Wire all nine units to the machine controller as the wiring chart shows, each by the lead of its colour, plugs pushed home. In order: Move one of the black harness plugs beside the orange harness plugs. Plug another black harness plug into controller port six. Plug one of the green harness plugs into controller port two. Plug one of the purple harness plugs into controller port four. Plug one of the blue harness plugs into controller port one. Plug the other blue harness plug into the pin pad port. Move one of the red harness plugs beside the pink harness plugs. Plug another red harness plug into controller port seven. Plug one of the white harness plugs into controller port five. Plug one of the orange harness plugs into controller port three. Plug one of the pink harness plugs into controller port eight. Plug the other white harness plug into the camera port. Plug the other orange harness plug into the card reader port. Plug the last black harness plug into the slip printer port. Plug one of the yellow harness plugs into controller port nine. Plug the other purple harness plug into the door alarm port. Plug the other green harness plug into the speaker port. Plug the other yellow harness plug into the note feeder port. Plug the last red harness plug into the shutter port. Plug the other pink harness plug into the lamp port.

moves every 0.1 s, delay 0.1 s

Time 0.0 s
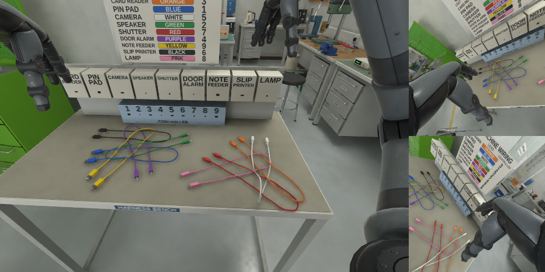C537 R540526362500600500465500594096t517487622i529606624m506607625r482607621e592552312 L433537327501600500535500406096t517513622i529394623m506393625r482393621e386546259 E479537

hold
E510506
E534520
E561537
E577547
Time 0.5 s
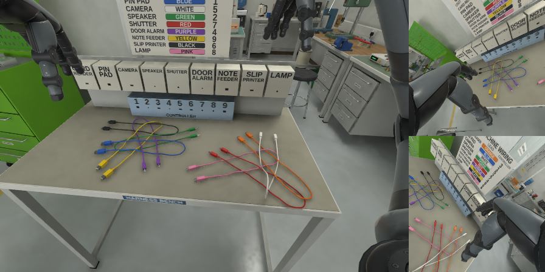C541 R556524357500600500476500597096t517487622i529606624m506607625r482607621e601550301 L446535334501600500524500403096t517513622i529394623m506393625r482393621e391544273 E486541

E571543
E546528
hold
hold
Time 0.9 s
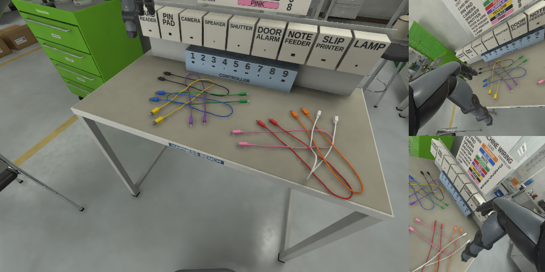C550 R585521341500600500500500600096t517487622i529606624m506607625r482607621e616547275 L473532345501600500500500400096t517513622i529394623m506393625r482393621e405541298 E499550

hold
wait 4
Lm500508500r500502501
Lm500530495r502525501
Li500501500m500553475r505554485
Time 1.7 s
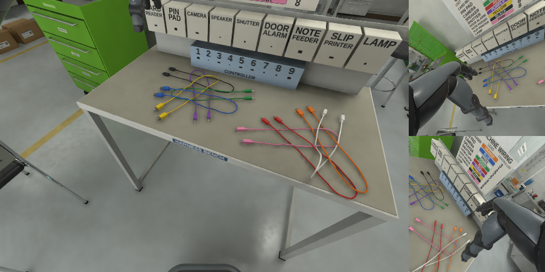C550 R586521340500600500501500600096t517487622i529606624m506607625r482607621e616547274 L474532345501600500499500400096t517513622i529394623m506399625r482395622e406541299 E500550

Lm500551455r504559459
Lm500530458r502538447
Lm500509476
hold
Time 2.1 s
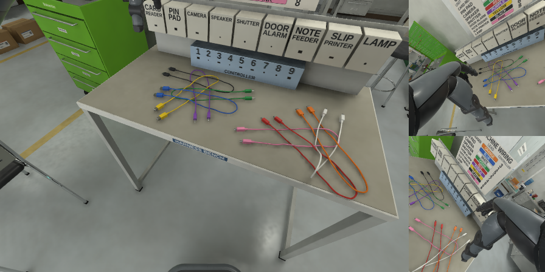C550 R586521340500600500501500600096t517487622i529606624m506607625r482607621e616547274 L474532345501600500499500400071t517513622i529395624m506456579r487460576e406541299 E500550

Lm500500498r500500496
hold
Rm500492500r500498500
Rm500470495r502475501
Rm500447475r505446485
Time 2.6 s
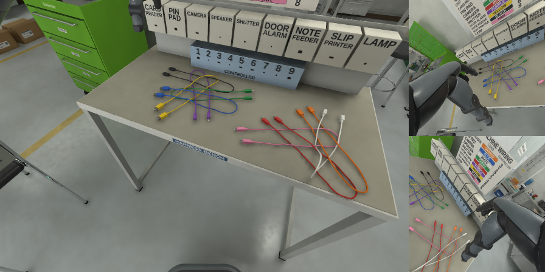C550 R586521340500600500501500600096t517487622i529606624m506601625r482605621e616547274 L474532345501600500499500400071t517513622i529395624m506456575r487460567e406541299 E500550

Ri500499500m500449455r504442459
Rm500470458r502463447
Rm500491476r500487466
hold
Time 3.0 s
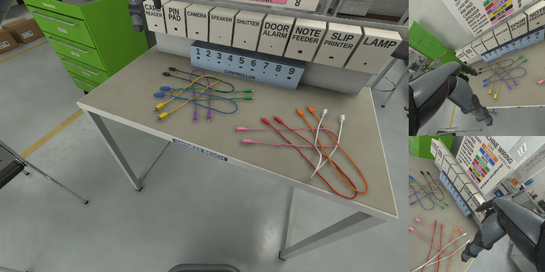C550 R586521340500600500501500600071t517487622i529605624m506544577r487541572e616547274 L474532345501600500499500400071t517513622i529395624m506456575r487460567e406541299 E500550

Rm500500498r500500495
R500499500 L500499500
R500495500e500495500 L500495500e500495500
R500489500e500489500 L500489500e500488500
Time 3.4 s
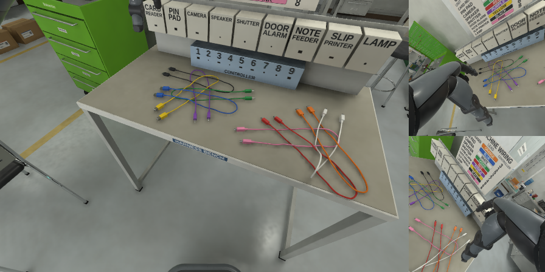C550 R586521340500600500501500600071t517487622i529605624m506544575r487541567e616546274 L474532345501600499499499400071t517513622i529395624m506456575r487460567e406540299 E500550

R500482499e500482500 L500482499e500482500
R500476499e499477501 L500476499e501478500
R500475499e499477502 L500476499e502478501
R500478500e499479501 L499478500e501480501
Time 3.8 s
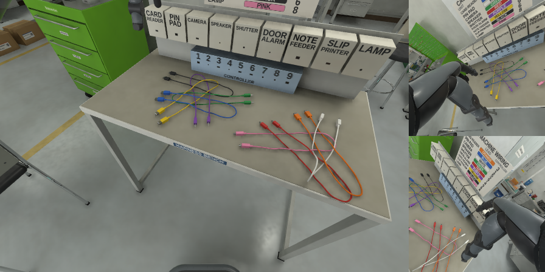C550 R586519340500600500501500600071t517487622i529605624m506544575r487541567e616544275 L474530345501600500499500400071t517513622i529395624m506456575r487460567e406539299 E500550

R500479501e500479500 L500478500e500479500
R500480500e500480500 L500480500e500480500
R500480499e500481500 L500481500e500481500
R499481500e500481500 L500481500e500481500
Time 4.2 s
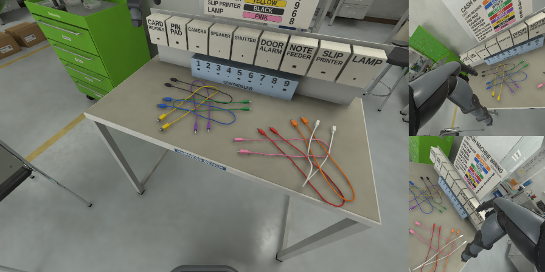C550 R586519340500600500501500600071t517487622i529605624m506544575r487541567e616544275 L474530345501600499499499400071t517513622i529395624m506456575r487460567e406539299 E500550

R499482500e500481499 L500481500e499481500
R500483500e501482499 L500483500e499481500
R500486500e502485497 L500487500e497484499
R500493500 L500493499
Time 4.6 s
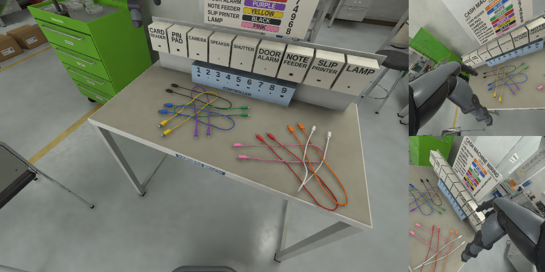C550 R586520340500600500501500600071t517487622i529605624m506544575r487541567e616546274 L474531345501600500499500400071t517513622i529395624m506456575r487460567e406540299 E500550

hold
hold
L500499501
hold
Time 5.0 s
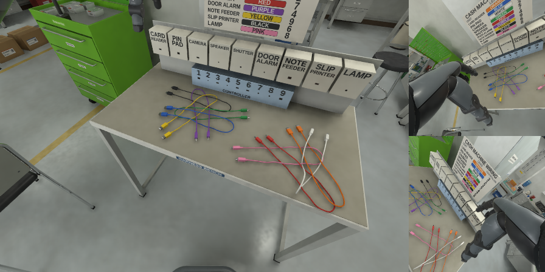C550 R586521340500600500501500600071t517487622i529605624m506544575r487541567e616547274 L474532345501600499499499400071t517513622i529395624m506456575r487460567e406541299 E500550

hold
B500500506
B500500519
L499500500 B500500537
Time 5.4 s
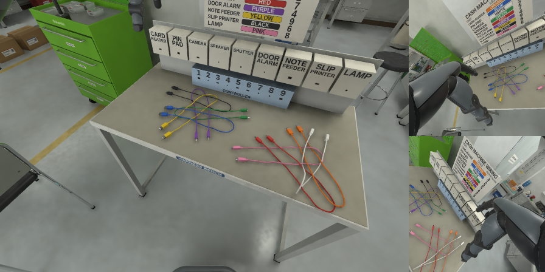C550 R586521340500600500501500600071t517487622i529605624m506544575r487541567e615547276 L474532345501600500499500400071t517513622i529395624m506456575r487460567e404541298 E500550

R497499501 B500500551
R495499501 L495500500 B500500561
B500500567
B500500570
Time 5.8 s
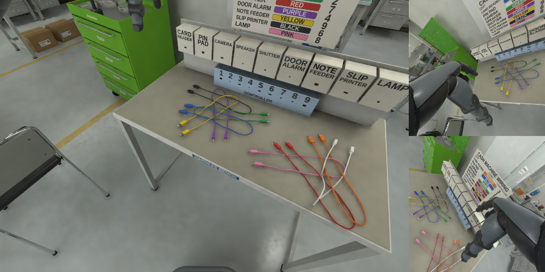C550 R586521340500600500501500600071t517487622i529605624m506544575r487541567e615547277 L473532345501600499499499400071t517513622i529395624m506456575r487460567e403541296 E500550

B500500569
B500500564
L500500500 B500500554
L500500500 B500500542
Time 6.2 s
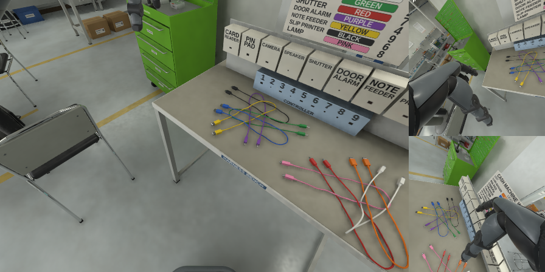C550 R586521340500600500501500600071t517487622i529605624m506544575r487541567e615547277 L473532345501600499499499400071t517513622i529395624m506456575r487460567e404541297 E500550

B500500527
R503500499 L503499499 B500500511
R504500498 B505500498
B514500490
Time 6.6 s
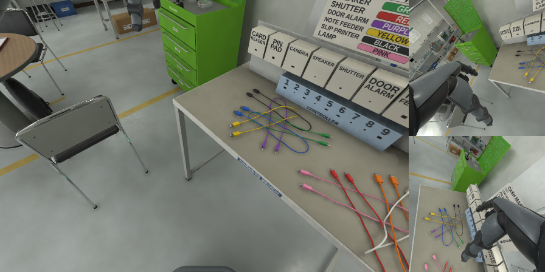C550 R586520340500600500501500600071t517487622i529605624m506544575r487541567e617547275 L474532345501600500499500400071t517513622i529395624m506456575r487460567e406541300 E500550

L502501503 B526500484
B536499479
B545499474
B552499472
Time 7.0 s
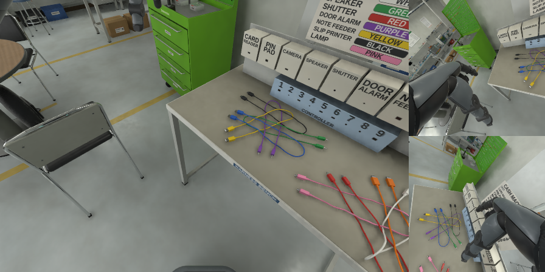C550 R586520340500600500501500600071t517487622i529605624m506544575r487541567e617547276 L474532345501600500499500400071t517513622i529395624m506456575r487460567e407541304 E500550

R502501501 L502500501 B557498469
B560498465
B562498466
B562498468
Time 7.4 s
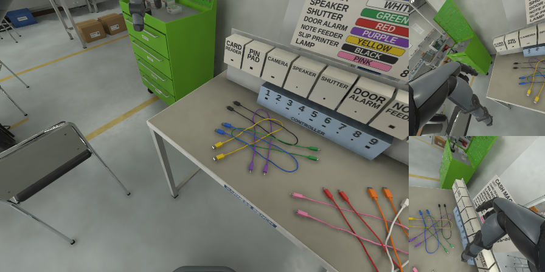C550 R586521340500600500501500600071t517487622i529605624m506544575r487541567e616547274 L474532345501600500499500400071t517513622i529395624m506456575r487460567e406541299 E500550

B559498468
B554498470
B547499475
B539499479
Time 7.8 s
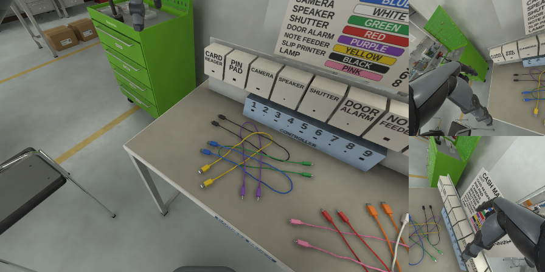C550 R586521340500600500501500600071t517487622i529605624m506544575r487541567e617547274 L474532345501600499499499400071t517513622i529395624m506456575r487460567e407541301 E500550

B529499484
R498498497 L498498496 B519499490
B508500498
R499498496
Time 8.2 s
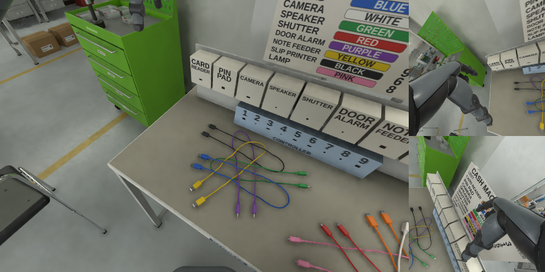C550 R586521340500600500501500600071t517487622i529605624m506544575r487541567e616546273 L474532345501600499499499400071t517513622i529395624m506456575r487460567e405541298 E500550

hold
hold
hold
hold
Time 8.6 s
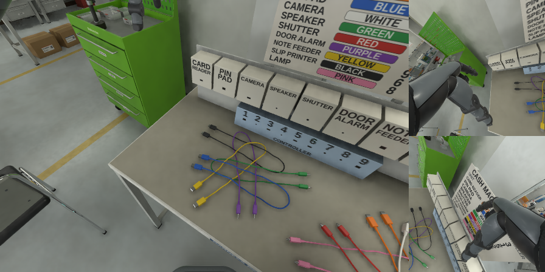C550 R586521340500600500501500600071t517487622i529605624m506544575r487541567e617547275 L474531345501600500499500400071t517513622i529395624m506456575r487460567e406541300 E500550

hold
hold
hold
L497505499499498497500t500495501i499510501e494501496
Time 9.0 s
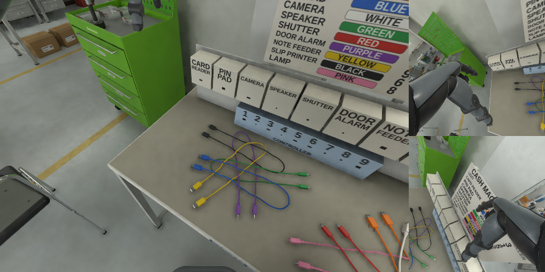C550 R586521340500600500501500600071t517487622i529605624m506544575r487541567e616547274 L473532345501600499499499400071t517513622i529395624m506456575r487460567e406541299 E500550

L494513501498496495500t500490502i499515502e486504491
L488526501497494493500t500489501i499515501e474506481
L484537501497493491500t500488500i499513500e469514476
L480544500498493491500t500488500i499511500
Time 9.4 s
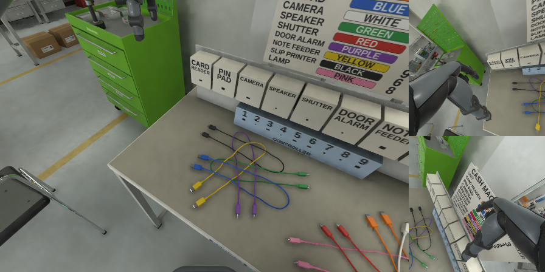C550 R586521340500600500501500600071t517487622i529605624m506544575r487541567e616547274 L469542345511599496507495400049t517500624i527413625m506456575r487460567e395544292 E500550

L479547500498494491500t500487500i499511500
L480549500498494491500t500486500i499512500
L481549501498494492500t500489500i499511500
L481548501498494493500t500491500i500506500
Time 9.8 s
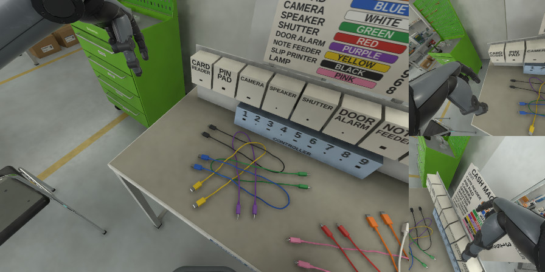C550 R586521340500600500501500600071t517487622i529605624m506544575r487541567e616547274 L461564345525597495516491402026t517484624i526428625m506456575r487460567e384556279 E500550

L480548500498494493500t500493500i500504500
L480549500499494493500t500500499i500506499r500500499
L480549500499495493500t501488497i499517495m500500497r500500498
L481549500499495492500t500497500i500499500m500500499r500500499
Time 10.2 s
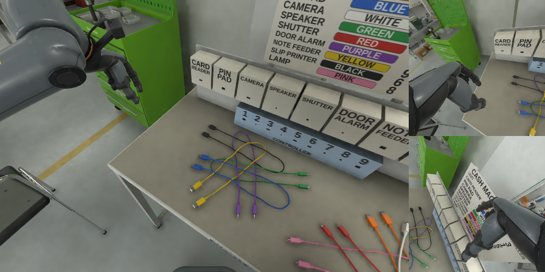C550 R586521340500600500501500600071t517487622i529605624m506544575r487541567e616547274 L452585346535593495523487404015t517478623i525437624m506456575r487460566e377564264 E500550

L481549500500494492500t500492499i500504499
L481547500500494493500t499502501i501491502m500500501r500500501
L483543500500495494500m500500501
L486536499500496494500
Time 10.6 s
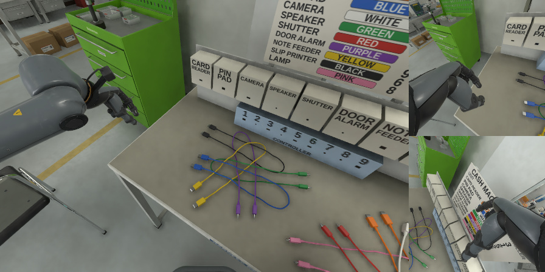C550 R586521340500600500501500600071t517487622i529605624m506544575r487541567e616547274 L445603346545589498529483406011t517474623i525435624m506456574r487460566e374570251 E500550

L489527499500496495500t500502501
L494515500
hold
L500500500
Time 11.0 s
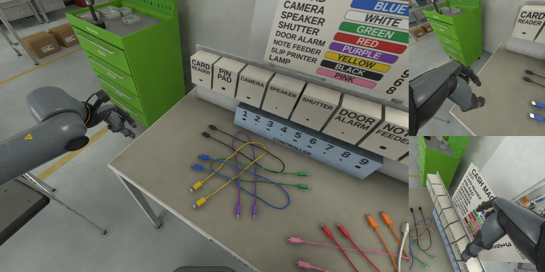C550 R586521340500600500501500600071t517487622i529605624m506544575r487541567e617547274 L442613345550587500531482407016t517476624i525432625m506456575r487460567e374572247 E500550

hold
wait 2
B500500505
B500500519
B500500539
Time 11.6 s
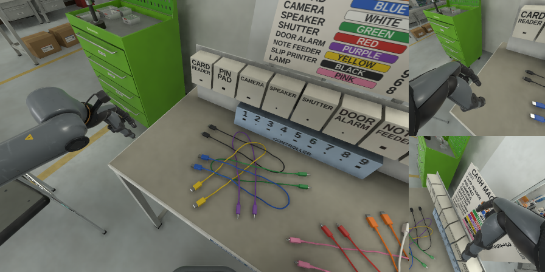C550 R586521340500600500501500600071t517487622i529605624m506544575r487541567e616547275 L442613345550587500532482407016t517476624i525432625m506456575r487460567e373572246 E500550

R497500501 L498500500 B500500554
L496501499500499499500 B500500558
B500500552
L501499499500500500500 B500500538
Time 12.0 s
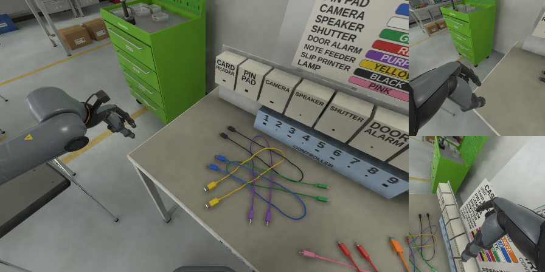C550 R586521340500600500501500600071t517487622i529605624m506544575r487541567e616547276 L441613345550586500532481407016t517476624i525432625m506456575r487460567e373572244 E500550

L503498500 B500500518
R504500499
R504500499 L503500501
hold
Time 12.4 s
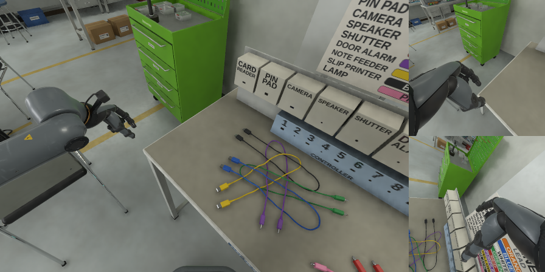C550 R586521340500600500501500600071t517487622i529605624m506544575r487541567e616547274 L441613345550587500532482407016t517476624i525432625m506456575r487460567e373572247 E500550

R499500500
hold
hold
hold
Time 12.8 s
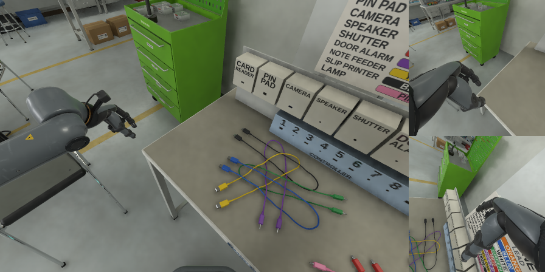C550 R586521340500600500501500600071t517487622i529605624m506544575r487541567e617547274 L442613346550587500532482407016t517476624i525432625m506456575r487460567e374572247 E500550

hold
hold
R500500502501500499500
R500501504502500497500
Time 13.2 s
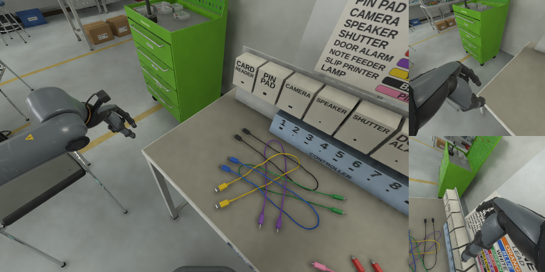C550 R586521340501600501501499600071t517487622i529605624m506544575r487541567e616547274 L442613346550587500532482407016t517476624i525432625m506456575r487460567e374572247 E500550

R500501506503500495500
R500502508504500493500e497501505
R500501511505500491500
R499502513506500489500
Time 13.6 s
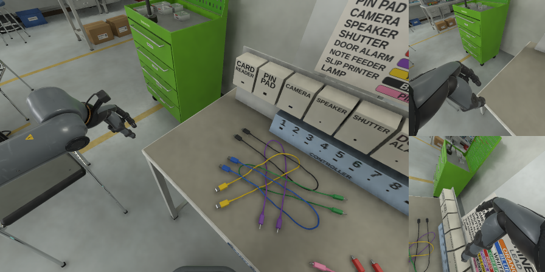C550 R586521344509599505501495600071t517487622i529605624m506544575r487541567e616547276 L442613346550587500532482407016t517476624i525432625m506456575r487460567e374572247 E500550

R499501514507499487500e497502505
R498500515508498485500e495503508
R496499516508498483500e496504507
R494498516509497481500e496502506
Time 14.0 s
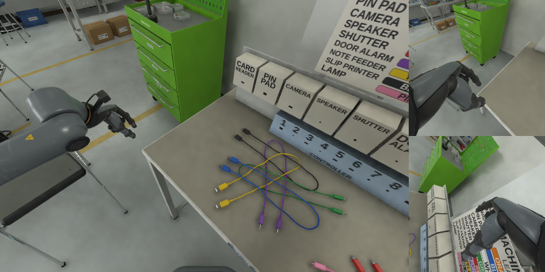C550 R587522351530594515497485599071t517487622i529605624m506544575r487541567e614548278 L442613346550587500532482407016t517476624i525432625m506456575r487460567e374573247 E500550

R492496515511497478500e497504505
R489493514512496476500e496504506
R485491513512495474500e495503507
R481489512513494472500e496503506
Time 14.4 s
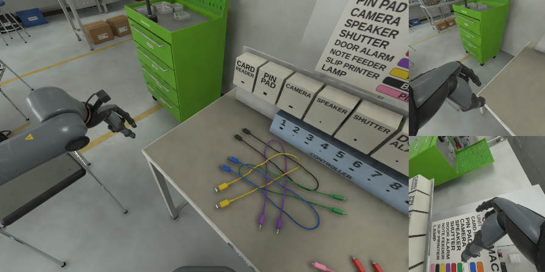C550 R584518358558575532484472595071t517487622i529605624m506544575r487541567e612549281 L442613346550587500532482407016t517476624i525432625m506456575r487460567e374572247 E500550

R477488510514493470500e496504505
R472487509515492468500e496505505
R469487511516490466500e499506502
R467492514517487465500e504504494
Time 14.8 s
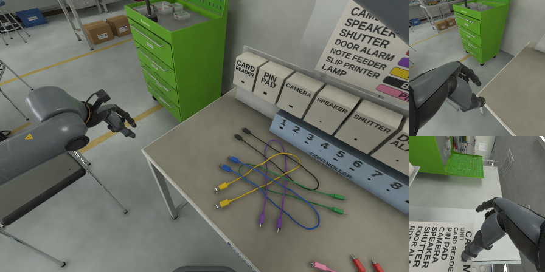C550 R571510364580525554455467583071t517487622i529605624m506544575r487541567e611551283 L442613346550587500532482407016t517476624i525432625m506456575r487460567e374572247 E500550

R466501516516485465500e509503488
R466511516513483465500e513503484
R464523514509481465500e513503482
R461536510505480464500e514501481
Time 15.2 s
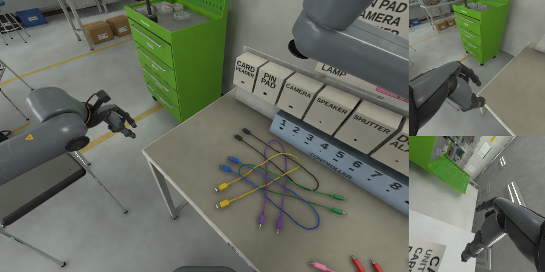C550 R555512371564473572423486563071t517487622i529605624m506544575r487541567e615552278 L442613346550587500532482407016t517476624i525432625m506456575r487460567e374572247 E500550

R459550504502478462500e513500479
R459564498499477461500e513499479
R460576490496476461500e511499481
R460581481494474462500e509497484
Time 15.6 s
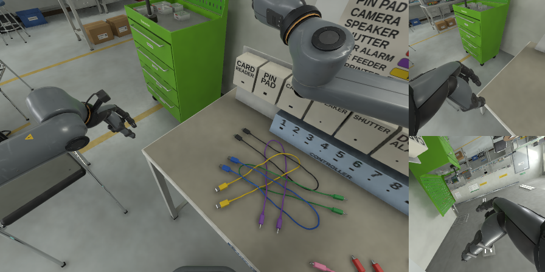C550 R537533372520450584412529538071t517487622i529605624m506544575r487541567e619552270 L442613346550587500532482407016t517476624i525432625m506456575r487460567e374572247 E500550

R456577470494472463500e504495491
R447564460497469465500e500494501
R437548452500465467500e492491513
R436537447502465466500e487489523
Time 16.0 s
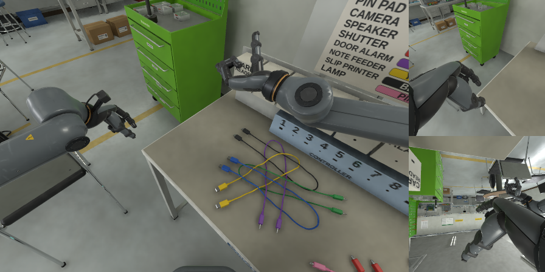C550 R508567354449463577438578497071t517487622i529605623m506544575r487541567e619551271 L442614346550587500532482407016t517476624i525432625m506456575r487460567e374573247 E500550

R446535448505467464500e484485526
R463539454507471463500
R480540462508475462500
R496542472510480461500
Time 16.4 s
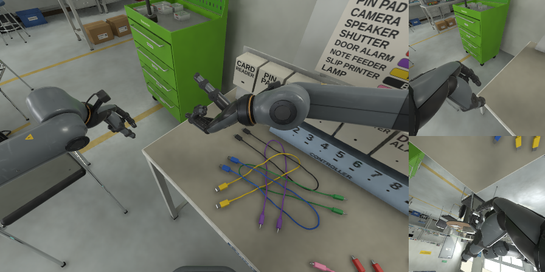C550 R490582334412492547485598489071t517487622i529605623m506544575r487541567e612543281 L442613345550587500532481407016t517476624i525432625m506456575r487460567e374572247 E500550

R509543483512484461500e480479519
R520543493514487461500e480479517
R527539501515488463500e482482514
R531532507515490466500e482484512
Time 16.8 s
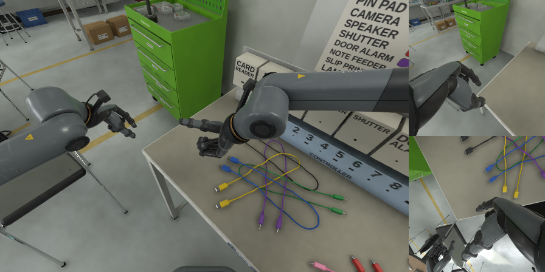C550 R495603327412538529543590512071t517487622i529605624m506544575r487541567e604535288 L442613346550587500532482407016t517476624i525432625m506456575r487460567e374572247 E500550

R532524511515493468500e482487512
R530516513515494472500e483488510
R528510515514495475500e485488508
R525505515513497478500e486490507
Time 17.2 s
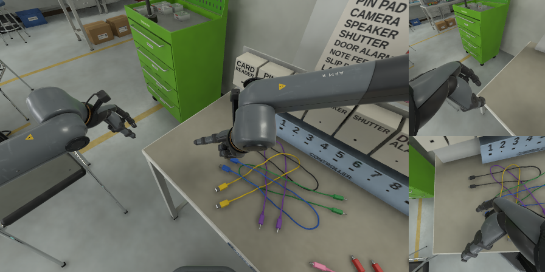C550 R509614332433567531574557536071t517487622i529605624m506544575r487541567e597529292 L442613346550587500532482407016t517476624i525432625m506456575r487460567e374572247 E500550

R521501514511498482500e488492506
R517499513510498486500e490493504
R513498510508498489500
R509497507506499491500
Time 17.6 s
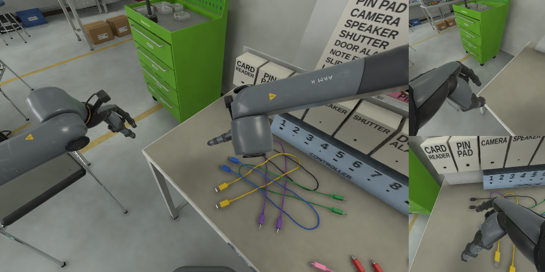C550 R519615339450576541583529547071t517487622i529605624m506544575r487541567e594526293 L442613345550587500532481407016t517476624i525432625m506456575r487460567e374572247 E500550

R506498505504500494500
hold
R501499500
hold
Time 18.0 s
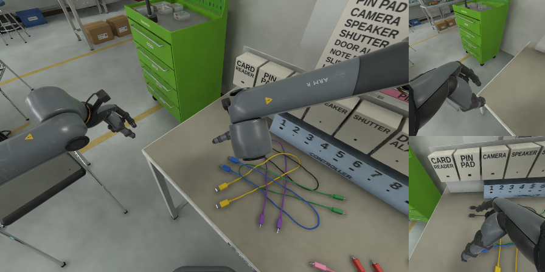C550 R521614341456578544585521549071t517487622i529605624m506544575r487541567e593525294 L442613346550587500532482407016t517476624i525432625m506456575r487460567e374572247 E500550

hold
hold
R507503506t500505501i499490501
R516506512t500510502i499485502
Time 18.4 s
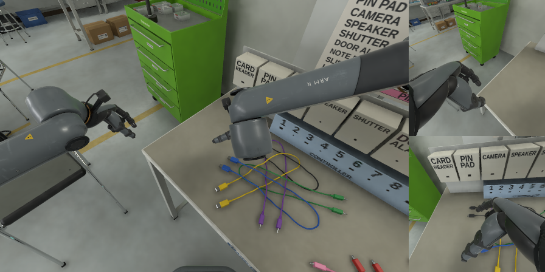C550 R522614341455578544585521549070t517487622i529604624m506544575r487541567e593526293 L442613346550587500532482407016t517476624i525432625m506456575r487460567e374572247 E500550

R525509519t500511501i499485501
R532513524501500500500t500512500i499487500
R534518527t500512500i499489500
R534521529t500513500i499489500e510508495
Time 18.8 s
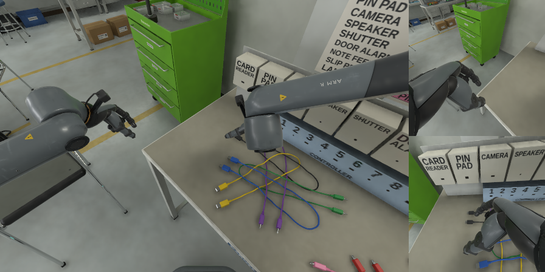C550 R533619350456578545585520549046t517502623i527585625m506544575r487541567e600529289 L442613346550587500532482407016t517476624i525432625m506456575r487460567e374572247 E500550

R532526529t500514500i499488500
R528529528t500511500i499489500
R520532523t500509500i500494500
R511531518t500507500i500496500
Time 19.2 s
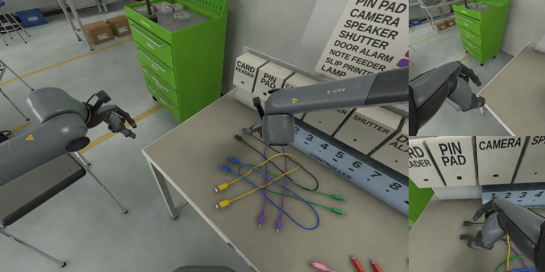C550 R547631362456578545585520549024t517517624i526571625m506544575r487541567e601535290 L442613346550587500532482407016t517476624i525432625m506456575r487460567e374572247 E500550

R504526512t500500499i500494499
R499518507t501512497i499483495m500500497r500500498
R498509503t500503500i500501500m500500499r500499500
Rt500508499i500496499r500500499
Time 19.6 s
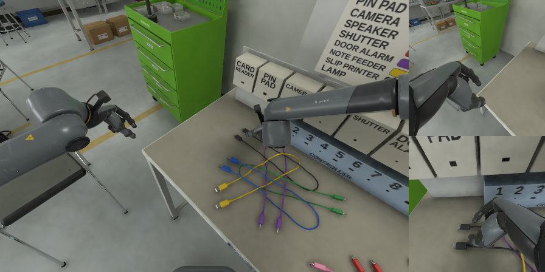C550 R548641367456578545585520549010t518525622i525559622m506544574r487541566e599541294 L442613345550587500532482407016t517476624i525432625m506456575r487460567e374572247 E500550

Rt499498501i501509502m500500501r500500501
Rt499498501m500500501
hold
hold
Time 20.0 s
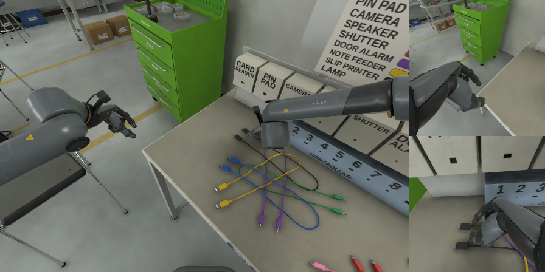C550 R548642367456578545585520549014t517525623i525567624m506544575r487540567e599541294 L442613346550587500532482407016t517476624i525432625m506456575r487460567e374572247 E500550

R497502507502498498500
R495505514503496496500
R495507517504496496500t500501500e486506511
R496507516504497496500
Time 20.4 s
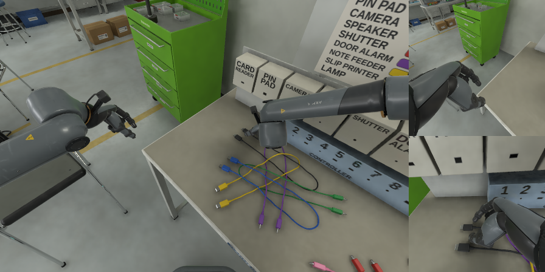C550 R547643371457578546584516553015t517524624i525568625m506544575r487540567e595543297 L442613346550587500532482407016t517476624i525432625m506456575r487460567e374572247 E500550

R497507509502498498500
R500508502
R501507499
R500505499
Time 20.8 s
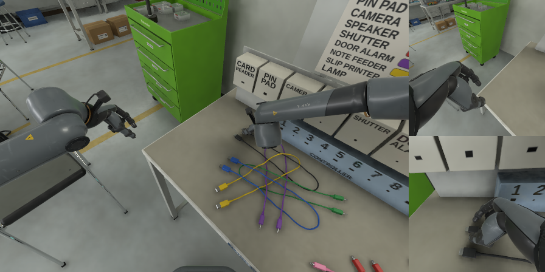C550 R546647375457578546583512555015t517525624i525568625m506544575r487540567e593545299 L442613346550587500532482407016t517476624i525432625m506456575r487460567e374572247 E500550

hold
hold
R500500500
hold
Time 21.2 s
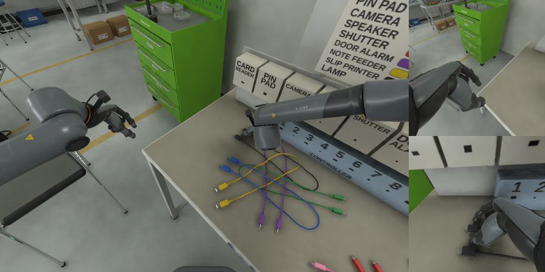C550 R546647375458578547583512555015t517525624i525568625m506544575r487540567e593546299 L442613346550587500532482407016t517476624i525432625m506456575r487460567e374572247 E500550

hold
hold
R500502500
R500504500
hold
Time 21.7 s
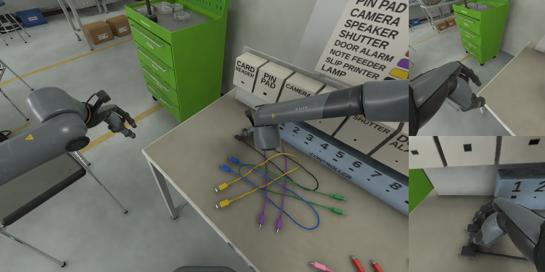C550 R546648375458578547583512555015t517525624i525568625m506544575r487540567e593546299 L442613346550587500532482407016t517476624i525432625m506456575r487460567e374572247 E500550

hold
Rt499501500
Rt500506499i500495499m500500499r500500499
Rt500512497i499490497m500500497r500500497
R501503500t501519495i499484495
R501503500t500515496m500500497r500500497
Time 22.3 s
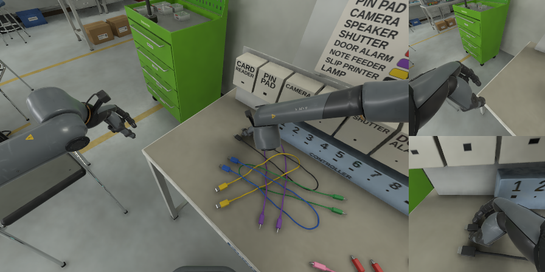C550 R546648375457577547583512555005t518531622i525562623m506544573r487540565e593547299 L442613346550587500532482407016t517476624i525432625m506456575r487460567e374572247 E500550

R501503500t500515495i499487496m500500497r500500497
R501503500500500499500i499488496m500500497r500500497
R501502500t501516495i499486495m500500497r500500497
R501500500t501516495m500500497r500500497
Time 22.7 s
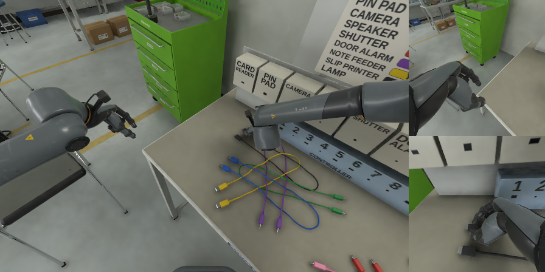C550 R546648375458577547582512555002t518533622i525560623m506544569r487540561e593547300 L442613346550587500532482407016t517476624i525432625m506456575r487460567e374572247 E500550

R502496499i499485495m500500497 L501500501
R501490499t502517495m500500497r500501498
R500483500t503510498i499490497m500500497r500501498
R499480500t504505499i500495499
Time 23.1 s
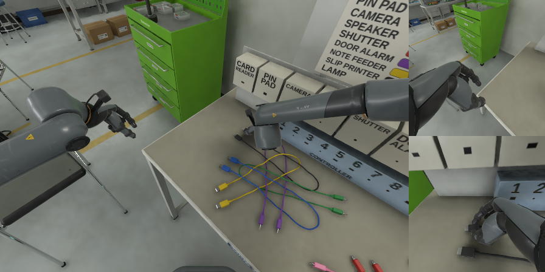C550 R546645374458578547583512555002t515534622i525560624m506544565r487541558e594544298 L442613346550587500532481407016t517476624i525432625m506456575r487460567e374572247 E500550

R499487500m500501498r500501499 L499500499
hold
Rt502508498i499492497r500501499
hold
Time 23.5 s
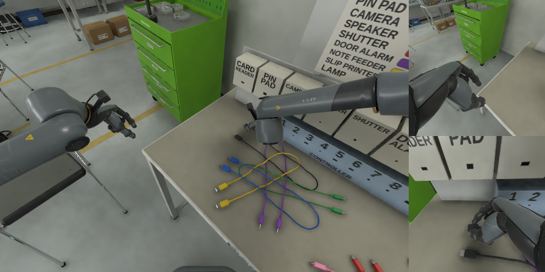C550 R546640375458578547583511555004t517533623i525561624m506545563r487542557e594542297 L442613346550587500532482407016t517476624i525432625m506456575r487460567e374572247 E500550

hold
hold
hold
hold
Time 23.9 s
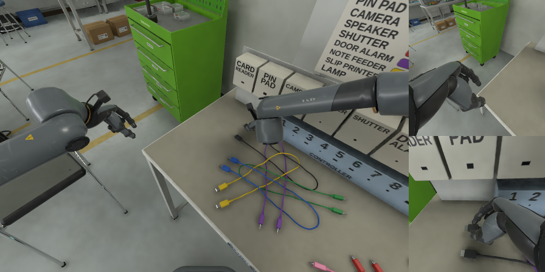C550 R546640375458578547583512555004t517533623i525560624m506545563r486543556e594542297 L442613346550587500532482407016t517476624i525432625m506456575r487460567e374572247 E500550

R504493492t502510497i499491497m500500501
R508485483t503516495i499486495r500500501
R513478474500502500500t503517495i499485495
R517475468500504500500t504518494i499483493
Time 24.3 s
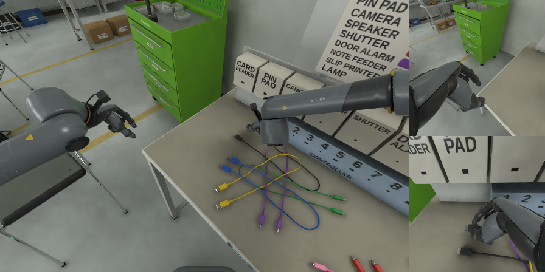C550 R549635368458578547583512554002t517534623i525560624m506545564r486543557e600537292 L442613345550587500532481407016t517476624i525432625m506456575r487460567e374572247 E500550

R522476464500509500500t504522492i498479491e521481474
R525478462500513500500t505525490i498476489r500500499
R528482463500516500500t506529487i498473486
R530488465500518500500t504525488i498479488
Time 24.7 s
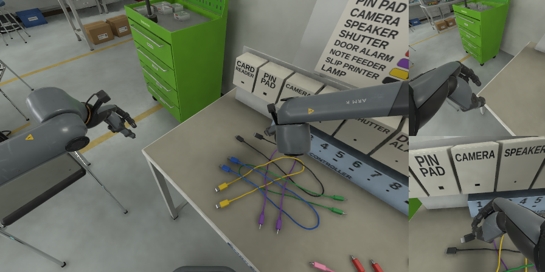C550 R560625352467577554591512539000t516543620i524550621m506545564r486543556e609531280 L442613345550587500532481407016t517476624i525432625m506456575r487460567e374572247 E500550

R530492469500519500500t505527485i498477485m500500499
R492502509500495500500t501494504i500507505m500499511r500498511
R479506522t503495504i501506504
Rt504495504i500505504
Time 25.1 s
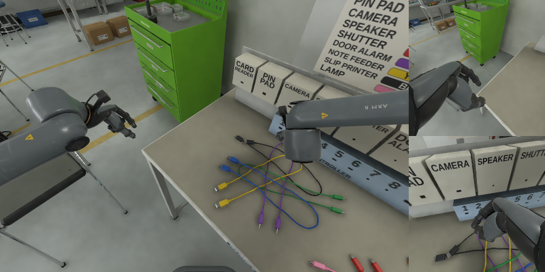C550 R561624350469577555592512536000t516541623i524554624m506544574r487540566e610531278 L442613345550587500532481407016t517476624i525432625m506456575r487460567e374572247 E500550

Rt502501501i500498501m500500503
Ri500496500
R500499497t501501500
R494498495500499500500t500495501i500503501
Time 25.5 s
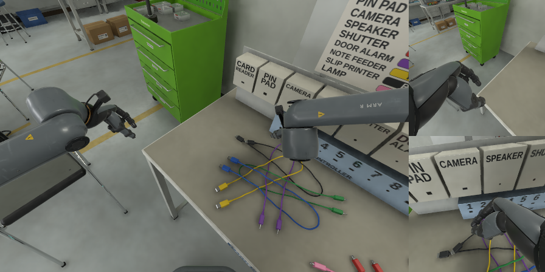C550 R561624350469577555592512536000t516541624i524553625m506544575r487541567e610531279 L442613346550587500532482407016t517476624i525432625m506456575r487460567e373572247 E500550

R489498494499496500500t500488500i501511500
R490500496499491501500t500484500i501515500
R494503500499486501500
R497506503499483502500e506498490
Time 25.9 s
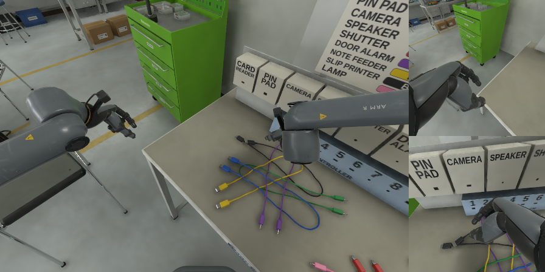C550 R557625348459578548585513551013t517525624i525567625m506544575r487541567e612530276 L442613346550587500532482407016t517476624i525432625m506456575r487460567e374572247 E500550

R499508505499482502500
R499509507498482501500
R499511508498482501500
R499512509498482502500
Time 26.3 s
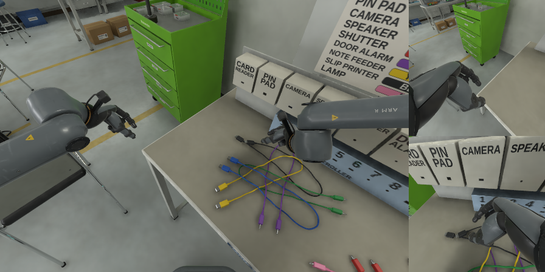C550 R556629351448578535570516569015t517524624i525568625m506544575r487541567e613531273 L442613345550587500532482407016t517476624i525432625m506456575r487460567e374572247 E500550

R499513509498482501500
R500514509498483501500e497505507
R499515510498483501500e496506509
R498515508498485501500e491503514
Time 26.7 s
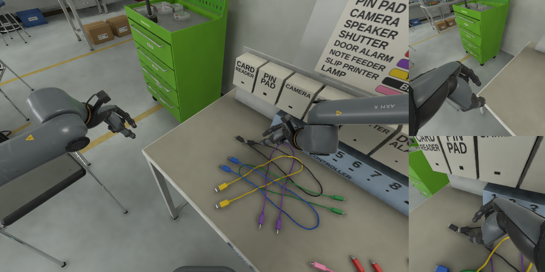C550 R555635354440578517549519585015t517524624i525568625m506544575r487541567e612532277 L442613345550587500532482407016t517476624i525432625m506456575r487460567e374572247 E500550

R498514507499488501500
R497513505500492500500
R497511502500496500500
R499506500
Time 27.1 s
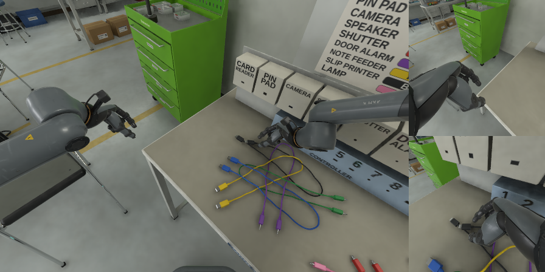C550 R554641356438578509537520590015t517524624i525568625m506544575r487541567e608533282 L442613345550587500532482407016t517476624i525432625m506456575r487460567e374572247 E500550

hold
hold
R500500500
R498500501499502499500t500501500i500499500
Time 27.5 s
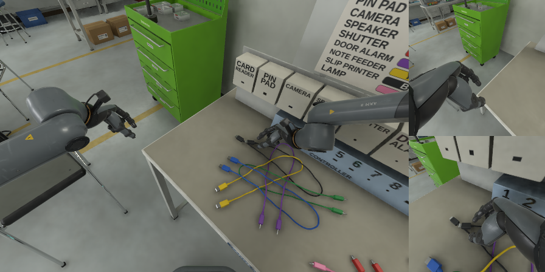C550 R554641356437578509537520591015t517524624i525568625m506544575r487541567e608534283 L442613346550587500532482407016t517476624i525432625m506456575r487460567e374572247 E500550

R492501503498507495500
R487501505497512491500
R486501506496514490500
R485500507496514490500
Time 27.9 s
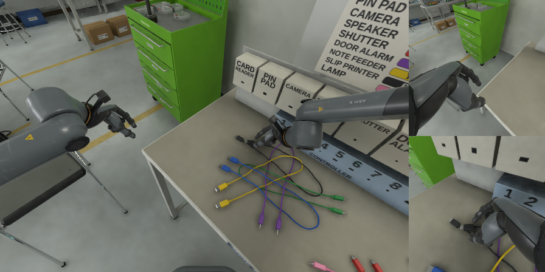C550 R550642358448584514553519583014t517525624i525567625m506544575r487541567e605535287 L442613346550587500532482407016t517476624i525432625m506456575r487460567e374572247 E500550

R485500507497514490500
R486501507497514489500
R486501506496514489500
R485500507496514490500
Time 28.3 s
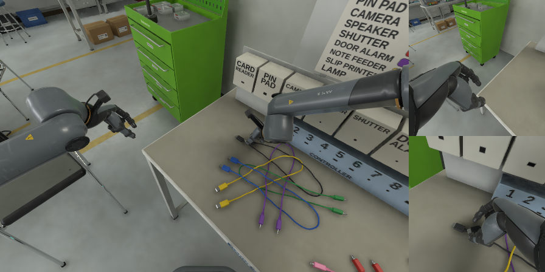C550 R544643361465592518572514568014t517525624i525567625m506544575r487541567e594536296 L442613345550587500532482407016t517476624i525432625m506456575r487460567e374572247 E500550

R485501507497514490500
R485501507497514490500
R485502506496514490500
R487503505497512491500
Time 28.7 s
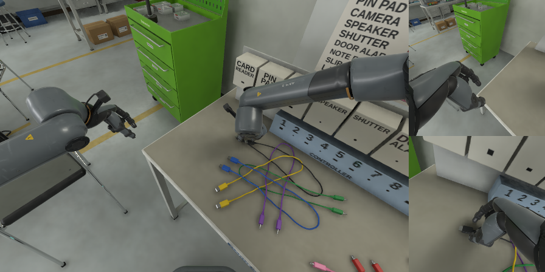C550 R539643364483597518586506550014t517525624i525567625m506544575r487541567e580540305 L442613345550587500532482407016t517476624i525432625m506456575r487460567e374572247 E500550

R492507503498506495500
R498511501
R501510500500500500500
R501507499
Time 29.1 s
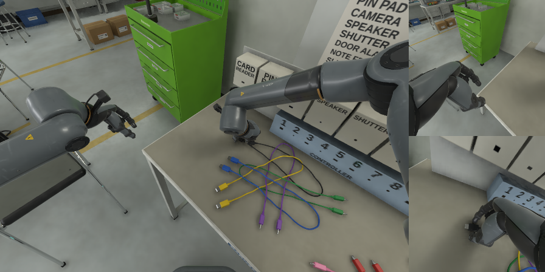C550 R537647365489598517589503545014t516525624i525567625m506544575r487541567e575543307 L442613345550587500532482407016t517476624i525432625m506456575r487460567e374572247 E500550

R501504500
Ri500500499
hold
R501504500t500505500i499494500
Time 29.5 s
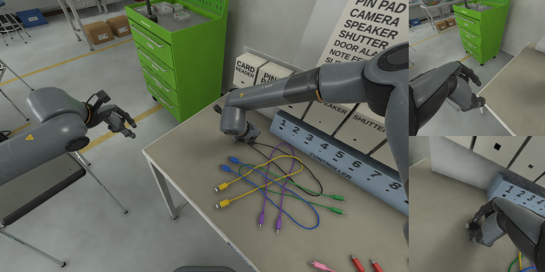C550 R537647366488598517589503545014t517525624i525567625m506544575r487541567e575544307 L442613346550587500532482407016t517476624i525432625m506456575r487460567e374572247 E500550

Rt500510500i499490500
Rt501507499i500495499m500500499r500500499
Rt501518495i499488495m500500497r500500497
Rt502525492i498482492
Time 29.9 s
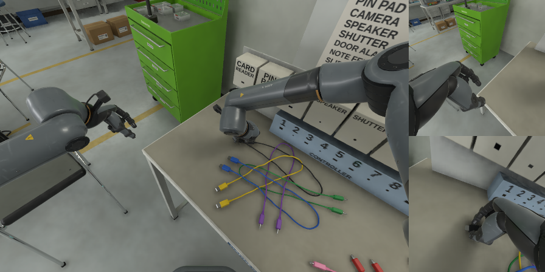C550 R536647365488598517589503545004t517531624i525560624m506544574r487541566e575544308 L442613346550587500532482407016t517476624i525432625m506456575r487460567e374572247 E500550

Ri498481493m500500497r500500497
Rm500500497r500500497
Rm500500497r500500497
Ri499481492m500500497r500500497
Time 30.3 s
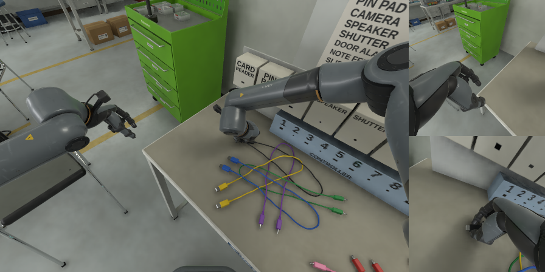C550 R536647366488598517589503545002t515533623i525559624m506544569r487541561e575544307 L442613346550587500532482407016t517476624i525432625m506456575r487460567e374572247 E500550

R502502498t504521493m500500497r500500497
R500500496500498499500
R496500491500495499500m500500497r500501497
R492500486500492500500t505519494i498482492m500500497
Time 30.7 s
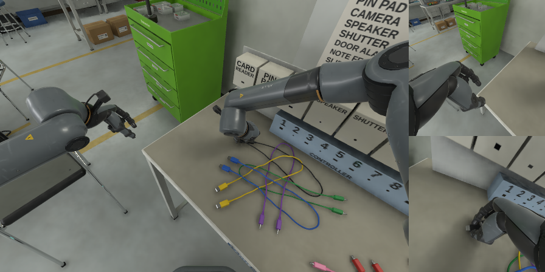C550 R535647363488598517588502548002t514533623i525559624m506544567r487541559e575543307 L442613345550587500532481407016t517476624i525432625m506456575r487460567e374572247 E500550

R490500485501491500500
R491500487500493500500m500501498r500501499
R495500493500496500500t505513496i499487495
R499500498t505509498i499492497r500501499
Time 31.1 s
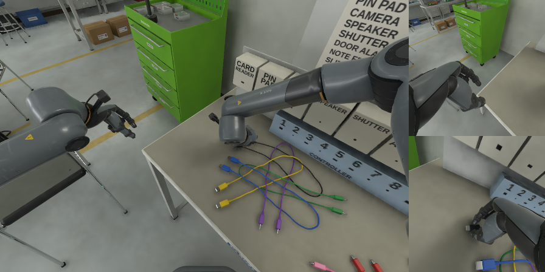C550 R532647358487598516582502557002t515533623i525559624m506545564r486542557e576541307 L442613346550587500532482407016t517476624i525432625m506456575r487460567e374572247 E500550

hold
hold
Rt502509498
Rt501504499i500496499
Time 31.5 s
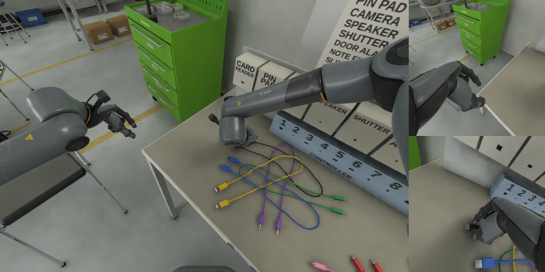C550 R532647358486598516582502557004t517532624i525560625m506545563r486543556e576541307 L442613345550587500532482407016t517476624i525432625m506456575r487460567e374572247 E500550

Rt499500500i500501500
Rt500499500
Rt500498500i500501500
Rt500497500i500502500
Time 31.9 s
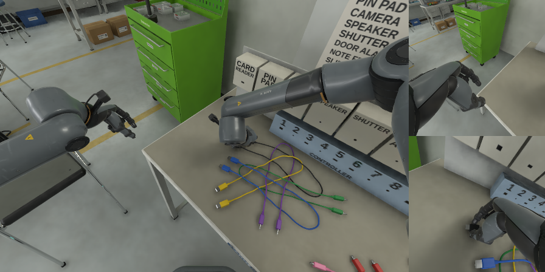C550 R532647358486598516582502557006t516531624i525562625m506545563r486543556e576541306 L442613345550587500532482407016t517476624i525432625m506456575r487460567e374572247 E500550

Rt500496500i500503500
Rt500491500i500507500m500499505r500498504
Rt500491499m500498507r500499505
Rm500499507r500499505
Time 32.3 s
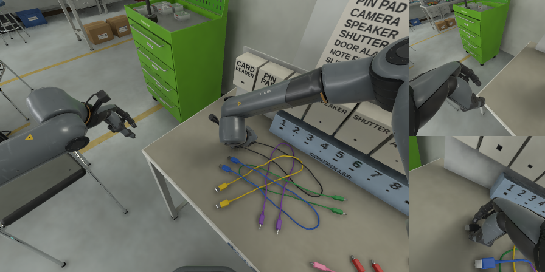C550 R532647358486598516582502557017t516522623i525568625m506543569r487541560e576541306 L442613345550587500532482407016t517476624i525432625m506456575r487460567e374572247 E500550

Rt501500500i500499500m500500506r500499506
R500495500t500502500i500499500m500501504r500499505
R500488500t500503500i500501500r500499504
R505488500501497503500t500502500i500501500m500500502
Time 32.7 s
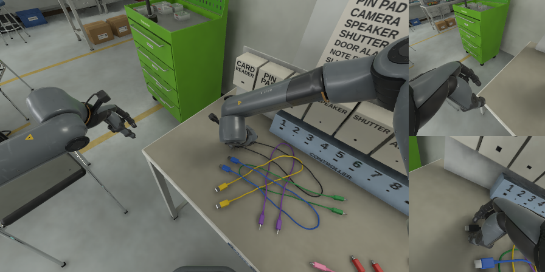C550 R532644358487598516582502557017t517523623i525568625m506544574r487540566e576539306 L442613345550587500532481407016t517476624i525432625m506456575r487460567e374572247 E500550

R514493500502491508500m500500501
R520497501503488512500e535489482
R522499500503487513500
R520500500503487512500
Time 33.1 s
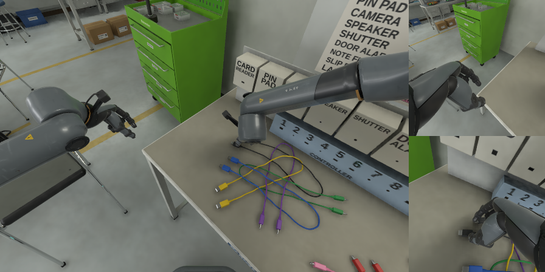C550 R539642359469594517571511570016t517524623i525569625m506544575r487540566e590535299 L442613345550587500532482407016t517476624i525432625m506456575r487460567e373572247 E500550

R519500500504488512500
R519499500504488513500
R521499500503487512500
R521500500503487512500
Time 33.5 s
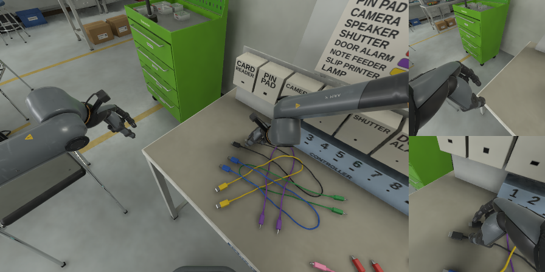C550 R547642358450586514553518583016t517524623i525569625m506544575r487540566e603535289 L442613346550587500532482407016t517476624i525432625m506456575r487460567e374572247 E500550

R520500501504488513500
R515499502503491509500
R507499501501496504500
hold
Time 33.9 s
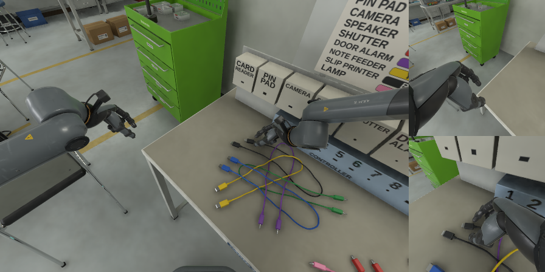C550 R552641358438578509539521590016t517524623i525569625m506544575r487540566e606534284 L442613345550587500532482407016t517476624i525432625m506456575r487460567e373572247 E500550

hold
R499502501501500500500i500499500
R494506505505502499500t500502500i500497500e510521495
R491509510508505498500t500501500i500499500e514536493
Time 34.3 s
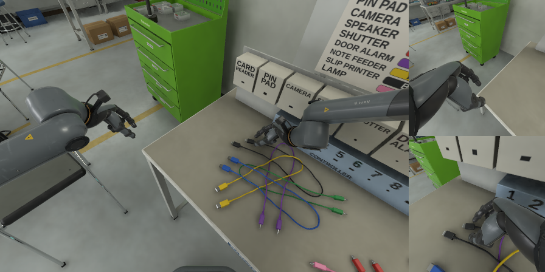C550 R551642359438578512540518590015t517524623i525568625m506544575r487540566e608538284 L442613346550587500532482407016t517476624i525432625m506456575r487460567e374572247 E500550

R494508509507505499500
R498507504i500501500
R499506501
R500505500
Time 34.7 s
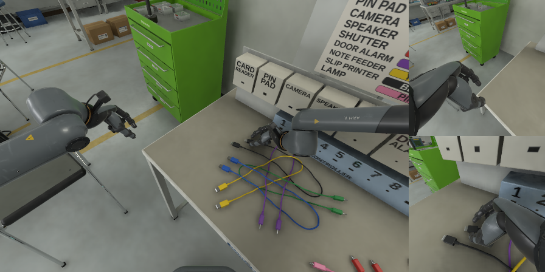C550 R549646362440577519544512589014t517525623i525568625m506544575r487540566e611547283 L442613345550587500532482407016t517476624i525432625m506456575r487460567e374572247 E500550

R500504500
hold
hold
hold
R500502500
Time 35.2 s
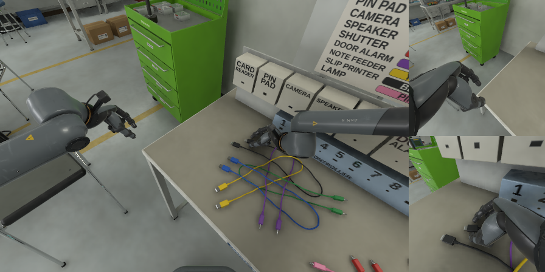C550 R549647362440577519544512589014t517525623i525568625m506544575r487540566e611548283 L442613345550587500532482407016t517476624i525432625m506456575r487460567e374572247 E500550

R500503500
R500503500
R500502499
hold
hold
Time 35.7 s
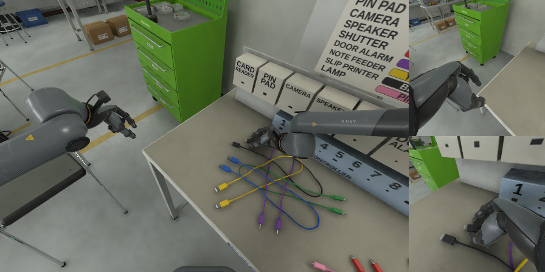C550 R549648362440577520544512589014t517525623i525568625m506544575r487540566e611549283 L442613346550587500532482407016t517476624i525432625m506456575r487460567e374572247 E500550

Rt500502500i500497500
R500503499t500505500i500495500
hold
Ri499495500
R500502500t499505500i500495500
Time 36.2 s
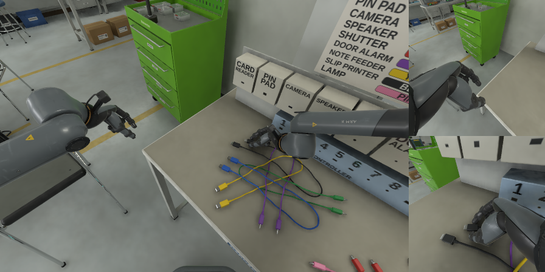C550 R549648362440577520544512589009t518528624i525563625m506544575r487540566e611549283 L442613346550587500532482407016t517476624i525432625m506456575r487460567e374573247 E500550

R500499501i500495500
R501495501t499506500i500494500
R501490500t500504499i500496499
R500484499t501509497i499490496m500500498r500501498
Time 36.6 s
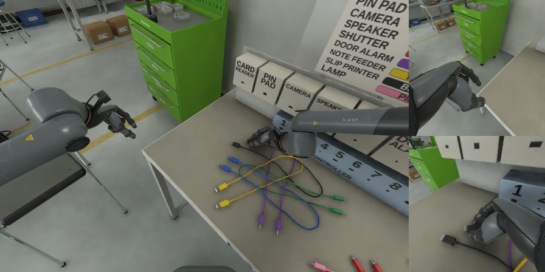C550 R549646362440577519544512589005t517530624i525559626m506544575r487540566e611547282 L442613345550587500532481407016t517476624i525432625m506456575r487460567e374572247 E500550

R500480500t502510497m500500497r500500497
R499487500m500500497r500500497
R500496500t502511497i499490496m500500497r500500497
Ri499490497m500500497r500500497
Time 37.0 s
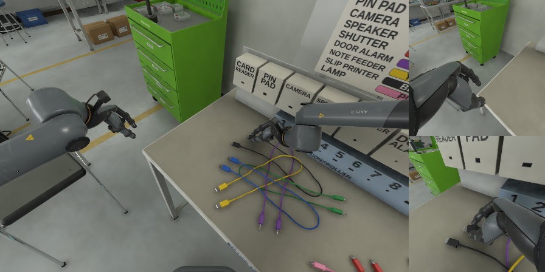C550 R549640362440577519544512589004t516531624i525558625m506544571r487540563e612543281 L442613346550587500532482407016t517476624i525432625m506456575r487460567e374572247 E500550

Rm500500497r500500497
hold
Rt503510498i499489496m500500497r500501497
hold
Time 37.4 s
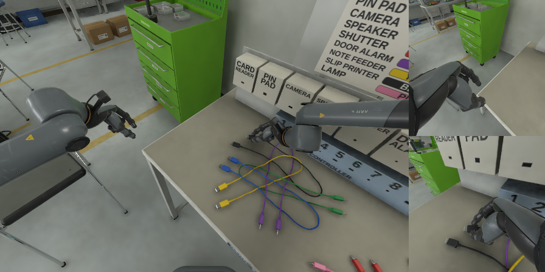C550 R549640362440577519544512589003t516531623i525559625m506544568r487541559e611543281 L442613345550587500532482407016t517476624i525432625m506456575r487460567e374572247 E500550

hold
Rm500500497r500501498
hold
hold
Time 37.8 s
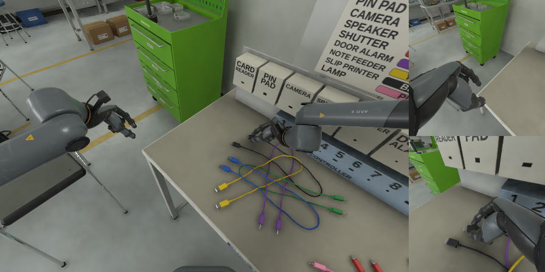C550 R549640362440577519544512589004t516531624i524558625m506544564r487542557e611543281 L442613345550587500532482407016t517476624i525432625m506456575r487460567e374572247 E500550

R499490498500502500500
R498481496500505500500t504514496i499487495m500501499r500501500
R498484495500511499500
R499491495500516499500i499486495
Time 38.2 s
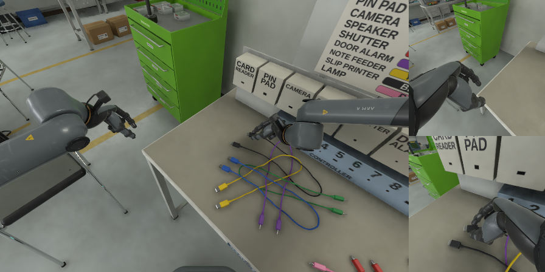C550 R549635361443578527555512583004t517531624i524558625m506545563r486543556e613541279 L442613346550587500532482407016t517476624i525432625m506456575r487460567e374572247 E500550

R500493495500518500500t504517495i499483493e499502502
R500492495500518500500t504520493i499481491
R501490493500518500500t504523492i498478490
R503489490500519500500t505525490i498476488
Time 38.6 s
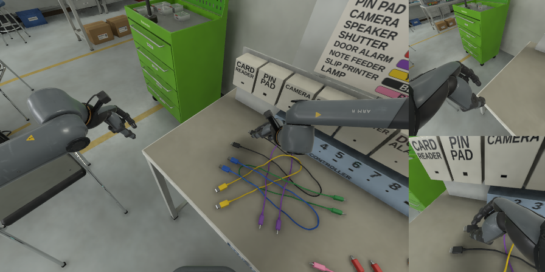C550 R550632359451578539573512567003t516532624i524558625m506545563r486543556e613542279 L442614345550587500532481407016t517476624i525432625m506456575r487460567e374573247 E500550

R507487487501518500500t506527489i498474487
R509488486500517500500t507528489i498473486
R510489487500514500500
R509492489500511499500
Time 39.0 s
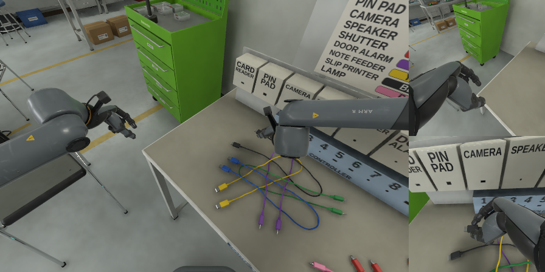C550 R554626353462577551588512547002t515532623i524558625m506545563r486543556e613541278 L442614345550587500532482407016t517476624i525432625m506456575r487460567e374573247 E500550

R505496494
R501499498
Rt507522492i498479490
Rt507514496i499486494r500500499
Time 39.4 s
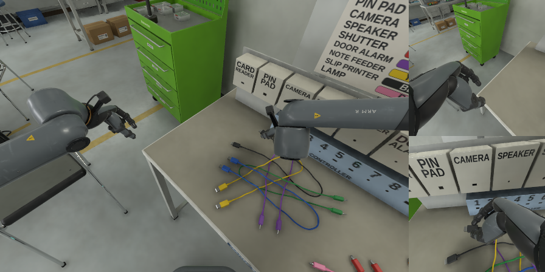C550 R555625352465578553590512542003t516532623i524558625m506545563r486543556e613541278 L442614345550587500532482407016t517476624i525432625m506456575r487460567e374573247 E500550

Rt507513496i499487495
Ri499486495
Rt504514496
hold
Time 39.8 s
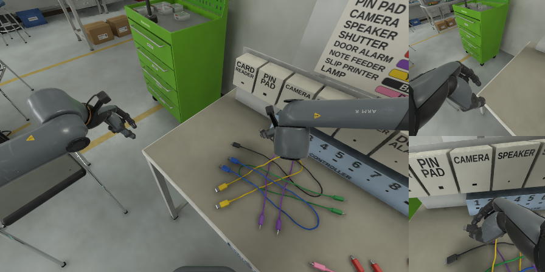C550 R555625352465578553590512542004t519531624i525559625m506545563r486543556e613541278 L442614345550587500532482407016t517476624i525432625m506456575r487460567e374573247 E500550

hold
hold
hold
hold
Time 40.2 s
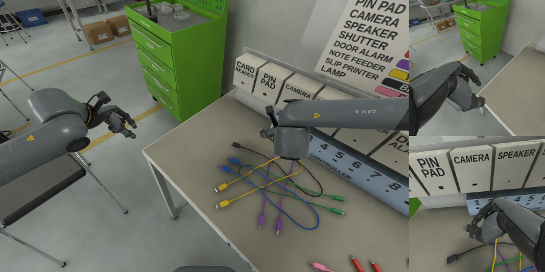C550 R555625352465578553590512542004t519531624i525559625m506545563r486543556e613541278 L442614345550587500532482407016t517476624i525432625m506456575r487460567e374573247 E500550

hold
hold
Rt502514496r500500501
hold
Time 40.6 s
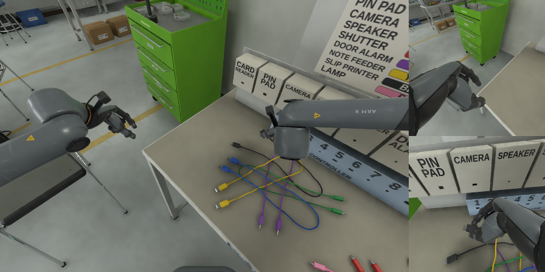C550 R555625352465578553590512542004t519531624i525559625m506545563r486543556e613541278 L442614345550587500532482407016t517476624i525432625m506456575r487460567e374573247 E500550

hold
hold
hold
hold
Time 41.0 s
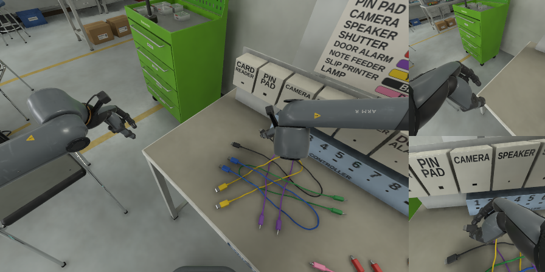C550 R555625352465578553590512542004t518531624i525559625m506545563r486543556e613541278 L442614345550587500532482407016t517476624i525432625m506456575r487460567e374573247 E500550

hold
hold
hold
hold
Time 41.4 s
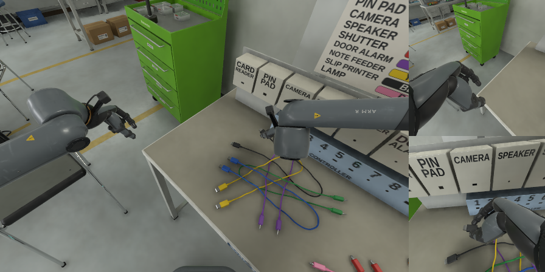C550 R555625352465578553590512542004t518531624i525559625m506545563r486543556e613541278 L442614345550587500532482407016t517476624i525432625m506456575r487460567e374573247 E500550

hold
hold
hold
hold
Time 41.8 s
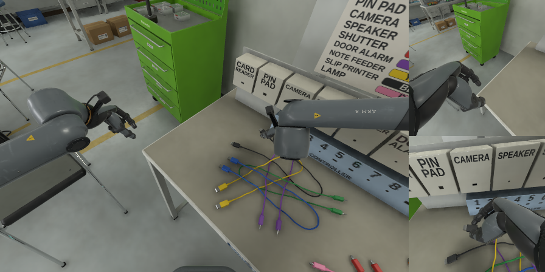C550 R555625352465578553590512542004t518531624i525559625m506545563r486543556e613541278 L442614345550587500532482407016t517476624i525432625m506456575r487460567e374573247 E500550

hold
hold
hold
hold
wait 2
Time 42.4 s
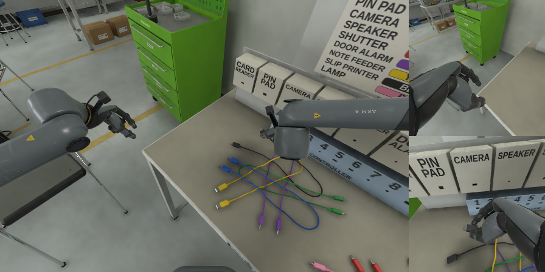C550 R555625352465578553590512542004t518531624i525559625m506545563r486543556e613541278 L442614345550587500532482407016t517476624i525432625m506456575r487460567e374573247 E500550

hold
hold
hold
hold
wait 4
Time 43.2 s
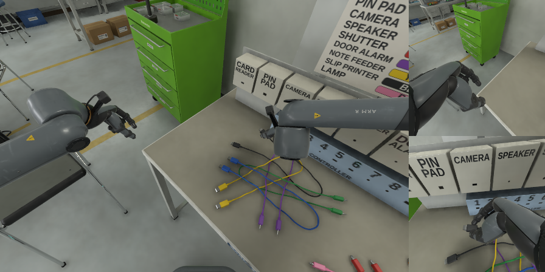C550 R555625352465578553590512542004t518531624i525559625m506545563r486543556e613541278 L442614345550587500532482407016t517476624i525432625m506456575r487460567e374573247 E500550

hold
hold
hold
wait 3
R509498493500501500500
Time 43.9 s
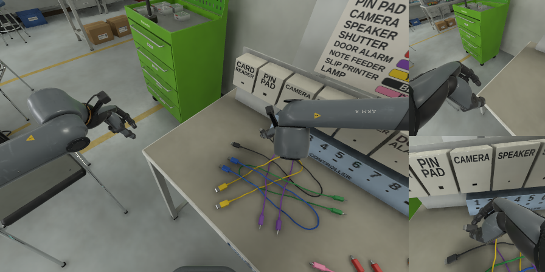C550 R555625352465578553590512542004t518531624i525559625m506545563r486543556e613541278 L442614345550587500532482407016t517476624i525432625m506456575r487460567e374573247 E500550

R517496486500502500500
R521495482500507501500
R522495481500512501500
R519496483500516500500
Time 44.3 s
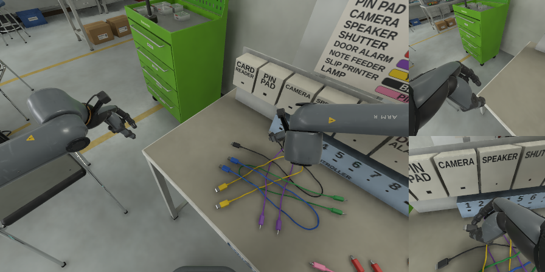C550 R564623345470577556594513533004t518531624i525559625m506545563r486543556e617539270 L442614346550587500532482407016t517476624i525432625m506456575r487460567e374573247 E500550

R515497486500518499500t503516495i499482492
R513498488500518499500t503519494i498480491e497498506
R514498487499518500500t503522492i498477489
R517498485499519500500t504525491i498476488
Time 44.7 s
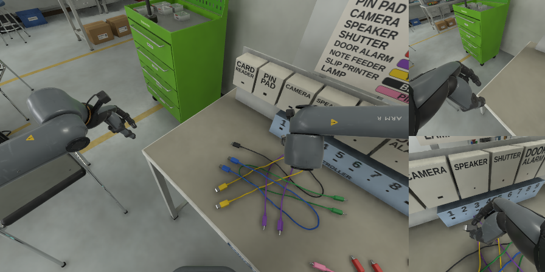C550 R571622339486577562599512506003t517532624i524558625m506545563r486543556e617538271 L442613345550587500532481407016t517476624i525432625m506456575r487460567e374572247 E500550

R520499482500519499500t506527489i498473486
R525500479500519499500t507528489i498472486
R529501476500519500500
R531502474500518500500t507525490i498475487
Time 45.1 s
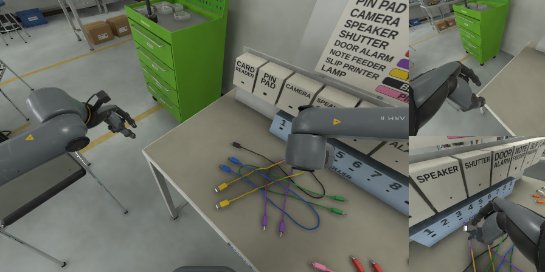C550 R582622329505577563597512478003t515532623i524557625m506545563r486543556e619539268 L442613345550587500532481407016t517476624i525432625m506456575r487460567e374572247 E500550

R532503473500518500500t507524491i498476488
R532504474499519500500t507517495i499483493r500500499
R530503475499519499500t506513496i499487494
R528504476500519499500
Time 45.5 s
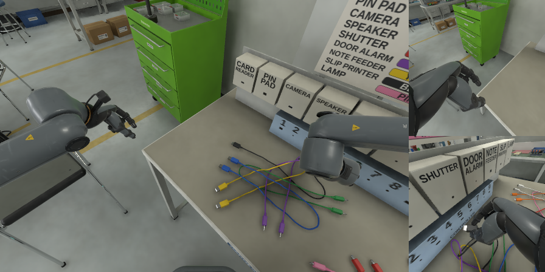C550 R597623318522578559587512451004t518531624i524558625m506545563r486543556e621538260 L442613346550587500532482407016t517476624i525432625m506456575r487460567e374572247 E500550

R527504477500518500500
R526504478500518500500
R526504478500519500500
R525505478499519500500
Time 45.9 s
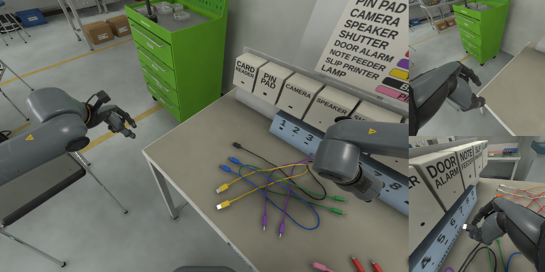C550 R611625306539578549567513427004t519531624i524558625m506545563r486543556e623537254 L442613346550587500532482407016t517476624i525432625m506456575r487460567e374572247 E500550

R524506478499518500500
R525506478500518499500
R525507478500518499500
R525509478500518500500t502514496i499486495r500500501
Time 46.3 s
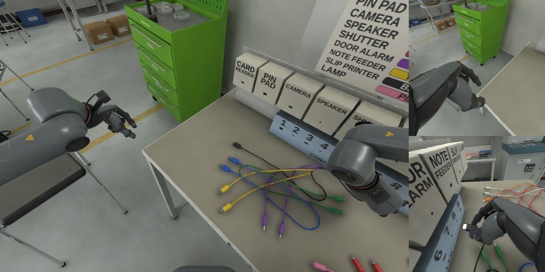C550 R621628297551577538547512413004t519531624i524558625m506545563r486543556e624537249 L442613345550587500532482407016t517476624i525432625m506456575r487460567e374572247 E500550

R526510477500519500500
R527512474499519500500
R528514473499518500500t502515496i499484494
R531516470500517500500t502514496i499486494
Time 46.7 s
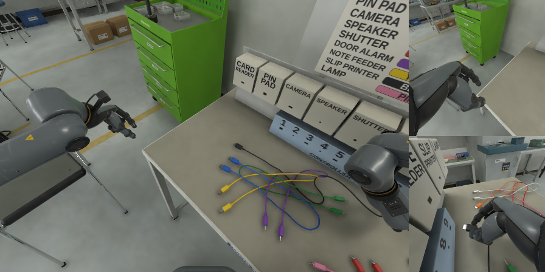C550 R633634285559577522520512403004t518531624i524558625m506545563r486543556e624537245 L442613345550587500532482407016t517476624i525432625m506456575r487460567e374572247 E500550

R532518467500514500500
R530517468500509500500t503516496i499485494
R526514472500505501500t503519494i498483493
R520510478t503522493i498480491
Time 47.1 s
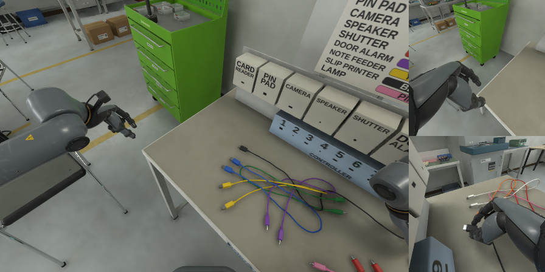C550 R647642270562578512505512401004t517531624i524558625m506545563r486543556e624536240 L442613346550587500532482407016t517476624i525432625m506456575r487460567e374572247 E500550

R513507484t504524491i498477489
R507504492t504522492i498479490
Rt504514496i499486494
Ri499486495
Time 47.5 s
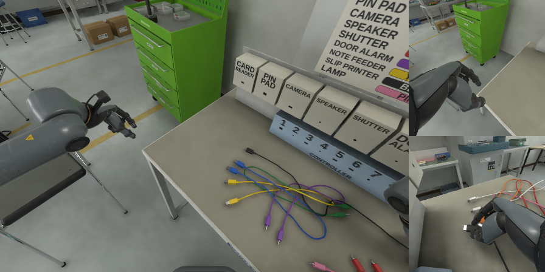C550 R650643267561578512505512401003t517532623i524558625m506545563r486543556e624535238 L442613345550587500532482407016t517476624i525432625m506456575r487460567e374572247 E500550

Rt504513496
hold
hold
hold
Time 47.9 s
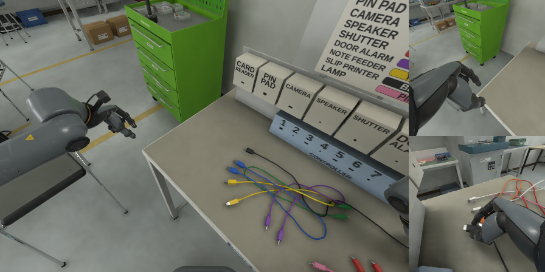C550 R650643267561578512505512401004t518531624i524558625m506545563r486543556e624535238 L442613345550587500532482407016t517476624i525432625m506456575r487460567e374572247 E500550

hold
hold
hold
hold
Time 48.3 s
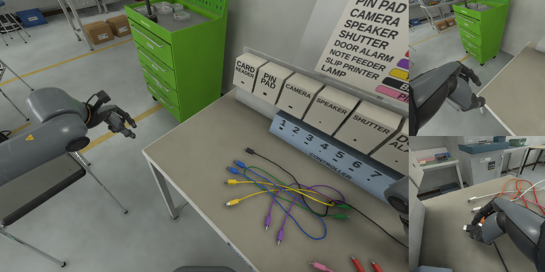C550 R650643267561578512505512401004t518531624i524558625m506545563r486543556e624535238 L442613345550587500532482407016t517476624i525432625m506456575r487460567e374572247 E500550

hold
hold
hold
hold
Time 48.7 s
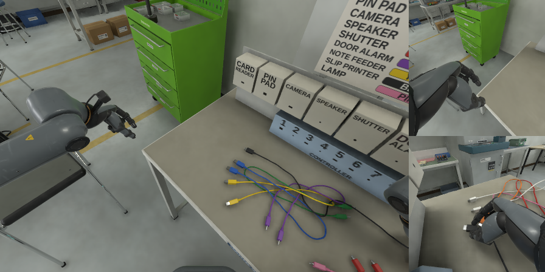C550 R650643267561578512505512401004t518531624i524558625m506545563r486543556e624535238 L442613345550587500532482407016t517476624i525432625m506456575r487460567e374572247 E500550

hold
hold
hold
hold
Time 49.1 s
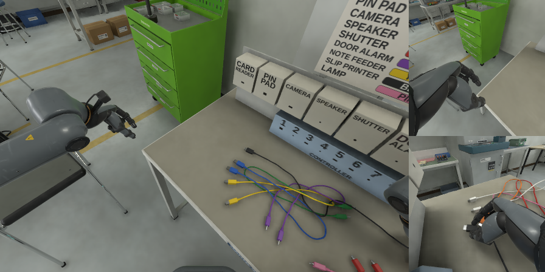C550 R650643267561578512505512401004t518531624i524558625m506545563r486543556e624535238 L442613345550587500532482407016t517476624i525432625m506456575r487460567e374572247 E500550

hold
R500509500500500499500
R500516500t502511497i499489496
R500512501t501504499i500496499
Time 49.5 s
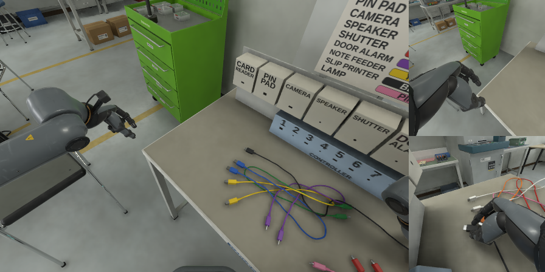C550 R650647267562577512505512401004t517531624i524558625m506545563r486543556e625538241 L442613345550587500532482407016t517476624i525432625m506456575r487460567e374572247 E500550

Rt500499500i500501500
Rt500499500i500501500
R499500499t500498500i500502500
Rt500498500i500502500
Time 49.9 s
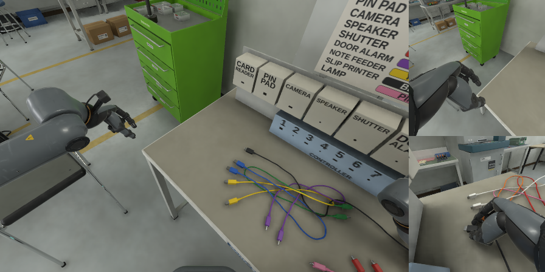C550 R650648267562577512505512401007t517529624i525560625m506545563r486543556e625538242 L442613346550587500532482407016t517476624i525432625m506456575r487460567e374572247 E500550

Rt500495500i501507500m500500502r500499502
Ri501505500m500499506r500499505
Rt500498500m500500506r500499504
Rt500501500m500500506r500498507
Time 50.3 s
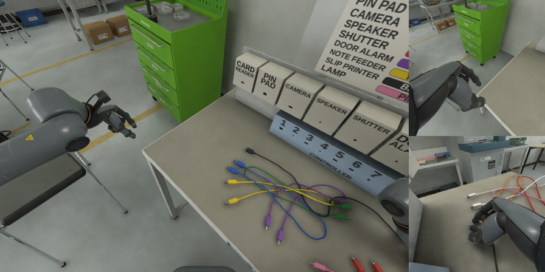C550 R650648267562578512505512401014t517525624i525566625m506544569r487542561e625538241 L442613345550587500532482407016t517476624i525432625m506456575r487460567e374572247 E500550

R500499499t499500500i500502500m500500506r500500506
R501493500i500503500r500500506
R499487500501500500500m500499503r500500506
R490486500505503501500t500499500r500499502
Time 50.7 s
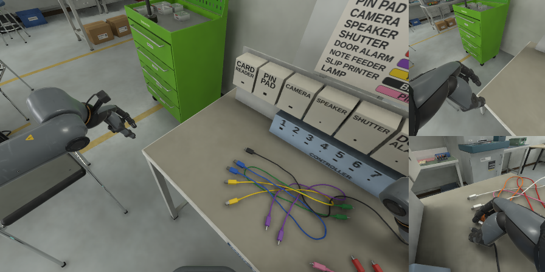C550 R650645267562578513505512401015t517525624i525569625m506544574r487541568e625536239 L442613345550587500532482407016t517476624i525432625m506456575r487460567e373572247 E500550

R484488500509505502500m500500501r500499499
R488493500506504501500r500500498
hold
hold
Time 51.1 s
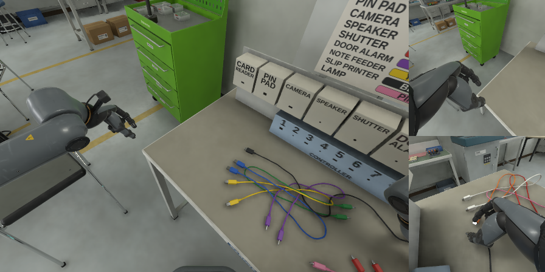C550 R645641268562577516499520402016t517524624i525569625m506544575r487540567e624534235 L442613346550587500532482407016t517476624i525432625m506456575r487460567e374572247 E500550

hold
hold
hold
hold
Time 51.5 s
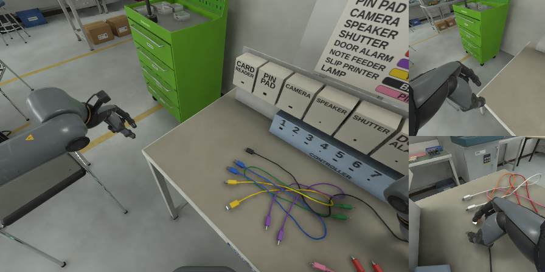C550 R645642268562577516499520402016t517524624i525569625m506544575r487540567e624534235 L442613346550587500532482407016t517476624i525432625m506456575r487460567e374572247 E500550

R493492502
R486485506
R477481511500499500500
R471481516500498500500
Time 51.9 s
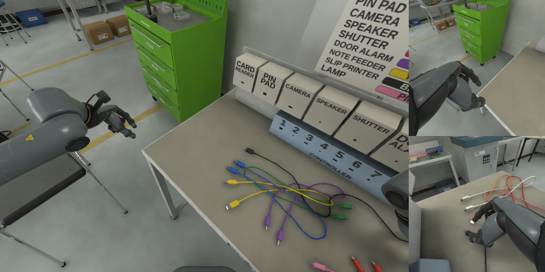C550 R639636270561577516500521402016t517524624i525569625m506544575r487540567e623532234 L442613345550587500532482407016t517476624i525432625m506456575r487460567e373572247 E500550

R470484518500492500500
R473488518500485500500
R475491517500482500500
R475493517500482500500
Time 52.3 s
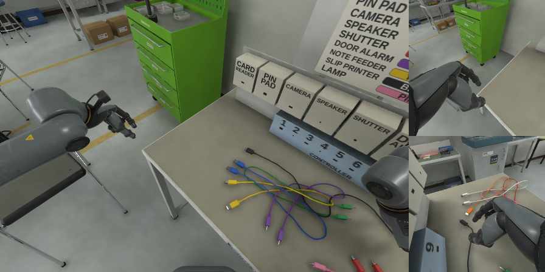C550 R627630278557577528519521404016t517524624i525569625m506544575r487540567e624532236 L442613345550587500532482407016t517476624i525432625m506456575r487460567e374572247 E500550

R476494518500482500500
R476495518500482500500
R477496519500482500500
R477496519500483500500
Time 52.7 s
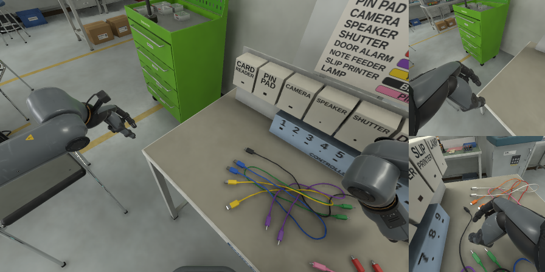C550 R614628288546577544547520414016t517524624i525569625m506544575r487540567e624534240 L442613345550587500532482407016t517476624i525432625m506456575r487460567e374572247 E500550

R477497519500482500500
R477498518500482500500
R477498519501482500500e499502514
R478498519501482500500e498501514
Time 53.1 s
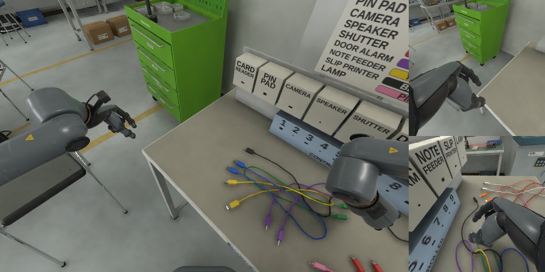C550 R605627296534577554567521428016t517524624i525569625m506544575r487540567e624536246 L442613345550587500532482407016t517476624i525432625m506456575r487460567e374572247 E500550

R478499520500482500500
R478500519499482500500
R479500519500482500500
R479500520500482501500
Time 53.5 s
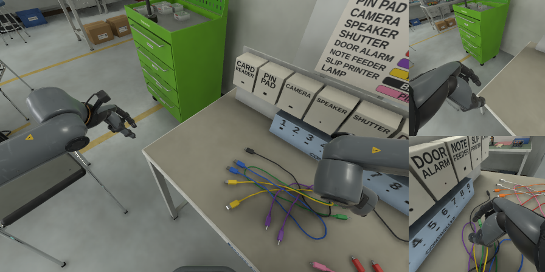C550 R593626306516577561585520452016t517524624i525569625m506544575r487540567e623537252 L442613345550587500532482407016t517476624i525432625m506456575r487460567e374572247 E500550

R479501520500482501500
R479501519500482500500
R479502519500482500500
R480502520501482500500
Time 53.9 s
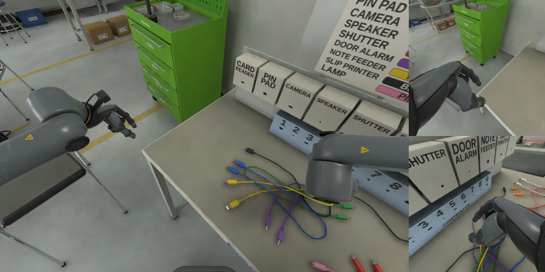C550 R585627314501578563594520474016t517524624i525569625m506544575r487540567e623539257 L442613345550587500532482407016t517476624i525432625m506456575r487460567e374572247 E500550

R480502520501482500500
R480503519500482501500
R480503519500482501500
R480503519500482500500e497500508
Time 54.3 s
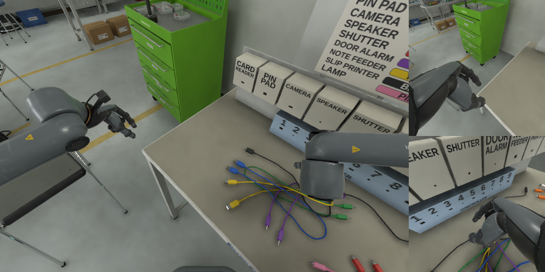C550 R575628323483577561598520501016t517524624i525569625m506544575r487540567e622540260 L442613345550587500532482407016t517476624i525432625m506456575r487460567e374572247 E500550

R480505518500482500500e496499510
R481505519500482500500
R482505518500482500500
R481506517500482501500
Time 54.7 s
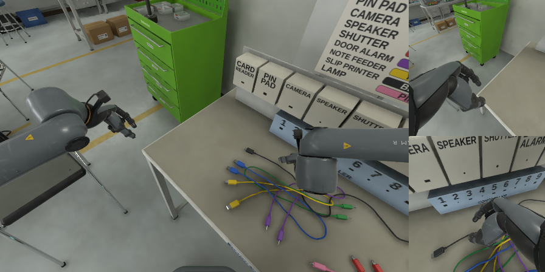C550 R566630331468578554594520528016t517524624i525569625m506544575r487540567e620540264 L442613345550587500532482407016t517476624i525432625m506456575r487460567e374572247 E500550

R482507517500482501500
R482508516500482500500
R483509515500483500500
R483510514500483500500
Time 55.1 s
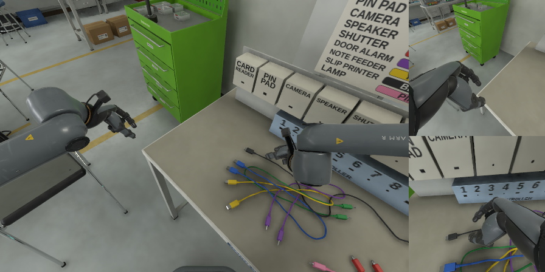C550 R557634338454578543583520552016t517524624i525569625m506544575r487540567e619541268 L442613345550587500532482407016t517476624i525432625m506456575r487460567e374572247 E500550

R485511512500484500500
R486512510500487501500
R488513507500492501500
R489512503
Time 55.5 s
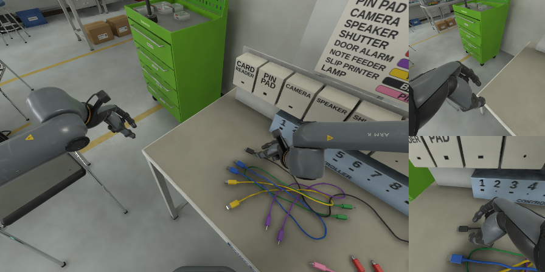C550 R551639343447578534571520567016t517524624i525569625m506544575r487540567e617544273 L442613345550587500532482407016t517476624i525432625m506456575r487460567e374572247 E500550

R493507501
hold
hold
hold
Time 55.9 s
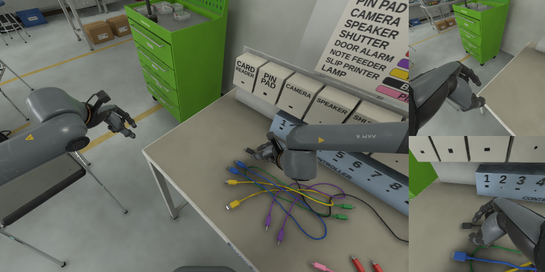C550 R549641343446577534571520567016t517524624i525569625m506544575r487540567e616546275 L442613345550587500532482407016t517476624i525432625m506456575r487460567e374572247 E500550

hold
R496507513504497497500t500501500i500499500
R492513523507495495500e488512520
R493513517505496496500
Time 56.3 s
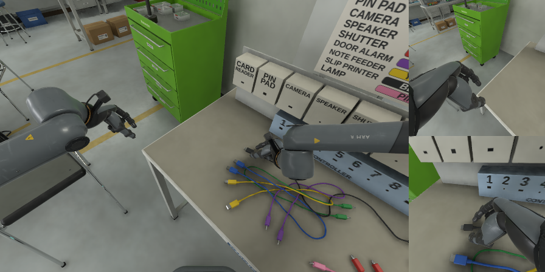C550 R547644348448578535569514571015t517525624i525568625m506544575r487540567e614549279 L442613346550587500532482407016t517476624i525432625m506456575r487460567e374572247 E500550

R498509506
R500506500
R501504499
R500503499
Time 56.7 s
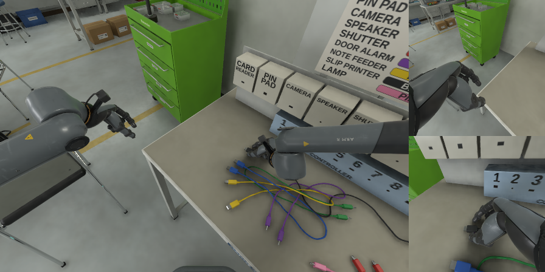C550 R547647350449578536568512572014t517525624i525568625m506544575r487540567e612551281 L442613346550587500532482407016t517476624i525432625m506456575r487460567e374572247 E500550

hold
hold
hold
R500501500t500503500i499495500
R500503500t500505500i499493500
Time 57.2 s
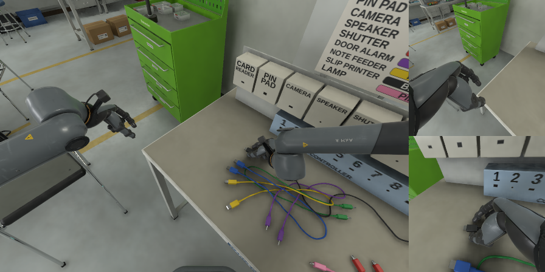C550 R547647350449578536568512572014t517525624i525567626m506544575r487540567e612551281 L442613346550587500532482407016t517476624i525432625m506456575r487460567e374572247 E500550

Ri499493500
Rt499506499i499492499
R501501501t499506499i499492499
R501499501i499493500
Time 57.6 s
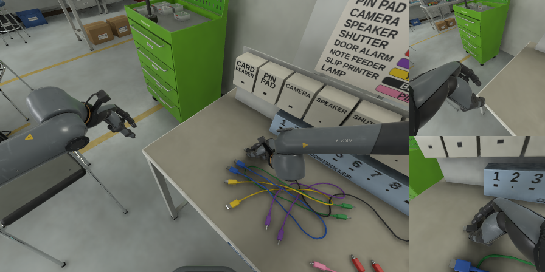C550 R547647350448578536568512572007t518528624i525559625m506544575r487540567e612551281 L442613346550587500532482407016t517476624i525432625m506456575r487460567e374572247 E500550

R501494501t500505499i500495498r500500499
R500489500t501512497i499488495m500500497r500500497
R500483500t502513496
R500481500t502510497i499491496m500500497r500500497
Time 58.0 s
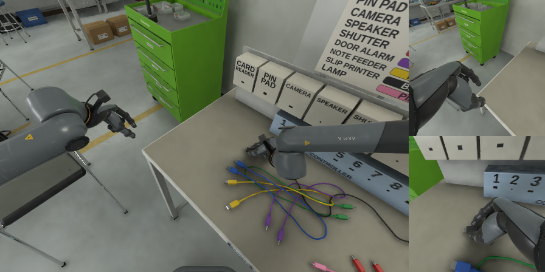C550 R547644349449578536568512572004t516529624i524557625m506544573r487540565e613548279 L442613345550587500532481407016t517476624i525432625m506456575r487460567e374572247 E500550

R499487500m500500497r500500497
Rt503509498m500500497r500500497
Rm500500497r500500497
hold
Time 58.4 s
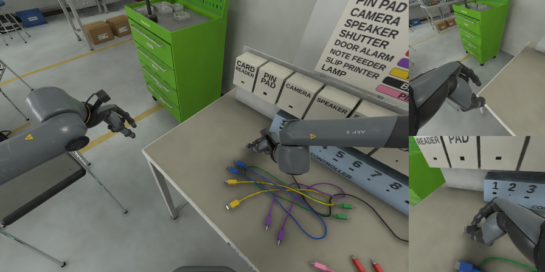C550 R547640350449578536568512572004t516529623i524557625m506544569r487540561e614547278 L442613345550587500532482407016t517476624i525432625m506456575r487460567e374572247 E500550

Rm500500497r500500497
hold
hold
Rm500500497r500501498
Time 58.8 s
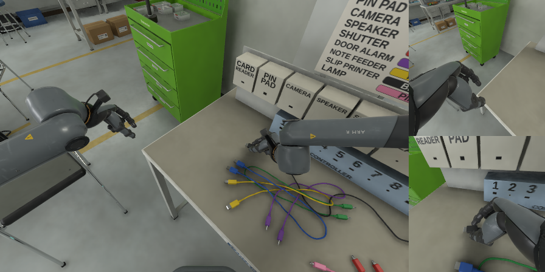C550 R547640350449578536568512572005t516529623i524557625m506544566r487540558e614547279 L442613346550587500532482407016t517476624i525432625m506456575r487460567e374572247 E500550

R501499499500501500500t503511497i499490496
R501495498500504500500t503513497i499488496m500501498r500501499
R502490497500507500500i499488495r500502499
R503488494500511500500
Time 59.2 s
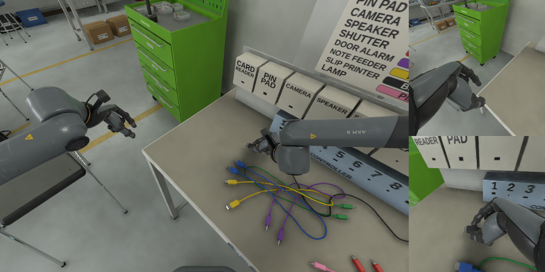C550 R547638349450578538571512569004t517530623i524557625m506545564r487542557e614546278 L442613345550587500532482407016t517476624i525432625m506456575r487460567e374572247 E500550

R505488491499514500500
R508489488499516500500t504514496i499487495
R511490486500517500500t504517495i499484493
R512491485500518500500t504520493i498481491e498498502
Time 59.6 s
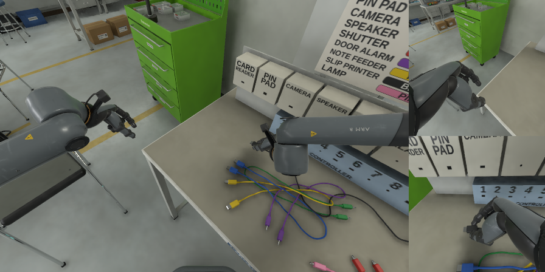C550 R550633345459578547585512552005t517530623i524557625m506545564r486543556e614545277 L442613345550587500532482407016t517476624i525432625m506456575r487460567e374572247 E500550

R513493484500518500500t504523492i498479490e499497502
R514494483500518500500t505525491i498476488
R516495482499519500500t506527489i498474486
R517496482499518500500
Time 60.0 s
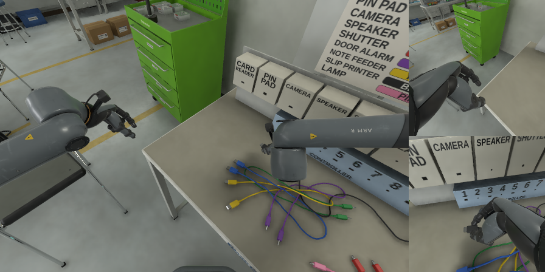C550 R558630337475578557596513523003t515531623i524557625m506545564r486543556e614545278 L442613345550587500532482407016t517476624i525432625m506456575r487460567e374572247 E500550

R517496482500518500500
R517497482500518500500t507526490
R518498482500518500500
R518498482500518500500
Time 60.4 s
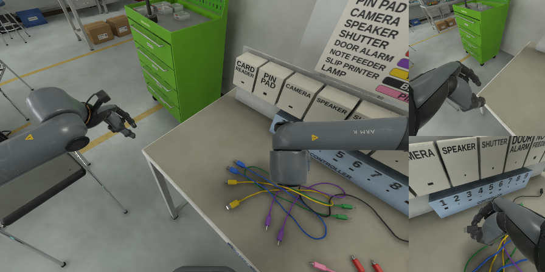C550 R566628329491578562599514496003t515531623i524557625m506545564r486543556e615546276 L442613345550587500532482407016t517476624i525432625m506456575r487460567e374572247 E500550

R519499482500518500500
R520500483499518500500
R520500483499518501500t508523492i498476488
R520500483500519501500t508521493i498478490
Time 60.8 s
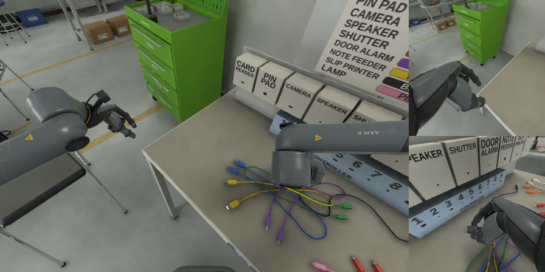C550 R574628322506578562595514473003t515531623i524557625m506545564r486543556e617546274 L442613345550587500532482407016t517476624i525432625m506456575r487460567e374572247 E500550

R521501484500519500500t507513496i499486494m500500499
R522502486500518500500t506511497i499487495
R522503486500518500500
R522503487500518500500t503512497
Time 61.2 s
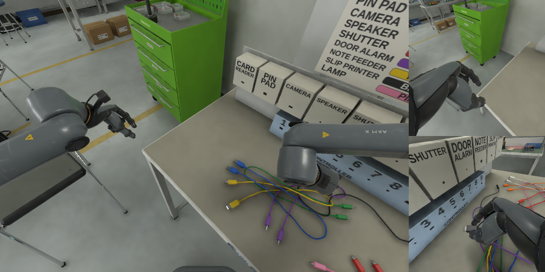C550 R584629315522578558583515447005t519530623i524557625m506545563r486543556e619547270 L442613345550587500532482407016t517476624i525432625m506456575r487460567e374572247 E500550

R523503488500518500500
R523504489500518500500
R523505491500518500500
R524507494500517501500
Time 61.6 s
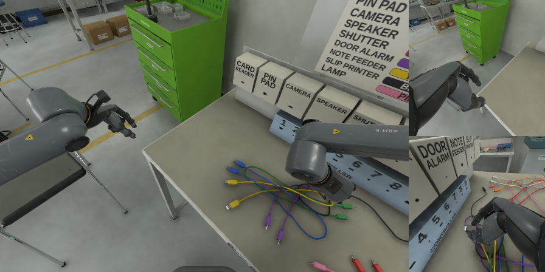C550 R595630309537578550565516426005t519529624i524557625m506545563r486543556e621546266 L442613346550587500532482407016t517476624i525432625m506456575r487460567e374572247 E500550

R525508497500517501500e501497496
R525509500500514500500t501514496i499488495m500500501e501499497
R524510504500510500500e502501496
R520510507
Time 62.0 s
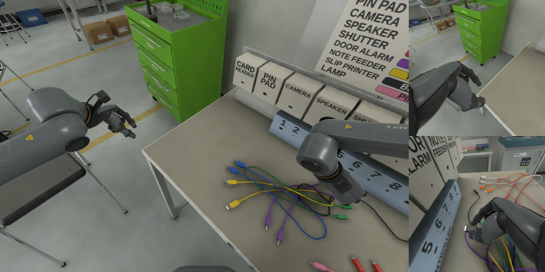C550 R608635309548579539545516412005t518529623i524557625m506545563r486543556e621546264 L442613345550587500532481407016t517476624i525432625m506456575r487460567e374572247 E500550

R516507508500501500500
R508504505
R502501502
hold
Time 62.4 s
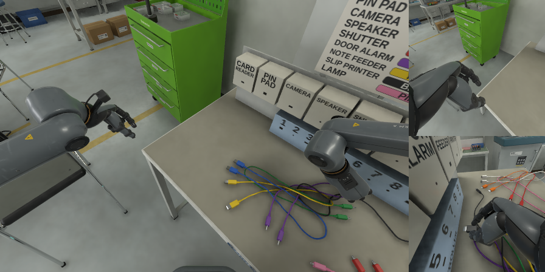C550 R612637311548579539544516412005t518529623i524557625m506545564r486543556e621547264 L442613345550587500532482407016t517476624i525432625m506456575r487460567e374572247 E500550

hold
hold
R499499506498498498500
R499498512496496496500
R501499511
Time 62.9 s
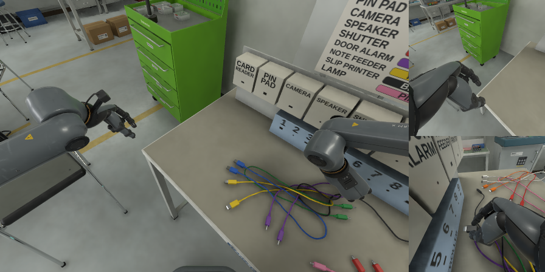C550 R612636313549578538547514413005t517529623i524557625m506545564r486543556e620548267 L442613346550587500532482407016t517476624i525432625m506456575r487460567e374572247 E500550

R503500507499499499500
R505499504
R506499504
R505500505
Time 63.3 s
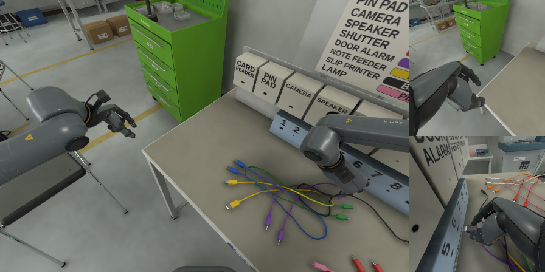C550 R613636316550578538548511413005t517529623i524557625m506545564r486543556e620548267 L442613345550587500532482407016t517476624i525432625m506456575r487460567e374572247 E500550

R504500505
R505500505
R505500504
R504500503
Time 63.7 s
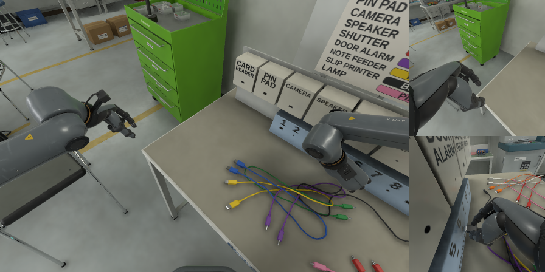C550 R616636318550578538548511413005t517530623i524557625m506545564r486543556e620548267 L442613345550587500532481407016t517476624i525432625m506456575r487460567e374572247 E500550

R503500503
R502500503t504514496i499486494
Rt505517495i499483493
Rt505520494i499481491
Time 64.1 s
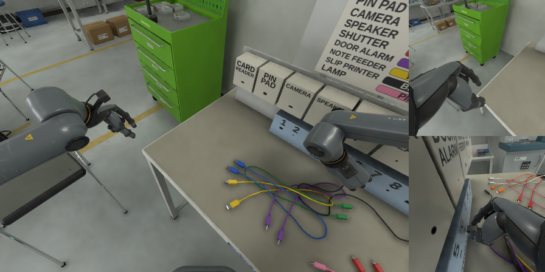C550 R616636319550578538548511413004t517530623i524557625m506545564r486543556e620548268 L442613346550587500532482407016t517476624i525432625m506456575r487460567e374572247 E500550

Rt505522493i498478490
R502501502501500500500t505526490i498475487
R504502502505499498500t506527490i498473486
R505503503509499497500
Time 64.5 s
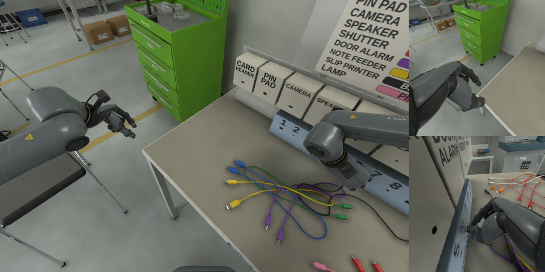C550 R616636319550578539548512413003t516531623i524557625m506545564r486543556e620548267 L442613346550587500532482407016t517476624i525432625m506456575r487460567e374572247 E500550

R504503506508501499500
R504502509506504502500t504527490
R506501512504504502500
R507501513503503502500
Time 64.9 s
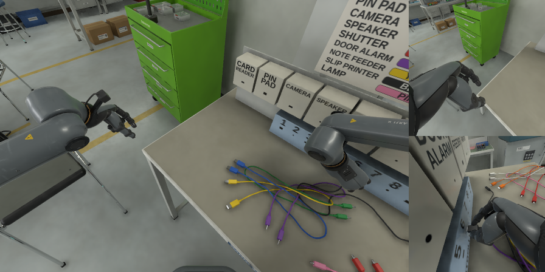C550 R617636320551573545546521413002t513533623i524557625m506545564r486543556e621548267 L442613346550587500532482407016t517476624i525432625m506456575r487460567e374572248 E500550

R507502513
R508503513t509524491i498470485
R506503510
R504503508
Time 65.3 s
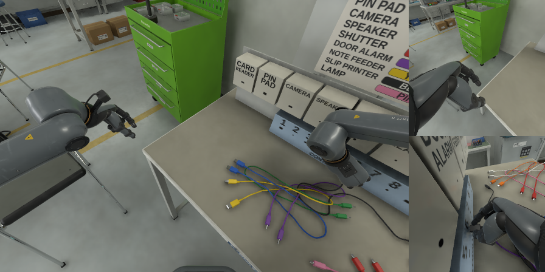C550 R619636323551573545543523413000t510536621i525559625m506545564r486543556e621548268 L442613346550587500532482407016t517476624i525432625m506456575r487460567e374572248 E500550

hold
hold
R501503505
R499503503t509523491
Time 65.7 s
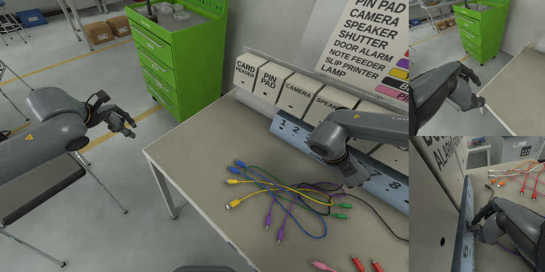C550 R618636322552573545543523413000t510536622i525559626m506545564r486543556e621548267 L442613346550587500532482407016t517476624i525432625m506456575r487460567e374572248 E500550

R499503503t508516495i498477490m500499502r500499503
Rt507502500i500494497m500500506r500499505
Rt505492502i501506499m500499510r500498508
Rt506491502i501507499m500500509
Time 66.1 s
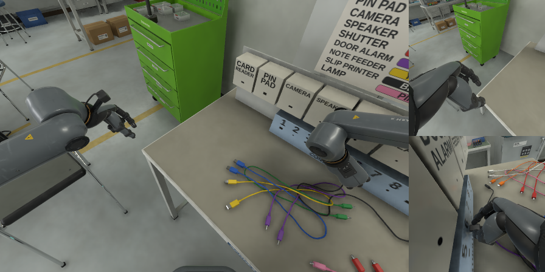C550 R618636322552573545544523413003t514533623i525562625m506544570r487542561e621548267 L442613346550587500532482407016t517476624i525432625m506456575r487460567e374572247 E500550

Rt504491501i501506499r500499505
Ri500504500m500500502r500499504
Rt502493501i500501500
R500500501t502491501i500502500r500500502
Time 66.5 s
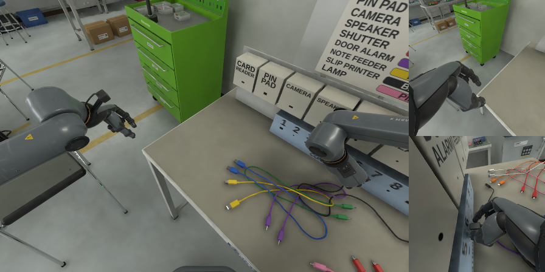C550 R618637322551573545544523413011t516529623i525568625m506544575r487540567e621548267 L442613346550587500532482407016t517476624i525432625m506456575r487460567e374572247 E500550

R499496498t502490501i500501500r500500501 L501500501
R495492494
R487487487t502494501r500500499
R479483481t500501500 L499500499
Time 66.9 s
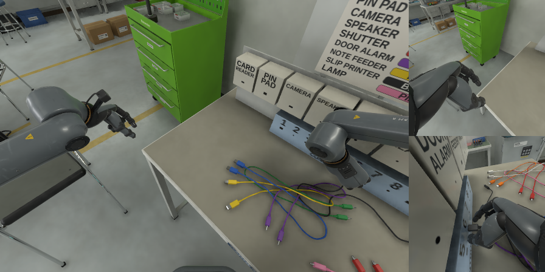C550 R614634319551573545544523413020t518519624i526569625m506544575r487540568e621546265 L442613346550587500532481407016t517476624i525432625m506456575r487460567e373572247 E500550

R475479476500501501500t499504500
R474476475
R475475477499500502500t499503500
R478475481499500503500
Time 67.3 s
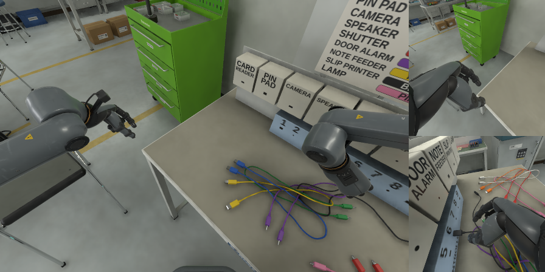C550 R603623309550574545543524413017t517523624i526569625m506544575r487540567e622542261 L442613346550587500532482407016t517476624i525432625m506456575r487460567e374572247 E500550

R482479485499500503500
R487485489499500502500
R493492494
hold
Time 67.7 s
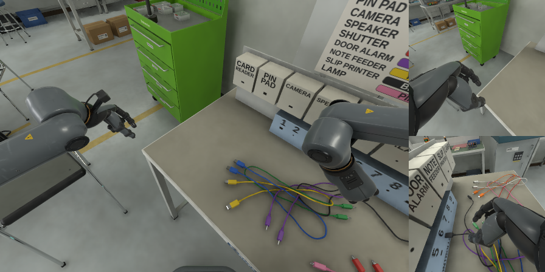C550 R597616303547576545543525413016t517524624i526569625m506544575r487540567e622539258 L442613346550587500532482407016t517476624i525432625m506456575r487460567e374572247 E500550

hold
hold
hold
B500500494
B500500484
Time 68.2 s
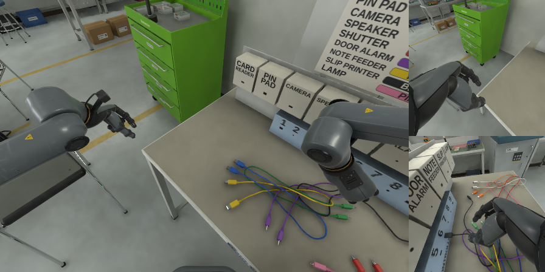C550 R597617304547576544543524413016t517524624i526569625m506544575r487540567e622540258 L442613345550587500532482407016t517476624i525432625m506456575r487460567e374572247 E500550

B500500471
R502500499 L502500500 B500500460
B500500451
R501501499500500501500 L502499500 B500500443
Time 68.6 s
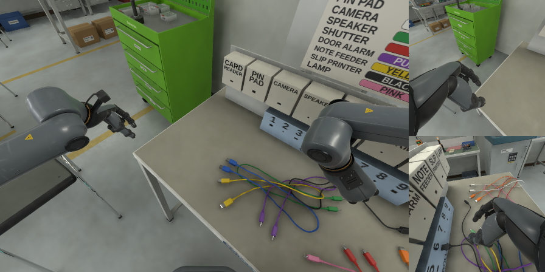C550 R597616303547576544542524413016t517524624i526569625m506544575r487540567e623539255 L442613345550587500532481407016t517476624i525432625m506456575r487460567e374572249 E500550

B500500436
B500500430
R501499500 L501500500 B500500426
B500500423
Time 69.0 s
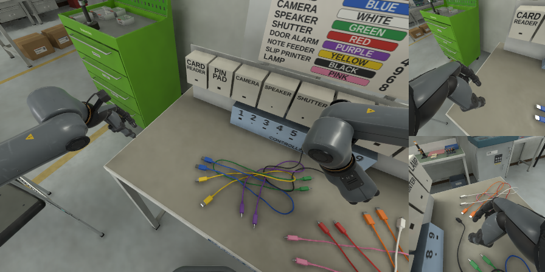C550 R597617303547576544542525413016t517524624i526569625m506544575r487540567e624539254 L442613346550587500532481407016t517476624i525432625m506456575r487460567e375573251 E500550

B500500422
R500500499 L500500500 B500500423
B500500426
B500500430
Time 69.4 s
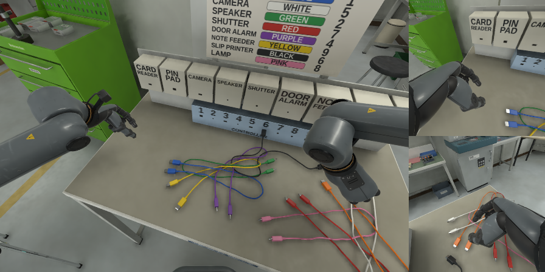C550 R597617303547576544542525413016t517524624i526569625m506544575r487540567e624539254 L442613346550587500532481407016t517476624i525432625m506456575r487460567e375573251 E500550

B500500436
B500500444
R499500500 B500500453
L499500499 B500500463
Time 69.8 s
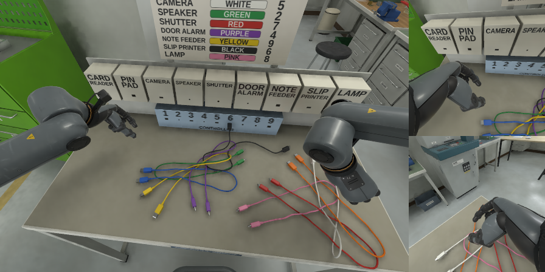C550 R597617303547577544542525413016t517524624i526569625m506544575r487540567e623539255 L442613346550587500532481407016t517476624i525432625m506456575r487460567e374573250 E500550

R499500501 L498500499 B500500473
B500500484
R499499501 L498500500
hold
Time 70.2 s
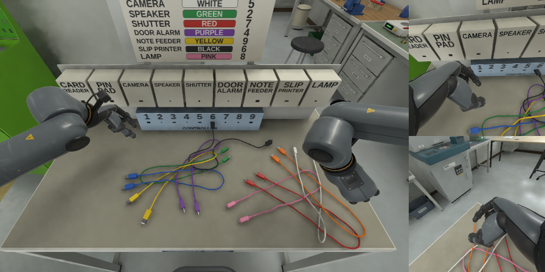C550 R597617303547576544542525413016t517524624i526569625m506544575r487540567e622539258 L442613346550587500532482407016t517476624i525432625m506456575r487460567e373572247 E500550

R499500500
hold
hold
hold
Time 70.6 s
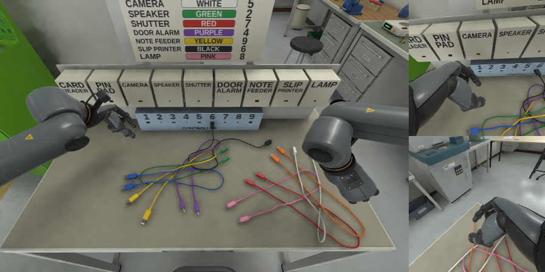C550 R597617304547576544542525413016t517524624i526569625m506544575r487540567e623539258 L442613346550587500532482407016t517476624i525432625m506456575r487460567e374572247 E500550

L505495493500499500500
L512491486500497500500
L525493485500493499500
L538497487501489499500
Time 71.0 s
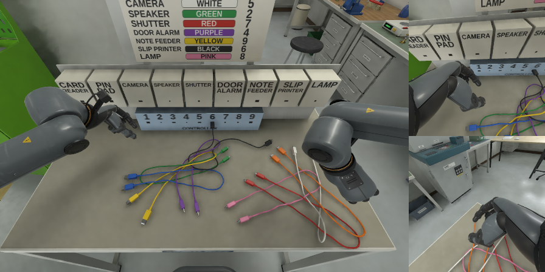C550 R597617303547576544542525413016t517524624i526569625m506544575r487540567e623539258 L445611342550587502535482408016t517476624i525432625m506456575r487460567e374573247 E500550

L546503492501487499500
L550508496501487499500
L551511499501488499500
L551513500501488498500
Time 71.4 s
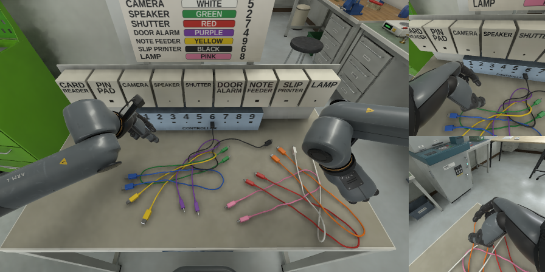C550 R597617303547576544542525413016t517524624i526569625m506544575r487540567e622539258 L466613339550586513552482417016t517476624i525432625m506456575r487460567e384589262 E500550

L550516501501488498500
L549517502501488499500e545526535
L549519503501489499500e547521531
L548522504501489499500e549519525
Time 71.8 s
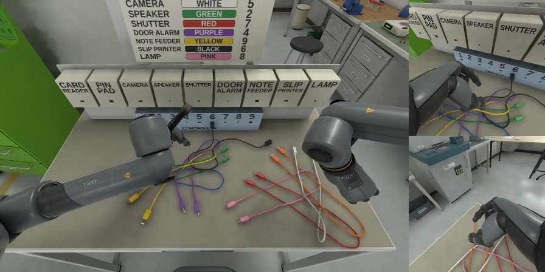C550 R597617304547576544542525413016t517524624i526569625m506544575r487540567e622539258 L488620340549584523566482427016t517476624i525432625m506456575r487460567e405601277 E500550

L546525505501489499500
L543526506501489499500
L536527506501490499500
L528527505501492499500e531507505
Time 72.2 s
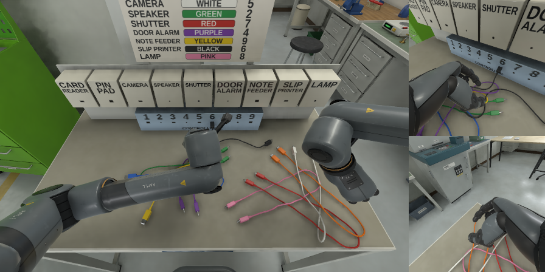C550 R597617303547576544542525413016t517524624i526569625m506544575r487540567e622539258 L508631342545584532577482439016t517476624i525432625m506456575r487460567e426608283 E500550

L518523505
L510517504
L503510502
hold
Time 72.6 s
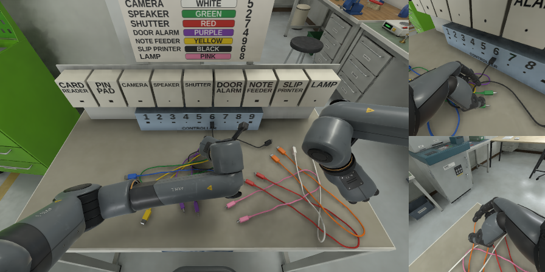C550 R597617303547576544542525413016t517524624i526569625m506544575r487540567e622539258 L515640344544583535580482443016t517476624i525432625m506456575r487460567e431609284 E500550

hold
L500500500500499500500
L500500500
hold
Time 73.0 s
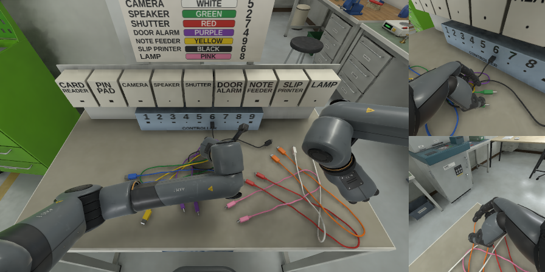C550 R597617304547576544542525413016t517524624i526569625m506544575r487540567e622539258 L515640344543583535581482444016t517476624i525432625m506456575r487460567e432609284 E500550

L500500501t500496500i500501501
L502504506501502501500t500496499i500501500
L505508511503503502500t500489498i499508498m500500498r500500498
L506510513503502502500t500498499i500503499m500501500r500499500
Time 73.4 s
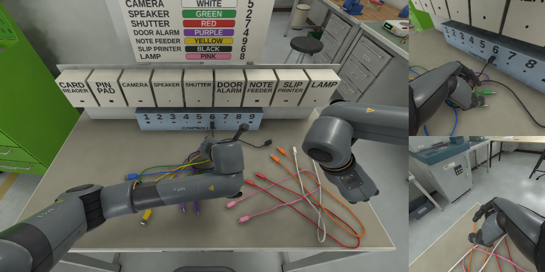C550 R597617304547576544542525413016t517524624i526569625m506544575r487540567e622539258 L516642346543583535580483442012t517473623i525433625m506456575r487460567e433609285 E500550

L506510513503502502500t501493498i500508498m500500499r500500499
L503510508t500504501i500498501m500500501r500500501
L501509502t500498500i500502500m500499500
L500507499t499505502i500496502m500500501
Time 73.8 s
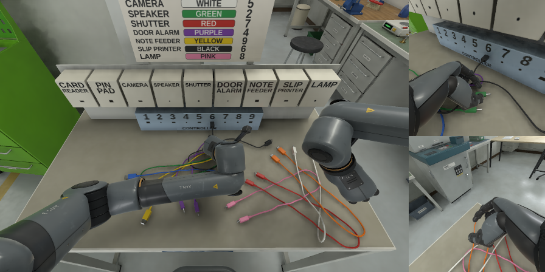C550 R597617303547576544542525413016t517524624i526569625m506544575r487540567e622539258 L518647350542583537579487440006t517469623i525437624m506456574r487460566e434609285 E500550

L499505499i500497501
L499503500
Le498497503
hold
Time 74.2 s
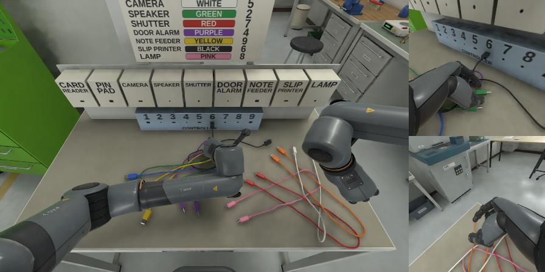C550 R597617303547576544542525413016t517524624i526569625m506544575r487540567e622539258 L518648350542583537579487440010t516472624i525435625m506456575r487460567e434609285 E500550

hold
hold
L500502500
L500504500
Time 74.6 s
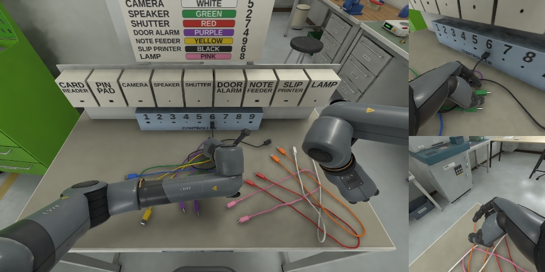C550 R597617303547576544542525413016t517524624i526569625m506544575r487540567e622539258 L518648350542583537579487440011t516472624i525435625m506456575r487460567e434608285 E500550

hold
Lt500501500
hold
hold
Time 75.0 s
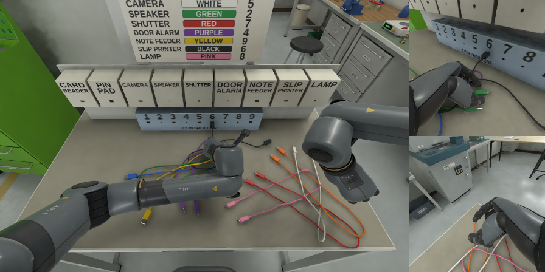C550 R597617304547576544542525413016t517524624i526569625m506544575r487540567e622539258 L518649351542583537579487440011t517472624i525435625m506456575r487460567e434608286 E500550

L500503500t500494500i500505500
L500504500
Li500506500
Lt499493499i499506500
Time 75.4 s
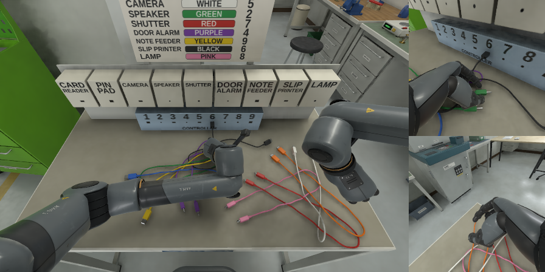C550 R597617304547576544542525413016t517524624i526569625m506544575r487540567e622540258 L518649351542582537579487440006t518470624i525439625m506456575r487460567e434609286 E500550

L499502501t499493499i499506500
L499500501t499492499i499506500
L499496501t500494498i500505498
L500491500t501486496i499514495m500500498r500500498
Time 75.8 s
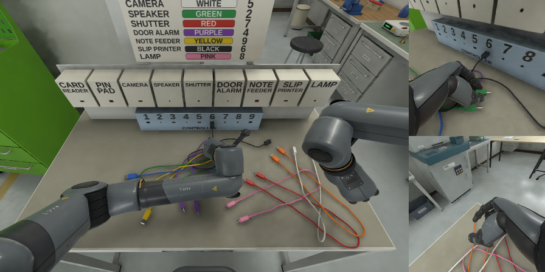C550 R597617303547576544542525413016t517524624i526569625m506544575r487540567e622539258 L518648350542583537579487440001t517467624i524443626m506456575r487460567e434608285 E500550

L500484500t502482494i499518492m500500497r500500497
L500480500t501487497i499512496m500500497
L500486500m500500497r500500497
Lm500500497r500500497
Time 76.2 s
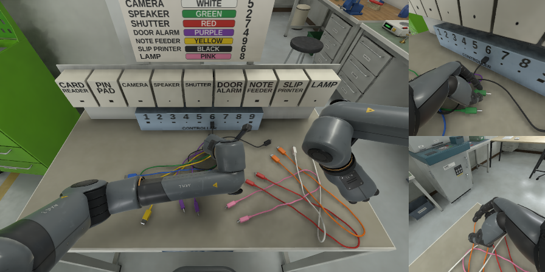C550 R597617304547576544542525413016t517524624i526569625m506544575r487540567e622539258 L518642350542583537579487440000t515465624i524444625m506456572r487460564e434608286 E500550

Lm500500497r500500497
hold
Li499513495m500500497r500500497
L499497499500499500500t504485495i499516494m500500497
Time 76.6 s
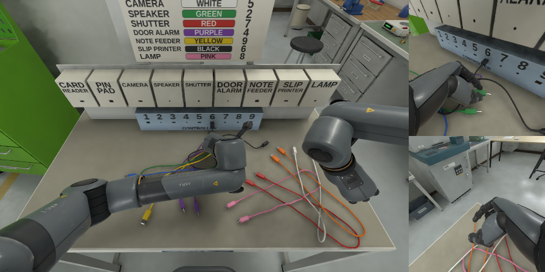C550 R597617303547576544542525413016t517524624i526569625m506544575r487540567e622539258 L518641350542583537579487440000t514465624i524444626m506456568r487460560e434608286 E500550

L498490498500497500500m500500497r500499498
L494485498500493499500t504484495m500500497r500499498e502498502
L489483497500489498500i499516493m500499498
L483484496499486498500
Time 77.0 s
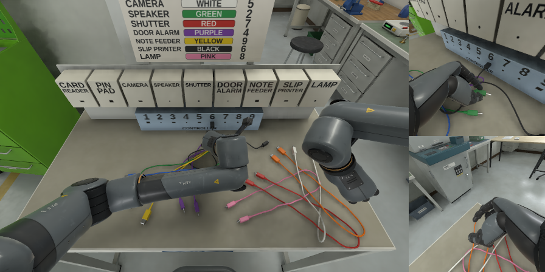C550 R597617303547576544542525413016t517524624i526569625m506544575r487540567e622539258 L514635349539582542586485451000t514465624i524445626m506455564r487459557e435607286 E500550

L477486495499484498500t504481494i498519492m500499499r500498499
L472488494500483498500t505479492i498521490
L469491495500483498500t506476491i498524489e501514483
L468493495500483498500t507474490i498526487e506520476
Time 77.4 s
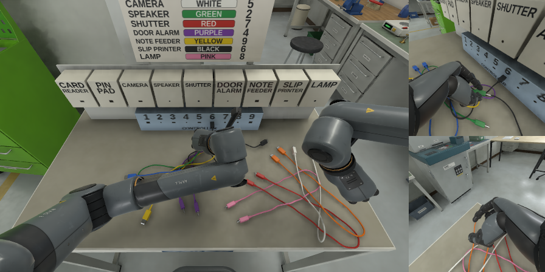C550 R597617303547576544542525413016t517524624i526569625m506544575r487540567e622539258 L503630348531581549594482471000t513464624i524445625m506455563r486457556e435612282 E500550

L467495496500483498500t508472488i498529485e516526465
L465497497500483498500t509470487i498530483e525527458
L464500498500482498500e525521462
L464502499501482498500i498529484e519513472
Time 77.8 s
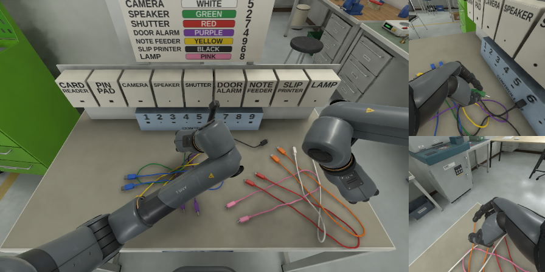C550 R597617304547576544542525413016t517524624i526569625m506544575r487540567e622540258 L487628347520581556597478496000t511464623i524446625m506455563r486457556e443622266 E500550

L464503500501482498500e513508480
L463505503501483499500e509505487
L464506506501483499500e506503493
L466507509502482498500t512473489i498526486
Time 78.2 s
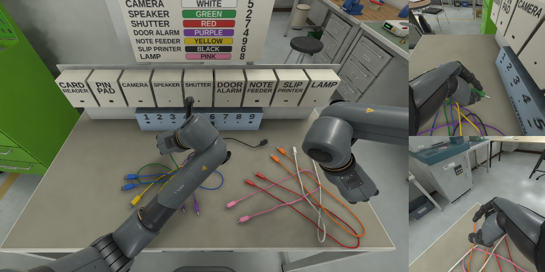C550 R597617303547576544542525413016t517524624i526569625m506544575r487540567e622539258 L470630348507580560595475521000t510463623i524446625m506455563r486457556e447624259 E500550

L469509512502483498500t512474490i498525487
L473511517501485499500t511481494i498518492
L478512521501489499500t511485496i499515494
L485511521501493500500t510483495i499517493
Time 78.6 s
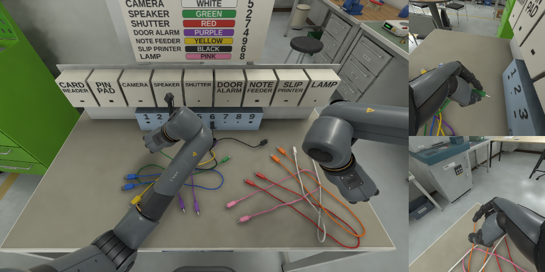C550 R597617303547576544542525413016t517524624i526569625m506544575r487540567e622539258 L458635356496578562587472541000t514465624i524445626m506455563r486457556e448623263 E500550

L492509519501497500500t508480493i499520491
L497506513t505476491i498523489
L500503505t505474490i498526487
L500500501500500500500i498525488
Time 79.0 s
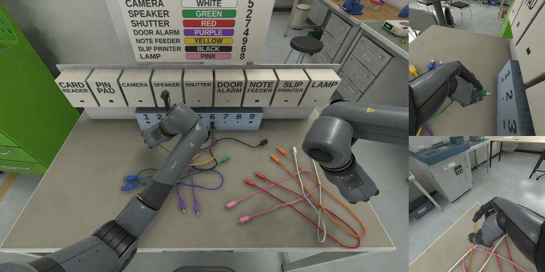C550 R597617303547576544542525413016t517524624i526569625m506544575r487540567e622539258 L456638361494578562586472543000t514465624i524445626m506455563r486457556e449621266 E500550

Lt506483494i499517492
Lt507484495i499515493
hold
Li499516494
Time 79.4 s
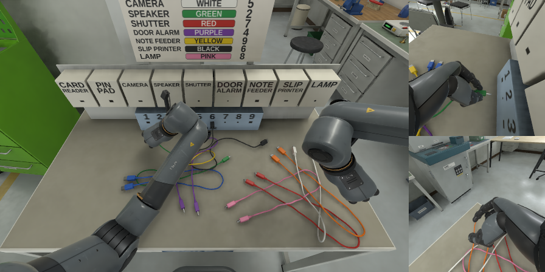C550 R597617303547576544542525413016t517524624i526569625m506544575r487540567e622539258 L456638362494578562586472543000t515465624i524445625m506455563r486457556e449621266 E500550

hold
L500500501
L500502504499501499500
L500503508499502499500
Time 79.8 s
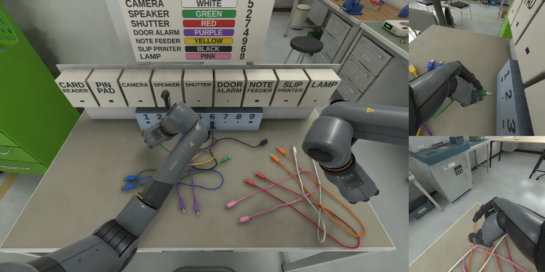C550 R597617304547576544542525413016t517524624i526569625m506544575r487540567e622539258 L456638363495579561586472543000t516466624i524445626m506455563r486457556e449621267 E500550

L500502509
L500500508
L500499507t504484495
L500499507
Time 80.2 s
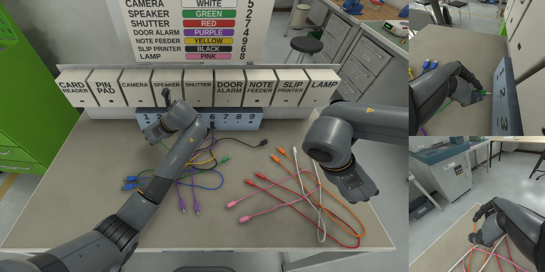C550 R597617303547576544542525413016t517524624i526569625m506544575r487540567e622539258 L456639366496579561586472542000t516466624i524445626m506455563r486457556e449620270 E500550

L500500507e497497506
L500500507
L500500507
L500500506
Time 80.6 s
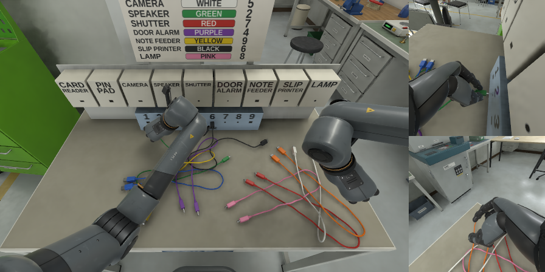C550 R597617303547576544542525413016t517524624i526569625m506544575r487540567e622539258 L456639369495579561586472542000t515465624i524445626m506455563r486457556e449618272 E500550

L500499505t504483495i499517493
L500500506t505481494i499520491
Lt505478492i498523489
Lt506481494i498520491
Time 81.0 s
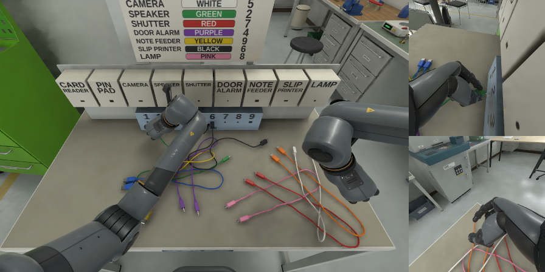C550 R597617304547576544542525413016t517524624i526569625m506544575r487540567e622539258 L456639371495579561586472542000t513464624i524445626m506455563r486457556e449618274 E500550

Lt507479492i498522489
Lt508476491i498525488
L500500502t509472488i498528484
L500499502t509470487i498530483
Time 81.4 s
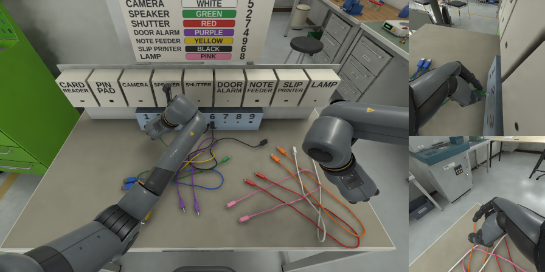C550 R597616304547576544542525413016t517524624i526569625m506544575r487540567e622539258 L456639371495579561586472542000t512464623i524445626m506455563r486457556e449618274 E500550

L500498502t509471487
L501498501500499500500
L501498501t511472488
L502498501
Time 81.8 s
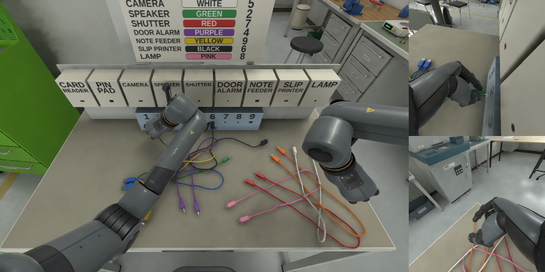C550 R597616304547576544542525413016t517524624i526569625m506544575r487540567e623539258 L456638371495579561586472544000t512463623i524445625m506455563r486457556e450617274 E500550

hold
hold
hold
L502499502500499499500
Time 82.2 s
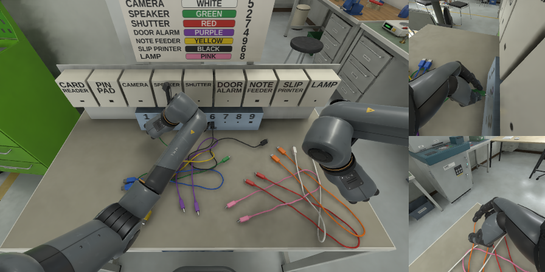C550 R597616304547576544542525413016t517524624i526569625m506544575r487540567e623539258 L456638371494579561585472544000t512463623i524445625m506455563r486457556e450617275 E500550

L504499504501495498500
L506499507501493497500
L506499510501494496500
L505498512501496497500
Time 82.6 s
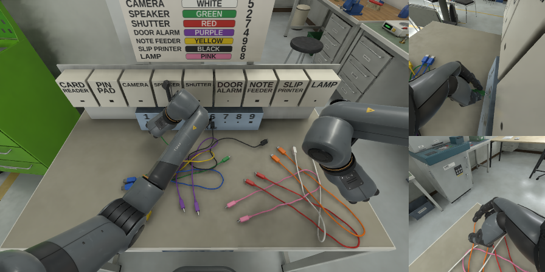C550 R597616304547576544542525413016t517524624i526569625m506544575r487540567e623539258 L457638373492579561580469551000t511462623i524445626m506455563r486457556e453615278 E500550

L504500513501498498500
L504500512t513476490
R501501502 L505500509
L505500506
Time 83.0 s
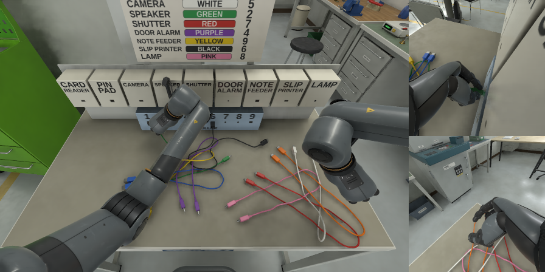C550 R597616304547576544542525413016t517524624i526569625m506544575r487540567e623539259 L458637376491579561578468553000t510459622i524443626m506455563r486457556e455613280 E500550

hold
hold
L504500502t515478491i498534482
L504500499t511483494i498526488e495501498
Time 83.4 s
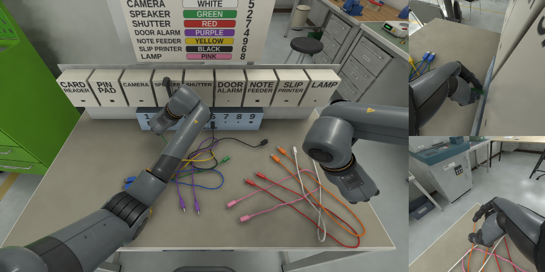C550 R597616304547576544542525413016t517524624i526569625m506544575r487540567e623539258 L458638375492579561578467553000t511459622i524442626m506455563r486457556e455613280 E500550

Lt503494498i499509497e495500500
L504500500t499500500i500500499
L503500500t499501500i500499500
Lt500502500i500500499
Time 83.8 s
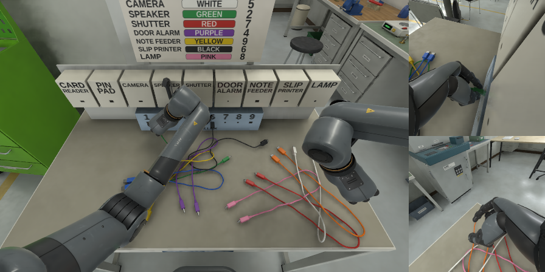C550 R597617303547576544542525413016t517524624i526569625m506544575r487540567e623539258 L458637375492578562578467552000t510460622i525438627m506455563r486457556e453614279 E500550

Lt500503500i500500499
Lt501506500i500498499m500501502r500501502
Lt503511501i500494498m500501505r500501505
R499500501 Lt505510501m500500506r500501505
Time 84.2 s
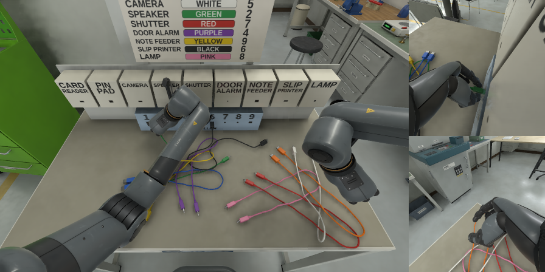C550 R597617303547576544542525413016t517524624i526569625m506544575r487540567e623539258 L458638374492579561579467552003t511465622i525435626m506456565r487458558e453614279 E500550

Lt505509501m500500506r500501505
R500500500 L500499499t505509502i500499500m500500506r500501505
L500495496t505512502i500499501m500501505r500501504
L499490490500501500500t505512502r500501503
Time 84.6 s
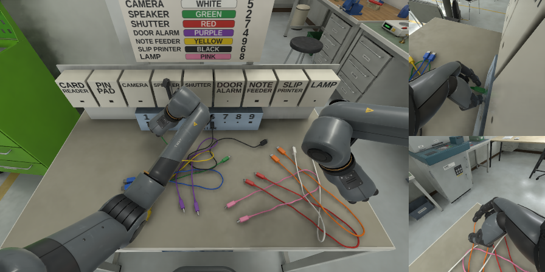C550 R597617304547576544542525413016t517524624i526569625m506544575r487540567e622540258 L458637373492579561579467552012t516472623i525431625m506456573r487459565e453614278 E500550

L495485480499507500500t504511501
L490484471498512501500t501503500
L485484470499515501500t498497500
L482485472499517501500
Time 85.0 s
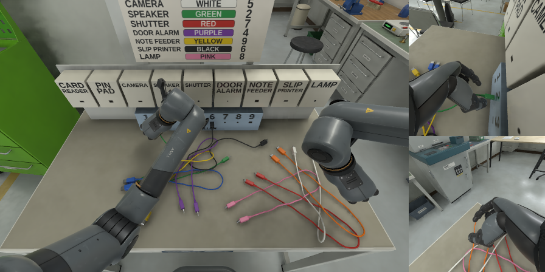C550 R597617304547577544542525413016t517524624i526569625m506544575r487540567e622540258 L454630362502580561586468539020t518480624i526431625m506457574r487460566e446620269 E500550

L480487477498517502500t498496500e471510478
L479488481498517502500e470507481
L479490484498517501500e472505481
L478491486498517501500
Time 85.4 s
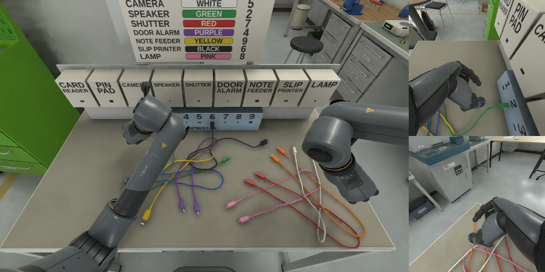C550 R597617303547577544542525413016t517524624i526569625m506544575r487540567e622539258 L446625353516581556594471516016t517476624i526431625m506457574r487460566e434624259 E500550

L476492488499518502500
L476492489499518502500
L476493490499517502500
L476493492499517502500
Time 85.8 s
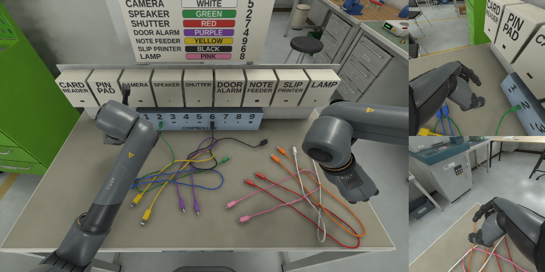C550 R597617304547576544542525413016t517524624i526569625m506544575r487540567e622540258 L436621348528583549596474490016t517476624i526431625m506457574r487460566e423624251 E500550

L476494493499517502500e475495482
L475494494500517502500e476493482
L475494494500517502500e479493483
L475494494500517502500
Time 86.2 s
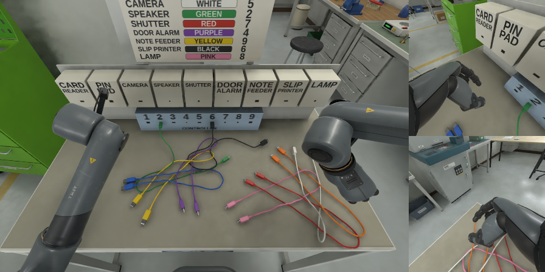C550 R597617304547576544542525413016t517524624i526569625m506544575r487540567e622540258 L425619345537584540591476465016t517476624i526431625m506457574r487460566e412621243 E500550

L476494495500518502500
L476495496500518502500
L476495496500517502500
L477495495500517502500
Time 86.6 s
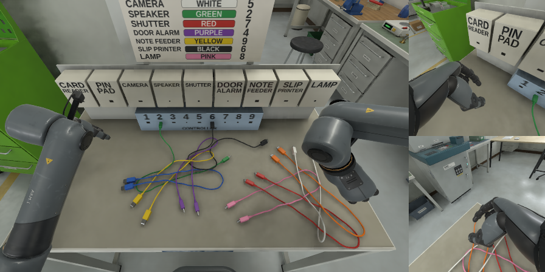C550 R597617304547576544542525413016t517524624i526569625m506544575r487540567e622540258 L414616343544585528579479442016t517476624i526431625m506457574r487460566e405618238 E500550

L479494494500516502500
L481494494500515502500
L485495495501512501500
L489496496501509501500
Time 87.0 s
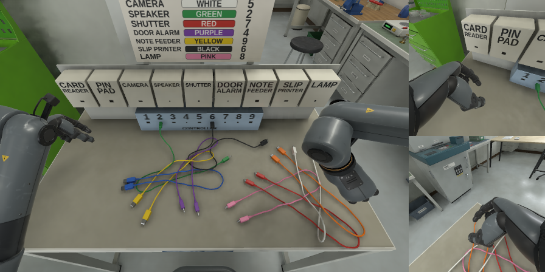C550 R597617304547576544542525413016t517524624i526569625m506544575r487540567e622540258 L406614340547586519564481426016t517476624i526431625m506457574r487460566e401615235 E500550

L494498497500505501500
hold
L500500500
hold
B500500501
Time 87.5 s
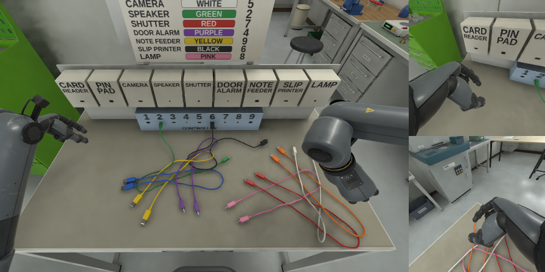C550 R597617304547576544542525413016t517524624i526569625m506544575r487540567e622540258 L405613339547587516561481423016t517476624i526431625m506457574r487460566e400614235 E500550

B500500509
B500500524
L499500499 B500500542
R498499501 B500500555
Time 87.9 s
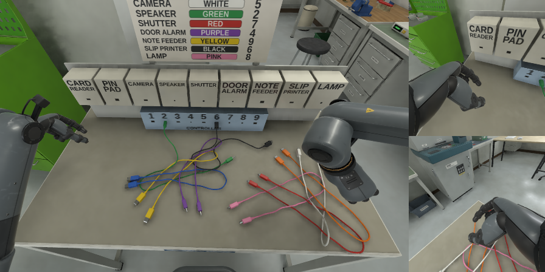C550 R597617304547577544542525413016t517524624i526569625m506544575r487540567e622540258 L404613339547587516561481423016t517476624i526431625m506457574r487460566e399614235 E500550

L497501499 B500500564
B500500568
R500500500 B500500567
B500500562
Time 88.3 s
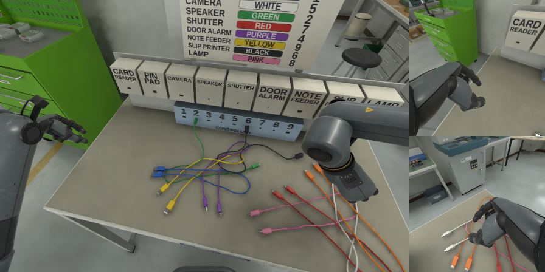C550 R597617304547576544542525413016t517524624i526569625m506544575r487540567e622540258 L404613339547587516561481423016t517476624i526431625m506457574r487460566e400614234 E500550

B500500553
B500500540
R501500499 L501499500 B500500524
L502499501
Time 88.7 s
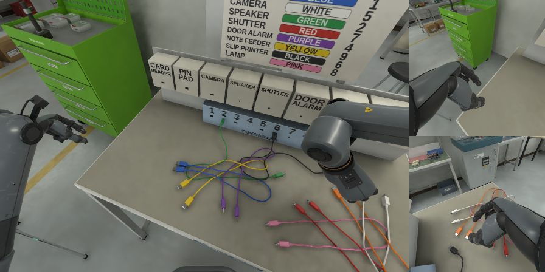C550 R597616304547576544542525413016t517524624i526569625m506544575r487540567e623540258 L405613339548586517561481423016t517476624i526431625m506457574r487460566e400614234 E500550

R502501499 L503499501
hold
hold
hold
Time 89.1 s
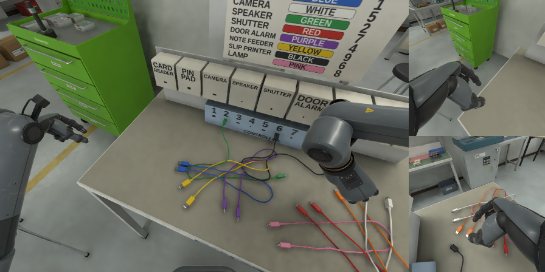C550 R597617304547576544542525413016t517524624i526569625m506544575r487540567e622540258 L405613339547587517561481423016t517476624i526431625m506457574r487460566e399614235 E500550

hold
hold
hold
R498499500500504500500
R496499500500508500500
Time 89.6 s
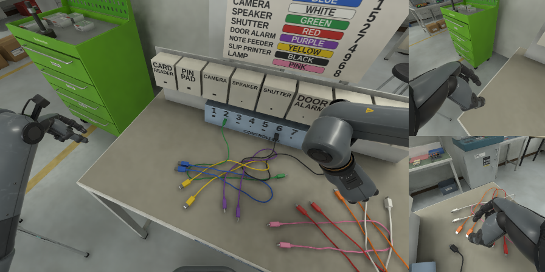C550 R597617304547576544542525412016t517524624i526569625m506544575r487540567e622540259 L405613339547587516561481423016t517476624i526431625m506457574r487460566e400614235 E500550

R492499501499512500500
R489499501499515500500
R486499501499517501500
R483500502499518501500
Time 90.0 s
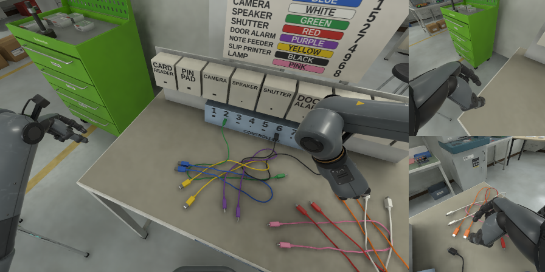C550 R593616303555577533523524406016t517524624i526569625m506544575r487540567e620543265 L405613339547587516561481423016t517476624i526431625m506457574r487460566e400614235 E500550

R481501502500518500500
R480501502500518500500e490507520
R479501503499518501500e490501519
R477501503500518501500
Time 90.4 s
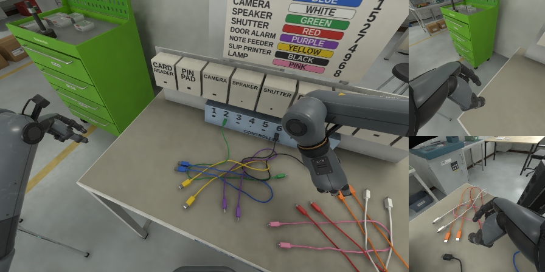C550 R585617304561578516496523403016t517524624i526569625m506544575r487540567e616546274 L405613339547587516561481423016t517476624i526431625m506457574r487460566e400614235 E500550

R476503503500518501500
R476503503500518501500
R476503503500518501500
R476503502500518501500
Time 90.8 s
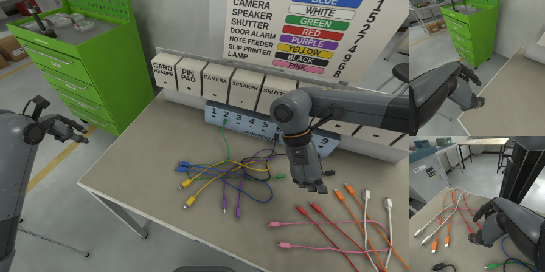C550 R574618305562578498468523408016t517524624i526569625m506544575r487540567e612551281 L405614339547587516561481423016t517476624i526431625m506457574r487460566e400614235 E500550

R475503502500518501500
R475504503500518501500
R475505503500518501500
R475504502500518501500
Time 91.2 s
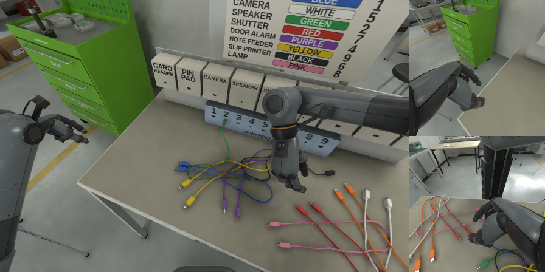C550 R563620305558579481444522420016t517524624i526569625m506544575r487540567e609555285 L405614339547587516561481423016t517476624i526431625m506457574r487460566e400614235 E500550

R475504502501519502500
R475505502501519502500
R475506501500518501500
R475506501500518501500
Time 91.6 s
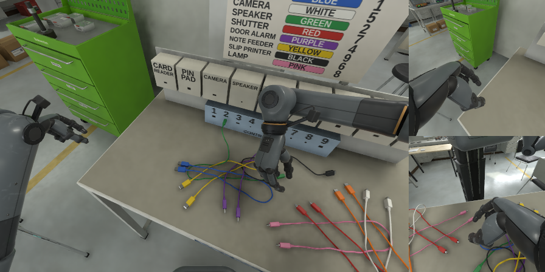C550 R551622306549580465423521440016t517524624i526569625m506544575r487540567e607559287 L405614339547587516561481423016t517476624i526431625m506457574r487460566e400614235 E500550

R476507502501518501500
R476507501501518501500
R476507500501519501500e501502499
R477508500501519501500
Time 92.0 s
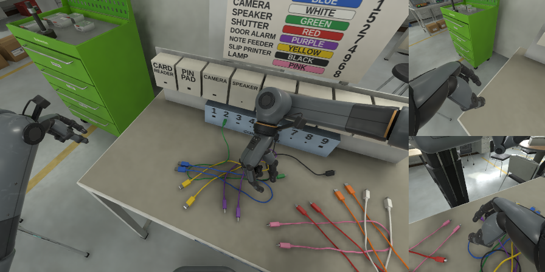C550 R539625306537581454409520463016t517524624i526569625m506544575r487540567e607561287 L405614339547587516561481423016t517476624i526431625m506457574r487460566e400615235 E500550

R478508500501518501500
R478509500501518501500
R479510499501518501500
R480511498501519501500
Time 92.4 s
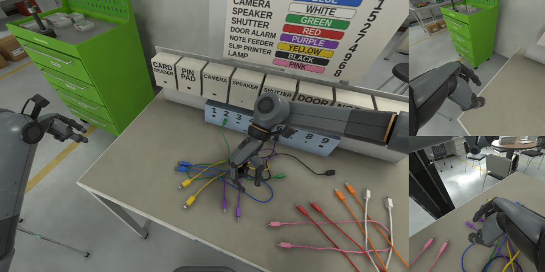C550 R528628306520581445402520494016t517524624i526569625m506544575r487540567e608563286 L405613339547587516561481423016t517476624i526431625m506457574r487460566e400614235 E500550

R482513497502519501500
R484514497502518501500
R487513497501516501500
R490514496501514500500
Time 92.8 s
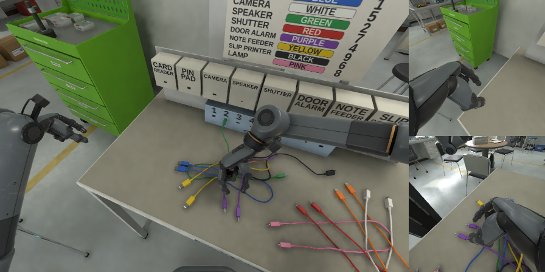C550 R520634305505582444403519518016t517524624i526569625m506544575r487540567e610565282 L405613339547587516561481423016t517476624i526431625m506457574r487460566e400614235 E500550

R492516495501509500500
R495516495
R497510497
R499503499
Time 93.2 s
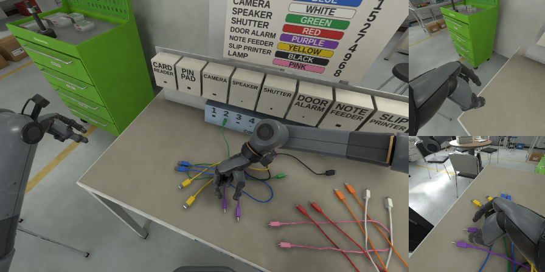C550 R517640304499583444406519528016t517524624i526569625m506544575r487540567e610568282 L405613339547587516561481423016t517476624i526431625m506457574r487460566e400614235 E500550

R500500500500501500500
hold
hold
R498507501500499503500t500503500i500499501
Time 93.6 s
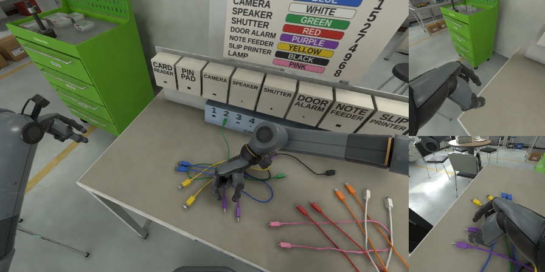C550 R517640304499583444406518529016t517524624i526569625m506544575r487540567e610568282 L405613339547587516561481423016t517476624i526431625m506457574r487460566e400614235 E500550

R496515502500499506500t500503499i500499500
R497515501t500510498i499492498m500500498r500500498
R499510500501500502500t500502499i500497499m500500499r500500499
R500507499t500507498i499492498m500500498r500500499
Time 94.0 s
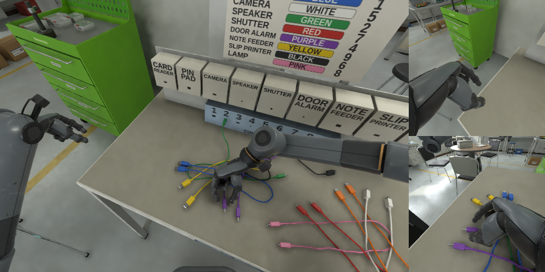C550 R516646304495583444405513528007t517530623i525564624m506544574r487540566e609573281 L405613339547587516561481423016t517476624i526431625m506457574r487460566e400614235 E500550

R500505500500500500500t500497501i500502501m500500501r500500501
R500503500t500502500i500499500m500500501
Rt501509498i499492498m500500498r500500498
Rt500497501i500502501m500500501r500500501
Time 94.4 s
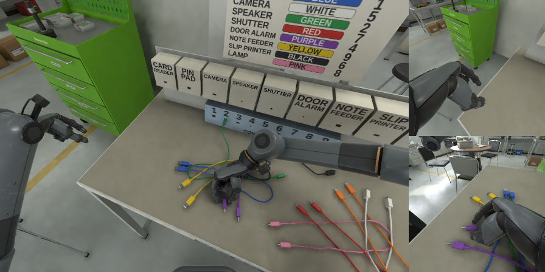C550 R516647304495583444405513528006t517531623i525563624m506544574r487540566e609574281 L405613339547587516561481423016t517476624i526431625m506457574r487460566e400614235 E500550

Rr500500501
Rt500492502i501507502m500500502
R500501500t500497501i500503501
R500503500t500499500i500501500
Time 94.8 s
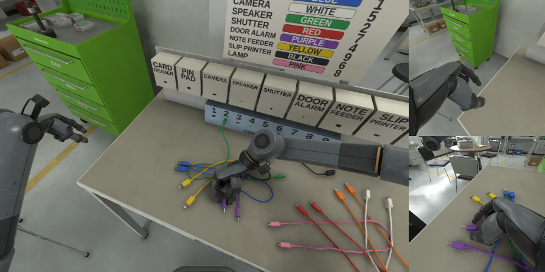C550 R516647304495583444405513528010t517527624i525565625m506544575r487540567e609574281 L405613339547587516561481423016t517476624i526431625m506457574r487460566e400614235 E500550

R500504500
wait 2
Ri500503501
Rt499501500
Rt500506500i500497501
Ri500496500
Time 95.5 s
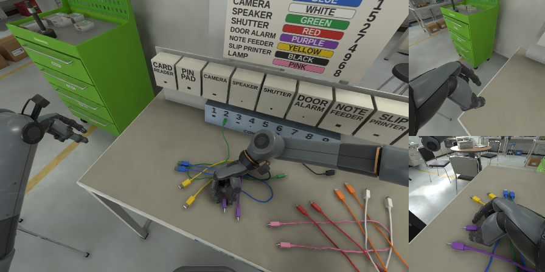C550 R515648304494583444405512528011t517527624i525564625m506544575r487540567e609574281 L405613339547587517561481423016t517476624i526431625m506457574r487460566e400614235 E500550

Rt500506500i500495500
Rt499505500i499493500
R502503499t499506500
R501501499t499507499i500494499
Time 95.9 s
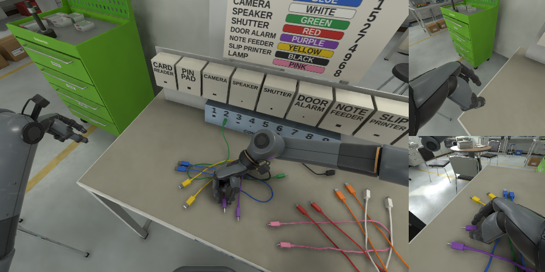C550 R516647304494583444405513528002t518532624i524558626m506544575r487540567e609574281 L405613339547587517561481423016t517476624i526431625m506457574r487460566e400614235 E500550

R500498499t499505498
R500494500t500512496i499487495m500500498r500500498
R500488500t502516494i499483493m500500497r500500497
R500481499t502510497i499489496m500500497
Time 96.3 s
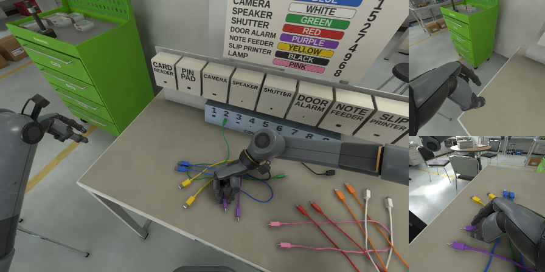C550 R516646304495583444405513528000t516534624i524556625m506544574r487540566e610572281 L405613339547587516561481423016t517476624i526431625m506457574r487460566e400614235 E500550

R500482499m500500497r500500497
R500491500m500500497r500500497
R500498500t503510497m500500497r500500497
hold
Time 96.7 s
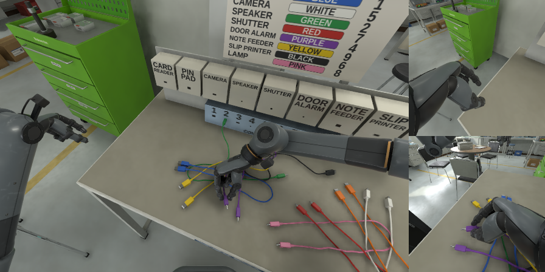C550 R516640304495583444405513528000t516534624i524556625m506544570r487540562e610570281 L405613339547587517561481423016t517476624i526431625m506457574r487460566e400614235 E500550

Rt504510497m500500497r500500497
hold
R500500500500499500500t504511497i499488495m500500497r500501498
R500496500500496500500t503513496i499486494m500500497r500501498
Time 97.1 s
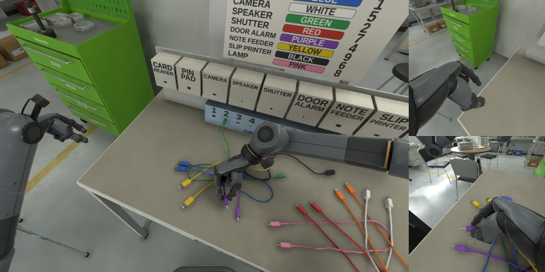C550 R516640304495583444405513528000t517534624i524556625m506544567r487540559e610570281 L405613339547587516561481423016t517476624i526431625m506457574r487460566e400614235 E500550

R500491501500493500500
R499489503500489500500t503514496m500501498r500501499
R499490503500486500500
R499490505500483500500
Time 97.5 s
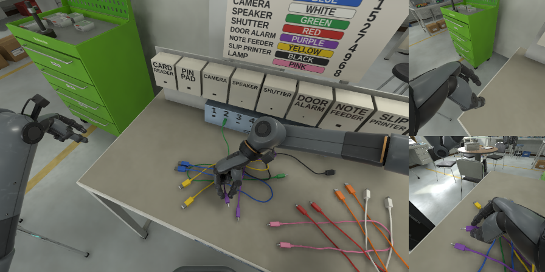C550 R516636305502583444402513515000t517534624i524556625m506545564r487542557e607569285 L405613339547587517561481423016t517476624i526431625m506457574r487460566e400614235 E500550

R500491505500482499500
R500492506500482499500
R500493506500482500500
R501493507500481500500t504514496r500501499
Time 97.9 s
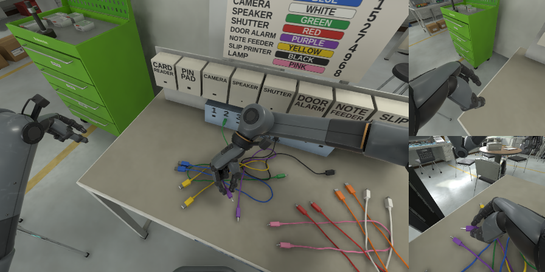C550 R516633307517583447402513489000t516534624i524556625m506545563r487542557e600569292 L405613339547587516561481423016t517476624i526431625m506457574r487460566e400614235 E500550

R501494507500481499500
R501495508500482499500
R502495508500482499500
R502495508500482500500
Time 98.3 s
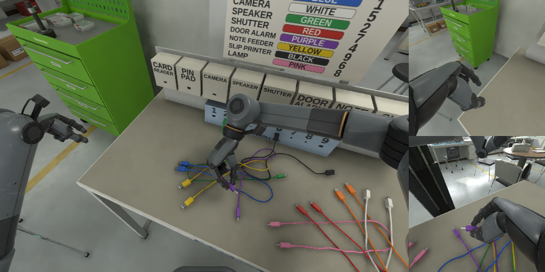C550 R518630311532583454409514462000t517534624i524556625m506545563r486543556e591568298 L405613339547587516561481423016t517476624i526431625m506457574r487460566e400614235 E500550

R502496509500481500500
R502497509500481499500
R503497509500482499500
R503498509501482500500t505514495
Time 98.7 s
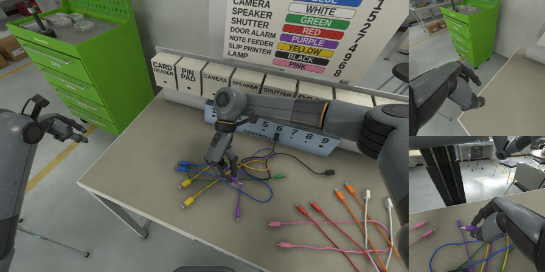C550 R520628315546582466426514435000t517534624i524556625m506545563r486543556e582567303 L405613339547587516561481423016t517476624i526431625m506457574r487460566e400614235 E500550

R503498509501482500500
R504498509500482499500
R504498510500481499500
R504499510501481500500
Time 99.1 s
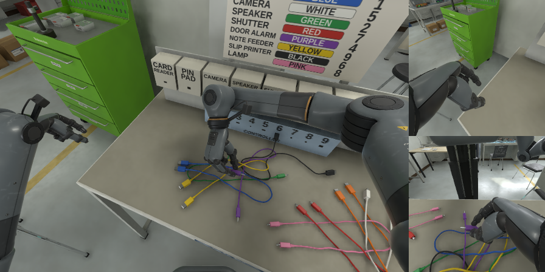C550 R521628320553582478444515419000t518534624i524556625m506545563r486543556e575565306 L405613339547587516561481423016t517476624i526431625m506457574r487460566e400614235 E500550

R504499510501482500500t503514496e485489506
R505500510500482499500e485484505
R505500510500482500500e485482505
R505500511501482500500e487483504
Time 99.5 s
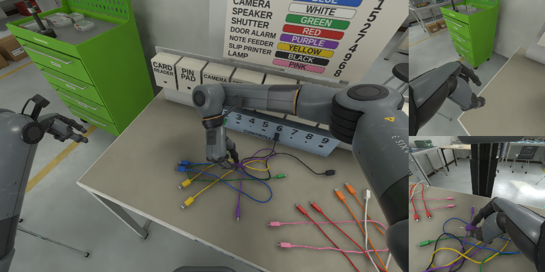C550 R524628325557582497472515405000t518534624i524556625m506545563r486543556e568559309 L405613339547587517561481423016t517476624i526431625m506457574r487460566e400614235 E500550

R505500512501482500500e488485503
R506501512500482500500e487485503
R506501512500482500500e488485503
R507502512501482500500
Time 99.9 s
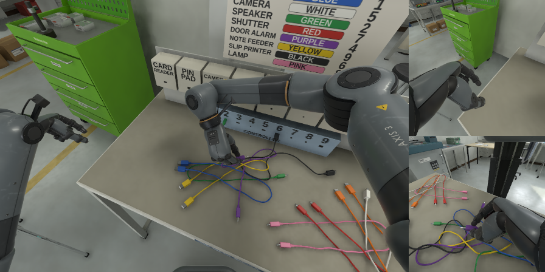C550 R526628331556582511496516401000t518534624i524556625m506545563r486543556e563552310 L405613339547587517561481423016t517476624i526431625m506457574r487460566e400614235 E500550

R507502512501482500500
R507502513501482500500
R507502513500482500500
R508503513500481500500
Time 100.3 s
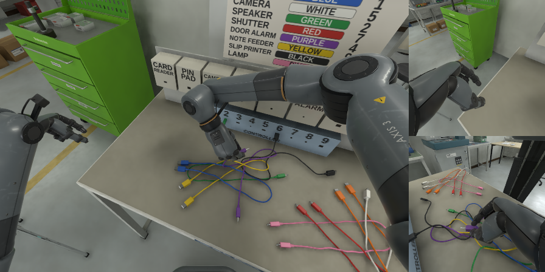C550 R529629337551582527523517404000t518534624i524556625m506545563r486543556e561549310 L405613339547587516561481423016t517476624i526431625m506457574r487460566e400614235 E500550

R508504514501481500500
R509504516501482500500
R509504516501482500500
R510505517500482500500
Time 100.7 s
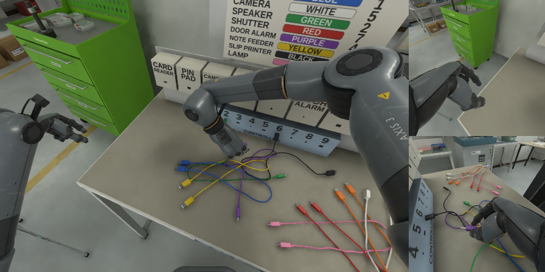C550 R533631344541582541550518415000t518534624i524556625m506545563r486543556e562546310 L405613339547587516561481423016t517476624i526431625m506457574r487460566e400614235 E500550

R510506518500483501500t504515496
R510508520501486501500
R511509522501489500500t505516495i499485494
R510509520
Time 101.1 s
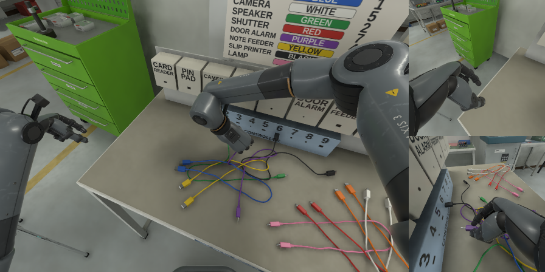C550 R537634354529581550570518431000t518534624i524556625m506545563r486543556e564546310 L405613339547587517561481423016t517476624i526431625m506457574r487460566e400614235 E500550

R507508517t504516495
R504504510t504514495i499486494
R501501503
hold
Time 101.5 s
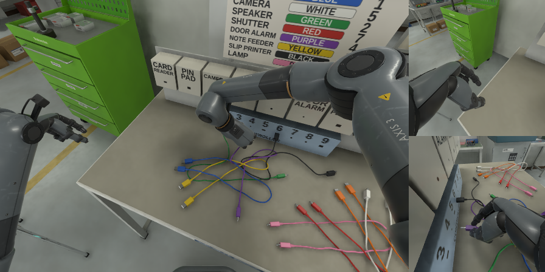C550 R539637359529581551570518431000t518534624i524556625m506545563r486543556e563548310 L405613339547587516561481423016t517476624i526431625m506457574r487460566e400614235 E500550

hold
hold
hold
R502500502499496500500
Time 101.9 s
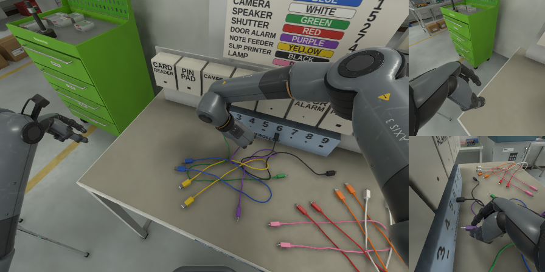C550 R539637359528581551570519431000t518534624i524556625m506545563r486543556e563548310 L405613339547587516561481423016t517476624i526431625m506457574r487460566e400614235 E500550

R504500503497492500500
R505500503497492500500
R505500504497493500500
R503500504498495500500
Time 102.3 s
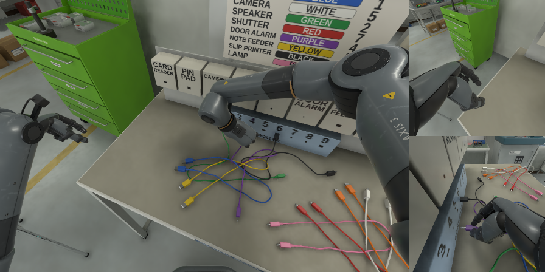C550 R541637360523583550577516438000t518534624i524556625m506545563r486543556e565546310 L405613339547587516561481423016t517476624i526431625m506457574r487460566e400614235 E500550

R502499505
R502499506
R502500506
R502500505
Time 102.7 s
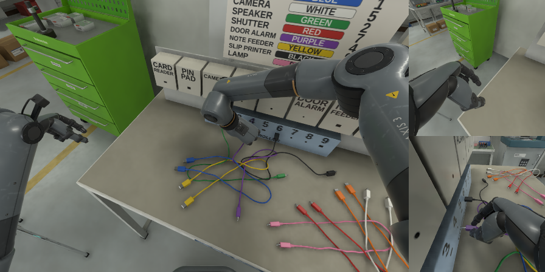C550 R542637363522584550579515440000t518534624i524556625m506545563r486543556e565547310 L405613339547587516561481423016t517476624i526431625m506457574r487460566e400614235 E500550

R503500505
R502500505
R502500504
hold
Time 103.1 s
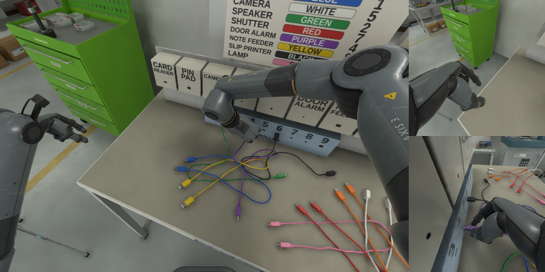C550 R542637365522584550579515440000t518534624i524556625m506545563r486543556e565547310 L405613339547587517561481423016t517476624i526431625m506457574r487460566e400614235 E500550

R501500502t503517495i498483493
Rt504520493i499481491
Rt504522492i498478490
R501500502t505526490i498474487
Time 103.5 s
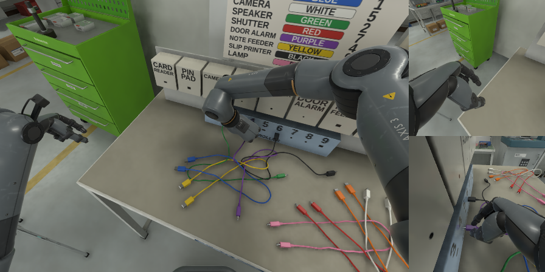C550 R543637365522584550579515440000t517535623i524556625m506545563r486543556e565547310 L405613339547587517561481423016t517476624i526431625m506457574r487460566e400614235 E500550

R502499504t506528488i498472485
R502498506501501500500
R501499508501503502500
R499500509501504503500
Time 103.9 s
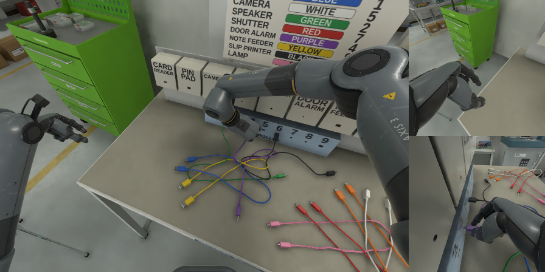C550 R543636366522584550578516439000t516536623i524556625m506545563r486543556e565547310 L405613340547587517561481423016t517476624i526431625m506457574r487460566e400614235 E500550

R500500512502505503500
R502501515502504502500
R503501515
R503501513t510523490i498471484
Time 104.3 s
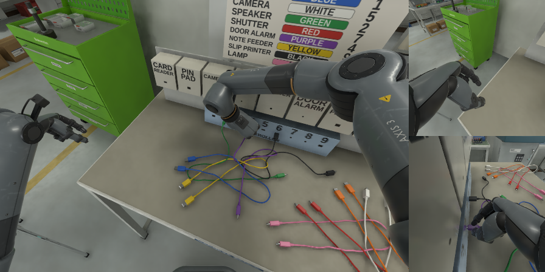C550 R543636370523584550573519434000t515539622i524556625m506545563r486543556e564549311 L405613340547586517561482423016t517476624i526431625m506457574r487460566e400614236 E500550

R502501511501500501500t506523490i498472485
hold
R502501509
R501501508
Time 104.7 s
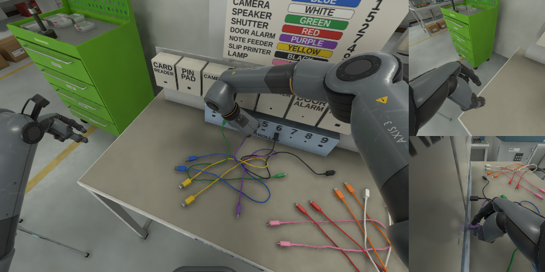C550 R543636371522584549572520434000t512541621i524558625m506545563r486543556e564549311 L405613340547586517561482423016t517476624i526431625m506457574r487460566e400614236 E500550

hold
hold
R499501504
R498502501t507516494i498476489
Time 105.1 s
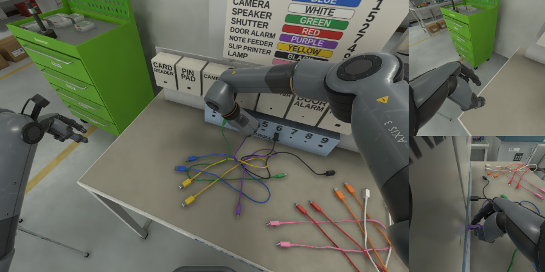C550 R543636370523584549572520434000t511541621i525559626m506545563r486543556e564549311 L405613340547586517561482423016t517476624i526431625m506457574r487460566e400614236 E500550

R498502501t502506498i499492497
Rt500500499i500501500
Rt500499500i500501500
Rt500498500i500500499
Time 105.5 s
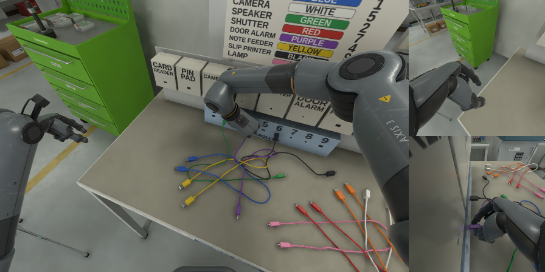C550 R543636370522584550573520434000t511540621i525562626m506545563r486543556e564549310 L405613339547587517561481423016t517476624i526431625m506457574r487460566e400614235 E500550

Rt500498500i500500499
Rt500494500i500503499m500500502r500499502
R499500500t503490501i501505499m500499506r500499505
Rt504491502m500498507r500499506 L500500500
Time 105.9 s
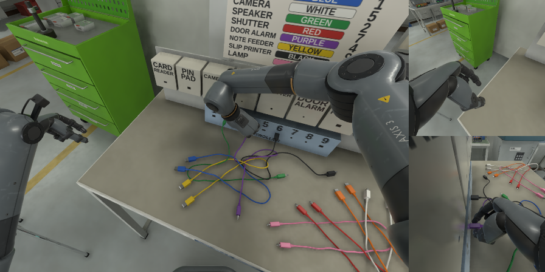C550 R543636370522584550573520434002t511536621i525565625m506545564r487542557e564549310 L405613339547587516561481423016t517476624i526431625m506457574r487460566e400614235 E500550

Rt504493502i500502500m500499507r500499505
R501499499t503494501i500502500m500500505r500499505
R500496496m500501504r500499504
R497491491r500499503
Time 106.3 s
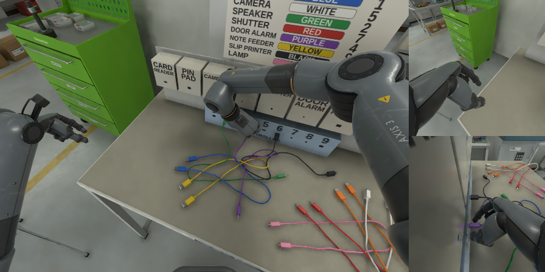C550 R543636369522584550573520434013t516526623i525568625m506543573r487541564e564548310 L405613339547587516561481423016t517476624i526431625m506457574r487460566e400614235 E500550

R493487482
R491483473r500500501
R489479467501500499500
R490476464503500498500
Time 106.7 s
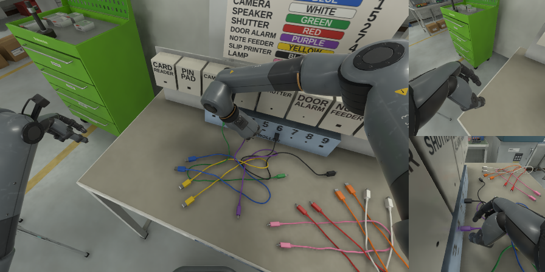C550 R539630360522583551573521435015t517525623i526569625m506544575r487540566e568541308 L405613339547587516561481423016t517476624i526431625m506457574r487460566e400614235 E500550

R492475466505500498500
R495476470506500498500
R497481476506501498500
R498486482504501498500
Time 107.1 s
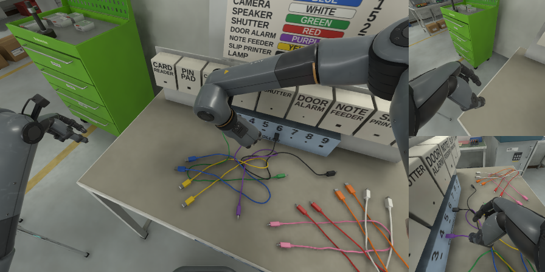C550 R536619346524578558574524437015t517525623i526569625m506544575r487540567e571533306 L405613339547586516561481423016t517476624i526431625m506457574r487460566e400614235 E500550

R498492490
hold
R500500500500500499500
hold
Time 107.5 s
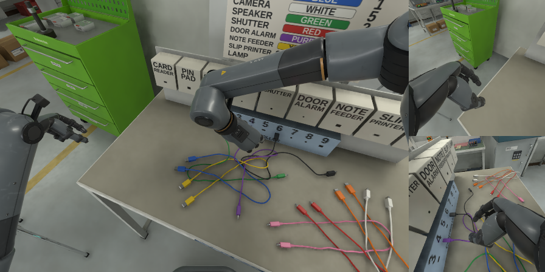C550 R535616343525576559574525437015t517525623i526569625m506544575r487540567e571531306 L405613339547587516561481423016t517476624i526431625m506457574r487460566e400614235 E500550

hold
B500500508
B500500523
R499500500 L499500499 B500500541
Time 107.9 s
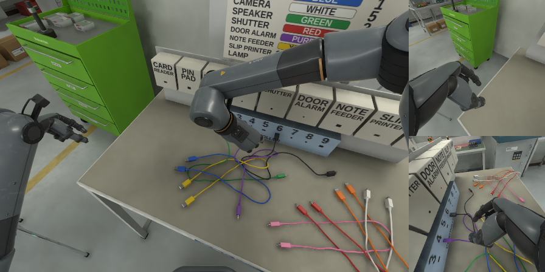C550 R535616343525576560574524437015t517525623i526569625m506544575r487540567e569531307 L405613339547587516561481423016t517476624i526431625m506457574r487460566e399614234 E500550

L497500499 B500500555
B500500564
R498500500 L498500499 B500500568
B500500567
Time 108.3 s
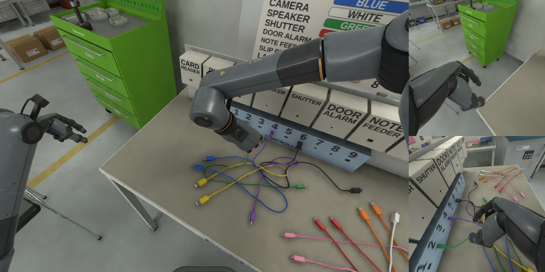C550 R535616343526576559574524437015t517525623i526569625m506544575r487540567e568531308 L405613339547587516561481423016t517476624i526431625m506457574r487460566e399614232 E500550

B500500563
B500500555
B500500543
R501500499 L501500500 B500500528
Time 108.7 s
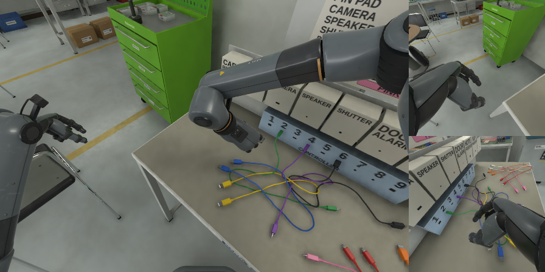C550 R535616343526576559574524437015t517525623i526569625m506544575r487540567e570532307 L404613339547586516561481423016t517476624i526431625m506457574r487460566e400614233 E500550

B500500512
R503500500 L503499501
hold
hold
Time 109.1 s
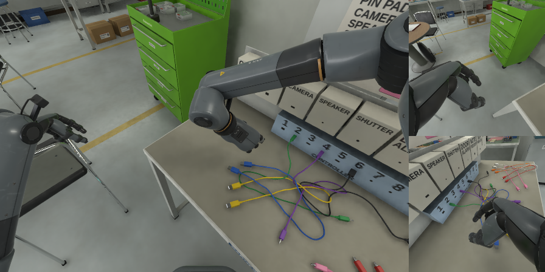C550 R535616343526576559574524437015t517525623i526569625m506544575r487540567e571531306 L405613339547586517561481423016t517476624i526431625m506457574r487460566e400614235 E500550

hold
hold
hold
hold
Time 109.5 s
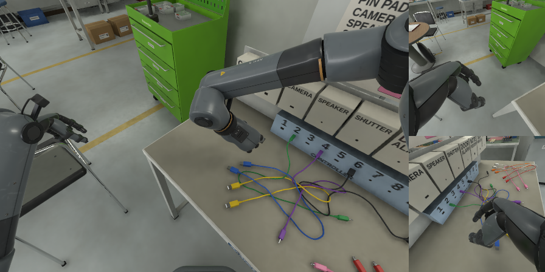C550 R536616343526576559574524437015t517525623i526569625m506544575r487540567e571531306 L405613339547587516561481423016t517476624i526431625m506457574r487460566e400614235 E500550

R501500500500496500500
R502499499500492500500
R503499498500489500500
R504500497500485500500
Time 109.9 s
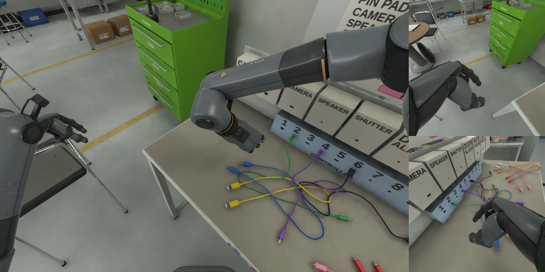C550 R536616342521576561579524444015t517525623i526569625m506544575r487540567e573530305 L405613339547587516561481423016t517476624i526431625m506457574r487460566e400614235 E500550

R505501497500483500500
R506502497499483500500
R507503496499482500500
R507503496500482500500
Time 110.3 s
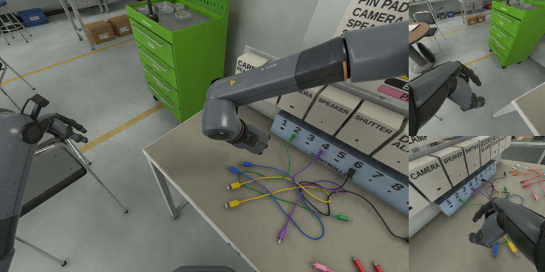C550 R537617341504577564591524466015t517525623i526569625m506544575r487540567e579526301 L405613339547586516561481423016t517476624i526431625m506457574r487460566e400614235 E500550

R508504496500482499500
R508504496500482499500
R508505496500482500500
R508505496500483500500
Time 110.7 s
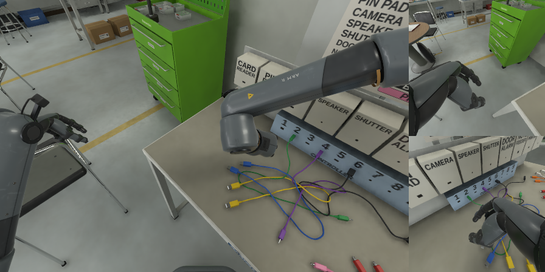C550 R540618340487577563597523493015t517525623i526569625m506544575r487540567e587524297 L405613339547586516561481423016t517476624i526431625m506457574r487460566e400614235 E500550

R508506496499483500500
R508506496499482500500
R508506496500482500500e518495484
R508507496500482499500e516495485
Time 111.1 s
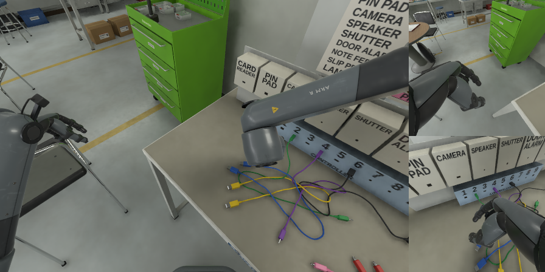C550 R543621338470577556595523519015t517525623i526569625m506544575r487540567e595522290 L405613339547586516561481423016t517476624i526431625m506457574r487460566e400614235 E500550

R507508496500482499500e518498484
R506508496500482500500e518499483
R507508497500482500500
R507509497500482500500e521505480
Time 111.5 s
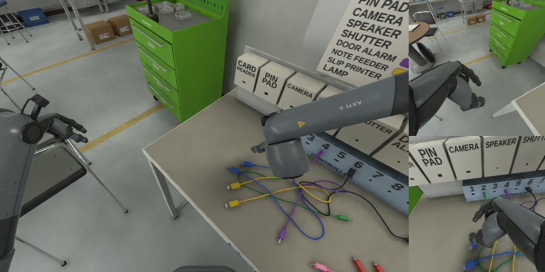C550 R545625336456577546587522545015t517525623i526569625m506544575r487540567e603521283 L405613339547586516561481423016t517476624i526431625m506457574r487460566e400614235 E500550

R506510497500482500500e523511478
R505510497500482500500e522512478
R505510498500482500500e519512479
R505512498500482500500e516511482
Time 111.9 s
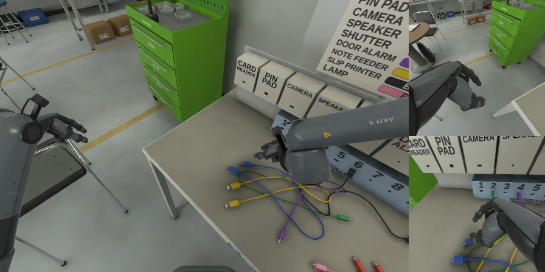C550 R547629334446577533571521567015t517525623i526569625m506544575r487540567e612526273 L405613339547586516561481423016t517476624i526431625m506457574r487460566e400614235 E500550

R504513498500482500500e512511486
R503513499500483500500e509510490
R501513499500484500500e506510494
R500513500500487500500e504510498
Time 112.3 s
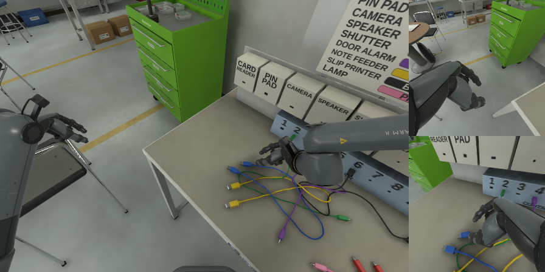C550 R549635333439578517550521584015t517525623i526569625m506544575r487540567e616531269 L405613339547587516561481423016t517476624i526431625m506457574r487460566e400614235 E500550

R498514500500492500500e503512502
R497514500500496500500e502513504
R498508500
R500502500
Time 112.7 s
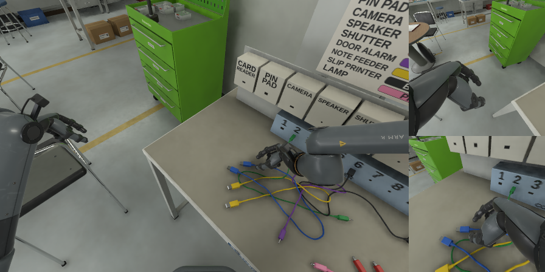C550 R548641332438578510540521589015t517525623i526569625m506544575r487540567e616535270 L405613339547587516561481423016t517476624i526431625m506457574r487460566e400614235 E500550

R500500500501500500500
hold
hold
R489505505504497499500t500501500i500498500e501513505
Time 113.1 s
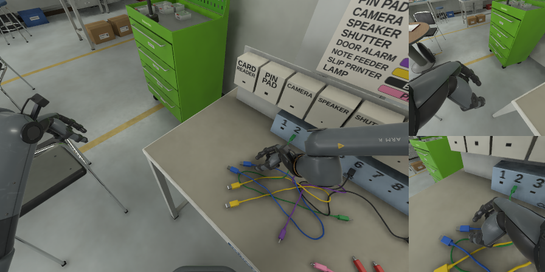C550 R548641333438578510540520589015t517525623i526569625m506544575r487540567e617536270 L405613339547587516561481423016t517476624i526431625m506457574r487460566e400614235 E500550

R480510509508494499500t501504499i500495499r500500499e502529507
R485512507t500501500i500499500r500500501e504530502
R495513503502499500500t501505499i500495499r500500499e505524497
R500511500t500498501i500502501r500500501e503518497
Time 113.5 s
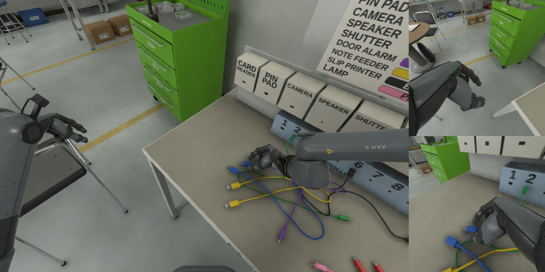C550 R542645335438578512536514592012t517527623i525566624m506544575r487540567e618547271 L405613339547587516561481423016t517476624i526431625m506457574r487460566e400614235 E500550

R500507499e503512496
R499503500
hold
hold
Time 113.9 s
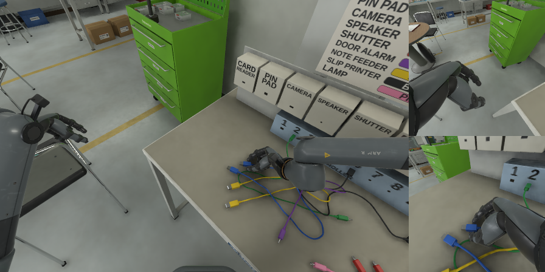C550 R542648336438577513536513593012t518526623i525565625m506544575r487540567e619550271 L405613340547587517561482423016t517476624i526431625m506457574r487460566e400614235 E500550

Rt499499500i500504500r500500499
Ri501505501
Rt499505500i500498501
hold
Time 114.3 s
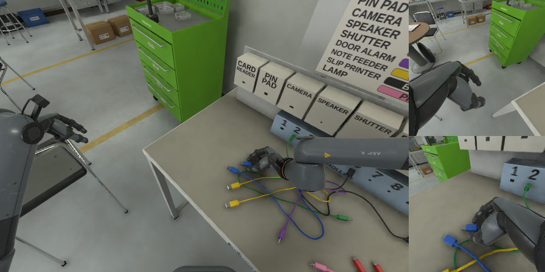C550 R542648336438577513535513593012t517526624i525565625m506544575r487540566e619550271 L405613340547587517561481423016t517476624i526431625m506457574r487460566e400614235 E500550

Ri499496500
Rt499505500i499494500e502505497
Rt499505500i499494500
R500501500t499505500i499494500
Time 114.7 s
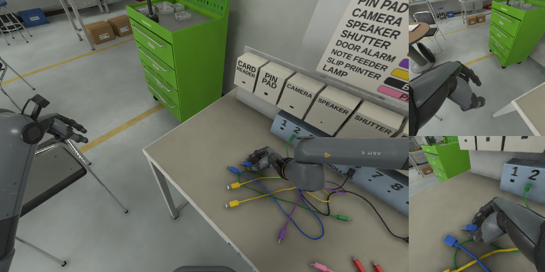C550 R542648336438577513535513593006t518530624i525561625m506544575r487540566e619551270 L405613340547586517561481423016t517476624i526431625m506457574r487460566e400614235 E500550

R500498500t499504499i500496499
R500494500t500511496i499489495m500500498r500500499e503499494
R500488500t502516494i499484493m500500497r500500497
R500482499t502510497i499491496m500500497
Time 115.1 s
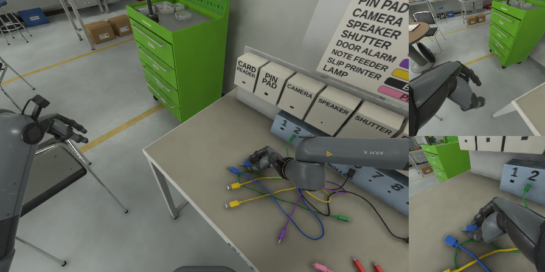C550 R542645335438578513536513592002t516532623i524558625m506544573r487540565e620550267 L405613339547587516561481423016t517476624i526431625m506457574r487460566e400614235 E500550

R499482500m500500497r500500497
R500490500t503509498m500500497r500500497
Rm500500497r500500497
hold
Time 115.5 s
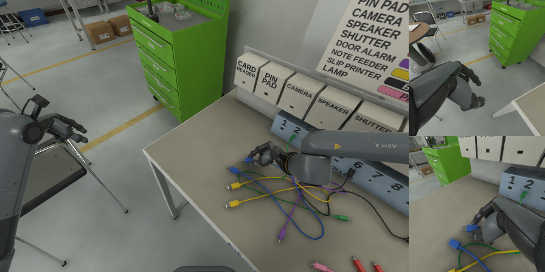C550 R542640335438578513536513593003t516532623i524558625m506544569r487540562e621547266 L405613339547587517561481423016t517476624i526431625m506457574r487460566e400614235 E500550

Rm500500497r500500497
hold
hold
R500497500500504500500t503511497i499489496m500500497r500501498
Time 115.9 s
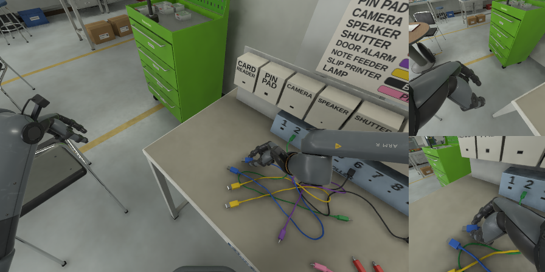C550 R542640335438578513536513593003t516532623i524558624m506544566r487540559e621547266 L405613339547587516561481423016t517476624i526431625m506457574r487460566e400614235 E500550

R500493500500508500500t504513497i499488496
R501491499500512500500t504513496m500501498r500501499
R501492499500515500500i499487495r500502499
R502492500499517501500
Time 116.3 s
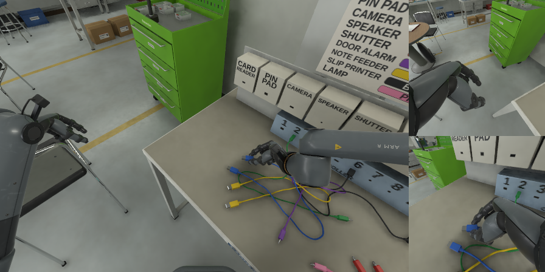C550 R543637336441577523551513585003t517532623i525558625m506545564r487542557e621548266 L405613339547587516561481423016t517476624i526431625m506457574r487460566e400614235 E500550

R502493500499518501500t503514496i499485494
R502494501500518500500t504517495i499483493
R502495501500518500500t504520493i498480491
R503495502499518500500t504522492i498478490e493506514
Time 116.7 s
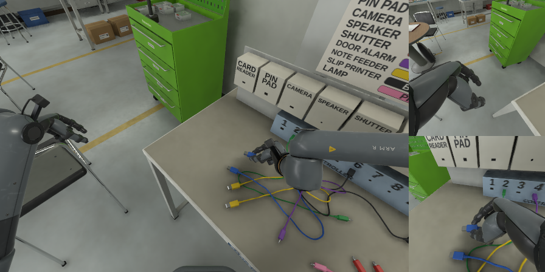C550 R544634336448577536570514570003t517532623i524558625m506545564r486543556e620550269 L405613339547587516561481423016t517476624i526431625m506457574r487460566e400614235 E500550

R503496502499518500500t505525491i498475488e492507516
R503496503500519500500t506527489i498473486e491509518
R503497503500519500500t507524490i498476488
R503497503500518501500t507526490i498475487
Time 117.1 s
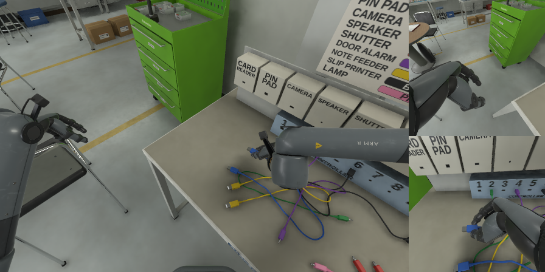C550 R546632338459577549587516547002t515533623i524557625m506545564r486543556e616553276 L405613339547587517561481423016t517476624i526431625m506457574r487460566e400614235 E500550

R503497504500518501500t507524491i498476488
R504498504500518500500t507516495i499483493m500500499
R504499504500519500500t506512496i499487495
R504499505500519500500
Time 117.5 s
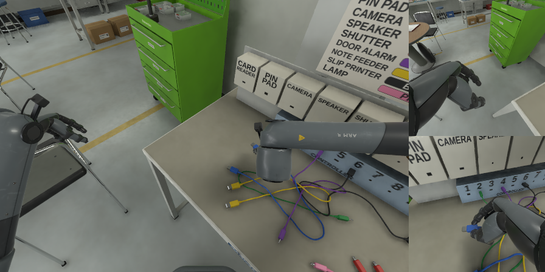C550 R548631340473577559596517522002t516533623i524558625m506545563r486543556e611558282 L405613339547587516561481423016t517476624i526431625m506457574r487460566e400614235 E500550

R504499505500518500500
R504499505500518501500i499487495
R504500506500518501500
R504500507500518500500e486504514
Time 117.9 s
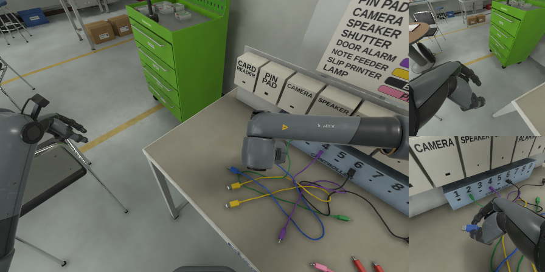C550 R551630342490576564598518494003t518532623i524558625m506545563r486543556e606563288 L405613339547587516561481423016t517476624i526431625m506457574r487460566e400614235 E500550

R505500507500519500500e484497516
R505500507500519500500e484492516
R505500507500518500500e484490515
R506501508500518500500t504514496i499485494m500500501e482489515
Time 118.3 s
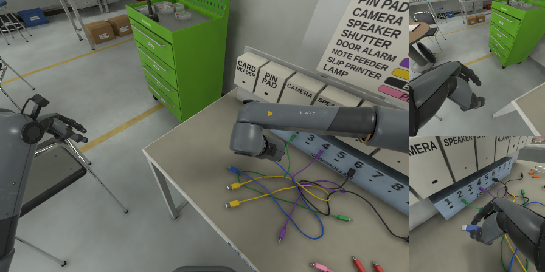C550 R553631345508576564592519466003t518532623i524558625m506545563r486543556e599560294 L405613339547587517561481423016t517476624i526431625m506457574r487460566e400614235 E500550

R507501509501518501500t504513497i499487495e484492512
R506501509501518501500t504514496i499485494e486495510
R507502509500518500500t503513497i499487495e485495510
R508503510500519500500t503513496e485492510
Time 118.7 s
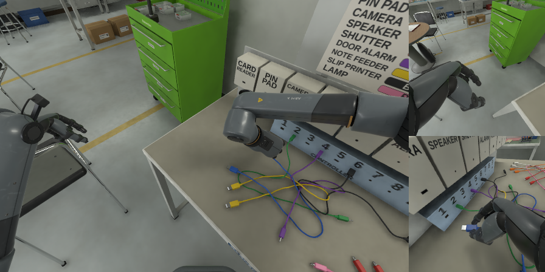C550 R557631349525576560579520442003t518532623i524558625m506545563r486543556e592557300 L405613339547587517561481423016t517476624i526431625m506457574r487460566e400614235 E500550

R508503511500519501500e485495509
R508504511500518501500e487500507
R509504511501517500500e486500507
R510505513501515500500
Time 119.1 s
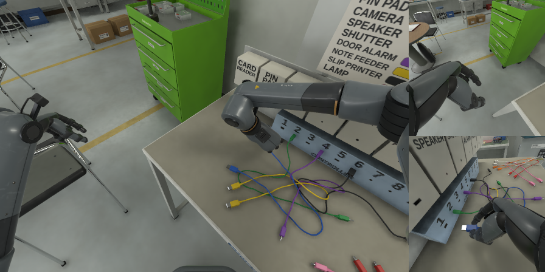C550 R561633353540576551559521422003t518532623i524558625m506545563r486543556e585556303 L405612339547587516561481423016t517476624i526431625m506457574r487460566e400614235 E500550

R511506513500512500500
R512507513500507500500
R512507512
R508504506
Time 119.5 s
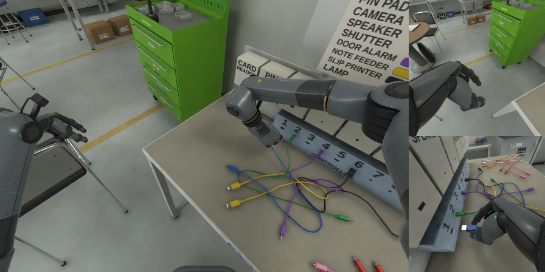C550 R567636360548576544547521414003t518532623i524558625m506545564r486543556e582559304 L405613339547587516561481423016t517476624i526431625m506457574r487460566e400614235 E500550

R502501501
hold
hold
hold
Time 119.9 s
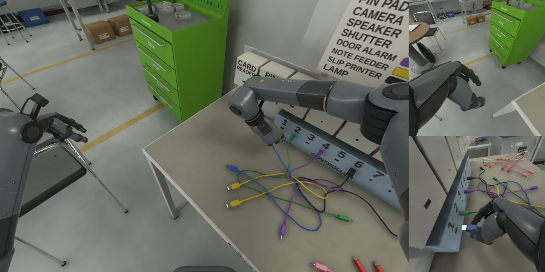C550 R568636360548576545547521414003t518532623i524558625m506545564r486543556e582559304 L405612339547587516561481423016t517476624i526431625m506457574r487460566e400614235 E500550

R501499504496499500500
R501498508493498500500
R502499508495499500500
R504500506
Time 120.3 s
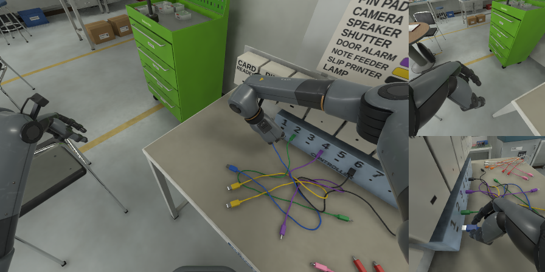C550 R568636362547579541548515414003t518532623i524558625m506545564r486543556e580559305 L405612339547587516561481423016t517476624i526431625m506457574r487460566e399614235 E500550

R505500504
R505499504
R505499504
R503500503
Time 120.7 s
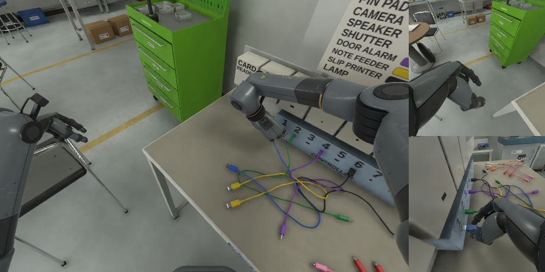C550 R570636364547579540548515414003t518532623i524558625m506545564r486543556e580559306 L405612339547587517561481423016t517476624i526431625m506457574r487460566e399614235 E500550

R502500502t504514496i499485494
Rt504517495i499482493
Rt504520493i498480491
Rt504522492i498477489
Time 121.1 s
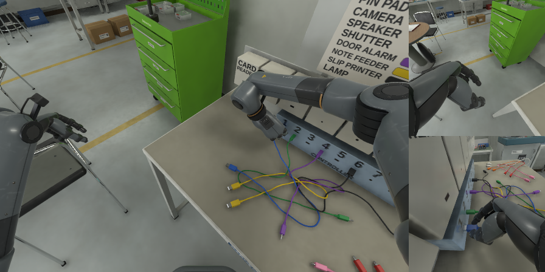C550 R571636364547579540548515414003t518532623i524558625m506545564r486543556e580559306 L405613339547586517561481423016t517476624i526431625m506457574r487460566e400614235 E500550

R501500502t505526490i498473486
R502501505503502499500t506527489i498472485
R503502509505504499500
R505502511504504500500
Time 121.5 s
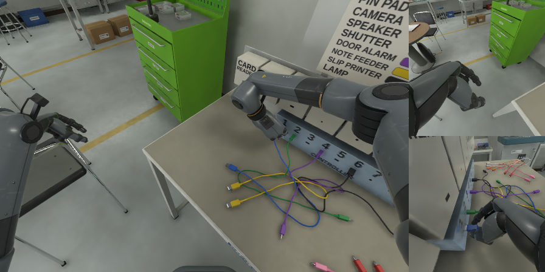C550 R571636365549577541547517413002t517533623i524558625m506545564r486543556e579560306 L405612340547586517561481423016t517476624i526431625m506457574r487460566e400614236 E500550

R506501513503503501500
R508501514
R509502513502500500500t508522491
R508502510t505522490i497470485
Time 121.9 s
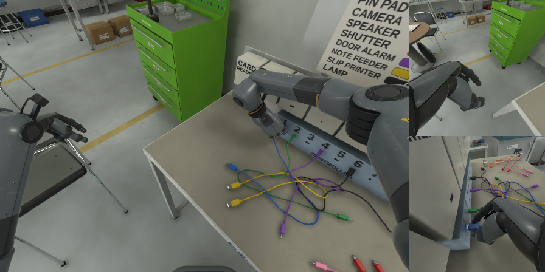C550 R572636368550577541543519412000t514538622i525561625m506545564r486543556e578561307 L405612340547586517561482423016t517476624i526431625m506457574r487460566e400614236 E500550

R507502508
hold
hold
hold
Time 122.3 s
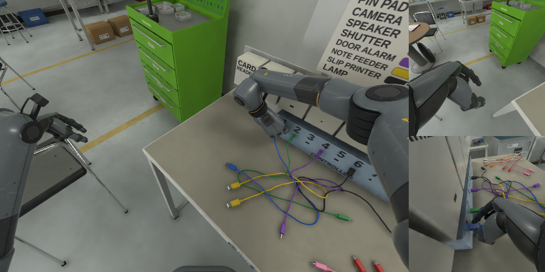C550 R573636369550576541542520412000t512539621i525562626m506545564r486543556e578561307 L405612340547586517561482423016t517476624i526431625m506457574r487460566e400614236 E500550

hold
R500502504
R498502502t506515495i498476490
R498501502t502505499i499492498
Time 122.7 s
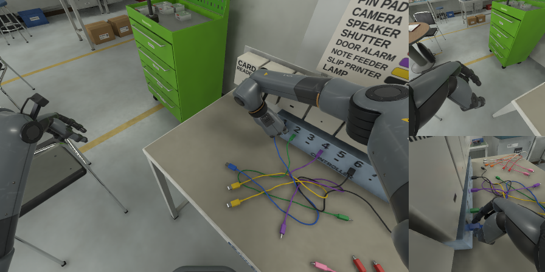C550 R572636368550576541542520412000t513538621i525561626m506545564r486543556e578561307 L405612340547587517561481423016t517476624i526431625m506457574r487460566e399614236 E500550

Rt499500500i500501500
Rt499499500i500501500
Rt500498499i500501499
Rt500497499i500500499
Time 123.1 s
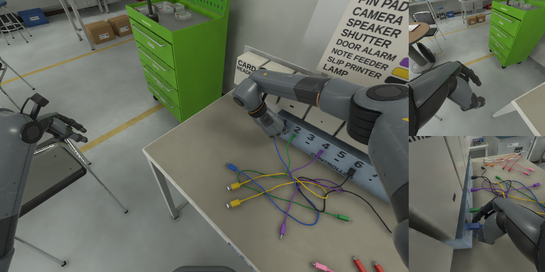C550 R572636368550576542543520412001t512538621i525566626m506545564r486543556e578560306 L405612339547587517561481423016t517476624i526431625m506457574r487460566e400614235 E500550

Rt501494500i500502499m500500502r500499502
Rt502493502m500499505r500499505
Rt503493502i500500499m500500506r500499505
Rt503495502m500500506r500499505
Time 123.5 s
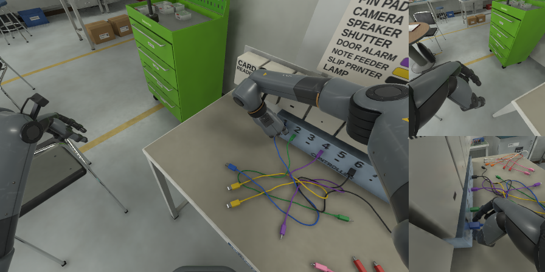C550 R572636368550576542543520412010t514530622i525568625m506544568r487542560e578560306 L405613339547587516561481423016t517476624i526431625m506457574r487460566e400614235 E500550

R500500499t502494501i500501499m500500505r500499505
R496496495t502495501m500499505r500499504
R491491489r500499503
R482486481
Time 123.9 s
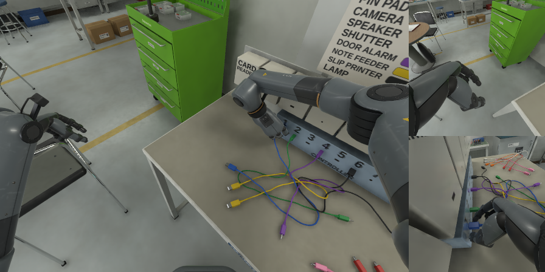C550 R571635367550576542543520412015t516525623i526569624m506544574r487541565e579559306 L405613339547587516561481423016t517476624i526431625m506457574r487460566e399614235 E500550

R475484474i500500501e503485500
R473485470500497500500e501477501
R474487469499493500500e500475500 Le500500500
R480491473499488500500
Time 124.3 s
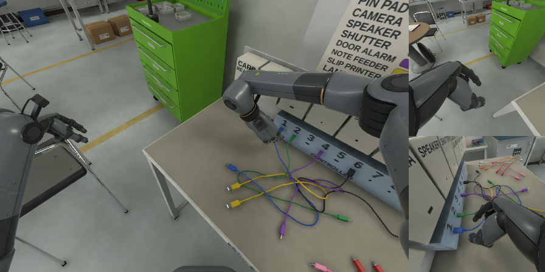C550 R560629355548576544547521414016t517524624i526569625m506544575r487540566e580551306 L405613339547587516561481423016t517476624i526431625m506457574r487460566e400614235 E500550

R485494478499484500500
R488496481499483500500
R489497483499483500500
R490498485500482500500
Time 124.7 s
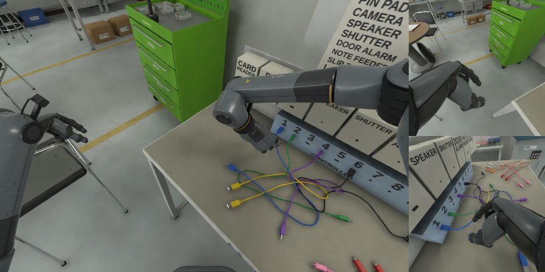C550 R552626346536576554566520428016t517524624i526569625m506544575r487540566e583546304 L405613339547587516561481423016t517476624i526431625m506457574r487460566e400614235 E500550

R491499486500482500500
R492499487499483500500
R492500487499483500500
R493501488500482500500
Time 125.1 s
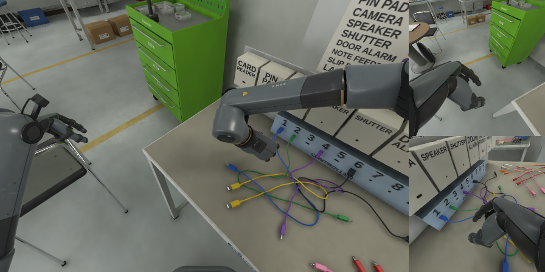C550 R548626340520576561583520448016t517524624i526569625m506544575r487540566e586542303 L405613339547586516561481423016t517476624i526431625m506457574r487460566e400614235 E500550

R493501489500482501500
R494501490499483501500
R495501490499483500500
R494502491500482500500
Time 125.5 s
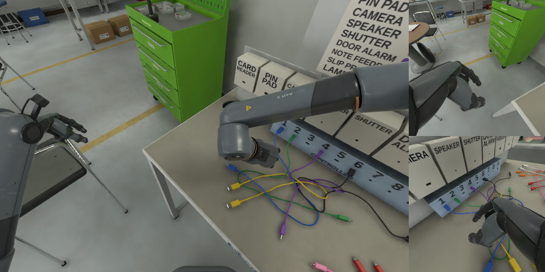C550 R544626336502577564594521473016t517524624i526569625m506544575r487540566e589539300 L405613339547587516561481423016t517476624i526431625m506457574r487460566e400614235 E500550

R494503492500482500500
R495504492500482500500
R495504493499482500500
R495504493499483500500
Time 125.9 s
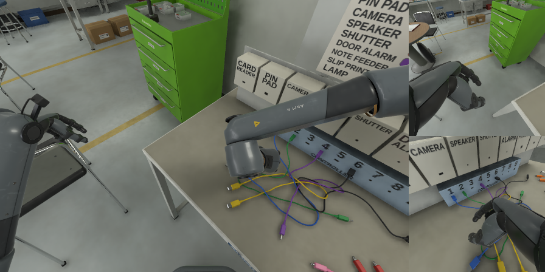C550 R541628332484577562598520500016t517524624i526569625m506544575r487540566e592537298 L405613339547587516561481423016t517476624i526431625m506457574r487460566e400614235 E500550

R495505494500483500500
R495506495500482500500
R496506496500482500500e507493493
R496507496500482500500
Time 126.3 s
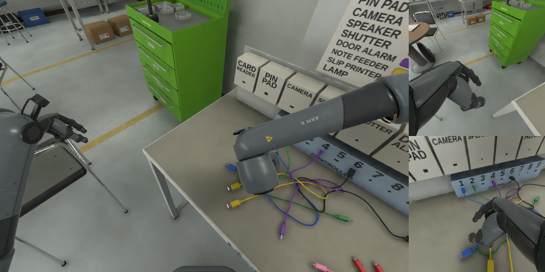C550 R538630329468577555594520526016t517524624i526569625m506544575r487540566e595534295 L405613339547587516561481423016t517476624i526431625m506457574r487460566e400614235 E500550

R495508496499482500500
R495509497499482500500
R496511497499483500500e512502492
R496511499500485500500
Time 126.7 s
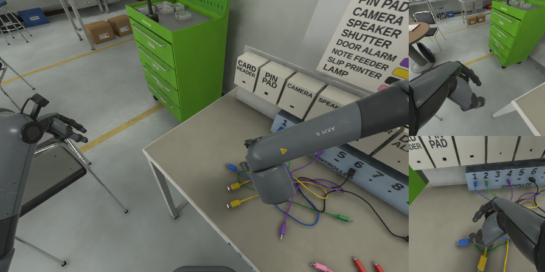C550 R535634328455578544584520551016t517524624i526569625m506544575r487540566e599534292 L405613339547586516561481423016t517476624i526431625m506457574r487460566e400614235 E500550

R497512500500487500500
R495514501500492500500
R495514501500497500500
R497509501
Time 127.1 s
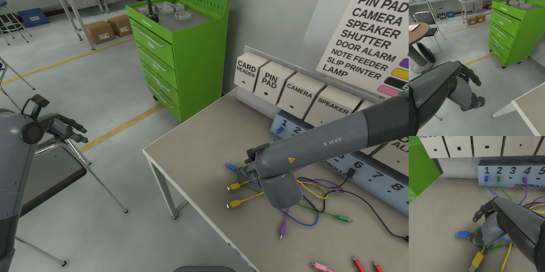C550 R533640327448578536574520564016t517524624i526569625m506544575r487540566e599537293 L405613339547587517561481423016t517476624i526431625m506457574r487460566e400614235 E500550

R499503500
hold
hold
hold
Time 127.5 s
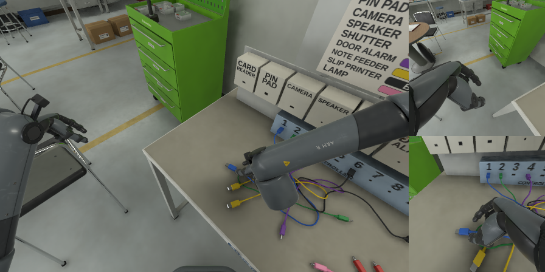C550 R533642328448578536574520564016t517524624i526569625m506544575r487540566e598538294 L405613339547587516561481423016t517476624i526431625m506457574r487460566e400614235 E500550

hold
R489503506503497498500t500502499i500497499
R481507510506495496500t500507499i499492498m500500499r500500499
R485511506505497497500t500502500i500497500m500501500r500500501
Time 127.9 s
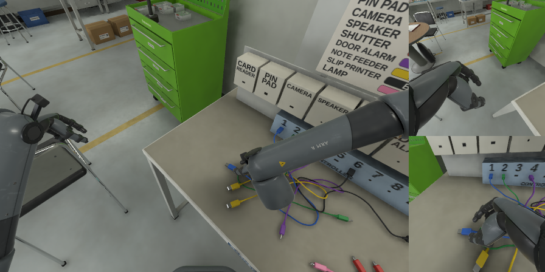C550 R528644330449578538572514568010t517528623i525564624m506544574r487540566e594541297 L405613339547587517561481423016t517476624i526431625m506457574r487460566e400614235 E500550

R494513502t501507499i500494499m500500498r500500499
R500511500t500497501i500504501m500500501r500500501
R502508499
R501504499
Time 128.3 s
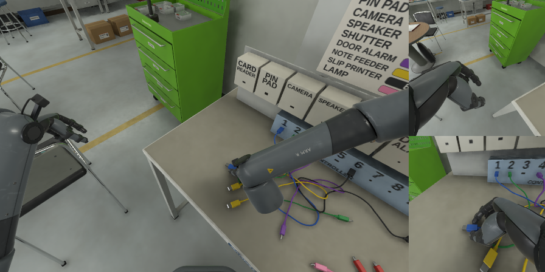C550 R527648331450577539572513568010t518528623i525565625m506544575r487540567e592545299 L405613339547587516561481423016t517476624i526431625m506457574r487460566e399614235 E500550

hold
hold
Rt498497500
Rt499502500i500499500
Rt499505500i500496500
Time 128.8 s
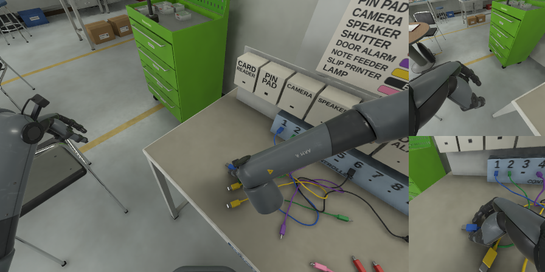C550 R527648331450577539572513568011t518527624i525566625m506544575r487540567e592546300 L405613339547587517561481423016t517476624i526431625m506457574r487460566e400614235 E500550

R500503500t499505500
R500503500t499505500i500496500
Rt499506499i500496500
R500501501i500496500
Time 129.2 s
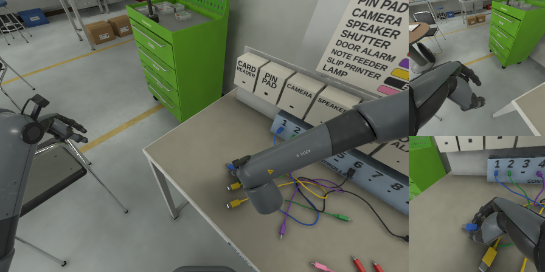C550 R527648331449577539572513568007t518529624i525561625m506544575r487540567e592546300 L405613340547586517561481423016t517476624i526431625m506457574r487460566e400614235 E500550

R501499502t499506499i500496500
R501495501t499502500i500499500
R500490500t500509498i499491497m500500498r500500499
R500483499t501516495i499484494m500500497r500500497
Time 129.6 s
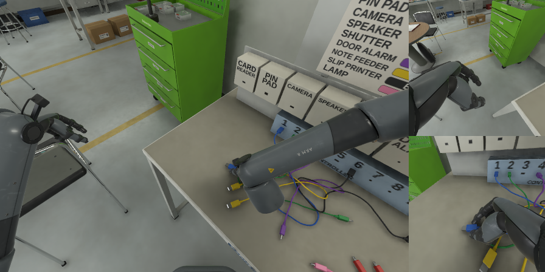C550 R527645330450577539572513568004t517531624i525559625m506544575r487540567e593544299 L405613339547587516561481423016t517476624i526431625m506457574r487460566e400614235 E500550

R500480499t501511497i499490496m500500497
R500487500i499491497m500500497r500500497
Rm500500497r500500497
Rm500500497r500500497
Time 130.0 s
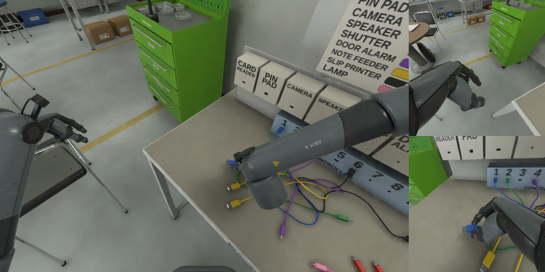C550 R527640330450577539572513568002t515533623i525559625m506544570r487540562e594540297 L405613339547587516561481423016t517476624i526431625m506457574r487460566e400614235 E500550

hold
R500499500t502511497i499489496m500500497r500500497
R501494500500503500500t503512496i499487495m500500497e497494501
R504488500499507500500t503513496m500500497r500501497
R508485501499511501500i499487495m500500497
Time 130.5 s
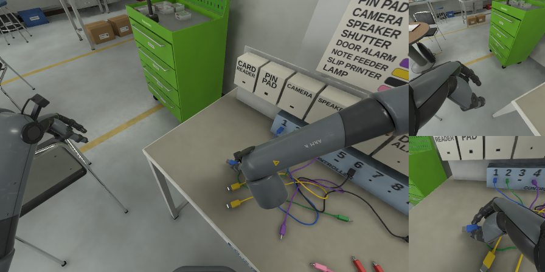C550 R528638331451577540574513566002t515533623i525559625m506544566r487540559e594537297 L405613339547587516561481423016t517476624i526431625m506457574r487460566e400614235 E500550

R512483502499514501500
R517482503499516501500m500501498r500501499
R520482504499517502500t503514496i499485495
R523484505499518502500t503517495i498483493r500501499
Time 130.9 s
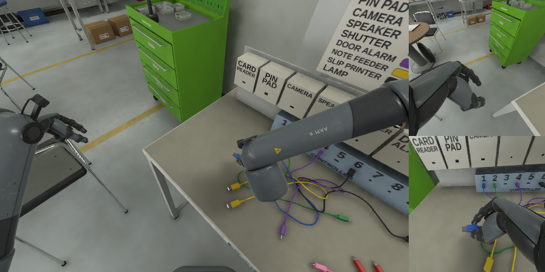C550 R534631332459577549587516548002t515533623i525559625m506545564r487542557e598534293 L405613339547587516561481423016t517476624i526431625m506457574r487460566e400614235 E500550

R524484506499518501500t503516495i499484493r500501499
R524485506499518501500t504513496i499487495
R523486506499518502500t505514496i499486495
R523487505499518502500t505513496i499488495
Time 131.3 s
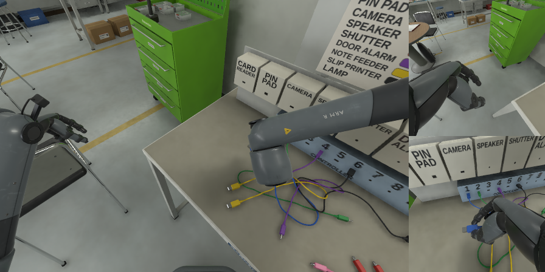C550 R545624334472577557596519522002t514533623i524558625m506545563r486543556e602531288 L405613339547587516561481423016t517476624i526431625m506457574r487460566e400614235 E500550

R523487506500518501500i499487495
R522488506500518501500
R520490505500518502500
R517492504500517502500e500497498
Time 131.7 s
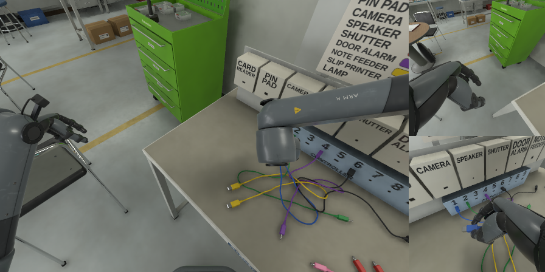C550 R556618337486577562597522494002t515533623i524558625m506545563r486543556e605530285 L405613339547587516561481423016t517476624i526431625m506457574r487460566e400614235 E500550

R513494504500516501500
R507496503500513501500
R503498501500510501500
hold
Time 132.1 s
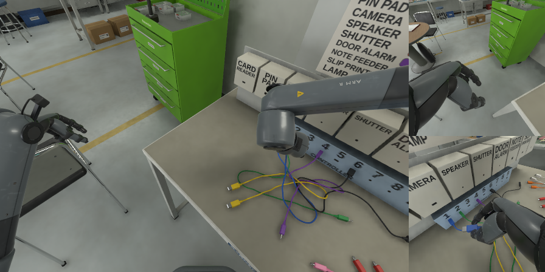C550 R561616338499577564593524473002t515533623i524558625m506545563r486543556e604530286 L405613339547587516561481423016t517476624i526431625m506457574r487460566e400614235 E500550

hold
hold
B500500502
B500500513
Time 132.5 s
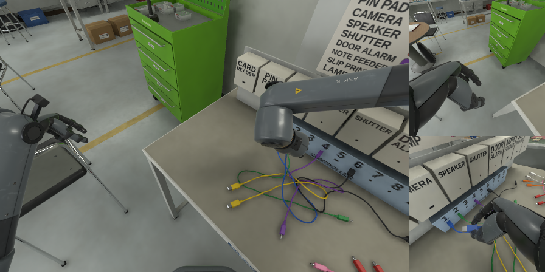C550 R561616338500577564592524471002t515533623i524558625m506545563r486543556e604530286 L405613339547587516561481423016t517476624i526431625m506457574r487460566e400614235 E500550

B500500530
R498499501 L498500499 B500500548
B500500559
B500500565
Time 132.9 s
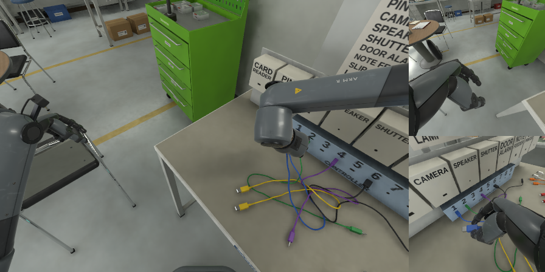C550 R561616339500577564593524471002t515533623i524558625m506545563r486543556e603530286 L404613339547587516561481423016t517476624i526431625m506457574r487460566e399614235 E500550

R499500500 L499500499 B500500566
B500500561
B500500551
R501500499 B500500537
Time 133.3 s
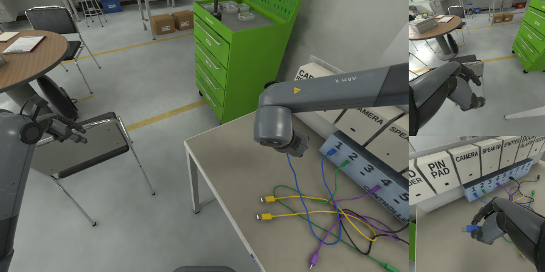C550 R561616339500577564593524471002t515533623i524558625m506545563r486543556e604530287 L404613339547586516561481423016t517476624i526431625m506457574r487460566e400614235 E500550

L501500501 B500500521
R502500499 L502500501
L503499501
R502500500
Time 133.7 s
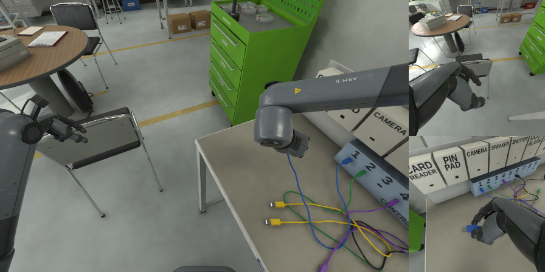C550 R561616338500577564593524471002t515533623i524558625m506545563r486543556e604530286 L405613339547586517561481423016t517476624i526431625m506457574r487460566e400614235 E500550

hold
hold
hold
R500500500501503500500
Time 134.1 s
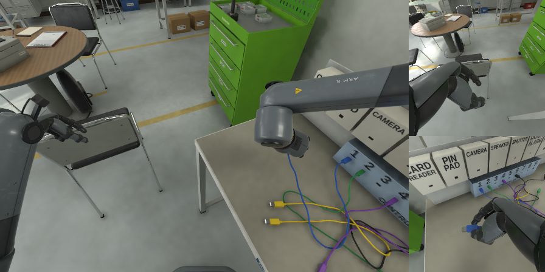C550 R561616339501577564592524470002t515533623i524558625m506545563r486543556e604530286 L405613339547587516561481423016t517476624i526431625m506457574r487460566e400614235 E500550

R501500500502507500500
R503499501503511499500
R504499501504514499500
R506498502504516499500
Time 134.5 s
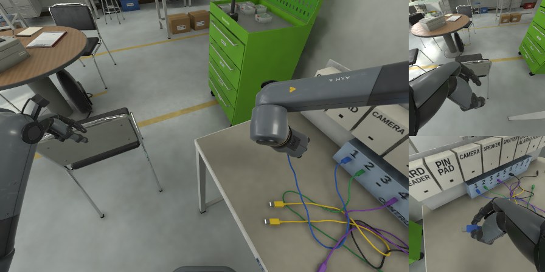C550 R563615339511574567587525458002t515533623i524558625m506545563r486543556e601532289 L405613339547587516561481423016t517476624i526431625m506457574r487460566e400614235 E500550

R508498503504517498500
R511498503505517498500
R512498504505517498500
R513497505504517498500
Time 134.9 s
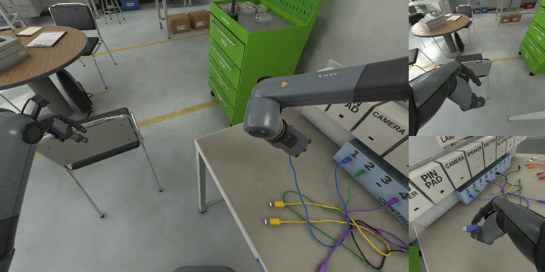C550 R568614340531569566574527438002t515533623i524558625m506545563r486543556e599534292 L405613339547587516561481423016t517476624i526431625m506457574r487460566e400614235 E500550

R514497506504517497500
R515497506504517497500
R516498507504517497500
R517498507504517497500
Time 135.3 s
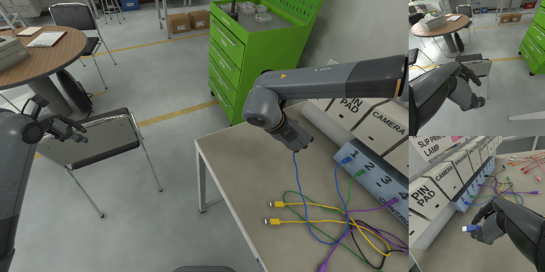C550 R577613343552563558554528421002t515533623i524558625m506545563r486543556e597536294 L405613339547587517561481423016t517476624i526431625m506457574r487460566e400614235 E500550

R519498508503517496500e493499505
R521498509503517496500e490495506
R521498510503517496500e489494506
R524499511503517496500e489498507
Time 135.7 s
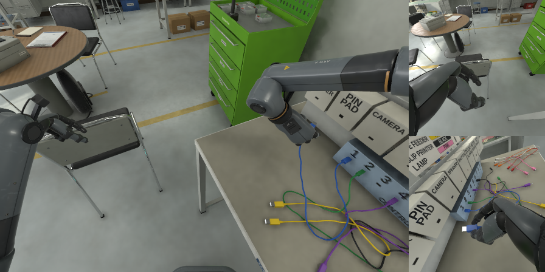C550 R585612346568557546536529411002t515533623i525558625m506545563r486543556e593535297 L405613339547587517561481423016t517476624i526431625m506457574r487460566e400614235 E500550

R526499512502516496500
R527500512501514496500
R527501512501510497500
R523500511501505499500
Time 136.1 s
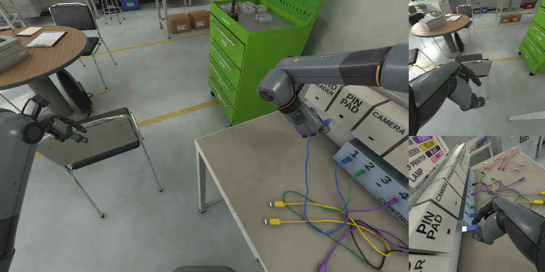C550 R599612352580552531517530406002t515533623i524558625m506545563r486543556e591538299 L405613339547587516561481423016t517476624i526431625m506457574r487460566e400614235 E500550

R517501508
R509500503
hold
hold
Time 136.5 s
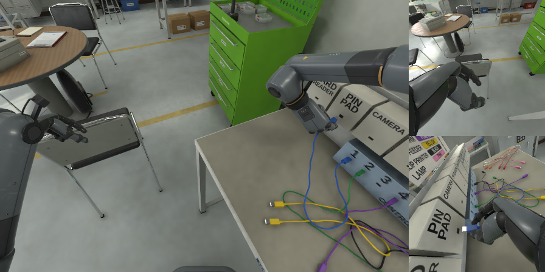C550 R602612353580552531517530406002t515533623i524558625m506545563r486543556e592539299 L405613339547587516561481423016t517476624i526431625m506457574r487460566e400614235 E500550

R500500501t505513497
hold
hold
hold
hold
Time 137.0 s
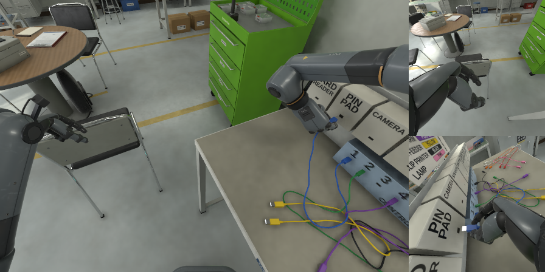C550 R602612353580552531517530406002t516533624i524558625m506545563r486543556e592539299 L405613339547587516561481423016t517476624i526431625m506457574r487460566e400614235 E500550

R500499500500501503500
R502499502499501506500
R505499503
R506499502
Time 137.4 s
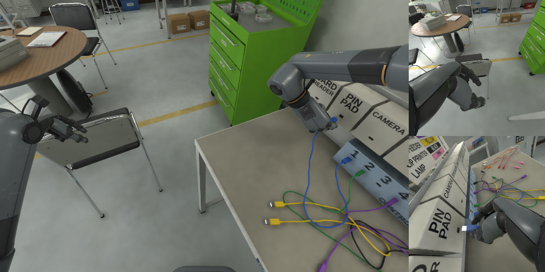C550 R603612354577556530514530406002t516533624i524558625m506545563r486543556e593539298 L405613339547587516561481423016t517476624i526431625m506457574r487460566e400614235 E500550

R506500502
R506500502500501501500
R505498502499501503500
R504497502498500505500
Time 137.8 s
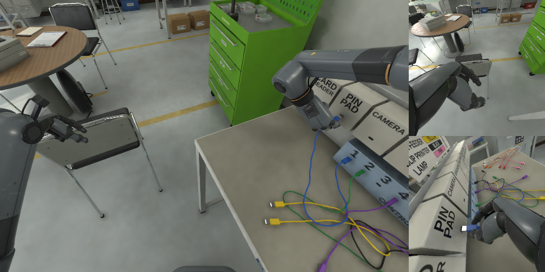C550 R605612355576558529513530406002t516533624i524558625m506545563r486543556e594539297 L405613339547587516561481423016t517476624i526431625m506457574r487460566e400614235 E500550

R504495501496499508500t504515495i499485494
R504494501495500511500t504518494i498483493
R504494502495500513500t505520493i499480491
R503495501495500512500t505523491i498477489
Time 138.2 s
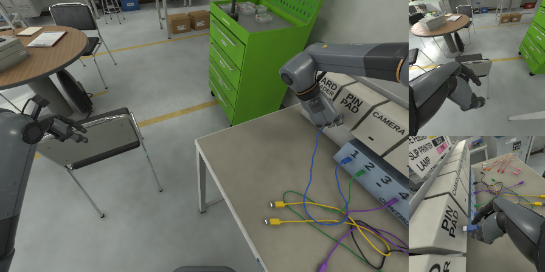C550 R606610355567569525510526404002t515533623i525558625m506545563r486543556e596538295 L405613339547586517561481423016t517476624i526431625m506457574r487460566e400614235 E500550

R502497501496500507500t506525490i498475488
R501499501t507527489i498472486
hold
Rt507520493i498478490
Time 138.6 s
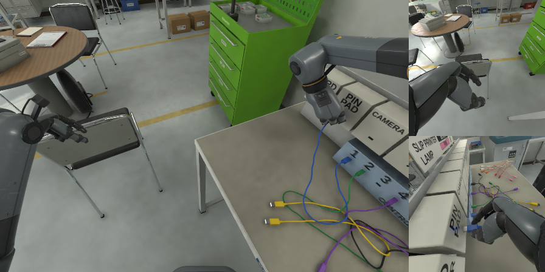C550 R606609355561576522508522403001t514534623i524558625m506545563r486543556e597538295 L405613339547587516561481423016t517476624i526431625m506457574r487460566e400614235 E500550

R501500501501500500500t507517494i499481492
R503500504504503501500t507520493i498478490
R506501507506507502500t507523491i498476488
R510501509505507501500t507526489i498473486
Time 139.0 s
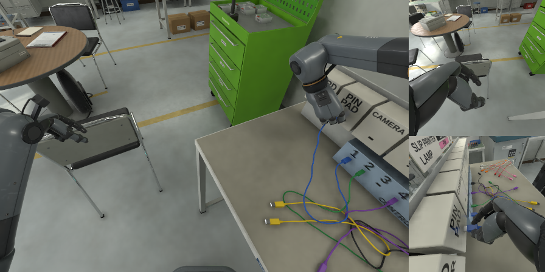C550 R607609356561576523504526403001t515534623i525558625m506545563r486543556e597538295 L405613340547586517561481423016t517476624i526431625m506457574r487460566e400614235 E500550

R511501510504504501500t507527489i498472485
R512501509t508525490
R513502509t509522491
Rt508522490i498470485
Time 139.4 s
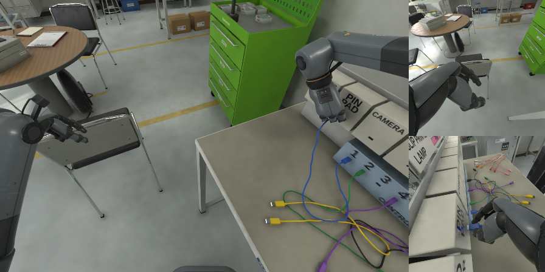C550 R609609359561576522498529404000t512539622i525561625m506545563r486543556e598539296 L405613340548586517561481423016t517476624i526431625m506457574r487460566e401614236 E500550

R509503506
hold
hold
hold
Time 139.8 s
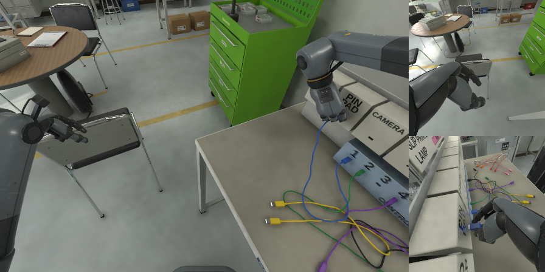C550 R610609359561576522498529404000t511540621i525562626m506545563r486543556e597539296 L405613340548586517561481423016t517476624i526431625m506457574r487460566e400614236 E500550

R505502505
hold
R503502504
R500502503
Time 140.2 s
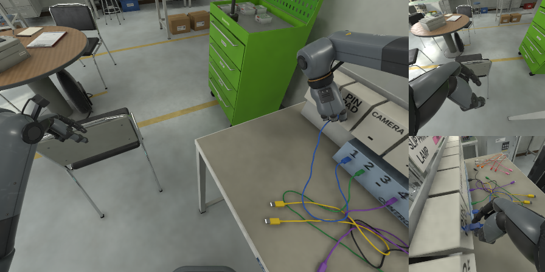C550 R610609359561576522498530405000t510540621i525562626m506545563r486543556e597539296 L405613340547586517561481423016t517476624i526431625m506457574r487460566e400614236 E500550

R499502502t505510496i499484494 L501500500500502500500
Rt500501500i500501500 L500500498500504500500
R496497501t500500499 L498500491500507500500
R491491499t500499500i500501500 L496500482500510500500
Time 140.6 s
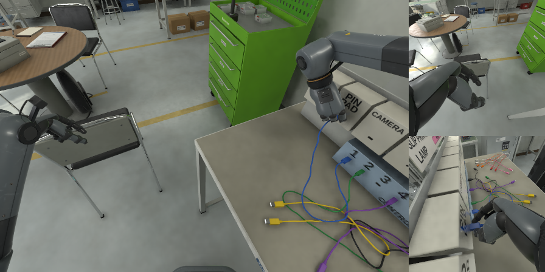C550 R609608358561576523498530405000t510539621i525565626m506545563r486543556e597539295 L404613337548586514556482419016t517476624i526431625m506457574r487460566e399614233 E500550

R484485495500496500500t500498500i500500499 L495500471500513500500
R477482490500490500500t500497500i500500499 L493500462500514500500
R472483487499486500500t502489501i500506499m500499504r500499504 L492500457500515500500
R471486487499484500500t504488502i500505500m500498507r500497506 L492500456499515500500
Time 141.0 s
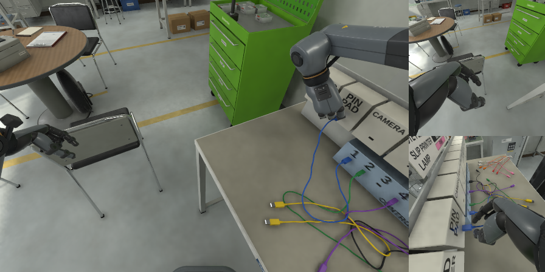C550 R598601354557576532514530406007t511533621i525568625m506544566r487542558e599533292 L401613319550587502536482408016t517476624i526431625m506457574r487460566e400613221 E500550

R472489489499482500500t505490503m500498507r500498507 L493500458499514500500
R473492490499482500500t504494502i500499500m500500506r500499506 L494500462499513500500
R472493490499482500500i500499500m500501505r500500504 L495500468499511499500
R472494491499482500500r500500503 L495500475500509499500
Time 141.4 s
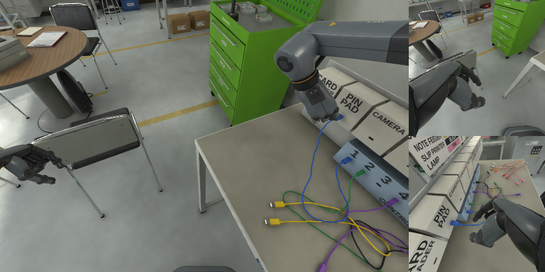C550 R585597350546576546540529413015t516525623i525569625m506544574r487540565e601528288 L398613303550587493519482404016t517476624i526431625m506457574r487460566e403612210 E500550

R472496491499482500500 L497501483500506500500
R473498492499482500500 L499500493499503500500
R473499493499482500500
R473499493499482499500 L500500501
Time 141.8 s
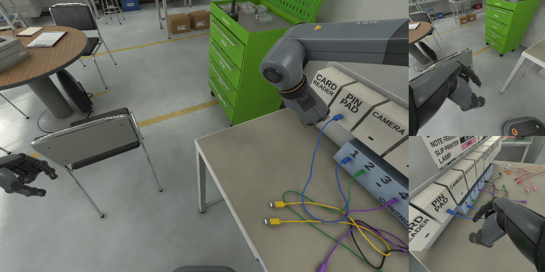C550 R574596348534576556561528425015t516524624i525569625m506544574r487540567e600526287 L398613300549587491515481403016t517476624i526431625m506457574r487460566e403611208 E500550

R473500492499482499500e495493501
R473501493500482500500e495494501
R474501493500482500500e496495501
R474502494499482500500e496497502
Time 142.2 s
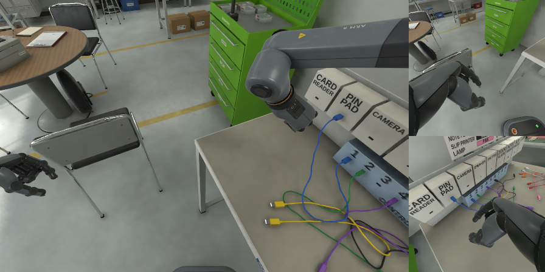C550 R561597345518576562579526445015t516524624i525569625m506544574r487540567e598523288 L398613300549587491515481403016t517476624i526431625m506457574r487460566e404611208 E500550

R474503495499482500500e495496502
R475504495500482500500
R475504494500482499500
R474504495500481499500
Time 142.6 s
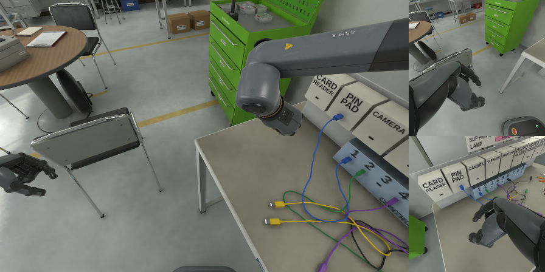C550 R549598343501576565592525469015t516524624i525569625m506544574r487540567e596522289 L398613300549587491515481403016t517476624i526431625m506457574r487460566e403611208 E500550

R475504495499481500500
R475505496499482500500
R475505496500482500500
R476506496500482500500
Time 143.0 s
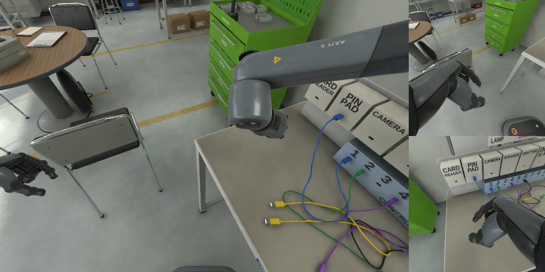C550 R537600341483577562597524496015t516524624i525569625m506544574r487540567e594521291 L398613300549587491515481403016t517476624i526431625m506457574r487460566e403611208 E500550

R476506497500482500500
R476507497500481499500
R476507497500481499500
R476507496500482500500
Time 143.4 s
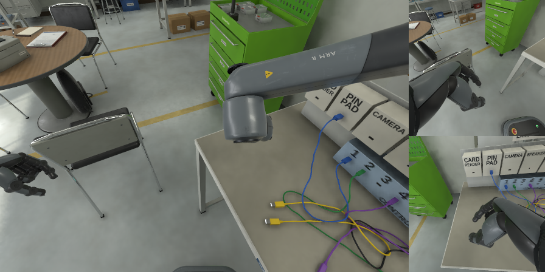C550 R525603339468577555594523523015t516524624i525569625m506544575r487540567e591522293 L398613300549587491515481403016t517476624i526431625m506457574r487460566e403611208 E500550

R476508497500482500500e494499504
R476508498500482500500
R477508498500482500500
R477508498500481500500
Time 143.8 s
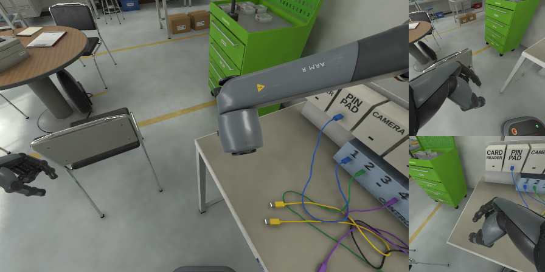C550 R514607338454577544585522548015t516524624i525569625m506544575r487540567e589522295 L398613300549587491515481403016t517476624i526431625m506457574r487460566e404611208 E500550

R477508498500481500500
R478509498500482500500
R478509498500482500500
R478509498501482500500
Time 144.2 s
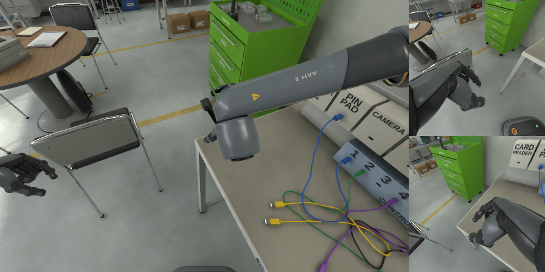C550 R504611336444578530568522570015t516524624i525569625m506544575r487540567e587524297 L398613300549587491515481403016t517476624i526431625m506457574r487460566e403611208 E500550

R479509499501482500500
R479510499500481500500e494502504
R480510499500482500500
R482509499501483500500
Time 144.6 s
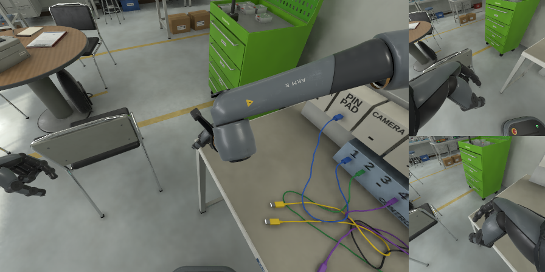C550 R493616335438578512543521588015t516524624i525569625m506544575r487540567e585526299 L398613300549587491515481403016t517476624i526431625m506457574r487460566e403611208 E500550

R485508499500485500500
R488506500500487500500
R493504500500491500500
hold
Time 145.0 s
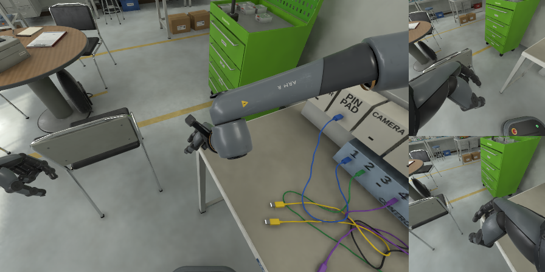C550 R488618335438578502528520594015t516524624i525569625m506544575r487540567e583527300 L398613300549587491515481403016t517476624i526431625m506457574r487460566e404611208 E500550

hold
R500500499
hold
B500500499
B500500494
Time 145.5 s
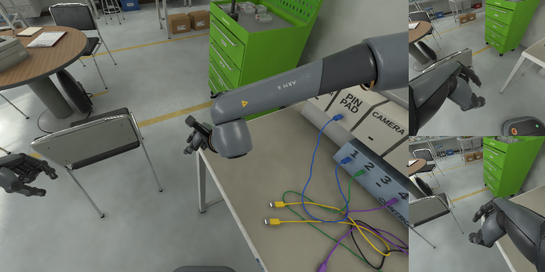C550 R488619335437578502528520594015t516524624i525569625m506544575r487540567e583528300 L398613300549587491515481403016t517476624i526431625m506457574r487460566e404611208 E500550

B500500488
B500500480
B500500474
B500500468
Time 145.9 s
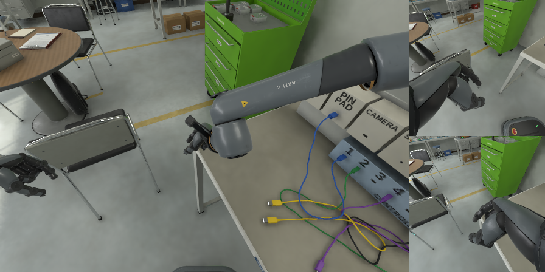C550 R488619335437578502528520594015t516524624i525569625m506544575r487540567e584528299 L398613300549587491515481403016t517476624i526431625m506457574r487460566e404611209 E500550

L501500501 B500500463
B500500458
R501499500 B500500453
B500500448
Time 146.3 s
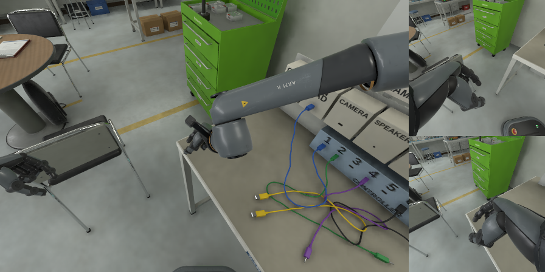C550 R488619335437578502528520594015t516524624i525569625m506544575r487540567e585527298 L398613300549587491515481403016t517476624i526431625m506457574r487460566e403612210 E500550

R501500500 B500500442
L501499500 B500500438
B500500434
B500500430
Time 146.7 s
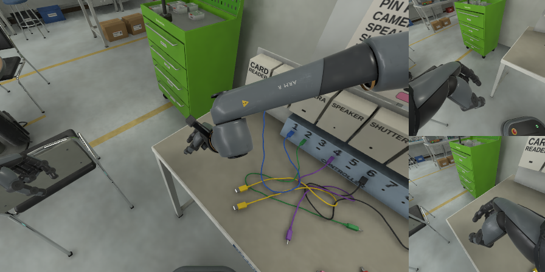C550 R489618335437578502528520594015t516524624i525569625m506544575r487540567e586527298 L398613300549587491515481403016t517476624i526431625m506457574r487460566e403611210 E500550

B500500426
R501500500 L501500500 B500500423
B500500421
B500500419
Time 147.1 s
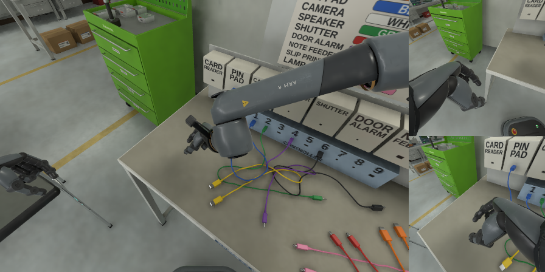C550 R489619335437578502528520594015t516524624i525569625m506544575r487540567e586528297 L398613300549587491515481403016t517476624i526431625m506457574r487460566e403612211 E500550

B500500417
B500500416
B500500415
B500500415
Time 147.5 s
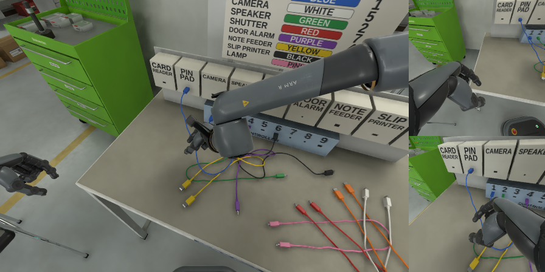C550 R489619335437578502528520594015t516524624i525569625m506544575r487540567e584528300 L398613300549587491515481403016t517476624i526431625m506457574r487460566e403612208 E500550

B500500415
B500500416
B500500418
B500500419
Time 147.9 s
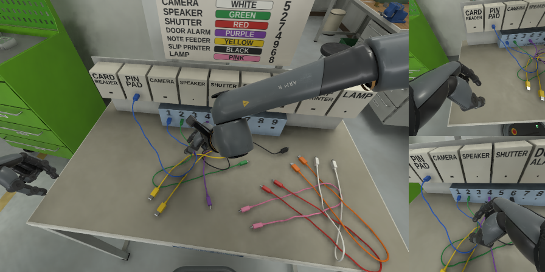C550 R489619335437578502528520594015t516524624i525569625m506544575r487540567e586528297 L398613300549587491515481403016t517476624i526431625m506457574r487460566e403612211 E500550

B500500421
B500500424
B500500427
B500500431
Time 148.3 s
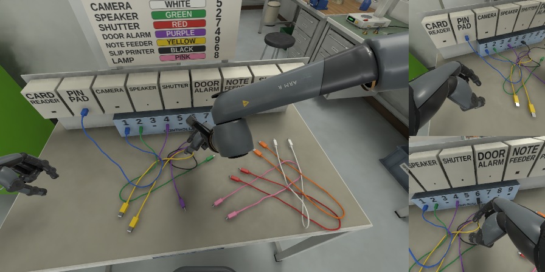C550 R489619335437578502528520594015t516524624i525569625m506544575r487540567e584528300 L398613300549587491515481403016t517476624i526431625m506457574r487460566e403612208 E500550

B500500435
B500500439
B500500444
L499500499 B500500449
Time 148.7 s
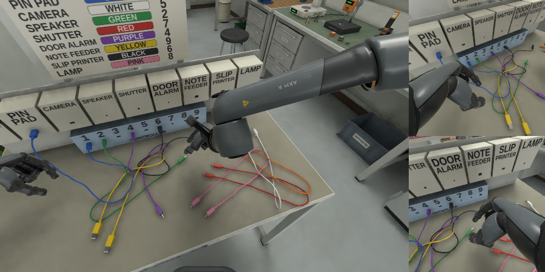C550 R489619335437578502528520594015t516524624i525569625m506544575r487540567e585528298 L398613300549587491515481403016t517476624i526431625m506457574r487460566e403612210 E500550

B500500454
R499500500 B500500459
B500500465
B500500472
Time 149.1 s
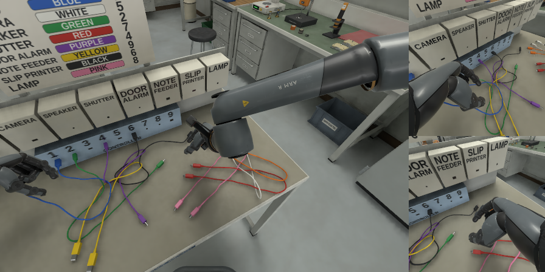C550 R489619335437578502528520594015t516524624i525569625m506544575r487540567e583528300 L398613300549587491515481403016t517476624i526431625m506457574r487460566e403611208 E500550

R499499499 B500500477
B500500483
R499500500 L499500499 B500500489
hold
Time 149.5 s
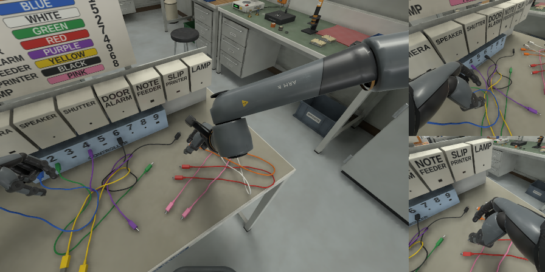C550 R488618335437578502528520594015t516524624i525569625m506544575r487540567e583528300 L398613300549587491515481403016t517476624i526431625m506457574r487460566e403611208 E500550

hold
hold
R501507497 B500500500
R503516494
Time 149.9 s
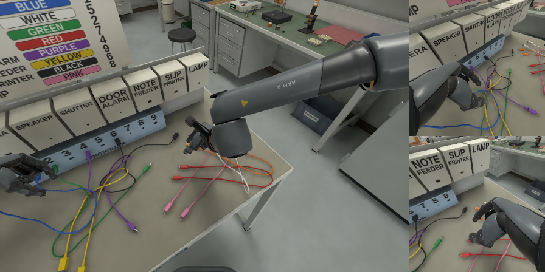C550 R488619335437578502528520594015t516524624i525569625m506544575r487540567e583528300 L398613300549587491515481403016t517476624i526431625m506457574r487460566e404611208 E500550

R503526493500501500500
R502533494
R499535495
R496532496
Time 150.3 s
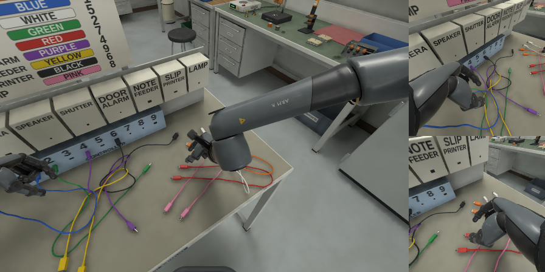C550 R489631332437578502528520594015t516524624i525569625m506544575r487540567e582539304 L398613300549587491515481403016t517476624i526431625m506457574r487460566e403611208 E500550

R496525497500501500500
R496517498e491512505
R498508499
R500502500500500500500
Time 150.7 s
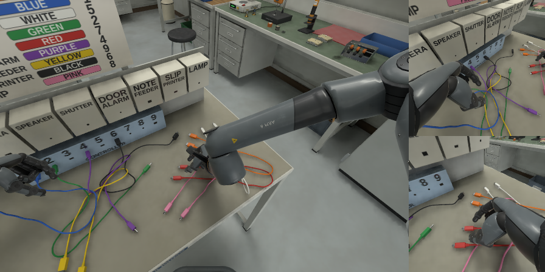C550 R487641331437578502529521594015t516524624i525569625m506544575r487540567e579545306 L398613300549587491515481403016t517476624i526431625m506457574r487460566e403611208 E500550

hold
hold
R495505504503498500500t501502500i500497500
R491510509506495500500t501509498i499491498m500500499r500500499
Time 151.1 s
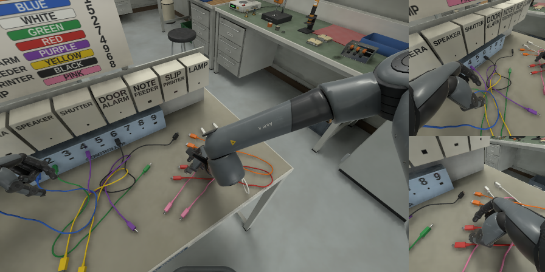C550 R486642332437578503528519594015t516525624i525568625m506544575r487540567e578546306 L398613300549587491515481403016t517476624i526431625m506457574r487460566e403611208 E500550

R493513507t501502500i500497500m500500501r500500501
R498513502t501509498i500492497m500500499r500500499
R500511500t499498501i500503501m500500501r500500501
R501507499501500501500t499497501
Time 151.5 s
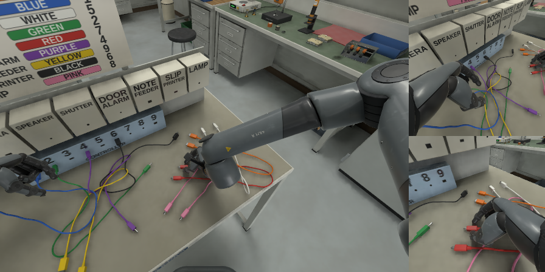C550 R485648334437578503525516596004t517532622i525561623m506544574r487540566e576551307 L398613300549587491515481403016t517476624i526431625m506457574r487460566e404611208 E500550

R500504499
hold
Rt499497501
Ri500504501r500500499
Rt499501500i500500501
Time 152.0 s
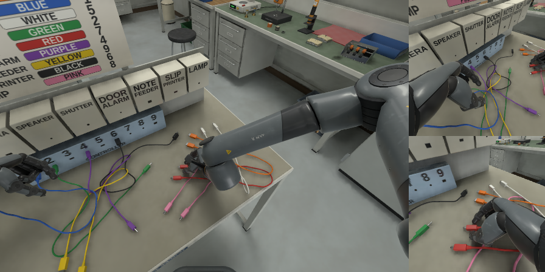C550 R485648334436577504524515596008t517529624i525562625m506544575r487540566e576552307 L398613300549587491515481403016t517476624i526431625m506457574r487460566e403612208 E500550

Rt499505500i500497501
hold
R500503499t499506500i499495500
R500503499499500499500t499507499i499493499
R500502500t499507499i499493499
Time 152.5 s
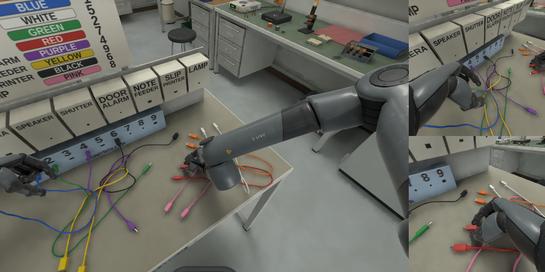C550 R485648334436577504524515596002t518532624i524558625m506544575r487540566e576552307 L398613300549587491515481403016t517476624i526431625m506457574r487460566e403612208 E500550

R500499501t499503499i500498499
R500495501t500511497i499492497m500500498r500500499
R500490500t502517494i499485493m500500497r500500497
R500484499t501514496i499487495m500500497
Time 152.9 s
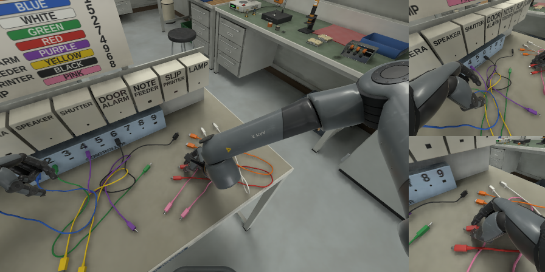C550 R485646333437578504525515596000t516535624i524557625m506544573r487540565e577550307 L398613300549587491515481403016t517476624i526431625m506457574r487460566e404611207 E500550

R501480500t501510497i499490496m500500497r500500497
R500486500t502510497m500500497r500500497
Rm500500497
Rm500500497r500500497
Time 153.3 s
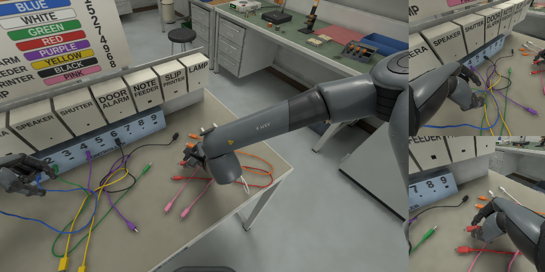C550 R485640334437578504525515596000t515535623i524557625m506544570r487540561e578546306 L398613300549587491515481403016t517476624i526431625m506457574r487460566e403612208 E500550

hold
R501499500t503512497i499488496m500500497r500501497
R502494498500497500500t503513496i499487495m500500497
R503489496500493500500m500500497r500501498
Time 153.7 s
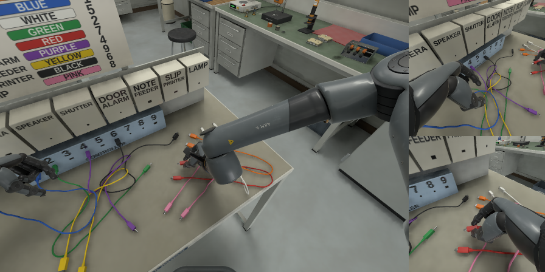C550 R485639333437578503523515596000t515535623i524556625m506544566r487541558e579545306 L398613300549587491515481403016t517476624i526431625m506457574r487460566e404612208 E500550

R507487490500488500500m500501498r500501499e511480493
R512488485500485500500t504513496m500501498r500501499e515477490
R516490479500483500500
R519493474500481500500e525486484
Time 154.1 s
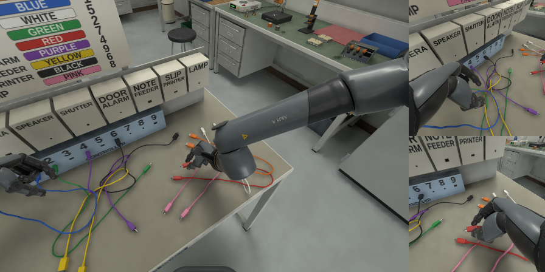C550 R491633325438578487498515599000t515535623i524556625m506545563r486542557e585536302 L398613300549586491515481403016t517476624i526431625m506457574r487460566e404612208 E500550

R520496471499481500500t504515495i499485494r500501500e528493482
R520499471499481500500t504518494i498482492e527496482
R520502471499481500500t504520493i498480491e521496484
R520504471500481500500t505523491i498477489e514493487
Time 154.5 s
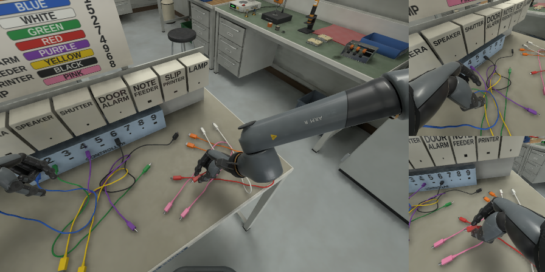C550 R499633313444578472474515595000t513536623i524556625m506545563r486543557e596533294 L398613300549587491515481403016t517476624i526431625m506457574r487460566e403611208 E500550

R518505472500481500500t507525489i498475487e505489492
R517507474499481500500t508528488i498473486e496488498
R514510478499481500500
R511511482500481500500t510526489
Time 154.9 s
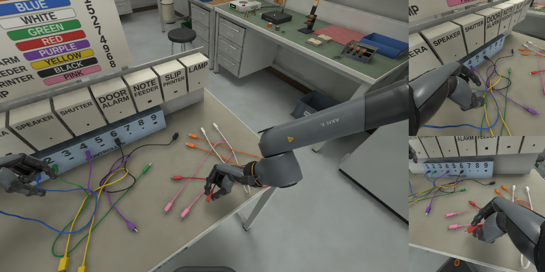C550 R506636301454578458448515584000t511537622i524555625m506545563r486543557e596529292 L398613300549587491515481403016t517476624i526431625m506457574r487460566e403612208 E500550

R507513489500482500500
R502513497499486500500
R497513504499492500500
R493511509500497499500
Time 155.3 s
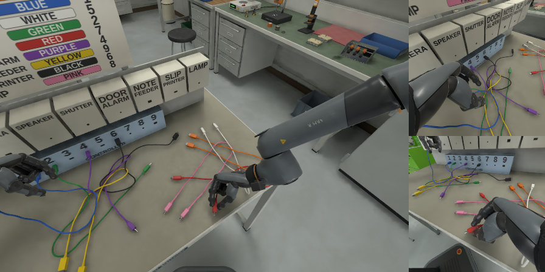C550 R508642298463577448431515571000t511537623i524554625m506545563r486543557e588528298 L398613300549587491515481403016t517476624i526431625m506457574r487460566e404611208 E500550

R495507507t511520493i498480490r500500499
Rt511513496i499487494
Rt510512497i499488495
Rt508513496
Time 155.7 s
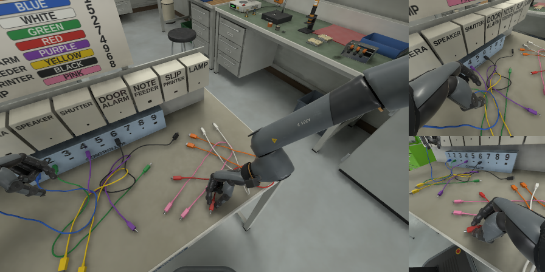C550 R507644300464578448431515571000t516535623i524556625m506545563r486543556e585529300 L398613300549587491515481403016t517476624i526431625m506457574r487460566e404611208 E500550

Ri499486494
R500503500
R500511500
R500513500t502508498i499492497
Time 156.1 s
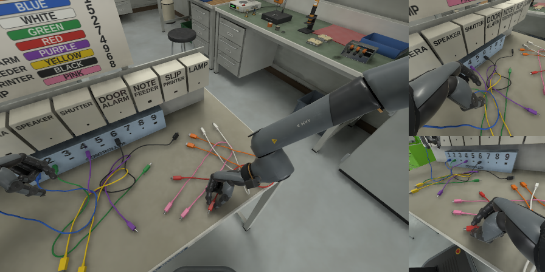C550 R506646300464578448431515571000t517535624i524556625m506545563r486543556e586531300 L398613300549587491515481403016t517476624i526431625m506457574r487460566e404611208 E500550

Rt500501500i500499500
Rt500499500i500501500
Rt500499500i500501500
Rt500498500i500501500
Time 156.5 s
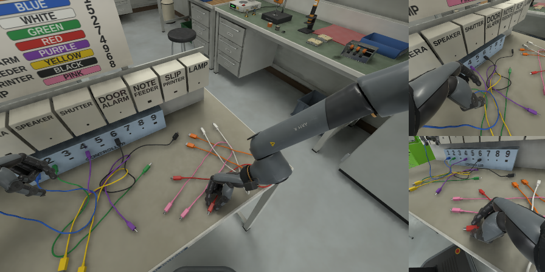C550 R506647300464578448431515571002t516533624i525559625m506545563r486543556e586533301 L398613300549587491515481403016t517476624i526431625m506457574r487460566e404611208 E500550

R500501500t500497500i500502500
Rt501492499i501508499m500499504r500499503
Rt501491499m500500506r500497506
Rt500494500m500500506r500498507
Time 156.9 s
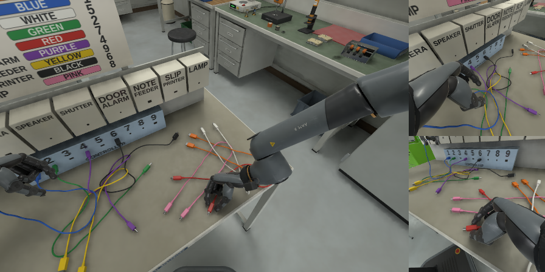C550 R506648300464578448431515571013t517525623i525565624m506545568r487541560e586533301 L398613300549587491515481403016t517476624i526431625m506457574r487460566e403611208 E500550

Rt500499500m500500506r500498506
R500497500t500499500i501505500m500499505r500500505
R500490500i501505501m500499504
R503486503499500499500i500502500
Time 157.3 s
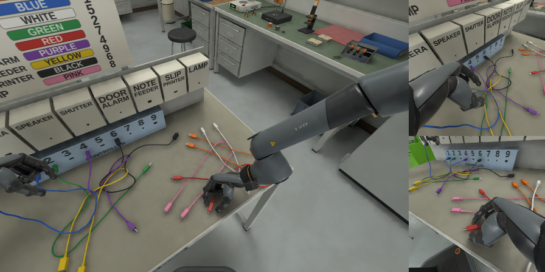C550 R506646300464578448431515571016t517525623i526570625m506544573r487540566e586531300 L398613300549587491515481403016t517476624i526431625m506457574r487460566e403611208 E500550

R510487508498501497500r500500501
R511490510498501496500m500500501
R506495506i500499500
R502499502499500499500
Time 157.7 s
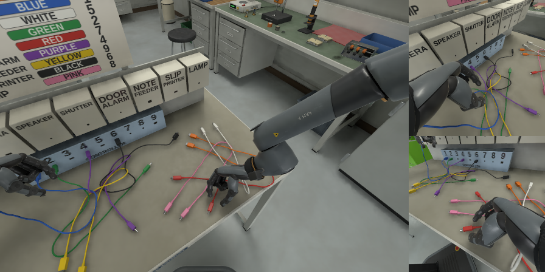C550 R510641303467578447433520571016t517524623i526569624m506544575r487540567e582524299 L398613300549587491515481403016t517476624i526431625m506457574r487460566e404611208 E500550

hold
R500500500
R499497500500502500500
R499491500500505500500
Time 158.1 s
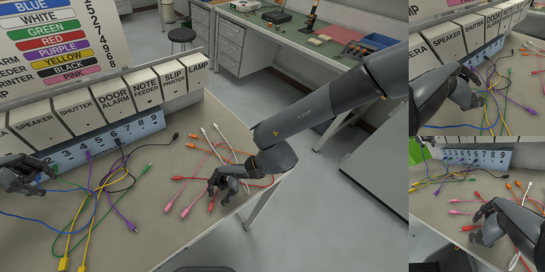C550 R510641303466578447434521572015t517524623i525569625m506544575r487540567e581523299 L398613300549587491515481403016t517476624i526431625m506457574r487460566e403611208 E500550

R498485501501509500500
R496482503501512500500
R492482506501515499500
R488484509501517499500
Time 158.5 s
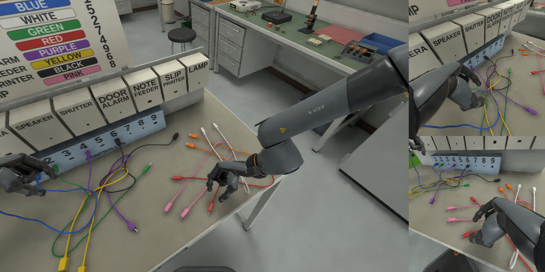C550 R508634305458579455448520583015t517524623i525569625m506544575r487540567e587519294 L398613300549587491515481403016t517476624i526431625m506457574r487460566e403612208 E500550

R485488510500518500500
R484491510500518500500
R484494511501518499500
R483497512501518499500
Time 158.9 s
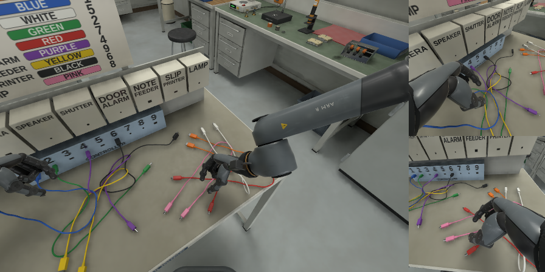C550 R499629311447580470476520595015t517524623i525569625m506544575r487540567e595527292 L398613300549587491515481403016t517476624i526431625m506457574r487460566e403611208 E500550

R481499513500518499500
R480502512501518499500
R479506512501518500500
R478510511501518500500e479526519
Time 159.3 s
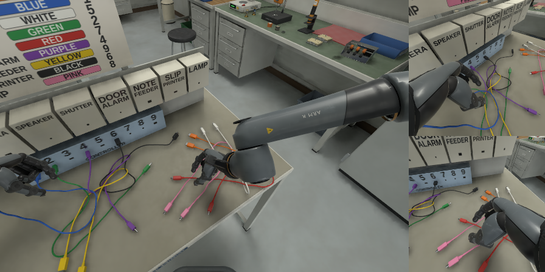C550 R491631317442580486503520598015t517524623i525569625m506544575r487540567e594540297 L398613300549587491515481403016t517476624i526431625m506457574r487460566e404611208 E500550

R480513509501517499500
R482516506501515499500
R485518504501512500500
R489518502
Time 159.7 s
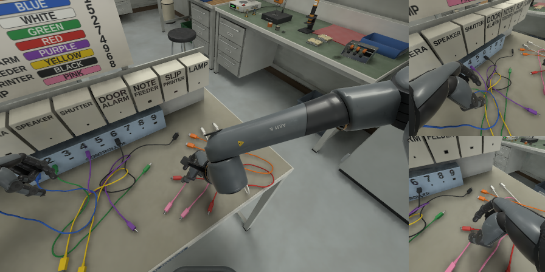C550 R484637320441581497522519596015t517524623i525569625m506544575r487540567e583551304 L398613300549587491515481403016t517476624i526431625m506457574r487460566e404611208 E500550

R494514500500502500500
R498507500
hold
hold
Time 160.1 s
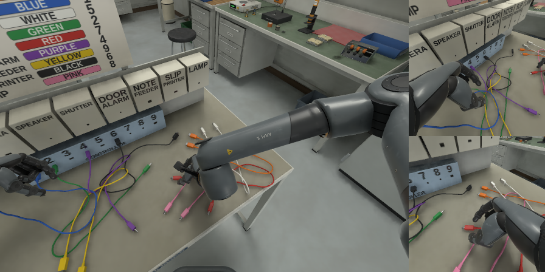C550 R482641321441581498524519595015t517524623i525569625m506544575r487540567e581555305 L398613300549587491515481403016t517476624i526431625m506457574r487460566e403611208 E500550

R495505504504499500500t500501500i500499500
R490510507506499499500
R493513505504500499500t500508499i499493499m500500498r500500498
R498514502t500503500i500498500m500501500r500500501
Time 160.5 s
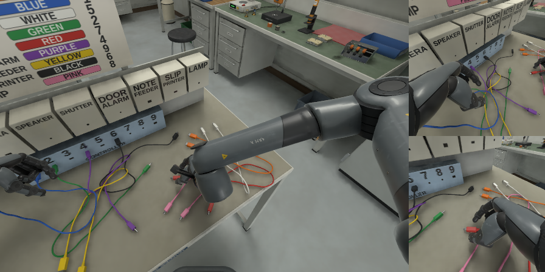C550 R480646323442581503523514596010t517528623i525565624m506544574r487540566e577559306 L398613300549587491515481403016t517476624i526431625m506457574r487460566e404611208 E500550

R500511500t500506499i499495499m500500499r500500499
R501507500t500498501i500501501m500500501r500500501
R500504499t500503499i500496499m500499500r500500499
R500503499t501511498i499489497m500500497r500500497
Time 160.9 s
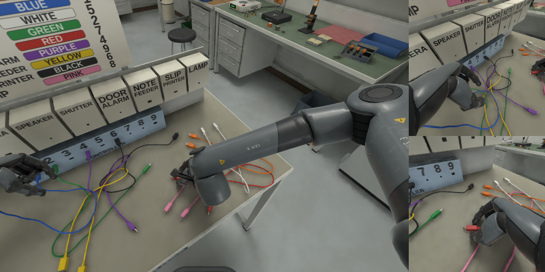C550 R479648323441581503523513596007t518529623i525563624m506544574r487540566e576561307 L398613300549587491515481403016t517476624i526431625m506457574r487460566e403612208 E500550

Rt501514496i499487495m500500497
Rt500510498i500493498m500500497r500500497
R501502501500500500500t499502500i500501501m500500497r500500497
Rm500500497
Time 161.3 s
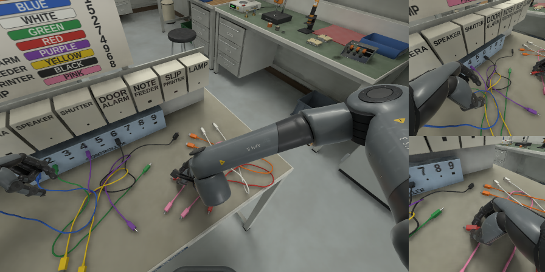C550 R479648323441581503523514596001t519533622i525558623m506544570r487540562e577561307 L398613300549587491515481403016t517476624i526431625m506457574r487460566e403612208 E500550

Rt499509498i499493498m500500497r500500497
Rt500516495i499485494m500500497
Rt500516494m500500497r500501498
Rt500518494i499485494m500500497r500501498
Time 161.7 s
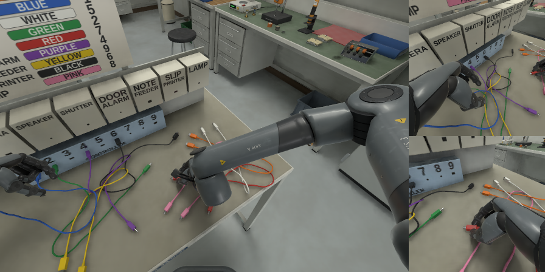C550 R479648323441581503523514596000t518534623i524556623m506544566r487541559e577561307 L398613300549587491515481403016t517476624i526431625m506457574r487460566e404612208 E500550

hold
R501502501m500501498r500501498
R501500501t501518493i499484493
R501497501
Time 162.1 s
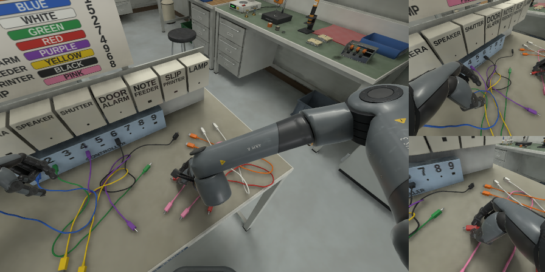C550 R479647323441581503523514596000t517535622i524556623m506545564r487542557e577561307 L398613300549587491515481403016t517476624i526431625m506457574r487460566e404611208 E500550

R500493501
R500488500t504513496i499488495r500501500
R500482500t504506499i499494498m500500499
R500482500
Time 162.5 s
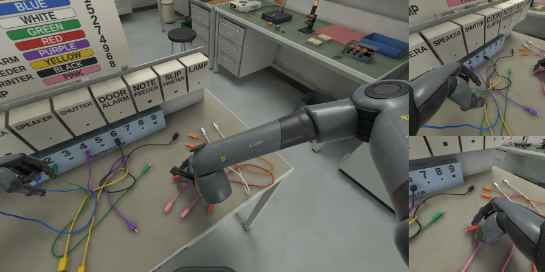C550 R480642323441581503523514596000t516535622i524557624m506545563r486543557e578557306 L398613300549587491515481403016t517476624i526431625m506457574r487460566e403611208 E500550

R500490499
hold
hold
hold
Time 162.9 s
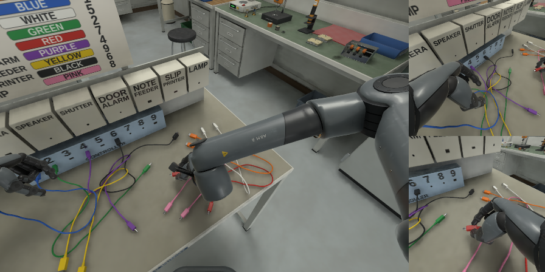C550 R480640323441581503523514596000t517534623i524557624m506545563r486543557e578556306 L398613300549587491515481403016t517476624i526431625m506457574r487460566e403611208 E500550

R498494501500502500500t503509498i499492497m500500501
R496488501499506501500t503510497i499490496
R492485502499510501500t503511497i499489496
R488486503499513501500
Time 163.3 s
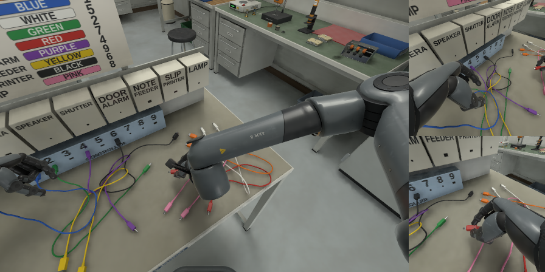C550 R478636323441580507531515594000t517535623i524557624m506545564r486543557e576555307 L398613300549587491515481403016t517476624i526431625m506457574r487460566e403611208 E500550

R482487505498516502500
R479489506498517502500t503513496i499488495
R478491507499517502500t504515495i499485494
R478492507499517502500t504518493i499483492
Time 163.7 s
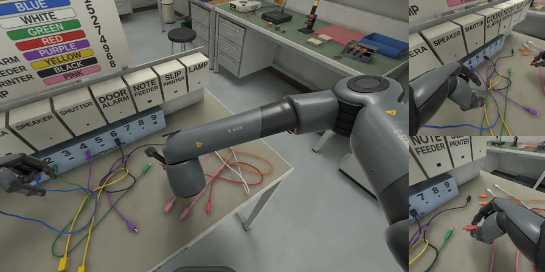C550 R469631327442579520553518583000t517535623i524557624m506545564r486543557e565559309 L398613300549587491515481403016t517476624i526431625m506457574r487460566e404611208 E500550

R478494506499517502500t504521492i498480490
R479496506499517502500t505523491i498478489
R481497505500517502500t506525489i498476487
R485498504500515502500
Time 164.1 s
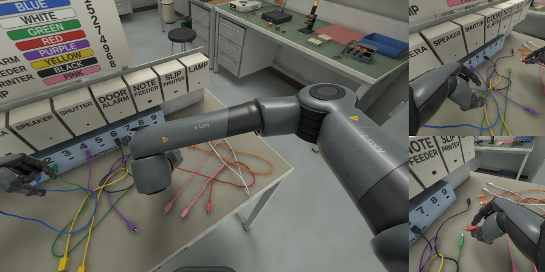C550 R460628330447578533572522566000t516536623i524556624m506545564r486543557e550564310 L398613300549587491515481403016t517476624i526431625m506457574r487460566e403611208 E500550

R490499502500512502500
R495499500500509502500t506522491i498478489m500500499
R498499499500505501500t506514495i499485493r500500499
R500500500t506509497i499489496
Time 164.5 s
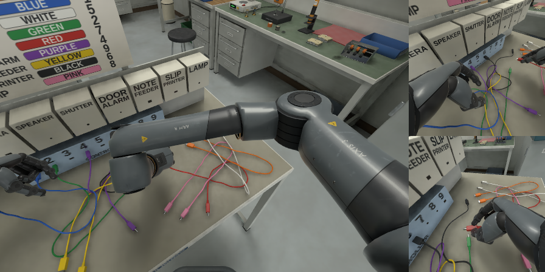C550 R457628331450577540580524555000t516536623i524556624m506545563r486543556e544566309 L398613300549587491515481403016t517476624i526431625m506457574r487460566e404611208 E500550

hold
Rt504511497
hold
hold
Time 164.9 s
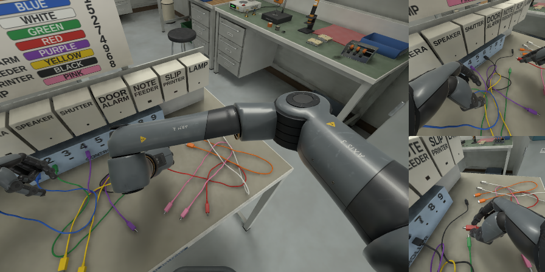C550 R457628331450577540580524555000t518534623i524557624m506545563r486543556e544566309 L398613300549587491515481403016t517476624i526431625m506457574r487460566e403611208 E500550

R501500500 B500500501
R501500501500501500500 L500500499 B500500502
R501500501 L499500498 B500500504
R501500500 L498500497500499500500 B500500506
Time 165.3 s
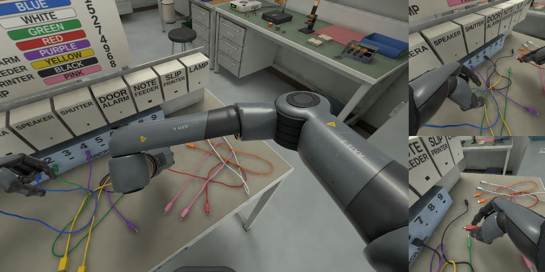C550 R458628331450577541581524554000t518534623i524557624m506545563r486543556e544566308 L398613299549587491515481403016t517476624i526431625m506457574r487460566e404611208 E500550

R502500500 L497500497 B500500508
R504499501500501500500 L498499497 B500500509
R505499501 L499499498 B500500509
R506500502500502500500 L499500499500499500500 B500500510
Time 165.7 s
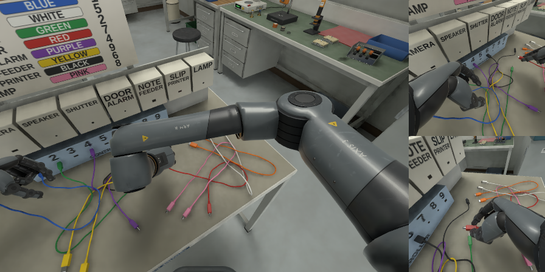C550 R459628331451577541581524553000t518534623i524557624m506545563r486543556e545566309 L397613298549587491516481403016t517476624i526431625m506457574r487460566e404611207 E500550

R508500503 L499500499 B500500512
R509500503500502500500 L499500498 B500500513
R509500503500503500500 L498500498 B500500514
R510500502500503500500 L499500498 B500500515
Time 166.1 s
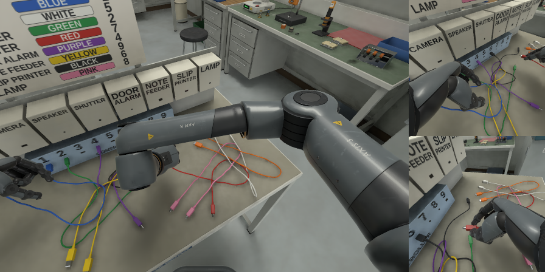C550 R464628333452577543583524550000t518534623i524557624m506545563r486543556e548566309 L396613298549587492517481403016t517476624i526431625m506457574r487460566e404611207 E500550

R511500503500503500500 L499500498500499500500 B500500516
R512500504500503500500 L499500498 B500500516
R513500503500503500500 L499499498 B500500517
R513500503500503500500 L499500498 B500500519
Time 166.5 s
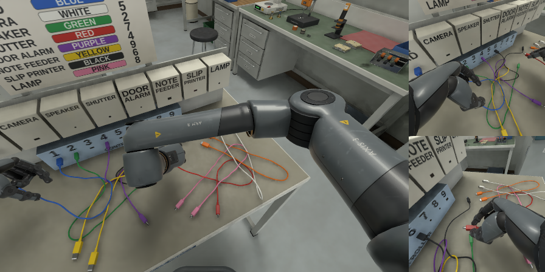C550 R468628334454577545585524547000t518534623i524557624m506545563r486543556e551565309 L396613297550586492518481403016t517476624i526431625m506457574r487460566e405611205 E500550

R513500503500503500500 L498500498500499500500 B500500520
R514500503500504500500 L498500498 B500500520
R516499503500504500500 B500500521
R517499504500504500500 L500500499 B500500522
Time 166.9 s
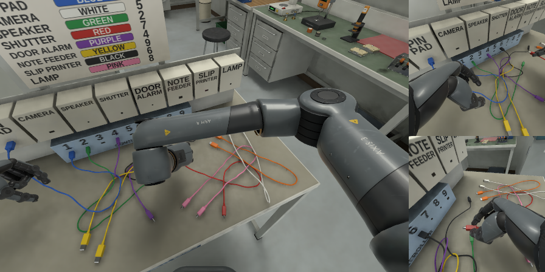C550 R475628336456576548588524542000t518534623i524557624m506545563r486543556e556565310 L395613296550586493519481404016t517476624i526431625m506457574r487460566e405611205 E500550

R517500503500504500500 L500500499 B500500522
R518500503500504500500 L499500499 B500500523
R518500503500505500500 B500500523
R518500502500505499500 L499500499 B500500524
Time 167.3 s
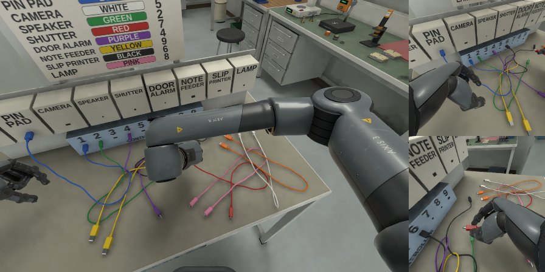C550 R483628337459576550590524536000t518534623i524557624m506545563r486543556e562564309 L395613296550586493519481404016t517476624i526431625m506457574r487460566e405611205 E500550

R519500502500505499500 B500500524
R520500502500505500500 L500500499500499500500 B500500524
R520500502500505500500 B500500524
R520500501500505500500 B500500524
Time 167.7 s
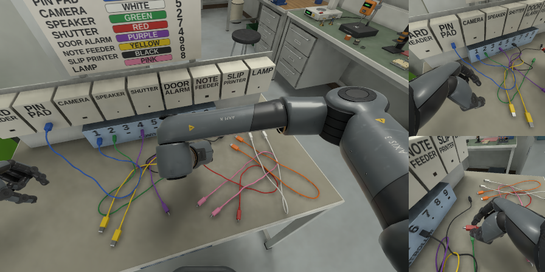C550 R492628338464576553593524529000t518534623i524557624m506545563r486543556e568563308 L394613296550586493519481404016t517476624i526431625m506457574r487460566e406611204 E500550

R520500500500505500500 B500500525
R520500500500504500500 B500500525
R520500500500504500500 L500499499 B500500524
R520500500500505500500 L500499500 B500500524
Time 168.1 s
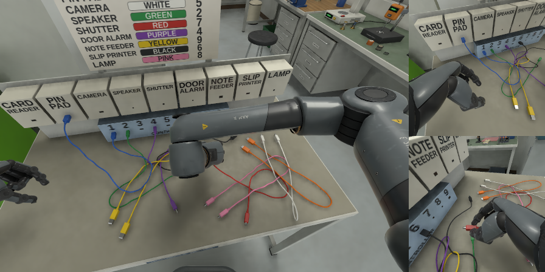C550 R501628338467576556594524523000t518534623i524557624m506545563r486543556e574562307 L395613295550586493519481404016t517476624i526431625m506457574r487460566e406611204 E500550

R520500499500505500500 B500500524
R520500499500505500500 B500500524
R520500498499505499500 B500500523
R520500498499505499500 L501500500 B500500522
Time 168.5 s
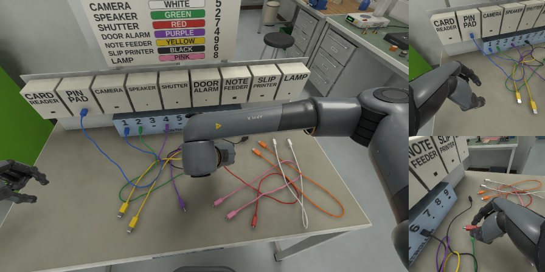C550 R511628337472577558596524515000t518534623i524557624m506545563r486543556e581561304 L394613296550586493519481404016t517476624i526431625m506457574r487460566e405611205 E500550

R519500498500505500500 L501500501 B500500522
R518500498500505500500 L501500501500501500500 B500500521
R518500498500504500500 B500500521
R517500497500504500500 L501500501 B500500520
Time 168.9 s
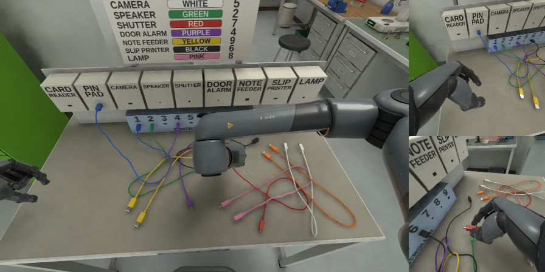C550 R518628337475577559597524509000t518534623i524557624m506545563r486543556e586560303 L395613296550586493518481404016t517476624i526431625m506457574r487460566e405611205 E500550

R517500497500504500500 B500500519
R516500497500504500500 L501500501 B500500518
R516500497500504500500 L501500501 B500500518
R515500496500504500500 L501500501 B500500517
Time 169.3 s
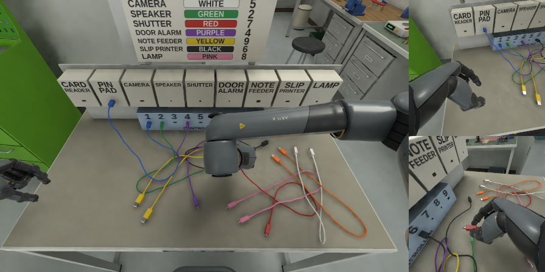C550 R525628335479576561597524503000t518534623i524557624m506545563r486543556e591559300 L395613297550586492518481404016t517476624i526431625m506457574r487460566e405611205 E500550

R514500496500504500500 L501500501 B500500516
R513500497500504499500 L502500502500501500500 B500500514
R513499497500503499500 L502500502 B500500513
R512500497500503500500 L501500502 B500500512
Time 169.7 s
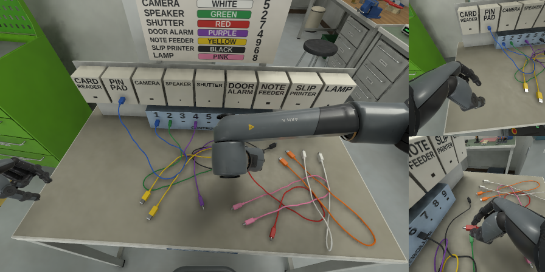C550 R532628334483577562597524498000t518534623i524557624m506545563r486543556e595559298 L396613297550586492518481403016t517476624i526431625m506457574r487460566e405611206 E500550

R511500497500503500500 L501499502 B500500511
R510500497500502500500 L502499502500501500500 B500500510
R509500497500502500500 B500500509
R508500497500502500500 L501500501 B500500508
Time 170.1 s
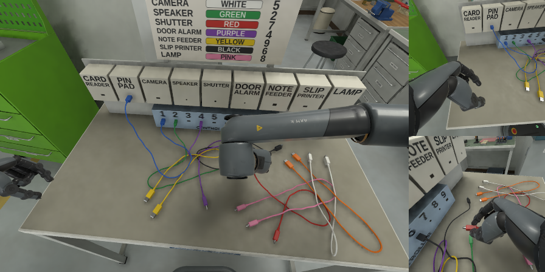C550 R536628332485576563597524494000t518534623i524557624m506545563r486543556e598558295 L396613298550586492517481403016t517476624i526431625m506457574r487460566e404611206 E500550

R507500498500502500500 L502500502 B500500506
R506500498500502500500 L502500503500501500500 B500500504
R505500498 L502500503 B500500503
R504499499500501500500 L502500502
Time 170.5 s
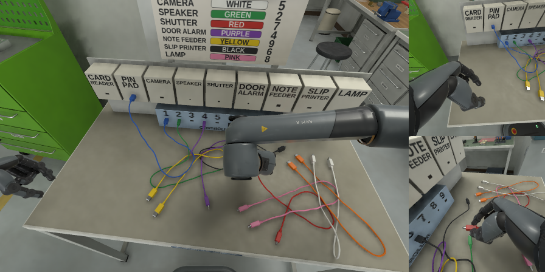C550 R539628331486576563597524492000t518534623i524557624m506545563r486543556e600558294 L397613299550586491516481403016t517476624i526431625m506457574r487460566e404611207 E500550

R503499499 L502500501 B500500501
R502500499 L501500501500501501500
L501500501
R501500500500501500500 L501500501
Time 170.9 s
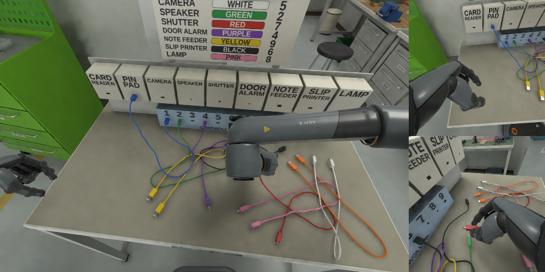C550 R540628331487576563597524491000t518534623i524557624m506545563r486543556e600557294 L398613300549587491515481403016t517476624i526431625m506457574r487460566e403611207 E500550

L501500501
hold
hold
R499498503499503500500
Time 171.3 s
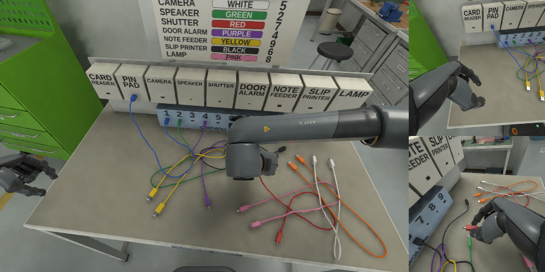C550 R540628331487576563597524491000t518534623i524557624m506545563r486543556e600557294 L398613300549587491515481403016t517476624i526431625m506457574r487460566e403611208 E500550

R497497507498507499500
R493499515498511499500e480497515
R490503525497514499500e472493520
R489508536496515499500e467497520
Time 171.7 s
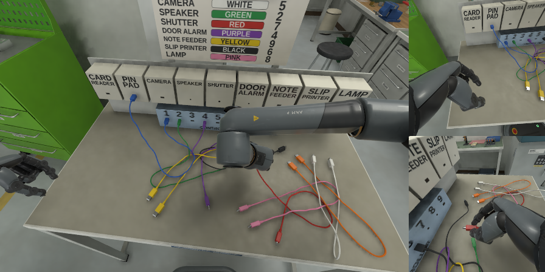C550 R538628338498579562594522475000t518534623i524557624m506545563r486543556e592557300 L398613300549587491515481403016t517476624i526431625m506457574r487460566e403611208 E500550

R490513543496515499500e467507517
R493514541497512499500i499487494r500500501e470510513
R497514535498508500500t503515495i499484492e478510508
R500511527500504500500t503518494i498482491
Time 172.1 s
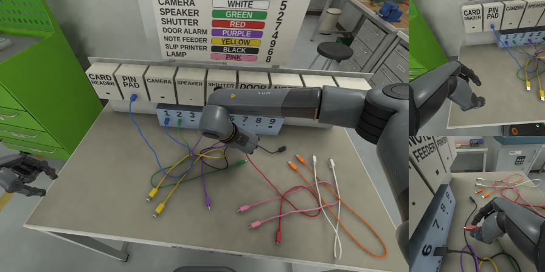C550 R535634355510582557588519456000t518534623i524556624m506545563r486543556e579560305 L398613300549587491515481403016t517476624i526431625m506457574r487460566e403611207 E500550

R501508518t504521492i499480490
R501504509t504523491i498478489
Rt505522492i498479490
Rt505514495i499486494r500500499
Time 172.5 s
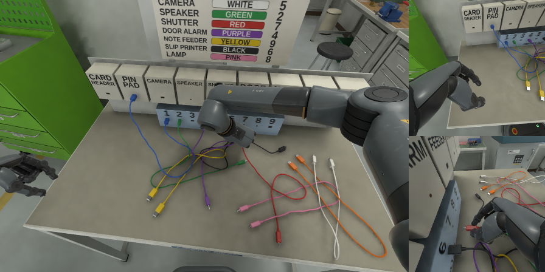C550 R536637360511582557587519455000t516534623i524555623m506545563r486543557e576562306 L398613300549587491515481403016t517476624i526431625m506457574r487460566e403611208 E500550

Rt505511497i499490496
R501500500500500501500
R506500503500499503500
R510500506500497505500
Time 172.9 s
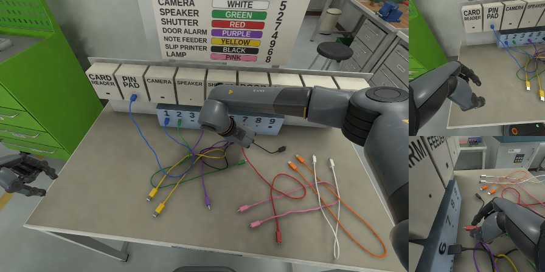C550 R537637361509582557587521456000t518533624i524556624m506545563r486543556e578561306 L398613300549587491515481403016t517476624i526431625m506457574r487460566e404611208 E500550

R508500508
R504500508
R501500509
R500500509
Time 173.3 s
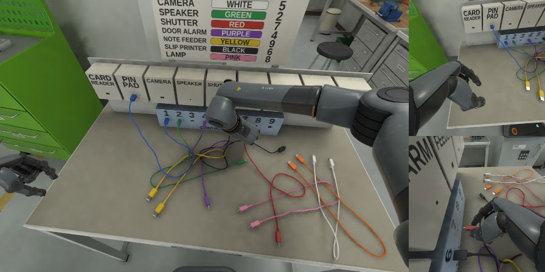C550 R539637365505582557588524458000t518533624i524556624m506545563r486543556e580561305 L398613300549587491515481403016t517476624i526431625m506457574r487460566e403611208 E500550

R500500508
R501500506
R501499505
R501499505t504513496i499488495r500500501
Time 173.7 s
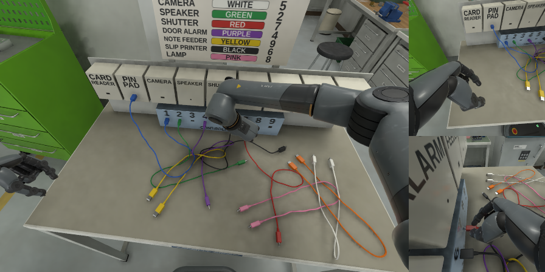C550 R539637367505582557588523458000t518535623i524556624m506545563r486543556e579561306 L398613300549587491515481403016t517476624i526431625m506457574r487460566e403611208 E500550

hold
Rt503514495i499486493
R500501502t504516494i499483492
Rt504519493i498481491
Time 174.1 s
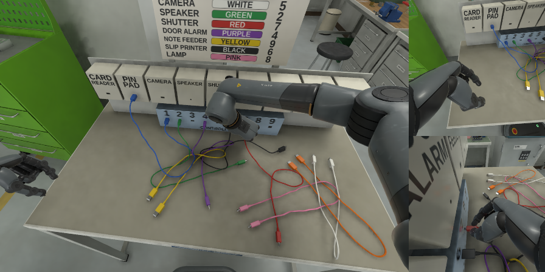C550 R539637368505582557588523458000t518536623i524555623m506545563r486543557e578561306 L398613300549587491515481403016t517476624i526431625m506457574r487460566e403611208 E500550

R500501502501501501500t505523490i498478488
R499501505502502502500t505524490i498476487
R498501508503503503500
R497501511503503503500t507523490
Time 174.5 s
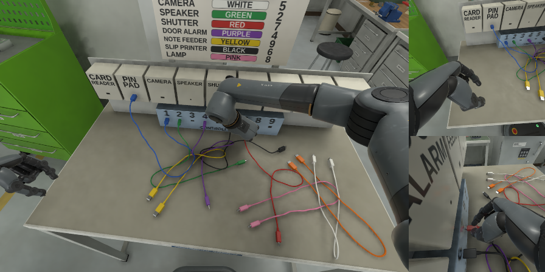C550 R539637369505581559586527456000t516536623i524555623m506545563r486543557e578562306 L398613300549587491515481403016t517476624i526431625m506457574r487460566e403611208 E500550

R497501513501503503500
R498502514 L499501502
R498502513 L499501502
Rt505523490i498476488
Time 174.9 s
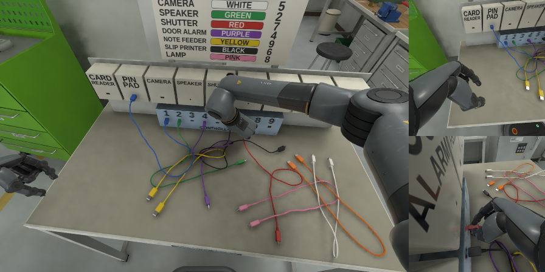C550 R538637372505581559584529453000t514538622i524558624m506545563r486543557e577562307 L398613300549587491515481403016t517476624i526431625m506457574r487460566e403611209 E500550

hold
R498502509
hold
Rt509519492i498474487
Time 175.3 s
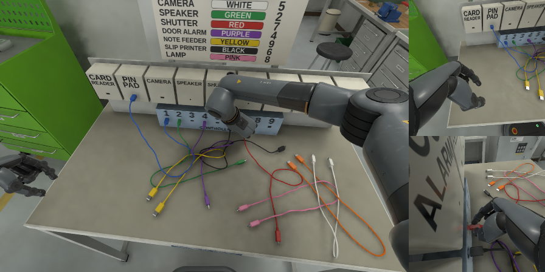C550 R538636372505581559583529453000t512541621i525559624m506545563r486543557e576562307 L398613300549587491515481403016t517476624i526431625m506457574r487460566e403611208 E500550

hold
R498502506
R498502503
R497502501t507514494i498480491
R497502500t502505499i499493498
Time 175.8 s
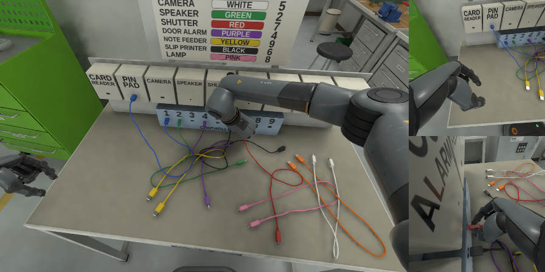C550 R538636371505580559584529453000t512540621i525559624m506545563r486543557e577562306 L398613300549587491515481403016t517476624i526431625m506457574r487460566e403611208 E500550

Rt499500500i500501500
R498502501500500500500t499499500i500501500 L500500501
Rt500498500i500501500
Rt500497500i500500499
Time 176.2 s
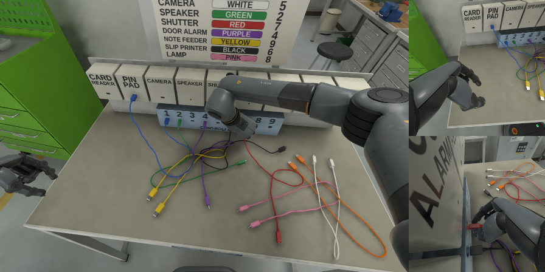C550 R538637371506580560583529453000t511539621i525563625m506545563r486543557e577562306 L398613300549587491515481403016t517476624i526431625m506457574r487460566e403611208 E500550

Rt501493500i501504499m500500502r500499501
Rt503491501i501504499m500500506r500499505 L500500500
Rt504492502i501504500m500500507r500497507
Rt503494502i500501501m500500506r500498507
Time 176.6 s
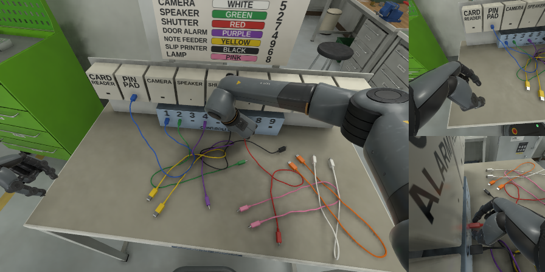C550 R538637371505580559584529453009t514530622i525567624m506544568r487541561e577562306 L398613300549587491515481403016t517476624i526431625m506457574r487460566e403611208 E500550

R500499499t502494502i500502501m500500505r500499505
R501495494m500499505
R502490487t501497500
R507486475r500500501
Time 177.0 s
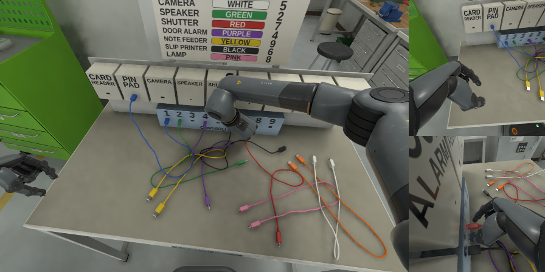C550 R538634367505580560584529454015t516525624i525569625m506544575r487540566e579561305 L398613300549587490515481403016t517476624i526431625m506457574r487460566e403611207 E500550

R513484465
R522484462
R530485463499501499500
R538489466
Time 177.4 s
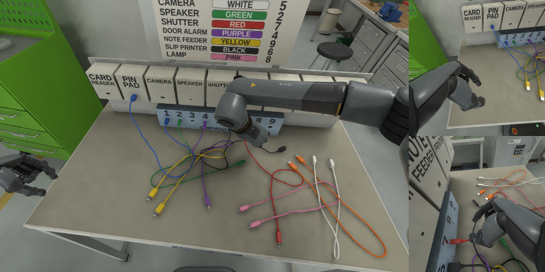C550 R547628352505580560584529453015t516524623i525569625m506543575r487540567e593555299 L398613300549587491515481403016t517476624i526431625m506457574r487460566e403611208 E500550

R543493471498502498500
R546497476498502497500
R547500480498502497500
R549504484498502498500
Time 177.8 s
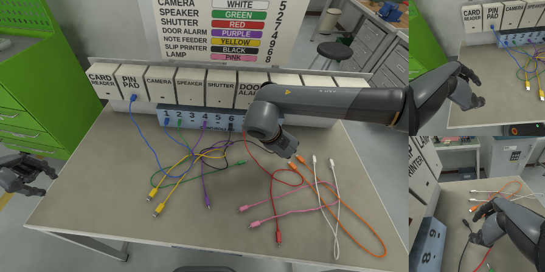C550 R566626341509581558584525451015t516524623i525569625m506543575r487540567e608549286 L398613300549587491515481403016t517476624i526431625m506457574r487460566e403611208 E500550

R550507488498502498500
R549512491498503497500
R547516494498503497500
R539521499498502497500
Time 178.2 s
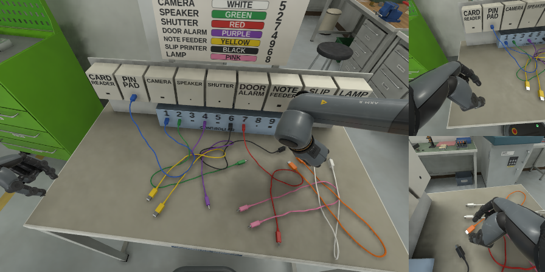C550 R591632337515582555582520447015t516524623i525569625m506543575r487540567e616547274 L398613300549587491515481403016t517476624i526431625m506457574r487460566e403611208 E500550

R530524502
R519522504499501499500
R509517504
R502509503
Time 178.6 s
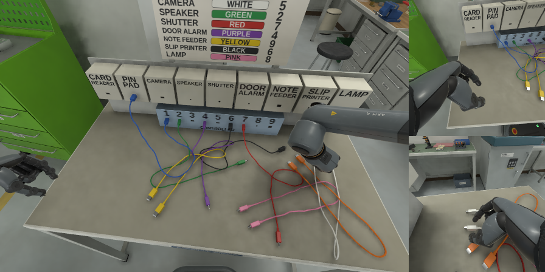C550 R597641338516583554582519446015t516524623i525569625m506544575r487540567e617550274 L398613300549587491515481403016t517476624i526431625m506457574r487460566e403611208 E500550

hold
R500500500
hold
R500500500500499499500
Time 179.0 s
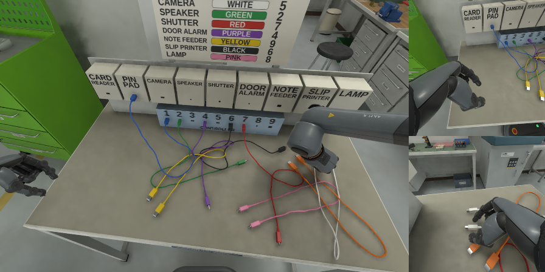C550 R598641338517583554582519446015t516524623i525569625m506544575r487540567e617551274 L398613300549587491515481403016t517476624i526431625m506457574r487460566e403611208 E500550

R503501500499498494500
R506502500497497489500
R506503500496496487500
R506503501496496487500
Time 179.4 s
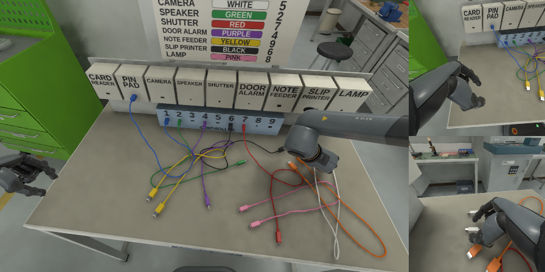C550 R600642338525582551586505450015t516524623i525569625m506544575r487540567e615553277 L398613300549587491515481403016t517476624i526431625m506457574r487460566e403611208 E500550

R505506500498498492500
R503509499
R502507499
R502503500
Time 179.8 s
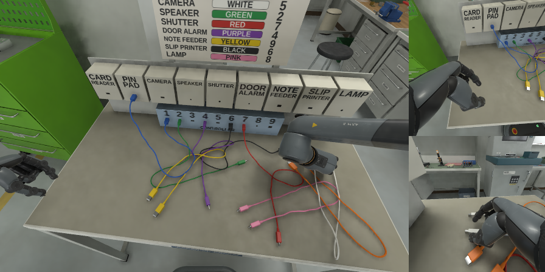C550 R602645338530581550587498451015t516524623i525569625m506544575r487540567e613555280 L398613300549587491515481403016t517476624i526431625m506457574r487460566e403611208 E500550

R503500499
R504499499
R504498499
R504497499
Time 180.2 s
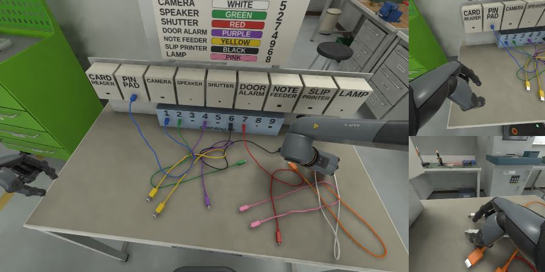C550 R603645338530581550587498451015t516524623i525569625m506544575r487540567e614555279 L398613300549587491515481403016t517476624i526431625m506457574r487460566e403611208 E500550

R505497499
R505498498
R505498498
R506499498
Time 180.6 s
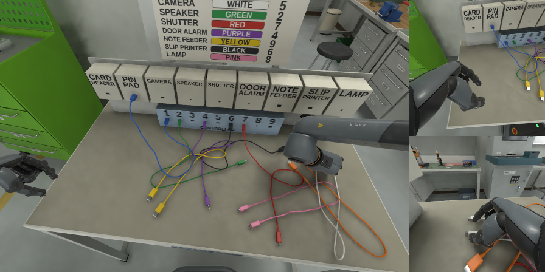C550 R606644337530581550587498451015t516524623i525569625m506544575r487540567e615553277 L398613300549587491515481403016t517476624i526431625m506457574r487460566e403611208 E500550

R506499499
R505499499
R502496499
R499493499
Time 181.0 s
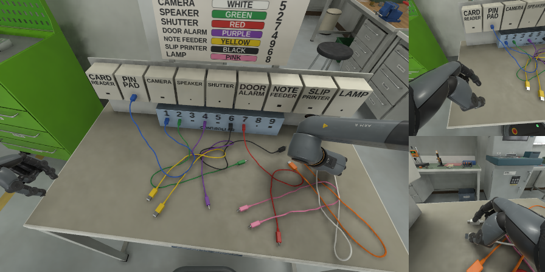C550 R607643337530581550587498451015t516524623i525569625m506544575r487540567e616552275 L398613300549587491515481403016t517476624i526431625m506457574r487460566e403611208 E500550

R494493497501500505500
R490496494503501511500
R488497492504501513500
R488497493503501512500
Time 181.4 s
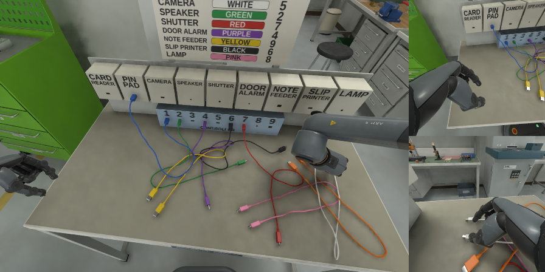C550 R603641335520582553586511451015t516524623i525569625m506544575r487540567e619549271 L398613300549587491515481403016t517476624i526431625m506457574r487460566e403611208 E500550

R493498496502500508500 L500500500
hold
hold
hold
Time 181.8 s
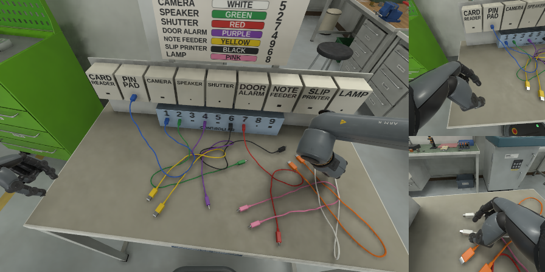C550 R601640334514582555585518451015t516524623i525569625m506544575r487540567e620548268 L398613300549587491515481403016t517476624i526431625m506457574r487460566e403611208 E500550

R500502503498501495500e494503512
R500503506496502489500
R499503508496503487500
R499504508496503487500
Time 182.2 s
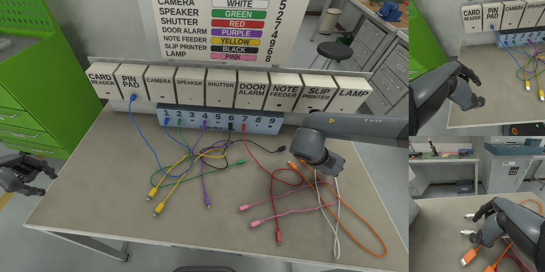C550 R602641336528582550585503447015t516524623i525569625m506544575r487540567e616551276 L398613300549587491515481403016t517476624i526431625m506457574r487460566e403611208 E500550

R500504507496502486500
R500504506496502487500
R500507503
R501509501499500498500
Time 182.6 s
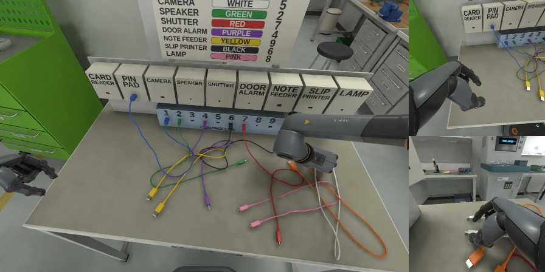C550 R602643338541579545583488446015t516524623i525569625m506544575r487540567e610556284 L398613300549587491515481403016t517476624i526431625m506457574r487460566e403611208 E500550

R503507499500500499500
R502504499
R503501499
R504498498
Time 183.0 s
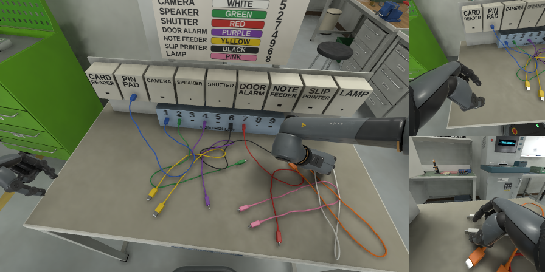C550 R603645338541579545583488446015t516524623i525569625m506544575r487540567e609557284 L398613300549587491515481403016t517476624i526431625m506457574r487460566e403611208 E500550

R505497498
R505497499
R505497499
R504497498
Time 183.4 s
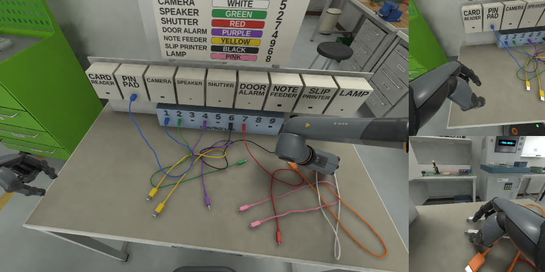C550 R605644337541579545583488446015t516524623i525569625m506544575r487540567e611556283 L398613300549587491515481403016t517476624i526431625m506457574r487460566e403611208 E500550

R505498498
R506499498
R506500498
R506501498
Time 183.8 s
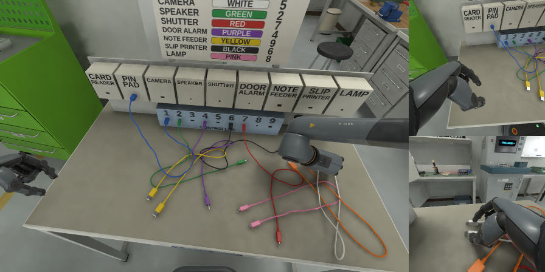C550 R608644336541579545583488446015t516524623i525569625m506544575r487540567e612555281 L398613300549587491515481403016t517476624i526431625m506457574r487460566e403611208 E500550

R506501498
R505500498
R503496499
R500491500500500501500
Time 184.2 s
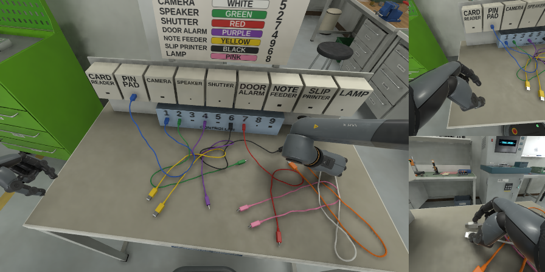C550 R610643335541579545583488446015t516524623i525569625m506544575r487540567e613554280 L398613300549587491515481403016t517476624i526431625m506457574r487460566e403611208 E500550

R495492499502501506500
R491496497504501510500
R489498496504501512500
R489497496504500513500
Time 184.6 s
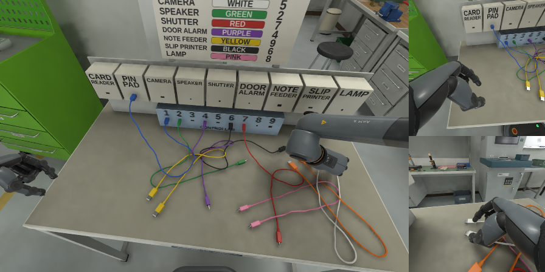C550 R605641334529582549583504445015t516524623i525569625m506544575r487540567e616551276 L398613300549587491515481403016t517476624i526431625m506457574r487460566e403611208 E500550

R490498496504500513500
R490498496504501513500
hold
R498500499
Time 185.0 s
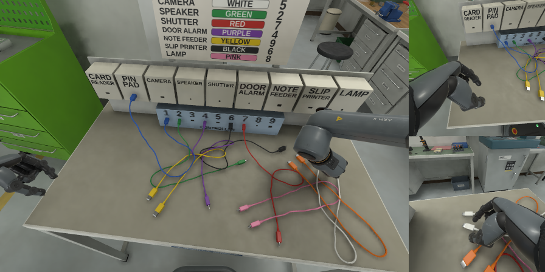C550 R602640333518583553581517444015t516524623i525569625m506544575r487540567e619548270 L398613300549587491515481403016t517476624i526431625m506457574r487460566e403611208 E500550

R499500500500500501500
R500500500
hold
R501501500i500499500
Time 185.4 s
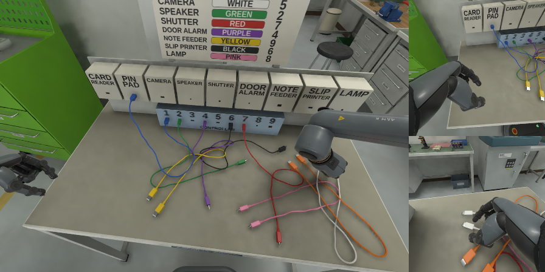C550 R602640333518583553581518444015t516524623i525569625m506544575r487540567e619548270 L398613300549587491515481403016t517476624i526431625m506457574r487460566e403611208 E500550

R503503502499506498500
R505505504498512496500
R505507505497514495500
R505508505497513495500
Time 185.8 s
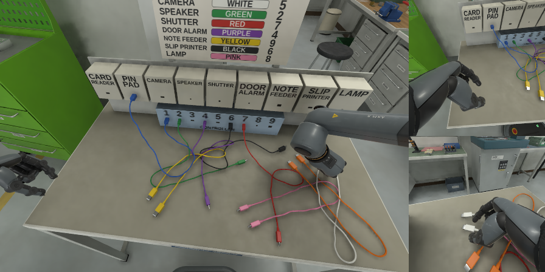C550 R604642334529583547573513433015t516524623i525568625m506544575r487540567e616552275 L398613300549587491515481403016t517476624i526431625m506457574r487460566e403611208 E500550

R503510503499508496500
R501512500
R501510499
R500507499
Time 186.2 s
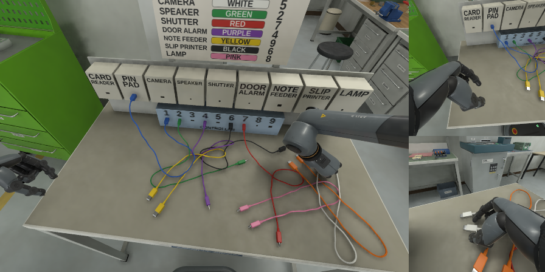C550 R605647335535583544568510427015t516524623i525568625m506544575r487540567e614556279 L398613300549587491515481403016t517476624i526431625m506457574r487460566e403611208 E500550

R500504500
R500503500
hold
Rt499501501
Ri500496500
Rt499504500i499494500
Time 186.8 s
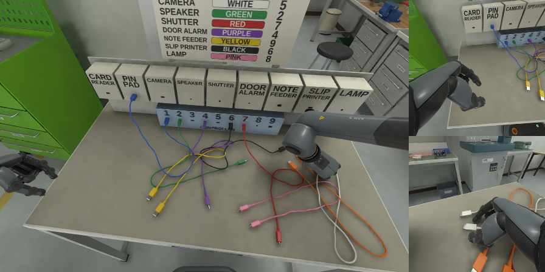C550 R605647335535582545568510428014t518525624i525567625m506544575r487540567e614556279 L398613300549587491515481403016t517476624i526431625m506457574r487460566e403611208 E500550

Rt499506500
Ri500494500
Rt499506500i500494500
Rt498507499i499494499
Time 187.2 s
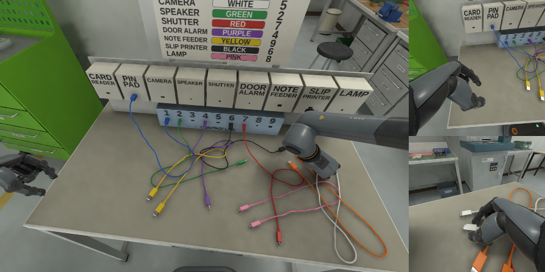C550 R605647335535582545568510428008t518527624i525561625m506544575r487540567e614556279 L398613300549587491515481403016t517476624i526431625m506457574r487460566e403611208 E500550

Rt498508499i499493499
Rt499508498i500495498
Rt500516495i499488495m500500498r500500498
Rt501524492i498482492m500500497r500500497
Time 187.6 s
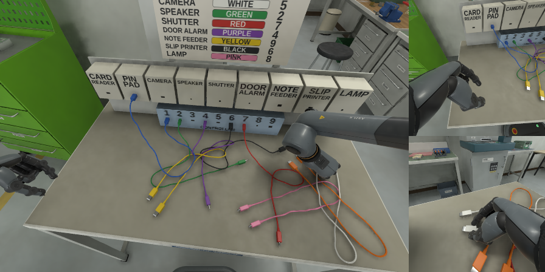C550 R605647335535582545568511428006t518528625i524557625m506544575r487540567e614556279 L398613300549587491515481403016t517476624i526431625m506457574r487460566e403611208 E500550

Rt501525491i498481491m500500497
R502502499m500500497r500500497
R502501499i498480491m500500497r500500497
R501498499t503523492m500500497r500500497
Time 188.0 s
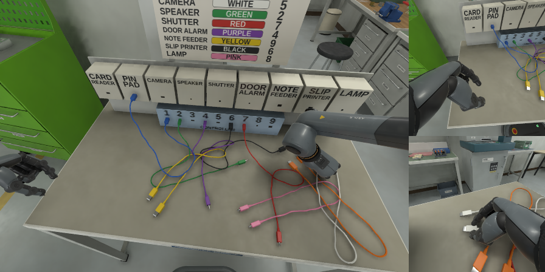C550 R605647335535582545568510428003t516530624i524557625m506544571r487540563e614556279 L398613300549587491515481403016t517476624i526431625m506457574r487460566e403611208 E500550

R500493499m500500497r500500497
R500487500t505518494i498482492m500500497
R500481500t506512497i499488495m500500497r500501497
R500483500t506510498i499490496m500500497 L499500499
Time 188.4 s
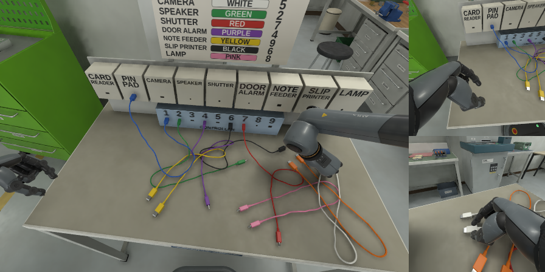C550 R605643335535583544568510428003t514531623i524557625m506544567r487540559e615553277 L398613300549587491515481403016t517476624i526431625m506457574r487460566e403611208 E500550

R499492501
R500498501m500501498r500501499
hold
hold
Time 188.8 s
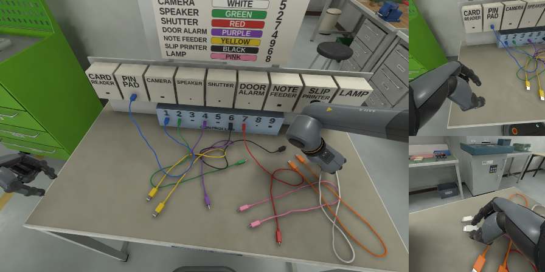C550 R605639335535583544568510428005t517530624i524557625m506544564r487542557e615552277 L398613300549587491515481403016t517476624i526431625m506457574r487460566e403611208 E500550

hold
hold
hold
R496492500500499500500t503513496i499488495r500501499
R489484500500497500500t503515496i499487495e499490501 L501500501
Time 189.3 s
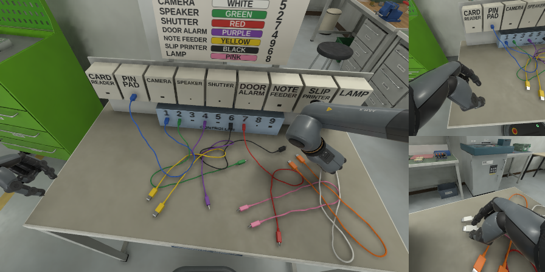C550 R604638335535583544569510428005t518530624i524557625m506545563r486542557e615552277 L398613300549587491515481403016t517476624i526431625m506457574r487460566e403611208 E500550

R477481501500495500500i499486495
R465482503500494500500
R457486505500494500500
R452489506500494500500
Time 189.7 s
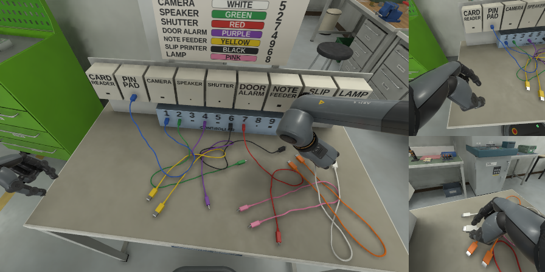C550 R590631336531583547575510434004t517530624i524557625m506545563r486543556e612550282 L398613300549587491515481403016t517476624i526431625m506457574r487460566e403611208 E500550

R450492506500494500500i499486494
R450495506500495500500
R450496507500495500500e468498530 Le500500500
R450498508500494500500e461486531
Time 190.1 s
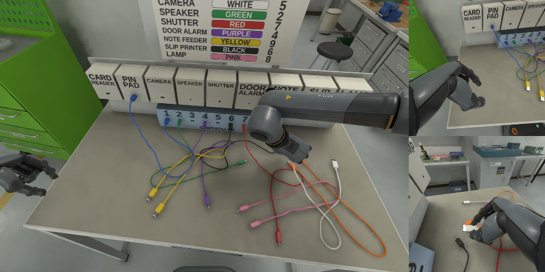C550 R567628339527583550580510441004t517530624i524557625m506545563r486543556e600552294 L398613300549587491515481403016t517476624i526431625m506457574r487460566e403611208 E500550

R450499510500494500500t504516495i499485494e457484529
R451500510500495500500t504515496i499486495e456489525
R452501511500495500500e456495521
R452502512500495501500i499486494e458503517
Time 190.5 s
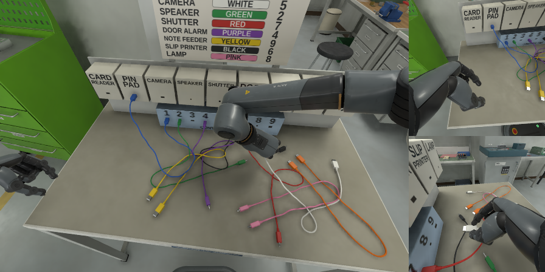C550 R546628344523582552585509448004t518530624i524557625m506545563r486543556e581547305 L398613300549587491515481403016t517476624i526431625m506457574r487460566e403611208 E500550

R452504515500494501500e460507513
R453506517500494500500t503516495i499484493
R454508520500494500500t504519494i499482492
R457509523500494501500t504522493i498479491
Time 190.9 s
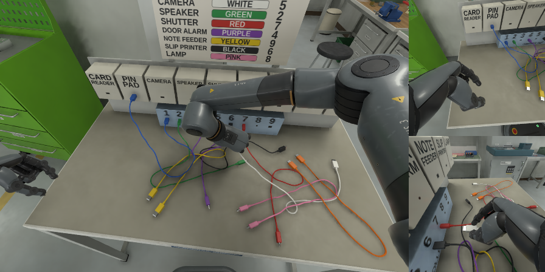C550 R524631352519583553589509455004t517530624i524557625m506545563r486543556e562551310 L398613300549587491515481403016t517476624i526431625m506457574r487460566e403611208 E500550

R466511525501495501500t504524492i498477489
R477512526501497501500t505527490i498474487
R488511523t506529489i498472485
R496508518
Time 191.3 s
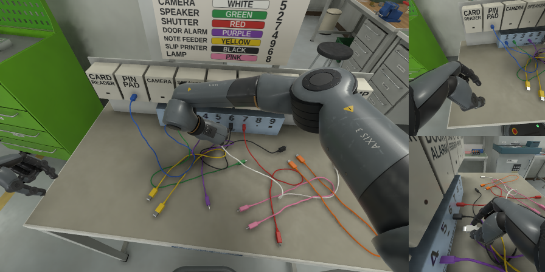C550 R513636363516583554590510458003t516531624i524557625m506545563r486543556e548557310 L398613300549587491515481403016t517476624i526431625m506457574r487460566e403611208 E500550

R500504510i498472485
Rt507526490i498474487
Rt507523492i498477489 L500500499
Rt507515495i499484493m500501499
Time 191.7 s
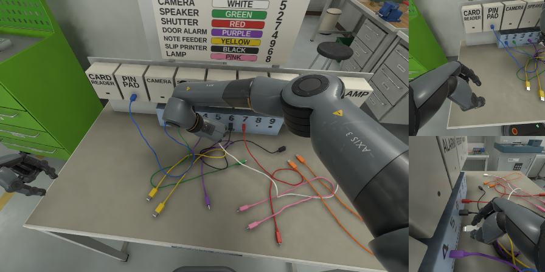C550 R513637365515583554591510459003t516531624i524557625m506545563r486543556e547558310 L398613300549587491515481403016t517476624i526431625m506457574r487460566e403611208 E500550

Rt506514496i499486494
hold
R500500500
hold
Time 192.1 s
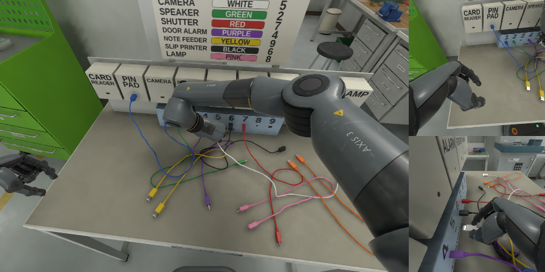C550 R513637366515583554591510459005t519530624i524557625m506546563r486543556e547558310 L398613300549587491515481403016t517476624i526431625m506457574r487460566e403611208 E500550

R500500502501500501500
R500501506502501502500
R501501508
R501500508
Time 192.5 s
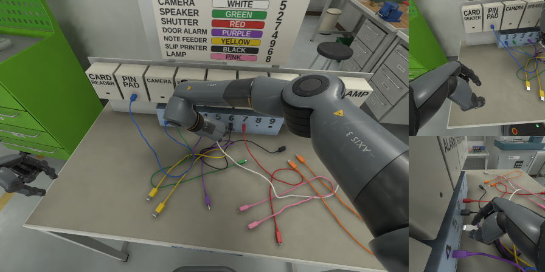C550 R513637368514582556590513458005t519530624i524557625m506546563r486543556e547558310 L398613300549587491515481403016t517476624i526431625m506457574r487460566e403611208 E500550

R500500507500500501500
R500500506
R501500505
R502499505t503515496i499485494m500499501
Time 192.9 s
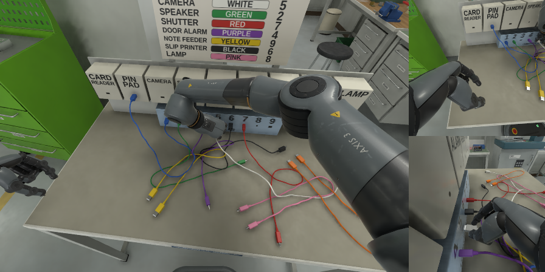C550 R513637370514582555590513458005t518530624i524557625m506546563r486543556e546559310 L398613300549587491515481403016t517476624i526431625m506457574r487460566e403611208 E500550

R502500505t503518494i498482492
Rt504521493i498479491
Rt505524492i498477489
Rt505526490i498474487
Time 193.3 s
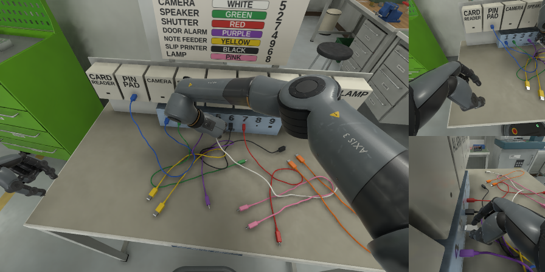C550 R513637371514582555590513458003t518531624i524557625m506545563r486543556e546559310 L398613300549587491515481403016t517476624i526431625m506457574r487460566e403611208 E500550

Rt506529489i498471485
R501501502
R501501499
R500501496i498472485
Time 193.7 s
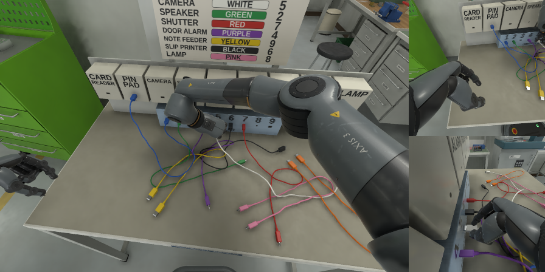C550 R513637370514582556590513458003t517531624i524557625m506545563r486543556e546559310 L398613300549587491515481403016t517476624i526431625m506457574r487460566e403611208 E500550

R500500493t507528489
R500499493t506521493i498479490m500500499
Rt506514496i499486494
Rt505514496
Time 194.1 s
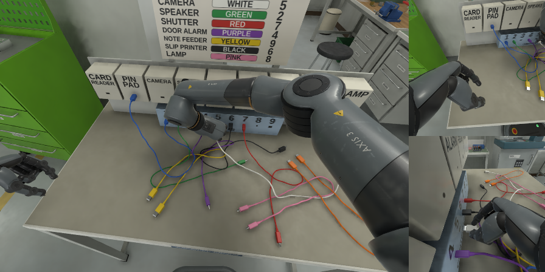C550 R513637368514582556590513458004t518530624i524557625m506545563r486543556e547558310 L398613300549587491515481403016t517476624i526431625m506457574r487460566e403611208 E500550

hold
hold
hold
R500499499498497499500
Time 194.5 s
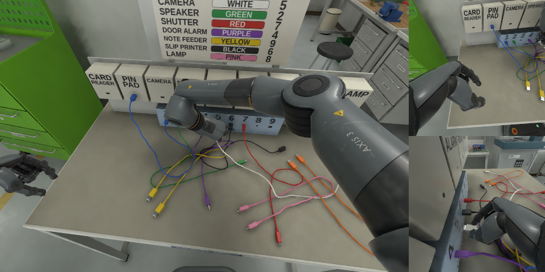C550 R513637368514582556590513458004t519530624i524558625m506545563r486543556e547558310 L398613300549587491515481403016t517476624i526431625m506457574r487460566e403611208 E500550

R500498499497493498500
R500497500496492498500
R500497500496492498500
R500499502
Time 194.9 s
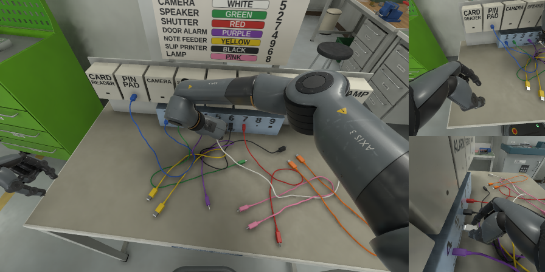C550 R513636367510585552594508468004t519530624i524558625m506545563r486543556e549556310 L398613300549587491515481403016t517476624i526431625m506457574r487460566e403611208 E500550

R501500506
R501500507
R500500506
R500500505
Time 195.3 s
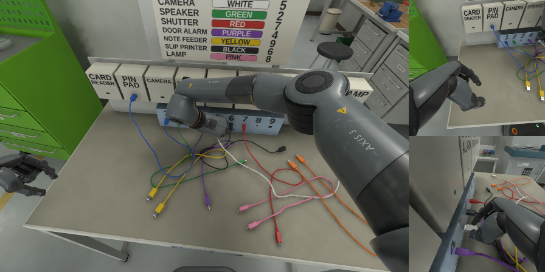C550 R513636370510585552595508469004t519530624i524558625m506545563r486543556e548557310 L398613300549587491515481403016t517476624i526431625m506457574r487460566e403611208 E500550

R501500505
R501500504t502517495i498482493m500500501
Rt503520494i498479491
Rt504522492i498477489
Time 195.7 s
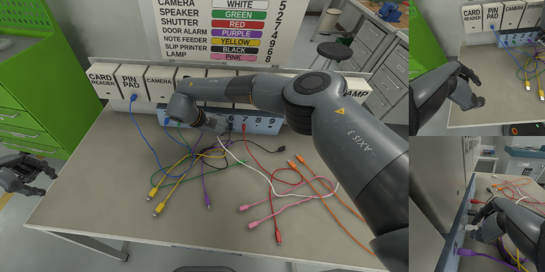C550 R513636371510585552595508469004t518531624i524558625m506545563r486543556e547557311 L398613300549587491515481403016t517476624i526431625m506457574r487460566e403611208 E500550

Rt505525491i498474487
R499500503t506528488i498471484
R498501506502502502500
R496501508503504504500t506528489i498471485
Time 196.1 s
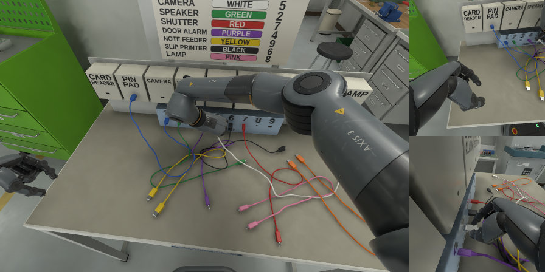C550 R513636372510585553594509467002t517532623i524558625m506545563r486543556e547557311 L398613300549587491515481403016t517476624i526431625m506457574r487460566e403611208 E500550

R496501511502505504500t506527490
R496501514501504503500
R497502514 L499501502
R498502513501500501500t508524490i498469484
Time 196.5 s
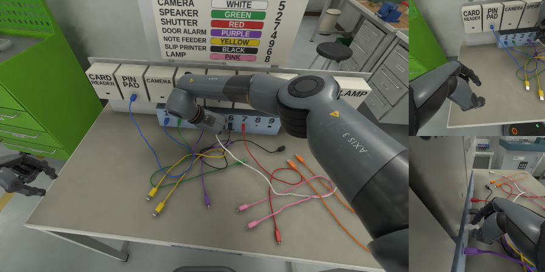C550 R512636374510584553591513461001t515535623i525560626m506545563r486543556e544559311 L398613300549587491515481403016t517476624i526431625m506457574r487460566e403611209 E500550

R498502510t505525489i498469484 L499501502
hold
hold
hold
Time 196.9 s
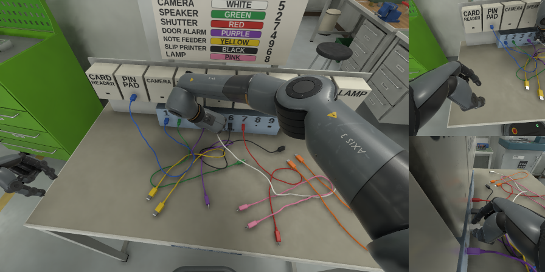C550 R512636375510584553591514461000t512538621i525562626m506545563r486543556e544559311 L398613300549587491515481403016t517476624i526431625m506457574r487460566e403611208 E500550

Rt508521491
hold
R498502506
R498502503
R497501500t507516494i498475489
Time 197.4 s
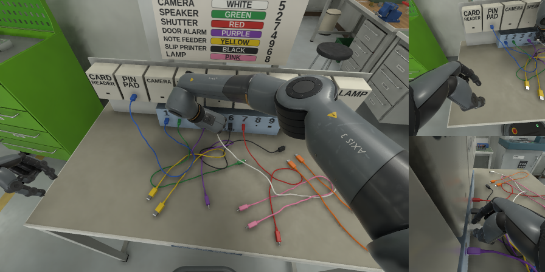C550 R512636375510584554591514461000t512538621i525561626m506545563r486543556e544559311 L398613300549587491515481403016t517476624i526431625m506457574r487460566e403611208 E500550

R497501500t502506498i499491497
Rt499500500i500501500 L500501502
R498501501t499499500i500501500
Rt500498500i500501500
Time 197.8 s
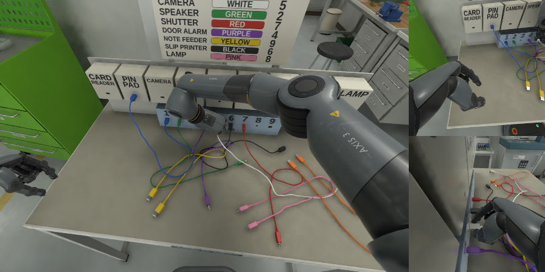C550 R512636374510584554591514462002t512537622i525565626m506545563r486543556e545558310 L398613300549587491515481403016t517476624i526431625m506457574r487460566e403611208 E500550

Rt500498500i500500499
Rt501494500i501504499m500500502r500499502
Rt502493501i500503498m500499506r500499505
Rt504493502i500501499m500500506r500499505
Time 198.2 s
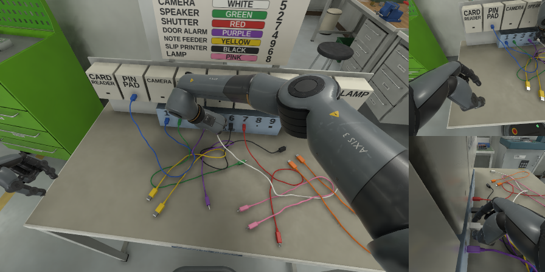C550 R512636374509584554592514462008t513531622i525568625m506544566r487542558e545558310 L398613300549587491515481403016t517476624i526431625m506457574r487460566e403611208 E500550

Ri500499500m500500506r500499505
R500499498t503495501i500501500m500500506r500499505
R501495493i500501500r500499505
R503490487
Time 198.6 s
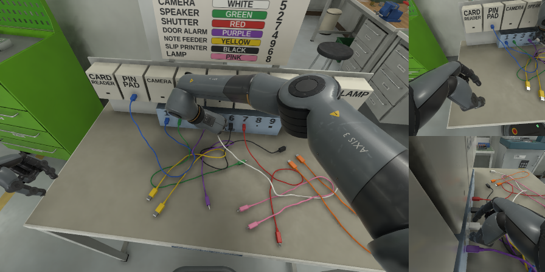C550 R512635372509584554592514462015t517525624i526569625m506544574r487541566e546558310 L398613300549587491515481403016t517476624i526431625m506457574r487460566e403611208 E500550

R508486475
R515485465
R524485461500499500500
R532487462500497500500
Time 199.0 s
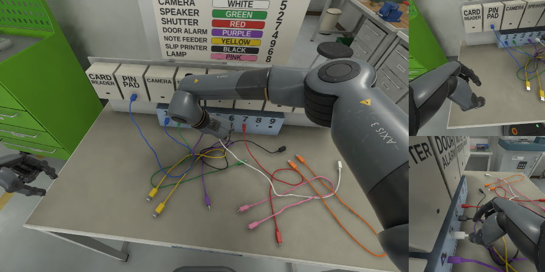C550 R518629359508583555592515464015t517524624i526569625m506544574r487541566e560550310 L398613300549587491515481403016t517476624i526431625m506457574r487460566e403611208 E500550

R539490464499494500500
R543493468499492500500
R546496472500491500500
R548498474500490501500
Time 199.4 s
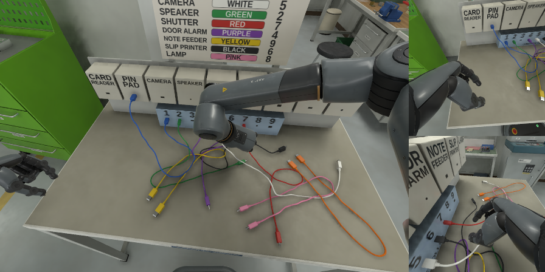C550 R536625345501583556596516475015t517524624i526569625m506544574r487541566e581541304 L398613300549587491515481403016t517476624i526431625m506457574r487460566e403611208 E500550

R549501476499489501500
R550503479499489500500
R550505481500488500500
R550507483500488501500
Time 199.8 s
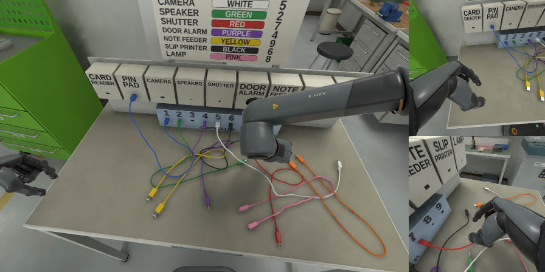C550 R557627335490583555598517493015t517524624i526569625m506544574r487541566e603535288 L398613300549587491515481403016t517476624i526431625m506457574r487460566e403611208 E500550

R550512486500487501500
R548516488500486501500
R541520492500487501500
R532524497500489501500e513502473
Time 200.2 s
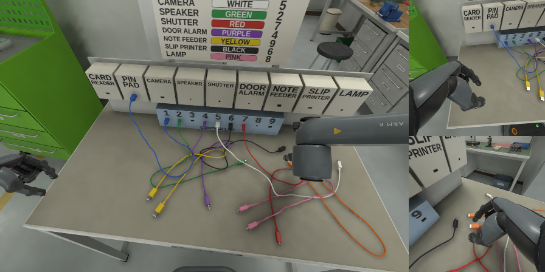C550 R577633330477583552597519513015t517524624i526569625m506544574r487541566e618534266 L398613300549587491515481403016t517476624i526431625m506457574r487460566e403611208 E500550

R518523501500493500500 L499500500
R507518503
R501510503
hold
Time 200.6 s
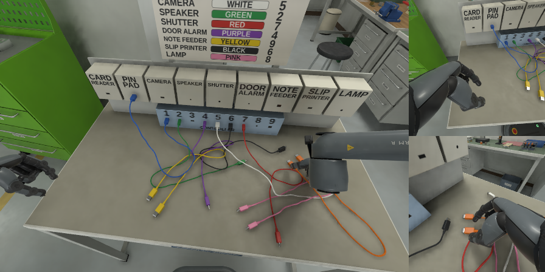C550 R582642330474583550596519519015t517524624i526569625m506544574r487541566e619536265 L398613300549587490515481403016t517476624i526431625m506457574r487460566e403611207 E500550

R501500499
hold
R500500501t500501500i500499500
R495503509502497496500
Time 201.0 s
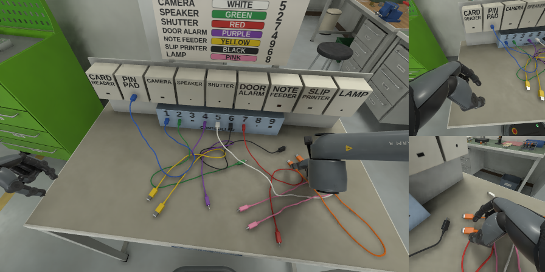C550 R582642331474582550596519519015t517525624i526569625m506544574r487541566e619536266 L398613300549587491515481403016t517476624i526431625m506457574r487460566e403611208 E500550

R492507516503495492500
R494511512502496494500
R497512503
R500509499t500499500
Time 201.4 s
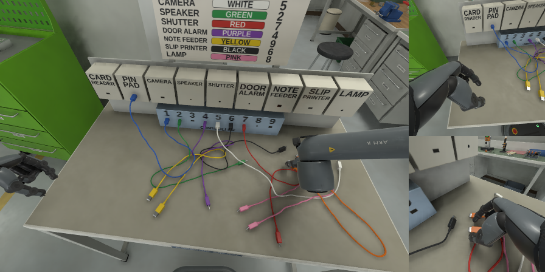C550 R580646335478583551596511525014t517525624i525568625m506544574r487541566e616540274 L398613300549587490515481403016t517476624i526431625m506457574r487460566e404611207 E500550

R502505497
R503502495
R503501494
R503502494
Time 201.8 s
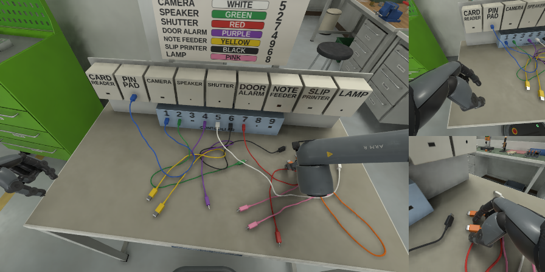C550 R581647333478583551596511525015t517524624i525568625m506544574r487541566e616541274 L398613300549587491515481403016t517476624i526431625m506457574r487460566e403611208 E500550

R502503495
hold
Rt499501500
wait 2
Rt499505500i500495500
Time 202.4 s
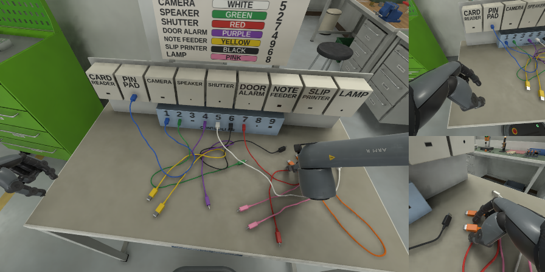C550 R581648332478583552596510525015t518525624i525568625m506544574r487541566e616541273 L398613300549587491515481403016t517476624i526431625m506457574r487460566e403611208 E500550

R501503499
Rt499506500i499495500
Rt499506500i500495500 L501500501
Rt499507499i500495500
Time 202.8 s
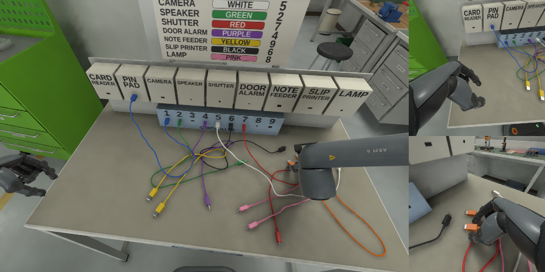C550 R581648332477583552596511525010t518527625i525562625m506544574r487541566e617541273 L398613300549587491515481403016t517476624i526431625m506457574r487460566e404611208 E500550

R502501500t498508499i499494500
R502498500t498508499i499494500
R501493500t499506498i500495498
R500487500t501514496i499486495m500500498r500500498
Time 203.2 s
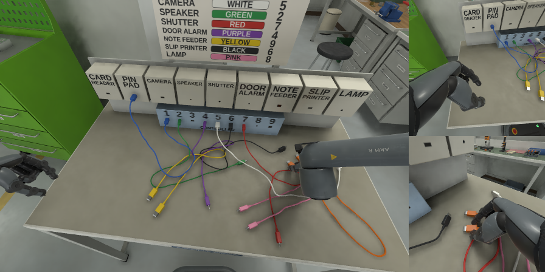C550 R581645332478583551596511525004t516531624i525559625m506544574r487541566e617540271 L398613300549587490515481403016t517476624i526431625m506457574r487460566e403611207 E500550

R500481500t502516495i499485494m500500497r500500497
R500483500t502513497i499488496m500500497
R500491500i499488496m500500497r500500497
R499499500m500500497r500500497 L500500500
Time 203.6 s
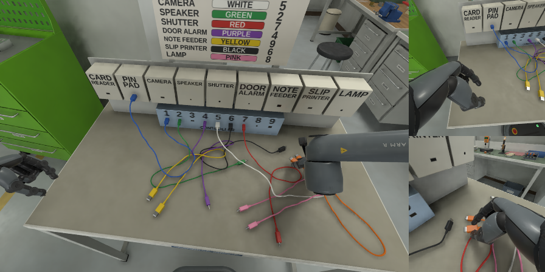C550 R581640332478583551596511525003t515532624i525559625m506544571r487541563e618537267 L398613300549587491515481403016t517476624i526431625m506457574r487460566e403611208 E500550

Rm500500497
R500500501m500500497r500500497
hold
Rm500500497r500501497
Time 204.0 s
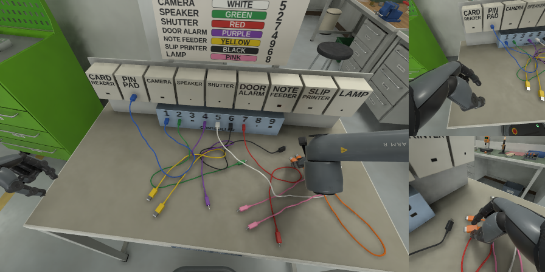C550 R581640332478583551596511525003t515532624i525559626m506544567r487541559e618537267 L398613300549587491515481403016t517476624i526431625m506457574r487460566e403611208 E500550

R500499500
R501499500
Rm500501498r500501499
hold
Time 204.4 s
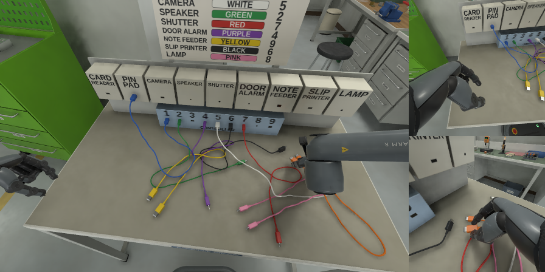C550 R581640332478583551596511525003t515532624i525559626m506545564r487542557e618537267 L398613300549587491515481403016t517476624i526431625m506457574r487460566e403611208 E500550

R500500500
R500499500t503514496i499486495
R497495500500503500500t503515496i499484494
R493489501501507501500e495496508
R486487503501511502500t504516496
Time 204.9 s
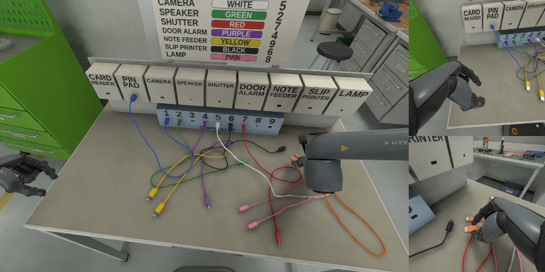C550 R580637332480582553597511520003t514532624i524558625m506545564r486542557e617536268 L398613300549587491515481403016t517476624i526431625m506457574r487460566e403611208 E500550

R478487505501514502500
R470488507501516502500t505517495i499483494
R466490508501518502500t505520493i499480491
R463492508501518502500t505523492i498478490
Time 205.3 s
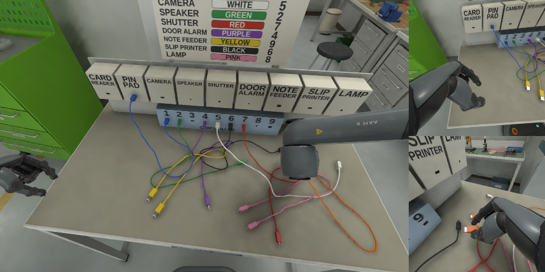C550 R568632335490581558599515496003t514532624i524558626m506545564r486542557e609537282 L398613300549587491515481403016t517476624i526431625m506457574r487460566e403611208 E500550

R461493508502517503500t506525491i498475488e467509537
R460494508502518503500t507528489i498473486
R461494509502518502500t508530487i498471484
R462496508502517502500
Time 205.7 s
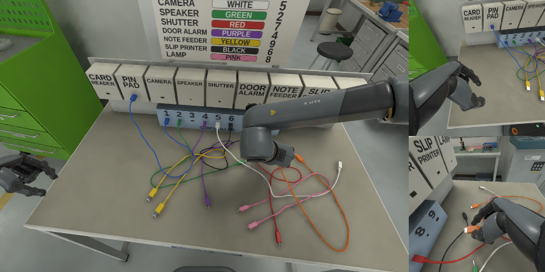C550 R552629339504579561593519470001t512533623i524557625m506545564r486542557e594542298 L398613300549587491515481403016t517476624i526431625m506457574r487460566e403611208 E500550

R465497508503517502500
R470498507503517502500t511529488
R475499506503516502500t511523492i498478489r500501499
R484499503502513501500t511518494i499482492m500500499e477502509
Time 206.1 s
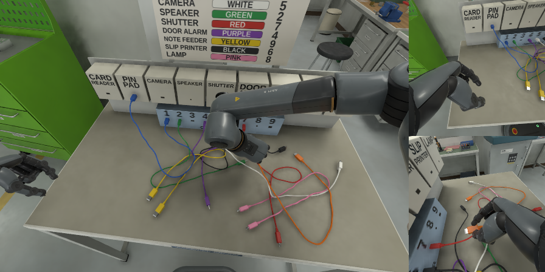C550 R538628342518577561582523447001t511534623i524557625m506545564r486543557e580549305 L398613300549587491515481403016t517476624i526431625m506457574r487460566e403611207 E500550

R492499501501509501500t510514496i499485494e482494506
R497499501501505501500
Rt506516496
hold
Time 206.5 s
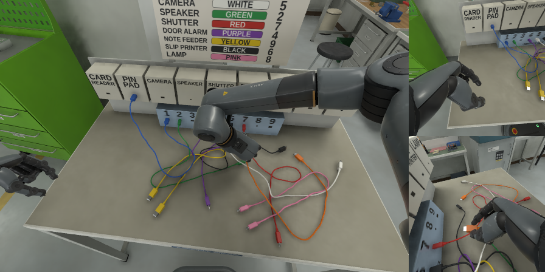C550 R536628343523576560576524440003t516531624i524558625m506545563r486543556e576547307 L398613300549587491515481403016t517476624i526431625m506457574r487460566e403611208 E500550

R500501500500499500500
B500500502
R500500500 B500500511
B500500528
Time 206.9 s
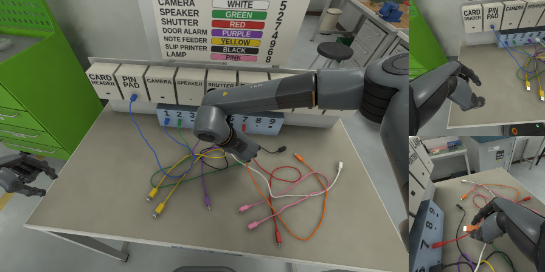C550 R536628343522576560577524441003t516531624i524558625m506545563r486543556e576547307 L398613300549587491515481403016t517476624i526431625m506457574r487460566e403611207 E500550

R499499500 L499500499 B500500546
Rt503517495m500500501 B500500557
B500500560
R499500500 L499500499 B500500553
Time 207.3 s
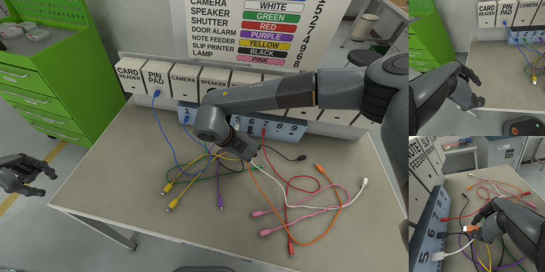C550 R536628343522576561577524441003t515532624i524558625m506545563r486543556e576547307 L398613300549587490515481403016t517476624i526431625m506457574r487460566e404611207 E500550

B500500540
L502499500 B500500522
R502500500
R503500500 L502500502
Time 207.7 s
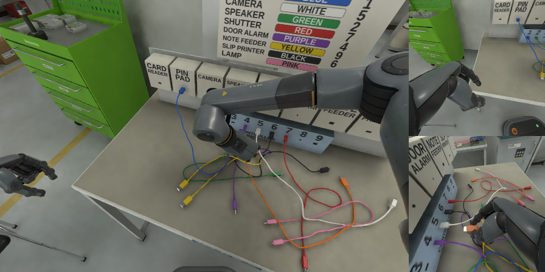C550 R536628343523576560577524441003t515532624i524558625m506545564r486543556e576547307 L398613300549587491515481403016t517476624i526431625m506457574r487460566e404611207 E500550

hold
hold
R499500499
hold
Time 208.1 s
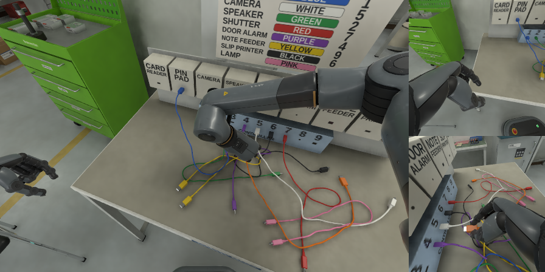C550 R536628343522576561577524441003t515532624i524558625m506545564r486543556e576547307 L398613300549587491515481403016t517476624i526431625m506457574r487460566e403611208 E500550

hold
hold
R494499505499501499500
R487498511498503499500
R481501517497504499500e471499507
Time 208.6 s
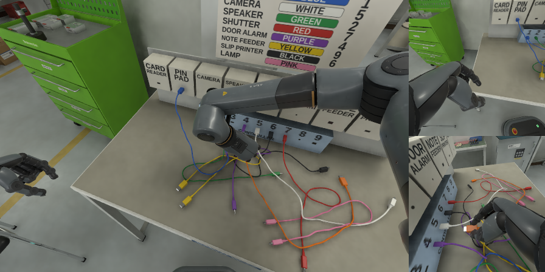C550 R534628344524577559576523440003t515532624i524558625m506545564r486543556e572548308 L398613300549587491515481403016t517476624i526431625m506457574r487460566e403611208 E500550

R479506524497504498500e464501507
R479510531497504498500t505518494i499483493
R481514533497503499500t505521493i498481492
R488514531498502500500t505523492i498478490
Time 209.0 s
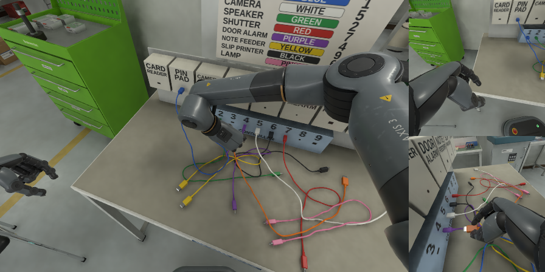C550 R525632357530579553572517433003t515532624i524558625m506545564r486543556e556553311 L398613300549587491515481403016t517476624i526431625m506457574r487460566e403611208 E500550

R496512527499502500500t506526490i498475488
R501509521t507528489i498473487
R502507514t508530487i498471484
R502504507t508527490i498473487
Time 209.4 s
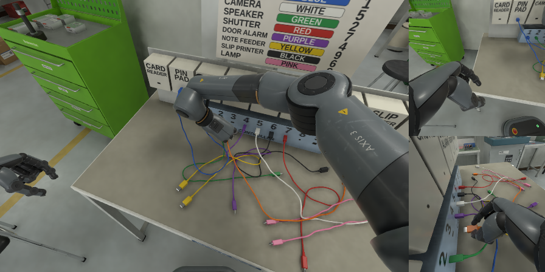C550 R524636366532580551571516431002t513533623i524558625m506545564r486543556e548558310 L398613300549587491515481403016t517476624i526431625m506457574r487460566e403611208 E500550

Rt507519494i498480492m500500499
R501500501t508514496i499485494
hold
hold
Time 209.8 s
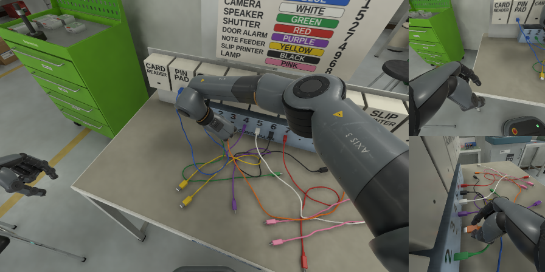C550 R525637368531580551571516432003t515532624i524558626m506545563r486543556e548559310 L398613300549587491515481403016t517476624i526431625m506457574r487460566e403611208 E500550

hold
hold
R500499503499497500500
R500499506499495500500
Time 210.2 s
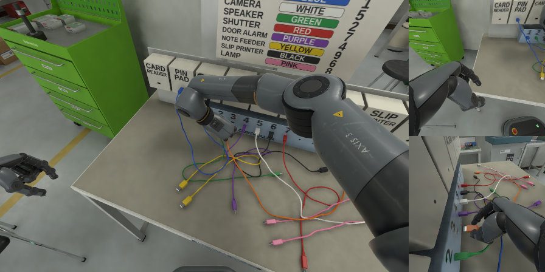C550 R525637368531580552572516432003t516532624i525559626m506545563r486543556e548558310 L398613300549587491515481403016t517476624i526431625m506457574r487460566e403611208 E500550

R501500507499497500500
R502500507
R503500506
R502500506
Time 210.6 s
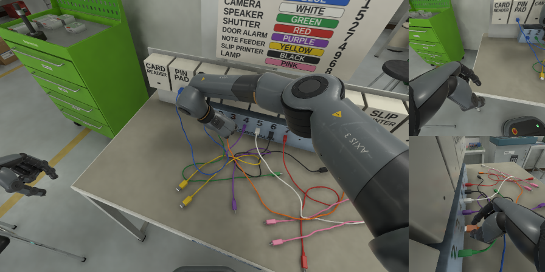C550 R525637371529581552574515435003t516532624i525559626m506545563r486543556e547559310 L398613300549587491515481403016t517476624i526431625m506457574r487460566e403611208 E500550

R502500505t504515496m500500501
R502500504
Rt504518494i499481492
Rt504521493i498478491
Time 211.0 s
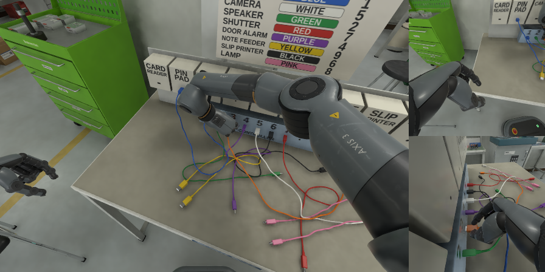C550 R526636373529581552574515435003t515532624i525559626m506545563r486543556e547559310 L398613300549587491515481403016t517476624i526431625m506457574r487460566e403611208 E500550

R501501503t505524491i498476489
Rt506526490i498473487
Rt507528489i498470485
Rt508529488i498469484
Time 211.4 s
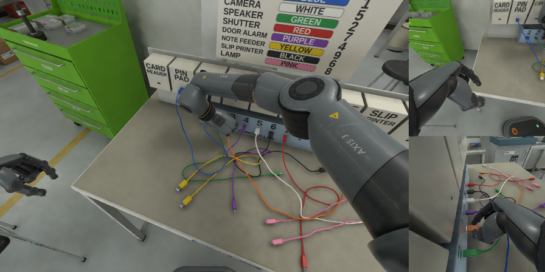C550 R526636373529581552574515434001t514534623i525559626m506545564r486543556e547559310 L398613300549587491515481403016t517476624i526431625m506457574r487460566e403611208 E500550

R500500506502502503500
R500500509503505505500
R500501512502505505500
R501501514502503503500
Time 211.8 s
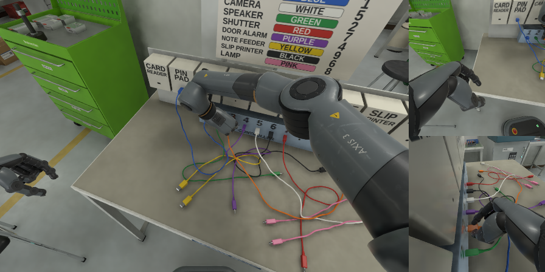C550 R526636374528581552570520431000t513535623i525559626m506545564r486543556e546560311 L398613300549587491515481403016t517476624i526431625m506457574r487460566e403611208 E500550

R502502513501502502500t510525489
R502502511
Rt511521491
hold
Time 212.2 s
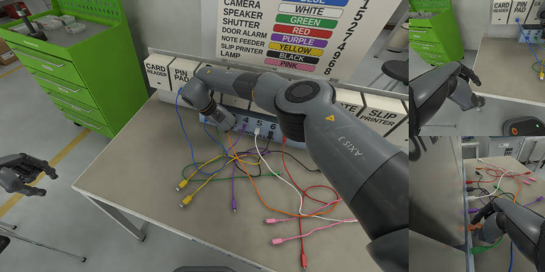C550 R526636377528581551567522429000t512540621i525560626m506545564r486543556e545561311 L398613300549587491515481403016t517476624i526431625m506457574r487460566e403611209 E500550

R502502509501499500500t508522491
hold
hold
R501502508
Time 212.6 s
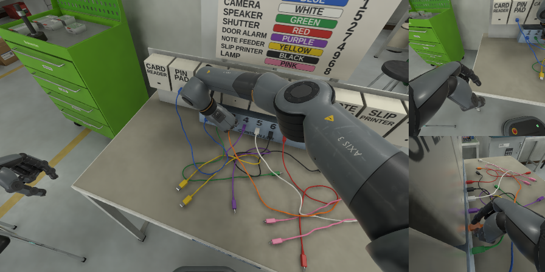C550 R526636377528581551567522429000t510540621i525561626m506545564r486543556e545561311 L398613300549587491515481403016t517476624i526431625m506457574r487460566e403611209 E500550

hold
R499502504
R498502501t508516494i498474489
R498502501t503506498i499491497
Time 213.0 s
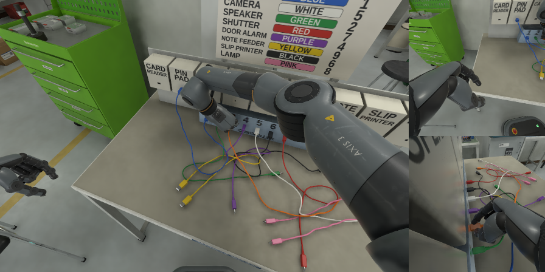C550 R526636377528581552567522429000t509540621i525561626m506545564r486543556e545560311 L398613300549587491515481403016t517476624i526431625m506457574r487460566e403611208 E500550

Rt500500499i500501500
Rt500499500i500501500
Ri500500499
Rt500498500i500500499
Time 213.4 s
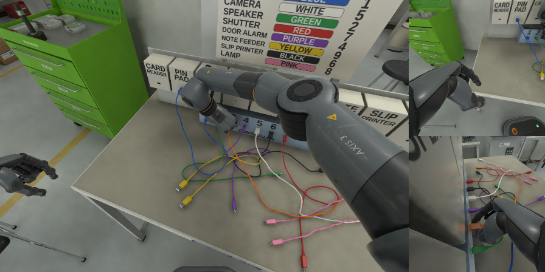C550 R526636376528581552568522430000t509538621i525565627m506545564r486543556e546560310 L398613300549587491515481403016t517476624i526431625m506457574r487460566e403611208 E500550

Rt501494501i500503499m500500502r500499502
Rt504491502i500503499m500499505r500498505
Rt505491502i500502499m500498507r500497506 L500500500
Rt505494501i500500498m500499507r500498507
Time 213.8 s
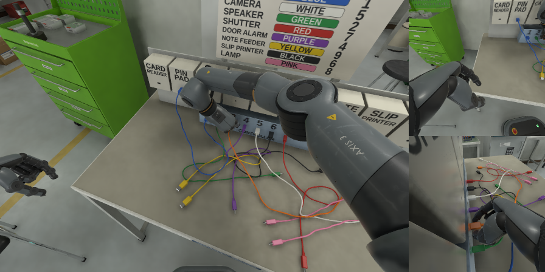C550 R526636376527581552568522430008t512532623i525568626m506544567r487542559e546560310 L398613300549587491515481403016t517476624i526431625m506457574r487460566e403611208 E500550

R501499499t504496501i500499500m500500506r500499505
R499495495t504493501i500501500r500500504
R496491489t504493501i500501500
R492489480500497500500t502496500m500500501
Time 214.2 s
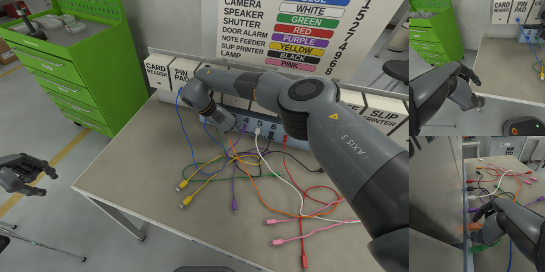C550 R525634374527581552568522430016t517524624i526569625m506544574r487540566e548558310 L398613300549587491515481403016t517476624i526431625m506457574r487460566e403611208 E500550

R489487473500493500500t500499500 L500500500
R490488473500488500500t499501500
R491491476500484500500
R492493479500483500500i500499500
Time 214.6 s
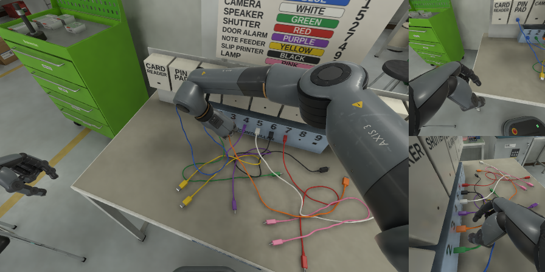C550 R520630364519580556577523441017t517523624i526569625m506544575r487540567e556550311 L398613300549587491515481403016t517476624i526431625m506457574r487460566e403611208 E500550

R493494482500482499500
R493495484499482499500
R493496485499482500500
R494496486500482500500
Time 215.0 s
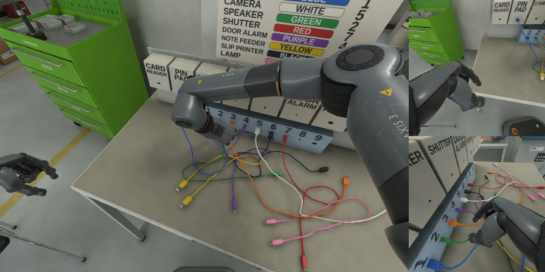C550 R516627356504580559591522464016t517524624i525568625m506544575r487540567e561544310 L398613300549587491515481403016t517476624i526431625m506457574r487460566e403611208 E500550

R495496487500483500500
R495497489500483500500
R495498489500482500500
R495498490500482500500
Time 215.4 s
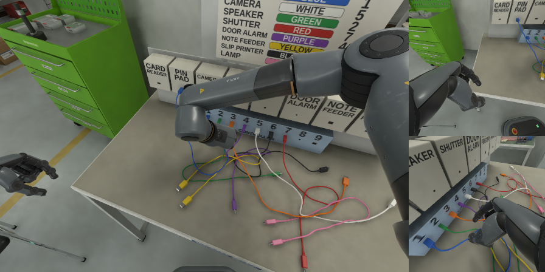C550 R513626351487580559597522490016t517524624i525568625m506544575r487540567e566539309 L398613300549587491515481403016t517476624i526431625m506457574r487460566e403611208 E500550

R495498491500482500500
R495498491500482500500
R496498492500482500500
R496499493500482500500
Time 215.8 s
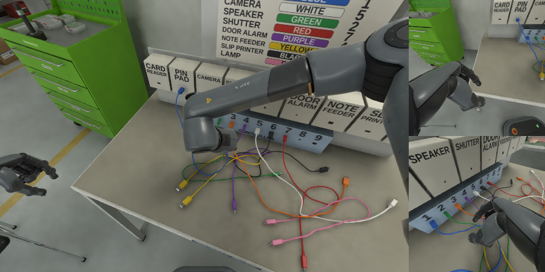C550 R510625346472580553596522518016t517524624i525568625m506544575r487540567e570535307 L398613300549587491515481403016t517476624i526431625m506457574r487460566e403611208 E500550

R496499493500482500500
R495498493500482500500
R495498494500482500500
R496499495500482500500
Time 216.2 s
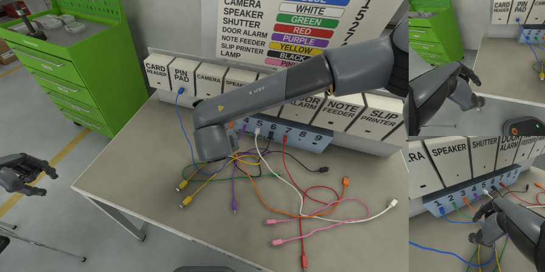C550 R507624343458580544587522544016t517524624i525568625m506544575r487540567e576532304 L398613300549587491515481403016t517476624i526431625m506457574r487460566e403611208 E500550

R497499495500482500500
R497499495500482500500
R497499495500483501500
R497499496500483501500
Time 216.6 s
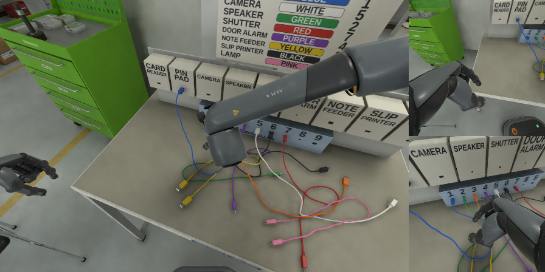C550 R505624340448580531572521566016t517524624i525568625m506544575r487540567e582529301 L398613300549587491515481403016t517476624i526431625m506457574r487460566e403611208 E500550

R497499497500484500500
R498499498499487500500
R498499499499490500500
R499499499500494500500e502495497
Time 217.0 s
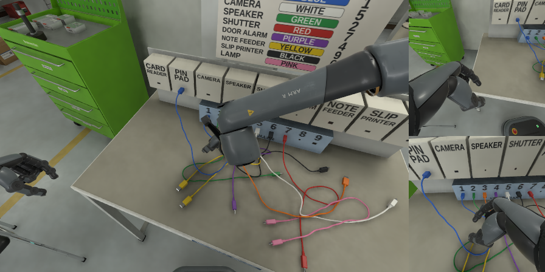C550 R504624339442580518556522580016t517524624i525568625m506544575r487540567e586527299 L398613300549587491515481403016t517476624i526431625m506457574r487460566e403611208 E500550

hold
R500500500
hold
hold
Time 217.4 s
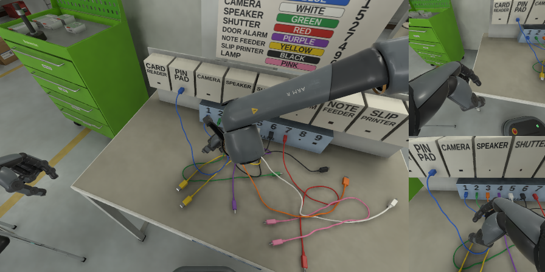C550 R504624338442580516553522582016t517524624i525568625m506544575r487540567e586526298 L398613300549587491515481403016t517476624i526431625m506457574r487460566e403611208 E500550

hold
hold
R500501500
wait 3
B500500497
B500500488
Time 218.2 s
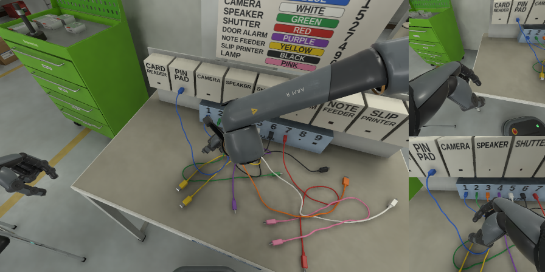C550 R504624338442580516553522582016t517524624i525568625m506544575r487540567e586527298 L398613300549587491515481403016t517476624i526431625m506457574r487460566e403611208 E500550

B500500476
B500500463
R502500500 B500500452
L502499501 B500500442
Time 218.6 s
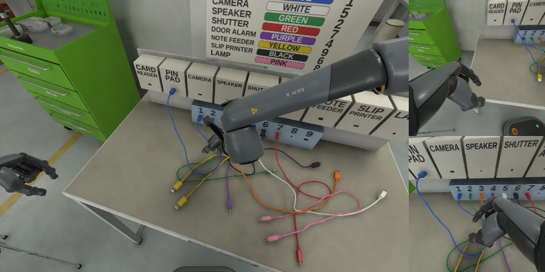C550 R504624338442580516553522582016t517524624i525568625m506544575r487540567e586527298 L398613300549587491515481403016t517476624i526431625m506457574r487460566e403611208 E500550

B500500435
R501500500 B500500430
B500500426
B500500424
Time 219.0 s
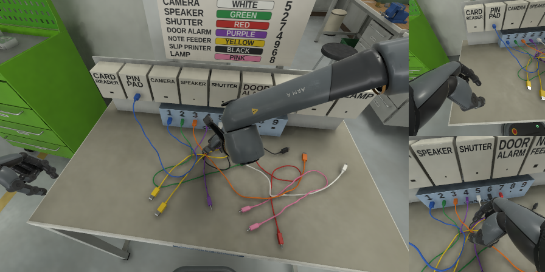C550 R504624338442580516553522582016t517524624i525568625m506544575r487540567e588527296 L398613300549587491515481403016t517476624i526431625m506457574r487460566e403611211 E500550

R501499499 B500500424
B500500427
B500500431
R499500500 B500500438
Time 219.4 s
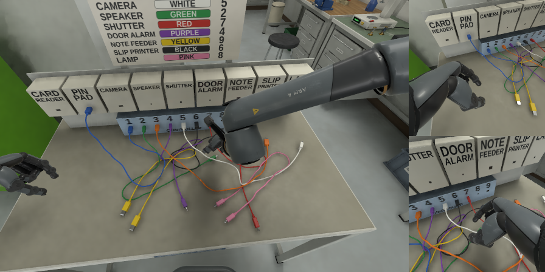C550 R504624338442580516553522582016t517524624i525568625m506544575r487540567e586526298 L398613300549587490515481403016t517476624i526431625m506457574r487460566e403611208 E500550

B500500446
B500500456
B500500467
L499500499 B500500480
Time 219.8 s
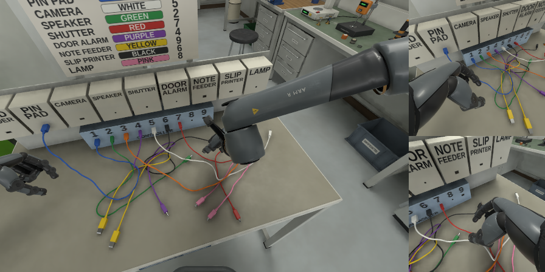C550 R504624338442580516553522582016t517524624i525568625m506544575r487540567e587526297 L398613300549587490515481403016t517476624i526431625m506457574r487460566e403611209 E500550

R499500500 B500500492
R498500500 L499501499
L499501499
hold
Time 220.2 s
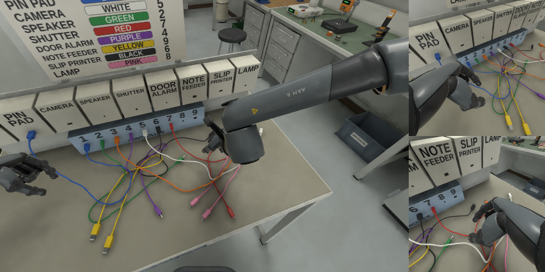C550 R504624338442580516553522582016t517524624i525568625m506544575r487540567e586527298 L398613300549587490515481403016t517476624i526431625m506457574r487460566e403611208 E500550

hold
hold
R500497499500496500500
R500494498500492500500
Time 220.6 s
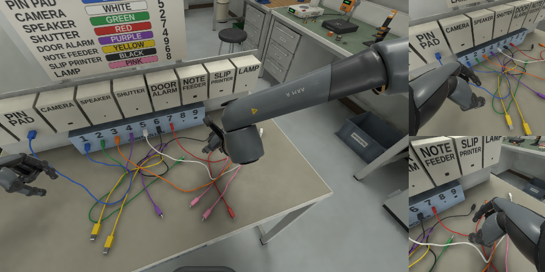C550 R504624338442580516552522582016t517524624i525568625m506544575r487540567e586526298 L398613300549587491515481403016t517476624i526431625m506457574r487460566e403611208 E500550

R502493495500488500500
R503494491500485500500
R504496486500483500500
R504498483500482500500
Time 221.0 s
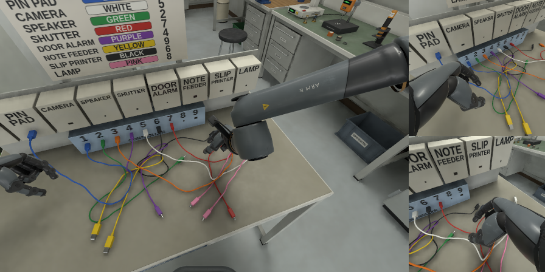C550 R504621335440580504535521591016t517524624i525568625m506544575r487540567e592523293 L398613300549587491515481403016t517476624i526431625m506457574r487460566e403611208 E500550

R504499480500482501500e509492488
R504501478500481501500
R503503477500481500500
R503505477500482500500
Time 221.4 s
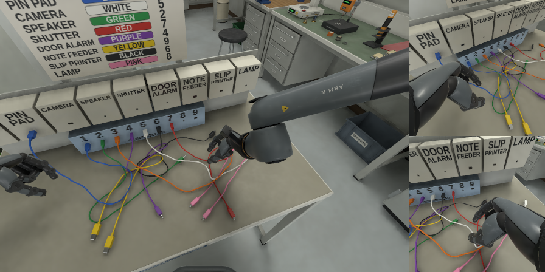C550 R506621325441580488508521598016t517524624i525568625m506544575r487540567e596519288 L398613300549587491515481403016t517476624i526431625m506457574r487460566e403611208 E500550

R503508476500482500500
R503509475500481500500
R502511474500481500500
R501513475500481500500
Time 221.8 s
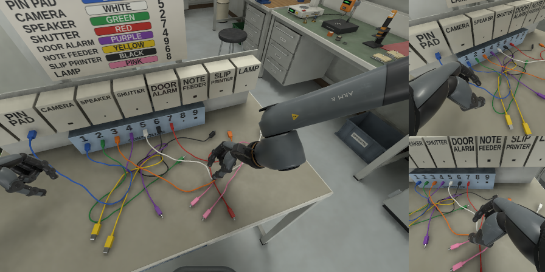C550 R507625314447580472480520596016t517524624i525568625m506544575r487540567e595517288 L398613300549587491515481403016t517476624i526431625m506457574r487460566e403611208 E500550

R500516475500482500500
R499519476500482501500
R499522479500483501500
R498522483500486500500
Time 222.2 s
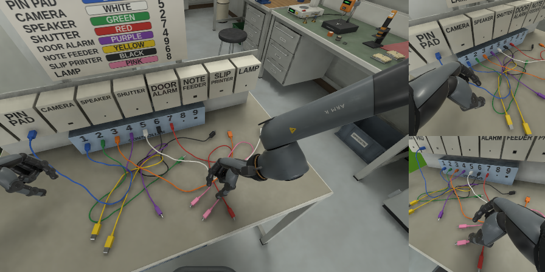C550 R508632302456580459454520587016t517524624i525568625m506544575r487540567e592521292 L398613300549587491515481403016t517476624i526431625m506457574r487460566e403611208 E500550

R497520487500492500500
R497517492
R498510496
R500503498
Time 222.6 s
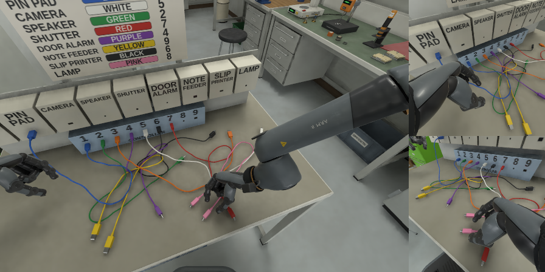C550 R507641297461580454445519581016t517524624i525568625m506544575r487540567e592529296 L398613300549587491515481403016t517476624i526431625m506457574r487460566e403611208 E500550

hold
hold
R494505495502499502500t500503500i500499501
R490511492503499504500t500503499i500499500e519534497
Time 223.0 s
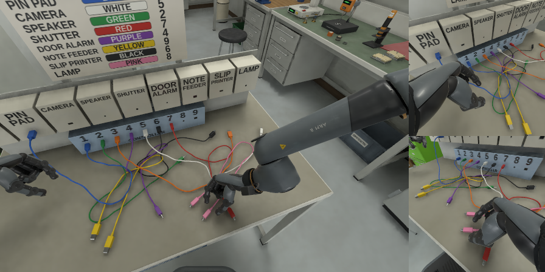C550 R506641297460580455445519581016t517524624i525568625m506544575r487540567e593532296 L398613300549587491515481403016t517476624i526431625m506457574r487460566e403611208 E500550

R494513494t501510498i500492498m500500498r500500498e515534497
R499513498501500501500t500503499i500496499m500501500r500500501
R500511500t500508498i499491498m500500498r500500499
R499508500t499497501i500503501m500500501r500500501
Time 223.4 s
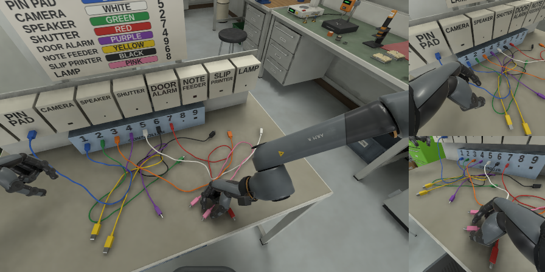C550 R503647295458580457444515581006t517531622i525563624m506544574r487540566e597542295 L398613300549587491515481403016t517476624i526431625m506457574r487460566e403611208 E500550

Rt500503500i500497500m500499500r500500499
Rt499494502i500505502m500500502r500500501
Ri500506502m500500501
Rt499493501i501507501
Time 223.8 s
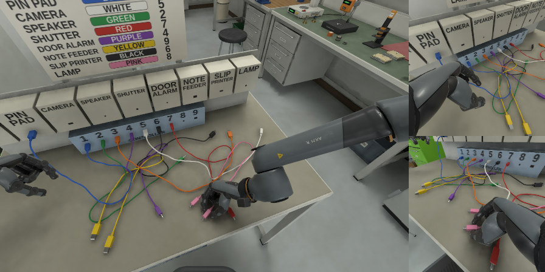C550 R503648295458580457444514581006t518530623i525561624m506544575r487540567e598543295 L398613300549587491515481403016t517476624i526431625m506457574r487460566e403611208 E500550

Rt499494501i501508502
R500503500t499504500i500499501
Rt500509498i500496499m500500499r500500499
Rt501518495i499488496m500500497r500500497
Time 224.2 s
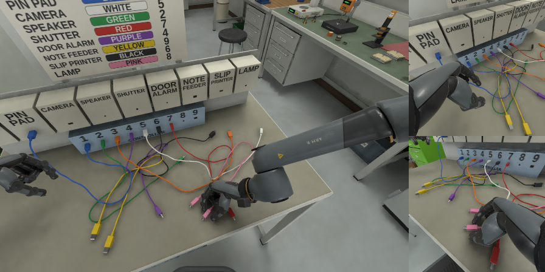C550 R503648295458580457444514581007t517529624i525561624m506544575r487540567e598543295 L398613300549587491515481403016t517476624i526431625m506457574r487460566e403611208 E500550

Rt502523492i499481492
Rt501519494i499485494m500500497r500500497
Rm500500497r500500497
Rm500500497r500500497
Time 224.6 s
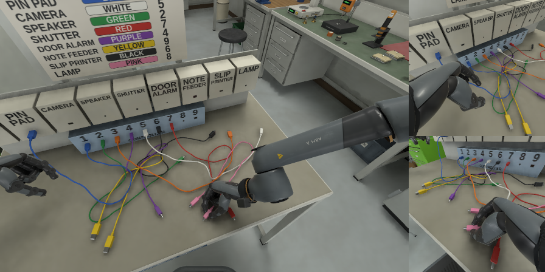C550 R503648295458580456444515581000t518534623i524556623m506544571r487540563e598543295 L398613300549587491515481403016t517476624i526431625m506457574r487460566e403611208 E500550

R501501501t501518494m500500497r500500497
R501499501t501519494i499486494m500500497r500500497
R500495501
R500490501i499485494m500500497r500501498
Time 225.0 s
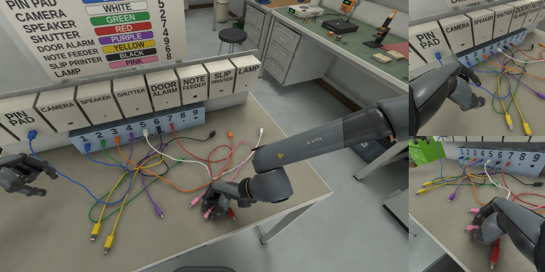C550 R504647295458580457444515581000t516535623i524557623m506544567r487540559e598542295 L398613300549587491515481403016t517476624i526431625m506457574r487460566e403611208 E500550

R500484500t502513496i499489496m500500497r500501498
R500481499t503506498i500494498
R500487500m500501498r500501499
R500495500
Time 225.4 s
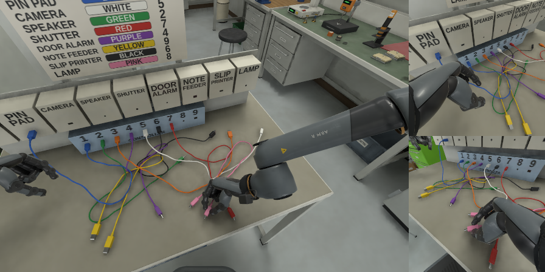C550 R503640295458580457444514581000t515535623i524557624m506544564r487541557e597535294 L398613300549587491515481403016t517476624i526431625m506457574r487460566e403611208 E500550

Rr500501499
hold
R500499500t501509498i499493498
R500495500500503500500t501511497i499491497
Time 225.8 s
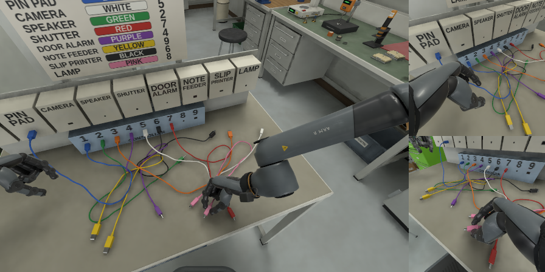C550 R504640295458580457444515581000t516535623i524557624m506545563r486543556e597534294 L398613300549587491515481403016t517476624i526431625m506457574r487460566e403611208 E500550

R500491501500507500500t502511497i499490496
R500489502499511500500t503511497i499489496
R499489504499515500500
R499490506500517500500
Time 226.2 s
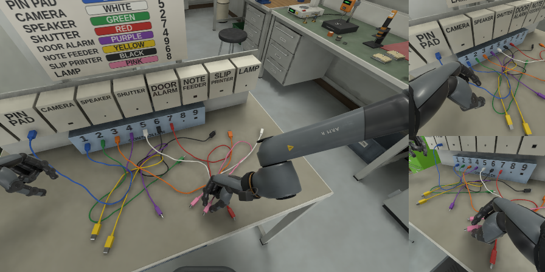C550 R503636296453579462455515588000t515536623i524557624m506545563r486543556e605538288 L398613300549587491515481403016t517476624i526431625m506457574r487460566e403611208 E500550

R499490508500518500500
R498491511499519500500t503512496i499488495
R497493512499519500500t504515495i499485494
R497494512500519500500t504518493i499483492
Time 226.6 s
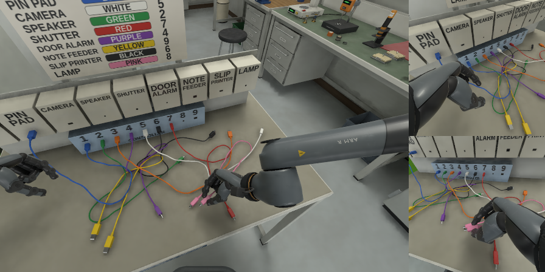C550 R502632301444579475481517597000t515536623i524557624m506545563r486543556e610546284 L398613300549587491515481403016t517476624i526431625m506457574r487460566e403611208 E500550

R497494513500518500500t504520492i498480491
R496495513500518500500t505517494i499483493
R495496514500519500500t506519493i499481491
R494496515499519500500t506522491i498478489e486512515
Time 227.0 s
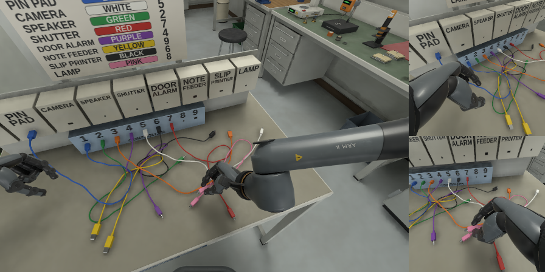C550 R501630307440579491509517598000t514536622i524557624m506545563r486543556e608553287 L398613300549587491515481403016t517476624i526431625m506457574r487460566e403611208 E500550

R494497516500518500500t507525489i498476487e485512516
R494498517500518500500e484512516
R494498517500519500500
R494498517500519500500t508518493i499482491
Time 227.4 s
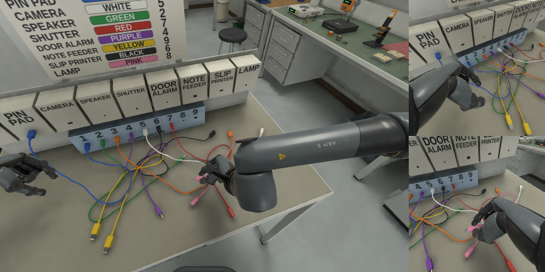C550 R498628316439579510539518590000t513537622i524556624m506545563r486543556e600558293 L398614300549587491515481403016t517476624i526431625m506457574r487460566e403611208 E500550

R494500517500519500500t508519493i499481491
R493500518500518500500t508516494i499484492
R492500519500518500500t506511497i499489496r500501500
R493500519500519501500t506510497i499490496
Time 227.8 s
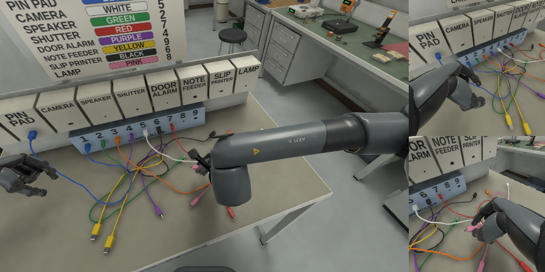C550 R495628325444579527563519575000t515536623i524557624m506545563r486543556e590565300 L398614300549587491515481403016t517476624i526431625m506457574r487460566e403611207 E500550

R492500520500519501500
R492501520500518500500
R492502521500518500500e470505511
R491503521500519501500e467494513
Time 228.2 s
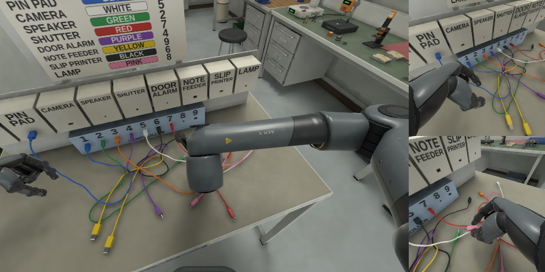C550 R493629333452578539580520557000t516536623i524557624m506545563r486543556e579569304 L398614300549587491515481403016t517476624i526431625m506457574r487460566e403611208 E500550

R491502522500519501500e465487513
R491502523500518500500t503514495i499486494e465486511
R491503523500518500500t504517494i499484493e466494507
R490504524500518500500t504519493i499481491e467499504
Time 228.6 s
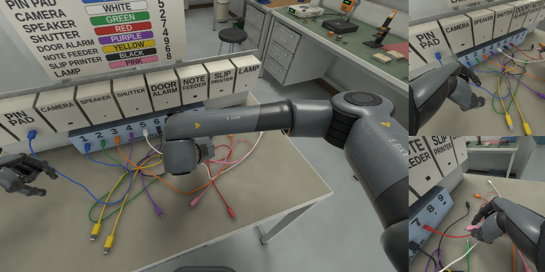C550 R489629344464578551592521532000t516536623i524557624m506545563r486543556e564564309 L398613300549587491515481403016t517476624i526431625m506457574r487460566e403611208 E500550

R490505524500518501500t504516494i499484493e465497503
R489506525500518501500t505519493i499482492e466502500
R489506527500518501500t505522492i498479490e466509497
R490508528500515501500t506524490i498477488e466508496
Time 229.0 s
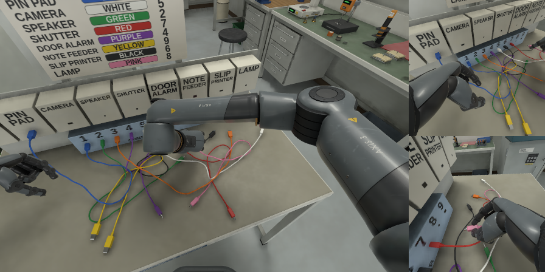C550 R485633357481578560597522501000t515536623i524557624m506545563r486543556e548566309 L398613300549587491515481403016t517476624i526431625m506457574r487460566e403611208 E500550

R490509528500510500500t506525489i498476487e470508494
R491508524501505500500e476506494
R493508518t508524490
R497504511
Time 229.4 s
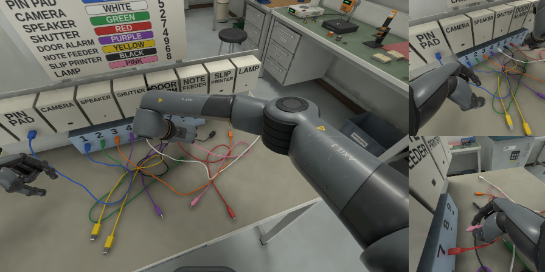C550 R481636366488578562597522491000t513538622i524556624m506545563r486543556e537568307 L398613300549587491515481403016t517476624i526431625m506457574r487460566e403611208 E500550

R500501504
Rt509522491i498478489
Rt509515495i499485494
R500500500t508509497i499490496
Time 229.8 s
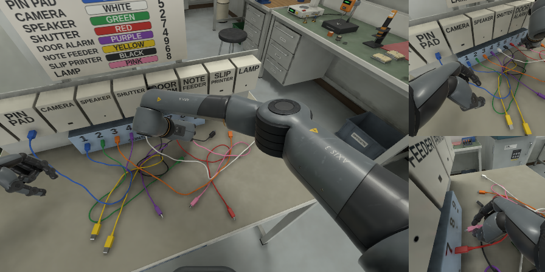C550 R481637368487577562597523492000t513537622i524556624m506545563r486543556e536568307 L398613300549587491515481403016t517476624i526431625m506457574r487460566e403611208 E500550

R501500503499503503500
R502499505499507505500t505510497
R502499506499508506500t503511497
R502499506499508506500
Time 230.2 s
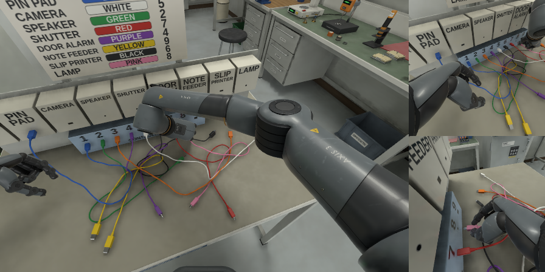C550 R481637370488577562595527485000t517535623i524557624m506545563r486543556e536569306 L398613300549587491515481403016t517476624i526431625m506457574r487460566e403611208 E500550

R502499504500505504500
hold
hold
R500500500
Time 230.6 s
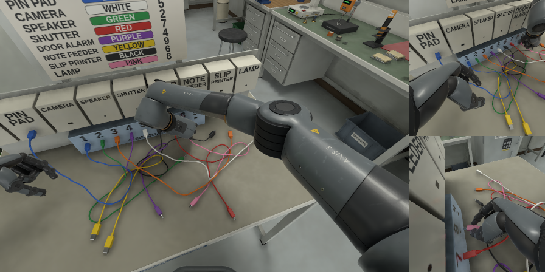C550 R482636371487577563593532479000t517535623i524557624m506545563r486543556e536569306 L398613300549587491515481403016t517476624i526431625m506457574r487460566e403611208 E500550

hold
R500500500500497498500
R501500500500493496500
R501500500500491495500
R501500500500491494500
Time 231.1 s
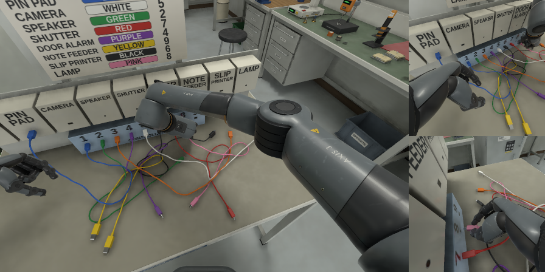C550 R482637371486578561595527488000t517535623i524557624m506545563r486543556e537568307 L398613300549587491515481403016t517476624i526431625m506457574r487460566e403611208 E500550

R501500500501491494500
R501500500501491495500
R501500500500494497500
hold
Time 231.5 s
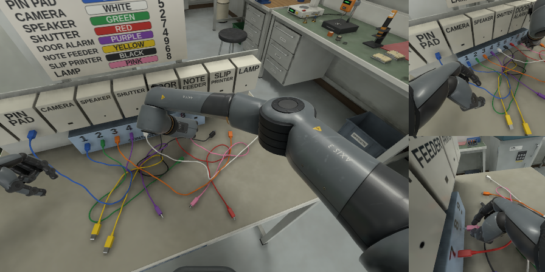C550 R482637371484578560598520499000t517535623i524557624m506545563r486543556e538567307 L398613300549587491515481403016t517476624i526431625m506457574r487460566e403611208 E500550

Rt502512496
hold
hold
R500499499501500499500
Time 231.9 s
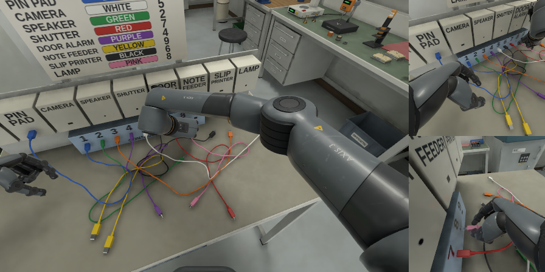C550 R482637371484578560598520500000t516536623i524557624m506545563r486543556e538567307 L398613300549587491515481403016t517476624i526431625m506457574r487460566e403611208 E500550

R500499499501499498500
R499500502
R498500505
R498500506
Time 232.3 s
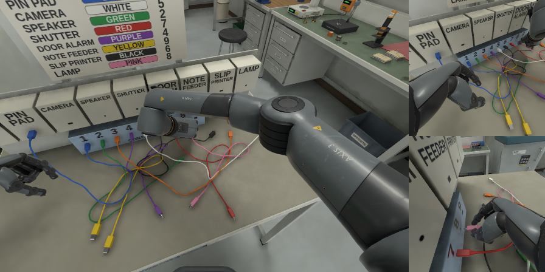C550 R482637372485578561598518501000t516536623i524557624m506545563r486543556e537567307 L398613300549587491515481403016t517476624i526431625m506457574r487460566e403611208 E500550

R498500506
R498500505
R498499504
Rt503513496i499486495
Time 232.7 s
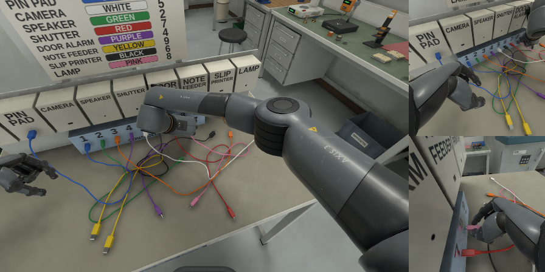C550 R481637374485578560598518501000t516536623i524557624m506545563r486543556e535567307 L398613300549587491515481403016t517476624i526431625m506457574r487460566e403611208 E500550

Rt504516494i499484493
Rt504519493i498481491
Rt504521492i498478490
R499501502t506524489i498475487
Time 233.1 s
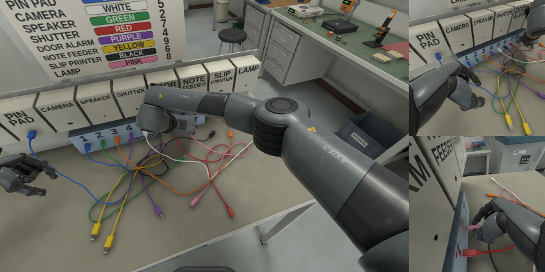C550 R481636375485578561598518500000t514537622i524557624m506545563r486543556e534567307 L398613300549587491515481403016t517476624i526431625m506457574r487460566e403611208 E500550

R496501503501503502500
R493501505502506504500
R492501507501505505500t507523490
R491501509500503504500
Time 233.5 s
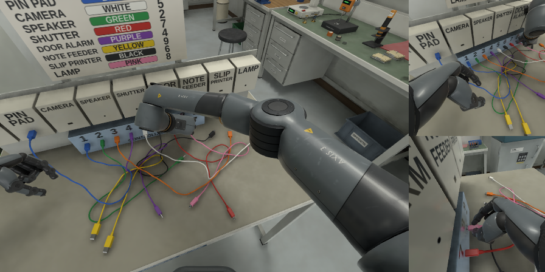C550 R480636376486577563597522495000t513539621i524558624m506545563r486543556e531568306 L398613300549587491515481403016t517476624i526431625m506457574r487460566e403611208 E500550

R492501510t508521491
R493501510500500501500
Rt510519492
R494502506t508519492
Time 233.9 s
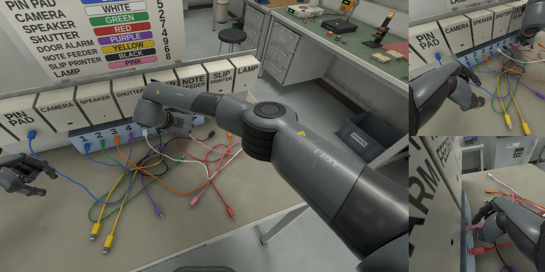C550 R478636378487577562597524491000t511542620i525559624m506545563r486543556e527568305 L398613300549587491515481403016t517476624i526431625m506457574r487460566e403611209 E500550

hold
hold
R496502502
R497502498t507514495i498479491
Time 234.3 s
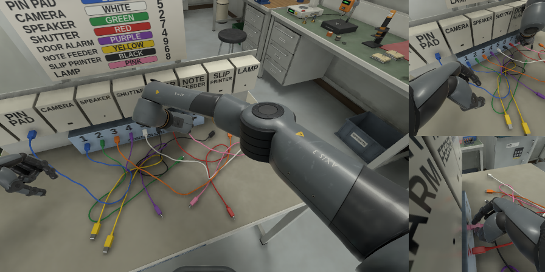C550 R478636378487577563597524491000t511542620i525559625m506545563r486543556e528568305 L398613300549587491515481403016t517476624i526431625m506457574r487460566e403611208 E500550

R497502498t502505499i499493498
Rt499500500i500501500
Rt500499500i500501500
Rt500498499i500500499
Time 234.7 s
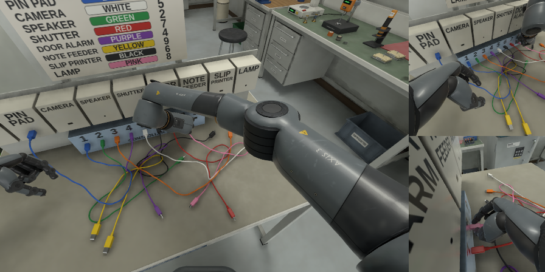C550 R479636377486576563597524492000t510542621i525563625m506545563r486543556e529568305 L398613300549587491515481403016t517476624i526431625m506457574r487460566e403611208 E500550

R499501500t500497500i500500499 L500500501
Rt500492501i500503499m500500502r500499502
Rt503490502m500499506r500498505
Rt504490502i500503500m500498507r500497506 L500500500
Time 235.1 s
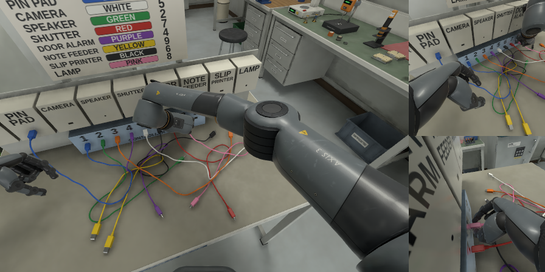C550 R479637377486577563597524492002t511536621i525566625m506545564r486543557e530568305 L398613300549587491515481403016t517476624i526431625m506457574r487460566e403611208 E500550

Rt505493502i500502500m500499507r500498507
R501499499t503493501i500503500m500500505r500499505
R504496495t503494501i500501500m500501504
R507491491t503494501r500500502
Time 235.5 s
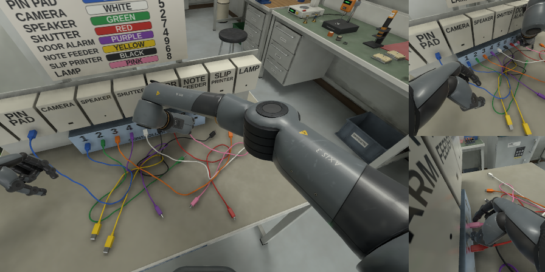C550 R479636376486577563597524493012t515527623i526569624m506543573r487540565e532568306 L398613300549587491515481403016t517476624i526431625m506457574r487460566e403611208 E500550

R515487483t501497501
R525484476t500499500
R535485475500503500500
R542487479500507499500t500501500 L500500499
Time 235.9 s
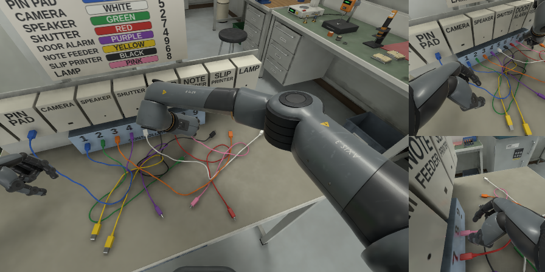C550 R487630368485576563597525492016t517523623i526569625m506544575r487540567e548563309 L398613300549587491515481403016t517476624i526431625m506457574r487460566e403611208 E500550

R544490486499512499500 L500500499
R543493493499516499500e524490501
R542497498499518499500e519491500
R540499501499519499500e514492500
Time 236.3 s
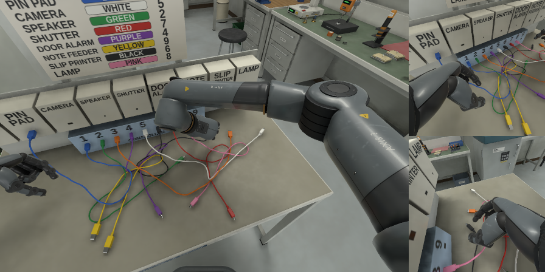C550 R506626362498576564594524474016t517524624i526569625m506544575r487540567e560560310 L398613300549587491515481403016t517476624i526431625m506457574r487460566e403611208 E500550

R539501503499519499500e513494499
R538502506499518499500e510497499
R537505508499518499500e508495499
R535507509500518500500e504497500
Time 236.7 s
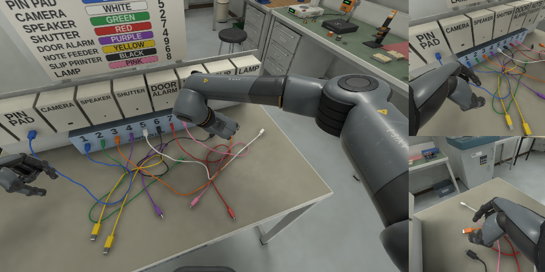C550 R524627364517577561583523449016t517524624i526569625m506544575r487540567e565558310 L398613300549587491515481403016t517476624i526431625m506457574r487460566e403611208 E500550

R534508510500518500500
R532510511499517499500
R531513512499517499500
R528515512499517500500
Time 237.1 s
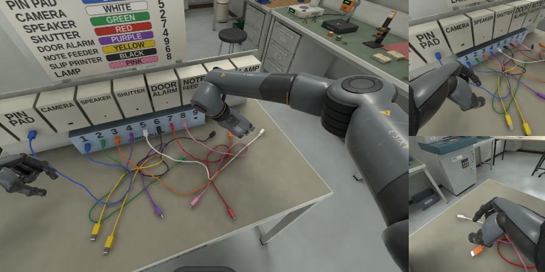C550 R539631368533577554566522428016t517524624i526569625m506544575r487540567e565560309 L398613300549587491515481403016t517476624i526431625m506457574r487460566e403611208 E500550

R524517511500515500500
R518518511500512500500
R513517508500507500500
R507514506
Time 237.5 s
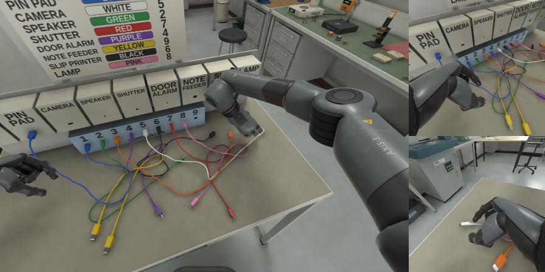C550 R550639373544578545549521416016t517524624i526569625m506544575r487540567e560566309 L398613300549587491515481403016t517476624i526431625m506457574r487460566e403611207 E500550

R504509503
hold
hold
hold
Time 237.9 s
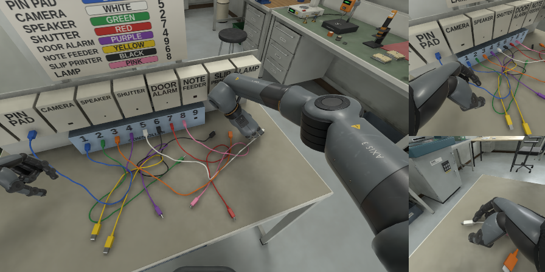C550 R551642374544578545549521415016t517524624i526569625m506544575r487540567e559568309 L398613300549587491515481403016t517476624i526431625m506457574r487460566e403611208 E500550

R511502497498495497500t500504500i500496500
R521504494497490495500
R517509495498493497500t500501500i500501500
R507512498499498499500t500506499i500495499m500500499r500500499
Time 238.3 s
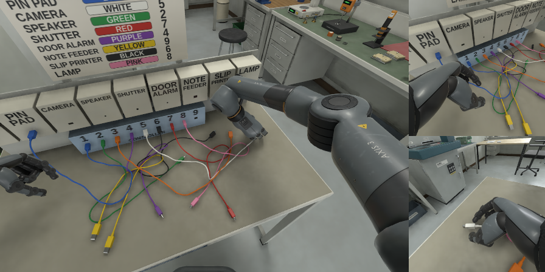C550 R557644372543577547558517420011t517527624i525566625m506544575r487540567e565567308 L398613300549587491515481403016t517476624i526431625m506457574r487460566e403611208 E500550

R500511500t500501500i500499500m500500501r500500501
R498508500t500505499i499495499m500500499r500500499
R499504500t500498501i500501501m500500501r500500501
hold
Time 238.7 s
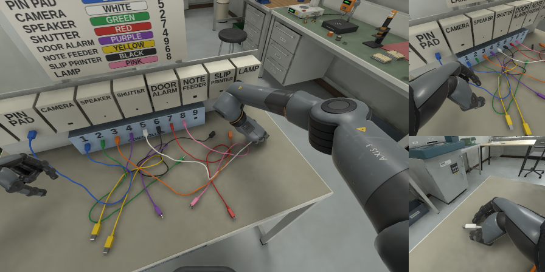C550 R557648372543577547558516420007t517530623i525563624m506544574r487540566e564570308 L398613300549587491515481403016t517476624i526431625m506457574r487460566e404611207 E500550

hold
Rt499498500
Rt500504499i500498500
R500502500t500505499r500500499
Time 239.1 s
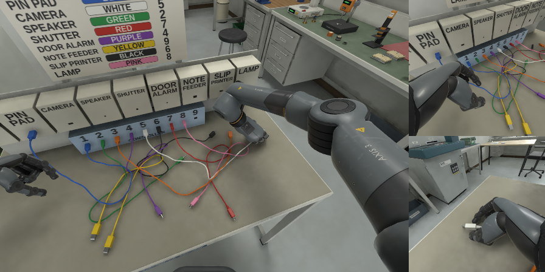C550 R557648372543577547558516420009t517528624i525563625m506544575r487540567e563570308 L398613300549587491515481403016t517476624i526431625m506457574r487460566e403611208 E500550

R501503500t501513497i499490497m500500497r500500497
Rt502519494i499483493
Rt501520493i498483493m500500497r500500497
R500500500m500500497r500500497
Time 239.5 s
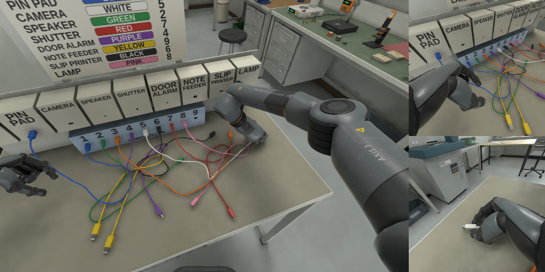C550 R557648373543577547558516420000t518535622i524557623m506544572r487540564e563570308 L398613300549587491515481403016t517476624i526431625m506457574r487460566e404611208 E500550

R501498500m500500497r500500497
R501494500m500500497r500500497
R500489500t502513495i499488495m500500497r500500497
R499484500t502507498i499493498m500500497
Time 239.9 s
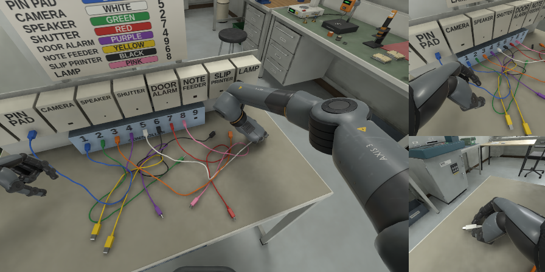C550 R557645372543577547558516420000t515537622i524557623m506544568r487540560e564568308 L398613300549587491515481403016t517476624i526431625m506457574r487460566e403611207 E500550

R500481500t503505499i500495499m500500497r500501497
R501487500m500500497
R500496500t502506499m500500497
Ri500494498m500501498r500501499
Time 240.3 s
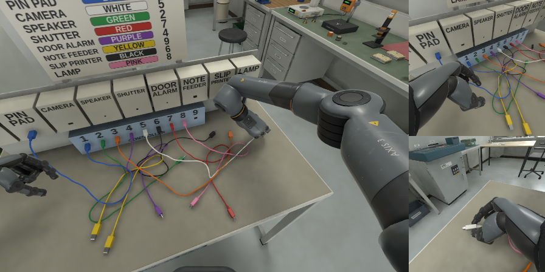C550 R557640372543577547558516420000t516536622i525558624m506544565r487541558e566565308 L398613300549587491515481403016t517476624i526431625m506457574r487460566e403611208 E500550

R500500500
R500499499t502509497i500491497r500501499
R499495498502499502500t502510497i499490497
R497490497503497505500i499490496
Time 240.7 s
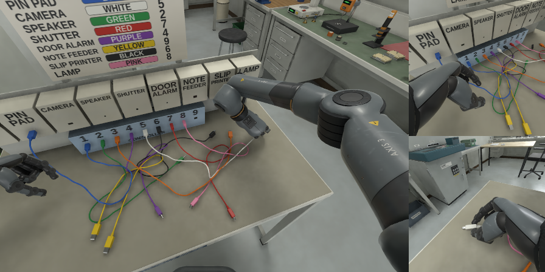C550 R557639372542577548558518421000t516537623i524558624m506545563r486542556e568564308 L398613300549587491515481403016t517476624i526431625m506457574r487460566e403611207 E500550

R492487494505496507500t502511497
R487485490508495510500t502512496i499488495
R482483486509494512500t502511497i499490497
R478481484509494513500t503513495i499487495
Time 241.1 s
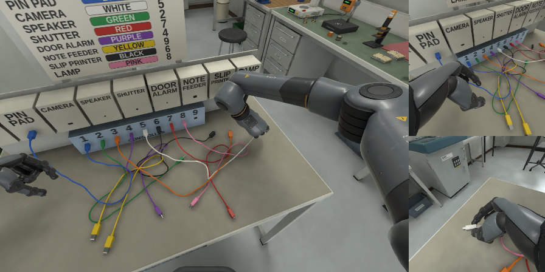C550 R552634369529576557560532427000t515537623i524557624m506545563r486542556e580558306 L398613300549587490515481403016t517476624i526431625m506457574r487460566e403611207 E500550

R475481483508494513500t503512496i499488495r500501500
R473482482508493513500t504513496i499487495
R471483481508493514500t503510497i499490496
R470483480507494514500
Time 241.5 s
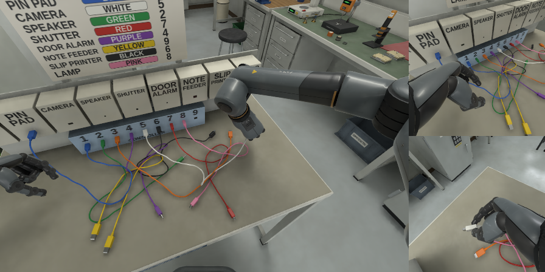C550 R538624361505570571558556441000t515537623i524557624m506545563r486543556e589553302 L398613300549587490515481403016t517476624i526431625m506457574r487460566e403611208 E500550

R470483480507494514500
R469483480507493515500
R468484480507493515500
R469484480507493515500t503512496i499488495
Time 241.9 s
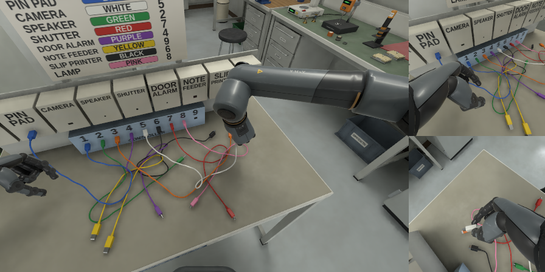C550 R525617353486562577550572452000t515537623i524557624m506545563r486543556e594551298 L398613300549587491515481403016t517476624i526431625m506457574r487460566e403611208 E500550

R469485481506493515500t503511497i499490496
R469485481505493515500t504513496i499487495
R469486481505494515500t504512496i499489495
R470487482505494515500t504513495i499487495
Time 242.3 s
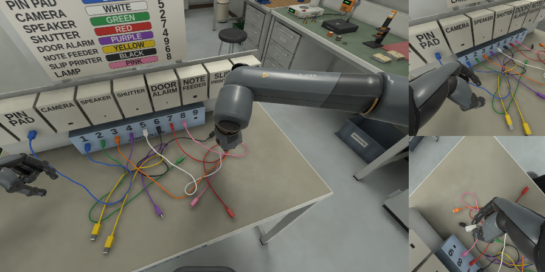C550 R510610345465549580537586464000t514537623i524557624m506545563r486543556e597552297 L398613300549587491515481403016t517476624i526431625m506457574r487460566e403611208 E500550

R471487483505493515500t504512496i499489496
R473488483505493516500t504513496i499487495
R475490484505493516500t504511496i499488495
R478491486504493516500t504514495i499485494
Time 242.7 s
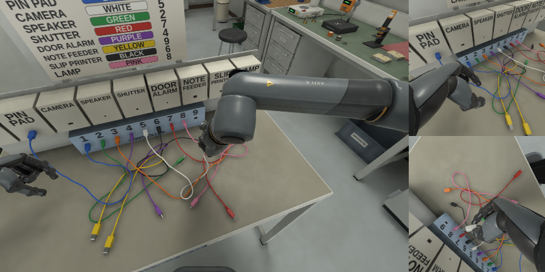C550 R497604337447532579518595474000t515538623i524558624m506545563r486543556e599555295 L398613300549587491515481403016t517476624i526431625m506457574r487460566e403611208 E500550

R482493489503493515500t504517493i498483492
R487495492503494514500t505520492i499480491
R492497495502495512500t505518493i499482492
R496499497501496509500t506514495i499485493
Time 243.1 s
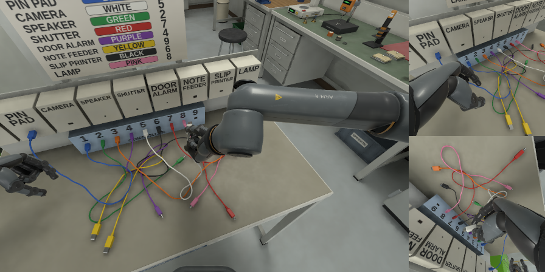C550 R489601333435515574499598479000t513538622i524557624m506545563r486543556e603559291 L398613300549587491515481403016t517476624i526431625m506457574r487460566e403611208 E500550

R499500499501497505500t506512496i499487495m500500499
R500500500t505509497i499490496
hold
hold
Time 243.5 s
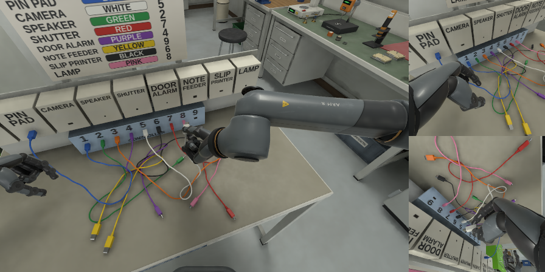C550 R488600332432511572494598480000t514538622i524557624m506545563r486543556e604559290 L398613300549587491515481403016t517476624i526431625m506457574r487460566e403611208 E500550

Rm500500501
B500500508
B500500522
R499500500 L499500499 B500500540
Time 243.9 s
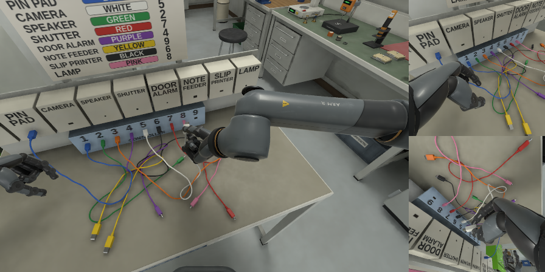C550 R488600332432511572494598480000t514537622i524557624m506545563r486543556e603559291 L398613300549587491515481403016t517476624i526431625m506457574r487460566e403611206 E500550

B500500554
B500500563
R498500499 L499500499 B500500568
B500500569
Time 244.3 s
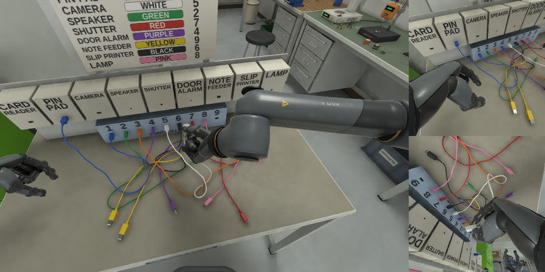C550 R488600332432511572494598480000t514537622i524557624m506545564r486543556e602559293 L398613300549587490515481403016t517476624i526431625m506457574r487460566e404611205 E500550

B500500567
B500500560
B500500551
R501499500 B500500538
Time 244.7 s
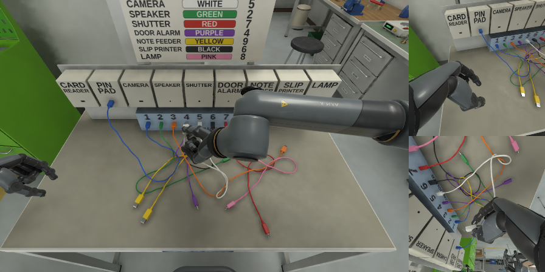C550 R488600332432511572494598480000t514537622i524557624m506545564r486543556e603560292 L398613300549587491515481403016t517476624i526431625m506457574r487460566e404611206 E500550

B500500522
R502500500 L501500501 B500500507
L502500501
hold
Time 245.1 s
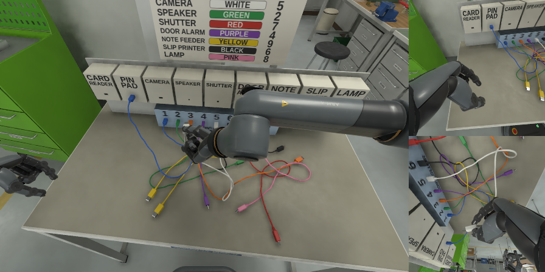C550 R488600332432511572494598480000t514537622i524557624m506545564r486543556e604559290 L398613300549587491515481403016t517476624i526431625m506457574r487460566e404611208 E500550

hold
R500500500 L499500500
hold
hold
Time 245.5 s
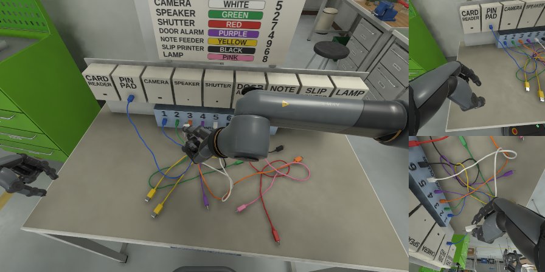C550 R488600332432511572494598480000t514537622i524557624m506545564r486543556e604559290 L398613300549587491515481403016t517476624i526431625m506457574r487460566e403611208 E500550

hold
R493502504498500502500
R483505510497499505500
R474508517496498506500
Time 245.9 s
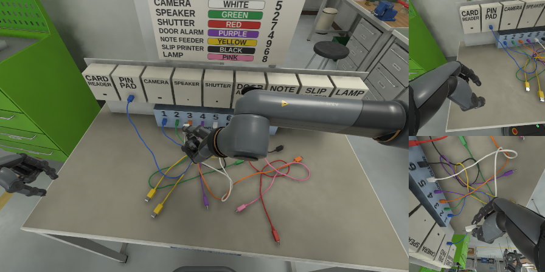C550 R486601334431510572492597478000t514537622i524557624m506545564r486543556e602562292 L398613300549587491515481403016t517476624i526431625m506457574r487460566e403611208 E500550

R468510523495498507500t504512496i499488495
R465511529495499507500
R465512533495499506500t504515495i499485494e467512518
R468511538495498506500t505517494i499483493
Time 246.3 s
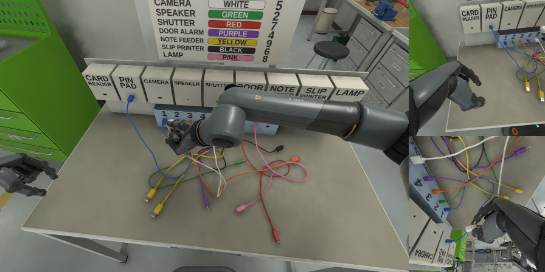C550 R472605345429508570483594471000t514538622i524557624m506545564r486543556e589568299 L398613300549587491515481403016t517476624i526431625m506457574r487460566e403611207 E500550

R472510541496498506500t505520492i498480491
R481509541497499505500t505522491i498478489
R489507537t506525489i498475487
R496504529500500502500
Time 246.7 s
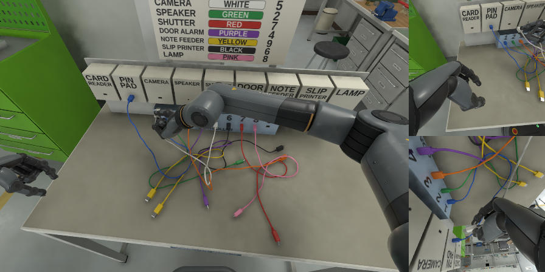C550 R461610363427507568477591465000t512539622i524556624m506545564r486543556e577574303 L398613300549587491515481403016t517476624i526431625m506457574r487460566e403611207 E500550

R499502521500500501500
R500501511t508521492i498479490
Rt508514496i499486494m500500499
Rt507510497i499490496
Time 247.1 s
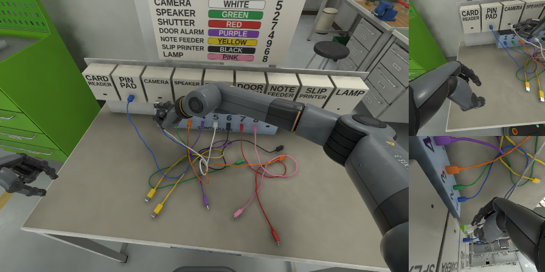C550 R460611370427507568476591465000t510539622i524556624m506545564r486543556e575576304 L398613300549587491515481403016t517476624i526431625m506457574r487460566e403611208 E500550

Rt507510497
R501500500
hold
hold
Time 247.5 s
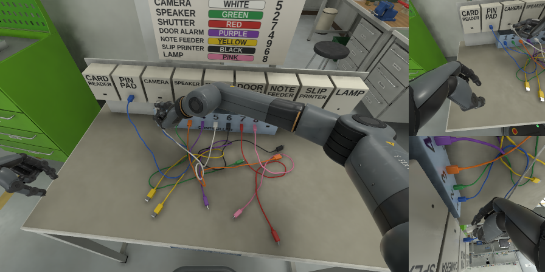C550 R461611370427507568476591465000t512538622i524556624m506545563r486543556e575576304 L398613300549587491515481403016t517476624i526431625m506457574r487460566e403611208 E500550

R500500500499500500500
R499499502495501502500
R498498503491502504500
R498498504489503504500
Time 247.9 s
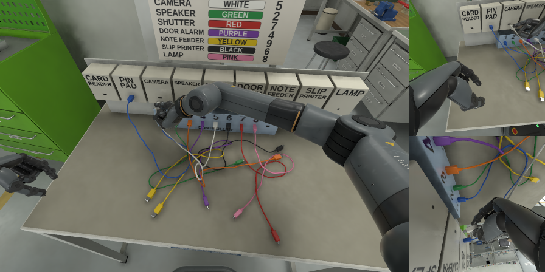C550 R460610371427508568474588461000t512538622i524557624m506545563r486543556e574577304 L398613300549587491515481403016t517476624i526431625m506457574r487460566e403611208 E500550

R499499504489503504500
R499498504489502504500
R498498504489502504500
R499499503494502503500
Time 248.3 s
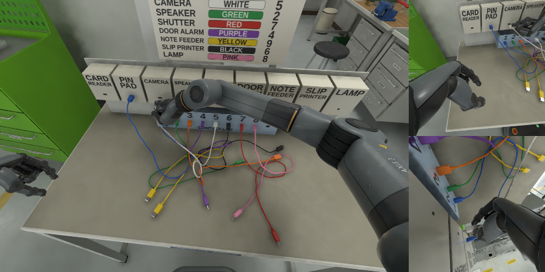C550 R460610373429517569466577446000t512538622i524556624m506545563r486543556e571579304 L398613300549587491515481403016t517476624i526431625m506457574r487460566e403611208 E500550

hold
R500500499500500500500
hold
hold
R501501500504500503500
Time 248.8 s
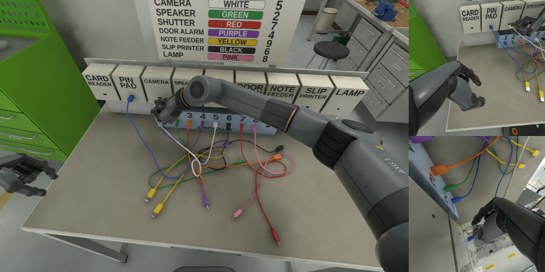C550 R460610373430517569465576445000t512538622i524556624m506545563r486543556e571579304 L398613300549587491515481403016t517476624i526431625m506457574r487460566e403611208 E500550

R502502501507500506500
R502501503505500505500
R501499505
R500500506
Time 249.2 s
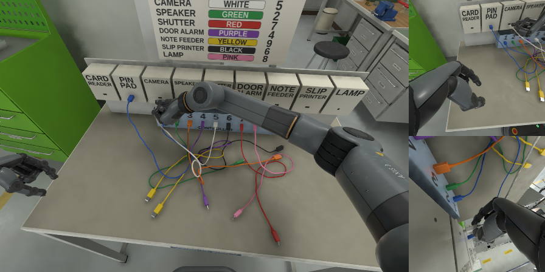C550 R460610375429508570460577451000t512538622i524557624m506545563r486543556e572583302 L398613300549587491515481403016t517476624i526431625m506457574r487460566e403611208 E500550

R500501506
R501500506
R502499505
Rt506514496i499486495m500500501
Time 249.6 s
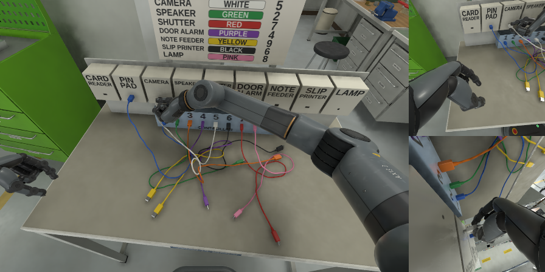C550 R461610376429508570461577450000t512538622i524557624m506545563r486543556e571583302 L398613300549587491515481403016t517476624i526431625m506457574r487460566e403611208 E500550

Rt506517495i498483493
Rt506519493i498480491
R500500504t507521492i498476489
Rt508523490i498474487
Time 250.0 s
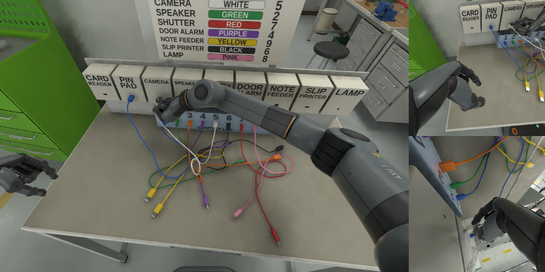C550 R461610376429508570461577450000t512540622i524558625m506545564r486543556e571583302 L398613300549587491515481403016t517476624i526431625m506457574r487460566e403611208 E500550

R500500503t508524489i498473486
R500500500
R499499496
R499499492t509523490i498475487
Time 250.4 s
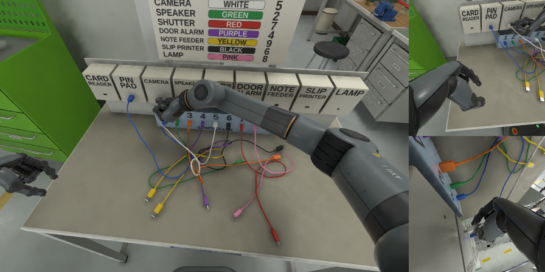C550 R461610376429508570460577450000t510541622i524556624m506545564r486543556e571583302 L398613300549587491515481403016t517476624i526431625m506457574r487460566e403611208 E500550

R500500492t509516494i499482492m500500499
R500500495t508510497i499488495
hold
hold
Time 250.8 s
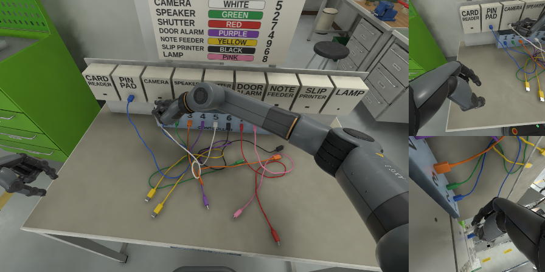C550 R460610373429508570460577451000t511539622i524556624m506545563r486543556e573583302 L398613300549587491515481403016t517476624i526431625m506457574r487460566e403611208 E500550

hold
R501499500497502503500
R502498500494503506500
R502499502496502504500
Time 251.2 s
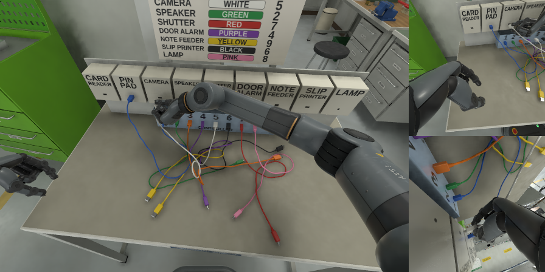C550 R461610374430508571456573448000t511539622i524556625m506545563r486543556e573584301 L398613300549587491515481403016t517476624i526431625m506457574r487460566e403611208 E500550

R501499506
R500499507
R500500506
R501500505
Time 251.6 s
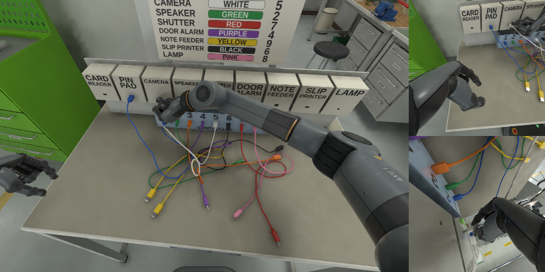C550 R461610376431508572455572448000t511539622i524556625m506545563r486543556e572585301 L398613300549587491515481403016t517476624i526431625m506457574r487460566e403611208 E500550

R501500505
R501500504t507514496i499484494m500500501
Rt507517494i498482492
R501500503500501500500t507520492i498479490
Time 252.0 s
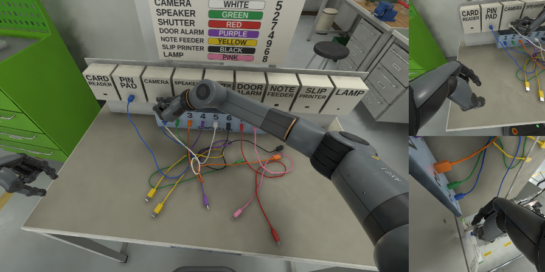C550 R461610377430508571455572448000t511540622i524557625m506545563r486543556e571585301 L398613300549587491515481403016t517476624i526431625m506457574r487460566e403611208 E500550

Rt508522491i498476488
Rt509524490i498474487
Rt509525489i498473486
hold
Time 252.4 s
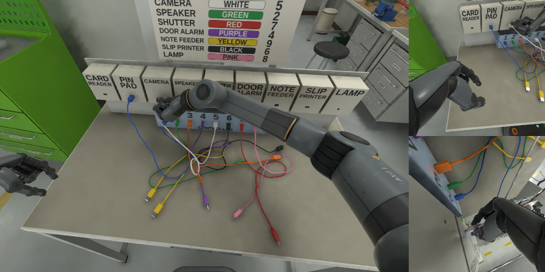C550 R461610377431508572455572448000t511541622i524557625m506545564r486543556e571585301 L398613300549587491515481403016t517476624i526431625m506457574r487460566e403611208 E500550

hold
hold
R501498505499501502500
R501496509498502503500
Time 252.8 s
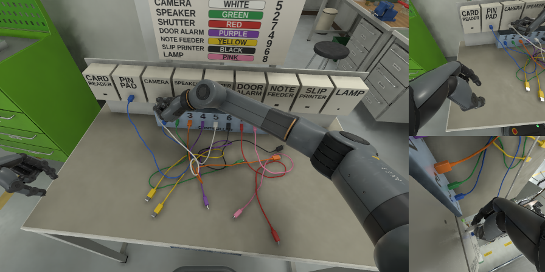C550 R461610377431509572454572447000t510541622i524557625m506545564r486543556e571585301 L398613300549587491515481403016t517476624i526431625m506457574r487460566e403611208 E500550

R501496512498502504500
R501495514498501504500
R502496516498501503500
R502496516
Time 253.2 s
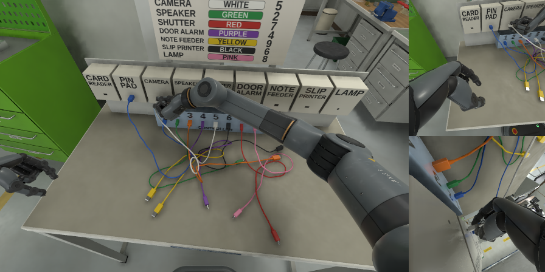C550 R461609380431509572451567444000t509545621i524558625m506545564r486543556e569587301 L398613300549587491515481403016t517476624i526431625m506457574r487460566e403611208 E500550

hold
hold
hold
R500496507
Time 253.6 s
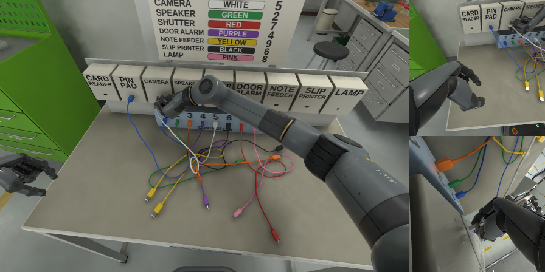C550 R462609381431509572451566444000t509546620i525559625m506545564r486543556e568587301 L398613300549587491515481403016t517476624i526431625m506457574r487460566e403611208 E500550

R500496503t510519491
Rt508511495i498479490m500500502r500499502
Rt505495501i500495497m500499503r500499505
R500496503t508483503i501506499m500499509r500498508
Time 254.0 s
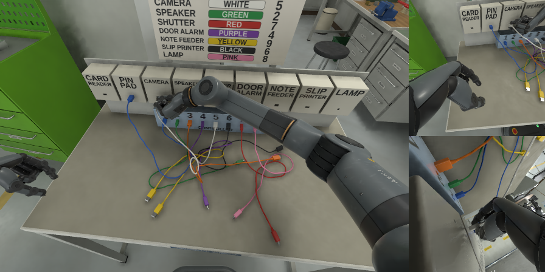C550 R462609380431509572450566444000t509545620i525559625m506545565r487542559e569587300 L398613300549587491515481403016t517476624i526431625m506457574r487460566e403611208 E500550

Rt508481504i501507500m500500508r500499506
Rt506483502i500506500m500501509r500499505
Rt504485502i500504500m500501507r500499503
R501499503t503484503m500500506
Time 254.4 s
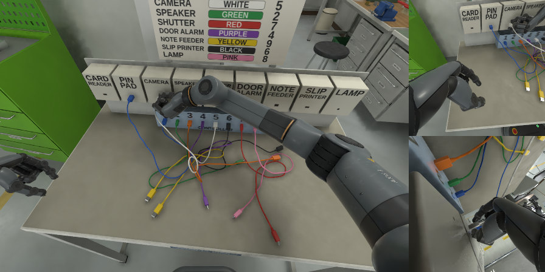C550 R461609380431508572450567445006t517534621i525568625m506544577r487540566e569587301 L398613300549587491515481403016t517476624i526431625m506457574r487460566e404611208 E500550

R502499504t503481503i500503500
R507499503500499497500t502480503i500501500m500500501
R513497501500498492500t502478503m500500499
R520496499500499488500t502478503i500499500
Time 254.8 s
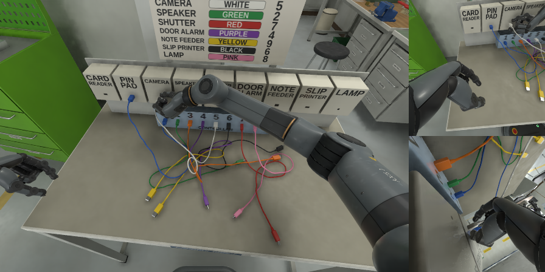C550 R464608378430514570457570444013t517527623i526570625m506544578r487540567e571584302 L398613300549587491515481403016t517476624i526431625m506457574r487460566e404611208 E500550

R525494497500498486500t503480502m500500497
R528492495499496484500t503483501
R527490493499493483500m500500498
R524489490499490484500
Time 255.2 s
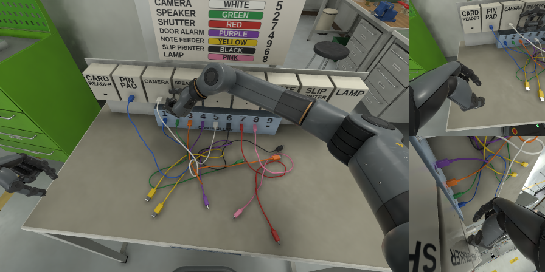C550 R475605374430530564479578441027t518513624i526569625m506544575r487540567e578572304 L398613300549587491515481403016t517476624i526431625m506457574r487460566e403611208 E500550

R521489487500489485500t501499501
R520490485500488485500t499508500
R520491484500487485500t498512499
R520493484501487486500t498511499
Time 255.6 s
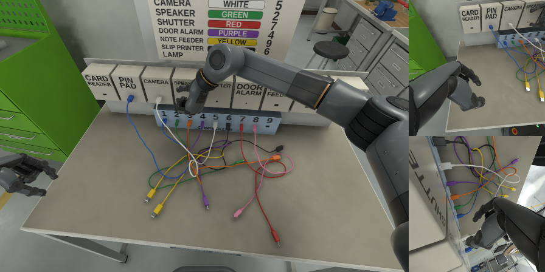C550 R482601368427543553504580440023t518517624i526569625m506544575r487540567e582563304 L398613300549587491515481403016t517476624i526431625m506457574r487460566e403611208 E500550

R520495485501486487500
R519498486501485488500
R517499487502485489500
R516500488502484490500
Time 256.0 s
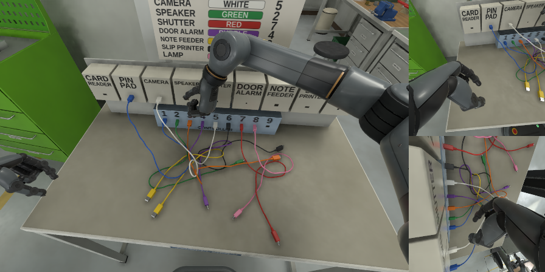C550 R490600361426555539531579446016t517524624i526569625m506544575r487540567e585558303 L398613300549587491515481403016t517476624i526431625m506457574r487460566e403611208 E500550

R516500489502484490500
R515502489503484491500
R515503489504484492500
R514503489504484492500
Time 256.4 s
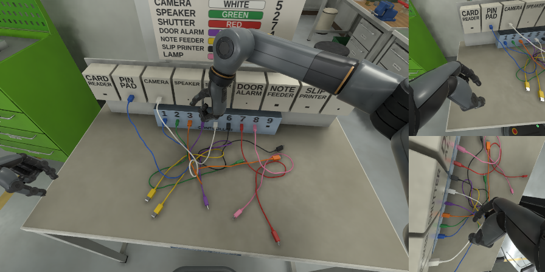C550 R497601355427564523553575460016t517524624i526569625m506544575r487540567e587555302 L398613300549587491515481403016t517476624i526431625m506457574r487460566e403611208 E500550

R514503490504484492500
R514504490504484492500
R514505490504484492500
R514506490505484492500
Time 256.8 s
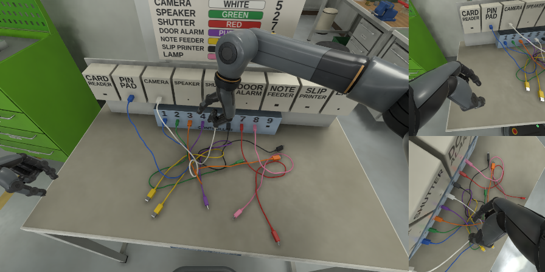C550 R503604350431572510569569480016t517524624i526569625m506544575r487540567e590552301 L398613300549587491515481403016t517476624i526431625m506457574r487460566e403611208 E500550

R514506490506484493500
R514507490506484493500
R514508490506484493500
R515508490507485494500
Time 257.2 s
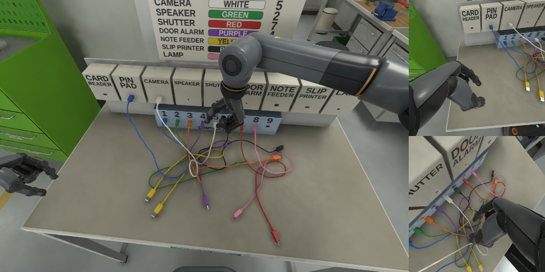C550 R509607346438578501578562505016t517524624i526569625m506544575r487540567e594550298 L398613300549587491515481403016t517476624i526431625m506457574r487460566e403611208 E500550

R515509490508485494500
R514510489508485494500
R514511490508485494500
R513511491509485495500
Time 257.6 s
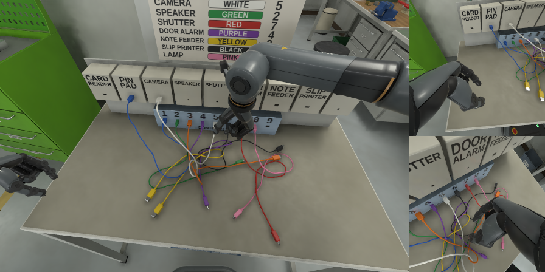C550 R516612341446584497579552531016t517524624i526569625m506544575r487540567e600549294 L398613300549587491515481403016t517476624i526431625m506457574r487460566e403611208 E500550

R512512492509485495500
R511513492508485496500
R510512493508484496500
R509512494509484497500
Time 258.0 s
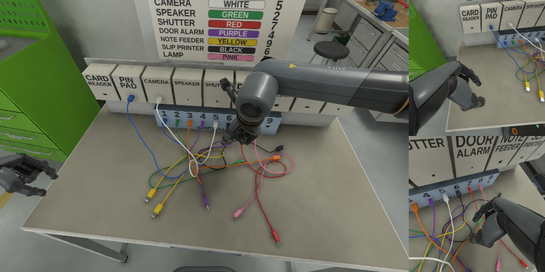C550 R521617338452588497572541556016t517524624i526569625m506544575r487540567e605548289 L398613300549587491515481403016t517476624i526431625m506457574r487460566e403611208 E500550

R508513495508484497500
R507512496508484498500
R505511497508484499500
R504510498506483499500
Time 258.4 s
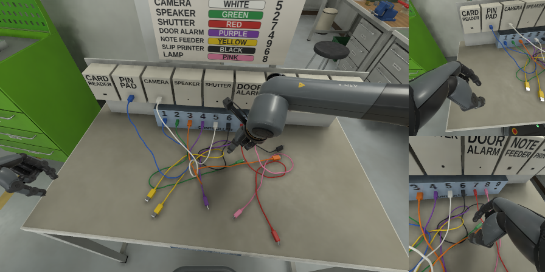C550 R524623336456590496556530577016t517524624i526569625m506544575r487540567e610549284 L398613300549587491515481403016t517476624i526431625m506457574r487460566e403611208 E500550

R504509499506483499500
R503510499506483500500
R502511499506484500500
R502514499509487501500
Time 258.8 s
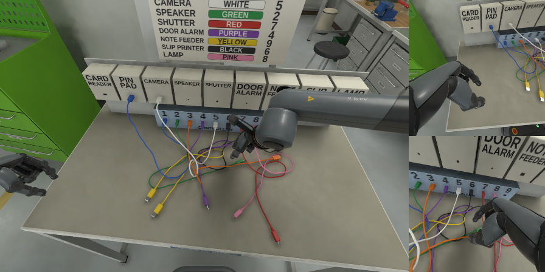C550 R526627335459591494535522591016t517524624i526569625m506544575r487540567e613549280 L398613300549587491515481403016t517476624i526431625m506457574r487460566e403611208 E500550

R503517498510491502500
R503516497509494502500
R502512498507497501500e502505498
R500507499504499501500e500501500
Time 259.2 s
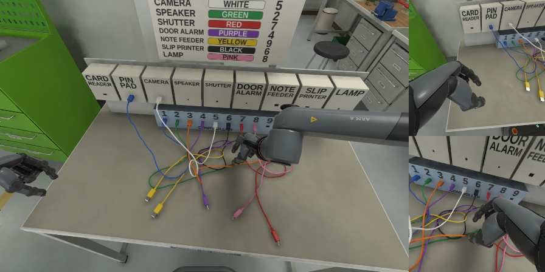C550 R527634335458591501524510596016t517524624i526569625m506544575r487540567e615552277 L398613300549587491515481403016t517476624i526431625m506457574r487460566e403611208 E500550

hold
R500500500
hold
R500501499t500502500i500498500
R498506498499499499500t500504500i499496500
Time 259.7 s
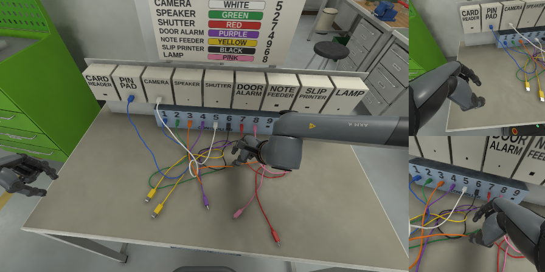C550 R527635335457590502524509597016t517524624i525569625m506544575r487540567e615552277 L398614300549587491515481403016t517476624i526431625m506457574r487460566e403611207 E500550

R497512497499498499500t500504500
R496515497498497500500t500504500i499496500
R496516496498497500500t501500500i500499500
R498513498t501505499i500494499m500500499r500500499
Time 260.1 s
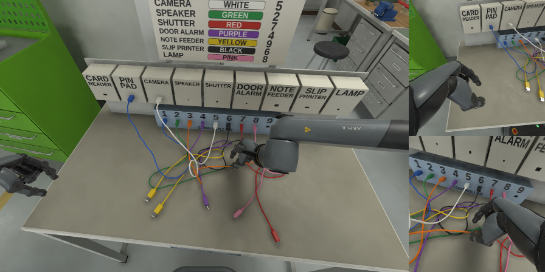C550 R525640333458591499521511597009t517528624i525564625m506544575r487540567e614555279 L398614300549587491515481403016t517476624i526431625m506457574r487460566e403611207 E500550

R499510499t500502500i500498500r500500501
R500508500t500504499i500496499r500500499
R501505500t500511497i499490496m500500497r500500498
R501502500t500501500i500499500m500500501r500500499
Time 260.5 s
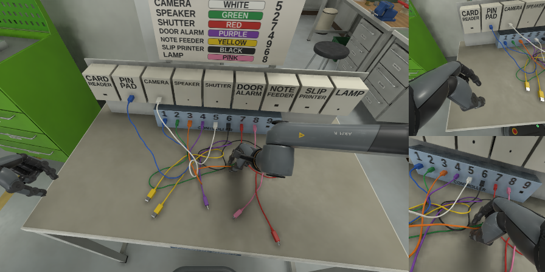C550 R525645333458591498520511597004t517532623i525560624m506544574r487540566e613558279 L398614300549587491515481403016t517476624i526431625m506457574r487460566e403611207 E500550

R500501500t501505499i500495499m500500499r500500499
Rt500494502i501507503m500500502r500500502
Rt499498501i500503501
Rt499501501i500500501
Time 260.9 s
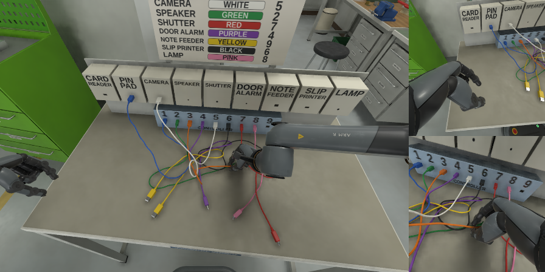C550 R525645333458591498520511597001t517534623i525558624m506544574r487540566e613558279 L398614300549587491515481403016t517476624i526431625m506457574r487460566e403611208 E500550

Rt499500500i500499500
Rt501505499i500495499m500500499r500500499
Rt500501500i500499500m500499500r500500499
Rt501504499i500497499m500500499
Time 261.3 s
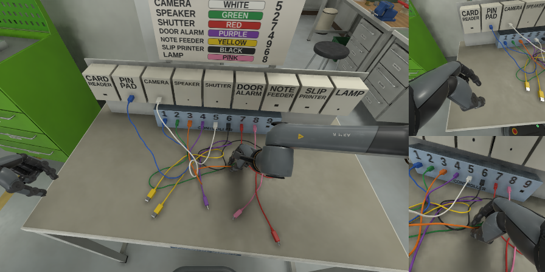C550 R525645333458591498520511597000t517536623i524556624m506544575r487540566e613558279 L398614300549587491515481403016t517476624i526431625m506457574r487460566e403611208 E500550

Rt501510497i499491496m500500497r500500498
Rt502518493i499483492m500500497r500500497
Rm500500497r500500497
Rm500500497r500500497
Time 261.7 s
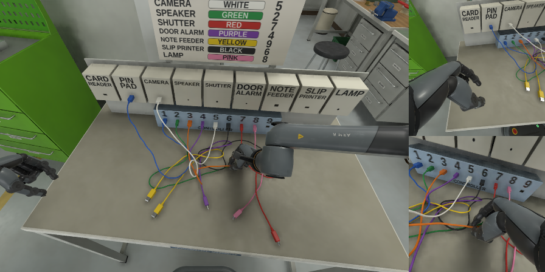C550 R525645333458591498520511597000t518540622i524554623m506544572r487540564e613558279 L398614300549587491515481403016t517476624i526431625m506457574r487460566e403611207 E500550

R500499500m500500497r500500497
R499497499m500500497r500500497
R497495498m500500497r500500497
R494493498i499485493m500500497
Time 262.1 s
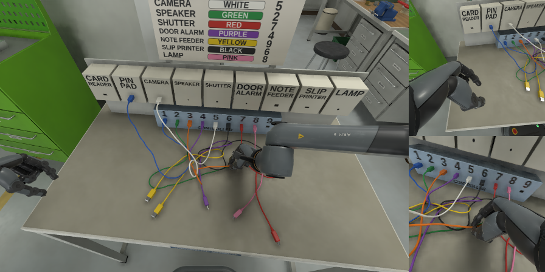C550 R524644332458591498520511597000t518540622i524554623m506544568r487540560e613557279 L398614300549587491515481403016t517476624i526431625m506457574r487460566e403611207 E500550

R493493498m500500497r500501498
R495496498m500500497r500501498
Rm500501498
Rr500501499
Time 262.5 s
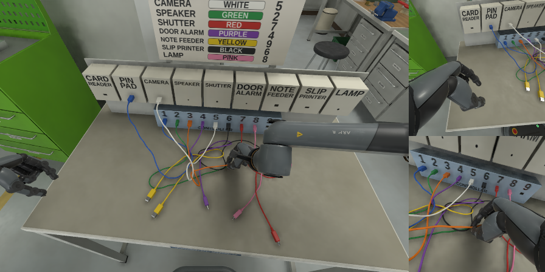C550 R522642332458591498520511597000t518540622i524553623m506544564r487541557e613557280 L398614300549587491515481403016t517476624i526431625m506457574r487460566e403611207 E500550

hold
Rr500501499
R499499500t502521491i498480490
R495498499t502522490i498479489
R491496498i498479489
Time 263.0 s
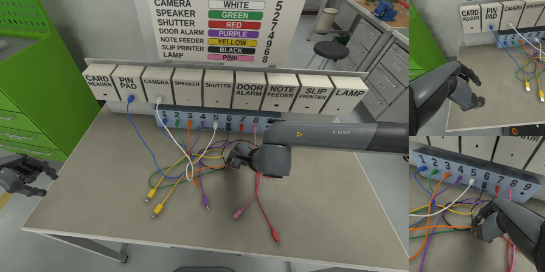C550 R521642332458591498520511597000t518540622i524553623m506545564r486543556e612557281 L398614300549587491515481403016t517476624i526431625m506457574r487460566e403611208 E500550

R490495498500499500500t502523490i498478489
R487494497500498500500
R484493496500496500500i498478488
R483491494500493500500t503524489i498478488
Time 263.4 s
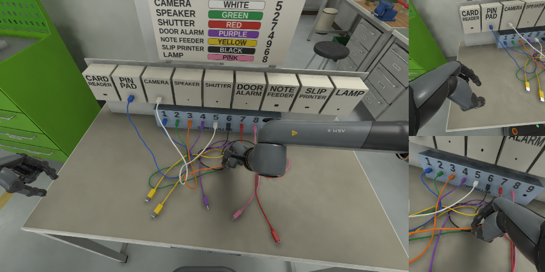C550 R516640330458591497518511598000t517541622i524551623m506545564r486543556e610558284 L398614300549587491515481403016t517476624i526431625m506457574r487460566e403611208 E500550

R483490491500491500500
R484491485500490500500
R486492480500489500500
R489493477499489500500
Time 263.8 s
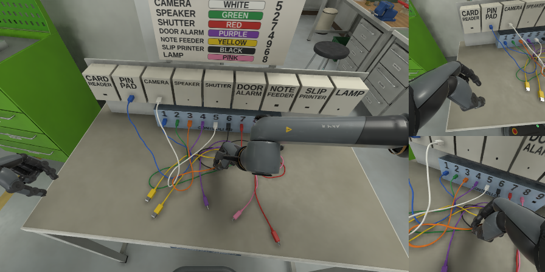C550 R509636325459591492504511599000t516542622i524551623m506545564r486543556e609556285 L398614300549587491515481403016t517476624i526431625m506457574r487460566e403611207 E500550

R492495475500489500500
R492497474500490501500
R491500474499493501500e500499501
R489502476499495500500
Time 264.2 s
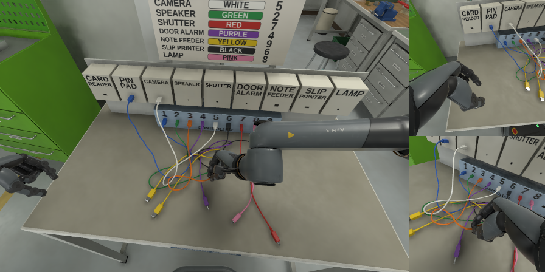C550 R505634314460591485489511599000t516542622i524551623m506545564r486543556e609555285 L398614300549587491515481403016t517476624i526431625m506457574r487460566e403611208 E500550

R486504479500495500500
R486505482500497500500
R487505484500498500500
R488505487
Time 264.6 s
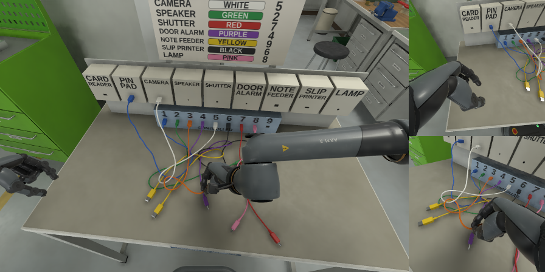C550 R499636304461590482483512598000t516542622i524551623m506545564r486543556e606560288 L398614300549587491515481403016t517476624i526431625m506457574r487460566e404611207 E500550

R490505489500499500500
R491504491
R493504493
R495502496
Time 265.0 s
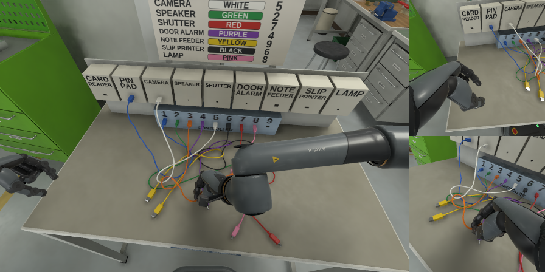C550 R495638300461590482482512598000t516542622i524551623m506545564r486543556e602564291 L398614300549587491515481403016t517476624i526431625m506457574r487460566e403611207 E500550

R498501498
hold
hold
hold
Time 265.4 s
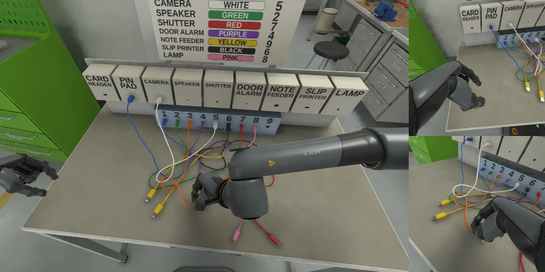C550 R494638300461590482482512598000t516542622i524551623m506545564r486543556e602565291 L398614300549587491515481403016t517476624i526431625m506457574r487460566e403611207 E500550

R500496500
R500493500
R500490500500499500500
R500488500500498500500
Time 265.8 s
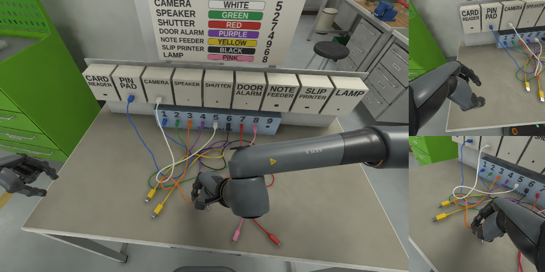C550 R494636300461590482482512598000t516542622i524551623m506545564r486543556e602563291 L398614300549587491515481403016t517476624i526431625m506457574r487460566e403611207 E500550

R499485500500497500500
R498483500500495500500
R497482499500493500500
R494482499500492500500
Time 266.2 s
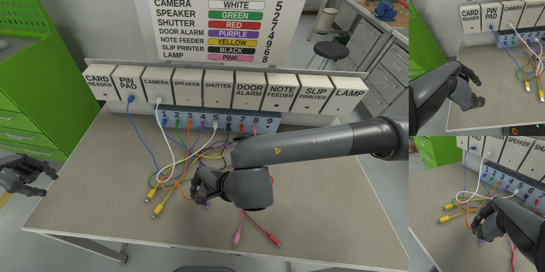C550 R493628299463591479475512596000t516542622i524551623m506545564r486543556e603557291 L398614300549587491515481403016t517476624i526431625m506457574r487460566e403611207 E500550

R492483498500492500500
R490485498500492500500
R490488498499494500500
R492491497499496500500
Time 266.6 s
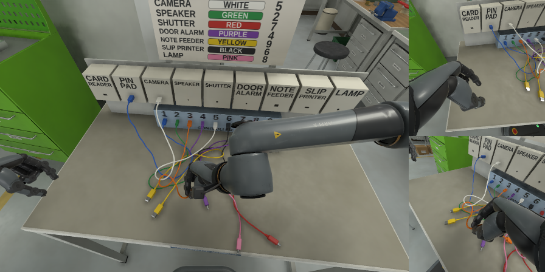C550 R489622299466591475464512593000t516542622i524551623m506545564r486543556e601553293 L398614300549587491515481403016t517476624i526431625m506457574r487460566e404611207 E500550

R493493497
R495494498
R497497499
hold
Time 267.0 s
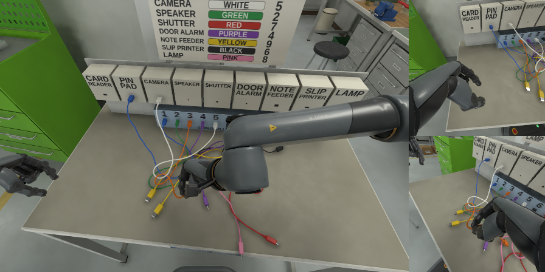C550 R487619298466591474463512592000t516542622i524551623m506545564r486543556e599552295 L398614300549587491515481403016t517476624i526431625m506457574r487460566e403611207 E500550

hold
hold
hold
R500504500
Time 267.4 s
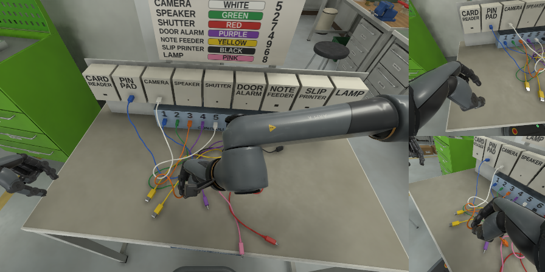C550 R487620298466590474463512592000t516542622i524551623m506545564r486543556e599552295 L398614300549587491515481403016t517476624i526431625m506457574r487460566e403611207 E500550

R500508500
R500511499
R500513499
R499517500e497508503
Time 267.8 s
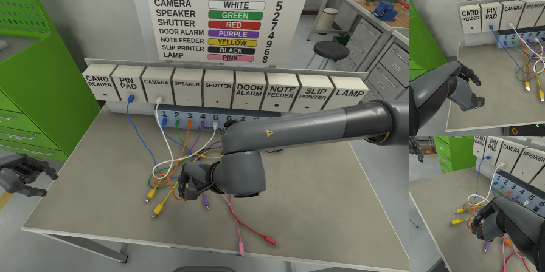C550 R487624297466590474463512592000t516542622i524551623m506545564r486543556e599555295 L398614300549587491515481403016t517476624i526431625m506457574r487460566e403611207 E500550

R499520499e495509503
R499521499501501500500e496513502
R499522499501502500500
R499522498500503500500
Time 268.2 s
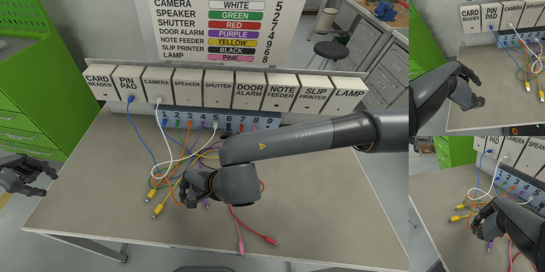C550 R486634297466591475464512593000t516542622i524551623m506545564r486543556e597561296 L398614300549587491515481403016t517476624i526431625m506457574r487460566e404611207 E500550

R500520498500503500500
R500518499
R500515499500501500500
R500512499500501500500
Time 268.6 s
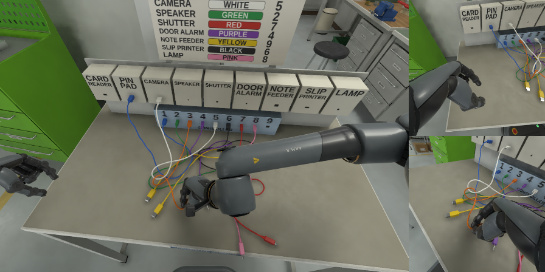C550 R486642297465591476467512594000t515542622i524550623m506545564r486543556e595567296 L398614300549587491515481403016t517476624i526431625m506457574r487460566e403611207 E500550

R499509499t505522490
R500505500t504513494i499488493m500500502r500499503
Rt502497500i500503500m500500506r500499505
R500500500t501486502i501514502m500499510r500497507
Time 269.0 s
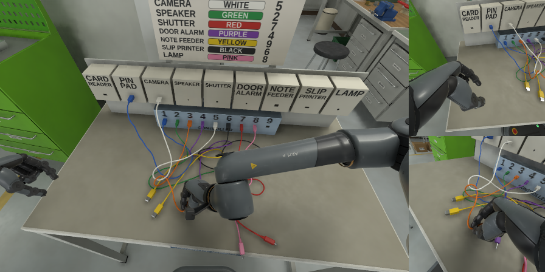C550 R486644296465591476467512594000t515542621i524551622m506545566r487542559e595569296 L398614300549587491515481403016t517476624i526431625m506457574r487460566e403611207 E500550

Rt502483502i502516502r500498507
Rt503483502i502516502m500500505r500500506
Rt501493501i501506501m500500502r500501503
Rt500499500i500500501
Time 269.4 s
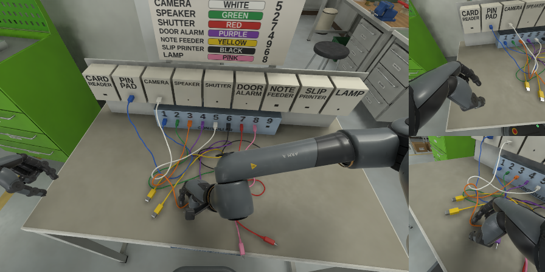C550 R486644296465591476467512594015t517524624i525569625m506544574r487540566e595569296 L398614300549587491515481403016t517476624i526431625m506457574r487460566e403611207 E500550

R500499500t499500500i500501500
R500493500i500501500
R501486500
R503478501
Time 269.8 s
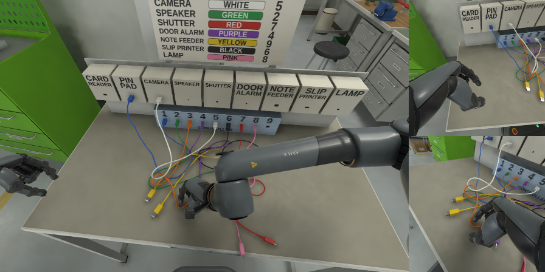C550 R486641296465591476467512594015t517525624i525569625m506544575r487540566e596567296 L398614300549587491515481403016t517476624i526431625m506457574r487460566e403611207 E500550

R504471501
R508467503
R513468505
R517472505
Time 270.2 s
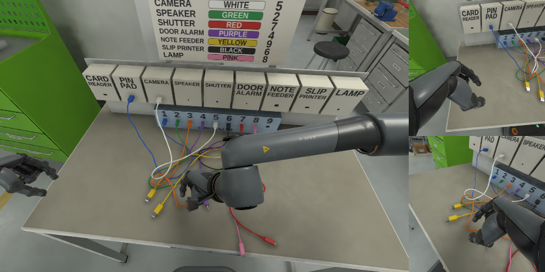C550 R490627298465591477467512594015t517524624i525569625m506544575r487540566e601556293 L398614300549587491515481403016t517476624i526431625m506457574r487460566e404611207 E500550

R518479504
R511488503
hold
R500500500
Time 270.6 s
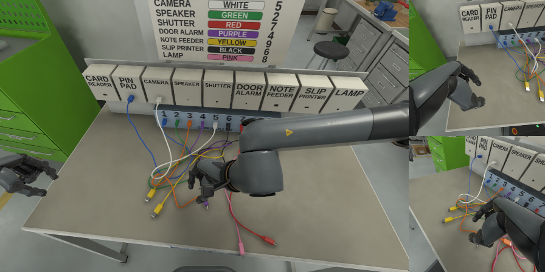C550 R495621299465591477467512594015t517524624i525569625m506544575r487540566e605550289 L398614300549587491515481403016t517476624i526431625m506457574r487460566e403611208 E500550

hold
R502499501500501500500 L501499502
R508495507500503499500 L504497510
R516490513500506498500 L507495520500501500500
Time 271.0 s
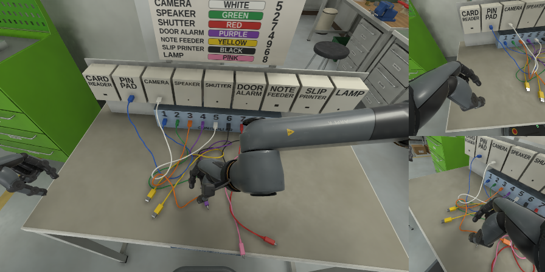C550 R496621300465591477469512594015t517524624i525569625m506544575r487540566e607549288 L399613302549587490515481403016t517476624i526431625m506457574r487460566e402611209 E500550

R524484520499509497500 L511492532500505500500
R529480523499511496500 L515489539500509500500
R533480525499512496500 L518488540500514499500
R535482525499513497500 L522487537501516499500
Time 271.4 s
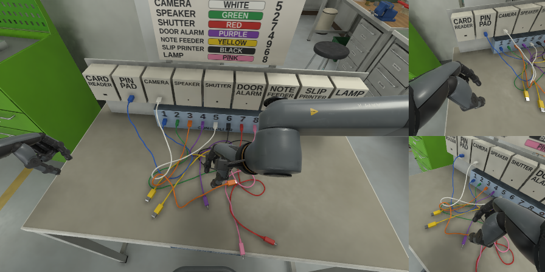C550 R509613310466592482486514598015t517524624i525569625m506544575r487540566e613541278 L405609317548586483501480402016t517476624i526431625m506457574r487460566e394609225 E500550

R538489524499515497500 L529485535501513500500
R541496524500516497500 L537483533501509500500
R543499523500516498500 L543483527501506499500
R544500522500516499500 L547484522501504499500
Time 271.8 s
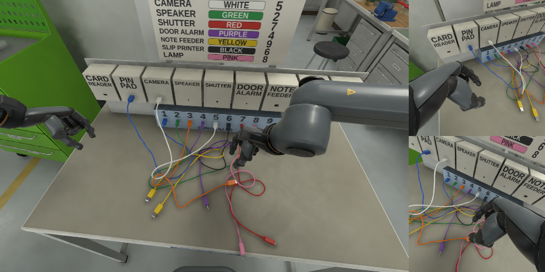C550 R527610321466593489510515598015t517524624i525569625m506544575r487540566e619537266 L420602331545586476485481403016t517476624i526431625m506457574r487460566e390604244 E500550

R545500519500516499500 L549486518501503499500e506499532
R545500517500517500500 L550488515500502499500
R544500514500517501500 L551491514500500499500
R544500512500517501500 L551493513501497499500
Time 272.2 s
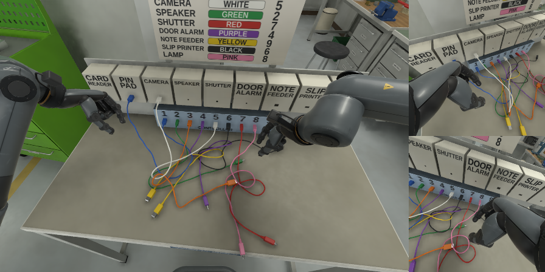C550 R546609328464593498534515593015t517524624i525569625m506544575r487540566e622535253 L443597339545585474482480404016t517476624i526431625m506457574r487460566e393603257 E500550

R544500510501517502500 L552496512501493499500
R543499508501517503500 L552499511501490499500
R542498505501517503500 L552503509501487499500
R541496503501516503500 L552506507501485498500
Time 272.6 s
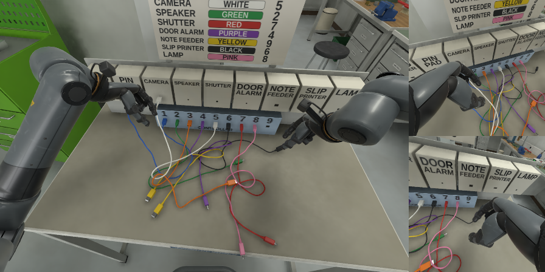C550 R568609333460591510559517579015t517524624i525569625m506544575r487540566e623532242 L469597344550585483498481402016t517476624i526431625m506457574r487460566e399603267 E500550

R539493501501515504500 L552509504501483498500
R535491500502515504500 L551513501501483499500
R528492499502512504500 L549518496501483499500
R520494499501508503500 L546523491501483499500
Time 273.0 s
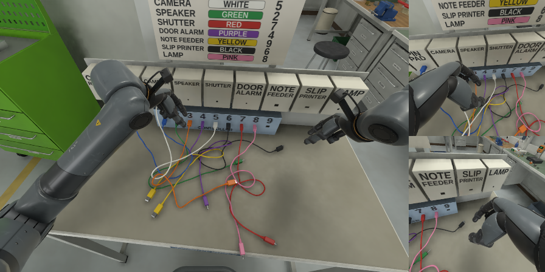C550 R582605333458588521572519567015t517524624i525569625m506544575r487540566e622528232 L491604344554584497523481404016t517476624i526431625m506457574r487460566e409607274 E500550

R511496499500505501500 L542529484501484499500
L536533479500484499500
L530535474500485499500
L526536470501486499500
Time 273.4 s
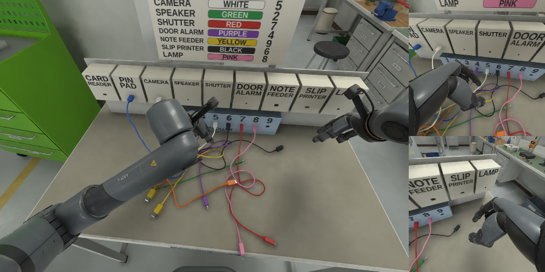C550 R584604333458588522574519564015t517524624i525569625m506544575r487540566e622528230 L505616336554584508542481411016t517476624i526431625m506457574r487460566e420615271 E500550

L522538468501489499500
L519538468501493499500
L516536469500496499500
L512532473e500507483
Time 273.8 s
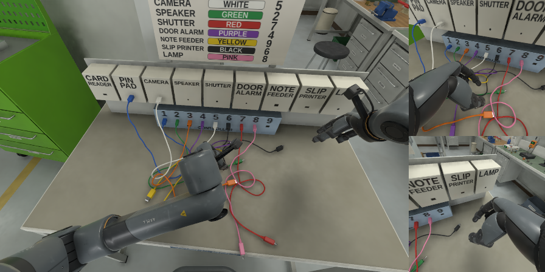C550 R584604333458588522574519565015t517524624i525569625m506544575r487540566e622528231 L514632322553583516553482417016t517476624i526431625m506457574r487460566e424621261 E500550

L509525479500500500500e498504488
R500500500 L506518485e498502491
Re501503499 L503510491
hold
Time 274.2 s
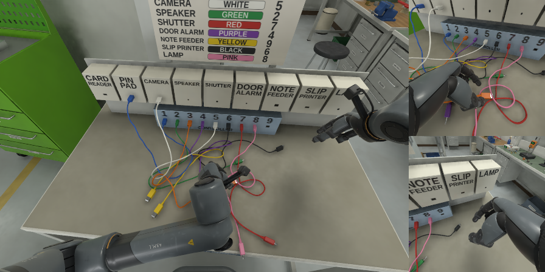C550 R584604333458588522574519565015t517524624i525569625m506544575r487540566e622528230 L517641315553583516553482417016t517476624i526431625m506457574r487460566e423622257 E500550

L500500500
hold
L500500501500501500500t501499499i500503499
L502502502502507500500t500498500
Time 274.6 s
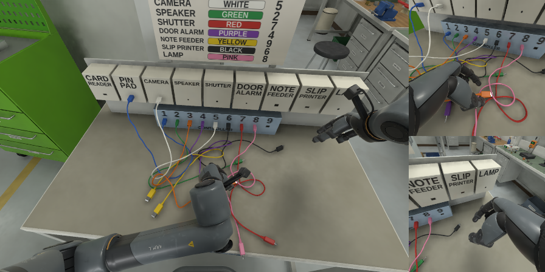C550 R584604333458588522574519565015t517524624i525569625m506544575r487540566e622528230 L517641315554583515552482417015t517476624i525431625m506457574r487460566e423622257 E500550

L504504504503514500500i500502500
L505506505503516500500
L504506506503516500500
L505506505504517501500e484488511
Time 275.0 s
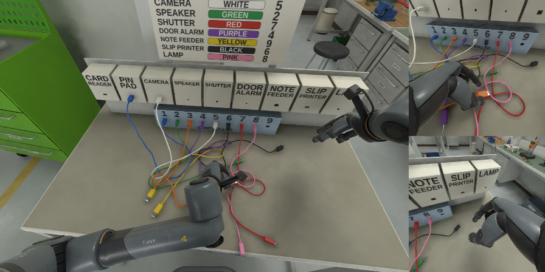C550 R584604333458588522574519565015t517524624i525569625m506544575r487540566e622528230 L519643316556583507532486406013t517474624i525433625m506457574r487460566e417619260 E500550

L505505505504516500500e486488512
L503509503502509500500
L500512501500503500500
L500511500
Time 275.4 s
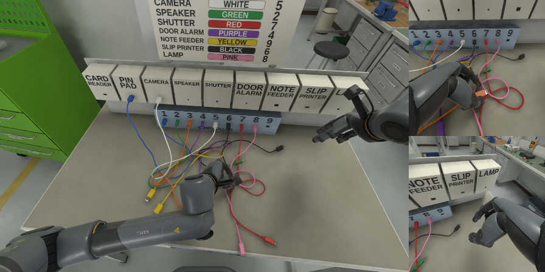C550 R584604333458588522574519565015t517524624i525569625m506544575r487540566e622529230 L521647318556583501517490402013t517474624i525433625m506457574r487460566e414616263 E500550

L500508500
hold
L500504500
hold
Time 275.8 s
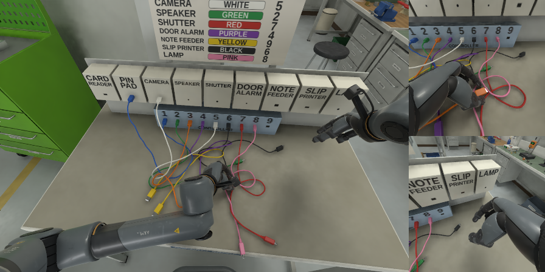C550 R584604333458588522574519565015t517524624i525569625m506544575r487540566e622529230 L521648318556583501517489402012t518474624i525433625m506457574r487460566e414616262 E500550

Lt499501500
L500503500500498500500
L500503499500492500500
L500502498501485501500
L500501497501481501500e520513489
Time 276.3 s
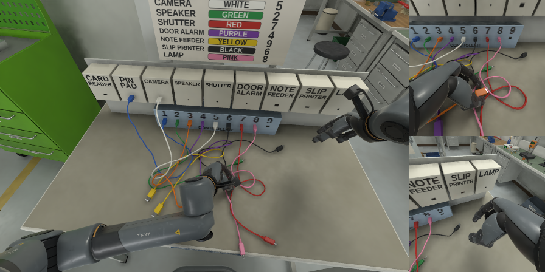C550 R584604333458588522574519565015t517524624i525569625m506544575r487540566e622529230 L521648318556582505525489404013t517475624i525433625m506457574r487460566e417619259 E500550

L500501497500481500500
L500501498500488500500t499500500
L500502499t499500499
hold
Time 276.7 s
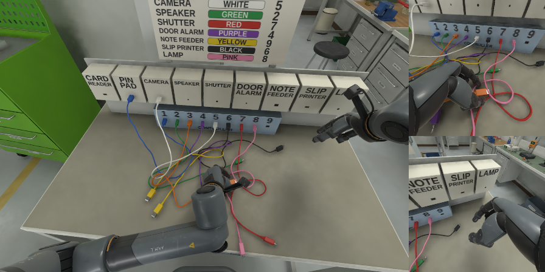C550 R584604333458588522574519565015t517524624i525569625m506544575r487540566e622529230 L520648317554583517544489411013t517475624i525433625m506457574r487460566e422622257 E500550

hold
hold
hold
L500502500t499497501i499506500
L500503500t500497501
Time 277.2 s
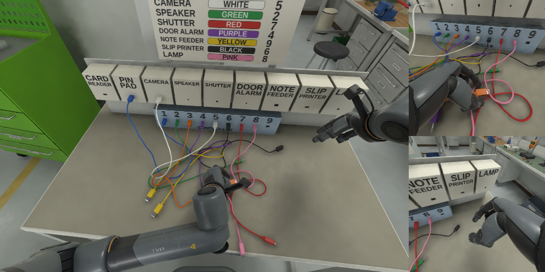C550 R584604333458588522574519565015t517524624i525569625m506544575r487540566e622529230 L520648317554582517544490411013t517475623i525435625m506457574r487460566e422622257 E500550

Lt500496501i500506500
Lt500495500i500506500
Lt499494500i499506500
Lt499493499i499507499
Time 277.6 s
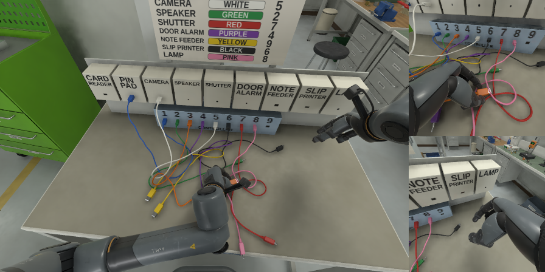C550 R584604333458588522574519565015t517524624i525569625m506544575r487540566e622529230 L520648317554582517544489411007t517473625i524442626m506457574r487460566e422622257 E500550

Li500506498
Lt501484496i499514495m500500498r500500498
Lt501476493i498521491m500500497r500500497
Lt502474491i498523489m500500497
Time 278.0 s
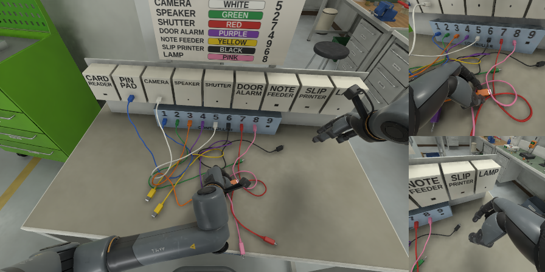C550 R584604333458588522574519565015t517524624i525569625m506544575r487540566e622529230 L520648317554582517544489411005t517472624i524445625m506456573r487460564e422622257 E500550

L500502501m500500497r500500497
L499500501m500500497r500500497
L496500500m500500497
L494500499m500500497r500500497
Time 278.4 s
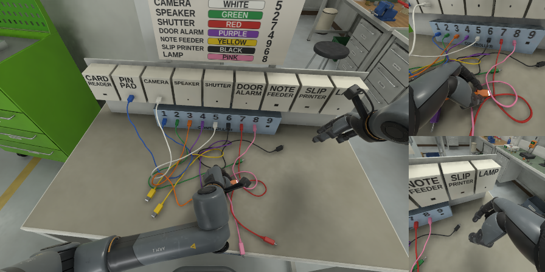C550 R584604333458588522574519565015t517524624i525569625m506544575r487540566e622529230 L520648317554583517544489411003t514470624i524445625m506456569r487460561e422622256 E500550

L492500498
L490500497m500500497r500499497
L488500497
L489500497
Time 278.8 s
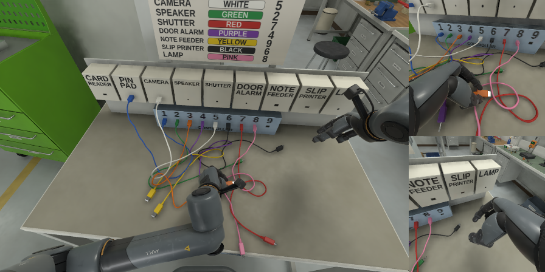C550 R584604333458588522574519565015t517524624i525569625m506544575r487540566e622529230 L516648316554583517545490411002t513469623i524445625m506456566r487459558e418621254 E500550

L493496498m500499498r500499499e493497501
L498491499
L500485500
L501481500t507480494i498519491r500499499
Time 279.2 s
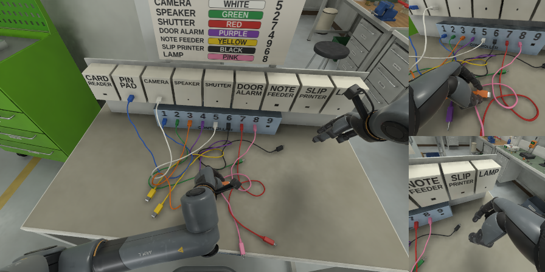C550 R584604333458588522574519565015t517524624i525569625m506544575r487540566e622528230 L514644315554583517545490411002t512469623i524445625m506455564r487458557e417621255 E500550

L500487500t507486497i499513495
Lt507488498i499511496
hold
Lt505487497
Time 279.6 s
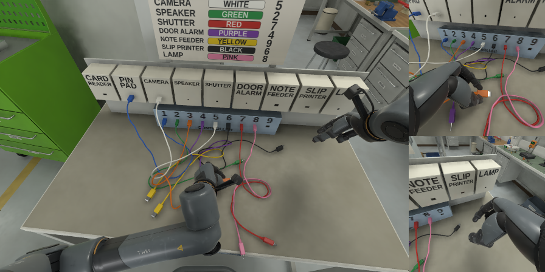C550 R584604333458588522574519565015t517524624i525569625m506544575r487540566e622529230 L514641315554583517545490411004t514470624i524444626m506455564r486457556e417621255 E500550

hold
L499498503t504484495i499515494
L495492511499500499500
L491485520499499498500i499516493e496494510
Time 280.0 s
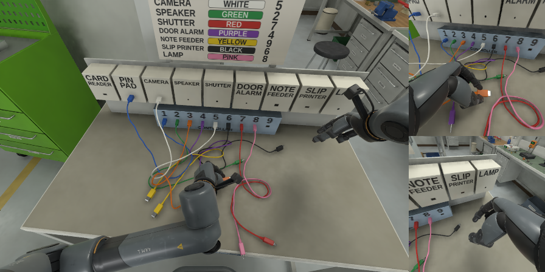C550 R584604333458588522574519565015t517524624i525569625m506544575r487540566e622529230 L513638319554582517545488411004t514470624i524444626m506455564r486457556e417620256 E500550

L487479528499498498500e496493514
L483474532499496497500e498494514
L479471534498492496500e500495514
L476471535498490496500
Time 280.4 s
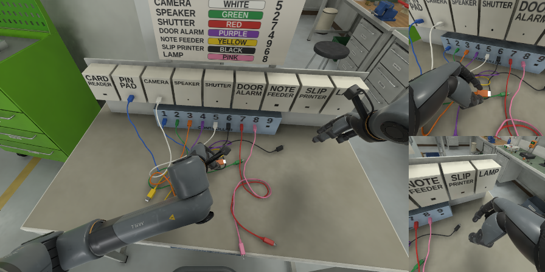C550 R584604333458588522574519565015t517524624i525569625m506544575r487540566e622528230 L506628331557580519550485415004t514470624i524445625m506455564r486457556e416618262 E500550

L473471534499489497500
L469472531499488497500
L466474528499487496500e497494509
L463475526500487496500
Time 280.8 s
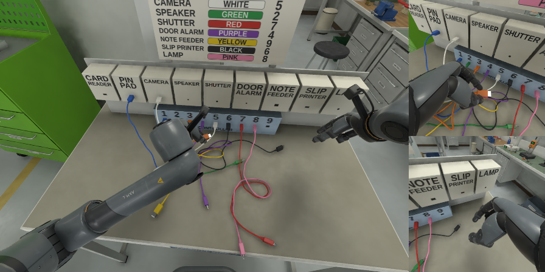C550 R584604333458588522574519565015t517524624i525569625m506544575r487540566e622529230 L491615347557577529565479427004t514470624i524445625m506455564r486457556e416616267 E500550

L460476525500487497500
L459478523500486497500
L458479522500486497500
L457481521500486496500t504483495i499514494e494494505
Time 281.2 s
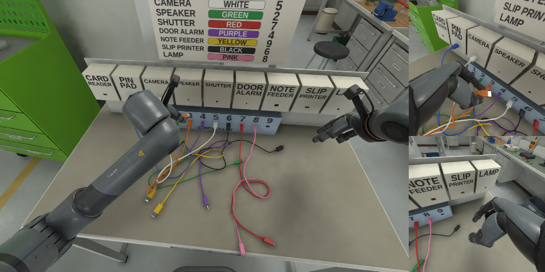C550 R584604333458588522574519565015t517524624i525569625m506544575r487540566e622529230 L474606357554574539576475440004t514470624i524445625m506455564r486457556e415614269 E500550

L456483521501486496500e492493505
L455485521501486496500e493494504
L453488519501486496500t505484496
L452492516501487497500
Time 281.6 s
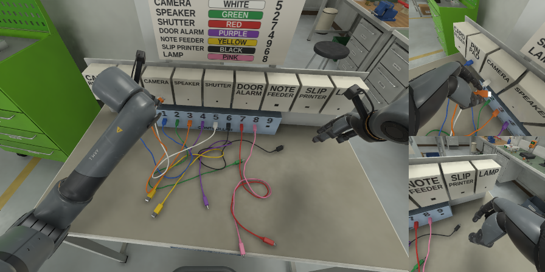C550 R584604333458588522574519565015t517524624i525569625m506544575r487540566e622528230 L454600367550571550585470457003t513470624i524445625m506455564r486457556e412611270 E500550

L451499512501487497500
L451505507502486497500e491501489
L453510501502484497500e491503485
L457513497501483497500t503490496i499509496e495504484
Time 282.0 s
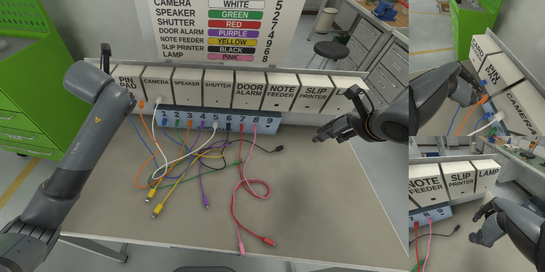C550 R584604333458588522574519565015t517524624i525569625m506544575r487540566e622528230 L432601370541567561591466476000t515461622i524452622m506455564r486457556e408612266 E500550

L464513495501482498500t501504502i500494503m500501505r500502505e499505487
L517495501500507501500t501500502i500497503m500501511r500503511e501498506
hold
Lt501495500
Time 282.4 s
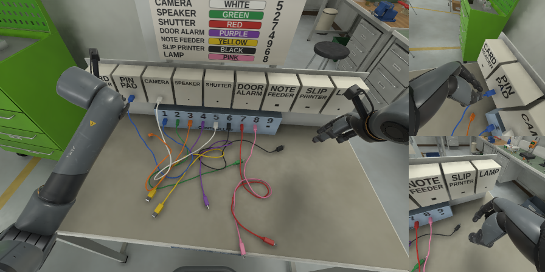C550 R584604333458588522574519565015t517524624i525569625m506544575r487540566e622528230 L432601370541567562591466476000t516462624i524449625m506457574r487460566e408612265 E500550

Lt501495498i500505498
L499499500500500500500t502488496i499512495m500500498r500499498
L499499499t502485494i499516493m500500497r500500497
L500498496t502492497i500508496m500500498r500500498
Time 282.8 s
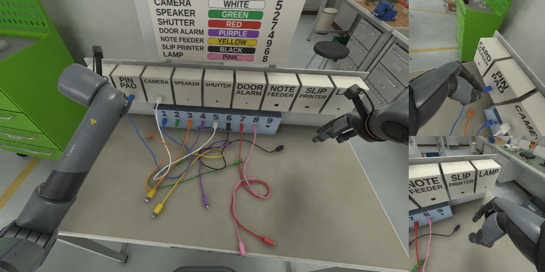C550 R584604333458588522574519565015t517524624i525569625m506544575r487540566e622528230 L432601370541567562591466476000t516459623i524451624m506456573r487460565e408612266 E500550

L500496492t502505500i501493500m500500501r500500501
L500497493t502516501i502482501m500500503r500500502
Lt501516501i502482501r500500502
hold
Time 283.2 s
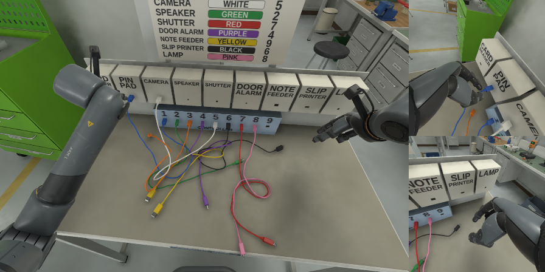C550 R584604333458588522574519565015t517524624i525569625m506544575r487540566e622529230 L431600368541567562591466476011t517473624i525434625m506456575r487460566e408612265 E500550

L500500500
hold
hold
R500500500500504500500
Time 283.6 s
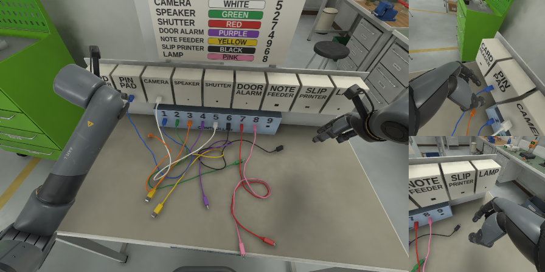C550 R584604333458588522574519565015t517524624i525569625m506544575r487540566e622528230 L432600368541567562591466476015t517476624i525432625m506456575r487460567e407612264 E500550

R500500500500508500500
R500500499500511499500
R501500498500514499500
R502501496499516499500
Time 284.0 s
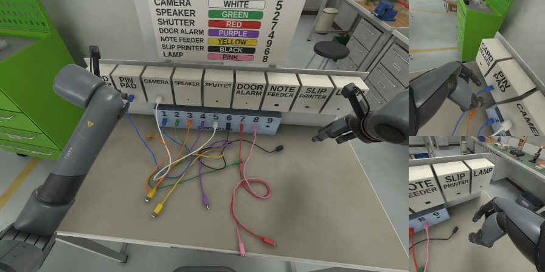C550 R584604332462588528584519552015t517524624i525569625m506544575r487540566e622529232 L432600368541567562591466476015t517476624i525432625m506456575r487460567e408612264 E500550

R503501495499518499500
R503501494500518499500
R504501494500518499500
R504501493499518499500
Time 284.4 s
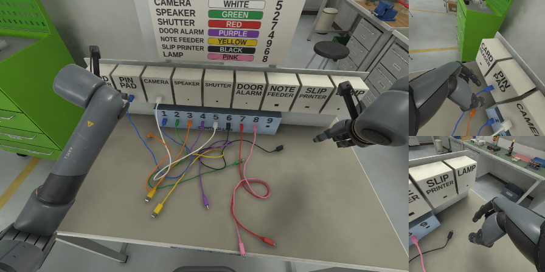C550 R586605330472589537595519527015t517524624i525569625m506544575r487540566e623530237 L432600368541567562591466476015t517476624i525432625m506456575r487460567e408612264 E500550

R504501493499518499500
R504501493499517499500
R504502492499518500500
R504502492499518500500
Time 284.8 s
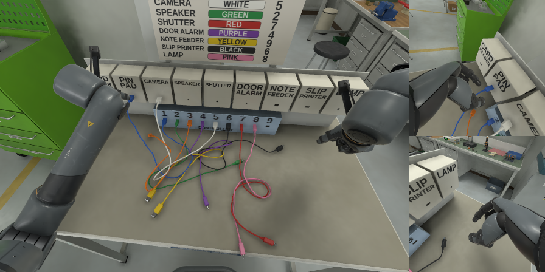C550 R588605327483589542598519500015t517524624i525569625m506544575r487540566e623531242 L432600368541567562591466476015t517476624i525432625m506456575r487460567e408612264 E500550

R504502492499518499500
R505501492499518499500
R505501492500518500500
R504502493500517500500
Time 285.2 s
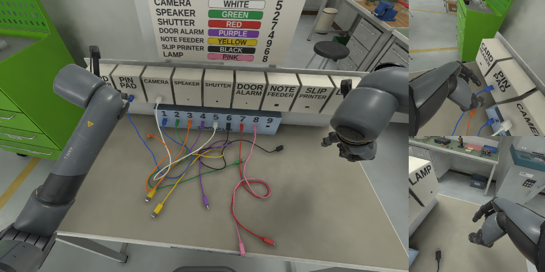C550 R591606324496589545594518473015t517524624i525569625m506544575r487540566e623533247 L432600368541567562591466476015t517476624i525432625m506456575r487460567e408612264 E500550

R504502493499517499500
R504501493499518499500
R504501493499518500500
R503502493499518500500
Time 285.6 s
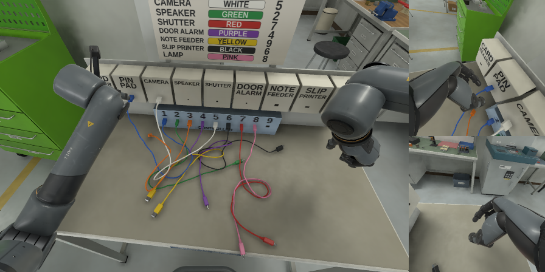C550 R593607320509590543582518445015t517524624i525569625m506544575r487540566e623535252 L432600368541567562591466476015t517476624i525432625m506456575r487460567e408612264 E500550

R504501494499518500500
R503501495499517500500e498501510
R502501496500515500500
R502500498500513500500
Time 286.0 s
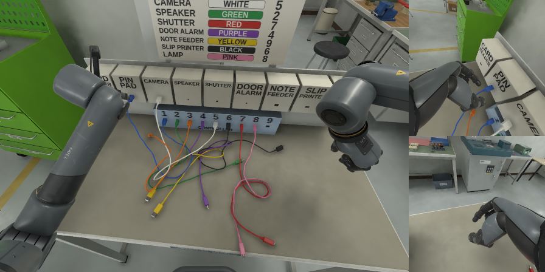C550 R595607318519590539567517428015t517524624i525569625m506544575r487540566e622536256 L432600368541567562591466476015t517476624i525432625m506456575r487460567e408612264 E500550

R501500498499510500500
R500500499500505500500
hold
hold
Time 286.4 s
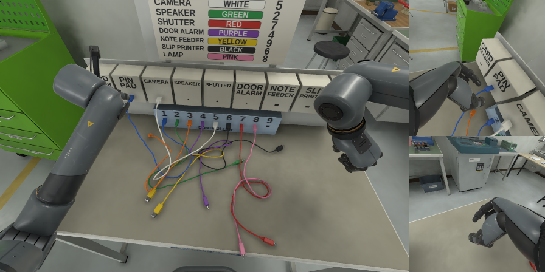C550 R595607317522590537560517422015t517524624i525569625m506544575r487540566e622536258 L432600368541567562591466476015t517476624i525432625m506456575r487460567e408612264 E500550

hold
B500500504
B500500511
B500500520
R499500500 L498500500 B500500529
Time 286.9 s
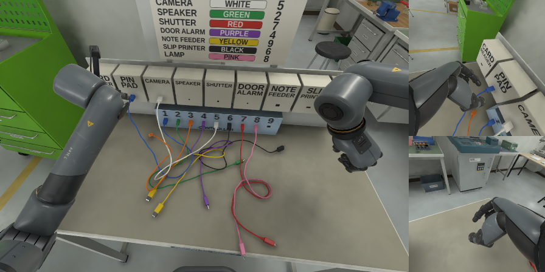C550 R595607317522590537560518422015t517524624i525569625m506544575r487540566e621536259 L431600368541567562591466476015t517476624i525432625m506456575r487460567e407612264 E500550

B500500536
B500500543
R499500501 B500500549
L499500499 B500500555
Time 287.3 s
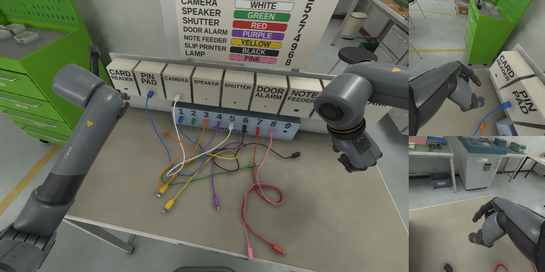C550 R595608318522590537560518422015t517524624i525569625m506544575r487540566e621536261 L431600368541567562591466476015t517476624i525432625m506456575r487460567e406612262 E500550

B500500561
B500500566
B500500571
R499499500 B500500574
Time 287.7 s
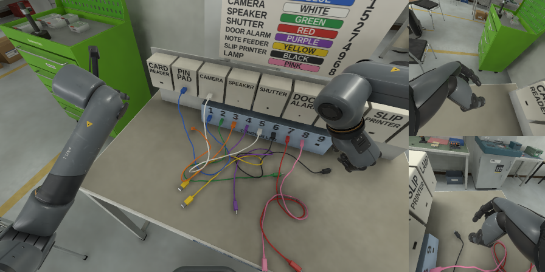C550 R595608318522590537560517422015t517524624i525569625m506544575r487540566e620536262 L431600368541567562591466476015t517476624i525432625m506456575r487460567e406612261 E500550

B500500578
B500500580
B500500582
B500500582
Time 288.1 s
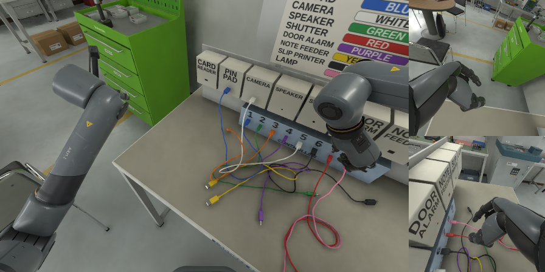C550 R595607318522590537560517422015t517524624i525569625m506544575r487540566e620536262 L431600368541567562591466476015t517476624i525432625m506456575r487460567e406612261 E500550

L499499499 B500500583
B500500582
B500500581
L500500500 B500500578
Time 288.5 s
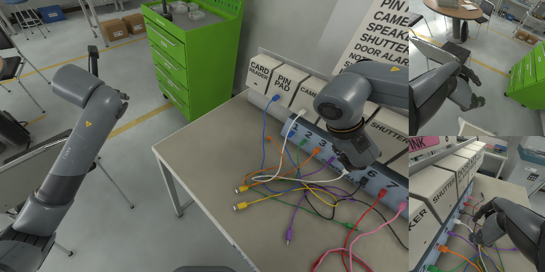C550 R595607318522590537560517422015t517524624i525569625m506544575r487540566e620536262 L431600368541567562591466476015t517476624i525432625m506456575r487460567e406612261 E500550

B500500574
B500500570
R500500499 B500500566
B500500561
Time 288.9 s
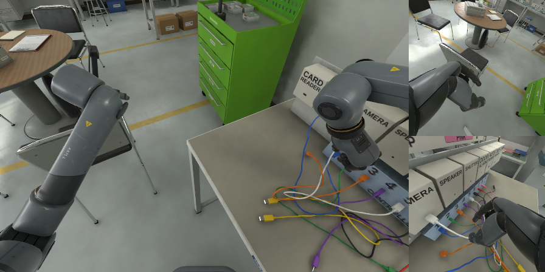C550 R595607318522590537560517422015t517524624i525569625m506544575r487540566e621536261 L431600368541567562591466476015t517476624i525432625m506456575r487460567e406612262 E500550

L501500500 B500500554
B500500548
B500500541
R501500499 B500500534
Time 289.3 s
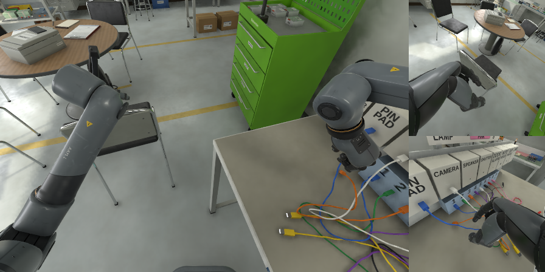C550 R595607318522590537560517422015t517524624i525569625m506544575r487540566e621536260 L431600368541567562591466476015t517476624i525432625m506456575r487460567e407612263 E500550

R501500499 L501499500 B500500526
B500500519
L501500500 B500500511
R501500499 L502500500
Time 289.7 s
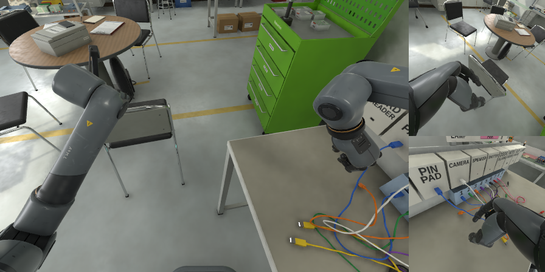C550 R595607318522590537560517422015t517524624i525569625m506544575r487540566e622536259 L431600368541567562591466476015t517476624i525432625m506456575r487460567e408612264 E500550

hold
R501500500
hold
hold
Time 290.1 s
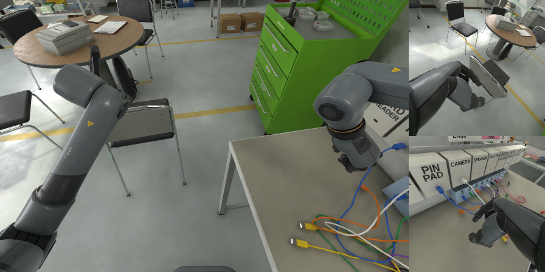C550 R595607317522590537560517422015t517524624i525569625m506544575r487540566e622536258 L432600368541567562591466476015t517476624i525432625m506456575r487460567e408612265 E500550

R508499497499502501500
R518498494498504503500
R526498490497506505500
R532500486495508506500
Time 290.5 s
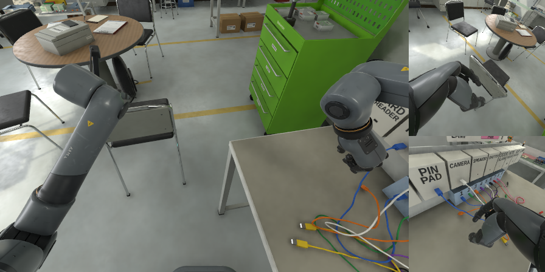C550 R600607316521592534556518419015t517524624i525569625m506544575r487540566e623535252 L432600368541567562591466476015t517476624i525432625m506456575r487460567e408612264 E500550

R536505485494510507500
R536511485494510508500
R534521487496508507500
R530531490497506505500
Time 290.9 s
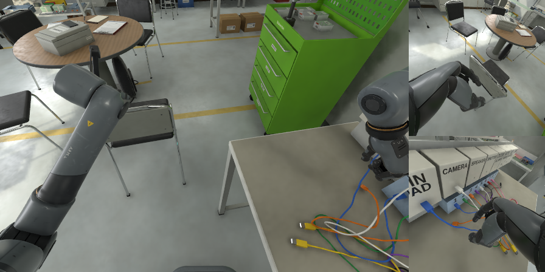C550 R617612308513596524541516410015t517524624i525569625m506544575r487540566e624533243 L432600368541567562591466476015t517476624i525432625m506456575r487460567e408612265 E500550

R523537495
R516540500500501501500 L499500500
R510537504
R506532506
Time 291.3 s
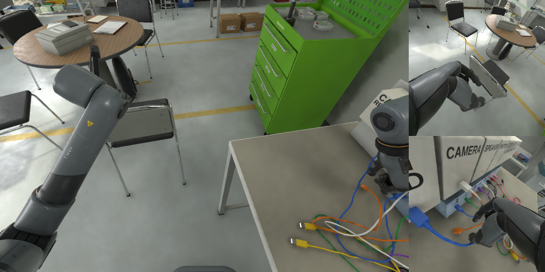C550 R625627307511597522538516409015t517524624i525569625m506544575r487540566e624537247 L431600368541567562591466476015t517476624i525432625m506456575r487460567e407612264 E500550

R504525504 L501500500
R503518503
R501509501
hold
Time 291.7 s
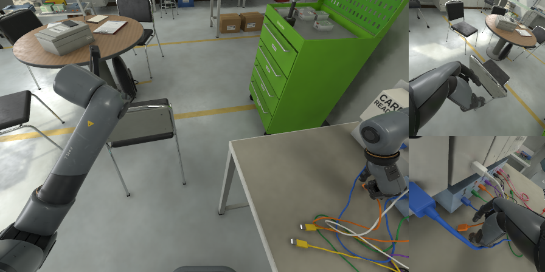C550 R626638309511597522538516409015t517524624i525569625m506544575r487540566e624541251 L432600368541567562591466476015t517476624i525432625m506456575r487460567e408612265 E500550

hold
hold
hold
hold
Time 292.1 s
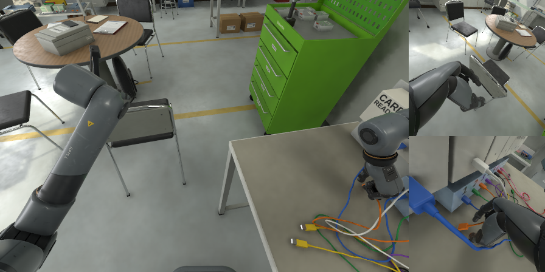C550 R626638309512597522538516409015t517524624i525569625m506544575r487540566e624541251 L432600368541567562591466476015t517476624i525432625m506456575r487460567e408612265 E500550

R509506502502498502500i500499500
R517512503505497504500
R513514503504498503500
R505513503
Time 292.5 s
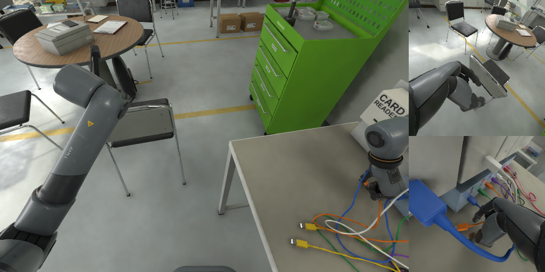C550 R631642310507596527540522411015t517524624i525568625m506544575r487540566e625541250 L432600368541567562591466476015t517476624i525432625m506456575r487460567e408612265 E500550

R501508502
hold
L499500500
hold
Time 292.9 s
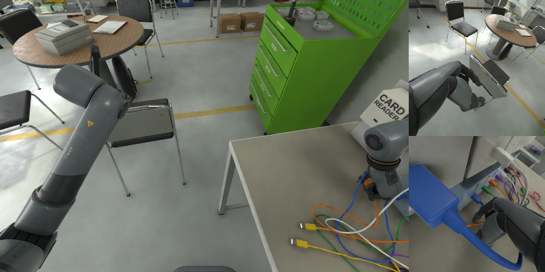C550 R631644311507596527540522411015t517524624i525568625m506544575r487540566e625542251 L432600368541567562591466476015t517476624i525432625m506456575r487460567e408612265 E500550

hold
hold
R500500501500499499500
R504502504500495496500
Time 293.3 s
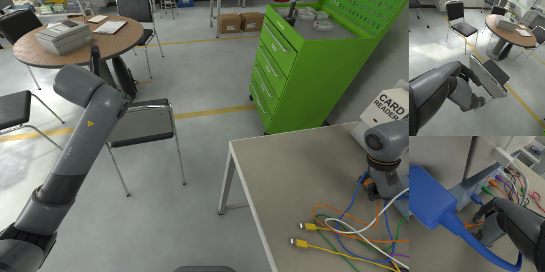C550 R631644311508596527541522411015t517524624i525568625m506544575r487540566e625542251 L432600368541567562591466476015t517476624i525432625m506456575r487460567e408612265 E500550

R508504506500490493500
R510504507499487492500
R509504507499488492500e498501509
R506503505500493495500
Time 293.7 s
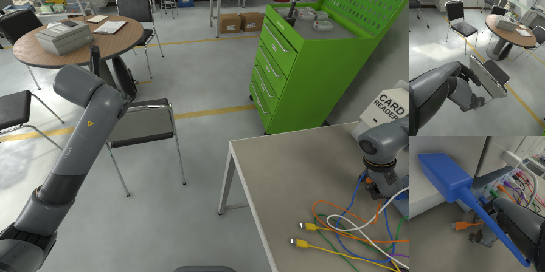C550 R636646314514595527557515419015t517524624i525568625m506544575r487540566e624543254 L432600368541567562591466476015t517476624i525432625m506456575r487460567e408612265 E500550

hold
hold
hold
Rr500499501
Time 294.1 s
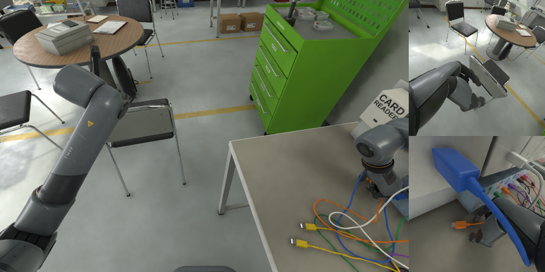C550 R636646314514595528559515421015t517524624i525568625m506544575r487540567e624543254 L432600368541567562591466476015t517476624i525432625m506456575r487460567e408612265 E500550

hold
hold
R500499500
R500498499t500503500i499496500
Rt500505500i499494500r500501499
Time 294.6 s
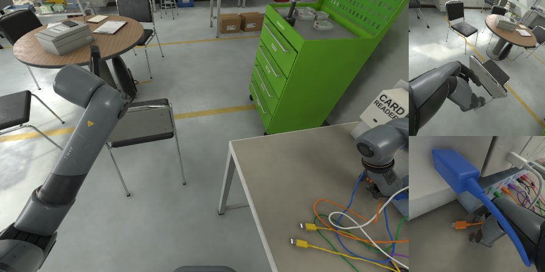C550 R636645314514595528559515420014t517525624i525567625m506544575r487540567e624543254 L432600368541567562591466476015t517476624i525432625m506456575r487460567e408612264 E500550

R500499500t500505500i499493500
Rt500504500
Rt500504500i500497499
Rt500502500i499495499
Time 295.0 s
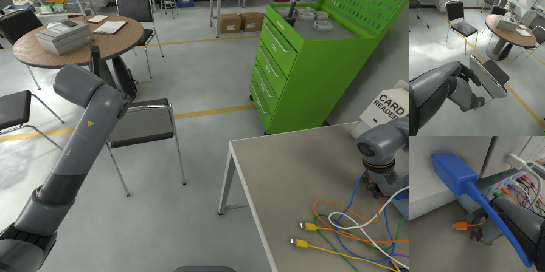C550 R636645314514595528559515420005t517531624i525560625m506544575r487540566e624543254 L432600368541567562591466476015t517476624i525432625m506456575r487460567e408612264 E500550

Rt501507498i499490497m500500498r500500498
Rt500504500i499496500m500500501r500500501
Ri500497501m500500501r500500501
Rt500502501i500499501
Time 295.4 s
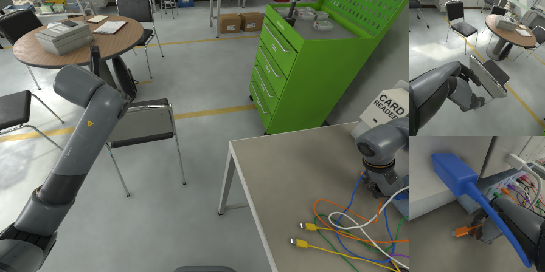C550 R636645314514595528559515421000t517535623i524555625m506544575r487540567e624543254 L432600368541567562591466476015t517476624i525432625m506456575r487460567e408612265 E500550

Rt500504500i500495500
R497497497t500505500i499494499
R493494494t500506500i499493499
R490491492501501499500t500507500
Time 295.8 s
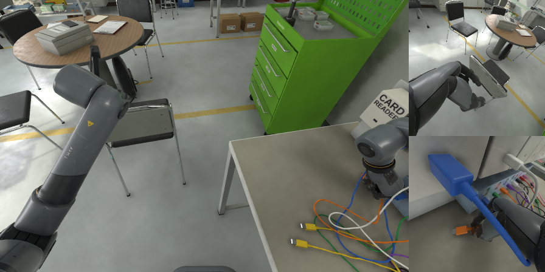C550 R635644313514595528559515421000t517537624i524552626m506544575r487540567e624542253 L432600368541567562591466476015t517476624i525432625m506456575r487460567e408612264 E500550

R489490490i500498499
R493494493t501510496i499489496m500500499r500500499
R498498498t502516494i498482493m500500497r500500497
Rt502514495i499484494
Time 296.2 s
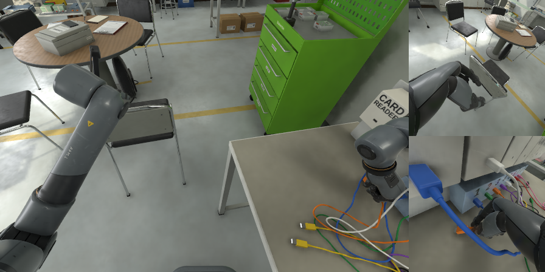C550 R632641310515594529558515420000t516539624i524551625m506544574r487540566e624540251 L432600368541567562591466476015t517476624i525432625m506456575r487460567e408612265 E500550

Rt502512496i499488495m500500497r500500497
Rm500500497r500500497
Rm500500497r500500497
Rt502514496m500500497r500500497
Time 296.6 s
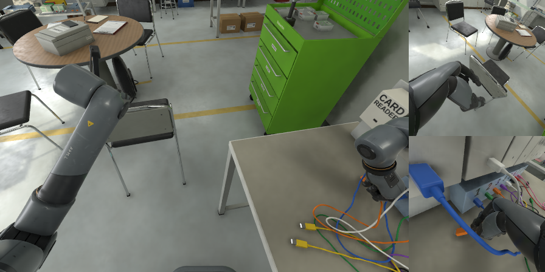C550 R632641310515595529558515420000t516538625i524549624m506544570r487541562e624540251 L432600368541567562591466476015t517476624i525432625m506456575r487460567e408612265 E500550

R499500500m500500497r500500497
Rm500500497
Rm500500497r500501498
Rm500500497r500501498
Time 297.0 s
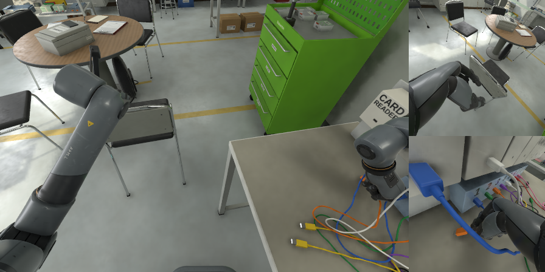C550 R631641310515595529558515420000t516538625i524549624m506544566r487541558e624540251 L432600368541567562591466476015t517476624i525432625m506456575r487460567e408612264 E500550

R500499499
Rm500501498r500501499
hold
Rr500501499
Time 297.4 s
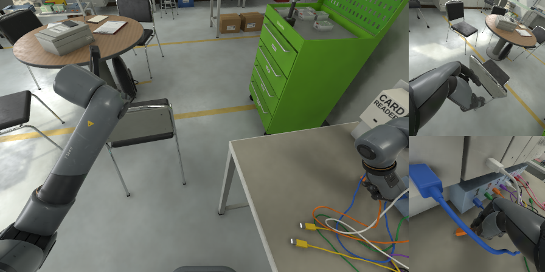C550 R631641310515595529558515420000t516538625i524549624m506545564r487542557e624540250 L432600368541567562591466476015t517476624i525432625m506456575r487460567e408612265 E500550

hold
hold
R500500500
hold
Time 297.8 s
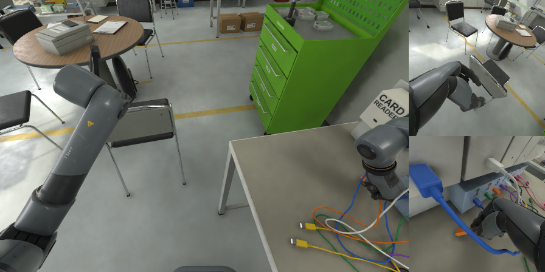C550 R631641310515595529558515420000t516538625i524549624m506545563r486543556e624540250 L432600368541567562591466476015t517476624i525432625m506456575r487460567e408612265 E500550

hold
hold
hold
hold
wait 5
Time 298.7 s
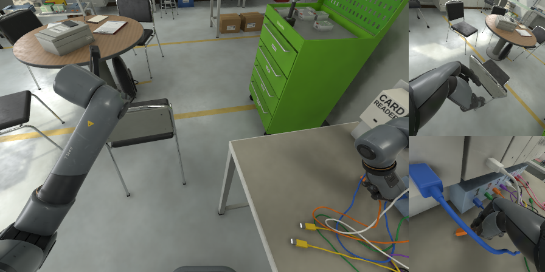C550 R631641310515595529558515420000t516538625i524549624m506545563r486543556e624540250 L432600368541567562591466476015t517476624i525432625m506456575r487460567e408612265 E500550

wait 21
Rt502514495
hold
hold
Ri499489496
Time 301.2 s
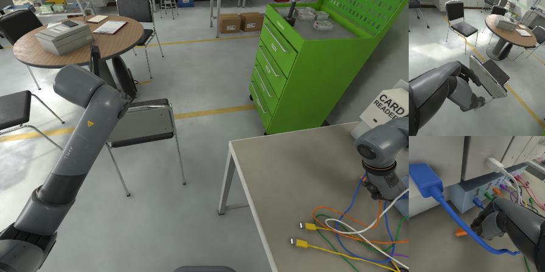C550 R631641310515595529558515420000t516538624i524549624m506545563r486543556e624540250 L432600368541567562591466476015t517476624i525432625m506456575r487460567e408612265 E500550

hold
hold
hold
hold
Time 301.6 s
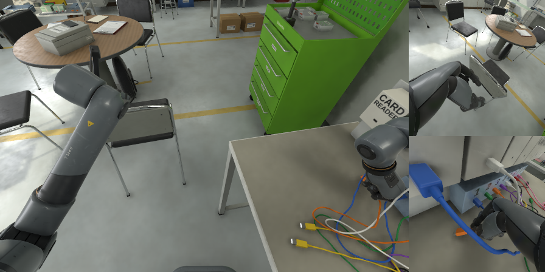C550 R631641310515595529558515420000t516538624i524549625m506545563r486543556e624540250 L432600368541567562591466476015t517476624i525432625m506456575r487460567e408612265 E500550

hold
hold
hold
hold
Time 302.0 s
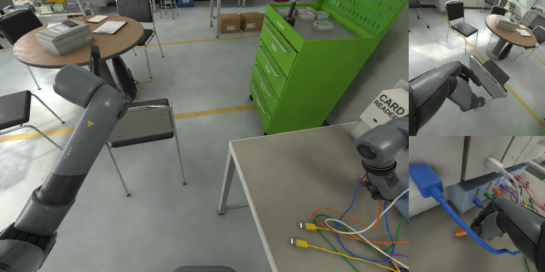C550 R631641310515595529558515420000t516538624i524549625m506545563r486543556e624540250 L432600368541567562591466476015t517476624i525432625m506456575r487460567e408612265 E500550

hold
hold
hold
hold
R493491493501501499500
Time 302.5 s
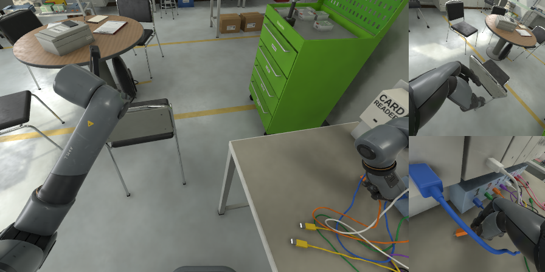C550 R631641310515595529558515420000t516538624i524549625m506545563r486543556e624540250 L432600368541567562591466476015t517476624i525432625m506456575r487460567e408612265 E500550

R486481487502503497500
R481470484503507496500
R479463483503511496500t502516495i499487494
R478459485502510496500t502518494i499485493
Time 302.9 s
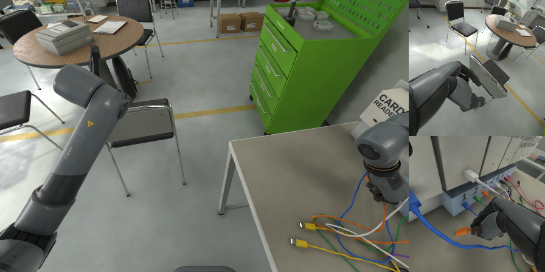C550 R624629304523592531551516415000t516539624i524549625m506545563r486543556e624535244 L432600368541567562591466476015t517476624i525432625m506456575r487460567e408612265 E500550

R478458488502507496500t503520493i499483492
R476457493502504496500t503522492i499481491
R474460500502501495500t503523491i498479489
R474470516502499495500t503524490i498478488
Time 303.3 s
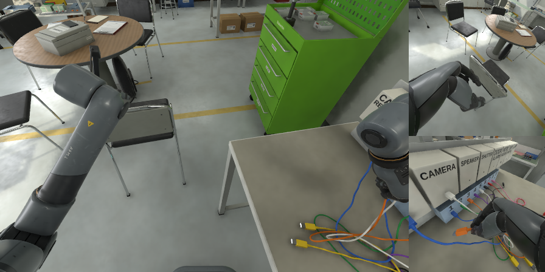C550 R614611301531589533546516413000t516540624i524549625m506545563r486543556e623531239 L432600368541567562591466476015t517476624i525432625m506456575r487460567e408612265 E500550

R476482533502498495500
R482497544501497496500
R488509547501495496500t503521492i499481491
R491519545502494496500t503522491i498479489e491516543
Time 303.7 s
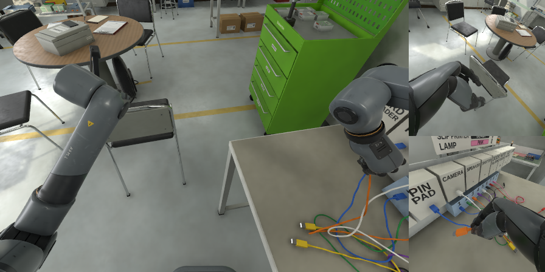C550 R606608318535586536551514415000t516540624i524550625m506545563r486543556e622537257 L432600368541567562591466476015t517476624i525432625m506456575r487460567e408612264 E500550

R494526540503493496500t503524490i498477488e490514536
R497532536504493497500
R500538532504493497500
R504542527503493496500i498478489
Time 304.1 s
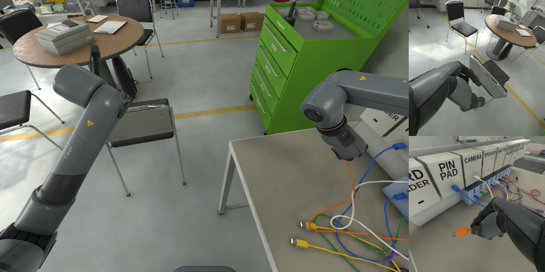C550 R605621335536583543560515421000t516540624i524549624m506545563r486543556e618545272 L432600368541567562591466476015t517476624i525432625m506456575r487460567e408612265 E500550

R506544522503494496500
R507541517503496497500
R507535513503497497500
R506527509503498498500
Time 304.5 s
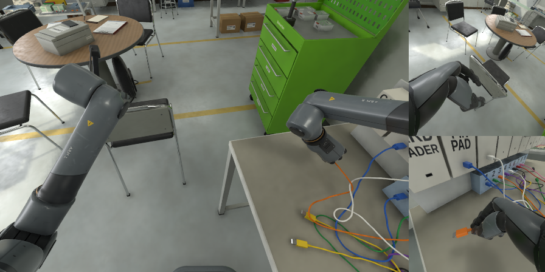C550 R608640344538579548566514426000t515540624i524548624m506545563r486543556e613554280 L432600368541567562591466476015t517476624i525432625m506456575r487460567e408612265 E500550

R504520505502499499500
R503515503
R501512501t503517494i499484493
R500507500t502512496i499490495
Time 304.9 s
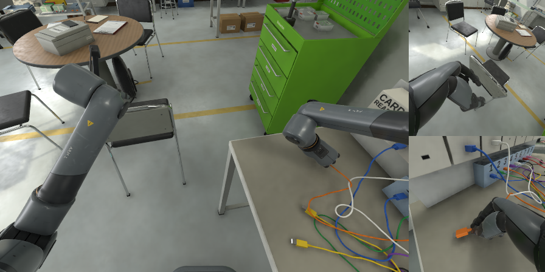C550 R609646345538578550566514427000t515540624i524548624m506545563r486543556e612558282 L432600368541567562591466476015t517476624i525432625m506456575r487460567e408612265 E500550

Ri499490496
hold
hold
hold
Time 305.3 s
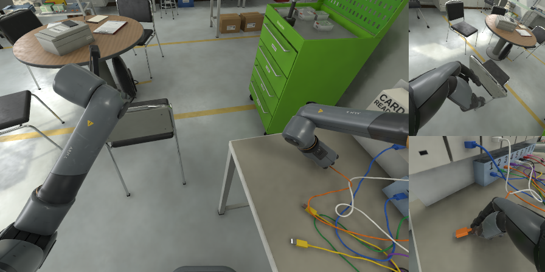C550 R609647345538578550566514427000t515540624i524549624m506545563r486543556e612559282 L432600368541567562591466476015t517476624i525432625m506456575r487460567e408612265 E500550

R500501500
Rt502506498i500497499m500500503r500499502
Rt502493499i501513502m500500506r500499505
Rt502485500i502519501m500499510r500498509
Rt502484500i502523501m500499508r500499508
Rt501488500m500500506
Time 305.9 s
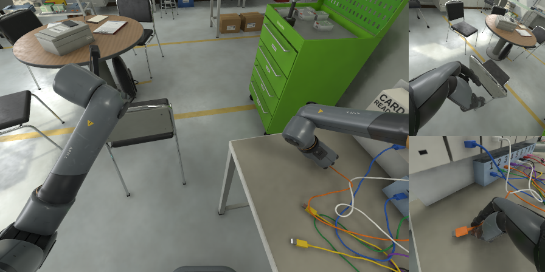C550 R609647345538578550566514427005t517531624i525561627m506544571r487541563e612559282 L432600368541567562591466476015t517476624i525432625m506456575r487460567e408612265 E500550

Rt500496500i500505499r500500502
Ri500499499m500500501
R500499500
R500493500
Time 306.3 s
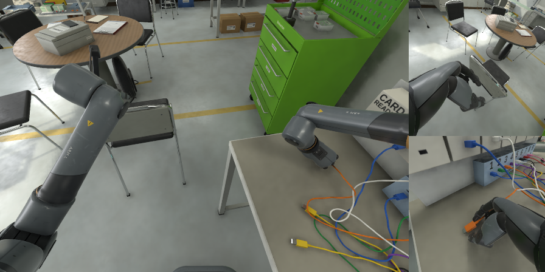C550 R609647345538578550566514427017t517524624i526570625m506544575r487540566e612559282 L432600368541567562591466476015t517476624i525432625m506456575r487460567e408612265 E500550

R500488500500499500500
R501489499499494501500
R503492499498488503500
R504494499498484504500
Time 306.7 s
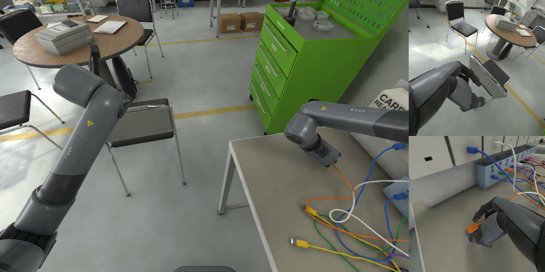C550 R609643345534579551571514431016t517524624i526569625m506544575r487540566e614555278 L432600368541567562591466476015t517476624i525432625m506456575r487460567e408612265 E500550

R503495499498484504500
R503495499498484504500
R503495499498485504500
R502497499498491502500
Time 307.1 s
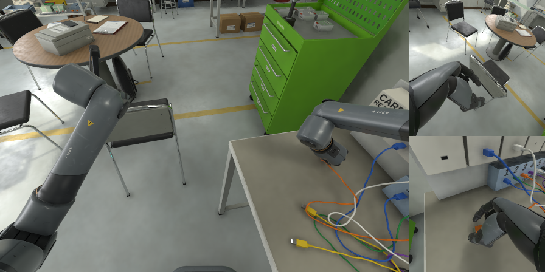C550 R609640345516582555585517450016t517524624i526569625m506544575r487540566e619549270 L432600368541567562591466476015t517476624i525432625m506456575r487460567e408612265 E500550

hold
R500500500
hold
R500500498500499500500
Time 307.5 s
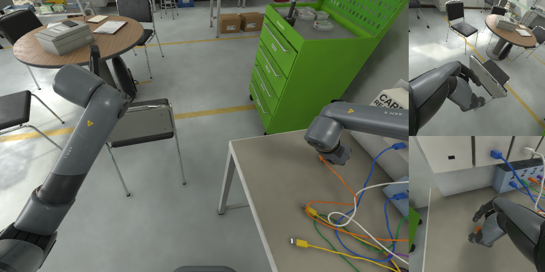C550 R610640345512583555587517454016t517524624i526569625m506544575r487540566e619549269 L432600368541567562591466476015t517476624i525432625m506456575r487460567e408612265 E500550

R501500491500494500500
R502500483499488501500
R501499480499486501500
R501499481499486501500
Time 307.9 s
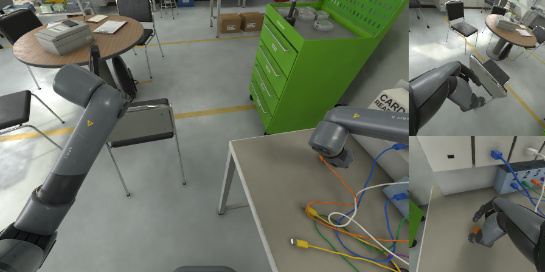C550 R610640340505583555592518465016t517524624i526569625m506544575r487540566e622545262 L432600368541567562591466476015t517476624i525432625m506456575r487460567e408612265 E500550

R500500489
R500500496500497500500
hold
hold
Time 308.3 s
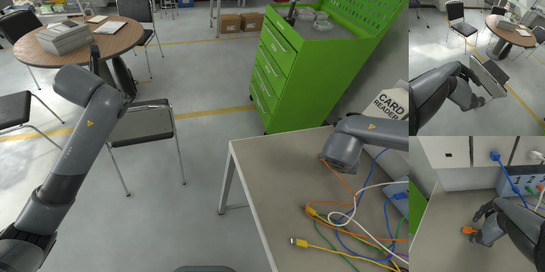C550 R610640336499584555595518475016t517524624i526569625m506544575r487540566e623543258 L432600368541567562591466476015t517476624i525432625m506456575r487460567e408612265 E500550

R499503504496503498500t500501500
R499505508492506496500i500499500
R499506510490506495500
R499507509491506496500i500499500e490509525
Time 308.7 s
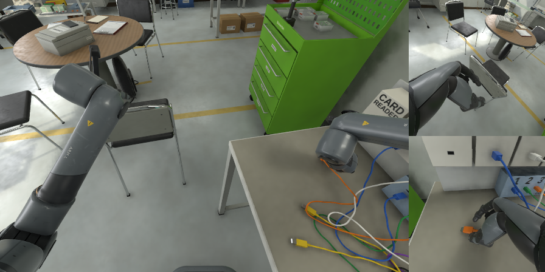C550 R610642338505588548594512468015t517524624i525569625m506544575r487540566e621547266 L432600368541567562591466476015t517476624i525432625m506456575r487460567e408612265 E500550

R499510506495504497500
R499512501498501499500
R500511499
R500508499
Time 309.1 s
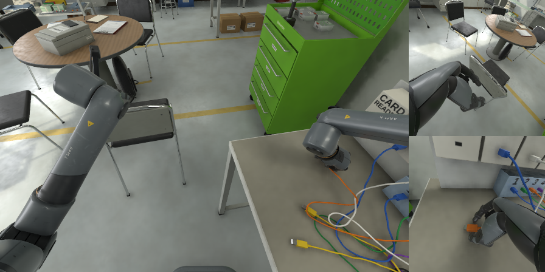C550 R610647340510591541593507464015t517525624i525568625m506544575r487540566e619550271 L432600368541567562591466476015t517476624i525432625m506456575r487460567e408612265 E500550

hold
hold
R501504500
Rt498499500
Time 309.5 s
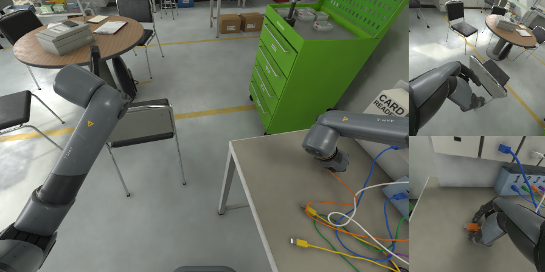C550 R610647340509590542593507464014t518525624i525568625m506544575r487540566e619551271 L432600368541567562591466476015t517476624i525432625m506456575r487460567e408612265 E500550

R501503500
R501500500t497499500
R501496500t498503500i500498500
R500496500t499505500i499496500
Rt501506500i500496500
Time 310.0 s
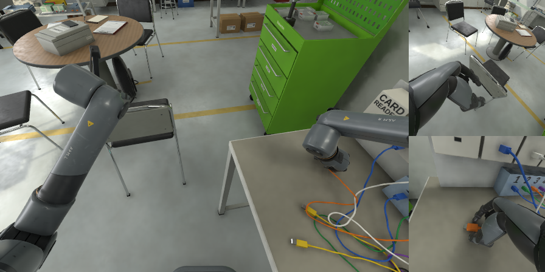C550 R610646339509591541593507464013t516526624i525567625m506544575r487540566e619550270 L432600368541567562591466476015t517476624i525432625m506456575r487460567e408612264 E500550

Rt501505500i500495500
Rt500504500i499495500
Rt500503499i500497499
Rt501511497i499489497m500500498r500500498
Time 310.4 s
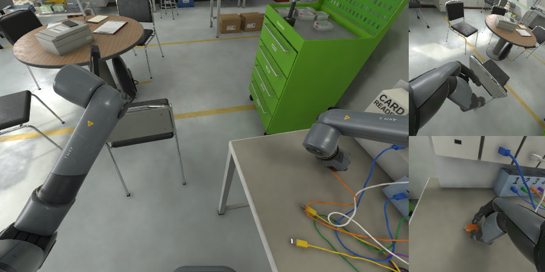C550 R610646339510591541593507464005t517531624i525562625m506544575r487540566e619550270 L432600368541567562591466476015t517476624i525432625m506456575r487460567e408612265 E500550

Rt502519494i499483493m500500497r500500497
Rt502521493i498481492m500500497
Rt503520493m500500497r500500497
Ri498482492m500500497r500500497
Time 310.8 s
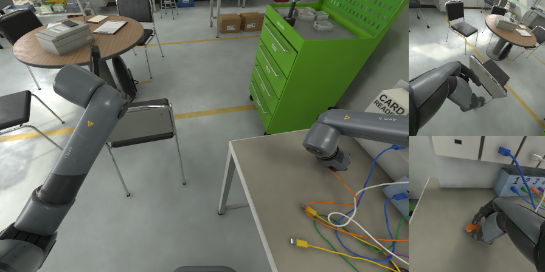C550 R610646340510591541593507464001t514534623i525560624m506544572r487541564e619550270 L432600368541567562591466476015t517476624i525432625m506456575r487460567e408612265 E500550

R500499500m500500497
R500498500m500500497r500500497
R500494500
R500490500m500500497r500501497
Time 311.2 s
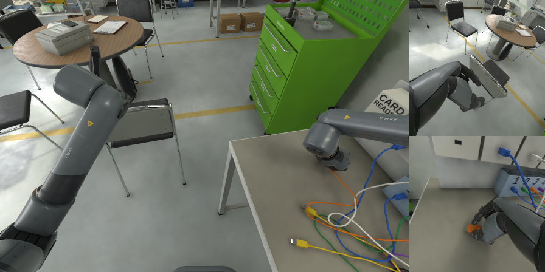C550 R609645339510591541593507464001t513534623i525559624m506544568r487541560e619549270 L432600368541567562591466476015t517476624i525432625m506456575r487460567e408612264 E500550

R500484500
R500481500m500500497r500501498
R500487500
hold
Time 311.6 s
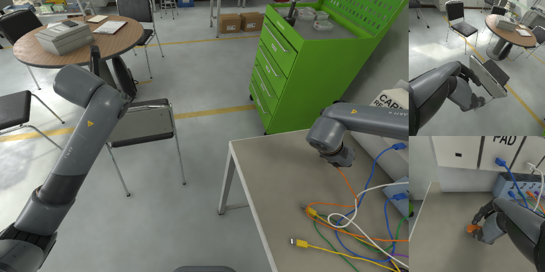C550 R610638340510591541593507464001t513534623i525559624m506544565r487542557e620546268 L432600368541567562591466476015t517476624i525432625m506456575r487460567e408612265 E500550

R500500500m500501499r500501499
hold
hold
R500495500e499495501 L500495500e500496500
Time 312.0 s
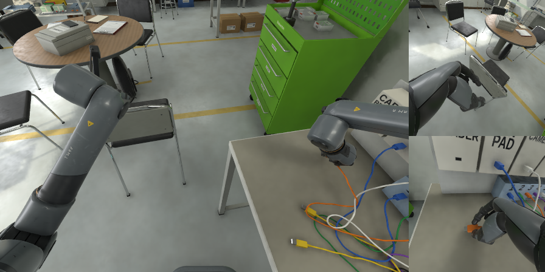C550 R610638339510591541593507464001t513534623i525559624m506545564r486543556e620546267 L432600368541567562591466476015t517476624i525432625m506456575r487460567e408612264 E500550

R500488500e499488501 L500488500e500488500
R500481500e500481500 L500481499e500481500
R500476499e500478499 L500476499e500478501
R500473499e500476498 L500473500e500477503
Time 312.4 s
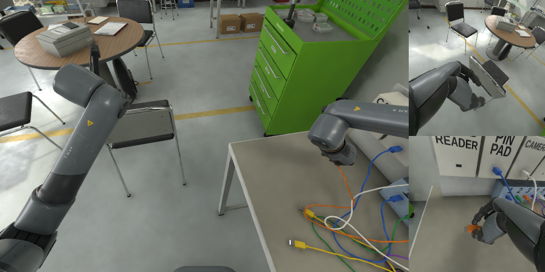C550 R610638339510591541593507464001t513534623i525559624m506545564r486543556e620544267 L432599368541567562591466476015t517476624i525432625m506456575r487460567e408611265 E500550

R500475500e500477499 L500475500e500478502
R500478500e500479500 L499478500e500479500
R500480500e500480501 L500480500e500480499
R500480500e500480501 L500481500e500480499
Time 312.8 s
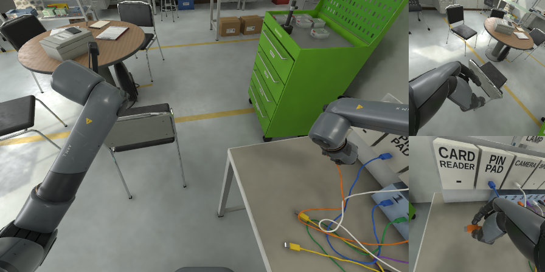C550 R610636339510591541593507464001t513534623i525559624m506545564r486543556e620544267 L432598368541567562591466476015t517476624i525432625m506456575r487460567e408610266 E500550

R500480500e500480501 L500481500e500480499
R500484500e499481502 L500483500e500481498
R500491500e499487503 L500490500e500486496
Le500495497
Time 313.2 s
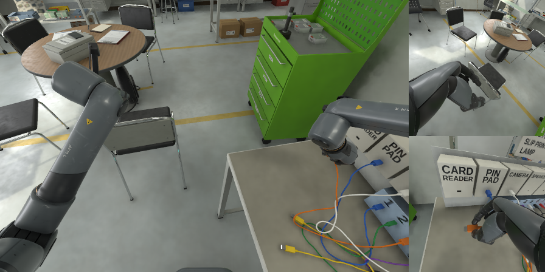C550 R610638340510591541593507464001t513534623i525559624m506545564r486543556e620545268 L432599368541567562591466476015t517476624i525432625m506456575r487460567e408611265 E500550

hold
L500500500
hold
hold
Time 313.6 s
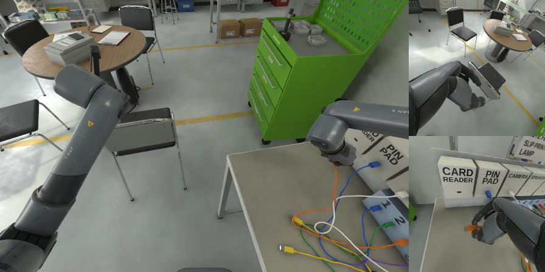C550 R610638339510591541593507464001t513534623i525559624m506545564r486543556e620546268 L432600368541567562591466476015t517476624i525432625m506456575r487460567e408612264 E500550

hold
R500499502502505500500t506523491i498479490
R500499504503510500500t507526490i498476489
R501499505504513500500t507526489i498475488
R501499505506516500500
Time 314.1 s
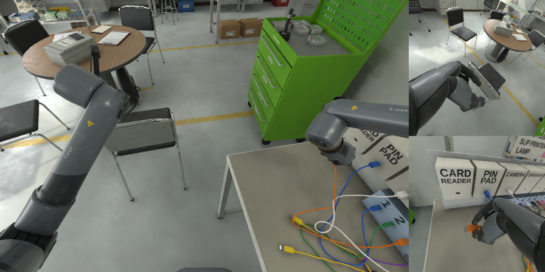C550 R610638341515589544588509452000t512535622i525559624m506545564r486543556e619547270 L432600368541567562591466476015t517476624i525432625m506456575r487460567e408612265 E500550

R502499505506517500500
R502499505506517500500
R503499505506518499500
R503499505506518499500
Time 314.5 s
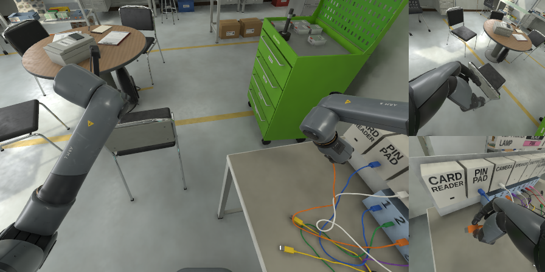C550 R611638343525585546574514434000t510536622i525559624m506545564r486543556e616551275 L432600368541567562591466476015t517476624i525432625m506456575r487460567e408612265 E500550

R502499506506517499500t511524490
R503499505506517498500
R504499505506517497500
R504499505506517497500
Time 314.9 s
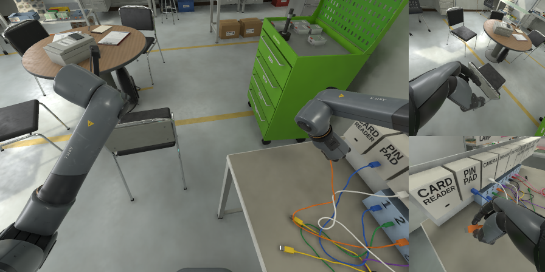C550 R613637345540580545554519418000t511536622i525559624m506545564r486543556e613554279 L432600368541567562591466476015t517476624i525432625m506456575r487460567e408612265 E500550

R504500505506518497500
R504500505505518496500
R505500506505517496500
R506499506505517496500
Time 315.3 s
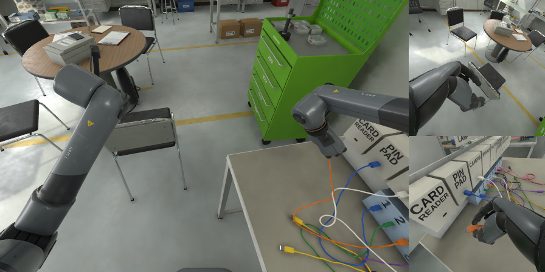C550 R616637347555574538531524408000t511536622i525559624m506545564r486543556e609558285 L432600368541567562591466476015t517476624i525432625m506456575r487460567e408612265 E500550

R506499506504517496500
R507500505504517495500
R508500505504517494500
R509500506504517495500
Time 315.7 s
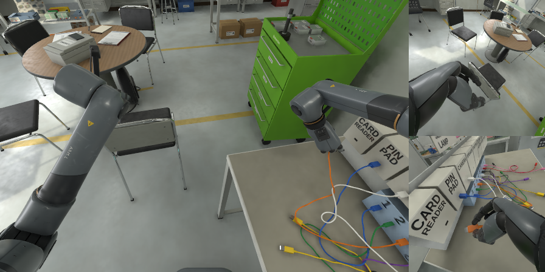C550 R619637349569567526508529405000t511536622i525559624m506545564r486543556e604562290 L432600368541567562591466476015t517476624i525432625m506456575r487460567e408612265 E500550

R509500506503516495500t511525490i498474487
R509500505503513496500
R510499504502509497500
R510499503501505498500
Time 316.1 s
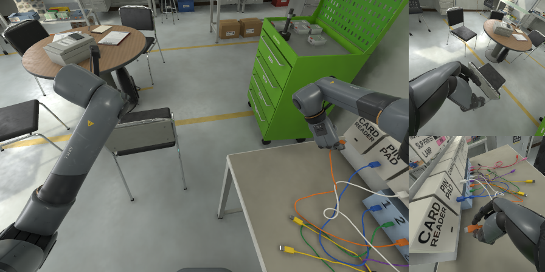C550 R624636351578562512488533406000t511536622i525559624m506545564r486543556e598566294 L432600368541567562591466476015t517476624i525432625m506456575r487460567e408612264 E500550

R506500501
hold
hold
hold
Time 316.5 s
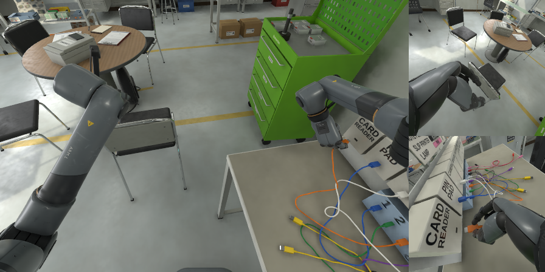C550 R626636352579561510486533407000t511536622i525559624m506545564r486543556e597566295 L432600368541567562591466476015t517476624i525432625m506456575r487460567e408612265 E500550

Rt512525489
hold
R503499500502502501500
R506498501505504503500
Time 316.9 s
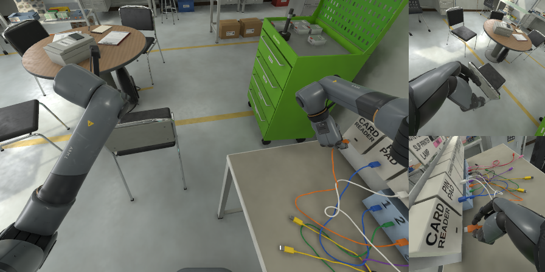C550 R626636352579561510486534407000t513535622i525559624m506545564r486543556e597566295 L432600368541567562591466476015t517476624i525432625m506456575r487460567e408612265 E500550

R507498501507505504500
R507498500507505505500
R505499499505504503500
R502500500
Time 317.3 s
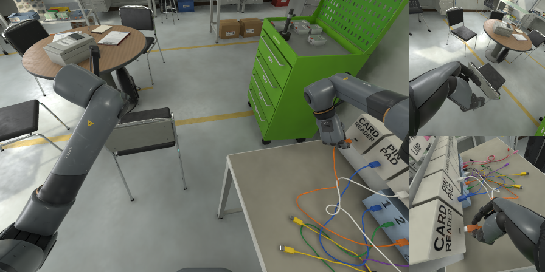C550 R629636352576564511477541412000t513535623i525559624m506545564r486543556e601565292 L432600368541567562591466476015t517476624i525432625m506456575r487460567e408612265 E500550

hold
hold
R499500499498496501500
R500500498497492502500
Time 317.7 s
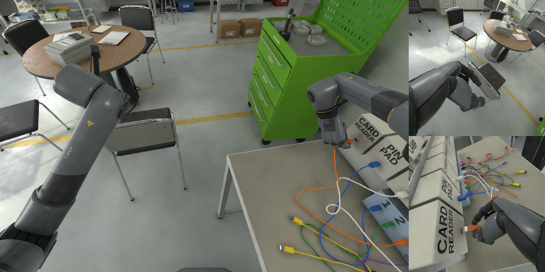C550 R629636352575565511477542412000t513535623i525559624m506545564r486543556e601564292 L432600368541567562591466476015t517476624i525432625m506456575r487460567e408612264 E500550

R503500499
R506499501499498501500
R507500502
R506500502
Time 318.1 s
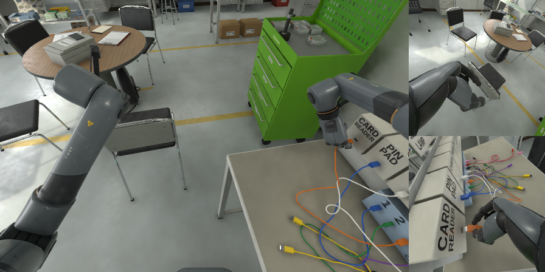C550 R631636352573567514482539410001t513535623i525559624m506545564r486543556e602564291 L432600368541567562591466476015t517476624i525432625m506456575r487460567e408612265 E500550

R505499501500500502500
R505497501499500505500
R506496500499500508500
R505496500498500510500
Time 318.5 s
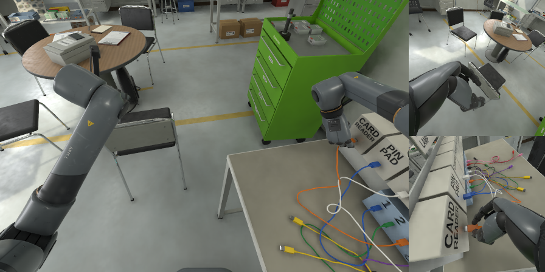C550 R632635353570571514481537409000t513535622i525559624m506545564r486543556e603564291 L432600368541567562591466476015t517476624i525432625m506456575r487460567e408612265 E500550

R505497501498500511500
R505497501498501510500
R504498500499500506500
L501500500
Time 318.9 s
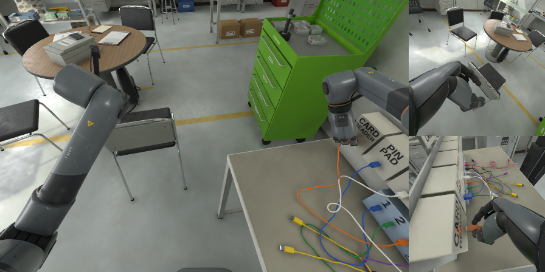C550 R633634353558581511475531408000t513535622i525559624m506545564r486543556e603563291 L432600368541567562591466476015t517476624i525432625m506456575r487460567e408612265 E500550

hold
hold
hold
R503500501500501500500
R506500503501503503500
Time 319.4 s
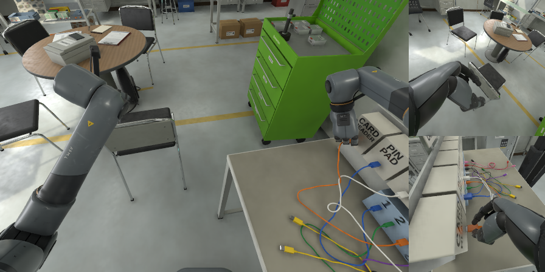C550 R633634353558581512475531408000t513535622i525559624m506545564r486543556e603563291 L432600368541567562591466476015t517476624i525432625m506456575r487460567e408612265 E500550

R509500504503504505500
R512500505504504503500
R514501505503503501500t510524490
R512503505502502500500t504519492i498479490
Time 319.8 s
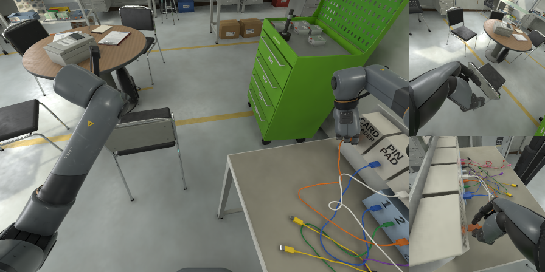C550 R636633354554583511468533411000t518545619i524555623m506545564r486543556e602564293 L432600368541567562591466476015t517476624i525432625m506456575r487460567e409612265 E500550

R509504506t501513494
R507504507i498479489 L501501503
R505505507t500491505i500505501m500499511r500497511
Rt500492505 L502501503
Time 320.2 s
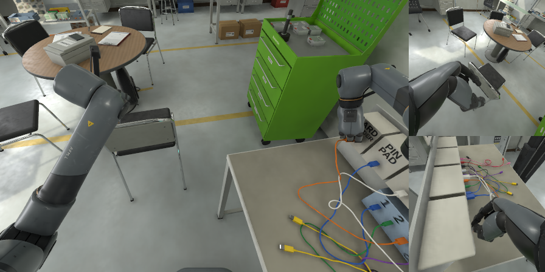C550 R638632355555583511467533412000t516548618i524556623m506545564r486543556e600564294 L432600368541567562591466476015t517476624i525432625m506456575r487460567e409612266 E500550

hold
Rt500495503
R504507503t501501499i499491497m500500499r500501499
Rt502511494i498481492m500500497r500500497
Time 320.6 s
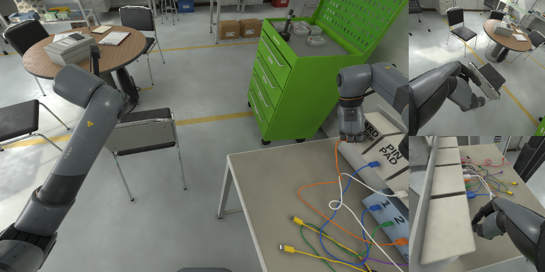C550 R638632355555583511467534412000t517548621i525560624m506544574r487540567e600564294 L432600368541567562591466476015t517476624i525432625m506456575r487460567e409612265 E500550

R503507503t503517491i498475488
R503507503m500500498r500500498 L503501503
Rt502506497i498483493
Rt501489503i500497499m500500502r500500502
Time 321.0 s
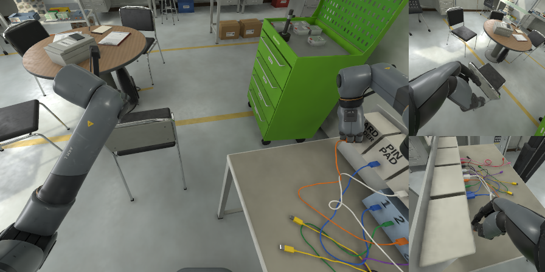C550 R638632355555583511467534412000t516552619i525558624m506544571r487540564e600564294 L432600368541567562591466476015t517476624i525432625m506456575r487460567e409612265 E500550

Rt501477505i501506501m500500503r500500503
Rt501478505i501508502m500500503
Rt500479504i501509502
Rt501476505i501510502
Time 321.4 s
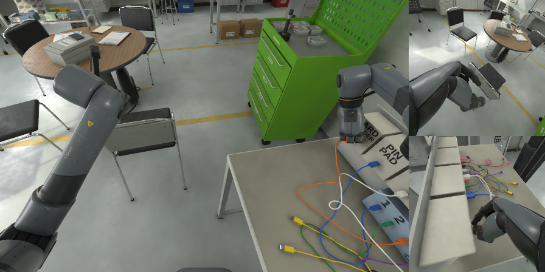C550 R638632355555583511467534412000t516544619i525558623m506544574r487540567e600564294 L432600368541567562591466476015t517476624i525432625m506456575r487460567e409612265 E500550

Rt501473505i501512502
R504505503t502473505i501510502
Rt503474504i500502501
R506502500500500500500t505475504i500497500
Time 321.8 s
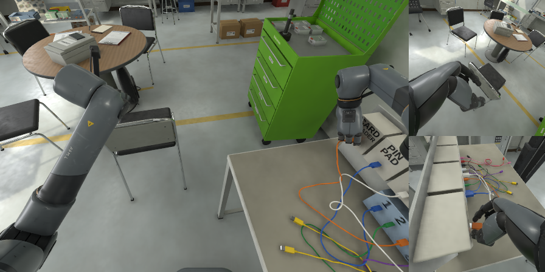C550 R637633355554583512468533411008t514532622i526570626m506544575r487540567e601564293 L432600368541567562591466476015t517476624i525432625m506456575r487460567e409612265 E500550

R503504498498496498500t505476503i499495499 L503499500
R499506497495492495500t506476503
R496508496493491493500 L503500502
R492508497493491493500t506485501
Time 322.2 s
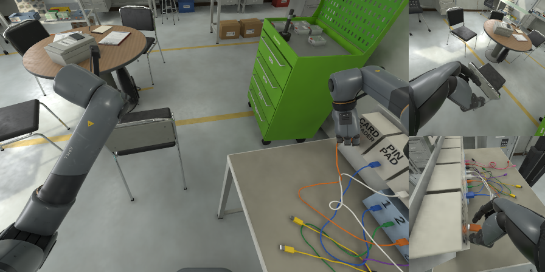C550 R634634354558581512479529407021t517517625i525566625m506544575r487540567e601564293 L432600368541567562591466476015t517476624i525432625m506456575r487460567e408612265 E500550

R490507497493490494500t504492500
R489505496493491495500t501502500
R492503497496495497500t497514499
R496500499499498498500t496516499 L498500498
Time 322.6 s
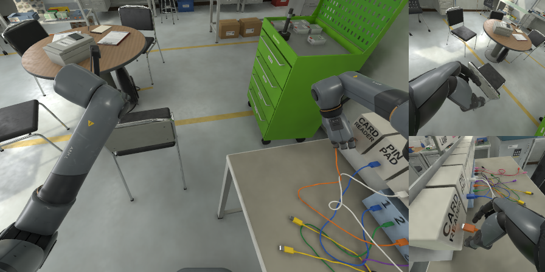C550 R630637352562577513493522403020t519518625i525565625m506544575r487540567e600564293 L432600368541567562591466476015t517476624i525432625m506456575r487460567e408612265 E500550

R499500500t497513499
hold
hold
Rt500500499i500498500
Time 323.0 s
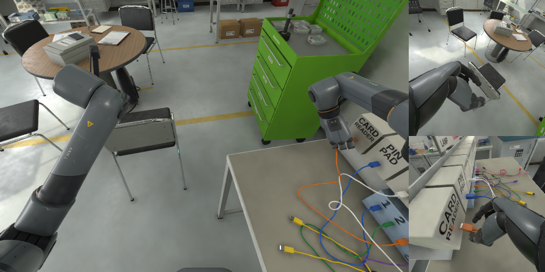C550 R630637352562577513494522403012t517526624i525565625m506544575r487540567e600564293 L431600368541567562591466476015t517476624i525432625m506456575r487460567e408612264 E500550

Ri499496500
Ri499496500
Ri499495500
R501500499i499495500 L501500500
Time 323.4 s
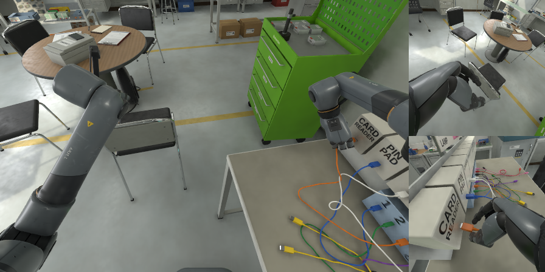C550 R630637352562577513493522403010t517526623i525561625m506544575r487540567e600564293 L431600368541567562591466476015t517476624i525432625m506456575r487460567e408612264 E500550

Ri499495500
Ri499495500
Ri499495500
Ri500497499
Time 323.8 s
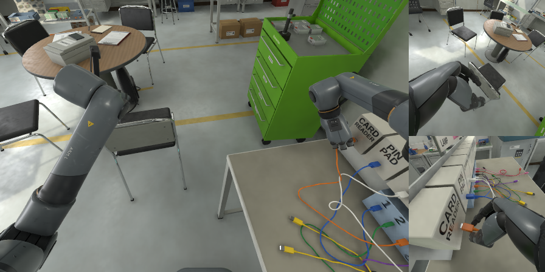C550 R630637352562577513493522403008t516525623i524556626m506544575r487540567e600564293 L432600368541567562591466476015t517476624i525432625m506456575r487460567e408612264 E500550

R502500500t501511498i499490495m500500499r500500499
R505500501t502522494i498481490m500500497r500500497
R509500502t504529490i498475486
R512500502m500500497r500500497
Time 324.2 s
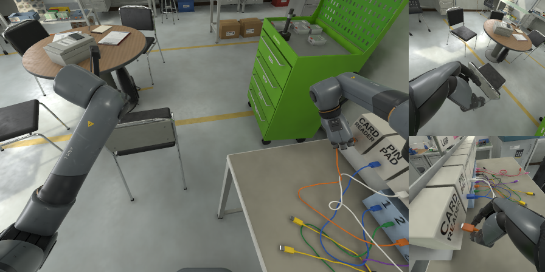C550 R631637352562577513493522403004t514529622i524554624m506544572r487540564e600565293 L432600368541567562591466476015t517476624i525432625m506456575r487460567e408612265 E500550

R514501502500500500500i498474486m500500497r500500497
R516501503t507524492m500500497r500500497
Rt507524492m500500497r500500497
R514502502 L505499502
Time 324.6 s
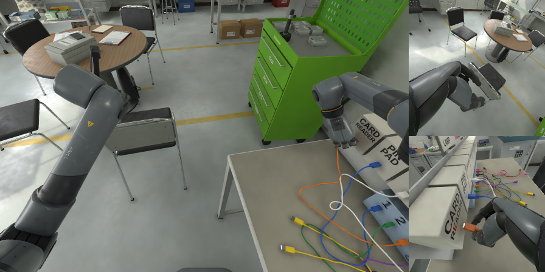C550 R633637353561578513493521403002t512531622i524556625m506544568r487540561e600565294 L432600368541567562591466476015t517476624i525432625m506456575r487460567e409612265 E500550

Rm500500497r500501497
L504500502
R514502501t508524492m500500497r500501498
R516502502
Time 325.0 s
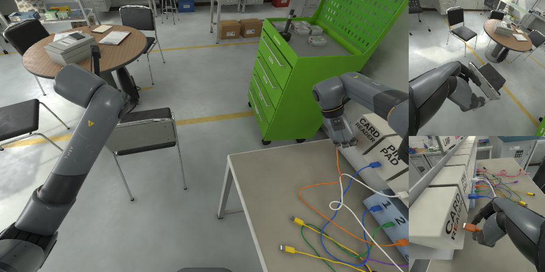C550 R633637353561578513493521403002t511531622i524556625m506544565r487541558e601565294 L432600368541567562591466476015t517476624i525432625m506456575r487460567e409612265 E500550

R517502503
Rm500501499r500501499
L504500501
R516503502
hold
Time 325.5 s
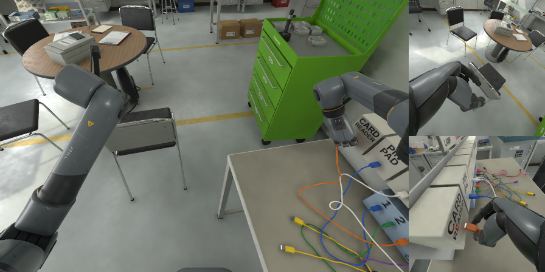C550 R634636353561578513493521403002t509532621i524557625m506545564r486542556e600565294 L432600368541567562591466476015t517476624i525432625m506456575r487460567e410612265 E500550

R514503502
R510503501
R505502499t508517495i498478490
R505502499t503506499i500492498
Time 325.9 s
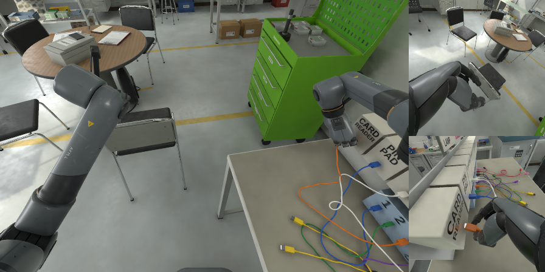C550 R632636353562578513493522403003t509531622i524556625m506545564r486542556e600565293 L432600368541567562591466476015t517476624i525432625m506456575r487460567e409612265 E500550

Rt499500500i500501500
R505502500t500499500i500502500 L501499500
R504502501t500499500i500502500 L500499499
Rt501499500i500502500
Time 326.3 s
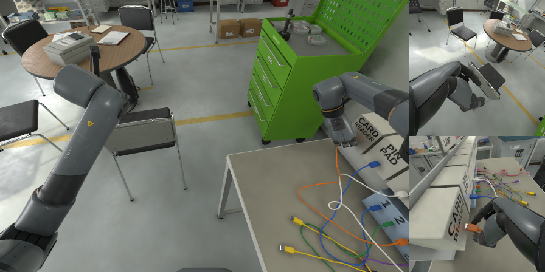C550 R633637353562577513493522403007t508529622i525559625m506545564r486542556e599565293 L431600368541567562591466476015t517476624i525432625m506456575r487460567e408612264 E500550

Rt502495500i501507500m500500502r500499502
Rt506493501i501509499m500499505r500499505
Rt507495501i501507499m500498507r500499505
R499500500t505500501i500503500m500499507r500499506 L499500500
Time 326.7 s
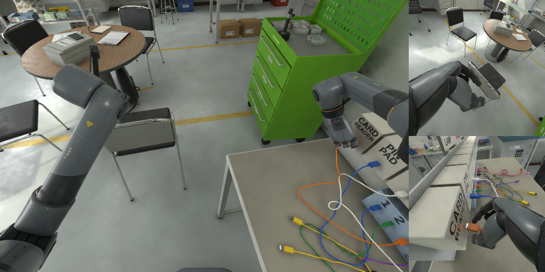C550 R633637353562577513493522403016t513523623i525567625m506544568r487541561e599565293 L431600368541567562591466476015t517476624i525432625m506456575r487460567e408612264 E500550

Rt503503501m500500506r500499505
Rr500499504
L501500500
R500499499t501500500r500500501
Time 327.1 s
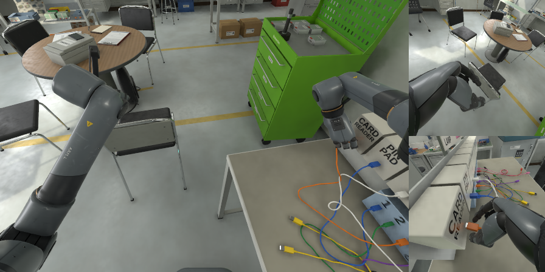C550 R633637353562577513493522403013t516526624i525568625m506544574r487540566e599565293 L431600368541567562591466476015t517476624i525432625m506456575r487460567e408612264 E500550

Rt501500500m500500501r500500501
R501500499 L501500500
hold
hold
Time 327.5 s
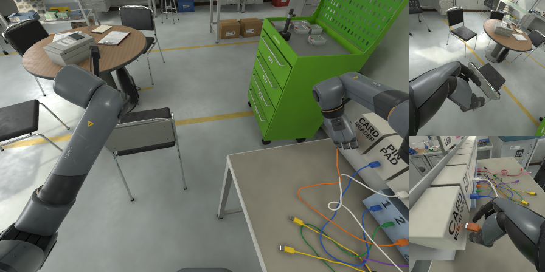C550 R633637353562577513493522403013t517525624i525568625m506544575r487540567e599565293 L432600368541567562591466476015t517476624i525432625m506456575r487460567e408612264 E500550

R501500500
hold
hold
R500500500
hold
hold
R500500500
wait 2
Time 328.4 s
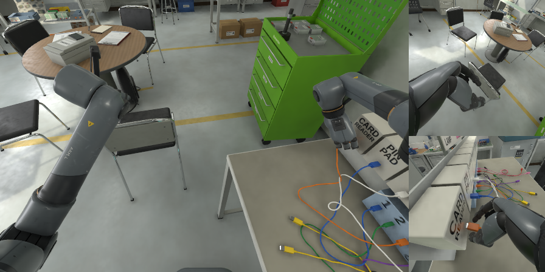C550 R633637353562577513493522403013t517525624i525568625m506544575r487540567e599565293 L432600368541567562591466476015t517476624i525432625m506456575r487460567e408612264 E500550

hold
R495499501
R489499501500501500500
R487498502
R488498502
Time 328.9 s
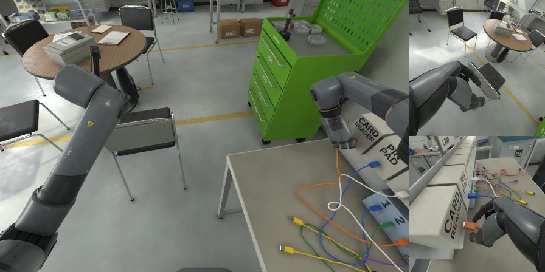C550 R630637353562577512493522403013t517525624i525568625m506544575r487540567e598565294 L432600368541567562591466476015t517476624i525432625m506456575r487460567e408612264 E500550

R492499501
hold
hold
Rt500503500i500496500
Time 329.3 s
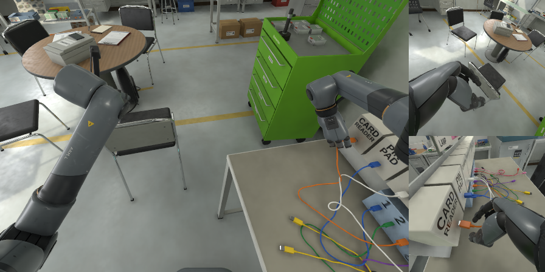C550 R628637354562577512493522403013t517525624i525568625m506544575r487540567e598565294 L432600368541567562591466476015t517476624i525432625m506456575r487460567e408612264 E500550

Rt500505500i499494500
Ri499494500
Rt500504500i499494500
Rt500504500i499494500
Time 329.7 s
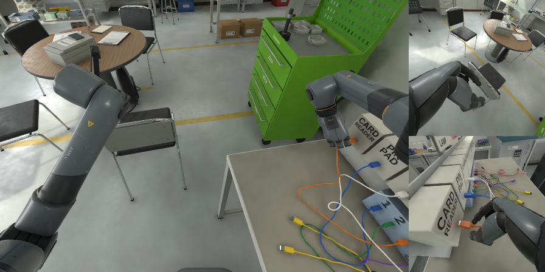C550 R628637354562577512493522403005t517530624i525561625m506544575r487540567e598565294 L432600368541567562591466476015t517476624i525432625m506456575r487460567e408612264 E500550

Rt500504500i499494500
Rt500504500i500499499
Rt500504500i500500499
Rt500504500
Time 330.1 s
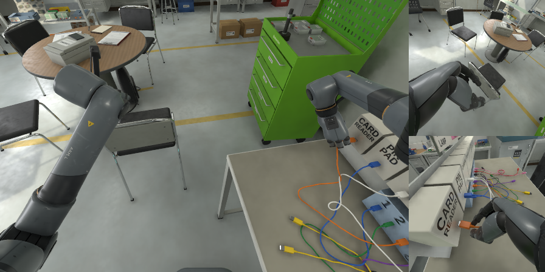C550 R628637354562577512493522403000t517535624i525558625m506544575r487540567e598565294 L432600368541567562591466476015t517476624i525432625m506456575r487460567e408612265 E500550

Rt500505500
Rt500505500
Rt500505500
Rt501506497i500492497m500500499r500500499
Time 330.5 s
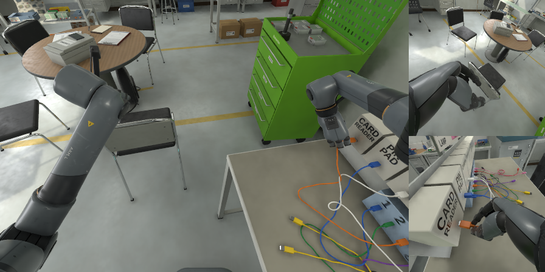C550 R628637354562577512492522403000t517540624i525559625m506544575r487540567e598565294 L432600368541567562591466476015t517476624i525432625m506456575r487460567e408612264 E500550

Rt502512495i499485495m500500497r500500497
Rt502512495
Rt502513495i499485494m500500497r500500497
Rt502516494i499483493m500500497r500500497
Rt502519492i498481491m500500497r500500497
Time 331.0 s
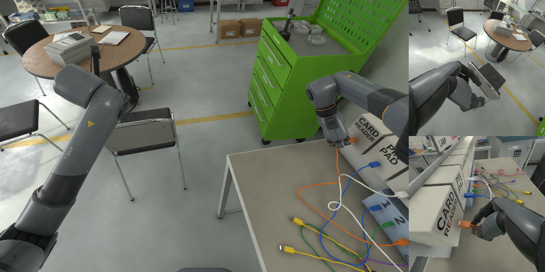C550 R628637354562577512492522403000t517541623i524556625m506544571r487540563e598565294 L432600368541567562591466476015t517476624i525432625m506456575r487460567e408612265 E500550

Rt503521491i498478490m500500497r500500497
R502499500t505524489i498475487m500500497r500500497
R506497497t506524489i498475487m500500497
R511494495t506523489i498476487m500500497r500501498
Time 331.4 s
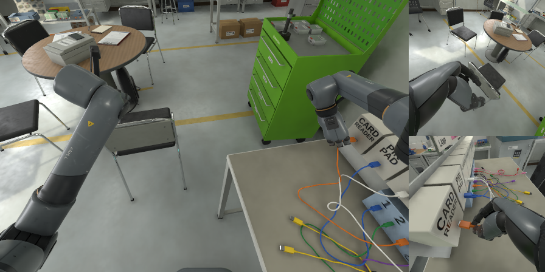C550 R628636353562578512492521403000t514544622i524554624m506544567r487540559e599564294 L432600368541567562591466476015t517476624i525432625m506456575r487460567e408612264 E500550

R515496497m500500497
R518500501m500501498r500501499
R520501502m500501498r500501499 L503499501
R522502502r500501499 L505499502
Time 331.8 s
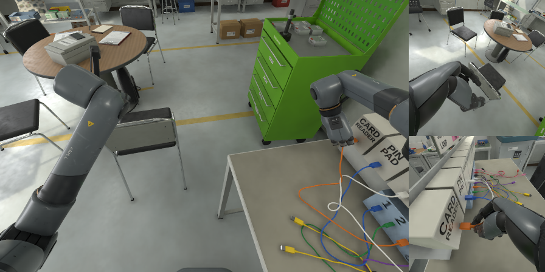C550 R631635353561578512492521403000t514547621i524553623m506544564r487541558e601564294 L432600368541567562591466476015t517476624i525432625m506456575r487460567e410612265 E500550

R520503501r500501499
R518503501501500498500r500501499 L508500502
hold
hold
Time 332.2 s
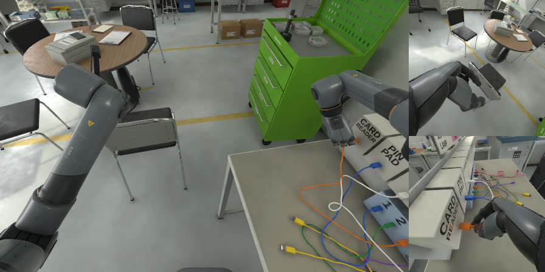C550 R631635352561578512492521403000t514548621i524553623m506545563r486543556e602564293 L432600368542567562591466476015t517476624i525432625m506456575r487460567e410612265 E500550

L505499501
hold
R517502501 L505499501
R512502501 L504499501
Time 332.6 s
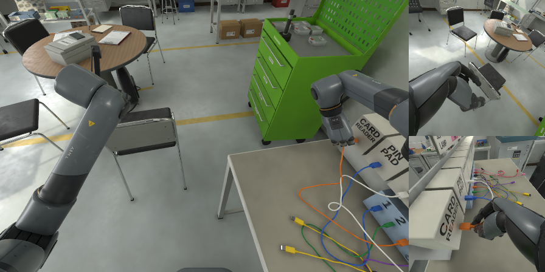C550 R630635352562578512492522403000t514548620i524552623m506545563r486543556e602564293 L432600368542567562591466476015t517476624i525432625m506456575r487460567e410612265 E500550

R507502500t506518491i498478488
R507502499t505509495i499486493m500500503r500499502
R507501499t504492501i500502499m500500506r500499505 L503499500
R507500501t501479503i501515502m500497509r500498509 L501499499
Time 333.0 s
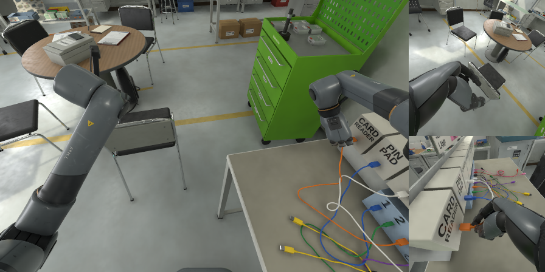C550 R629635352562578512492522403000t514544620i524552622m506544568r487542560e601564293 L432600368541567562591466476015t517476624i525432625m506456575r487460567e409612265 E500550

Rt502478504i501517503m500499508r500498508
R506501500t504480502i502517503m500500506r500499505 L501500500
Rt502492501i501510501r500500502
R500500500t501499500i500502500
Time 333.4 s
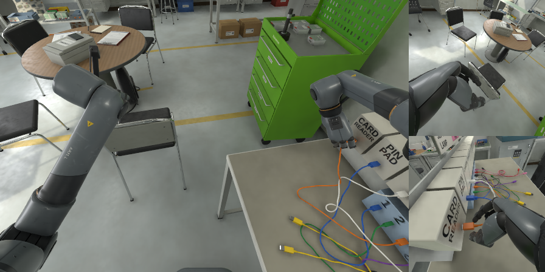C550 R630636352562577512492522403018t517523624i526571625m506544575r487540566e600564293 L431600368541567562591466476015t517476624i525432625m506456575r487460567e407612264 E500550

Ri500498500 L498500499
Rt500502500i500496500
hold
hold
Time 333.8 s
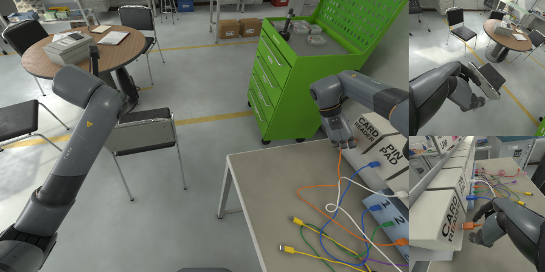C550 R630635352562577512492522403014t517525624i525568625m506544575r487540567e600564293 L431600368541567562591466476015t517476624i525432625m506456575r487460567e408612264 E500550

hold
L501500501
R500500499 L501500501
hold
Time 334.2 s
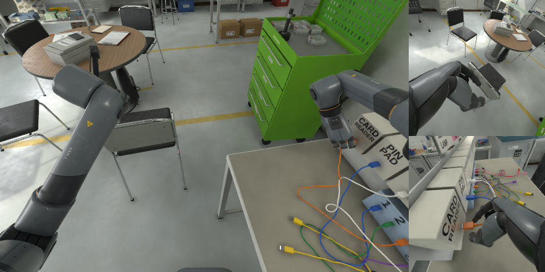C550 R630635352562577512492522403014t517525624i525567625m506544575r487540567e600564293 L431600368541567562591466476015t517476624i525432625m506456575r487460567e408612264 E500550

R501500499
hold
R498500497499500500500
R494499494
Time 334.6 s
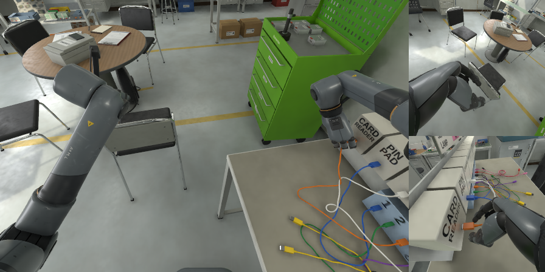C550 R630635352562577512492521403014t517525624i525567625m506544575r487540567e601564292 L431600368541567562591466476015t517476624i525432625m506456575r487460567e408612264 E500550

R495499495 L500500500
hold
hold
Rt500502500i500497500
Rt500504500i500494500
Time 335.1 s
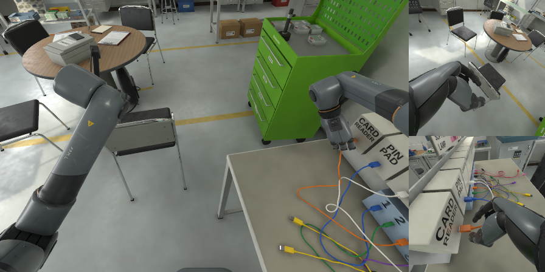C550 R628635350562577512492521403013t517526624i525567625m506544575r487540567e602563292 L432600368541567562591466476015t517476624i525432625m506456575r487460567e408612265 E500550

Rt500504500
Rt500504500i500494500
Rt500504500i500494500
Rt500504500i500494500
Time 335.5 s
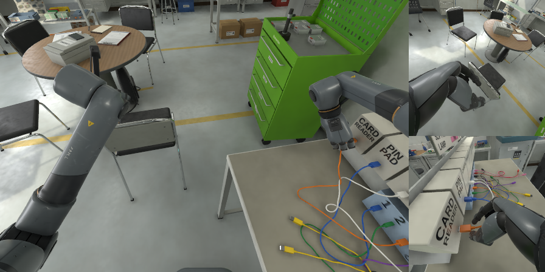C550 R628635350562577512492521403004t517531624i525559625m506544575r487540567e602563292 L432600368541567562591466476015t517476624i525432625m506456575r487460567e408612265 E500550

Rt500505500i500494500
Rt499500500i500494500
Rt500504499i499495498
Rt501511497i499488495m500500497r500500498
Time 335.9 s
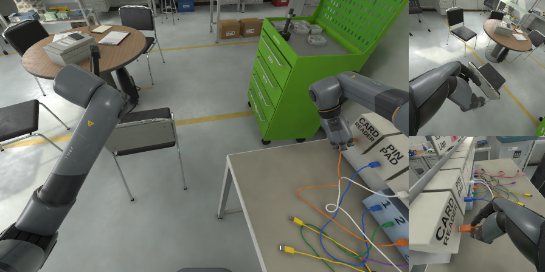C550 R628635350562577512492521403000t516533624i524555626m506544575r487540567e602563292 L432600368541567562591466476015t517476624i525432625m506456575r487460567e408612264 E500550

Rt502513496i499488494r500500497
Rt502513496i499488495m500500497
Rm500500497r500500497
Rm500500497r500500497
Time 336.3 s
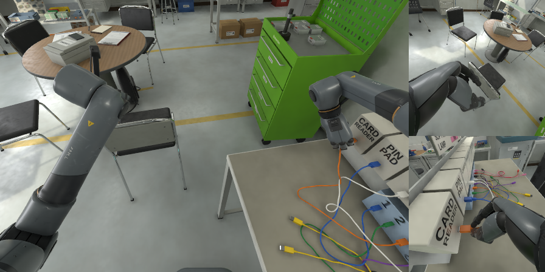C550 R628635350562577512492521403000t516536623i524552624m506544571r487540563e602563292 L432600368541567562591466476015t517476624i525432625m506456575r487460567e408612265 E500550

Rm500500497
R501500500m500500497r500500497
R504500502
R508499505i499488495m500500497r500501497
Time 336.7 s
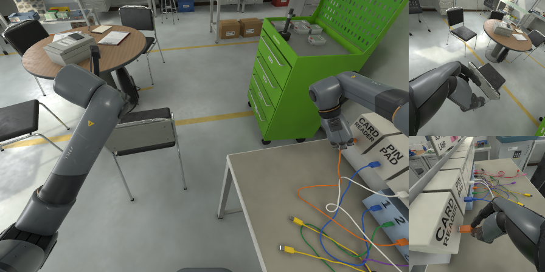C550 R629635350562577512492521403000t516536623i524552624m506544568r487540560e602563292 L432600368541567562591466476015t517476624i525432625m506456575r487460567e408612265 E500550

R513500506t503514495i499485493m500500497
R516501505t503517494i498482491m500500497r500501498
R516503504t503519493i498479490m500501498r500501499
R518503504t504521491i498476487r500501499
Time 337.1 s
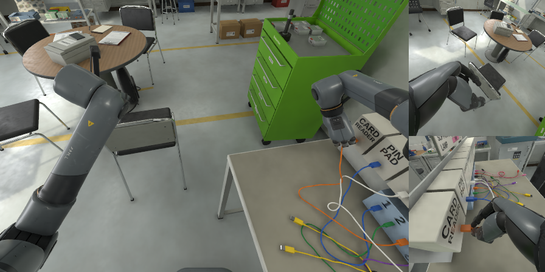C550 R631634352562578511492521402000t515538622i524553625m506544564r487542557e601564294 L432600368541567562591466476015t517476624i525432625m506456575r487460567e410612265 E500550

Rt505523490i498473485r500501499
R516504503t504519492i498476488 L506500503
R515504503t504514495i499481491m500500501r500500501
Rt503509497i499486494m500500502r500499502
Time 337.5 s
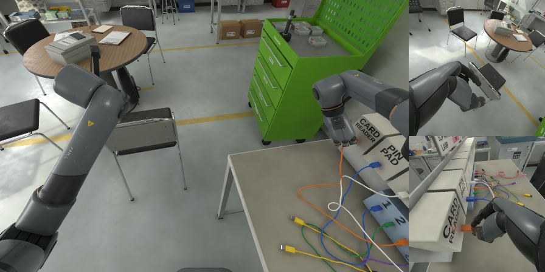C550 R632634352562578511492521403000t515539622i524553625m506545564r486543556e602564294 L432600368542567562591466476015t517476624i525432625m506456575r487460567e410612265 E500550

Rt502504499i499491497m500499503r500499503
Rt502503499i499492497m500499504r500499504
R515504503 L505499501
R512504502t502504499m500500503r500499503 L505499501
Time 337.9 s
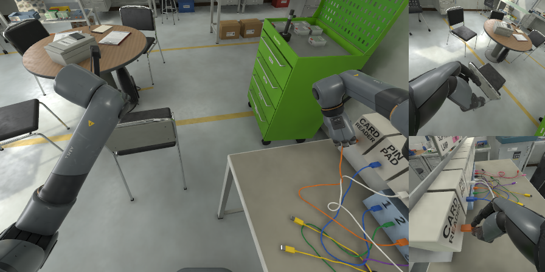C550 R632634352562578511492521403000t515538622i524554625m506544568r487541560e602564294 L432600368541567562591466476015t517476624i525432625m506456575r487460567e410612265 E500550

R509504501m500500502
R508504501t502501500i500496499m500500503r500500502
Rt502495501i501505500m500500504r500500503
Rt501490501i501512500m500500504r500500504
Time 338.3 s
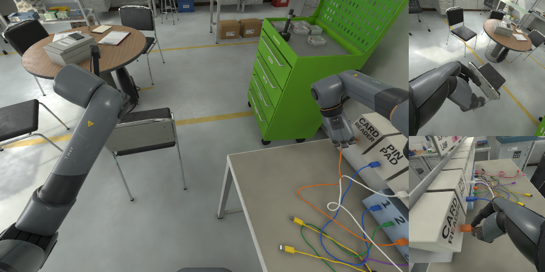C550 R630635352562578511492521403000t516537623i524553625m506544571r487541563e601564293 L432600368541567562591466476015t517476624i525432625m506456575r487460567e409612265 E500550

R508503502t501489501i501513500m500500503 L502500501
Rt501490500i501513500
hold
Rt500499500i500501500 L499499499
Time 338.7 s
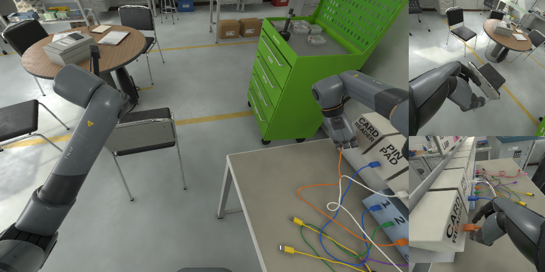C550 R632636352562577512492521403013t517526624i525567625m506544575r487541566e599564293 L431600368541567562591466476015t517476624i525432625m506456575r487460567e408612264 E500550

R497497500t500499500i500501501
R494493499 L498500499
R491488497i500501500
R482483492500499500500
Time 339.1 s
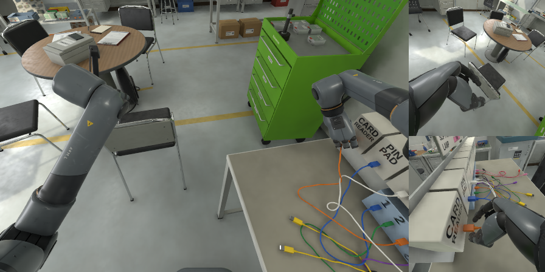C550 R630633352562577512492521403015t517525623i525569625m506544575r487541567e602562292 L431600368541567562591466476015t517476624i525432625m506456575r487460567e408612264 E500550

R473479484500498500500
R467481475500494501500 L500500500
R465486466501491501500
R469494459501488501500 L501500500
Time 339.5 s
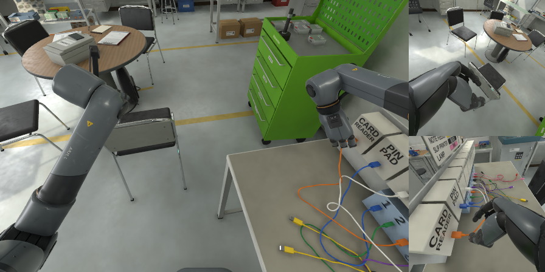C550 R618625344561577517499522402015t517524623i525569625m506544575r487541567e611555283 L431600368541567562591466476015t517476624i525432625m506456575r487460567e408612264 E500550

R473501456501487502500
R477508454501486502500
R481512453502485502500
R484513455502484502500
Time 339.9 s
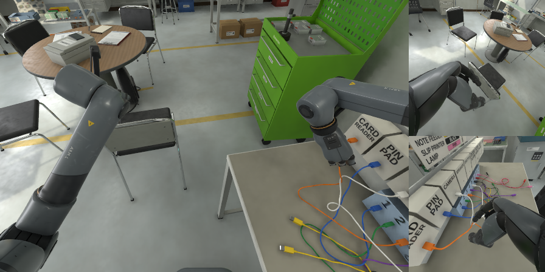C550 R606627325554578532520525405015t517524623i526569625m506544575r487541567e619550270 L432600368541567562591466476015t517476624i525432625m506456575r487460567e408612265 E500550

R486513459501485502500
R489510469500488502500
R493506480500491502500
R497503490500494501500 L500500500
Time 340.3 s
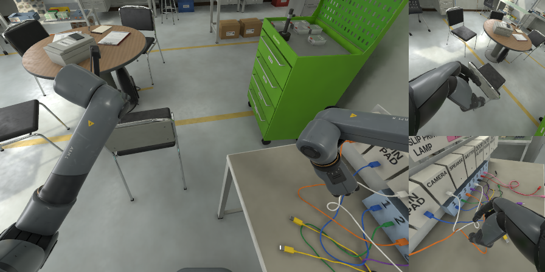C550 R600631310544578545538529412015t517524623i526569625m506544575r487541567e622547262 L432600368541567562591466476015t517476624i525432625m506456575r487460567e408612265 E500550

R499501497
hold
hold
B500500499
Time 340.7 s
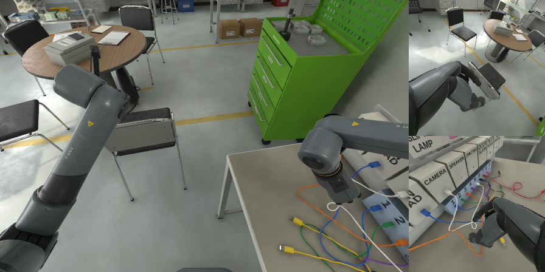C550 R599632309542578546541529414015t517524623i526569625m506544575r487541567e622547261 L432600368541567562591466476015t517476624i525432625m506456575r487460567e408612264 E500550

B500500493
B500500482
B500500471
L502499500 B500500461
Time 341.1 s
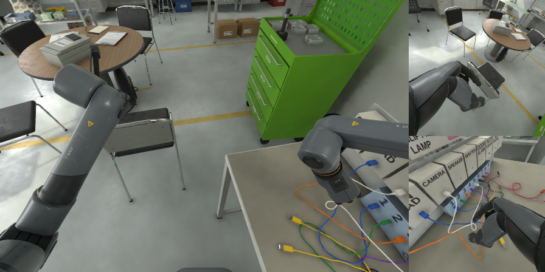C550 R599632309543578546541529414015t517524623i526569625m506544575r487541567e624547259 L432600368541567562591466476015t517476624i525432625m506456575r487460567e409612266 E500550

R502501499 L503499501 B500500454
B500500446
B500500440
R500499499 B500500434
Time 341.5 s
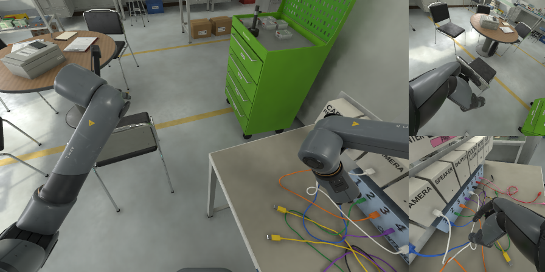C550 R599632308542578546541529414015t517524623i526569625m506544575r487541567e623547261 L432600368541567562591466476015t517476624i525432625m506456575r487460567e408612265 E500550

R501499499500501500500 L501500499 B500500429
B500500424
B500500421
B500500420
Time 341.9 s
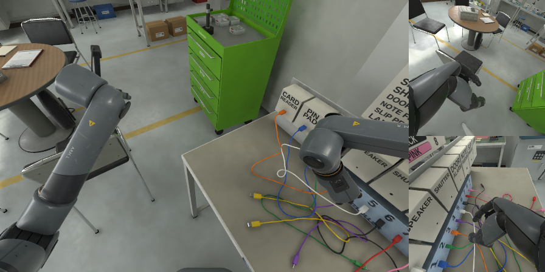C550 R600632308543578546541529413015t517524623i526569625m506544575r487541567e624547257 L432600368541567562591466476015t517476624i525432625m506456575r487460567e410612268 E500550

L500500500 B500500420
B500500421
B500500423
B500500426
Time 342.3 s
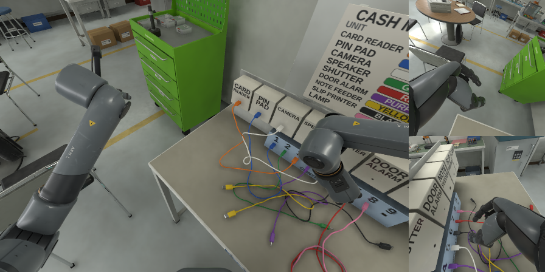C550 R600632308543578546541529413015t517524623i526569625m506544575r487541567e624547257 L432600368541567562591466476015t517476624i525432625m506456575r487460567e410612267 E500550

B500500430
B500500436
R499500500 B500500443
B500500451
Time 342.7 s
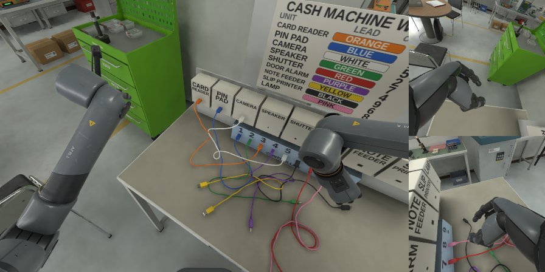C550 R599632308543578546541529413015t517524623i526569625m506544575r487541567e622547261 L432600368541567562591466476015t517476624i525432625m506456575r487460567e408612265 E500550

L498500499 B500500459
B500500468
B500500477
B500500487
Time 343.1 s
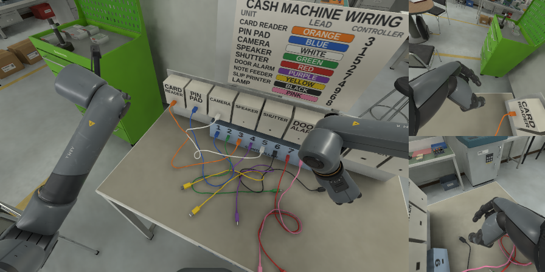C550 R599632308543578546541529413015t517524623i526569625m506544575r487541567e622547261 L432600368541567562591466476015t517476624i525432625m506456575r487460567e408612265 E500550

R498500501500499500500 L498500499
hold
hold
R500499500
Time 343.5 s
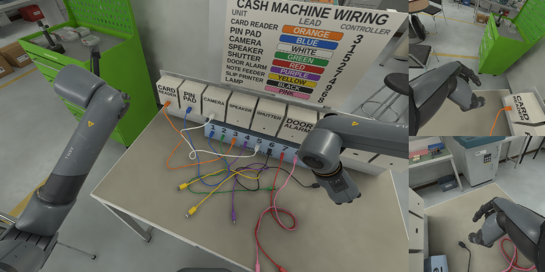C550 R599632309542578546541529414015t517524623i526569625m506544575r487541567e623547261 L432600368541567562591466476015t517476624i525432625m506456575r487460567e408612264 E500550

hold
hold
hold
hold
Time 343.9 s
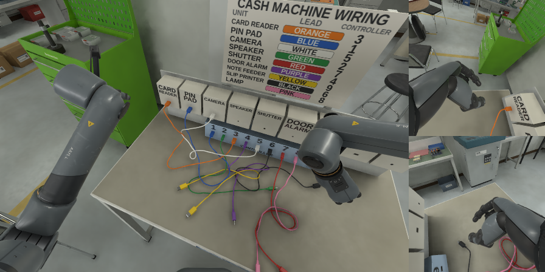C550 R599632309542578546541529414015t517524623i526569625m506544575r487541567e622547261 L432600368541567562591466476015t517476624i525432625m506456575r487460567e408612264 E500550

R499508505501503500500
R498517511501506501500
R498526517502508502500
R500532521503511502500
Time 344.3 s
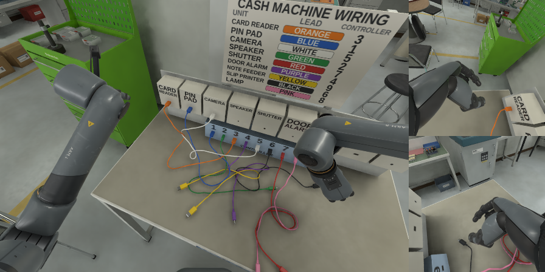C550 R599639313545578544534531411015t517524623i526569625m506544575r487541567e621552266 L432600368541567562591466476015t517476624i525432625m506456575r487460567e408612265 E500550

R502537523503513502500
R503540523503512503500
R504538519503509502500
R505532513503507501500
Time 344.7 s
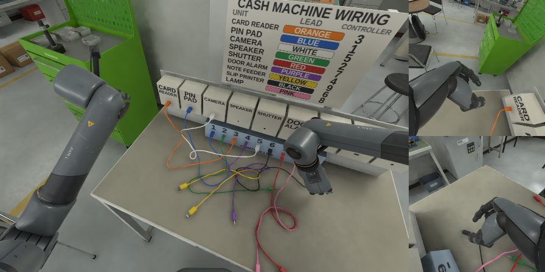C550 R600656323550577538517535408015t517524623i526569625m506544575r487541567e616564274 L432600368541567562591466476015t517476624i525432625m506456575r487460567e408612264 E500550

R505524508
R505517504
R502509501
hold
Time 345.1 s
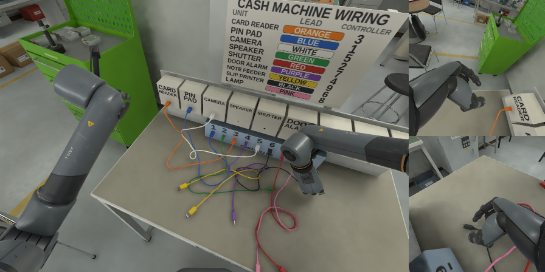C550 R602664325551577538513537408015t517524623i526569625m506544575r487541567e613569276 L432600368541567562591466476015t517476624i525432625m506456575r487460567e408612264 E500550

hold
hold
hold
hold
R507507500500501500500i500499500
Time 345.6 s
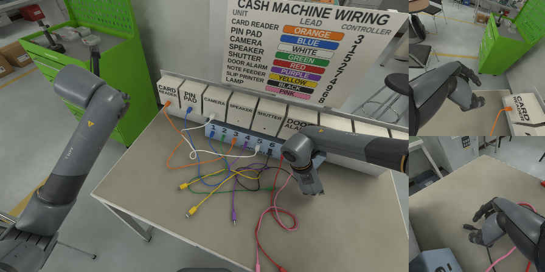C550 R602664325551577538514537408015t517524623i526569625m506544575r487541567e614569276 L432600368541567562591466476015t517476624i525432625m506456575r487460567e408612264 E500550

R513514500500502501500
R511515500
R505512501
R502508500
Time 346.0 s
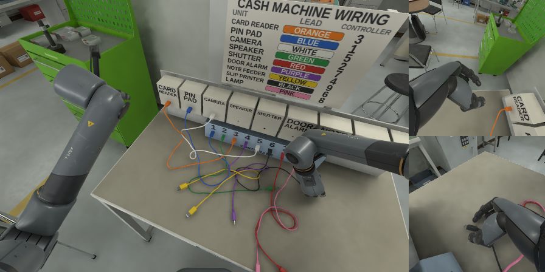C550 R606670325551578537512537408015t517524623i525568625m506544575r487541567e613571276 L432600368541567562591466476015t517476624i525432625m506456575r487460567e408612264 E500550

R501504500
R499502500
hold
hold
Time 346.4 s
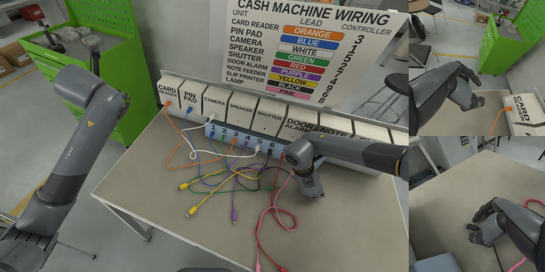C550 R606671325551578537512537408015t517524623i525568625m506544575r487541567e613572276 L432600368541567562591466476015t517476624i525432625m506456575r487460567e408612264 E500550

hold
Rt500505500i500495500
hold
Ri500495500
Rt500504500i500495500
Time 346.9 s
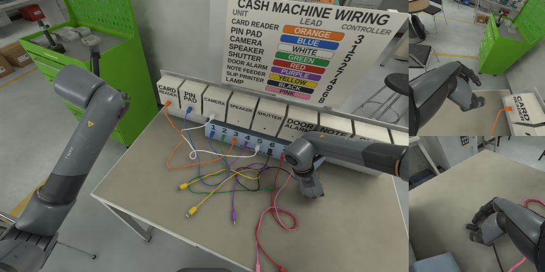C550 R606671325551578537512537408008t517529623i525563625m506544575r487541567e613572276 L432600368541567562591466476015t517476624i525432625m506456575r487460567e408612264 E500550

Rt500504500
Rt500504500
Rt500504499i499494498
Rt500501500i500499500
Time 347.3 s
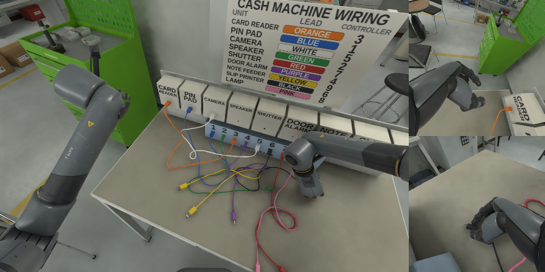C550 R606671325551578538512537408001t517533623i524558624m506544575r487541567e613572276 L432600368541567562591466476015t517476624i525432625m506456575r487460567e408612264 E500550

Ri500499500
Rt501505499i500496499m500500499r500500499
Rt500506498m500500497r500500497
R500499500t500506498i499495498
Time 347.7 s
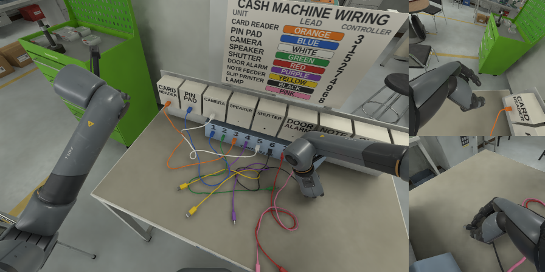C550 R606671325551577538512537408000t517535623i524557624m506544573r487541565e613572276 L432600368541567562591466476015t517476624i525432625m506456575r487460567e408612265 E500550

R500496499m500500497r500500497
R500493498m500500497r500500497
R499488496m500500497
R498482494t501502500i500498500m500500497r500501498
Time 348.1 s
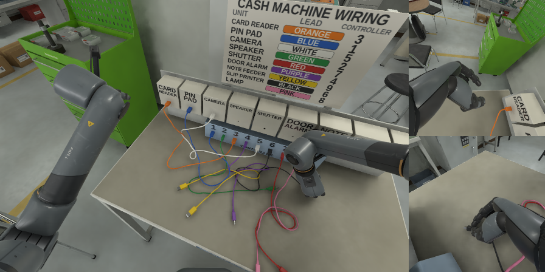C550 R606668324551578538512537408000t517539622i524553623m506544569r487541562e614570275 L432600368541567562591466476015t517476624i525432625m506456575r487460567e408612264 E500550

R498484494t501503499i500497499r500501498
R501505502t500499502i500502502m500500506r500499506
Ri500501502m500500507
R500505502t499500502i500500502
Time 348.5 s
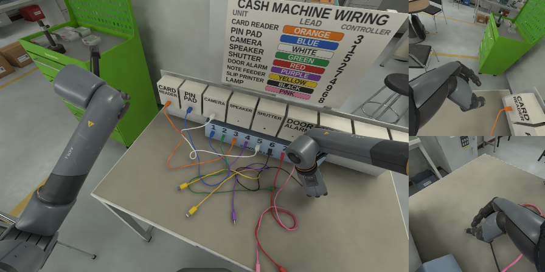C550 R606667324551578537512537408000t517538623i524554625m506543574r487540566e614570275 L432600368541567562591466476015t517476624i525432625m506456575r487460567e408612264 E500550

Rt500503500i500496500
Rt500502499i500498499
R499499499499499499500t500502499i500497499
R495498500496497498500t500497500i500504500
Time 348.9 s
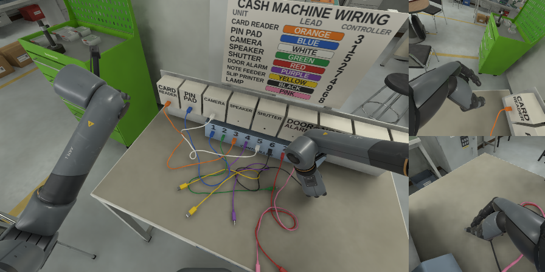C550 R606666324551578537513535407000t517539623i524552625m506544575r487540567e614570276 L432600368541567562591466476015t517476624i525432625m506456575r487460567e408612265 E500550

R492497501494495497500t500489501i501512501
R494498502t500485500i501516500
Rt500488500
hold
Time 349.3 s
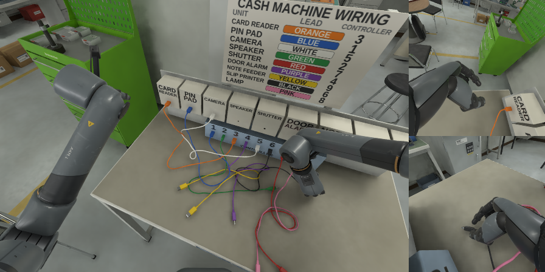C550 R604666324551578535518531406013t517525624i525567625m506544575r487540567e612571277 L432600368541567562591466476015t517476624i525432625m506456575r487460567e408612264 E500550

hold
Ri500501500
hold
R501502500499499499500t500502500i500499500
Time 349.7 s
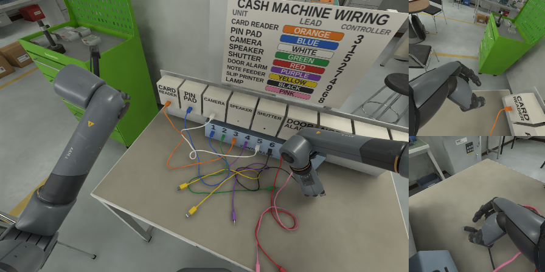C550 R604666324551578535517531407016t517524624i525569625m506544575r487540567e612571278 L432600368541567562591466476015t517476624i525432625m506456575r487460567e408612264 E500550

R504507501497498499500t501507499i500495499m500500499r500500499
R507512502497497499500t500501500i500499500m500500501r500500499
R506512501498498499500r500501500
R503510501m500500501r500500501
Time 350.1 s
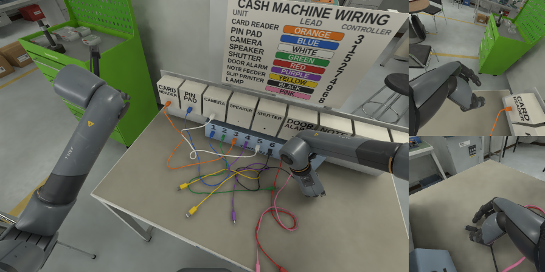C550 R606670325552578534521527406012t517527623i525567625m506544575r487540566e611573279 L432600368541567562591466476015t517476624i525432625m506456575r487460567e408612264 E500550

R501508501
R500506500
R500503499
hold
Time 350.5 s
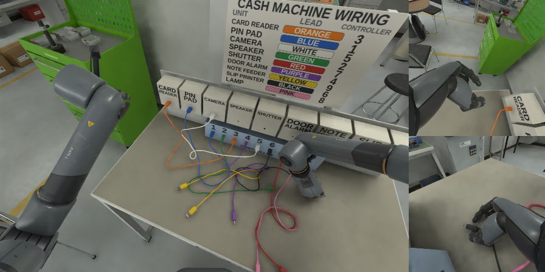C550 R607672325552578534521527406013t517525624i525566624m506544575r487540567e610575280 L432600368541567562591466476015t517476624i525432625m506456575r487460567e408612265 E500550

hold
Rt500502500
Rt500505500i500498501
Rt500505500
Rt500505500i500497500
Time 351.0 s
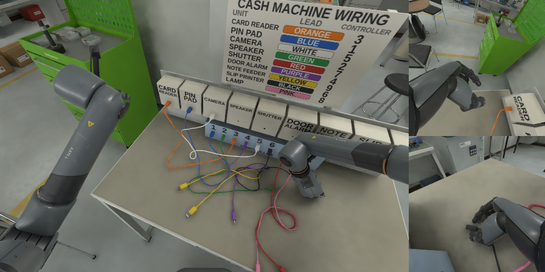C550 R607672325552578534521527406007t517530624i525564625m506544575r487540567e610575280 L432600368541567562591466476015t517476624i525432625m506456575r487460567e408612265 E500550

Rt500502500i500497500
Rt500505498i499494498m500500499r500500499
Rt501512496i499487496m500500497r500500497
Rt502519494i499482493
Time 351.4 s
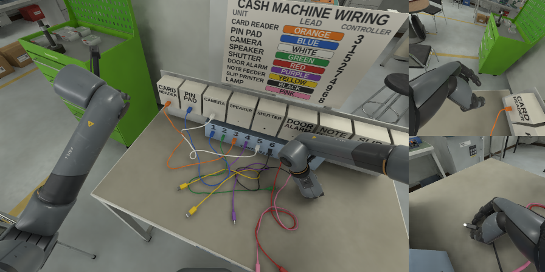C550 R606673325552578534521527406000t517535622i525558623m506544574r487540566e610575279 L432600368541567562591466476015t517476624i525432625m506456575r487460567e408612264 E500550

Rt502513496i499488495m500500497r500500497
Rt502506499i500494498m500500497r500500497
Rt502506498i499493497m500500497r500500497
R500500500t502507498m500500497r500500497
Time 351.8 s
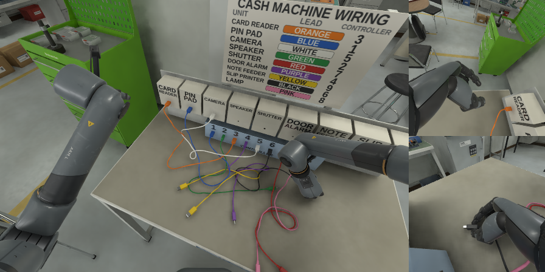C550 R606673325552578534521527406000t516536622i524557623m506544570r487540562e610575279 L432600368541567562591466476015t517476624i525432625m506456575r487460567e408612265 E500550

R500498500t502509497i499491497m500500497r500500497
R500496500m500500497
R500492500t502510497i499490496m500500497r500501497
R500488500i499489496m500500497
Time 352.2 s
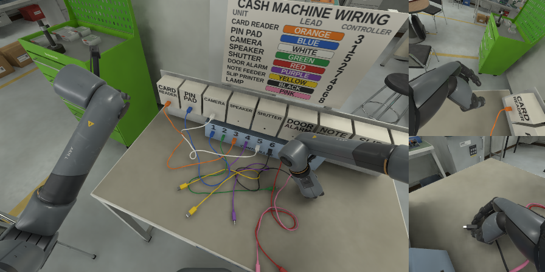C550 R606671325552579534521527406000t516536622i524557624m506544566r487540559e610574279 L432600368541567562591466476015t517476624i525432625m506456575r487460567e408612264 E500550

R500482500t503510497
R500482500t503511497i499489496m500501498r500501499
R500489500i499488495
Rt503512496i499487495r500501499
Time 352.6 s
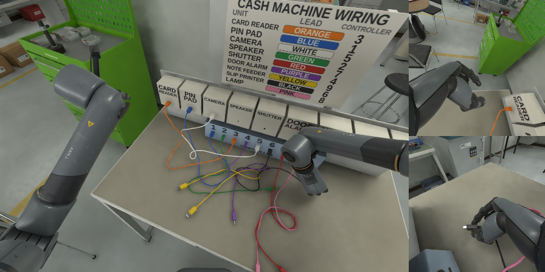C550 R606664325552579534521527406000t516536622i524557624m506545564r487542557e612570278 L432600368541567562591466476015t517476624i525432625m506456575r487460567e408612265 E500550

Rt504513496
Ri499486495r500501500
R500498499500499500500t504517494i498482492
R500492496501496502500t504520492i498479490
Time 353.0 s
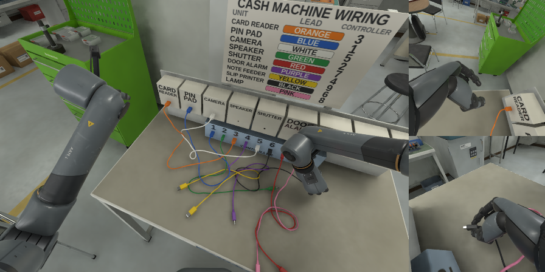C550 R606664325551579534522527406000t516537622i524557624m506545564r486543557e612570278 L432600368541567562591466476015t517476624i525432625m506456575r487460567e408612264 E500550

R501487494502493505500t505521492
R502485492502490509500t506523491i498477489
R503485491503488511500i498477488
R505485491504488512500t507524490i498475487
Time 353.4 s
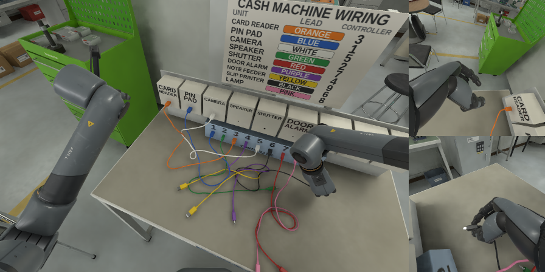C550 R606658322536582544531534411000t514538622i524556624m506545564r486543557e619561269 L432600368541567562591466476015t517476624i525432625m506456575r487460567e408612264 E500550

R506486491504489513500
R506486492504489514500t508524490
R506487492504490515500
R507488492505491515500
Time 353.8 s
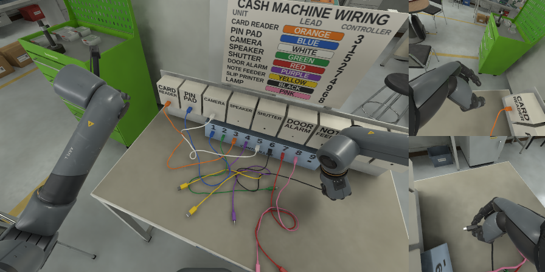C550 R608652319511584553537546420000t514538622i524556624m506545564r486543557e625549255 L432600368541567562591466476015t517476624i525432625m506456575r487460567e408612264 E500550

R507488493506492516500
R508489493506493516500
R509489494506494516500
R508490495506495517500
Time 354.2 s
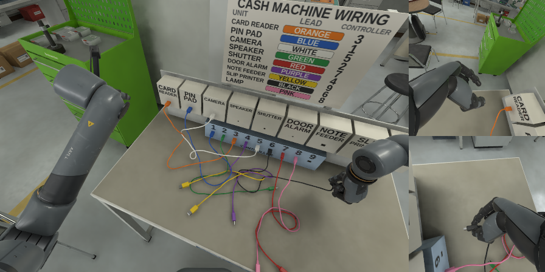C550 R610647316486578561533562428000t514538622i524556624m506545564r486543557e625538242 L432600368541567562591466476015t517476624i525432625m506456575r487460567e408612265 E500550

R509491495507496517500
R510491495507497517500t509524489
R510492496508497517500
R510493498509498517500
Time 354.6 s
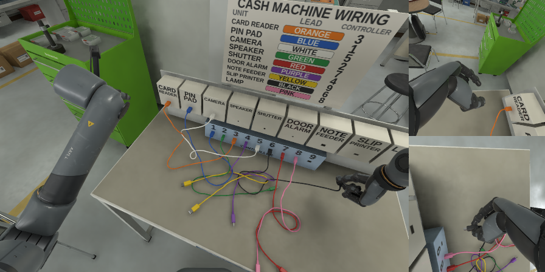C550 R613642315464565567519575437000t514538622i524556624m506545564r486543557e623532235 L432600368541567562591466476015t517476624i525432625m506456575r487460567e408612265 E500550

R512494498509499517500
R511494499510500516500
R510494500510501516500
R510496500511501516500t510524489i498475486
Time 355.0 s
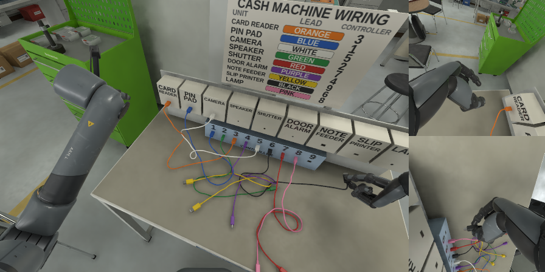C550 R617639314451545575500586448000t514538622i524556624m506545564r486543557e623531232 L432600368541567562591466476015t517476624i525432625m506456575r487460567e408612264 E500550

R510496502512502515500
R510497504512502514500
R511498505512503513500
R510499507513503512500
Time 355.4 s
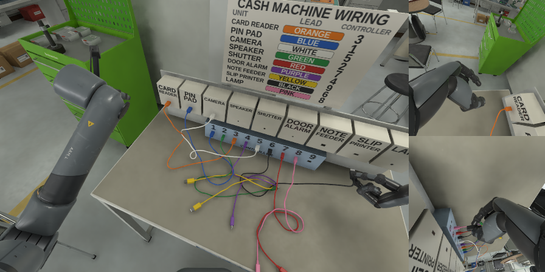C550 R622636316446520582480591464000t514538622i524556624m506545564r486543557e624535234 L432600368541567562591466476015t517476624i525432625m506456575r487460567e408612265 E500550

R510499510513503511500
R510500512512504509500
R509501514510503507500
R508501515505502504500t511524489
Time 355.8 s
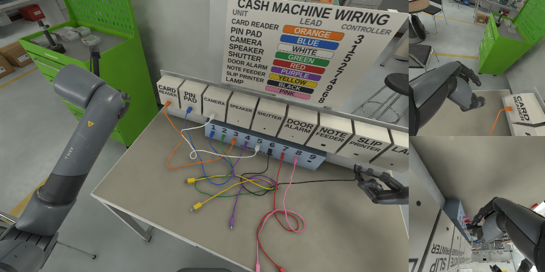C550 R626636321448497586465592482000t514538622i524556624m506545564r486543557e626542239 L432600368541567562591466476015t517476624i525432625m506456575r487460567e408612264 E500550

R506501514
R503500508
hold
hold
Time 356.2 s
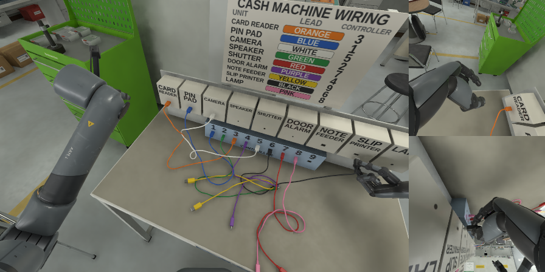C550 R628636325449496586464592483000t515537622i524556624m506545564r486543557e626544241 L432600368541567562591466476015t517476624i525432625m506456575r487460567e408612264 E500550

hold
hold
hold
R500500499
hold
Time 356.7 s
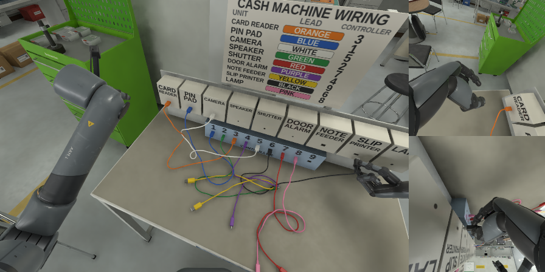C550 R628636325449496586464592483000t516537622i524556624m506545564r486543557e626544241 L432600368541567562591466476015t517476624i525432625m506456575r487460567e408612264 E500550

hold
hold
hold
hold
hold
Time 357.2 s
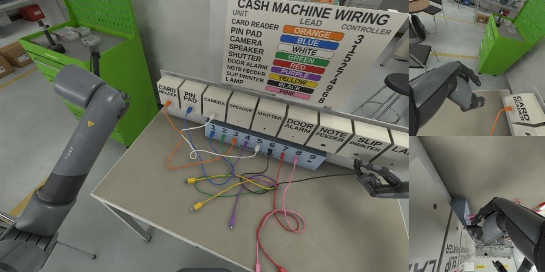C550 R628636325449496586464592483000t516537622i524556624m506545564r486543557e626544241 L432600368541567562591466476015t517476624i525432625m506456575r487460567e408612264 E500550

hold
hold
hold
R500498503496500499500
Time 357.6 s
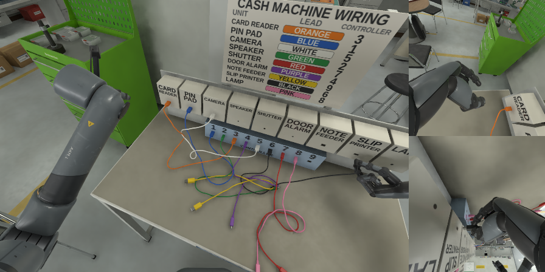C550 R628636325449496586464592483000t516537622i524556624m506545564r486543557e626544241 L432600368541567562591466476015t517476624i525432625m506456575r487460567e408612264 E500550

R500497506492500497500
R501498508494500498500
R502499507
R503500507
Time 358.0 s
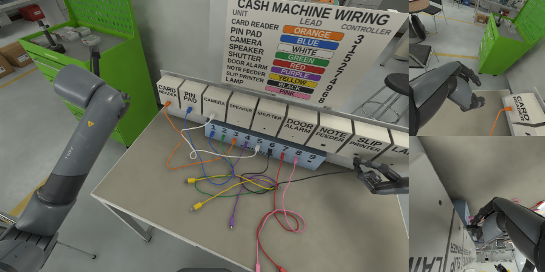C550 R628636327449504586466591476000t516537623i524556624m506545564r486543557e626543242 L432600368541567562591466476015t517476624i525432625m506456575r487460567e408612265 E500550

R503500506500499500500
R503499505500498500500
R503499504499497500500
hold
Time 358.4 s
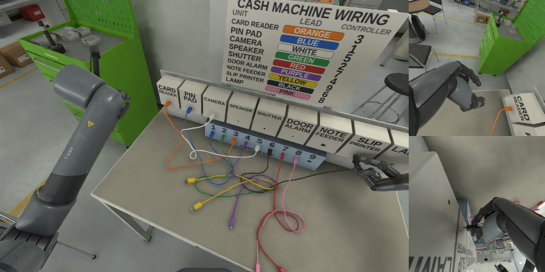C550 R629635329447504585467591475000t516537622i524556624m506545564r486543557e626545244 L432600368541567562591466476015t517476624i525432625m506456575r487460567e408612265 E500550

R501500503500499500500
hold
hold
hold
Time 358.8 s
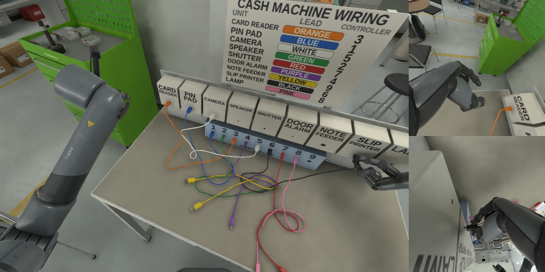C550 R630636330446505584467591474000t516537622i524556624m506545564r486543557e626545244 L432600368541567562591466476015t517476624i525432625m506456575r487460567e408612265 E500550

hold
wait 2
R503498505499498501500
R505497507498496502500
R506496510498497503500
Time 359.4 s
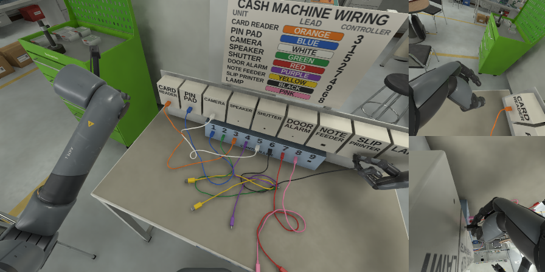C550 R630635330443505582467590471000t516537622i524557624m506545564r486543557e626547246 L432600368541567562591466476015t517476624i525432625m506456575r487460567e408612265 E500550

R505496512498499504500
R505496514t510524490
R505497515500501501500
R503497512
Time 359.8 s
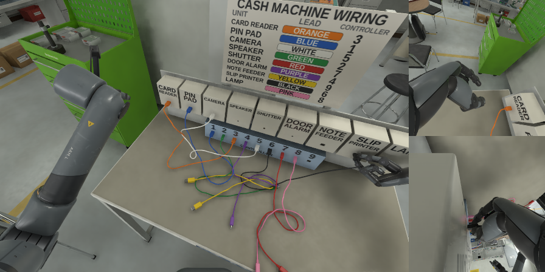C550 R631635332442506581464587468000t516540622i525558624m506545564r486543557e626549249 L432600368541567562591466476015t517476624i525432625m506456575r487460567e408613266 E500550

R502497511t504522490i498474487
hold
hold
L500501502
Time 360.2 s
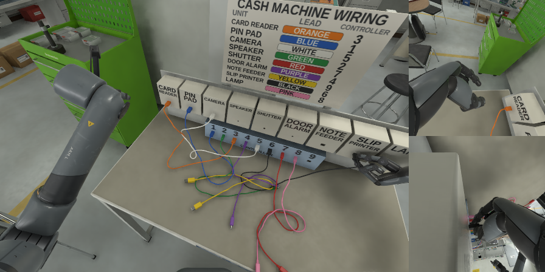C550 R631635333442506581464587468000t512542621i525559624m506545564r486543557e626549248 L432600368541567562591466476015t517476624i525432625m506456575r487460567e408612265 E500550

R501496506t509519492i498473487
hold
R500497505
R499497502t508516494i498476489
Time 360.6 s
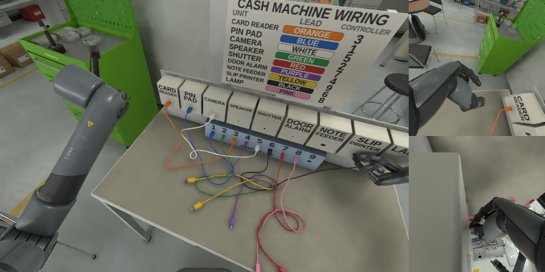C550 R631635332442506582464587468000t512542621i525559625m506545564r486543557e626549248 L431600368541567562591466476015t517476624i525432625m506456575r487460567e408612265 E500550

R499497501t503507498i499490497
Rt499500500i500501500 L500501501
Rt499499500i500501500
R498497502t500498500i500501500
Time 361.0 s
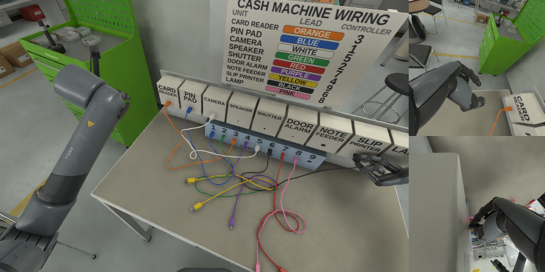C550 R631634332443506582464588468000t511541621i525562625m506545564r486543557e626549247 L432600368541567562591466476015t517476624i525432625m506456575r487460567e408612265 E500550

Rt500497500i500500499
Rt500495500i500502499m500500501
Rt502490501i500505499m500499505r500498504
Rt504490502m500498507r500497506
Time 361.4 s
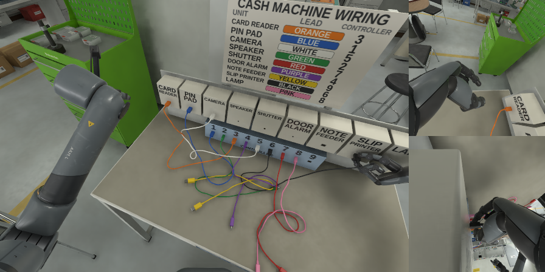C550 R631634332443505582464588469005t513534622i525567625m506544567r487542559e626548247 L432600368541567562591466476015t517476624i525432625m506456575r487460567e408612264 E500550

Rt504492502m500499507r500498507
Rt503494501m500500506r500499506
R503498494t502494501r500500504
R506495486t502493501
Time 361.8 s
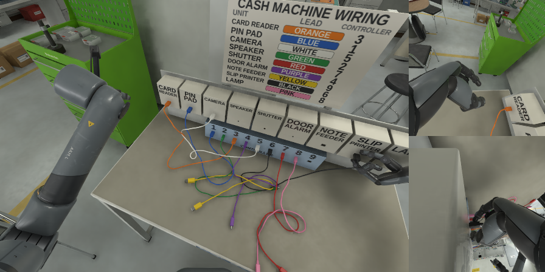C550 R632633331443505582464588469012t516527623i525568624m506543574r487540566e626548246 L432600368541567562591466476015t517476624i525432625m506456575r487460567e408612264 E500550

R500493473m500500501
R491492463t500499500
R483493464502498495500
R477496472504496490500
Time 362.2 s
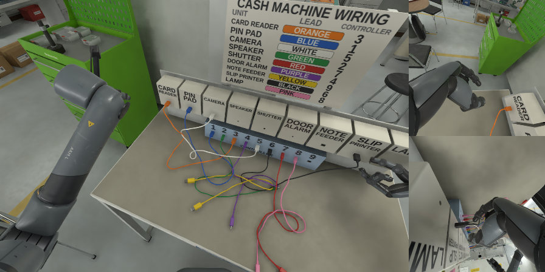C550 R628631318442506581467589470016t517523624i526569624m506543574r487540566e625539238 L432600368541567562591466476015t517476624i525432625m506456575r487460567e408612265 E500550

R475498481504494486500
R476500487503492484500
R476501490503491484500
R475501491503491484500
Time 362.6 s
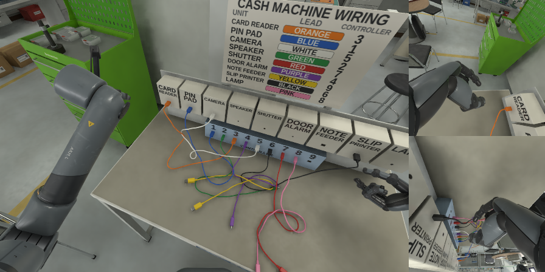C550 R617631311436516575491596472016t517524623i525569624m506543574r487540566e622530230 L432600368541567562591466476015t517476624i525432625m506456575r487460567e408612264 E500550

R473501492502490484500
R472502493502490485500
R471503494502489486500
R470503495501487487500
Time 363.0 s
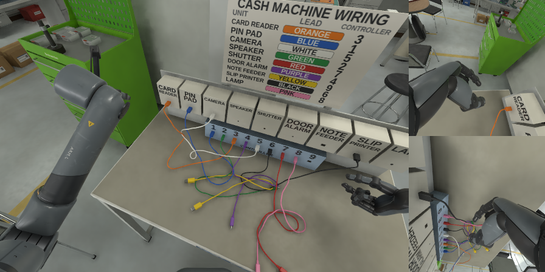C550 R605632308430529566518596477016t517524623i525569624m506543574r487540566e620525226 L432600368541567562591466476015t517476624i525432625m506456575r487460567e408612265 E500550

R470504497501486488500
R470504498501486488500
R469504498501485489500
R470505499501485490500
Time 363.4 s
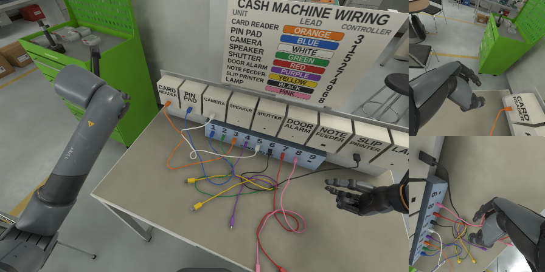C550 R591634306424542550540590485016t517524623i525569624m506543574r487540566e619524228 L432600368541567562591466476015t517476624i525432625m506456575r487460567e408612265 E500550

R470505500502484491500
R470505500502483492500
R470506500502483494500
R471506501503482494500
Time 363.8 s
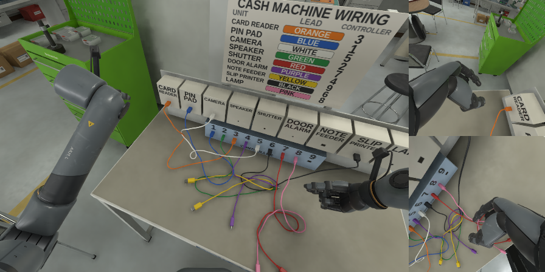C550 R577637306420550532553585500016t517524623i525569624m506543574r487540566e621527233 L432600368541567562591466476015t517476624i525432625m506456575r487460567e408612264 E500550

R472506502504482494500
R472506502504482495500
R472506503504482496500
R472506503505482497500
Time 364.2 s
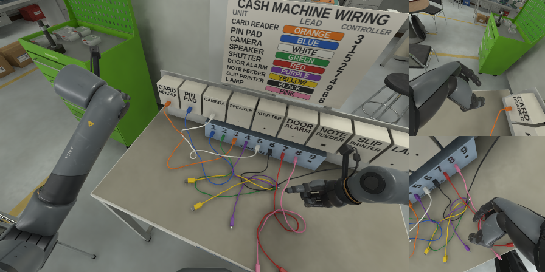C550 R564640306417555513556580520016t516524623i525569624m506543574r487540566e624536238 L432600368541567562591466476015t517476624i525432625m506456575r487460567e408612265 E500550

R472507503506483498500
R472507503506483498500
R472507503506482498500e502523516
R472507503507483499500
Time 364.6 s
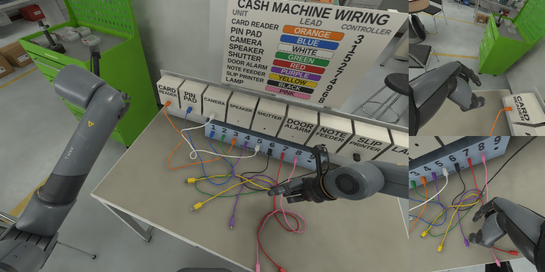C550 R552643307418557496550576542016t516524623i525569624m506543574r487540566e626546244 L432600368541567562591466476015t517476624i525432625m506456575r487460567e408612265 E500550

R472507504508483500500
R473508503508483500500
R473508503509484500500
R473508503510485501500
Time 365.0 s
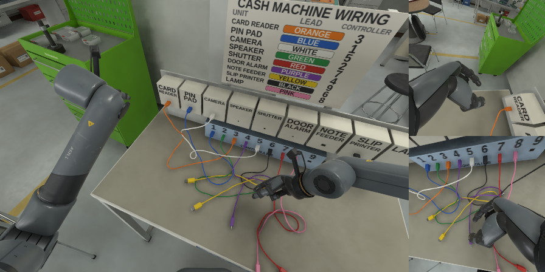C550 R540647308421559483537569563016t517524623i525569624m506543574r487540566e626557250 L432600368541567562591466476015t517476624i525432625m506456575r487460567e408612265 E500550

R473508503510485501500
R472508503510484501500
R472509504510485501500
R473509504511485501500
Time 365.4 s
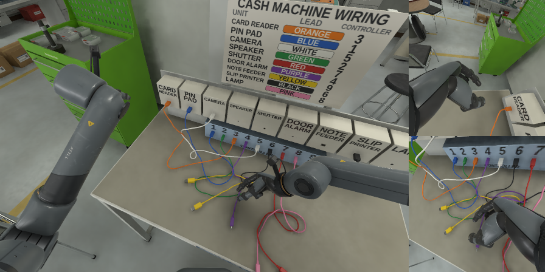C550 R527651309425561473519558579016t517524623i525569624m506543574r487540566e623568257 L432600368541567562591466476015t517476624i525432625m506456575r487460567e408612265 E500550

R473510504512485501500
R473510503512486501500
R473511503512487500500
R474511503512487499500
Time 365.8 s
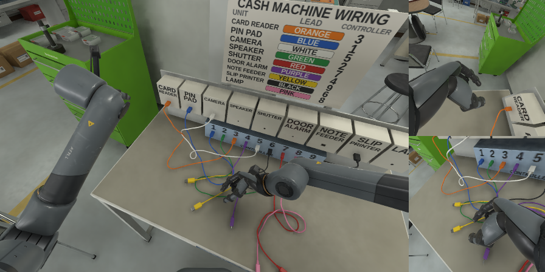C550 R516656311431566469499543590016t517524623i525569624m506543574r487540566e618577263 L432600368541567562591466476015t517476624i525432625m506456575r487460567e408612265 E500550

R475511502512487499500
R476513502513487498500
R479513501512488497500
R484511501510489496500
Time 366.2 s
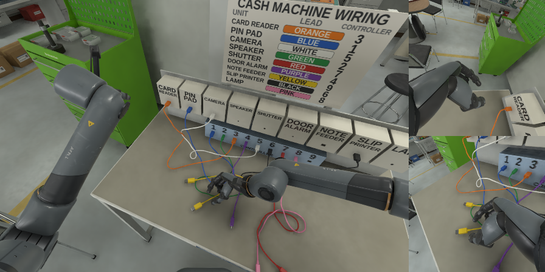C550 R505662312441575469480524595016t517524623i525569624m506543574r487540566e612585269 L432600368541567562591466476015t517476624i525432625m506456575r487460567e408612265 E500550

R489510500507492497500
R492509499505495498500
R496506499
hold
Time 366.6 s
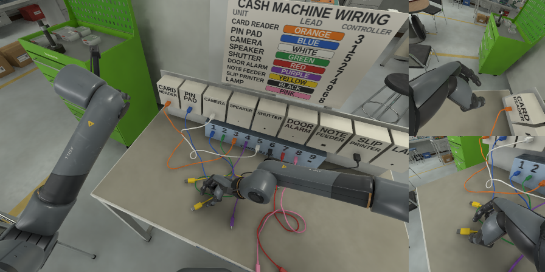C550 R502666312446578470474519595016t517524623i525569624m506543574r487540566e609588271 L432600368541567562591466476015t517476624i525432625m506456575r487460567e408612264 E500550

hold
R491506495503498502500t500502500
R483512490505496504500t501503500i500498500
R487514492504497503500t501509498i499492498m500500498r500500498
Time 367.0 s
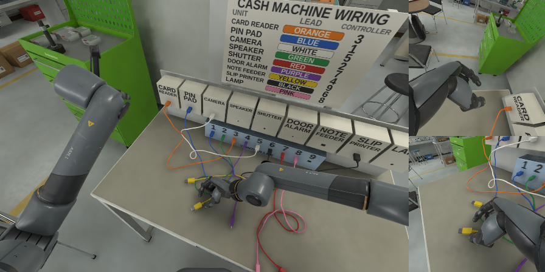C550 R498668310444578471471515595014t517525623i525568624m506543574r487540566e607592271 L432600368541567562591466476015t517476624i525432625m506456575r487460567e408612265 E500550

R496514497t500502500i500499500m500500501r500500501
R500512499t500498501r500500501
R500508500500500500500
hold
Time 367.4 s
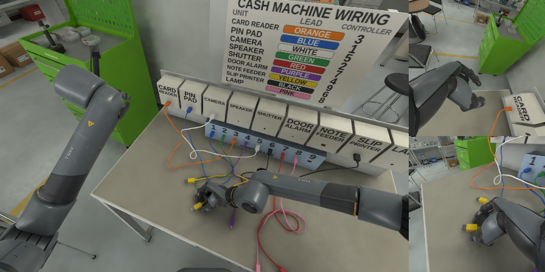C550 R497673309444578472470512594011t518527624i525566624m506543575r487540567e605594271 L432600368541567562591466476015t517476624i525432625m506456575r487460567e408612265 E500550

Rt499498500
Ri500502501
Rt498497500
Rt498502500i500500501
Rt499505500i500497501
R501504499
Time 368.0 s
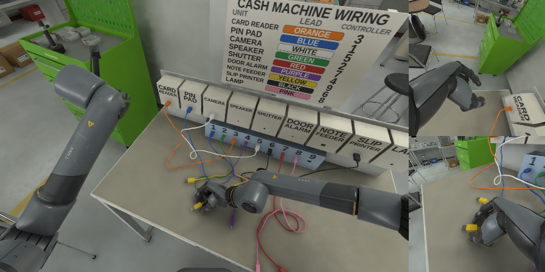C550 R496673309443578472470512594011t517526624i525565625m506543575r487540567e605594271 L432600368541567562591466476015t517476624i525432625m506456575r487460567e408612265 E500550

Rt499506500i499495500
R501504499t499506500i499493500
R501503499t499506499i499493499
R501500500t499507499i499493499
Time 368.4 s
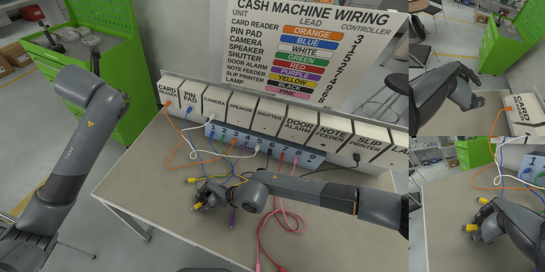C550 R497673309444577472470513594005t518530624i525560626m506543575r487540567e605594271 L432600368541567562591466476015t517476624i525432625m506456575r487460567e408612265 E500550

R500496500t499507498i499493498m500500499
R500491500t501515496i499486495m500500497r500500497
R500484500t502518494i499483493
R500480500t502512497i499488496m500500497r500500497
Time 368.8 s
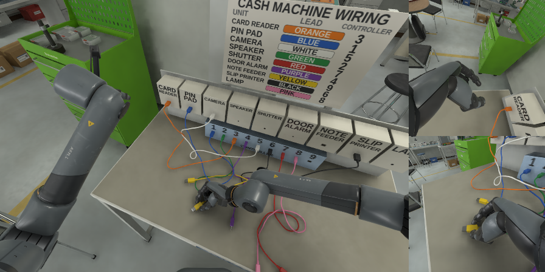C550 R497669309444578472470513594002t516532624i524558625m506543573r487540565e607593270 L432600368541567562591466476015t517476624i525432625m506456575r487460567e408612264 E500550

R500486500m500500497r500500497
Rm500500497r500500497
Rm500500497r500500497
hold
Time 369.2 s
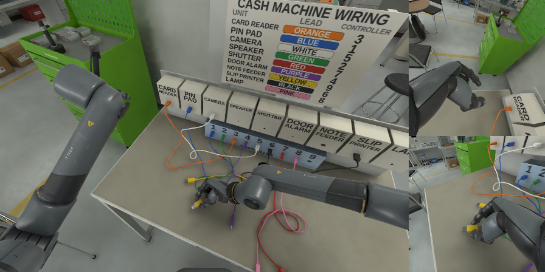C550 R497665309444578472470513594002t515532624i524558626m506544570r487540561e608591270 L432600368541567562591466476015t517476624i525432625m506456575r487460567e408612265 E500550

R502499500t503514496i499486495m500500497r500500497
R510491501499501500500t503515495i499485494m500500497
R518482503497502501500m500500497r500501498
R524480505493506501500i499485494m500500497
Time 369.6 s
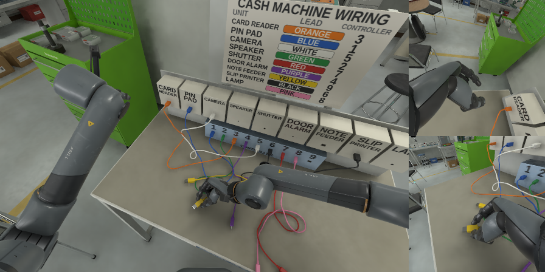C550 R500662310444577471471514595001t515533624i524558626m506544566r487540558e611586270 L432600368541567562591466476015t517476624i525432625m506456575r487460567e408612265 E500550

R527481506490511501500t504517495i499483493m500501498r500501499
R530482506488513501500t504520494i498481492r500501499
R532483506488514500500t505522492i498478490r500501499
R533483507490515499500t505525491i498476488r500501499
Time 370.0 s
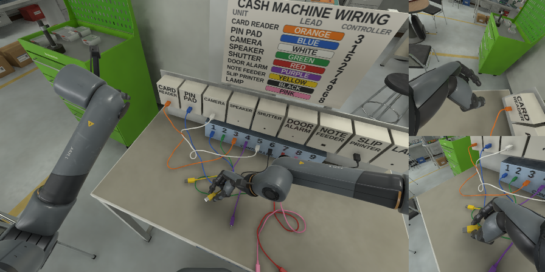C550 R512654312437572470487528595001t513533623i524557625m506544564r487542557e618575265 L432600368541567562591466476015t517476624i525432625m506456575r487460567e408612264 E500550

R533484507491516498500t507527490i498473487
R532485507492517498500t508529488i498471485
R532485507493517498500
R532486507493517497500t509526490i498474487
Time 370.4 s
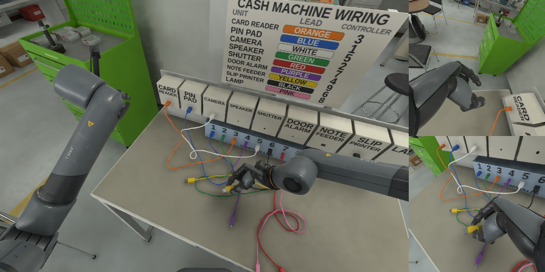C550 R527647315432570477511541591000t511534623i524556625m506544564r486543556e623564258 L432600368541567562591466476015t517476624i525432625m506456575r487460567e408612265 E500550

R531487506494517496500t509522492i498478489m500501499
R530488506495517496500t509524491i498475488
R530489506495517496500t509523492i498477489
R529490506495517496500t509520493i498479490
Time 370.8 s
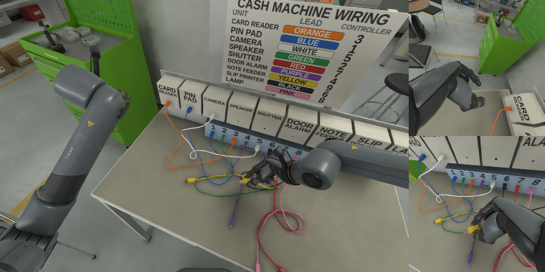C550 R541641319431572489536547580000t510534623i524556625m506545563r486543556e625554252 L432600368541567562591466476015t517476624i525432625m506456575r487460567e408612265 E500550

R529491506496518496500t508514496i499486494
R528491506497518496500
R527492506497517496500
R526493506498518495500t506514496
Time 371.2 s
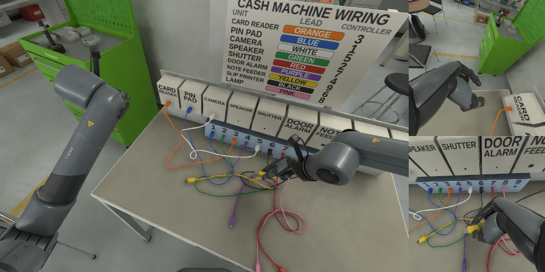C550 R555636322435576505561549562001t513534623i524558625m506545563r486543556e626547248 L432600368541567562591466476015t517476624i525432625m506456575r487460567e408612265 E500550

R525494505498518495500
R525495505498518496500t505516495i498483493
R525496505498518496500t505514496i499485494
R524497506499518495500
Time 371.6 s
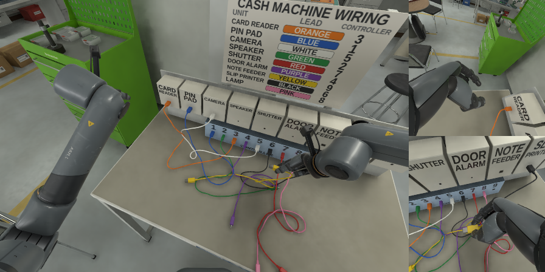C550 R567634325443580520579546541001t513533623i524558625m506545563r486543556e626543246 L432600368541567562591466476015t517476624i525432625m506456575r487460567e408612265 E500550

R523498506499518495500
R522499505499517495500t505516495i499483493
R521500505499517495500t505514496i499485494
R521501505499518495500
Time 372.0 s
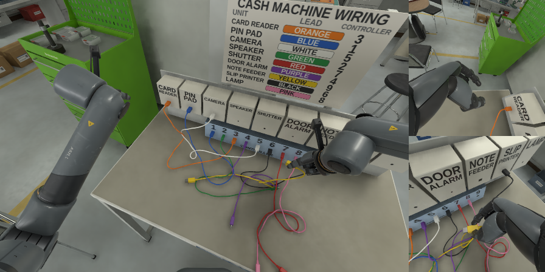C550 R576634327454583531589541520001t513533623i524558625m506545563r486543556e625544247 L432600368541567562591466476015t517476624i525432625m506456575r487460567e408612265 E500550

R520502505500518495500
R519504505500518495500
R519505505501518495500e498510512
R518507505501518495500
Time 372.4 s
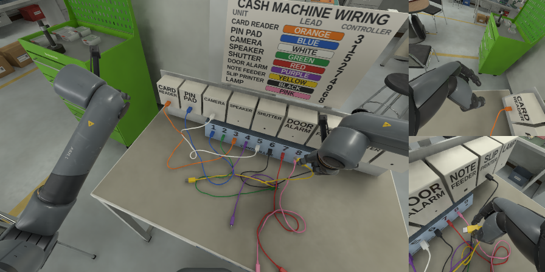C550 R585635330470586541594535494002t513533623i524558625m506545563r486543556e625548251 L432600368541567562591466476015t517476624i525432625m506456575r487460567e408612265 E500550

R517509505501518494500t504514496
R516511504501518494500
R515513504502518494500t504516495i498483493
R514516504503518494500t505514496i499485494
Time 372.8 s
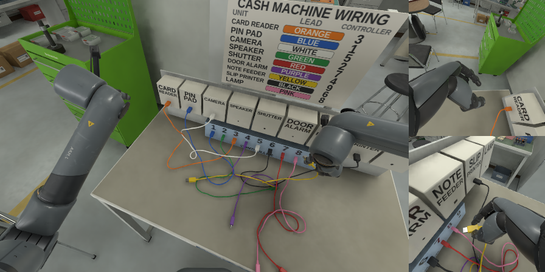C550 R594640332490587548591528469002t512533623i524558625m506545563r486543556e624556257 L432600368541567562591466476015t517476624i525432625m506456575r487460567e408612264 E500550

R512519504503517494500t505516495i499484493
R510522503503517495500t505514496i499485494
R509525503504517495500
R506527503505516494500t506515496
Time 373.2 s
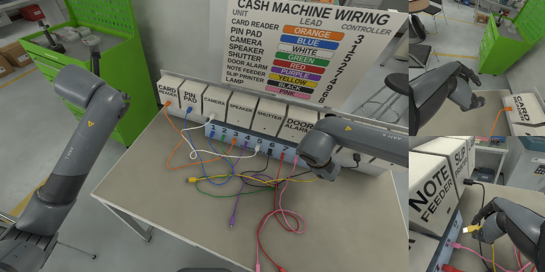C550 R600649334510584552581523447001t512533623i524557625m506545563r486543556e621566263 L432600368541567562591466476015t517476624i525432625m506456575r487460567e408612265 E500550

R504527502504514495500
R502523500503511496500
R500518499503507497500t505515496
R499510500502504498500
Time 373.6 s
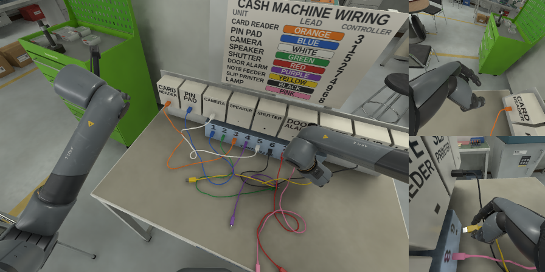C550 R602659334527580554571521433002t513533624i524557625m506545563r486543556e617576268 L432600368541567562591466476015t517476624i525432625m506456575r487460567e408612264 E500550

R500503500
hold
hold
hold
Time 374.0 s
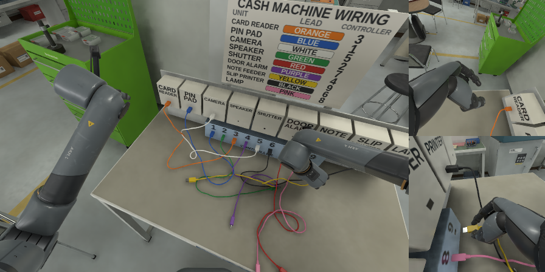C550 R602661335529579554570521432002t513533624i524557625m506545563r486543556e616577268 L432600368541567562591466476015t517476624i525432625m506456575r487460567e408612265 E500550

R500500504502504503500
R499500508504508505500
R500501509503506503500
R502500508
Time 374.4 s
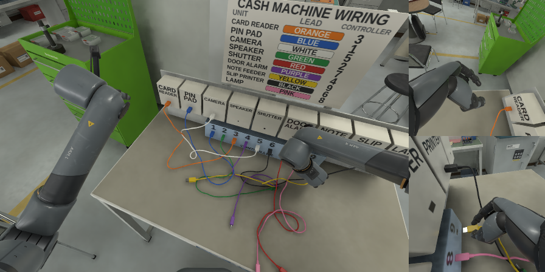C550 R602661337529579554564526428002t513533624i524557625m506545563r486543556e615578269 L432600368541567562591466476015t517476624i525432625m506456575r487460567e408612265 E500550

R503500507
R503500506
R502499505
R501499504
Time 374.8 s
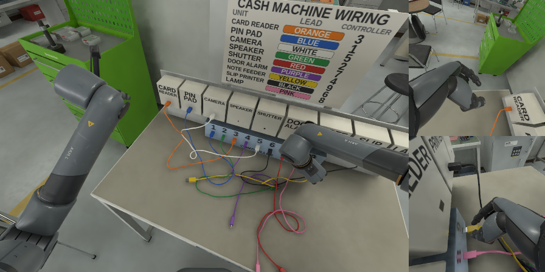C550 R603661340530578554563527427002t513533624i524557625m506545563r486543556e614578270 L432600368541567562591466476015t517476624i525432625m506456575r487460567e408612265 E500550

R501500503
Rt505516495i498484494
Rt506519494i499481492m500500501
Rt506522492i498478490
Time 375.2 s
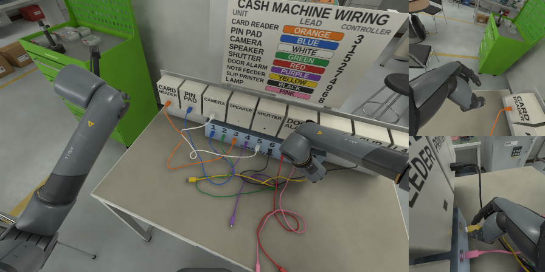C550 R603661341530579554563526427001t513534623i524558625m506545563r486543556e614578270 L432600368541567562591466476015t517476624i525432625m506456575r487460567e408612265 E500550

R501500502t507526490i498474487
R501499506501502502500t507528489i498472486
R500499509502504504500t508529488i498471484
R500499512502505504500
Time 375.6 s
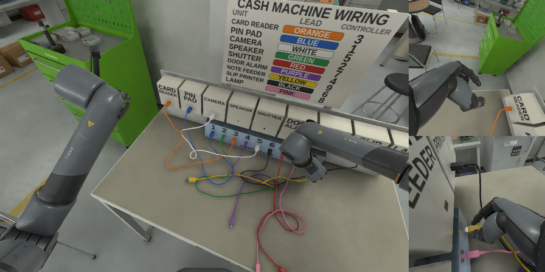C550 R604661342529579554560529426000t511536623i524558625m506545564r486543556e614579271 L432600368541567562591466476015t517476624i525432625m506456575r487460567e408612265 E500550

R500499514502504503500i498470484
R501500516
R502501515
R500501512 L499501502
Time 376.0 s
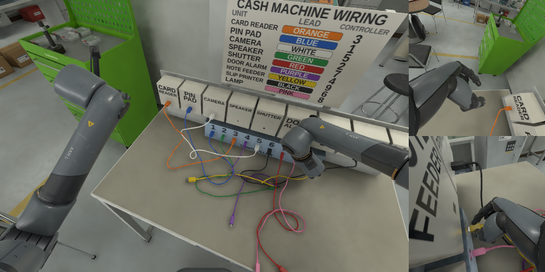C550 R604661345530579554556531423000t509539622i525559626m506545564r486543556e613580273 L432600368541567562591466476015t517476624i525432625m506456575r487460567e408613266 E500550

hold
hold
hold
R498500505
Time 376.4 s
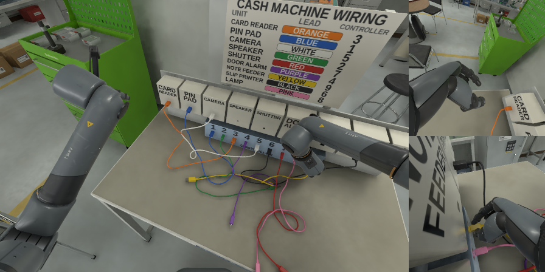C550 R604661346530579554556531423000t509540621i525559626m506545564r486543556e613580273 L431600368541567562591466476015t517476624i525432625m506456575r487460567e408613265 E500550

R497500502t511523491
Rt509515495i498477490m500499502r500499502 L500502503
R497500503t506500500i499493497m500498507r500499505 L500501502
Rt505489502i501505499m500500507r500498509
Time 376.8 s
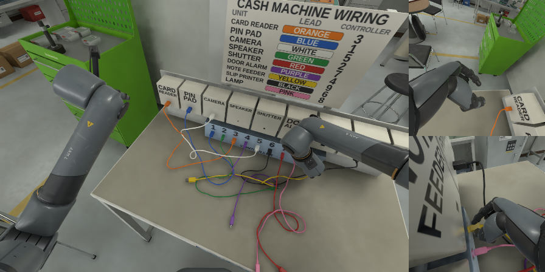C550 R604661344530579554556531424000t510538622i525561626m506544568r487541560e613579272 L431600368541567562591466476015t517476624i525432625m506456575r487460567e408612265 E500550

R497500503t505487502i501506499m500499508r500499508
Rt507488501i501505499m500500505
Ri500503499r500500502
R500500502t505490502 L501500500
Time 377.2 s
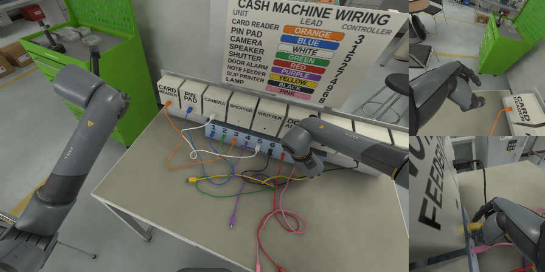C550 R603661344529579554557531424008t515532622i525568625m506544574r487541566e613579272 L432600368541567562591466476015t517476624i525432625m506456575r487460567e408612265 E500550

R500498502t505487502i500503500m500500501 L501500501
R499490502t505486502
R495480501t505486502i500501501
R488469494t505487502
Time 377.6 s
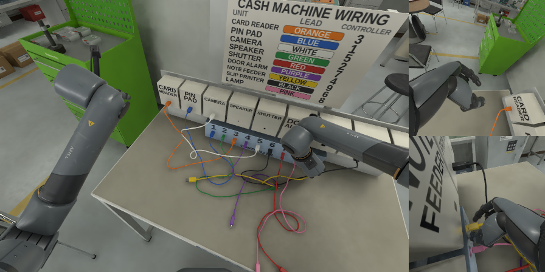C550 R602657344529579554557531424015t517525623i526570625m506544575r487540567e614577271 L432600368541567562591466476015t517476624i525432625m506456575r487460567e408612265 E500550

R481464487t504489501i500499500 L499501500
R476466482501503502500t501496501i500499500
R475470480502506504500t497505500
R479478484502510508500t496508500 L500499499
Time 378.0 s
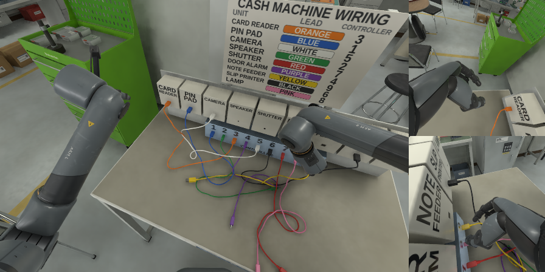C550 R592642336529578555553535423023t520517625i526569625m506544575r487540567e617572269 L432600368541567562591466476015t517476624i525432625m506456575r487460567e408612264 E500550

R483486489502513510500t497507499
R486490491502514511500
R486492491502515512500
R485493491502516511500
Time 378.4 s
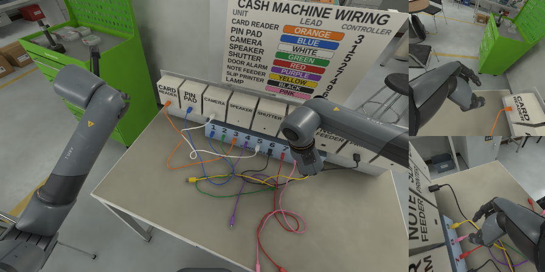C550 R585637332527581552529545415016t517523624i526569625m506544575r487540567e618571267 L432600368541567562591466476015t517476624i525432625m506456575r487460567e408612264 E500550

R485493491501515511500
R484494492500515511500
R485495493499516510500
R484497492499516509500
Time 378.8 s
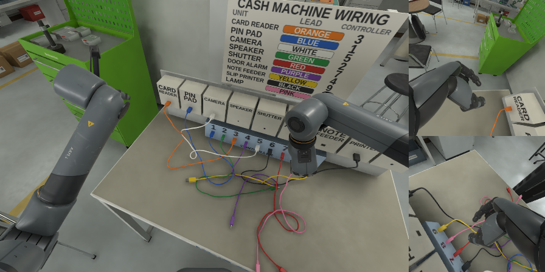C550 R578635328525585546500548412016t517524624i526569625m506544575r487540567e619573266 L432600368541567562591466476015t517476624i525432625m506456575r487460567e408612265 E500550

R484498492498516509500
R484498492497516509500
R483499492497516508500
R482500493497517507500
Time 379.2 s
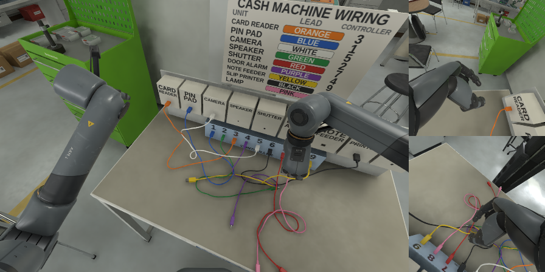C550 R571634324524590537472543414016t517524624i526569625m506544575r487540567e618576265 L432600368541567562591466476015t517476624i525432625m506456575r487460567e408612265 E500550

R482502493496517506500
R482503493495517505500
R483504493494517505500
R482504492494517504500
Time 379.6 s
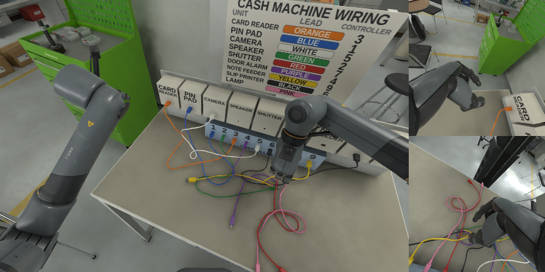C550 R563636321525594524447533422016t517524624i526569625m506544575r487540567e616581266 L432600368541567562591466476015t517476624i525432625m506456575r487460567e408612264 E500550

R482505492494517503500
R482507493494517502500
R482508494494517501500
R483508493494518501500
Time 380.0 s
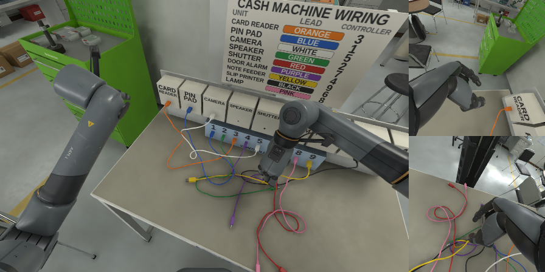C550 R554639317526596506425524439016t517524624i526569625m506544575r487540567e613586267 L432600368541567562591466476015t517476624i525432625m506456575r487460567e408612264 E500550

R483509493494518500500e493514498
R484509494494517500500e492515498
R484510494494517500500
R485510494494517500500
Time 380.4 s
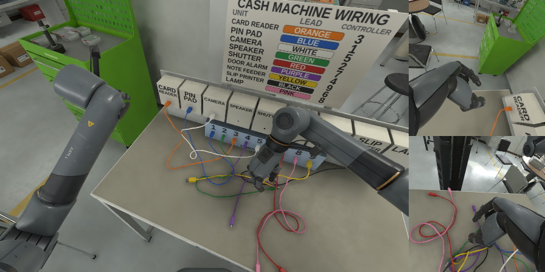C550 R547643314525596491412519457016t517524624i526569625m506544575r487540567e609592266 L432600368541567562591466476015t517476624i525432625m506456575r487460567e408612264 E500550

R485511494493517499500
R486512494493518499500
R486512494494518500500
R487512494495517500500
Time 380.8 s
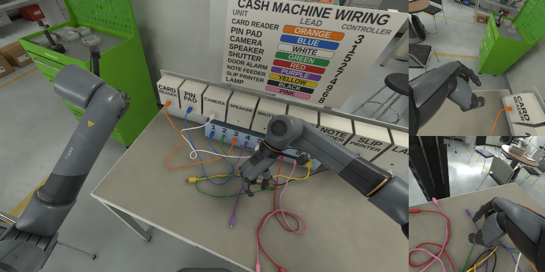C550 R541648311522594475403517480016t517524624i526569625m506544575r487540567e607597264 L432600368541567562591466476015t517476624i525432625m506456575r487460567e408612264 E500550

R488512494494517500500
R489512495494518500500
R490513495494518500500
R490513495494517501500
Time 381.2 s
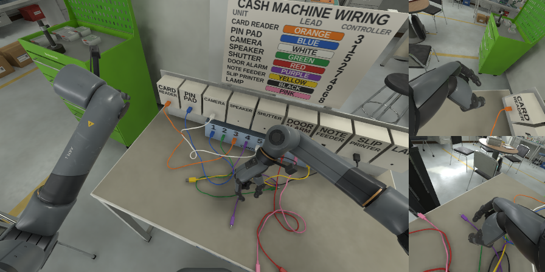C550 R535653308513591461402516505016t517524624i526569625m506544575r487540567e606600260 L432600368541567562591466476015t517476624i525432625m506456575r487460567e408612264 E500550

R491513494493517501500
R492513494493517501500
R493513495493517502500
R494513495493517502500
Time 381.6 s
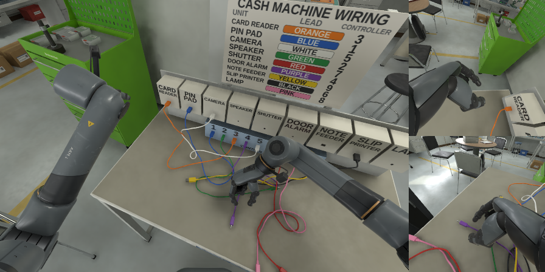C550 R531660305497586448407516532016t517524624i526569625m506544575r487540567e605604255 L432600368541567562591466476015t517476624i525432625m506456575r487460567e408612264 E500550

R495513495493517502500
R496512495493515501500
R497511495493513501500
R498510496495510501500e497507488
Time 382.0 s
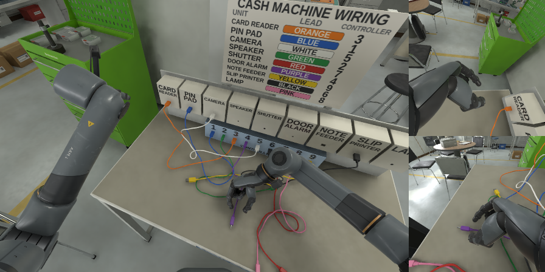C550 R529664303485580442414519548016t517524624i526569625m506544575r487540567e604607250 L432600368541567562591466476015t517476624i525432625m506456575r487460567e408612265 E500550

R499508496497507501500
R499504498
R500501499499501500500
hold
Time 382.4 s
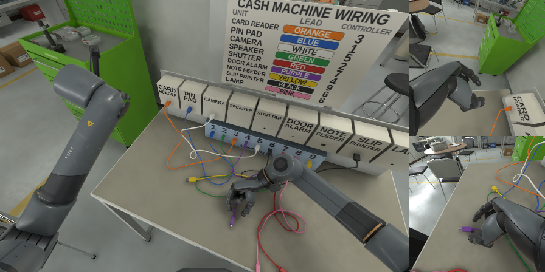C550 R528666302480578441418519553016t517524624i526569625m506544575r487540567e604608247 L432600368541567562591466476015t517476624i525432625m506456575r487460567e408612265 E500550

hold
R495505492501499502500t500502500i500496500
R491510486502500504500i500496499
R493513489501500503500t500509498i499490497m500500498r500500498
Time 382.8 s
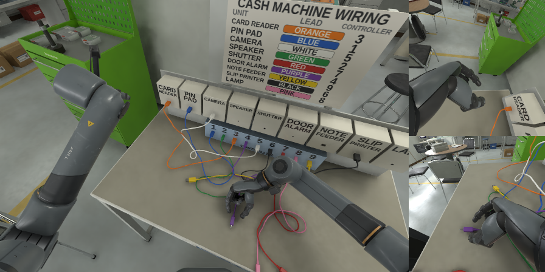C550 R526668299478578441417517553014t517525624i525566625m506544575r487540567e603609244 L432600368541567562591466476015t517476624i525432625m506456575r487460567e408612264 E500550

R497514496t500501500i500499500m500500499r500499500
R499512500t500506499i499494499m500500499r500500499
R500508501t500498501i501504501m500500501r500500501
R500504500
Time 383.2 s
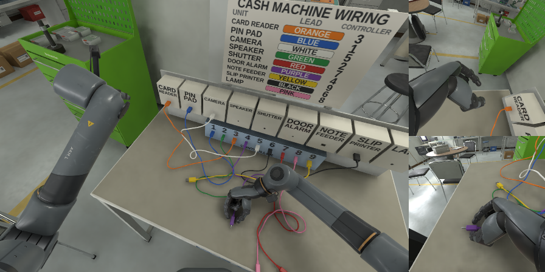C550 R526673298477578441417516553006t518529623i525561624m506544574r487540566e601611244 L432600368541567562591466476015t517476624i525432625m506456575r487460567e408612264 E500550

hold
Ri501505502
Rt498498501i500506502
R501502499500500500500t499502500i500503501
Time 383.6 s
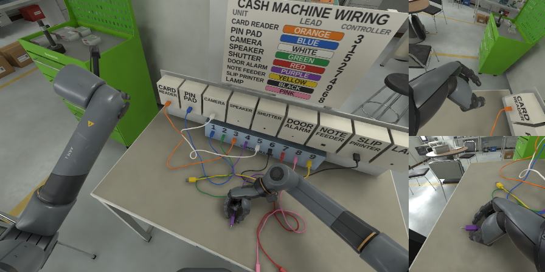C550 R526673298477578442417515553009t518528624i525562624m506544575r487540566e601611244 L432600368541567562591466476015t517476624i525432625m506456575r487460567e408612265 E500550

R501503499t499505500i500498501
Rt499505500
Rt499506500i500497501
Rt499507500i499495500
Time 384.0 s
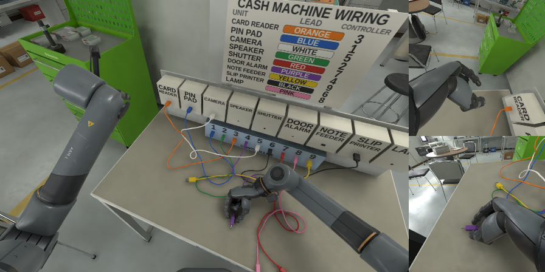C550 R526673299477578442417515553005t518531625i525560625m506544575r487540567e602611244 L432600368541567562591466476015t517476624i525432625m506456575r487460567e408612265 E500550

Rt499508499i499494499
R500502499t499509499i499493499
R499500499t499507498i500496499
R499496499t500516495i499488495m500500498r500500498
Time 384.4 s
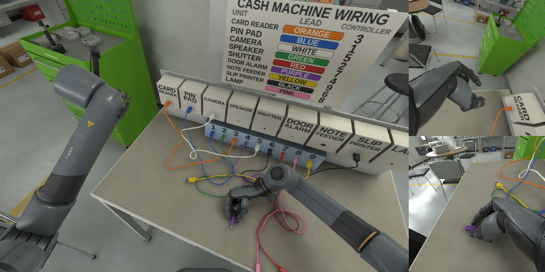C550 R526672298477578441417516553000t517534625i524557626m506544575r487540566e602611244 L432600368541567562591466476015t517476624i525432625m506456575r487460567e408612265 E500550

R500491499t501523491i498480491m500500497r500500497
R500484499t502519494i499483493m500500497
R501480499t503512496i499489496m500500497r500500497
R500486500t504511497m500500497r500500497
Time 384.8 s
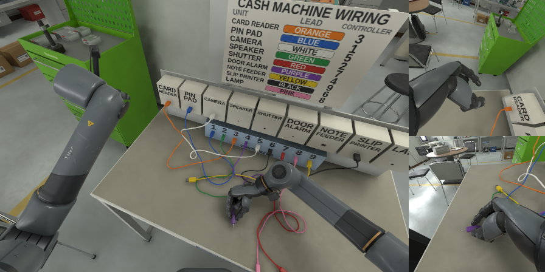C550 R526666298477578442417515553000t514536624i524557625m506544571r487540563e604609243 L432600368541567562591466476015t517476624i525432625m506456575r487460567e408612265 E500550

Rm500500497r500500497
Rm500500497r500500497
hold
Rm500500497r500501497 L500500500
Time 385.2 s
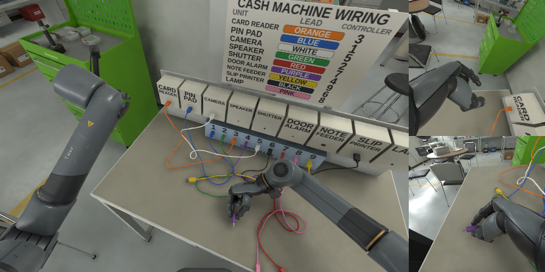C550 R526665298477578442417516553000t514536624i524557625m506544568r487540560e604608243 L432600368541567562591466476015t517476624i525432625m506456575r487460567e408612264 E500550

R501496501500499500500t504515496i499486495m500500497
R503488503501496499500t504515495i499485494m500500497
R504485505502493497500m500501498r500501499
R503487505503488496500t504515495
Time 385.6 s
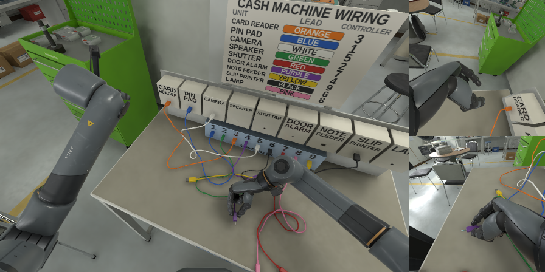C550 R527661299482579442414516548000t514536624i524557625m506544564r487542557e605607247 L432600368541567562591466476015t517476624i525432625m506456575r487460567e408612265 E500550

R503490505504484495500r500501499
R504490505504483494500
R504491505504483494500
R505491506503482494500t505517495i499484494
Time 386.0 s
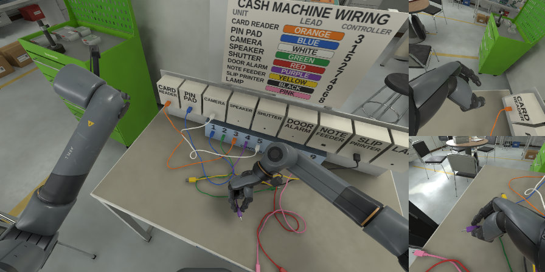C550 R529657301504583445406522527000t514536624i524557625m506545564r486543556e605604256 L432600368541567562591466476015t517476624i525432625m506456575r487460567e408612265 E500550

R505491505503482495500t504515495i499485494
R506491506503482495500
R507491506503483494500
R507491506503483495500t505516494i499483493
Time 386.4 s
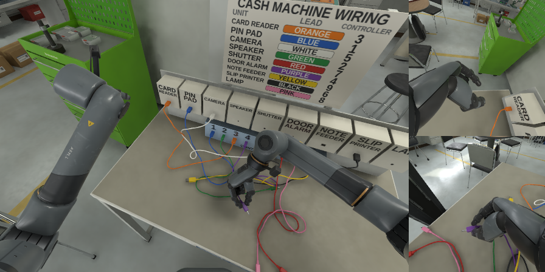C550 R533653304525584452404529502000t513537624i524557625m506545564r486543556e603600266 L432600368541567562591466476015t517476624i525432625m506456575r487460567e408612265 E500550

R508492507502482495500t505515495i499485494
R509492507502482495500e493494516
R509492507502482496500
R510492507503482496500
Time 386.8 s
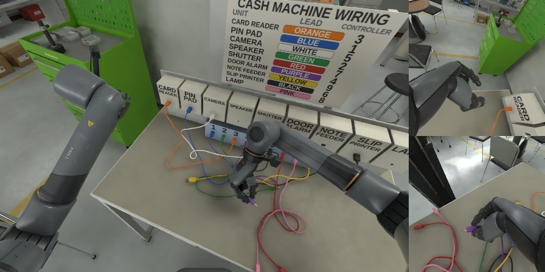C550 R537650307542584465410536477000t514537623i524557625m506545564r486543556e600597274 L432600368541567562591466476015t517476624i525432625m506456575r487460567e408612264 E500550

R511492508503482496500
R512492508503482497500
R512492508503482497500
R513493508503482497500e503481513
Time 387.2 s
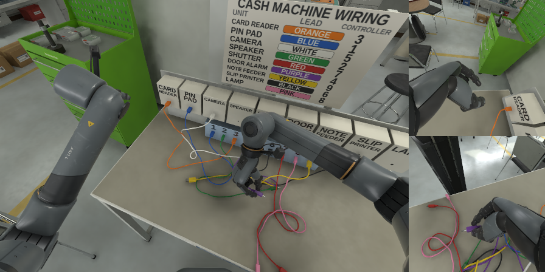C550 R543647312554582482421542455000t514537623i524557625m506545564r486543556e600593279 L432600368541567562591466476015t517476624i525432625m506456575r487460567e408612264 E500550

R513493509503482497500e504479512
R514492510503482497500e503483509
R514493509504482497500e505479509
R515494509504482497500e506480507
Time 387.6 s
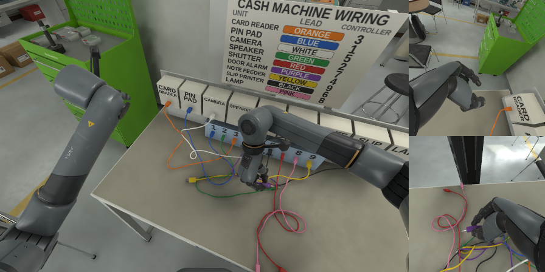C550 R549643316560580503438549438000t514537623i524557625m506545564r486543556e602583283 L432600368541567562591466476015t517476624i525432625m506456575r487460567e408613264 E500550

R515493510504482497500e505485504
R515494510504483496500
R515495511503483495500
R515495511503483495500
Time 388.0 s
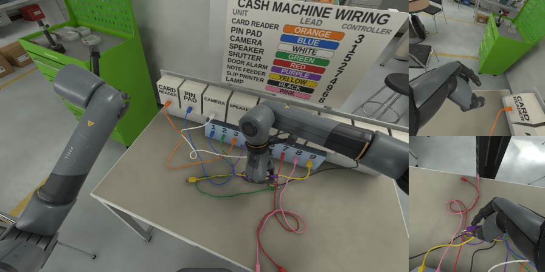C550 R557640323561575526463556426000t514537623i524557625m506545564r486543556e604577285 L432600368541567562591466476015t517476624i525432625m506456575r487460567e408612265 E500550

R515495511503483495500
R515496511503483494500
R514496511502483493500
R514496511502483492500
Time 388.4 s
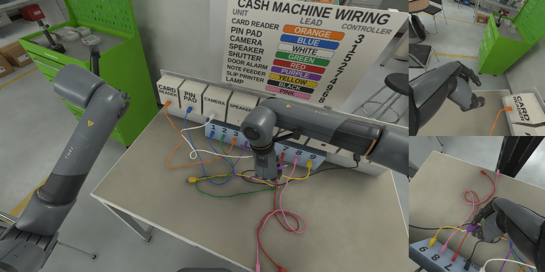C550 R563638328559568543486561422000t514537623i524557625m506545564r486543556e606573285 L432600368541567562591466476015t517476624i525432625m506456575r487460567e408612265 E500550

R513497511501483492500
R512498512500484492500
R512499511499484491500
R512498511498484491500
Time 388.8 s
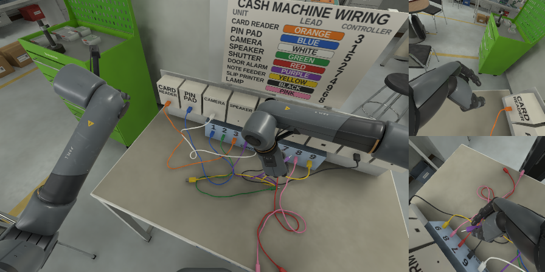C550 R568637333554561558514561422000t514537623i524557625m506545564r486543556e606569286 L432600368541567562591466476015t517476624i525432625m506456575r487460567e408612265 E500550

R511498511498484491500
R510499511497484490500
R510499511496485490500
R509499512496485491500
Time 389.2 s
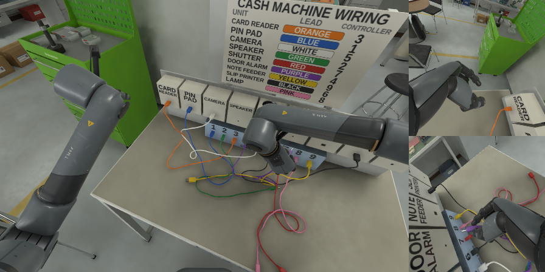C550 R573636339547557567541553426000t514537623i524557625m506545564r486543556e606566287 L432600368541567562591466476015t517476624i525432625m506456575r487460567e408612265 E500550

R509500511495486491500
R508500510495487491500
R506500508495489493500
R504500506496491495500
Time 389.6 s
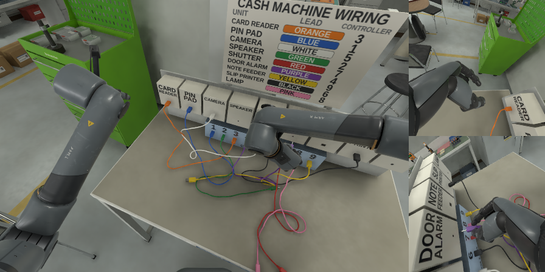C550 R576637344540557572563540433000t514537623i524557625m506545564r486543556e605564288 L432600368541567562591466476015t517476624i525432625m506456575r487460567e408612265 E500550

R502499505497494497500
hold
R500500500500500499500
hold
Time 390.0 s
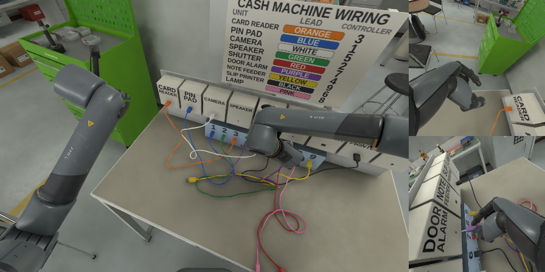C550 R577636345539557572566537435000t514537623i524557625m506545564r486543556e605563288 L432600368541567562591466476015t517476624i525432625m506456575r487460567e408612265 E500550

hold
R501499503500502503500
R502499506500504505500
R503500507
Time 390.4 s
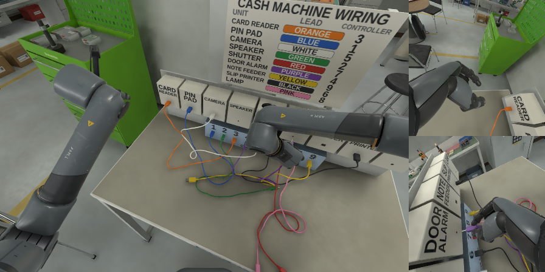C550 R577636346539559571563540433000t514537623i524557625m506545564r486543556e605563288 L432600368541567562591466476015t517476624i525432625m506456575r487460567e408612265 E500550

R503500507
R502499507
R502499506500500501500
R502498505498500502500
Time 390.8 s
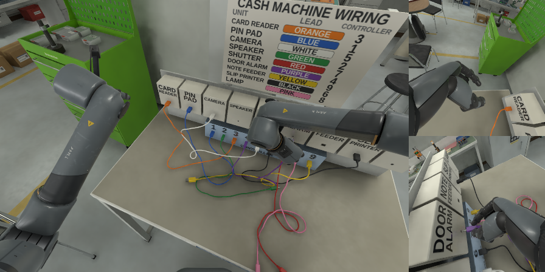C550 R578636349539559571562540433000t514537623i524557625m506545564r486543556e605563288 L432600368541567562591466476015t517476624i525432625m506456575r487460567e408612265 E500550

R502497504495500502500
R502495504491500503500t505516495i499484493
R502494504488500505500t505519494i498481492
R502493504488500505500t505522492i498478490
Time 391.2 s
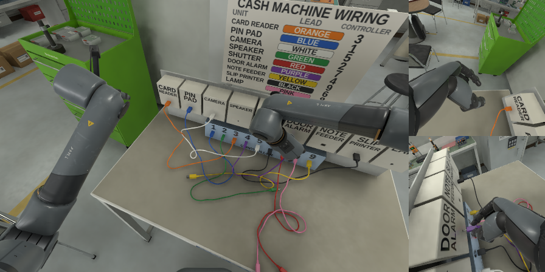C550 R579635350535570562560535428000t513537623i524557625m506545564r486543556e605562289 L432600368541567562591466476015t517476624i525432625m506456575r487460567e408612265 E500550

R501494504489499505500t506524490i498476488
R500496503493499503500t507526489i498473486
R500498501497500501500t508528487i498471484
R499500501
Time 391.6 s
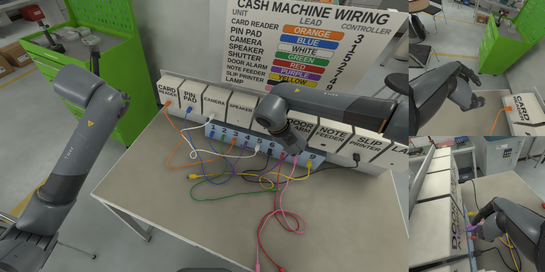C550 R579633350532578554558529424000t512539623i524556625m506545564r486543556e605561289 L432600368541567562591466476015t517476624i525432625m506456575r487460567e408612265 E500550

hold
Rt509527488i498471485
hold
R499500503502501501500
R498501507504505502500
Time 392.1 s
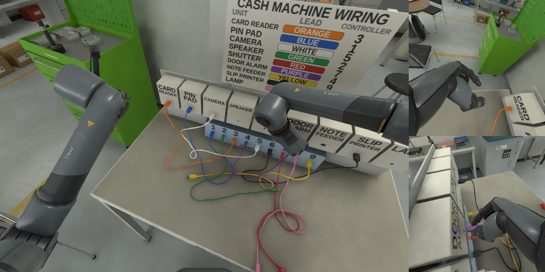C550 R579633350532578554558529424000t511539623i524557625m506545564r486543556e605561289 L432600368541567562591466476015t517476624i525432625m506456575r487460567e408612265 E500550

R498501512504506502500
R499501514503504502500
R501500515502503502500
R502500515t511522490
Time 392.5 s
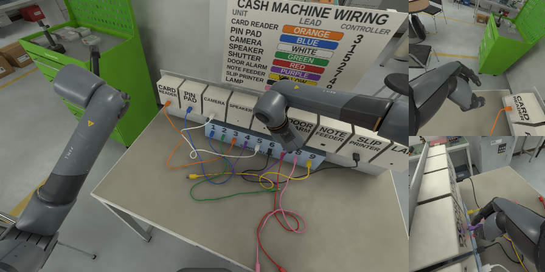C550 R579633354534576555550534421000t510545621i524557625m506545564r486543556e603562291 L432600368541567562591466476015t517476624i525432625m506456575r487460567e408613265 E500550

R502501512t511519492
hold
hold
hold
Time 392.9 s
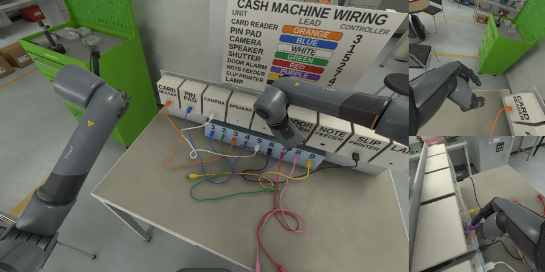C550 R579633356535576555550534420000t509545621i524557626m506545564r486543556e603562292 L432599368541567562591466476015t517476624i525432625m506456575r487460567e408613266 E500550

R498502505
R497502502t510514495i498476489
Rt503505498i499491497
R497501503t500501500i500501500
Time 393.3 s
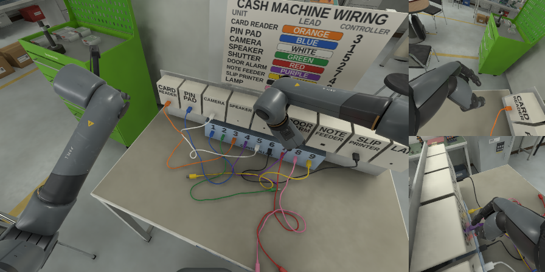C550 R579633355535576555550535421000t509544621i524558626m506545564r486543556e603562291 L432600368541567562591466476015t517476624i525432625m506456575r487460567e408612265 E500550

Rt500500499i500501500
Rt500498500i500500499
Rt500497500i500499499
Rt501493501i500501499m500500502r500499502
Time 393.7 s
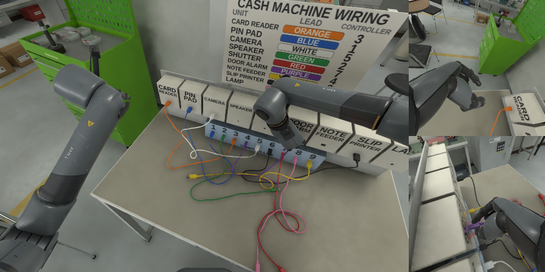C550 R579633355535576555550535421000t509543621i525564626m506545564r486543556e603562291 L432600368541567562591466476015t517476624i525432625m506456575r487460567e408612265 E500550

Rt504487502i500504498m500499505r500499505
Rt506488502m500498507r500499505
Rt505491501i500502498m500499507r500499506
Rt505492502m500500506r500499505
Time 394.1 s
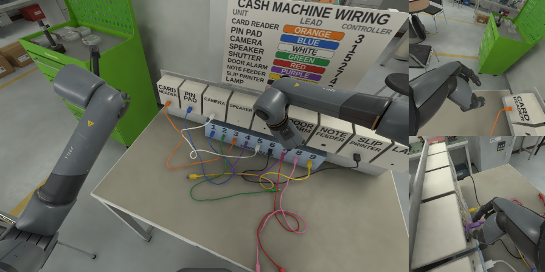C550 R579634355534576555550535421005t513534622i525568625m506543570r487541561e603562290 L432600368541567562591466476015t517476624i525432625m506456575r487460567e408612265 E500550

R501500501t505491502r500499504
R501499500t505488502i500501500 L501500501
R499493498t505487502r500500501 L500500501
R496487493t505487502r500500501
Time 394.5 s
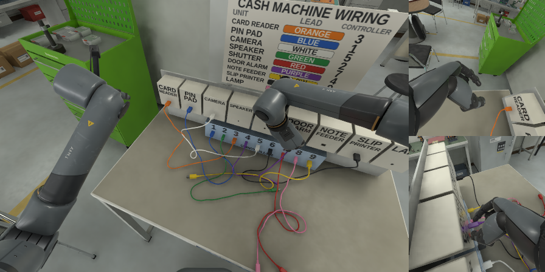C550 R578633354534576555551535421011t516529623i526569624m506544574r487540566e604562290 L432600368541567562591466476015t517476624i525432625m506456575r487460567e409612265 E500550

R489483480t504488501i500500501
R481482468500501499500
R476487465497505495500t498503500m500500501e491492509 L500500499
R472495467493510491500t497506500i500499500e475491523
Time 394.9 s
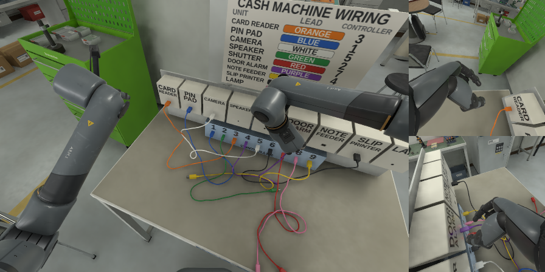C550 R572626344535576555550534420023t520517624i526569625m506544574r487540567e604558290 L432600368541567562591466476015t517476624i525432625m506456575r487460567e408612265 E500550

R469504470493514490500t497507500e466494528
R469512473494516491500e462498527
R469521474497517494500e463501523
R470528476499518497500e466505518
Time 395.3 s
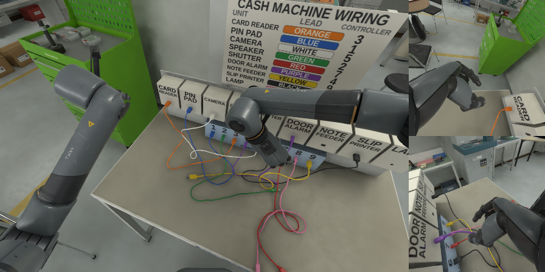C550 R560630330555574538535521409016t517524624i525569625m506544575r487540567e589557301 L432600368541567562591466476015t517476624i525432625m506456575r487460567e409613264 E500550

R474533479501519501500e471510513
R477538484502519504500e481518506
R483544490502518505500e488526501
R490548494500517505500
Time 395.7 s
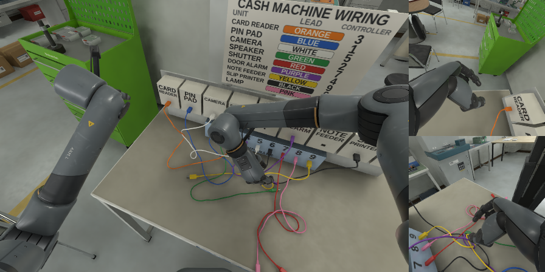C550 R548648322562575521505523403016t517524624i525569625m506544575r487540567e579565305 L432600368541567562591466476015t517476624i525432625m506456575r487460567e409613265 E500550

R499546500499514504500
R508540505499509502500
R512528506499504501500
R511517505500501501500
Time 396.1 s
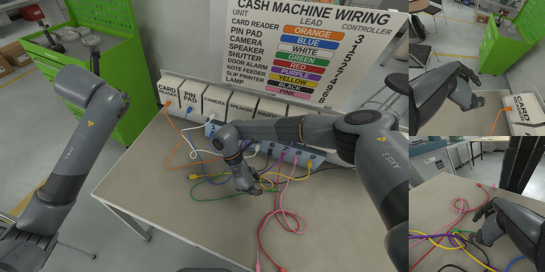C550 R550665322563577510489521403015t517524624i525569625m506544575r487540567e576575303 L432600368541567562591466476015t517476624i525432625m506456575r487460567e408612264 E500550

R506508503
hold
hold
R500500500
R502500500
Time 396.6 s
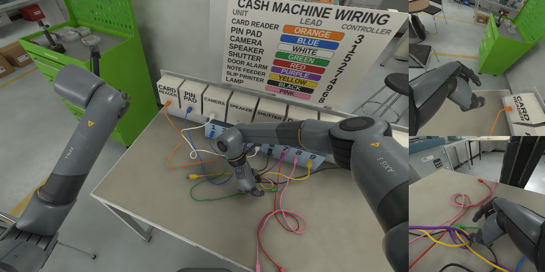C550 R551667323562578510489521403015t517524624i525569625m506544575r487540567e576576303 L432600368541567562591466476015t517476624i525432625m506456575r487460567e408612265 E500550

R509499500
R517499501500501500500
R521499501499502500500
R520499500499502500500
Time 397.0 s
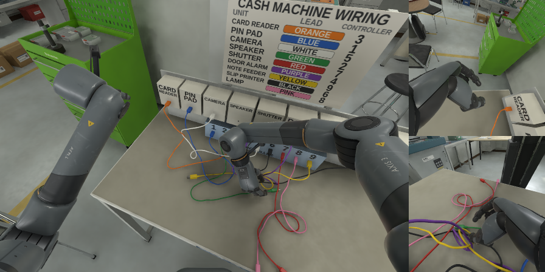C550 R556666323562578509488521403015t516524624i525569625m506544575r487540567e580575302 L432600368541567562591466476015t517476624i525432625m506456575r487460567e409612265 E500550

R512499500
R504499500t501500499
hold
hold
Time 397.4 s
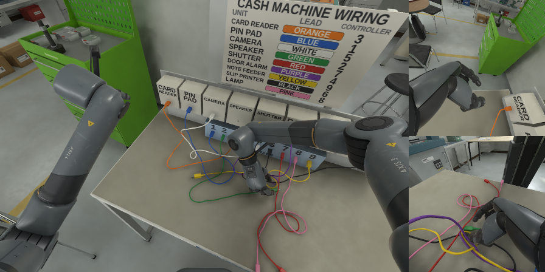C550 R561666323562578508487521403015t517524623i525569625m506544575r487540567e582574301 L432600368541567562591466476015t517476624i525432625m506456575r487460567e408612265 E500550

Rt500499500
hold
R498501499t500503500i500497500
R491503496498500499500i500496499m500500499
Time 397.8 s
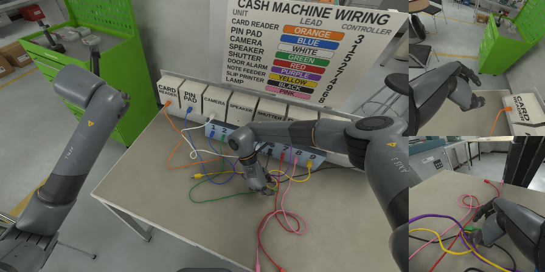C550 R560666323562578508487521403015t517524623i525568625m506544575r487540567e582574301 L432600368541567562591466476015t517476624i525432625m506456575r487460567e408612265 E500550

R485505493497500499500t500500501i500499500m500501500
R484506493496499499500t500501500i500499500
R486508494497499500500t500508498i499492498m500500498r500500498
R493510496t500502500i500499500m500499500r500501500
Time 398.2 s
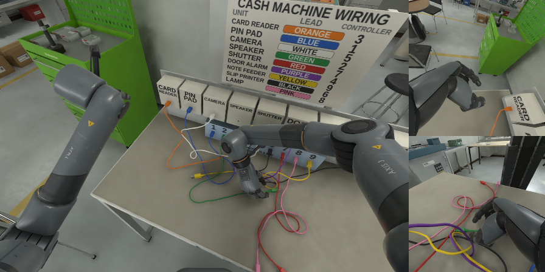C550 R554669320563577505488516402010t517528623i525564624m506544575r487540566e577578302 L432600368541567562591466476015t517476624i525432625m506456575r487460567e409612265 E500550

R499511499t501508498i500494498m500499499r500500499
R503508501t500497501i500504501m500500501r500500501
R509505502
R519502504500500500500
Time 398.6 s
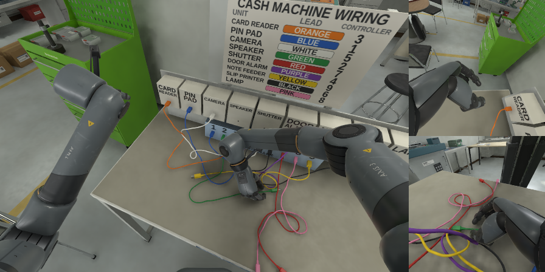C550 R555673321563577505488516402008t517529623i525564624m506544575r487540566e576580301 L432600368541567562591466476015t517476624i525432625m506456575r487460567e408612265 E500550

R525501504
R523502504
R516502503t500499500
R508502502i500501501
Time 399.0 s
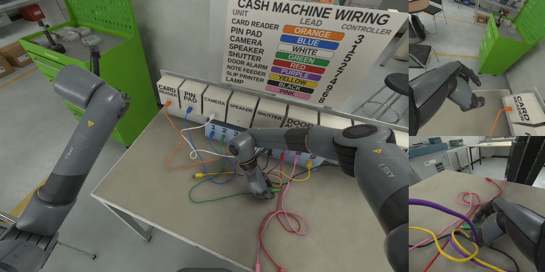C550 R564673322563577505488516402010t517528623i525565624m506544575r487540567e580579301 L432600368541567562591466476015t517476624i525432625m506456575r487460567e408612265 E500550

Rt500498501
hold
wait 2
Rt500505500i500496500
Rt500506499i500495500
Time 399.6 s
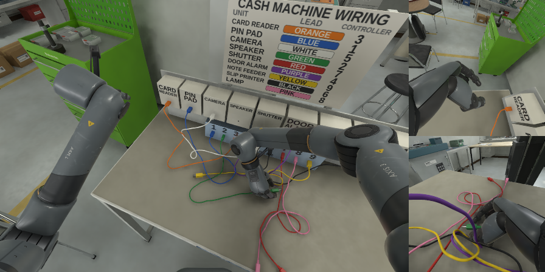C550 R565673322563577504488515402010t517527624i525564625m506544575r487540567e580579301 L432600368541567562591466476015t517476624i525432625m506456575r487460567e409612265 E500550

Rt500507499
R501503500t499507500i499495500
R501502500t499506500i499495500
R501501499t499506500i500495500
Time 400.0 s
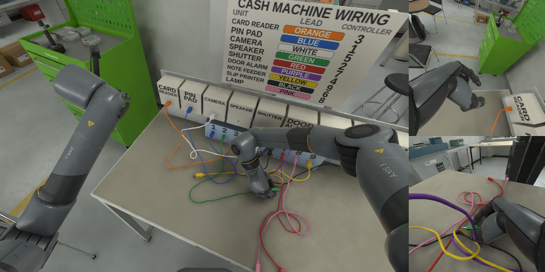C550 R565673323563577505488516402003t518531624i525559625m506544575r487540567e580579300 L432600368541567562591466476015t517476624i525432625m506456575r487460567e409612265 E500550

R500500499t499505499i500498500
R497499499t500512497i499491497m500500499r500500499
R493499498t501520493i499483493m500500497r500500497
R488499498t502521493i499481492
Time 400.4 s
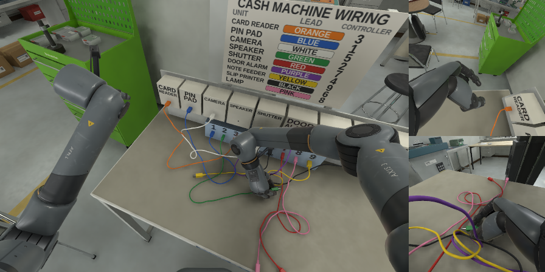C550 R564672322563577505488516402000t517534624i524557626m506544574r487540566e580579300 L432600368541567562591466476015t517476624i525432625m506456575r487460567e408612265 E500550

R485500498t502513496i499488495m500500497r500500497
R485500498i499488496m500500497r500500497
R488499499i499488495m500500497r500500497
R494495500i499488496m500500497r500500497
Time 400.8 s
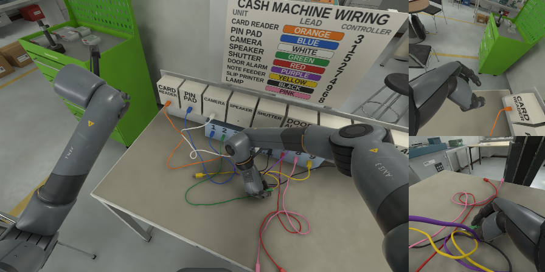C550 R557672321563577505488516402000t515536624i524557626m506544570r487540561e577580301 L432600368541567562591466476015t517476624i525432625m506456575r487460567e409612265 E500550

R499489500m500500497r500500497
R501483499m500500497
R500483499m500500497r500501498
R500490500
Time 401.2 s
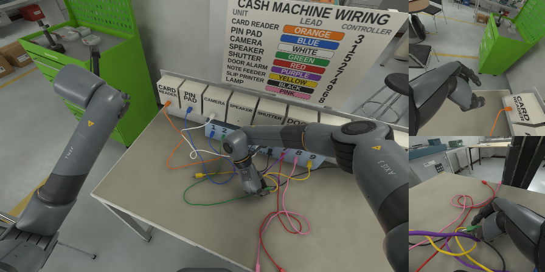C550 R557666321563578505488516402000t515536624i524557626m506544566r487541558e579576302 L432600368541567562591466476015t517476624i525432625m506456575r487460567e408612265 E500550

R500497500m500501498r500501499
hold
Rr500501499
R496497499t503514495i499485494
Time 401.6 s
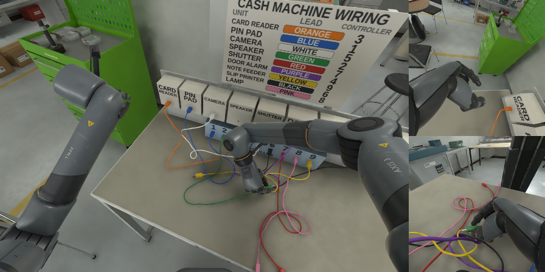C550 R557665321563577505488516402000t515536624i524557626m506545564r487542557e580576302 L432600368541567562591466476015t517476624i525432625m506456575r487460567e408612264 E500550

R487490495500499500500t503515495r500501499
R476482495502497500500
R468476499506493500500i499485494
R466473505508488500500
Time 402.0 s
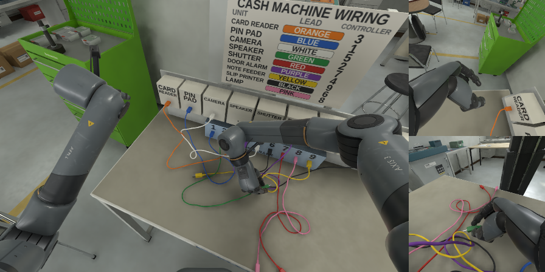C550 R549660320563577509491518402000t514536623i524557626m506545564r486543556e577572304 L432600368541567562591466476015t517476624i525432625m506456575r487460567e408612265 E500550

R468474512509486500500
R472476518508485500500
R476479521507484500500
R480482524507483499500
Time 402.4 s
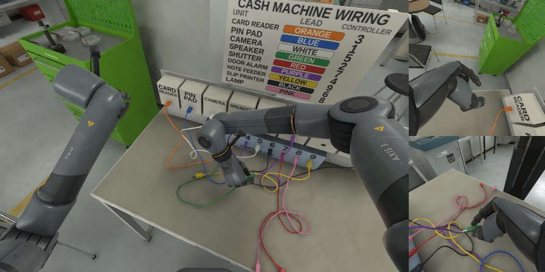C550 R536648327558575532513530406000t514536623i524557626m506545564r486543556e569565308 L432600368541567562591466476015t517476624i525432625m506456575r487460567e409612265 E500550

R483484526507483498500
R485485528506484497500
R488486531506484496500t506515496
R491488534505484495500
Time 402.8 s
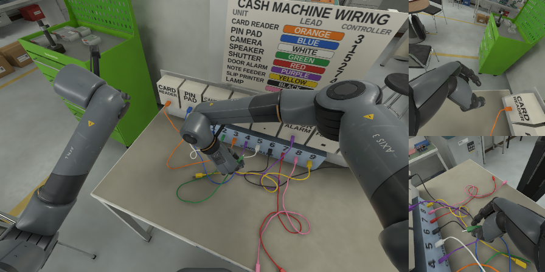C550 R528641340550569553537538415000t514536623i524557626m506545564r486543556e560559310 L432600368541567562591466476015t517476624i525432625m506456575r487460567e408612265 E500550

R494490536504484493500t506517494i499482492
R497493536503485492500t505521492i498479490
R501496534502488491500t506524491i498477489
R504498529501491492500t507526489i498475487
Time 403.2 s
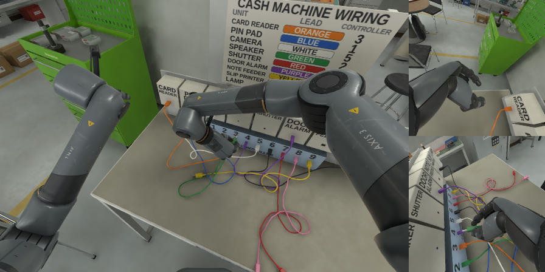C550 R526637356543560567559537428000t514536624i524556625m506545564r486543556e552557310 L432600368541567562591466476015t517476624i525432625m506456575r487460567e408612265 E500550

R506500522501493494500t508528488i498473486
R506501514501496497500t509530487i498472485
R503500506t509524490i498476488m500500499
R501500501t509516495i499484493
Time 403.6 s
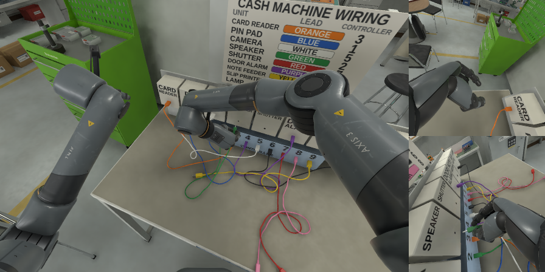C550 R528637365542557571568532434000t512537623i524556625m506545564r486543556e549557310 L432600368541567562591466476015t517476624i525432625m506456575r487460567e408612265 E500550

R500500500500500500500t509514496i499486494
hold
hold
hold
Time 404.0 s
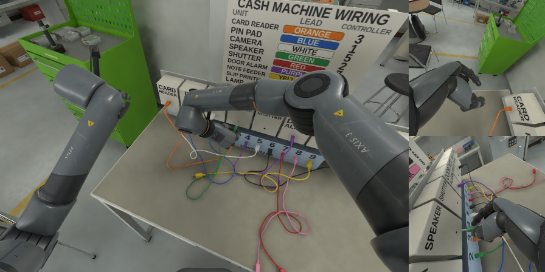C550 R528637365542557571568532434000t516536624i524557625m506545563r486543556e549557310 L432600368541567562591466476015t517476624i525432625m506456575r487460567e409612265 E500550

hold
R502499502498496503500
R504498505497493505500
R504498506498495504500t504516495
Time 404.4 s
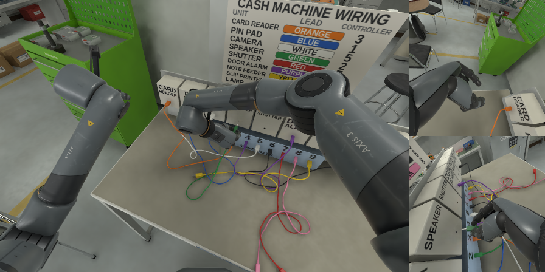C550 R529637366538559571569533436000t516536624i524557625m506545563r486543556e553555311 L432600368541567562591466476015t517476624i525432625m506456575r487460567e409612265 E500550

R503500506
R503500506499500500500
R502500506
R501498505497500501500
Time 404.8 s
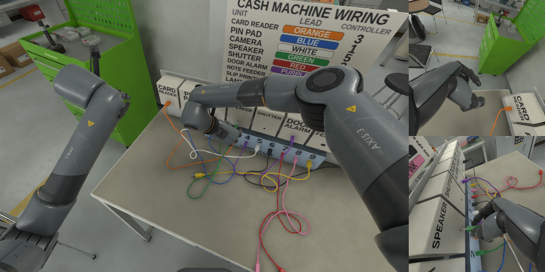C550 R530636369534561571570534437000t515536624i524557625m506545563r486543556e553555311 L432600368541567562591466476015t517476624i525432625m506456575r487460567e408612265 E500550

R502497504495500503500
R503495504492500504500
R503494504489500504500t505519494i499482493
R502494504487500505500t505521492i498479491
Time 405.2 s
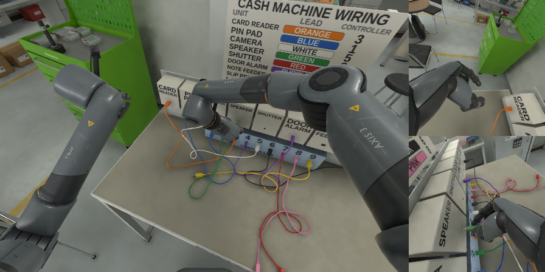C550 R530635370531569565569530434000t515536624i524557625m506545563r486543556e555555311 L432600368541567562591466476015t517476624i525432625m506456575r487460567e408612265 E500550

R501495503488500505500t506524490i498477489
R501497502493500503500t507526489i498474487
Rt507528488i498471485
Rt508529487i498470484
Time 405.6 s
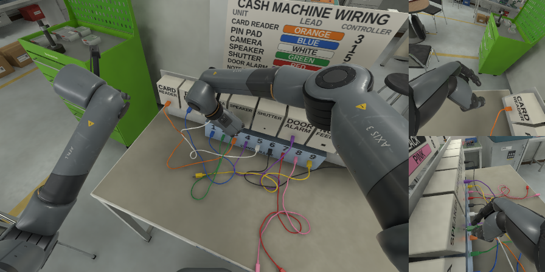C550 R531634370527579555567525430000t514538623i524557626m506545563r486543556e556554311 L432600368541567562591466476015t517476624i525432625m506456575r487460567e408612265 E500550

R500500501t508526489i498473486
Rt507522491i498477489
R499500504500502501500t508526489i498473486
R498500508501506503500t508529487i497470484
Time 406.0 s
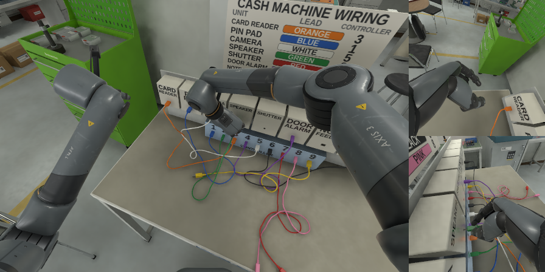C550 R531634371528579555567525430000t514538623i524557625m506545563r486543556e556555311 L432600368541567562591466476015t517476624i525432625m506456575r487460567e408612265 E500550

R499500512501507503500
R501501514501505503500
R502501515502503502500t510527488
R502501515
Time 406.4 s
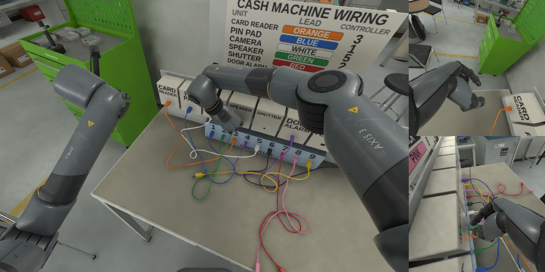C550 R531633375529580553559528424000t511542622i524557626m506545563r486543556e553557311 L432600368541567562591466476015t517476624i525432625m506456575r487460567e408613265 E500550

R502501512t511521490
hold
Rt508521490
hold
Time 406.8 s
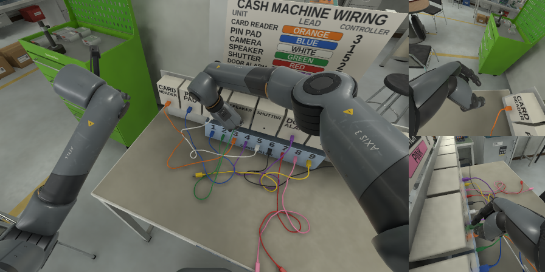C550 R531633376530580553558529424000t512544621i524558626m506545563r486543556e552558312 L432599368541567562591466476015t517476624i525432625m506456575r487460567e408613266 E500550

hold
hold
hold
R499502505
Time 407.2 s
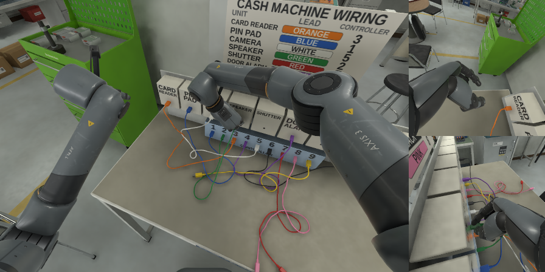C550 R531633376530579553558529424000t510544621i524558626m506545563r486543556e552558312 L432600368541567562591466476015t517476624i525432625m506456575r487460567e408613266 E500550

R498502502t508516494i498476489
R497502502t503506498i499491497
Rt500500499i500501500
Rt500499500i500501500
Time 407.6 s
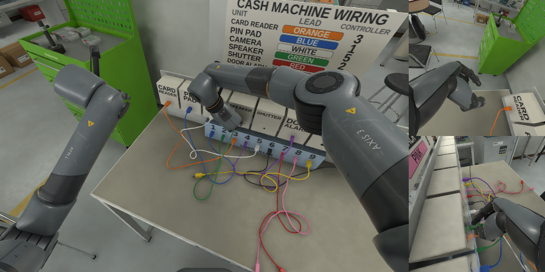C550 R531633375530579553559529424000t509543621i525561626m506545563r486543556e552557311 L432600368541567562591466476015t517476624i525432625m506456575r487460567e408613265 E500550

Rt500498500i500500499
Rt500498500i500499499
Rt501493501i500501499m500500502r500499502
Rt504487502i500504499m500499506r500499505
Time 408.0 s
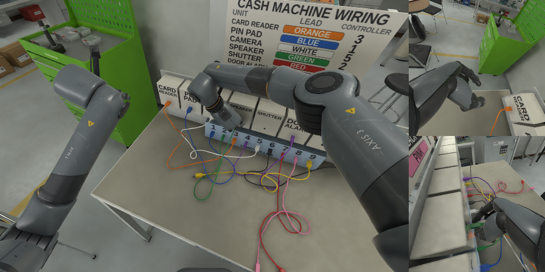C550 R531633376529579554559529425000t509540621i525565626m506545563r486543557e552557311 L432600368541567562591466476015t517476624i525432625m506456575r487460567e408612265 E500550

Rt505488502i500504498m500500506r500498506
Rt505491501i500502498m500500506r500498506
Rt505493501m500500506r500499505
Rt505493501i500499499
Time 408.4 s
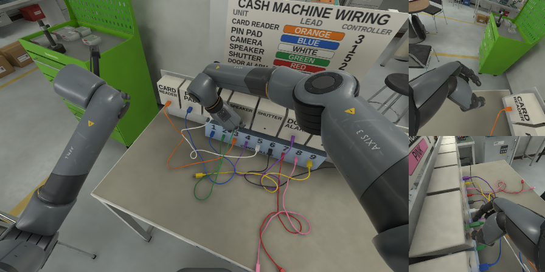C550 R530634375529579554559529425009t514531622i526569624m506544571r487540564e552557311 L432600368541567562591466476015t517476624i525432625m506456575r487460567e409612265 E500550

R501498501t505490502i500501500m500500503r500500502
R499493497t505489502
R496487492t505488502r500500501
R489483480i500500501
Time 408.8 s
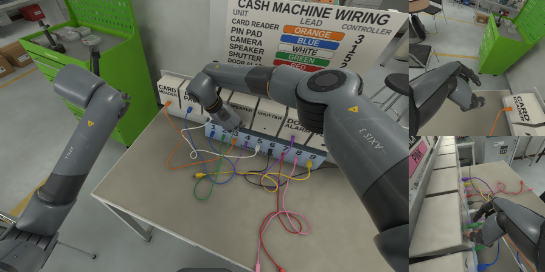C550 R528630372529579554559530425020t519520624i526570624m506544574r487540566e554555311 L432600368541567562591466476015t517476624i525432625m506456575r487460567e408612264 E500550

R483482469499499500500t501496501i500499501
R483486469497493501500t498503500
R487492475495486501500t497505499
R490497481494483501500
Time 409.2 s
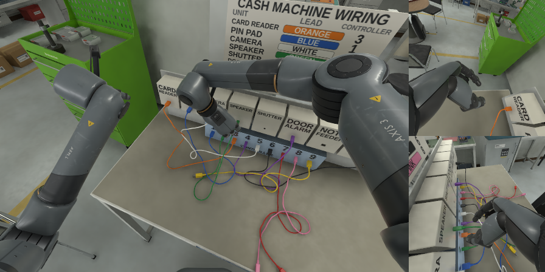C550 R522625361522581554567528431019t518521624i525569625m506544574r487540567e559549311 L432600368541567562591466476015t517476624i525432625m506456575r487460567e409612265 E500550

R491499484494483502500
R492501486495483502500
R492502487495482501500t500501500
R493503489496482501500
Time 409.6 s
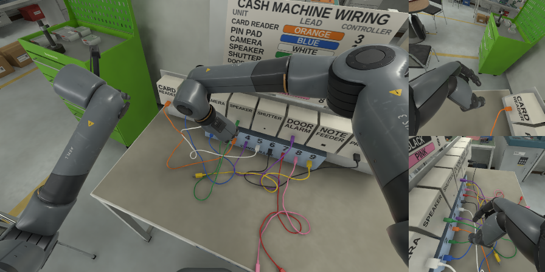C550 R517626354505586551583525450016t517523623i525569625m506544574r487540567e563546310 L432600368541567562591466476015t517476624i525432625m506456575r487460567e408612264 E500550

R494504490497482501500
R494504491496482500500
R494505492496482500500
R495505493497482501500
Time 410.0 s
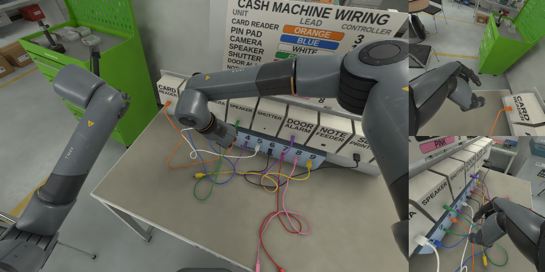C550 R514628350491588546594523473016t517524623i525569625m506544574r487540567e566544309 L432600368541567562591466476015t517476624i525432625m506456575r487460567e408612265 E500550

R495506493498481501500
R496506493498481500500
R496506494497482500500
R495506495497482500500
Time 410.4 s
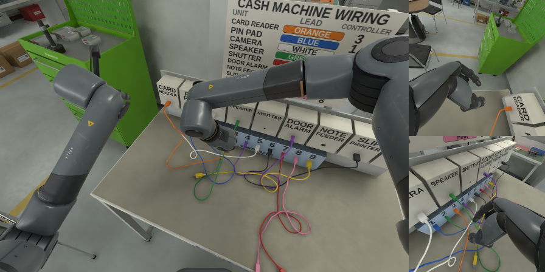C550 R511630347479590538597523500016t517524623i525569625m506544574r487540567e569542308 L432600368541567562591466476015t517476624i525432625m506456575r487460567e408612265 E500550

R496507496498482501500
R496507496498482501500
R496508495498481500500
R496508496498481500500
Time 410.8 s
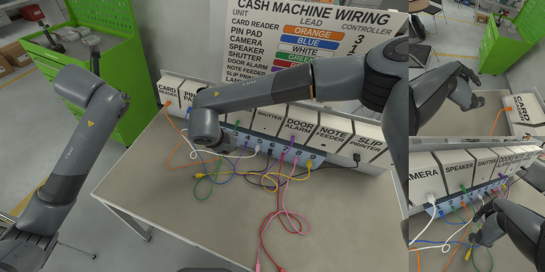C550 R509634345469591528593524527016t517524623i525569625m506544574r487540567e573542307 L432600368541567562591466476015t517476624i525432625m506456575r487460567e408612265 E500550

R496508496499482500500
R496509497499482500500
R495509497499482501500
R495509497499481501500
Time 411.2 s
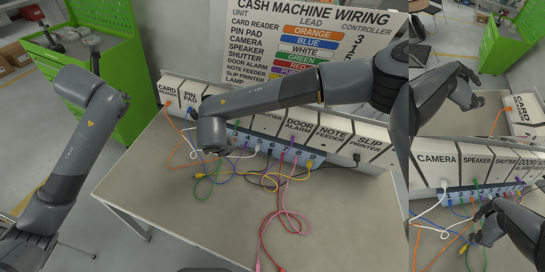C550 R506638343461591515580525555016t517524623i525569625m506544574r487540567e576542306 L432600368541567562591466476015t517476624i525432625m506456575r487460567e408612265 E500550

R496510497499481500500
R496511498499482501500
R495511498500482501500
R496512497500482501500
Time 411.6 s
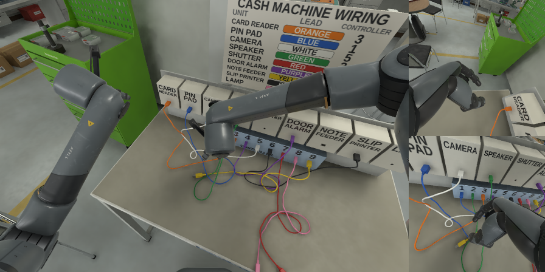C550 R504643342459591503561525575016t517524623i525569625m506544574r487540567e579543306 L432600368541567562591466476015t517476624i525432625m506456575r487460567e408612265 E500550

R496514497501482501500
R495515498502482502500e501503500
R495516498502481503500e501505500
R495519497503482503500
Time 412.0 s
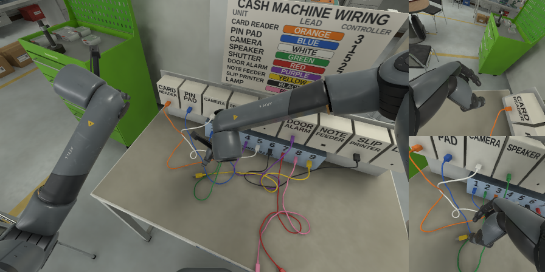C550 R502649340457590494540525588016t517524623i525569625m506544574r487540567e580545306 L432600368541567562591466476015t517476624i525432625m506456575r487460567e408612265 E500550

R497523497505484503500
R497524498508486504500
R498525498508489504500
R500522498505494503500
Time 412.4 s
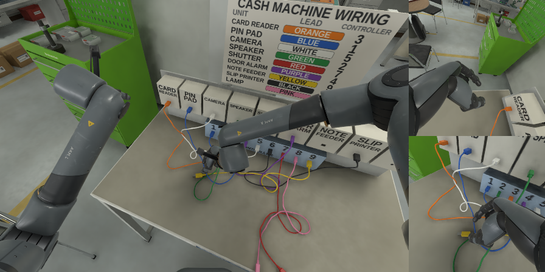C550 R501660339454589493518517597016t517524623i525569625m506544574r487540567e581553305 L432600368541567562591466476015t517476624i525432625m506456575r487460567e408612265 E500550

R501518499503498502500
R501510500
hold
R500500501
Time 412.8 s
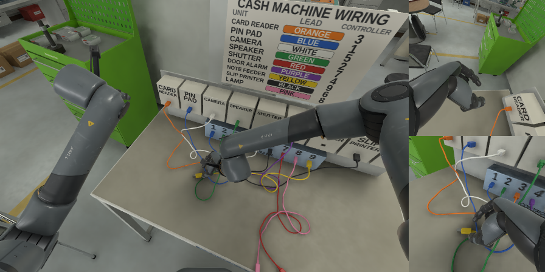C550 R501665339453588494516515598016t517524623i525569625m506544574r487540567e582558305 L432600368541567562591466476015t517476624i525432625m506456575r487460567e408612265 E500550

hold
R499500500500500501500t500502500i500497500
R493503499501500506500t500503499i500496499
R487507498501499511500t500510498i499490497m500499498r500500498
R483510496501499513500t500501500i500498500m500500501r500500499
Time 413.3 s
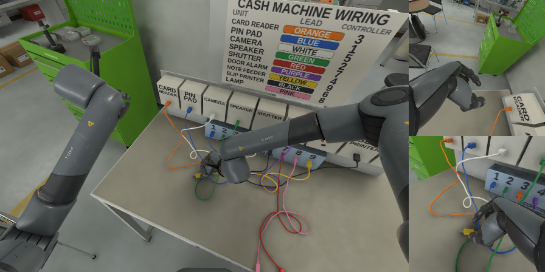C550 R498666339446584494514516598009t517528623i525563624m506544574r487540566e583563304 L432600368541567562591466476015t517476624i525432625m506456575r487460567e409612265 E500550

R483510497502499513500t500506499i499493499m500500499r500500499e519545480
R490511499502499509500t500496501i501505501m500500501r500500501e520544477
R500512500t500497501e511529483
R502509500m500500501e505516490
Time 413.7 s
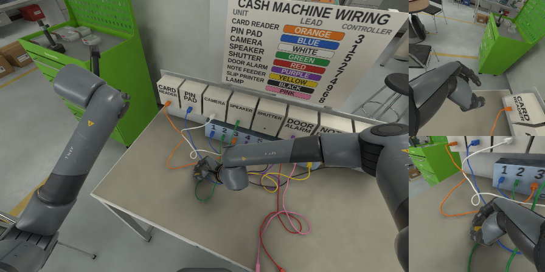C550 R493671338436577495511515598009t517528623i525564624m506544574r487540566e589578296 L432600368541567562591466476015t517476624i525432625m506456575r487460567e408612265 E500550

R502506500i500502501e504509494
R506502500e506504495
R510501500e508501495
R510502500e507501495
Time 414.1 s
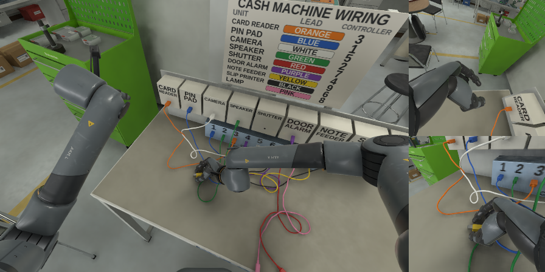C550 R496672339436576496511515598012t517527624i525566625m506544575r487540566e592580294 L432600368541567562591466476015t517476624i525432625m506456575r487460567e409612265 E500550

R508503499e505503495
hold
R502503500
hold
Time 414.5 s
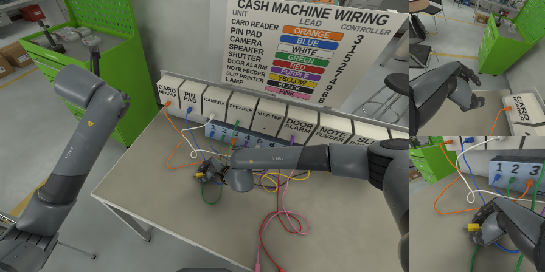C550 R497673339435576496511514598011t517527624i525565625m506544575r487540566e593581293 L432600368541567562591466476015t517476624i525432625m506456575r487460567e408613265 E500550

Ri500501500
hold
Rt500505500i500496500
hold
R501504499t500505500i500495500
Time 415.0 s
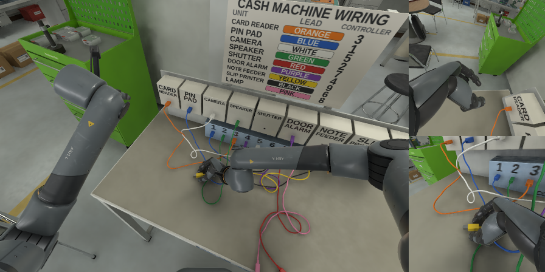C550 R497673339435576496511514598009t517529624i525564625m506544575r487540566e593581293 L432600368541567562591466476015t517476624i525432625m506456575r487460567e408613265 E500550

R501504499t500503499i500497499
Rt500512497i499490497m500500498r500500498
Rt501519494i499483493m500500497r500500497
Rt501521493i499483493m500500497
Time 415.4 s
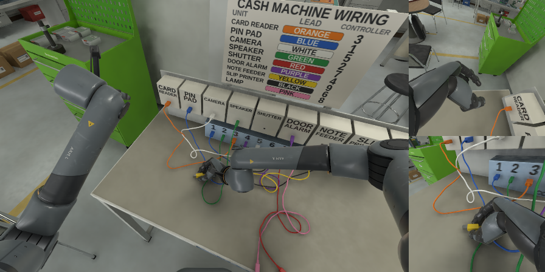C550 R497673338435576495510515598002t519532623i524557624m506544574r487540565e593581293 L432600368541567562591466476015t517476624i525432625m506456575r487460567e408613265 E500550

Rm500500497r500500497
Ri499485493m500500497r500500497
R501502501t501520493m500500497
R501500501i499484493m500500497r500500497e502503497
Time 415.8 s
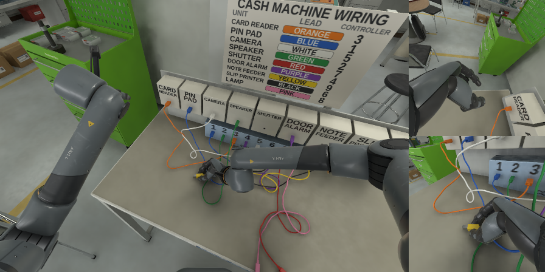C550 R497673338435576495511515598000t518533623i524556623m506544569r487540561e593581293 L432600368541567562591466476015t517476624i525432625m506456575r487460567e408613265 E500550

R501496501e504503496
R501491501m500500497r500501497e505499497
R500484500t502515495i499488495m500500497e505494499
R499480499t502508498i499494498m500500497r500501498
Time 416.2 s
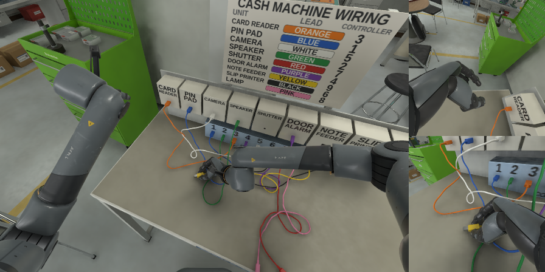C550 R497670338436576496511515598000t515534623i524557623m506544566r487541558e595580291 L432600368541567562591466476015t517476624i525432625m506456575r487460567e408612264 E500550

R499486500m500501498r500501499
Rr500501499
R500499500r500501499
hold
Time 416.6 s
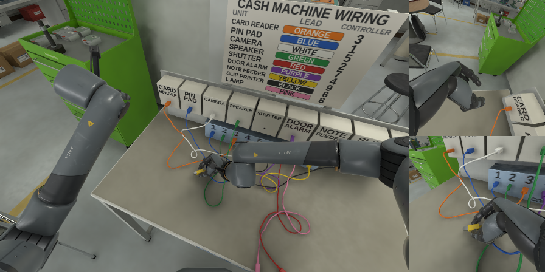C550 R497665338436576496511515598001t515534623i524557624m506545564r486542557e596578292 L432600368541567562591466476015t517476624i525432625m506456575r487460567e409612264 E500550

hold
hold
hold
hold
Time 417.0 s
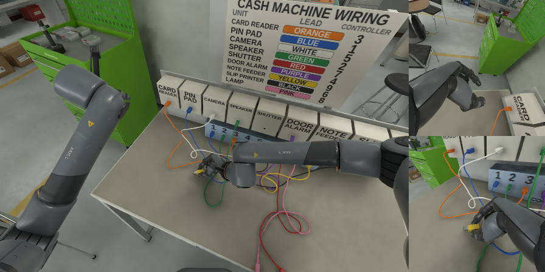C550 R497665338436576496511515598001t515534623i524557624m506545564r486543556e596578292 L432600368541567562591466476015t517476624i525432625m506456575r487460567e408613265 E500550

hold
hold
hold
hold
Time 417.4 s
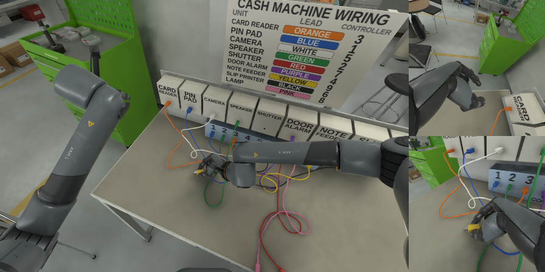C550 R497665338436576496511515598001t515534623i524557624m506545564r486543556e596578292 L432600368541567562591466476015t517476624i525432625m506456575r487460567e408612264 E500550

hold
hold
hold
hold
hold
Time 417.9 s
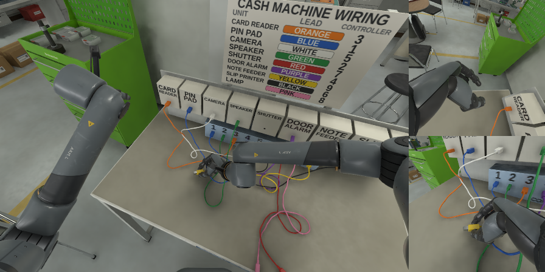C550 R497665338436576496511515598001t515534623i524557624m506545564r486543556e596578292 L432600368541567562591466476015t517476624i525432625m506456575r487460567e408612264 E500550

hold
hold
hold
hold
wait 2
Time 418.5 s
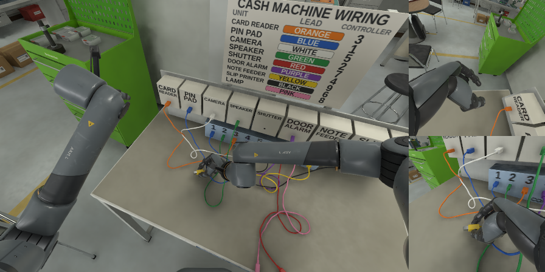C550 R497665338436576496511515598001t515534623i524557624m506545564r486543556e596578292 L432600368541567562591466476015t517476624i525432625m506456575r487460567e408612264 E500550

hold
hold
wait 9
Re501504497
Re504509493
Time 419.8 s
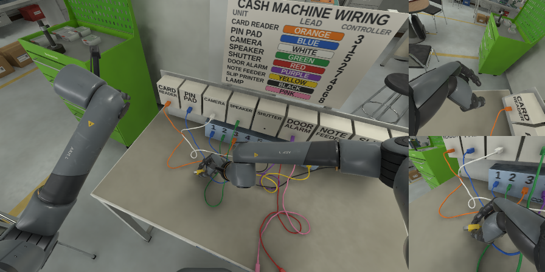C550 R497665338436576496511515598001t515534623i524557624m506545564r486543556e596579291 L432600368541567562591466476015t517476624i525432625m506456575r487460567e408613264 E500550

R499500500500501500500e504513491
R491504498500503500500e498522490
R482508495500506500500e490528491
R481509495500506500500i499492497e487525494
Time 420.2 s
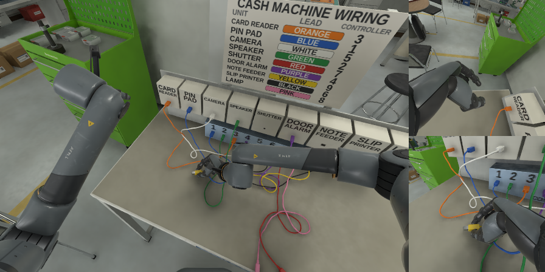C550 R493667337436576498515515598001t515534623i524557624m506545564r486543556e595587287 L432600368541567562591466476015t517476624i525432625m506456575r487460567e408612265 E500550

R481507495500505500500t501507498i499493498e488526490
R481506495500504501500e490549466
R484506496e485569439
R491507498500502501500t502509497i499491496e473570423
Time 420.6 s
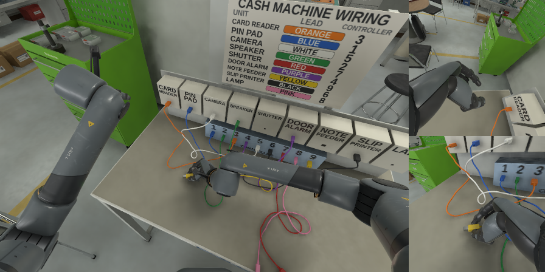C550 R485670336435576501520516597000t514534623i524557624m506545564r486543556e590607273 L432600368541567561591466476015t517476624i525432625m506456575r487460567e409612264 E500550

R502508501500503500500t502505499i500495498e470551432
R506507501t500501500i500499500e482524462
R502503501500501500500t500499500i500501500e494506488
Rt500499500i500502500
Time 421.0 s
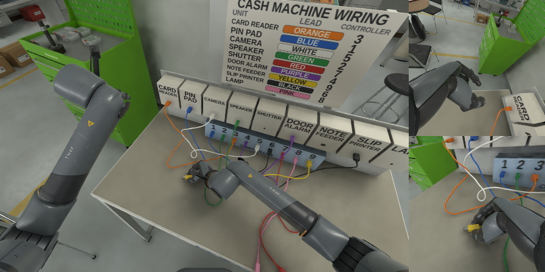C550 R486672336435576502523517596002t514533623i525559624m506545564r486543556e581620256 L432600368541567562591466476015t517476624i525432625m506456575r487460567e409613265 E500550

Rt500498500i500502500
Rt500498500i500503500
Rt500497500
hold
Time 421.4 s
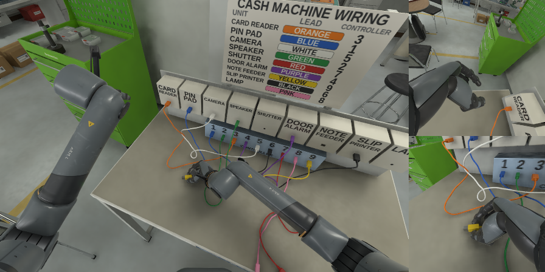C550 R486672336435576502523517596006t514531623i525561624m506545564r486543556e581620256 L432600368541567562591466476015t517476624i525432625m506456575r487460567e408613265 E500550

Ri500501500m500499502r500499502
Rt501499500i500502500m500499505r500499505
Rt502499500m500500506r500499505
Rm500500506r500499505
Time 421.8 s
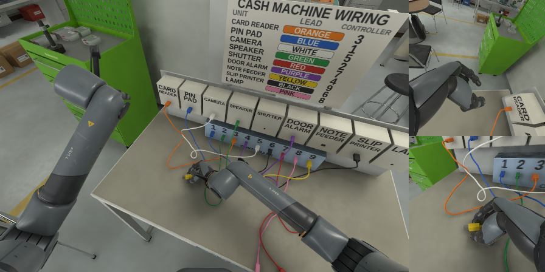C550 R486672336435576502523517596009t516529623i525563624m506544569r487541561e581620255 L432600368541567562591466476015t517476624i525432625m506456575r487460567e408613264 E500550

Rm500500506r500499505
Rr500499505
Rt501500500m500500503
Ri500501501
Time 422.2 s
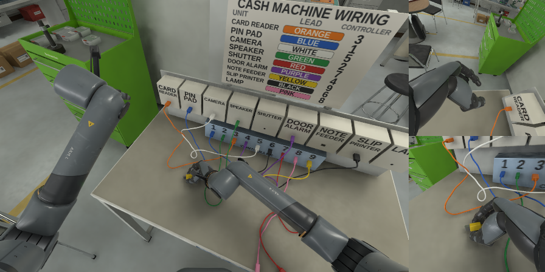C550 R486672336435576503523517596009t516529623i525564624m506544574r487540566e581620255 L432600368541567562591466476015t517476624i525432625m506456575r487460567e408613264 E500550

hold
hold
hold
hold
R500497500502496497500t500495500i500504499
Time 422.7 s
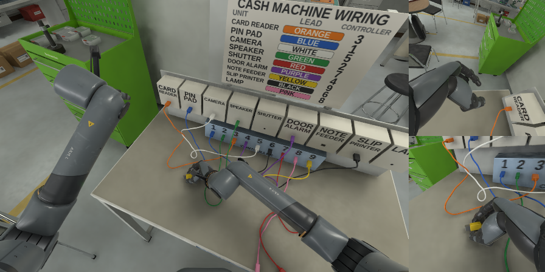C550 R486672336435576503523517596009t517528623i525565625m506544575r487540566e581620255 L432600368541567562591466476015t517476624i525432625m506456575r487460567e408613264 E500550

R501494502503491494500
R503492504503489493500i500503500
R503492504502488494500
R503492504502488494500
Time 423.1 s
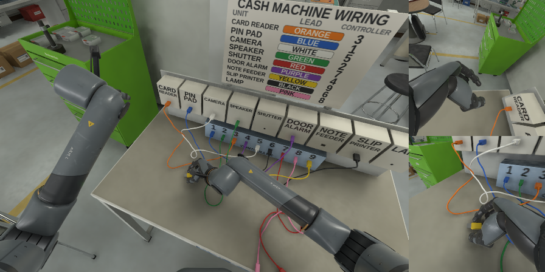C550 R487670337442581498512511599016t517524623i525568625m506544575r487540566e585616262 L432600368541567562591466476015t517476624i525432625m506456575r487460567e408613264 E500550

R503493503502489494500
R502495501501493496500
hold
hold
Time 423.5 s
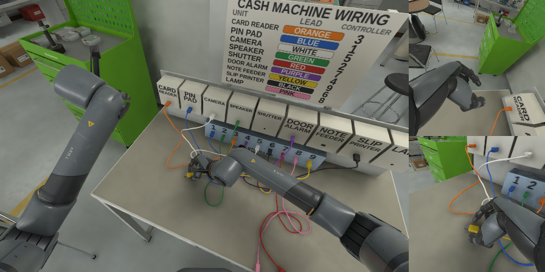C550 R488668338449585492500509600016t517524623i525568625m506544575r487540566e587612267 L432600368541567562591466476015t517476624i525432625m506456575r487460567e408613264 E500550

hold
R502501502499504503500t500501500i500499500
R503502503498508505500t500504500i499495499
R504503503498509505500t500501500i500499500
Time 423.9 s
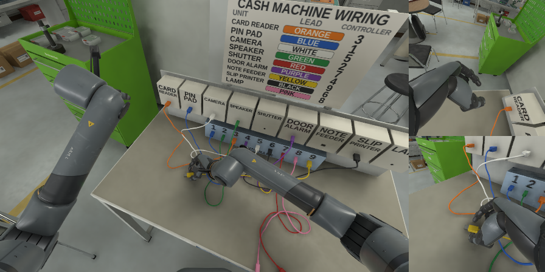C550 R489668339444583495506511599013t517526623i525566625m506544575r487540566e587613265 L432600368541567562591466476015t517476624i525432625m506456575r487460567e408613264 E500550

R504504502499509505500
R502508501
R500512500500502501500
R500511500
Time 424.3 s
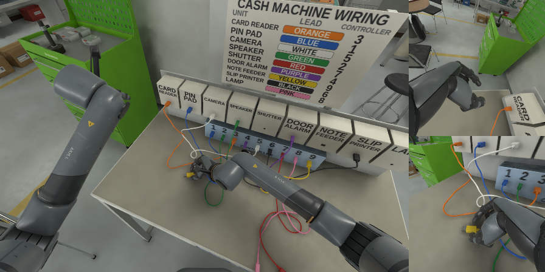C550 R490671340441581498513512598014t517525623i525567625m506544575r487540566e585616262 L432600368541567562591466476015t517476624i525432625m506456575r487460567e408613265 E500550

R500508500
hold
hold
Ri500501500
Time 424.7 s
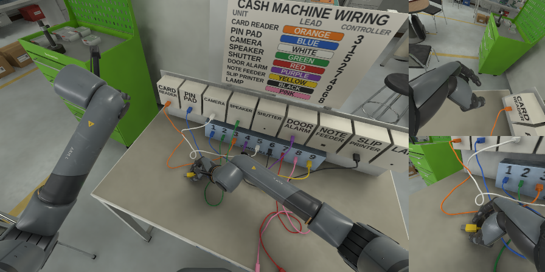C550 R489673340440580499513511599014t517525623i525567625m506544575r487540567e585616262 L432600368541567562591466476015t517476624i525432625m506456575r487460567e408613265 E500550

Ri500501500
Rt500502500i500498500
R501503499t500504500i500496500
R500504499
Rt500504500i500495500
Ri499496500
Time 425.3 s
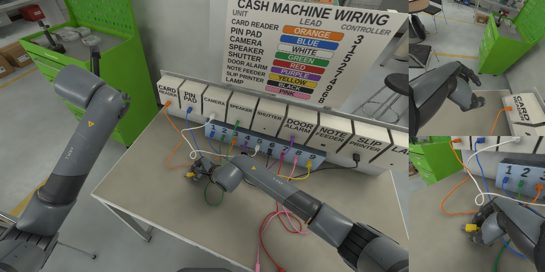C550 R489673340440580499513511599009t518527623i525563625m506544575r487540567e585616263 L432600368541567562591466476015t517476624i525432625m506456575r487460567e408613265 E500550

R501502500t499504500i499496500
R501500500t499504500i499495500
R501496500t499505500i500495500e500501498
R501491500t499501500i500499500e501501498
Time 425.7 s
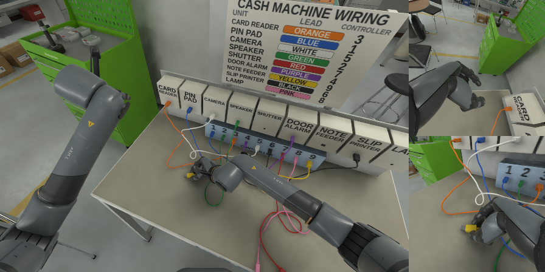C550 R490672339441581498513512598005t517530624i525559625m506544575r487540567e585616262 L432600368541567562591466476015t517476624i525432625m506456575r487460567e409613264 E500550

R500483499t501510498i499490497m500500499r500500499e503498500
R500480500t502517495i499484493m500500497r500500497e504497502
R499487500t501512497i499489496
R500496500m500500497r500500497
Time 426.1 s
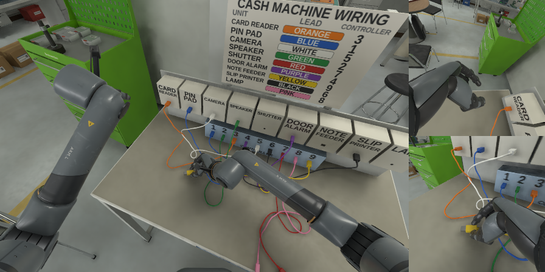C550 R490665340441580498513512598003t515531624i524557625m506544572r487540564e586615262 L432600368541567562591466476015t517476624i525432625m506456575r487460567e408612265 E500550

Rm500500497r500500497
Rm500500497r500500497
hold
Rm500500497r500500497
hold
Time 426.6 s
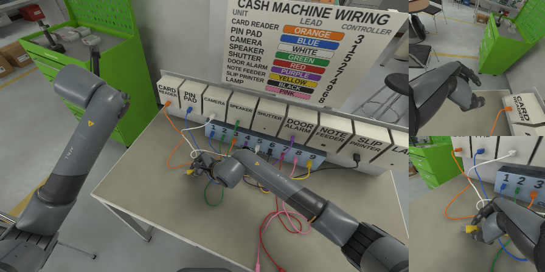C550 R490665339441580498513512598003t515531624i524557625m506544569r487540561e587615262 L432600368541567562591466476015t517476624i525432625m506456575r487460567e408612265 E500550

hold
R502495487t503512497i499488496m500500497r500501498
R504490473t503514496i499487495
R509487464498500500500i499486495m500500497r500501499
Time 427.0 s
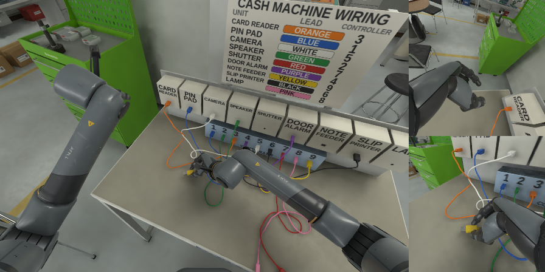C550 R490664335441581498513512598003t515531624i524557625m506544565r487541558e589615258 L432600368541567562591466476015t517476624i525432625m506456575r487460567e409612264 E500550

R513485462496501500500t504517495i499484493m500501499r500501499e518498475
R514487469491504499500t505519493i499481491r500502499
R513490478486507497500t505522492i498478489
R512491484484509497500t506525491i498476488
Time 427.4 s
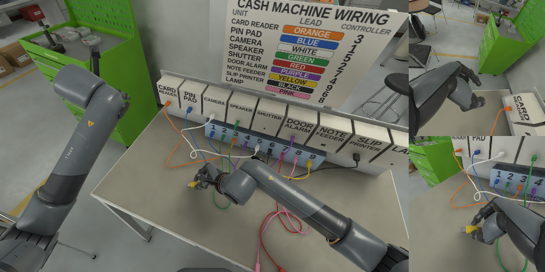C550 R496658321441581493518521596002t514532623i524556625m506545564r486543556e595614251 L432600368541567562591466476015t517476624i525432625m506456575r487460567e408612265 E500550

R513492486483509496500t507527490i498474487
R515492486483509496500t508528489i498473486
R517491487485510495500
R518491488486511494500
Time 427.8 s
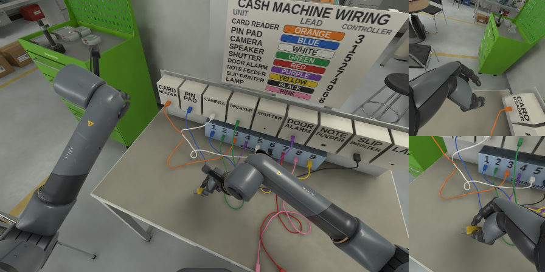C550 R502654314444581482532542585001t512533623i524556625m506545564r486543556e596614251 L432600368541567562591466476015t517476624i525432625m506456575r487460567e409612264 E500550

R519492490486511494500e498500502
R520492491486512493500e498500502
R521491492487512492500e503495510
R523491493489513492500e511486517
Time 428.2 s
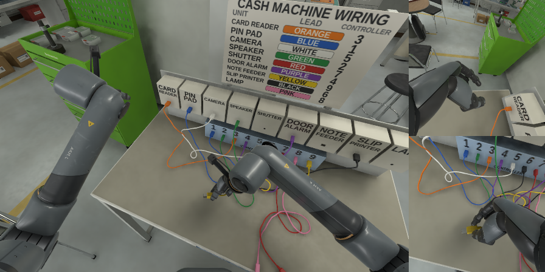C550 R511651309447581476551553568001t512533623i524556625m506545564r486543556e596613253 L432600368541567562591466476015t517476624i525432625m506456575r487460567e408613264 E500550

R524492494490514491500t511527489i498473485e516481520
R525492495492514490500e515478521
R525492496493514490500e515477519
R526491496494515490500e515475517
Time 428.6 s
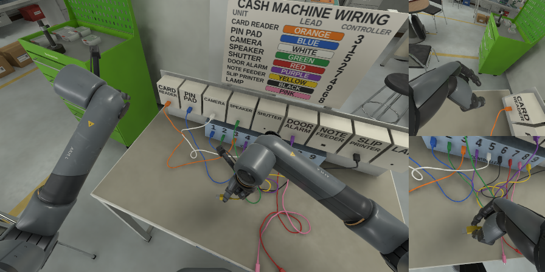C550 R521648306453585475570553548001t512533623i524556625m506545564r486543556e603604261 L432600368541567562591466476015t517476624i525432625m506456575r487460567e408612264 E500550

R527492497496515490500e514475516
R527492499498515490500e513474515
R527492500499515489500e512474513
R527493500500515489500e510473512
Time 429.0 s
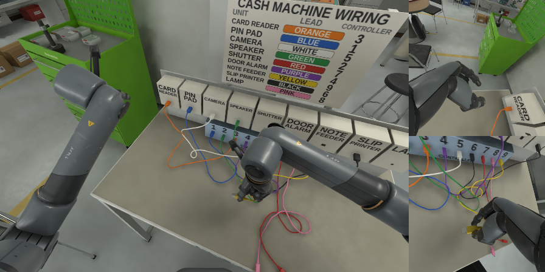C550 R534644305460590482586543527001t512533623i524556625m506545564r486543556e609592266 L432600368541567562591466476015t517476624i525432625m506456575r487460567e408612265 E500550

R526494500501515490500t511521493i498479490m500500499e510473510
R526493501503515490500t511513496i499486494e509473509
R526493502504515490500e507474508
R525494503504515490500t507514496e506475508
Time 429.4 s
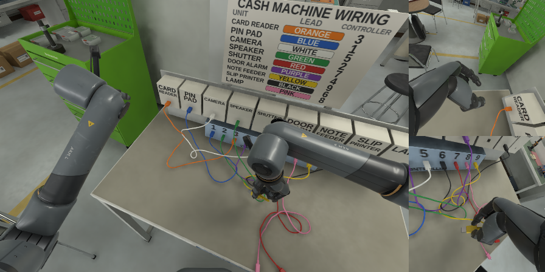C550 R546642306472596493596529507003t516532623i524557625m506545563r486543556e614580270 L432600368541567562591466476015t517476624i525432625m506456575r487460567e408612265 E500550

R525495504505515490500t504514496e505476507
R525496505506515491500e504476506
R525496505507514491500e505477504
R525496505508514491500t502515496i499486494e504479503
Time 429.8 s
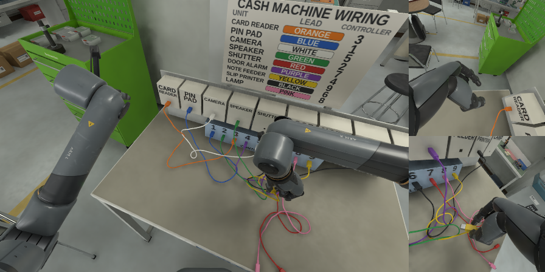C550 R559640308487599508598514483004t518531624i524557625m506545563r486543556e616569272 L432600368541567562591466476015t517476624i525432625m506456575r487460567e408613264 E500550

R525496506508514492500e502480503
R526496508509514492500e503487499
R526496509510514492500e505493495
R526498509510513493500t503516495i499485494e504494495
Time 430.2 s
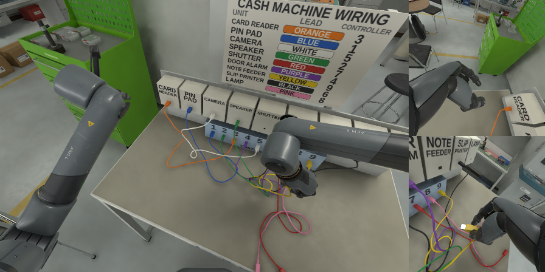C550 R569638312500598521594507466004t517531624i524557625m506545563r486543556e617563272 L432600368541567562591466476015t517476624i525432625m506456575r487460567e408612264 E500550

R526498510511513493500t502516495e504495495
R526498512512513494500t502515496i499486495e505497493
R526498513513512495500t502516496i498485494
R527499514513511495500t503519494i498482492
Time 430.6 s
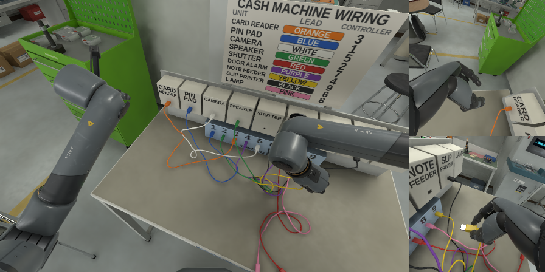C550 R582637317515592536586506449003t516531624i524557625m506545563r486543556e619561269 L432600368541567562591466476015t517476624i525432625m506456575r487460567e408612265 E500550

R527499517514511496500t504522493i499479490
R527500519516510497500t504524491i498477488
R526501521516508498500t505527490i498475487
R522502521515506499500t506529488i498473485
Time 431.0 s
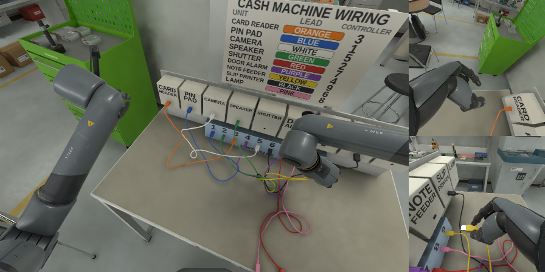C550 R594636325527581552577514438002t514532624i524556625m506545563r486543556e621560266 L432600368541567562591466476015t517476624i525432625m506456575r487460567e408612265 E500550

R518502520514504500500t508529488
R513501516512502500500
R508501512508501500500
R504501506504500500500
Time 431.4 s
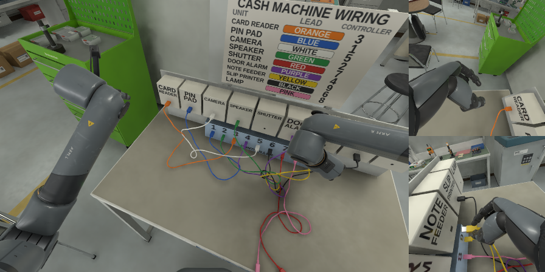C550 R602637335531569566574527438001t513533623i524556625m506545563r486543556e621560265 L432600368541567562591466476015t517476624i525432625m506456575r487460567e408612265 E500550

Rt508521493i498479490
Rt508514496i499486494
Rt508513497i499487495
Rt506514496
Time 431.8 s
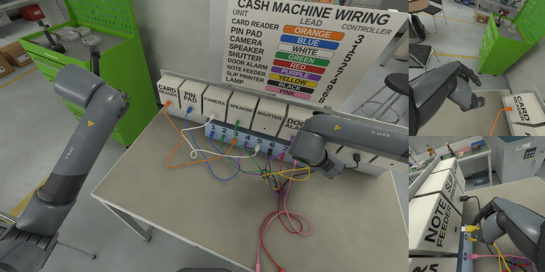C550 R602637335530568567574528438003t515531624i524556625m506545563r486543556e621560265 L432600368541567562591466476015t517476624i525432625m506456575r487460567e408612265 E500550

hold
hold
R501498501497498500500
R502497503491495500500
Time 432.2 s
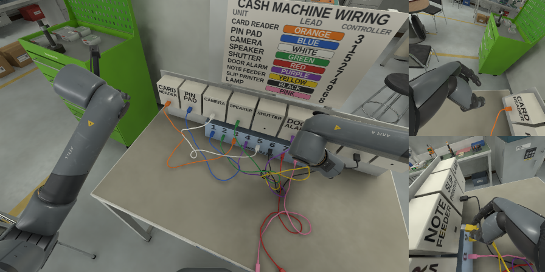C550 R602637335530568566574527439003t517531624i524557625m506545563r486543556e621560265 L432600368541567562591466476015t517476624i525432625m506456575r487460567e408612265 E500550

R503497505491495500500
R503499506t502514496
R503500507
R503500506
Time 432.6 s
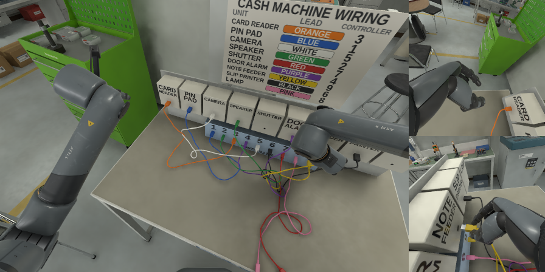C550 R603636337527574561577522440003t516531624i524557625m506545563r486543556e621559266 L432600368541567562591466476015t517476624i525432625m506456575r487460567e408612265 E500550

R502499505498500501500
R502497506496500502500t503516495i499485493
R503495506492500503500t504518494i499482492
R503494505489500504500t505521493i498480491
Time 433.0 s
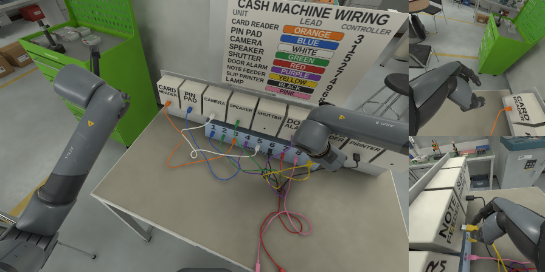C550 R604636339525578558577520439002t514532623i524556624m506545563r486543556e621559267 L432600368541567562591466476015t517476624i525432625m506456575r487460567e409612265 E500550

R502496505491500504500t506523492i498478490
Rt507526490i498475487
R501500502t508528489i498473485
hold
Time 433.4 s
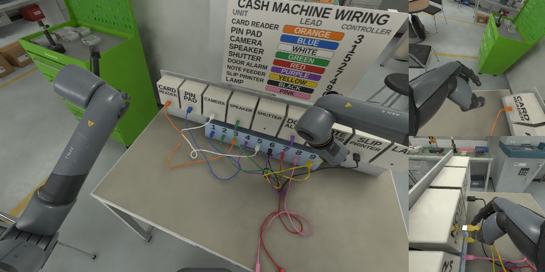C550 R604634340522584549576517437002t513532623i524556625m506545563r486543556e620559268 L432600368541567562591466476015t517476624i525432625m506456575r487460567e408612265 E500550

hold
hold
hold
hold
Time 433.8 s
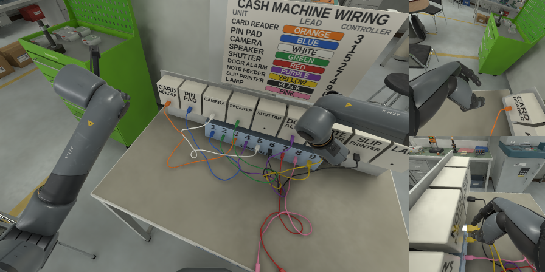C550 R604634340522584549576517437001t513532623i524556625m506545563r486543556e620558268 L432600368541567562591466476015t517476624i525432625m506456575r487460567e408612265 E500550

R500499502498500501500
R501497505493500504500
R502496507492501505500
R500498508496503504500
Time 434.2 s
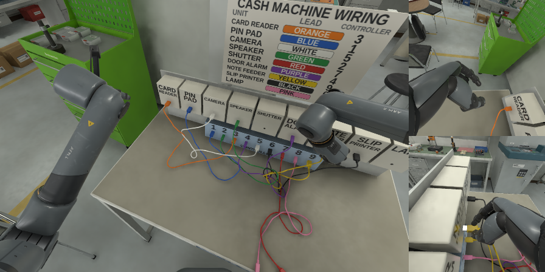C550 R604634340519588543575516436001t513533623i524556625m506545563r486543556e620558269 L432600368541567562591466476015t517476624i525432625m506456575r487460567e408612265 E500550

R499500509499505503500
R499500512501505503500t510528489i498473485
R500500515502503502500
R502501516501501501500
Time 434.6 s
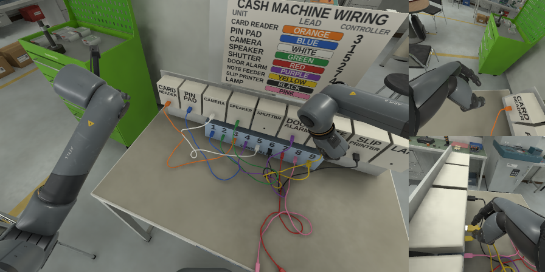C550 R604633343518590540569518430001t512534623i524557625m506545563r486543556e618560272 L432600368541567562591466476015t517476624i525432625m506456575r487460567e409613266 E500550

R502501515t511525490i498471485 L500502503
R500500511t508525489i498471485
hold
hold
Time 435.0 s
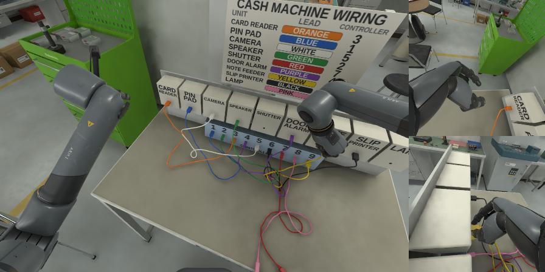C550 R605633345518590540569517429000t510537622i525559625m506545563r486543556e618560273 L432600368541567562591466476015t517476624i525432625m506456575r487460567e408613266 E500550

hold
hold
R498501505
R496501502t508517494i498476490
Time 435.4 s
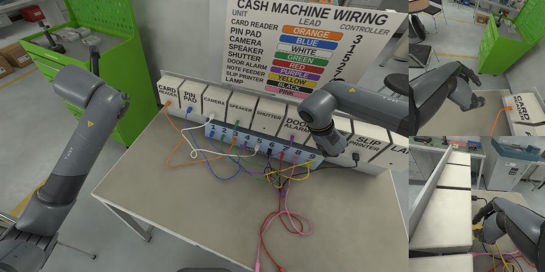C550 R605633345518590540569518429000t510538621i525559625m506545563r486543556e618560273 L432600368541567562591466476015t517476624i525432625m506456575r487460567e408613265 E500550

R497501501t502506498i499492497
Rt499500500i500501500
R497500502t499499500 L499501501
Rt500498500i500500499
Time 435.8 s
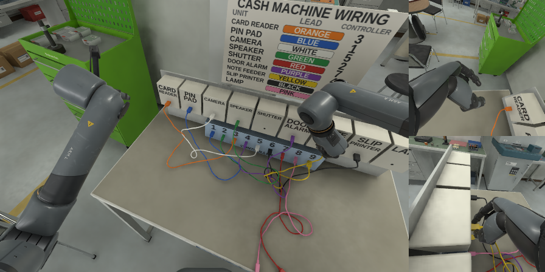C550 R604633344518590541569518430001t509537621i525564626m506545563r486543556e618560271 L432600368541567562591466476015t517476624i525432625m506456575r487460567e408613265 E500550

Rt500497500i500500499 L500500501
R499501500t501493500i500502499m500499502r500499502 L501500501
Rt504493501i500503499m500499506r500498505
Rt505494502m500498507r500497506 L500500500
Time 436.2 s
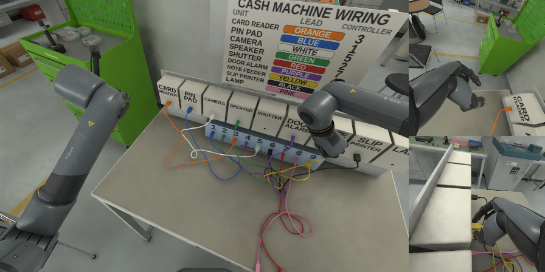C550 R604633344517590541569518430008t511531622i525566625m506544565r487542558e618560271 L432600368541567562591466476015t517476624i525432625m506456575r487460567e408612265 E500550

Rt505496502m500499507r500498507
R500499499t503495501i500502500m500500506r500499505
R499494495t502496500r500500504
R497489488i500501500
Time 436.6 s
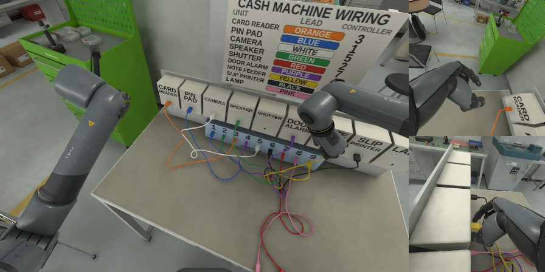C550 R604632343517590541569518430014t516525623i525569625m506543574r487540566e619559270 L432600368541567562591466476015t517476624i525432625m506456575r487460567e408612265 E500550

R490486476t501499500m500500501
R484485465501501501500 L499500499
R481488460502505504500
R479494459502510507500 L499499499
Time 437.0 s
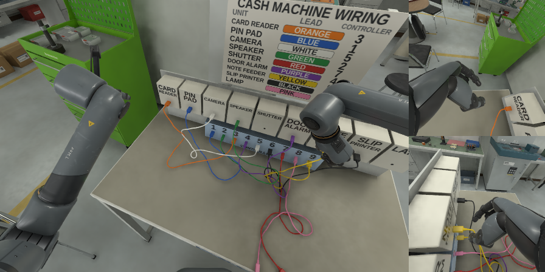C550 R596626327516589542565523427016t517524623i526569625m506543574r487540567e622554263 L432600368541567562591466476015t517476624i525432625m506456575r487460567e409613265 E500550

R479499462502514509500
R479503465501516509500
R478505467500517508500
R478507468499518507500
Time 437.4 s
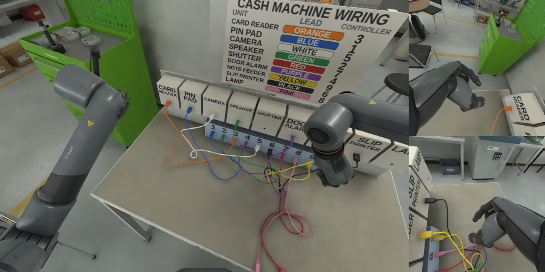C550 R588627313515590541546531416016t517524623i526569625m506543574r487540567e624551257 L432600368541567562591466476015t517476624i525432625m506456575r487460567e408612265 E500550

R478509468498518505500
R478510470498518504500
R479511473497519503500
R480512474496519501500
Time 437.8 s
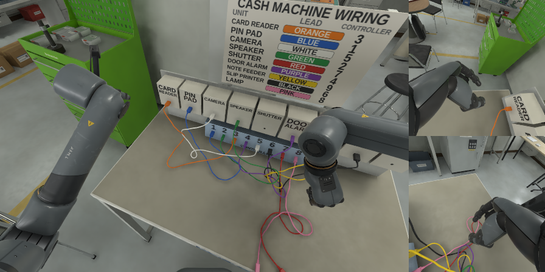C550 R578632300520592534518530407016t517524623i526569625m506543574r487540567e624555257 L432600368541567562591466476015t517476624i525432625m506456575r487460567e408612265 E500550

R481513475496518500500
R482514477496518500500
R483514478496518499500
R483515479496518498500
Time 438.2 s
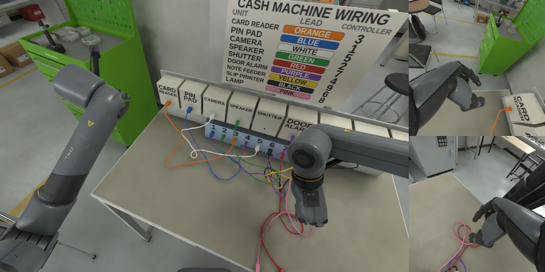C550 R570638289528593521492525403016t517524623i526569625m506543574r487540567e623562259 L432600368541567562591466476015t517476624i525432625m506456575r487460567e408612265 E500550

R484515480496517498500
R485515481496517498500
R486516482496518497500
R486517482496518497500
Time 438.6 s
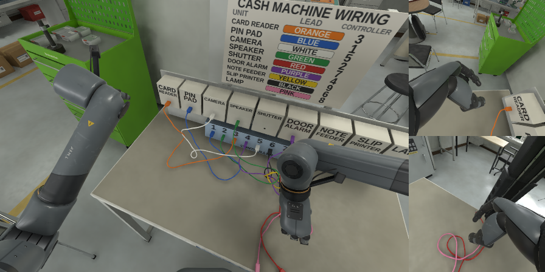C550 R564645280536593507466520408016t517524623i526569625m506543574r487540567e621570261 L432600368541567562591466476015t517476624i525432625m506456575r487460567e408612265 E500550

R487517483497518497500
R488518484497518497500
R489519485496517497500
R490519486496517497500
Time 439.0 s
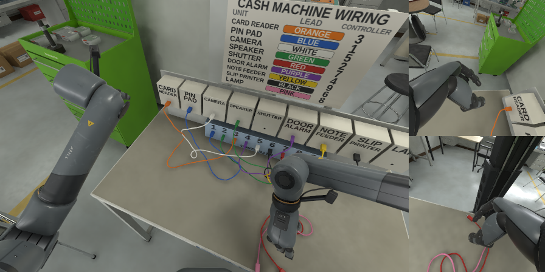C550 R558654272541591489441517421016t517524623i526569625m506543574r487540567e620577260 L432600368541567562591466476015t517476624i525432625m506456575r487460567e408612265 E500550

R492519487497518497500
R494520488497518497500
R497519490498516498500
R499517492498514499500
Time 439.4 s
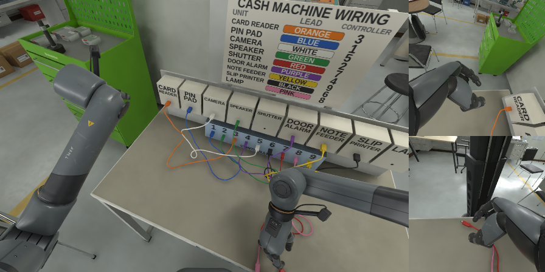C550 R556661267540588476425517436016t517524623i526569625m506543574r487540567e619581256 L432600368541567562591466476015t517476624i525432625m506456575r487460567e408612265 E500550

R501514495498511499500
R501510498499508499500
R501505499
Re500497502
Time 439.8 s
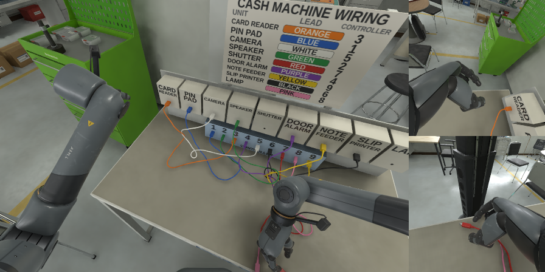C550 R556666265538587469418517446016t517524623i526569625m506543574r487540567e620583254 L432600368541567562591466476015t517476624i525432625m506456575r487460567e408612265 E500550

R500500500500500500500
hold
R500500500500501500500t500502500i500498500
R501502496499504501500t500503500i500497500
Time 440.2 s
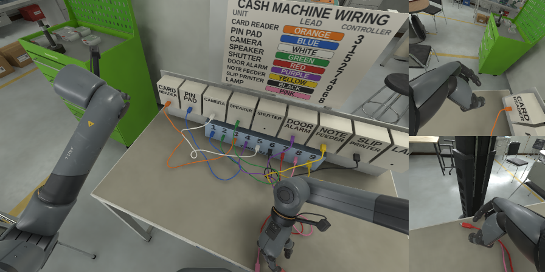C550 R556666265538587469417517446015t517524623i525569625m506543574r487540567e620582254 L432600368541567562591466476015t517476624i525432625m506456575r487460567e408613264 E500550

R502505492497508502500t500509498i499491498m500500498r500500498
R503506491496510502500t500501500i500499500m500500501r500500501
R502506491497510502500t501507498i500493498m500500499r500500499
R501510494t500497501i500503501m500500501r500500501
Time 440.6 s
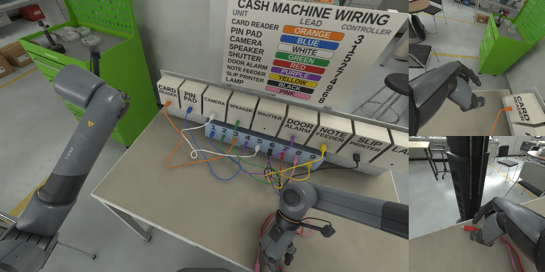C550 R556669261530586460410512457007t517530623i525563624m506543574r487540566e621581250 L432600368541567562591466476015t517476624i525432625m506456575r487460567e408613265 E500550

R501513498t501503500i500497499r500500499
R500511500t499496501i500504501r500500501
R499507500500501500500
R500504500
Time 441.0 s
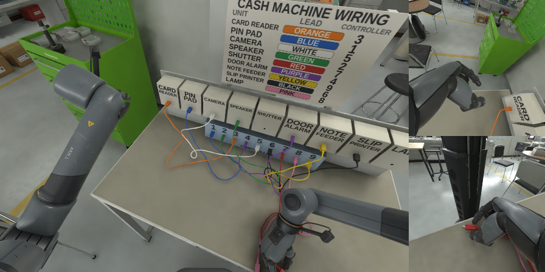C550 R556673261529586459409511459008t517529623i525564624m506543575r487540567e620584249 L432600368541567562591466476015t517476624i525432625m506456575r487460567e409613264 E500550

R501502500500500500500
Rt499498501i500502501
hold
Rt499500501i500500501
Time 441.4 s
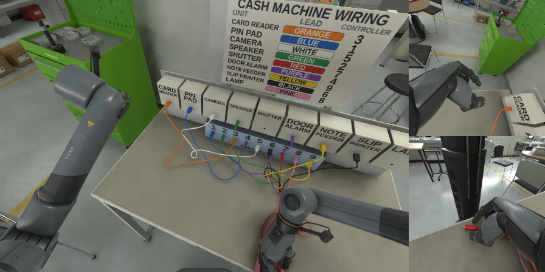C550 R556673261529586459410511459008t517529623i525564625m506543575r487540567e620584250 L432600368541567562591466476015t517476624i525432625m506456575r487460567e409613265 E500550

Rt500504500i500496500
hold
Rt499505500i499495500
Rt499505500i500496500
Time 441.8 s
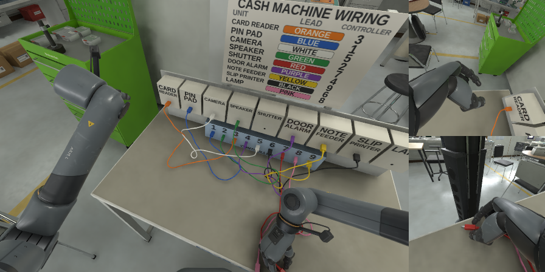C550 R557673261530586459410512459005t518530624i525560625m506543575r487540567e620584250 L432600368541567562591466476015t517476624i525432625m506456575r487460567e409613264 E500550

R500501499t499506500i500495500
R500499498t499507499i500495500
R500495498t499508499i500495500
R500490499t500509497i499492497r500500499
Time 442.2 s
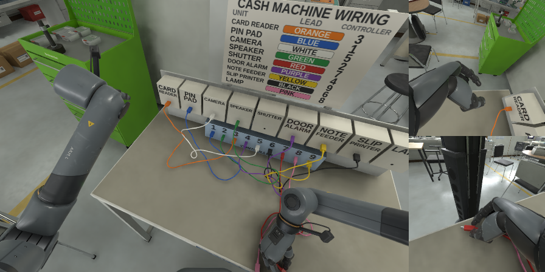C550 R556671261530586459410512459000t516534624i524557626m506543575r487540567e621583250 L432600368541567562591466476015t517476624i525432625m506456575r487460567e408613265 E500550

R500484500t502514495i499485493m500500497r500500497
R500481501t502510497i499489495
R500487500t503510497m500500497r500500497
R500495500i499491496m500500497r500500497
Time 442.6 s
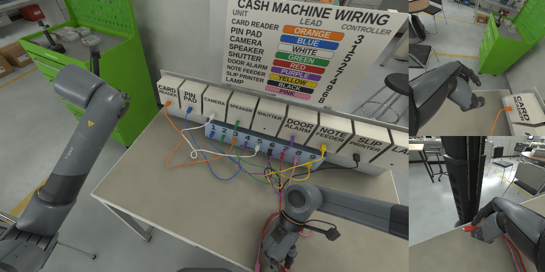C550 R556665261530586459410512459000t515534624i524556625m506543572r487540564e622579249 L432600368541567562591466476015t517476624i525432625m506456575r487460567e408613265 E500550

Rt504510497m500500497r500500497
hold
R500498501t504511497i499488496m500500497r500500497
R499489506500498500500t504512496i499487495m500500497
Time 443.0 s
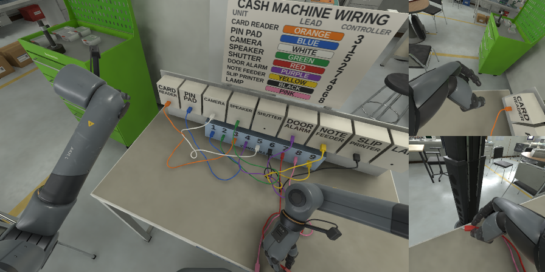C550 R557665261529586459410511459000t516535624i524557625m506544568r487540560e622578249 L432600368541567562591466476015t517476624i525432625m506456575r487460567e408613264 E500550

R499479513500496499500t503513496m500500497r500501497
R497475521501491496500i499486494m500500497
R494476527502486494500t504514496i499485494m500501498
R493478531502483495500t505517494i499483492r500501499
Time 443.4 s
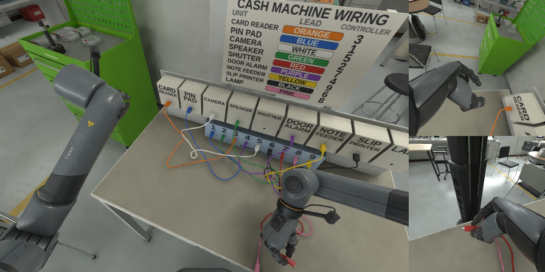C550 R555655270539585465416516448000t516535624i524556625m506544564r487541558e620578257 L432600368541567562591466476015t517476624i525432625m506456575r487460567e408613265 E500550

R493481533502482496500t504513496i499487494m500501499
R493484533503482497500t504514496i499486494r500501499
R493486532504482498500t505517494i499483492r500501499
R494487531505482499500t505516495i499484493
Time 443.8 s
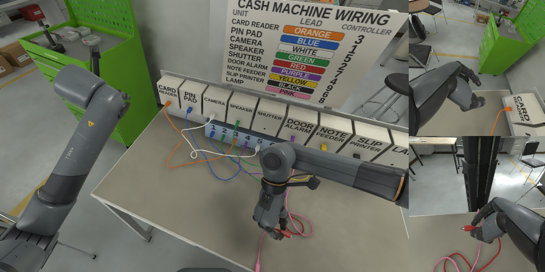C550 R553647285550585481434523428000t516534624i524556624m506545564r486542556e613581270 L432600368541567562591466476015t517476624i525432625m506456575r487460567e408613264 E500550

R494489531506482500500t504513496i499487495
R494490530506482500500
R495491529506482500500t504513496
R496492529507483500500e488487521
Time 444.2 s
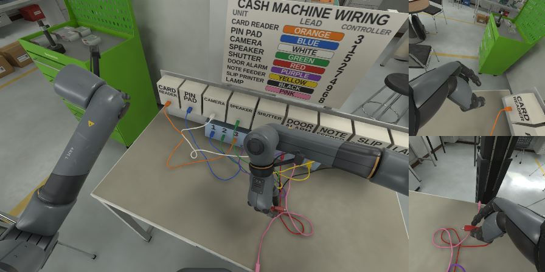C550 R551642301552585506459531414000t517535624i524556625m506545563r486543556e607580280 L432600368541567562591466476015t517476624i525432625m506456575r487460567e408612264 E500550

R496493529507483500500e489483521
R497493529507483499500t505514496i499485494
R497494528507483498500t505513496i499486494
R497495528506483498500t504513496e488485516
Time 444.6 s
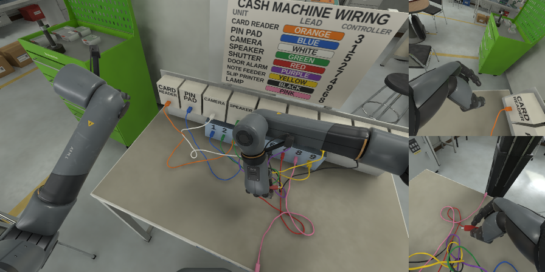C550 R550639313550583525480539410000t517534624i524556625m506545563r486543556e602574288 L432600368541567562591466476015t517476624i525432625m506456575r487460567e408612265 E500550

R497495528506483498500e488482516
R499496529506482496500t504515495i499485494e489487513
R499497528505483495500t504513496i499487495e489492511
R499497528504483495500t504515496i499485494e488492511
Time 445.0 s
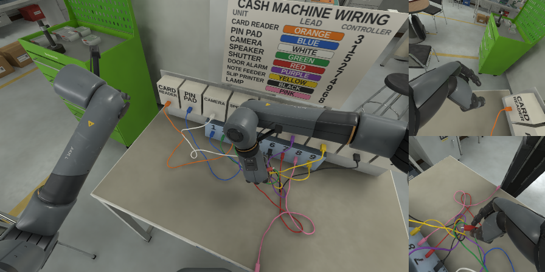C550 R549638326545577545506547412000t517534624i524556625m506545563r486543556e597568294 L432600368541567562591466476015t517476624i525432625m506456575r487460567e408613265 E500550

R500497527504483494500t504517494i498482492
R501497526503483493500t504515495i499485493
R502498526502484492500t504518494i498483492
R502499525500484491500t504515495i499485493
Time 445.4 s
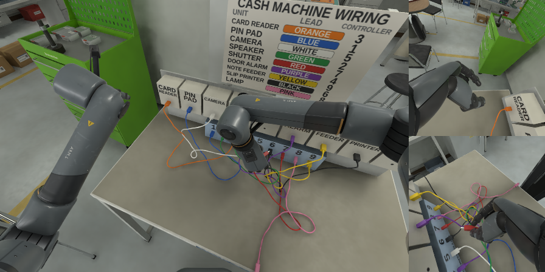C550 R549636339540571558534548419000t517534624i524556624m506545563r486543556e592564299 L432600368541567562591466476015t517476624i525432625m506456575r487460567e408612265 E500550

R503499523499484491500t505518494i499483492
R504500522498484490500t505520493i498480491
R505500521497485490500t505519494i499482492
R505500518496487491500t505520493i498480491
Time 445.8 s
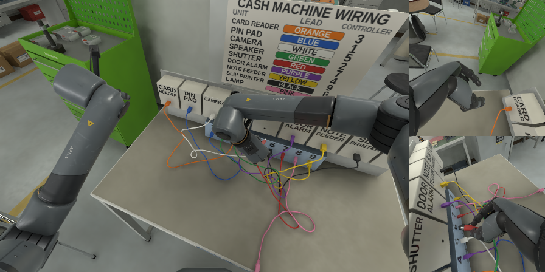C550 R551636349535568565559538429000t517534624i524556625m506545563r486543556e587562302 L432600368541567562591466476015t517476624i525432625m506456575r487460567e408612265 E500550

R505500515497489492500t505519493i498482491
R504501511497491493500t505513496i499487495
R503500508497493495500
R502500503
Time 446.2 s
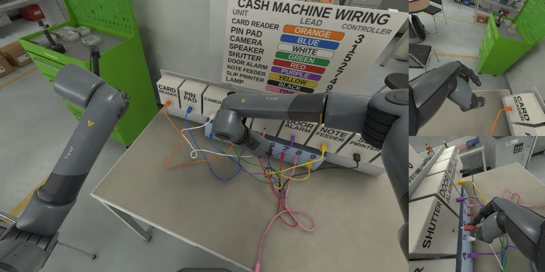C550 R553636355533568566572527437000t518534624i524556625m506545563r486543556e584561304 L432600368541567562591466476015t517476624i525432625m506456575r487460567e409612265 E500550

R501500501t504513496i499486494
hold
hold
hold
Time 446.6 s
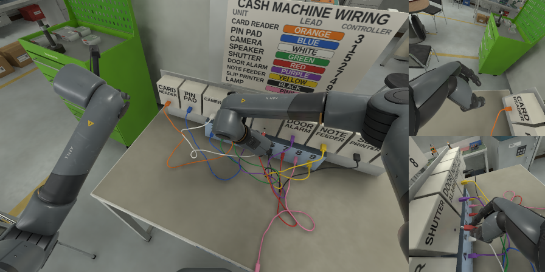C550 R553636355533568566572527437000t518534624i524556625m506545563r486543556e584561304 L432600368541567562591466476015t517476624i525432625m506456575r487460567e408612265 E500550

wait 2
R501500501498497500500
R502499502495494500500
R503499503494493500500
R503499504494493499500
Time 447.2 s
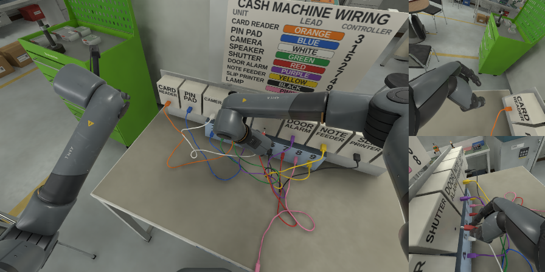C550 R553636356529571565576524440000t518534624i524556625m506545563r486543556e585559303 L432600368541567562591466476015t517476624i525432625m506456575r487460567e408612265 E500550

R502499505496496500500
R502499506
R502500506500500500500
R502500506
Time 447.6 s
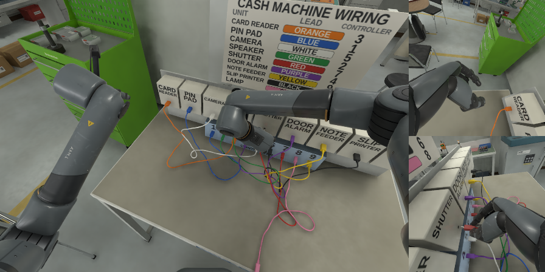C550 R554636358526574563579521442000t518534624i524556625m506545563r486543556e585559303 L432600368541567562591466476015t517476624i525432625m506456575r487460567e408612265 E500550

R502498505497500501500
R502497505495500502500
R502496504493500503500t504516495i499484493
R502495504491500504500t504519493i498481491
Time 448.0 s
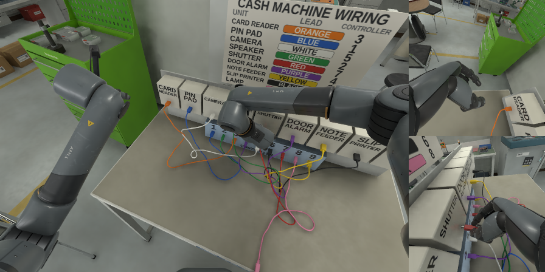C550 R555636360524577558579520441000t518534624i524556625m506545563r486543556e586558303 L432600368541567562591466476015t517476624i525432625m506456575r487460567e409612265 E500550

R502495504490500504500t504522492i498478489
R502496504491500504500t505524491i498476488
Rt506526489i498474486
Rt507528488i498473485
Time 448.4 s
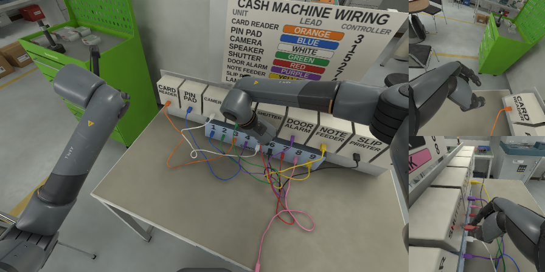C550 R555634360520586547578516439000t517535624i524556625m506545563r486543556e586557303 L432600368541567562591466476015t517476624i525432625m506456575r487460567e408612265 E500550

hold
Ri498472485
R500500502499500500500
R500499506498503502500
R499499510497507505500
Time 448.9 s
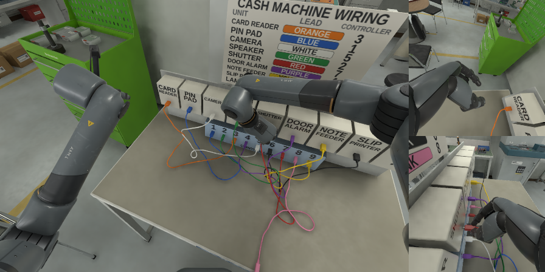C550 R555634360520587546577515438000t517535623i524556625m506545563r486543556e585558303 L432600368541567562591466476015t517476624i525432625m506456575r487460567e408612265 E500550

R499499512498507504500
R500500514500504503500
R502501515501502502500
R503502514t509524490
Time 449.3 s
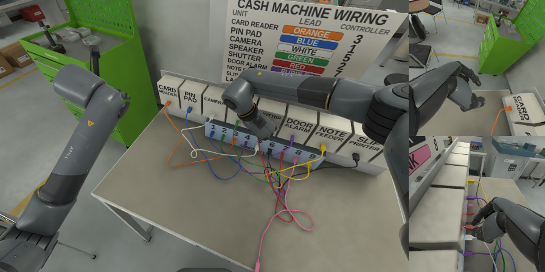C550 R555633363519589542571518431000t515538623i524557625m506545563r486543556e584559305 L432599368541567562591466476015t517476624i525432625m506456575r487460567e409613266 E500550

Rt506525489i498472485
R502502510
hold
hold
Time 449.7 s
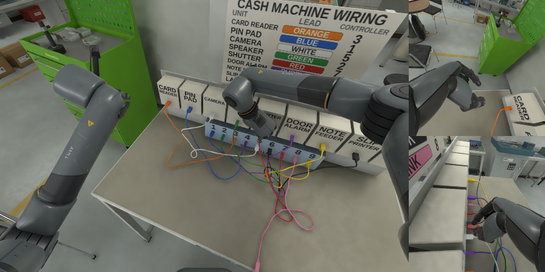C550 R555633364519589542570518431000t512540622i525559625m506545563r486543556e583559305 L432599368541567562591466476015t517476624i525432625m506456575r487460567e409613266 E500550

R500502507501499500500
hold
hold
R498501504
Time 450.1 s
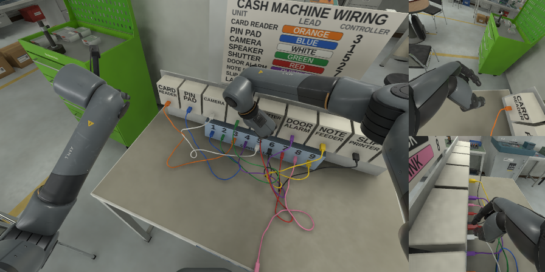C550 R555633364519589542570518431000t511540621i525559625m506545563r486543556e583559305 L432599368541567562591466476015t517476624i525432625m506456575r487460567e408613266 E500550

R497501501t507516494i498477490
R496501501t502506498i499492497
Rt499500500i500501500
Rt499499500i500501500
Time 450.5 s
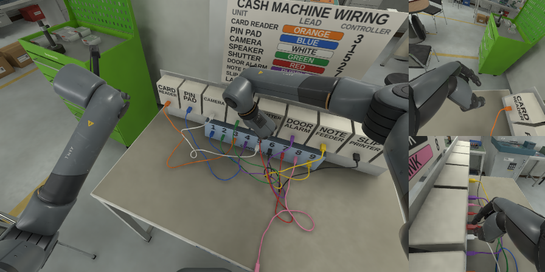C550 R555633363519588543570518431000t512540622i525561626m506545563r486543556e583558304 L432600368541567562591466476015t517476624i525432625m506456575r487460567e408612265 E500550

R498501501t500498500i500500499
Rt500497500i500500499
Rt501493500i500502499m500500502r500499502
Rt503490501i501504499m500499505r500499505
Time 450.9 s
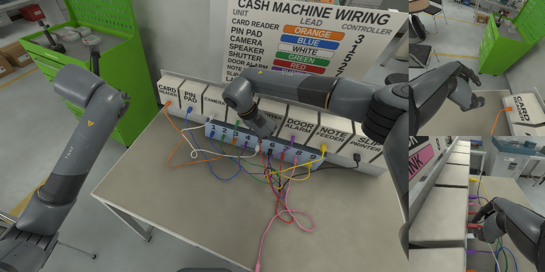C550 R555633363519588543570518431000t511537622i525564625m506545564r486543556e584558304 L432600368541567562591466476015t517476624i525432625m506456575r487460567e408612265 E500550

Rt504491501m500498507r500497506
Rm500499507r500498506
R500499498t502495501i500502500m500500506r500499505 L501500500
R499494493t501496501r500500504 L501500500
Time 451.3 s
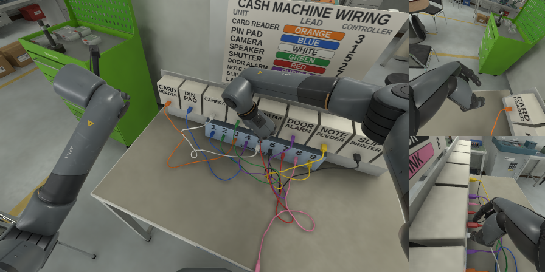C550 R554633363519588543571518432011t515528623i525568625m506543572r487540563e584558304 L432600368541567562591466476015t517476624i525432625m506456575r487460567e409612265 E500550

R498490486t501497501
R494489473501501501500m500500501 L499500499
R491490461501502502500e517488492
R492495455502506506500e521487489
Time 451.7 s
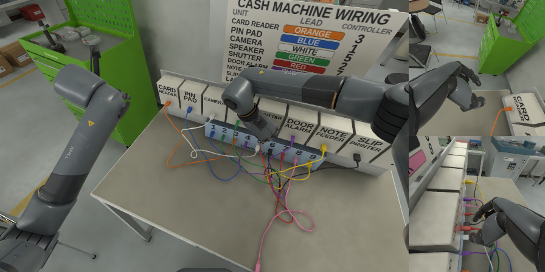C550 R552630354518588544570520431015t516524624i525569625m506543574r487540566e589555301 L432600368541567562591466476015t517476624i525432625m506456575r487460567e408612264 E500550

R494500455504510510500e525494485
R496504458503514511500e522501485
R496506463500517509500e518507487
R496507468499518507500e511507491
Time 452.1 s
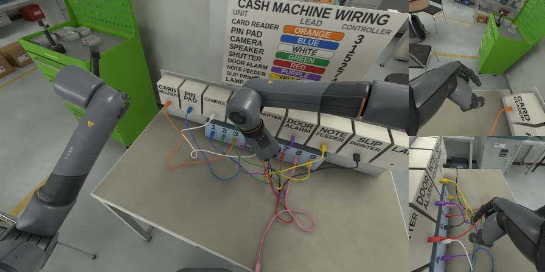C550 R549630336513588546554532422015t516524624i526569625m506543575r487540566e599554295 L432600368541567562591466476015t517476624i525432625m506456575r487460567e408612265 E500550

R496507472498518505500e508508493
R496507474497518503500e507509494
R496507477496519502500 L500499500
R497507479496519502500
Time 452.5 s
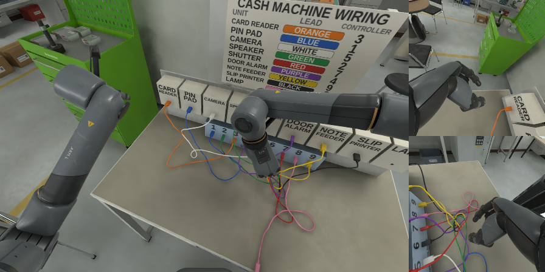C550 R547633322520591537525532409015t516524624i526569625m506543575r487540566e602558293 L432600368541567562591466476015t517476624i525432625m506456575r487460567e409613264 E500550

R498507480496518501500
R498507482496518501500
R497507483497518500500
R498507484497518500500
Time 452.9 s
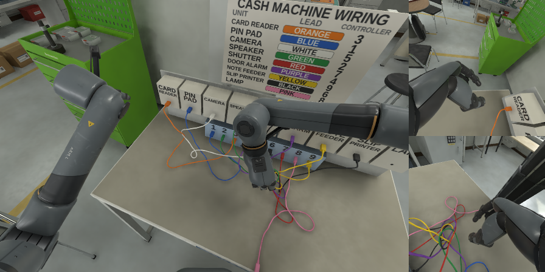C550 R546637313528592525498527404015t516524624i526569625m506543575r487540566e603562290 L432600368541567562591466476015t517476624i525432625m506456575r487460567e408613264 E500550

R498507484496518500500
R498507485496519499500
R498507486496519499500
R499507486496518499500
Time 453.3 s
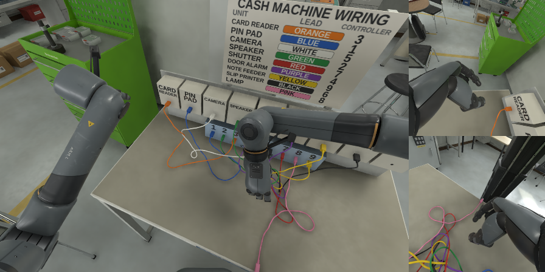C550 R546639307534593513474522406015t516524624i526569625m506543575r487540566e605565288 L432600368541567562591466476015t517476624i525432625m506456575r487460567e408613264 E500550

R499507486496518499500
R499507487496518499500
R499508488496518499500
R499508488497518499500
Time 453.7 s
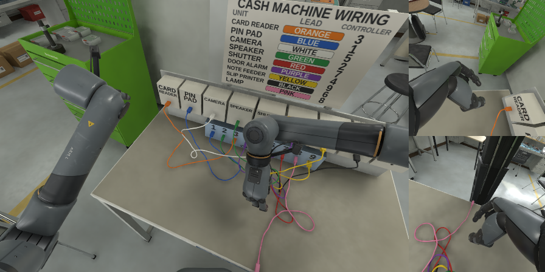C550 R545643300537593495446517418015t516524624i526569625m506543575r487540566e608568284 L432600368541567562591466476015t517476624i525432625m506456575r487460567e409613264 E500550

R500508487497518498500
R500507487496518498500
R500507488496518498500
R500508488497518499500
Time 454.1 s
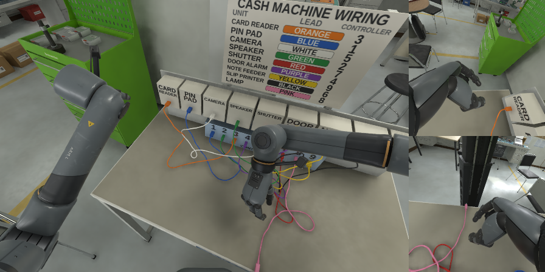C550 R545646294536591481428515433015t516524624i526569625m506543575r487540566e611570280 L432600368541567562591466476015t517476624i525432625m506456575r487460567e408613264 E500550

R500508488497518499500
R500508488497518499500
R501509488497518498500
R501509488497519498500
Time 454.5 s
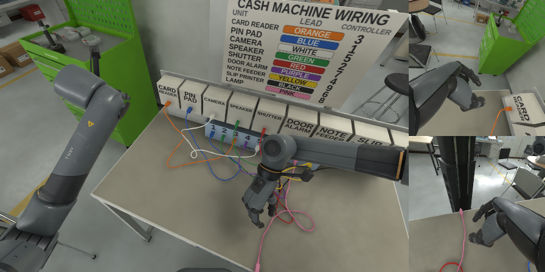C550 R545650289531589468412514454015t516524624i526569625m506543575r487540566e615570273 L432600368541567562591466476015t517476624i525432625m506456575r487460567e408613264 E500550

R500508488497519499500
R501508488497518499500
R501509488497518499500
R501510488497518499500
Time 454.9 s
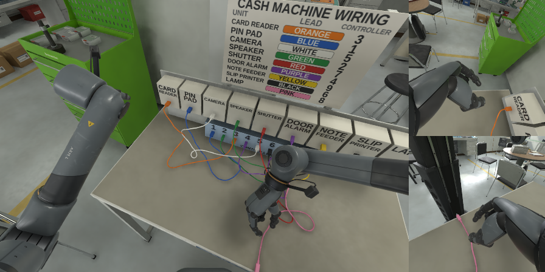C550 R545653283522587455403515480015t516524624i526569625m506543575r487540566e619569266 L432600368541567562591466476015t517476624i525432625m506456575r487460567e408613264 E500550

R501510488497518499500
R501510488498519499500
R501510488498519499500
R501510488498518499500
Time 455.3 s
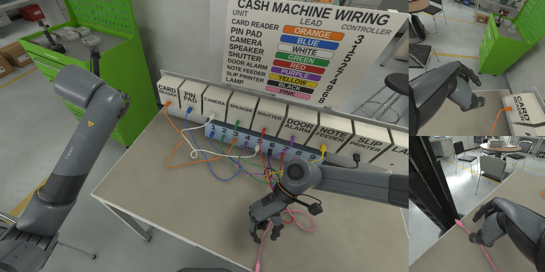C550 R545658277510584447402516508015t516524624i526569625m506543575r487540566e623568258 L432600368541567562591466476015t517476624i525432625m506456575r487460567e408613264 E500550

R501511488497518499500
R501512488497519500500
R501512488498519500500
R500511490498517500500
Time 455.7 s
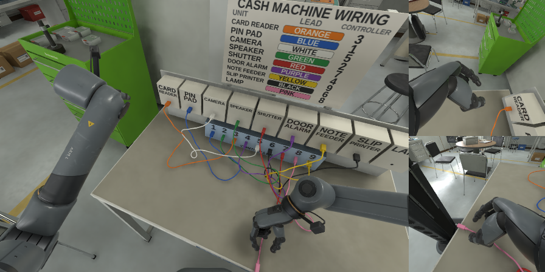C550 R545663272495582443408518535015t516524624i526569625m506543575r487540566e625567251 L432600368541567562591466476015t517476624i525432625m506456575r487460567e408613264 E500550

R500510492498515500500
R500508494499512500500
R500506497500508500500
R500504499500504500500
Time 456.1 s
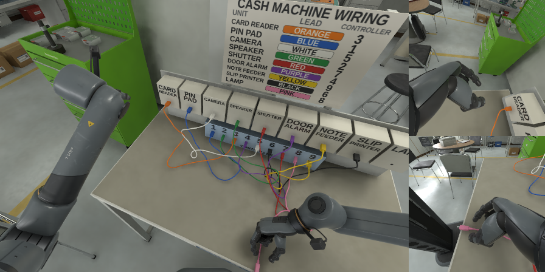C550 R544667269483581443417519553015t516524624i526569625m506543575r487540566e626566247 L432600368541567562591466476015t517476624i525432625m506456575r487460567e408613265 E500550

hold
hold
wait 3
R499499500
hold
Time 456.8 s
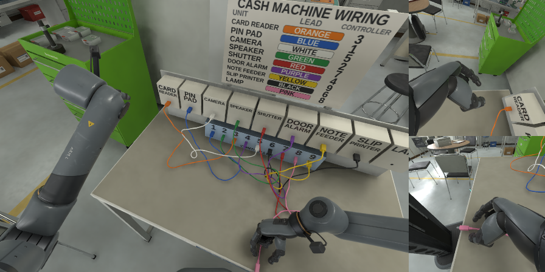C550 R544667269482581444418519554015t516524624i526569625m506543575r487540566e626567247 L432600368541567562591466476015t517476624i525432625m506456575r487460567e408613265 E500550

hold
hold
R495503490500502503500t501502499i500499500
R490506481500503506500t501507499i500495499
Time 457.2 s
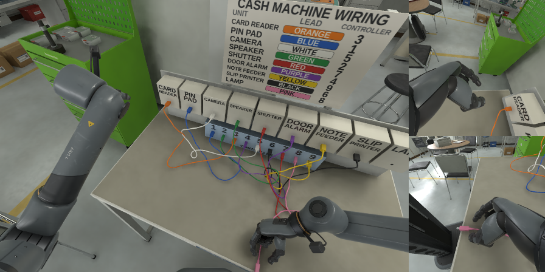C550 R543668267479580444419518555015t517525624i525569625m506543575r487540566e626567245 L432600368541567562591466476015t517476624i525432625m506456575r487460567e408613264 E500550

R492510485t500503500i500499500
R497513494t500502500i500498500
R500512500t500509498i499491498m500500498r500501498
R500508501t500501500i500499500m500501500r500500501
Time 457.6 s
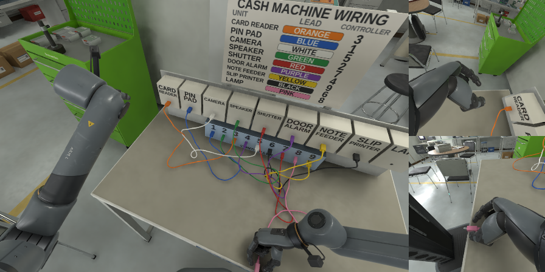C550 R541673264476579444419515556007t517530623i525564624m506543574r487540566e625572244 L432600368541567562591466476015t517476624i525432625m506456575r487460567e408613265 E500550

Rt501507498i500494498m500500499r500500499
Rt499494501i500504501m500500501r500500501
Rt499493501m500500501
Rt498491502
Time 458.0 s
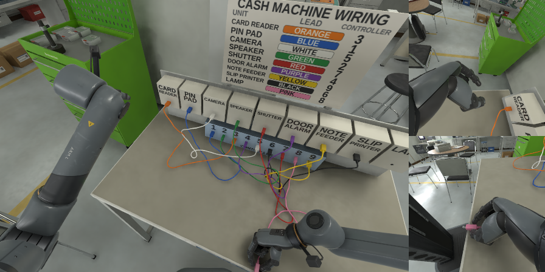C550 R541673264476579444419515556006t517530623i525563624m506544574r487540566e625572244 L432600368541567562591466476015t517476624i525432625m506456575r487460567e409613265 E500550

R501501500t499499501i500501501
R501502500t500505500i500498501
R501503500t500506500
Ri500497501
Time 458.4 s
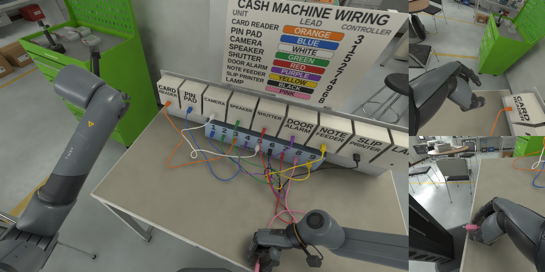C550 R541673264476579444419515556006t517530624i525562625m506544575r487540566e625572244 L432600368541567562591466476015t517476624i525432625m506456575r487460567e409613265 E500550

Rt500509498i500493498m500500499r500500499
Rt501517495i499485495m500500497r500500497
Rt501522492i498480491
Ri499483493m500500497r500500497
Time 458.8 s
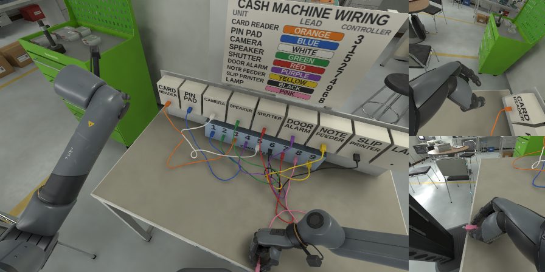C550 R541673264476579444419515556000t519534623i524557624m506544572r487541564e625572244 L432600368541567562591466476015t517476624i525432625m506456575r487460567e408613265 E500550

Ri499484493m500500497r500500497
R499501501m500500497
R500497501m500500497r500500497
R500493501m500500497
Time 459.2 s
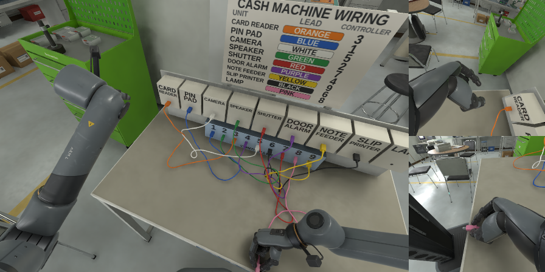C550 R541673264476580444419515556000t515536623i524557624m506544569r487541561e625572244 L432600368541567562591466476015t517476624i525432625m506456575r487460567e409613265 E500550

R500487500t503516495i499486494m500500497r500501497
R500481499t503509498i499492497m500500497
R500483499500500501500t504507498i500494498m500500497r500501498
R499492500t504508498m500501498r500501498
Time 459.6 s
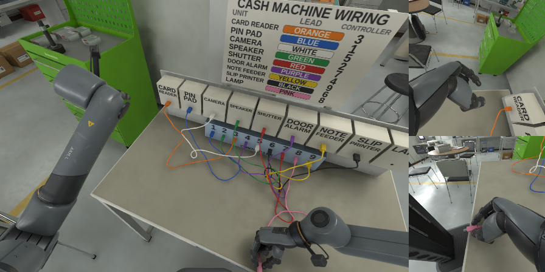C550 R541666264476580445419515556000t514536623i524557624m506544565r487542558e626566243 L432600368541567562591466476015t517476624i525432625m506456575r487460567e409613265 E500550

hold
Rm500501499r500501499
hold
hold
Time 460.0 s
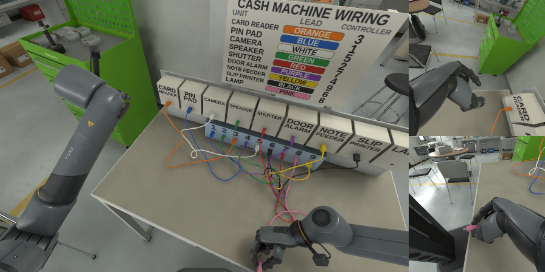C550 R541666264475579444419514556000t515536623i524558624m506545563r486543556e626566243 L432600368541567562591466476015t517476624i525432625m506456575r487460567e408613264 E500550

R510491504t502510497i499491497
R520482508500498500500t502511496i499489496
R523482509499492500500t503512497
R521485510498486500500t504514495i499486494
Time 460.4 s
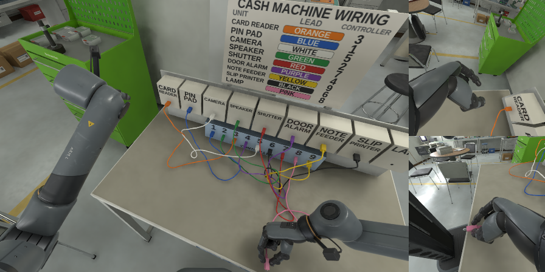C550 R548660266478579443416514552000t515536623i524558624m506545563r486543556e627560242 L432600368541567562591466476015t517476624i525432625m506456575r487460567e408613265 E500550

R521487510498483500500t504517494i499483493
R521488510498481500500t504520492i498481491
R521489510498481500500t505522491i498478489
R522489509498481500500t506524490i498476488
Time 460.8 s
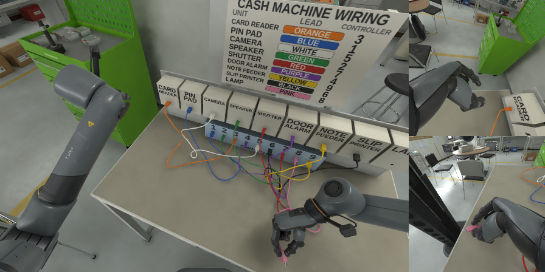C550 R558654270495578437405515527000t513537622i524557624m506545563r486543556e626559246 L432600368541567562591466476015t517476624i525432625m506456575r487460567e408613264 E500550

R522490509498481499500t507525489i498475487
R522491510498482499500
R523491510499482499500t509525489
R523491509499481499500
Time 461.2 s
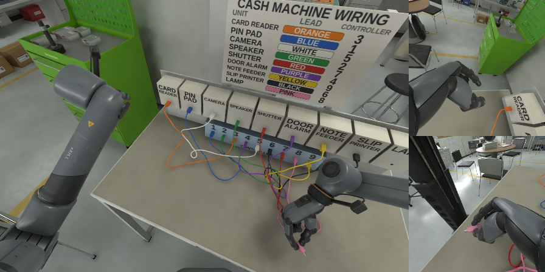C550 R568650274513577437401517499000t512538622i524556624m506545563r486543556e625559251 L432600368541567562591466476015t517476624i525432625m506456575r487460567e408613264 E500550

R523492509500481498500
R523492509500482498500
R523492509500482498500
R523493509501481497500
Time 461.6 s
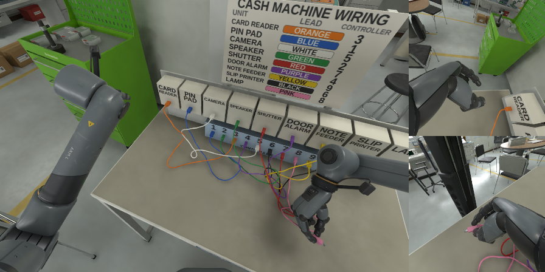C550 R580646278532576443406519472000t512538622i524556624m506545563r486543556e625560255 L432600368541567562591466476015t517476624i525432625m506456575r487460567e408613264 E500550

R524493509501481497500t511524490
R524494509501482497500
R524494509501482497500
R523494508501482496500
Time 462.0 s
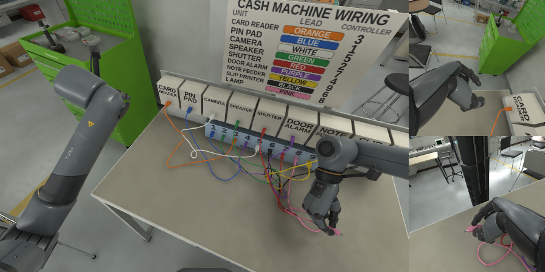C550 R591644283549575456418523448000t513538622i524556624m506545563r486543556e624558258 L432600368541567562591466476015t517476624i525432625m506456575r487460567e408613264 E500550

R524494509502482496500
R524495509502482496500
R524495508502482496500
R524496508502482496500
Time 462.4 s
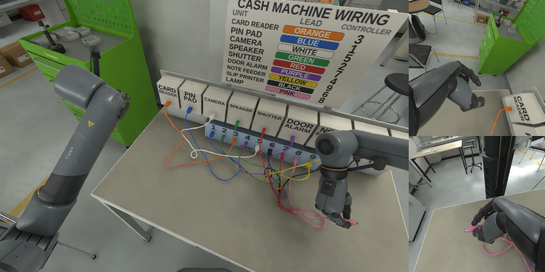C550 R602641287564573474437530428000t513538622i524556624m506545563r486543556e624556258 L432600368541567562591466476015t517476624i525432625m506456575r487460567e408613264 E500550

R524496508502482496500t511525489
R523496508502482496500
R523496509502482495500
R523496509502482495500
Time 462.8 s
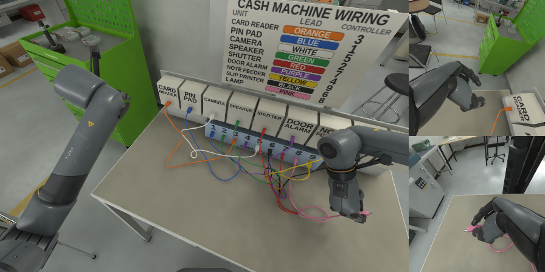C550 R614639292573569495461535415000t513538622i524557624m506545563r486543556e624553257 L432600368541567562591466476015t517476624i525432625m506456575r487460567e408613264 E500550

R523497509502482496500t510523491i498478489
R522498508502483496500t511525489i498475487
R522498508501483495500
R522497509501482496500
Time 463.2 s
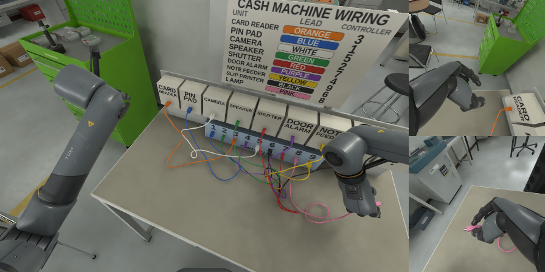C550 R625638297575563520491539408000t515537623i524557624m506545563r486543556e625550255 L432600368541567562591466476015t517476624i525432625m506456575r487460567e408613265 E500550

R522497510501482496500t509523490i498477488
R521498509501482496500t509526489i498475487
R520499509501482497500t508523490i498477488
R520499509501482497500t508525489i498476487
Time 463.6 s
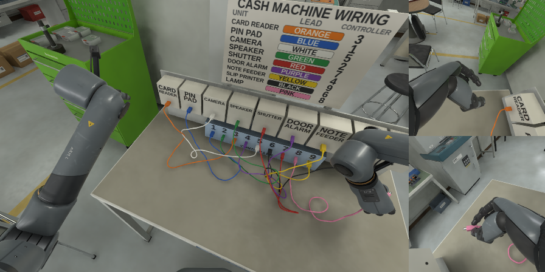C550 R633637301571559538515540410000t516537623i524557624m506545563r486543556e625546250 L432600368541567562591466476015t517476624i525432625m506456575r487460567e408613264 E500550

R519499509500482497500t508526489i498475487
R518499510500482497500
R518499510500482497500
R517499510500482498500
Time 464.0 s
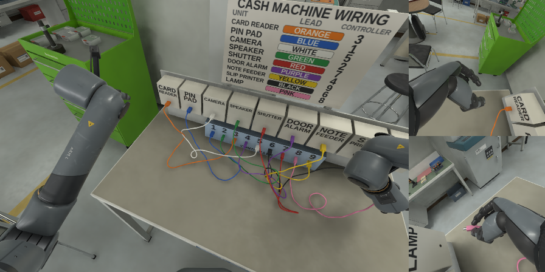C550 R641637307560556557542539418000t516537623i524557624m506545563r486543556e625542246 L432600368541567562591466476015t517476624i525432625m506456575r487460567e408613264 E500550

R517500511499482498500
R516500511499482499500
R513500511499484499500
R510500510499486499500
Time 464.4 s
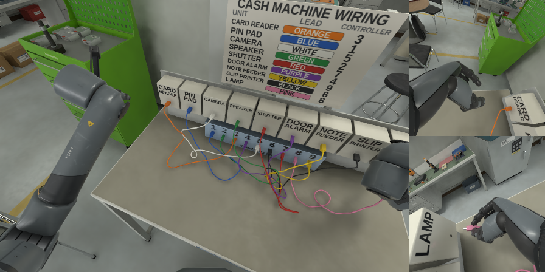C550 R648637312545556570563536431000t516537623i524557624m506545563r486543556e625539242 L432600368541567562591466476015t517476624i525432625m506456575r487460567e408613265 E500550

R507500509499489500500
R506500507499492500500
R504500505t507520492i498481491
R501500501500499500500t507512496i499488495
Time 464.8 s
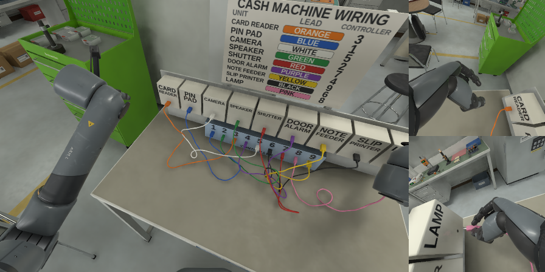C550 R650637316536556574571535439000t516536623i524557624m506545563r486543556e625537241 L432600368541567562591466476015t517476624i525432625m506456575r487460567e408613264 E500550

Ri499489496
Rt506512496
Rt503512496
hold
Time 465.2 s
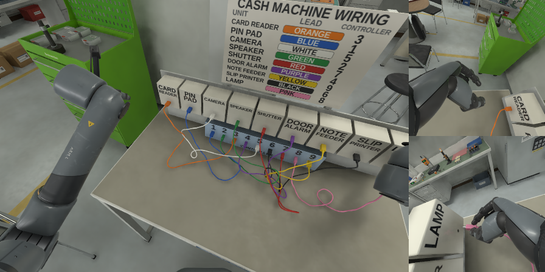C550 R650637315536556574571535439000t519536623i525558625m506545563r486543556e625537241 L432600368541567562591466476015t517476624i525432625m506456575r487460567e408613264 E500550

R500499501498498498500
R501499502494494495500
R501499503491492493500
R500498502491491492500
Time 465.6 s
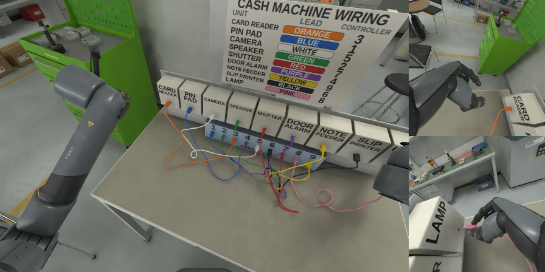C550 R650637316534561572579523443000t518536623i525558625m506545563r486543556e625538241 L432600368541567562591466476015t517476624i525432625m506456575r487460567e408613264 E500550

R500498502493493494500
Rt502512497i499487495
R500499500499500499500
R500500500500500499500
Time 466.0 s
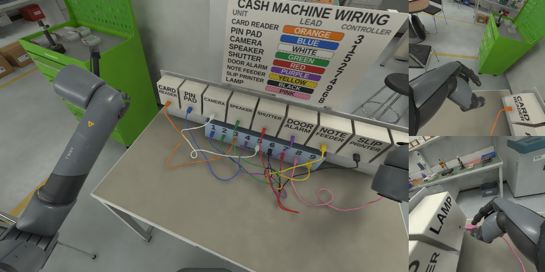C550 R650636316533563570582517446000t518536624i524558625m506545563r486543556e625538242 L432600368541567562591466476015t517476624i525432625m506456575r487460567e408613264 E500550

R500500500
hold
Rt502512496i499488495
R500500500501501502500
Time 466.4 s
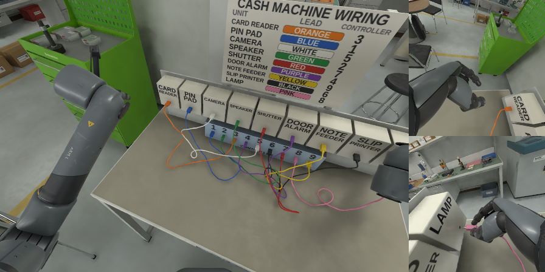C550 R650636316533563570582517446000t517536624i524558625m506545563r486543556e625538242 L432600368541567562591466476015t517476624i525432625m506456575r487460567e408613264 E500550

R500501500501502503500
R501500502501501502500
R502500505
R503500506500500501500
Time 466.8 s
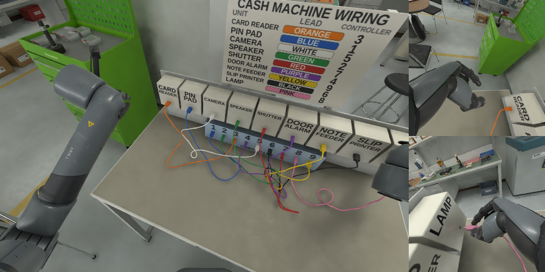C550 R651636318533563571581520445000t516536624i524557624m506545563r486543556e625538242 L432600368541567562591466476015t517476624i525432625m506456575r487460567e408613265 E500550

R502500506
R502499505497500501500
R501497505494500502500
R501495505492500503500t503515494i499486494
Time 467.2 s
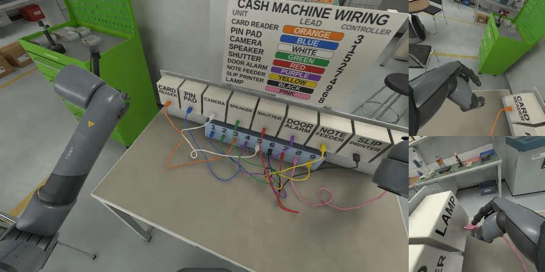C550 R652636320531568567580519443000t516536623i524558624m506545563r486543556e625539243 L432600368541567562591466476015t517476624i525432625m506456575r487460567e409613265 E500550

R501494504490500505500t503517494i499483493
R501495504488499505500t503520492i498480491
R501495504488499505500t504522491i498478489
R500496504492500504500t505524490i498476488
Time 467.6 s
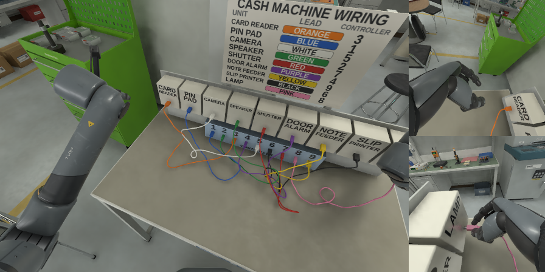C550 R652634320527579556579515441000t514537623i524557624m506545563r486543556e625538243 L432600368541567562591466476015t517476624i525432625m506456575r487460567e408613265 E500550

Rt506525489i498474487
hold
hold
R498500503500501500500
R498500506499506500500
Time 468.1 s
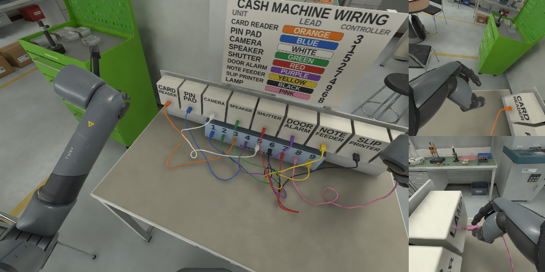C550 R652634320526581553578515439000t514538622i524557624m506545563r486543556e625538243 L432600368541567562591466476015t517476624i525432625m506456575r487460567e408613265 E500550

R497500509498508501500
R497500511500507503500
R497500513502505504500
R499501515502504503500t509523490i498474486
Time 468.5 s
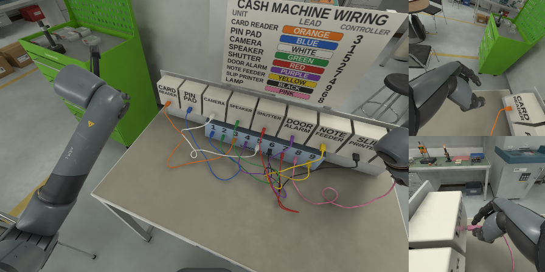C550 R652633322530582549570517430000t512539622i524558624m506545563r486543556e625541247 L432600368541567562591466476015t517476624i525432625m506456575r487460567e409613265 E500550

R500501516502502502500
R500502517
R499501516501499501500 L499502503
Rt508521491i498473487
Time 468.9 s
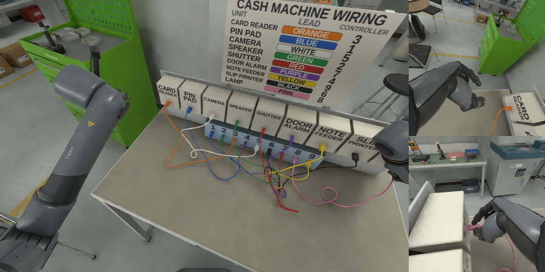C550 R652634325530582549567518428000t511542621i525559625m506545563r486543556e625542250 L431600368541567562591466476015t517476624i525432625m506456575r487460567e409613266 E500550

hold
hold
R498501512
hold
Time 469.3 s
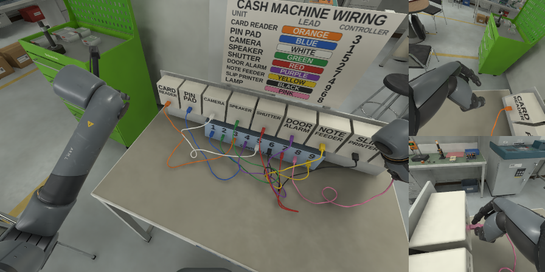C550 R652633325530582549567518428000t510544620i525560625m506545563r486543556e625542250 L431600368541567562591466476015t517476624i525432625m506456575r487460567e408613266 E500550

hold
R497501508
R496502505t507514494i498478490
R496502504t502505499i499492498
R496501504t500499500i500501500 L501501503
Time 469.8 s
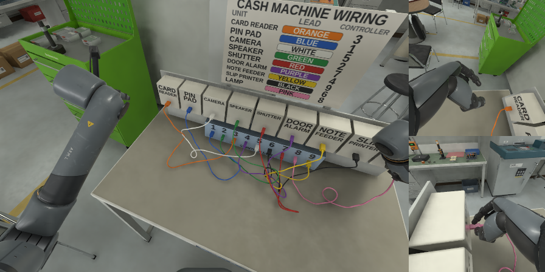C550 R652633324530582549567519429000t510543620i525562626m506545563r486543556e625542248 L431600368541567562591466476015t517476624i525432625m506456575r487460567e408613265 E500550

hold
Rt500497500i500500499
Rt500497500i500499499
R499501501500500500500t500491501i500501499m500499502r500499502
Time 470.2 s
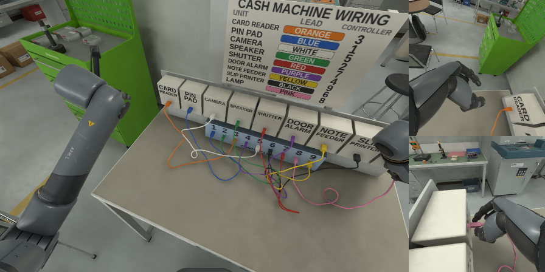C550 R651633324529582550568519429000t510541620i525567626m506545563r486543556e625542248 L432600368541567562591466476015t517476624i525432625m506456575r487460567e408613265 E500550

Rt503489502i500501499m500499505r500499505
Rt505489503m500500506r500499505 L500500500
Rt505493502i500500499m500500506r500499505
R499499498t504493501i500502499m500500506r500499505
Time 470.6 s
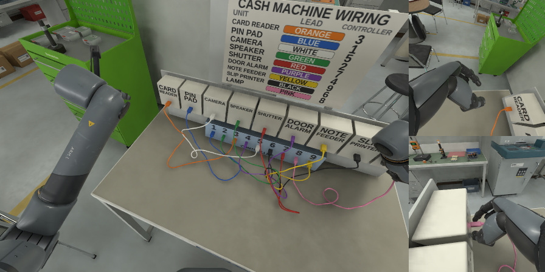C550 R651634324529582549568519429009t513531623i526569625m506545569r487541562e625542248 L432600368541567562591466476015t517476624i525432625m506456575r487460567e409613265 E500550

R497493493t504491501m500499505r500499505
R494486486t504492501
R490479476t502496501i500499501
R487474469t499500500m500500501 L498500499
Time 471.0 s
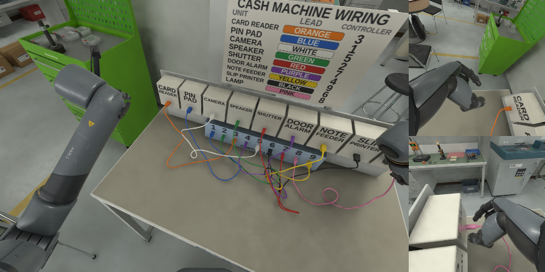C550 R648627316529582550568519429018t518522624i526570625m506544574r487540566e624536241 L432600368541567562591466476015t517476624i525432625m506456575r487460567e408613264 E500550

R484473464t499502500
R482475460i500499500
R480481459t500501500
R480488461
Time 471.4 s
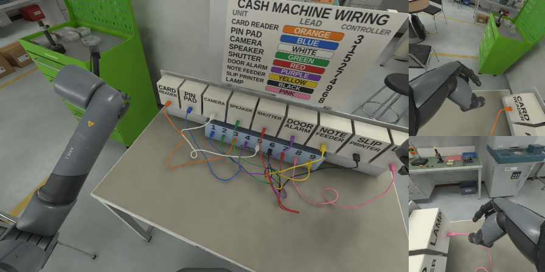C550 R641617302529581550568519429016t517524624i526569625m506544575r487540566e619522228 L432600368541567562591466476015t517476624i525432625m506456575r487460567e409613265 E500550

R483493468
R487495476
R493498487
R498500496
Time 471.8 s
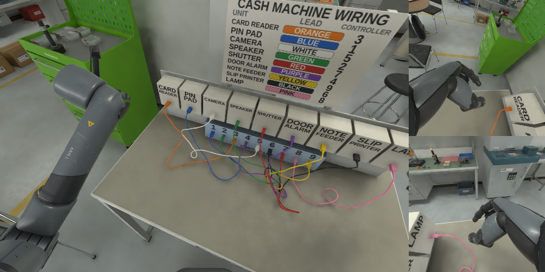C550 R635615291529581550568519429016t517524624i526569625m506544575r487540566e614516221 L432600368541567562591466476015t517476624i525432625m506456575r487460567e409613265 E500550

hold
hold
hold
hold
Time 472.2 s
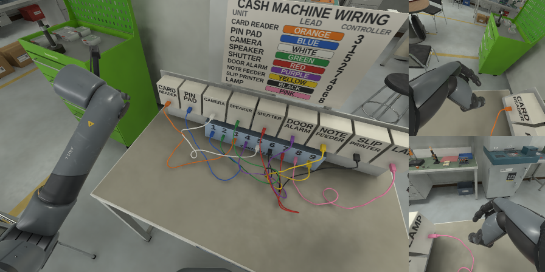C550 R635615291529582550568519429016t517524624i526569625m506544575r487540566e614516221 L432600368541567562591466476015t517476624i525432625m506456575r487460567e408613264 E500550

hold
hold
hold
hold
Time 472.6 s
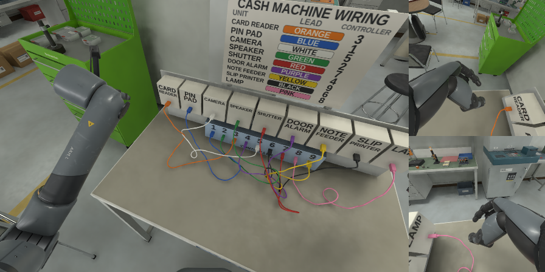C550 R635615291529582550568519429016t517524624i526569625m506544575r487540566e614516221 L432600368541567562591466476015t517476624i525432625m506456575r487460567e409613264 E500550

hold
hold
hold
hold
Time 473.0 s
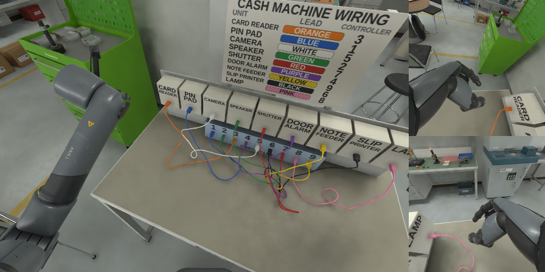C550 R635615291529582550568519429016t517524624i526569625m506544575r487540566e614516221 L432600368541567562591466476015t517476624i525432625m506456575r487460567e409613265 E500550

done
